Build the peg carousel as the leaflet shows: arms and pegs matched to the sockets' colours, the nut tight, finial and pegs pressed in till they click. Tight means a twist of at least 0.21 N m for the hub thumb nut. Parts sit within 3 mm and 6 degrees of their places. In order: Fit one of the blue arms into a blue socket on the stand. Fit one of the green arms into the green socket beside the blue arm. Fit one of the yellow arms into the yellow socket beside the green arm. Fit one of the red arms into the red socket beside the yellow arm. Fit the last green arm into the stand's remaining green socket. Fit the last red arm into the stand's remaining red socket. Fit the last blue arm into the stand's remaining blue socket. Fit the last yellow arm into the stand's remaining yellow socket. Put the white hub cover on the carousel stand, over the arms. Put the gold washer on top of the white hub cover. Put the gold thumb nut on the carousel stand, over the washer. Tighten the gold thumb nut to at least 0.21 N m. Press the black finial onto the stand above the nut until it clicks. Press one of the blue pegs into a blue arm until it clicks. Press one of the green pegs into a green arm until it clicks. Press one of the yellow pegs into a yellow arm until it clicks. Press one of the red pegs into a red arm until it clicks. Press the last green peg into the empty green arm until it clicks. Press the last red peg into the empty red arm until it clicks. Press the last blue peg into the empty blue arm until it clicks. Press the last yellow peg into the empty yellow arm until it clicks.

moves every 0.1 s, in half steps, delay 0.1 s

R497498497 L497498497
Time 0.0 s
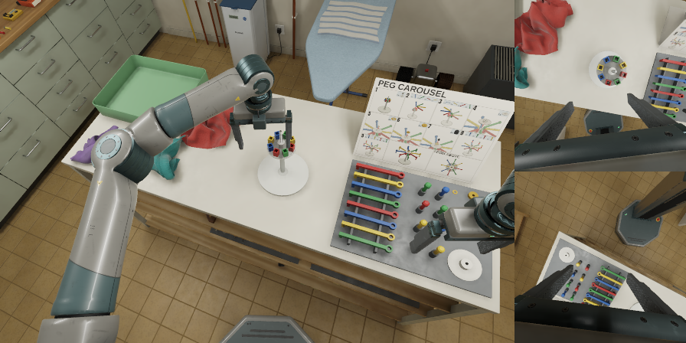C559 R592672294500600500400500503128e643633232 L493685377500600500600500497128e419630335

R497492497 L497492497
R497480497e500480503 L497480497e506484500
R497466497e500466503 L497468497e506470500
R497462497e500462500 L497464497e506466500
R497474497e500474500 L497476497e506478500
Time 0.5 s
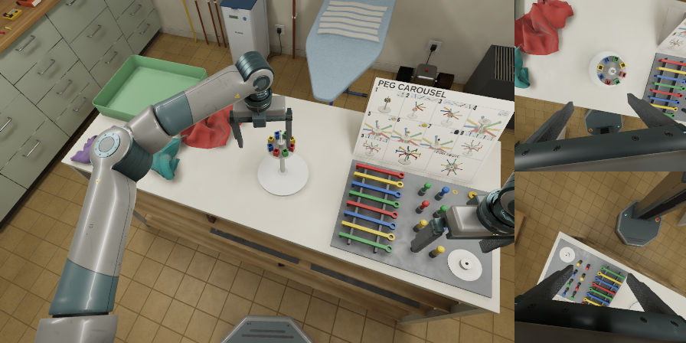C559 R592670294500600500400500503128e643630232 L493682377500600500600500497128e419627335

L497486497
hold
hold
hold
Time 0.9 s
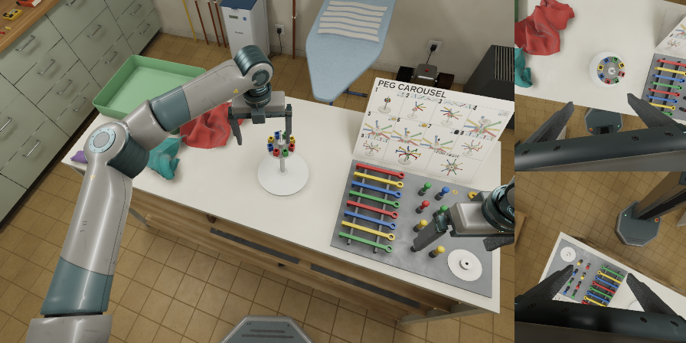C559 R592667294500600500400500503128e643627232 L493679377500600500600500497128e419624335

hold
hold
B505499497
B516498490
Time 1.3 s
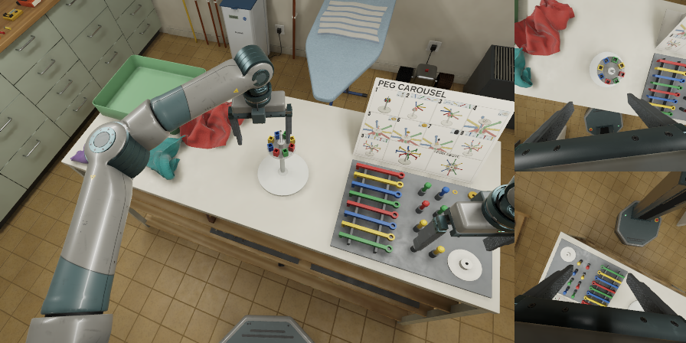C559 R592667294500600500400500503128e643627232 L493679377500600500600500497128e419624335

B528496482
L501506507 B536494478
B537494478
B530496482
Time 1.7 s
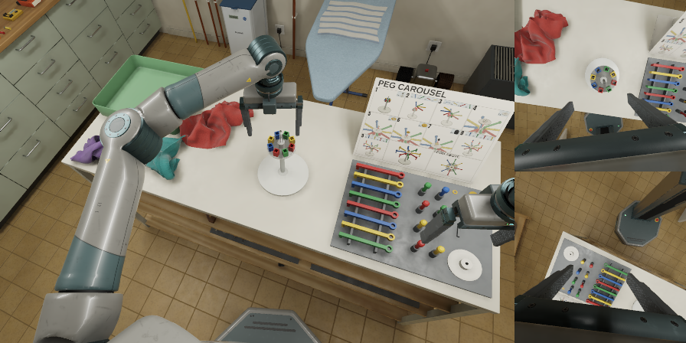C559 R598666298500600500400500507128e645627235 L502679386500600500600500493128e428624348

B516498490
hold
hold
hold
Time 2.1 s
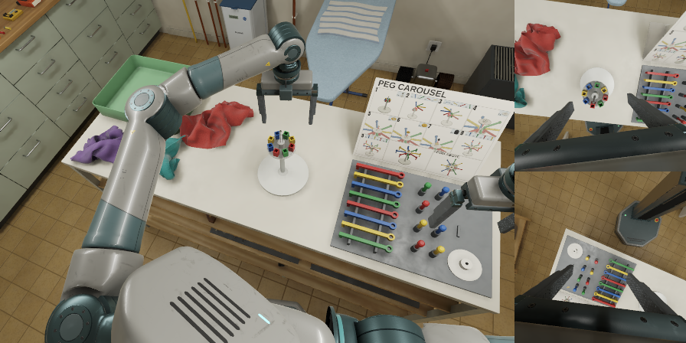C559 R603667304500600499401500511128e648627237 L510679394499600499599500489128e433624358

hold
hold
hold
hold
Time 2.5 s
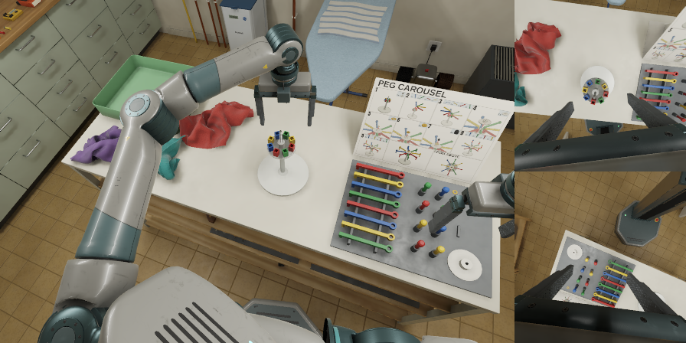C559 R602667302500600500401500511128e648627236 L510679393500600500599500489128e433624357

hold
hold
hold
hold
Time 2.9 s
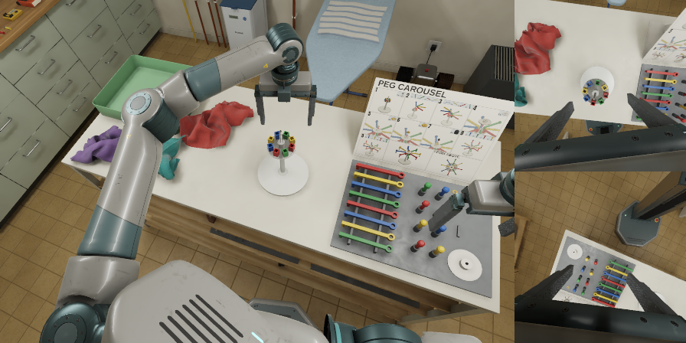C559 R602666302500600500401500511128e648627237 L510679393500600500599500489128e433624357

R499496501500502500495 L494500497
R497478500500510500500 L472498486
R491460503500520500491 L442496470
R479456518500532500500 L411496455
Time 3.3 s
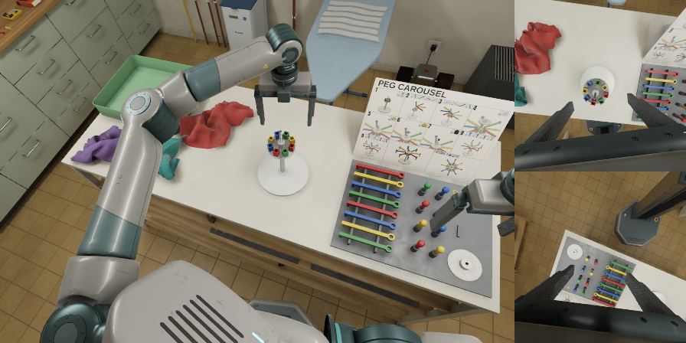C559 R603666303500600500401500513123e648626237 L509679393500600500599500489128e432624357

R463470536500540500492 L390498445
R458504549500546500500 L380498441
R457536553500546500493 L378498438
R460556553500546500500 L381498435
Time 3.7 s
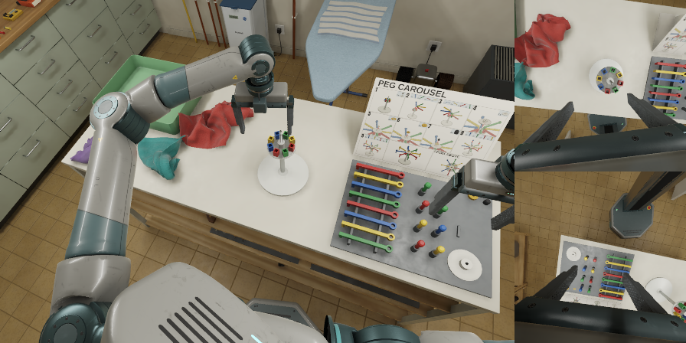C559 R598661308500600500406500534108e646617243 L492679384500600501599500489128e412625358

R461562552501546499492 L382498436
R461564549503546500500e488486562 L381498435
R460564548503546500492e488494565 L379498436
R460566548503546500500e488502568 L378498435
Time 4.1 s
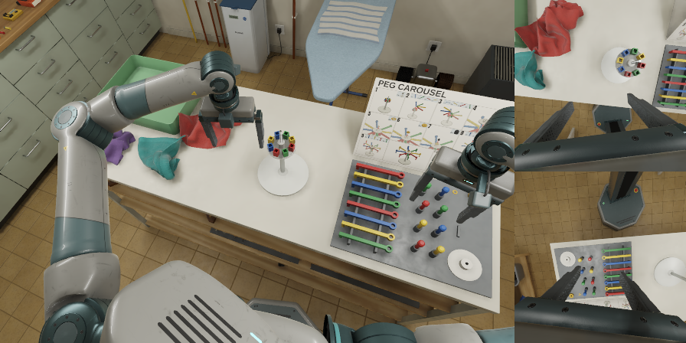C559 R592672318500600499419501559093e644611252 L471679374500600501599500489128e390626353

R460566548503546500492e486506569 L378498438
R463570545501546501500 L378498438
R466572542501546501492 L379498436
R470576538501546501500 L379498436
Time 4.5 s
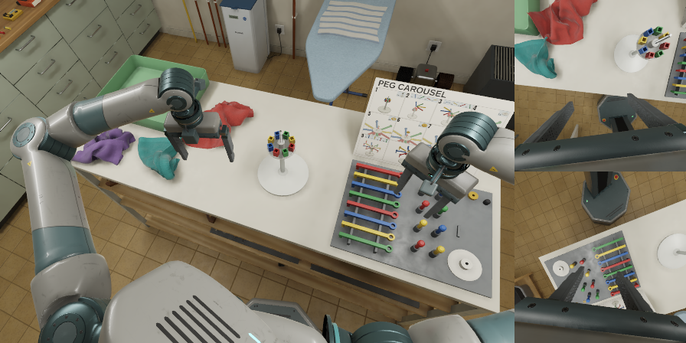C559 R585684327500600499439501579077e642612264 L450679364500600501599500489128e369628344

R473578532503546500492 L379498436e395502418
R476582529503546500500 L379498436
R478582527503546500493e485534554 L379498436
R480584522501546501500e487540549 L379498436
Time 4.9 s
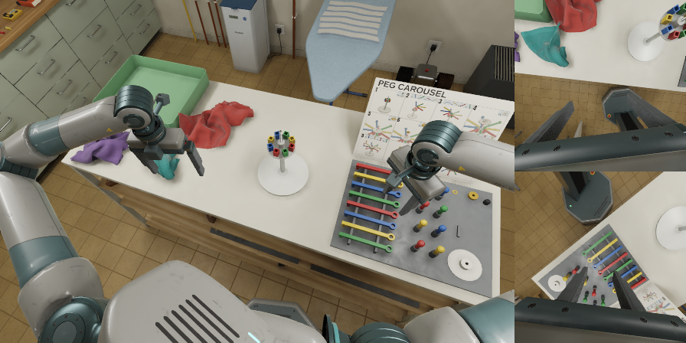C559 R580698333500600499464501593061e639613275 L429679353500600501599500489128e349629330

R483586520501546501492e487542547 L381498438
R486586517501546501500 L383498438
R489588514501546499492 L386498438
R491588508501546499500 L402500445
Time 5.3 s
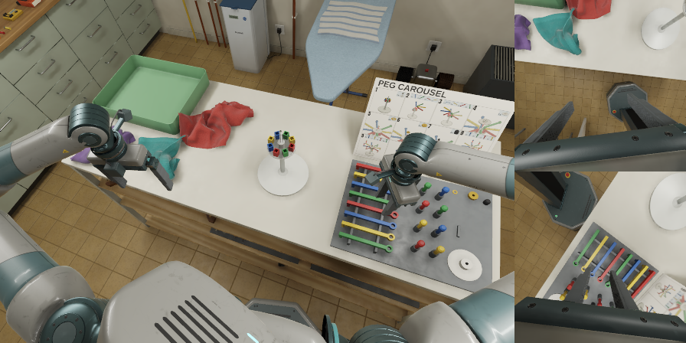C559 R577713337500600499492501600046e637620283 L408679343500600500599500489128e332630310

R493588507501546499493 L421498457
R496588504501544501500e488542528 L452498474
R497584503501542501500e491546523 Le490498479
R501572501501532501500
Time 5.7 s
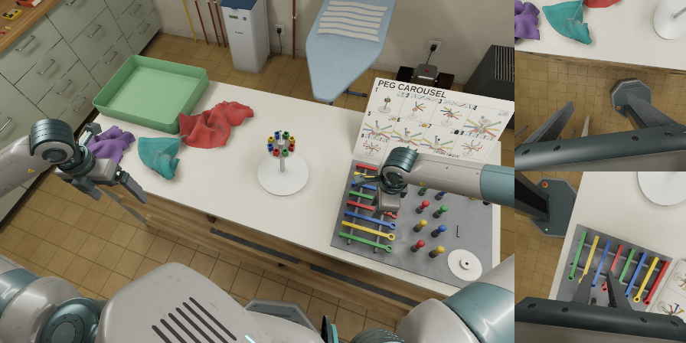C559 R575729339500600499520501598031e635627289 L393679335500600500599500489128e322632292

R500554500501520501500
R501534499503510500500
R500514497503504500497 L499498496
R499502499501502499497
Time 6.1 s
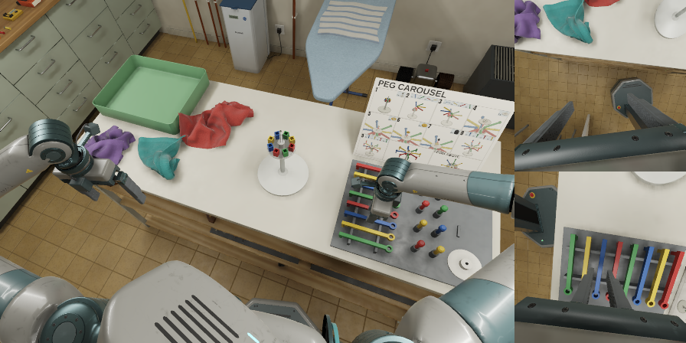C559 R576740340500600499535501594031e634633292 L392679335500600500599500489128e322631291

R500500497500500500500
hold
hold
hold
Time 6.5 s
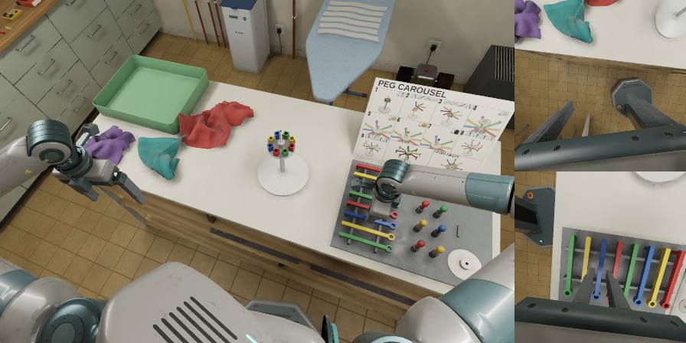C559 R575741340500600500535500594028e634634292 L392679335500600500599500489128e322631291

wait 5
R500496497 L501498496
hold
hold
hold
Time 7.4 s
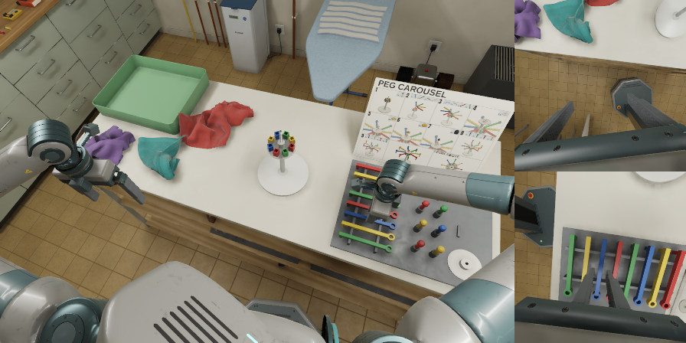C559 R576740339500600500535500594028e634633292 L392679335500600500599500489128e322631291

hold
L500498497
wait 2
R500514497
R503530497
R503540497
R503536497
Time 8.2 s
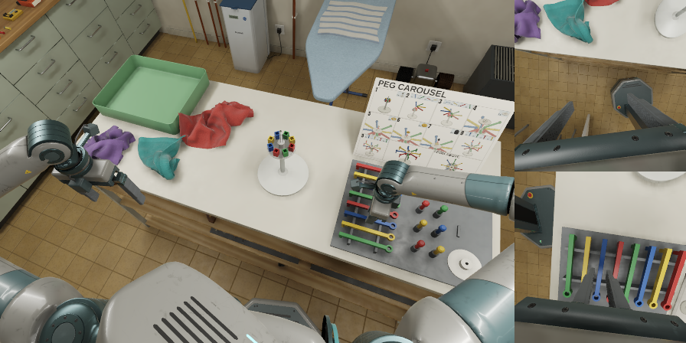C559 R576743339500600500535500594028e634635292 L392679334500600500599500489128e322631291

R501524499
R500512497
hold
R500500497
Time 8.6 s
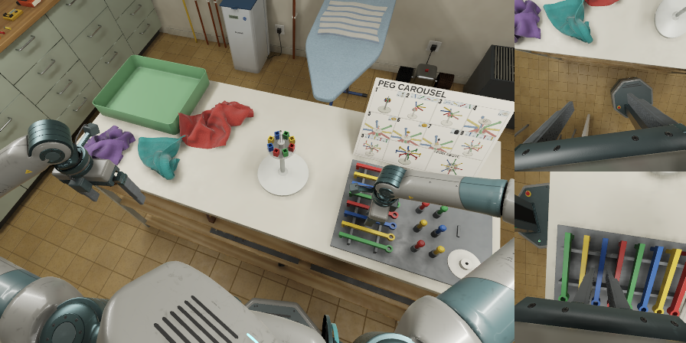C559 R576748339500600500535500594028e633637293 L392679335500600500599500489128e322631291

hold
R500500497500500500473
hold
hold
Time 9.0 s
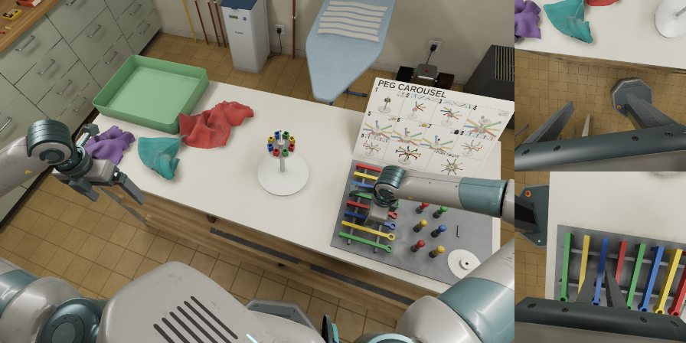C559 R576748339500600500535500594012e633637293 L392679334500600500599500489128e322631291

hold
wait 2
R501472499500496500500
R500442500500492500500
R497412503500480500500e506454489
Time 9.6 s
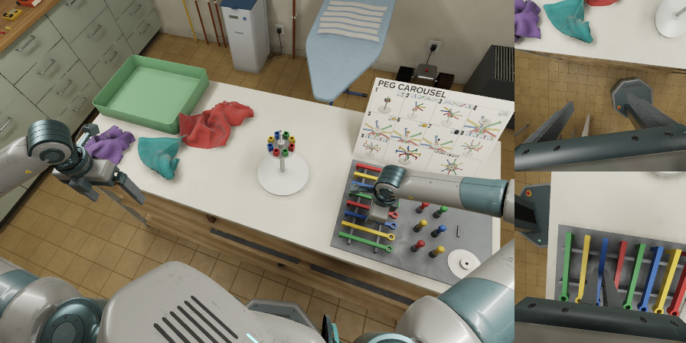C559 R576746339500600500534500594011e633637293 L392679335500600500599500489128e322631291

R491396506500468500500e504446490
R484390513500458500500e496440501
R477388520500456500500
R469392528499454499500
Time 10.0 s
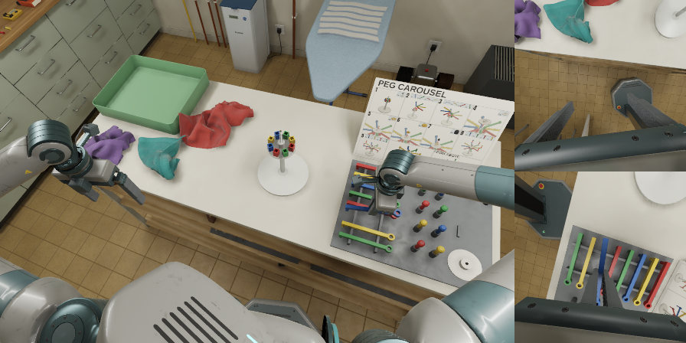C559 R574728341500600500515500599011e634629290 L392678334500600500599500489128e322631291

R461396535499454499500
R453404546500454500500
R447410552500456500500e457452550
R439420557500456500500e447454560
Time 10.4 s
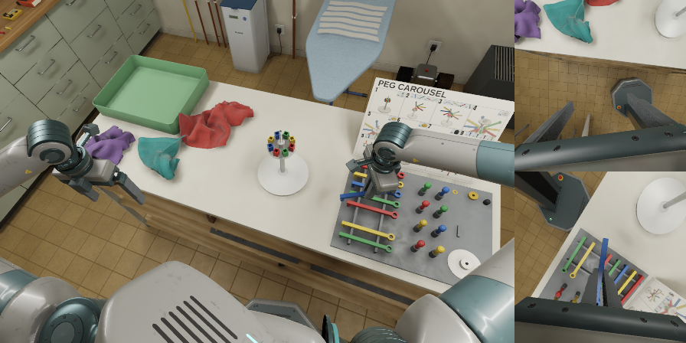C559 R567710348500600500487500599011e631619295 L392679335500600500599500489128e322631291

R434428561500456500500e438456566
R428434567500456500500
R428438570500456500500
R428442570501456501500
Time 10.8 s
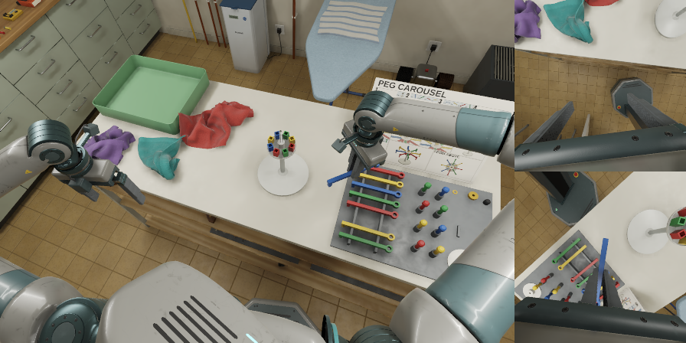C559 R556698360500600499461501592011e621611305 L392679335500600500599500489128e322631291

R428444570501454501500
R428444570501454501500
R427442568500454500500
R427442568501456499500e414478556
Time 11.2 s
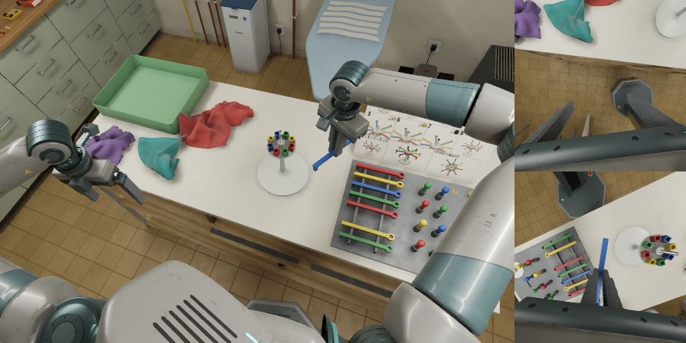C559 R543688373500600499437501578011e609608317 L392679335500600500599500489128e322631291

R427442568503456500500e412478553
R428442570503456500500
R428442570501456501500
R428442570501456501500
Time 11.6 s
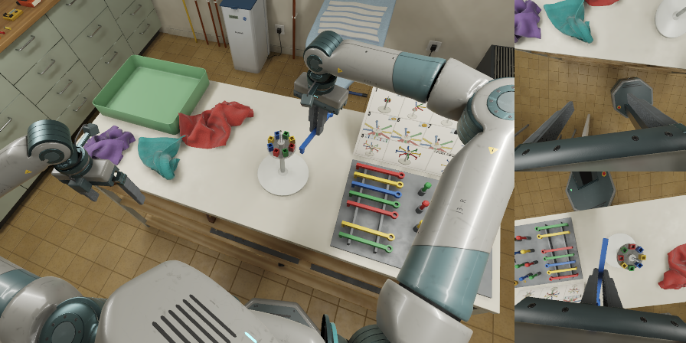C559 R530678385500600499418501558011e594604326 L392679335500600500599500489128e322631291

R428444570501456501500
R427450571503454500500
R426456573503454500500
R423470575503454500500
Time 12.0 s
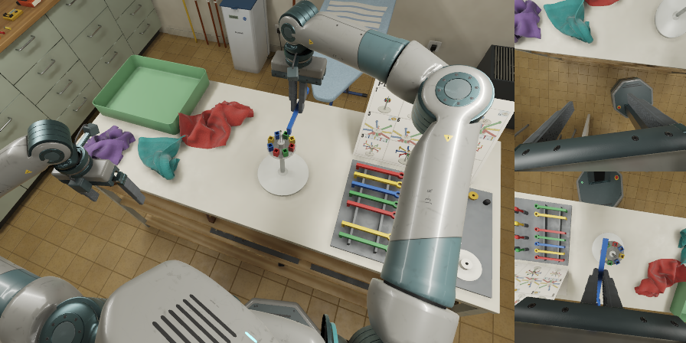C559 R517669399500600499406500533011e576603334 L392679335500600500599500489128e322631291

R423486575503456500500
R427520571501456499500
R436550563503456500500
R451578548503456500500
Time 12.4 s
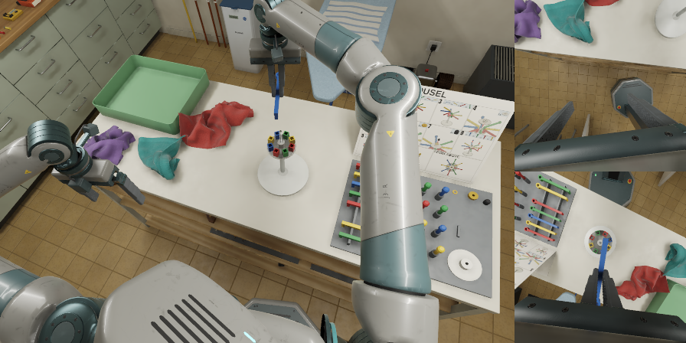C559 R505667411500600499400500510011e554606341 L392679335500600500599500489128e322631291

R467596535504456499500
R483602520504458499500
R493600510503462500500
R499580501501472501500
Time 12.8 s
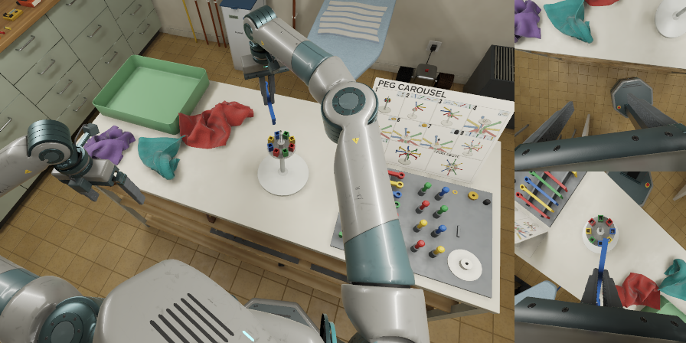C559 R497685418500600500402500480011e540618344 L392679335500600500599500489128e322631292

R500560497500484500500
R501534496
R501518496500498500500
hold
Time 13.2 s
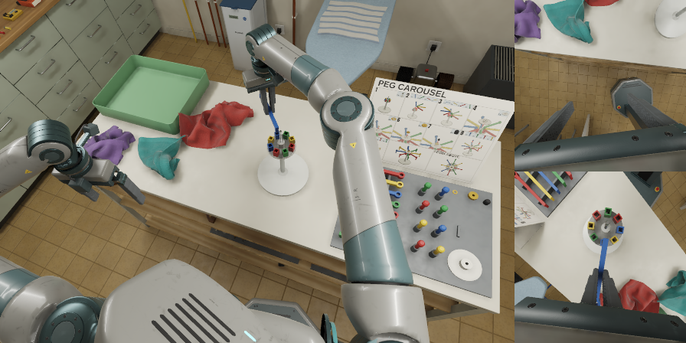C559 R496695419500600500405500470011e540625345 L392679335500600500599500489128e322631291

hold
hold
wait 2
R503496494
R504496493
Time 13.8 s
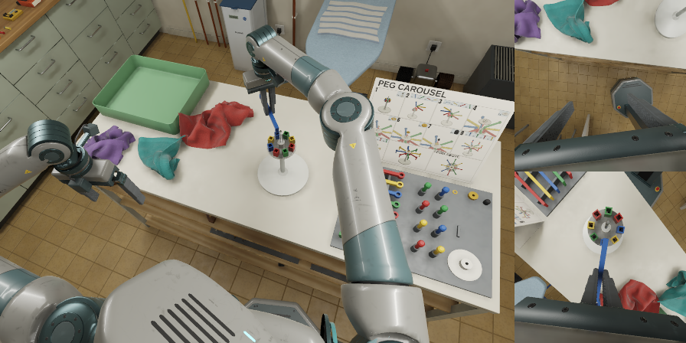C559 R496695419500600500405500470011e540625345 L392679335500600500599500489128e322631291

hold
hold
hold
hold
hold
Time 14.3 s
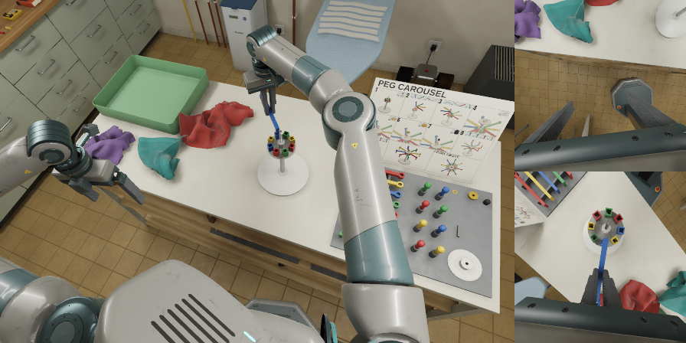C559 R497695419500600500405500470011e541625345 L392679335500600500599500489128e322631291

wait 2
R501502499
R501504501
R501508501
R503512500
R503518497
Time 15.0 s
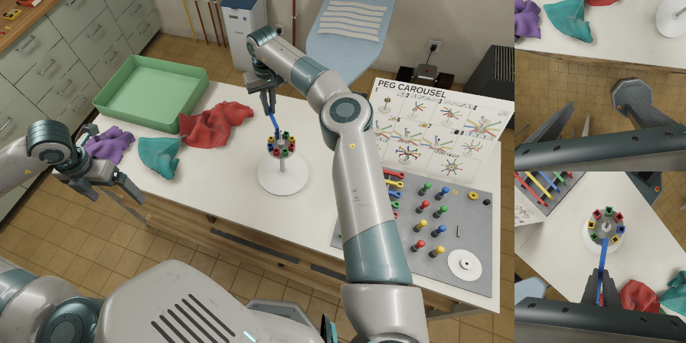C559 R497696419500600499405500470011e540626345 L392679335500600500599500489128e322631291

R503524497
R504526496
R501524496
R503516494
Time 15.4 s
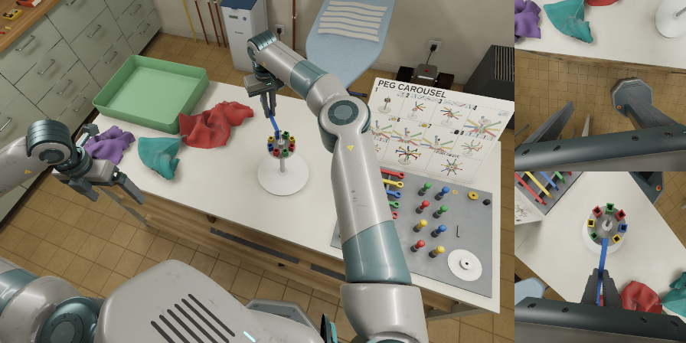C559 R497700420500600499405500470011e539628345 L392679335500600500599500489128e322631291

hold
hold
hold
R501498496500500500513
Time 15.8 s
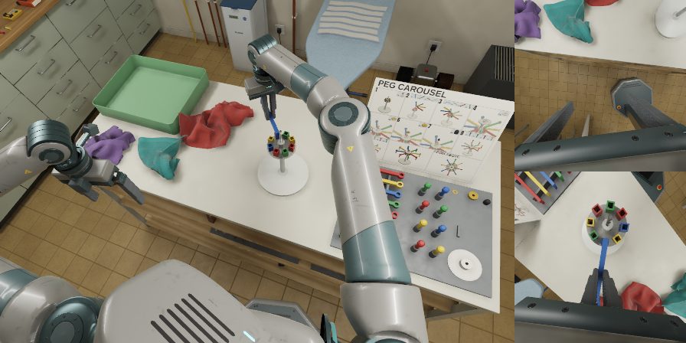C559 R497702419500600500405500470011e540629346 L392679335500600500599500489128e322631291

hold
R503498497
hold
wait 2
R503472494501506501500
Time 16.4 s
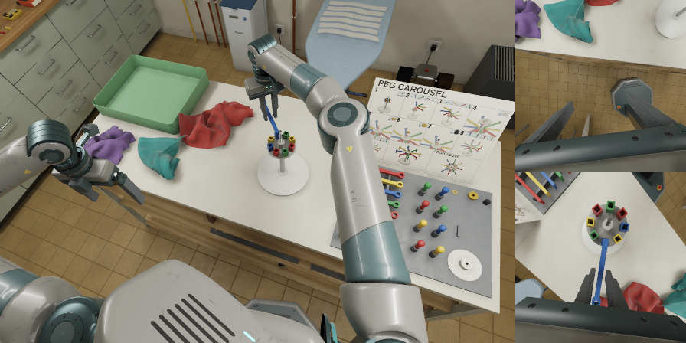C559 R497703420500600499405500470024e539629345 L392679335500600500599500489128e322631291

R506446492501514501500
R519426485501526499500e518448493
R533428474500538500500e541446493
R554450461500544500500e575456491
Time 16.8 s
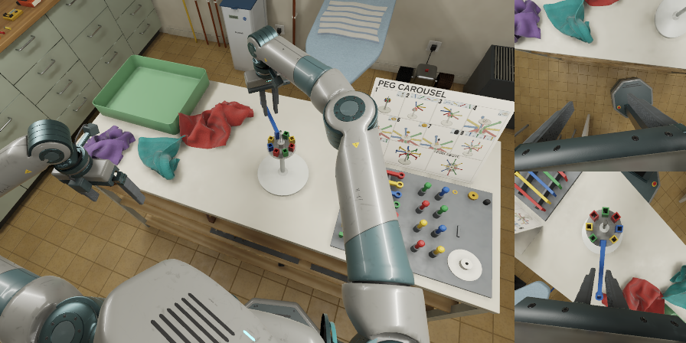C559 R498694418501600500402501480024e542625345 L392679335500600500599500489128e322631291

R568476450499546501500
R577502444499546501500
R580516444499548501500
R578524443499548501500
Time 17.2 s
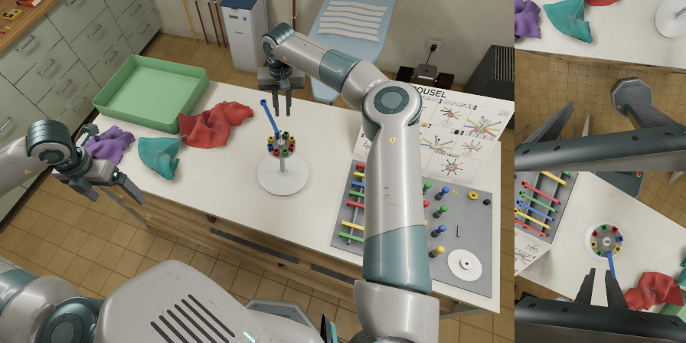C559 R509690410500600501400500508024e559617343 L392679335500600500599500489128e322631291

R577526442499546501500
R576524443499546501500
R578524443499546499500
R577524444499546499500
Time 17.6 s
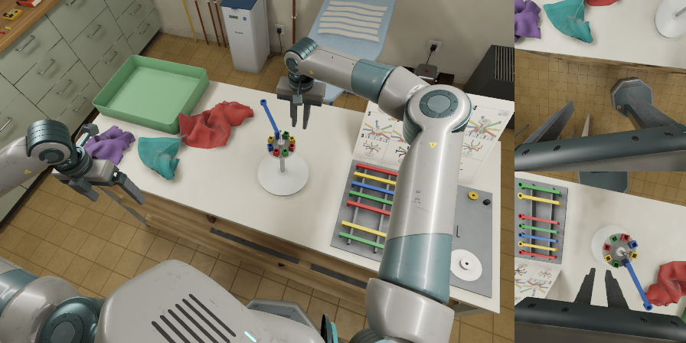C559 R523695401500600501407500536024e577617337 L392679334500600500599500489128e322631291

R577526444499546501500e575500466
R577526444499546501500
R577524444499548501500
R578524443500548500500
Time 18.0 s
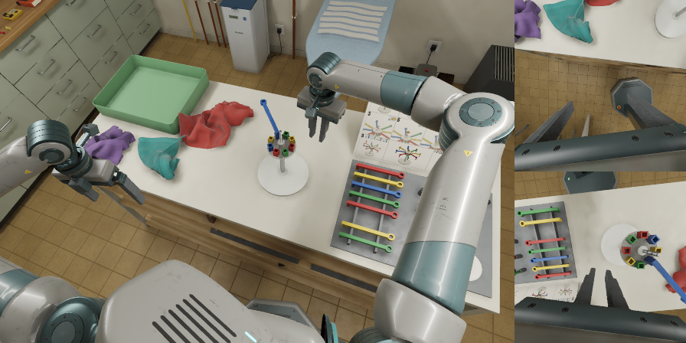C559 R536700391500600500421500561024e592616331 L392679335500600500599500489128e322631291

R577524444500546500503
R578526443500546500500
R577526444499546501500
R577526444497546500500e560508453
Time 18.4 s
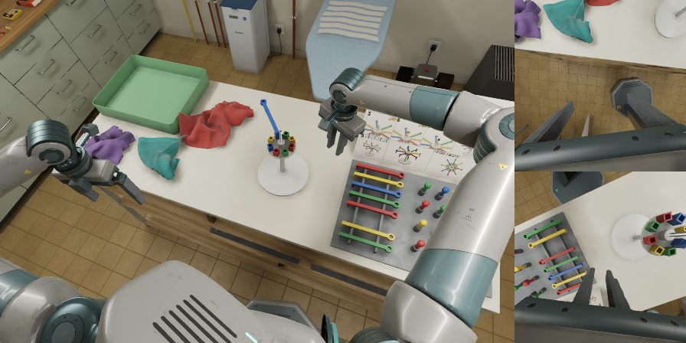C559 R548704383500600501438500579027e605617322 L392679334500600500599500489128e322631291

R577526444497546500500e557504450
R577524444500546500500
R576526446500546500500
R576530446500546500500
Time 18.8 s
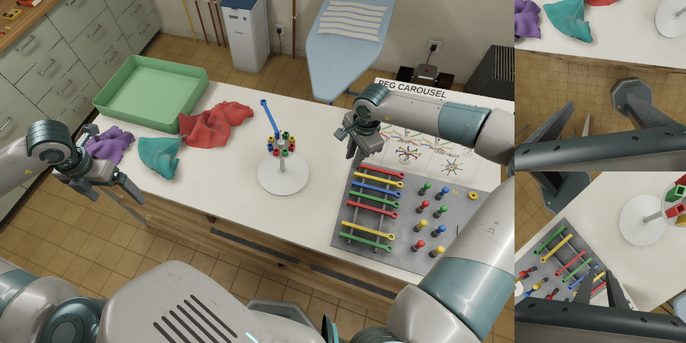C559 R563709372500600500467500594027e616618312 L392679335500600500599500489128e322631291

R573536446500548500500
R568546450500548500500
R560556455500546500500
R553570462497546500500e524532473
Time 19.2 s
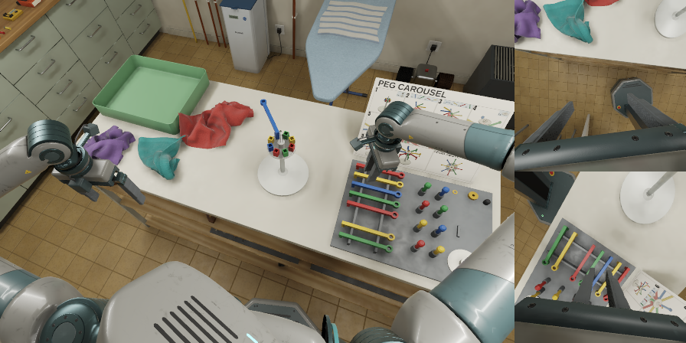C559 R575716364500600501495499600027e626621302 L392679334500600500599500489128e322631291

R540578469500546500500e517532480
R529582478500546500500
R519582485500542500500
R510570490500532500500
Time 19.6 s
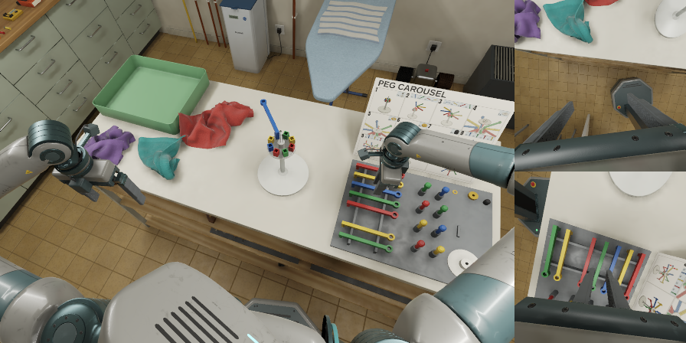C559 R582730359500600500523500597027e630627297 L392679334500600500599500489128e322632291

R506556494500520500500
R501534496500510500500
R500516497 L500498497
R499504499
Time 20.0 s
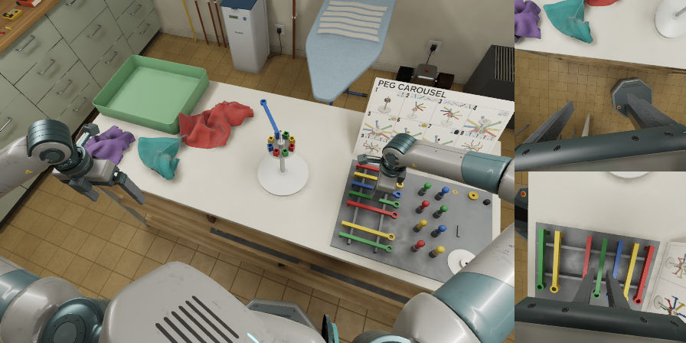C559 R583740358500600499535501594027e630633298 L392679335500600500599500489128e322632291

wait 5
R500498500
hold
R499500499
R499500499
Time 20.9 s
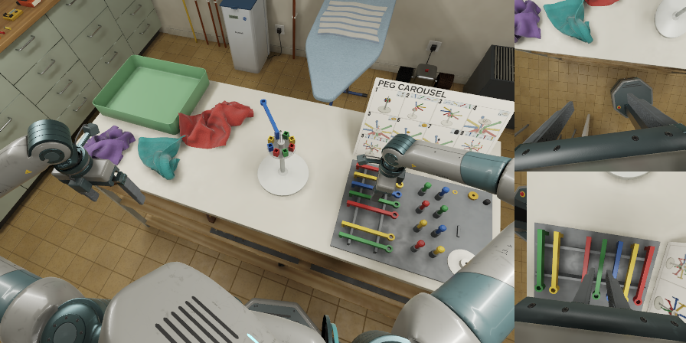C559 R583740358500600499535501594027e629633299 L392678335500600500599500489128e322632291

hold
hold
R501514496
R501530496
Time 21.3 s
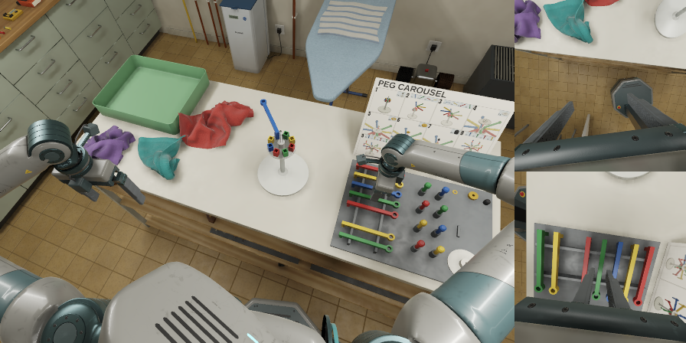C559 R582740358500600499535501594027e629634299 L392679335500600500599500489128e322632291

R503540494
R501536499
R501524499
R500512497
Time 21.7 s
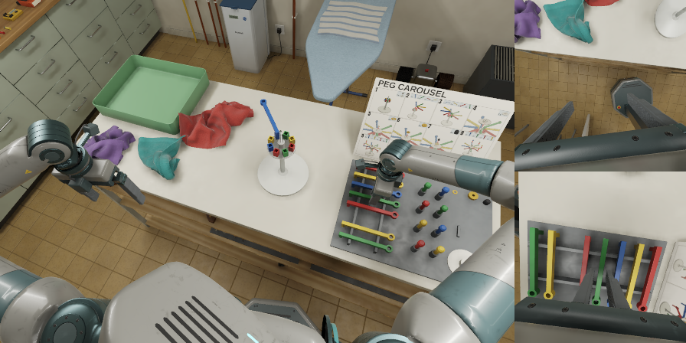C559 R583747358500600499535501594027e629637300 L392679335500600500599500489128e322632291

R500504497
hold
hold
R500498500501500499473
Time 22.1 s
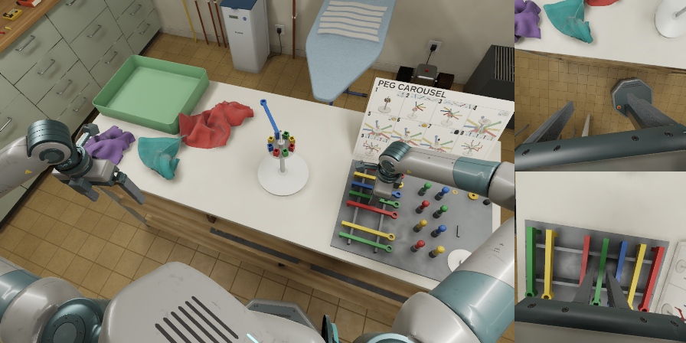C559 R583748358500600499535501594027e628638300 L392678334500600500599500489128e322632291

hold
hold
R500498497
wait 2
R500470497500496500500e501482501
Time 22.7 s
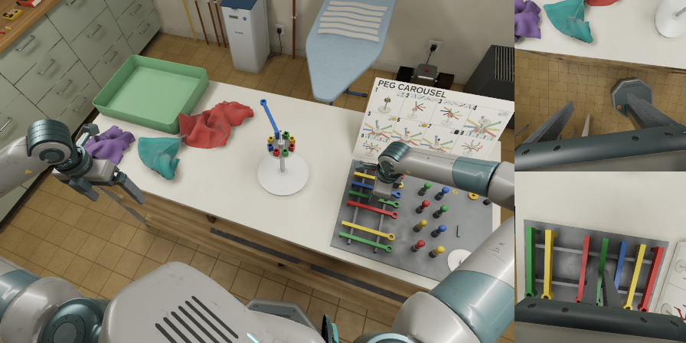C559 R583748358500600500535500594011e628638300 L392679335500600500599500489128e322632291

R497440500500492500500e503466494 Le500498503
R489408508500478500500e503450494
R477394517499466501500e493452507
R459392535499458501500e479448524
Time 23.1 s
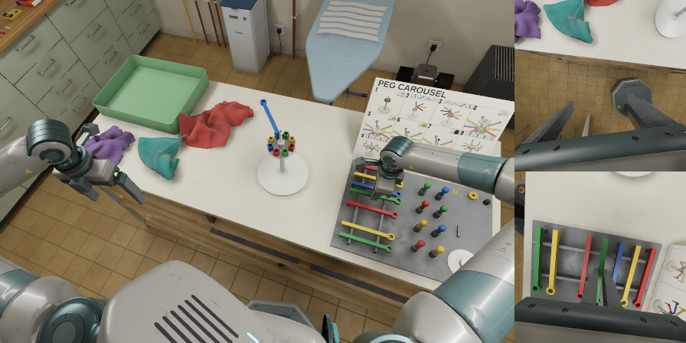C559 R582740359500600500530500595011e629633299 L392679335500600500599500489128e322631291

R441400552500456500500
R427416563500454500500
R420424570500454500500
R417430573500454500500
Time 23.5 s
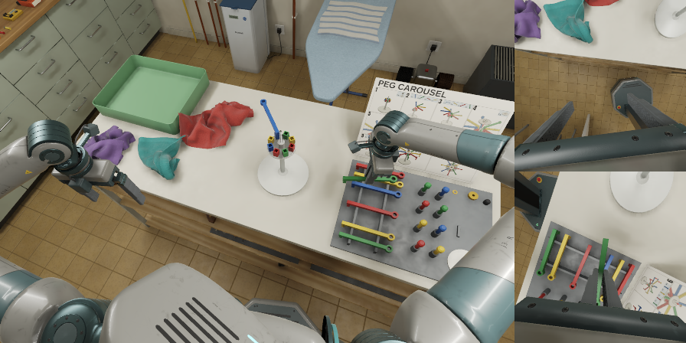C559 R573722367500600500504500600011e624624305 L392678334500600500599500489128e322632291

R417432573500454500500
R416432571500454500500
R416432571500454500500e414472567
R416432571503454500500
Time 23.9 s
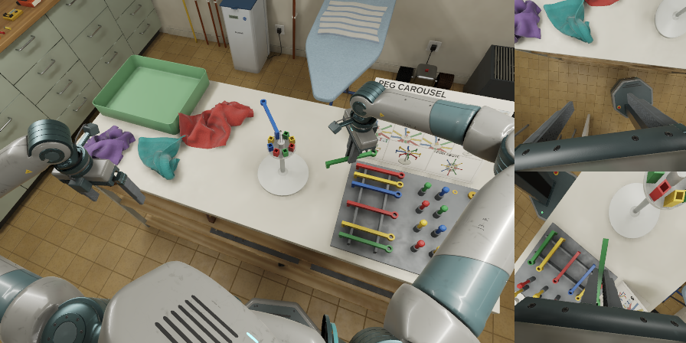C559 R559710380500600499476501597011e611620317 L392679335500600500599500489128e322632291

R416432574503454500500
R417432573503454500500
R417432573500454500500
R417432573500454500500
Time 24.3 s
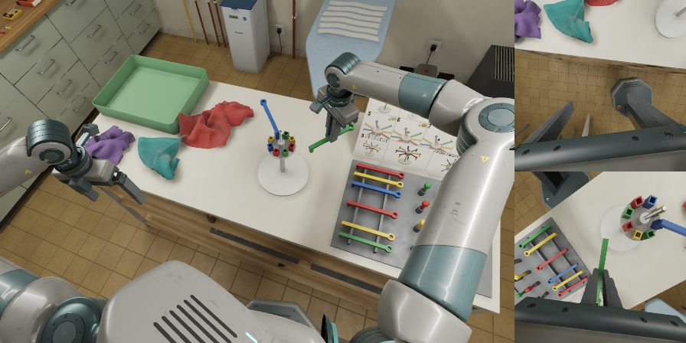C559 R544699393500600499449501586011e596615328 L392679335500600500599500489128e322632291

R417434573501454501500
R416438574503454500500
R417450573503454500500
R430492560503456500500
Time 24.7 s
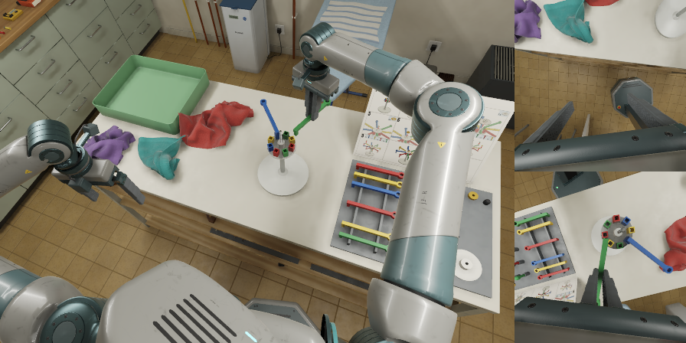C559 R529687407500600499427501569011e577614337 L392679335500600500599500489128e322632291

R449538545503460500500
R471562525503472500500
R491556511503484500500
R501534501
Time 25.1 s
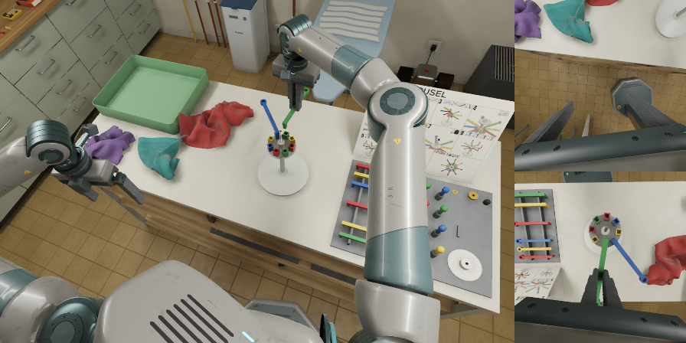C559 R518690416500600499413500549011e561619342 L392679335500600500599500489128e322632291

R503516497500496500500
R501506496500498500500
hold
hold
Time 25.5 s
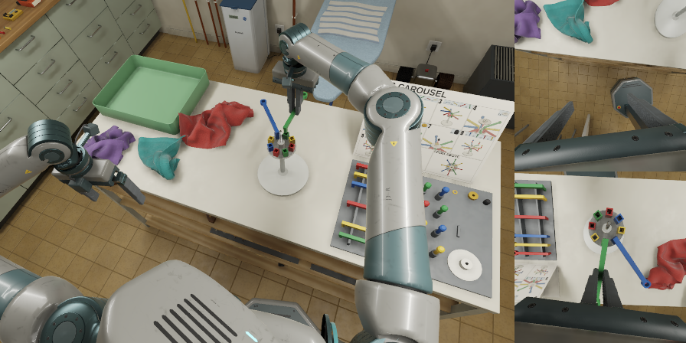C559 R518695417500600500411500546011e561622343 L392678334500600500599500489128e322632291

hold
hold
hold
R501496496
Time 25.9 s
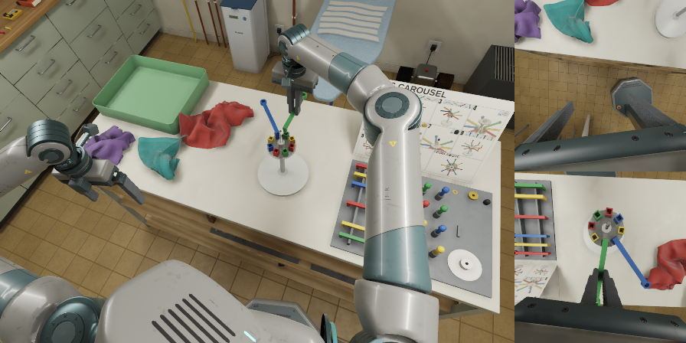C559 R518695417500600500411500546011e561622343 L392679335500600500599500489128e322632291

hold
R503496494
R503496494
hold
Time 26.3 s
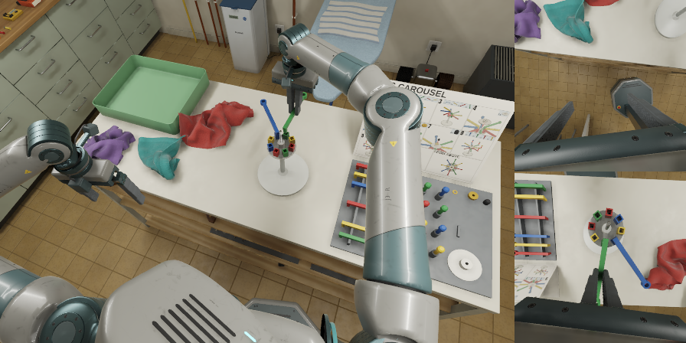C559 R518695417500600500411500546011e561622343 L392679335500600500599500489128e322632291

hold
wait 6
R503500497
hold
hold
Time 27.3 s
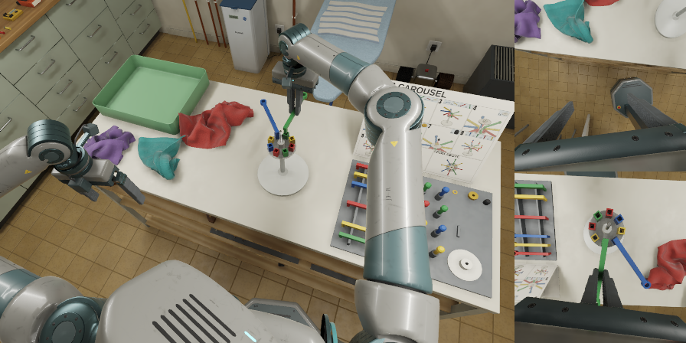C559 R518695417500600500411500546011e561621343 L392679335500600500599500489128e322632291

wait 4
R503502500
R503506503
R503510503
R503512500
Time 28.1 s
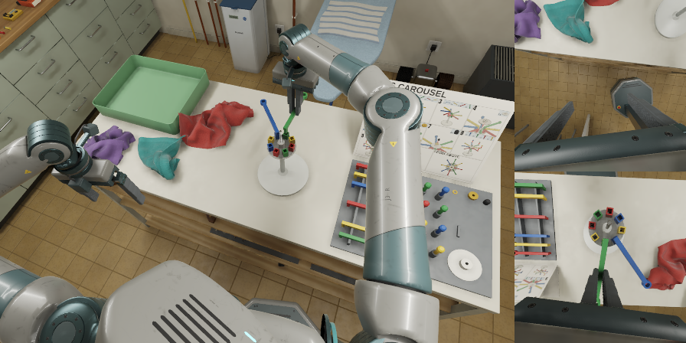C559 R518696417500600500411500546011e561622343 L392679335500600500599500489128e322632291

R503516497
R501522496
R501526496
R501526496
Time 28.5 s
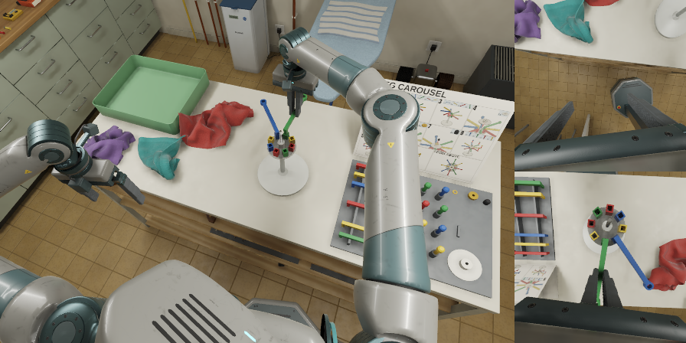C559 R518699418500600500411500546011e560624343 L392679335500600500599500489128e322632291

R503516497
hold
hold
hold
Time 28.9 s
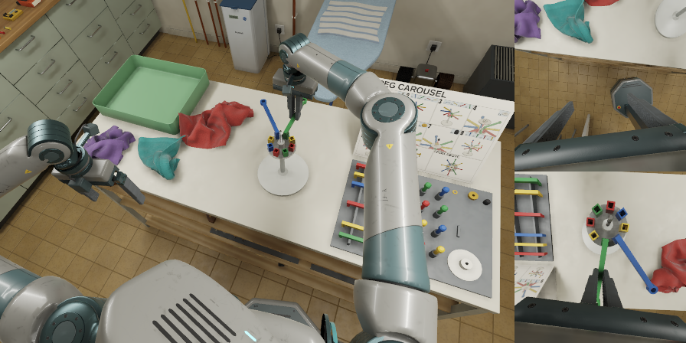C559 R518702418500600500411500546011e560626343 L392679335500600500599500489128e322632291

R501498496500500500513
hold
hold
hold
hold
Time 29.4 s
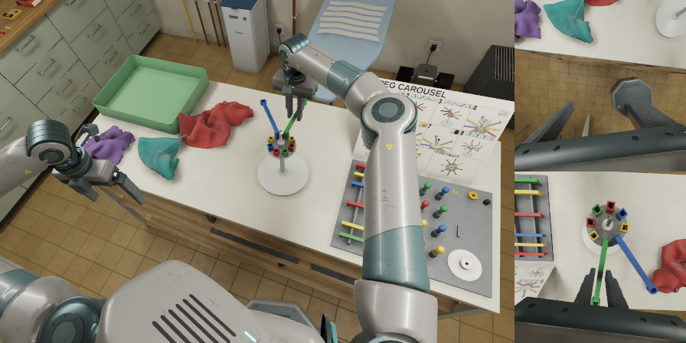C559 R518702418500600500411500546024e560626343 L392679335500600500599500489128e322632291

hold
R504470493500506500500e494478497
R510446485500514500500e509466494
R527448456500526500500e553456482
R548476423500536500500
R565506400500542500500
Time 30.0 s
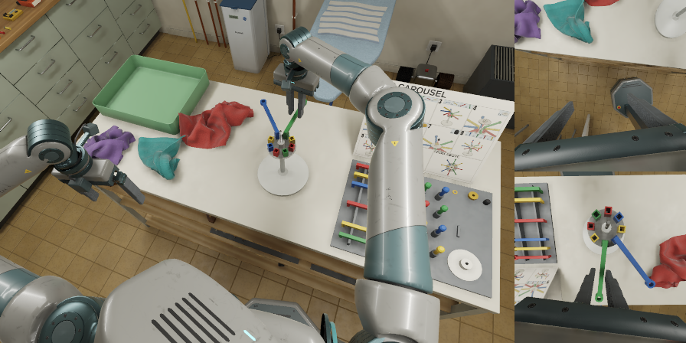C559 R519696415500600500415500552024e564621342 L392679335500600500599500489128e322631291

R571524392500544500500
R569536391499544501500
R568538389499546501503
R568538389499546501500
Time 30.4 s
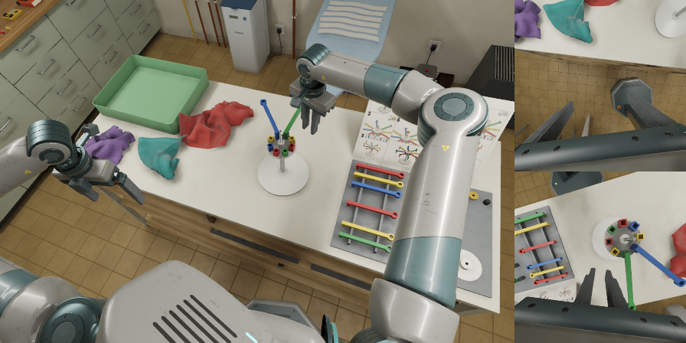C559 R530699398501600501431500572024e586616334 L392678334500600500599500489128e322631291

R568538389499546501500e591498445
R569540391499546501500
R569538391499546501500
R569538391497544500500
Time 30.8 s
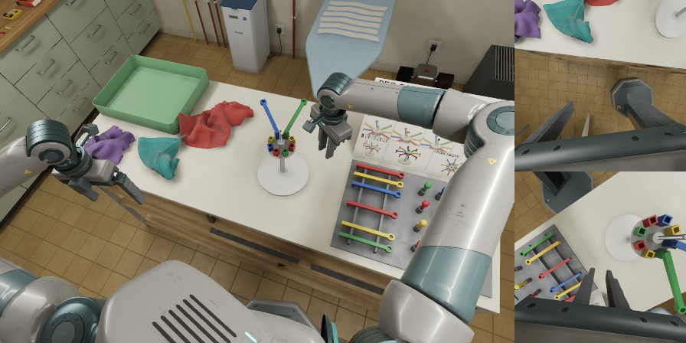C559 R542706379501600501454499589027e603616323 L392679334500600500599500489128e322631291

R569538391497544500500
R568538389497544500500
R568538389499546501500
R566538390499546501500e570518420
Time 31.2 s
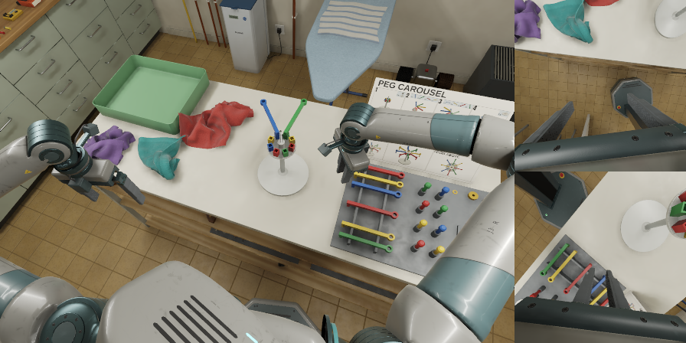C559 R554713360501600501480500598027e618618311 L392679335500600500599500489128e322631291

R568540392499544501500
R563546396499544501500
R559558403499544501500
R548578423499544499500
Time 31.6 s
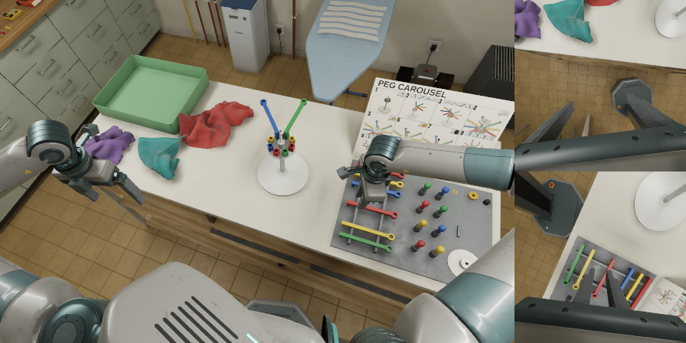C559 R565720341500600501507500600027e631622295 L392679334500600500599500489128e322632291

R535592444499540499500
R519584468499530499500
R507566485500518500500
R503538494500510500500e499532504
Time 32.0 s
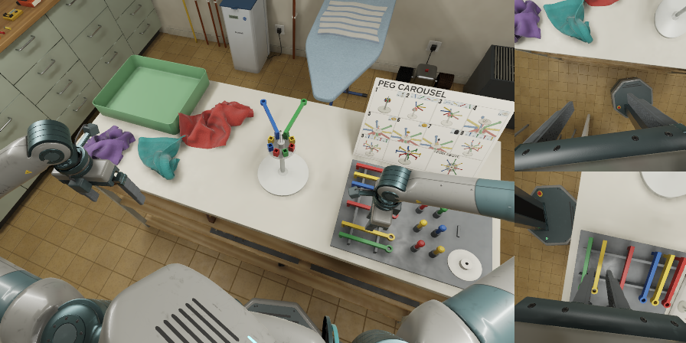C559 R572735330500600500531500595027e636632288 L392678334500600500599500489128e322632291

R500518497e501522501
Re500514497
R500500497
hold
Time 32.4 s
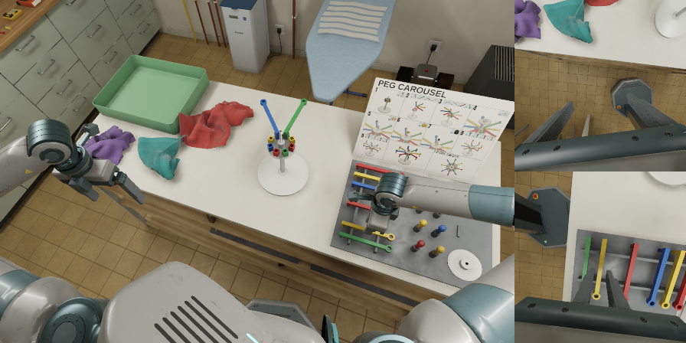C559 R572740330500600500535500594027e636636288 L392679335500600500599500489128e322632291

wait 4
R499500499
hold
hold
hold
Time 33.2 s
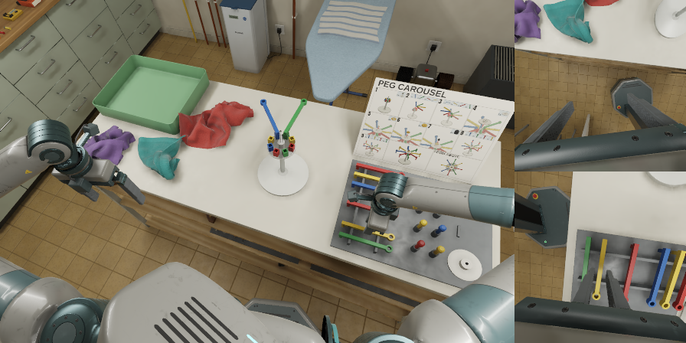C559 R572740330500600500535500594027e636636288 L392678334500600500599500489128e322632291

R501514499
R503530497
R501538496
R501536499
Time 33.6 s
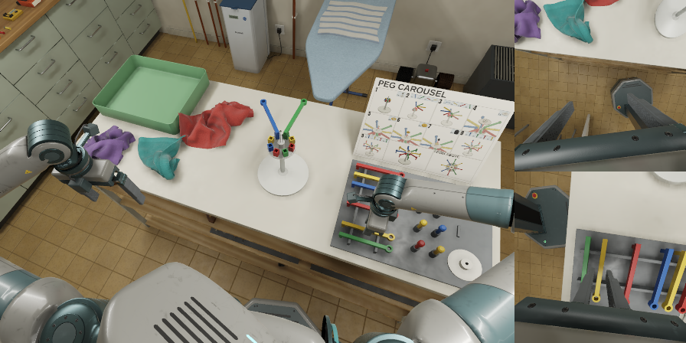C559 R572744330500600499535500594027e636638288 L392678334500600500599500489128e322632291

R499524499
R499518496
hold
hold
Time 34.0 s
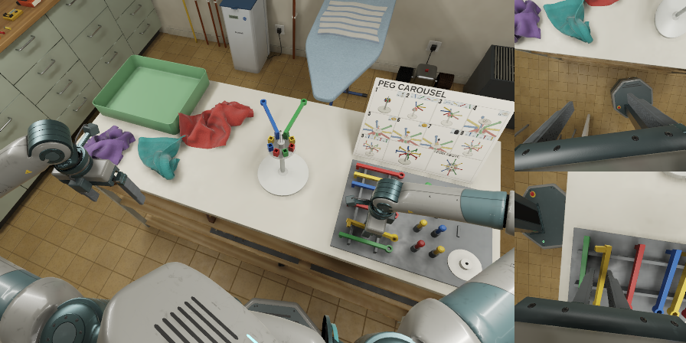C559 R572748330500600500535500594027e635640289 L392679335500600500599500489128e322632291

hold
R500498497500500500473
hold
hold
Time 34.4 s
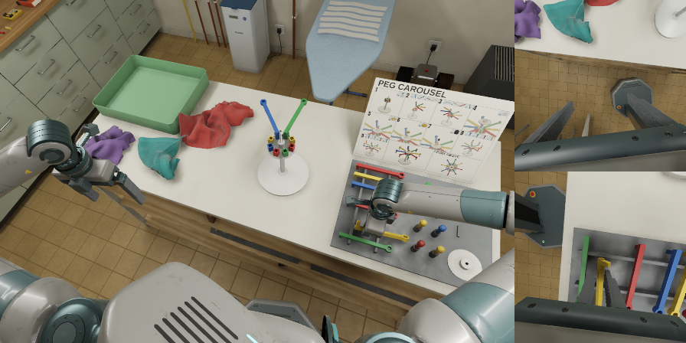C559 R572748330500600500535500594012e635641289 L392678334500600500599500489128e322632291

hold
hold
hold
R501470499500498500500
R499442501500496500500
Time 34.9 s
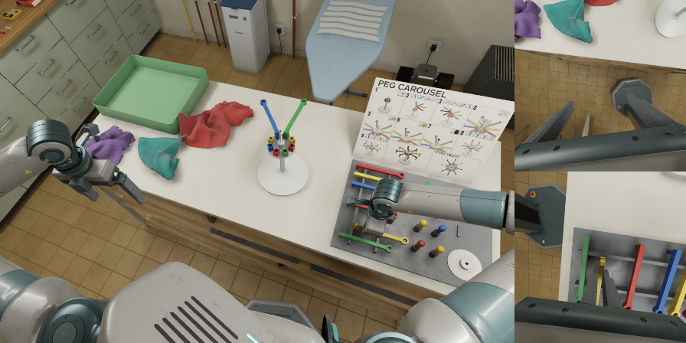C559 R572748330500600500535500594011e635641289 L392678335500600500599500489128e322632291

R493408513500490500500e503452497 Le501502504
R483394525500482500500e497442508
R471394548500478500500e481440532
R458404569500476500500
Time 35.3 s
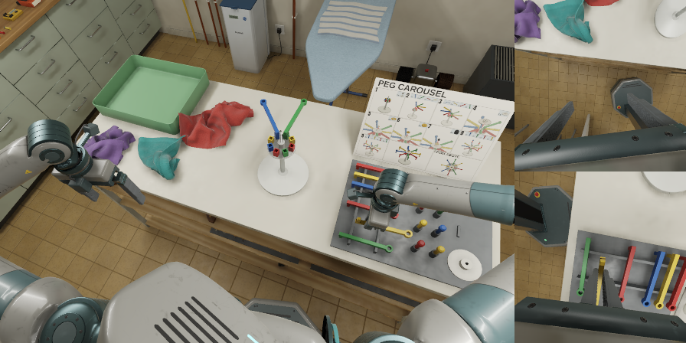C559 R571735332500600500530500595011e636634288 L392678334500600500599500489128e322632291

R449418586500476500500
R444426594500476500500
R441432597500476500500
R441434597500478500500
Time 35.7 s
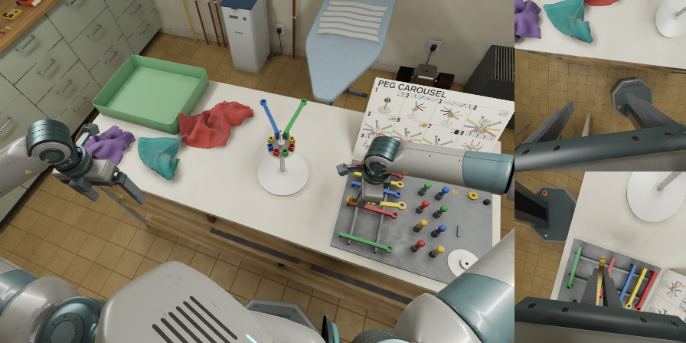C559 R563720346500600500516500599011e629625299 L392679335500600500599500489128e322632292

R441434597501478499500e430464574
R441434597501476499500e423462573
R439432598503476500500
R442434598501476501500
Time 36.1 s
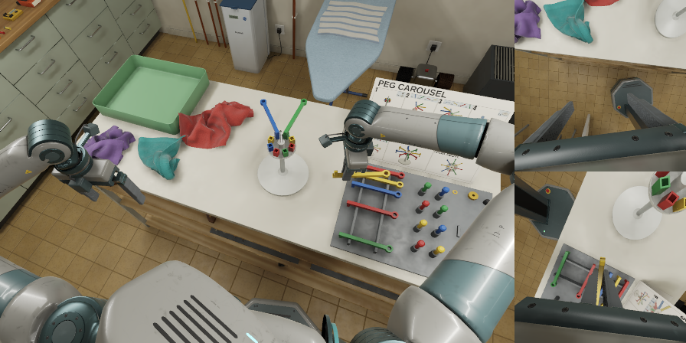C559 R553708364500600499502501600011e617619312 L392679335500600500599500489128e322632291

R442434598501476501500
R444434597500476500500
R441434597503476500500
R442440595503478500500
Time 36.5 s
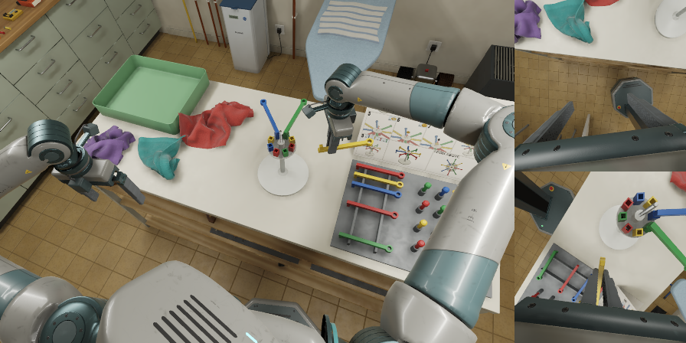C559 R542697382500600499487501599011e603615323 L392679335500600500599500489128e322632292

R448464587503478500500
R455494574501480499500
R474520548503486500500
R488534522503492500500e470518518
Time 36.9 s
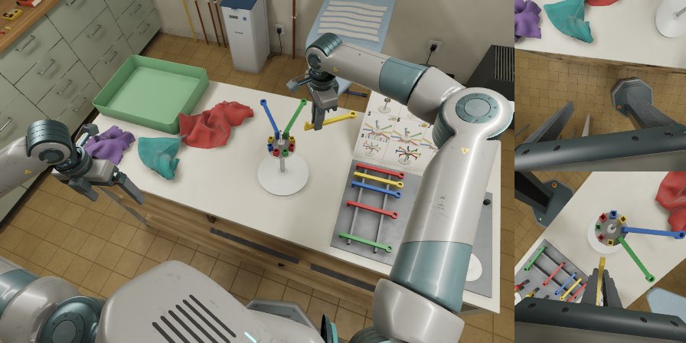C559 R533690398500600499473501596011e587614333 L392679335500600500599500489128e322632291

R501530504
R503516497
hold
hold
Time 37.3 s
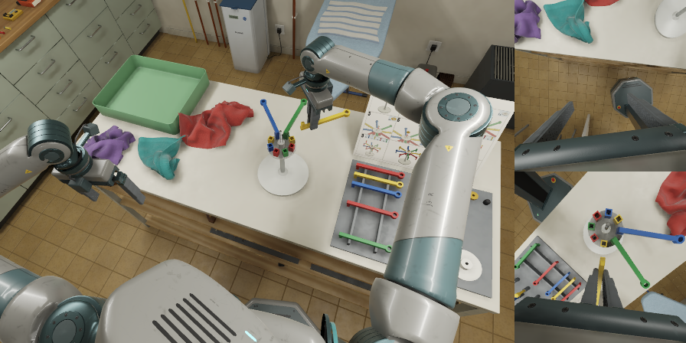C559 R531695401500600500470500595011e584616335 L392678335500600500599500489128e322632292

hold
hold
hold
hold
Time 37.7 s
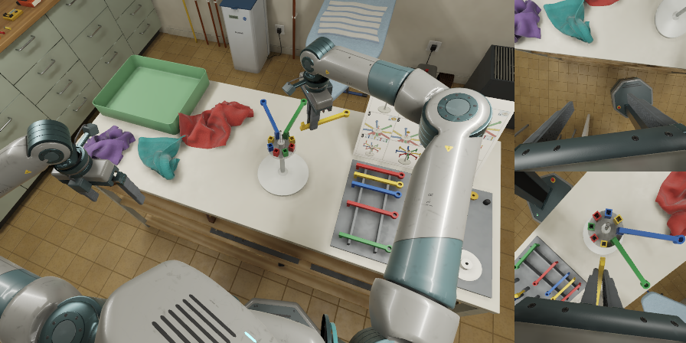C559 R531695401500600500470500595011e584617335 L392679335500600500599500489128e322632291

hold
R504498496
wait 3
R503498497
hold
hold
R503502497
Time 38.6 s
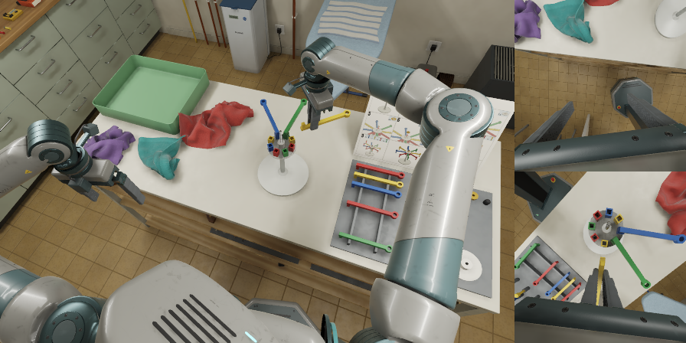C559 R531695401500600500470500595011e584617334 L392679335500600500599500489128e322632291

R503506497
R503510497
R503512497
R503518497
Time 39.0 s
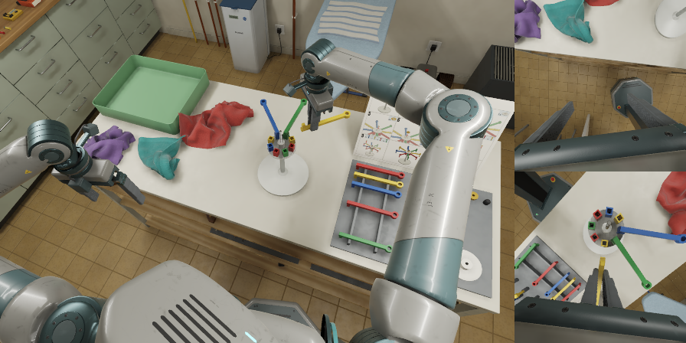C559 R531696401500600500470500595011e584617335 L392679335500600500599500489128e322632291

R503524497
R503528497
R501526496
R501516496
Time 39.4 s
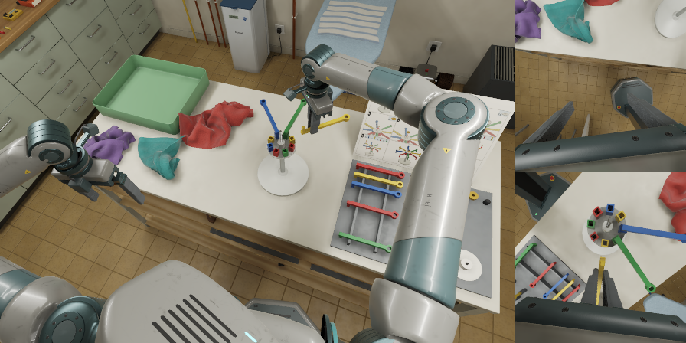C559 R532701401500600500470500595011e585619335 L392679335500600500599500489128e322632291

hold
hold
hold
R501498499500500500513
hold
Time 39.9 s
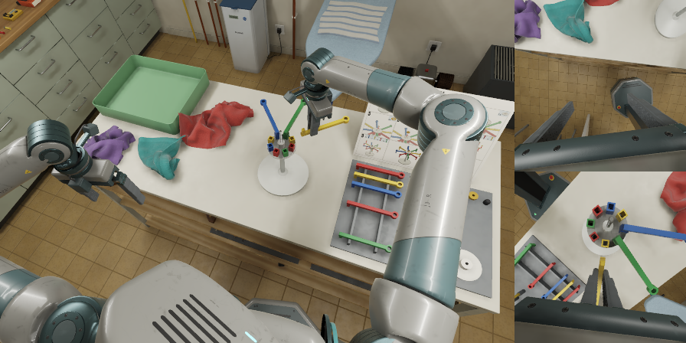C559 R531702401500600500470500595011e585621335 L392679335500600500599500489128e322632291

hold
hold
hold
hold
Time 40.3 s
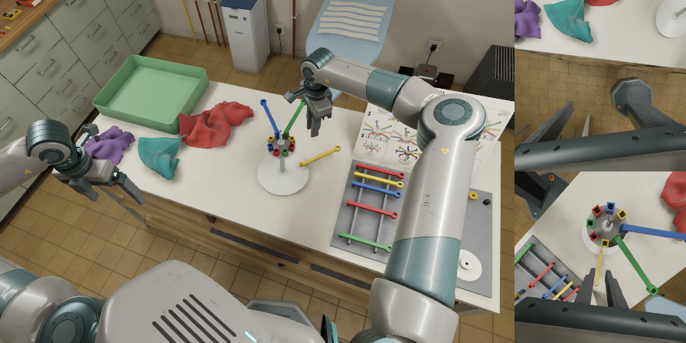C559 R531702401500600500470500595024e584621335 L392679335500600500599500489128e322632291

hold
hold
hold
hold
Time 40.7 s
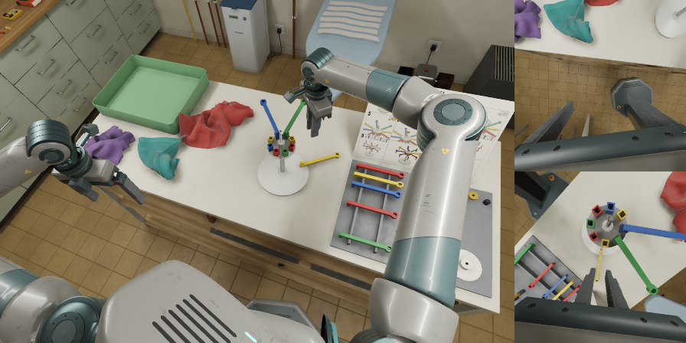C559 R531702401500600500470500595024e584621335 L392679335500600500599500489128e322632291

R511484500
R524478505
R544508510500500503500
R558556513499500504500
R554600512500500506500
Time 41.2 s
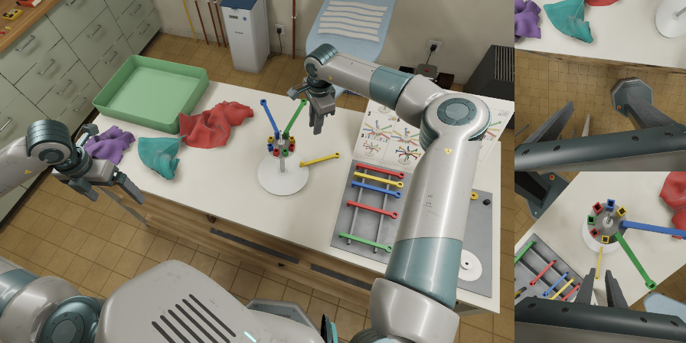C559 R534701402500600500470500595024e586620334 L392679335500600500599500489128e322632291

R538620510500500506500
R521628504500500506500
R511628500
R506626497500500503500
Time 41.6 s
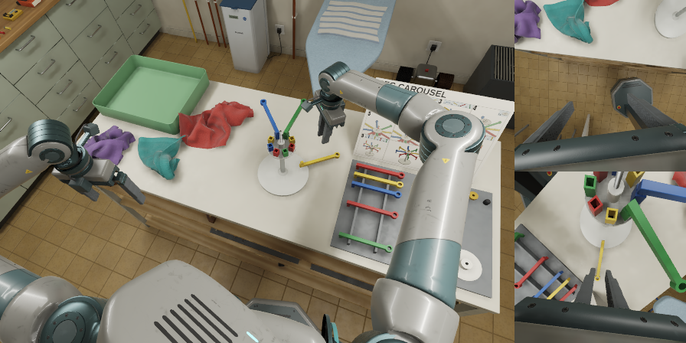C559 R542720404496600499470500595024e589633334 L392679335500600500599500489128e322632291

R506618497501502504500e482574507
R504596499e482560504 Le501496504
R501568499501500504500e484542501
R501538499
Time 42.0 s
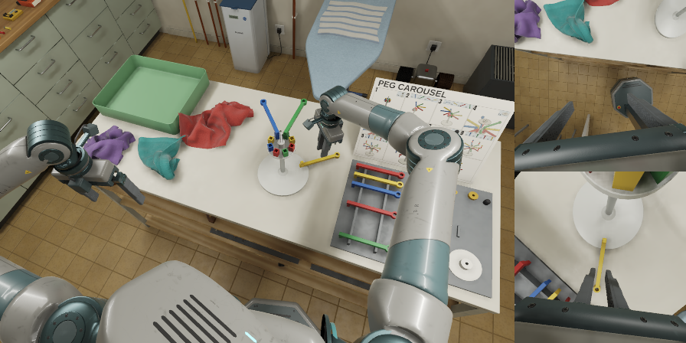C559 R543741404494600498470500596024e586646335 L392679334500600500599500489128e322632291

R501518496
hold
hold
R501498499
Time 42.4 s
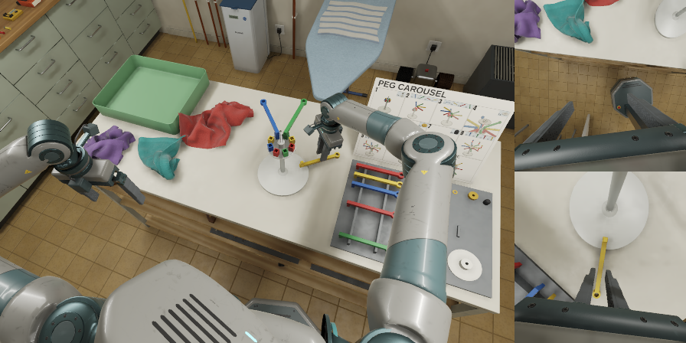C559 R543747404493600498470499595024e586649335 L392679335500600500599500489128e322631291

hold
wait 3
R501510496
R503522497
R501532496
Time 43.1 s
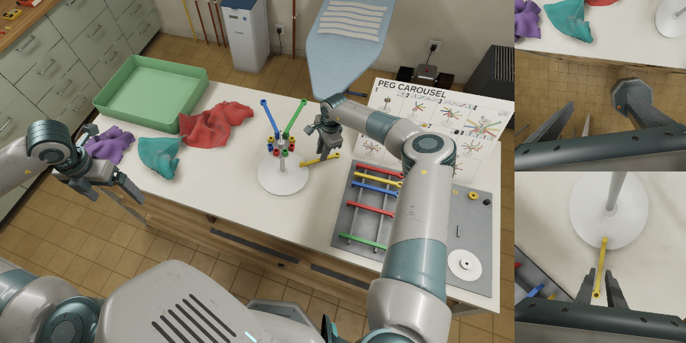C559 R543747404493600499470499595024e585649335 L392679335500600500599500489128e322631291

R500532497
R500526497
R500518497
hold
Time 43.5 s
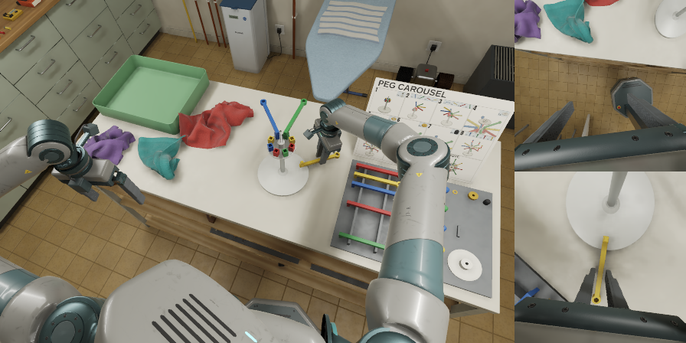C559 R543753404493600498470500595024e584652335 L392679335500600500599500489128e322631291

hold
hold
R501500499499500501476
hold
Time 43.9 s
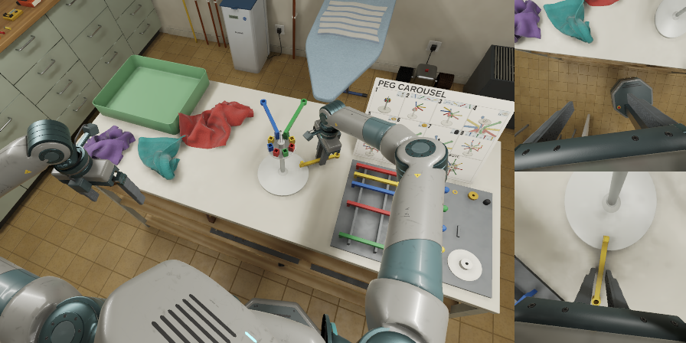C559 R542754404493600499470499595024e584653335 L392679335500600500599500489128e322631291

hold
hold
hold
R501498496
R501498496501500501500
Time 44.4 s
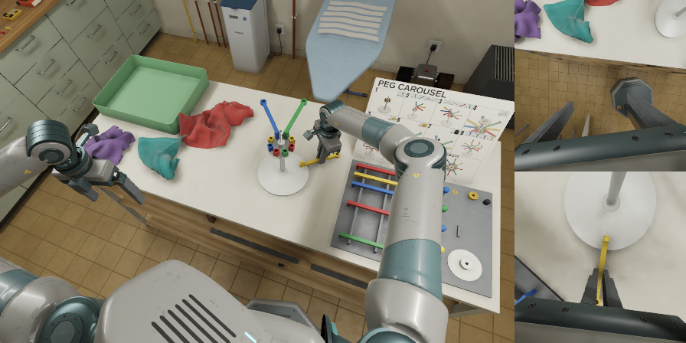C559 R542754404493600498470500595011e583654335 L392679335500600500599500489128e322631291

hold
hold
hold
R501474496499502499500
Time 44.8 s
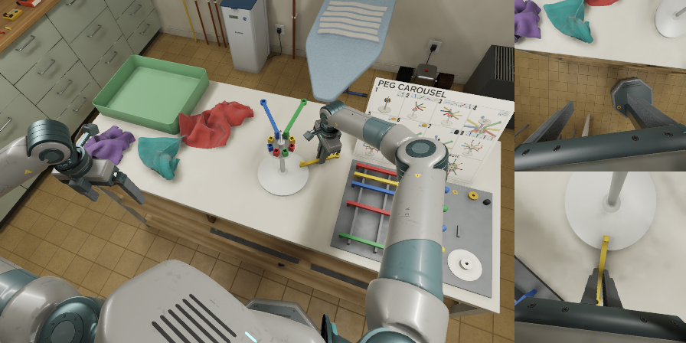C559 R542754404492600498470499595011e584653335 L392679335500600500599500489128e322631291

R503446494496504499500
R509416480487510496500
R519406459476516493500
R532420427468522490500
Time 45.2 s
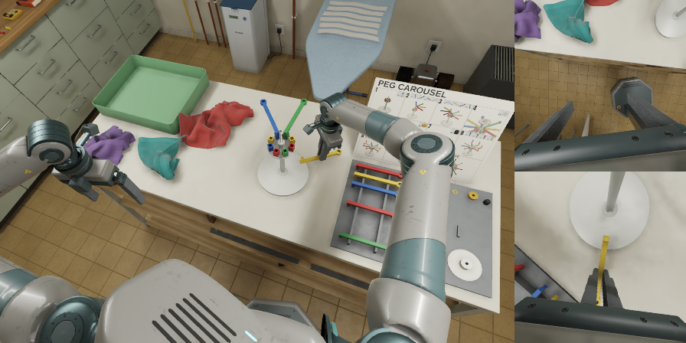C559 R543745403494600495474504596011e585649335 L392679335500600500599500489128e322631291

R544444402465524490500
R551470383463526491500
R552488376463526494500
R554496375463526494500e550498471
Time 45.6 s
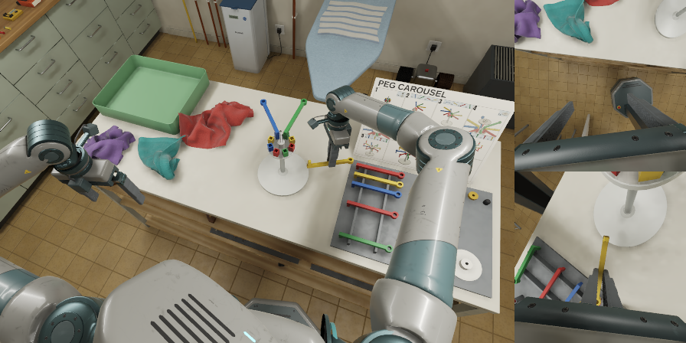C559 R550736386497597476489524596011e591642333 L392679335500600500599500489128e322631291

R552498373463524497500
R551496375463524497500
R551496375462526498500
R550496376462526501500
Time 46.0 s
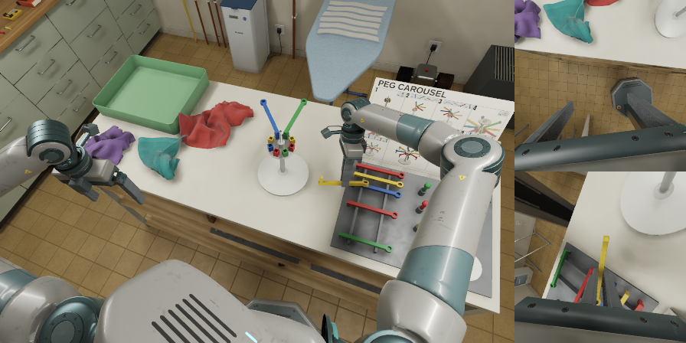C559 R559735365494590456504544590011e601642327 L392679335500600500599500489128e322631291

R550498376462526501500
R548498375462526504500
R548500378463524505500e556520448
R541512393466524505500
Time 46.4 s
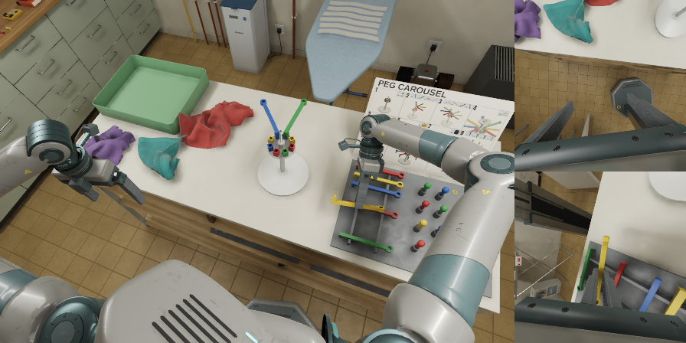C559 R567735343485578439516563576011e612645318 L392679335500600500599500489128e322631291

R531530414469522505500
R519540445476516504500
R509540472484510504500
R502528490
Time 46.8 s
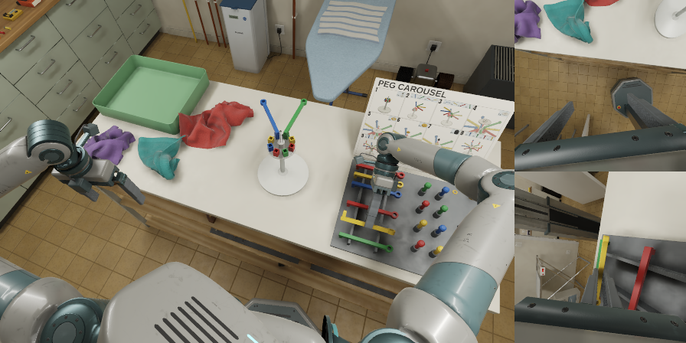C559 R572740330474566429522575562011e618650311 L392678334500600500599500489128e322632291

hold
R500504497
hold
hold
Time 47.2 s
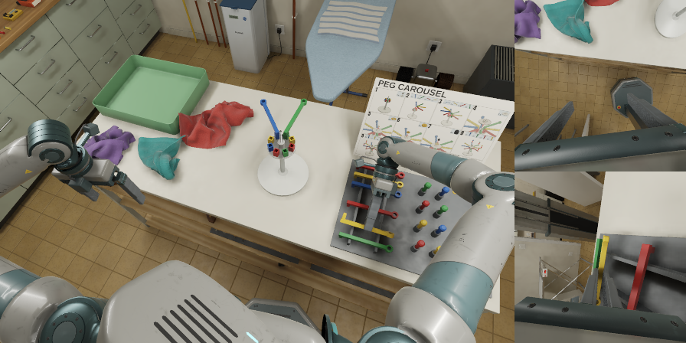C559 R572743329473564428523577560011e617654311 L392679335500600500599500489128e322632291

hold
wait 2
R499498499
R497500500
hold
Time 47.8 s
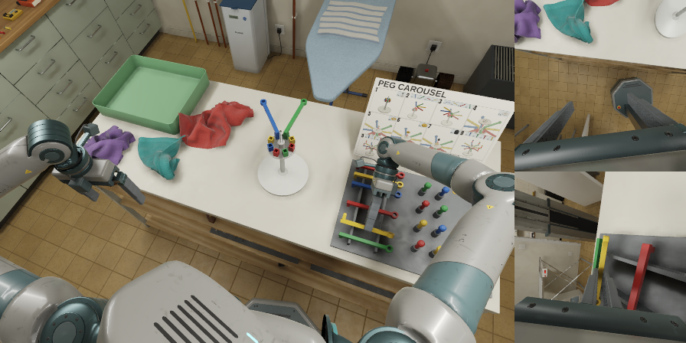C559 R572743329473564428523577560011e617654311 L392679335500600500599500489128e322632291

hold
hold
R500508497
R500516497
R500518497
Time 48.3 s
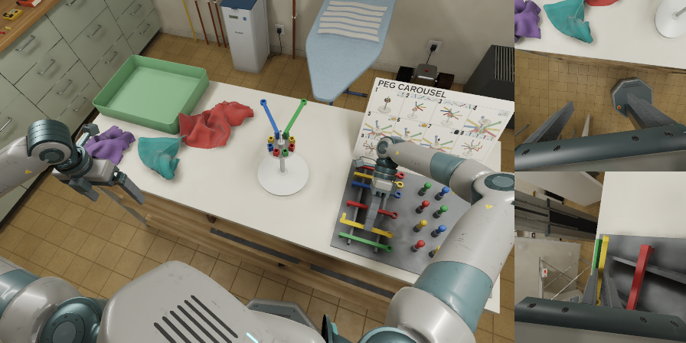C559 R571744330473564428523577560011e617654311 L392679335500600500599500489128e322632291

R501514499500500500517
R501508499
hold
hold
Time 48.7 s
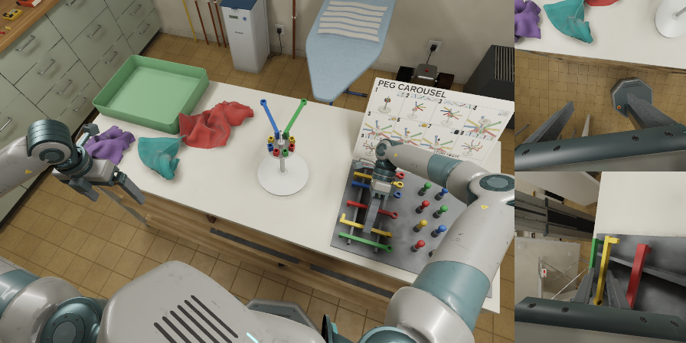C559 R571747330473564428522577560028e616656312 L392679335500600500599500489128e322632291

R501496499
R503490506
R507482516
R511472528
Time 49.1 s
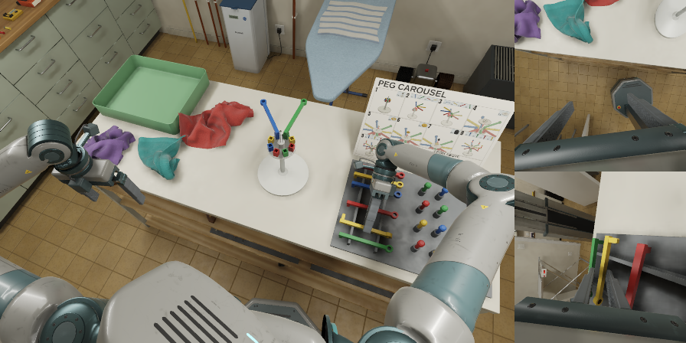C559 R572746330473564428523577560028e616656312 L392678334500600500599500489128e322632291

R515466536
R515462538
R514466534
R508476523
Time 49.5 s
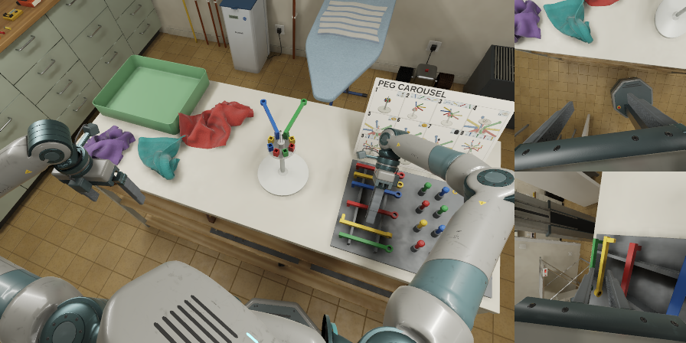C559 R574741336473564428523577560028e614654314 L392679335500600500599500489128e322632291

hold
hold
hold
R501490499510500496500
R501482499521500493500e530460479
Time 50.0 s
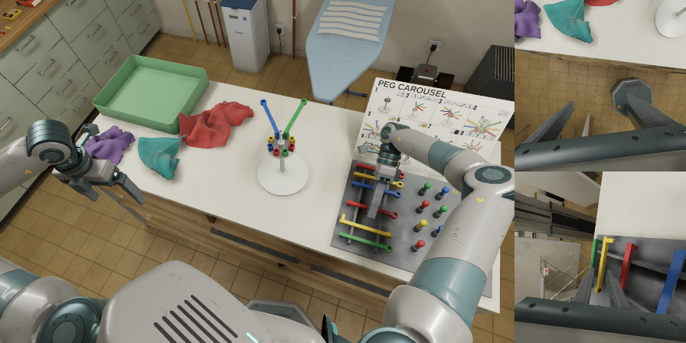C559 R575738339473564428523577560028e613653316 L392679335500600500599500489128e322632291

R500474494533500488500e549442461
R497472489540500486497e557436447
R495474480544500485500e559440440
R492480474544500485500
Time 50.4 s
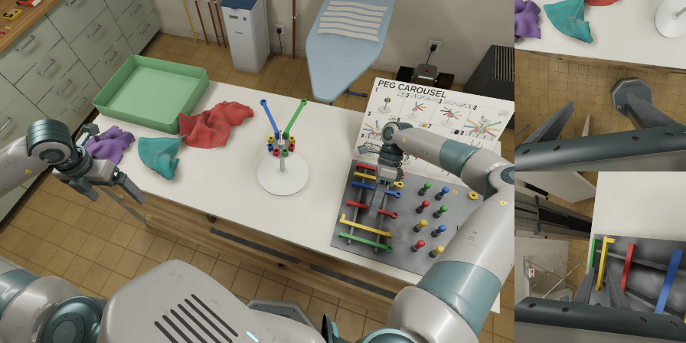C559 R575735338478577440527564572028e621644309 L392679335500600500599500489128e322631291

R490490470544500485500
R489498469544500485500
R489506469543502486500
R489514472543502486500
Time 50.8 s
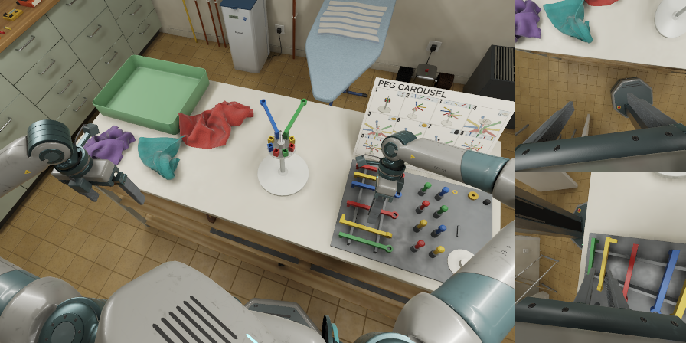C559 R573733334487592463532539586025e630636298 L392679334500600500599500489128e322631291

R490524479543500486497
R493532487541500485500
R497530494534500489500
R499522499524500493500
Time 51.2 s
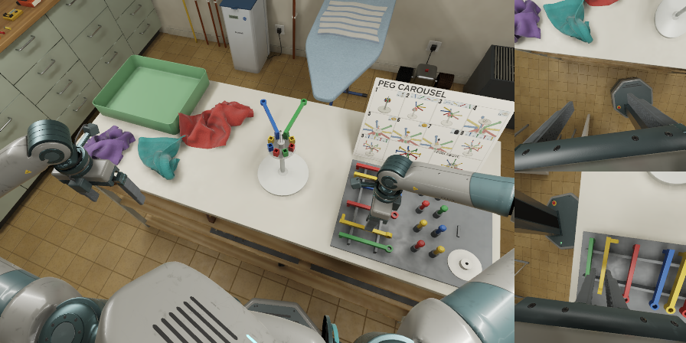C559 R572737330496599488535513593022e635636289 L392678334500600500599500489128e322631291

R500512500514500497500
R501506499507500499500
hold
hold
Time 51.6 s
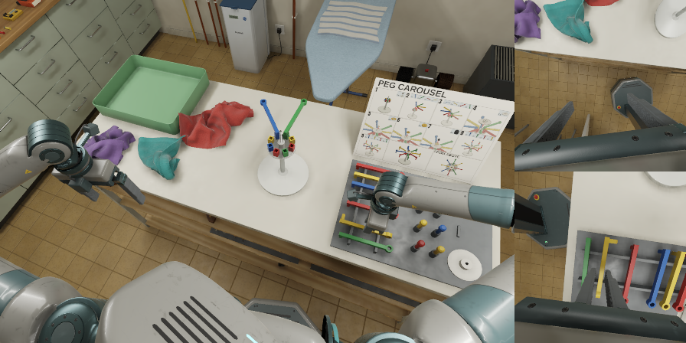C559 R572740330500600499535501594022e636638287 L392679335500600500599500489128e322631291

hold
R503512503503500500500e497502506
R503526506507500501500e497510503
R503534506e497512506
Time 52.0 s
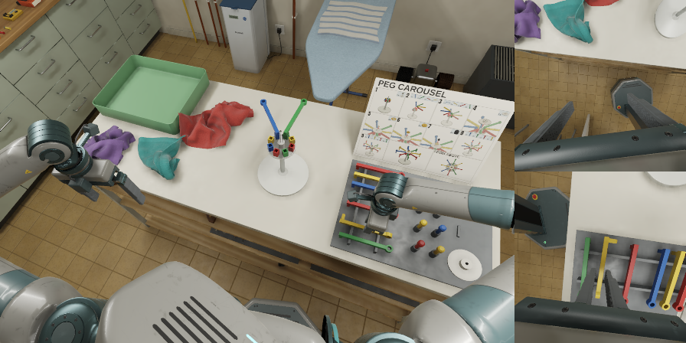C559 R572741331499600501535500594022e636638287 L392679334500600500599500489128e322631291

R504532501
R503526500
R501518499
hold
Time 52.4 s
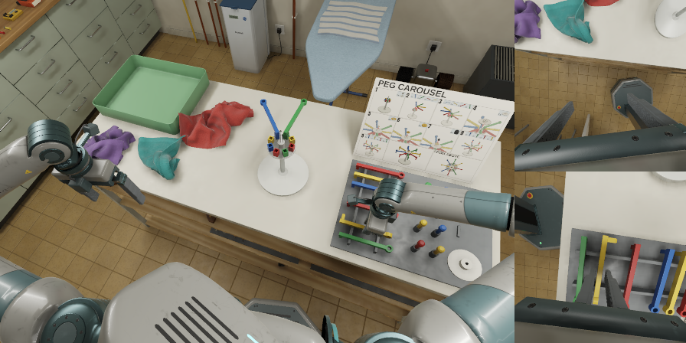C559 R572747332499600503535498594022e636640288 L392678335500600500599500489128e322632291

R500504497
hold
R500500497500500500478
hold
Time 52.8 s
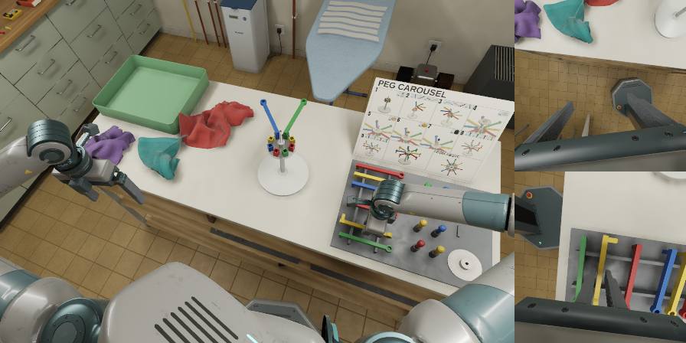C559 R572748331499600503535498594022e636641288 L392678335500600500599500489128e322632291

hold
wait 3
R500476497497500500500
R499456496493500501500
R499450493482500507500
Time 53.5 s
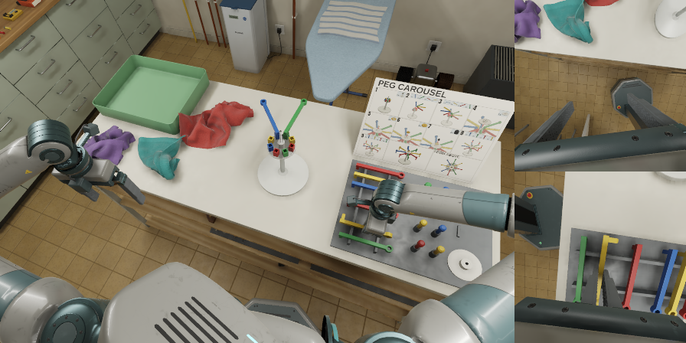C559 R572748331499600502535498594011e636641288 L392679335500600500599500489128e322632291

R499458490469500511500
R497464491460500514500
R496468493456500515500
R499474499456500515500
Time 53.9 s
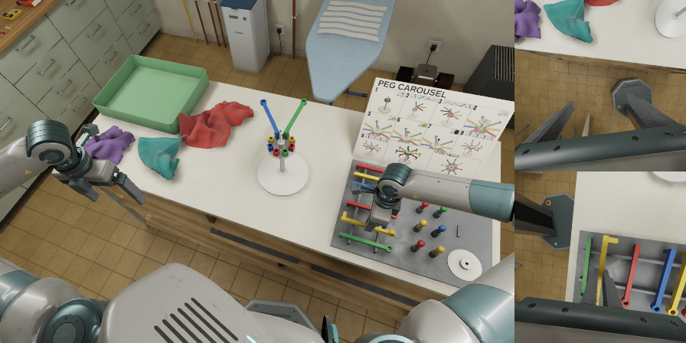C559 R572740330494599487535515592011e635637289 L392678334500600500599500489128e322632291

R500482503456500515500
R500494503456498515500e463518556
R500508500456498515500
R500516497457500516500
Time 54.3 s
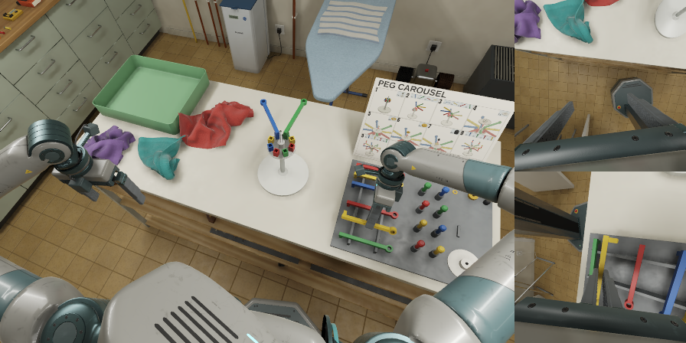C559 R572736331484591461532542585011e630638297 L392678335500600500599500489128e322632291

R500520494457500516500
R500520492460500514500
R497518491462498512500
R497518491472498508500
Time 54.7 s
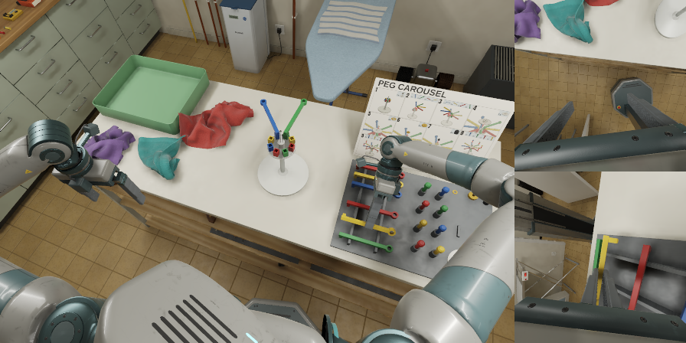C559 R572740330476575438526566570011e623646306 L392679335500600500599500489128e322631291

R497516494482500507500
R500512494491500503500
hold
hold
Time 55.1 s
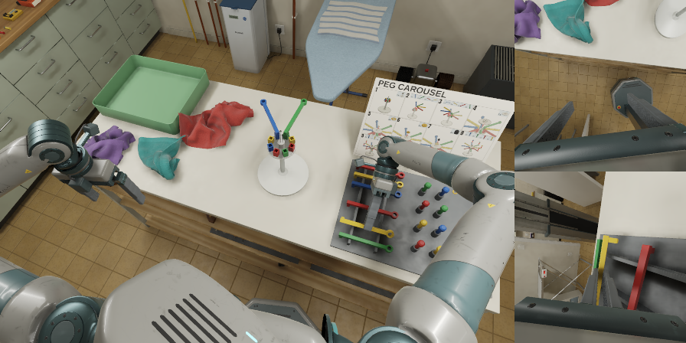C559 R571743330473564428523577560011e617653311 L392679335500600500599500489128e322631291

R501500499
hold
hold
hold
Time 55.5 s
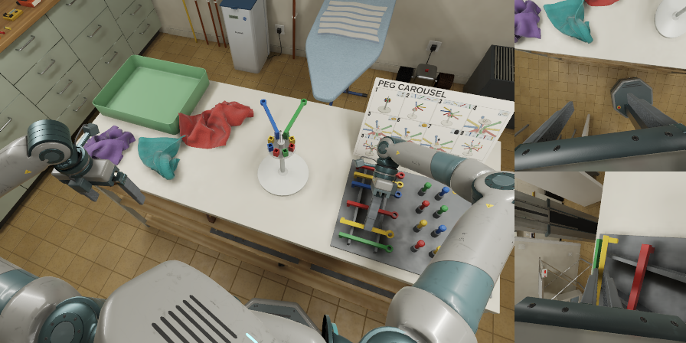C559 R572743330473564428523577560011e617653312 L392679335500600500599500489128e322631291

R500508497
R500516497e490508510
R500520497e487510513
R501514499500500500517
R501508499
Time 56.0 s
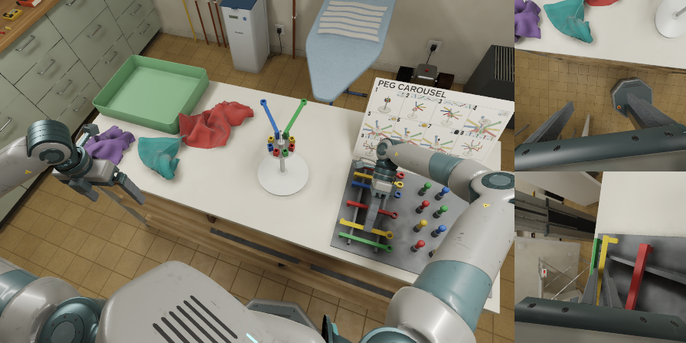C559 R572745329473564428523577560011e616654312 L392679334500600500599500489128e322631291

hold
R500500497
hold
R503490506
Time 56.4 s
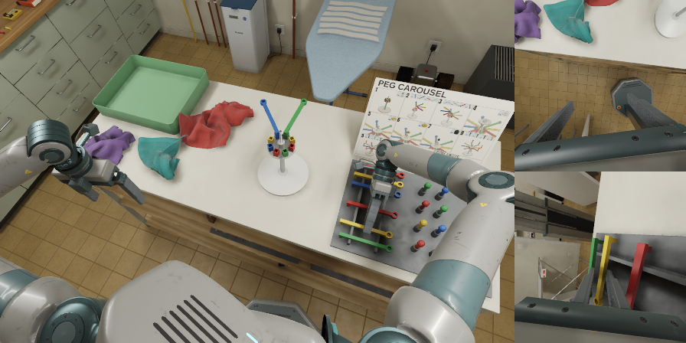C559 R572747329473564428523577560028e616654313 L392678335500600500599500489128e322631291

R507482516
R511472528
R515466536
R515462538
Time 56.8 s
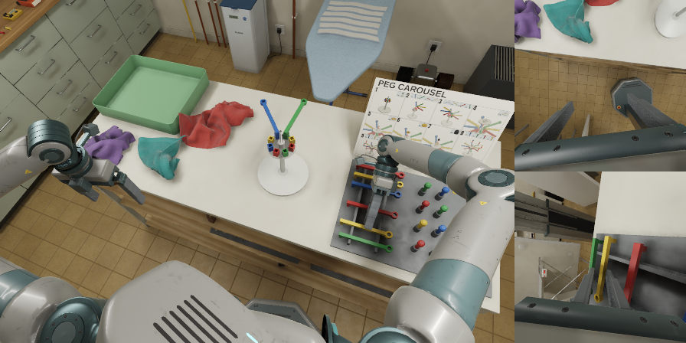C559 R573744333473564428523577560028e615654314 L392679335500600500599500489128e322631291

R512464536
R508476523
hold
R503496500
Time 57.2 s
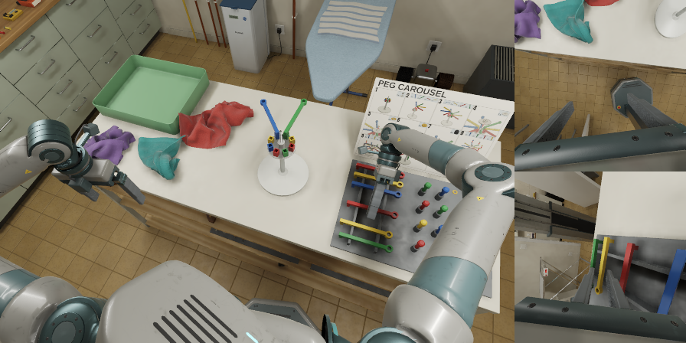C559 R575739339473564428523577560028e613651316 L392679335500600500599500489128e322631291

hold
hold
R501490499510500496500
R500482500520500492500
R499474496533500488500
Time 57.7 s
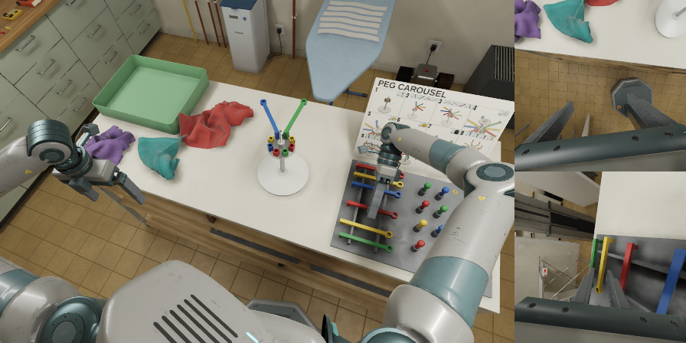C559 R575738339474566430524575562028e613651316 L392679335500600500599500489128e322631291

R494472489540500486497
R493474482544500485500
R489480477544500485500e554446438
R486490472544500485500e547458440
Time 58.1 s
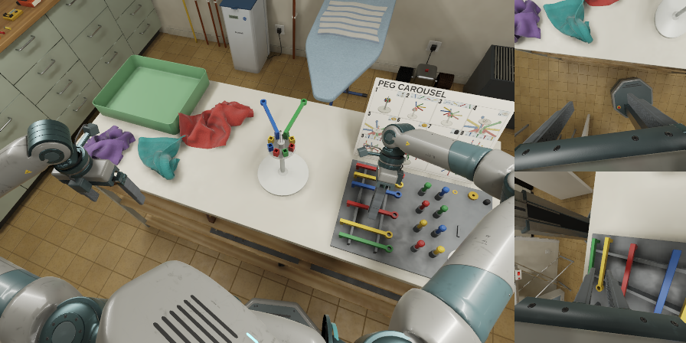C559 R574734337481583448530555578025e623641307 L392678334500600500599500489128e322631291

R485498470543500486500e542466443
R485506470543500486500
R486514472544500485497
R489524480544500485500
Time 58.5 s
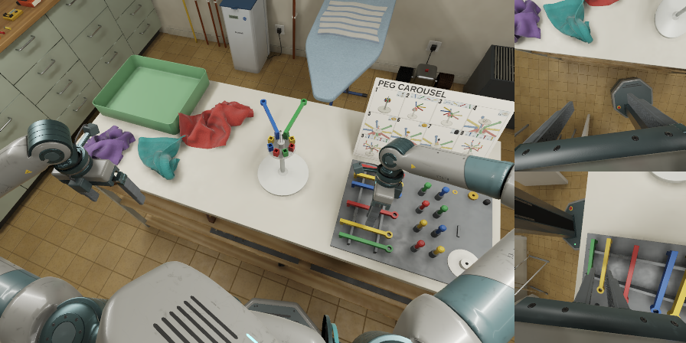C559 R572734332490596472533530589025e631634296 L392679334500600500599500489128e322631291

R492532486541500488500
R496530496533500490500
R499522499524500493500
R499512501516500496500
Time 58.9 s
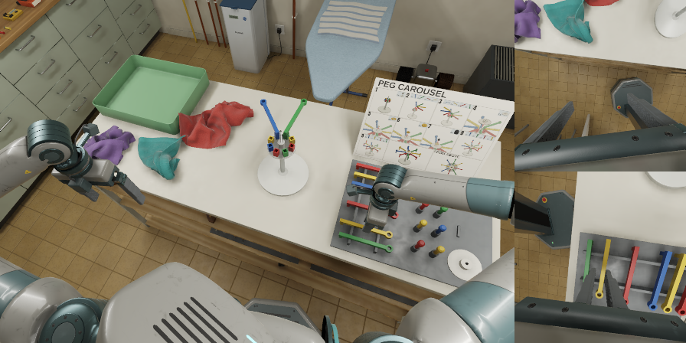C559 R570739331498600495535505594022e635635290 L392678334500600500599500489128e322631291

R500506500
hold
hold
hold
R503512503
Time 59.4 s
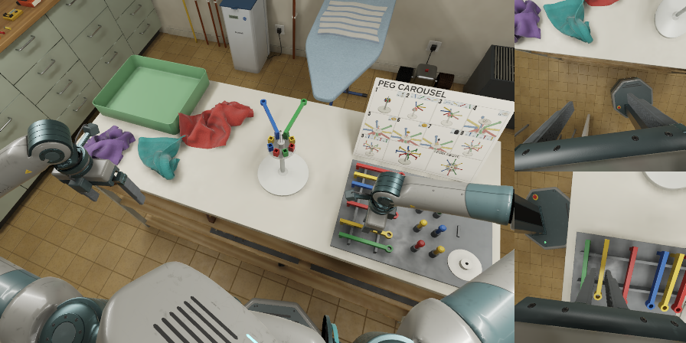C559 R570740331500600500535500594022e635636289 L392679335500600500599500489128e322631291

R506526506500502500500e491508514
R506534506
R503532503
R501526499
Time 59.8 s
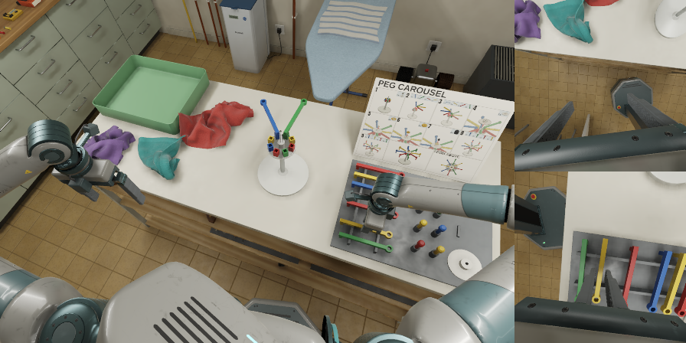C559 R571745332500600500536501593022e634637291 L392679335500600500599500489128e322631291

R500518497
R500510497
hold
hold
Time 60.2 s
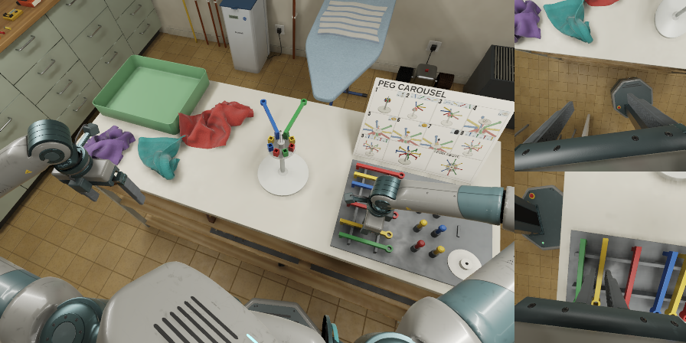C559 R571748332500600500536500593022e634639292 L392678334500600500599500489128e322631291

R500498500500500500478
hold
hold
hold
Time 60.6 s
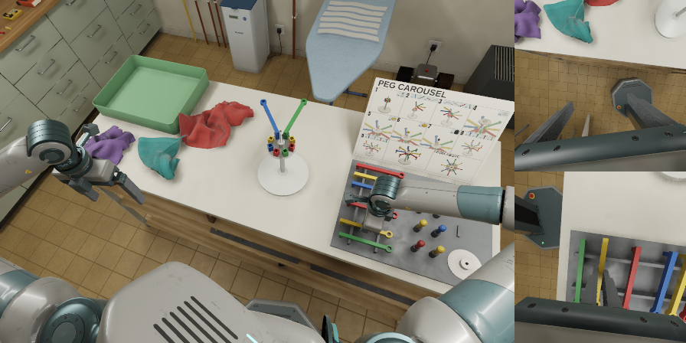C559 R571748332500600500536501593011e634639292 L392679335500600500599500489128e322631291

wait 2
R500472497500498500500
R500442500500496500500
R494410508500490500500
R487394521500484500500e494446506
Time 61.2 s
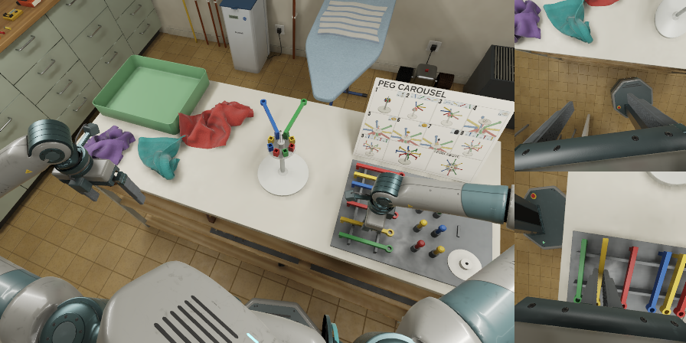C559 R571742333500600500534500594011e634638291 L392679335500600500599500489128e322631291

R473394544500478500500e481438529
R460402565500476500500
R450416583499476499500
R444428591500476500500
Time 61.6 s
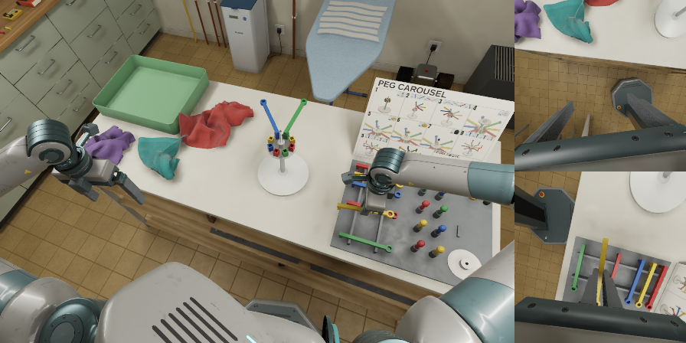C559 R566724341500600500522500598011e632628294 L392678334500600500599500489128e322631291

R442432595500476500500
R442434595501476501500
R442432595503476500500e427462571
R442432595503476500500
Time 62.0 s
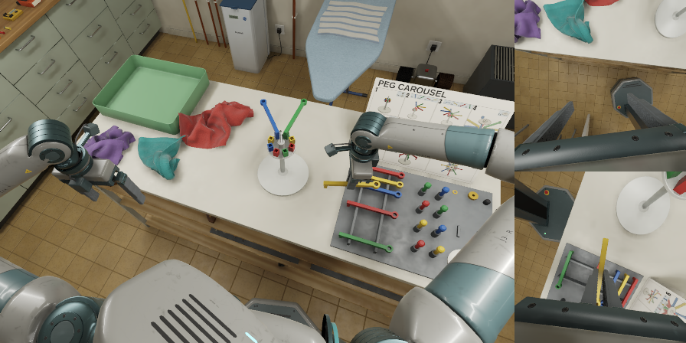C559 R556713358500600499507501600011e622621307 L392679335500600500599500489128e322631291

R442434595501476499500
R442434595500476500500
R442436595500476500500
R442436595501476501500
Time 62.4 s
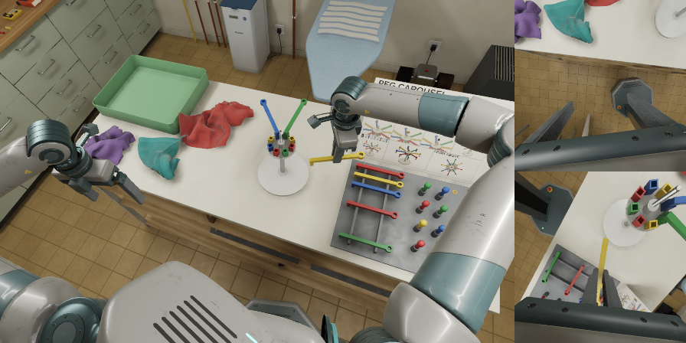C559 R546701376500600499492501600011e609616318 L392678335500600500599500489128e322632291

R442434595503476500500
R442438593503476500500
R449464586503478500500
R457494570503480500500
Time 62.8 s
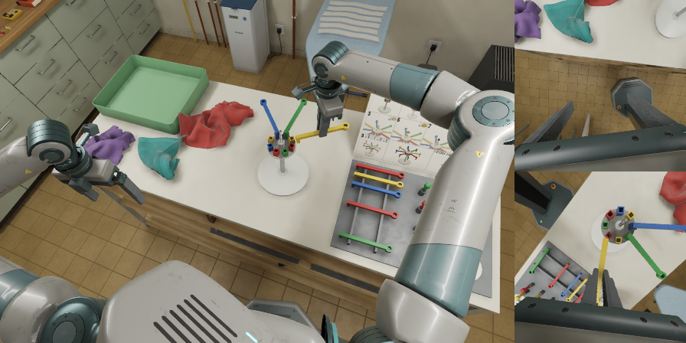C559 R536690393500600499478501597011e594613329 L392679335500600500599500489128e322632291

R474522545503486500500e444518532
R490534521503492500500
R501528504
R506516497
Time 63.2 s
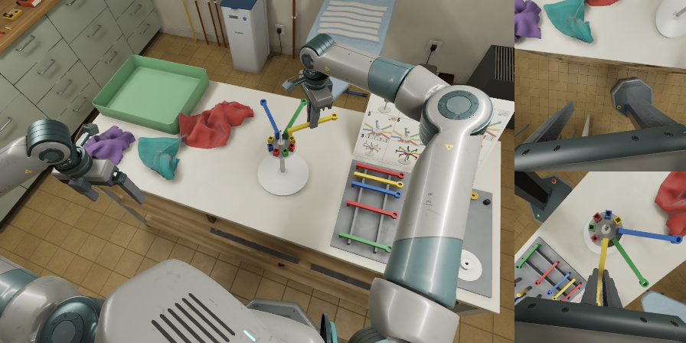C559 R531694401500600499470501595011e584615334 L392679335500600500599500489128e322632291

R503506497
hold
R500500497
hold
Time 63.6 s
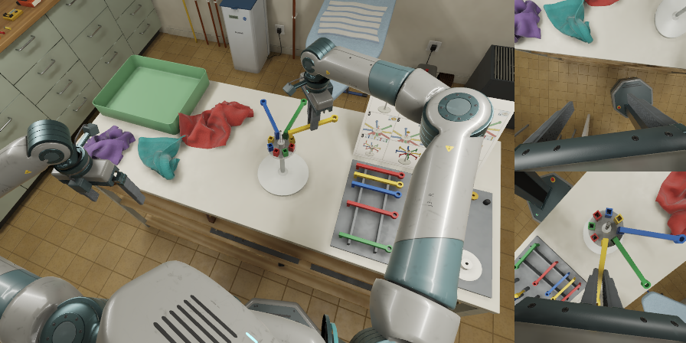C559 R531695401500600500470500595011e584616334 L392679334500600500599500489128e322632291

hold
hold
hold
R503496497
R504496496
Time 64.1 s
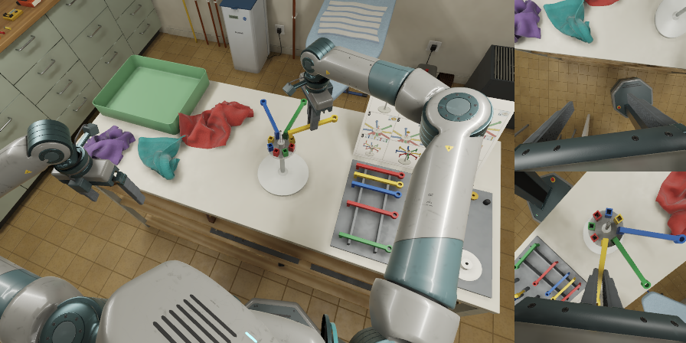C559 R531695401500600500470500595011e584616334 L392679335500600500599500489128e322632291

hold
hold
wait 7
R504502499
R506506500
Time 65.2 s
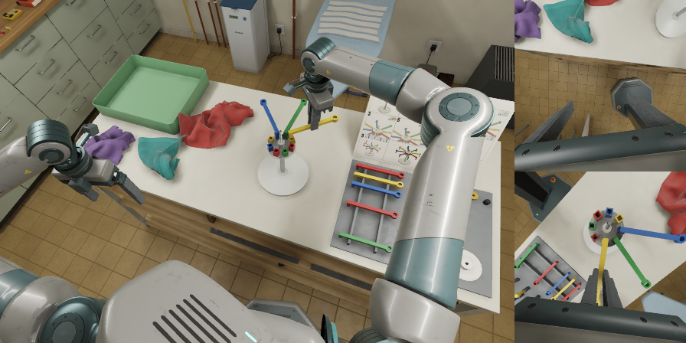C559 R531695401500600500470500595011e584616334 L392679335500600500599500489128e322632291

R506510500
R506514500
R504518499
R503524497
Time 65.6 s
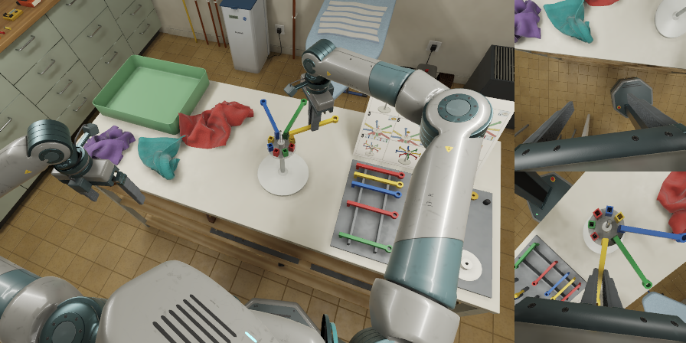C559 R532697401500600500470500595011e584617335 L392679335500600500599500489128e322632291

R501526496
R501524496
R503516497
hold
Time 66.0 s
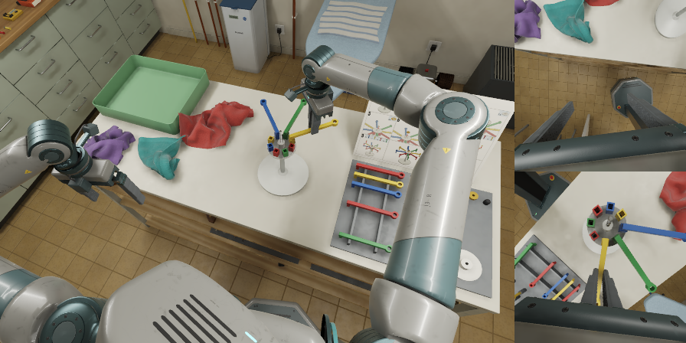C559 R532701401500600500470500595011e585619335 L392679335500600500599500489128e322632291

hold
hold
R503500497500500500513
hold
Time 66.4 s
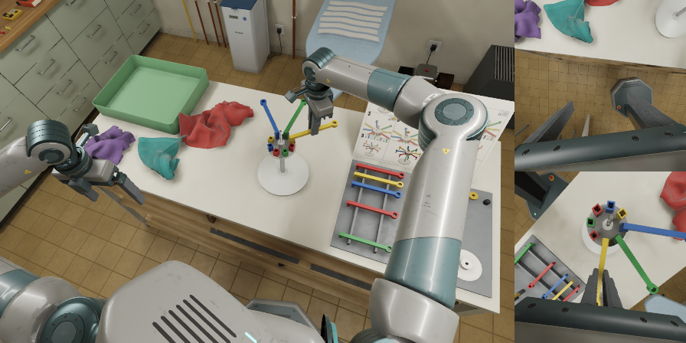C559 R532702401500600500470500595011e585620335 L392679334500600500599500489128e322632291

hold
hold
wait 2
R504468493500504500500
R513446485500508500500
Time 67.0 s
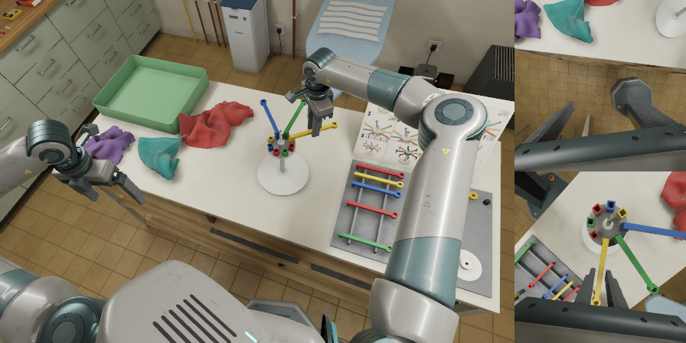C559 R532703401500600500470500595024e585620335 L392679335500600500599500489128e322632291

R536456459500516500500
R562492431500522500500
R582526412500526500500
R589546405500528500503e598510440
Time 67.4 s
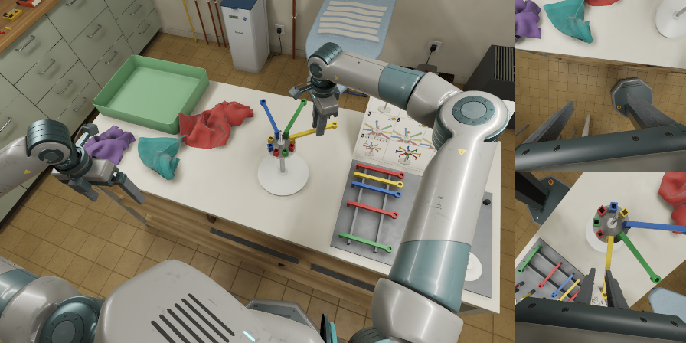C559 R537697396500600500478500598024e592616331 L392679335500600500599500489128e322632291

R587554403500530500500e593512437
R583556405499530501500
R583554405499528501500
R585554406497528500500
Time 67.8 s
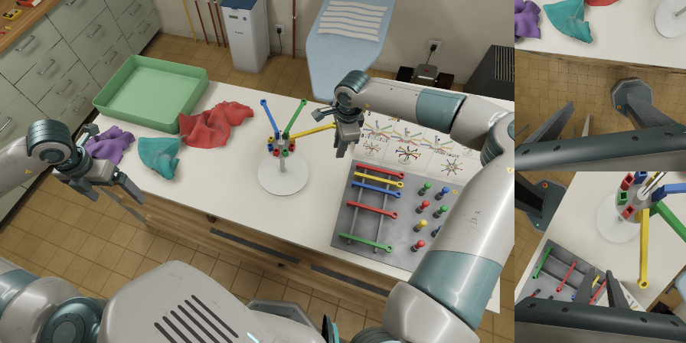C559 R552706379500600501496499600027e609618319 L392679335500600500599500489128e322631291

R586554405497528500500
R585556406499528499500
R582564409500528500500e567528420
R575572416500528500500
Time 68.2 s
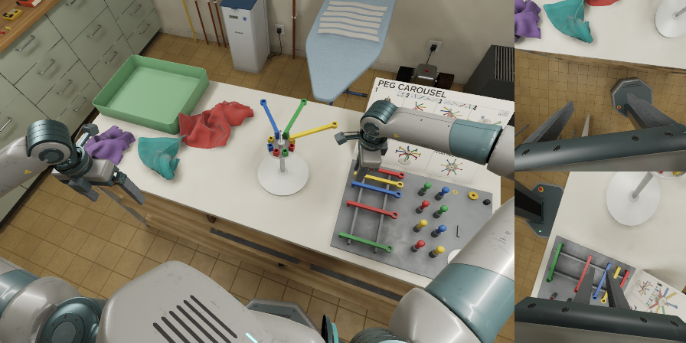C559 R567715363500600500513500599027e624623305 L392679335500600500599500489128e322632291

R562588431499528501500
R543598450499526501500
R524592471500520500500
R511570486500514500500
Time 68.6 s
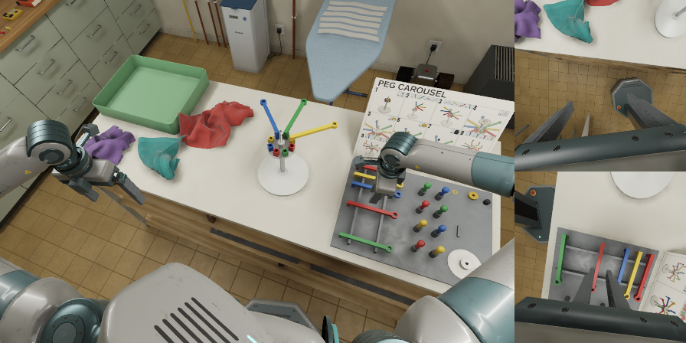C559 R578730350499600500529500596027e632630294 L392678334500600500599500489128e322632291

R503540494
R500518497
R500506497
hold
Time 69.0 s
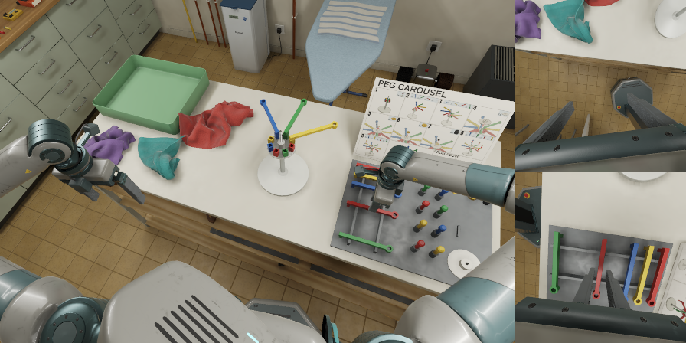C559 R579740349499600500535501594027e633635294 L392679335500600500599500489128e322632291

hold
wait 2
R499498499
R497498500
hold
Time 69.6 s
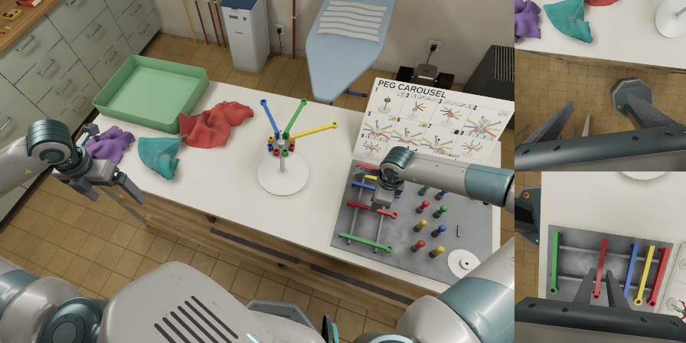C559 R579740349499600500535500594027e633635294 L392679335500600500599500489128e322632291

hold
hold
R500514497
R499530496
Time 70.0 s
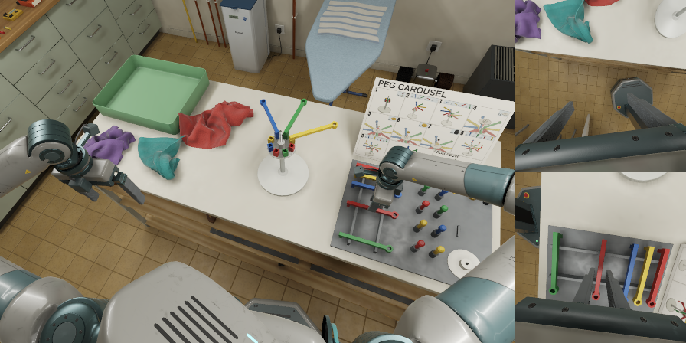C559 R579740349499600500535500594027e632635294 L392679335500600500599500489128e322632291

R499540496e490516515
R500536497
R501524499
R500514497
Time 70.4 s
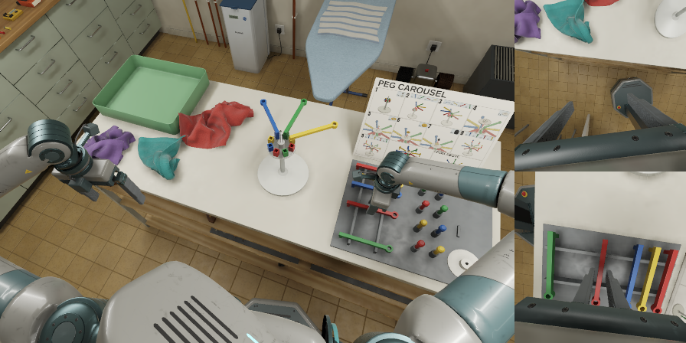C559 R579747349500600500535500594027e631637296 L392678335500600500599500489128e322631291

hold
hold
hold
R501498499500500500473
hold
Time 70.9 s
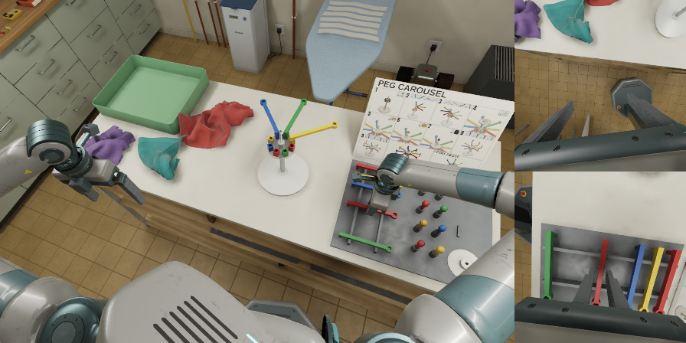C559 R579748349499600500535500594027e631638296 L392679334500600500599500489128e322631291

hold
hold
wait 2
R499470499
R497438500
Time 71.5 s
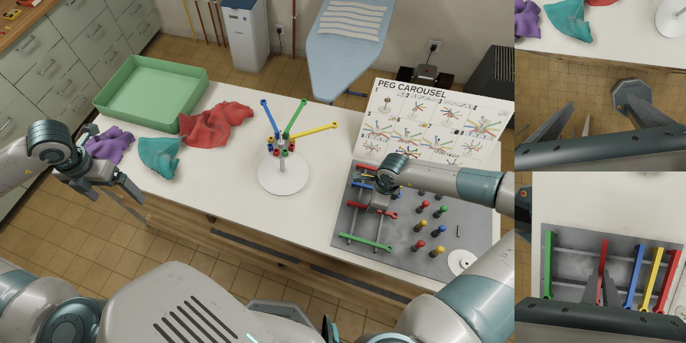C559 R579748349500600500535500594011e631638296 L392678335500600500599500489128e322631291

R487404507500502500500
R474386514499504499500e493446510
R453384526499506499500e476442532 Le501502504
R433390537499506499500e460442550
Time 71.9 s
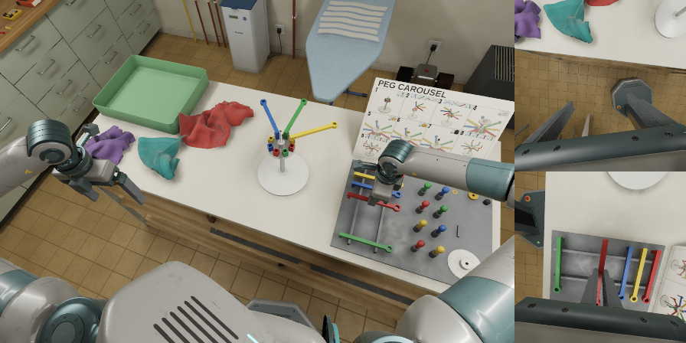C559 R576731351500600500537500593011e632632295 L392678334500600500599500489128e322631291

R417404547500506500500e450452563 Le503508503
R410408554500504500500e440454570
R407412554500504500500e431452573
R407414554500504500500
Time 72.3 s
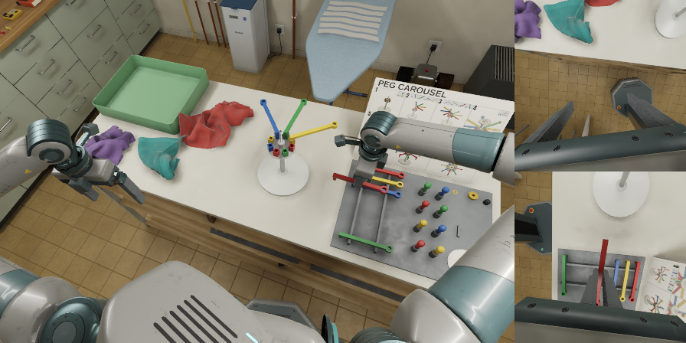C559 R562714360500600500540500592011e624623304 L392678335500600500599500489128e322632291

R407414554501506501500
R407414554501506501500
R407414554501506501500
R407420554500506500500
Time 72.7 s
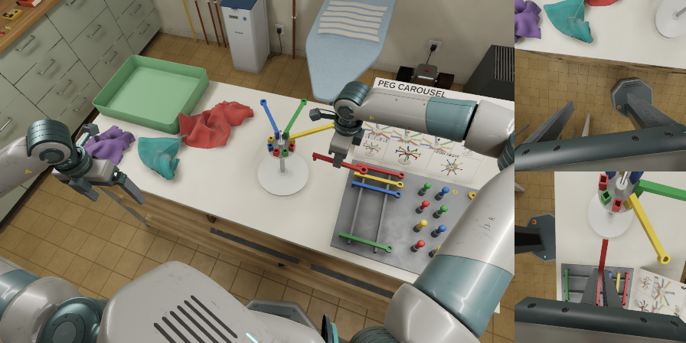C559 R546700370500600500543500590011e612615316 L392679335500600500599500489128e322632291

R413442551e413466554
R424472546500504500500e422484549
R450504529
R477528511501502501500
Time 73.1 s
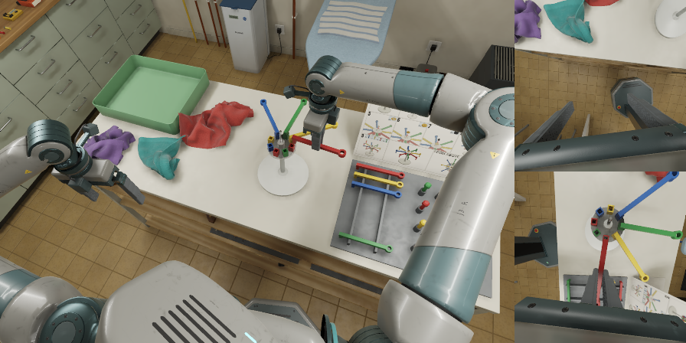C559 R531691379500600499545501589011e597608325 L392679335500600500599500489128e322632291

R496528501
R504518499
R503506497
hold
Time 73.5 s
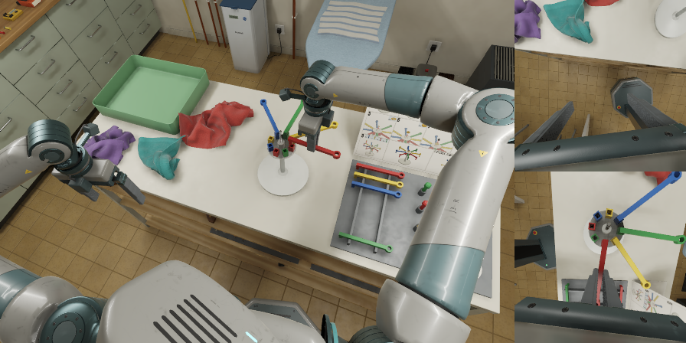C559 R529695380500600500546500589011e595611328 L392678335500600500599500489128e322632291

hold
hold
hold
hold
hold
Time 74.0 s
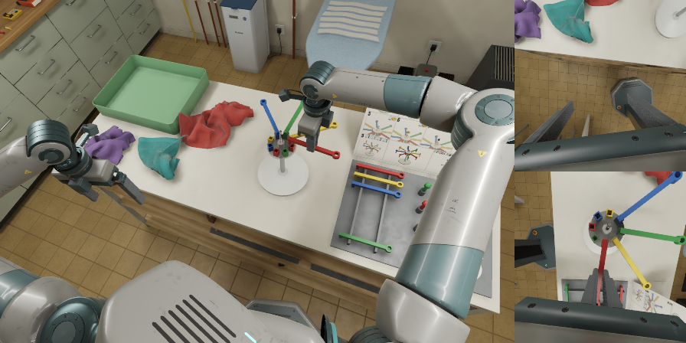C559 R529695380500600500546500589011e595611328 L392679335500600500599500489128e322632291

R504498496
hold
R504498496
hold
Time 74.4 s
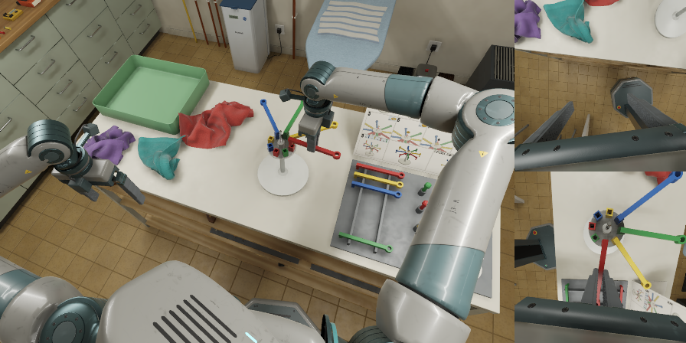C559 R529695380500600500546500589011e595611328 L392679335500600500599500489128e322632291

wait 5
R504500499
R504504499
R504508499
R504512499
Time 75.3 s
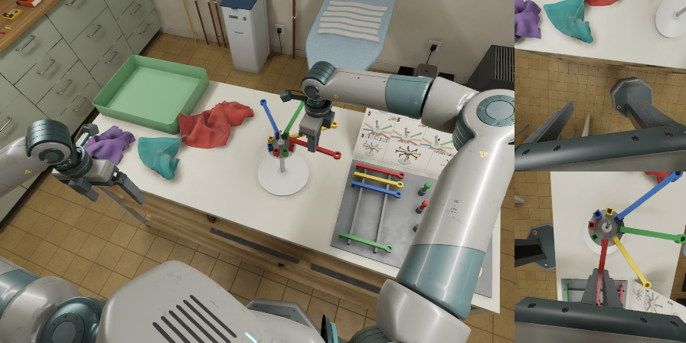C559 R530696380500600500546500589011e595611328 L392679335500600500599500489128e322632291

R503518497
R503524497
R501526496
R503524497
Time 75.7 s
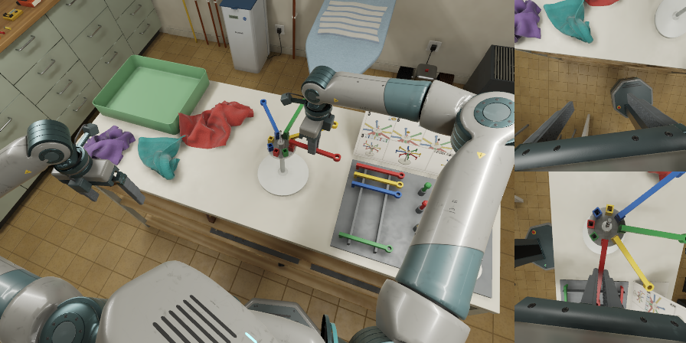C559 R530699380500600500546500589011e595613328 L392679335500600500599500489128e322632291

R503516497
hold
hold
hold
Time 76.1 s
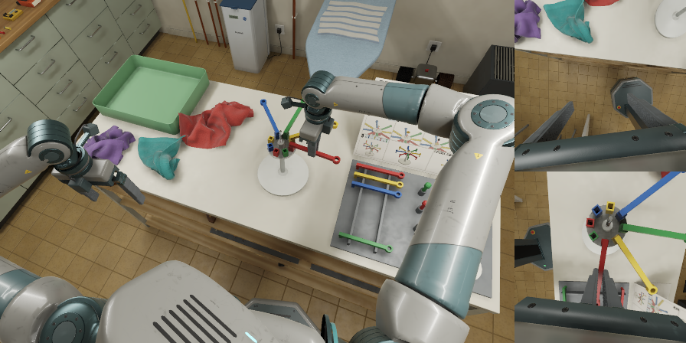C559 R530702380500600500546500589011e595615328 L392679335500600500599500489128e322632291

R501500499500500500513
hold
hold
R501498496
hold
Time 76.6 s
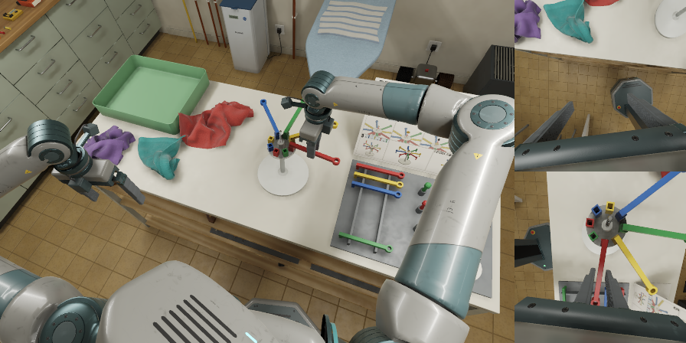C559 R530702380500600500546500589024e595615328 L392679335500600500599500489128e322632291

hold
hold
R503468497
R507442490
R522428468500498500500
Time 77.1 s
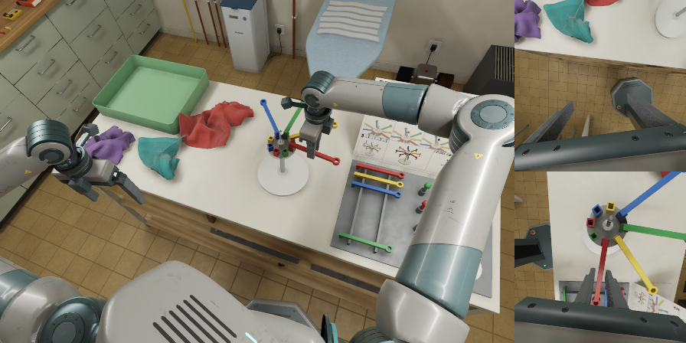C559 R530702380500600500546500589024e595615328 L392679335500600500599500489128e322632291

R540440438500496500500e549462458
R558476413500496500500
R568514400500496500500
R571542395500496500500
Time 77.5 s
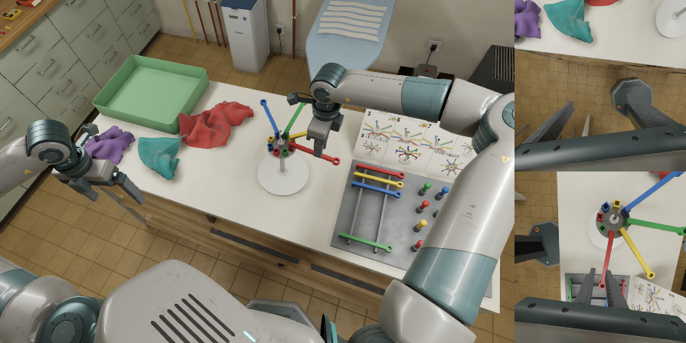C559 R535691372500600500544500590024e603608321 L392679335500600500599500489128e322631291

R571550398497494500500
R569552396
R566552396497496500503e570528432
R568552395500496500500
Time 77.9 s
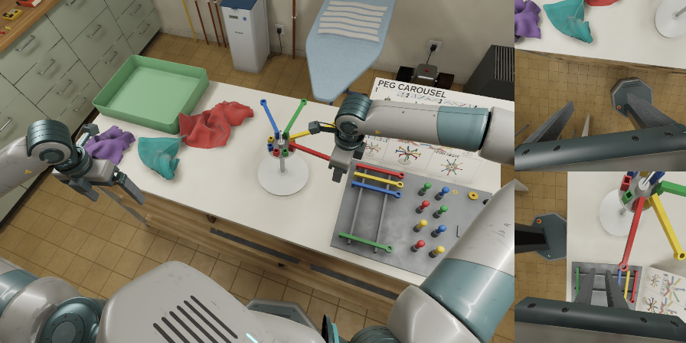C559 R547699354500600500542500591024e618613310 L392679335500600500599500489128e322631291

R568552395500496500500
R566558399500496500500
R562568406497494500500
R555584416
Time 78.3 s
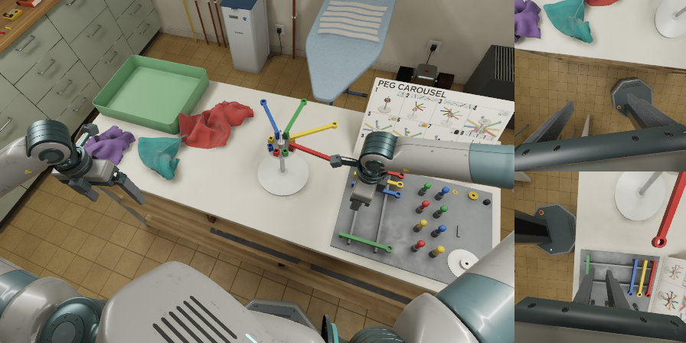C559 R559709336500600501539499592027e630619295 L392678334500600500599500489128e322632291

R546598430499496499500e533556451
R533608448500496500500e519556471
R522610465500496500500e507554493 Le501496501
R512592480500496500500e500544506
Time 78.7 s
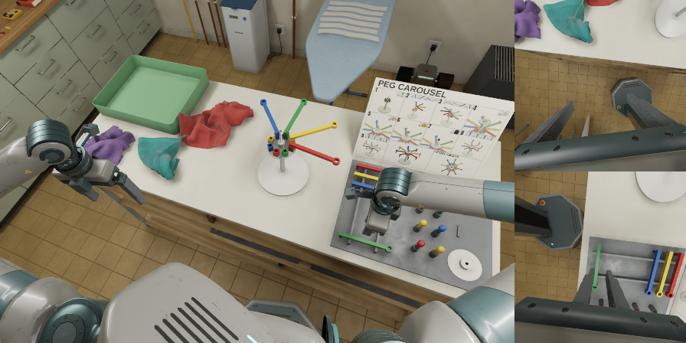C559 R567726323500600500537500593027e637629285 L392678334500600500599500489128e322632291

R506568489
R501540496
R500520497
hold
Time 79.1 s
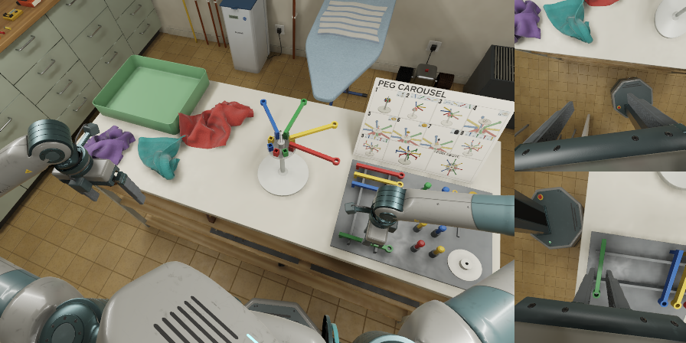C559 R569739321500600499535501594027e637636286 L392679335500600500599500489128e322631291

hold
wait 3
R499498499
hold
hold
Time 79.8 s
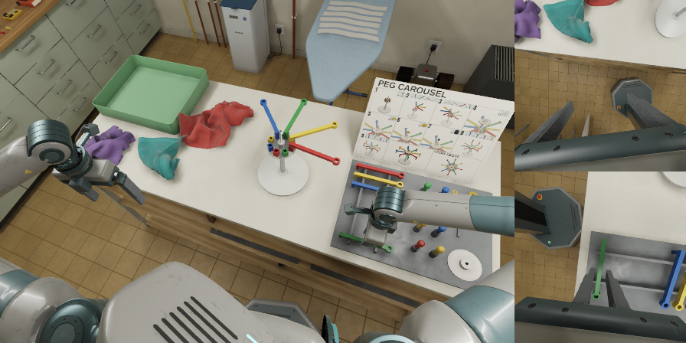C559 R569740321500600500535500594027e637636286 L392678335500600500599500489128e322631291

hold
R500516497
R500530497500498500500
R501538496e496534504
R500534497e499538499
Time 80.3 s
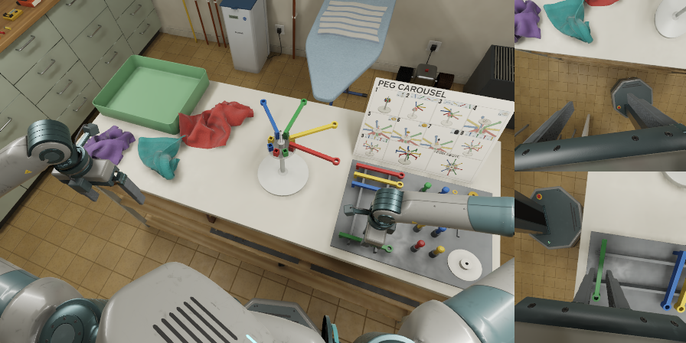C559 R569743321500600500535500594027e637637287 L392678334500600500599500489128e322631291

R500524497e500530497
R500514497e499514501
hold
hold
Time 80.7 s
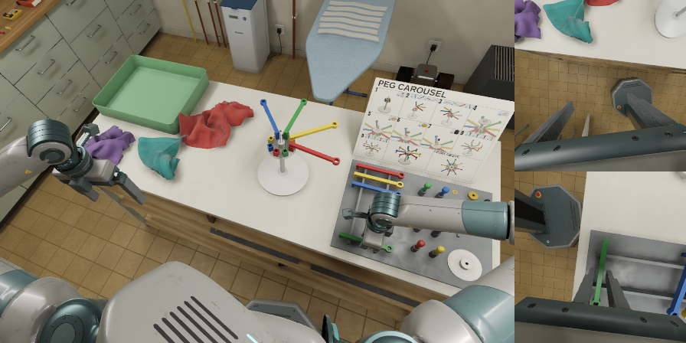C559 R569748320500600499534501594027e636642286 L392679335500600500599500489128e322631291

hold
R501498499500500500473
hold
hold
hold
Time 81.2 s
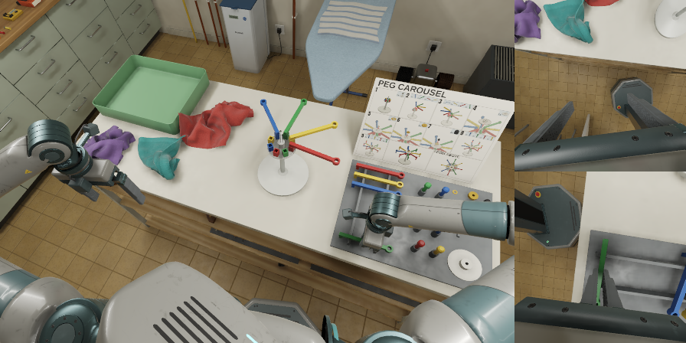C559 R569748321500600499534500594011e636642286 L392678335500600500599500489128e322631291

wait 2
R499470499500504500500
R497440500500508500500
R487406510500516500500
R474392517500526500500e494450514 Le501502504
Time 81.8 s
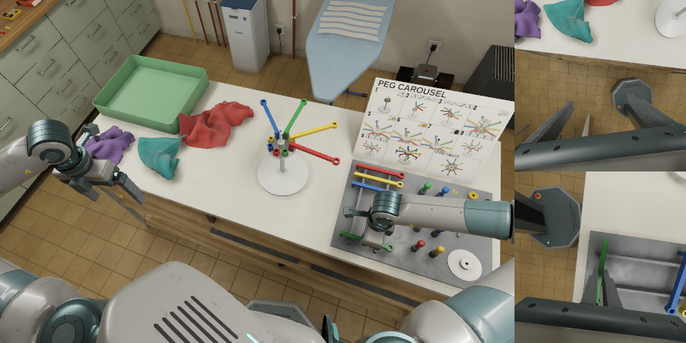C559 R569744321500600500536500593011e637641285 L392679335500600500599500489128e322631291

R454390536500532500500e477446545 Le503502503
R436398549500536500500e461444569
R421412563500536500500 Le501504504
R413420568500536500500
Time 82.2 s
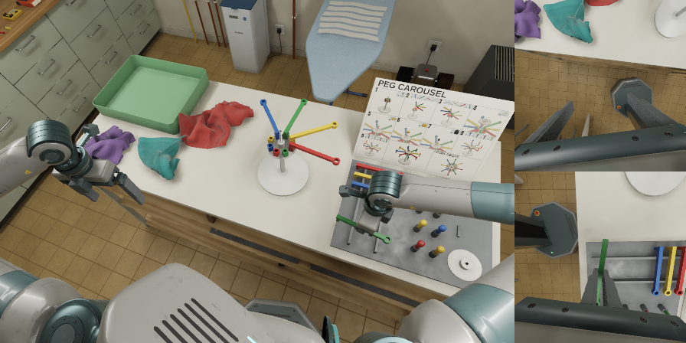C559 R562725326500600500552500585011e634632291 L392679334500600500599500489128e322631291

R410426571500536500500
R410424571500536500500e424454588
R410426571500536500500e417448584
R411426570501536501500
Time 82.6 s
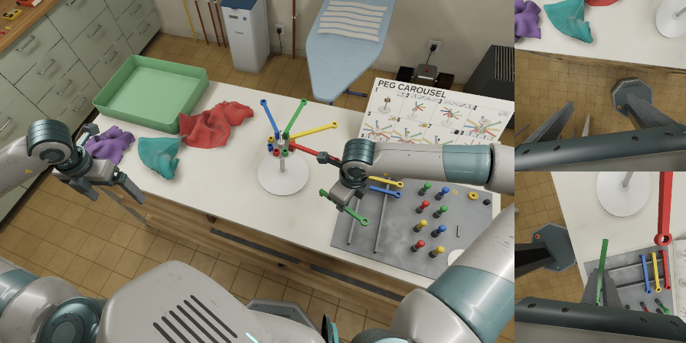C559 R546712339500600499570500572011e622624307 L392679335500600500599500489128e322631291

R411426570501536501500
R411426570501536501500
R411426572501534501500
R413430571500534500500
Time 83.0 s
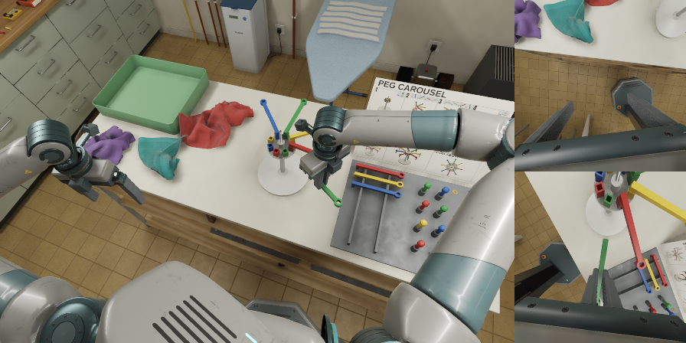C559 R531699352500600499584500554011e608616320 L392679335500600500599500489128e322631291

R419454566500534500500
R429482556503532500500
R456514535503522500500e446502530
R480532517503512500500
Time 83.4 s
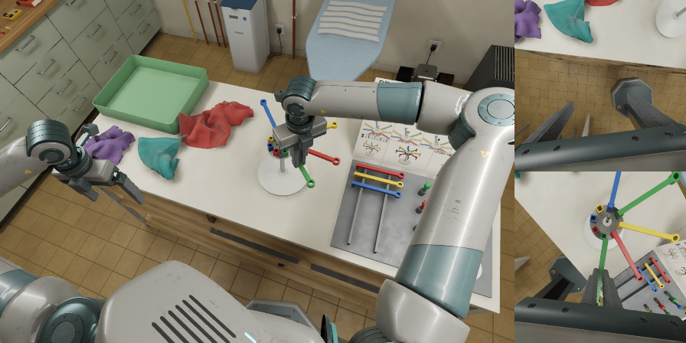C559 R516690364500600499593500536011e592611329 L392679335500600500599500489128e322631291

R499530504501506501500
R503518497
hold
R501500496
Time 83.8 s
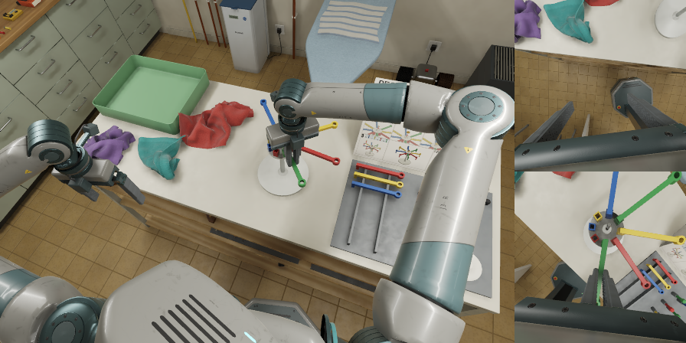C559 R513695367500600500595500530011e589612331 L392679335500600500599500489128e322631291

hold
hold
hold
hold
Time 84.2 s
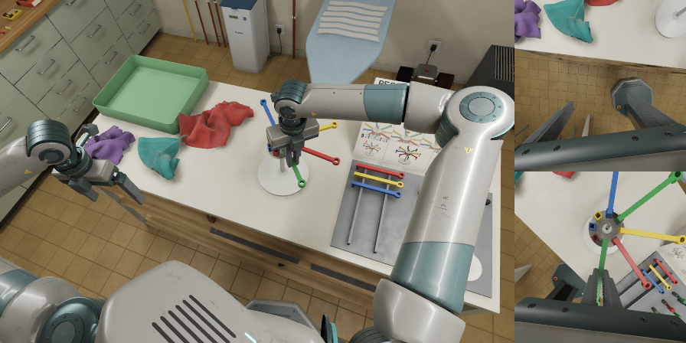C559 R513695367500600500595500530011e589612331 L392679335500600500599500489128e322632291

hold
hold
R504498496
hold
hold
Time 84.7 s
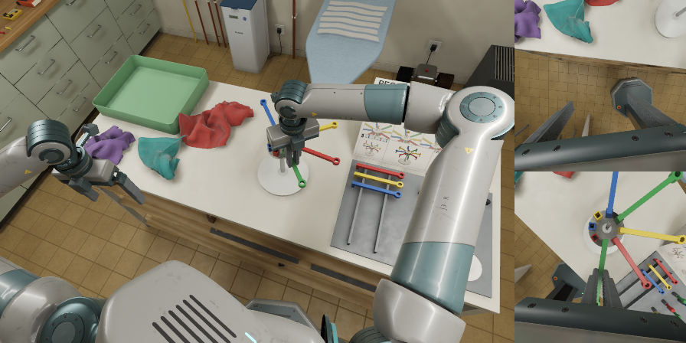C559 R513695367500600500595500530011e589612331 L392679335500600500599500489128e322632291

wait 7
R503502494
R503506494
R503510494
R501512496
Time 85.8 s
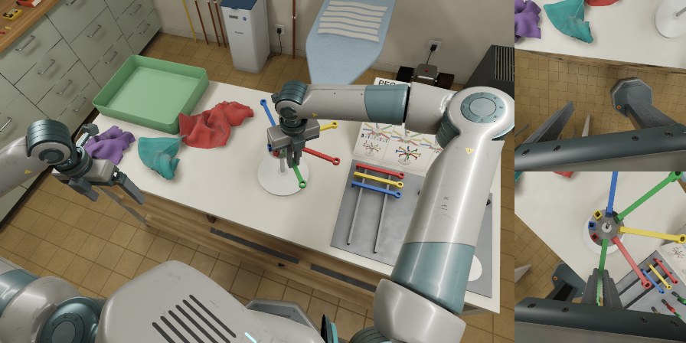C559 R514696366500600500595500530011e590613331 L392679335500600500599500489128e322632291

R501518496
R503524497
R503526497
R503524497
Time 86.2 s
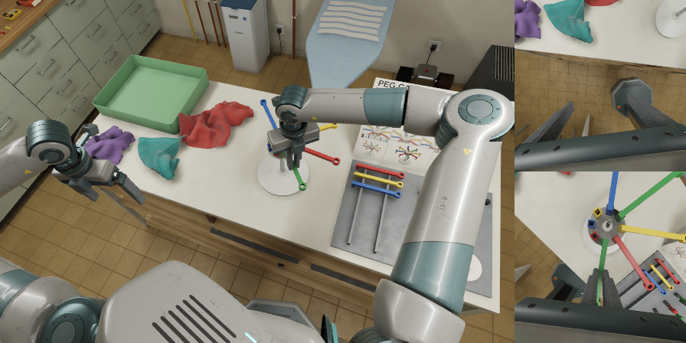C559 R514699366500600500595500530011e590615331 L392679335500600500599500489128e322632291

R501516496
hold
hold
hold
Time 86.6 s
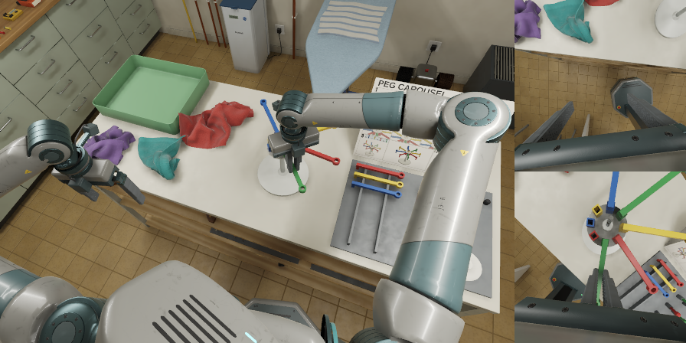C559 R514702366500600500595500530011e590617332 L392679335500600500599500489128e322632291

R501500499500500500513
hold
hold
hold
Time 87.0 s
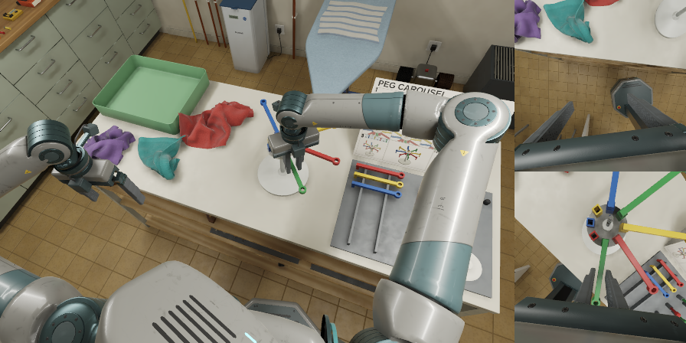C559 R514703366500600500595500530024e590617332 L392679335500600500599500489128e322632291

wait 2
R503470497500496500500
R510442499500492500500
R531420506500484500500
R558420511500478500500
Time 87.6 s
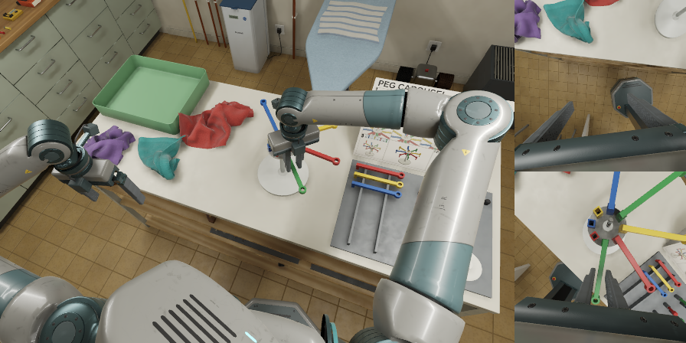C559 R514698366500600500595500532024e590615331 L392679335500600500599500489128e322632291

R589444519500474500500
R611476525500472500500e564500460
R623504528500472500500
R626514531500472500503
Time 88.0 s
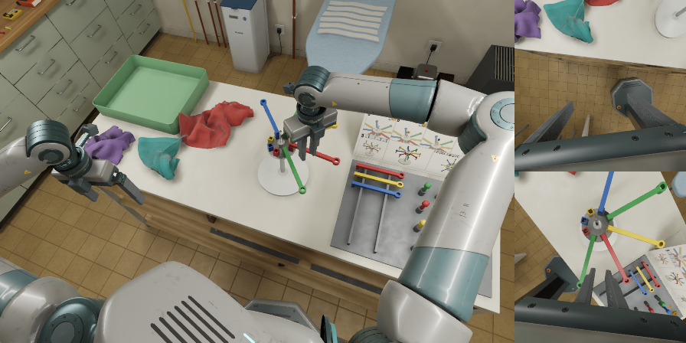C559 R527688369500600500589500546024e599611325 L392679334500600500599500489128e322631291

R624518530499472499500
R624518530499472499500
R623520528501472499500
R623524528501472499500
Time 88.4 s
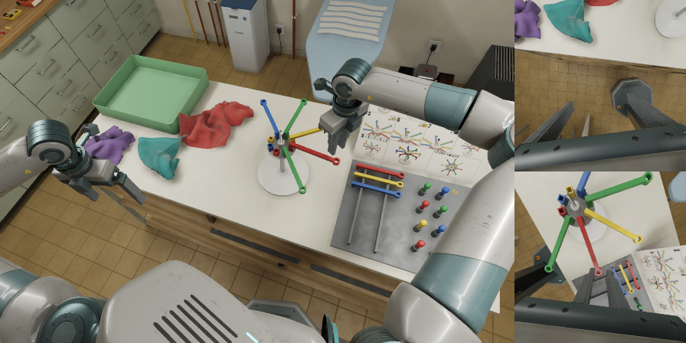C559 R549691375500600499580501560027e611616317 L392679335500600500599500489128e322631291

R620532528501472499500e537526469
R616542527500472500500e531526472
R609556525500472500500
R602568524501472499500
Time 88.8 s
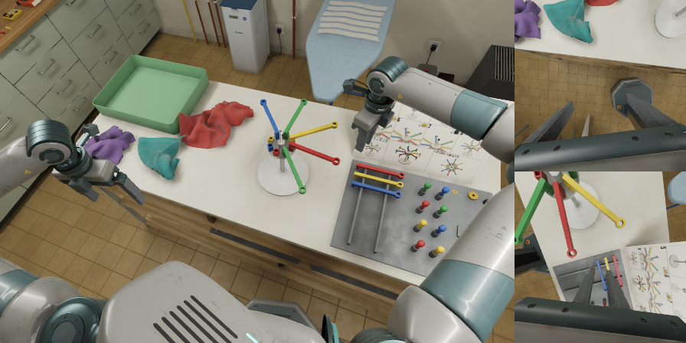C559 R570697380499600499568501573027e618620311 L392679334500600500599500489128e322631291

R590584521501472499500
R579596518501472499500
R561606513501472499500
R547612510501472499500
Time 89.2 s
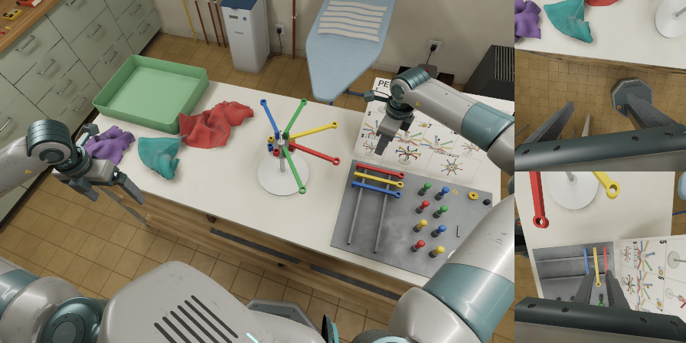C559 R586711384499600499555501584027e622629308 L392678335500600500599500489128e322632291

R531616506501474499500
R520612503503476500500e489556511
R508590500503482500500e487542513
R504564499503488500500
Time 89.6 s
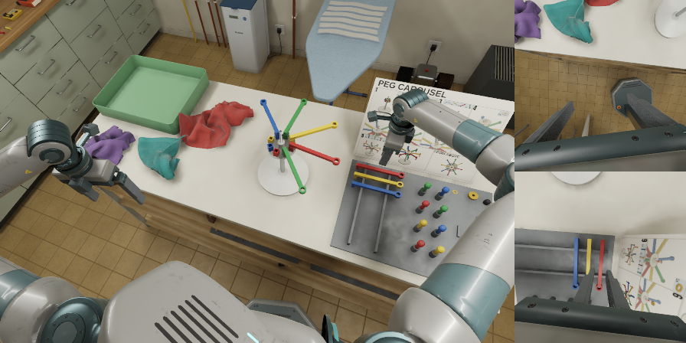C559 R593731386500600499540501592027e621639310 L392678335500600500599500489128e322632291

R501536499
R501518499
hold
R500500497500500500500
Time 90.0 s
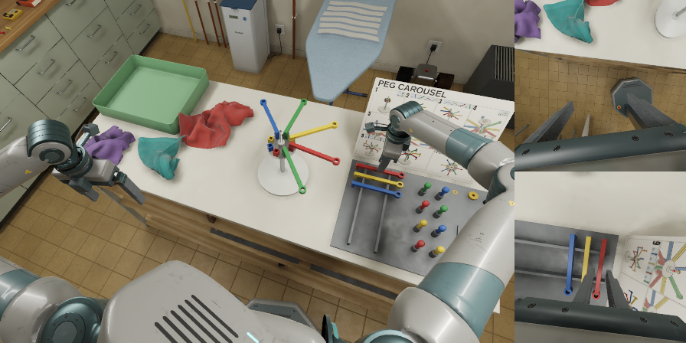C559 R593740386500600500535500594027e620643310 L392679335500600500599500489128e322632291

R500498497
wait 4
R499498499
hold
hold
R500514497
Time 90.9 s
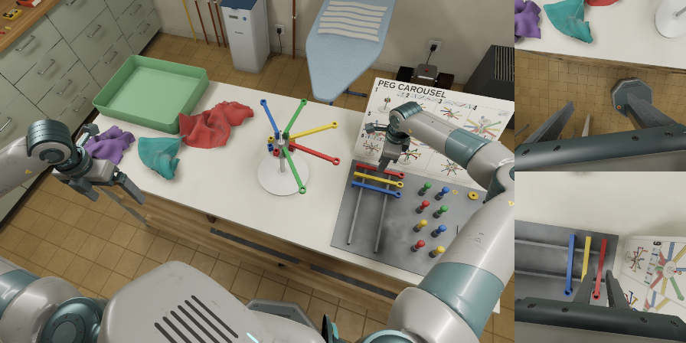C559 R593740386500600500535500594027e620643311 L392679335500600500599500489128e322632291

R500530497
R500538494
R500534497
R500524497
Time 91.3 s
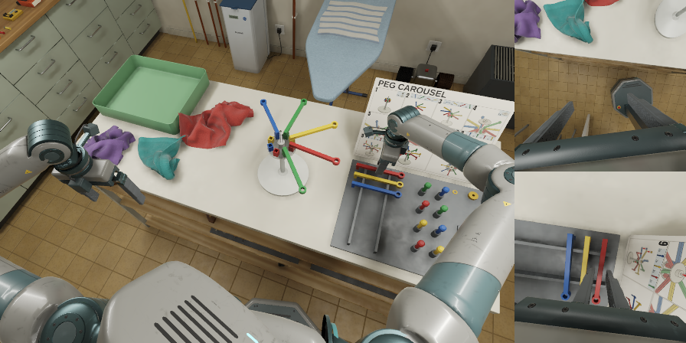C559 R593745386500600500535500594027e619645311 L392679335500600500599500489128e322632291

R500514497
hold
hold
R500498497500500500473
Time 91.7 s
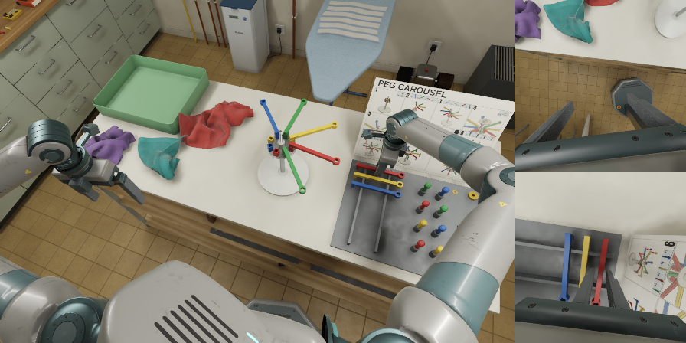C559 R593748386500600500535500594027e618647311 L392679335500600500599500489128e322632291

hold
hold
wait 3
R501470499500504500500
R499438499500510500500
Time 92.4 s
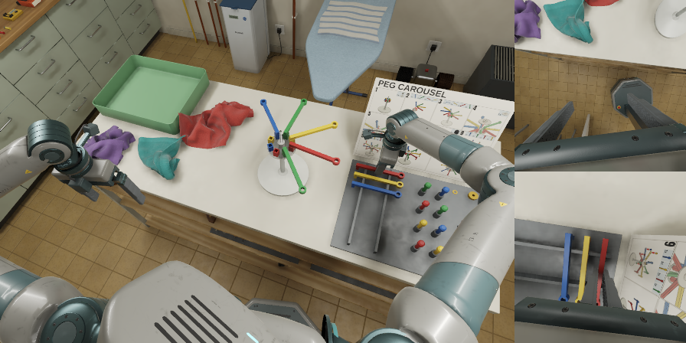C559 R593748386500600500535500594011e618647311 L392679335500600500599500489128e322632291

R494400497500522500500
R486382494500532500500
R476370493500540500500
R466370491500544500500e501432499
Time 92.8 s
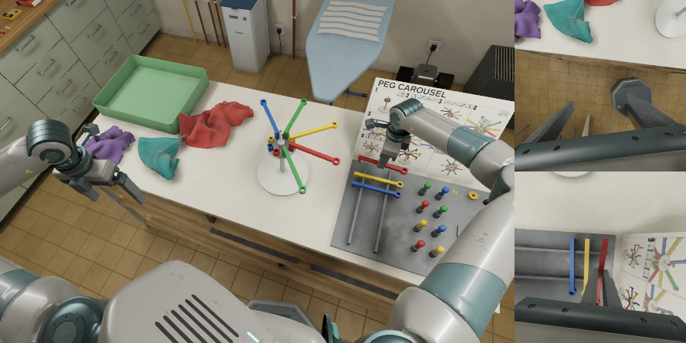C559 R592734386500600500545500589011e621640310 L392679335500600500599500489128e322632291

R449374488499544499500
R437380487497544500500
R420392483499544501500
R408402481499546501500
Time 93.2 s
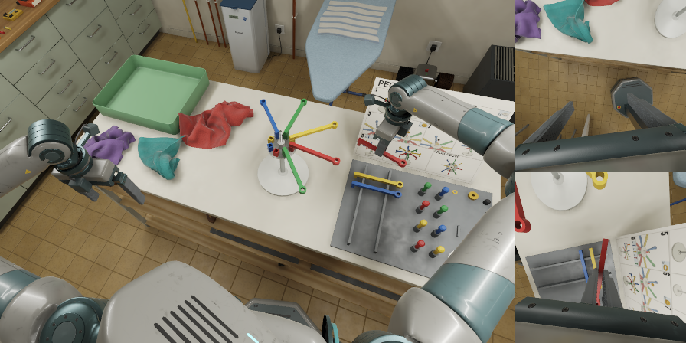C559 R584712385500600500567500574011e621629309 L392678334500600500599500489128e322631291

R397416478500546500500
R389426477500544500500
R380438475499544501500e450454538
R376446476499544501500
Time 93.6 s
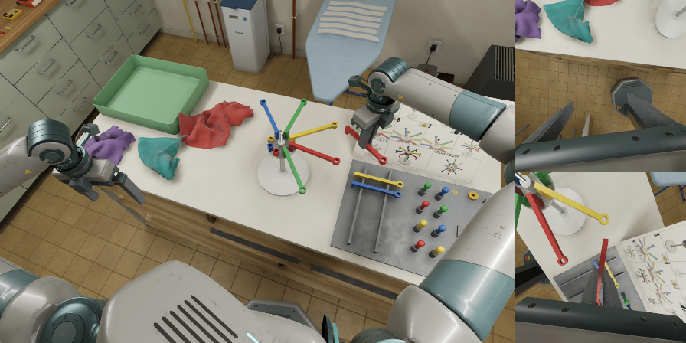C559 R567696382500600500585499552011e617620313 L392679334500600500599500489128e322631291

R374452474499546501500
R373456473500546500500
R373456473500546500500
R373456473500544500500
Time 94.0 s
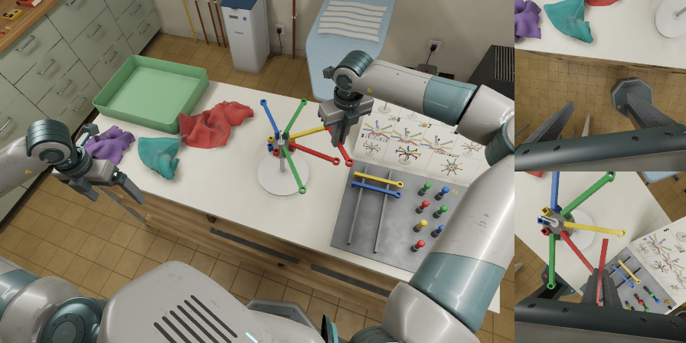C559 R544688378500600500596500527011e607613320 L392679335500600500599500489128e322632291

R374456474500544503500
R374458474500544503500e415458539
R373462473500546503500
R373468473500546500500
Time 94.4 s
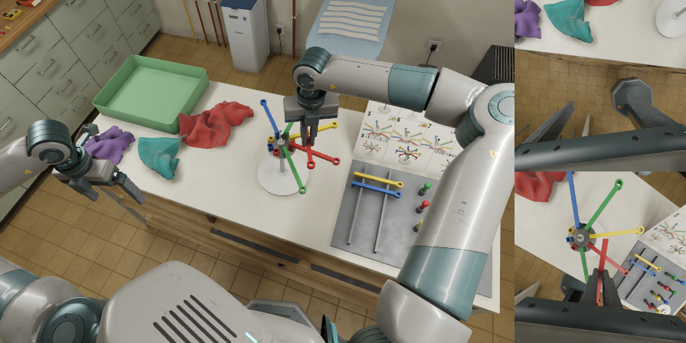C559 R522680374500600500600500500011e593606327 L392679335500600500599500489128e322632291

R377494474500546500500
R386524475500544500500
R414562481501542501500
R446586488501538501500
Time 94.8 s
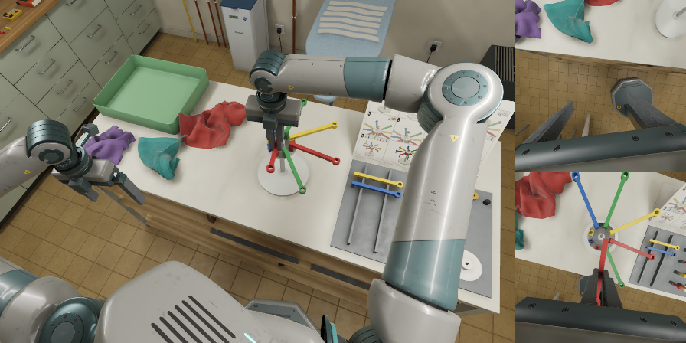C559 R499679370501600500596499473011e576601334 L392679334500600500599500489128e322631291

R477584491500528503500
R494564494500516503500
R500538494501508501500
R500518497
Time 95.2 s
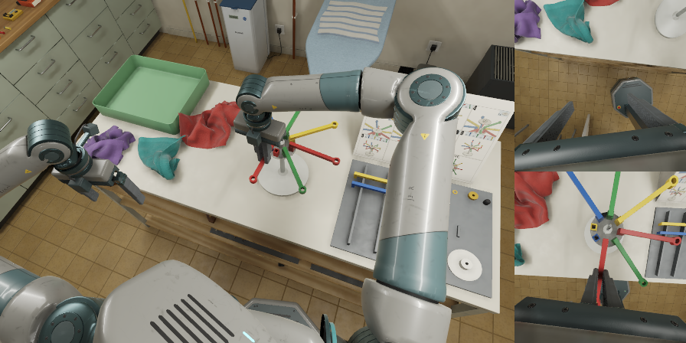C559 R492693369500600500589500455011e570607337 L392679335500600500599500489128e322631292

hold
hold
hold
hold
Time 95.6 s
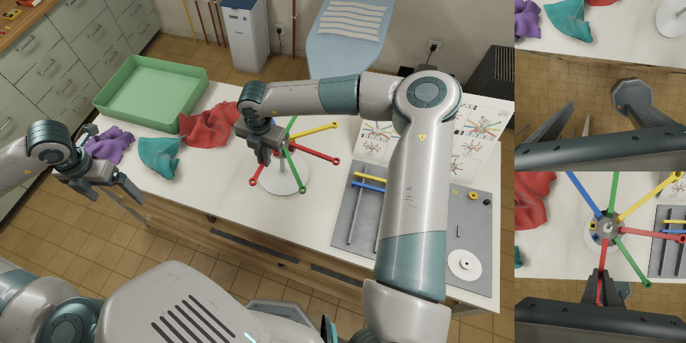C559 R492695369500600500589500454011e570608338 L392679334500600500599500489128e322631291

hold
hold
R503498497
R504498496
hold
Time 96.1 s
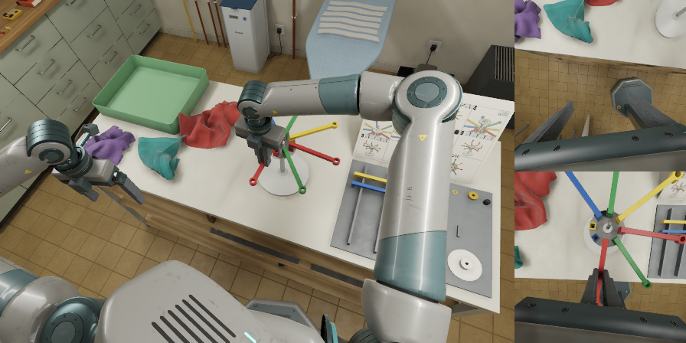C559 R492695369500600500589500454011e570608338 L392679335500600500599500489128e322631291

hold
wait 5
R501502496
R501506493
R500510492
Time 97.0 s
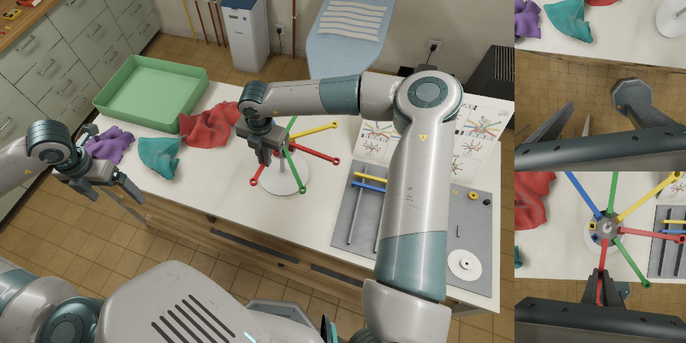C559 R492695369500600500589500454011e570608338 L392679335500600500599500489128e322631291

R501512493
R501518496
R503524497
R501526499
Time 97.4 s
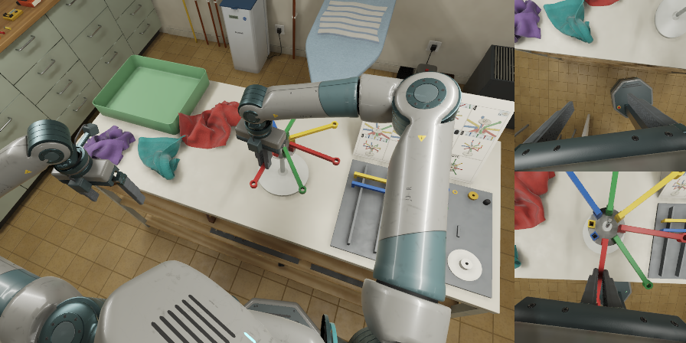C559 R492698368500600500589500454011e570609338 L392679335500600500599500489128e322631291

R501524499
R501516499
hold
hold
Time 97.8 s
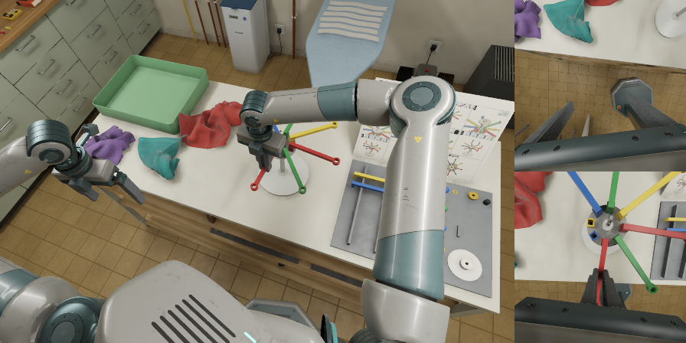C559 R492702368500600500589500454011e570612339 L392679335500600500599500489128e322631291

hold
hold
R503500497499500501513
hold
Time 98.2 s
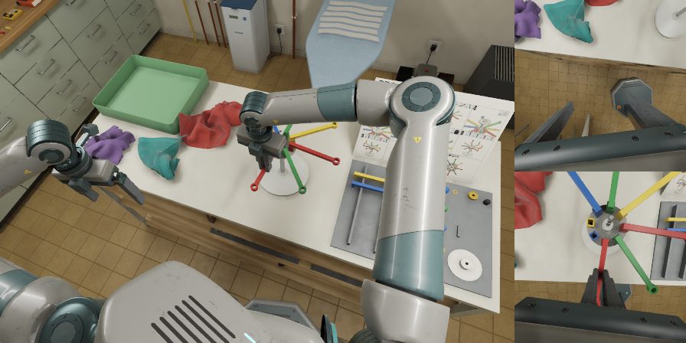C559 R492702368500600501589500454014e569612339 L392679334500600500599500489128e322631291

hold
hold
hold
hold
R503472497500494500500
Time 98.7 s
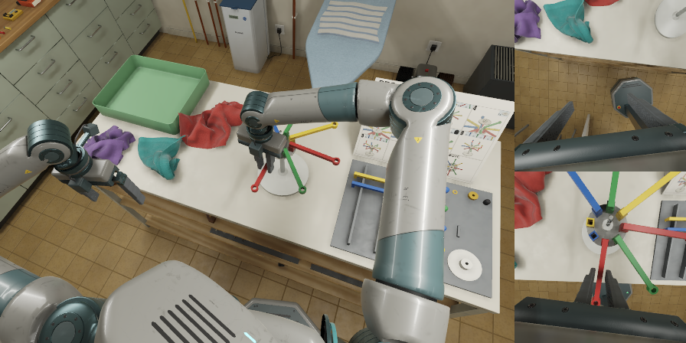C559 R492703368500600500589500454024e570613339 L392679335500600500599500489128e322631291

R509444497500486500500e504466490
R527420499500474500500
R550418496500466500500
R581442497500460500500
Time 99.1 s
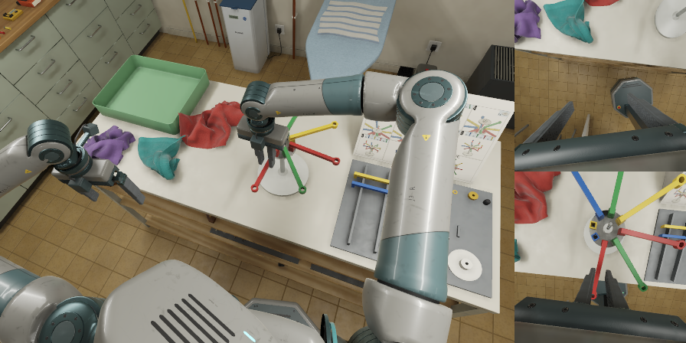C559 R495693368500600500593500463024e571608337 L392679335500600500599500489128e322631291

R603470497500458500500
R616496499500456500500
R619508499500456500500
R617514497500456500500
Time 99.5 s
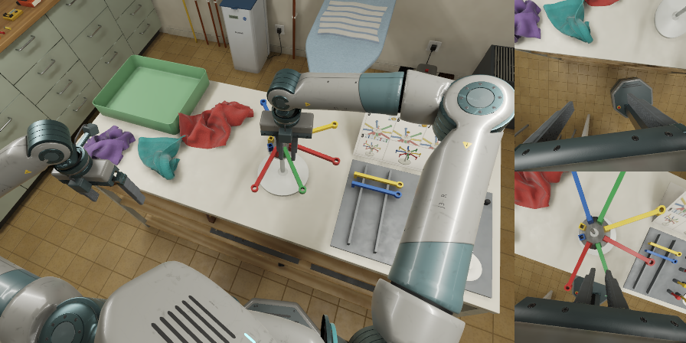C559 R512688368499600500599501488024e586606331 L392678335500600500599500489128e322631292

R617514497499456499500
R617512497499456499500e580522453
R617512497500456500503e577520450
R619514499501456499500e574522447
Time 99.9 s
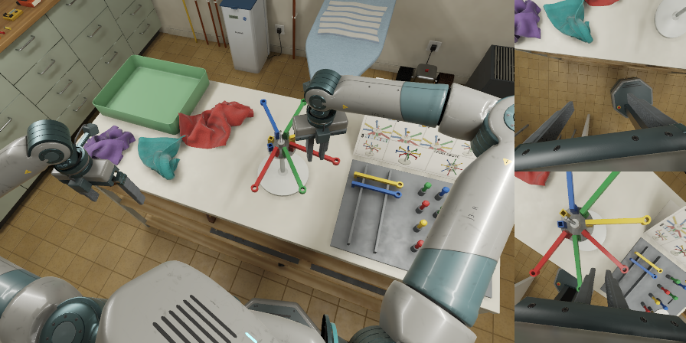C559 R532691368499600500599501515024e602611323 L392679335500600500599500489128e322632291

R619516499501456499500e570522446
R617522497500456500500
R615526497500456500500
R612536497500456500500
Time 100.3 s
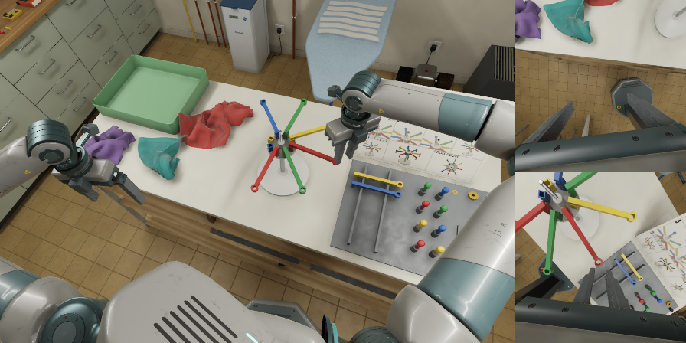C559 R553694368499600500591501541027e615614313 L392679335500600500599500489128e322632291

R608544498501456499500
R602558498501456499500
R593570498500456497500
R579582498499456499500e523540478
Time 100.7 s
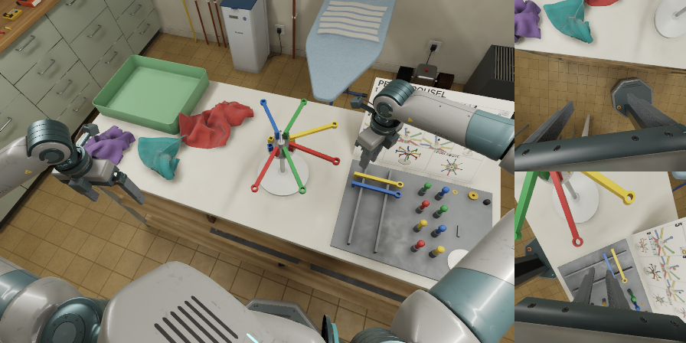C559 R572703368499600500577500564027e625621303 L392678334500600500599500489128e322632291

R566590499500456500500
R554600498500456500500
R542606498501456499500
R528606498501458499500
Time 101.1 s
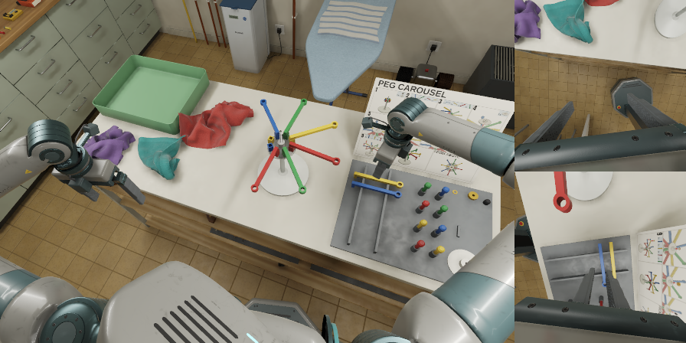C559 R583719368500600499557501582027e629629299 L392679335500600500599500489128e322631291

R517602497503460500500
R509584497501470501500e491536511
R504562499503482500500
R501536499501492499500
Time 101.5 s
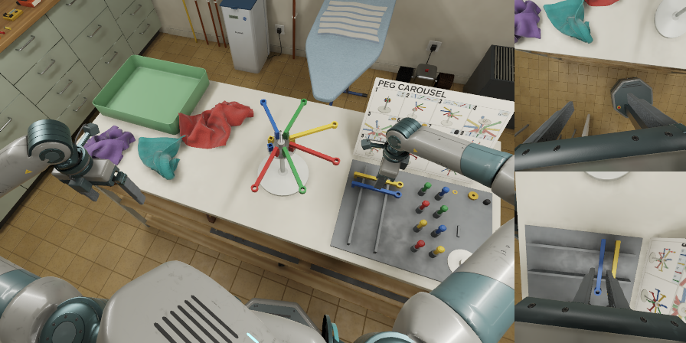C559 R586737367500600499537501593027e629638300 L392678335500600500599500489128e322631291

R500518497
hold
hold
hold
hold
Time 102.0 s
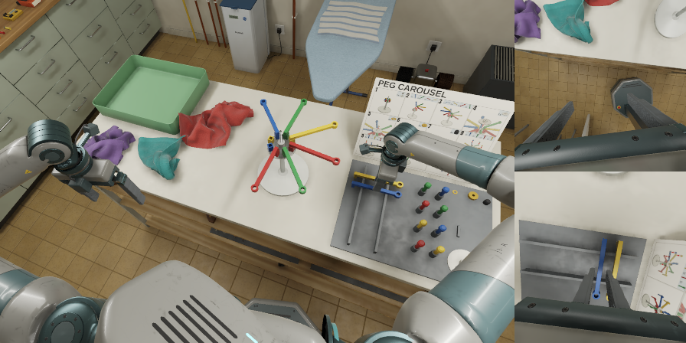C559 R586740368500600500535500594027e628639301 L392679335500600500599500489128e322631291

R499498499
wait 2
R499514499
R500530497
R500540497
R501536496
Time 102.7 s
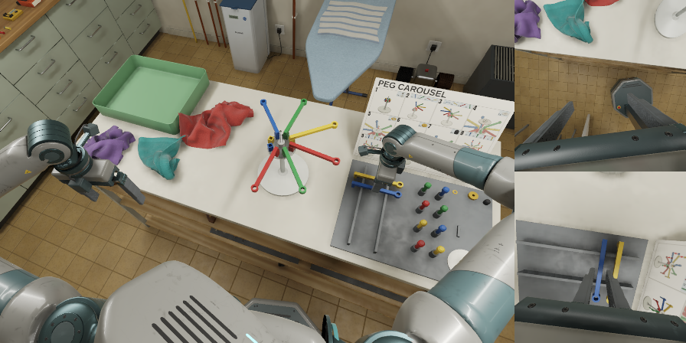C559 R586743368500600500535500594027e627641302 L392678334500600500599500489128e322631291

R501524499
R500514497
hold
hold
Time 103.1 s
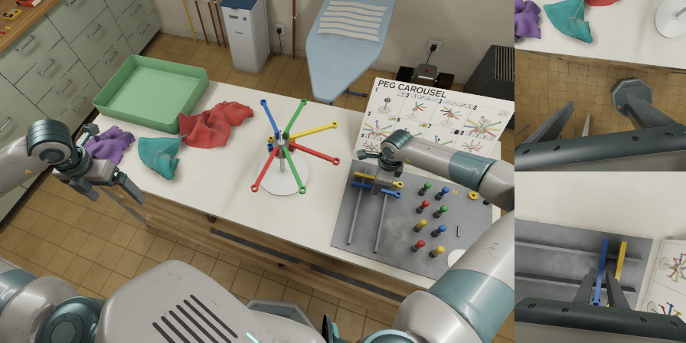C559 R586748368500600500535500594027e626643302 L392679335500600500599500489128e322631291

hold
R501498499500500500473
hold
hold
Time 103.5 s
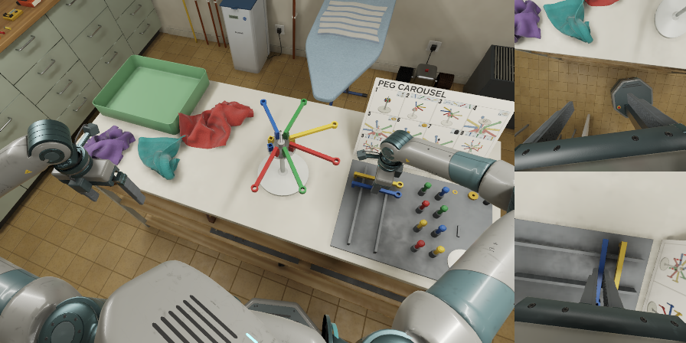C559 R586748368500600500535500594012e626643302 L392679335500600500599500489128e322631291

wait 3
R500470497501504501500
R499444499501510501500
R496416499500522500500
R494406497500534500500
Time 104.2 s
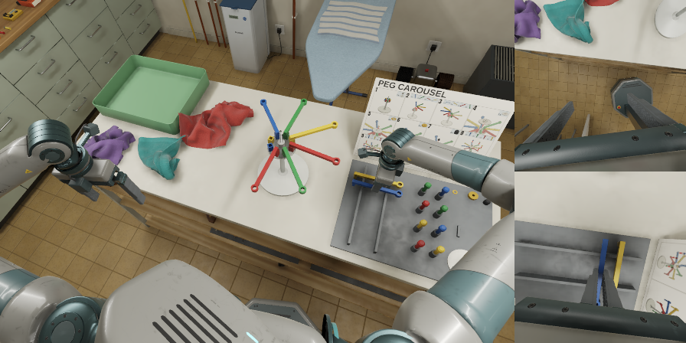C559 R586744368500600500537500593011e627642301 L392679335500600500599500489128e322631291

R489398500500542500500e503452497 Le501502504
R484398501499546501500e499448501
R479400501497546500500
R470400501497546500500
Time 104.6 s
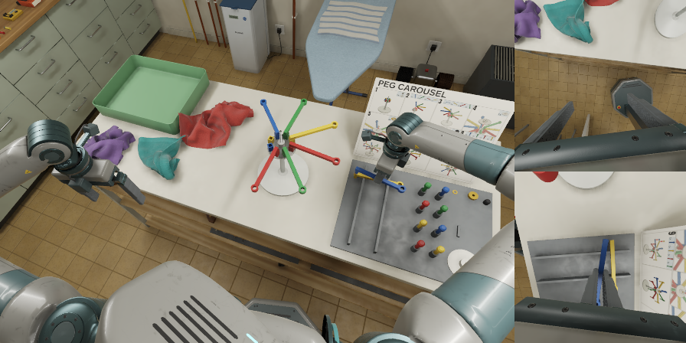C559 R584727368500600501558500582011e629634299 L392678334500600500599500489128e322631291

R462402504500546500500
R455406505500548500500
R446412505500546500500
R439416506500546500500
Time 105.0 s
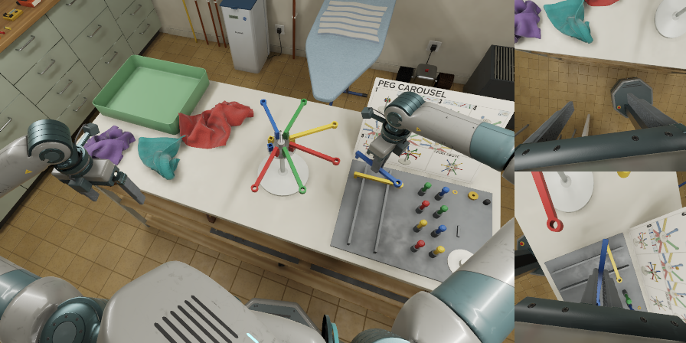C559 R578710369500600500579500562011e627626301 L392678335500600500599500489128e322632291

R432424508500546500500
R426428510500546500500e456458543
R419438509500546500500e451456545
R415442510500546500500
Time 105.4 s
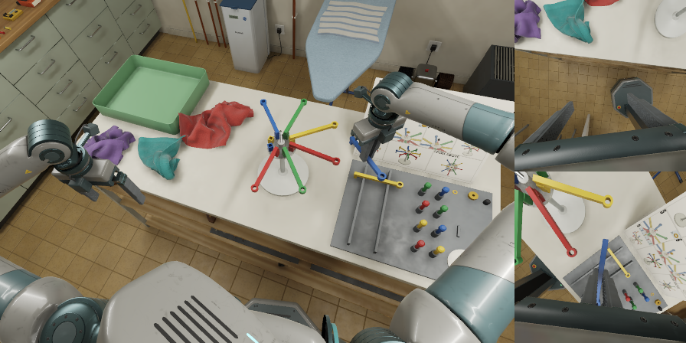C559 R567697371500600500593500537011e622619306 L392678335500600500599500489128e322632291

R411450509500546500500
R408456512499546501500
R405462512500546503500
R404468513501548501500
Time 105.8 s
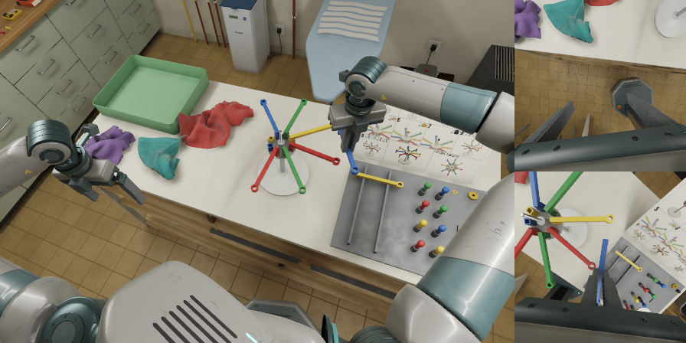C559 R551688373500600500600500510011e613612314 L392679335500600500599500489128e322631291

R404472513501548501500
R404476513500546500500e420470547
R402476512500546500500
R401476513500546500500
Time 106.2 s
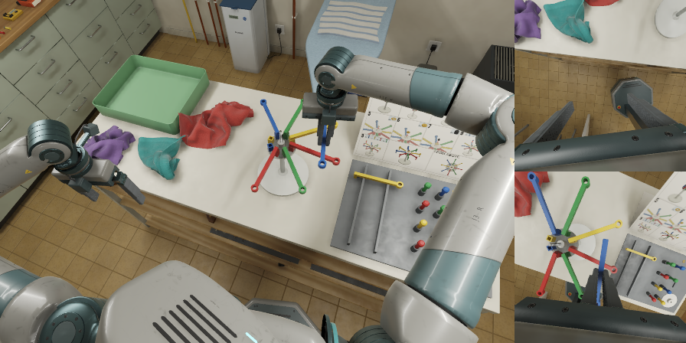C559 R534683376500600500598500481011e600607323 L392679335500600500599500489128e322632291

R399476512501546501500
R402478512501546501500
R404478510501546501500
R404478513501546501500
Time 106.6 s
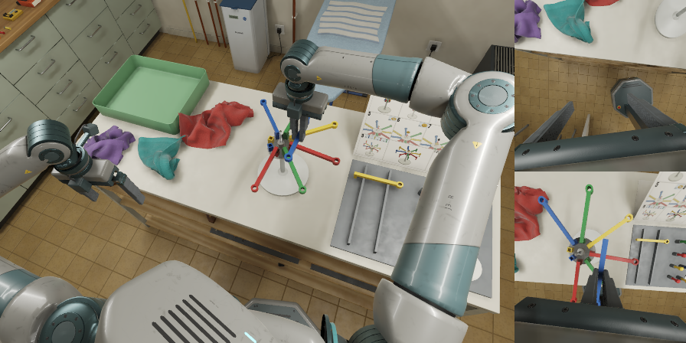C559 R516679379500600500589500454011e586602330 L392679335500600500599500489128e322632291

R404478513501546501500
R401482513500546500500
R402492512500546500500
R405508512500546500500
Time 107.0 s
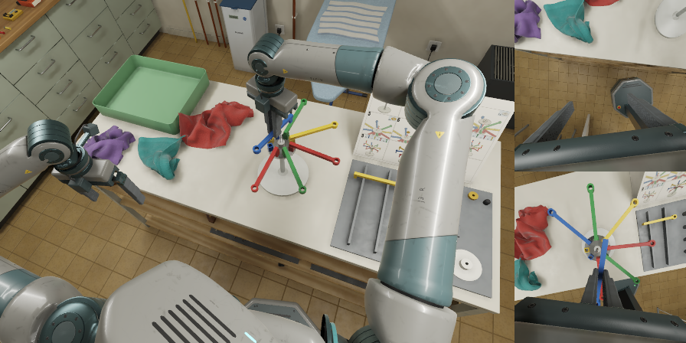C559 R499675382500600500572500431011e570599335 L392679335500600500599500489128e322632291

R415534510501546501500
R431556509501546501500
R452572505503544500500
R473578501503540500500
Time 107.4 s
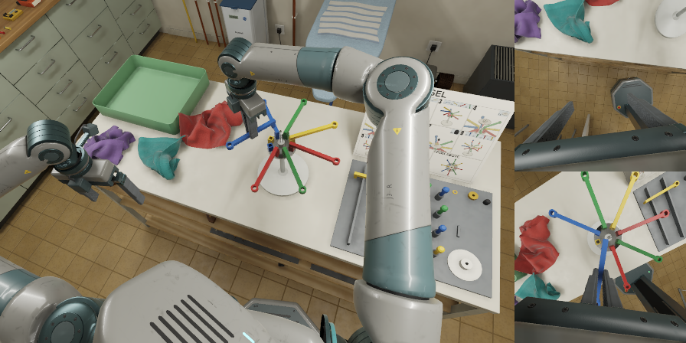C559 R483680384500600499550500413011e555601339 L392679335500600500599500489128e322632292

R489570497501530501500
R497554497501518501500
R500534497
hold
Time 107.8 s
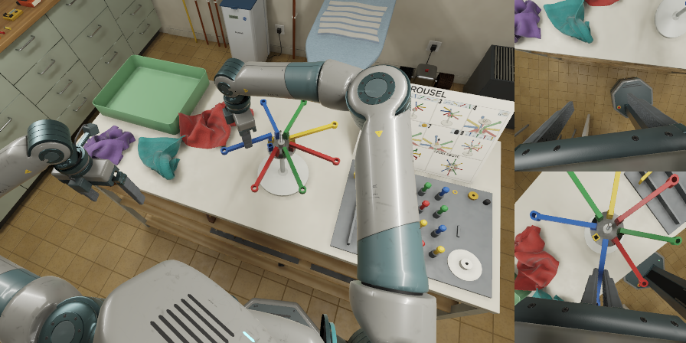C559 R479693385500600500532500405011e551607341 L392679335500600500599500489128e322632292

R501504496500502500500
R503500497
hold
hold
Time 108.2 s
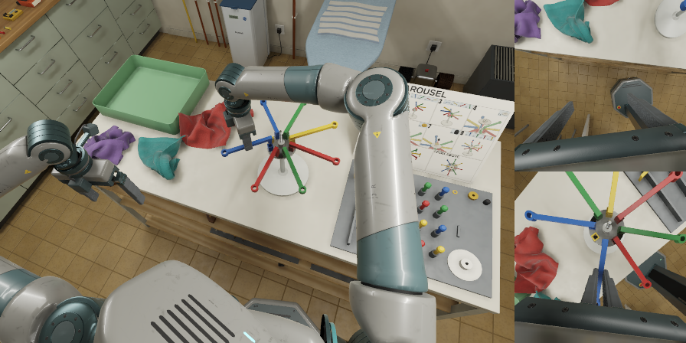C559 R479695385500600500530500405011e550608341 L392679335500600500599500489128e322632292

hold
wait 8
R503502494
R501506493
R501510493e491504503
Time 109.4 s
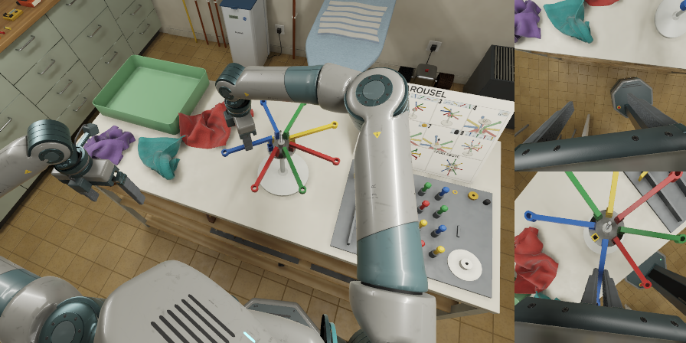C559 R479695385500600500530500405011e551608342 L392679335500600500599500489128e322632292

R501512496
R501516496
R501522496
R501526496
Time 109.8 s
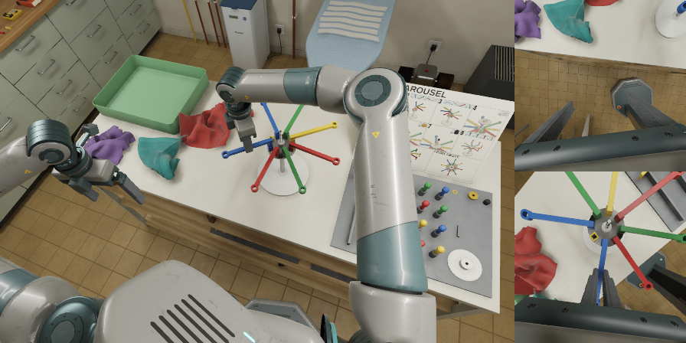C559 R479698384500600500530500405011e550608342 L392679335500600500599500489128e322631292

R503524497
R503516497
hold
hold
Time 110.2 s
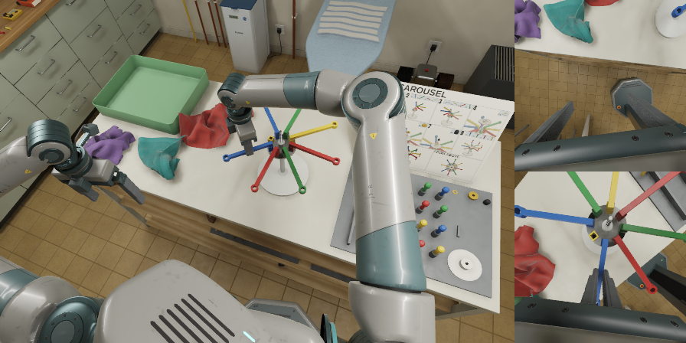C559 R479702384500600500530500405011e550611342 L392679335500600500599500489128e322631292

hold
R503498497500500500513
hold
hold
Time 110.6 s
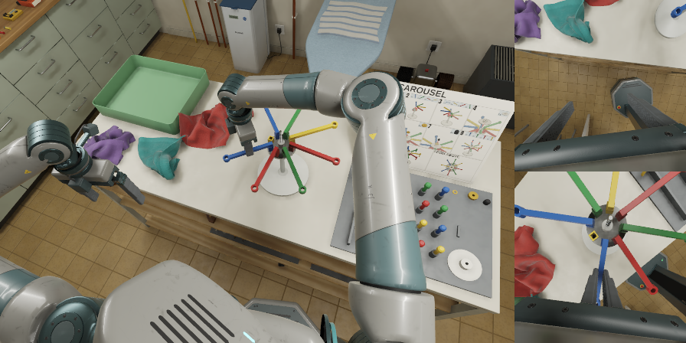C559 R479702384500600500530500405020e550611342 L392679335500600500599500489128e322631292

hold
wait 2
R503474497500494500500
R504448499500486500500
R511422497500474500500
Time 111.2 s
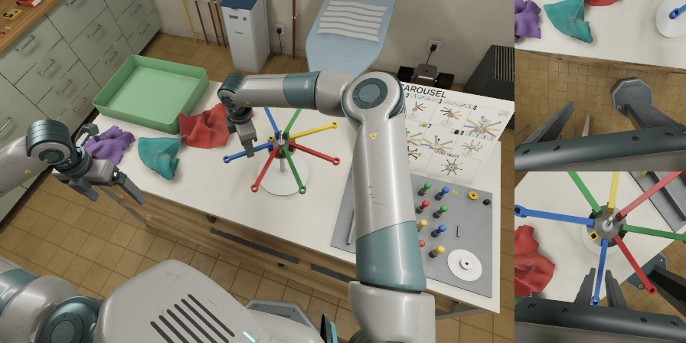C559 R479701384500600500532500405024e550610342 L392679335500600500599500489128e322631292

R523412495500464500500
R541416493500456500500
R561428494500454500500
R581452494500454500500
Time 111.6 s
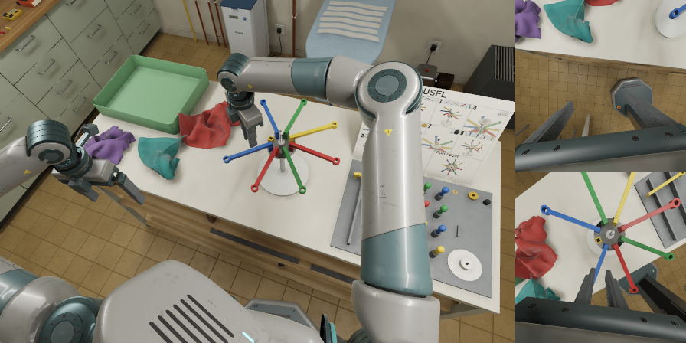C559 R483686384500600501552500415024e554604340 L392679334500600500599500489128e322631292

R592472494499454501500
R598494491499454501500
R598506491500454500500
R598512491500456500500
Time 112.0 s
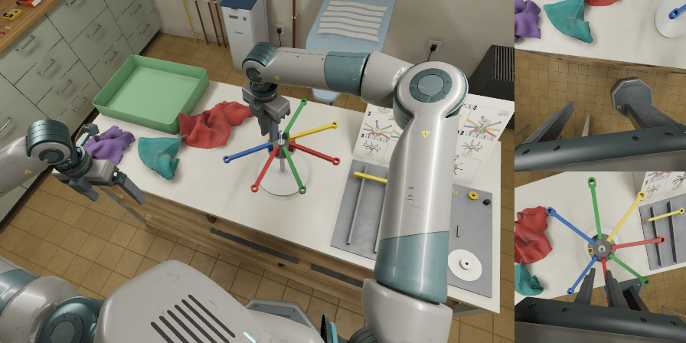C559 R499682383499600500574501433024e568602337 L392679335500600500599500489128e322631292

R598514491499456499500
R598514491499454499500
R598516491500454500500
R599516493500454500500e571518470
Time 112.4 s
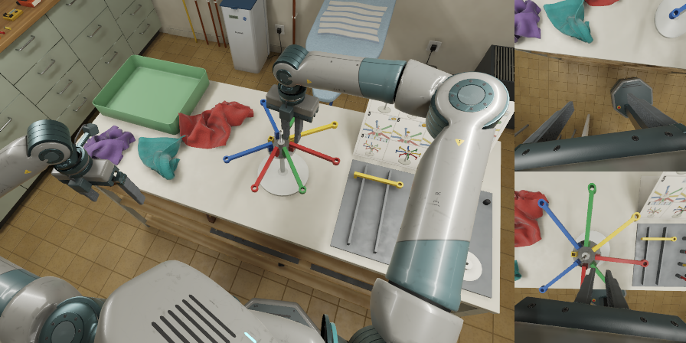C559 R516685382500600500590500456024e583605332 L392679335500600500599500489128e322631291

R599516490500454500500
R599514493501454499500
R598516491500454500500
R598516491499456499500
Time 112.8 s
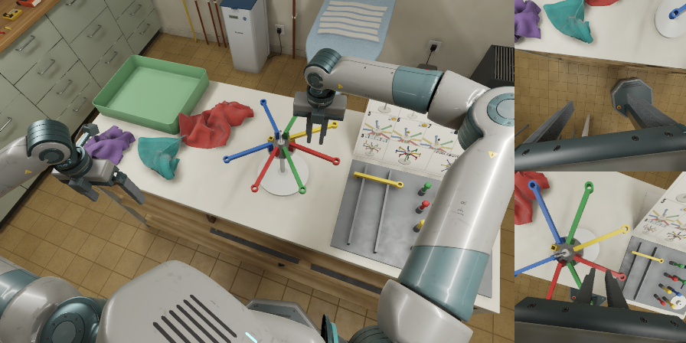C559 R533688381500600500598501483024e596609326 L392679335500600500599500489128e322632291

R598516491499456499503
R599516493500454500500
R598518491500454500500
R596522493500454500500
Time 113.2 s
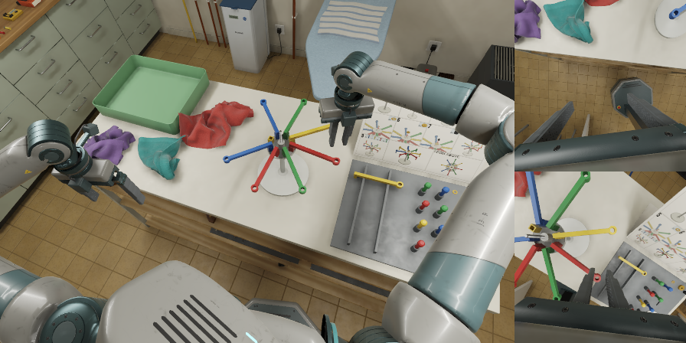C559 R550691380499600500599501510027e608613319 L392679335500600500599500489128e322632291

R593526493501454499500e546522464
R591534493501454499500e543522464
R589540491500454500500
R585550493500454500500
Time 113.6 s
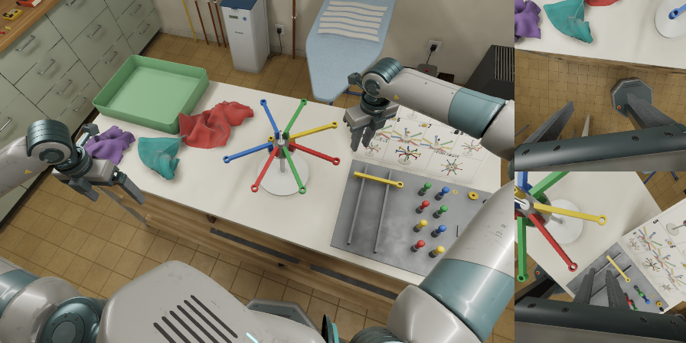C559 R566696378500600500593500538027e617617312 L392679335500600500599500489128e322632291

R579556492500454500500
R572564494500454500500
R564572494501454499500
R554580495501456499500
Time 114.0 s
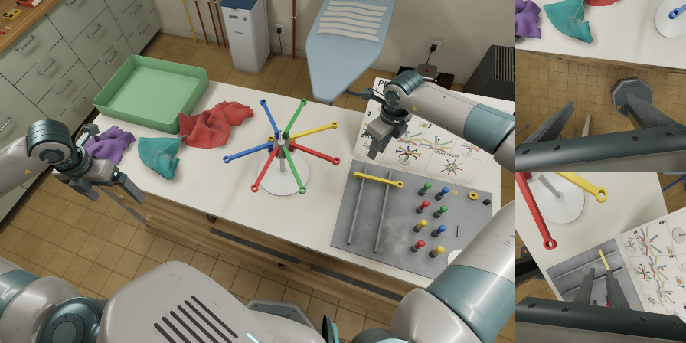C559 R580707378499600499578501562027e623624306 L392679334500600500599500489128e322632291

R544584496501456499500
R535588496500454500500
R527590496500454500500e497540506
R518592496500456500500
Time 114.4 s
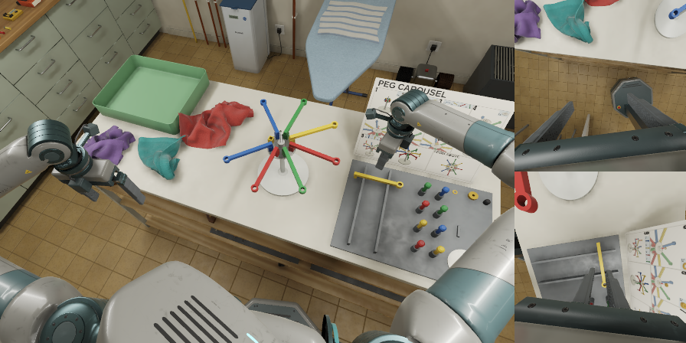C559 R587722377500600499558501581027e625631304 L392678335500600500599500489128e322632291

R511588497503458500500
R507574499503468500500
R504556496500480500500
R503534497500490500500
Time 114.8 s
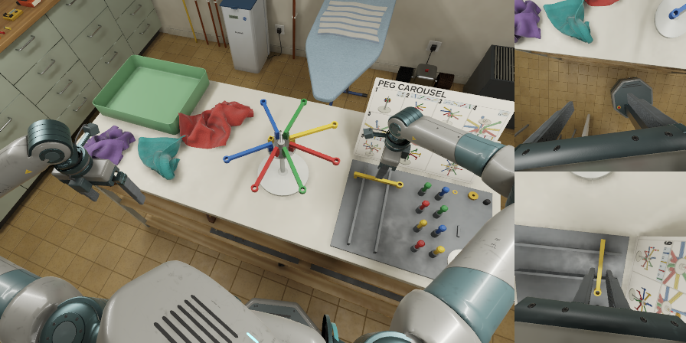C559 R589737377500600500538500593027e625638305 L392679335500600500599500489128e322632291

R501516499
hold
hold
hold
hold
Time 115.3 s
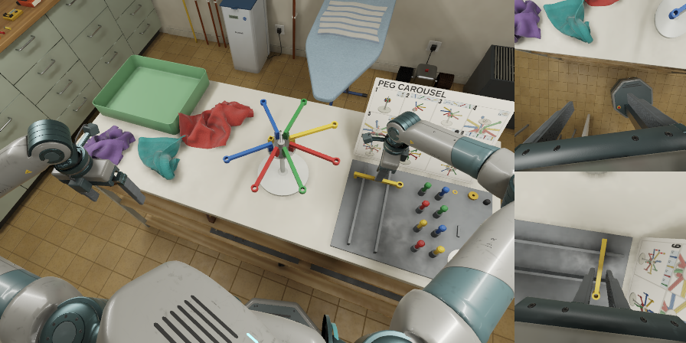C559 R590740377500600500535500594027e624641306 L392679335500600500599500489128e322632291

hold
R497498497
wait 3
R500516497
R501532496
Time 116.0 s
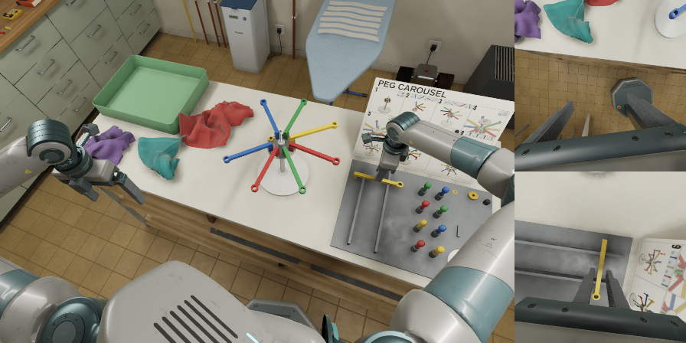C559 R589740377500600500535500594027e624641306 L392679335500600500599500489128e322632291

R501540496
R501534499
R500524497
R500512497
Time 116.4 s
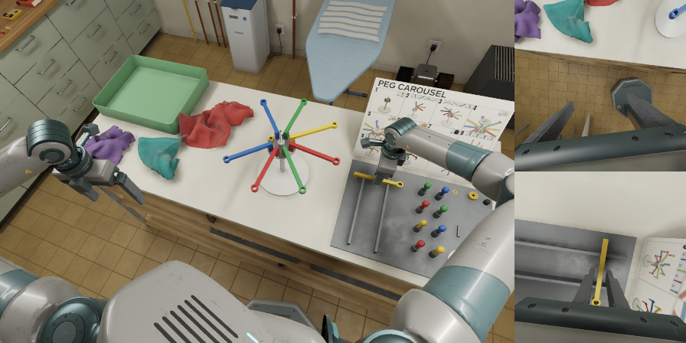C559 R589747377500600499535501594027e623644306 L392679335500600500599500489128e322632291

R500504497
hold
R501498499500500500473
R501498499
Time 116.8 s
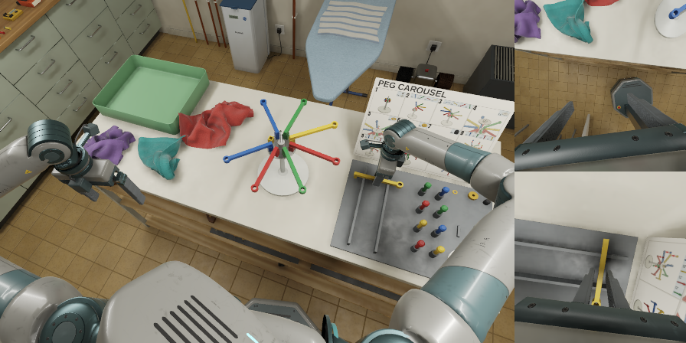C559 R589748377500600500535501594027e623645307 L392678334500600500599500489128e322632291

hold
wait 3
R500474497500504500500
R499450499500510500500
R499428499501522499500e507462496
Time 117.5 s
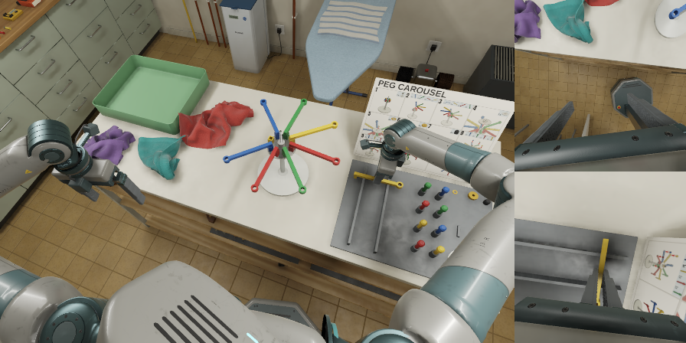C559 R590747377500600499536501593011e623645306 L392679335500600500599500489128e322632291

R496424499500534500500e504460499
R494422497500542500500
R492420500500544500500
R487420501500544500500
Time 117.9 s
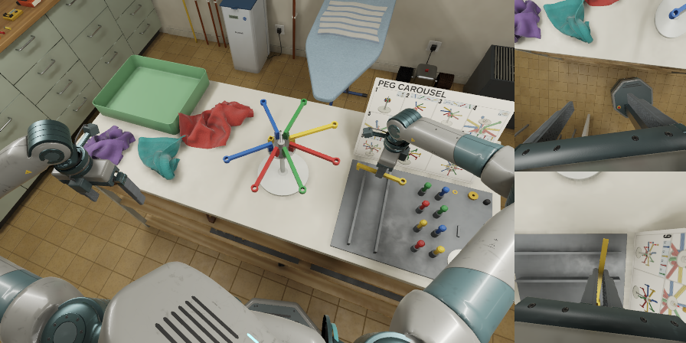C559 R589735377500600500552500586011e625638305 L392679334500600500599500489128e322632291

R484422501500546500500
R480424503499546501500
R476424504500546500500
R470426507500544500500
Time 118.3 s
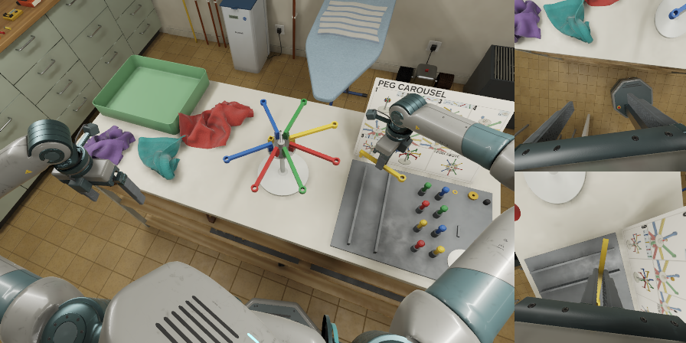C559 R586721377500600500573500568011e625632304 L392678335500600500599500489128e322632291

R467428507500544500500e483462517
R465432507500546500500
R459432509500546500500
R453438509500546500500
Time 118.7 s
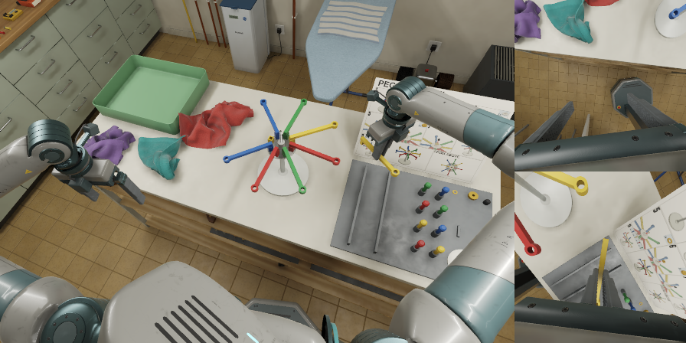C559 R581709379500600500589500545011e623625306 L392678335500600500599500489128e322632291

R450440509500544500500
R446444511499544501500
R442446512499544501500
R439452512500546500500
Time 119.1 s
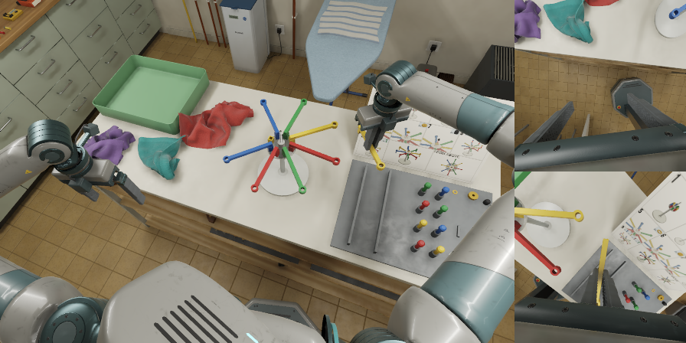C559 R572698381500600500598500519011e619620310 L392679335500600500599500489128e322632291

R438456513500546500500
R436460515500546500500e454468533
R433464515500546500500
R432468516500546500500
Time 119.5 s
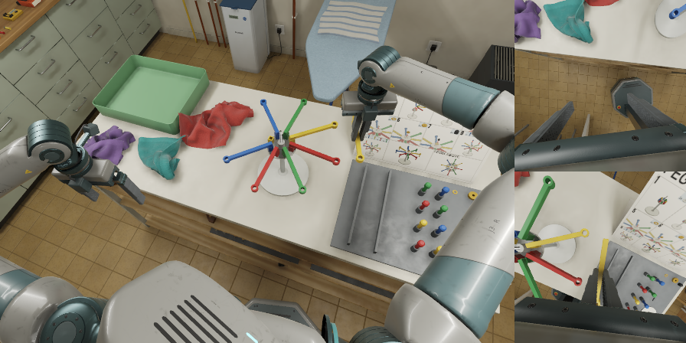C559 R561690384500600500600500491011e612615316 L392679335500600500599500489128e322632291

R429472516500544500500
R429476516501544501500
R426478516501544501500
R426480516501546501500
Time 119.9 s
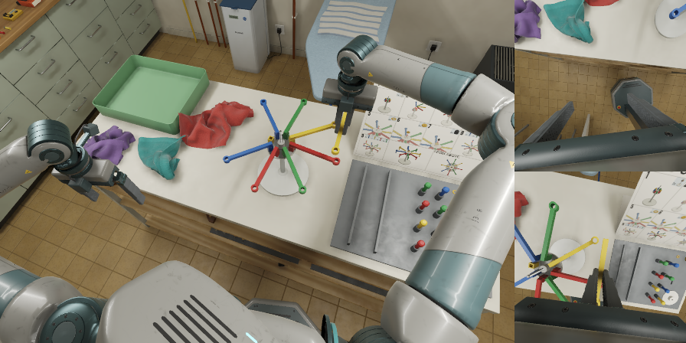C559 R549686388500600500593500464011e603610322 L392679335500600500599500489128e322632291

R426480516500546500500
R429482516500546500500
R428482515501546499500
R429484516503544500500
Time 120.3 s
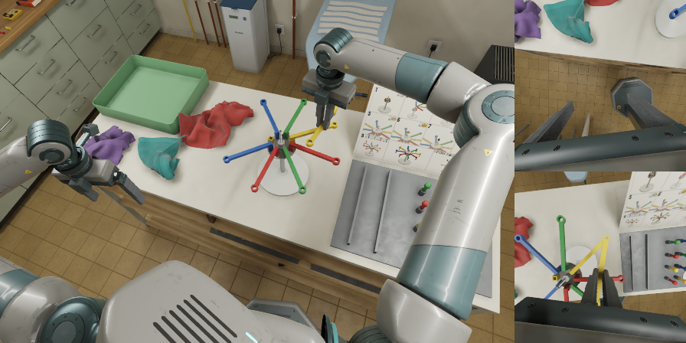C559 R536682391500600500579500439011e593607328 L392679335500600500599500489128e322632291

R429482516501544501500
R428484515501544501500
R426482516500546500500
R426484516500546500500
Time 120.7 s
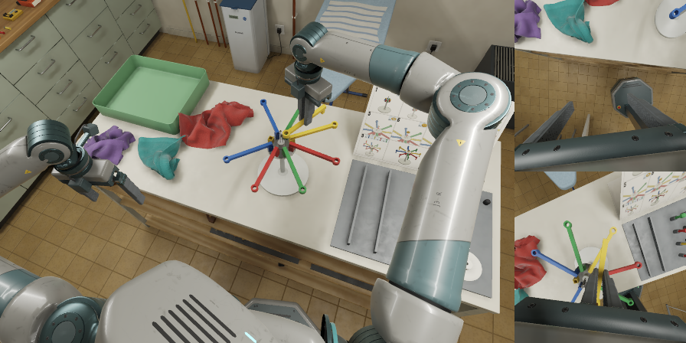C559 R523680394500600500560500420011e582605333 L392679335500600500599500489128e322632291

R428482518500546500500
R428482515501546501500
R429482516501546501500e419486517
R428484515501544501500e418490516
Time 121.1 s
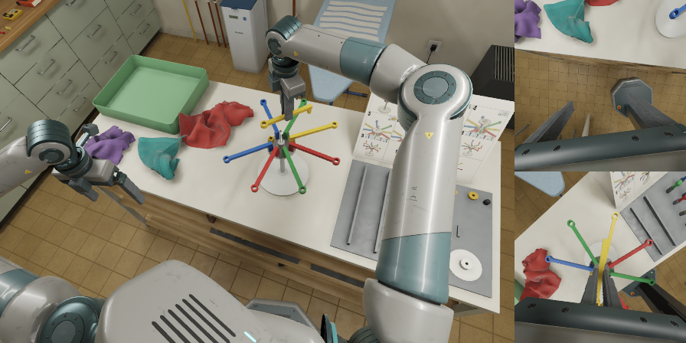C559 R509677398500600500535500406011e569603337 L392679335500600500599500489128e322632291

R426486516500544500500
R426494516500544500500
R429502516501546499500
R433516515503546500500
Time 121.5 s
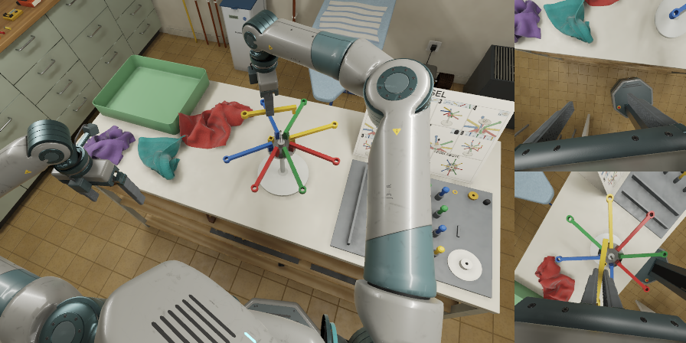C559 R496675401500600500508500400011e555602339 L392679334500600500599500489128e322632291

R439530512503546500500
R450546509501544501500
R462558507501544501500
R476566504501542501500
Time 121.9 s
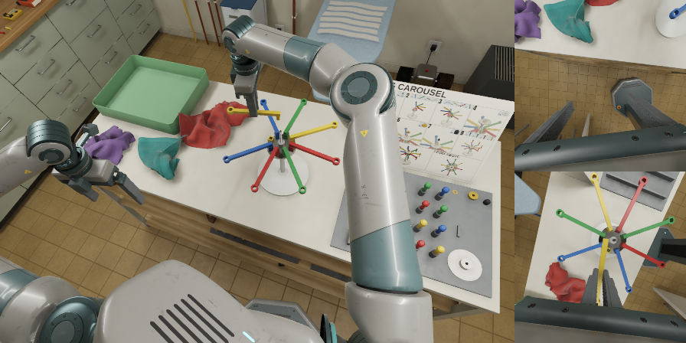C559 R485680404500600500480500402011e543605341 L392679335500600500599500489128e322632292

R487564501501540501500
R496556499500528500500
R500544497500518500500
R503528497
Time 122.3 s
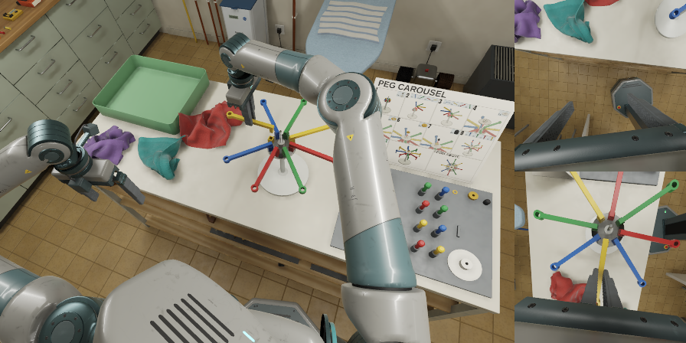C559 R481691405500600500457500410011e539611343 L392679335500600500599500489128e322631292

R503514497
hold
hold
hold
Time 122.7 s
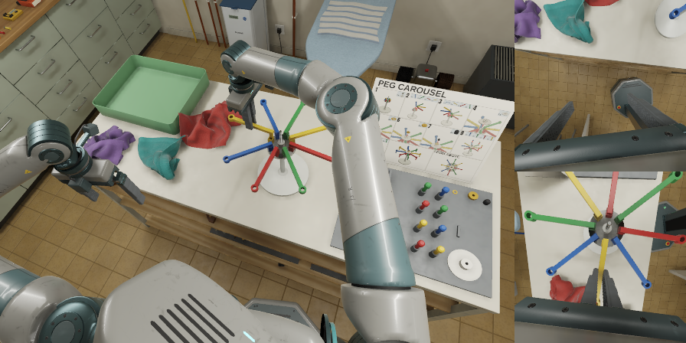C559 R481695406500600500454500411011e539613343 L392679335500600500599500489128e322631292

hold
hold
R504498496
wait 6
R497502497
R494506497
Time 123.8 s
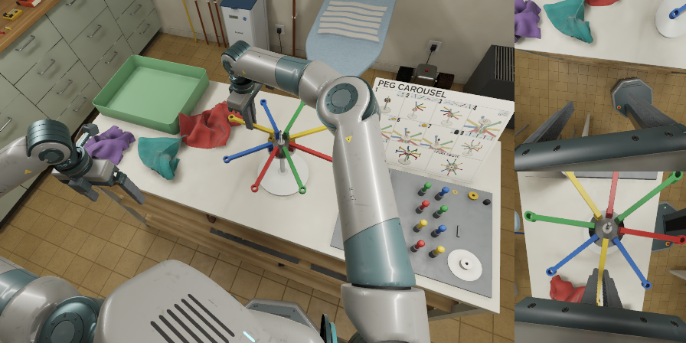C559 R481695405500600500454500411011e539613343 L392679335500600500599500489128e322632292

R494510497
R499510499
R503516497
R503522497
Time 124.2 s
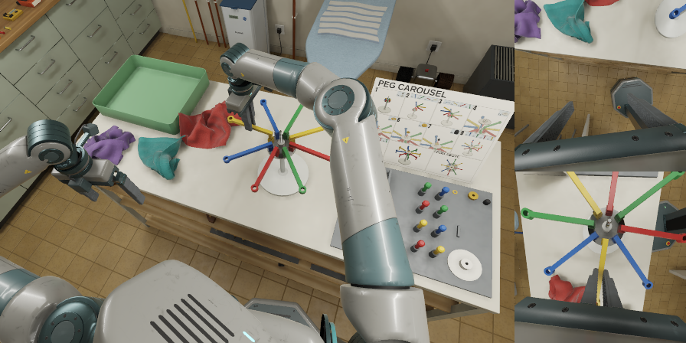C559 R480697406500600500454500411011e538614343 L392679335500600500599500489128e322632292

R501526496
R501524496
R501516496
hold
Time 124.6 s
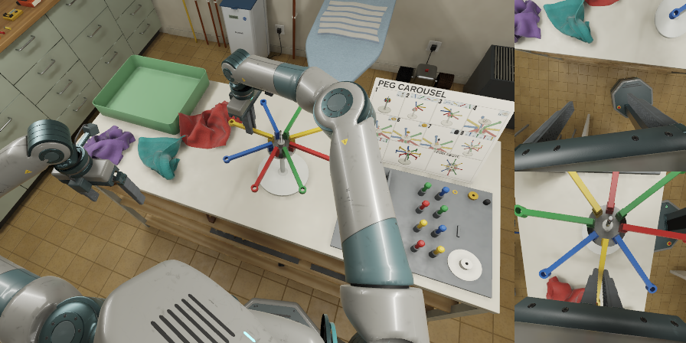C559 R480702405500600500454500411011e538617344 L392679335500600500599500489128e322631292

R503500497
hold
hold
R503500497501500501513
hold
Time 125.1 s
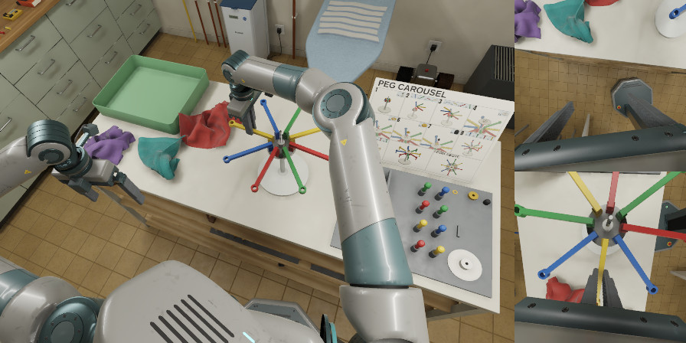C559 R480702405501600500454500411011e538617344 L392679334500600500599500489128e322631292

hold
hold
hold
hold
R503466497500494500500
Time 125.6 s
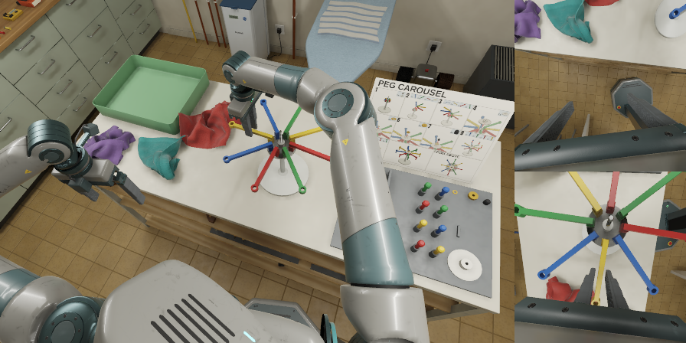C559 R480703405500600501454501411024e538617344 L392679335500600500599500489128e322632292

R504434496500486500503
R514398489500474500500
R529386478500464500500
R554390464500458500500
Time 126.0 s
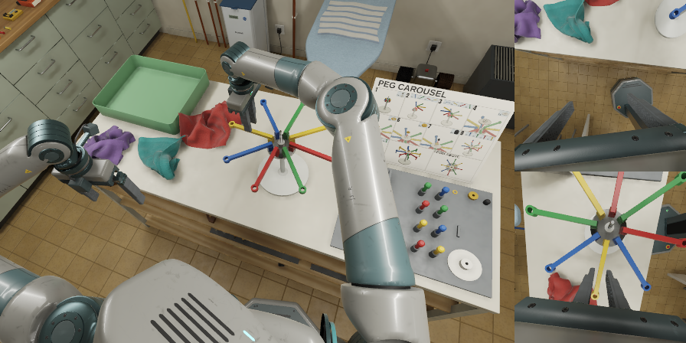C559 R481694405500600500461501408027e539612343 L392679335500600500599500489128e322631292

R578410449499456501500
R601448438497456500500
R613482429497456500503
R615512426499456499500
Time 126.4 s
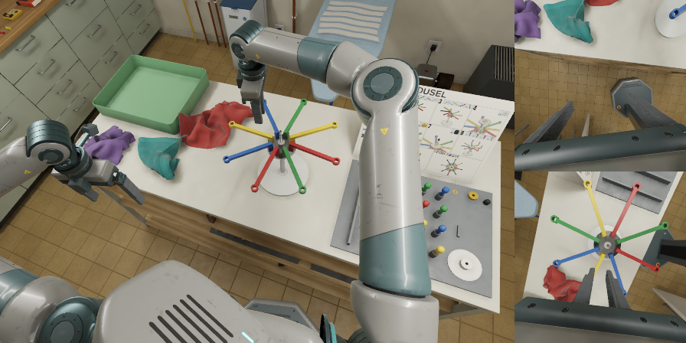C559 R492677398500600501486501401027e555600339 L392679334500600500599500489128e322631292

R615528426500454500500
R614538425497454500500
R614540425497454500500
R613540426497456500500
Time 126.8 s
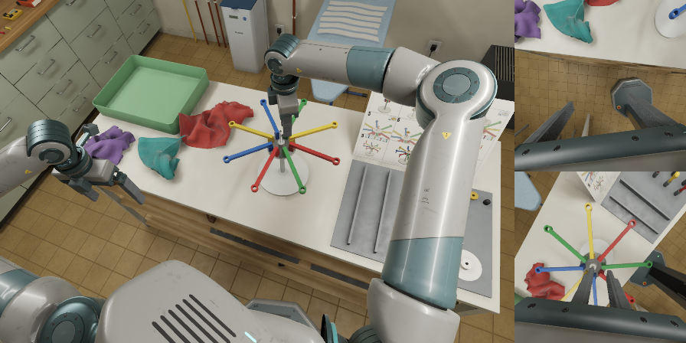C559 R512681385500600501514501401030e579600332 L392679335500600500599500489128e322632291

R613540426499456499503e608520448
R614540428499456499500
R614538428499456499500
R613540426499456501500
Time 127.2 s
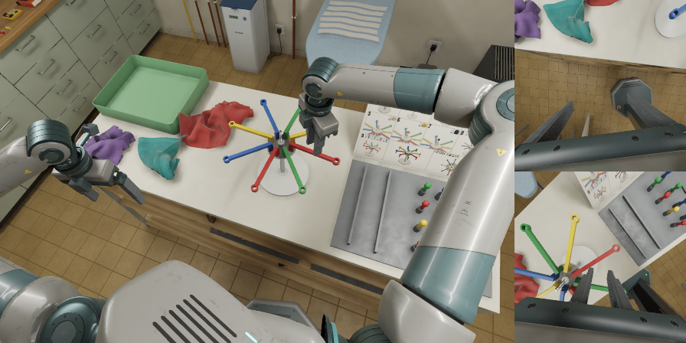C559 R532688373500600501540501408033e599603322 L392679335500600500599500489128e322632291

R613540426499456501500
R614540428500454500500
R614538428499454499504e587532415
R613538426499456499500e580532410
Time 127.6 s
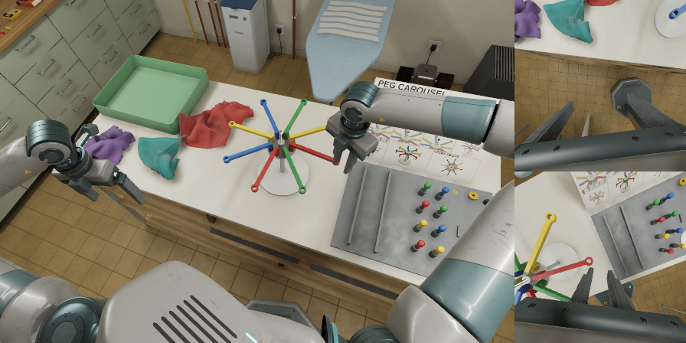C559 R551695360499600501564501423033e618610308 L392679335500600500599500489128e322632291

R611538428499456499500e578534405
R611538428500456500500e573538398
R611540428499456499500e569540393
R611540428499456499500
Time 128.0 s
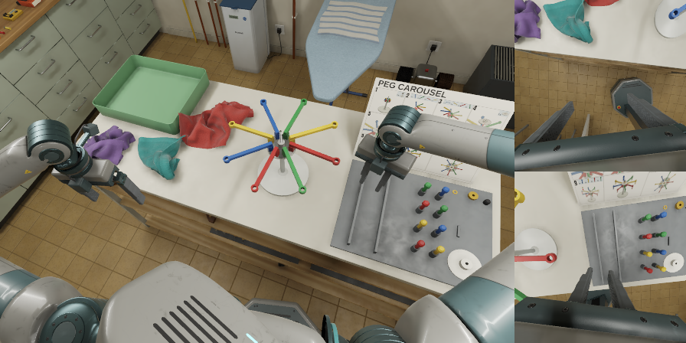C559 R571702348500600500582501443037e632616291 L392678335500600500599500489128e322631291

R611540428499454499503
R611538428500454500500
R611538428500454500500
R611540428500456500500
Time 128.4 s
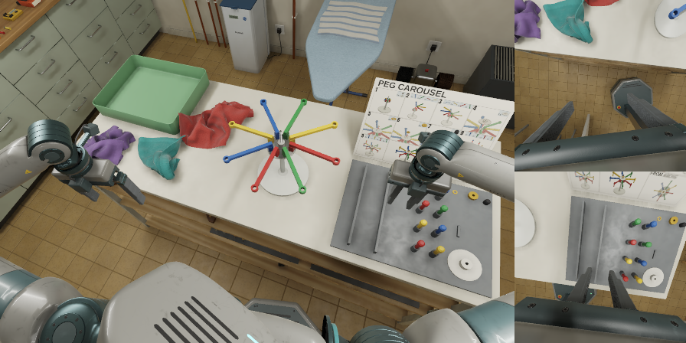C559 R591710335499600500595501468040e643624270 L392678335500600500599500489128e322632291

R611540428499456499500
R611540428500456497500
R611538428500454497504
R610538426501454499500
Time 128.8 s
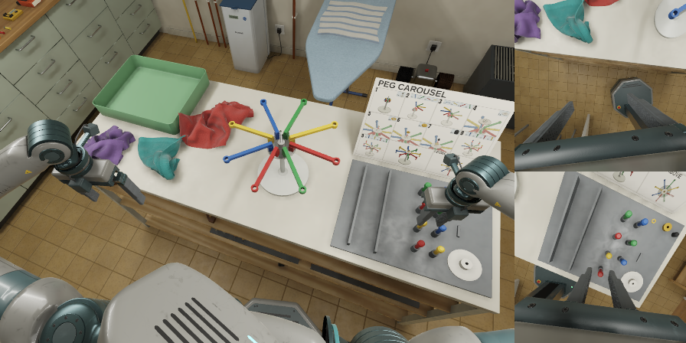C559 R610717323499600500600501495040e648633248 L392678334500600500599500489128e322632291

R610538429500454500500
R608546431500456500500
R601556435499456499500e491528425
R584576446500456497500e495516455
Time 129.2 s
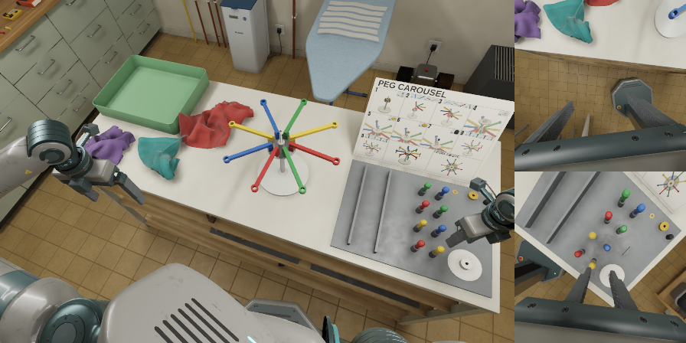C559 R630724310499600500597501522044e648639229 L392678334500600500599500489128e322632291

R561590460500458497503
R534588475500468497500
R516570487501480499500
R503542497501490499500
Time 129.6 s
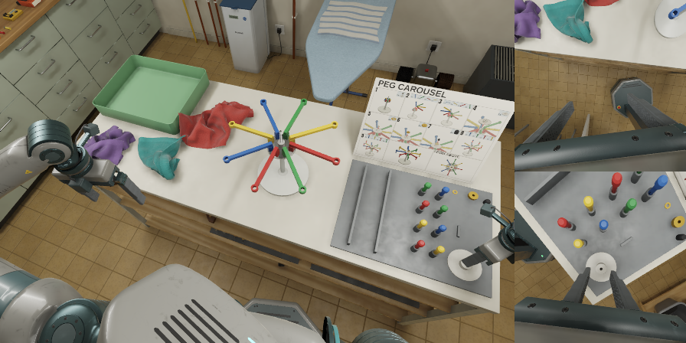C559 R642739302499600499589501545047e647641224 L392678334500600500599500489128e322631292

R500520497
hold
hold
hold
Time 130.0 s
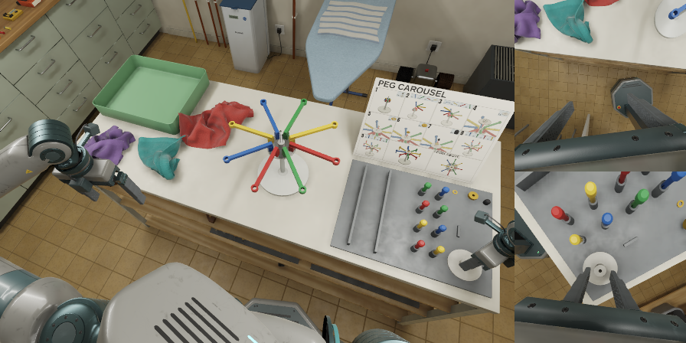C559 R643745302500600500587500549047e647641225 L392678335500600500599500489128e322631292

hold
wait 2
R497498500
R494498500
hold
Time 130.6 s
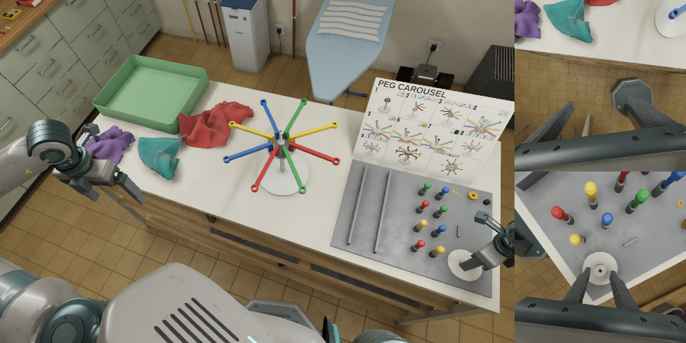C559 R642745302500600500587500549047e647641225 L392678335500600500599500489128e322631292

hold
hold
R499514499
R500528497
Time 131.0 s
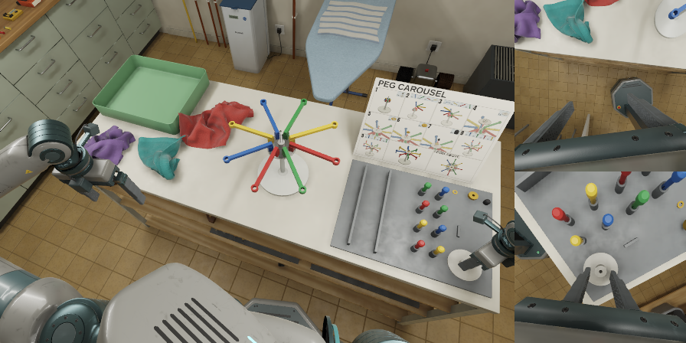C559 R642745302500600500587500549047e647641226 L392678334500600500599500489128e322631292

R500536497
R500534497
R499524499
R499512499
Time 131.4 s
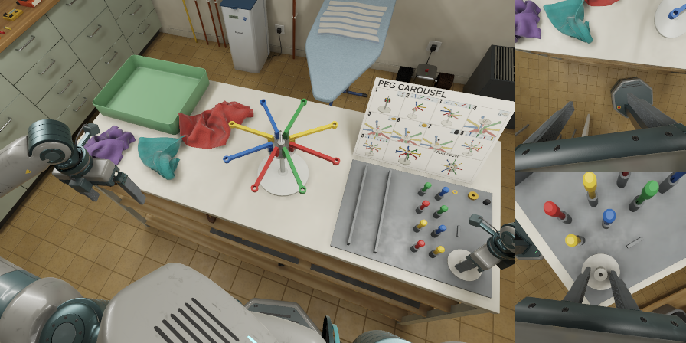C559 R642751302500600500587500549047e648640229 L392678335500600500599500489128e322631292

hold
hold
hold
R500498497500500500460
R500498497500500500460
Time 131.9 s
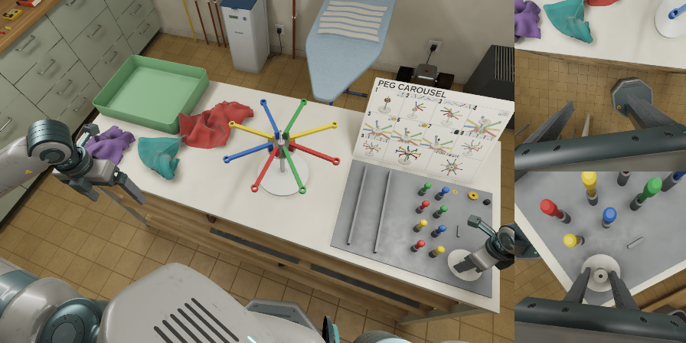C559 R642752302500600500587500549047e648640230 L392678334500600500599500489128e322631292

R499498499500500500468
hold
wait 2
R499472499
R497440500
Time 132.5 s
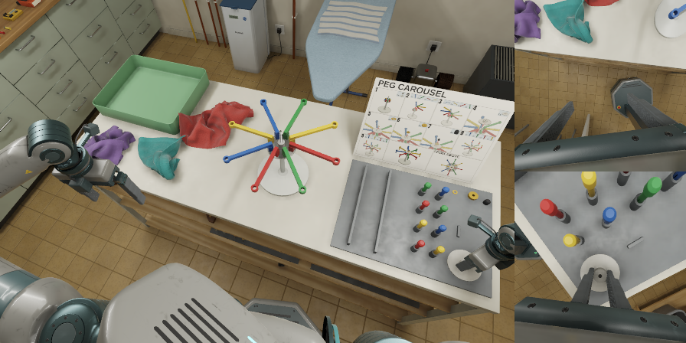C559 R642752302500600500587500549030e648640230 L392678334500600500599500489128e322631292

R490404504
R479386510
R463378519
R449382531
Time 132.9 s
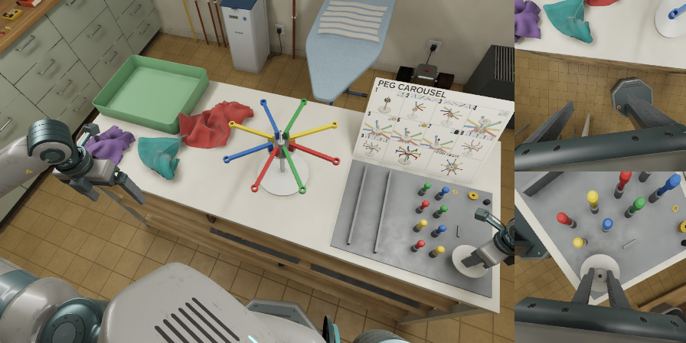C559 R641739303500600500587500549030e647640224 L393678334500600500599500489128e322631292

R433394543
R419406551
R406424558
R400438561
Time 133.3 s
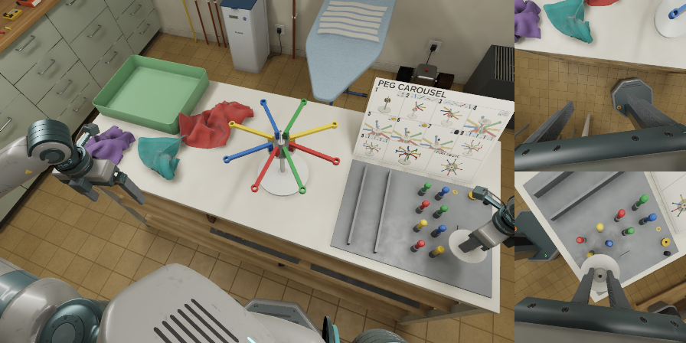C559 R630720310500600500587500549030e647638228 L392678334500600500599500489128e322631292

R395450564
R390456568
R390460568
R390460568e480462623
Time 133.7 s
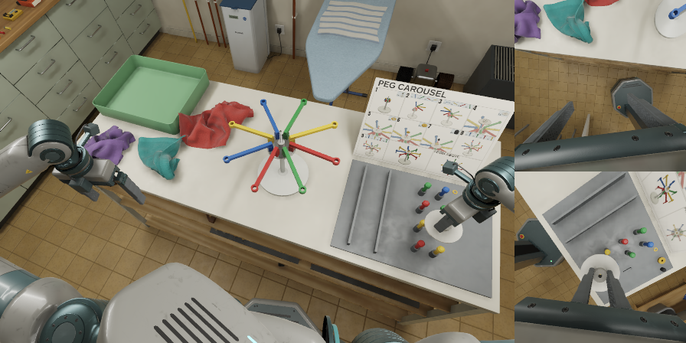C559 R612710322501600500587500549030e648634245 L392678335500600500599500489128e322631292

R390462568e473460624
R390460568e466458623
R390462568e456464627
R390460568e452462620
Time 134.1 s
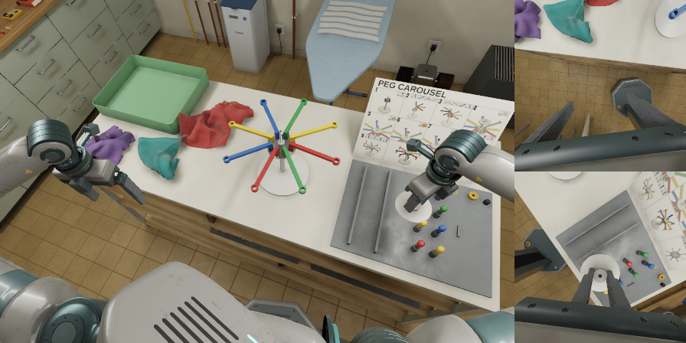C559 R593704335500600500587500549030e644627267 L392678335500600500599500489128e322631292

R390460568
R390462568
R390462568
R390462568
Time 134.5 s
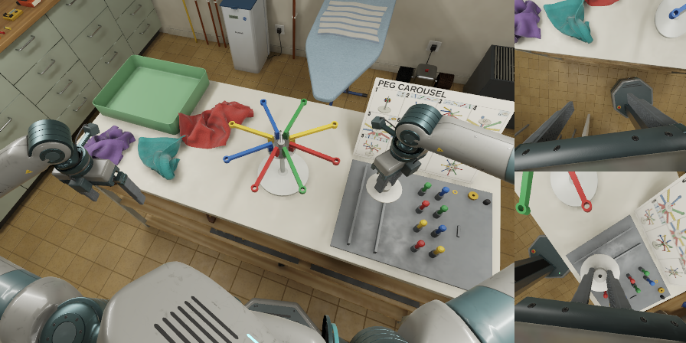C559 R574697347500600500587500549030e634621288 L392679335500600500599500489128e322632292

R390462568e418466602
R390460568e411464598
R392460567
R392462567
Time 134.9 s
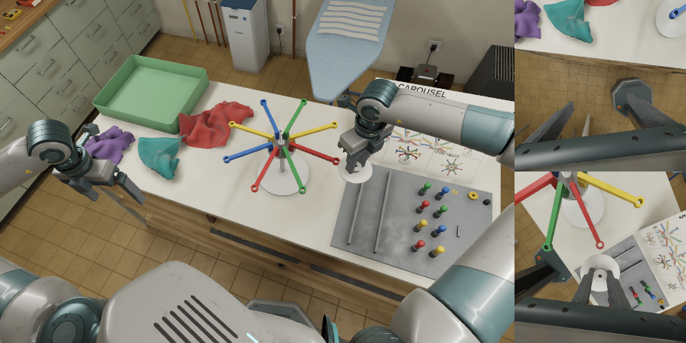C559 R555691360500600499587500549030e621615307 L392678335500600500599500489128e322632291

R393462568
R393462568
R393462568
R392462567e387480565
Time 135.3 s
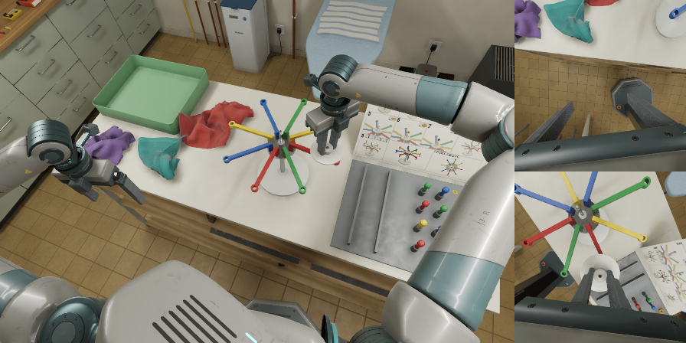C559 R536684373500600499587500549030e603611322 L392679335500600500599500489128e322631291

R392462567e383480558
R395464567
R403484561
R419506551
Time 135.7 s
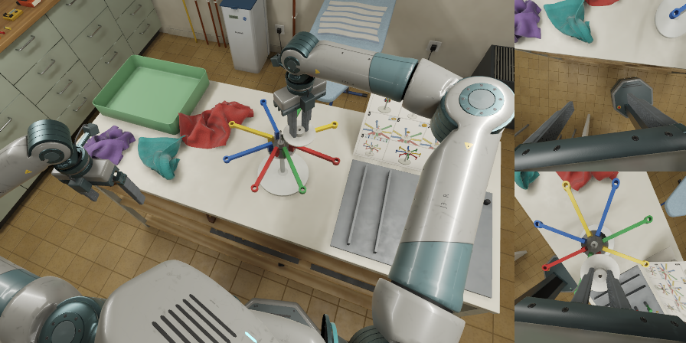C559 R516678385500600499587500549030e583607333 L392679335500600500599500489128e322632291

R449530533
R477538517
R497532503
R503518497
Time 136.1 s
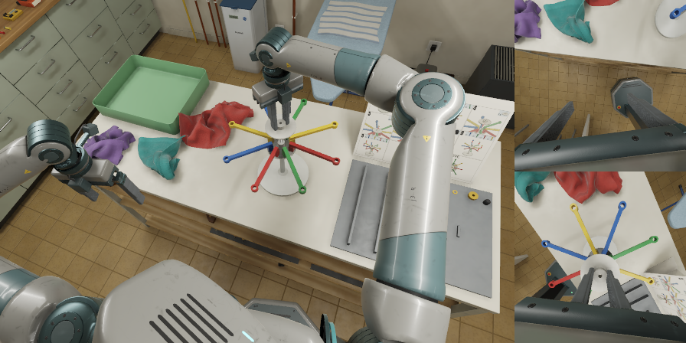C559 R505681393501600499587500549030e571610338 L392679335500600500599500489128e322631292

hold
hold
hold
hold
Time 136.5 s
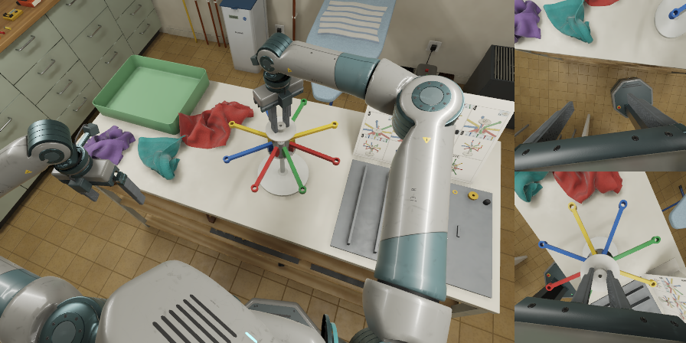C559 R505684393500600500587500549030e571611338 L392678334500600500599500489128e322631291

hold
hold
hold
R504498496
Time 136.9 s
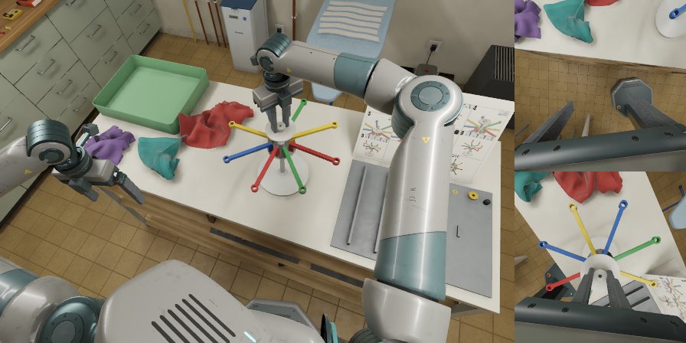C559 R505684393500600500587500549030e571611338 L392679335500600500599500489128e322632291

R506498494
hold
hold
hold
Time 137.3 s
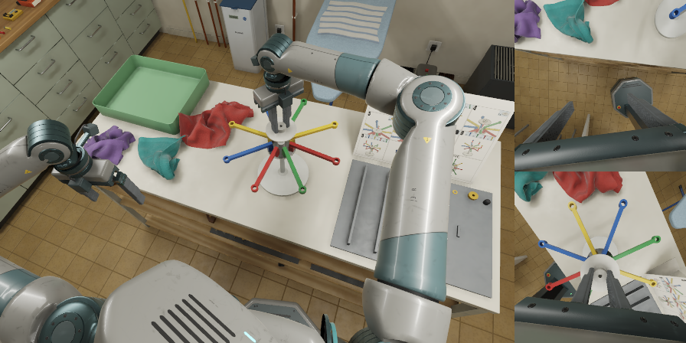C559 R506684392500600500587500549030e572611338 L392679335500600500599500489128e322632291

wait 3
R500500500
R499504501
R499506501
R500506500
hold
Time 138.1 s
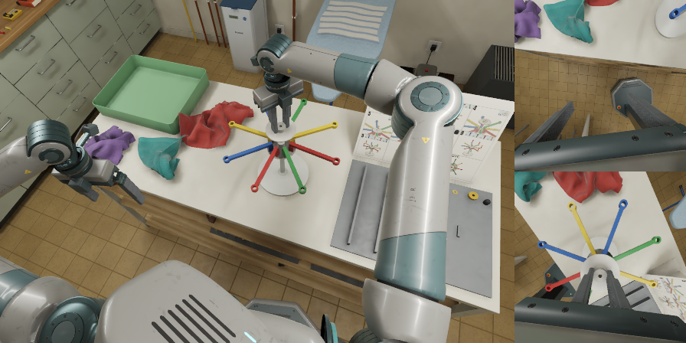C559 R505685393500600500587500549030e571612339 L392679335500600500599500489128e322632291

hold
hold
R501504496
R500508497
R500512497
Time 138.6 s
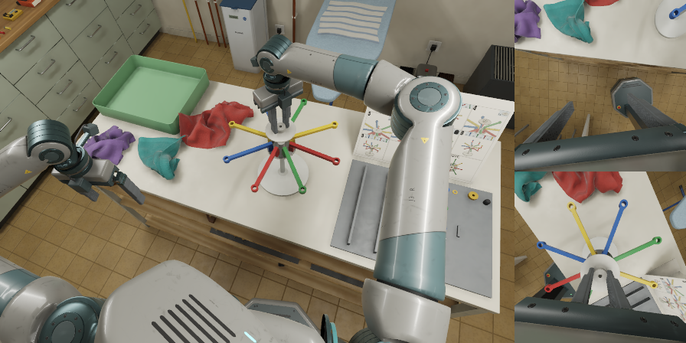C559 R505685393500600500587500549030e571612339 L392679335500600500599500489128e322631291

R501510499
R503514497
R503520497
R501530496
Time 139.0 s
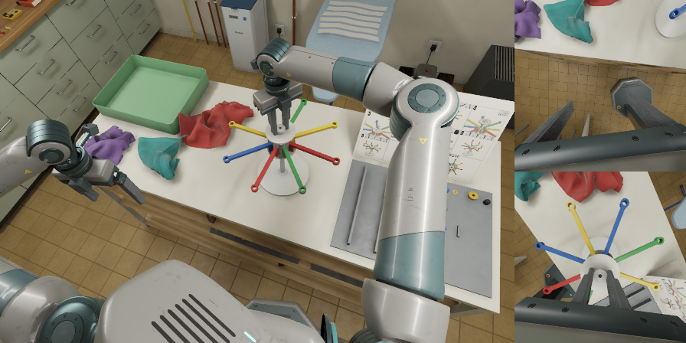C559 R505688393500600500587500549030e571614339 L392679335500600500599500489128e322631291

R501536496
R501538496
R501534499
R503528497
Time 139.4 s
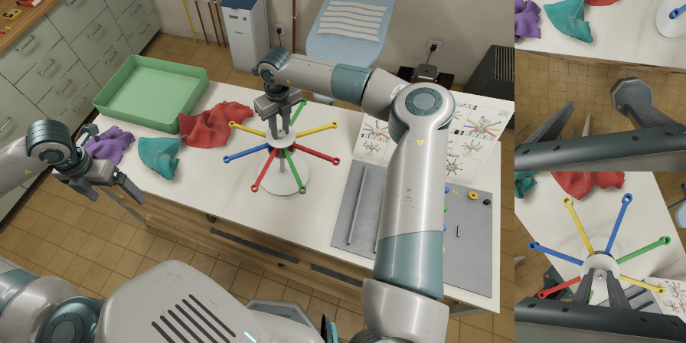C559 R505694393500600500587500549030e571617340 L392679335500600500599500489128e322632291

R503518497
R503508497
hold
hold
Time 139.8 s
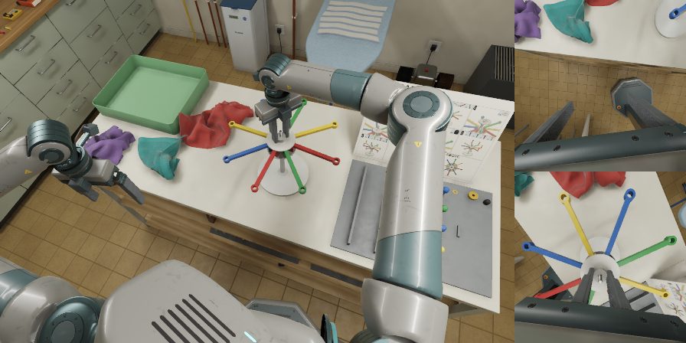C559 R505698393500600500587500549030e571619340 L392679335500600500599500489128e322631291

hold
R503504497500500500514
hold
hold
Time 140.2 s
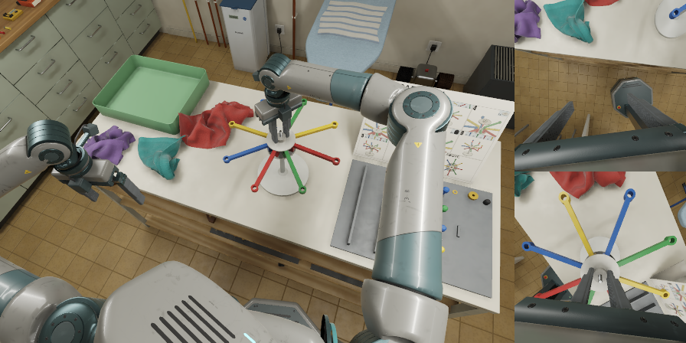C559 R505698393500600500587500549044e571619340 L392679334500600500599500489128e322632291

hold
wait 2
R503468497
R510438496
R538420491
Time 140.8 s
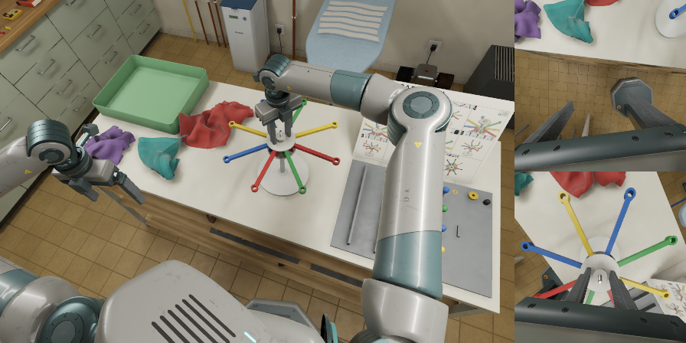C559 R505698393500600500587500549044e571619340 L392679335500600500599500489128e322632291

R571430484500500500497
R602468479e581482466
R621506475e592502463
R629534475e597518459
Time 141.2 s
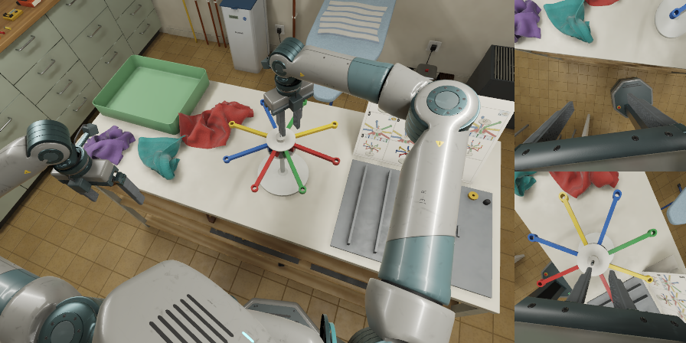C559 R515686391500600500587500549041e580613336 L392679334500600500599500489128e322631291

R629542475e592524457
R626546475
R626546475500500500497
R628546473
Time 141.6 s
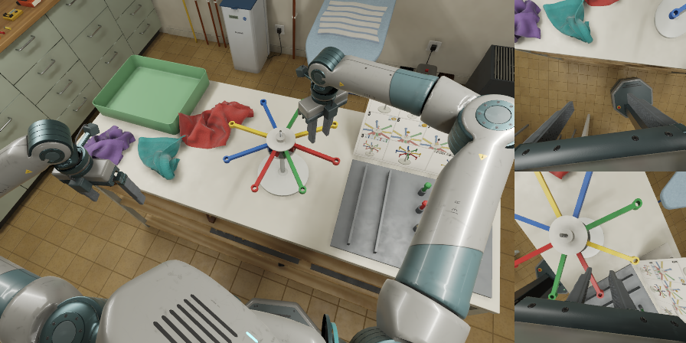C559 R534692388500600500587500549041e598616327 L392679335500600500599500489128e322631291

R629546475500500500497
R629544475
R629544475
R626544475e563526441
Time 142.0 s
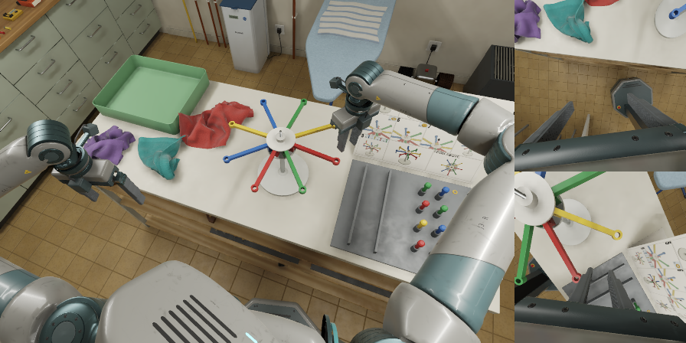C559 R559701383500600500587500550037e613622317 L392679334500600500599500489128e322631291

R626544475500500500497e557522441
R626546475
R628546473
R626544475
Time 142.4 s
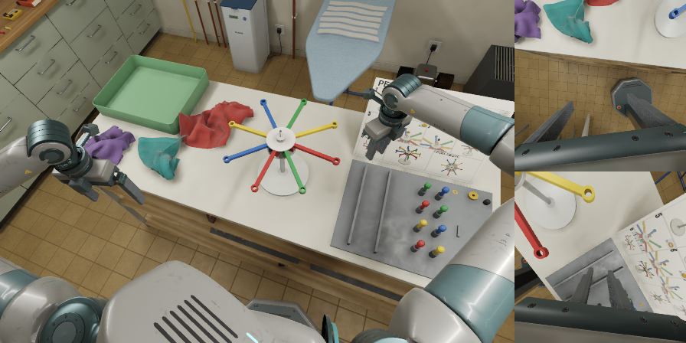C559 R581709379499600500587500550034e624626306 L392679334500600500599500489128e322632291

R626544475
R628544476
R626546475499500499497e526520461
R626544475
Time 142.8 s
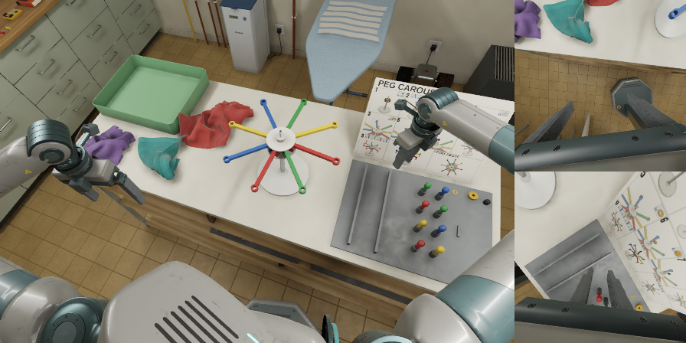C559 R604718374499600500587501550034e631631295 L392678335500600500599500489128e322632291

R626544475
R626544475501500499500
R626544475501500499497
R625544476
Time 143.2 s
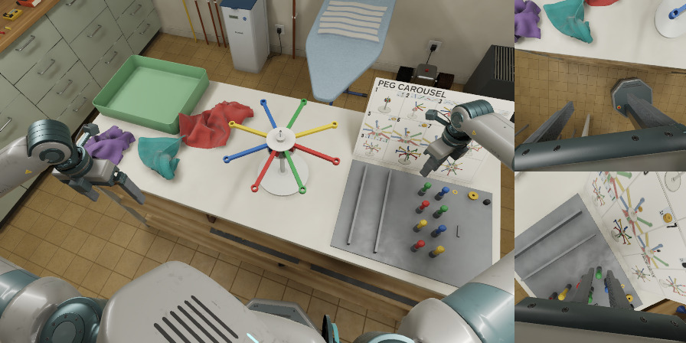C559 R626726370499600499587501550031e635635289 L392679335500600500599500489128e322631291

R622546476
R611558479
R594568481
R560570487
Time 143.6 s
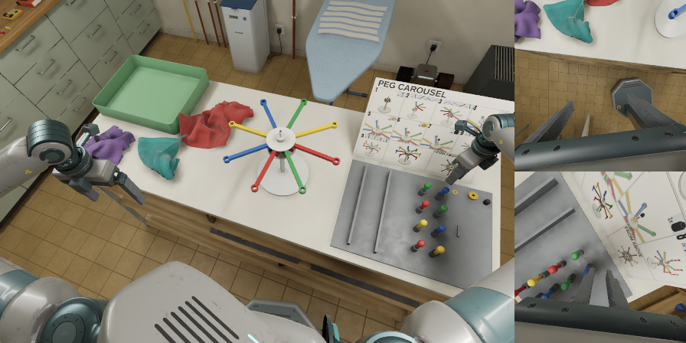C559 R648735366499600499587501550028e637641286 L392678334500600500599500489128e322631291

R528558495
R509538497
R501518499
hold
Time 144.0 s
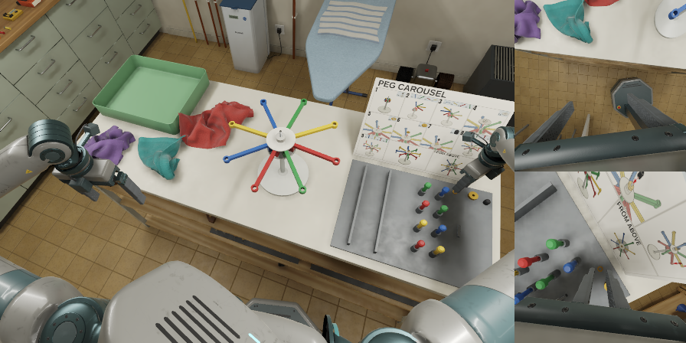C559 R656746365499600499587501550028e635647288 L392678335500600500599500489128e322631291

R497500497
hold
hold
hold
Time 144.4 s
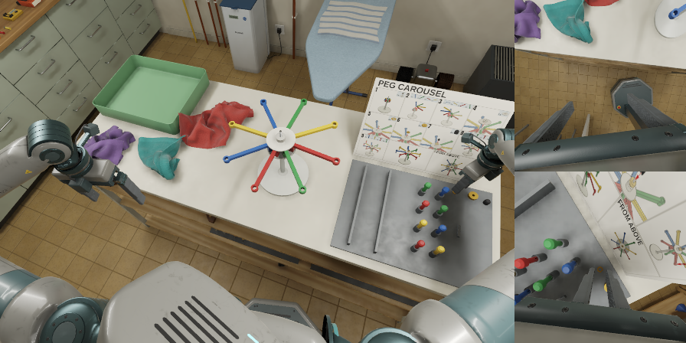C559 R656747364500600500587500550028e635647288 L392678334500600500599500489128e322631291

hold
hold
R496498499
R494498500
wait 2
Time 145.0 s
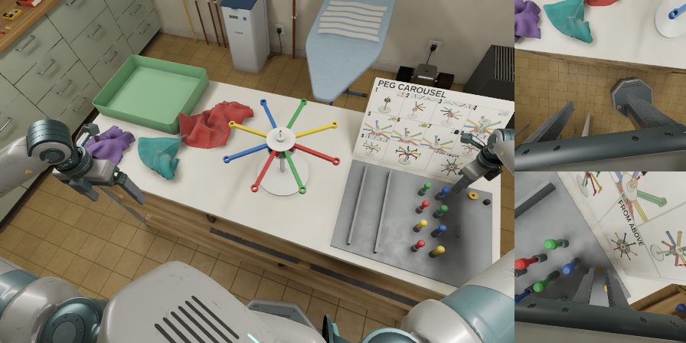C559 R655747365500600500587500550028e635647288 L392678334500600500599500489128e322631291

hold
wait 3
R500512497e493502507
R501526496
R501534496
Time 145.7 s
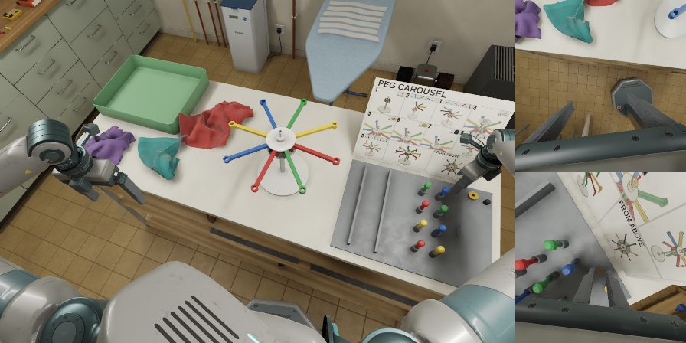C559 R655748365500600500587500550028e635647288 L392678334500600500599500489128e322631291

R501532496
R500522497
R500512497
R500504497
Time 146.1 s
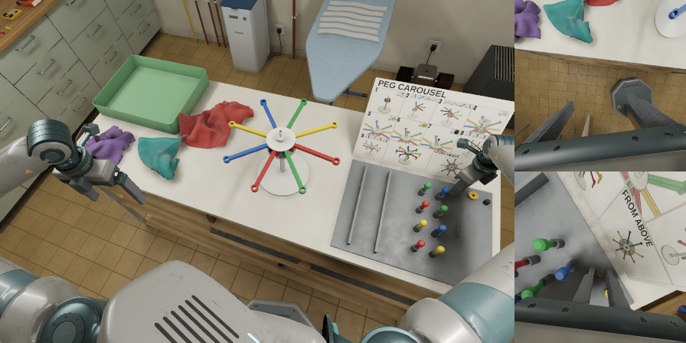C559 R655754364500600499587501550028e634650290 L392678335500600500599500489128e322631291

R500500497
hold
R499500499500500500497
hold
R499498499500500500497
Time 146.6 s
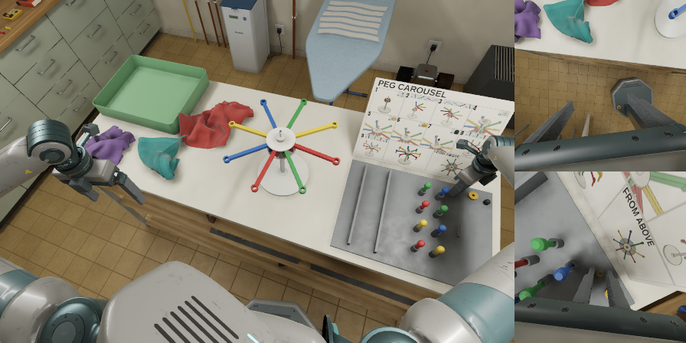C559 R655754364500600500587500550025e633650290 L392678334500600500599500489128e322631291

hold
R499498499500500500497
hold
R499498499500500500497
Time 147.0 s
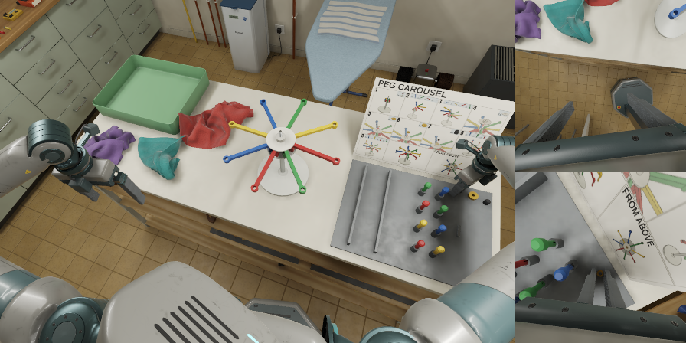C559 R655754364500600500587500550019e633650290 L392678335500600500599500489128e322631291

hold
R499498499500500500497
hold
hold
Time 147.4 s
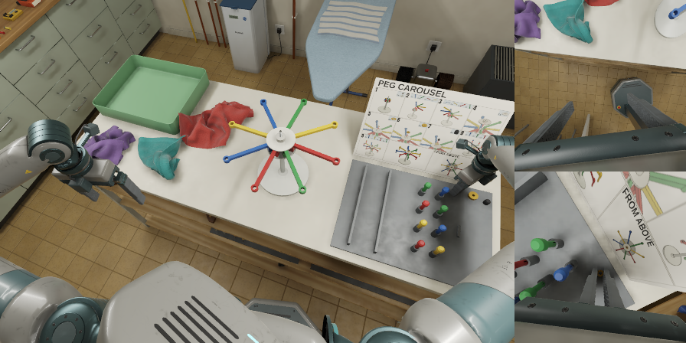C559 R655754364500600499587500550015e633650291 L392678334500600500599500489128e322631291

hold
R497476497
R496450499
R490422498
R479406498
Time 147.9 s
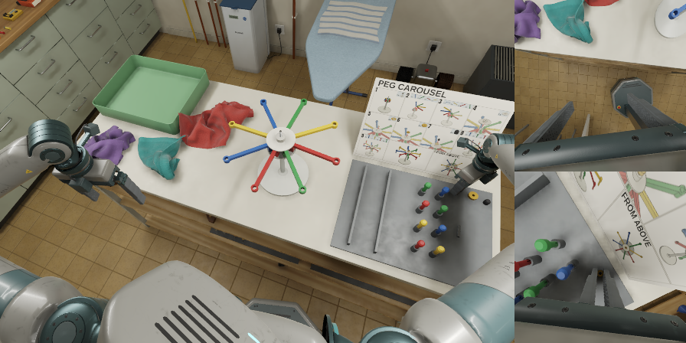C559 R655751365500600499587500550015e634649290 L392678335500600500599500489128e322631291

R459398504
R439396509
R416406515e503452497
R399420517e499460507
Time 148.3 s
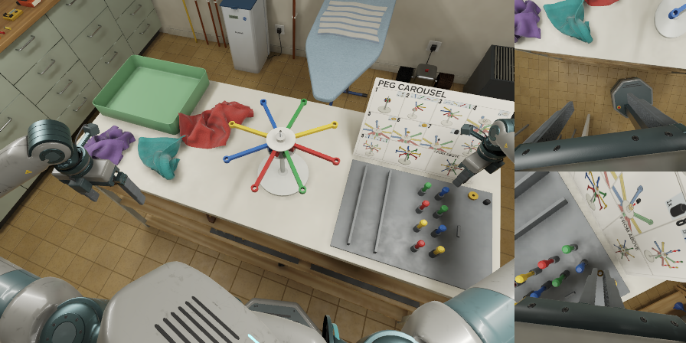C559 R649734366500600500587500550015e637640285 L392678334500600500599500489128e322631291

R388436517e490464518
R381446518
R378452518
R375454518
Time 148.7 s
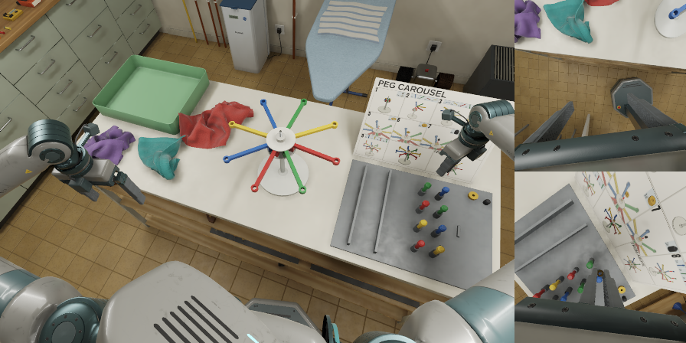C559 R631722369500600500587500550015e637633287 L392678335500600500599500489128e322631291

R377454520
R377454520
R378452518
R377452520e461472555
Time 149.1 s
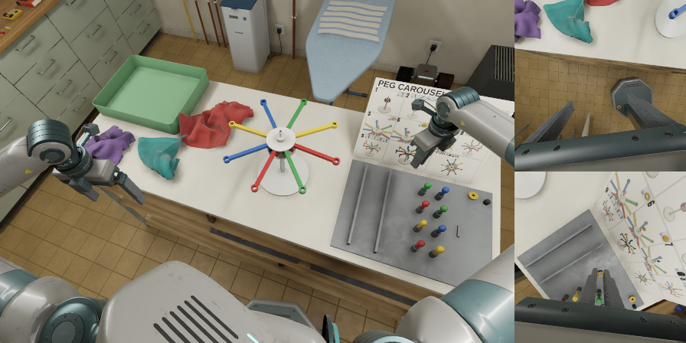C559 R609714373500600500587500549015e633630293 L392678335500600500599500489128e322631291

R378454518e458470555
R380454520e451472562
R378454518e447474563
R380454520
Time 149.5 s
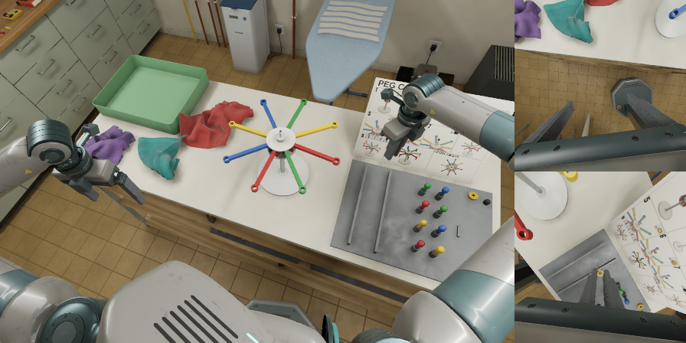C559 R588706377500600500587500550015e626625302 L392678335500600500599500489128e322631291

R378454518
R378454518
R378454518
R380454520
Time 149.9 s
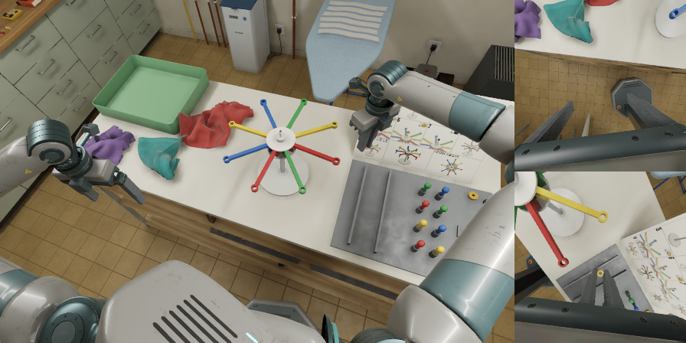C559 R566698381500600499587500550015e616620313 L392679335500600500599500489128e322631291

R380454520501500501500e420470558
R380454520
R380454520
R380452520
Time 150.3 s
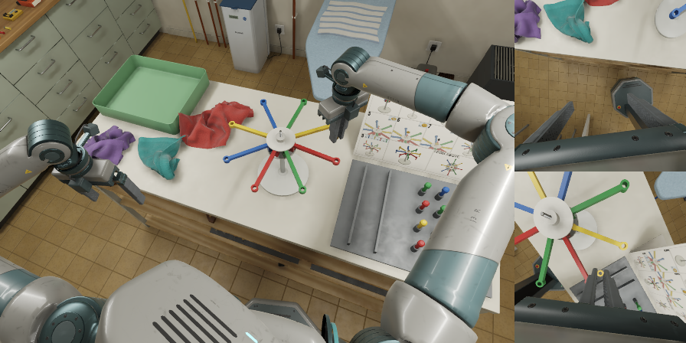C559 R545690385500600500587500550015e603615323 L392679335500600500599500489128e322631291

R381452518
R381454518
R385458517
R392466516
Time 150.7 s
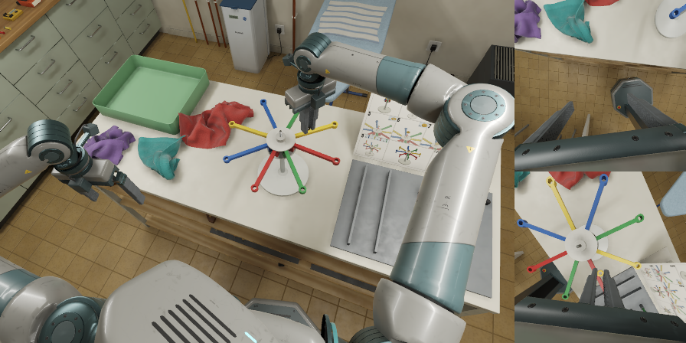C559 R523682390500600500587500549015e587611332 L392679335500600500599500489128e322631291

R414492512
R439520509e440508522
R467538504
R489538500
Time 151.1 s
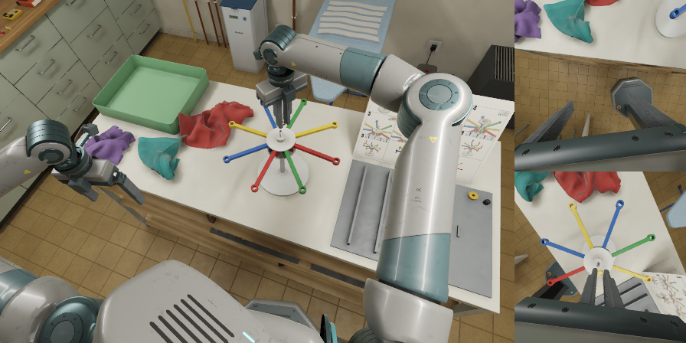C559 R507680392500600499587500549015e572610338 L392679335500600500599500489128e322631291

R500526497
hold
hold
hold
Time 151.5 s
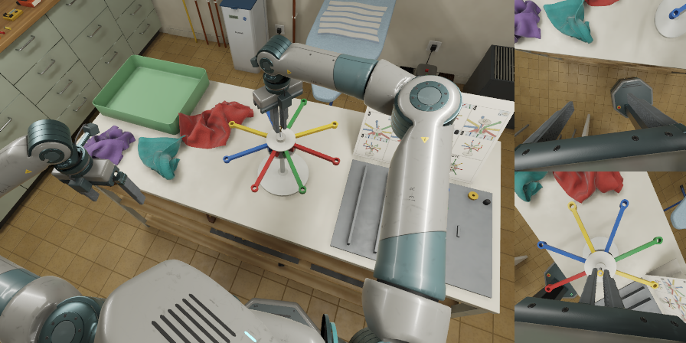C559 R505686393500600500587500549015e571612339 L392679335500600500599500489128e322631291

hold
R501500499
hold
hold
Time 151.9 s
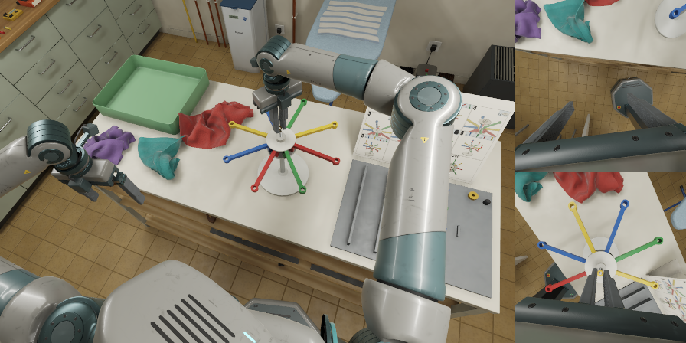C559 R505686393500600500587500550015e571612339 L392679335500600500599500489128e322631291

R503498497
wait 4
R504498496
hold
R504498496
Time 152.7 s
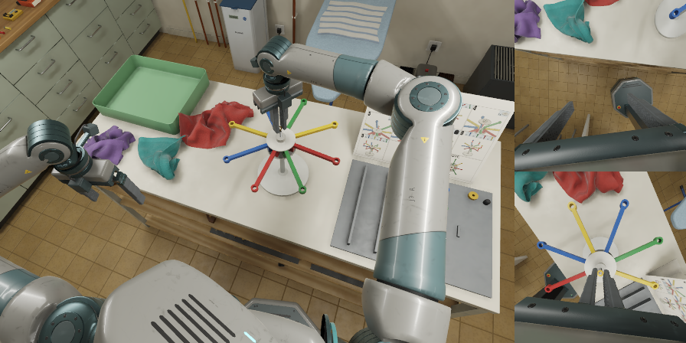C559 R505686393500600500587500550015e571612339 L392679335500600500599500489128e322631291

hold
hold
R504502496
R506504494
R506506494
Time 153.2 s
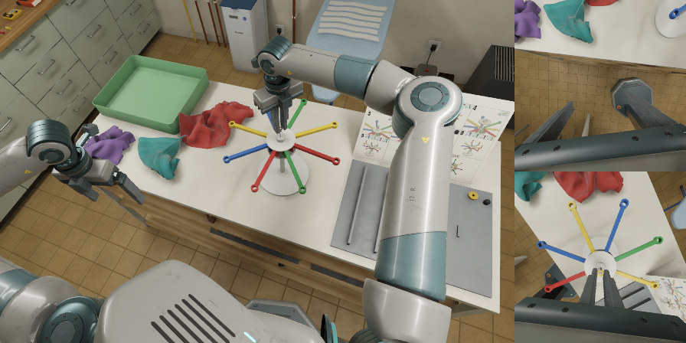C559 R505686393500600500587500550015e571612338 L392679335500600500599500489128e322631291

R504506496
hold
hold
hold
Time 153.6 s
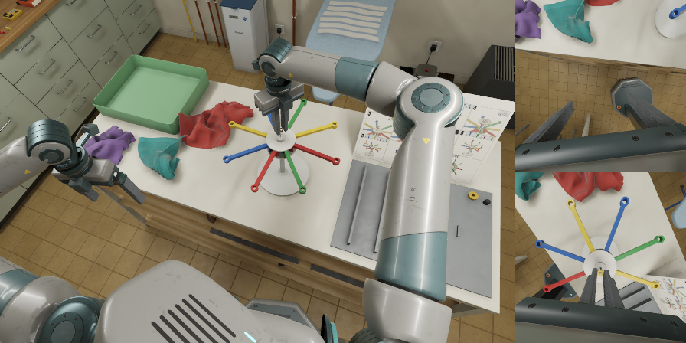C559 R506687392500600500587500550015e572613338 L392679335500600500599500489128e322631291

R503502497
R501506499
R501508499
R500506497
R501506496
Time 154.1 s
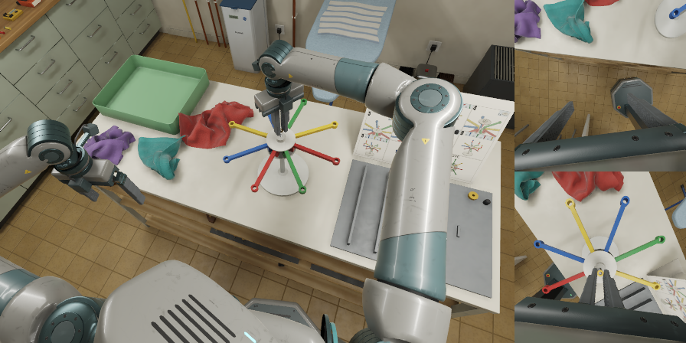C559 R506689393500600500587500550015e572613339 L392679335500600500599500489128e322631291

R501508496
R503512497
R503518497
R503522497
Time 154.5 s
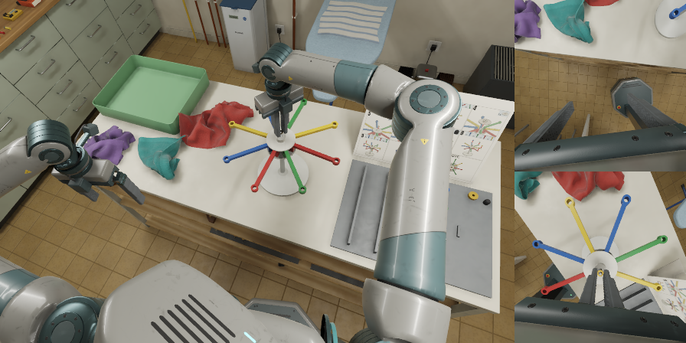C559 R505690392500600500587500550015e572614339 L392679335500600500599500489128e322631291

R503524497
R503520497
R503514497
hold
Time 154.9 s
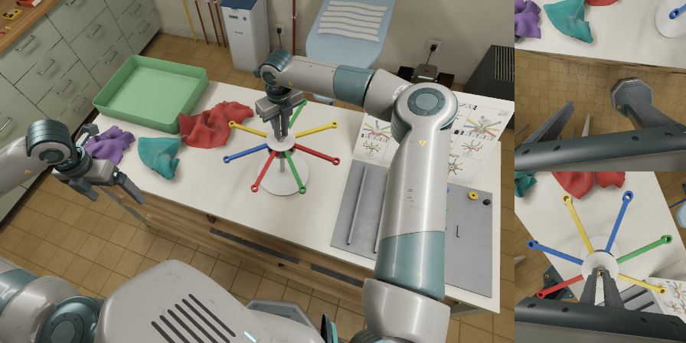C559 R506695392500600500587500550015e572616339 L392679335500600500599500489128e322631291

hold
R501502499500500500512
hold
hold
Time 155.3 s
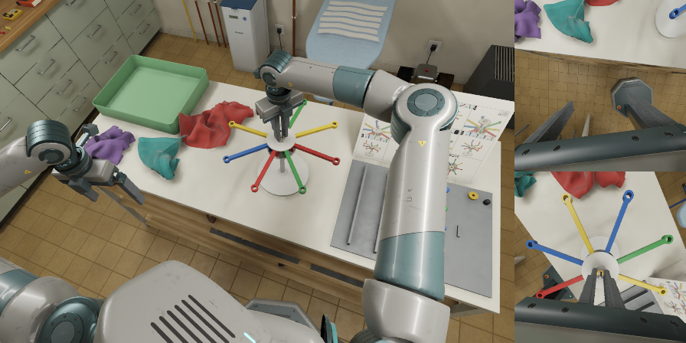C559 R505695392500600500587500550027e572617339 L392679334500600500599500489128e322631291

R503502497
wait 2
R503472497500502500500
R504440496500506500500
R510414496500518500500
R523412492500532500500
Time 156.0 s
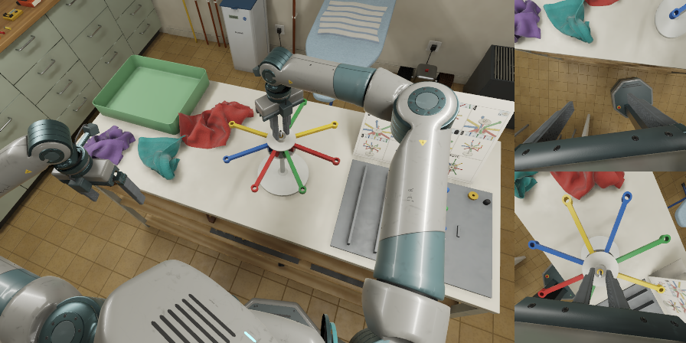C559 R506691393500600500587500548027e572615339 L392679335500600500599500489128e322631291

R547432488500542500500
R569456485500548500503
R586486483500548500500
R592506480500548500500
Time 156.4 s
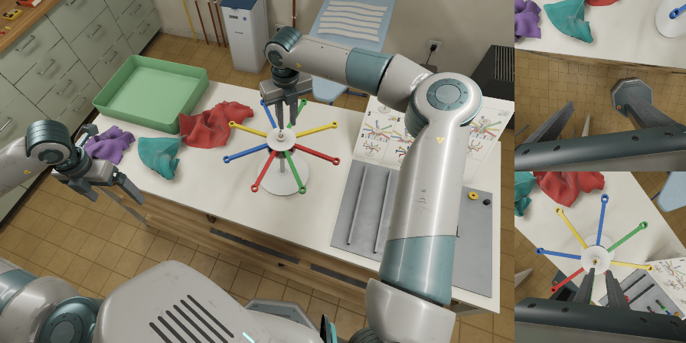C559 R512679391500600500596500528030e577608335 L392679334500600500599500489128e322631291

R592520480500546500500
R589522480500546500500e563502470
R589524480500548500500
R591522478500548500500
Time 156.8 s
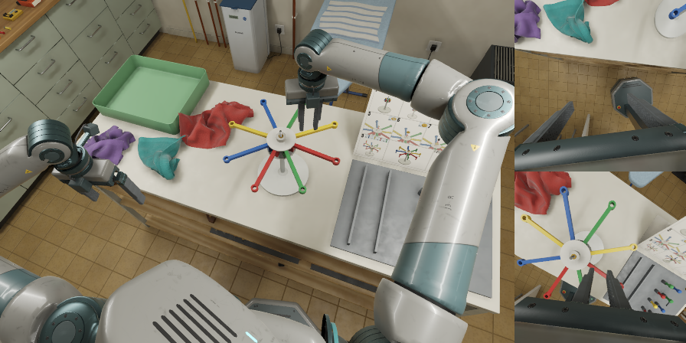C559 R528681388500600500600500499030e590608329 L392679335500600500599500489128e322631291

R591524478500548500500
R592524480500546500503
R592526480499546499500
R589526480500546500500
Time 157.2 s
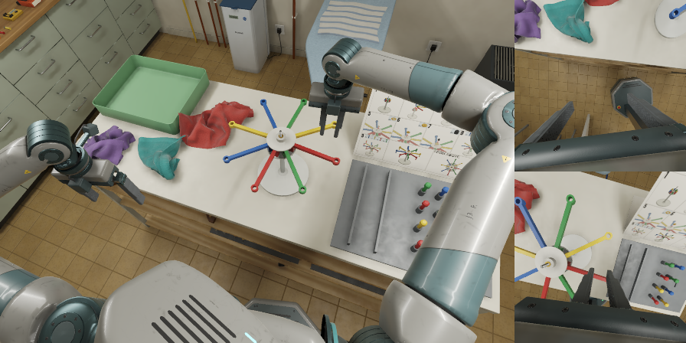C559 R544686385500600501595500470033e602609322 L392679334500600500599500489128e322631291

R589526480500546500500
R589524480500548500500
R592524480500548500500
R591524478500546500500e543510461
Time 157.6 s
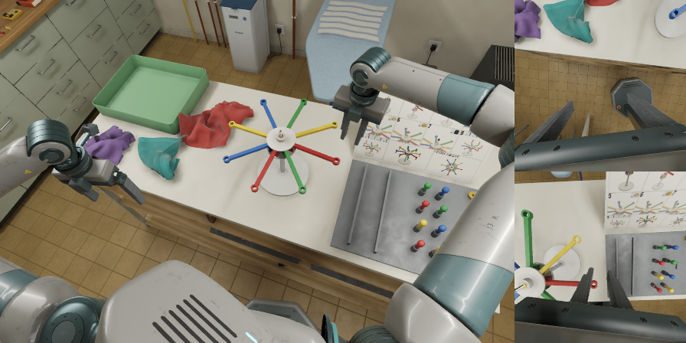C559 R559690382500600501583500444033e612612315 L392679335500600500599500489128e322631291

R591524478500546500500
R589524480500546500503
R591524481500548500500
R591524481499548499500
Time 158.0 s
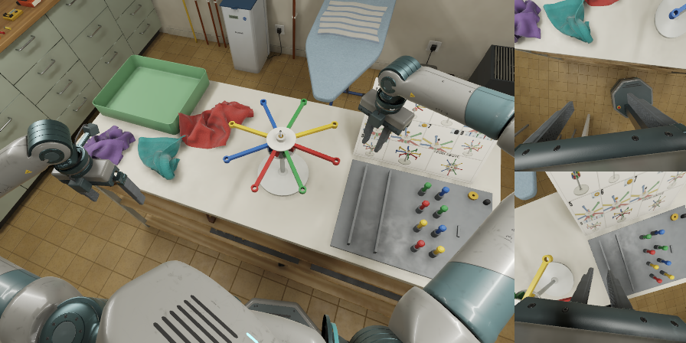C559 R575695378500600501564501423036e621614307 L392679335500600500599500489128e322632291

R591524481499548499500
R589526480500546500500
R589526480500546500500
R589524480500546500500e527516465
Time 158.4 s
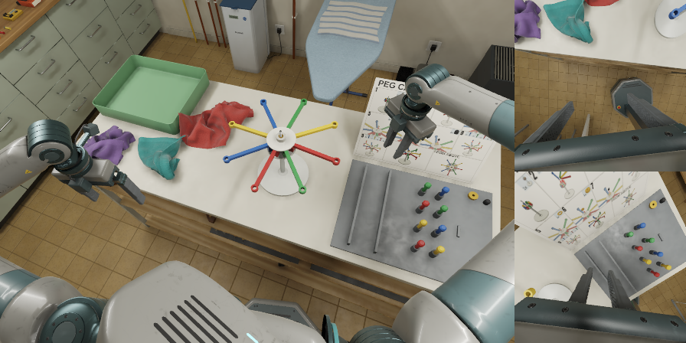C559 R591700375500600500539500408036e627617299 L392678335500600500599500489128e322631291

R589522480500548500500e523512469
R589524480501548499503
R589524480501548499500
R589524480501546499500
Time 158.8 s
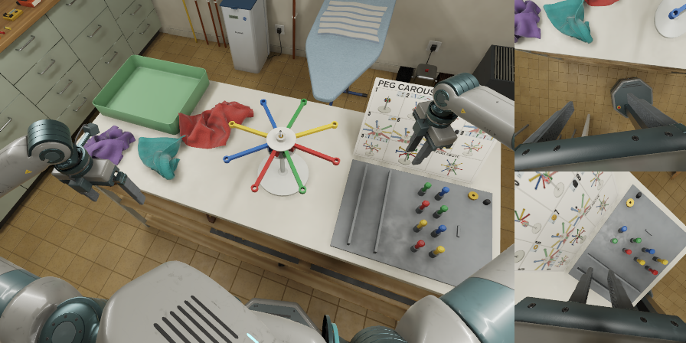C559 R607704372499600500510500401039e632620292 L392678335500600500599500489128e322631291

R589524480499546499500
R589526480499546499500
R588524481500548500500
R588524481501548499500
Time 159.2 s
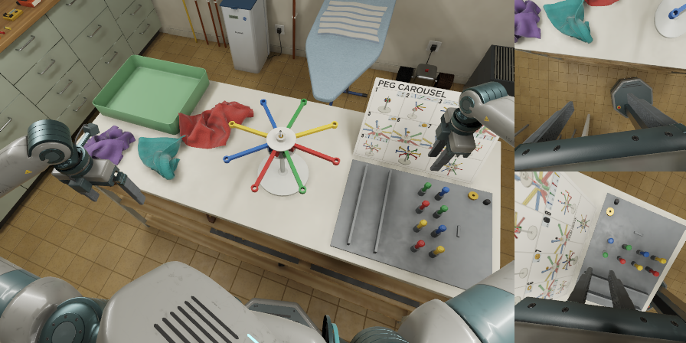C559 R622709369500600500482500402039e636623286 L392678334500600500599500489128e322631291

R588524481501548499500e509512486
R589524480500546500503e506510489
R589524480500546500500
R588524481499546499500
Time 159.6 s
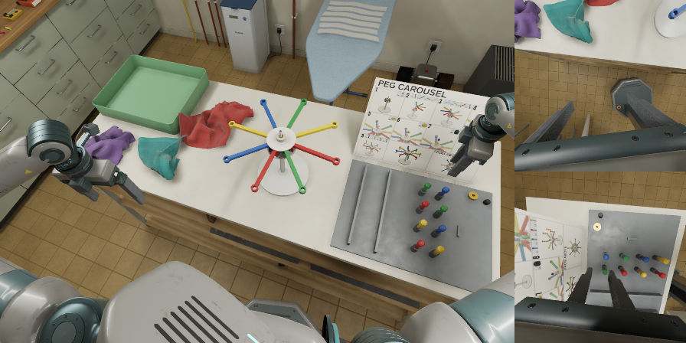C559 R638714366499600500454500411040e638626282 L392678334500600500599500489128e322631291

R585528481500548497500
R584534483501548499500
R578546483501548499500
R571554484501546499500
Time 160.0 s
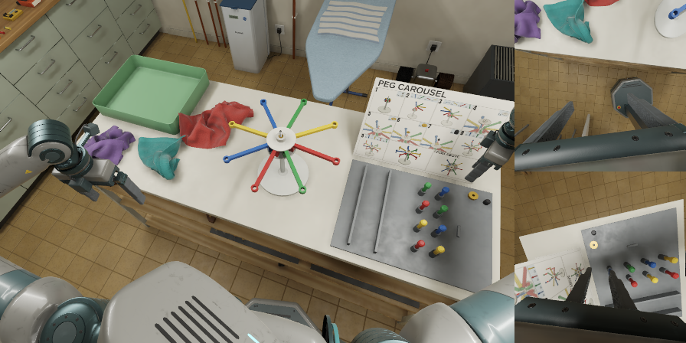C559 R653719362500600500431500428042e639629281 L392678335500600500599500489128e322632291

R558566485500546497500
R547574488500546497503
R531582492501546499500
R521580493501544499500
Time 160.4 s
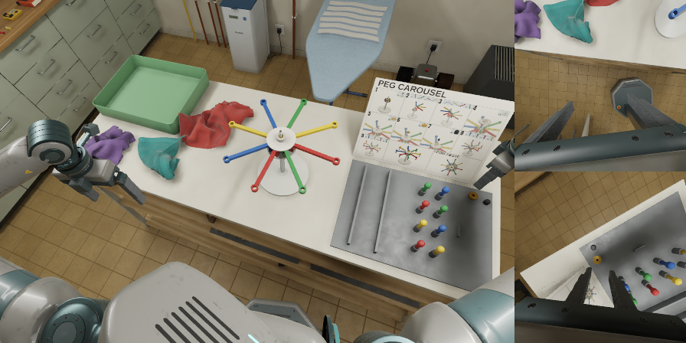C559 R665730360500600500413500451045e638635284 L392678334500600500599500489128e322632291

R511570494500534500500
R506554497500522500500
R501534499
R499516499501504499500
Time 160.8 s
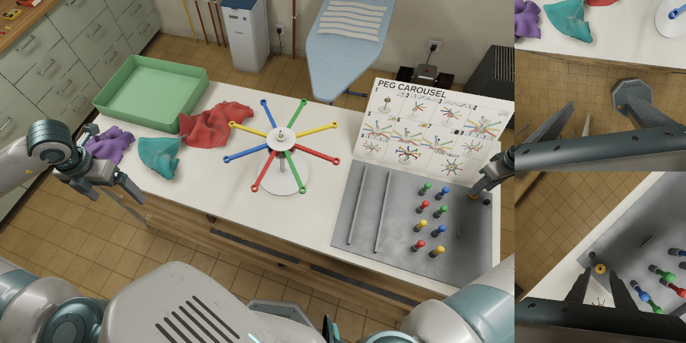C559 R668743359499600500404499471045e636642288 L392678335500600500599500489128e322632291

hold
hold
hold
hold
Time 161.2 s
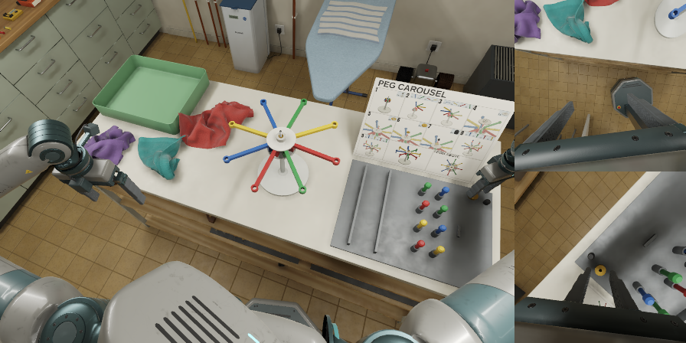C559 R668746359500600500404500473045e635644288 L392678334500600500599500489128e322632291

hold
hold
hold
R496498499
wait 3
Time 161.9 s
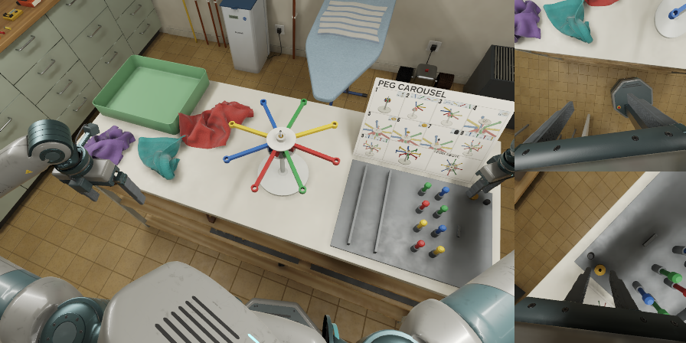C559 R667746360500600500404500473045e635643288 L392678334500600500599500489128e322632291

R497512497
R497526497
R499536496
R499534499
R500522497
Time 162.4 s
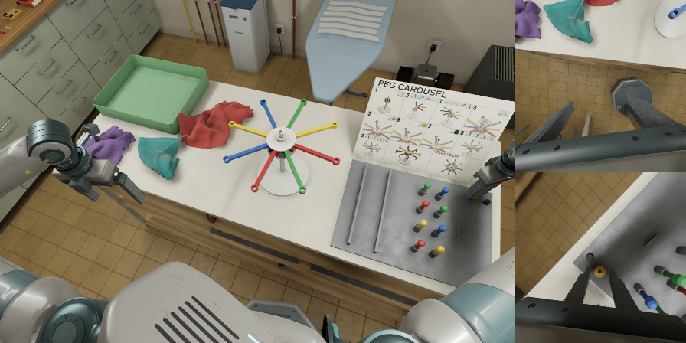C559 R667750359500600500404500473045e635646289 L392678334500600500599500489128e322632291

R499512499
hold
hold
hold
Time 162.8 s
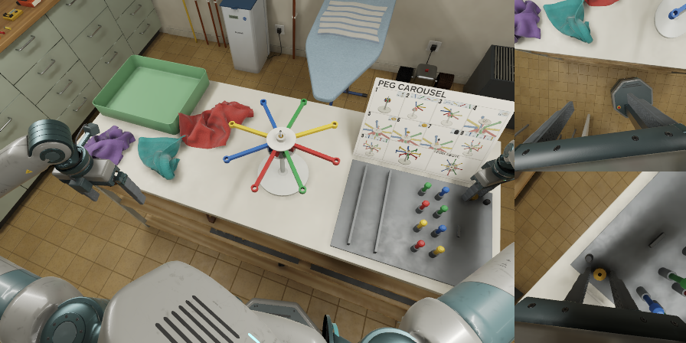C559 R667753359500600500404500473045e634648290 L392678335500600500599500489128e322632291

R500496497500500500460
R500496497500500500460
R499496499500500500464
R497498497
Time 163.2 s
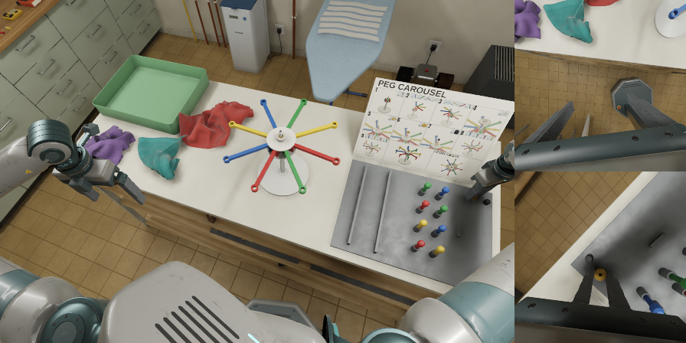C559 R667753359500600500404500473028e634648290 L392678335500600500599500489128e322632291

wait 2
R497470497500492500500
R494438500500484500500e509460489
R483404503500472500500e514438478
R466388502500464500500
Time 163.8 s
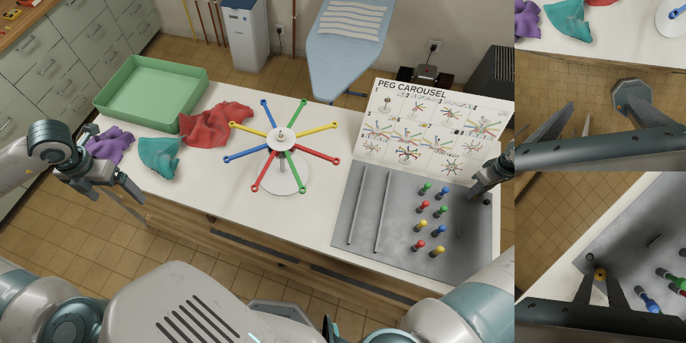C559 R667749360500600500405500469028e635645289 L393678335500600500599500489128e322632291

R442388506500456500500
R422398512499454501500
R402416517499454501500
R388432520499454501500
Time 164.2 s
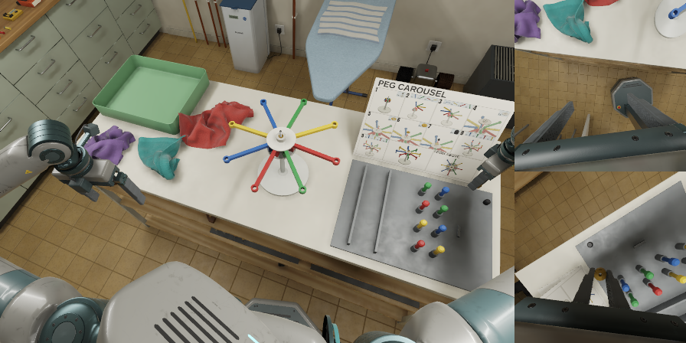C559 R659731361501600501415501447028e638634283 L392678334500600500599500489128e322631291

R378446521500454500500
R375452521500454500500e488470520
R374454523499454501500e481468532
R375454521499454501500
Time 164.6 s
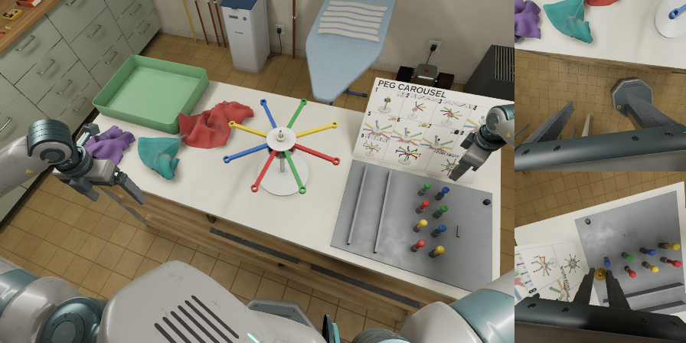C559 R639720365501600501434501425028e638628283 L392678335500600500599500489128e322631291

R375456521499454501500
R374456523500454503500
R375456521499452501500
R374454523500452500500
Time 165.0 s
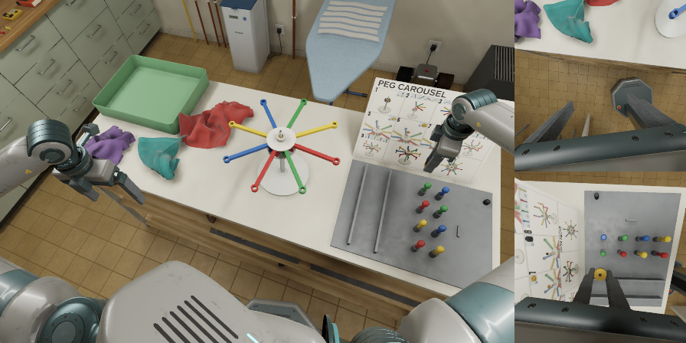C559 R617713370501600500457500410028e634623289 L392678335500600500599500489128e322631291

R375456524500454500500e458472557
R377456523501454501500e454468559
R375456521500454503500e451470559
R375456521499454501500
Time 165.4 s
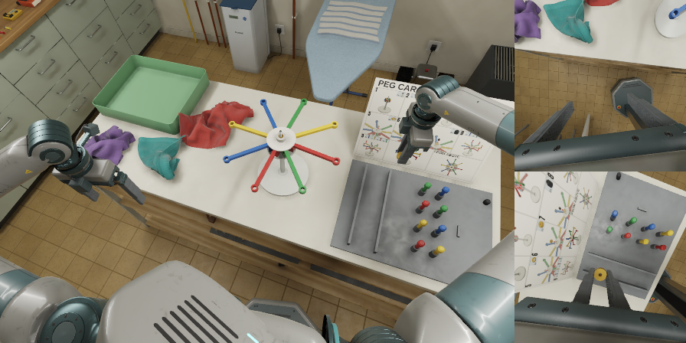C559 R595705375501600500485500401028e628618298 L392678335500600500599500489128e322631291

R377454523500454500500
R377456523500454500500
R375456521501454501500
R375456521501454501500
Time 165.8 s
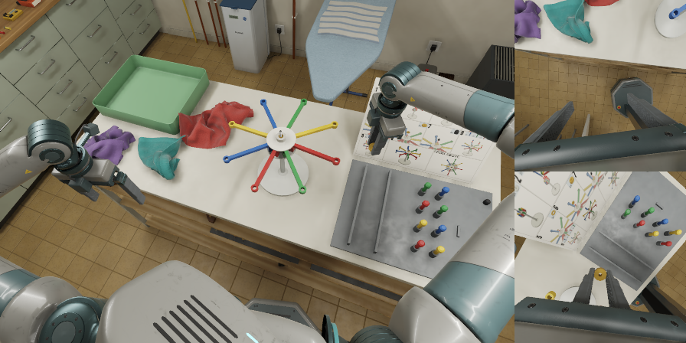C559 R573698379501600500513500401028e618613309 L392678335500600500599500489128e322631291

R375456521500454500500
R378456521499454501500e417478561
R378458521499454501500e412476558
R377456523501454501500
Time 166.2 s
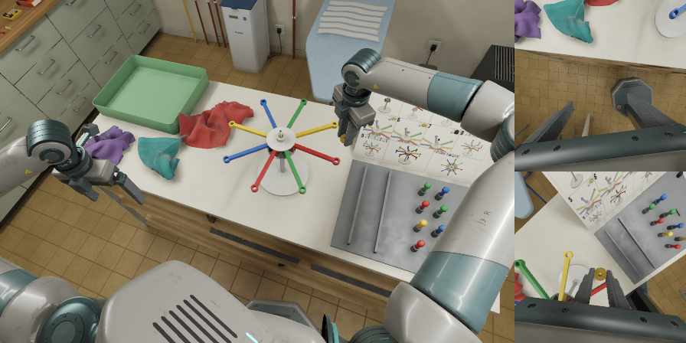C559 R551690384501600500541500409028e606610320 L392679335500600500599500489128e322631291

R377456523501454501500
R378456521501454501500
R378456521501452501500
R380460520501454501500
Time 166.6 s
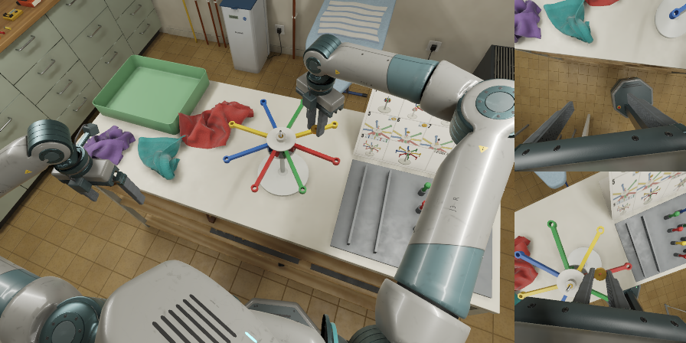C559 R529683388500600500565500424028e590606329 L392679335500600500599500489128e322631291

R389480518500456500500
R404504516500460500500
R438528511501470501500
R470536504501482501500
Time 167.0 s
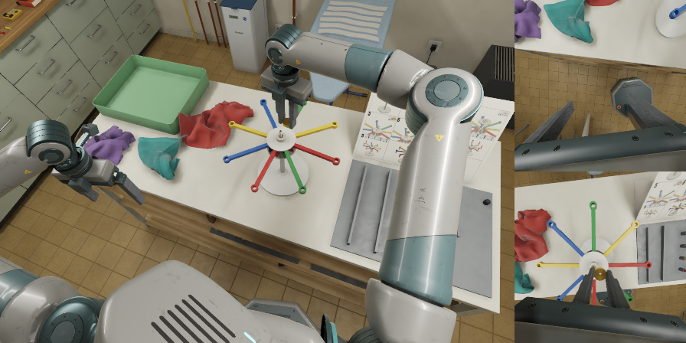C559 R509679392500600499583499444028e573606336 L392679335500600500599500489128e322631291

R494530500501492501500
R503518497501488501500
R503504497501454501500
R500498497501412501500
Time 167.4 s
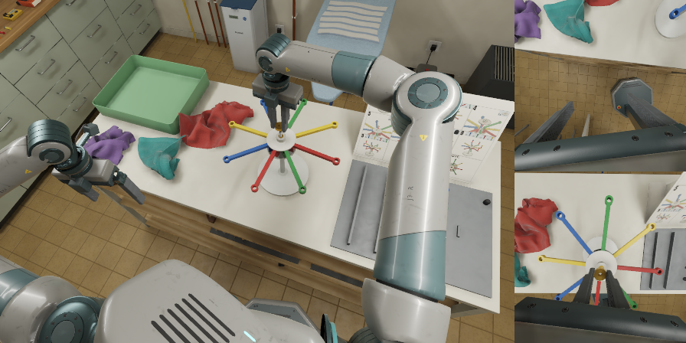C559 R505685393500600500588500452028e570609338 L392679335500600500599500489128e322631292

R500498497500384500500
R503500497500374500500e497518506
R503498497500370500500
R503498497500370500500
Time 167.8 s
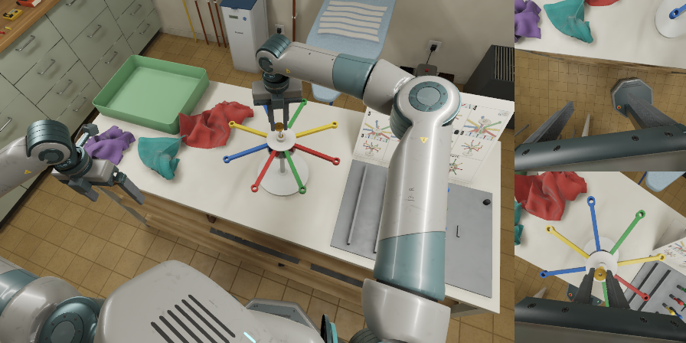C559 R504685393500600500599500511027e571612339 L392679335500600500599500489128e322631291

R501498496500370500500
R503498497500370500500
R503498497500368500500
R503498497500368500500
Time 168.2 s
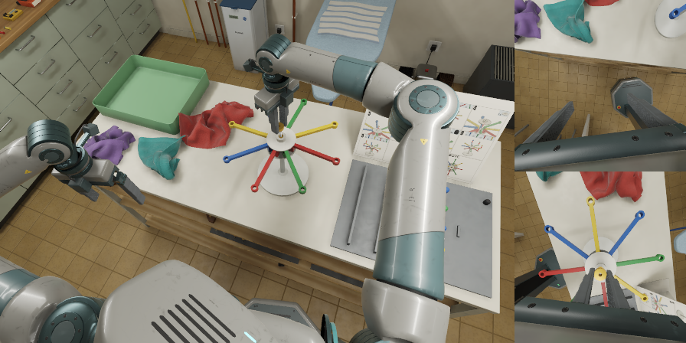C559 R504685393500600500562500579027e571615339 L392679335500600500599500489128e322631291

R503498497500370500500
R501498496500370500500e497512503
R503498497500370500500
R503498497500368500500
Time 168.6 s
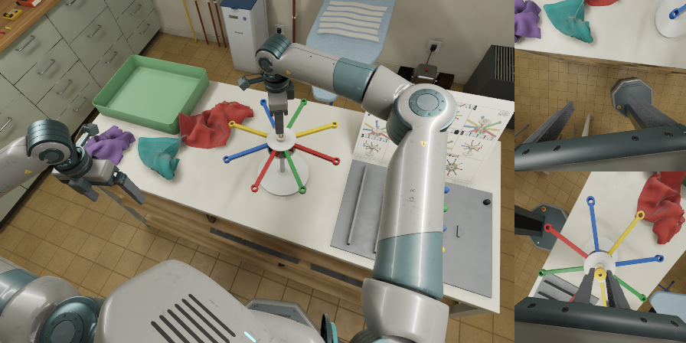C559 R505685393500600500487500599027e571618340 L392679335500600500599500489128e322631291

R503498497500368500500
R503498497500368500500
R503498497500370500500
R503498497500376500500
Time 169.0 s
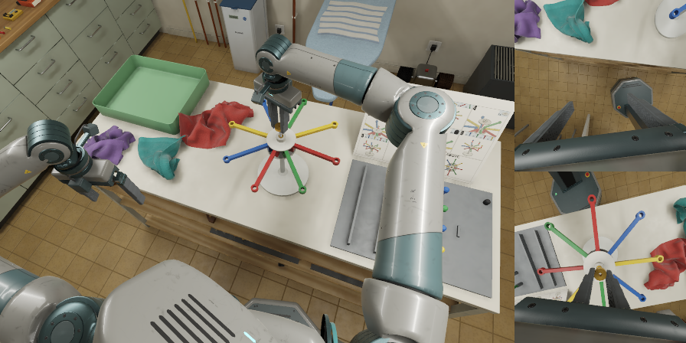C559 R505685393500600500419500559027e572620340 L392679335500600500599500489128e322631291

R501498496500414500500
R501498496500456500500
hold
hold
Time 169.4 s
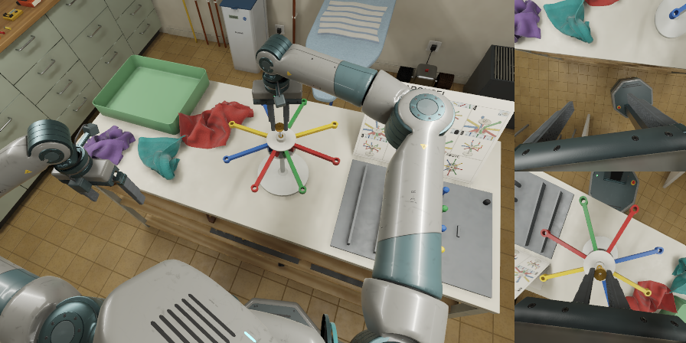C559 R505685393500600500400500506027e572621340 L392679335500600500599500489128e322631291

hold
R501498499500500500500
hold
R503498497
R504502496
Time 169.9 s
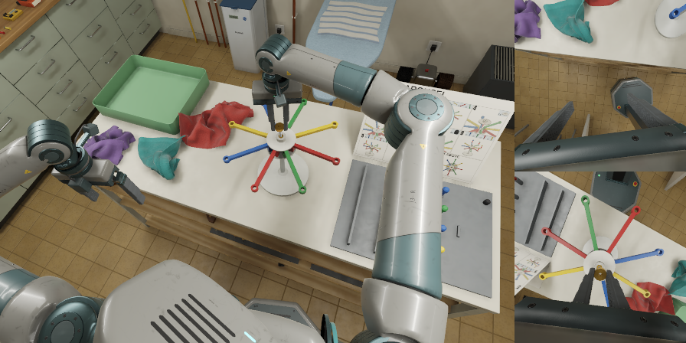C559 R505685393500600500400500505028e572621340 L392679335500600500599500489128e322631291

R507504496
R506506497
hold
hold
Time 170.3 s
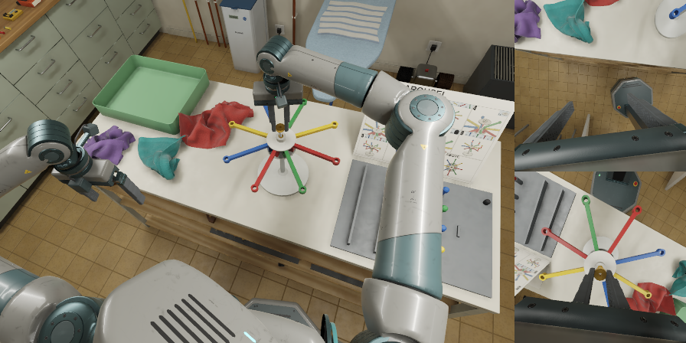C559 R505686393500600500400500505028e572622340 L392679335500600500599500489128e322631291

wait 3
R504498496
R506498494
hold
hold
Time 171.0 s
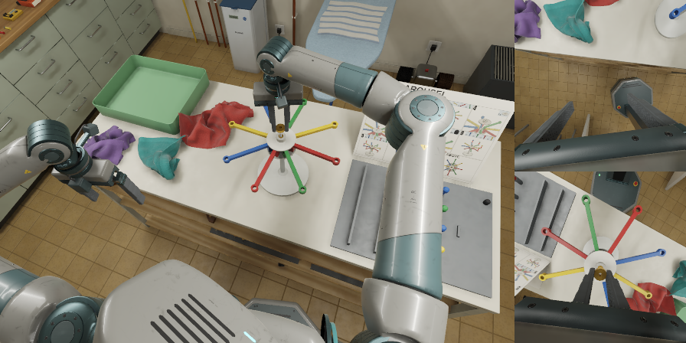C559 R505686393500600500400500505028e572622340 L392679335500600500599500489128e322631291

R503498497
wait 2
R500500497
R500502497
R500506497
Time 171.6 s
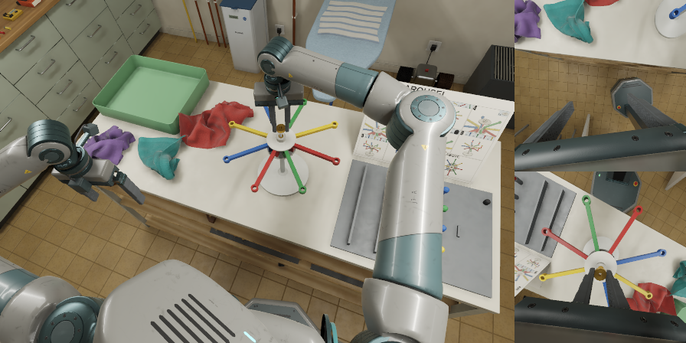C559 R506686393500600500400500505028e573622340 L392679335500600500599500489128e322631291

R501508499
R503512497
R503516497
R503520497
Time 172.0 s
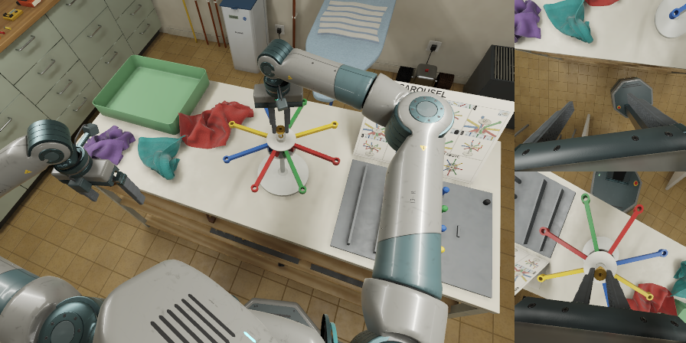C559 R505688393500600500400500505028e572623340 L392679335500600500599500489128e322631291

R503520497e494506503
R503516497
R503512497
hold
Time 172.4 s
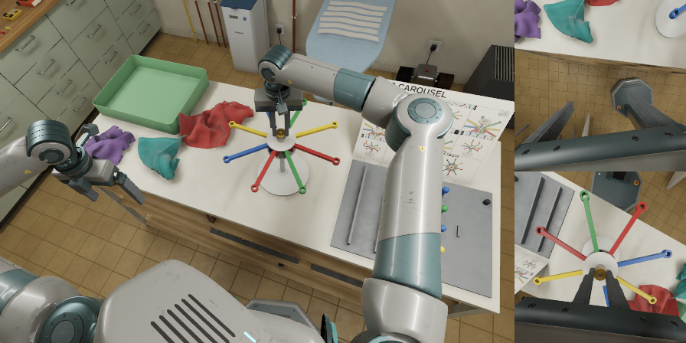C559 R505692393500600500400500505027e573624340 L392679335500600500599500489128e322631291

hold
hold
R503500497500544500500
R503500497500588500500
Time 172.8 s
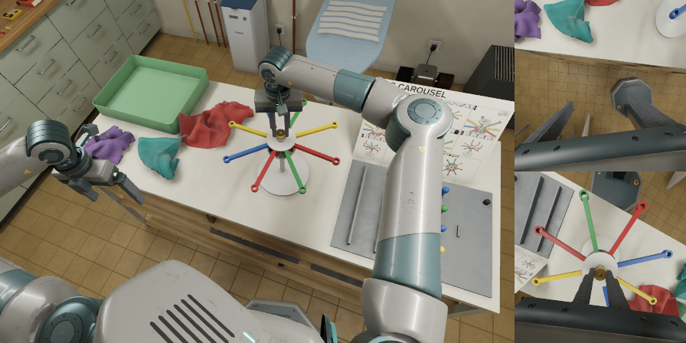C559 R505693393500600500400500506027e573625340 L392679335500600500599500489128e322631291

R503500497500622500500
R503500497500630500500
R503500497500632500500
R503498497500632500500
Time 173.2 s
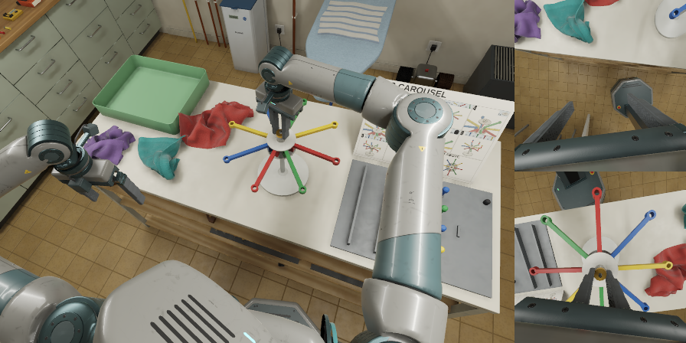C559 R505693393500600500428500569027e573624340 L392679335500600500599500489128e322631291

R503498497500632500500
R503498497500632500500e494488500
R503498497500632500500
R501498499500634500500
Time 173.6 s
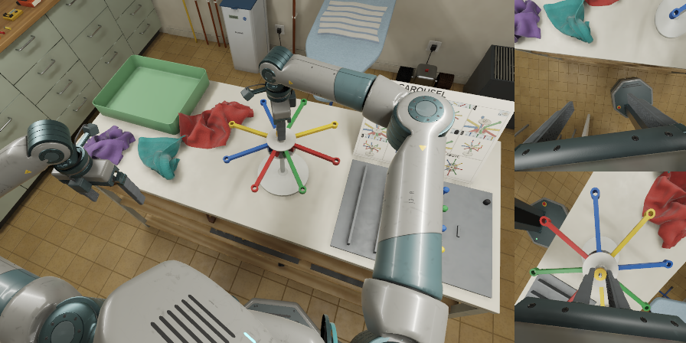C559 R505693393500600500500500600027e573623340 L392679335500600500599500489128e322631291

R501498499500634500500
R503498500500632500500
R503498500500632500500
R503498500500632500500
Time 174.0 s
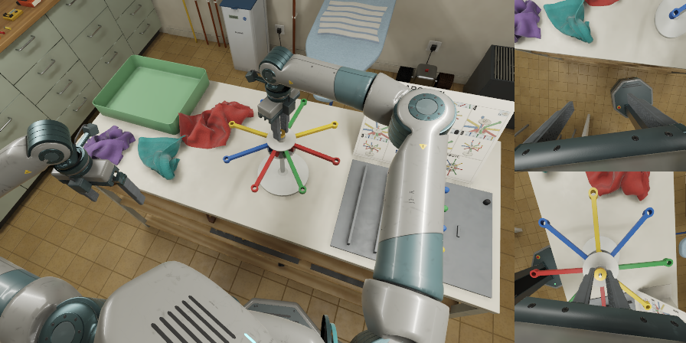C559 R505693393500600500572501569027e573621340 L392679334500600500599500489128e322631291

R503498500500634500500e490484501
R503498500500632500500
R503498500500632500500
R503498500501632499500
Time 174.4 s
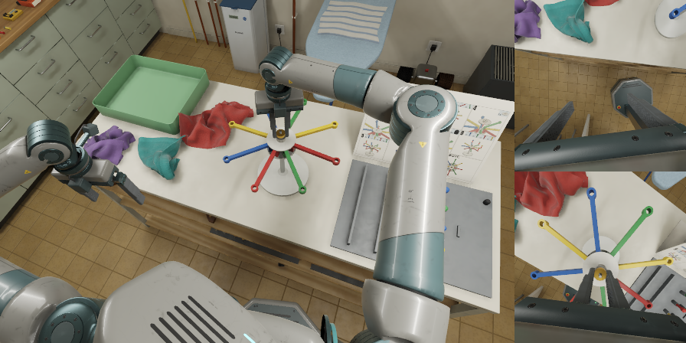C559 R505693393499600500600501495027e572618339 L392679334500600500599500489128e322631291

R503498500501634499500
R503498500501634499500
R504498499500632500500
R504498499500632500500
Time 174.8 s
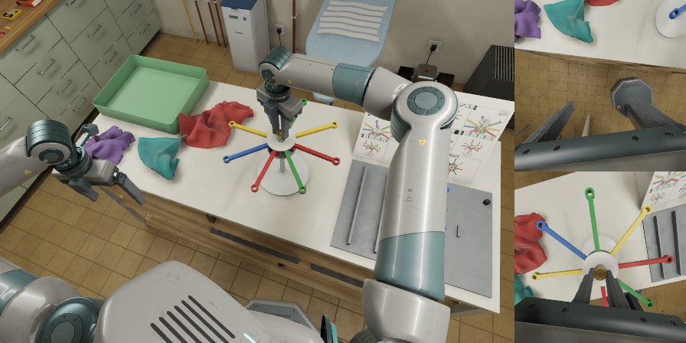C559 R505693393500600500565500424027e572615339 L392679334500600500599500489128e322631291

R504498499500632500500e490480498
R504498499500626500500
R504498499500588500500
R504498499499546499500
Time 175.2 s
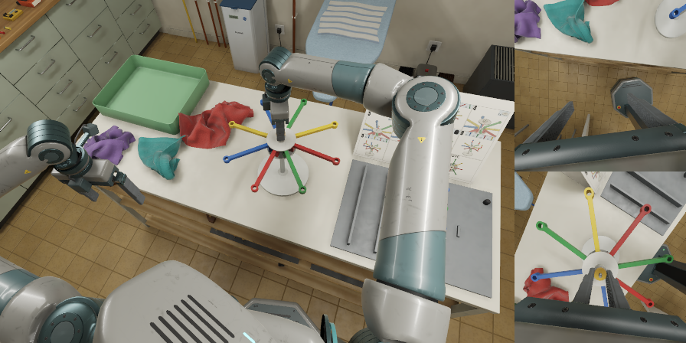C559 R505693393499600500494500400027e571612339 L392679335500600500599500489128e322631291

hold
hold
hold
R504498499501498499511
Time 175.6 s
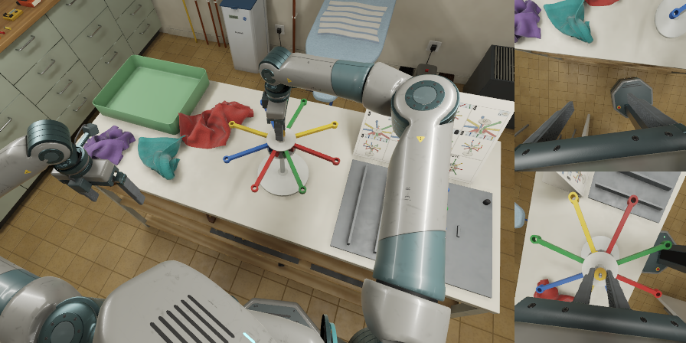C559 R505693393500600500481500402027e570611339 L392679335500600500599500489128e322631291

hold
hold
hold
R501498496500492500500
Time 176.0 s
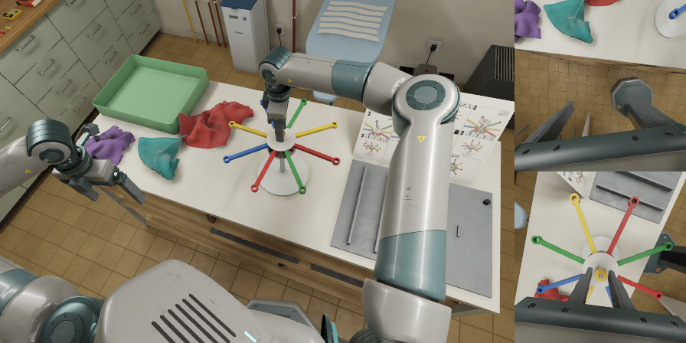C559 R506693393500600501482501402038e571611338 L392679335500600500599500489128e322631292

R501498496500456500500
R503498497500416500500
R503498497500386500500
R501498499500374500500
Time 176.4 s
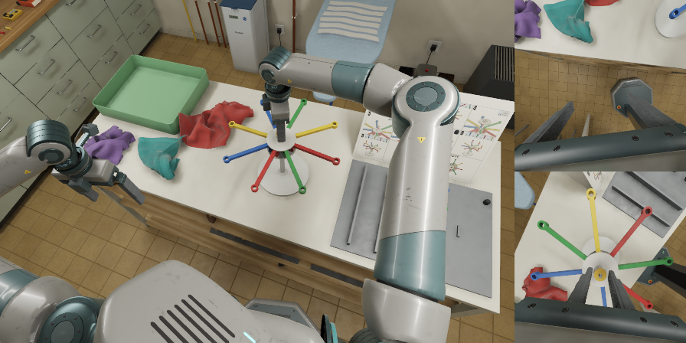C559 R505693393500600500513500401038e571612339 L392679335500600500599500489128e322631291

R501498499500372500500
R501498496500372500500
R503498497500372500500
R503498497500370500500
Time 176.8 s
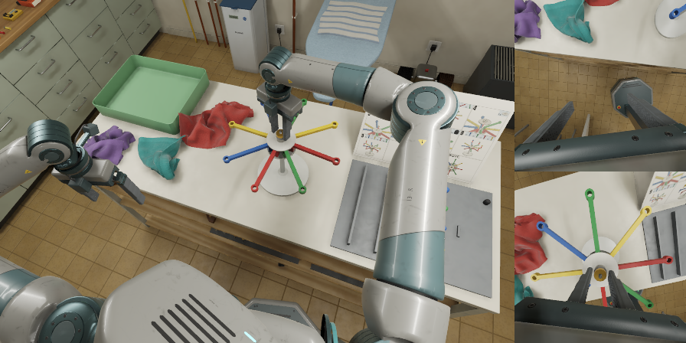C559 R505693393500600500579500439038e572616339 L392679335500600500599500489128e322631291

R503498497500370500500
R503500497500372500500e497512503
R503498497500372500500
R500498497500372500500
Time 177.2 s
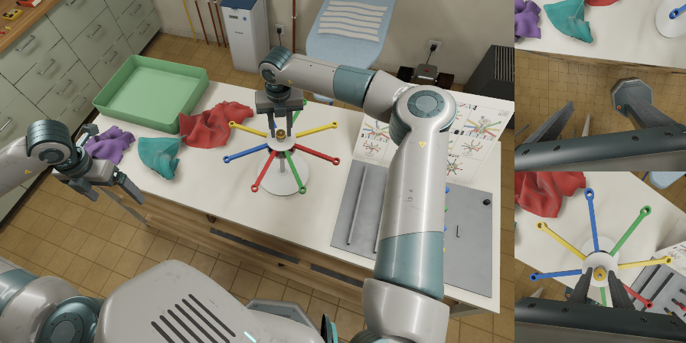C559 R506693393500600500599500513038e572618340 L392679335500600500599500489128e322631291

R500498497500372500500
R501498499500372500500
R503498497500372500500
R503498497499370501500
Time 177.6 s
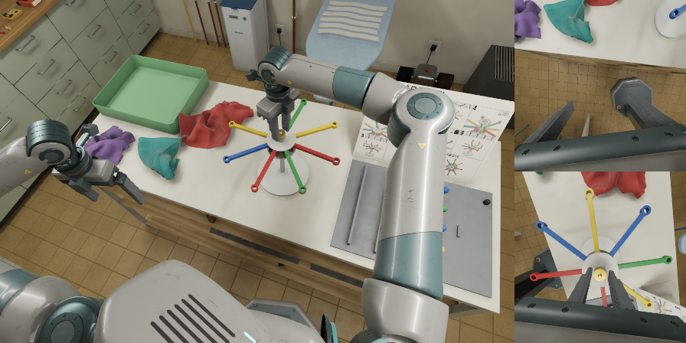C559 R505693393500600500561500579038e572620340 L392679335500600500599500489128e322631291

R503498497499370501500
R503498497500372500500
R503498497500372500500
R501498496500372500500e496506501
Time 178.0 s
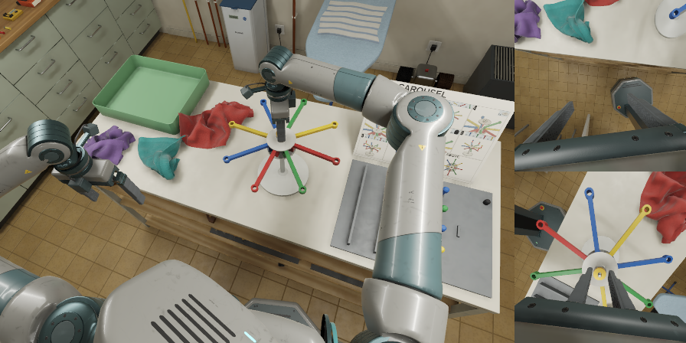C559 R506693393500600500487500599038e572623340 L392679335500600500599500489128e322631291

R500498497500372500500
R501498496500372500500
R501498496500370500500
R503498497500370500500
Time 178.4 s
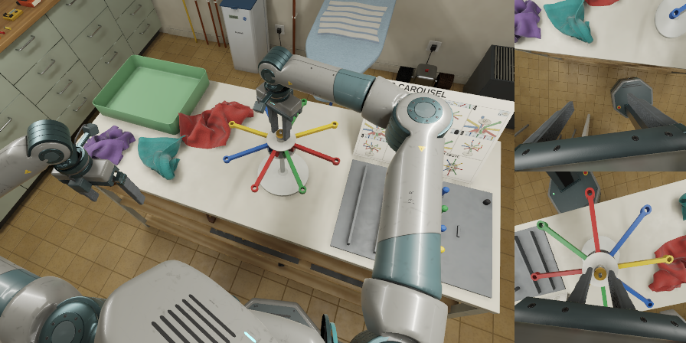C559 R505693393500600500421500561038e573624340 L392679335500600500599500489128e322632291

R504498499500372500500
R503498497500372500500
R503498497500372500500
R500500497500378500500
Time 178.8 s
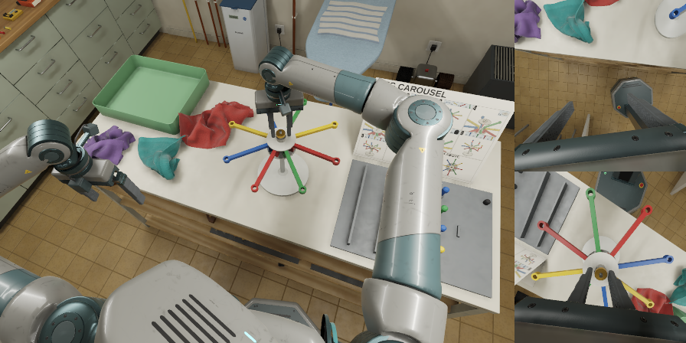C559 R506693393500600500401500487038e573625340 L392679335500600500599500489128e322631291

R501498499500414500500
hold
hold
R501498496500498500462
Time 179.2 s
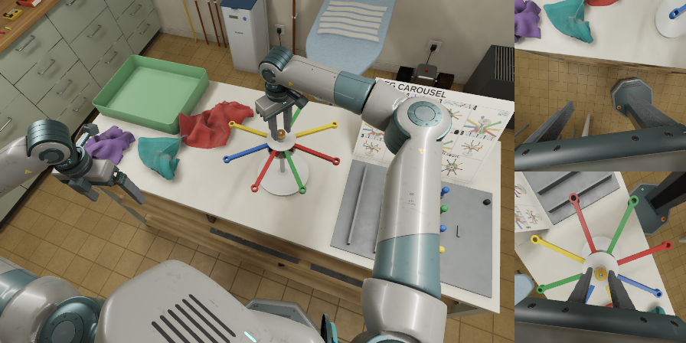C559 R505693393500600500418500443038e573627340 L392679335500600500599500489128e322632291

hold
hold
hold
R504498499500508500500
R504498499500544500500e497496500
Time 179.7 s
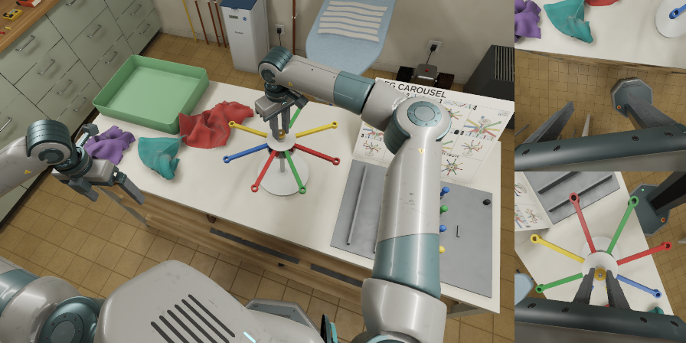C559 R505693393500600500418500443027e573627340 L392679335500600500599500489128e322632291

R504498499500586500500
R504498499500616500500
R504498499500626500500
R504498499500630500500
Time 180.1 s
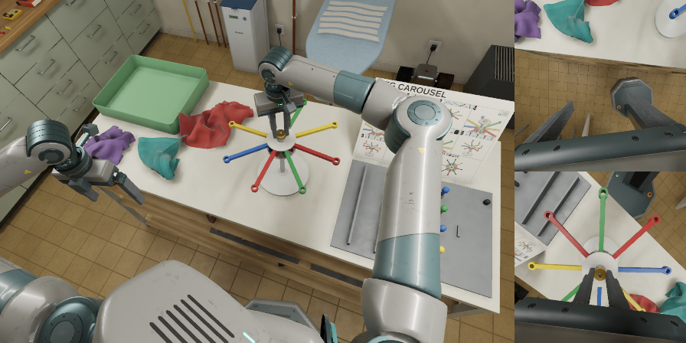C559 R505693393500600500401500490027e573626340 L392679334500600500599500489128e322631291

R504498499500630500500e493490501
R504498499500630500500
R504498499500630500500
R504500499500630500500
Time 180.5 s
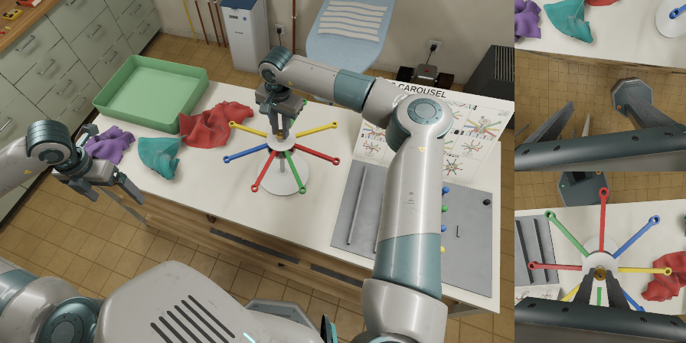C559 R505693393500600500422500563027e573624340 L392679334500600500599500489128e322631291

R504500499500632500500
R504500499500632500500
R504500499500630500500
R504500499500630500500e493488501
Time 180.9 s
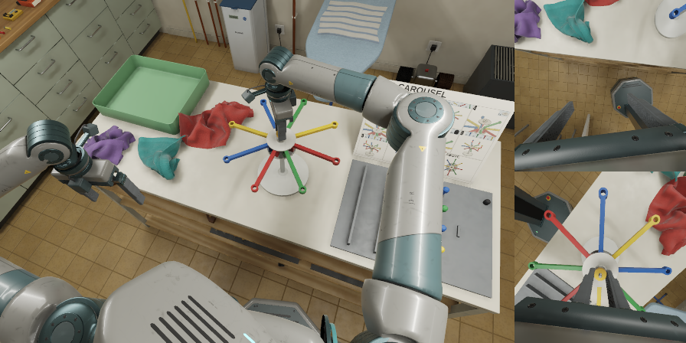C559 R505693393500600500490500599027e573623340 L392679334500600500599500489128e322632292

R504500499500630500500
R504500499500630500500
R503500500500630500500
R503500500500630500500
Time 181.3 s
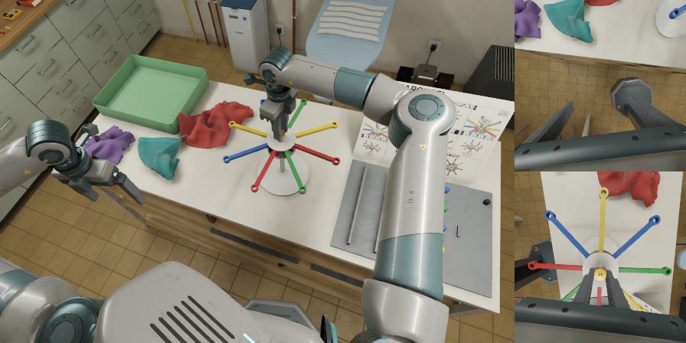C559 R505693393499600500563500578027e573621340 L392679334500600500599500489128e322631292

R503500500500632500500
R503500500500632500500
R503500500500630500500
R504500499500630500500e490484501
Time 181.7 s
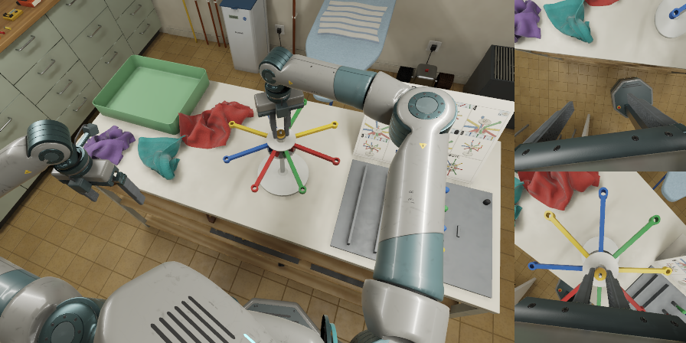C559 R505693393500600500599500510027e572619340 L392679334500600500599500489128e322631292

R504500499500630500500
R504500499500630500500
R504500499500630500500
R504500499500632500500
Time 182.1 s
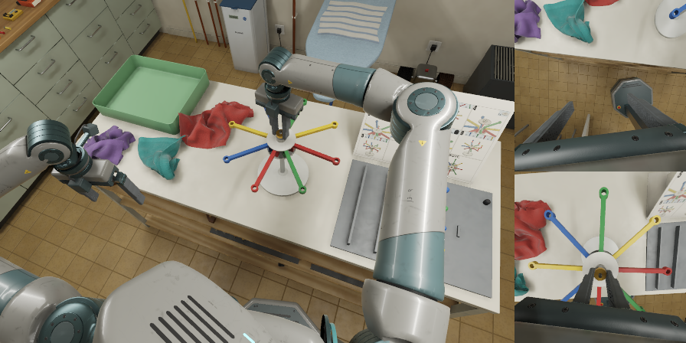C559 R505693393500600500578500437027e572616339 L392679334500600500599500489128e322631292

R504500499500632500500
R504500499500630500500
R504500499500622500500e489484500
R504500499500586500500
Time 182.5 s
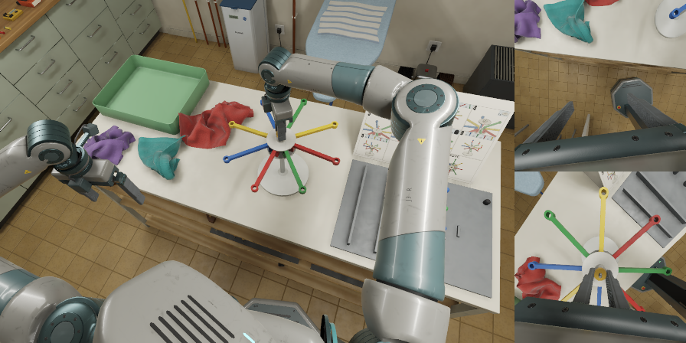C559 R505693393500600500511500401027e571614339 L392679334500600500599500489128e322631291

R504500499500546500500
hold
hold
hold
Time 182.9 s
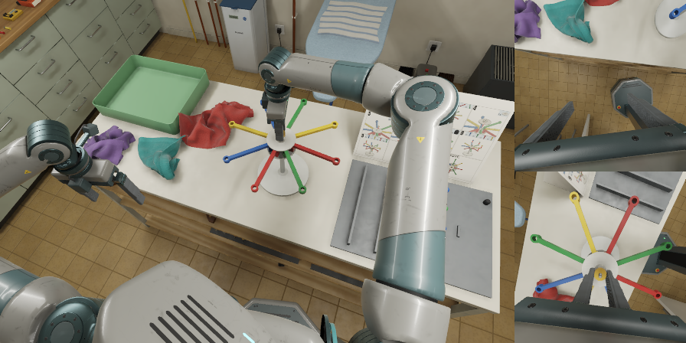C559 R505693393500600500482500402027e570612339 L392679334500600500599500489128e322631291

R504500499500500500511
hold
hold
hold
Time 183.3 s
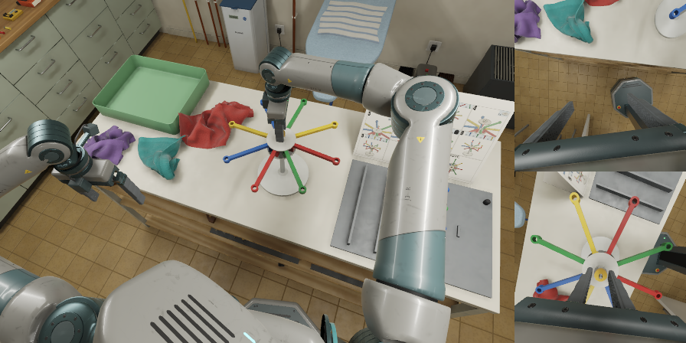C559 R506693393500600500482500402038e571612339 L392679335500600500599500489128e322631292

R501496496500494500500
R500496497500458500500
R500498497500416500500
R503500497500386500500
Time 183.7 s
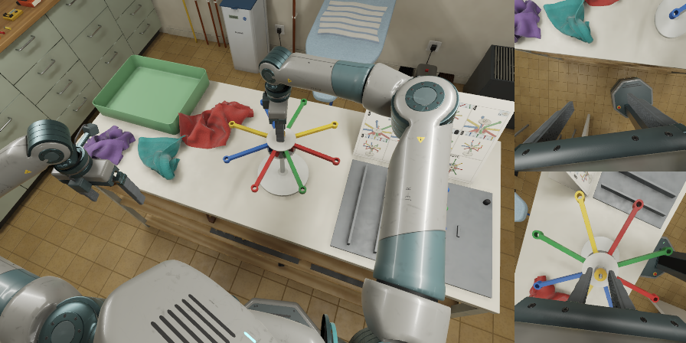C559 R505693393500600500496500400038e571612339 L392679334500600500599500489128e322631291

R503500497501374501500
R503498497501372501500
R501498496501370501500
R503496497500372500500
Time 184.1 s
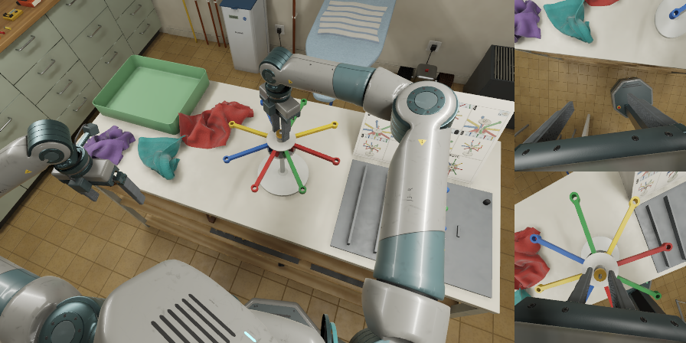C559 R505693393500600500566500425038e572616339 L392679335500600500599500489128e322631291

R503498497500372500500e497512503
R501498499500372500500
R501498499500370500500
R501498496500370500500
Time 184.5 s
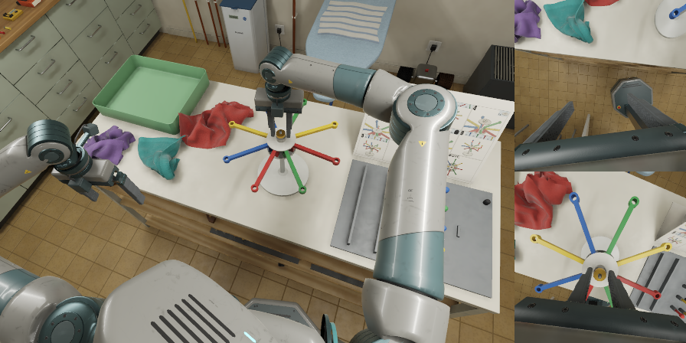C559 R505693393500600500600500493038e572618339 L392679335500600500599500489128e322631291

R503498497501372501500
R503498497501372501500
R503500497500372500500
R501498496500372500500
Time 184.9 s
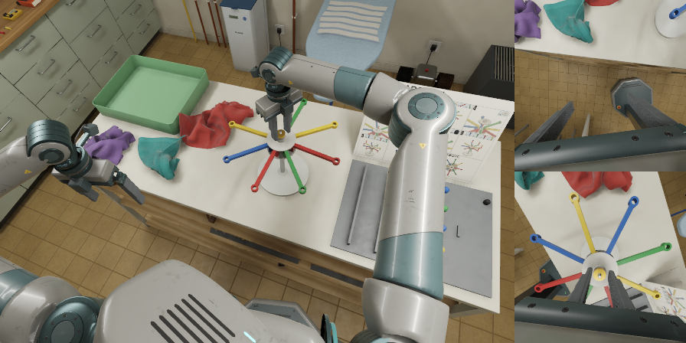C559 R505693393500600500575500566038e573620340 L392679335500600500599500489128e322631291

R501498496500372500500
R501498499500372500500
R501498499500372500500
R503500497500370500500e494508503
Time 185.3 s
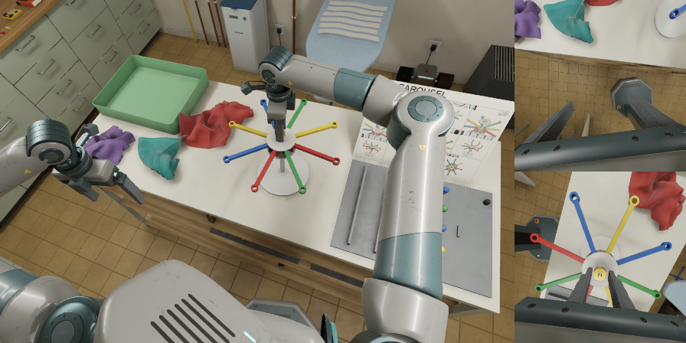C559 R505693393500600500507500600038e573623340 L392679335500600500599500489128e322631291

R503498497500370500500
R503498497500372500500
R501496496500372500500
R501498496500372500500
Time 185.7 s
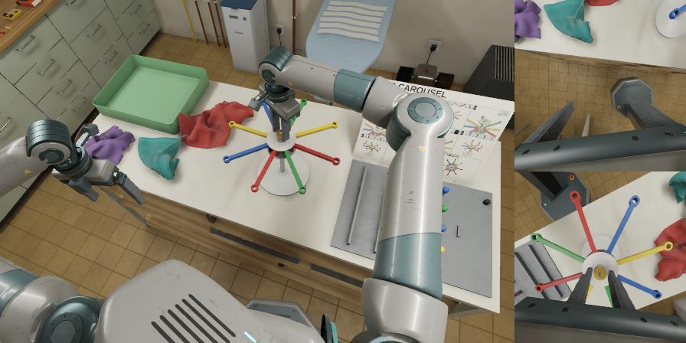C559 R505693393500600500434500575038e573624340 L392679335500600500599500489128e322631291

R503498497500372500500
R501498499500372500500
R501498499500372500500
R503498497500370500500
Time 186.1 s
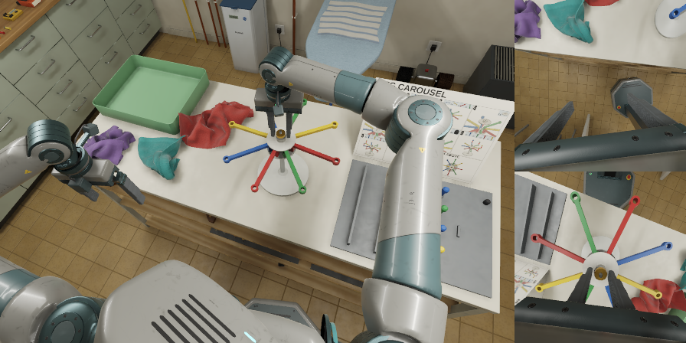C559 R505693393500600500400500507038e573625340 L392679335500600500599500489128e322631291

R503500497500378500500
R503498497500414500500
hold
hold
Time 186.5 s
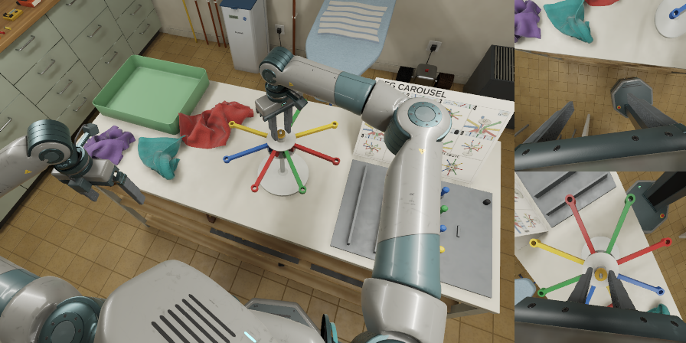C559 R506693393500600500416500445038e573627340 L392679335500600500599500489128e322631291

R500498497500498500462
hold
R504498499
hold
R504498499500508500500
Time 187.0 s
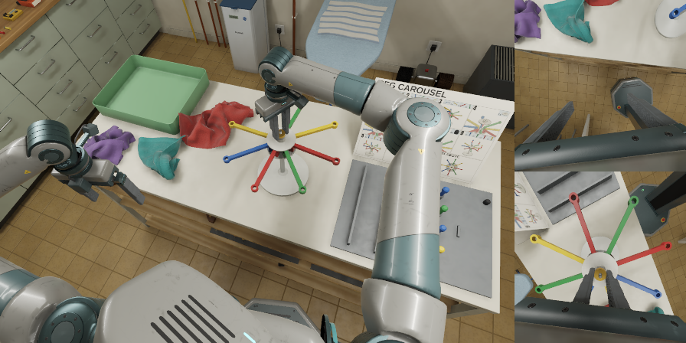C559 R505693393500600500418500443027e573627340 L392679334500600500599500489128e322631291

R504498499501544499500e497494500
R504498499501586499500
R504498499500616500500
R504498499500626500500
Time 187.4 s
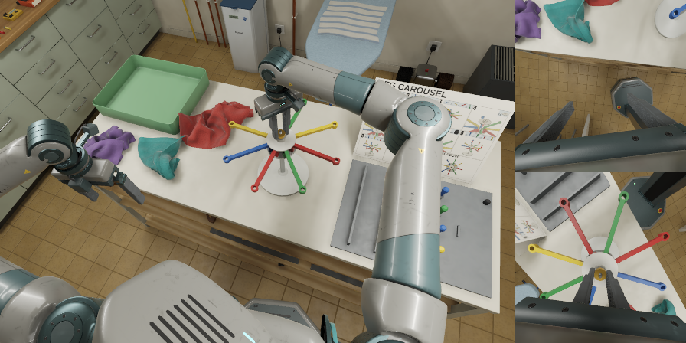C559 R505693393500600500407500463027e573626340 L392679335500600500599500489128e322631291

R504498499500630500500
R504498499501630499500e494488500
R504498499500630500500
R504498499500630500500
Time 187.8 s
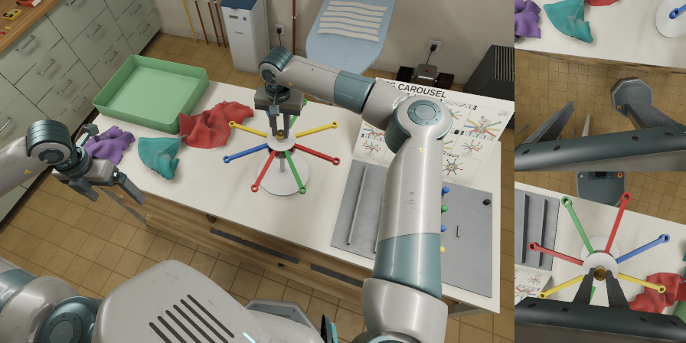C559 R505693393500600500407500538027e573625340 L392679334500600500599500489128e322631291

R504498499500630500500
R504498499500630500500
R504498499500630500500
R504498499500630500500
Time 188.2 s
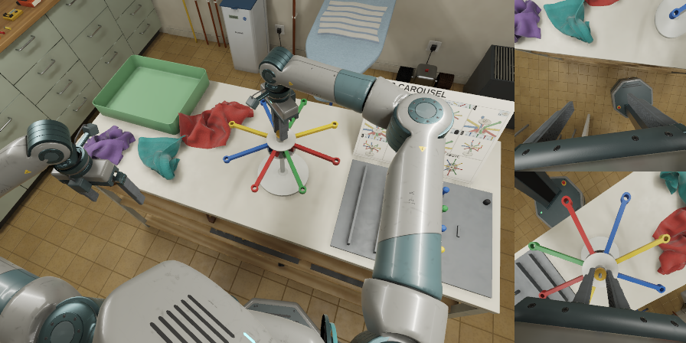C559 R505693393500600500461500592027e573624340 L392679335500600500599500489128e322631291

R504498499500630500500e494486500
R504498499500630500500
R504498499499632499500
R504498499499632499500
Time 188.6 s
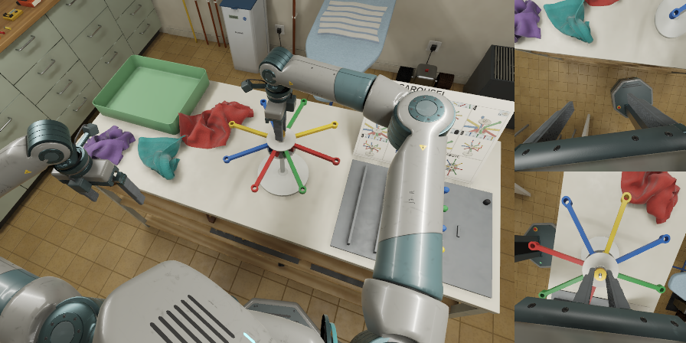C559 R505693393500600500537500593027e573622340 L392679334500600500599500489128e322631291

R504498499500630500500
R504498499500630500500
R504500499500630500500
R504500499500630500500
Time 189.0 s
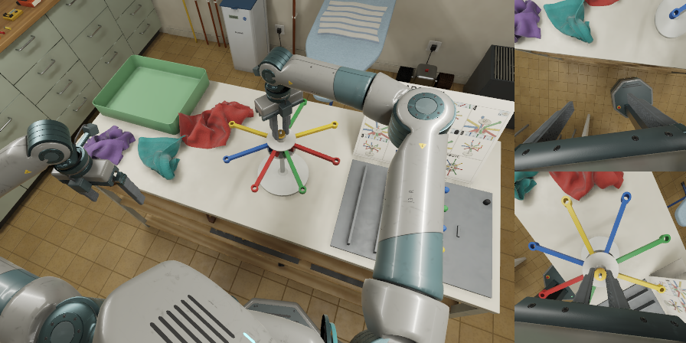C559 R505693393500600500592500539027e572620340 L392679335500600500599500489128e322631291

R504500499500630500500e492484500
R504500499500630500500
R504500499500632500500
R504500499500632500500
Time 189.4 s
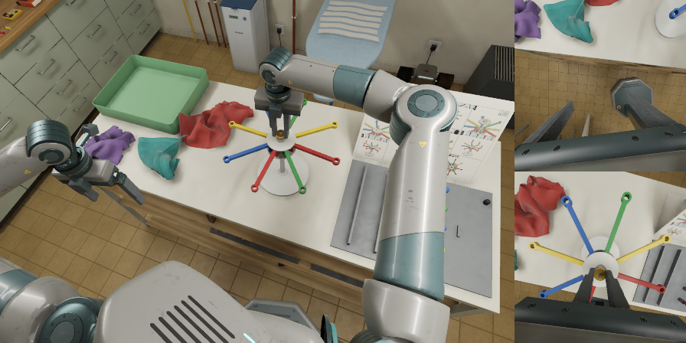C559 R505693393500600500593500463027e572617339 L392679334500600500599500489128e322631291

R504500499500630500500
R504500499500630500500
R504500499500630500500
R504500499500624500500
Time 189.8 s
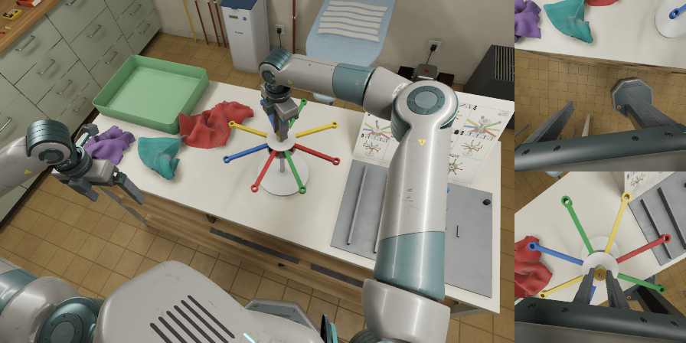C559 R505693393500600500548500412027e572615339 L392679334500600500599500489128e322631292

R504500499500586500500
R504500499500546500500
hold
hold
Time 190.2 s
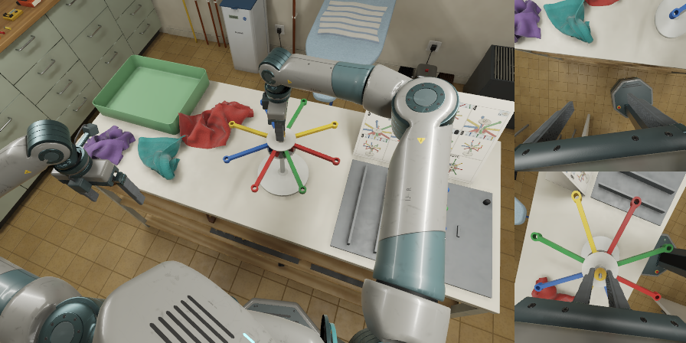C559 R505693393500600500484500401027e571613339 L392679334500600500599500489128e322631292

hold
R504500499500500500511
hold
hold
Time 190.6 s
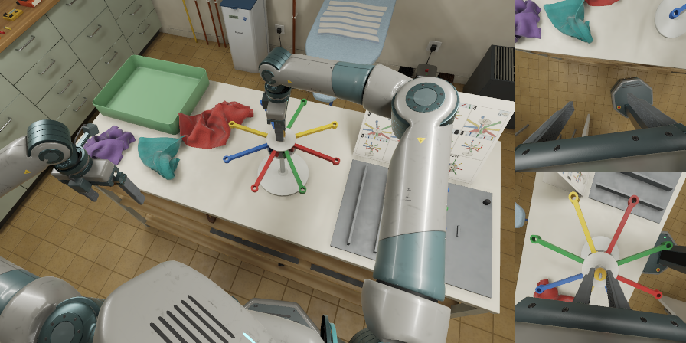C559 R505693393500600500482500402029e571613339 L392679334500600500599500489128e322631292

hold
R501496496500492500500
R500496497500456500500
R500498497500414500500
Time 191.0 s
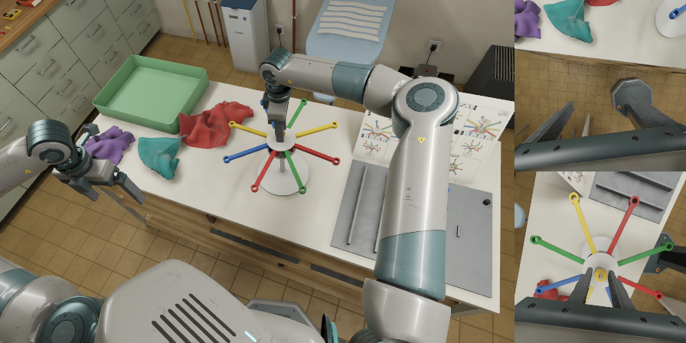C559 R506694393500600500483500401038e571613339 L392679335500600500599500489128e322631291

R501500499500386500500
R503498497500376500500
R503498497500372500500e501514501
R501498496500370500500
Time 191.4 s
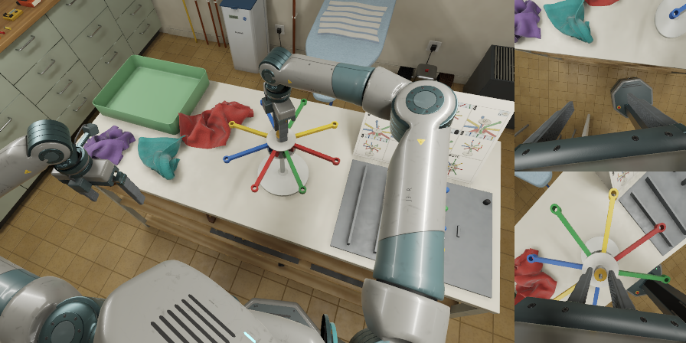C559 R505694393500600500541500409038e571615339 L392679335500600500599500489128e322631291

R501498496500370500500
R501498496500372500500
R503498497501372501500
R503498497501372501500
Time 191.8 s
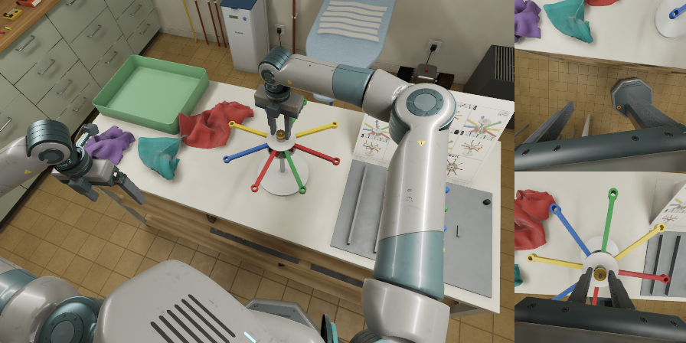C559 R505693393500600500594500465038e572618340 L392679334500600500599500489128e322631291

R503498497500372500500
R503498497500372500500
R501500499500372500500
R501498499500372500500
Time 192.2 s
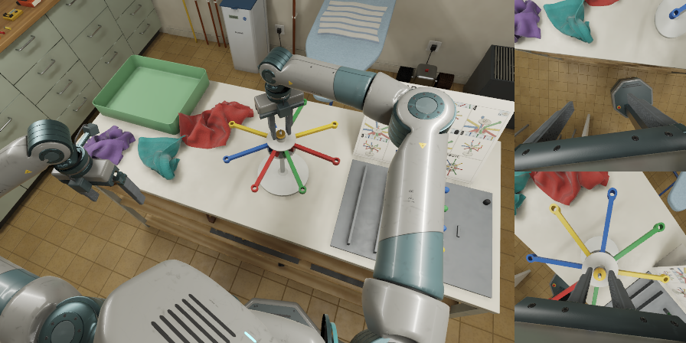C559 R505693393500600500591500541038e572620340 L392679335500600500599500489128e322631291

R503498497500372500500e494508503
R503498497500370500500
R501498496500370500500
R501498496500372500500
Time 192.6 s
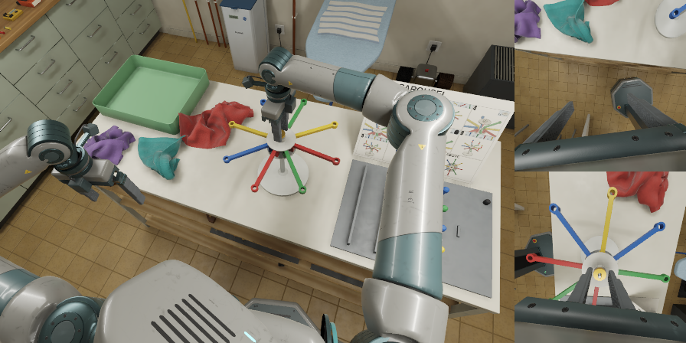C559 R505693393500600500536500593038e572622340 L392679335500600500599500489128e322631291

R503498497500372500500
R503498497499372501500
R503498497499372501500
R501498499500372500500
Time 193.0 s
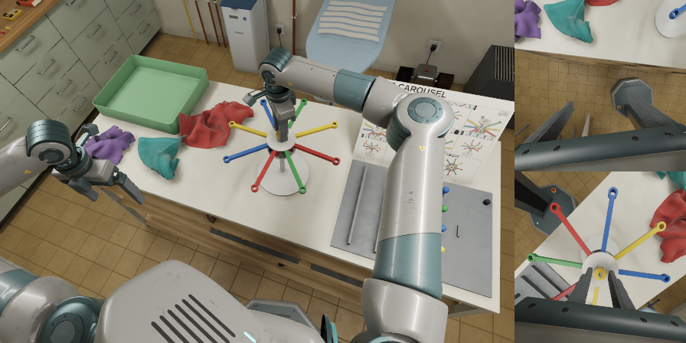C559 R505693393500600500459500591038e573624340 L392679335500600500599500489128e322631291

R501498499500370500500
R500498497500370500500
R501498496500372500500e496504501
R501498496500372500500
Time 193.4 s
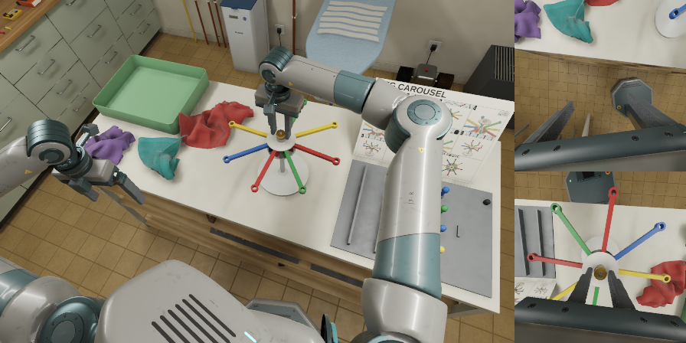C559 R505693393500600500406500535038e573626340 L392679335500600500599500489128e322631291

R503498497500372500500
R503498497500378500500
R503500497500414500500
hold
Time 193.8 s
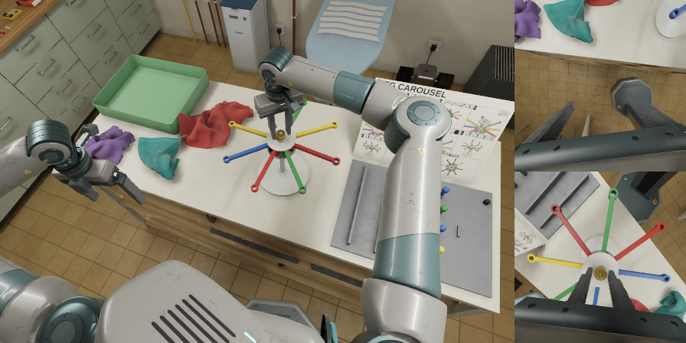C559 R505693393500600500408500460038e573626340 L392679335500600500599500489128e322631291

hold
R501496499501498501462
hold
hold
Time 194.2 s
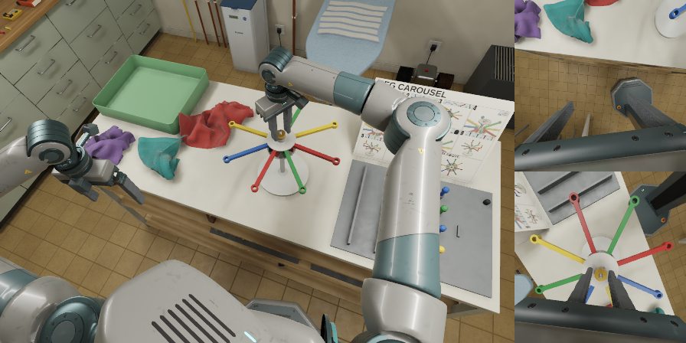C559 R505693393500600500418500443033e573627340 L392679335500600500599500489128e322631291

R504498499
R504498499501508499500
R504498499501544499500
R504498499501586499500
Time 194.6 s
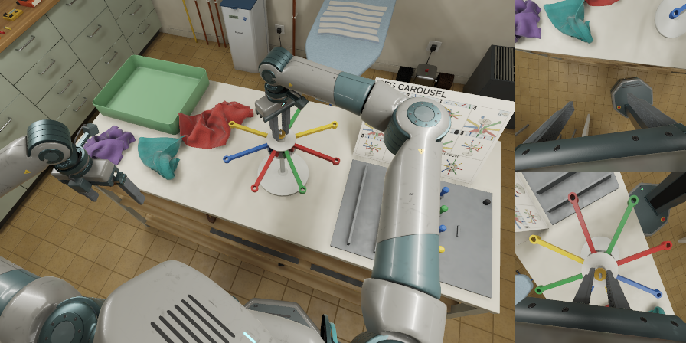C559 R505693393500600500416500445027e573627340 L392679335500600500599500489128e322631291

R504498499501616499500
R504498499501626499500e493490501
R504498499501630499500
R504498499500630500500
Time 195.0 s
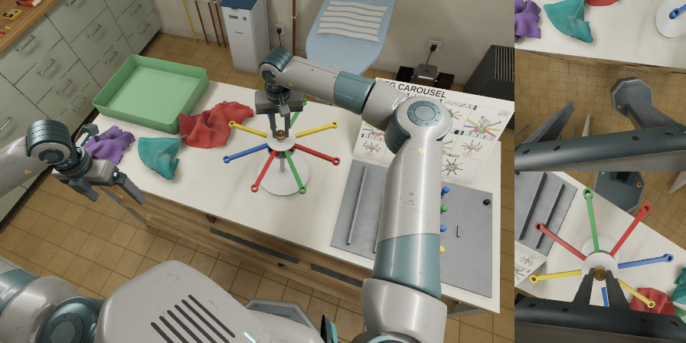C559 R505693393500600500400500509027e573626340 L392679334500600500599500489128e322631291

R504498499500630500500
R504498499500630500500
R504498499500630500500
R504498499500630500500
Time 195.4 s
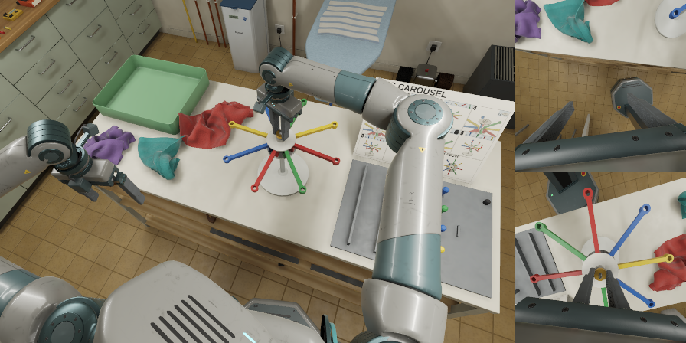C559 R505693393500600500436500577027e573625340 L392679335500600500599500489128e322632291

R504498499499630499500e489488503
R504498499499630499500
R504498499500630500500
R504498499500630500500
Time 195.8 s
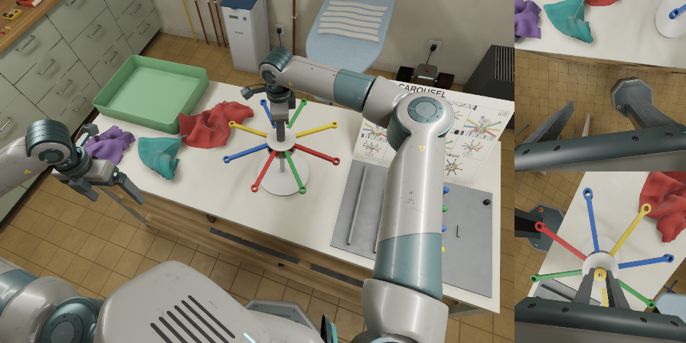C559 R505694393500600500509500600027e573623340 L392679334500600500599500489128e322631291

R504498499500630500500
R504498499500630500500
R504498499500630500500
R504498499500630500500e489486503
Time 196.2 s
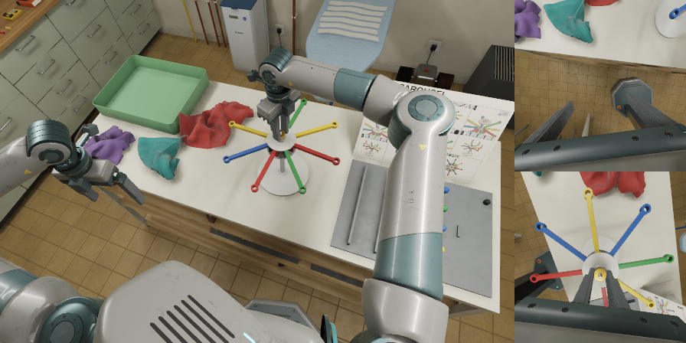C559 R505694393500600500577500564027e573622340 L392679334500600500599500489128e322631291

R504498499500630500500
R504498499500630500500
R504498499500630500500
R504498499500630500500
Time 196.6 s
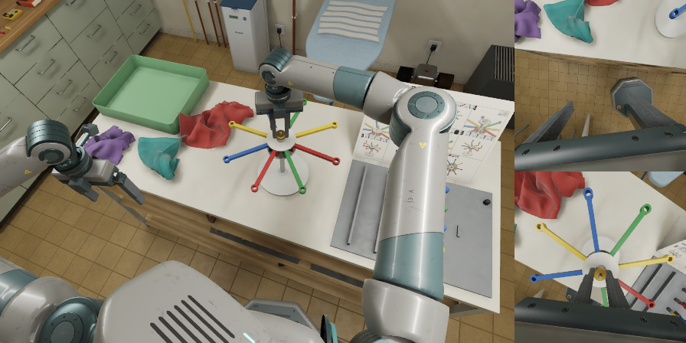C559 R505694393500600500600500491027e572619340 L392679334500600500599500489128e322631291

R504498499500632500500
R504498499500632500500
R504498499500630500500e489482500
R504498499500630500500
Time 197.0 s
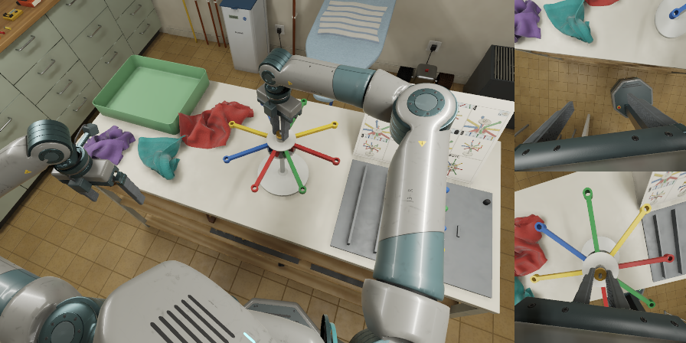C559 R505694393500600500564500423027e572617339 L392679335500600500599500489128e322631291

R504498499500630500500
R504498499500624500500
R504498499500586500500
R504498499500544500500
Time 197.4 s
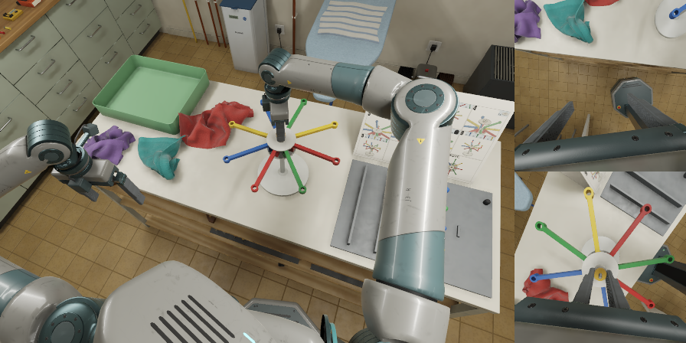C559 R505694393500600500494500400027e571614339 L392679335500600500599500489128e322632292

hold
R504498499500504500500
hold
R504498499500502500511
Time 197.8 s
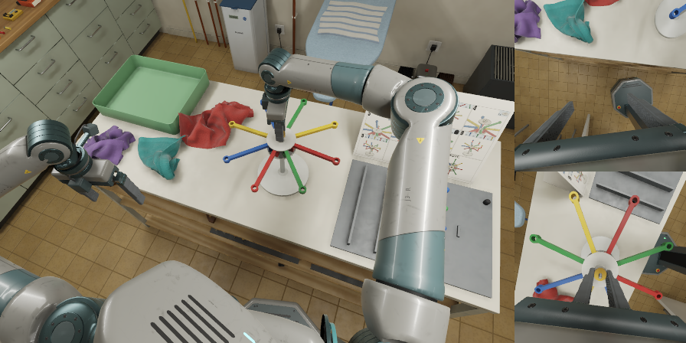C559 R505694393500600500482500402027e571613339 L392679335500600500599500489128e322632292

hold
hold
hold
R500498497500492500500
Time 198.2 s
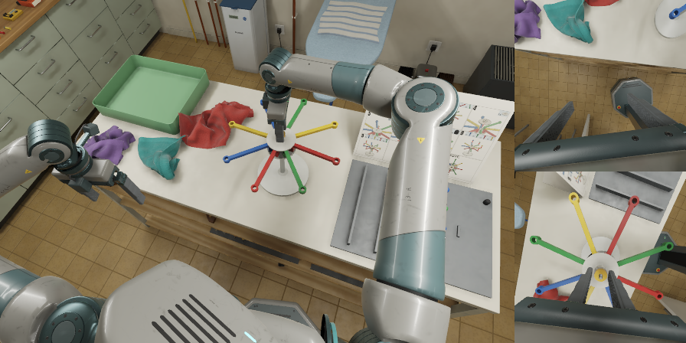C559 R506694393500600500482500402038e571613339 L392679335500600500599500489128e322632292

R500498497500456500500
R501498496500414500500
R503498497500386500500
R503498497500374500500
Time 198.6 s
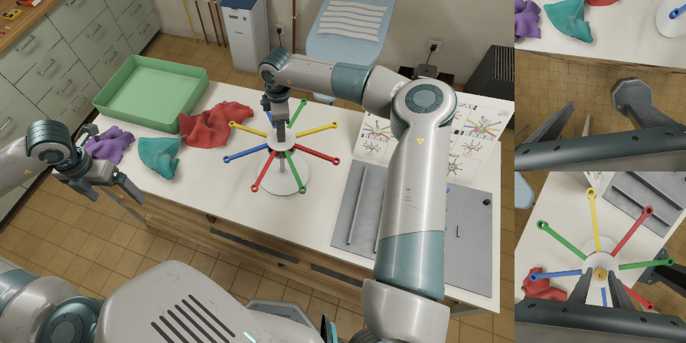C559 R505694393500600500513500401038e571614339 L392679335500600500599500489128e322632291

R503500497500372500500
R501498496500372500500
R501498496500372500500
R503498497500372500500e496512504
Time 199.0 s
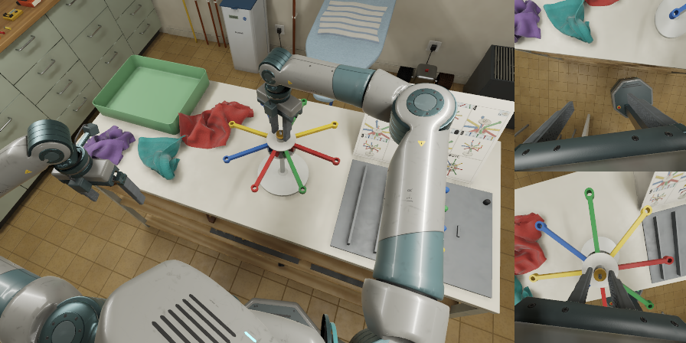C559 R505694393500600500579500439038e572617339 L392679335500600500599500489128e322632291

R503498497500370500500
R503498497500370500500
R501498496499372501500
R501498499499372501500
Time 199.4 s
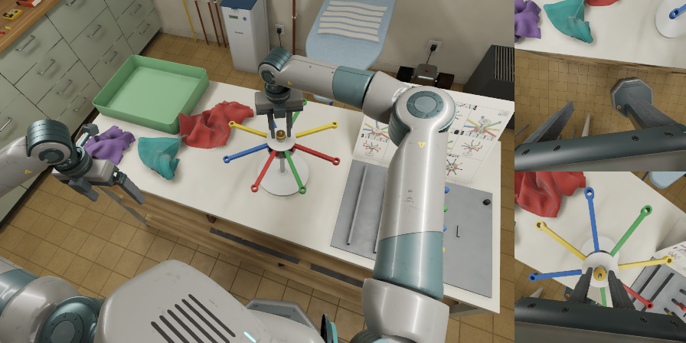C559 R505694393500600500599500513038e572619340 L392679335500600500599500489128e322631291

R501498499501372501500
R501498499501372501500
R503498497500372500500
R503498497500372500500
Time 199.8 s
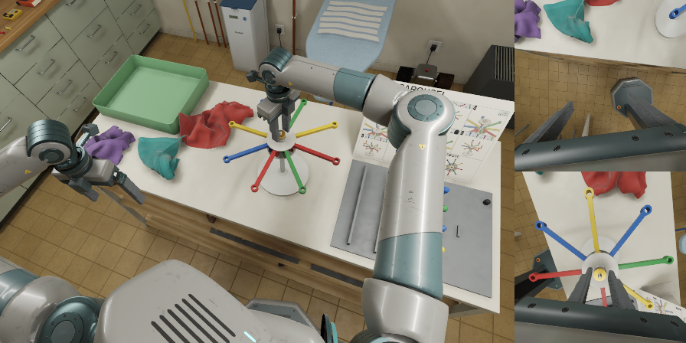C559 R505694393500600500561500579038e573622340 L392679335500600500599500489128e322631291

R501498496500370500500
R501500496500370500500e494506503
R503498497500372500500
R503498497500372500500
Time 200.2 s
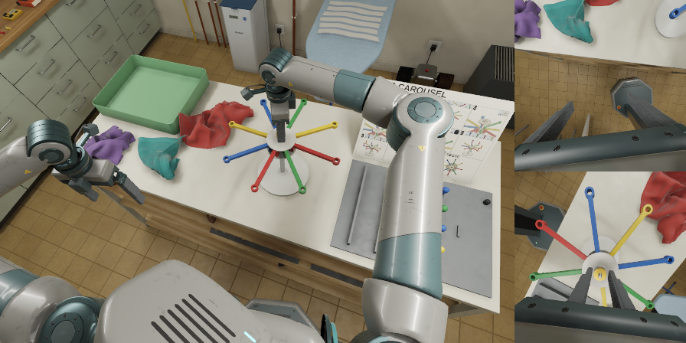C559 R505694393500600500487500599038e573624340 L392679335500600500599500489128e322631291

R503498497500372500500
R503498497500372500500
R501498499500372500500
R501498499500372500500
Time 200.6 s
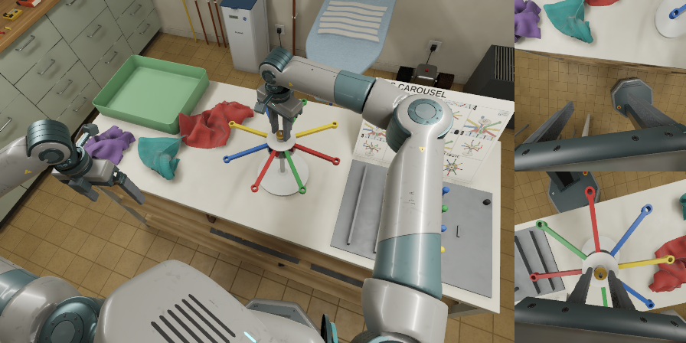C559 R506694393500600500421500561038e573625340 L392679335500600500599500489128e322631291

R500498497500370500500
R501498496500370500500
R501498496500370500500
R503498497500380500500
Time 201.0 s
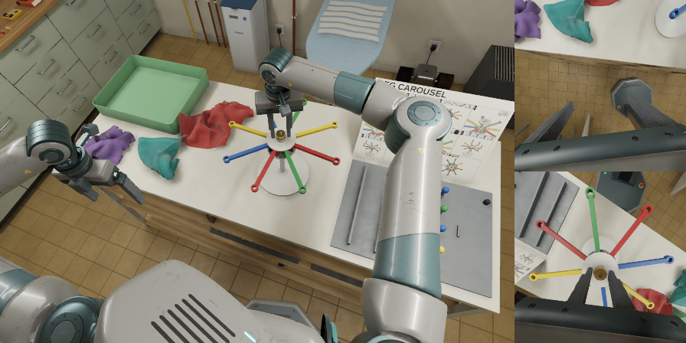C559 R505694393500600500401500487038e573626340 L392679335500600500599500489128e322631291

R503498497500416500500
R503498497500456500500
hold
R501498499500498500462
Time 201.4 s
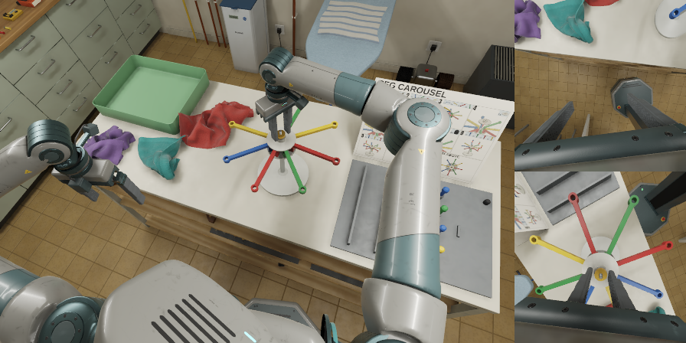C559 R506694393500600500418500443038e573627340 L392679335500600500599500489128e322631291

hold
hold
hold
R504498499501508499500
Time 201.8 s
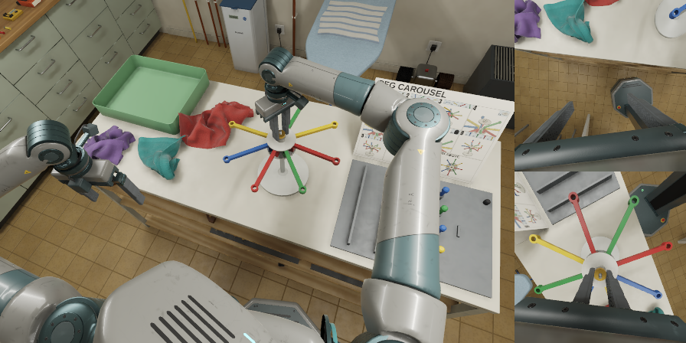C559 R505694393500600499418500443027e573628340 L392679334500600500599500489128e322631291

R504498499501542499500e497494500
R504498499501582499500
R504498499501612499500
R504498499501622499500
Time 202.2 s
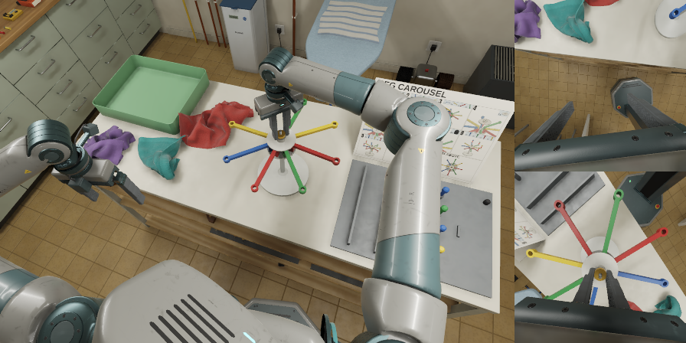C559 R505694393500600499405500470027e573627340 L392679335500600500599500489128e322631291

R504498499501624499500
R504498499501624499500e493490501
R504498499501626499500
R504498499501626499500
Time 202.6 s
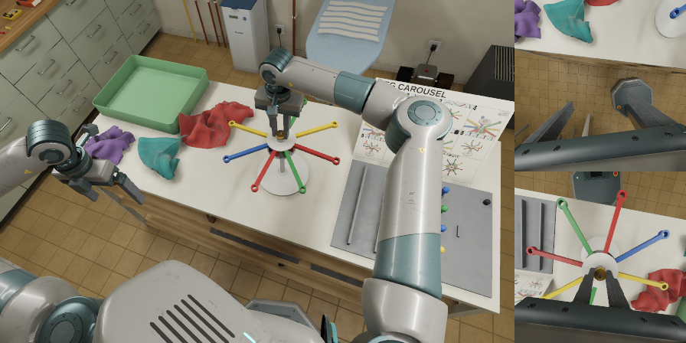C559 R505694393500600500410500543027e573626340 L392679334500600500599500489128e322631291

R504498499500626500500
R504498499500624500500
R504498499499624499500
R504498499499626499500
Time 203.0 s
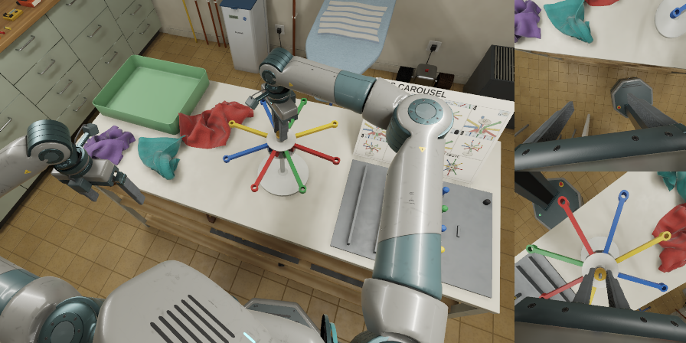C559 R505694393500600500464500593027e573625340 L392679335500600500599500489128e322631291

R504498499500626500500e493488501
R504498499500626500500
R504498499500624500500
R504498499500624500500
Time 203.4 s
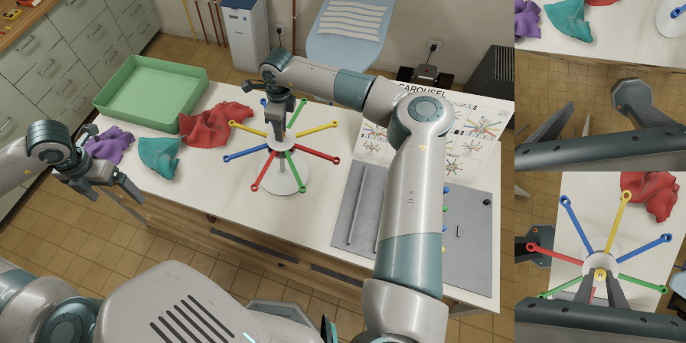C559 R505694393500600500538500592027e573623340 L392679335500600500599500489128e322631291

R504498499500624500500
R504498499500626500500
R504498499500626500500
R504498499500626500500e490486501
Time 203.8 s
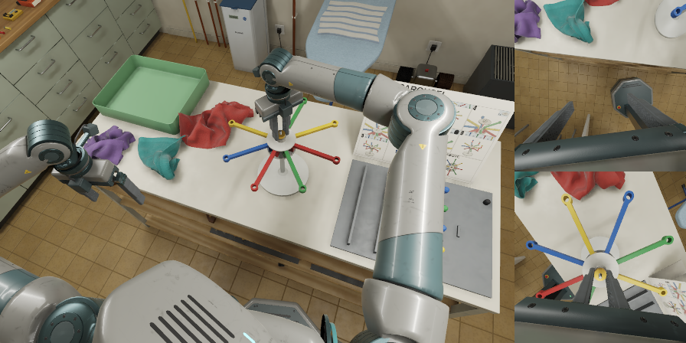C559 R505694393500600500591500541027e573621340 L392679334500600500599500489128e322631291

R504498499500624500500
R504498499500624500500
R504498499500626500500
R504498499500626500500
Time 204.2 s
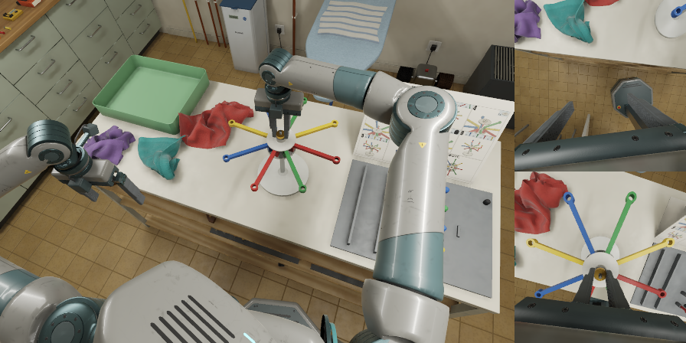C559 R505694393500600500595500468027e572619339 L392679334500600500599500489128e322631291

R504498499500626500500
R504498499500620500500
R504498499500586500500
hold
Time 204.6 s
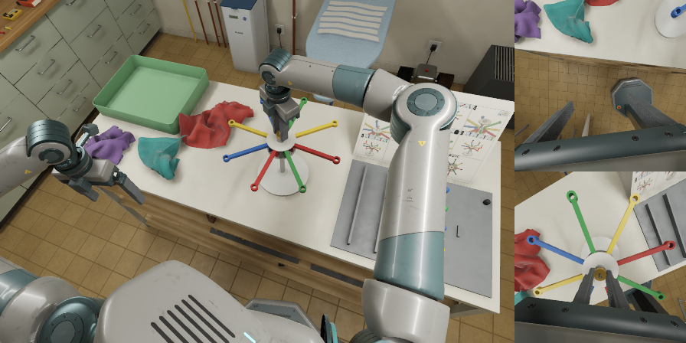C559 R505694393500600500549500413028e572617339 L392679335500600500599500489128e322631292

hold
hold
hold
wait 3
R501498499500504500511
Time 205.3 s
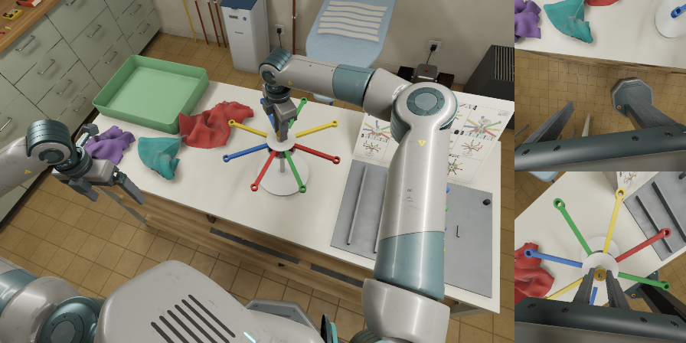C559 R505694393500600500540500408028e572616339 L392679335500600500599500489128e322631291

hold
hold
hold
hold
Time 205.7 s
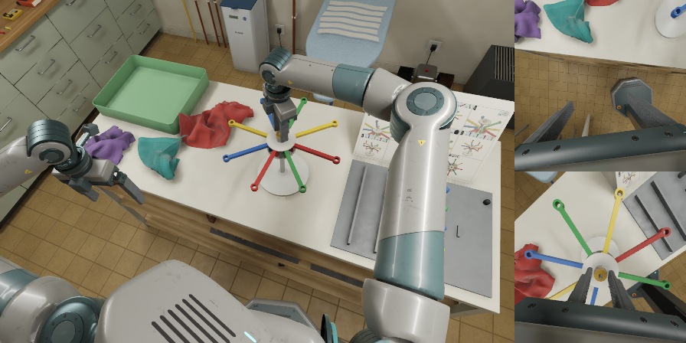C559 R505694393500600500538500408039e572616339 L392679335500600500599500489128e322631291

hold
R503470497500498500500
R509442494500494500500
R537432489500486500500e526462483
R571450481500476500500
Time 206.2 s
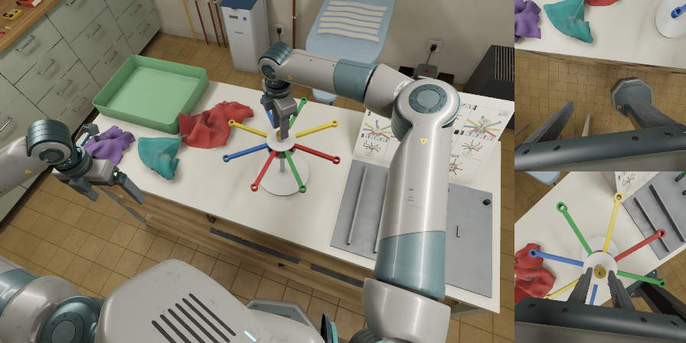C559 R506688393500600500540500408039e572614339 L392679335500600500599500489128e322631291

R604484474500470500500
R621514472500466500500
R628532470500466500500
R628538470500466500497
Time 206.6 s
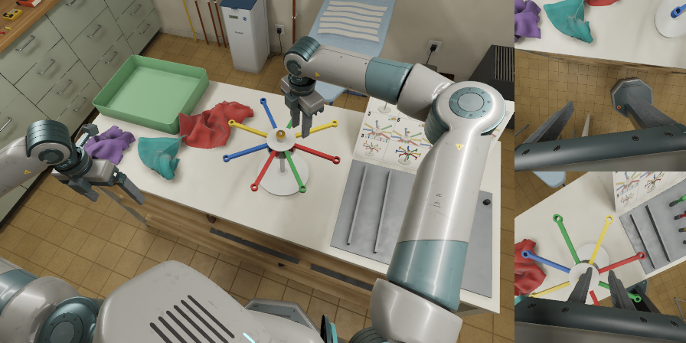C559 R523686389500600501556500417039e585611333 L392679334500600500599500489128e322631291

R626540469500466500500
R625540468500466500500
R625540468499466499500
R626540469499468499500e577528444
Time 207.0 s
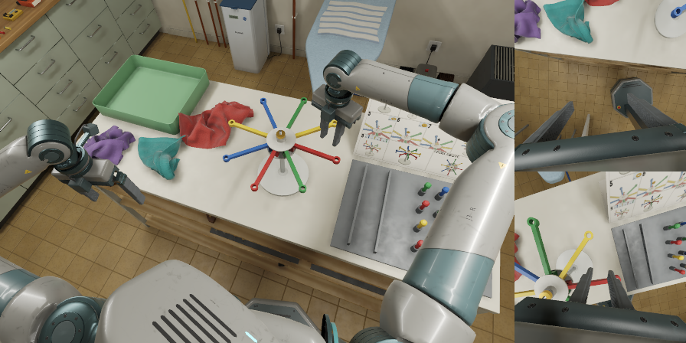C559 R545693384500600501572501431036e603617324 L392679335500600500599500489128e322631291

R628538470499468499500e574524439
R628538470500466500500e571524436
R628538470500466500500
R626540469500466500500
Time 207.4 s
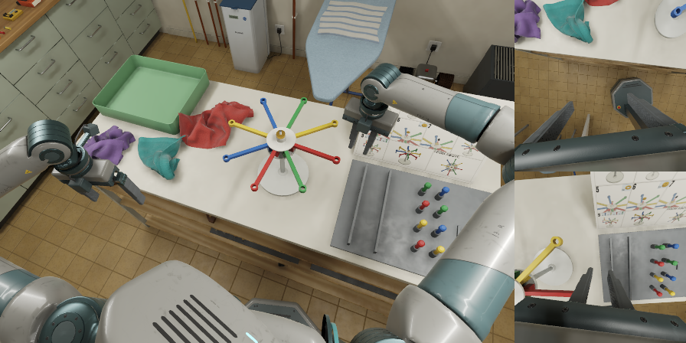C559 R567700379500600500585500447036e617621312 L392679335500600500599500489128e322631291

R626540469500466500500
R626540469500466500500
R626538469500466500500
R625538470500468500500e540522441
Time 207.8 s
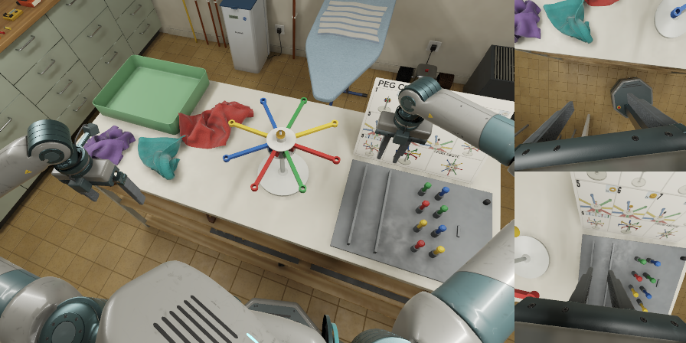C559 R590708373499600500594501466036e628627300 L392678334500600500599500489128e322631291

R625538470501468499500e535518447
R625538470501466499500
R625540470500466497500
R626538469499466499500
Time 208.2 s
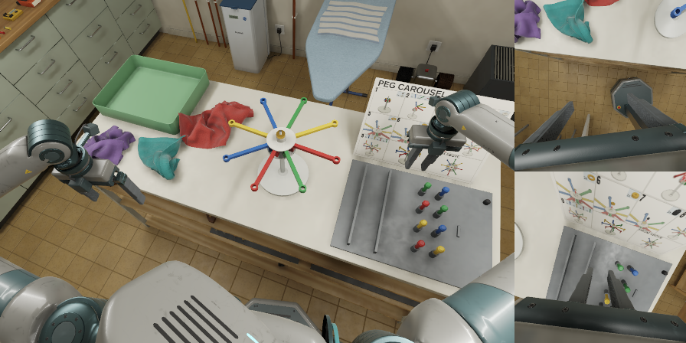C559 R612715368499600500599501486036e635630289 L392678335500600500599500489128e322631291

R625538470500466500500
R625538470500466500500
R625538470501466499500
R626538469501466499497e510514479
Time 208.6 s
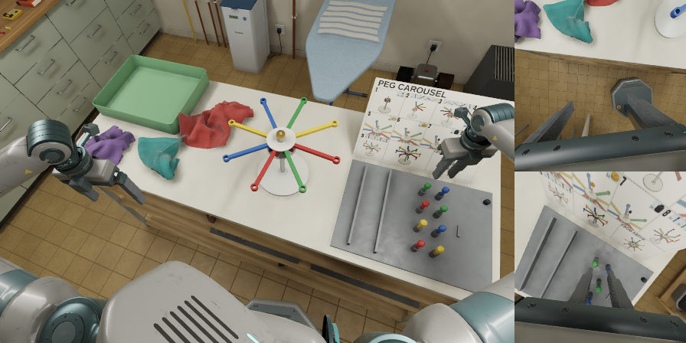C559 R634722363499600499600501506036e639634281 L392678334500600500599500489128e322631291

R625538470501466499500
R625538470501466499500
R623538472501466499500
R622540470501466499500
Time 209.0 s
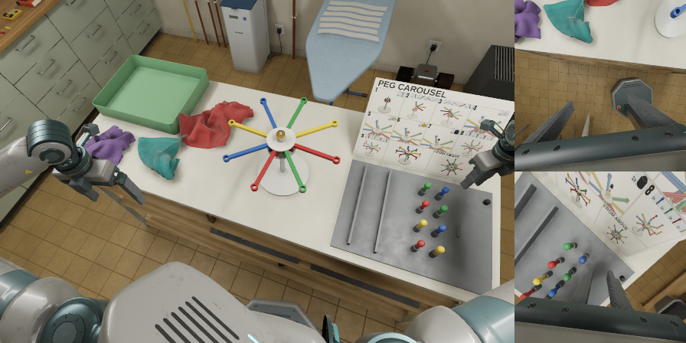C559 R656729358499600500596501527033e640638278 L392678334500600500599500489128e322632291

R611552473500466497500
R592564477500470497500
R558566485500476497500
R527558493501484499500
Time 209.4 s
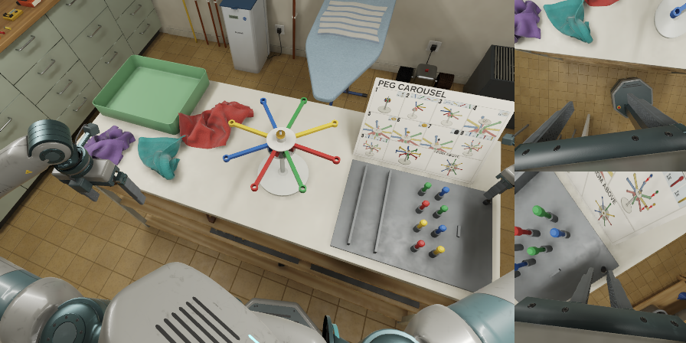C559 R673737354499600499590501543033e639644281 L392678334500600500599500489128e322632291

R506538497
R499518499
R499504499
hold
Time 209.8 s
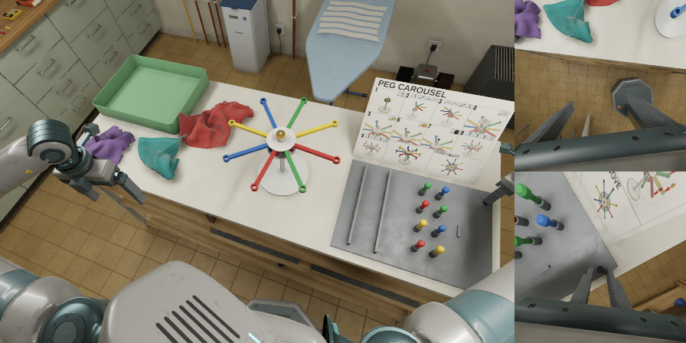C559 R677746353499600500587501550033e637649284 L392678335500600500599500489128e322632291

R499498499
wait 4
R496496499
R493496499
hold
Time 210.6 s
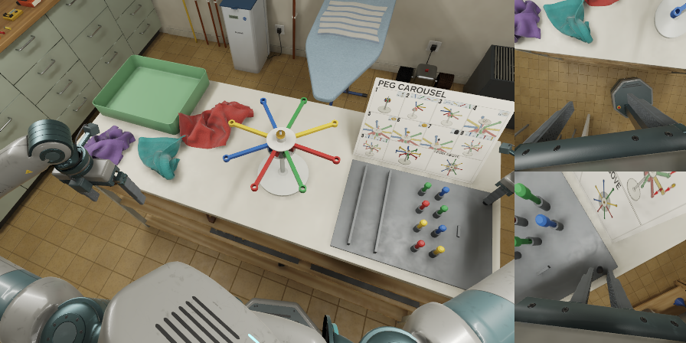C559 R677746353499600500587501549033e637649284 L392678334500600500599500489128e322632291

hold
hold
R500514497
R500528494
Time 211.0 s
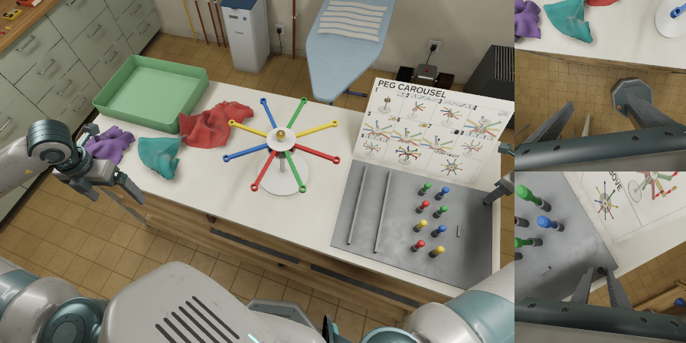C559 R676746354499600500587501549033e637649284 L392678334500600500599500489128e322632291

R499536496
R499534496
R499522499
R499512499
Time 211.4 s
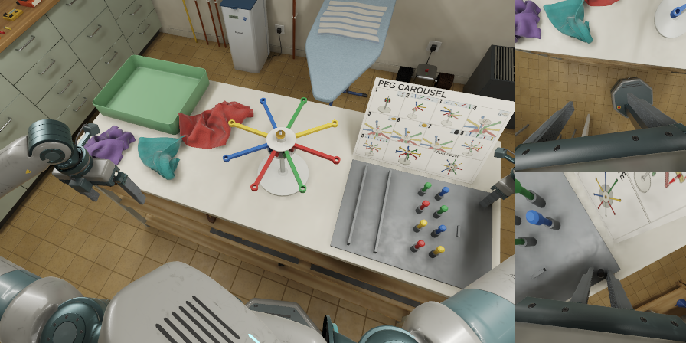C559 R676751353499600500587501549033e636652285 L392678335500600500599500489128e322632291

hold
hold
hold
R499498499500500500468
hold
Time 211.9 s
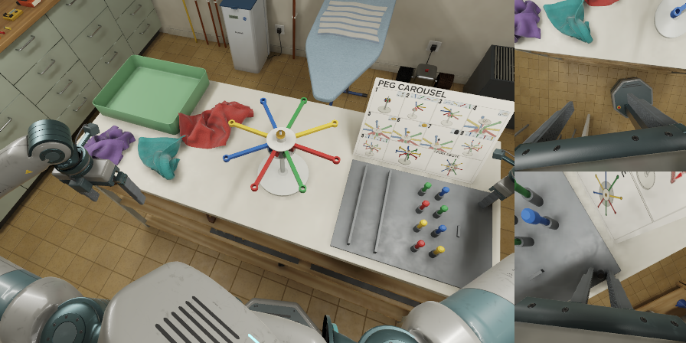C559 R676753353499600500587501549033e635653286 L392678334500600500599500489128e322632291

hold
R497498497
hold
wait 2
R497468497
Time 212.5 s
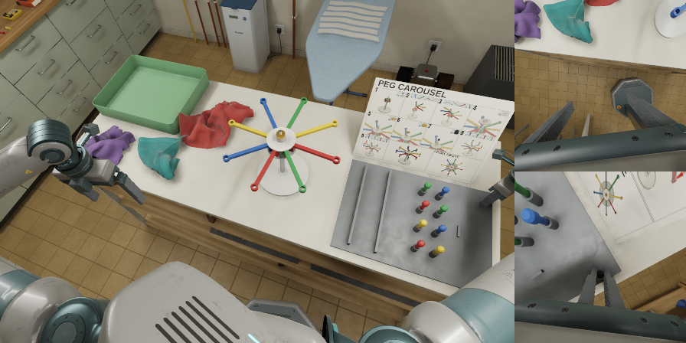C559 R676753353499600500587501550017e635653286 L392678334500600500599500489128e322632291

R492438500
R473408504
R445398509e520434466
R416406515
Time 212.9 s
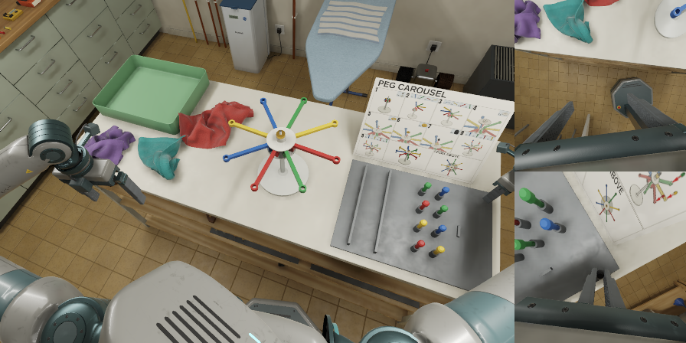C559 R674743354500600500587500549017e638648282 L393678335500600500599500489128e322632291

R394422520
R378440524
R374448525
R371452525
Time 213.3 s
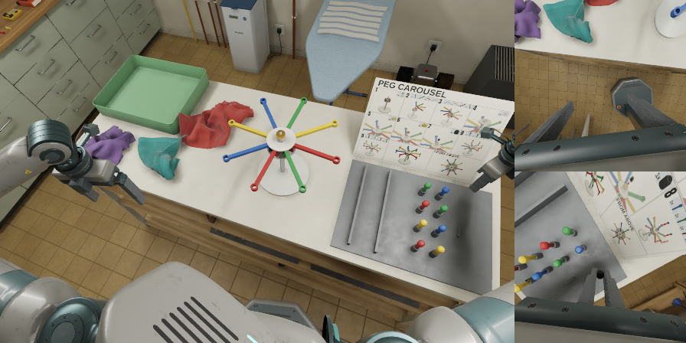C559 R656730358500600500587500549017e641639277 L392678334500600500599500489128e322631291

R371452525
R371450525e487476530 Le503500503
R371450525
R372450524
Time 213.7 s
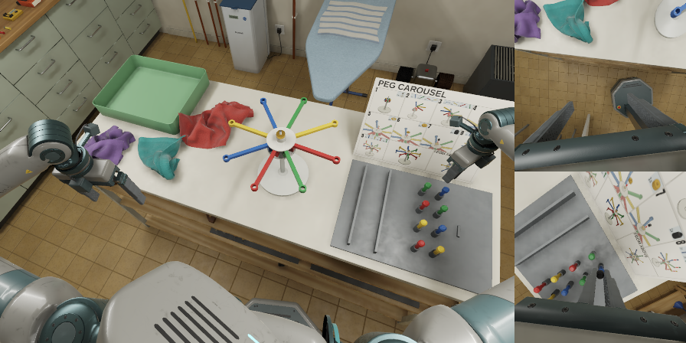C559 R633722363500600500587500549017e640635279 L392678334500600500599500489128e322631291

R371452525
R374452525
R372452527
R374452525500500500500e461472566
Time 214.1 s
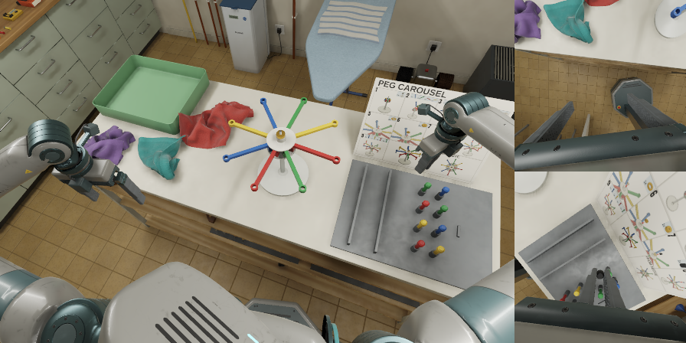C559 R611713368500600500587500549017e636631286 L392678335500600500599500489128e322631291

R372452524
R372452524
R374452525
R374452525
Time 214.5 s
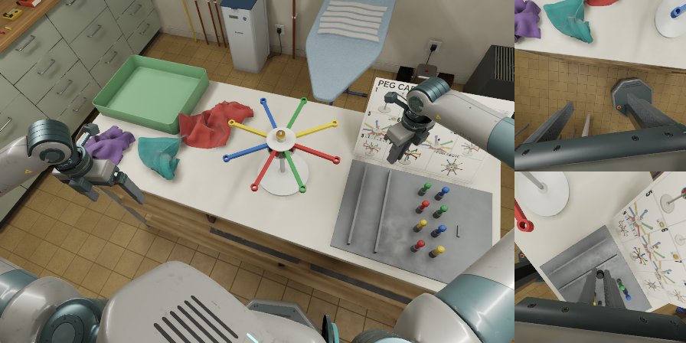C559 R589705373500600500587500549017e630627297 L392679335500600500599500489128e322631291

R374452525
R374452525e431468573
R374450525
R375452524
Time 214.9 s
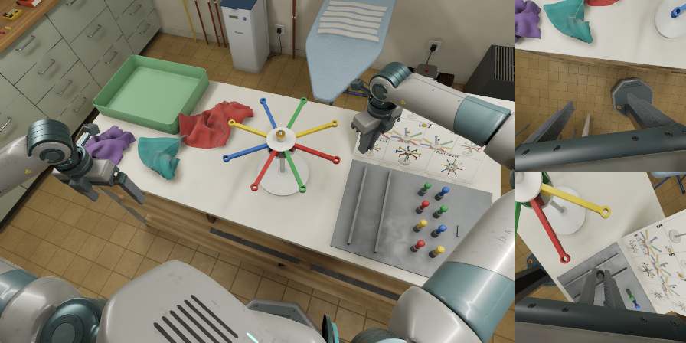C559 R566697379500600500587500549017e620622310 L392678335500600500599500489128e322631291

R375452524
R374452525
R374450525
R374452525e399468560
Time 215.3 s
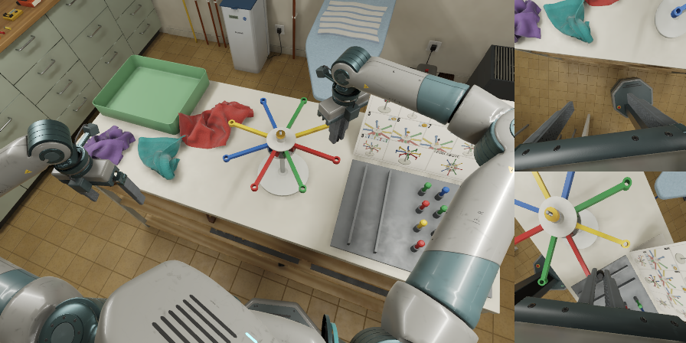C559 R544688384500600500587500549017e606617321 L392679335500600500599500489128e322631291

R375452524
R377452525
R378456524
R385474523
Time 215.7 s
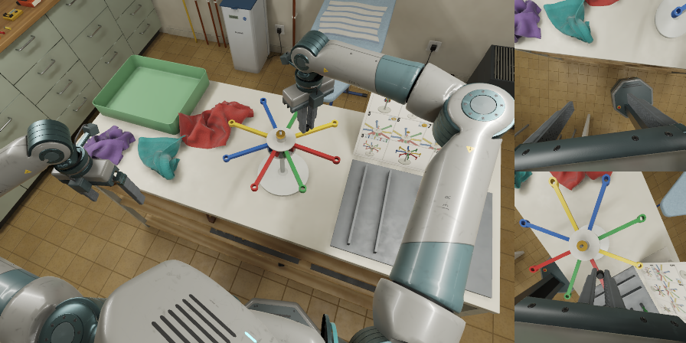C559 R522680389500600500587500549017e588611331 L392679335500600500599500489128e322631291

R401498519
R435524511
R469536505
R494532500
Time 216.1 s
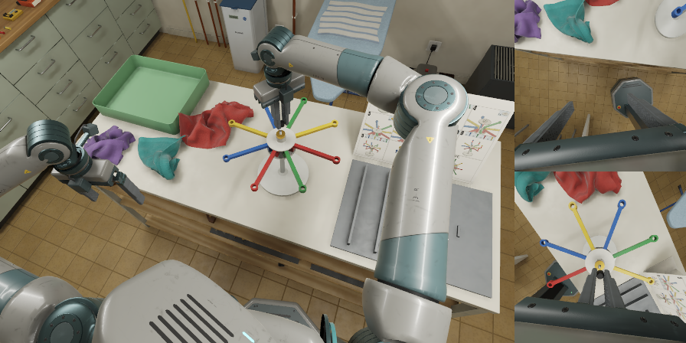C559 R506680392500600499587500549017e572611338 L392679335500600500599500489128e322631291

R503518497
hold
hold
hold
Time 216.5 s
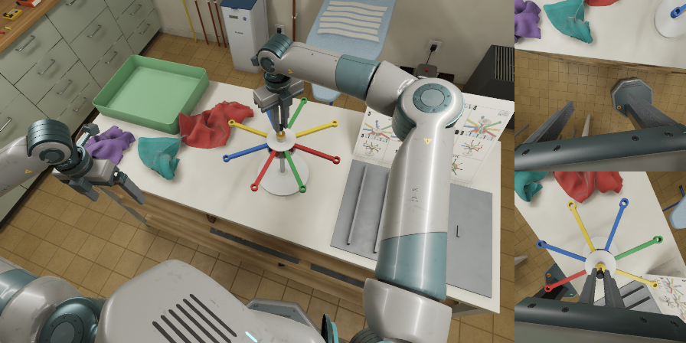C559 R505684392500600500587500549017e572613339 L392678335500600500599500489128e322631291

hold
hold
hold
hold
R506498497
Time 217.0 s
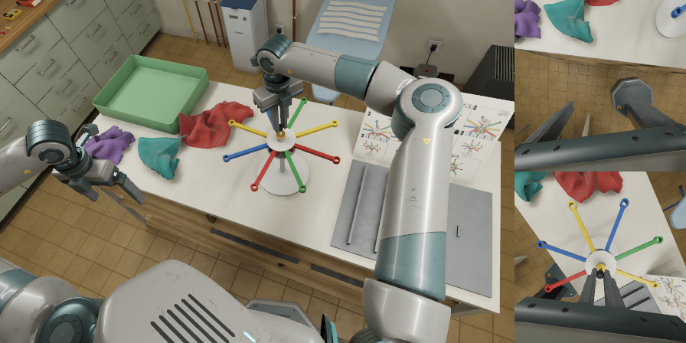C559 R505684392500600500587500549017e572613339 L392679335500600500599500489128e322631291

R506498497
R506498497
hold
hold
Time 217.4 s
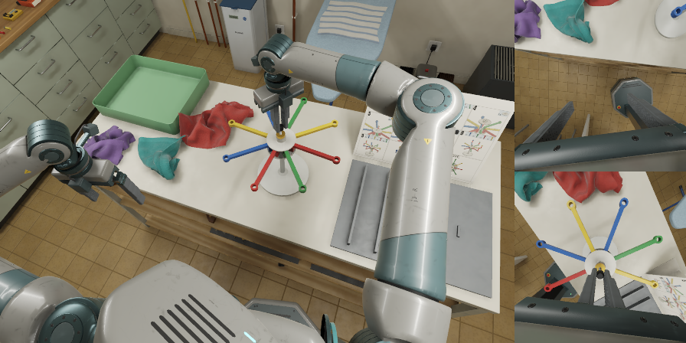C559 R506684392500600500587500549017e572613339 L392679335500600500599500489128e322631291

hold
R503498497
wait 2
R500504497
R497510500
R497512500
R500508500
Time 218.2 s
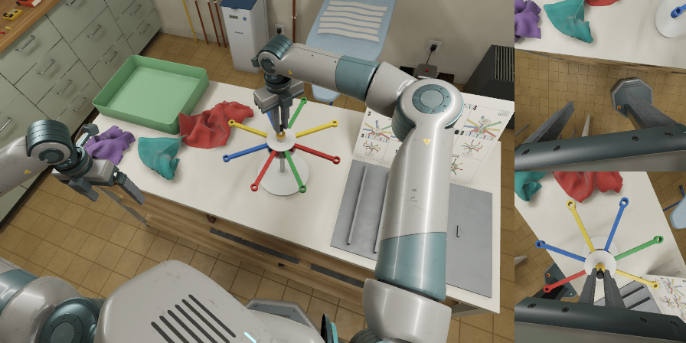C559 R505685393500600500587500549017e572614339 L392679335500600500599500489128e322631291

hold
R503500497
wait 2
R501502496
R503504497
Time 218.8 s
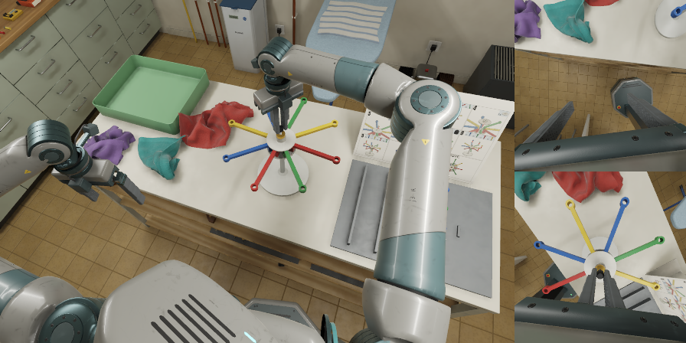C559 R505686393500600500587500549017e572614339 L392679335500600500599500489128e322631291

R503506497
R501506499
R501508499
R503512497
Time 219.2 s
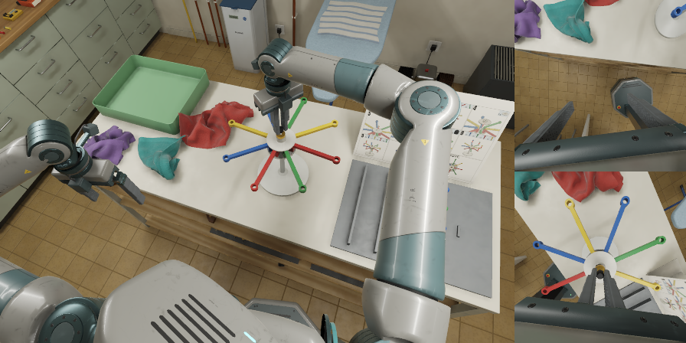C559 R505688393500600500587500549017e572615339 L392679335500600500599500489128e322631291

R503516497
R503518497
R503518497
R503522497
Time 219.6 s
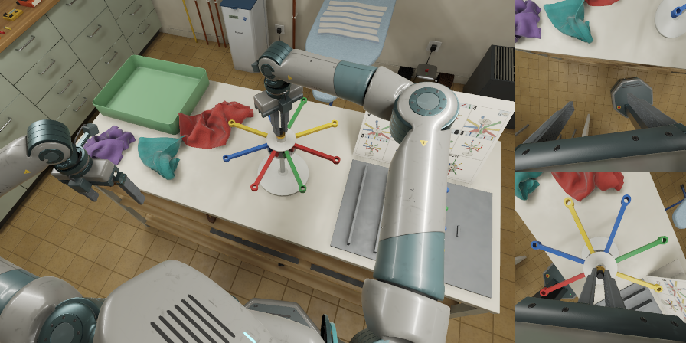C559 R505689393500600500587500549017e572616339 L392679334500600500599500489128e322631291

hold
hold
R503512497
R503504497
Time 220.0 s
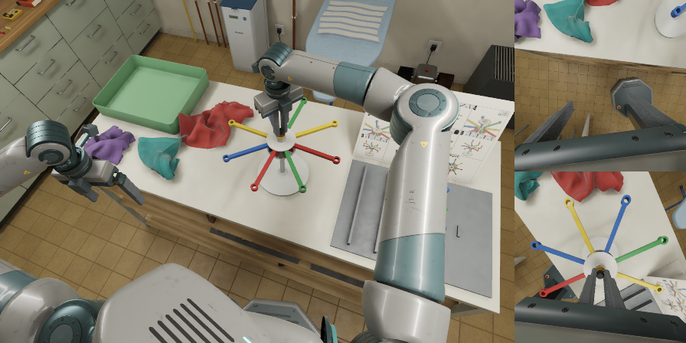C559 R505690393500600501587500549017e572617339 L392679334500600500599500489128e322631291

R503496497
R503492497
R503490497
hold
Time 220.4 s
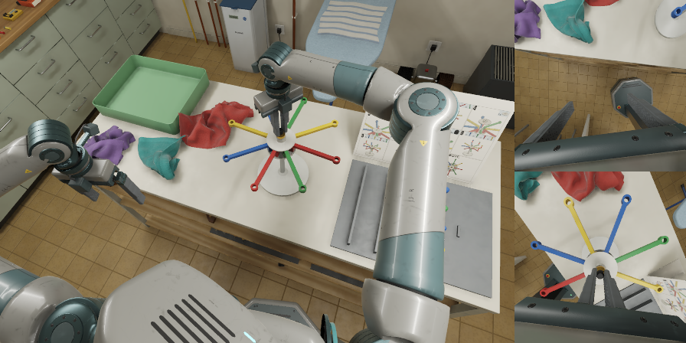C559 R505690393500600500587500549017e572616339 L392679335500600500599500489128e322631291

hold
R503490497500500500513
hold
hold
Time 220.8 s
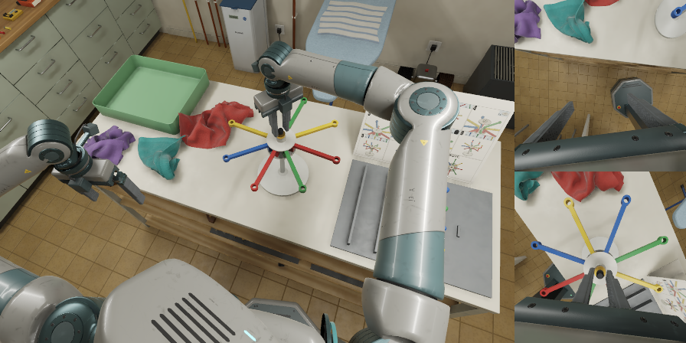C559 R505689393500600500587500549030e572616339 L392678335500600500599500489128e322631291

hold
hold
hold
hold
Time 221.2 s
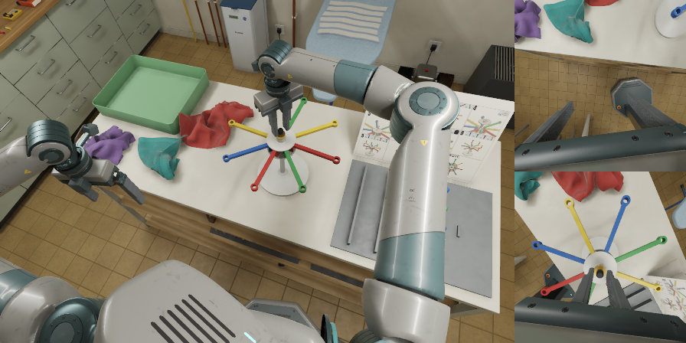C559 R505689393500600500587500549030e572616339 L392679335500600500599500489128e322631291

hold
hold
R503482497
R503466497
R501454499
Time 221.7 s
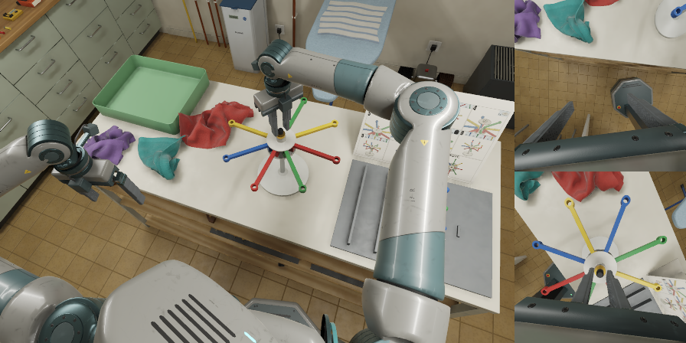C559 R505687393500600500587500549030e572616339 L392679335500600500599500489128e322631291

R501456496
R500470497
hold
hold
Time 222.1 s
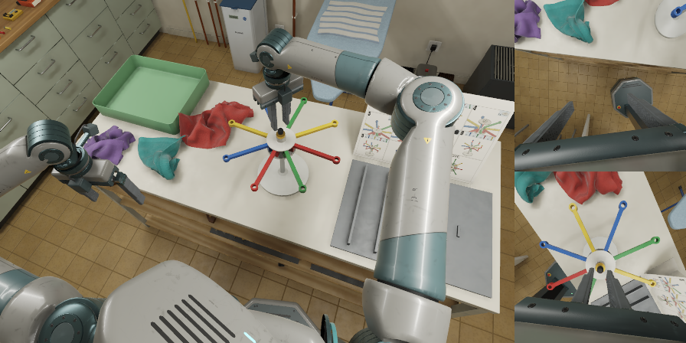C559 R505681393500600500587500549030e571612338 L392679334500600500599500489128e322631291

hold
R503498497
B500501500
B502507502
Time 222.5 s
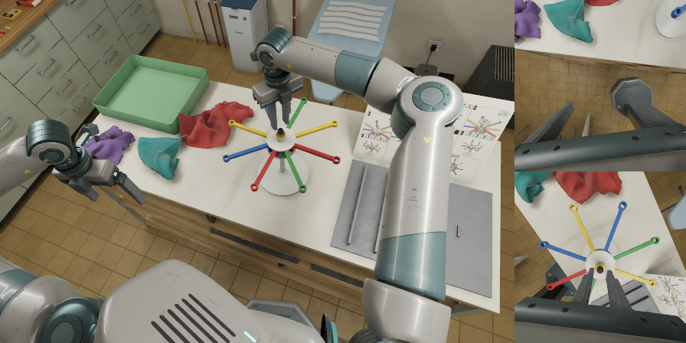C559 R505681393500600500587500549030e571612339 L392679335500600500599500489128e322631291

B506519506
B511533510
B514545514
B516552516
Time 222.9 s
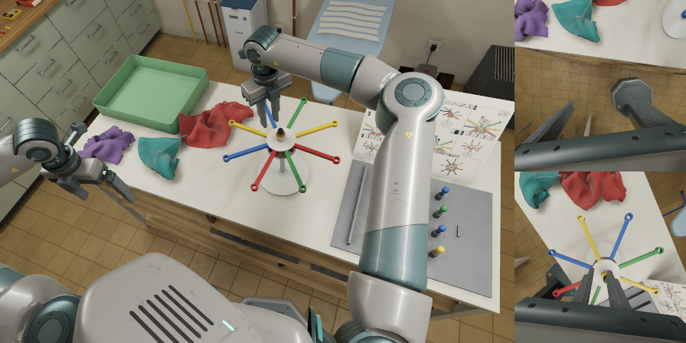C559 R494681397499600500586501551030e562612343 L382678336499600500600501491128e314631292

B517555517
B517553517
B514547515
B511537512
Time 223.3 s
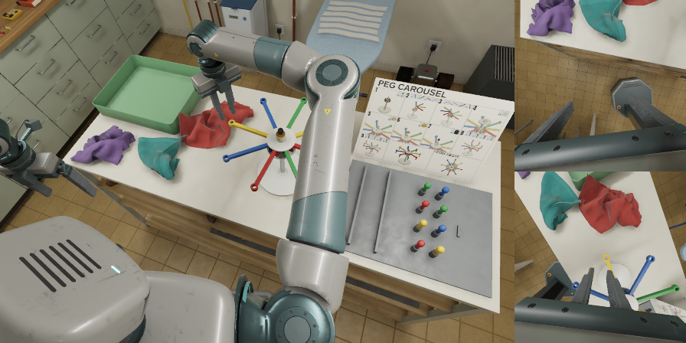C559 R460681408500600499583500556030e534612357 L351679341500600500600500497128e289631293

B508524508
B504511504
hold
hold
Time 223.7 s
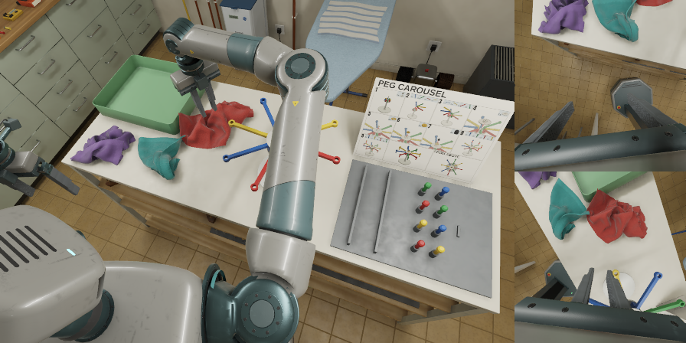C559 R449681411500600500582500557030e521612362 L341679342500600500600500498128e276630293

hold
hold
hold
hold
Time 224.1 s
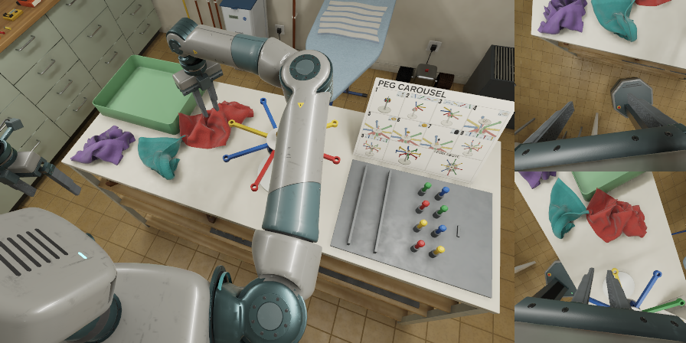C559 R450681411500600500582500557030e520612363 L342678342500600500600500498128e276631293

hold
hold
hold
hold
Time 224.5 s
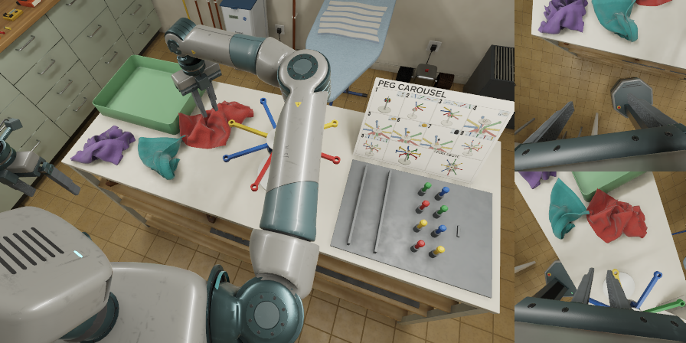C559 R449681411500600500582500557030e520612363 L342679342500600500600500498128e276631293

hold
hold
R509470494500502500500
R520444489500504500500
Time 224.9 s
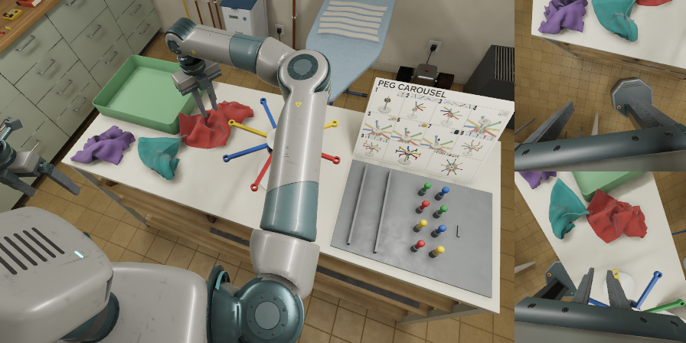C559 R449681411500600500582500557030e520612363 L342679342500600500600500498128e276631293

R550434477500506500500
R580448461500506500500
R604478452500506500500
R615506446500506500500
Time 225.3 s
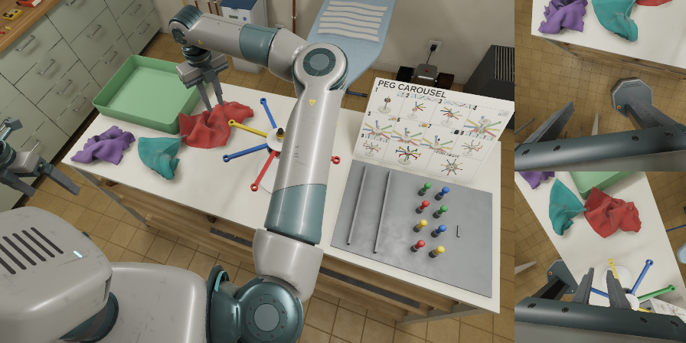C559 R458671407500600500584500554030e527607360 L342679342500600500600500498128e276631293

R618524443499508501500
R618530443499508501500
R618530443497508500500e607516446
R618530443499506499500
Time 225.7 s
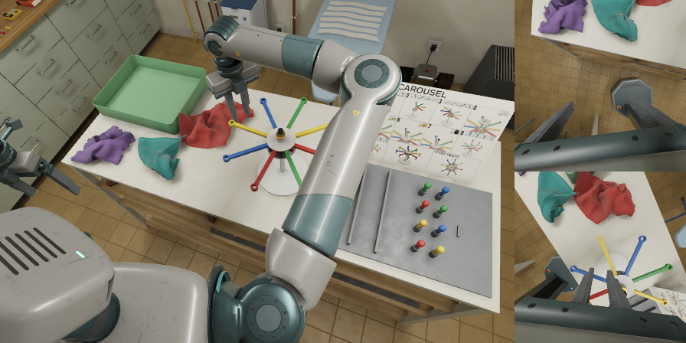C559 R478675397499600500586500551030e548608351 L342679342500600500600500498128e276631293

R618530443499506499500
R618530443500508500500
R619532442499508499500
R619530442499508499500
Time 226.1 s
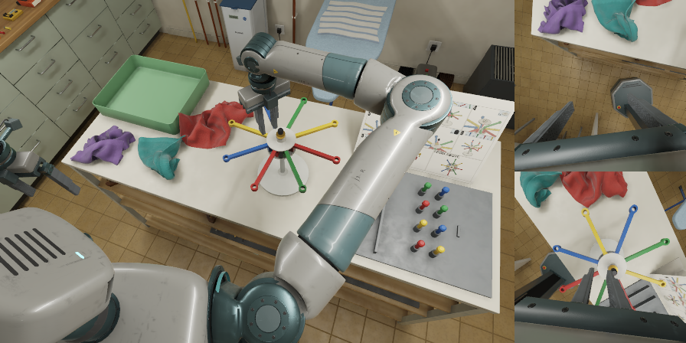C559 R499680388500600501588500547030e567612340 L342679342500600500600500498128e276631292

R618530443499508499500
R617530445e580530413
R615530443499508501500e575528408
R617530445500508500503e570528403
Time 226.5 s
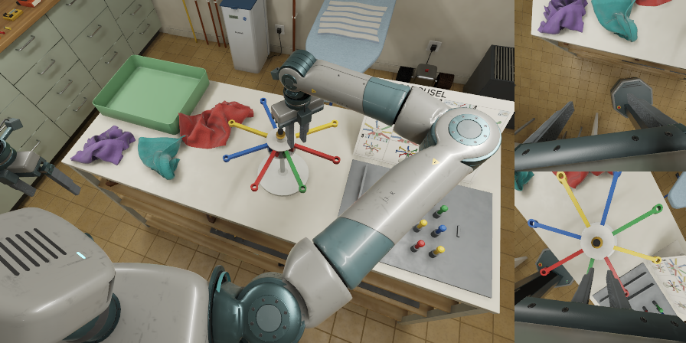C559 R520686378500600500590500543030e583618324 L342678342500600500600500498128e276631292

R617530442500508500500
R618530443499506499500
R618530443499506499500
R617530445499508499500
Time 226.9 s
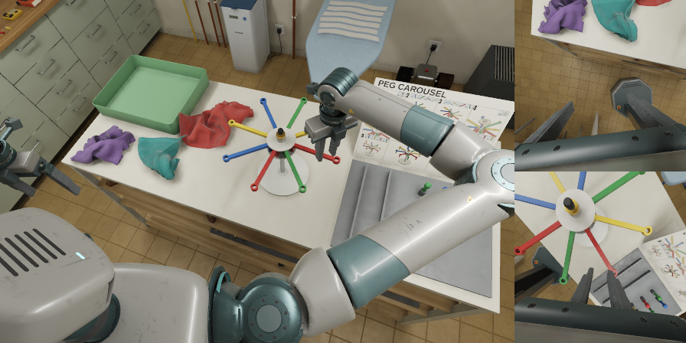C559 R540692368499600500592500539033e595623306 L342678342500600500600500498128e276630292

R615530443500508500500
R615530443500508500500
R615530443499508499500
R615530443500508497500
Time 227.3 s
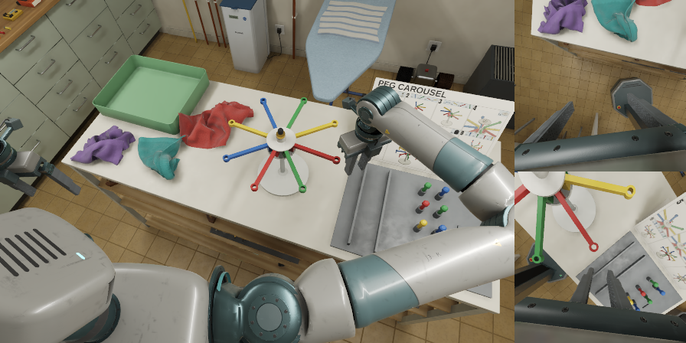C559 R561697358499600500594501534033e603630286 L342678342500600500600500498128e276631293

R617528445500508497500
R617528445
R617530445500506500500
R617530445500508500500
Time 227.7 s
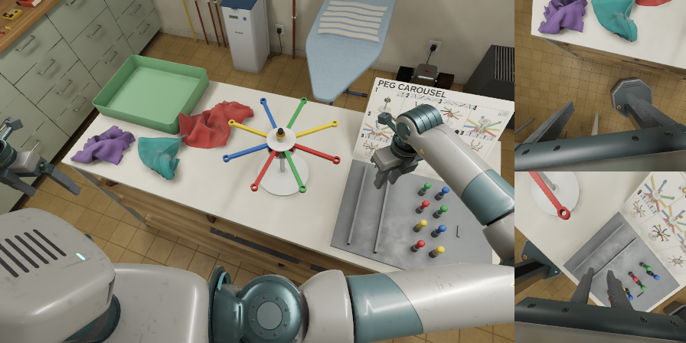C559 R581703349500600500595500531033e606635269 L342678342500600500600500498128e276631293

R615530443499508499500e499522428
R615530443500508497500e497522433
R614530445500508497500e496522442
R615530446501508499500
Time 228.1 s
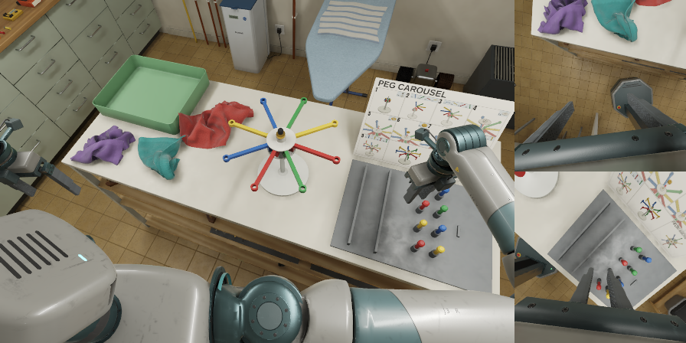C559 R602709339499600500597501526033e606638255 L342678342500600500600500498128e276631293

R612538446500508500500
R605550448499506499500
R584570457500506497500
R560586470500506497500
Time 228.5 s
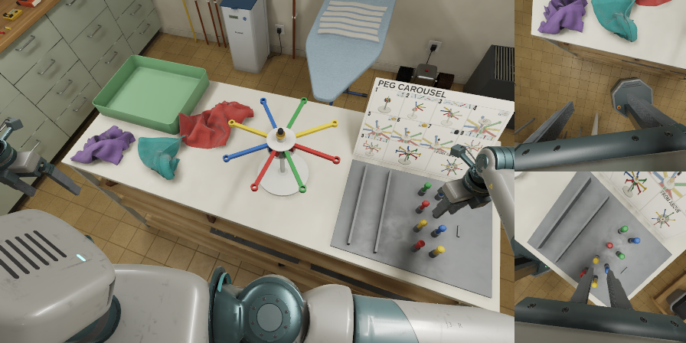C559 R621716330499600500598501522033e605640247 L342678342500600500600500498128e276631293

R534582481500506497500
R514564492e500504508
R503538497501502499500
R499518499
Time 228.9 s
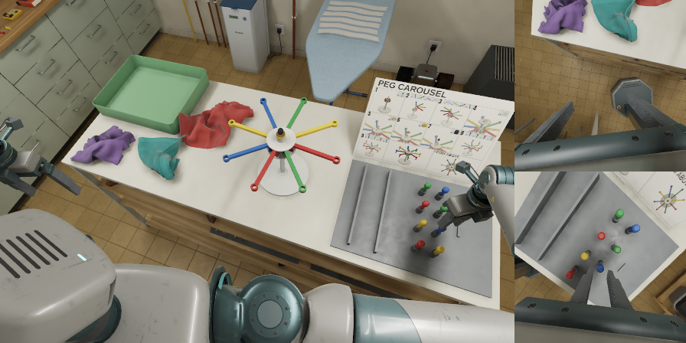C559 R627730327500600499598500519033e605640248 L342678342500600500600500498128e276631293

R499504499
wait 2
R499498499
hold
R496498499
R493498499
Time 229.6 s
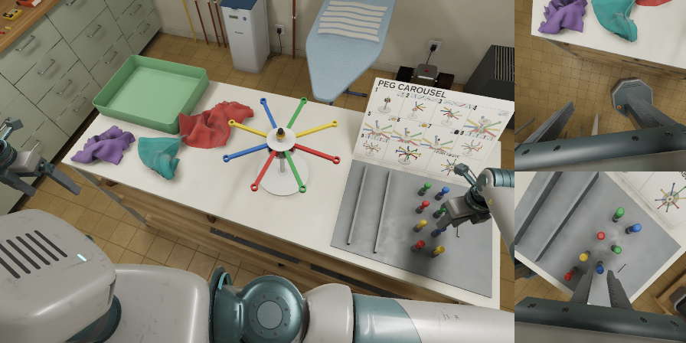C559 R627732327500600500598500518033e605641248 L342678342500600500600500498128e276631293

hold
hold
hold
R499500499
R500512497
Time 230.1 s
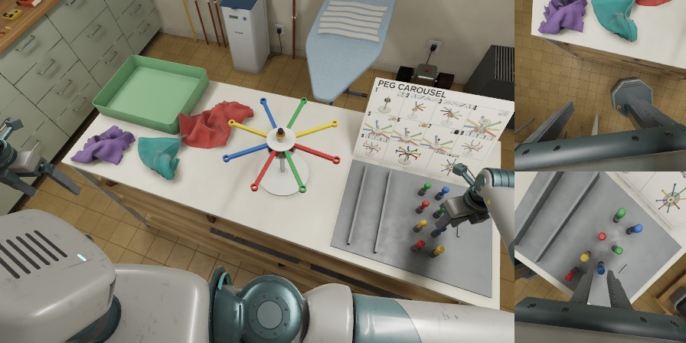C559 R627732327500600500598500519033e605641248 L342678342500600500600500498128e276631293

R501524496
R501532496
R500530497
R499522499
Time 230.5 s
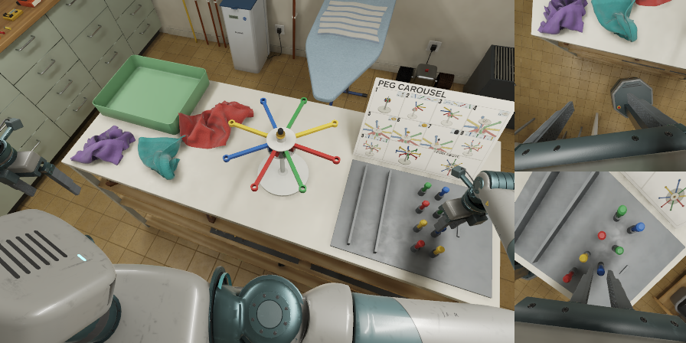C559 R627735327500600500598500518033e605641249 L342678342500600500600500498128e276631293

R499512499
hold
hold
hold
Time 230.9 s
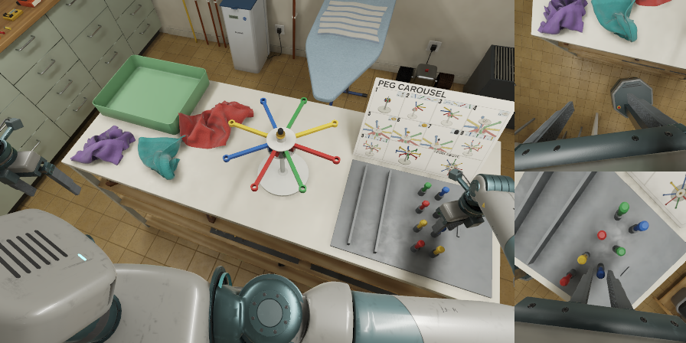C559 R627739327500600500598500519033e606640250 L342678342500600500600500498128e276631293

R499498499500500500467
hold
hold
hold
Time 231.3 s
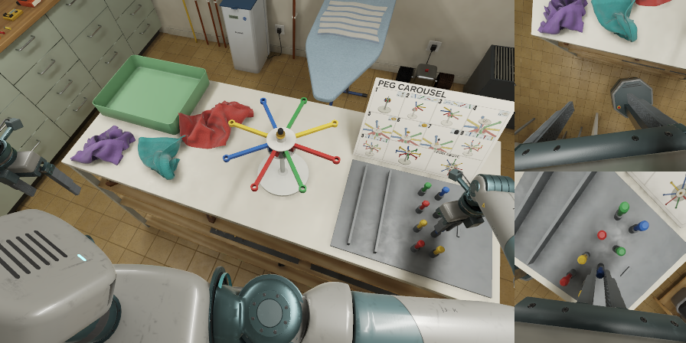C559 R627739327500600500598500519019e606640251 L342678342500600500600500498128e276631293

hold
hold
R500468497
R499438499
R494400500
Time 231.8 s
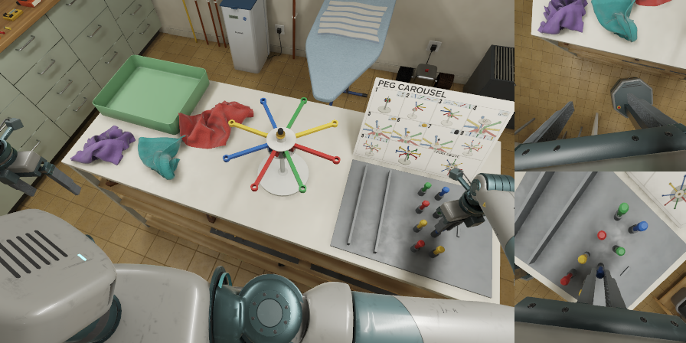C559 R627736327500600500598500519019e605640250 L342678342500600500600500498128e276631293

R489380506e497506483
R477370514
R464372526
R446384539
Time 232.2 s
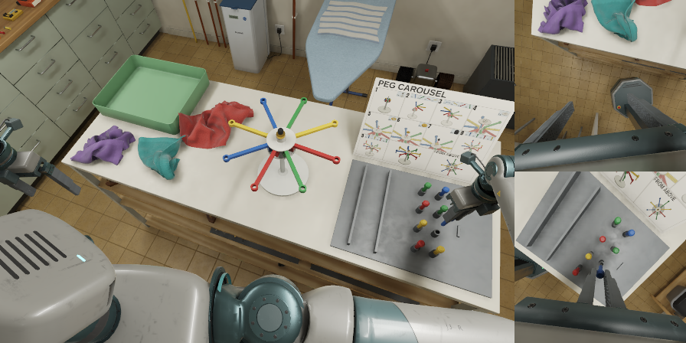C559 R625716329500600500598500518019e605641246 L342678342500600500600500498128e276631293

R431396553
R416416565
R406432572
R397450578
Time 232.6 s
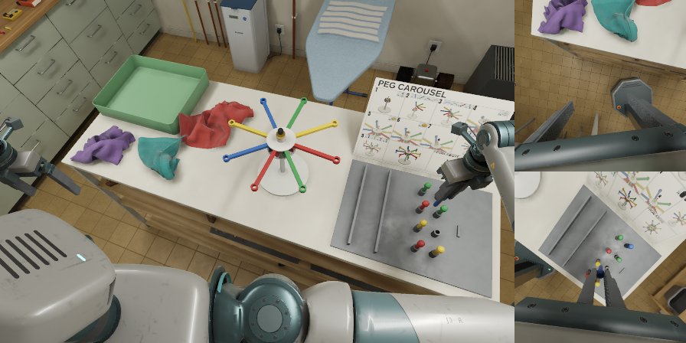C559 R613699338500600500598500518019e606638252 L342678342500600500600500498128e276631293

R394460581
R393468582
R393470582
R393472582
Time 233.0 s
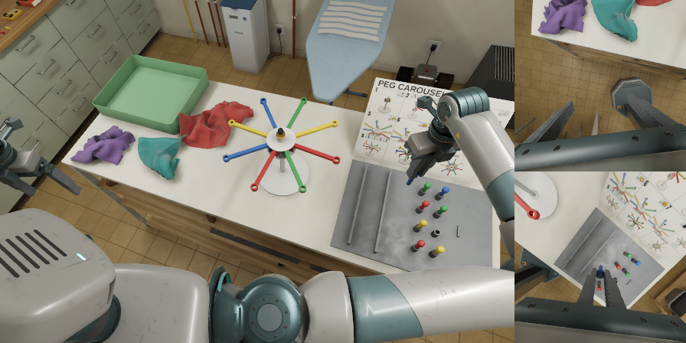C559 R595692353500600499598500518019e606634267 L342678342500600500600500498128e276631293

R392472581e479466602
R393472582
R393470582
R393470582
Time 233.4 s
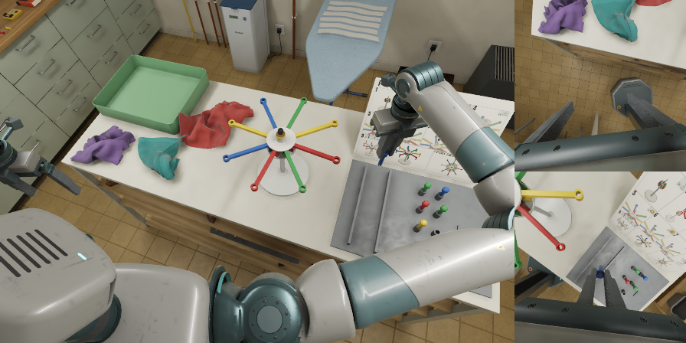C559 R576688368500600499598500518019e603629286 L342678342500600500600500498128e276631293

R393470582
R394470581
R394472581e442466607
R394472581
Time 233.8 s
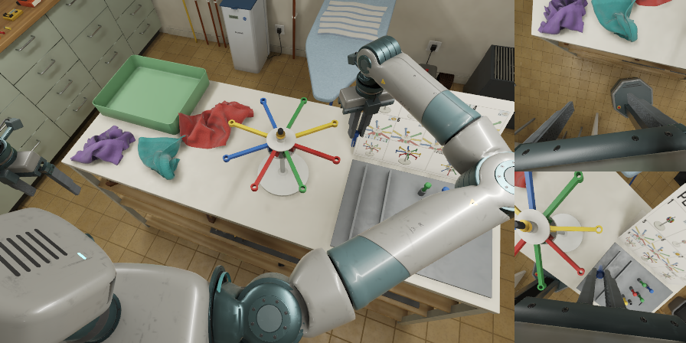C559 R558683383500600499598500518019e595623305 L342678342500600500600500498128e276631293

R394472584
R394472584
R393472582
R393472582
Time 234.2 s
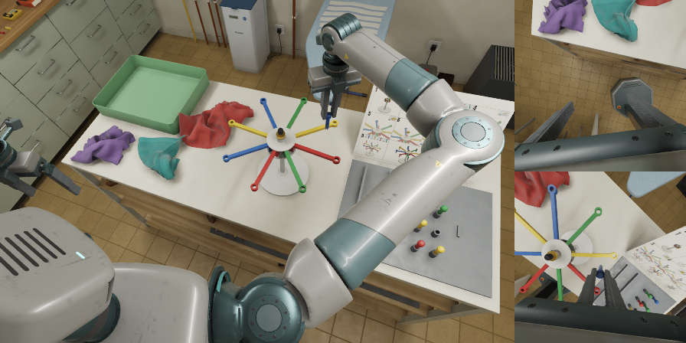C559 R539678399500600499598500518019e584618323 L342679342500600500600500498128e276630293

R394470581
R396470582e394472586
R396470582e387474582
R396470582
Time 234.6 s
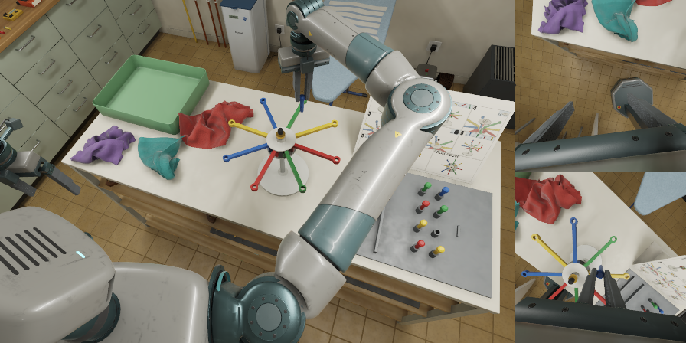C559 R521673414500600499598501518019e567614340 L342679342500600500600500498128e276631293

R394472581
R394480581
R399492579
R416524565
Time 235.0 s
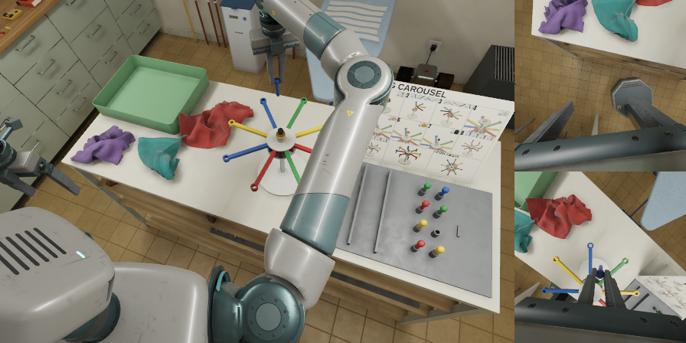C559 R502669429500600499598501518019e546611353 L342679342500600500600500498128e276631293

R437558550
R467570526
R489562511503500500500
R501538501
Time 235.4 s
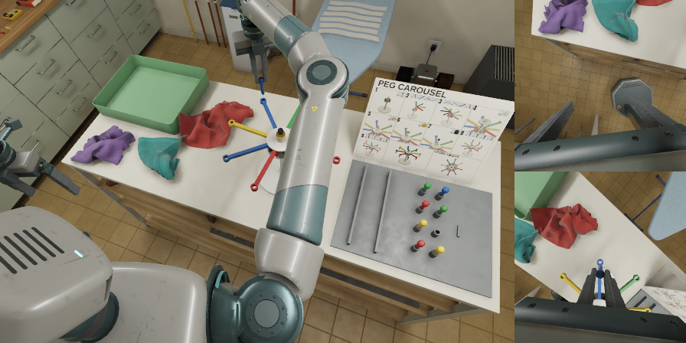C559 R491678438500600499598500518019e529615361 L342679342500600500600500498128e276631293

R503520497
hold
hold
hold
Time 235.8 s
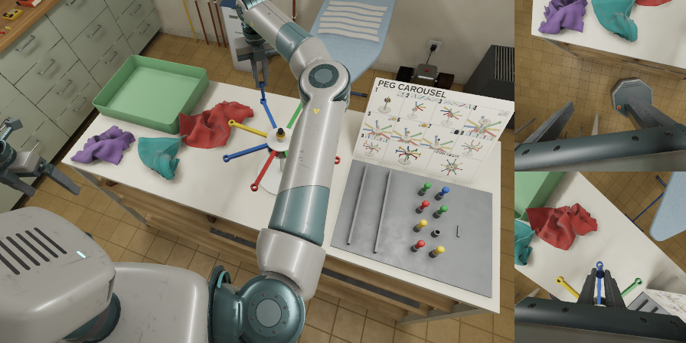C559 R491682438500600500598500518019e530618361 L342678342500600500600500498128e276631292

hold
hold
hold
hold
R504498496
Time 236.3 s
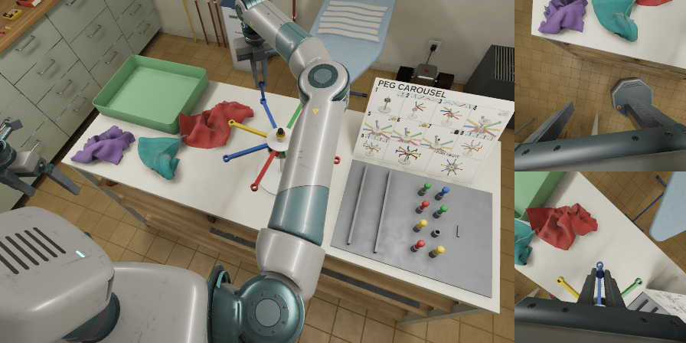C559 R491682438500600500598500518019e530618361 L342679342500600500600500498128e276631292

R506498494
hold
hold
R504498496
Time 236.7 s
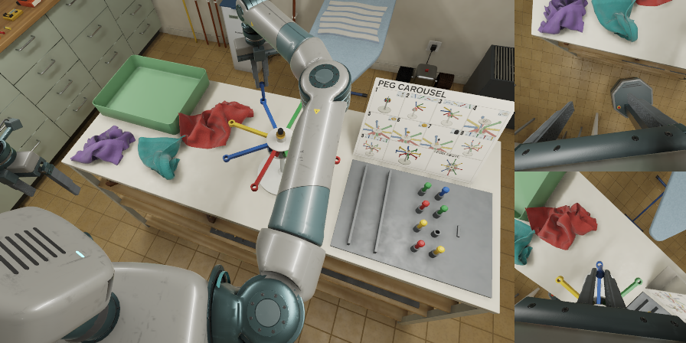C559 R491682438500600500598500518019e530618361 L342679342500600500600500498128e276631292

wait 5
R500504497500500503500
R497512497500500506500
R497516497
R500516497
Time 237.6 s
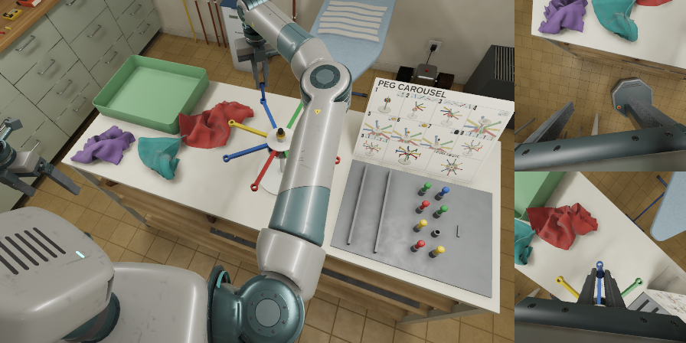C559 R491683438499600500598501518019e531619361 L342679342500600500600500498128e276631292

R501518496
R501524496
R501538496
R503550497
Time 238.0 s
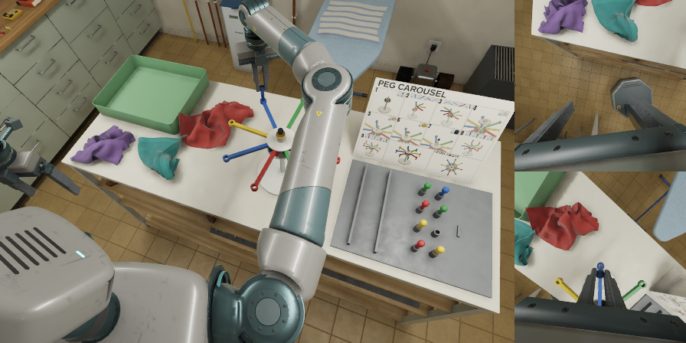C559 R491687438498600500598502518019e532621361 L342679342500600500600500498128e276631292

R503556497
R503552497
R501542496
R501530496
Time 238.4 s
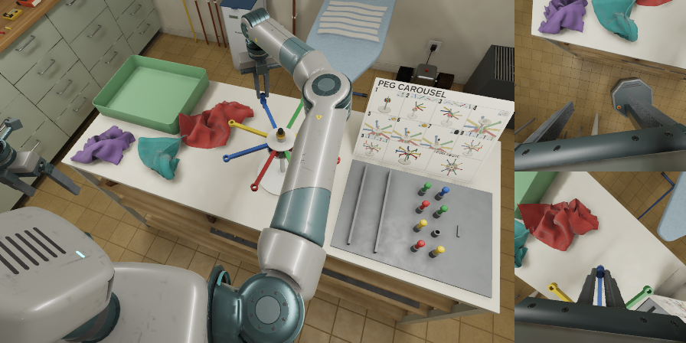C559 R491696438498600500598502518019e532626362 L342679342500600500600500498128e276631292

R501520496
R503512497
hold
R503506497
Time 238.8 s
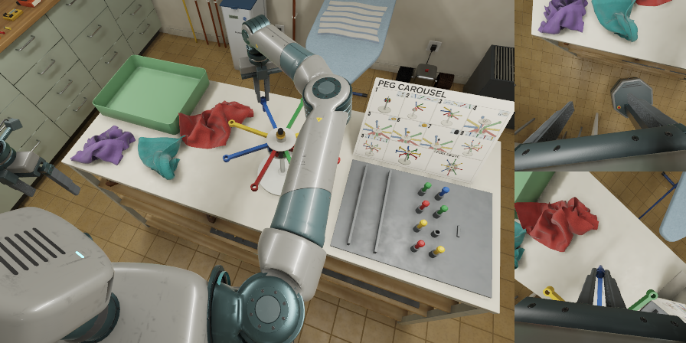C559 R491699438498600500598502519019e532628362 L342679342500600500600500498128e276631292

R503500497
R503494497
R501490496
R501486496
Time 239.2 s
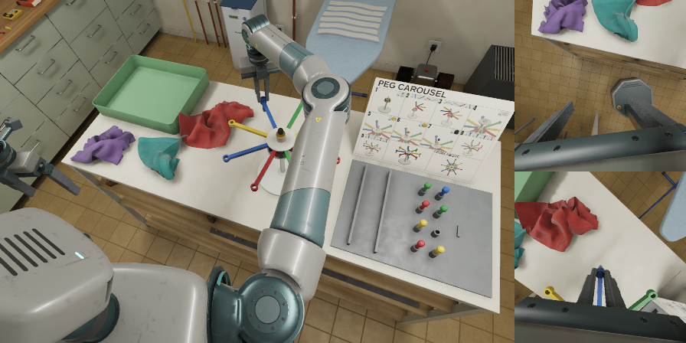C559 R491699438498600500598502518019e532628362 L342679342500600500600500498128e276631293

hold
R501490496
hold
hold
R503492497500500500514
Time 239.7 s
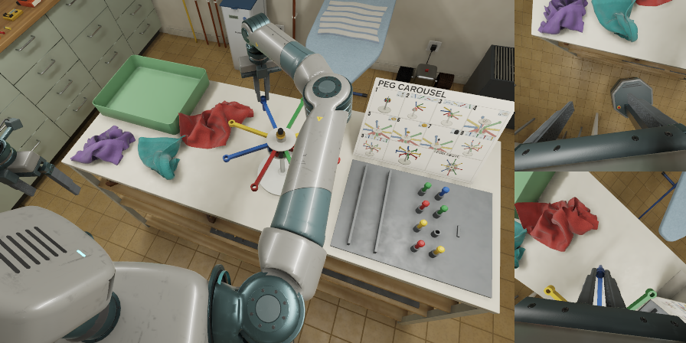C559 R491698438498600500598502519019e532627362 L342679342500600500600500498128e276631292

hold
hold
hold
hold
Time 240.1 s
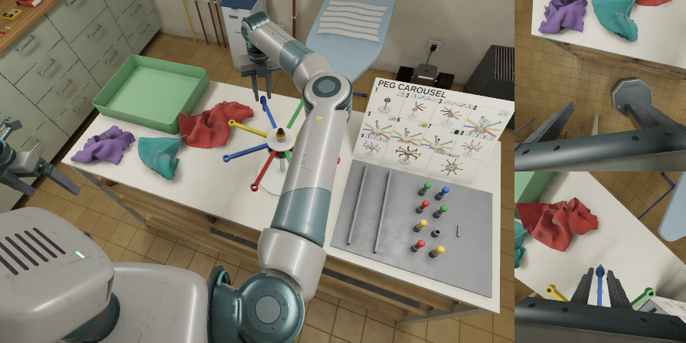C559 R491697438498600500598502518033e532626362 L342679342500600500600500498128e276631292

hold
hold
hold
R503468494
R510438493
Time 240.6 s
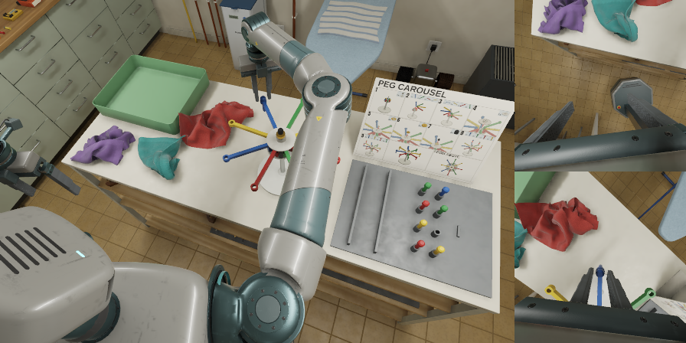C559 R491697438498600500598502519033e532627362 L342679342500600500600500498128e276631292

R534414481
R563418464
R595450449
R614486439
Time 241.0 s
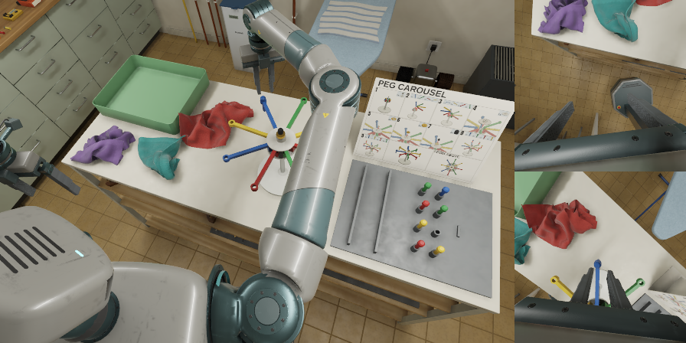C559 R495686435498600500598502519033e537620359 L342679342500600500600500498128e276631292

R624512435
R624520432e607506438
R621522432
R621522432
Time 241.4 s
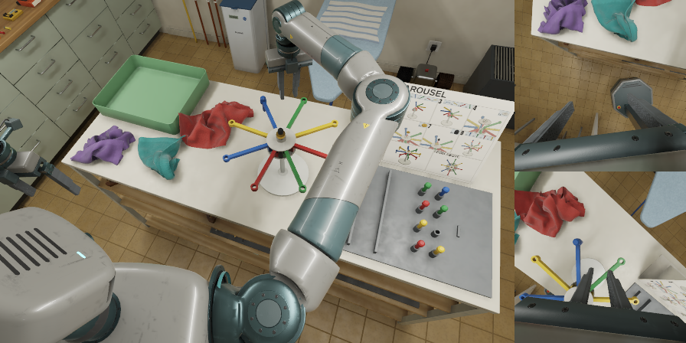C559 R516685424498600501598502519033e557620348 L342678342500600500600500498128e276631292

R621524432499500499500
R622524434
R622524434
R622524434
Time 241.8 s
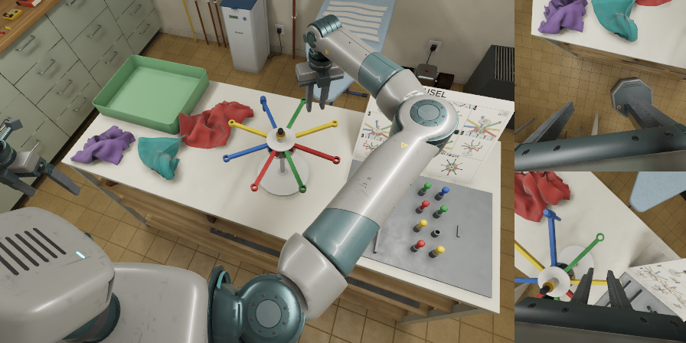C559 R537690413498600500598502519033e574622335 L342679342500600500600500498128e276631292

R621522432
R620522434
R621522435e553512423
R620522434
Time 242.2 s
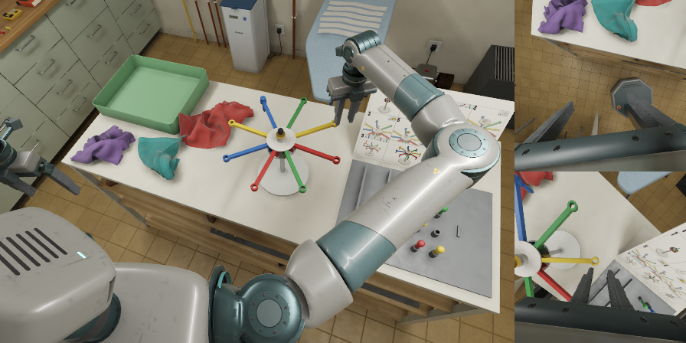C559 R558694401498600500598502519033e587626320 L342678342500600500600500498128e276631292

R620522434
R621522432
R621524432500500497500
R621522435
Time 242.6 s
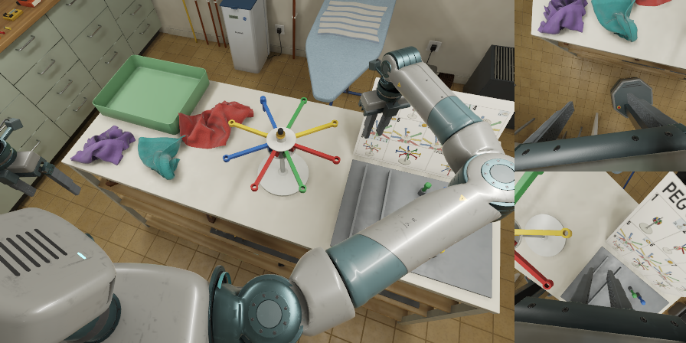C559 R579698390498600500598502519033e596629306 L342678342500600500600500498128e276631293

R620522434
R620522434
R620528434
R617534436
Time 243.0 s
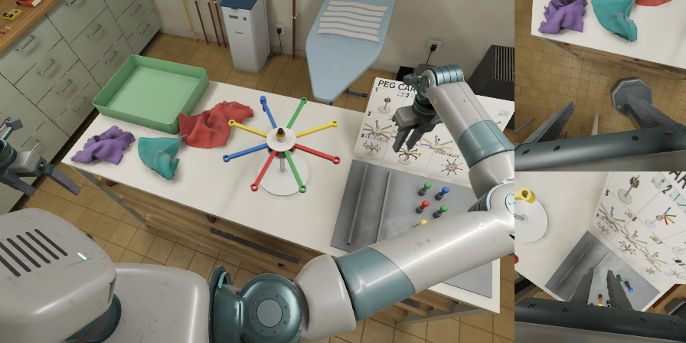C559 R601703378499600500598501519033e601632293 L342678342500600500600500498128e276631293

R607554440
R594574447
R570596460500500497500e504516493
R548606472
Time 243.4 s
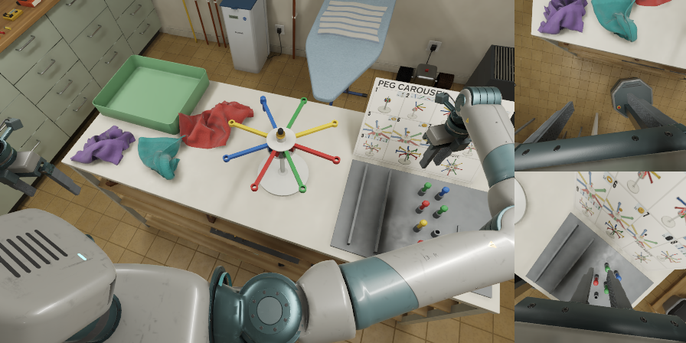C559 R620712368499600500598501519033e603635285 L342678342500600500600500498128e276631293

R524594485
R511572492
R501542496
R499520499
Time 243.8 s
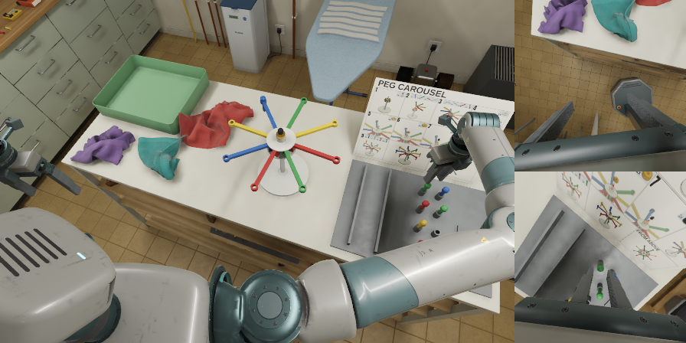C559 R626729364499600500598501519033e603638286 L342678342500600500600500498128e276630293

hold
hold
hold
hold
hold
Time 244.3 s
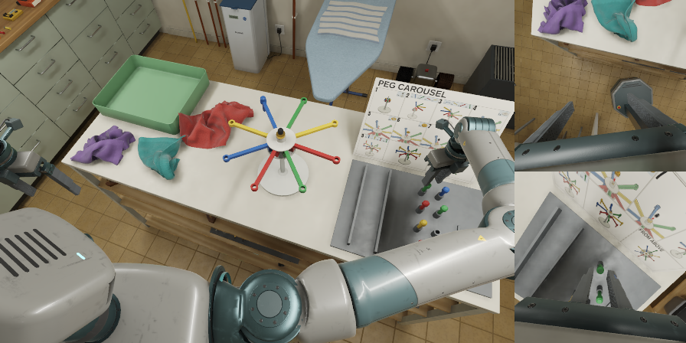C559 R627732364500600500598500519033e603639286 L342678342500600500600500498128e276630293

R497496497
R494496500
hold
hold
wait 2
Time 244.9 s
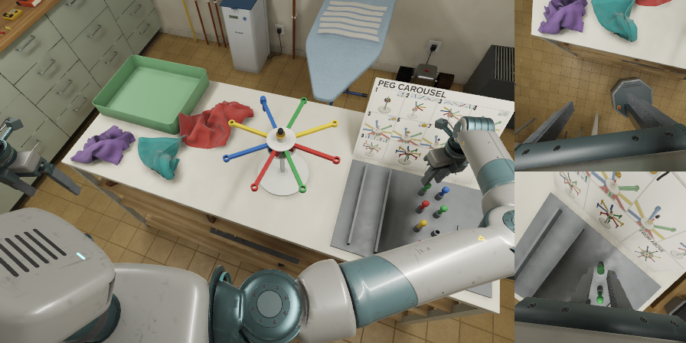C559 R626732365500600500598500519033e603639286 L342678342500600500600500498128e276630293

R499512496
R501526496
R501534496
R500532497
R497522497
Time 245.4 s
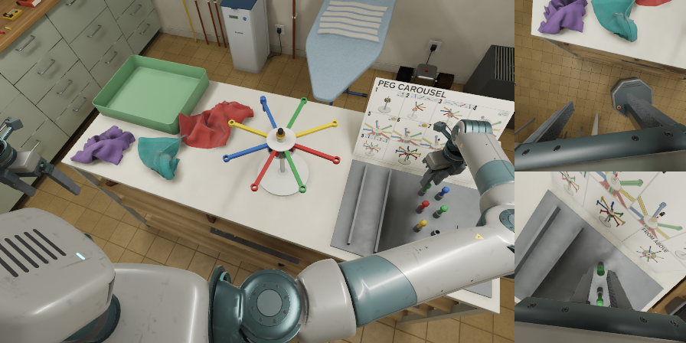C559 R626735365500600500598500519033e602640288 L342678342500600500600500498128e276630293

R499512499
R499502499
hold
hold
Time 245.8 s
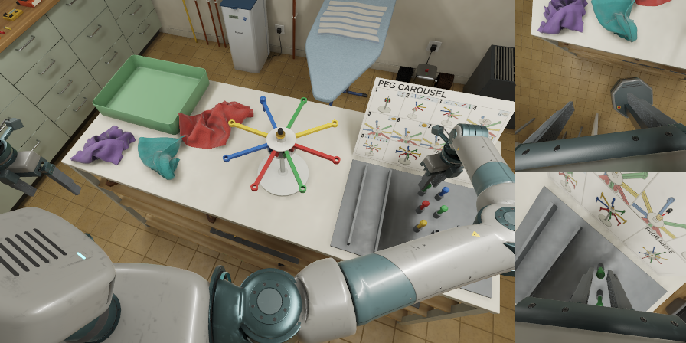C559 R626739364500600500598500519033e602641288 L342678342500600500600500498128e276630293

R499498499500500500468
hold
hold
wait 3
R499468499
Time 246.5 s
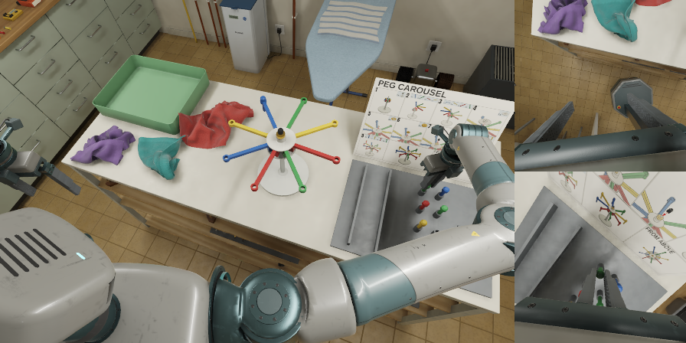C559 R626739365500600500598500519019e602641289 L342678342500600500600500498128e276630293

R499436499
R493400501
R486382505
R467374518
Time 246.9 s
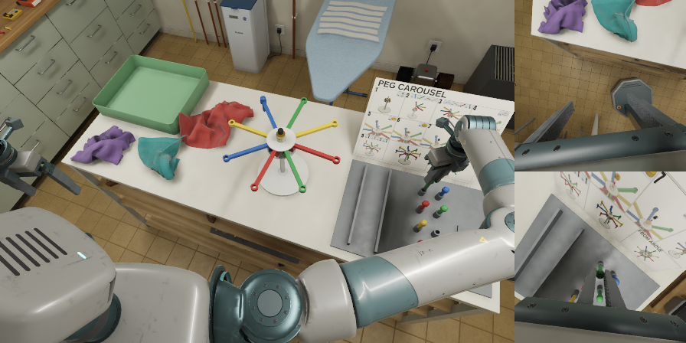C559 R626728365500600500598500519019e603639286 L342678342500600500600500498128e276630293

R450380532e496468516 Le501500501
R427398546
R412416558
R400436567
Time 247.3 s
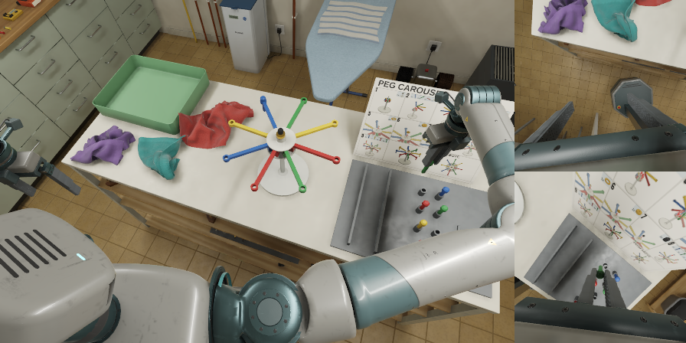C559 R617708371500600500598500519019e603634286 L342678342500600500600500498128e276630293

R393448571
R390454574
R389458572
R389458572e462476582
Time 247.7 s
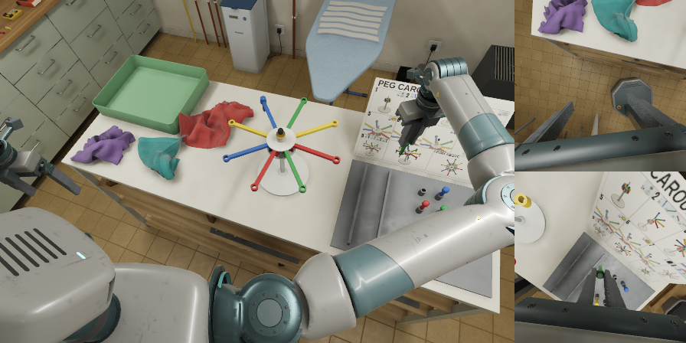C559 R598699384500600500598500519019e599630297 L342678342500600500600500498128e276630293

R389458572e457472584
R390456571e452470583
R392456572
R392456572
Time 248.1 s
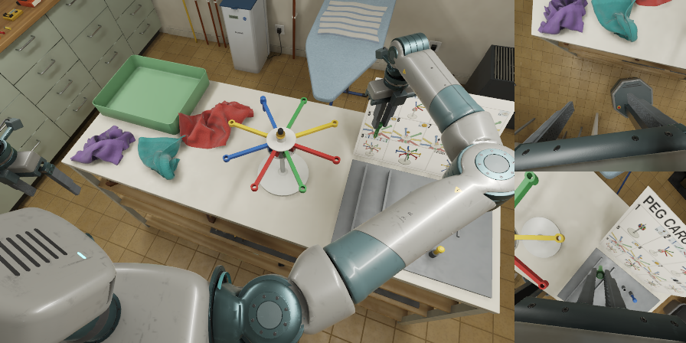C559 R579692398500600500598500519019e593626311 L342678342500600500600500498128e276630293

R390458574
R389458572
R389458572
R389458572
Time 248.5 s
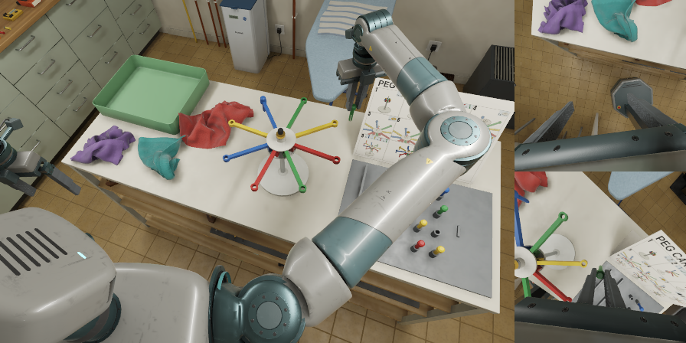C559 R560685411500600499598500519019e582622326 L342678342500600500600500498128e276631293

R392458572
R393458571
R393462571
R400480567
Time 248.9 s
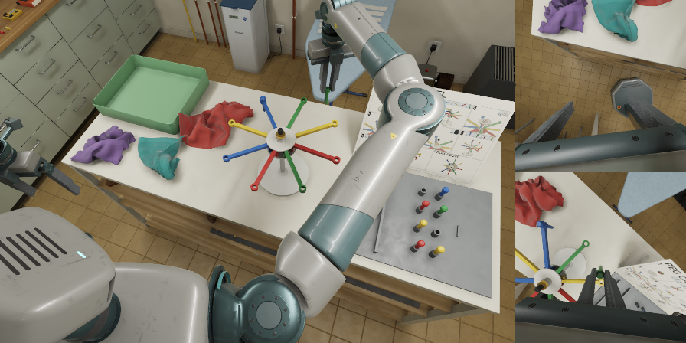C559 R541677425500600499598500519019e567618341 L342679342500600500600500498128e276631293

R414504556
R444528535
R474538517
R496530501
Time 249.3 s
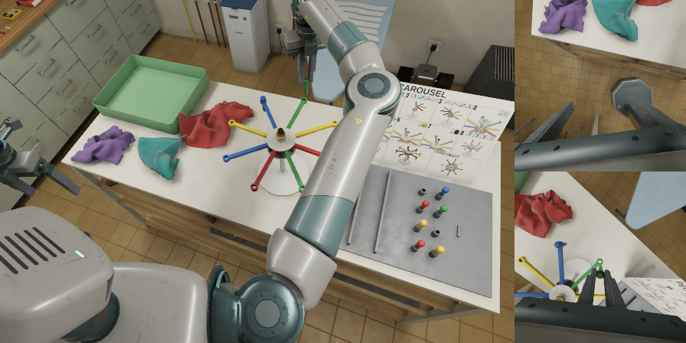C559 R527679434500600499598500519019e551617352 L342679342500600500600500498128e276631292

R503518497
hold
hold
hold
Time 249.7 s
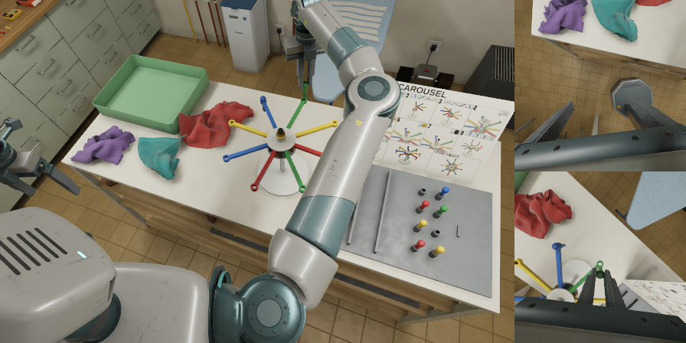C559 R527682434500600500598500519019e551620352 L342678342500600500600500498128e276631292

hold
hold
R504500496
hold
hold
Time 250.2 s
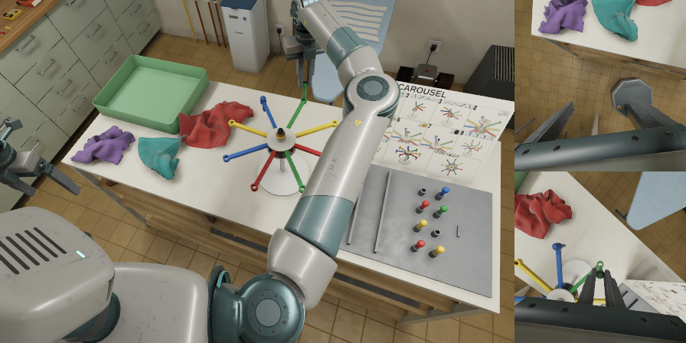C559 R527682434500600500598500519019e551620352 L342679342500600500600500498128e276631292

hold
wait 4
R499504499
R497510500
R497514500
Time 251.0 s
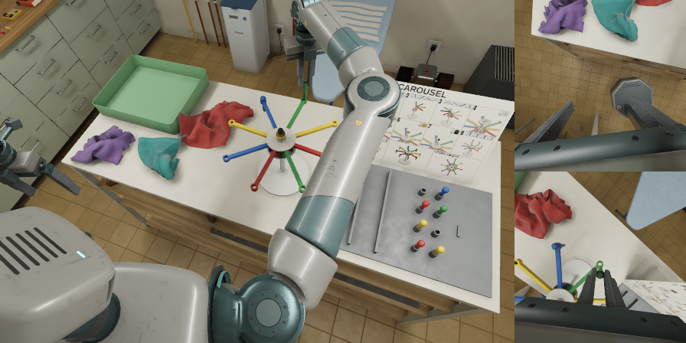C559 R527682434500600500598500519019e552620352 L342679342500600500600500498128e276631292

R499514499
R500518497e494504503
R500524497
R501538496
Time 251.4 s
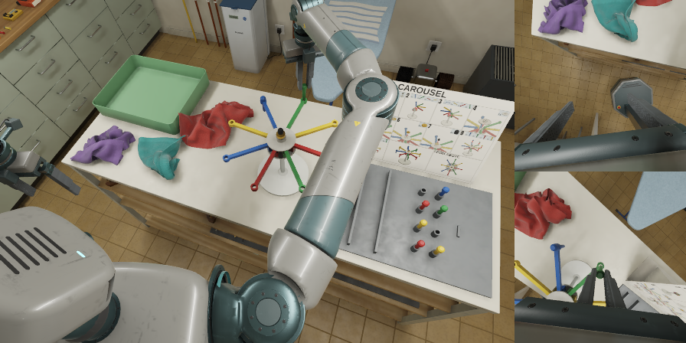C559 R527685435500600500598500519019e551621353 L342679342500600500600500498128e276631292

R500550497
R503556497
R503552497
R503542497
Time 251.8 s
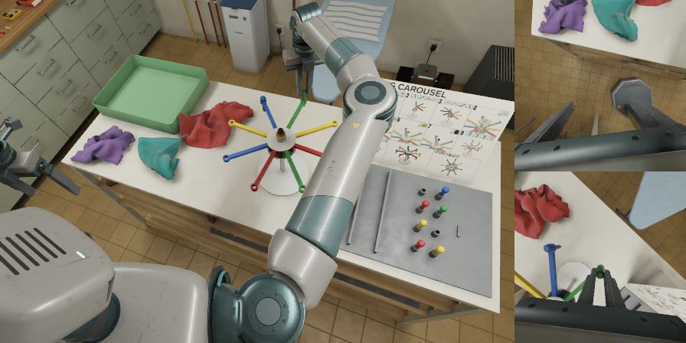C559 R526693435500600500598500519019e552624353 L342679342500600500600500498128e276631292

R501530496
R500518497
R500512497
hold
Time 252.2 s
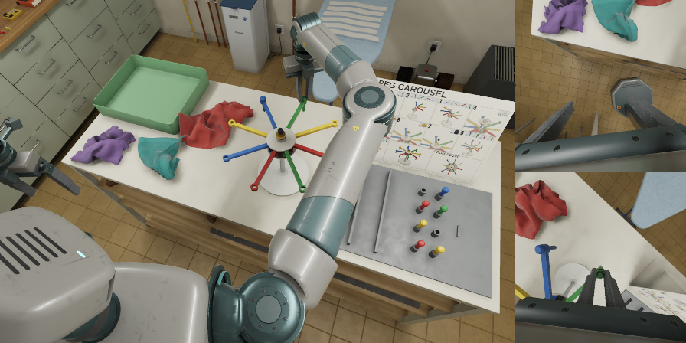C559 R527699435500600500598500519019e552627353 L342678342500600500600500498128e276631292

R501506496
R501500496
R501494496
R501488496
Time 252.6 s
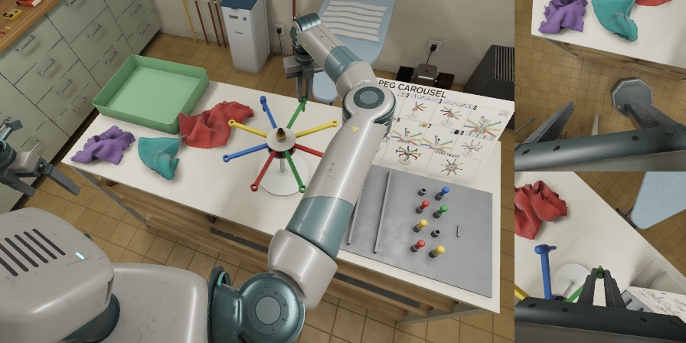C559 R527699435500600500598500519019e552628353 L342679342500600500600500498128e276631292

R501486496
R501486496
hold
hold
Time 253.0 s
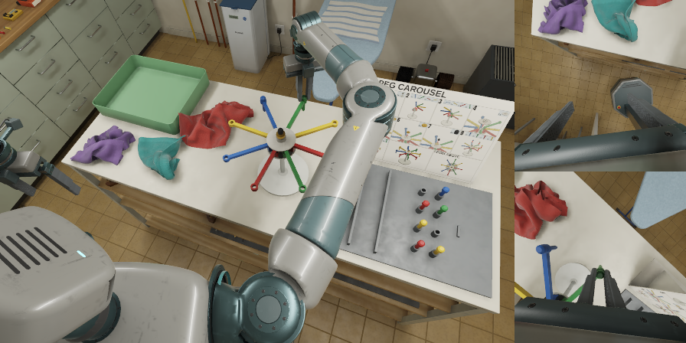C559 R527698435500600500598500519019e552627353 L342679342500600500600500498128e276631292

hold
R500494497500500500514
hold
R500494497
hold
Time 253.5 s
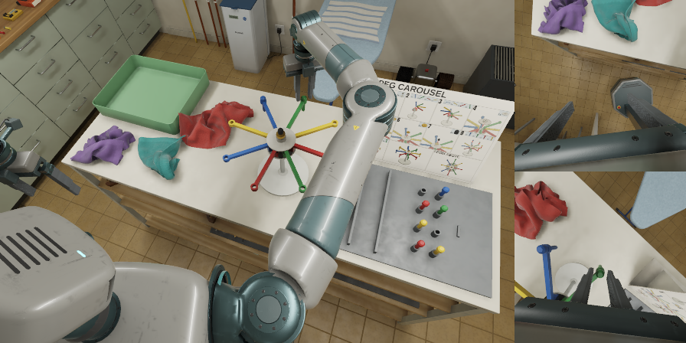C559 R527697435500600500598500519033e552626353 L342678342500600500600500498128e276631292

hold
hold
hold
R503470494
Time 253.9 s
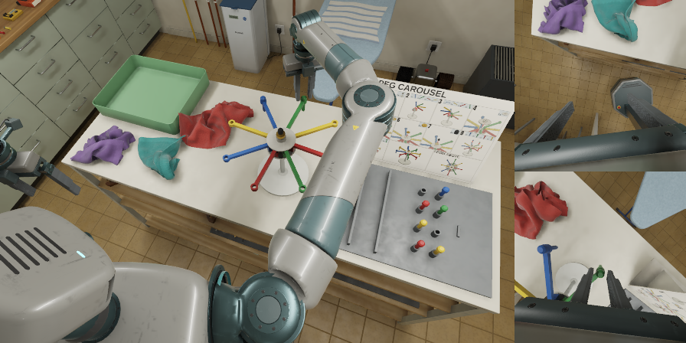C559 R527697435500600500598500519033e552627353 L342679342500600500600500498128e276631292

R509444486
R530440459
R555462427
R575490405
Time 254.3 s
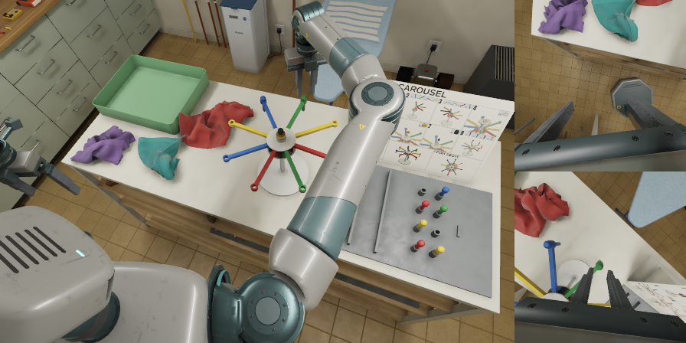C559 R529690431500600500598500519033e555623351 L342679342500600500600500498128e276631292

R583510394
R585522392
R582524392
R581524391
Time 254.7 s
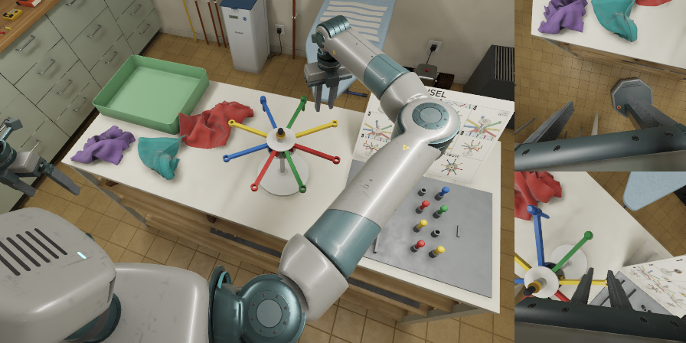C559 R543691413500600501598499519033e573623336 L342678342500600500600500498128e276631292

R581524391e579512403
R581524391
R582524392
R582524392
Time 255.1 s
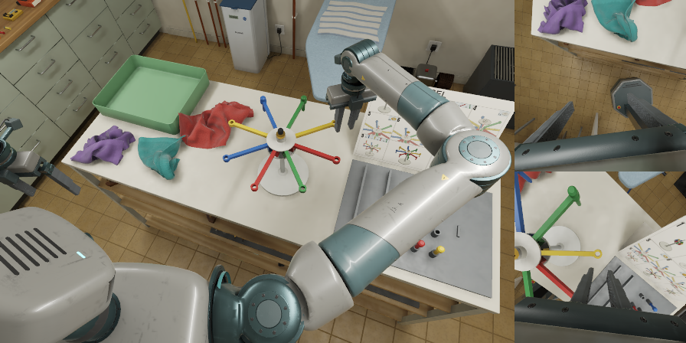C559 R557696395500600501598500519033e589625318 L342678342500600500600500498128e276630292

R582524392
R579524392
R579524392
R579522392
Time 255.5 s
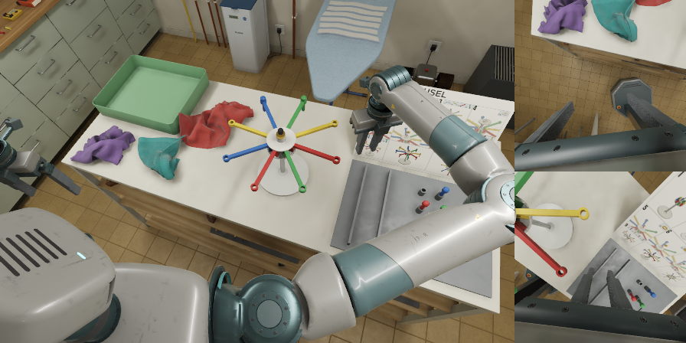C559 R571700376500600500598500519033e599630298 L342678342500600500600500498128e276631292

R580522393
R579522395
R579522395
R579522392
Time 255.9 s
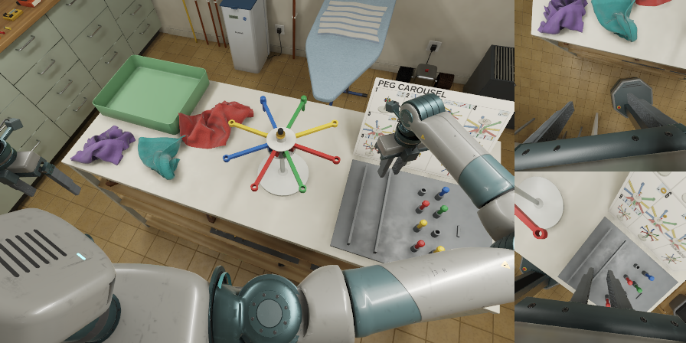C559 R585705357500600500598500519033e605634277 L342678342500600500600500498128e276631293

R579522392
R579522392e497522391
R580522393e494526394
R579522395
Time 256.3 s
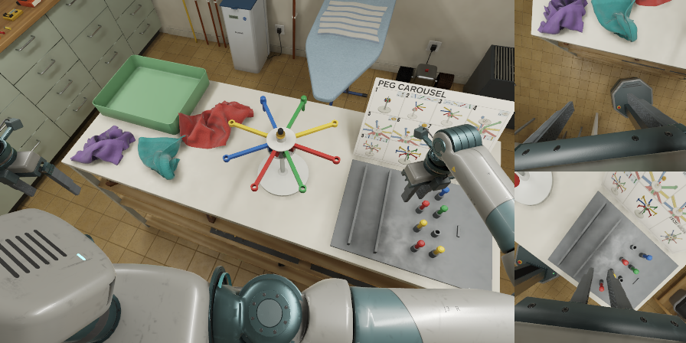C559 R599709339500600500598500519033e606637256 L342678342500600500600500498128e276631293

R579524395
R578532396
R573542400
R559564417e485512442
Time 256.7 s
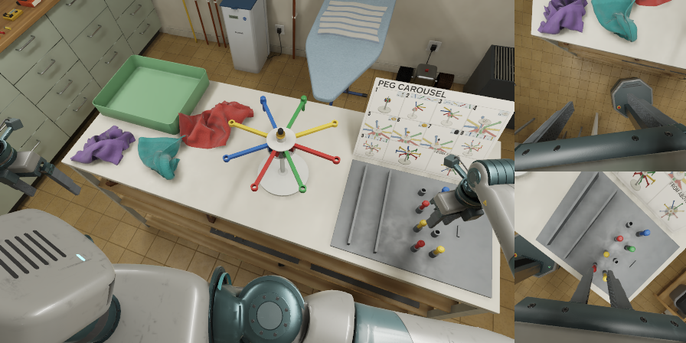C559 R613714320500600500598500519033e604641238 L342678342500600500600500498128e276630293

R545584440e489510460
R524582465e496508487
R510566485e500504500
R501540496
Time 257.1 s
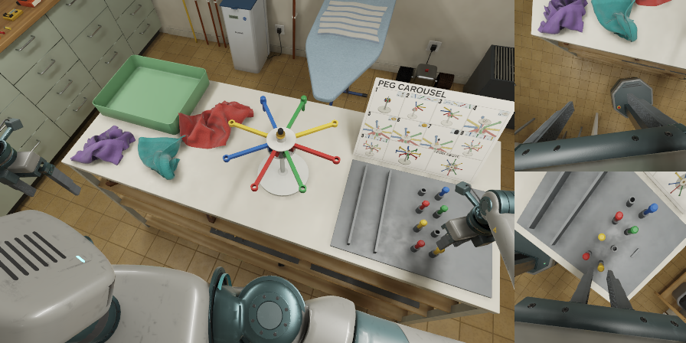C559 R621728311500600500598500519033e601643230 L342678342500600500600500498128e276631293

R499520499
hold
hold
hold
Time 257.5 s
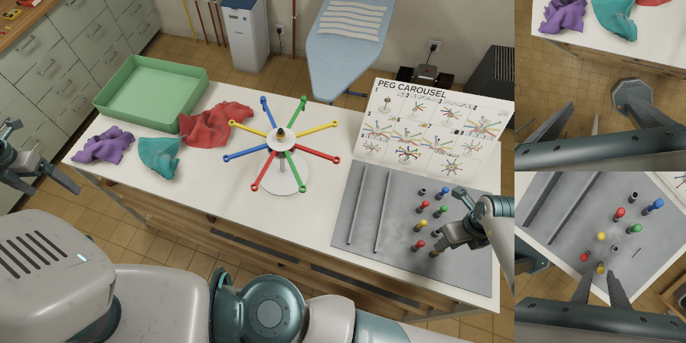C559 R621732310500600500598500519033e602643230 L342678342500600500600500498128e276631293

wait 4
R496496499
hold
hold
R499498499
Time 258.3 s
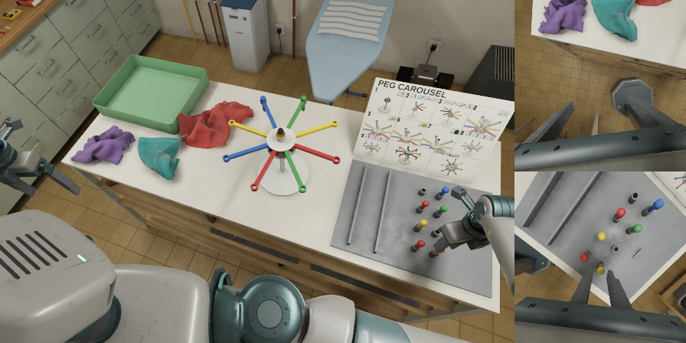C559 R620732311500600500598500519033e602643230 L342678342500600500600500498128e276631293

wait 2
R503514497
R504528496
R504536496
R500532497
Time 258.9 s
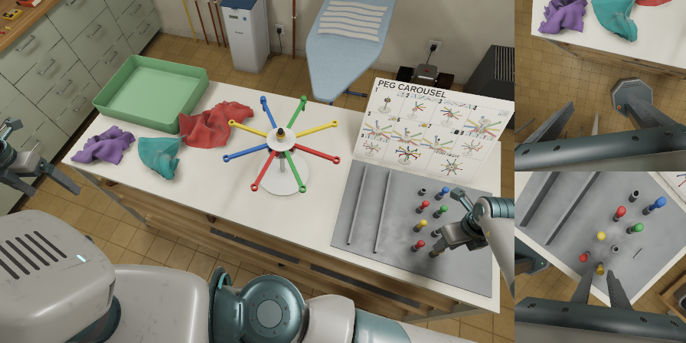C559 R621735310500600500598500519033e602643231 L342678342500600500600500498128e276631293

R500522497
R499512499
R499504499
hold
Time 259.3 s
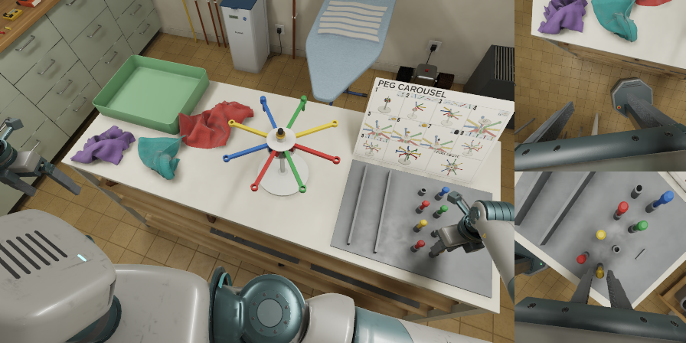C559 R621739310500600500598500519033e602642233 L342678342500600500600500498128e276631293

hold
R499498499500500500468
hold
hold
hold
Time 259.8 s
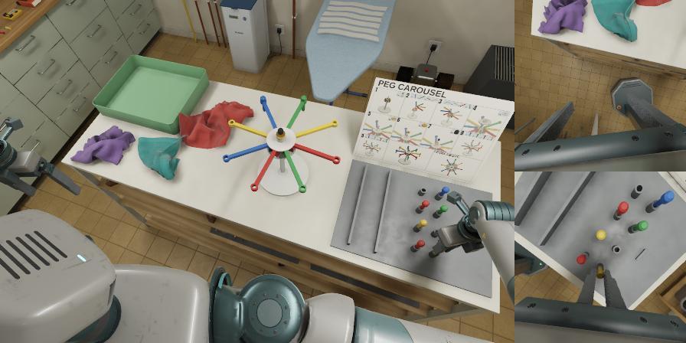C559 R621739311500600500598500519019e602642233 L342678342500600500600500498128e276631293

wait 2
R499470496
R499440499e495504480
R493406504e495502480
R484388515e499500496
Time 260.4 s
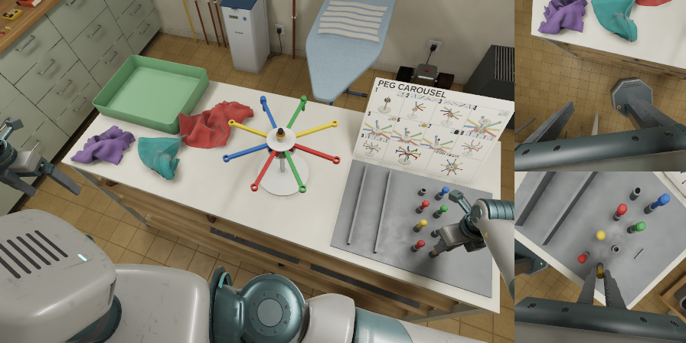C559 R621735311500600500598500519019e602642231 L342678342500600500600500498128e276631293

R468388539e505492517
R453400560e512490544
R437422581
R428438592
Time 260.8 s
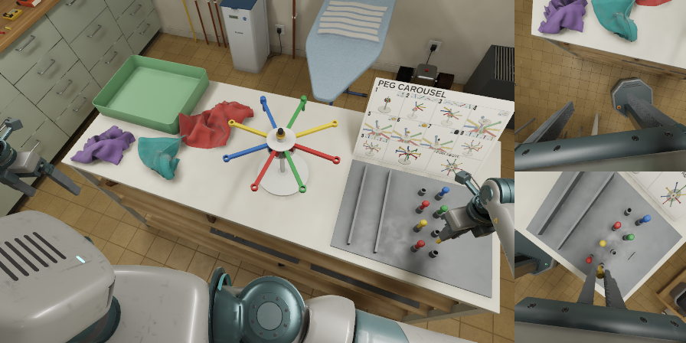C559 R617716316500600500598500518019e602642233 L342678342500600500600500498128e276631293

R424448597
R422450598
R422450598
R422450598
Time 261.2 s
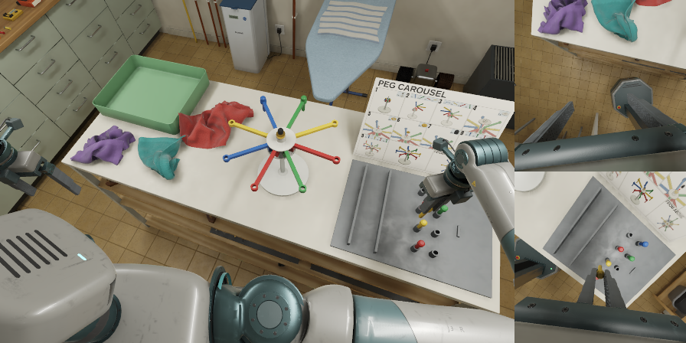C559 R604706333500600499598500518019e605639248 L342678342500600500600500498128e276631293

R422452598
R424452600
R422452598
R422450598e480468614
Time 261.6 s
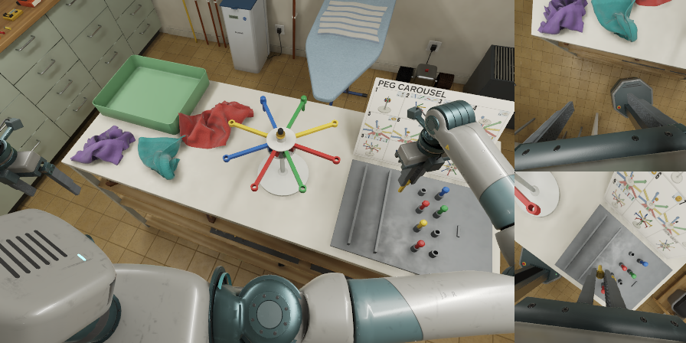C559 R591698351500600499598500519019e606635268 L342678342500600500600500498128e276631293

R422450598
R424448600
R422450598
R422452598
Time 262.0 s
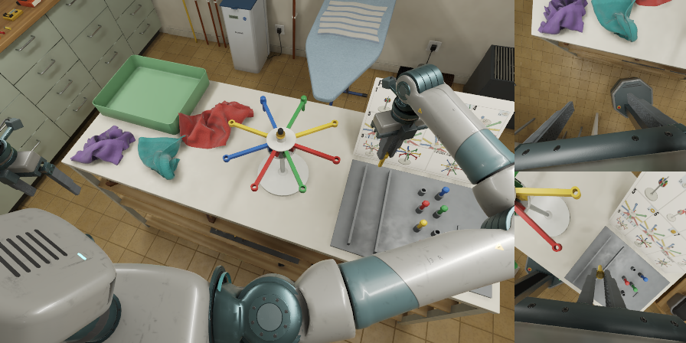C559 R578690369500600499598500518019e602629288 L342678342500600500600500498128e276631293

R424452597
R425452598e444462608
R424450600
R424454597
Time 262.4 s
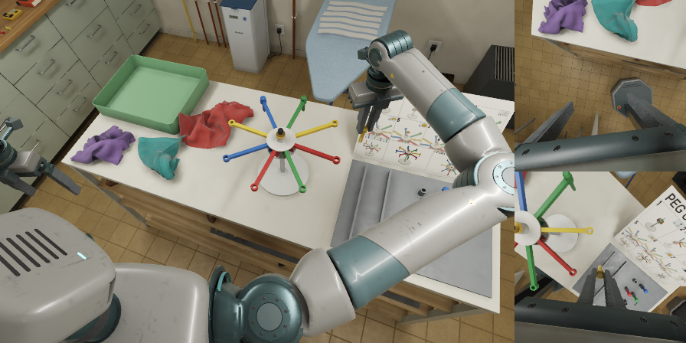C559 R565682387500600499598500519019e594624308 L342678342500600500600500498128e276631293

R430476588
R440500576
R461524549
R483536522
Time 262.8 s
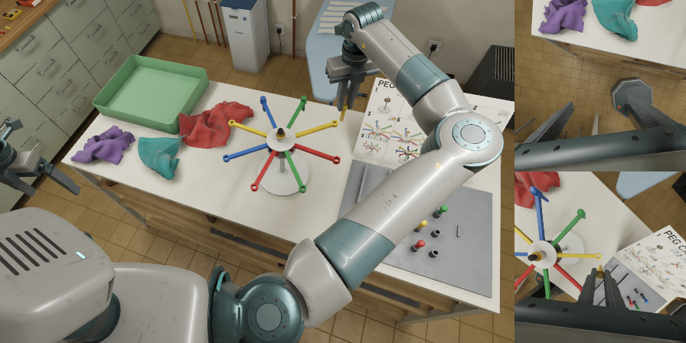C559 R552677404500600499598500518019e583619325 L342679342500600500600500498128e276631293

R496530504
R501516496
R501506496
hold
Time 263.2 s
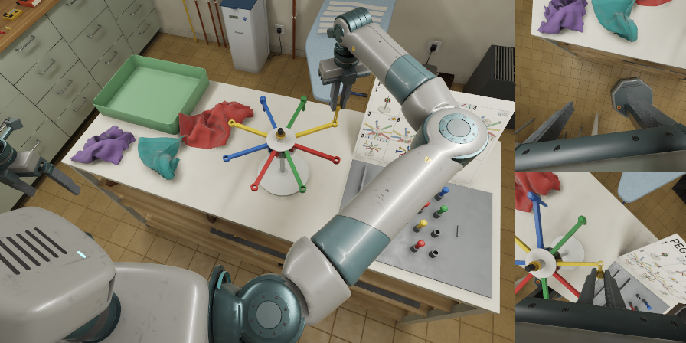C559 R550682407500600500598500519019e581621327 L342678342500600500600500498128e276631292

hold
hold
hold
hold
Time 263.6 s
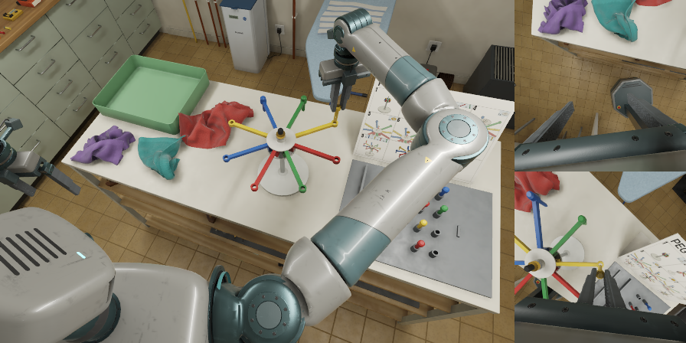C559 R550682407500600500598500519019e581621327 L342678342500600500600500498128e276631292

hold
hold
R501498496
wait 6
R500504500
R500508503
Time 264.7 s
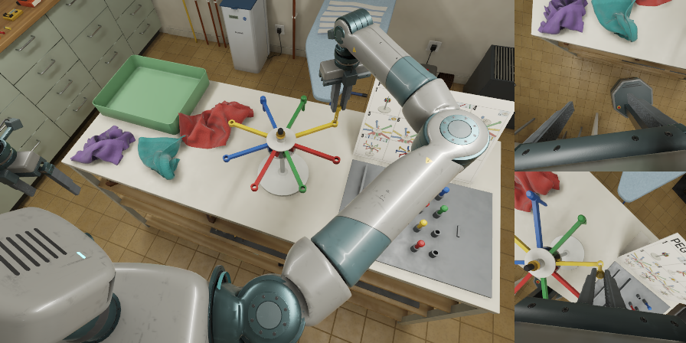C559 R550682407500600500598500519019e581621327 L342678342500600500600500498128e276631292

R500512500
R500514500
R500518497
R500524497
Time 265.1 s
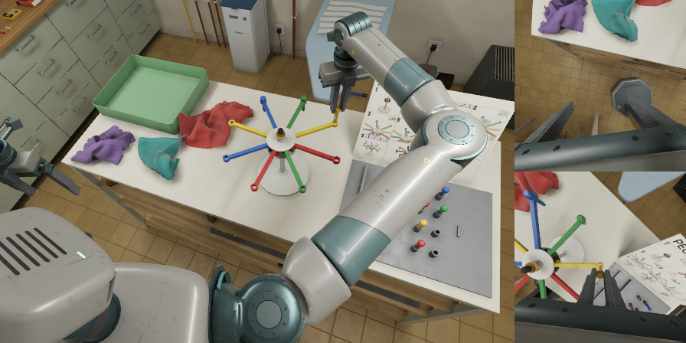C559 R550685407500600500598500519019e581622328 L342679342500600500600500498128e276631292

R500538497
R500550497
R500556497
R500552497
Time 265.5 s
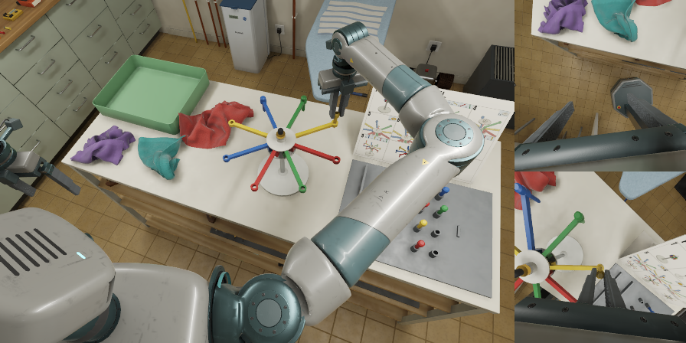C559 R550692407500600500598500519019e581625328 L342678342500600500600500498128e276631292

R500542497
R500530497
R500520497
R501512499
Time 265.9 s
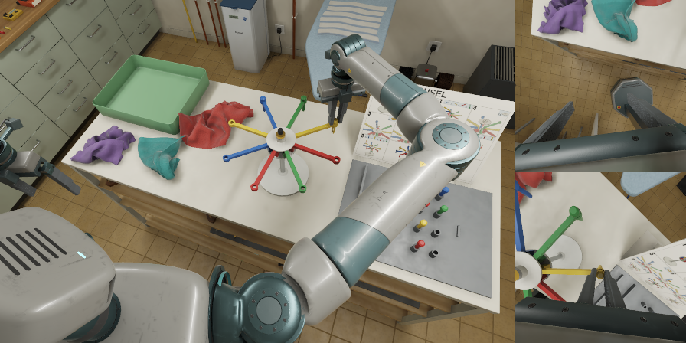C559 R550699407500600500598500519019e582629328 L342678342500600500600500498128e276631292

hold
R503508497
R503504497
R503498497
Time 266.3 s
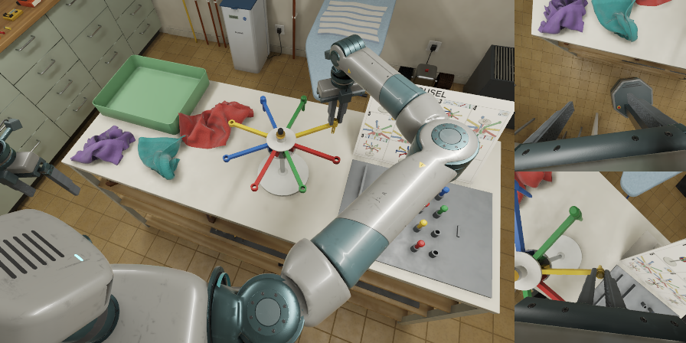C559 R550699407500600500598500519019e582629328 L342679342500600500600500498128e276631293

R503492497
R503488497e496486504
R501486499e496490504
Re496492504
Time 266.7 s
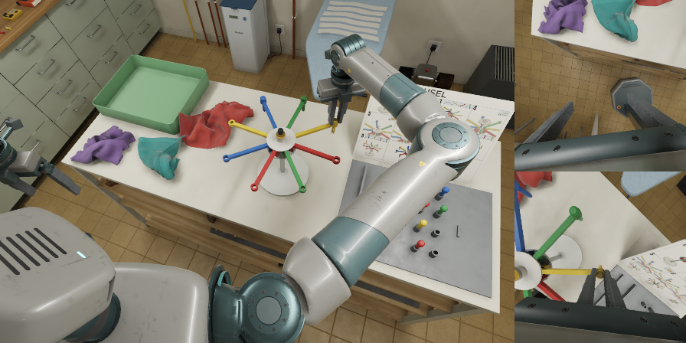C559 R550699407500600500598500519019e582628328 L342679342500600500600500498128e276631293

hold
hold
hold
R501488499503500500514
hold
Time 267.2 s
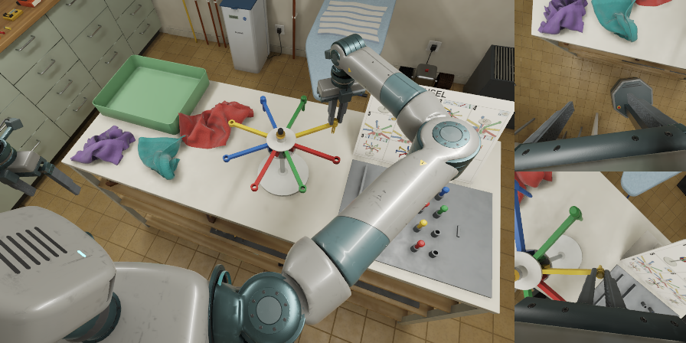C559 R550699407500600499598500519019e582628328 L342678342500600500600500498128e276630292

R501490496500500500500
R500498497
hold
hold
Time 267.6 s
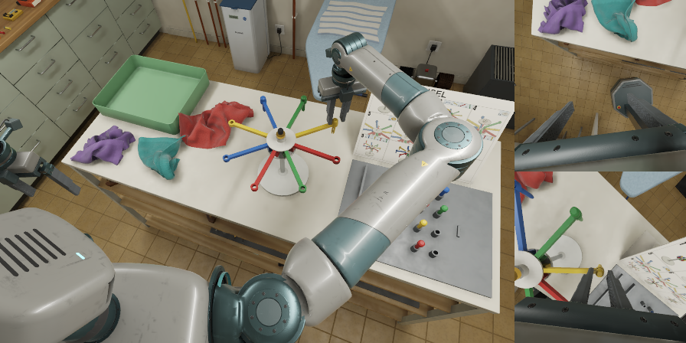C559 R550697407500600500598500518033e582627327 L342678342500600500600500498128e276630292

R500498497
hold
hold
hold
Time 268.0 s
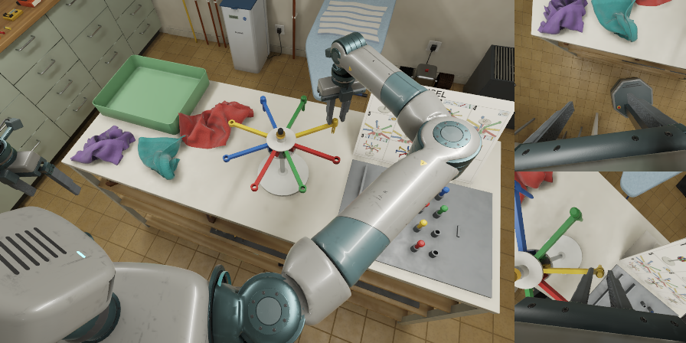C559 R550697407500600500598500518033e582627328 L342679342500600500600500498128e276630292

R501470496
R507446487
R526446458
R546472424
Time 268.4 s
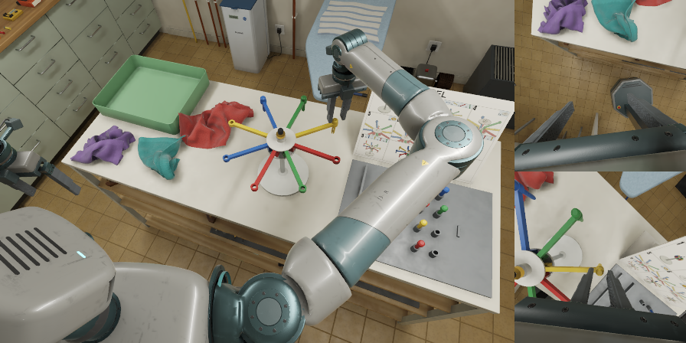C559 R551694407500600500598500519033e582626327 L342679342500600500600500498128e276630292

R562506400
R568526392
R569538391
R568540392
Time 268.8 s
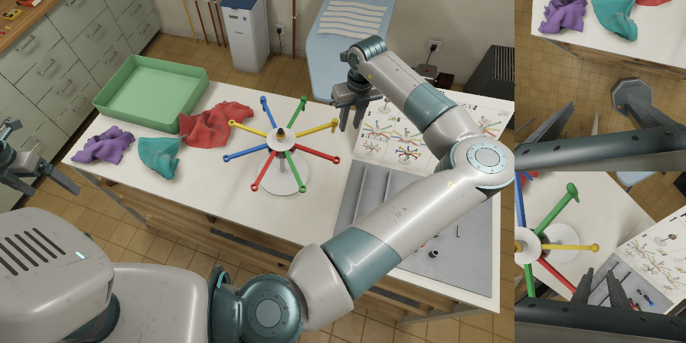C559 R560692392500600500598500519033e592627313 L342678342500600500600500498128e276630292

R568540392
R568540392
R566538390
R566538390
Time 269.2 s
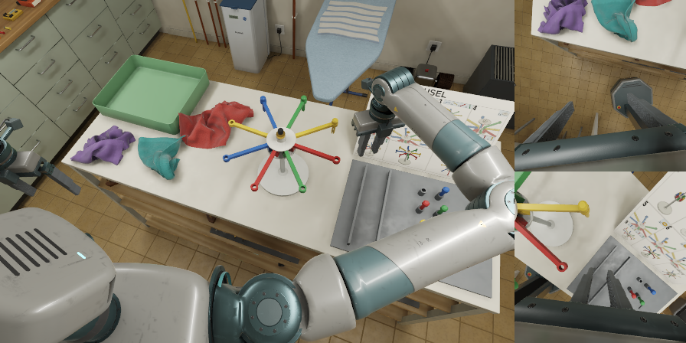C559 R572700373500600500598500519033e601632293 L342678342500600500600500498128e276630292

R566538390
R568540392
R566540390
R568540392
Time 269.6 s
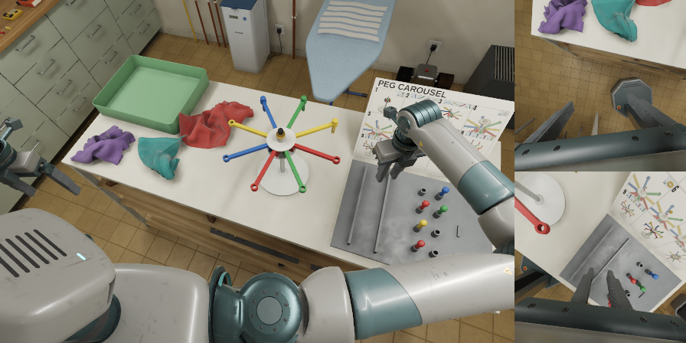C559 R583707354500600500598500519033e605635272 L342678342500600500600500498128e276630293

R568538392e500518385 Le500498503
R566538390
R566538390
R565542392
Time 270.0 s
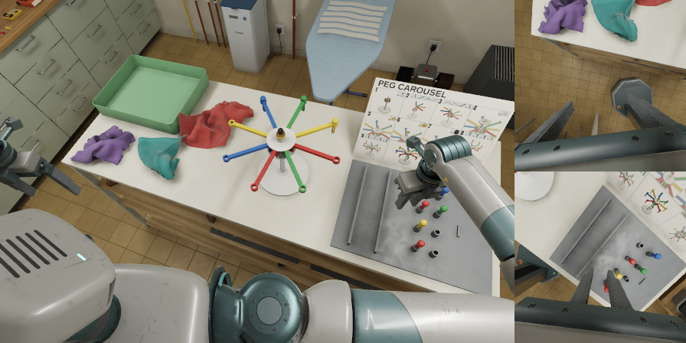C559 R595714335500600500598500519033e606638251 L342679342500600500600500498128e276630293

R558554405e484510412
R548564423500500500503
R530566451
R514556475
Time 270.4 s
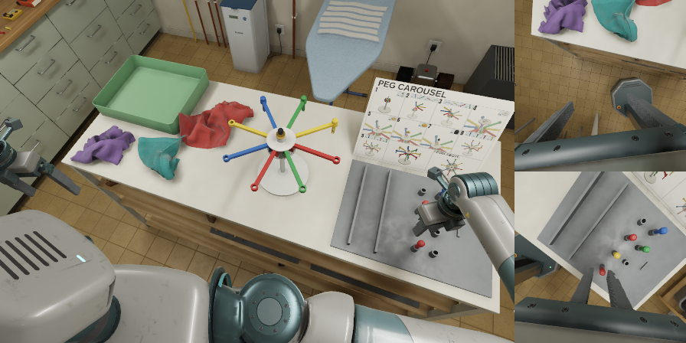C559 R606723318500600500598500519035e603640235 L342678342500600500600500498128e276630293

R504536490
R500518497
hold
hold
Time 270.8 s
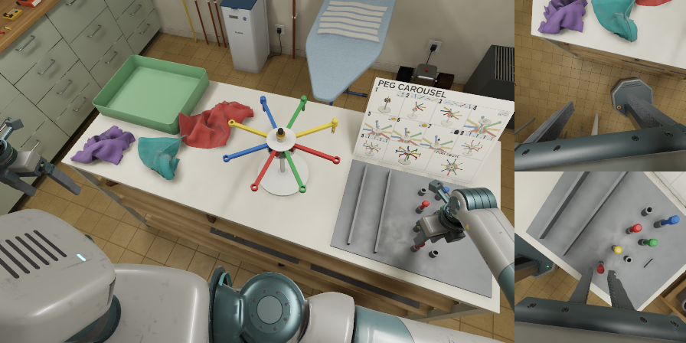C559 R608731315500600500598500519036e603640234 L342678342500600500600500498128e276630293

hold
hold
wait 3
R497498500
hold
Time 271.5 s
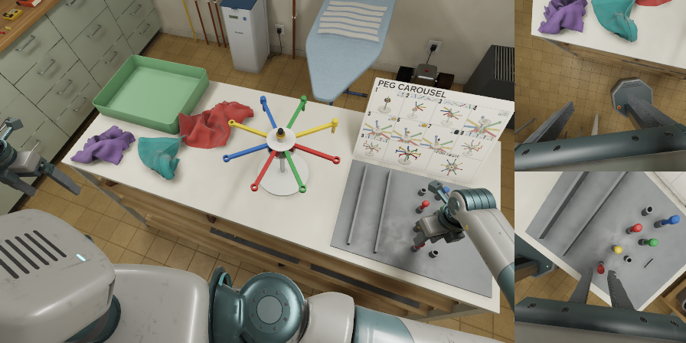C559 R608732315500600500598500519036e603639234 L342678342500600500600500498128e276630293

hold
hold
R500514497
R501528499
R501536499
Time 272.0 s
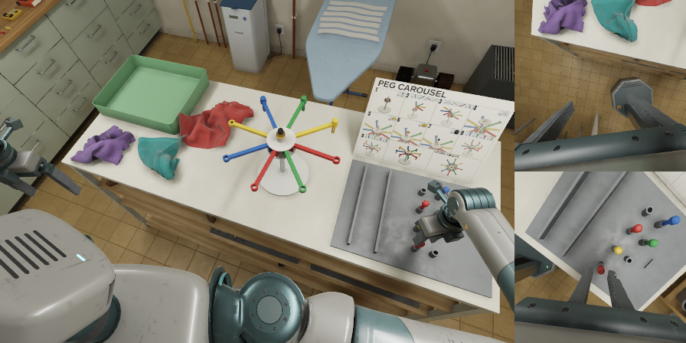C559 R608732315500600500598500519036e603639234 L342678342500600500600500498128e276630293

R501532499
R499522499
R499512499
hold
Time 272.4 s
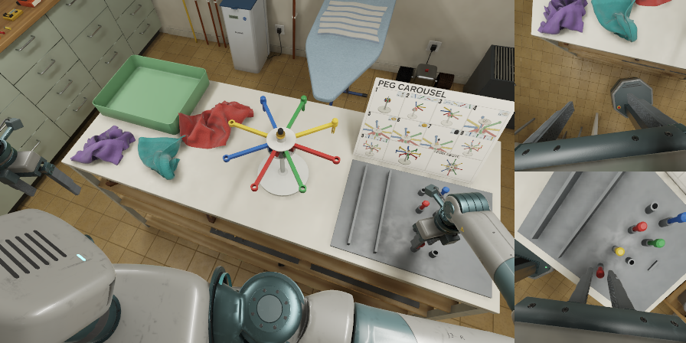C559 R608738315500600500598500519036e603639237 L342678342500600500600500498128e276630293

R500500497
hold
R500498497500500500465
hold
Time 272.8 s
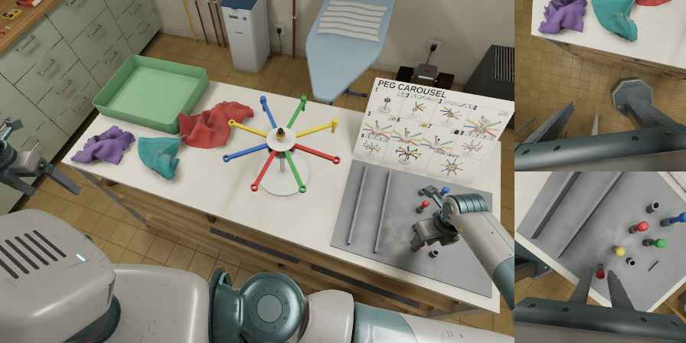C559 R608739315500600500598500519036e604639237 L342678342500600500600500498128e276630293

hold
hold
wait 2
R499470499e497506489
R497438500e496506482
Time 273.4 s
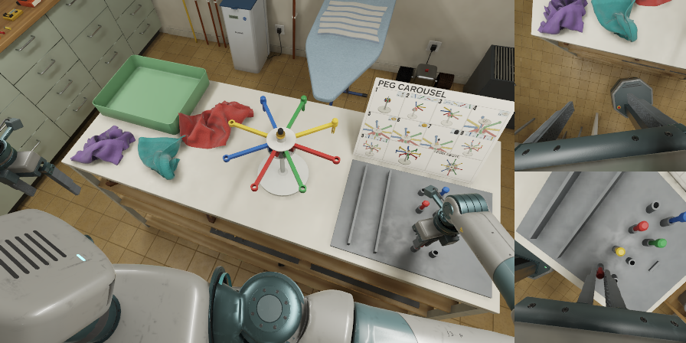C559 R608739315500600500598500519019e604639237 L342678342500600500600500498128e276630293

R491404503e495504477
R480386511e497502489
R463382528
R444392546
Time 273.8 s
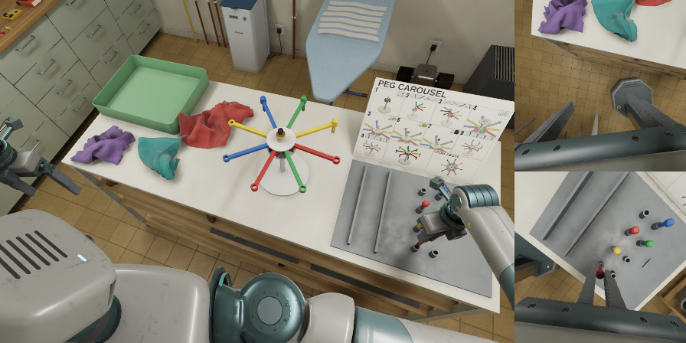C559 R607725316500600500598500519019e603640233 L342678342500600500600500498128e276630293

R427408563
R417422573
R410430577
R409434578500500500500
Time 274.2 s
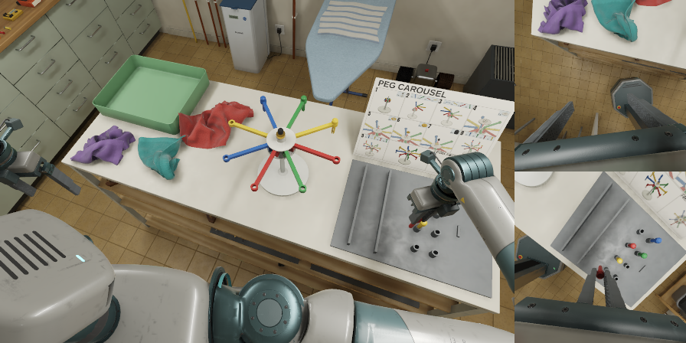C559 R596708326500600500598500519019e604638242 L342678342500600500600500498128e276630293

R409434578
R409434578
R409432578
R409434578
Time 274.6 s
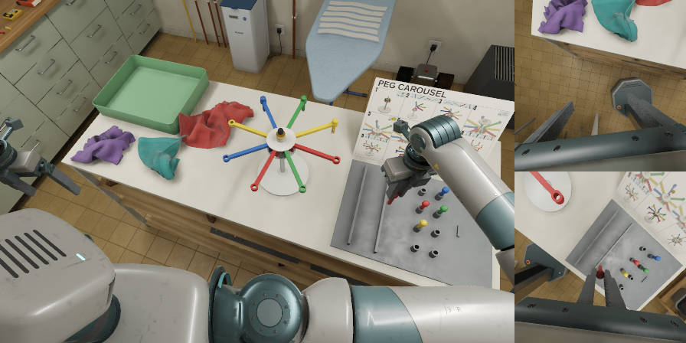C559 R580697341500600500598500518019e606635260 L342678342500600500600500498128e276630293

R410434577
R409434575e476468621
R409432575e470458618
R410436577e465456616
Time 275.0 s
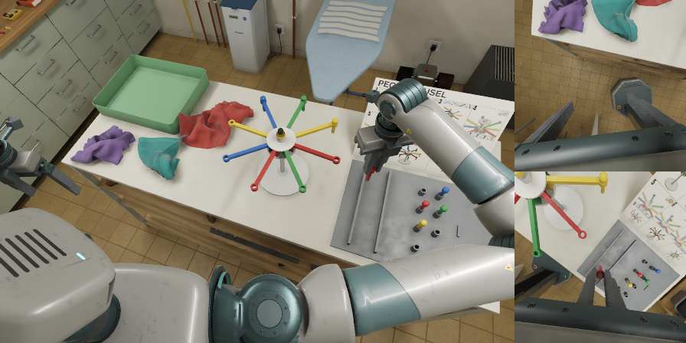C559 R565685355500600500598500518019e604631281 L342678342500600500600500498128e276630293

R416456571e462466607
R427484563
R450514540
R474532519
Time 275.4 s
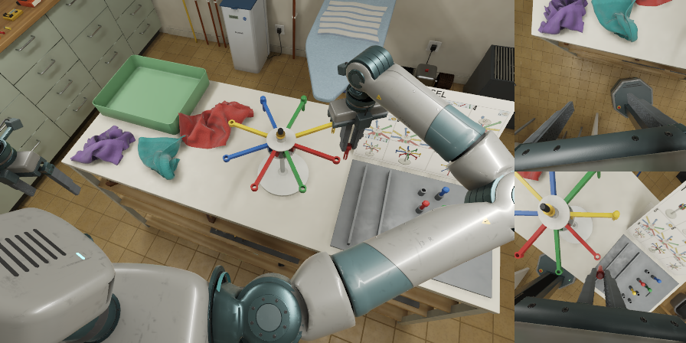C559 R550677368500600499598500518019e598625300 L342678342500600500600500498128e276630292

R493530504
hold
R501506496
R500500497
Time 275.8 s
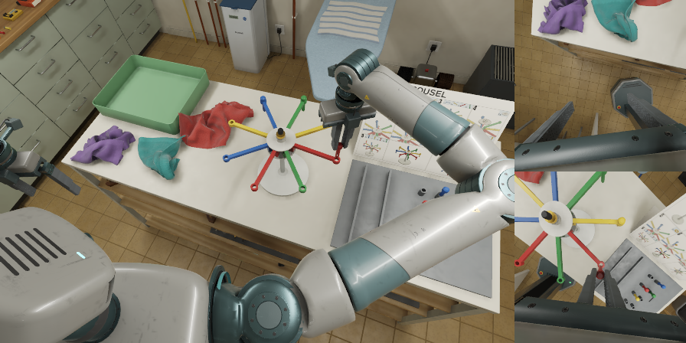C559 R547682371500600500598500518019e597626303 L342678342500600500600500498128e276630292

hold
hold
hold
hold
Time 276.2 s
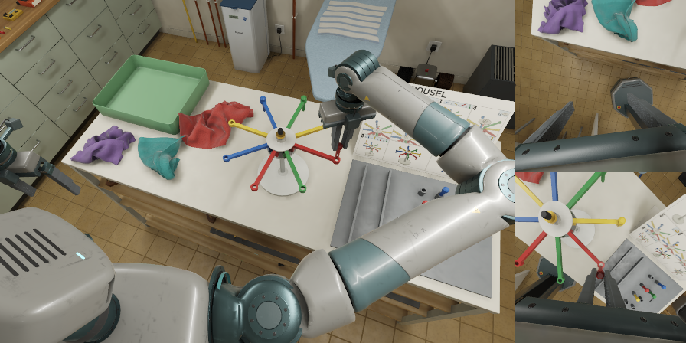C559 R547682371500600500598500519019e597626303 L342678342500600500600500498128e276630292

hold
R501498496
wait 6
R501506499
R501512501
R501516501
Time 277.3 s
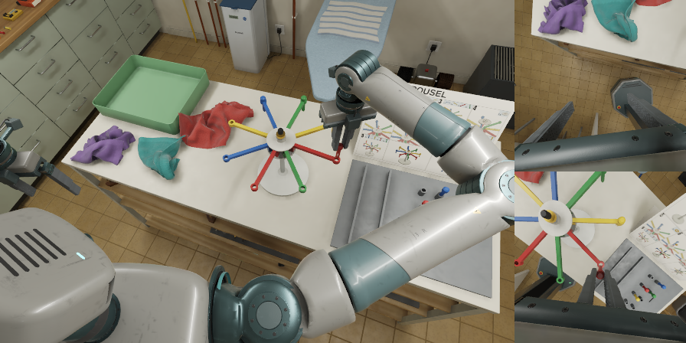C559 R547682371500600500598500519019e597626303 L342678342500600500600500498128e276630292

R501514501
R501518499
R500524497
R500538497
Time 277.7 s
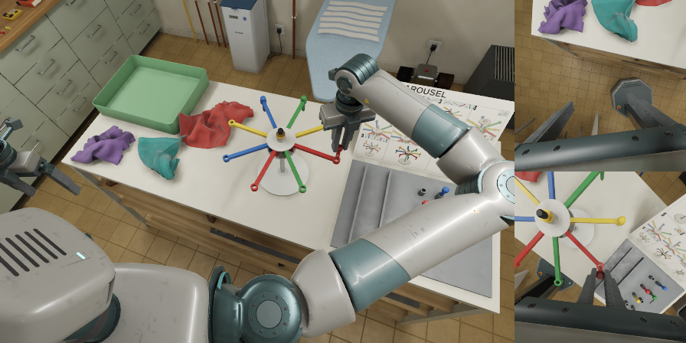C559 R547686371500600500598500518019e597627303 L342678342500600500600500498128e276630292

R500550497
R500556497
R500552497
R499540499
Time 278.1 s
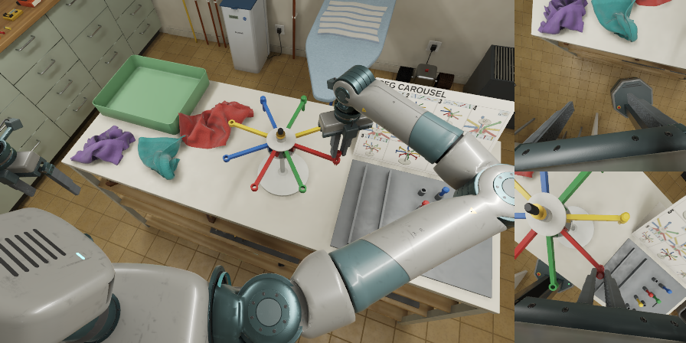C559 R547694371500600500598500519019e597630303 L342678342500600500600500498128e276630292

R499530499
R500520497
R500512497
hold
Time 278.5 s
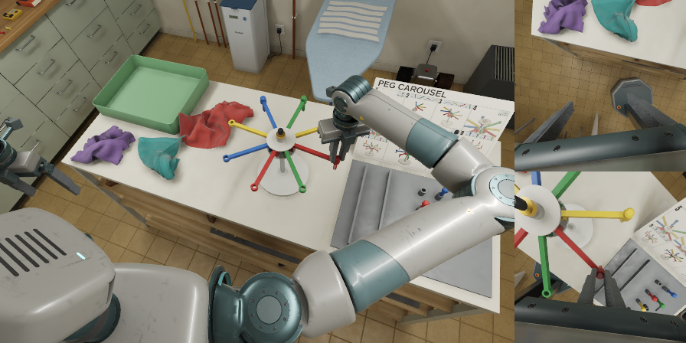C559 R547700371500600500598500518019e597632302 L342678342500600500600500498128e276630292

R500504497
R500500497
R500494497
R500488497
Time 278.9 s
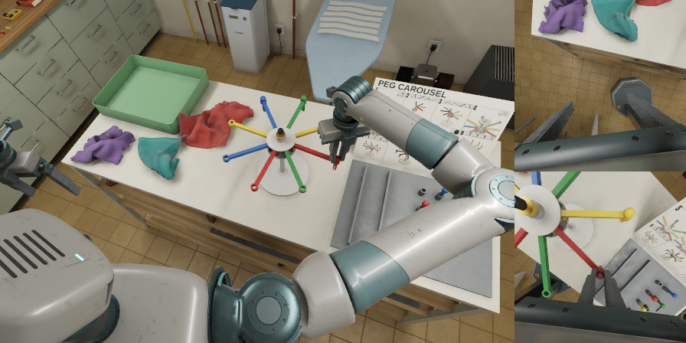C559 R547700371500600500598500518019e597632302 L342679342500600500600500498128e276630292

R500484497
hold
R500490497
hold
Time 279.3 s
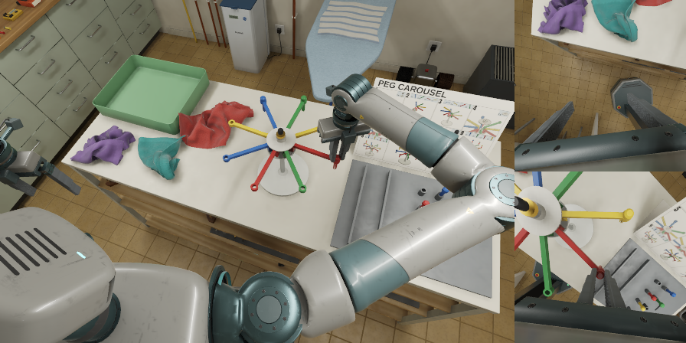C559 R547698371500600500598500518019e597632303 L342679342500600500600500498128e276630292

hold
R500494497500500500514
hold
hold
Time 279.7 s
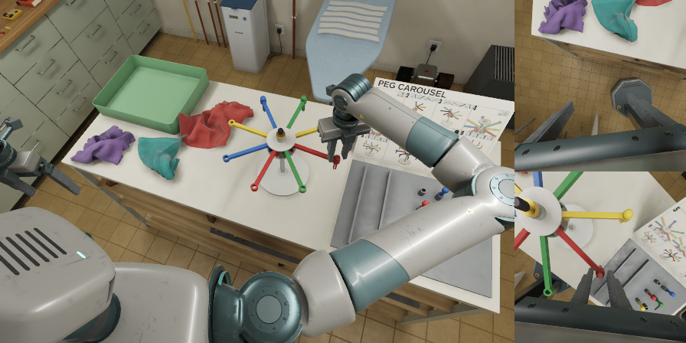C559 R547698371500600500598500518033e597632303 L342678342500600500600500498128e276630292

hold
hold
hold
hold
hold
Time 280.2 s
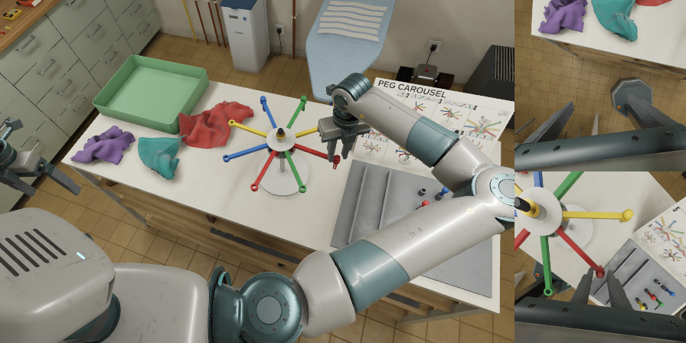C559 R547698371500600500598500518033e597632303 L342679342500600500600500498128e276630292

R503470497e499486501
R511446494e503476492
R544446485
R577472473
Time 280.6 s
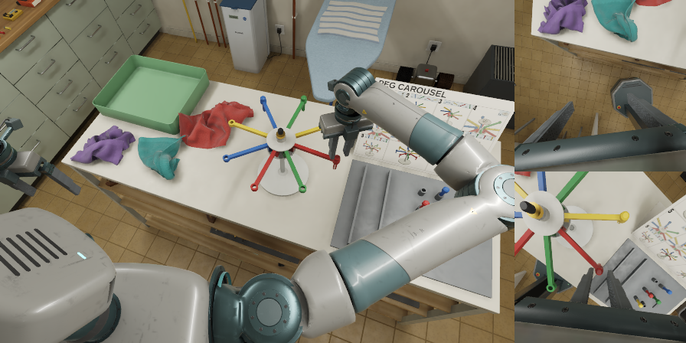C559 R548692371500600500598500519033e597630302 L342679342500600500600500498128e276630292

R605504462
R616524459
R619534459
R619538462500500500500
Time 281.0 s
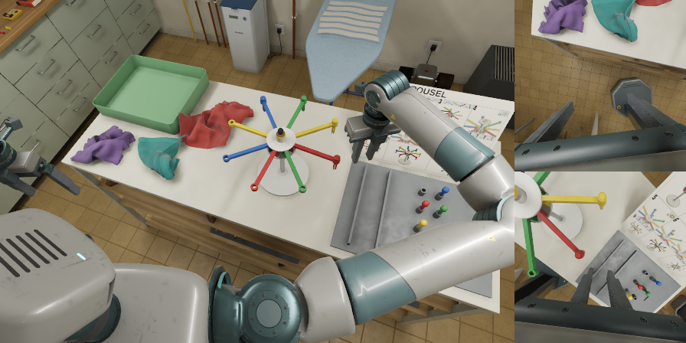C559 R566693365500600500598500518033e602631290 L342678342500600500600500498128e276630292

R618538460
R618538460
R616536459
R618536460
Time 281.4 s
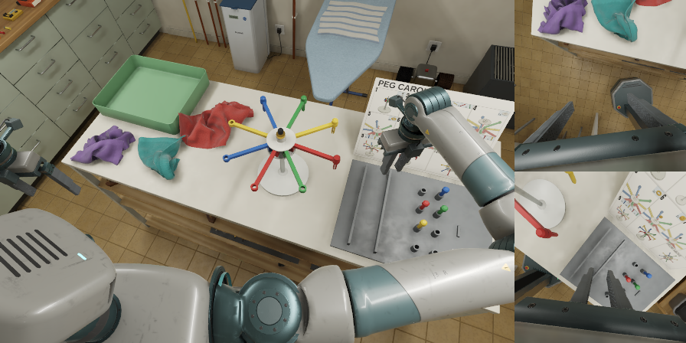C559 R587700358499600500598501519033e605634277 L342678342500600500600500498128e276630292

R619538459
R618538460
R618538460
R616538462
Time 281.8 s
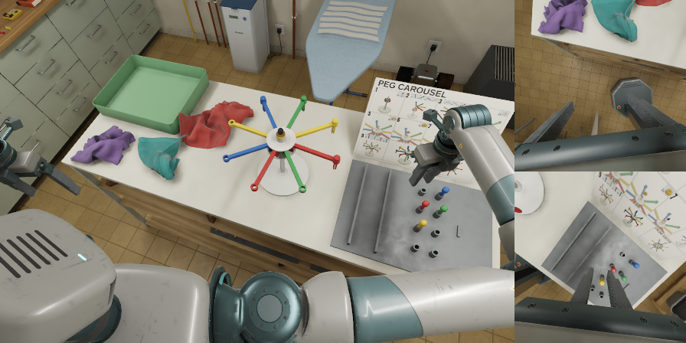C559 R608707352499600500598501519033e606636267 L342678342500600500600500498128e276630292

R611546462
R604558463
R582576470
R558588479
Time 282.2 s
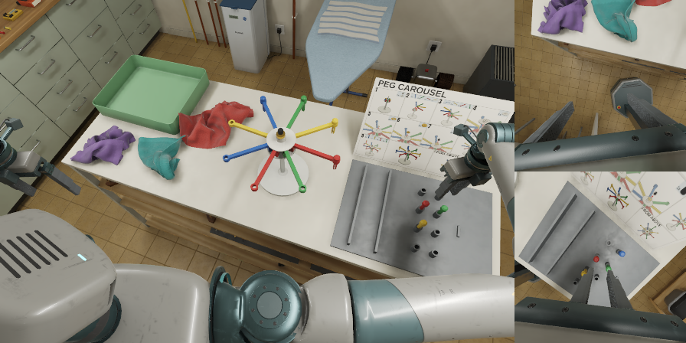C559 R627716345499600500598501519033e606636264 L342678342500600500600500498128e276630293

R531582489
R514564495
R503538497
hold
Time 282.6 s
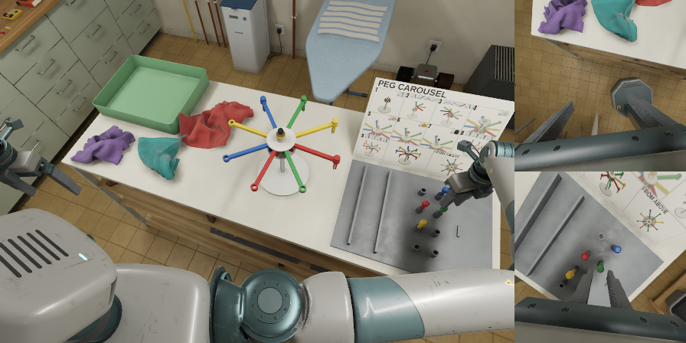C559 R633730343500600499598501519033e606638266 L342678342500600500600500498128e276630293

R497504497
hold
hold
hold
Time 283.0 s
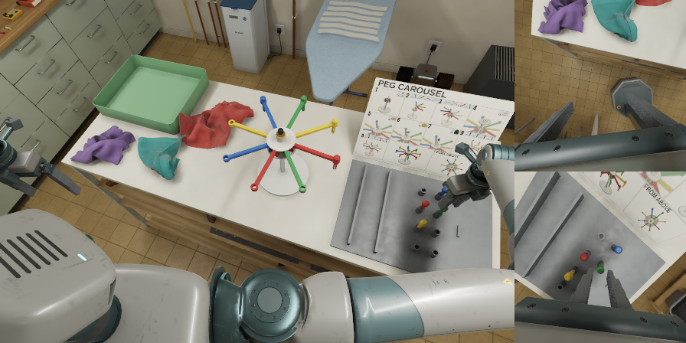C559 R633732343500600500598500519033e606638267 L342678342500600500600500498128e276630293

hold
hold
R497496500
R496496501
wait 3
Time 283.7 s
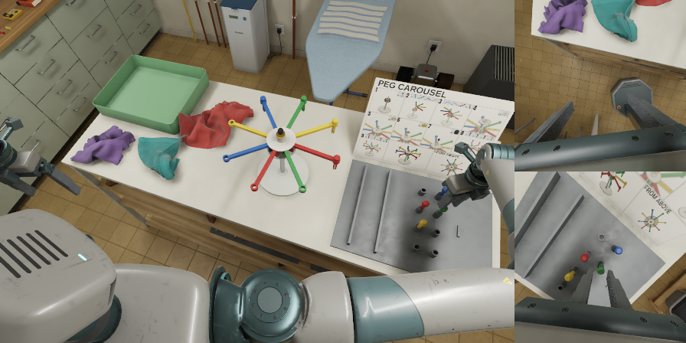C559 R633732344500600500598500519033e606638267 L342678342500600500600500498128e276630293

R500512497
R501526496
R501534496
R500532497
R500522497
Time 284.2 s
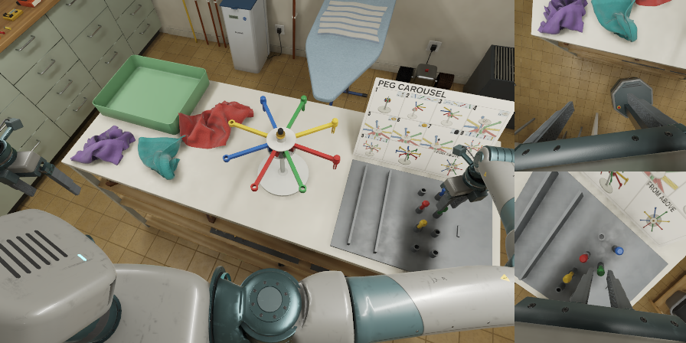C559 R633735343500600500598500519033e606639268 L342678342500600500600500498128e276630293

R499512499
hold
hold
hold
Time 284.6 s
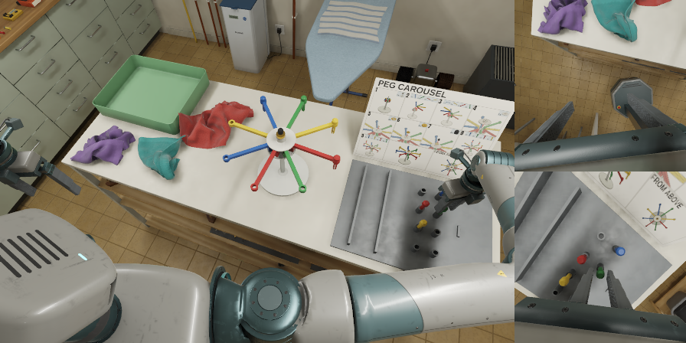C559 R633739343500600500598500519033e606640269 L342678342500600500600500498128e276630293

R499498499500500500468
hold
hold
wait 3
R497470497
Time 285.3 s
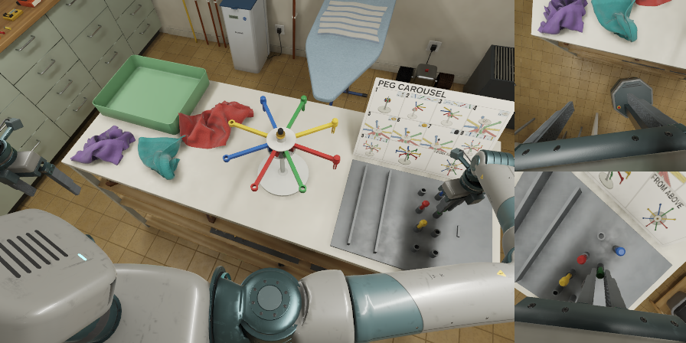C559 R633739343500600500598500519019e606640269 L342678342500600500600500498128e276630293

R496442499
R490408498
R480390497
R453388498
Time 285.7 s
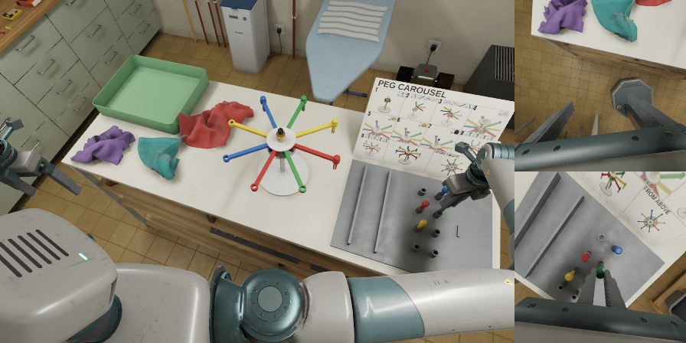C559 R632729343500600500598500519019e606638266 L342678342500600500600500498128e276630293

R429398499
R404420502
R390436502
R378446501
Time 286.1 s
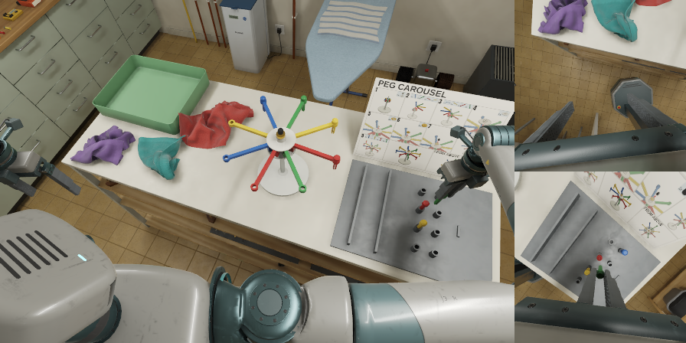C559 R620712344501600500598499519019e606636260 L342678342500600500600500498128e276630293

R376448501
R376450501
R376452501
R374452503
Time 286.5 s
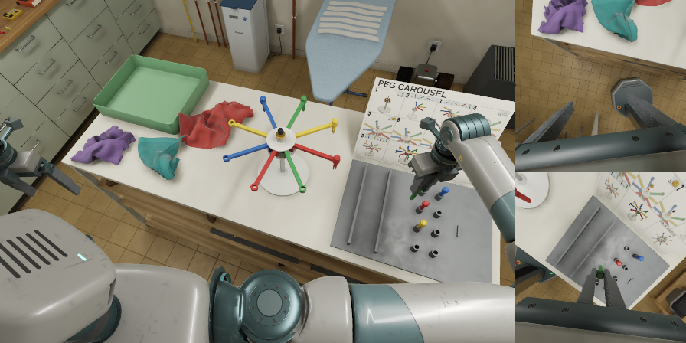C559 R602704345501600500598499518019e606635259 L342678342500600500600500498128e276630293

R373452501
R374452500
R376452501
R374452503
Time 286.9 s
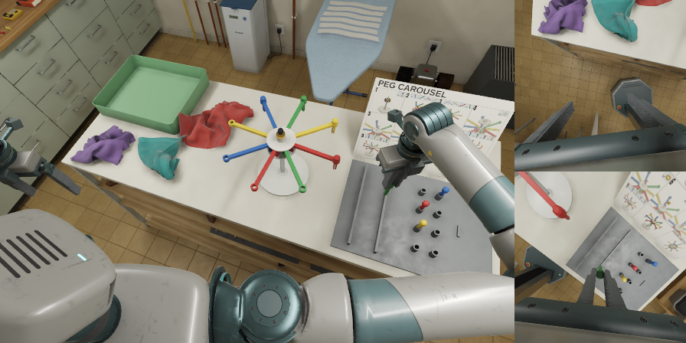C559 R577695346501600500598499518019e606635265 L342678342500600500600500498128e276630293

R374452503e491490573 Le503500500
R376452501e488486582
R376450501e483480589
R376452499e478480597
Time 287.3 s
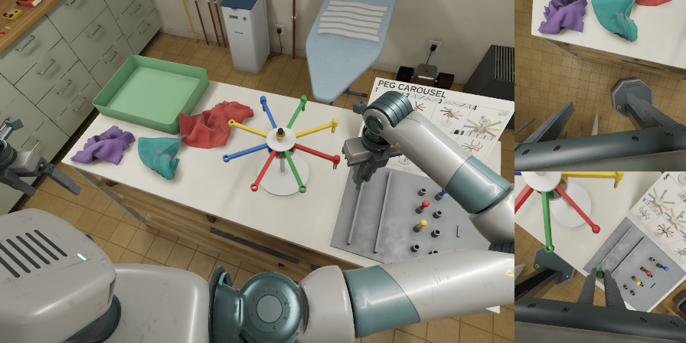C559 R556686347501600500598499518019e605633276 L342678342500600500600500498128e276630293

R376452501e472474603
R377452500
R380456500
R390476502
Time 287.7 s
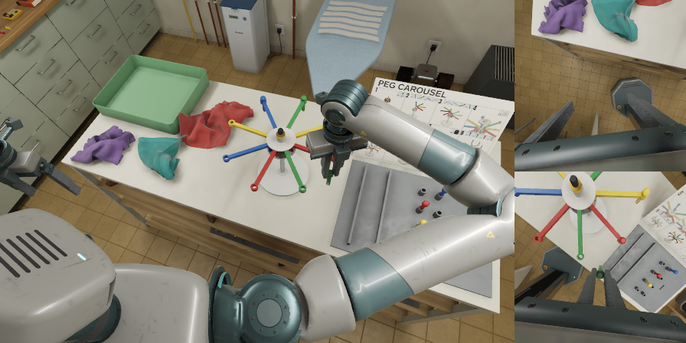C559 R534678347501600500598499518019e600629294 L342678342500600500600500498128e276630293

R407504499
R439526498
R472536497
R494528497
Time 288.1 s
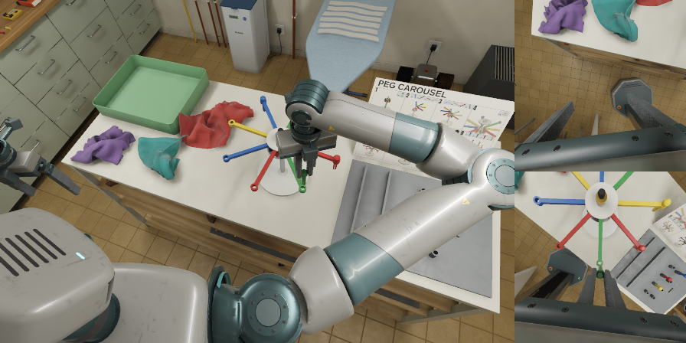C559 R519679348501600500598499518019e594627309 L342679342500600500600500498128e276630293

R500516497
R501506499
hold
hold
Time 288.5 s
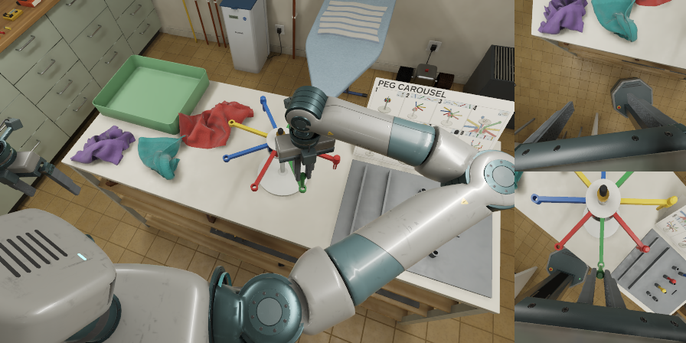C559 R519682348500600500598500519019e593628310 L342678342500600500600500498128e276630292

hold
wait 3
R501500496
R503500497
hold
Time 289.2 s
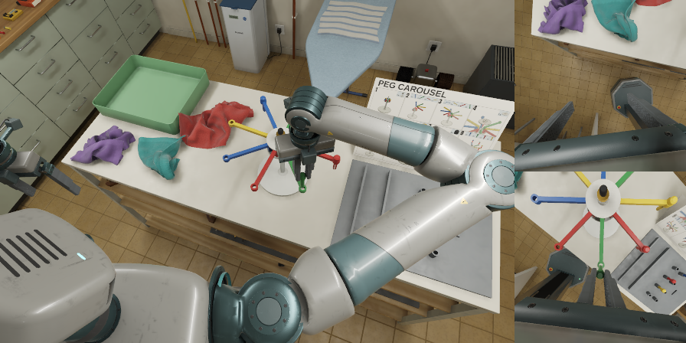C559 R519682348500600500598500519019e593628310 L342678342500600500600500498128e276630292

R503498497
hold
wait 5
R499506499
R500512500
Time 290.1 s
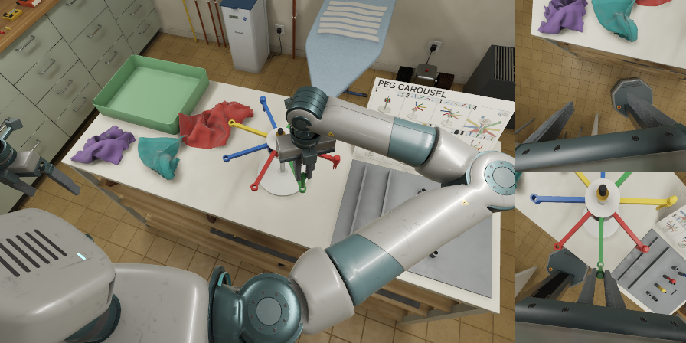C559 R519682348500600500598500519019e594629309 L342678342500600500600500498128e276630292

R500516500
R501516499
R500520497
R500524497
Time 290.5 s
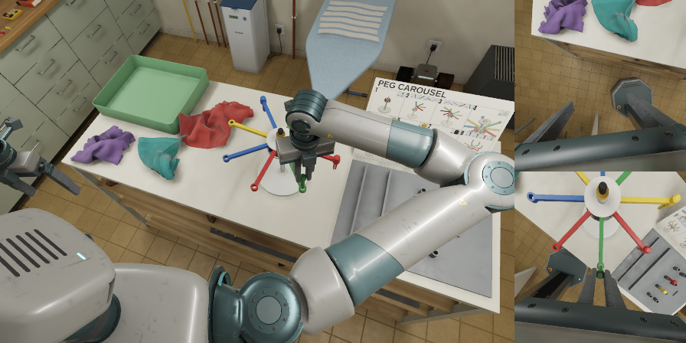C559 R519685348500600500598500519019e594630310 L342679342500600500600500498128e276630292

R500538497
R500550497e503518497
R500556497e503518497
R500552497
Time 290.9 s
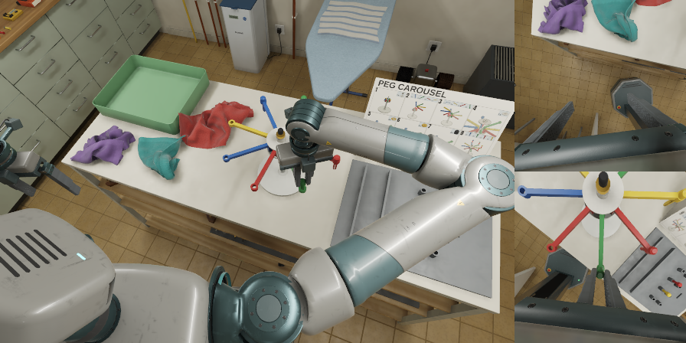C559 R519692348500600499598500518019e594632309 L342679342500600500600500498128e276630292

R500542497
R500530497
R501520499
R501512499
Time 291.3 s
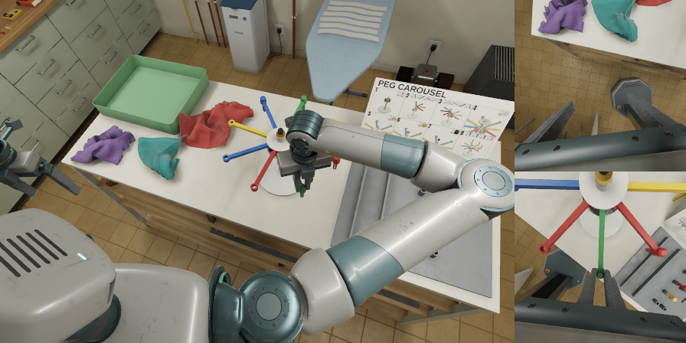C559 R519699348500600500598500519019e594635309 L342678342500600500600500498128e276630292

hold
R501506499
R501500499
R501494499
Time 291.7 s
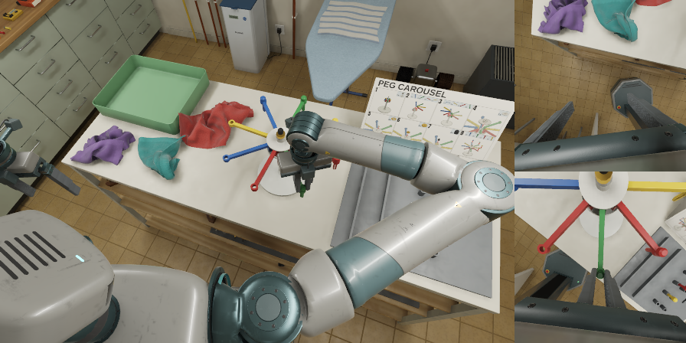C559 R519700348500600500598500518019e595636308 L342679342500600500600500498128e276630293

R500490497
R500486497
R500488497
hold
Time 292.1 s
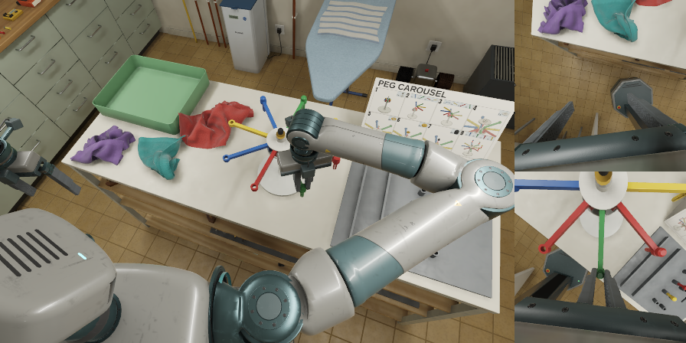C559 R519698348500600499598500518019e594635309 L342679342500600500600500498128e276630293

hold
R500494497501500501514
hold
R500494497
hold
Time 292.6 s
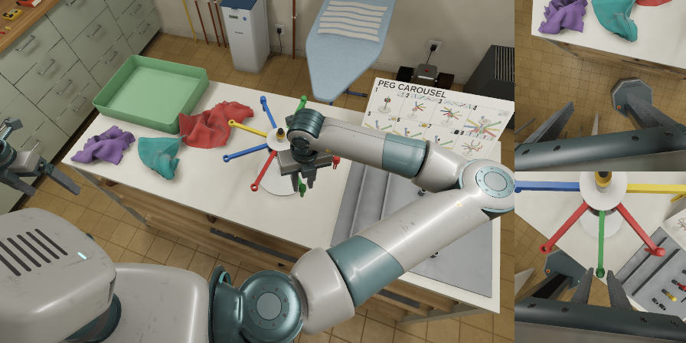C559 R519698348500600500598500518033e595635308 L342678342500600500600500498128e276630292

hold
hold
hold
hold
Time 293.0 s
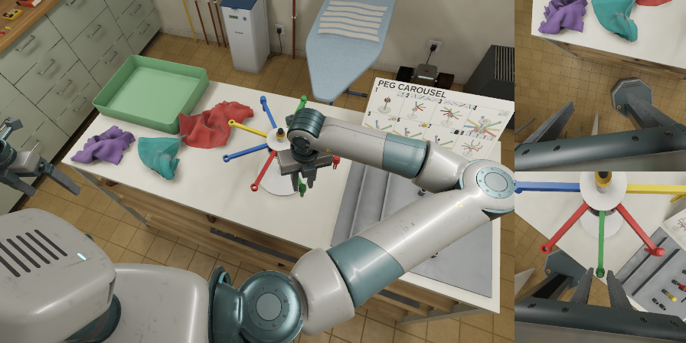C559 R519698348499600500598501518033e595635308 L342679342500600500600500498128e276630293

R503470497
R514444497
R552450499
R591480498
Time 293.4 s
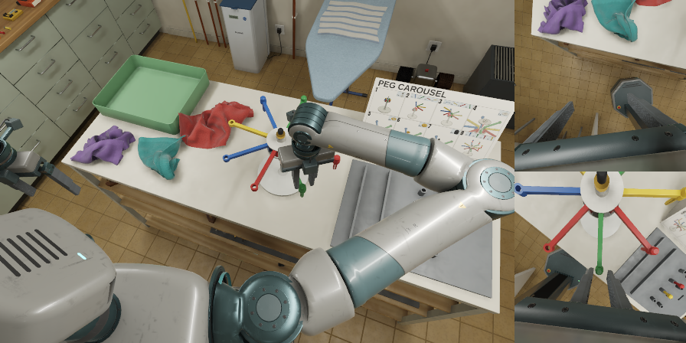C559 R521692348499600500598501519033e595633308 L342679342500600500600500498128e276630293

R620514497
R632532497
R633542499
R632544500500500497500
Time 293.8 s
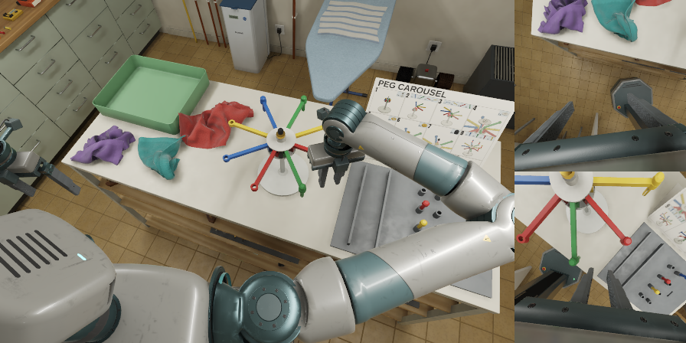C559 R541694348499600500598501519033e601634291 L342678342500600500600500498128e276630292

R629544500
R629544500
R630542499
R630542499
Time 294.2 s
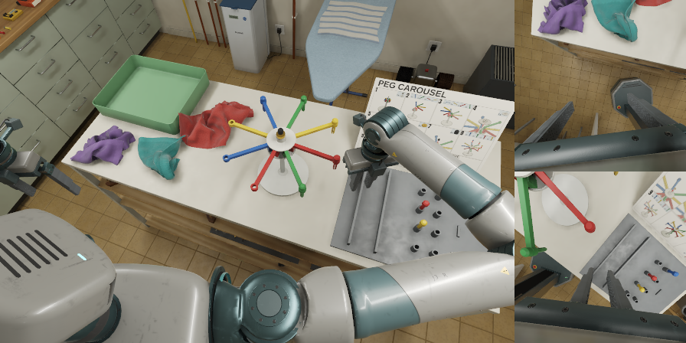C559 R564702348499600499598501519033e605636276 L342678342500600500600500498128e276630293

R630542499
R630544499
R632544500
R630544499
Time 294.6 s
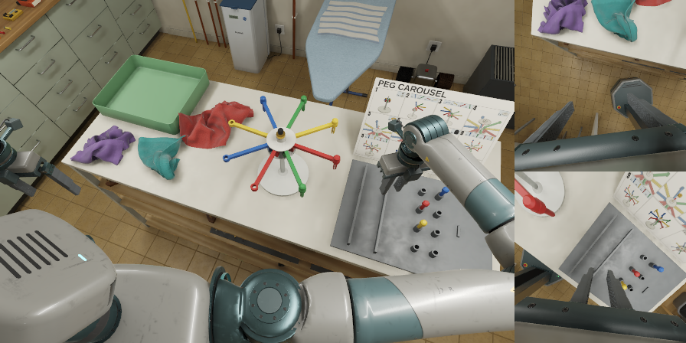C559 R587710348499600499598501519033e606636266 L342678342500600500600500498128e276630293

R629542500
R626544500
R615556500
R596568501
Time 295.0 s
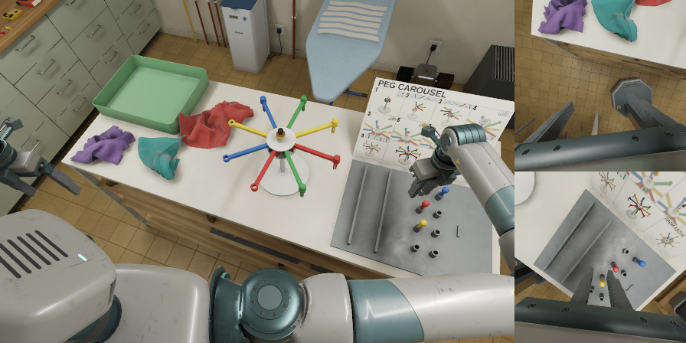C559 R610718348499600499598501519033e606636264 L342678342500600500600500498128e276630293

R561570499
R528560500
R507538501
R500518500
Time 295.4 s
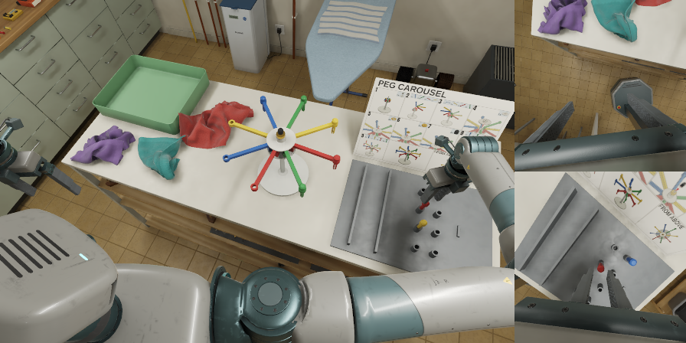C559 R620730348499600499598501519033e606638267 L342678342500600500600500498128e276630293

hold
hold
hold
hold
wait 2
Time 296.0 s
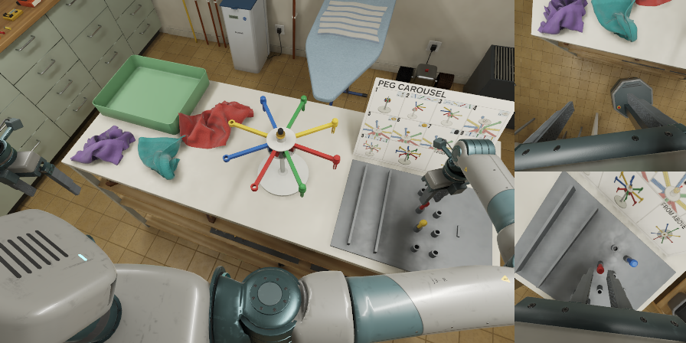C559 R620732348500600500598500519033e606639268 L342678342500600500600500498128e276630293

R496498499
hold
R496498499
hold
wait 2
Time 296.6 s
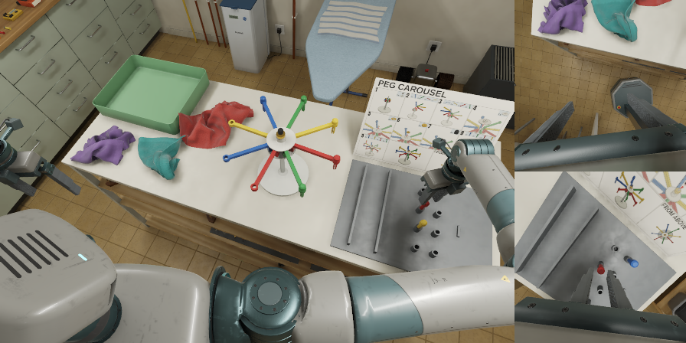C559 R620732348500600500598500519033e606639268 L342678342500600500600500498128e276630293

R501510499
R503524497
R503534497
R500532497
R499522499
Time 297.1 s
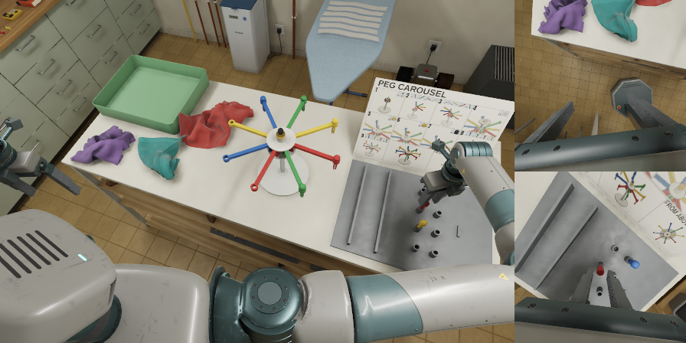C559 R620735348500600500598500518033e606640269 L342678342500600500600500498128e276630293

R497512497
hold
hold
hold
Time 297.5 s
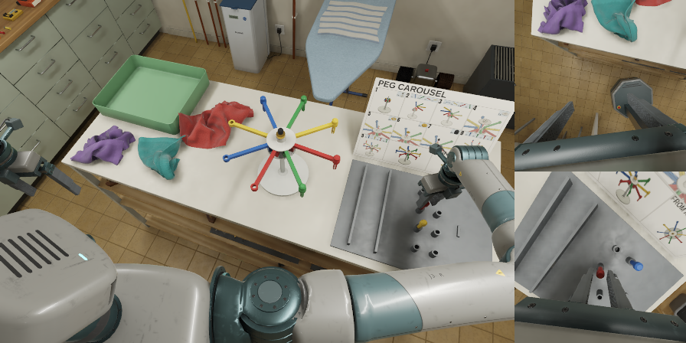C559 R620739348500600500598500519033e605640270 L342678342500600500600500498128e276630293

R499498499500500500468
hold
hold
hold
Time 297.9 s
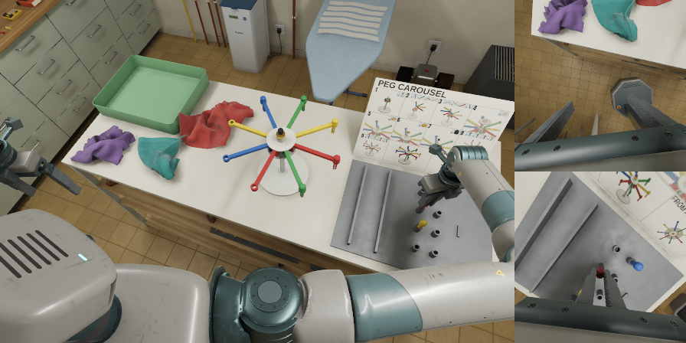C559 R620739348500600500598500519019e606640270 L342678342500600500600500498128e276630293

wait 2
R499468499
R499438499
R490402498
R475386497
R448384498
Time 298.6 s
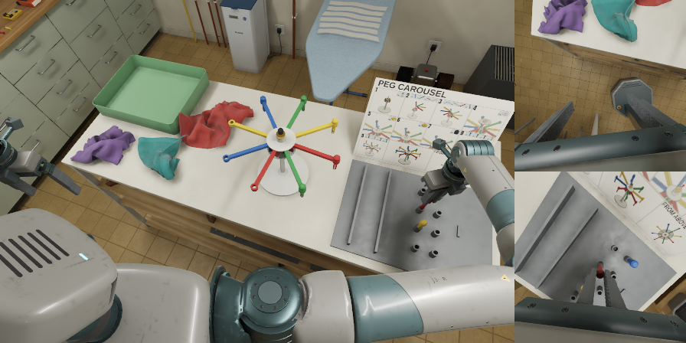C559 R620730348500600500598500519019e606639267 L342678342500600500600500498128e276630293

R421396499
R397416500
R383432500
R374442500
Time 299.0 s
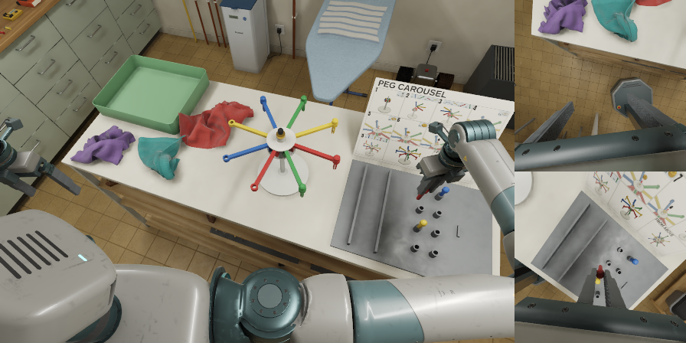C559 R608712348501600500598499518019e606636263 L342678342500600500600500498128e276630293

R371444500
R368446500
R368446500
R368446500
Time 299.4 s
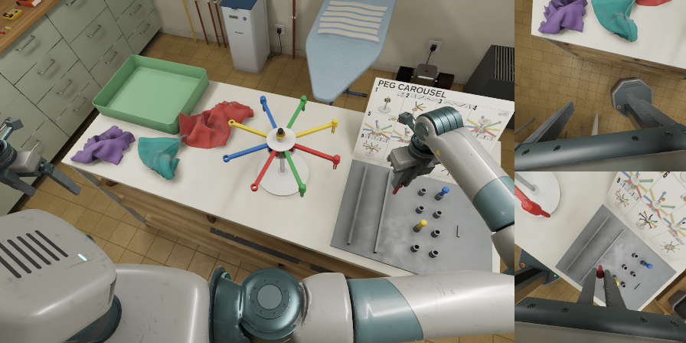C559 R587702349501600500598499518019e606636266 L342678342500600500600500498128e276630293

R370446501
R371446500e489498572 Le503500500
R370446498
R371444500
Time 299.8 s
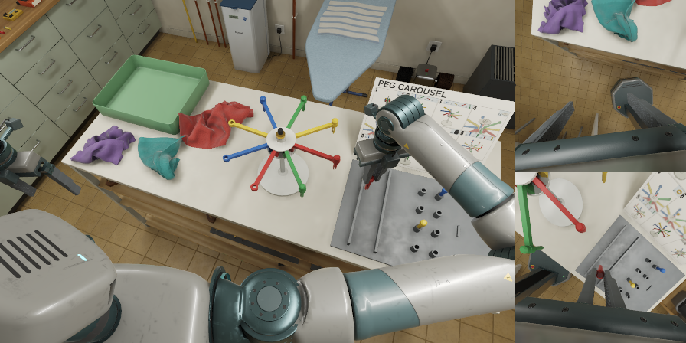C559 R564693350501600500598499518019e605636276 L342678342500600500600500498128e276630293

R370444498
R370446498
R371446500
R373446498
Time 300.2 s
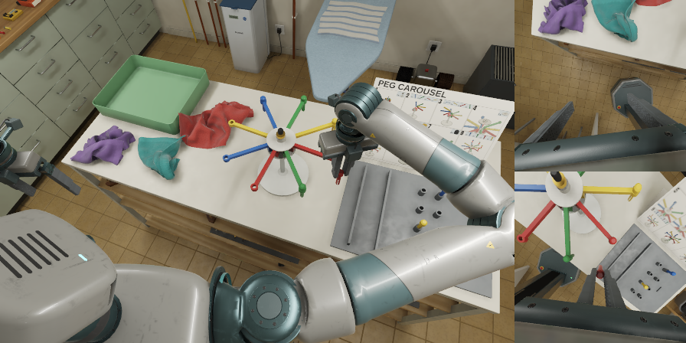C559 R542683350501600500598499518019e601635293 L342678342500600500600500498128e276630293

R373444498
R373444498e432462619
R373444498e424442614
R373448498e418430605
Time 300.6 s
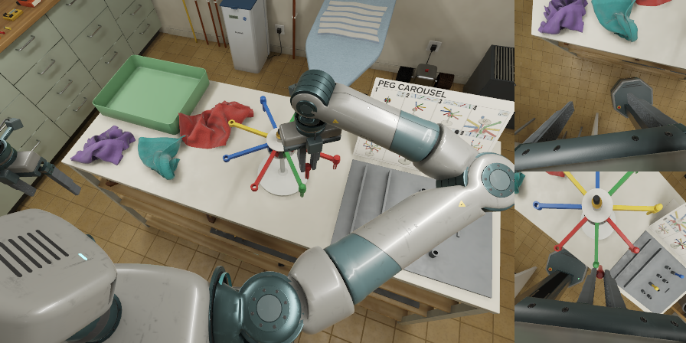C559 R519674351501600500598499518019e591630314 L342678342500600500600500498128e276630293

R373452498e413434599
R373476498
R380506500
R407550499
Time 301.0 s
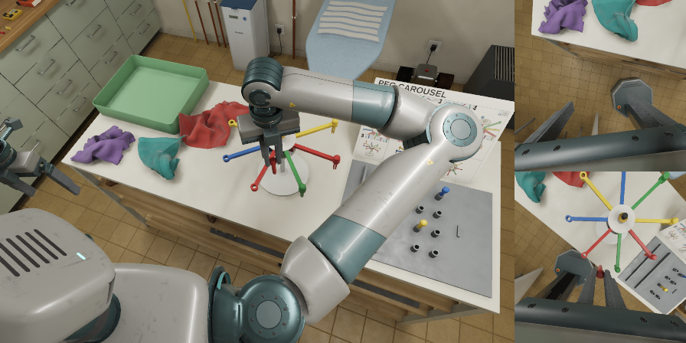C559 R497666351501600500598499518019e576619332 L342679342500600500600500498128e276630292

R439578498
R472582497
R492566497
R500540497
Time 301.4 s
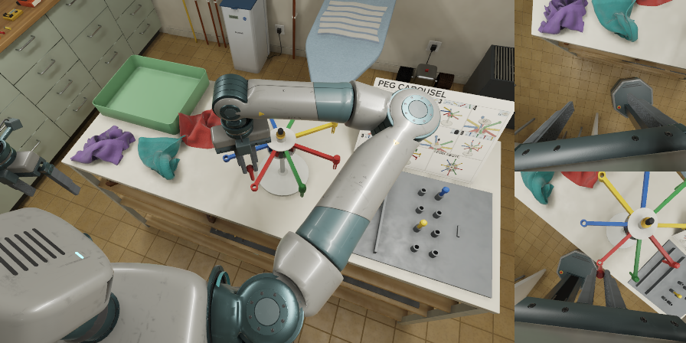C559 R483677351501600499598499519019e566623343 L342679342500600500600500498128e276630292

hold
R500506497
hold
hold
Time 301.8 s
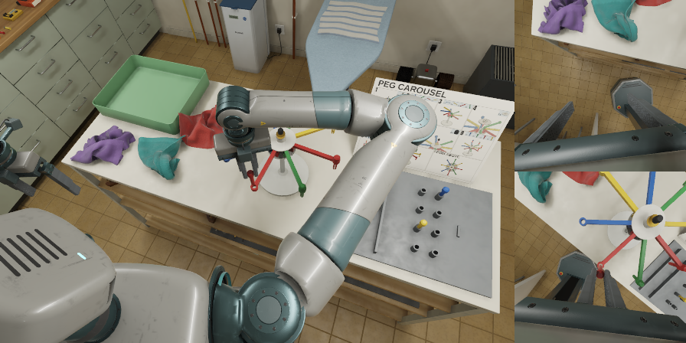C559 R483682351500600500598500519019e566627343 L342678342500600500600500498128e276630292

hold
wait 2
R503498497
R506500497
hold
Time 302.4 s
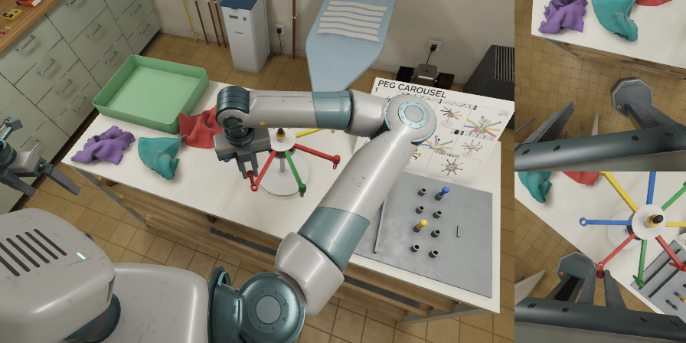C559 R483682351500600500598500519019e566627343 L342679342500600500600500498128e276630292

hold
hold
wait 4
R501504496
R500510494
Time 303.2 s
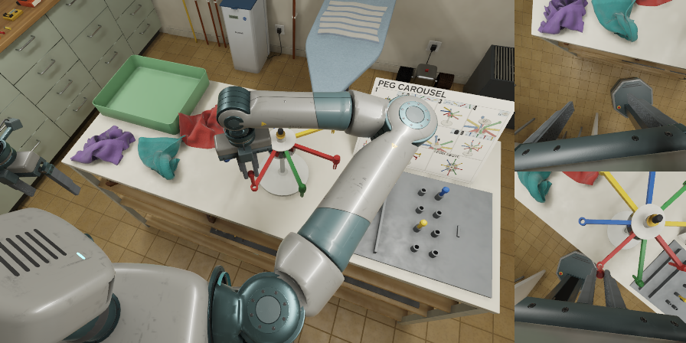C559 R483682351500600500598500519019e567627343 L342679342500600500600500498128e276630292

R500516494
R501516496
R501518496
R503524497
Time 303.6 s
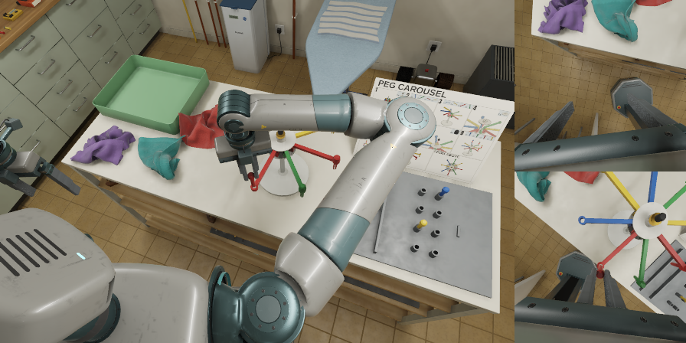C559 R483685351500600500598500519019e567629343 L342679342500600500600500498128e276630292

R503538497e504522499
R503550497e504530499
R501556496e504532499
R500552497
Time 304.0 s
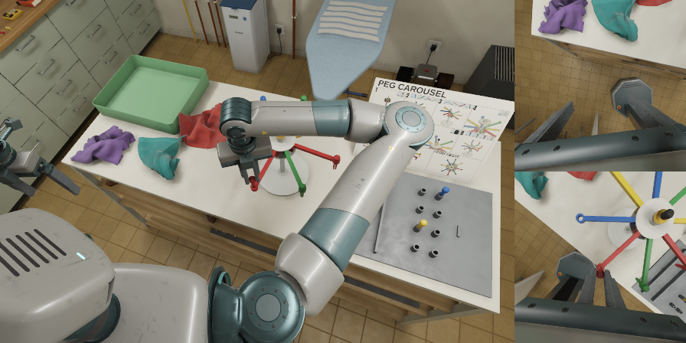C559 R483691351500600499598500519019e567632343 L342679342500600500600500498128e276630292

R501542499
R501530499
R501520499
R501514496
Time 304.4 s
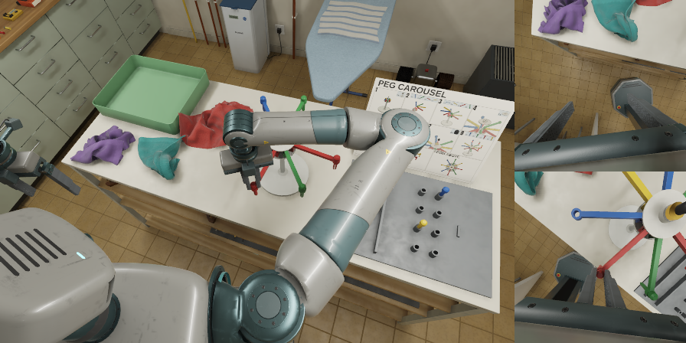C559 R483699351500600499598500519019e567637342 L342679342500600500600500498128e276630292

R500510497
R500506497
R501500496
R501494496
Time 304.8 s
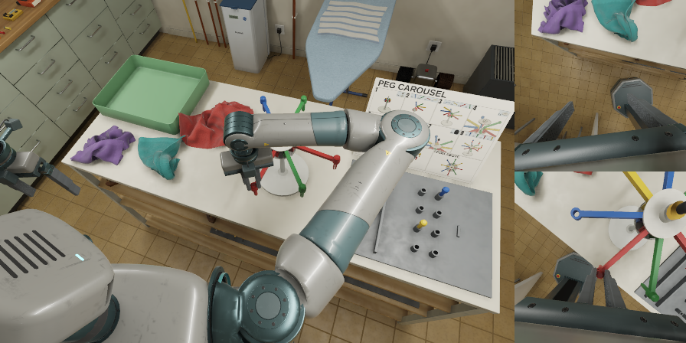C559 R483699351500600500598500518019e567638342 L342679342500600500600500498128e276630292

R501490496
R501486496
hold
hold
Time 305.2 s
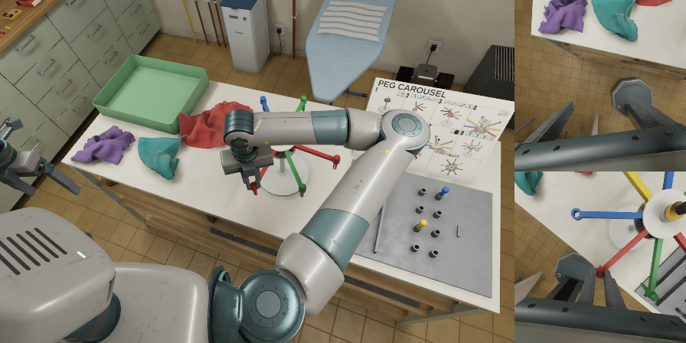C559 R483699351500600499598500518019e568637342 L342679342500600500600500498128e276630292

hold
R500492497501500499514
hold
hold
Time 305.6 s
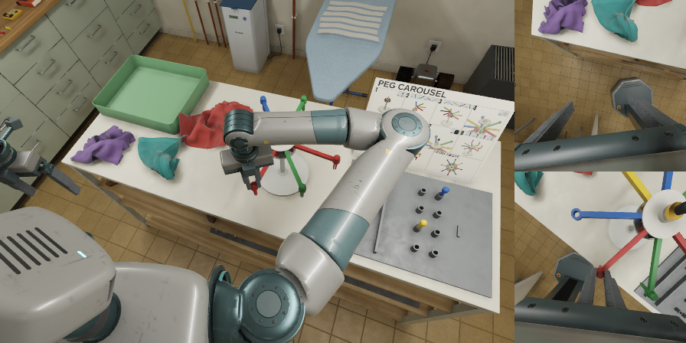C559 R483698351500600500598500519032e567637342 L342678342500600500600500498128e276630292

hold
hold
hold
hold
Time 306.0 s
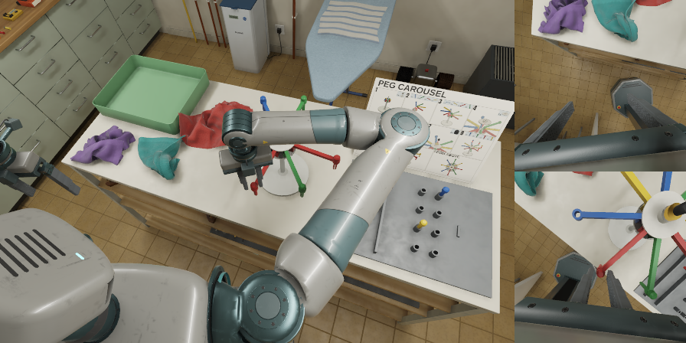C559 R483697351501600500598499519033e567636343 L342679342500600500600500498128e276630292

R504468496
R511436497
R538416499
R571424501
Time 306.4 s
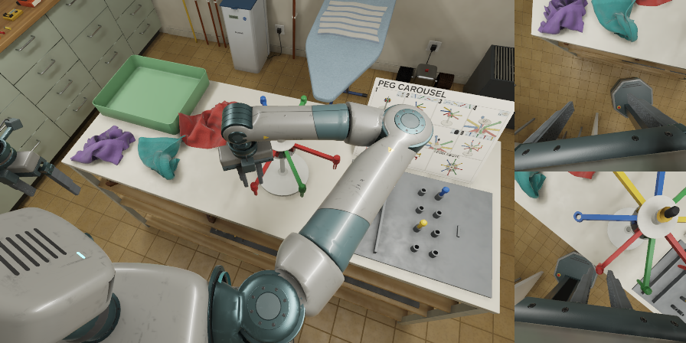C559 R484691351501600500598499519033e567634342 L342679342500600500600500498128e276630292

R605456504
R626492506e595504399
R636518504499500501500
R637528506
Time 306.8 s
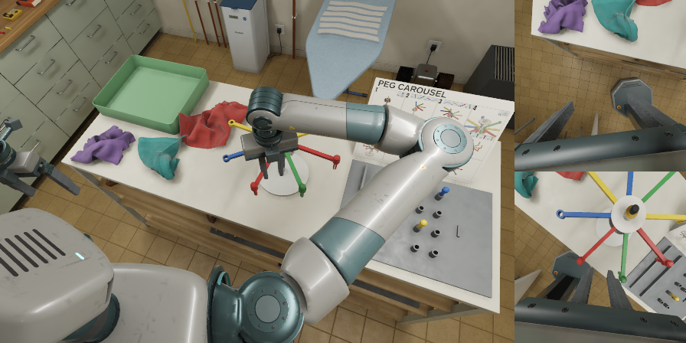C559 R502685352500600500598500519033e580630330 L342679342500600500600500498128e276630292

R634528506
R634528506
R634528506
R636530507
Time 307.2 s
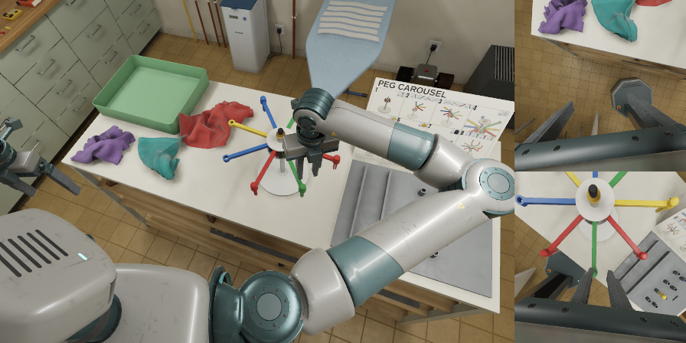C559 R526690353499600500598501519033e594634309 L342678342500600500600500498128e276630292

R636530507
R634530506
R634528506
R634528506
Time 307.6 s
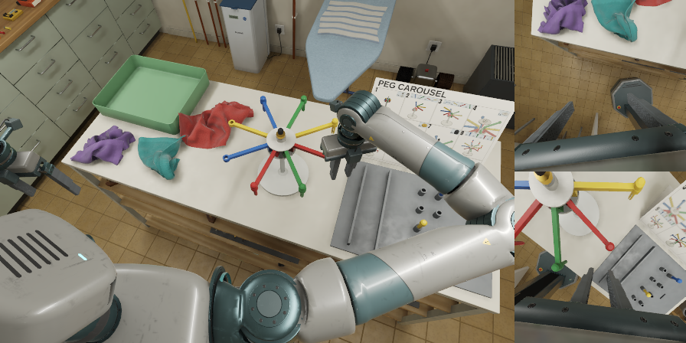C559 R550695355499600499598501519033e602637290 L342678342500600500600500498128e276630292

R633528507
R633528507
R633528507
R636528507
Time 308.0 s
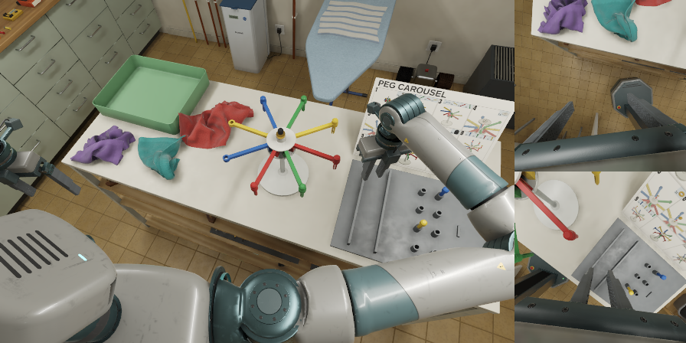C559 R573701356499600499598501519033e605637278 L342678342500600500600500498128e276630292

R636528507
R633528507
R633528507
R631528509
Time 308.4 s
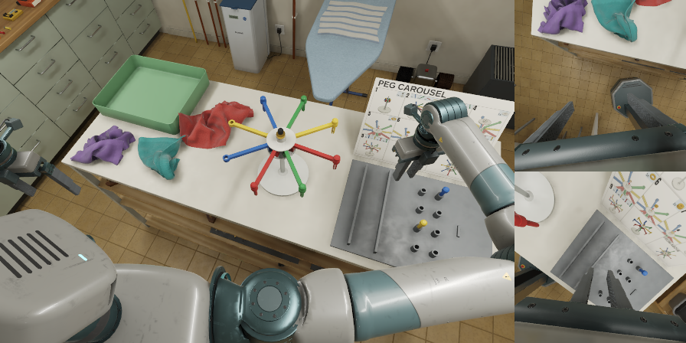C559 R597706357499600499598501519033e605637273 L342678342500600500600500498128e276630292

R631528509
R631528509e497502525
R629534509e497504537
R623544509e491508545
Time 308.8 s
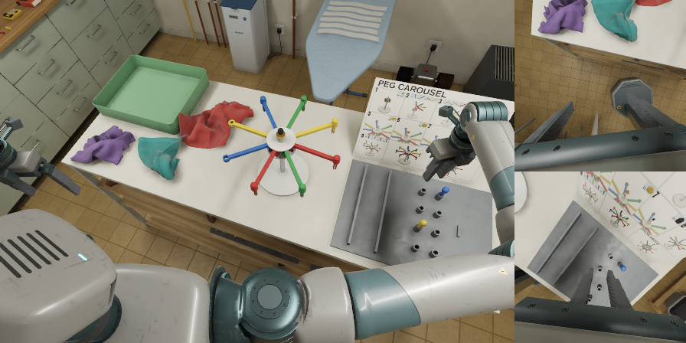C559 R621711358499600499598501519033e605638275 L342678342500600500600500498128e276630292

R600568508
R573586507
R541586505
R517568503
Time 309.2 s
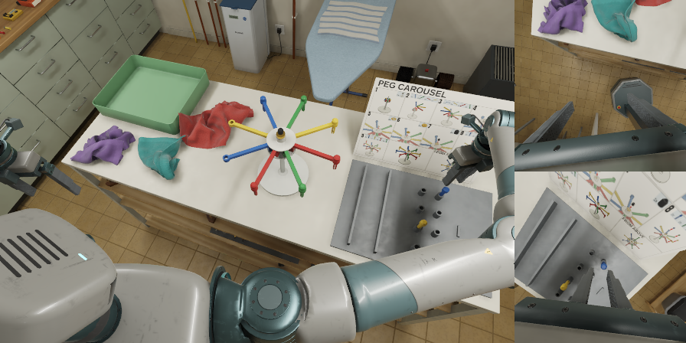C559 R638724359499600499598501519033e604641283 L342678342500600500600500498128e276630292

R501542501
R497520500
hold
R497500500
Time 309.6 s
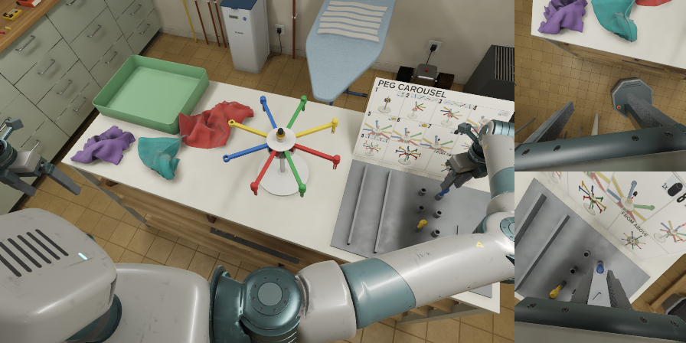C559 R640732359500600500598501519033e603644286 L342678342500600500600500498128e276630292

hold
hold
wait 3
R496496499
R494496497
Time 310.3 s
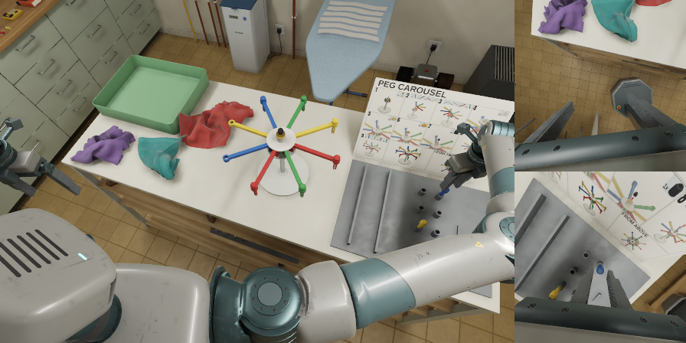C559 R639732360500600500598500519033e603644286 L342678342500600500600500498128e276630292

hold
R496496499
hold
hold
R500510497
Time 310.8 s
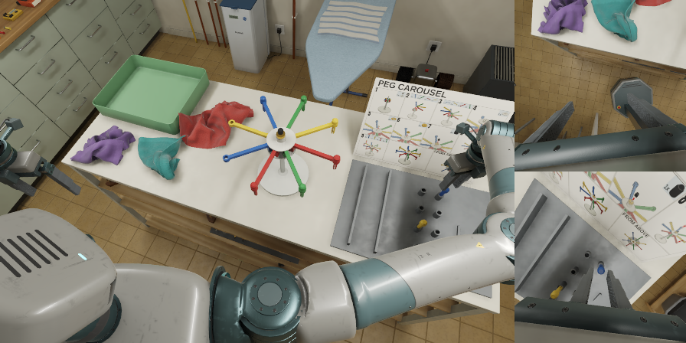C559 R639732360500600500598500519033e603644285 L342678342500600500600500498128e276630292

R501524496
R501534496
R500532497
R500522497
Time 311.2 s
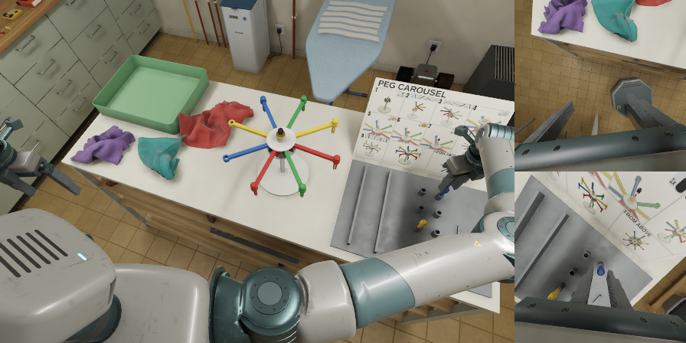C559 R639735360500600500598500519033e602645286 L342678342500600500600500498128e276630292

hold
R499502499
hold
R499498499501500499468
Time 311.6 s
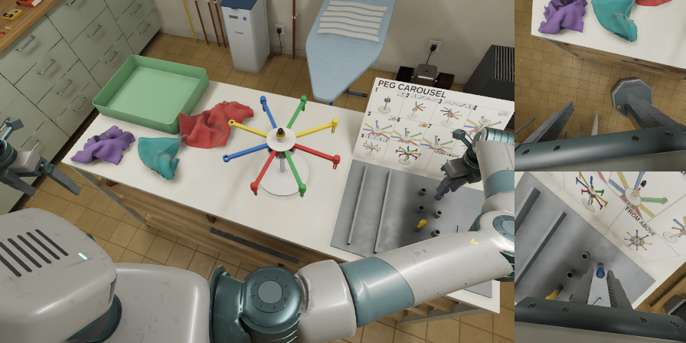C559 R639739359500600500598500519033e602646287 L342678342500600500600500498128e276630292

hold
hold
hold
hold
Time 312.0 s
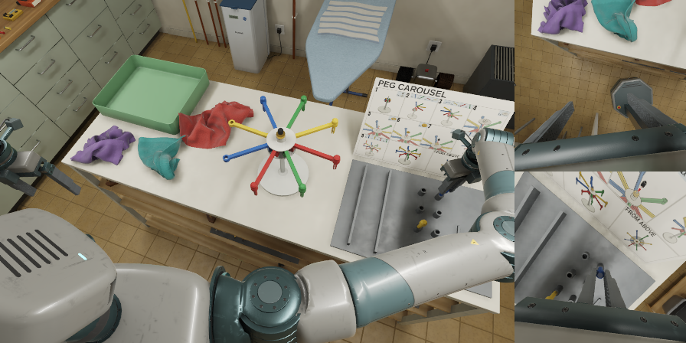C559 R639739360500600500598500519019e602646287 L342678342500600500600500498128e276630292

hold
R497470497
R497438497
R496404499
R490384498
R480372500
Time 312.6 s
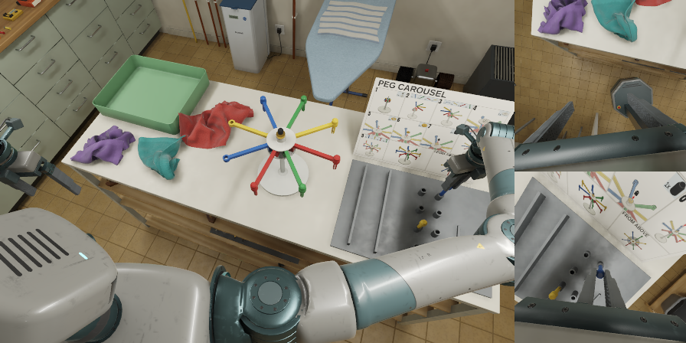C559 R639730359500600500598499519019e603643284 L342678342500600500600500498128e276630292

R470370501
R455374502499500501500
R441382502
R424392505
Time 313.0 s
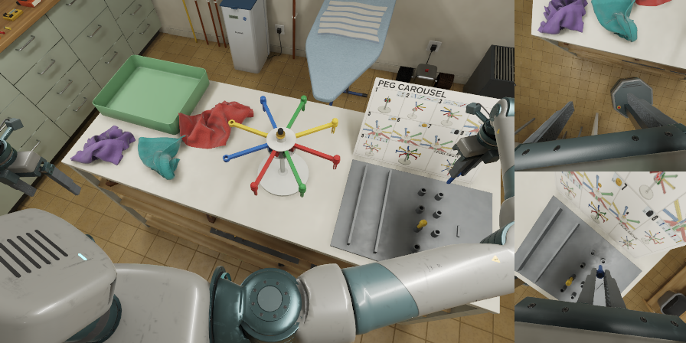C559 R635708360500600501598499519019e604638280 L342678342500600500600500498128e276630292

R408404506
R394418509
R385432509
R377448511e497488517 Le501500501
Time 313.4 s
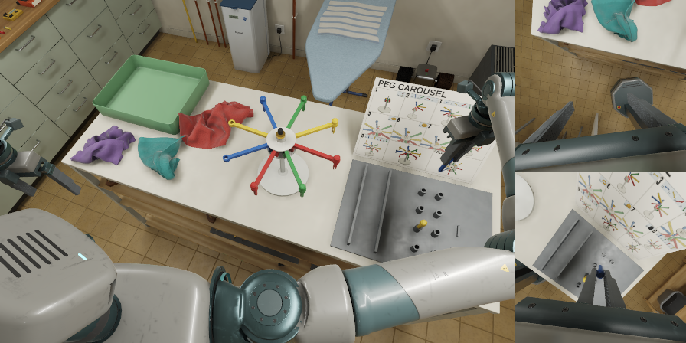C559 R620691362501600500598499518019e605635278 L342678342500600500600500498128e276630292

R371458511e494490523
R368468511e494492528
R366472511e491492537
R366476511
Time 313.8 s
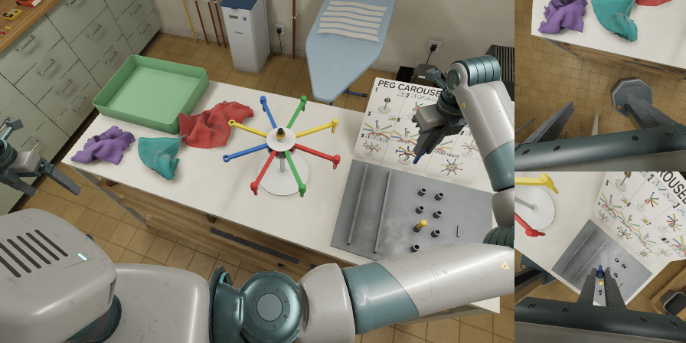C559 R599683364501600500598499518019e604634281 L342679342500600500600500498128e276630293

R366476511
R364478513
R366476511
R366476511
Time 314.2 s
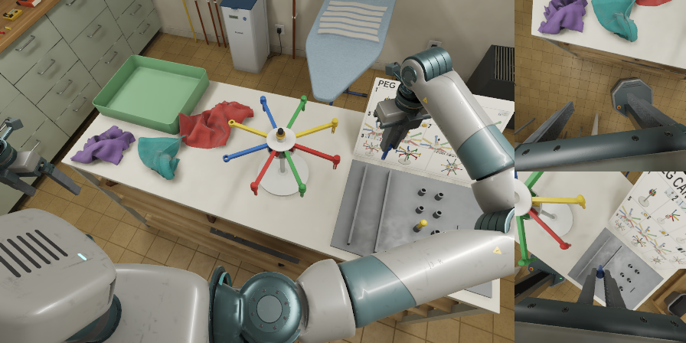C559 R576679367501600500598499518019e602632288 L342678342500600500600500498128e276630293

R367476510
R367476510e467482580
R367476510e462476582
R367476510e454480590
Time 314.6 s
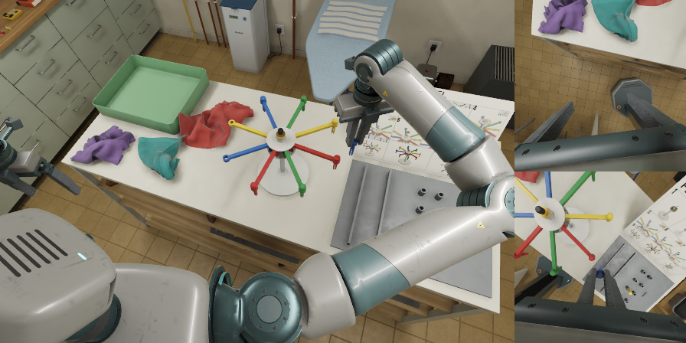C559 R552675369501600500598499518019e598631301 L342678342500600500600500498128e276630293

R368474511e448482593
R368474511e441478594
R370476510e440466587
R370476510e430452585
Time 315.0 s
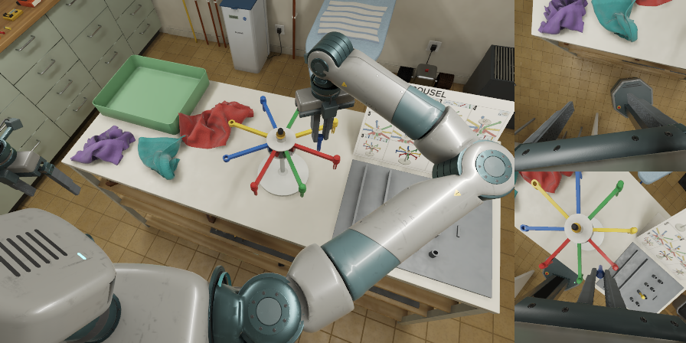C559 R529671372500600500598500518019e589627317 L342678342500600500600500498128e276630292

R370474510e427456583
R371474508e417462584
R370474510e413468582
R371476511
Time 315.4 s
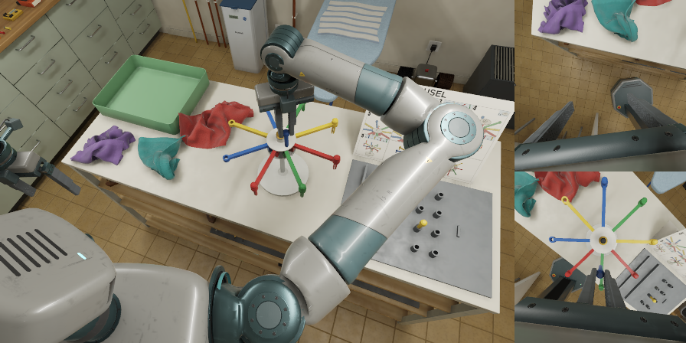C559 R506666374501600500598500518019e577619332 L342679342500600500600500498128e276630292

R371476511
R371480511
R371488508
R377514508
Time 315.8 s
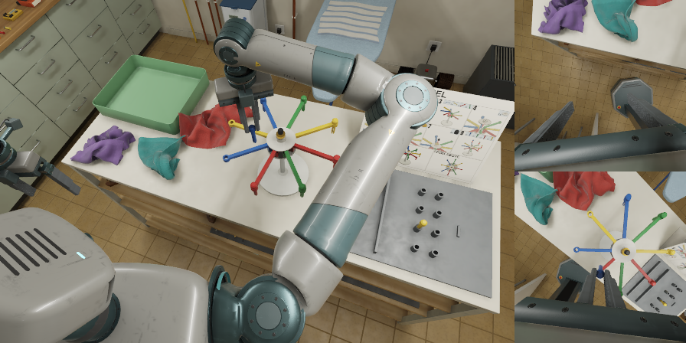C559 R483663377500600500598500518019e560614346 L342679342500600500600500498128e276630292

R390544507
R419574506
R450590504
R479584501e486544514
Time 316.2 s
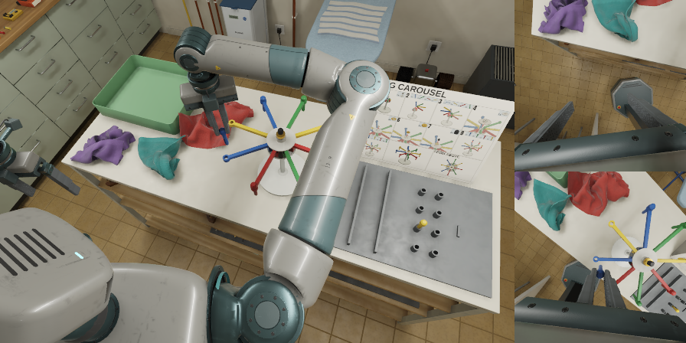C559 R463668379501600499598499519019e543615355 L342679342500600500600500498128e276630292

R494564497
R501538496
R501518496
hold
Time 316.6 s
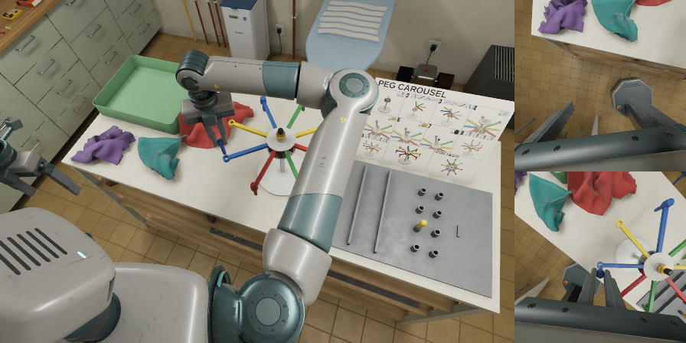C559 R460681379500600500598500518019e542621357 L342679342500600500600500498128e276630292

hold
hold
hold
hold
hold
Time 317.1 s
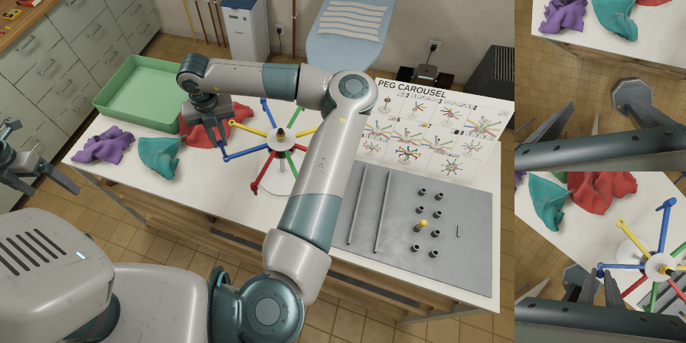C559 R460682379500600500598500519019e542622357 L342679342500600500600500498128e276630292

R504498499
R506500497
hold
R506500497
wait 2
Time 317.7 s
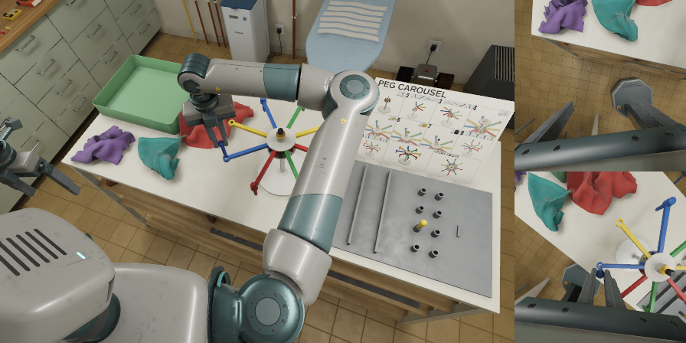C559 R460682379500600500598500519019e542622357 L342679342500600500600500498128e276630292

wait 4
R500504494
R499510490
R499514490
R500514494
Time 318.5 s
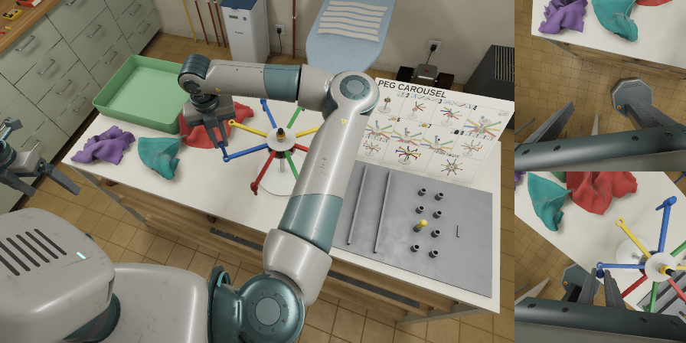C559 R460683379500600500598500519019e542623357 L342679342500600500600500498128e276630292

R503518497
R503524497
R503538497
R503550497
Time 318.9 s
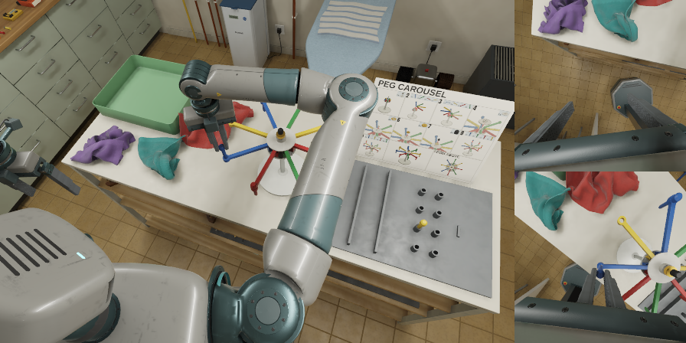C559 R460687378500600500598500519019e542625357 L342679342500600500600500498128e276630292

R503556497
R503552497
R503542497
R503530497
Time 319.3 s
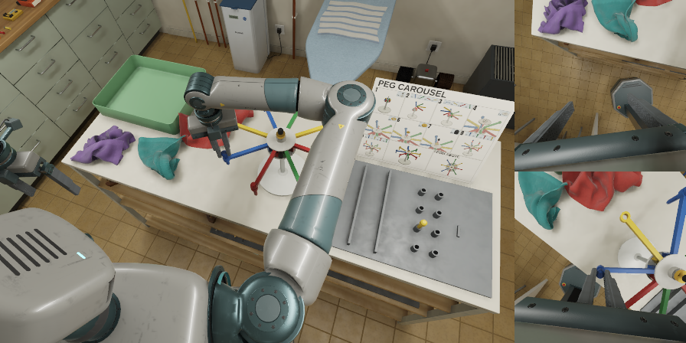C559 R460696378500600500598500519019e543630358 L342679342500600500600500498128e276630292

R501518499
R500512497
R500510497
R500508497
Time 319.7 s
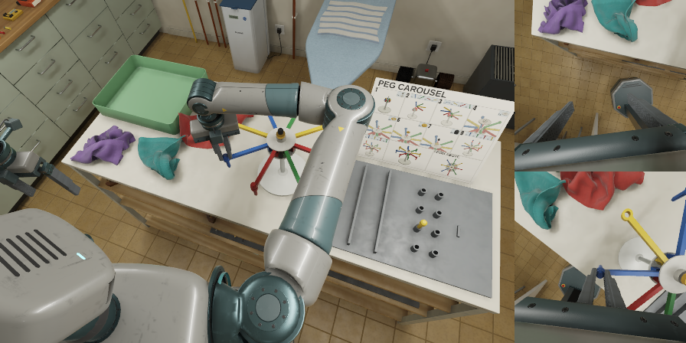C559 R460699378500600500598500518019e543632358 L342678342500600500600500498128e276630292

R500502497
R500496497
R500490497
R500486497
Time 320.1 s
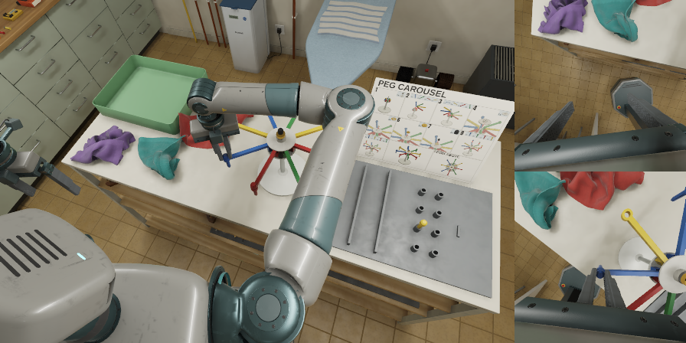C559 R460699378500600500598500518019e543632358 L342679342500600500600500498128e276630292

hold
hold
hold
R500490497500500500514
hold
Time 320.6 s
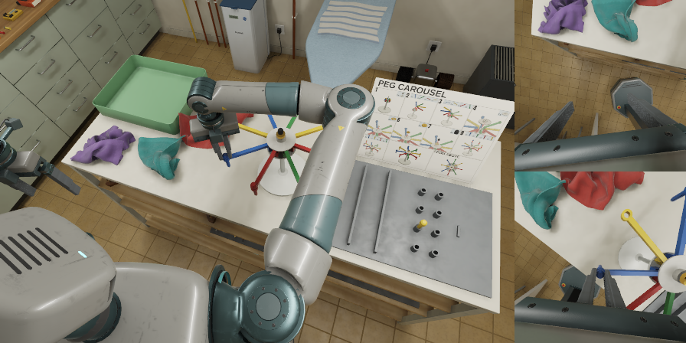C559 R460698378500600500598500518019e543632358 L342679342500600500600500498128e276630292

hold
hold
hold
hold
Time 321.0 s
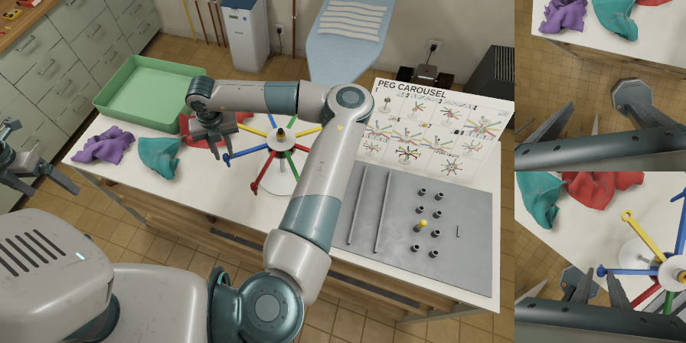C559 R460697378500600500598500518033e543631358 L342679342500600500600500498128e276630292

hold
R504468496
R510438493
R536416488
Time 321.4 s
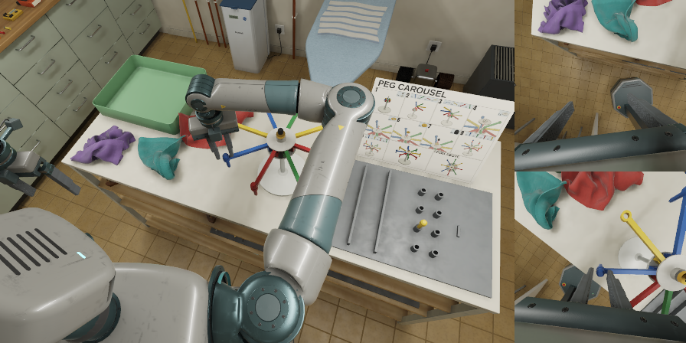C559 R460695378500600500598500518033e543631358 L342679342500600500600500498128e276630292

R565420478
R597448470e587472452
R618482463
R628508462
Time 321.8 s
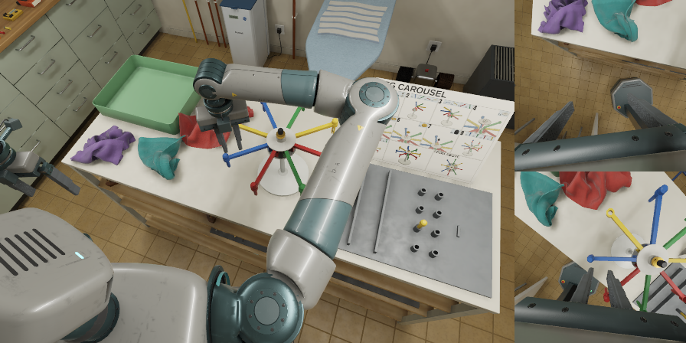C559 R472683375500600500598500518033e551624353 L342679342500600500600500498128e276630292

R629520461
R628522459
R628522459
R629520461e597518399
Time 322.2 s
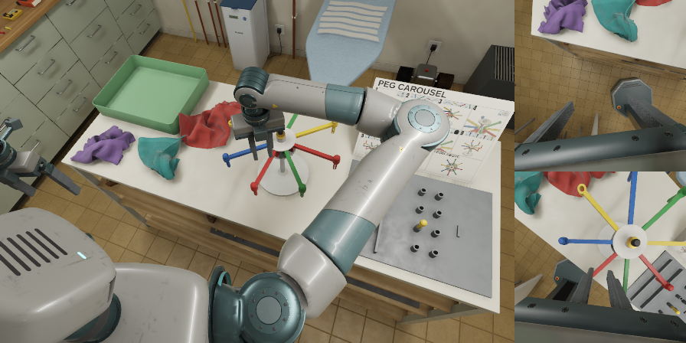C559 R494686368499600500598500519033e571627339 L342679342500600500600500498128e276630292

R631522459e593518392
R631522459e583516388 Le501504507
R628522459
R629522461
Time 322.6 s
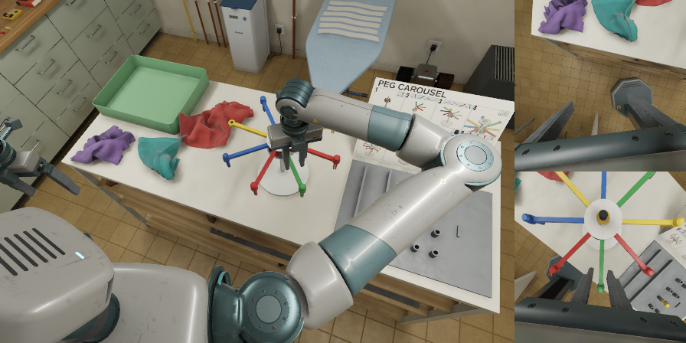C559 R517690361499600500598501518033e588630320 L342679342500600500600500498128e276630292

R628520462
R629522461
R628522459
R628520459
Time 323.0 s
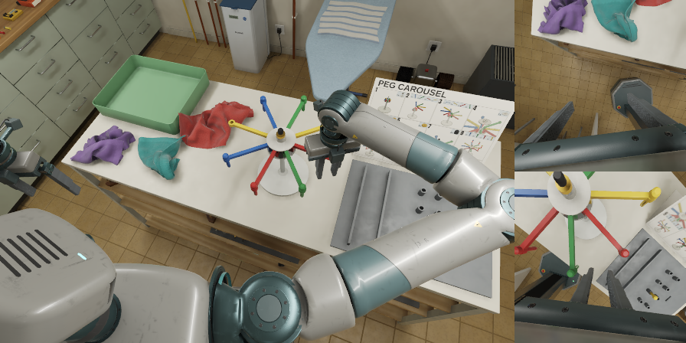C559 R540694354499600500598501519033e599633298 L342678342500600500600500498128e276631293

R626520460
R628520462
R628522462
R629522461
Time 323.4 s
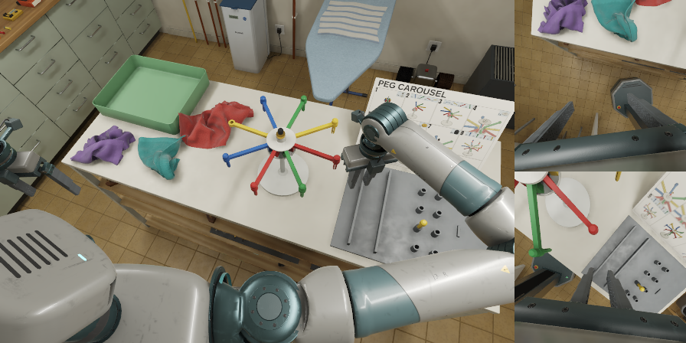C559 R559698348499600500598501519033e605635277 L342678342500600500600500498128e276631293

R628522459
R628520459
R626522460
R625526462e499504439 Le500498503
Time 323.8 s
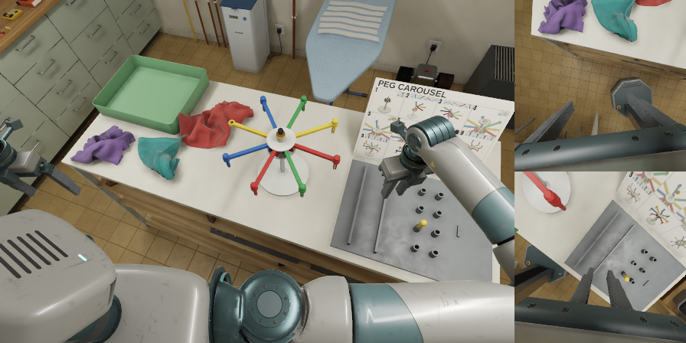C559 R585703341499600499598501518033e606635260 L342678342500600500600500498128e276631293

R622536462e498506449
R612554466e499504462
R598574469e500502477
R574594475e501502493
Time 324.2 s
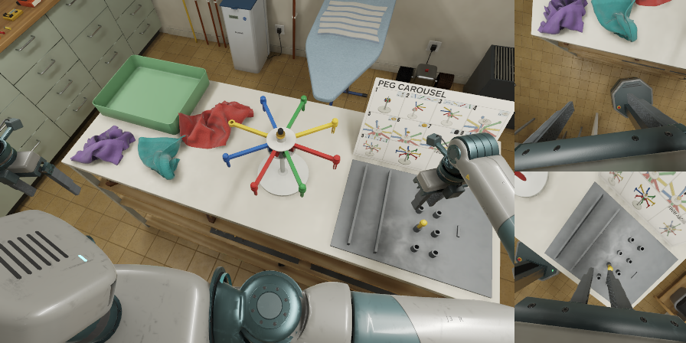C559 R606710334499600500598501518033e606636251 L342678342500600500600500498128e276631293

R548604484e500504506
R524594490e500504514
R509572494e500504517
R500542497e500502511
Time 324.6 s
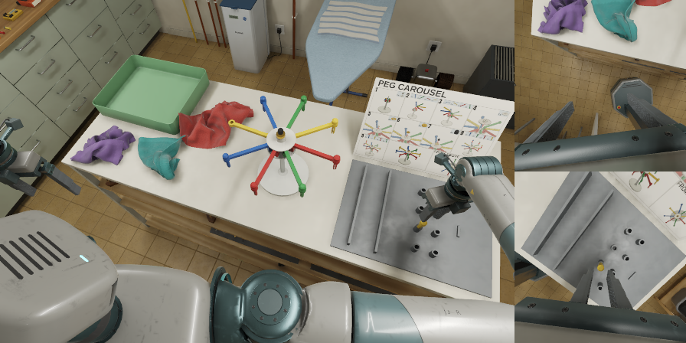C559 R614728332499600499598501519033e606636251 L342678342500600500600500498128e276631293

R500520497e499500507
Re499500504
hold
hold
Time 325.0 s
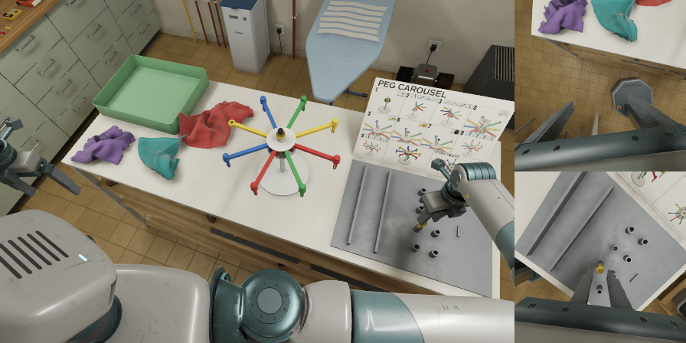C559 R614732332500600499598500518033e606636252 L342678342500600500600500498128e276630293

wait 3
R494496500
R493496499
hold
hold
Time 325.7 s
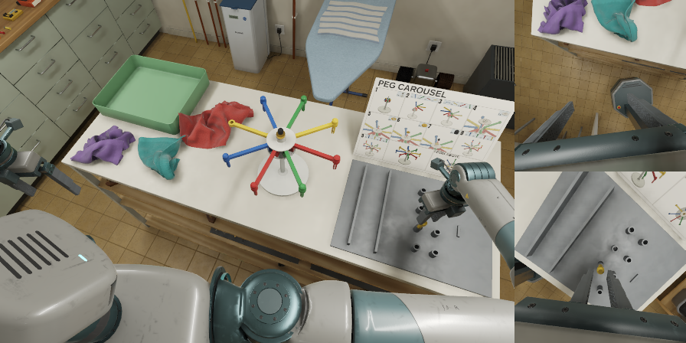C559 R614732332500600500598500518033e606636252 L342678342500600500600500498128e276630293

R499498499
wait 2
R500510497
R503524494
R504532496
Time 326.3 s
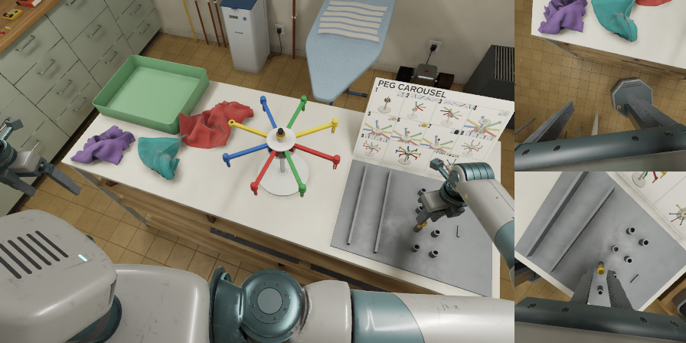C559 R614733332500600500598500518033e606636252 L342678342500600500600500498128e276630293

R501534496
R499524499
R499514499
hold
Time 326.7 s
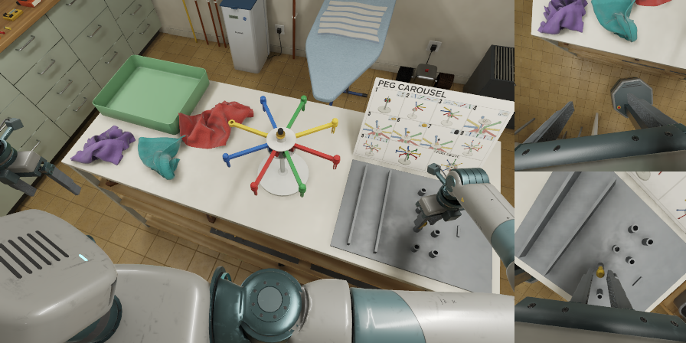C559 R614738332500600499598500518033e606637254 L342678342500600500600500498128e276630293

hold
hold
R500498497500500500468
hold
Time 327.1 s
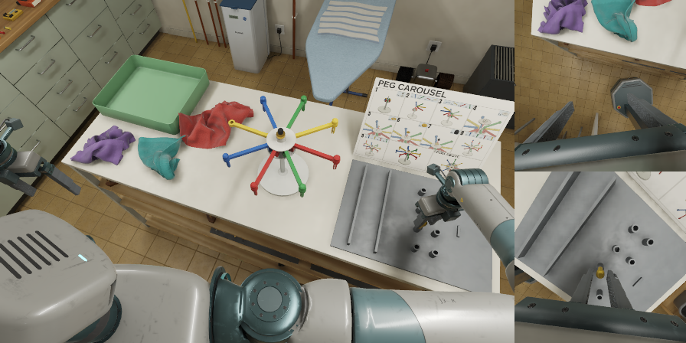C559 R614739332500600500598500518030e606637254 L342678342500600500600500498128e276630293

hold
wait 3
R499470499
R497438497
R494400500
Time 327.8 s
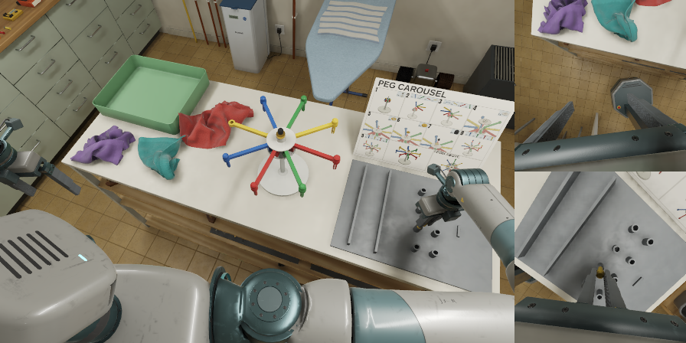C559 R614738332500600499598500518019e606637254 L342678342500600500600500498128e276630293

R492380500e499496473
R486368505500500500500e499498482
R477364511e500500494
R464366518e501500510
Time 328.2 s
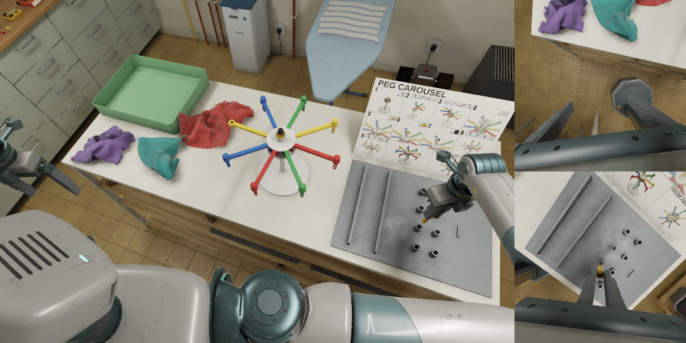C559 R613719332500600500598500518019e605636248 L342678342500600500600500498128e276631293

R453372523
R439380529
R426390536
R413402543
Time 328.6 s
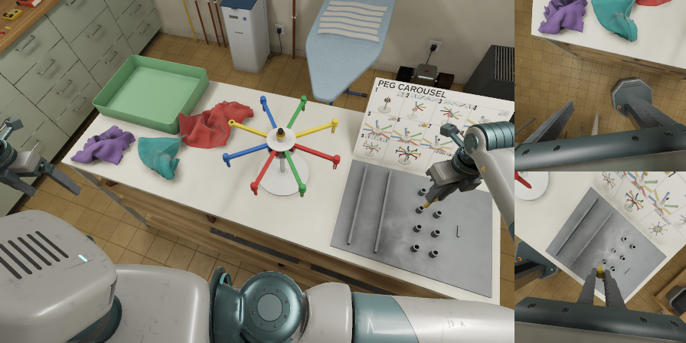C559 R606696336500600500598500518019e606635251 L342678342500600500600500498128e276630293

R403414550
R395428555
R389442558
R383454561
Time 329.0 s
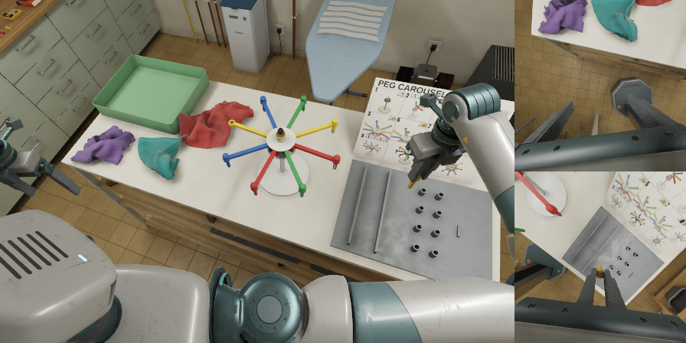C559 R590681345500600500598500518019e606634264 L342678342500600500600500498128e276630293

R380466561e482482607
R379474562e477476609
R379478562e472478611
R379478562
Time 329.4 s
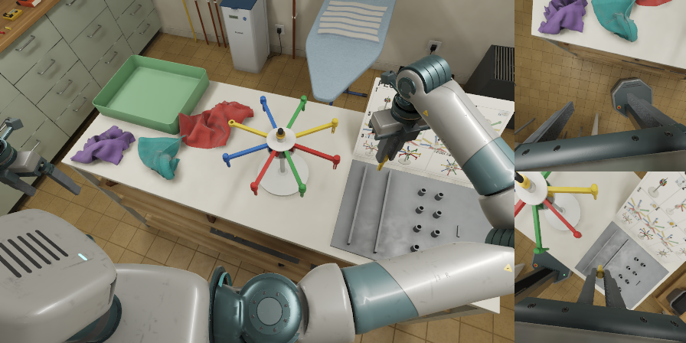C559 R570674356500600500598500518019e604631282 L342678342500600500600500498128e276630293

R379480562
R379480562
R379482562
R379480562
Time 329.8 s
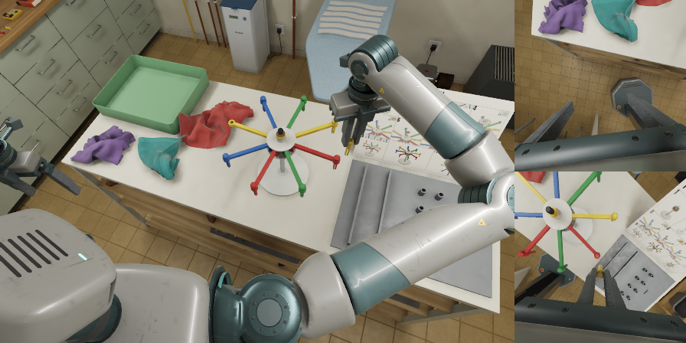C559 R549671368500600499598500518019e597628303 L342678342500600500600500498128e276630293

R379480562e431476609
R379480562e425460601
R379482562e420452595
R379482562e414458592
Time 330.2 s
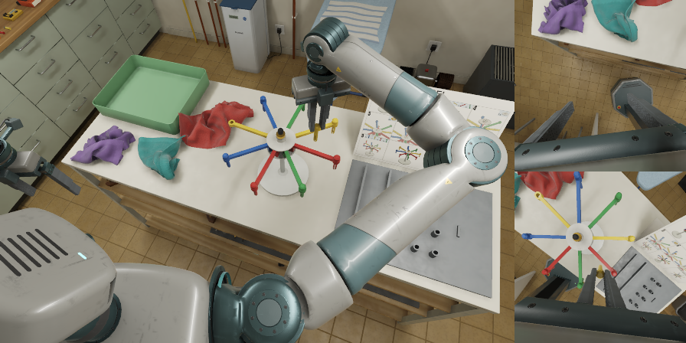C559 R528668380500600499598500518019e585623322 L342678342500600500600500498128e276630293

R379480562
R379480562
R380482561
R382482562
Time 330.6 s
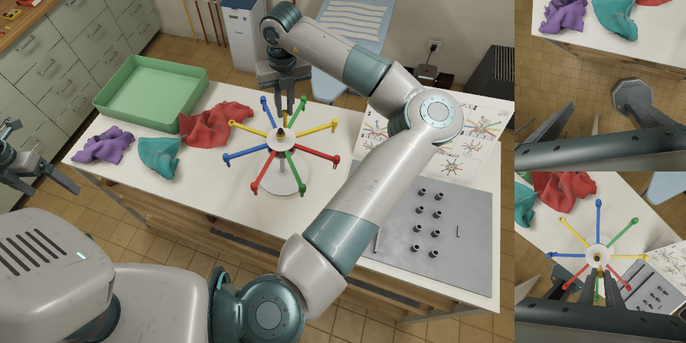C559 R506665391500600499598500518019e570617338 L342679342500600500600500498128e276630292

R382482562
R382484562
R382492562
R388516559
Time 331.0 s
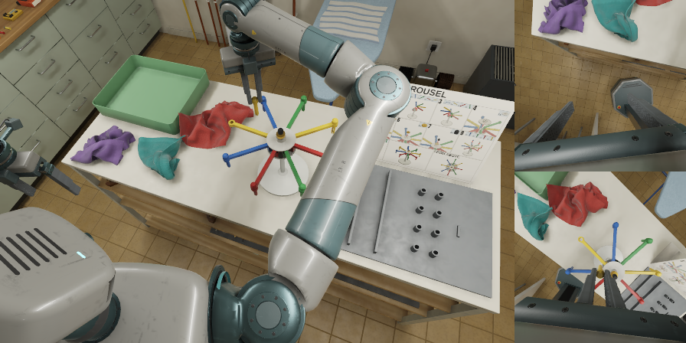C559 R485662403500600499598500518019e550614352 L342679342500600500600500498128e276630292

R398544553
R425576540
R453594526
R480590511
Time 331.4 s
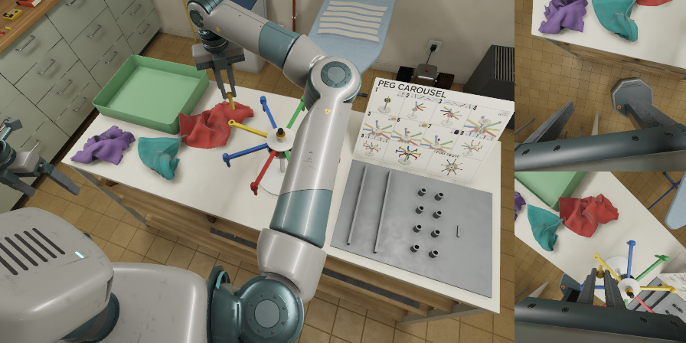C559 R466668413500600499598500518019e531616360 L342679342500600500600500498128e276630292

R494568503
R501540499
R501520496
R503506497
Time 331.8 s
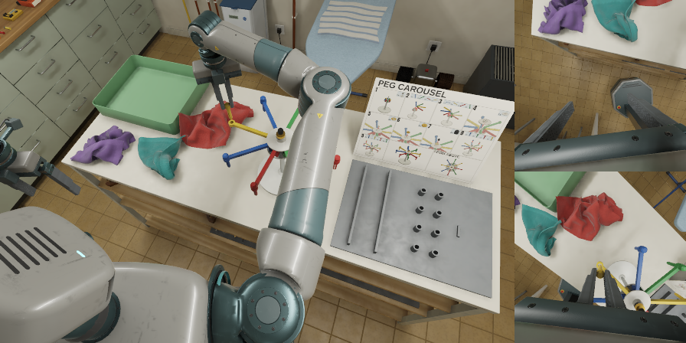C559 R463681415500600500598500518019e530623362 L342678342500600500600500498128e276630292

hold
hold
hold
hold
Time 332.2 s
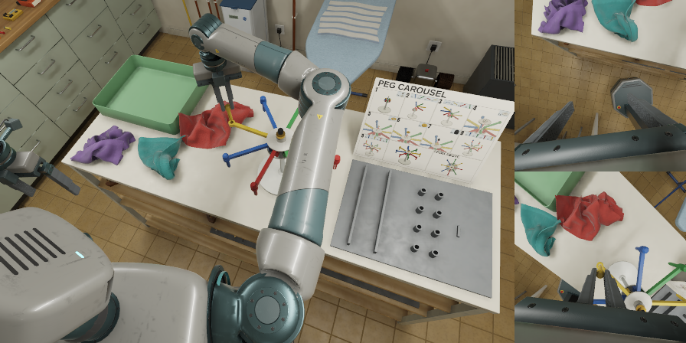C559 R463682415500600500598500518019e530624362 L342679342500600500600500498128e276630292

hold
hold
R504498496
hold
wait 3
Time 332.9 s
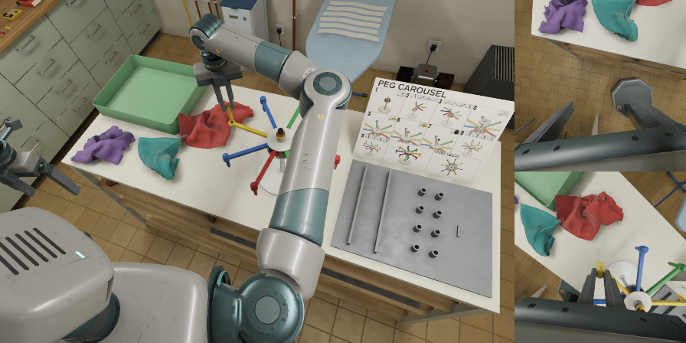C559 R464682415500600500598500518019e530624362 L342679342500600500600500498128e276630292

R503498497
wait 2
R501504493
R500510492
R499514493
R501516496
R501518496
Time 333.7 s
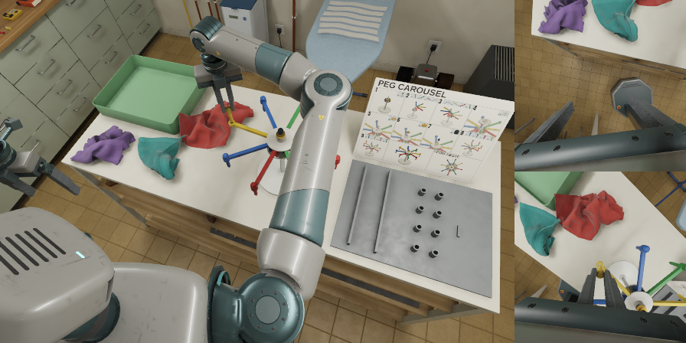C559 R464684414500600500598500518019e531625362 L342679342500600500600500498128e276630292

R503524497
R503538497e499514501
R503550497e497522503
R503554497
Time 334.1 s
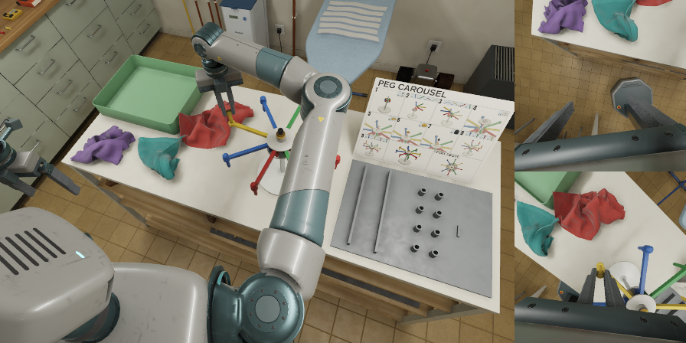C559 R463688414500600500598500518019e531627362 L342679342500600500600500498128e276630292

R503552497
R503542497
R503532497
R503520497
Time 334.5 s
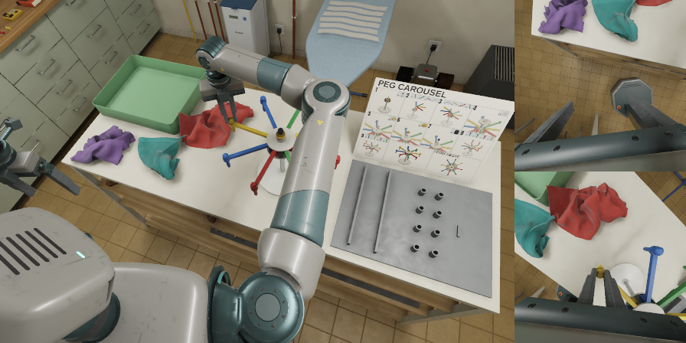C559 R463698414500600500598500518019e531631362 L342679342500600500600500498128e276630292

R501514496
hold
R503508497
R503502497
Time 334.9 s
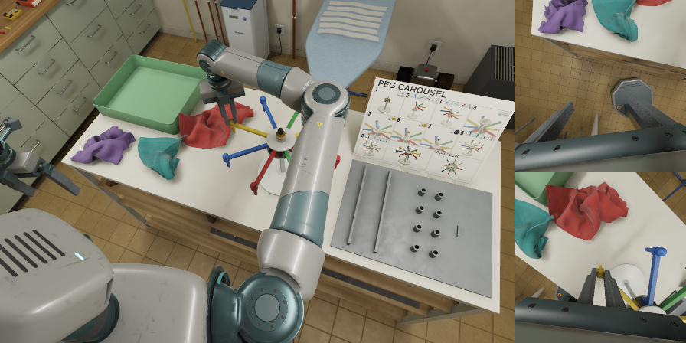C559 R463699414500600500598500518019e531632362 L342679342500600500600500498128e276630292

R503496497
R503490497
R503488497
R503488497
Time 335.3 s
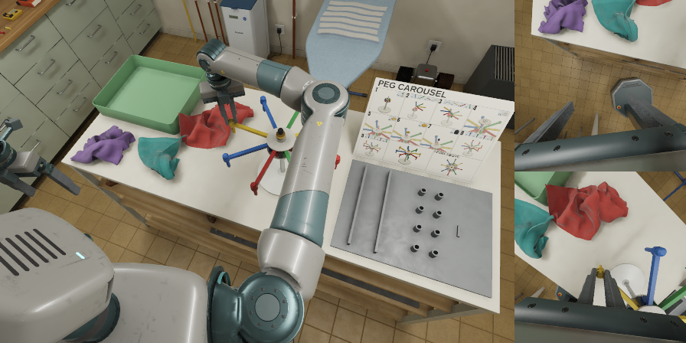C559 R463699414500600500598500518019e531632362 L342679342500600500600500498128e276630293

hold
hold
R501490496501500499514
hold
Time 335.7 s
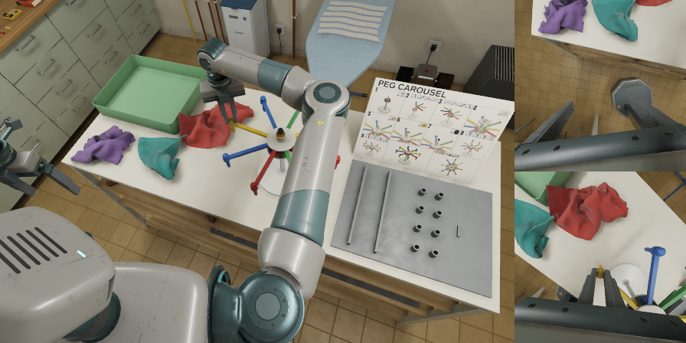C559 R463698414500600500598500518019e532632362 L342679342500600500600500498128e276630292

hold
R503500497
hold
hold
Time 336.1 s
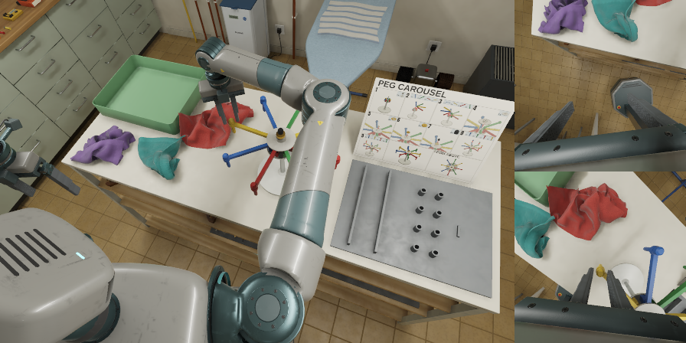C559 R463697414500600500598500518033e531631362 L342679342500600500600500498128e276630292

hold
hold
R501468496
R504436493500500500509
R506404477
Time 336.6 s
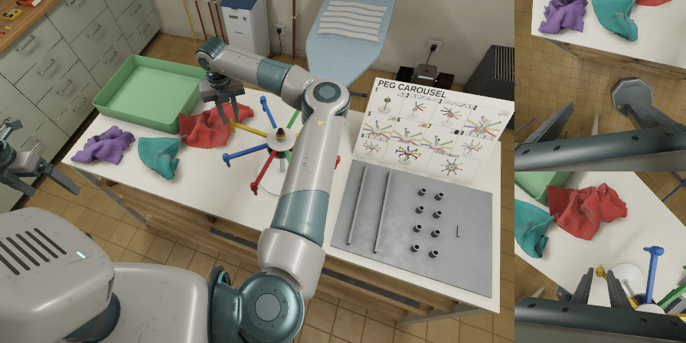C559 R463697414500600500598500518033e531631362 L342679342500600500600500498128e276630292

R512394455500500500524
R519406425
R525428403499500501514
R527456401
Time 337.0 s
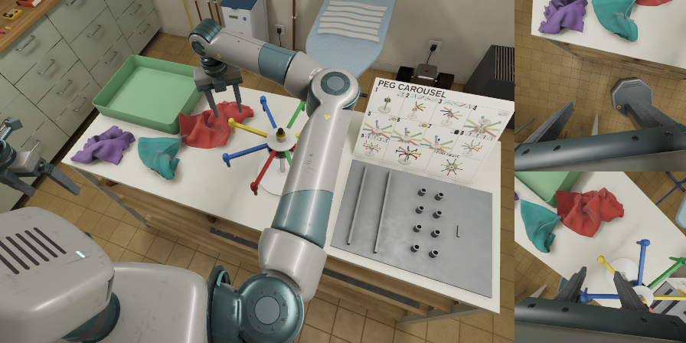C559 R465680408500600501598500518066e535622360 L342679342500600500600500498128e276630292

R524474413
R516488445
hold
hold
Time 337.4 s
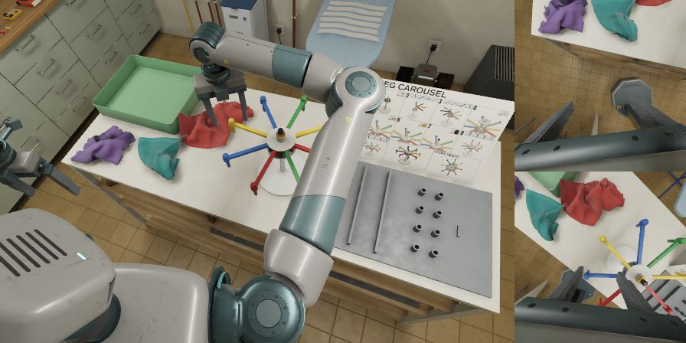C559 R468674393500600501598500518080e544619356 L342678342500600500600500498128e276630292

R501500496
hold
hold
hold
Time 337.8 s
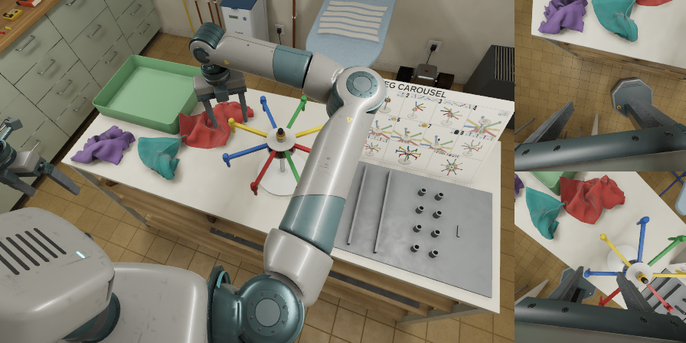C559 R468674392500600500598500518080e545619356 L342679342500600500600500498128e276630292

hold
hold
hold
hold
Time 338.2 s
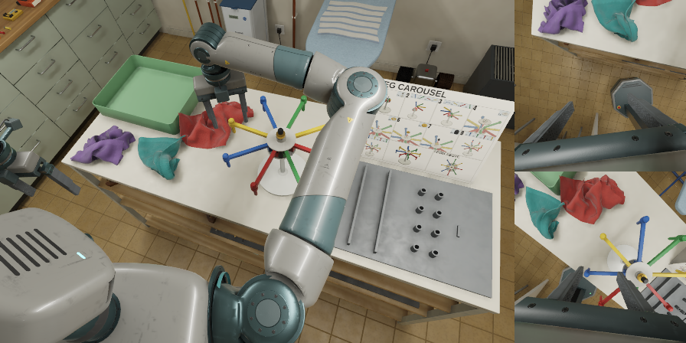C559 R468674392500600500598500518080e545619355 L342679342500600500600500498128e276630292

hold
hold
hold
hold
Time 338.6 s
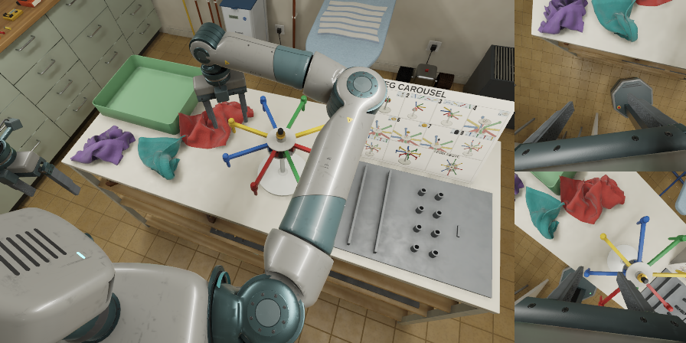C559 R468674392500600500598500518080e545619356 L342679342500600500600500498128e276630292

done
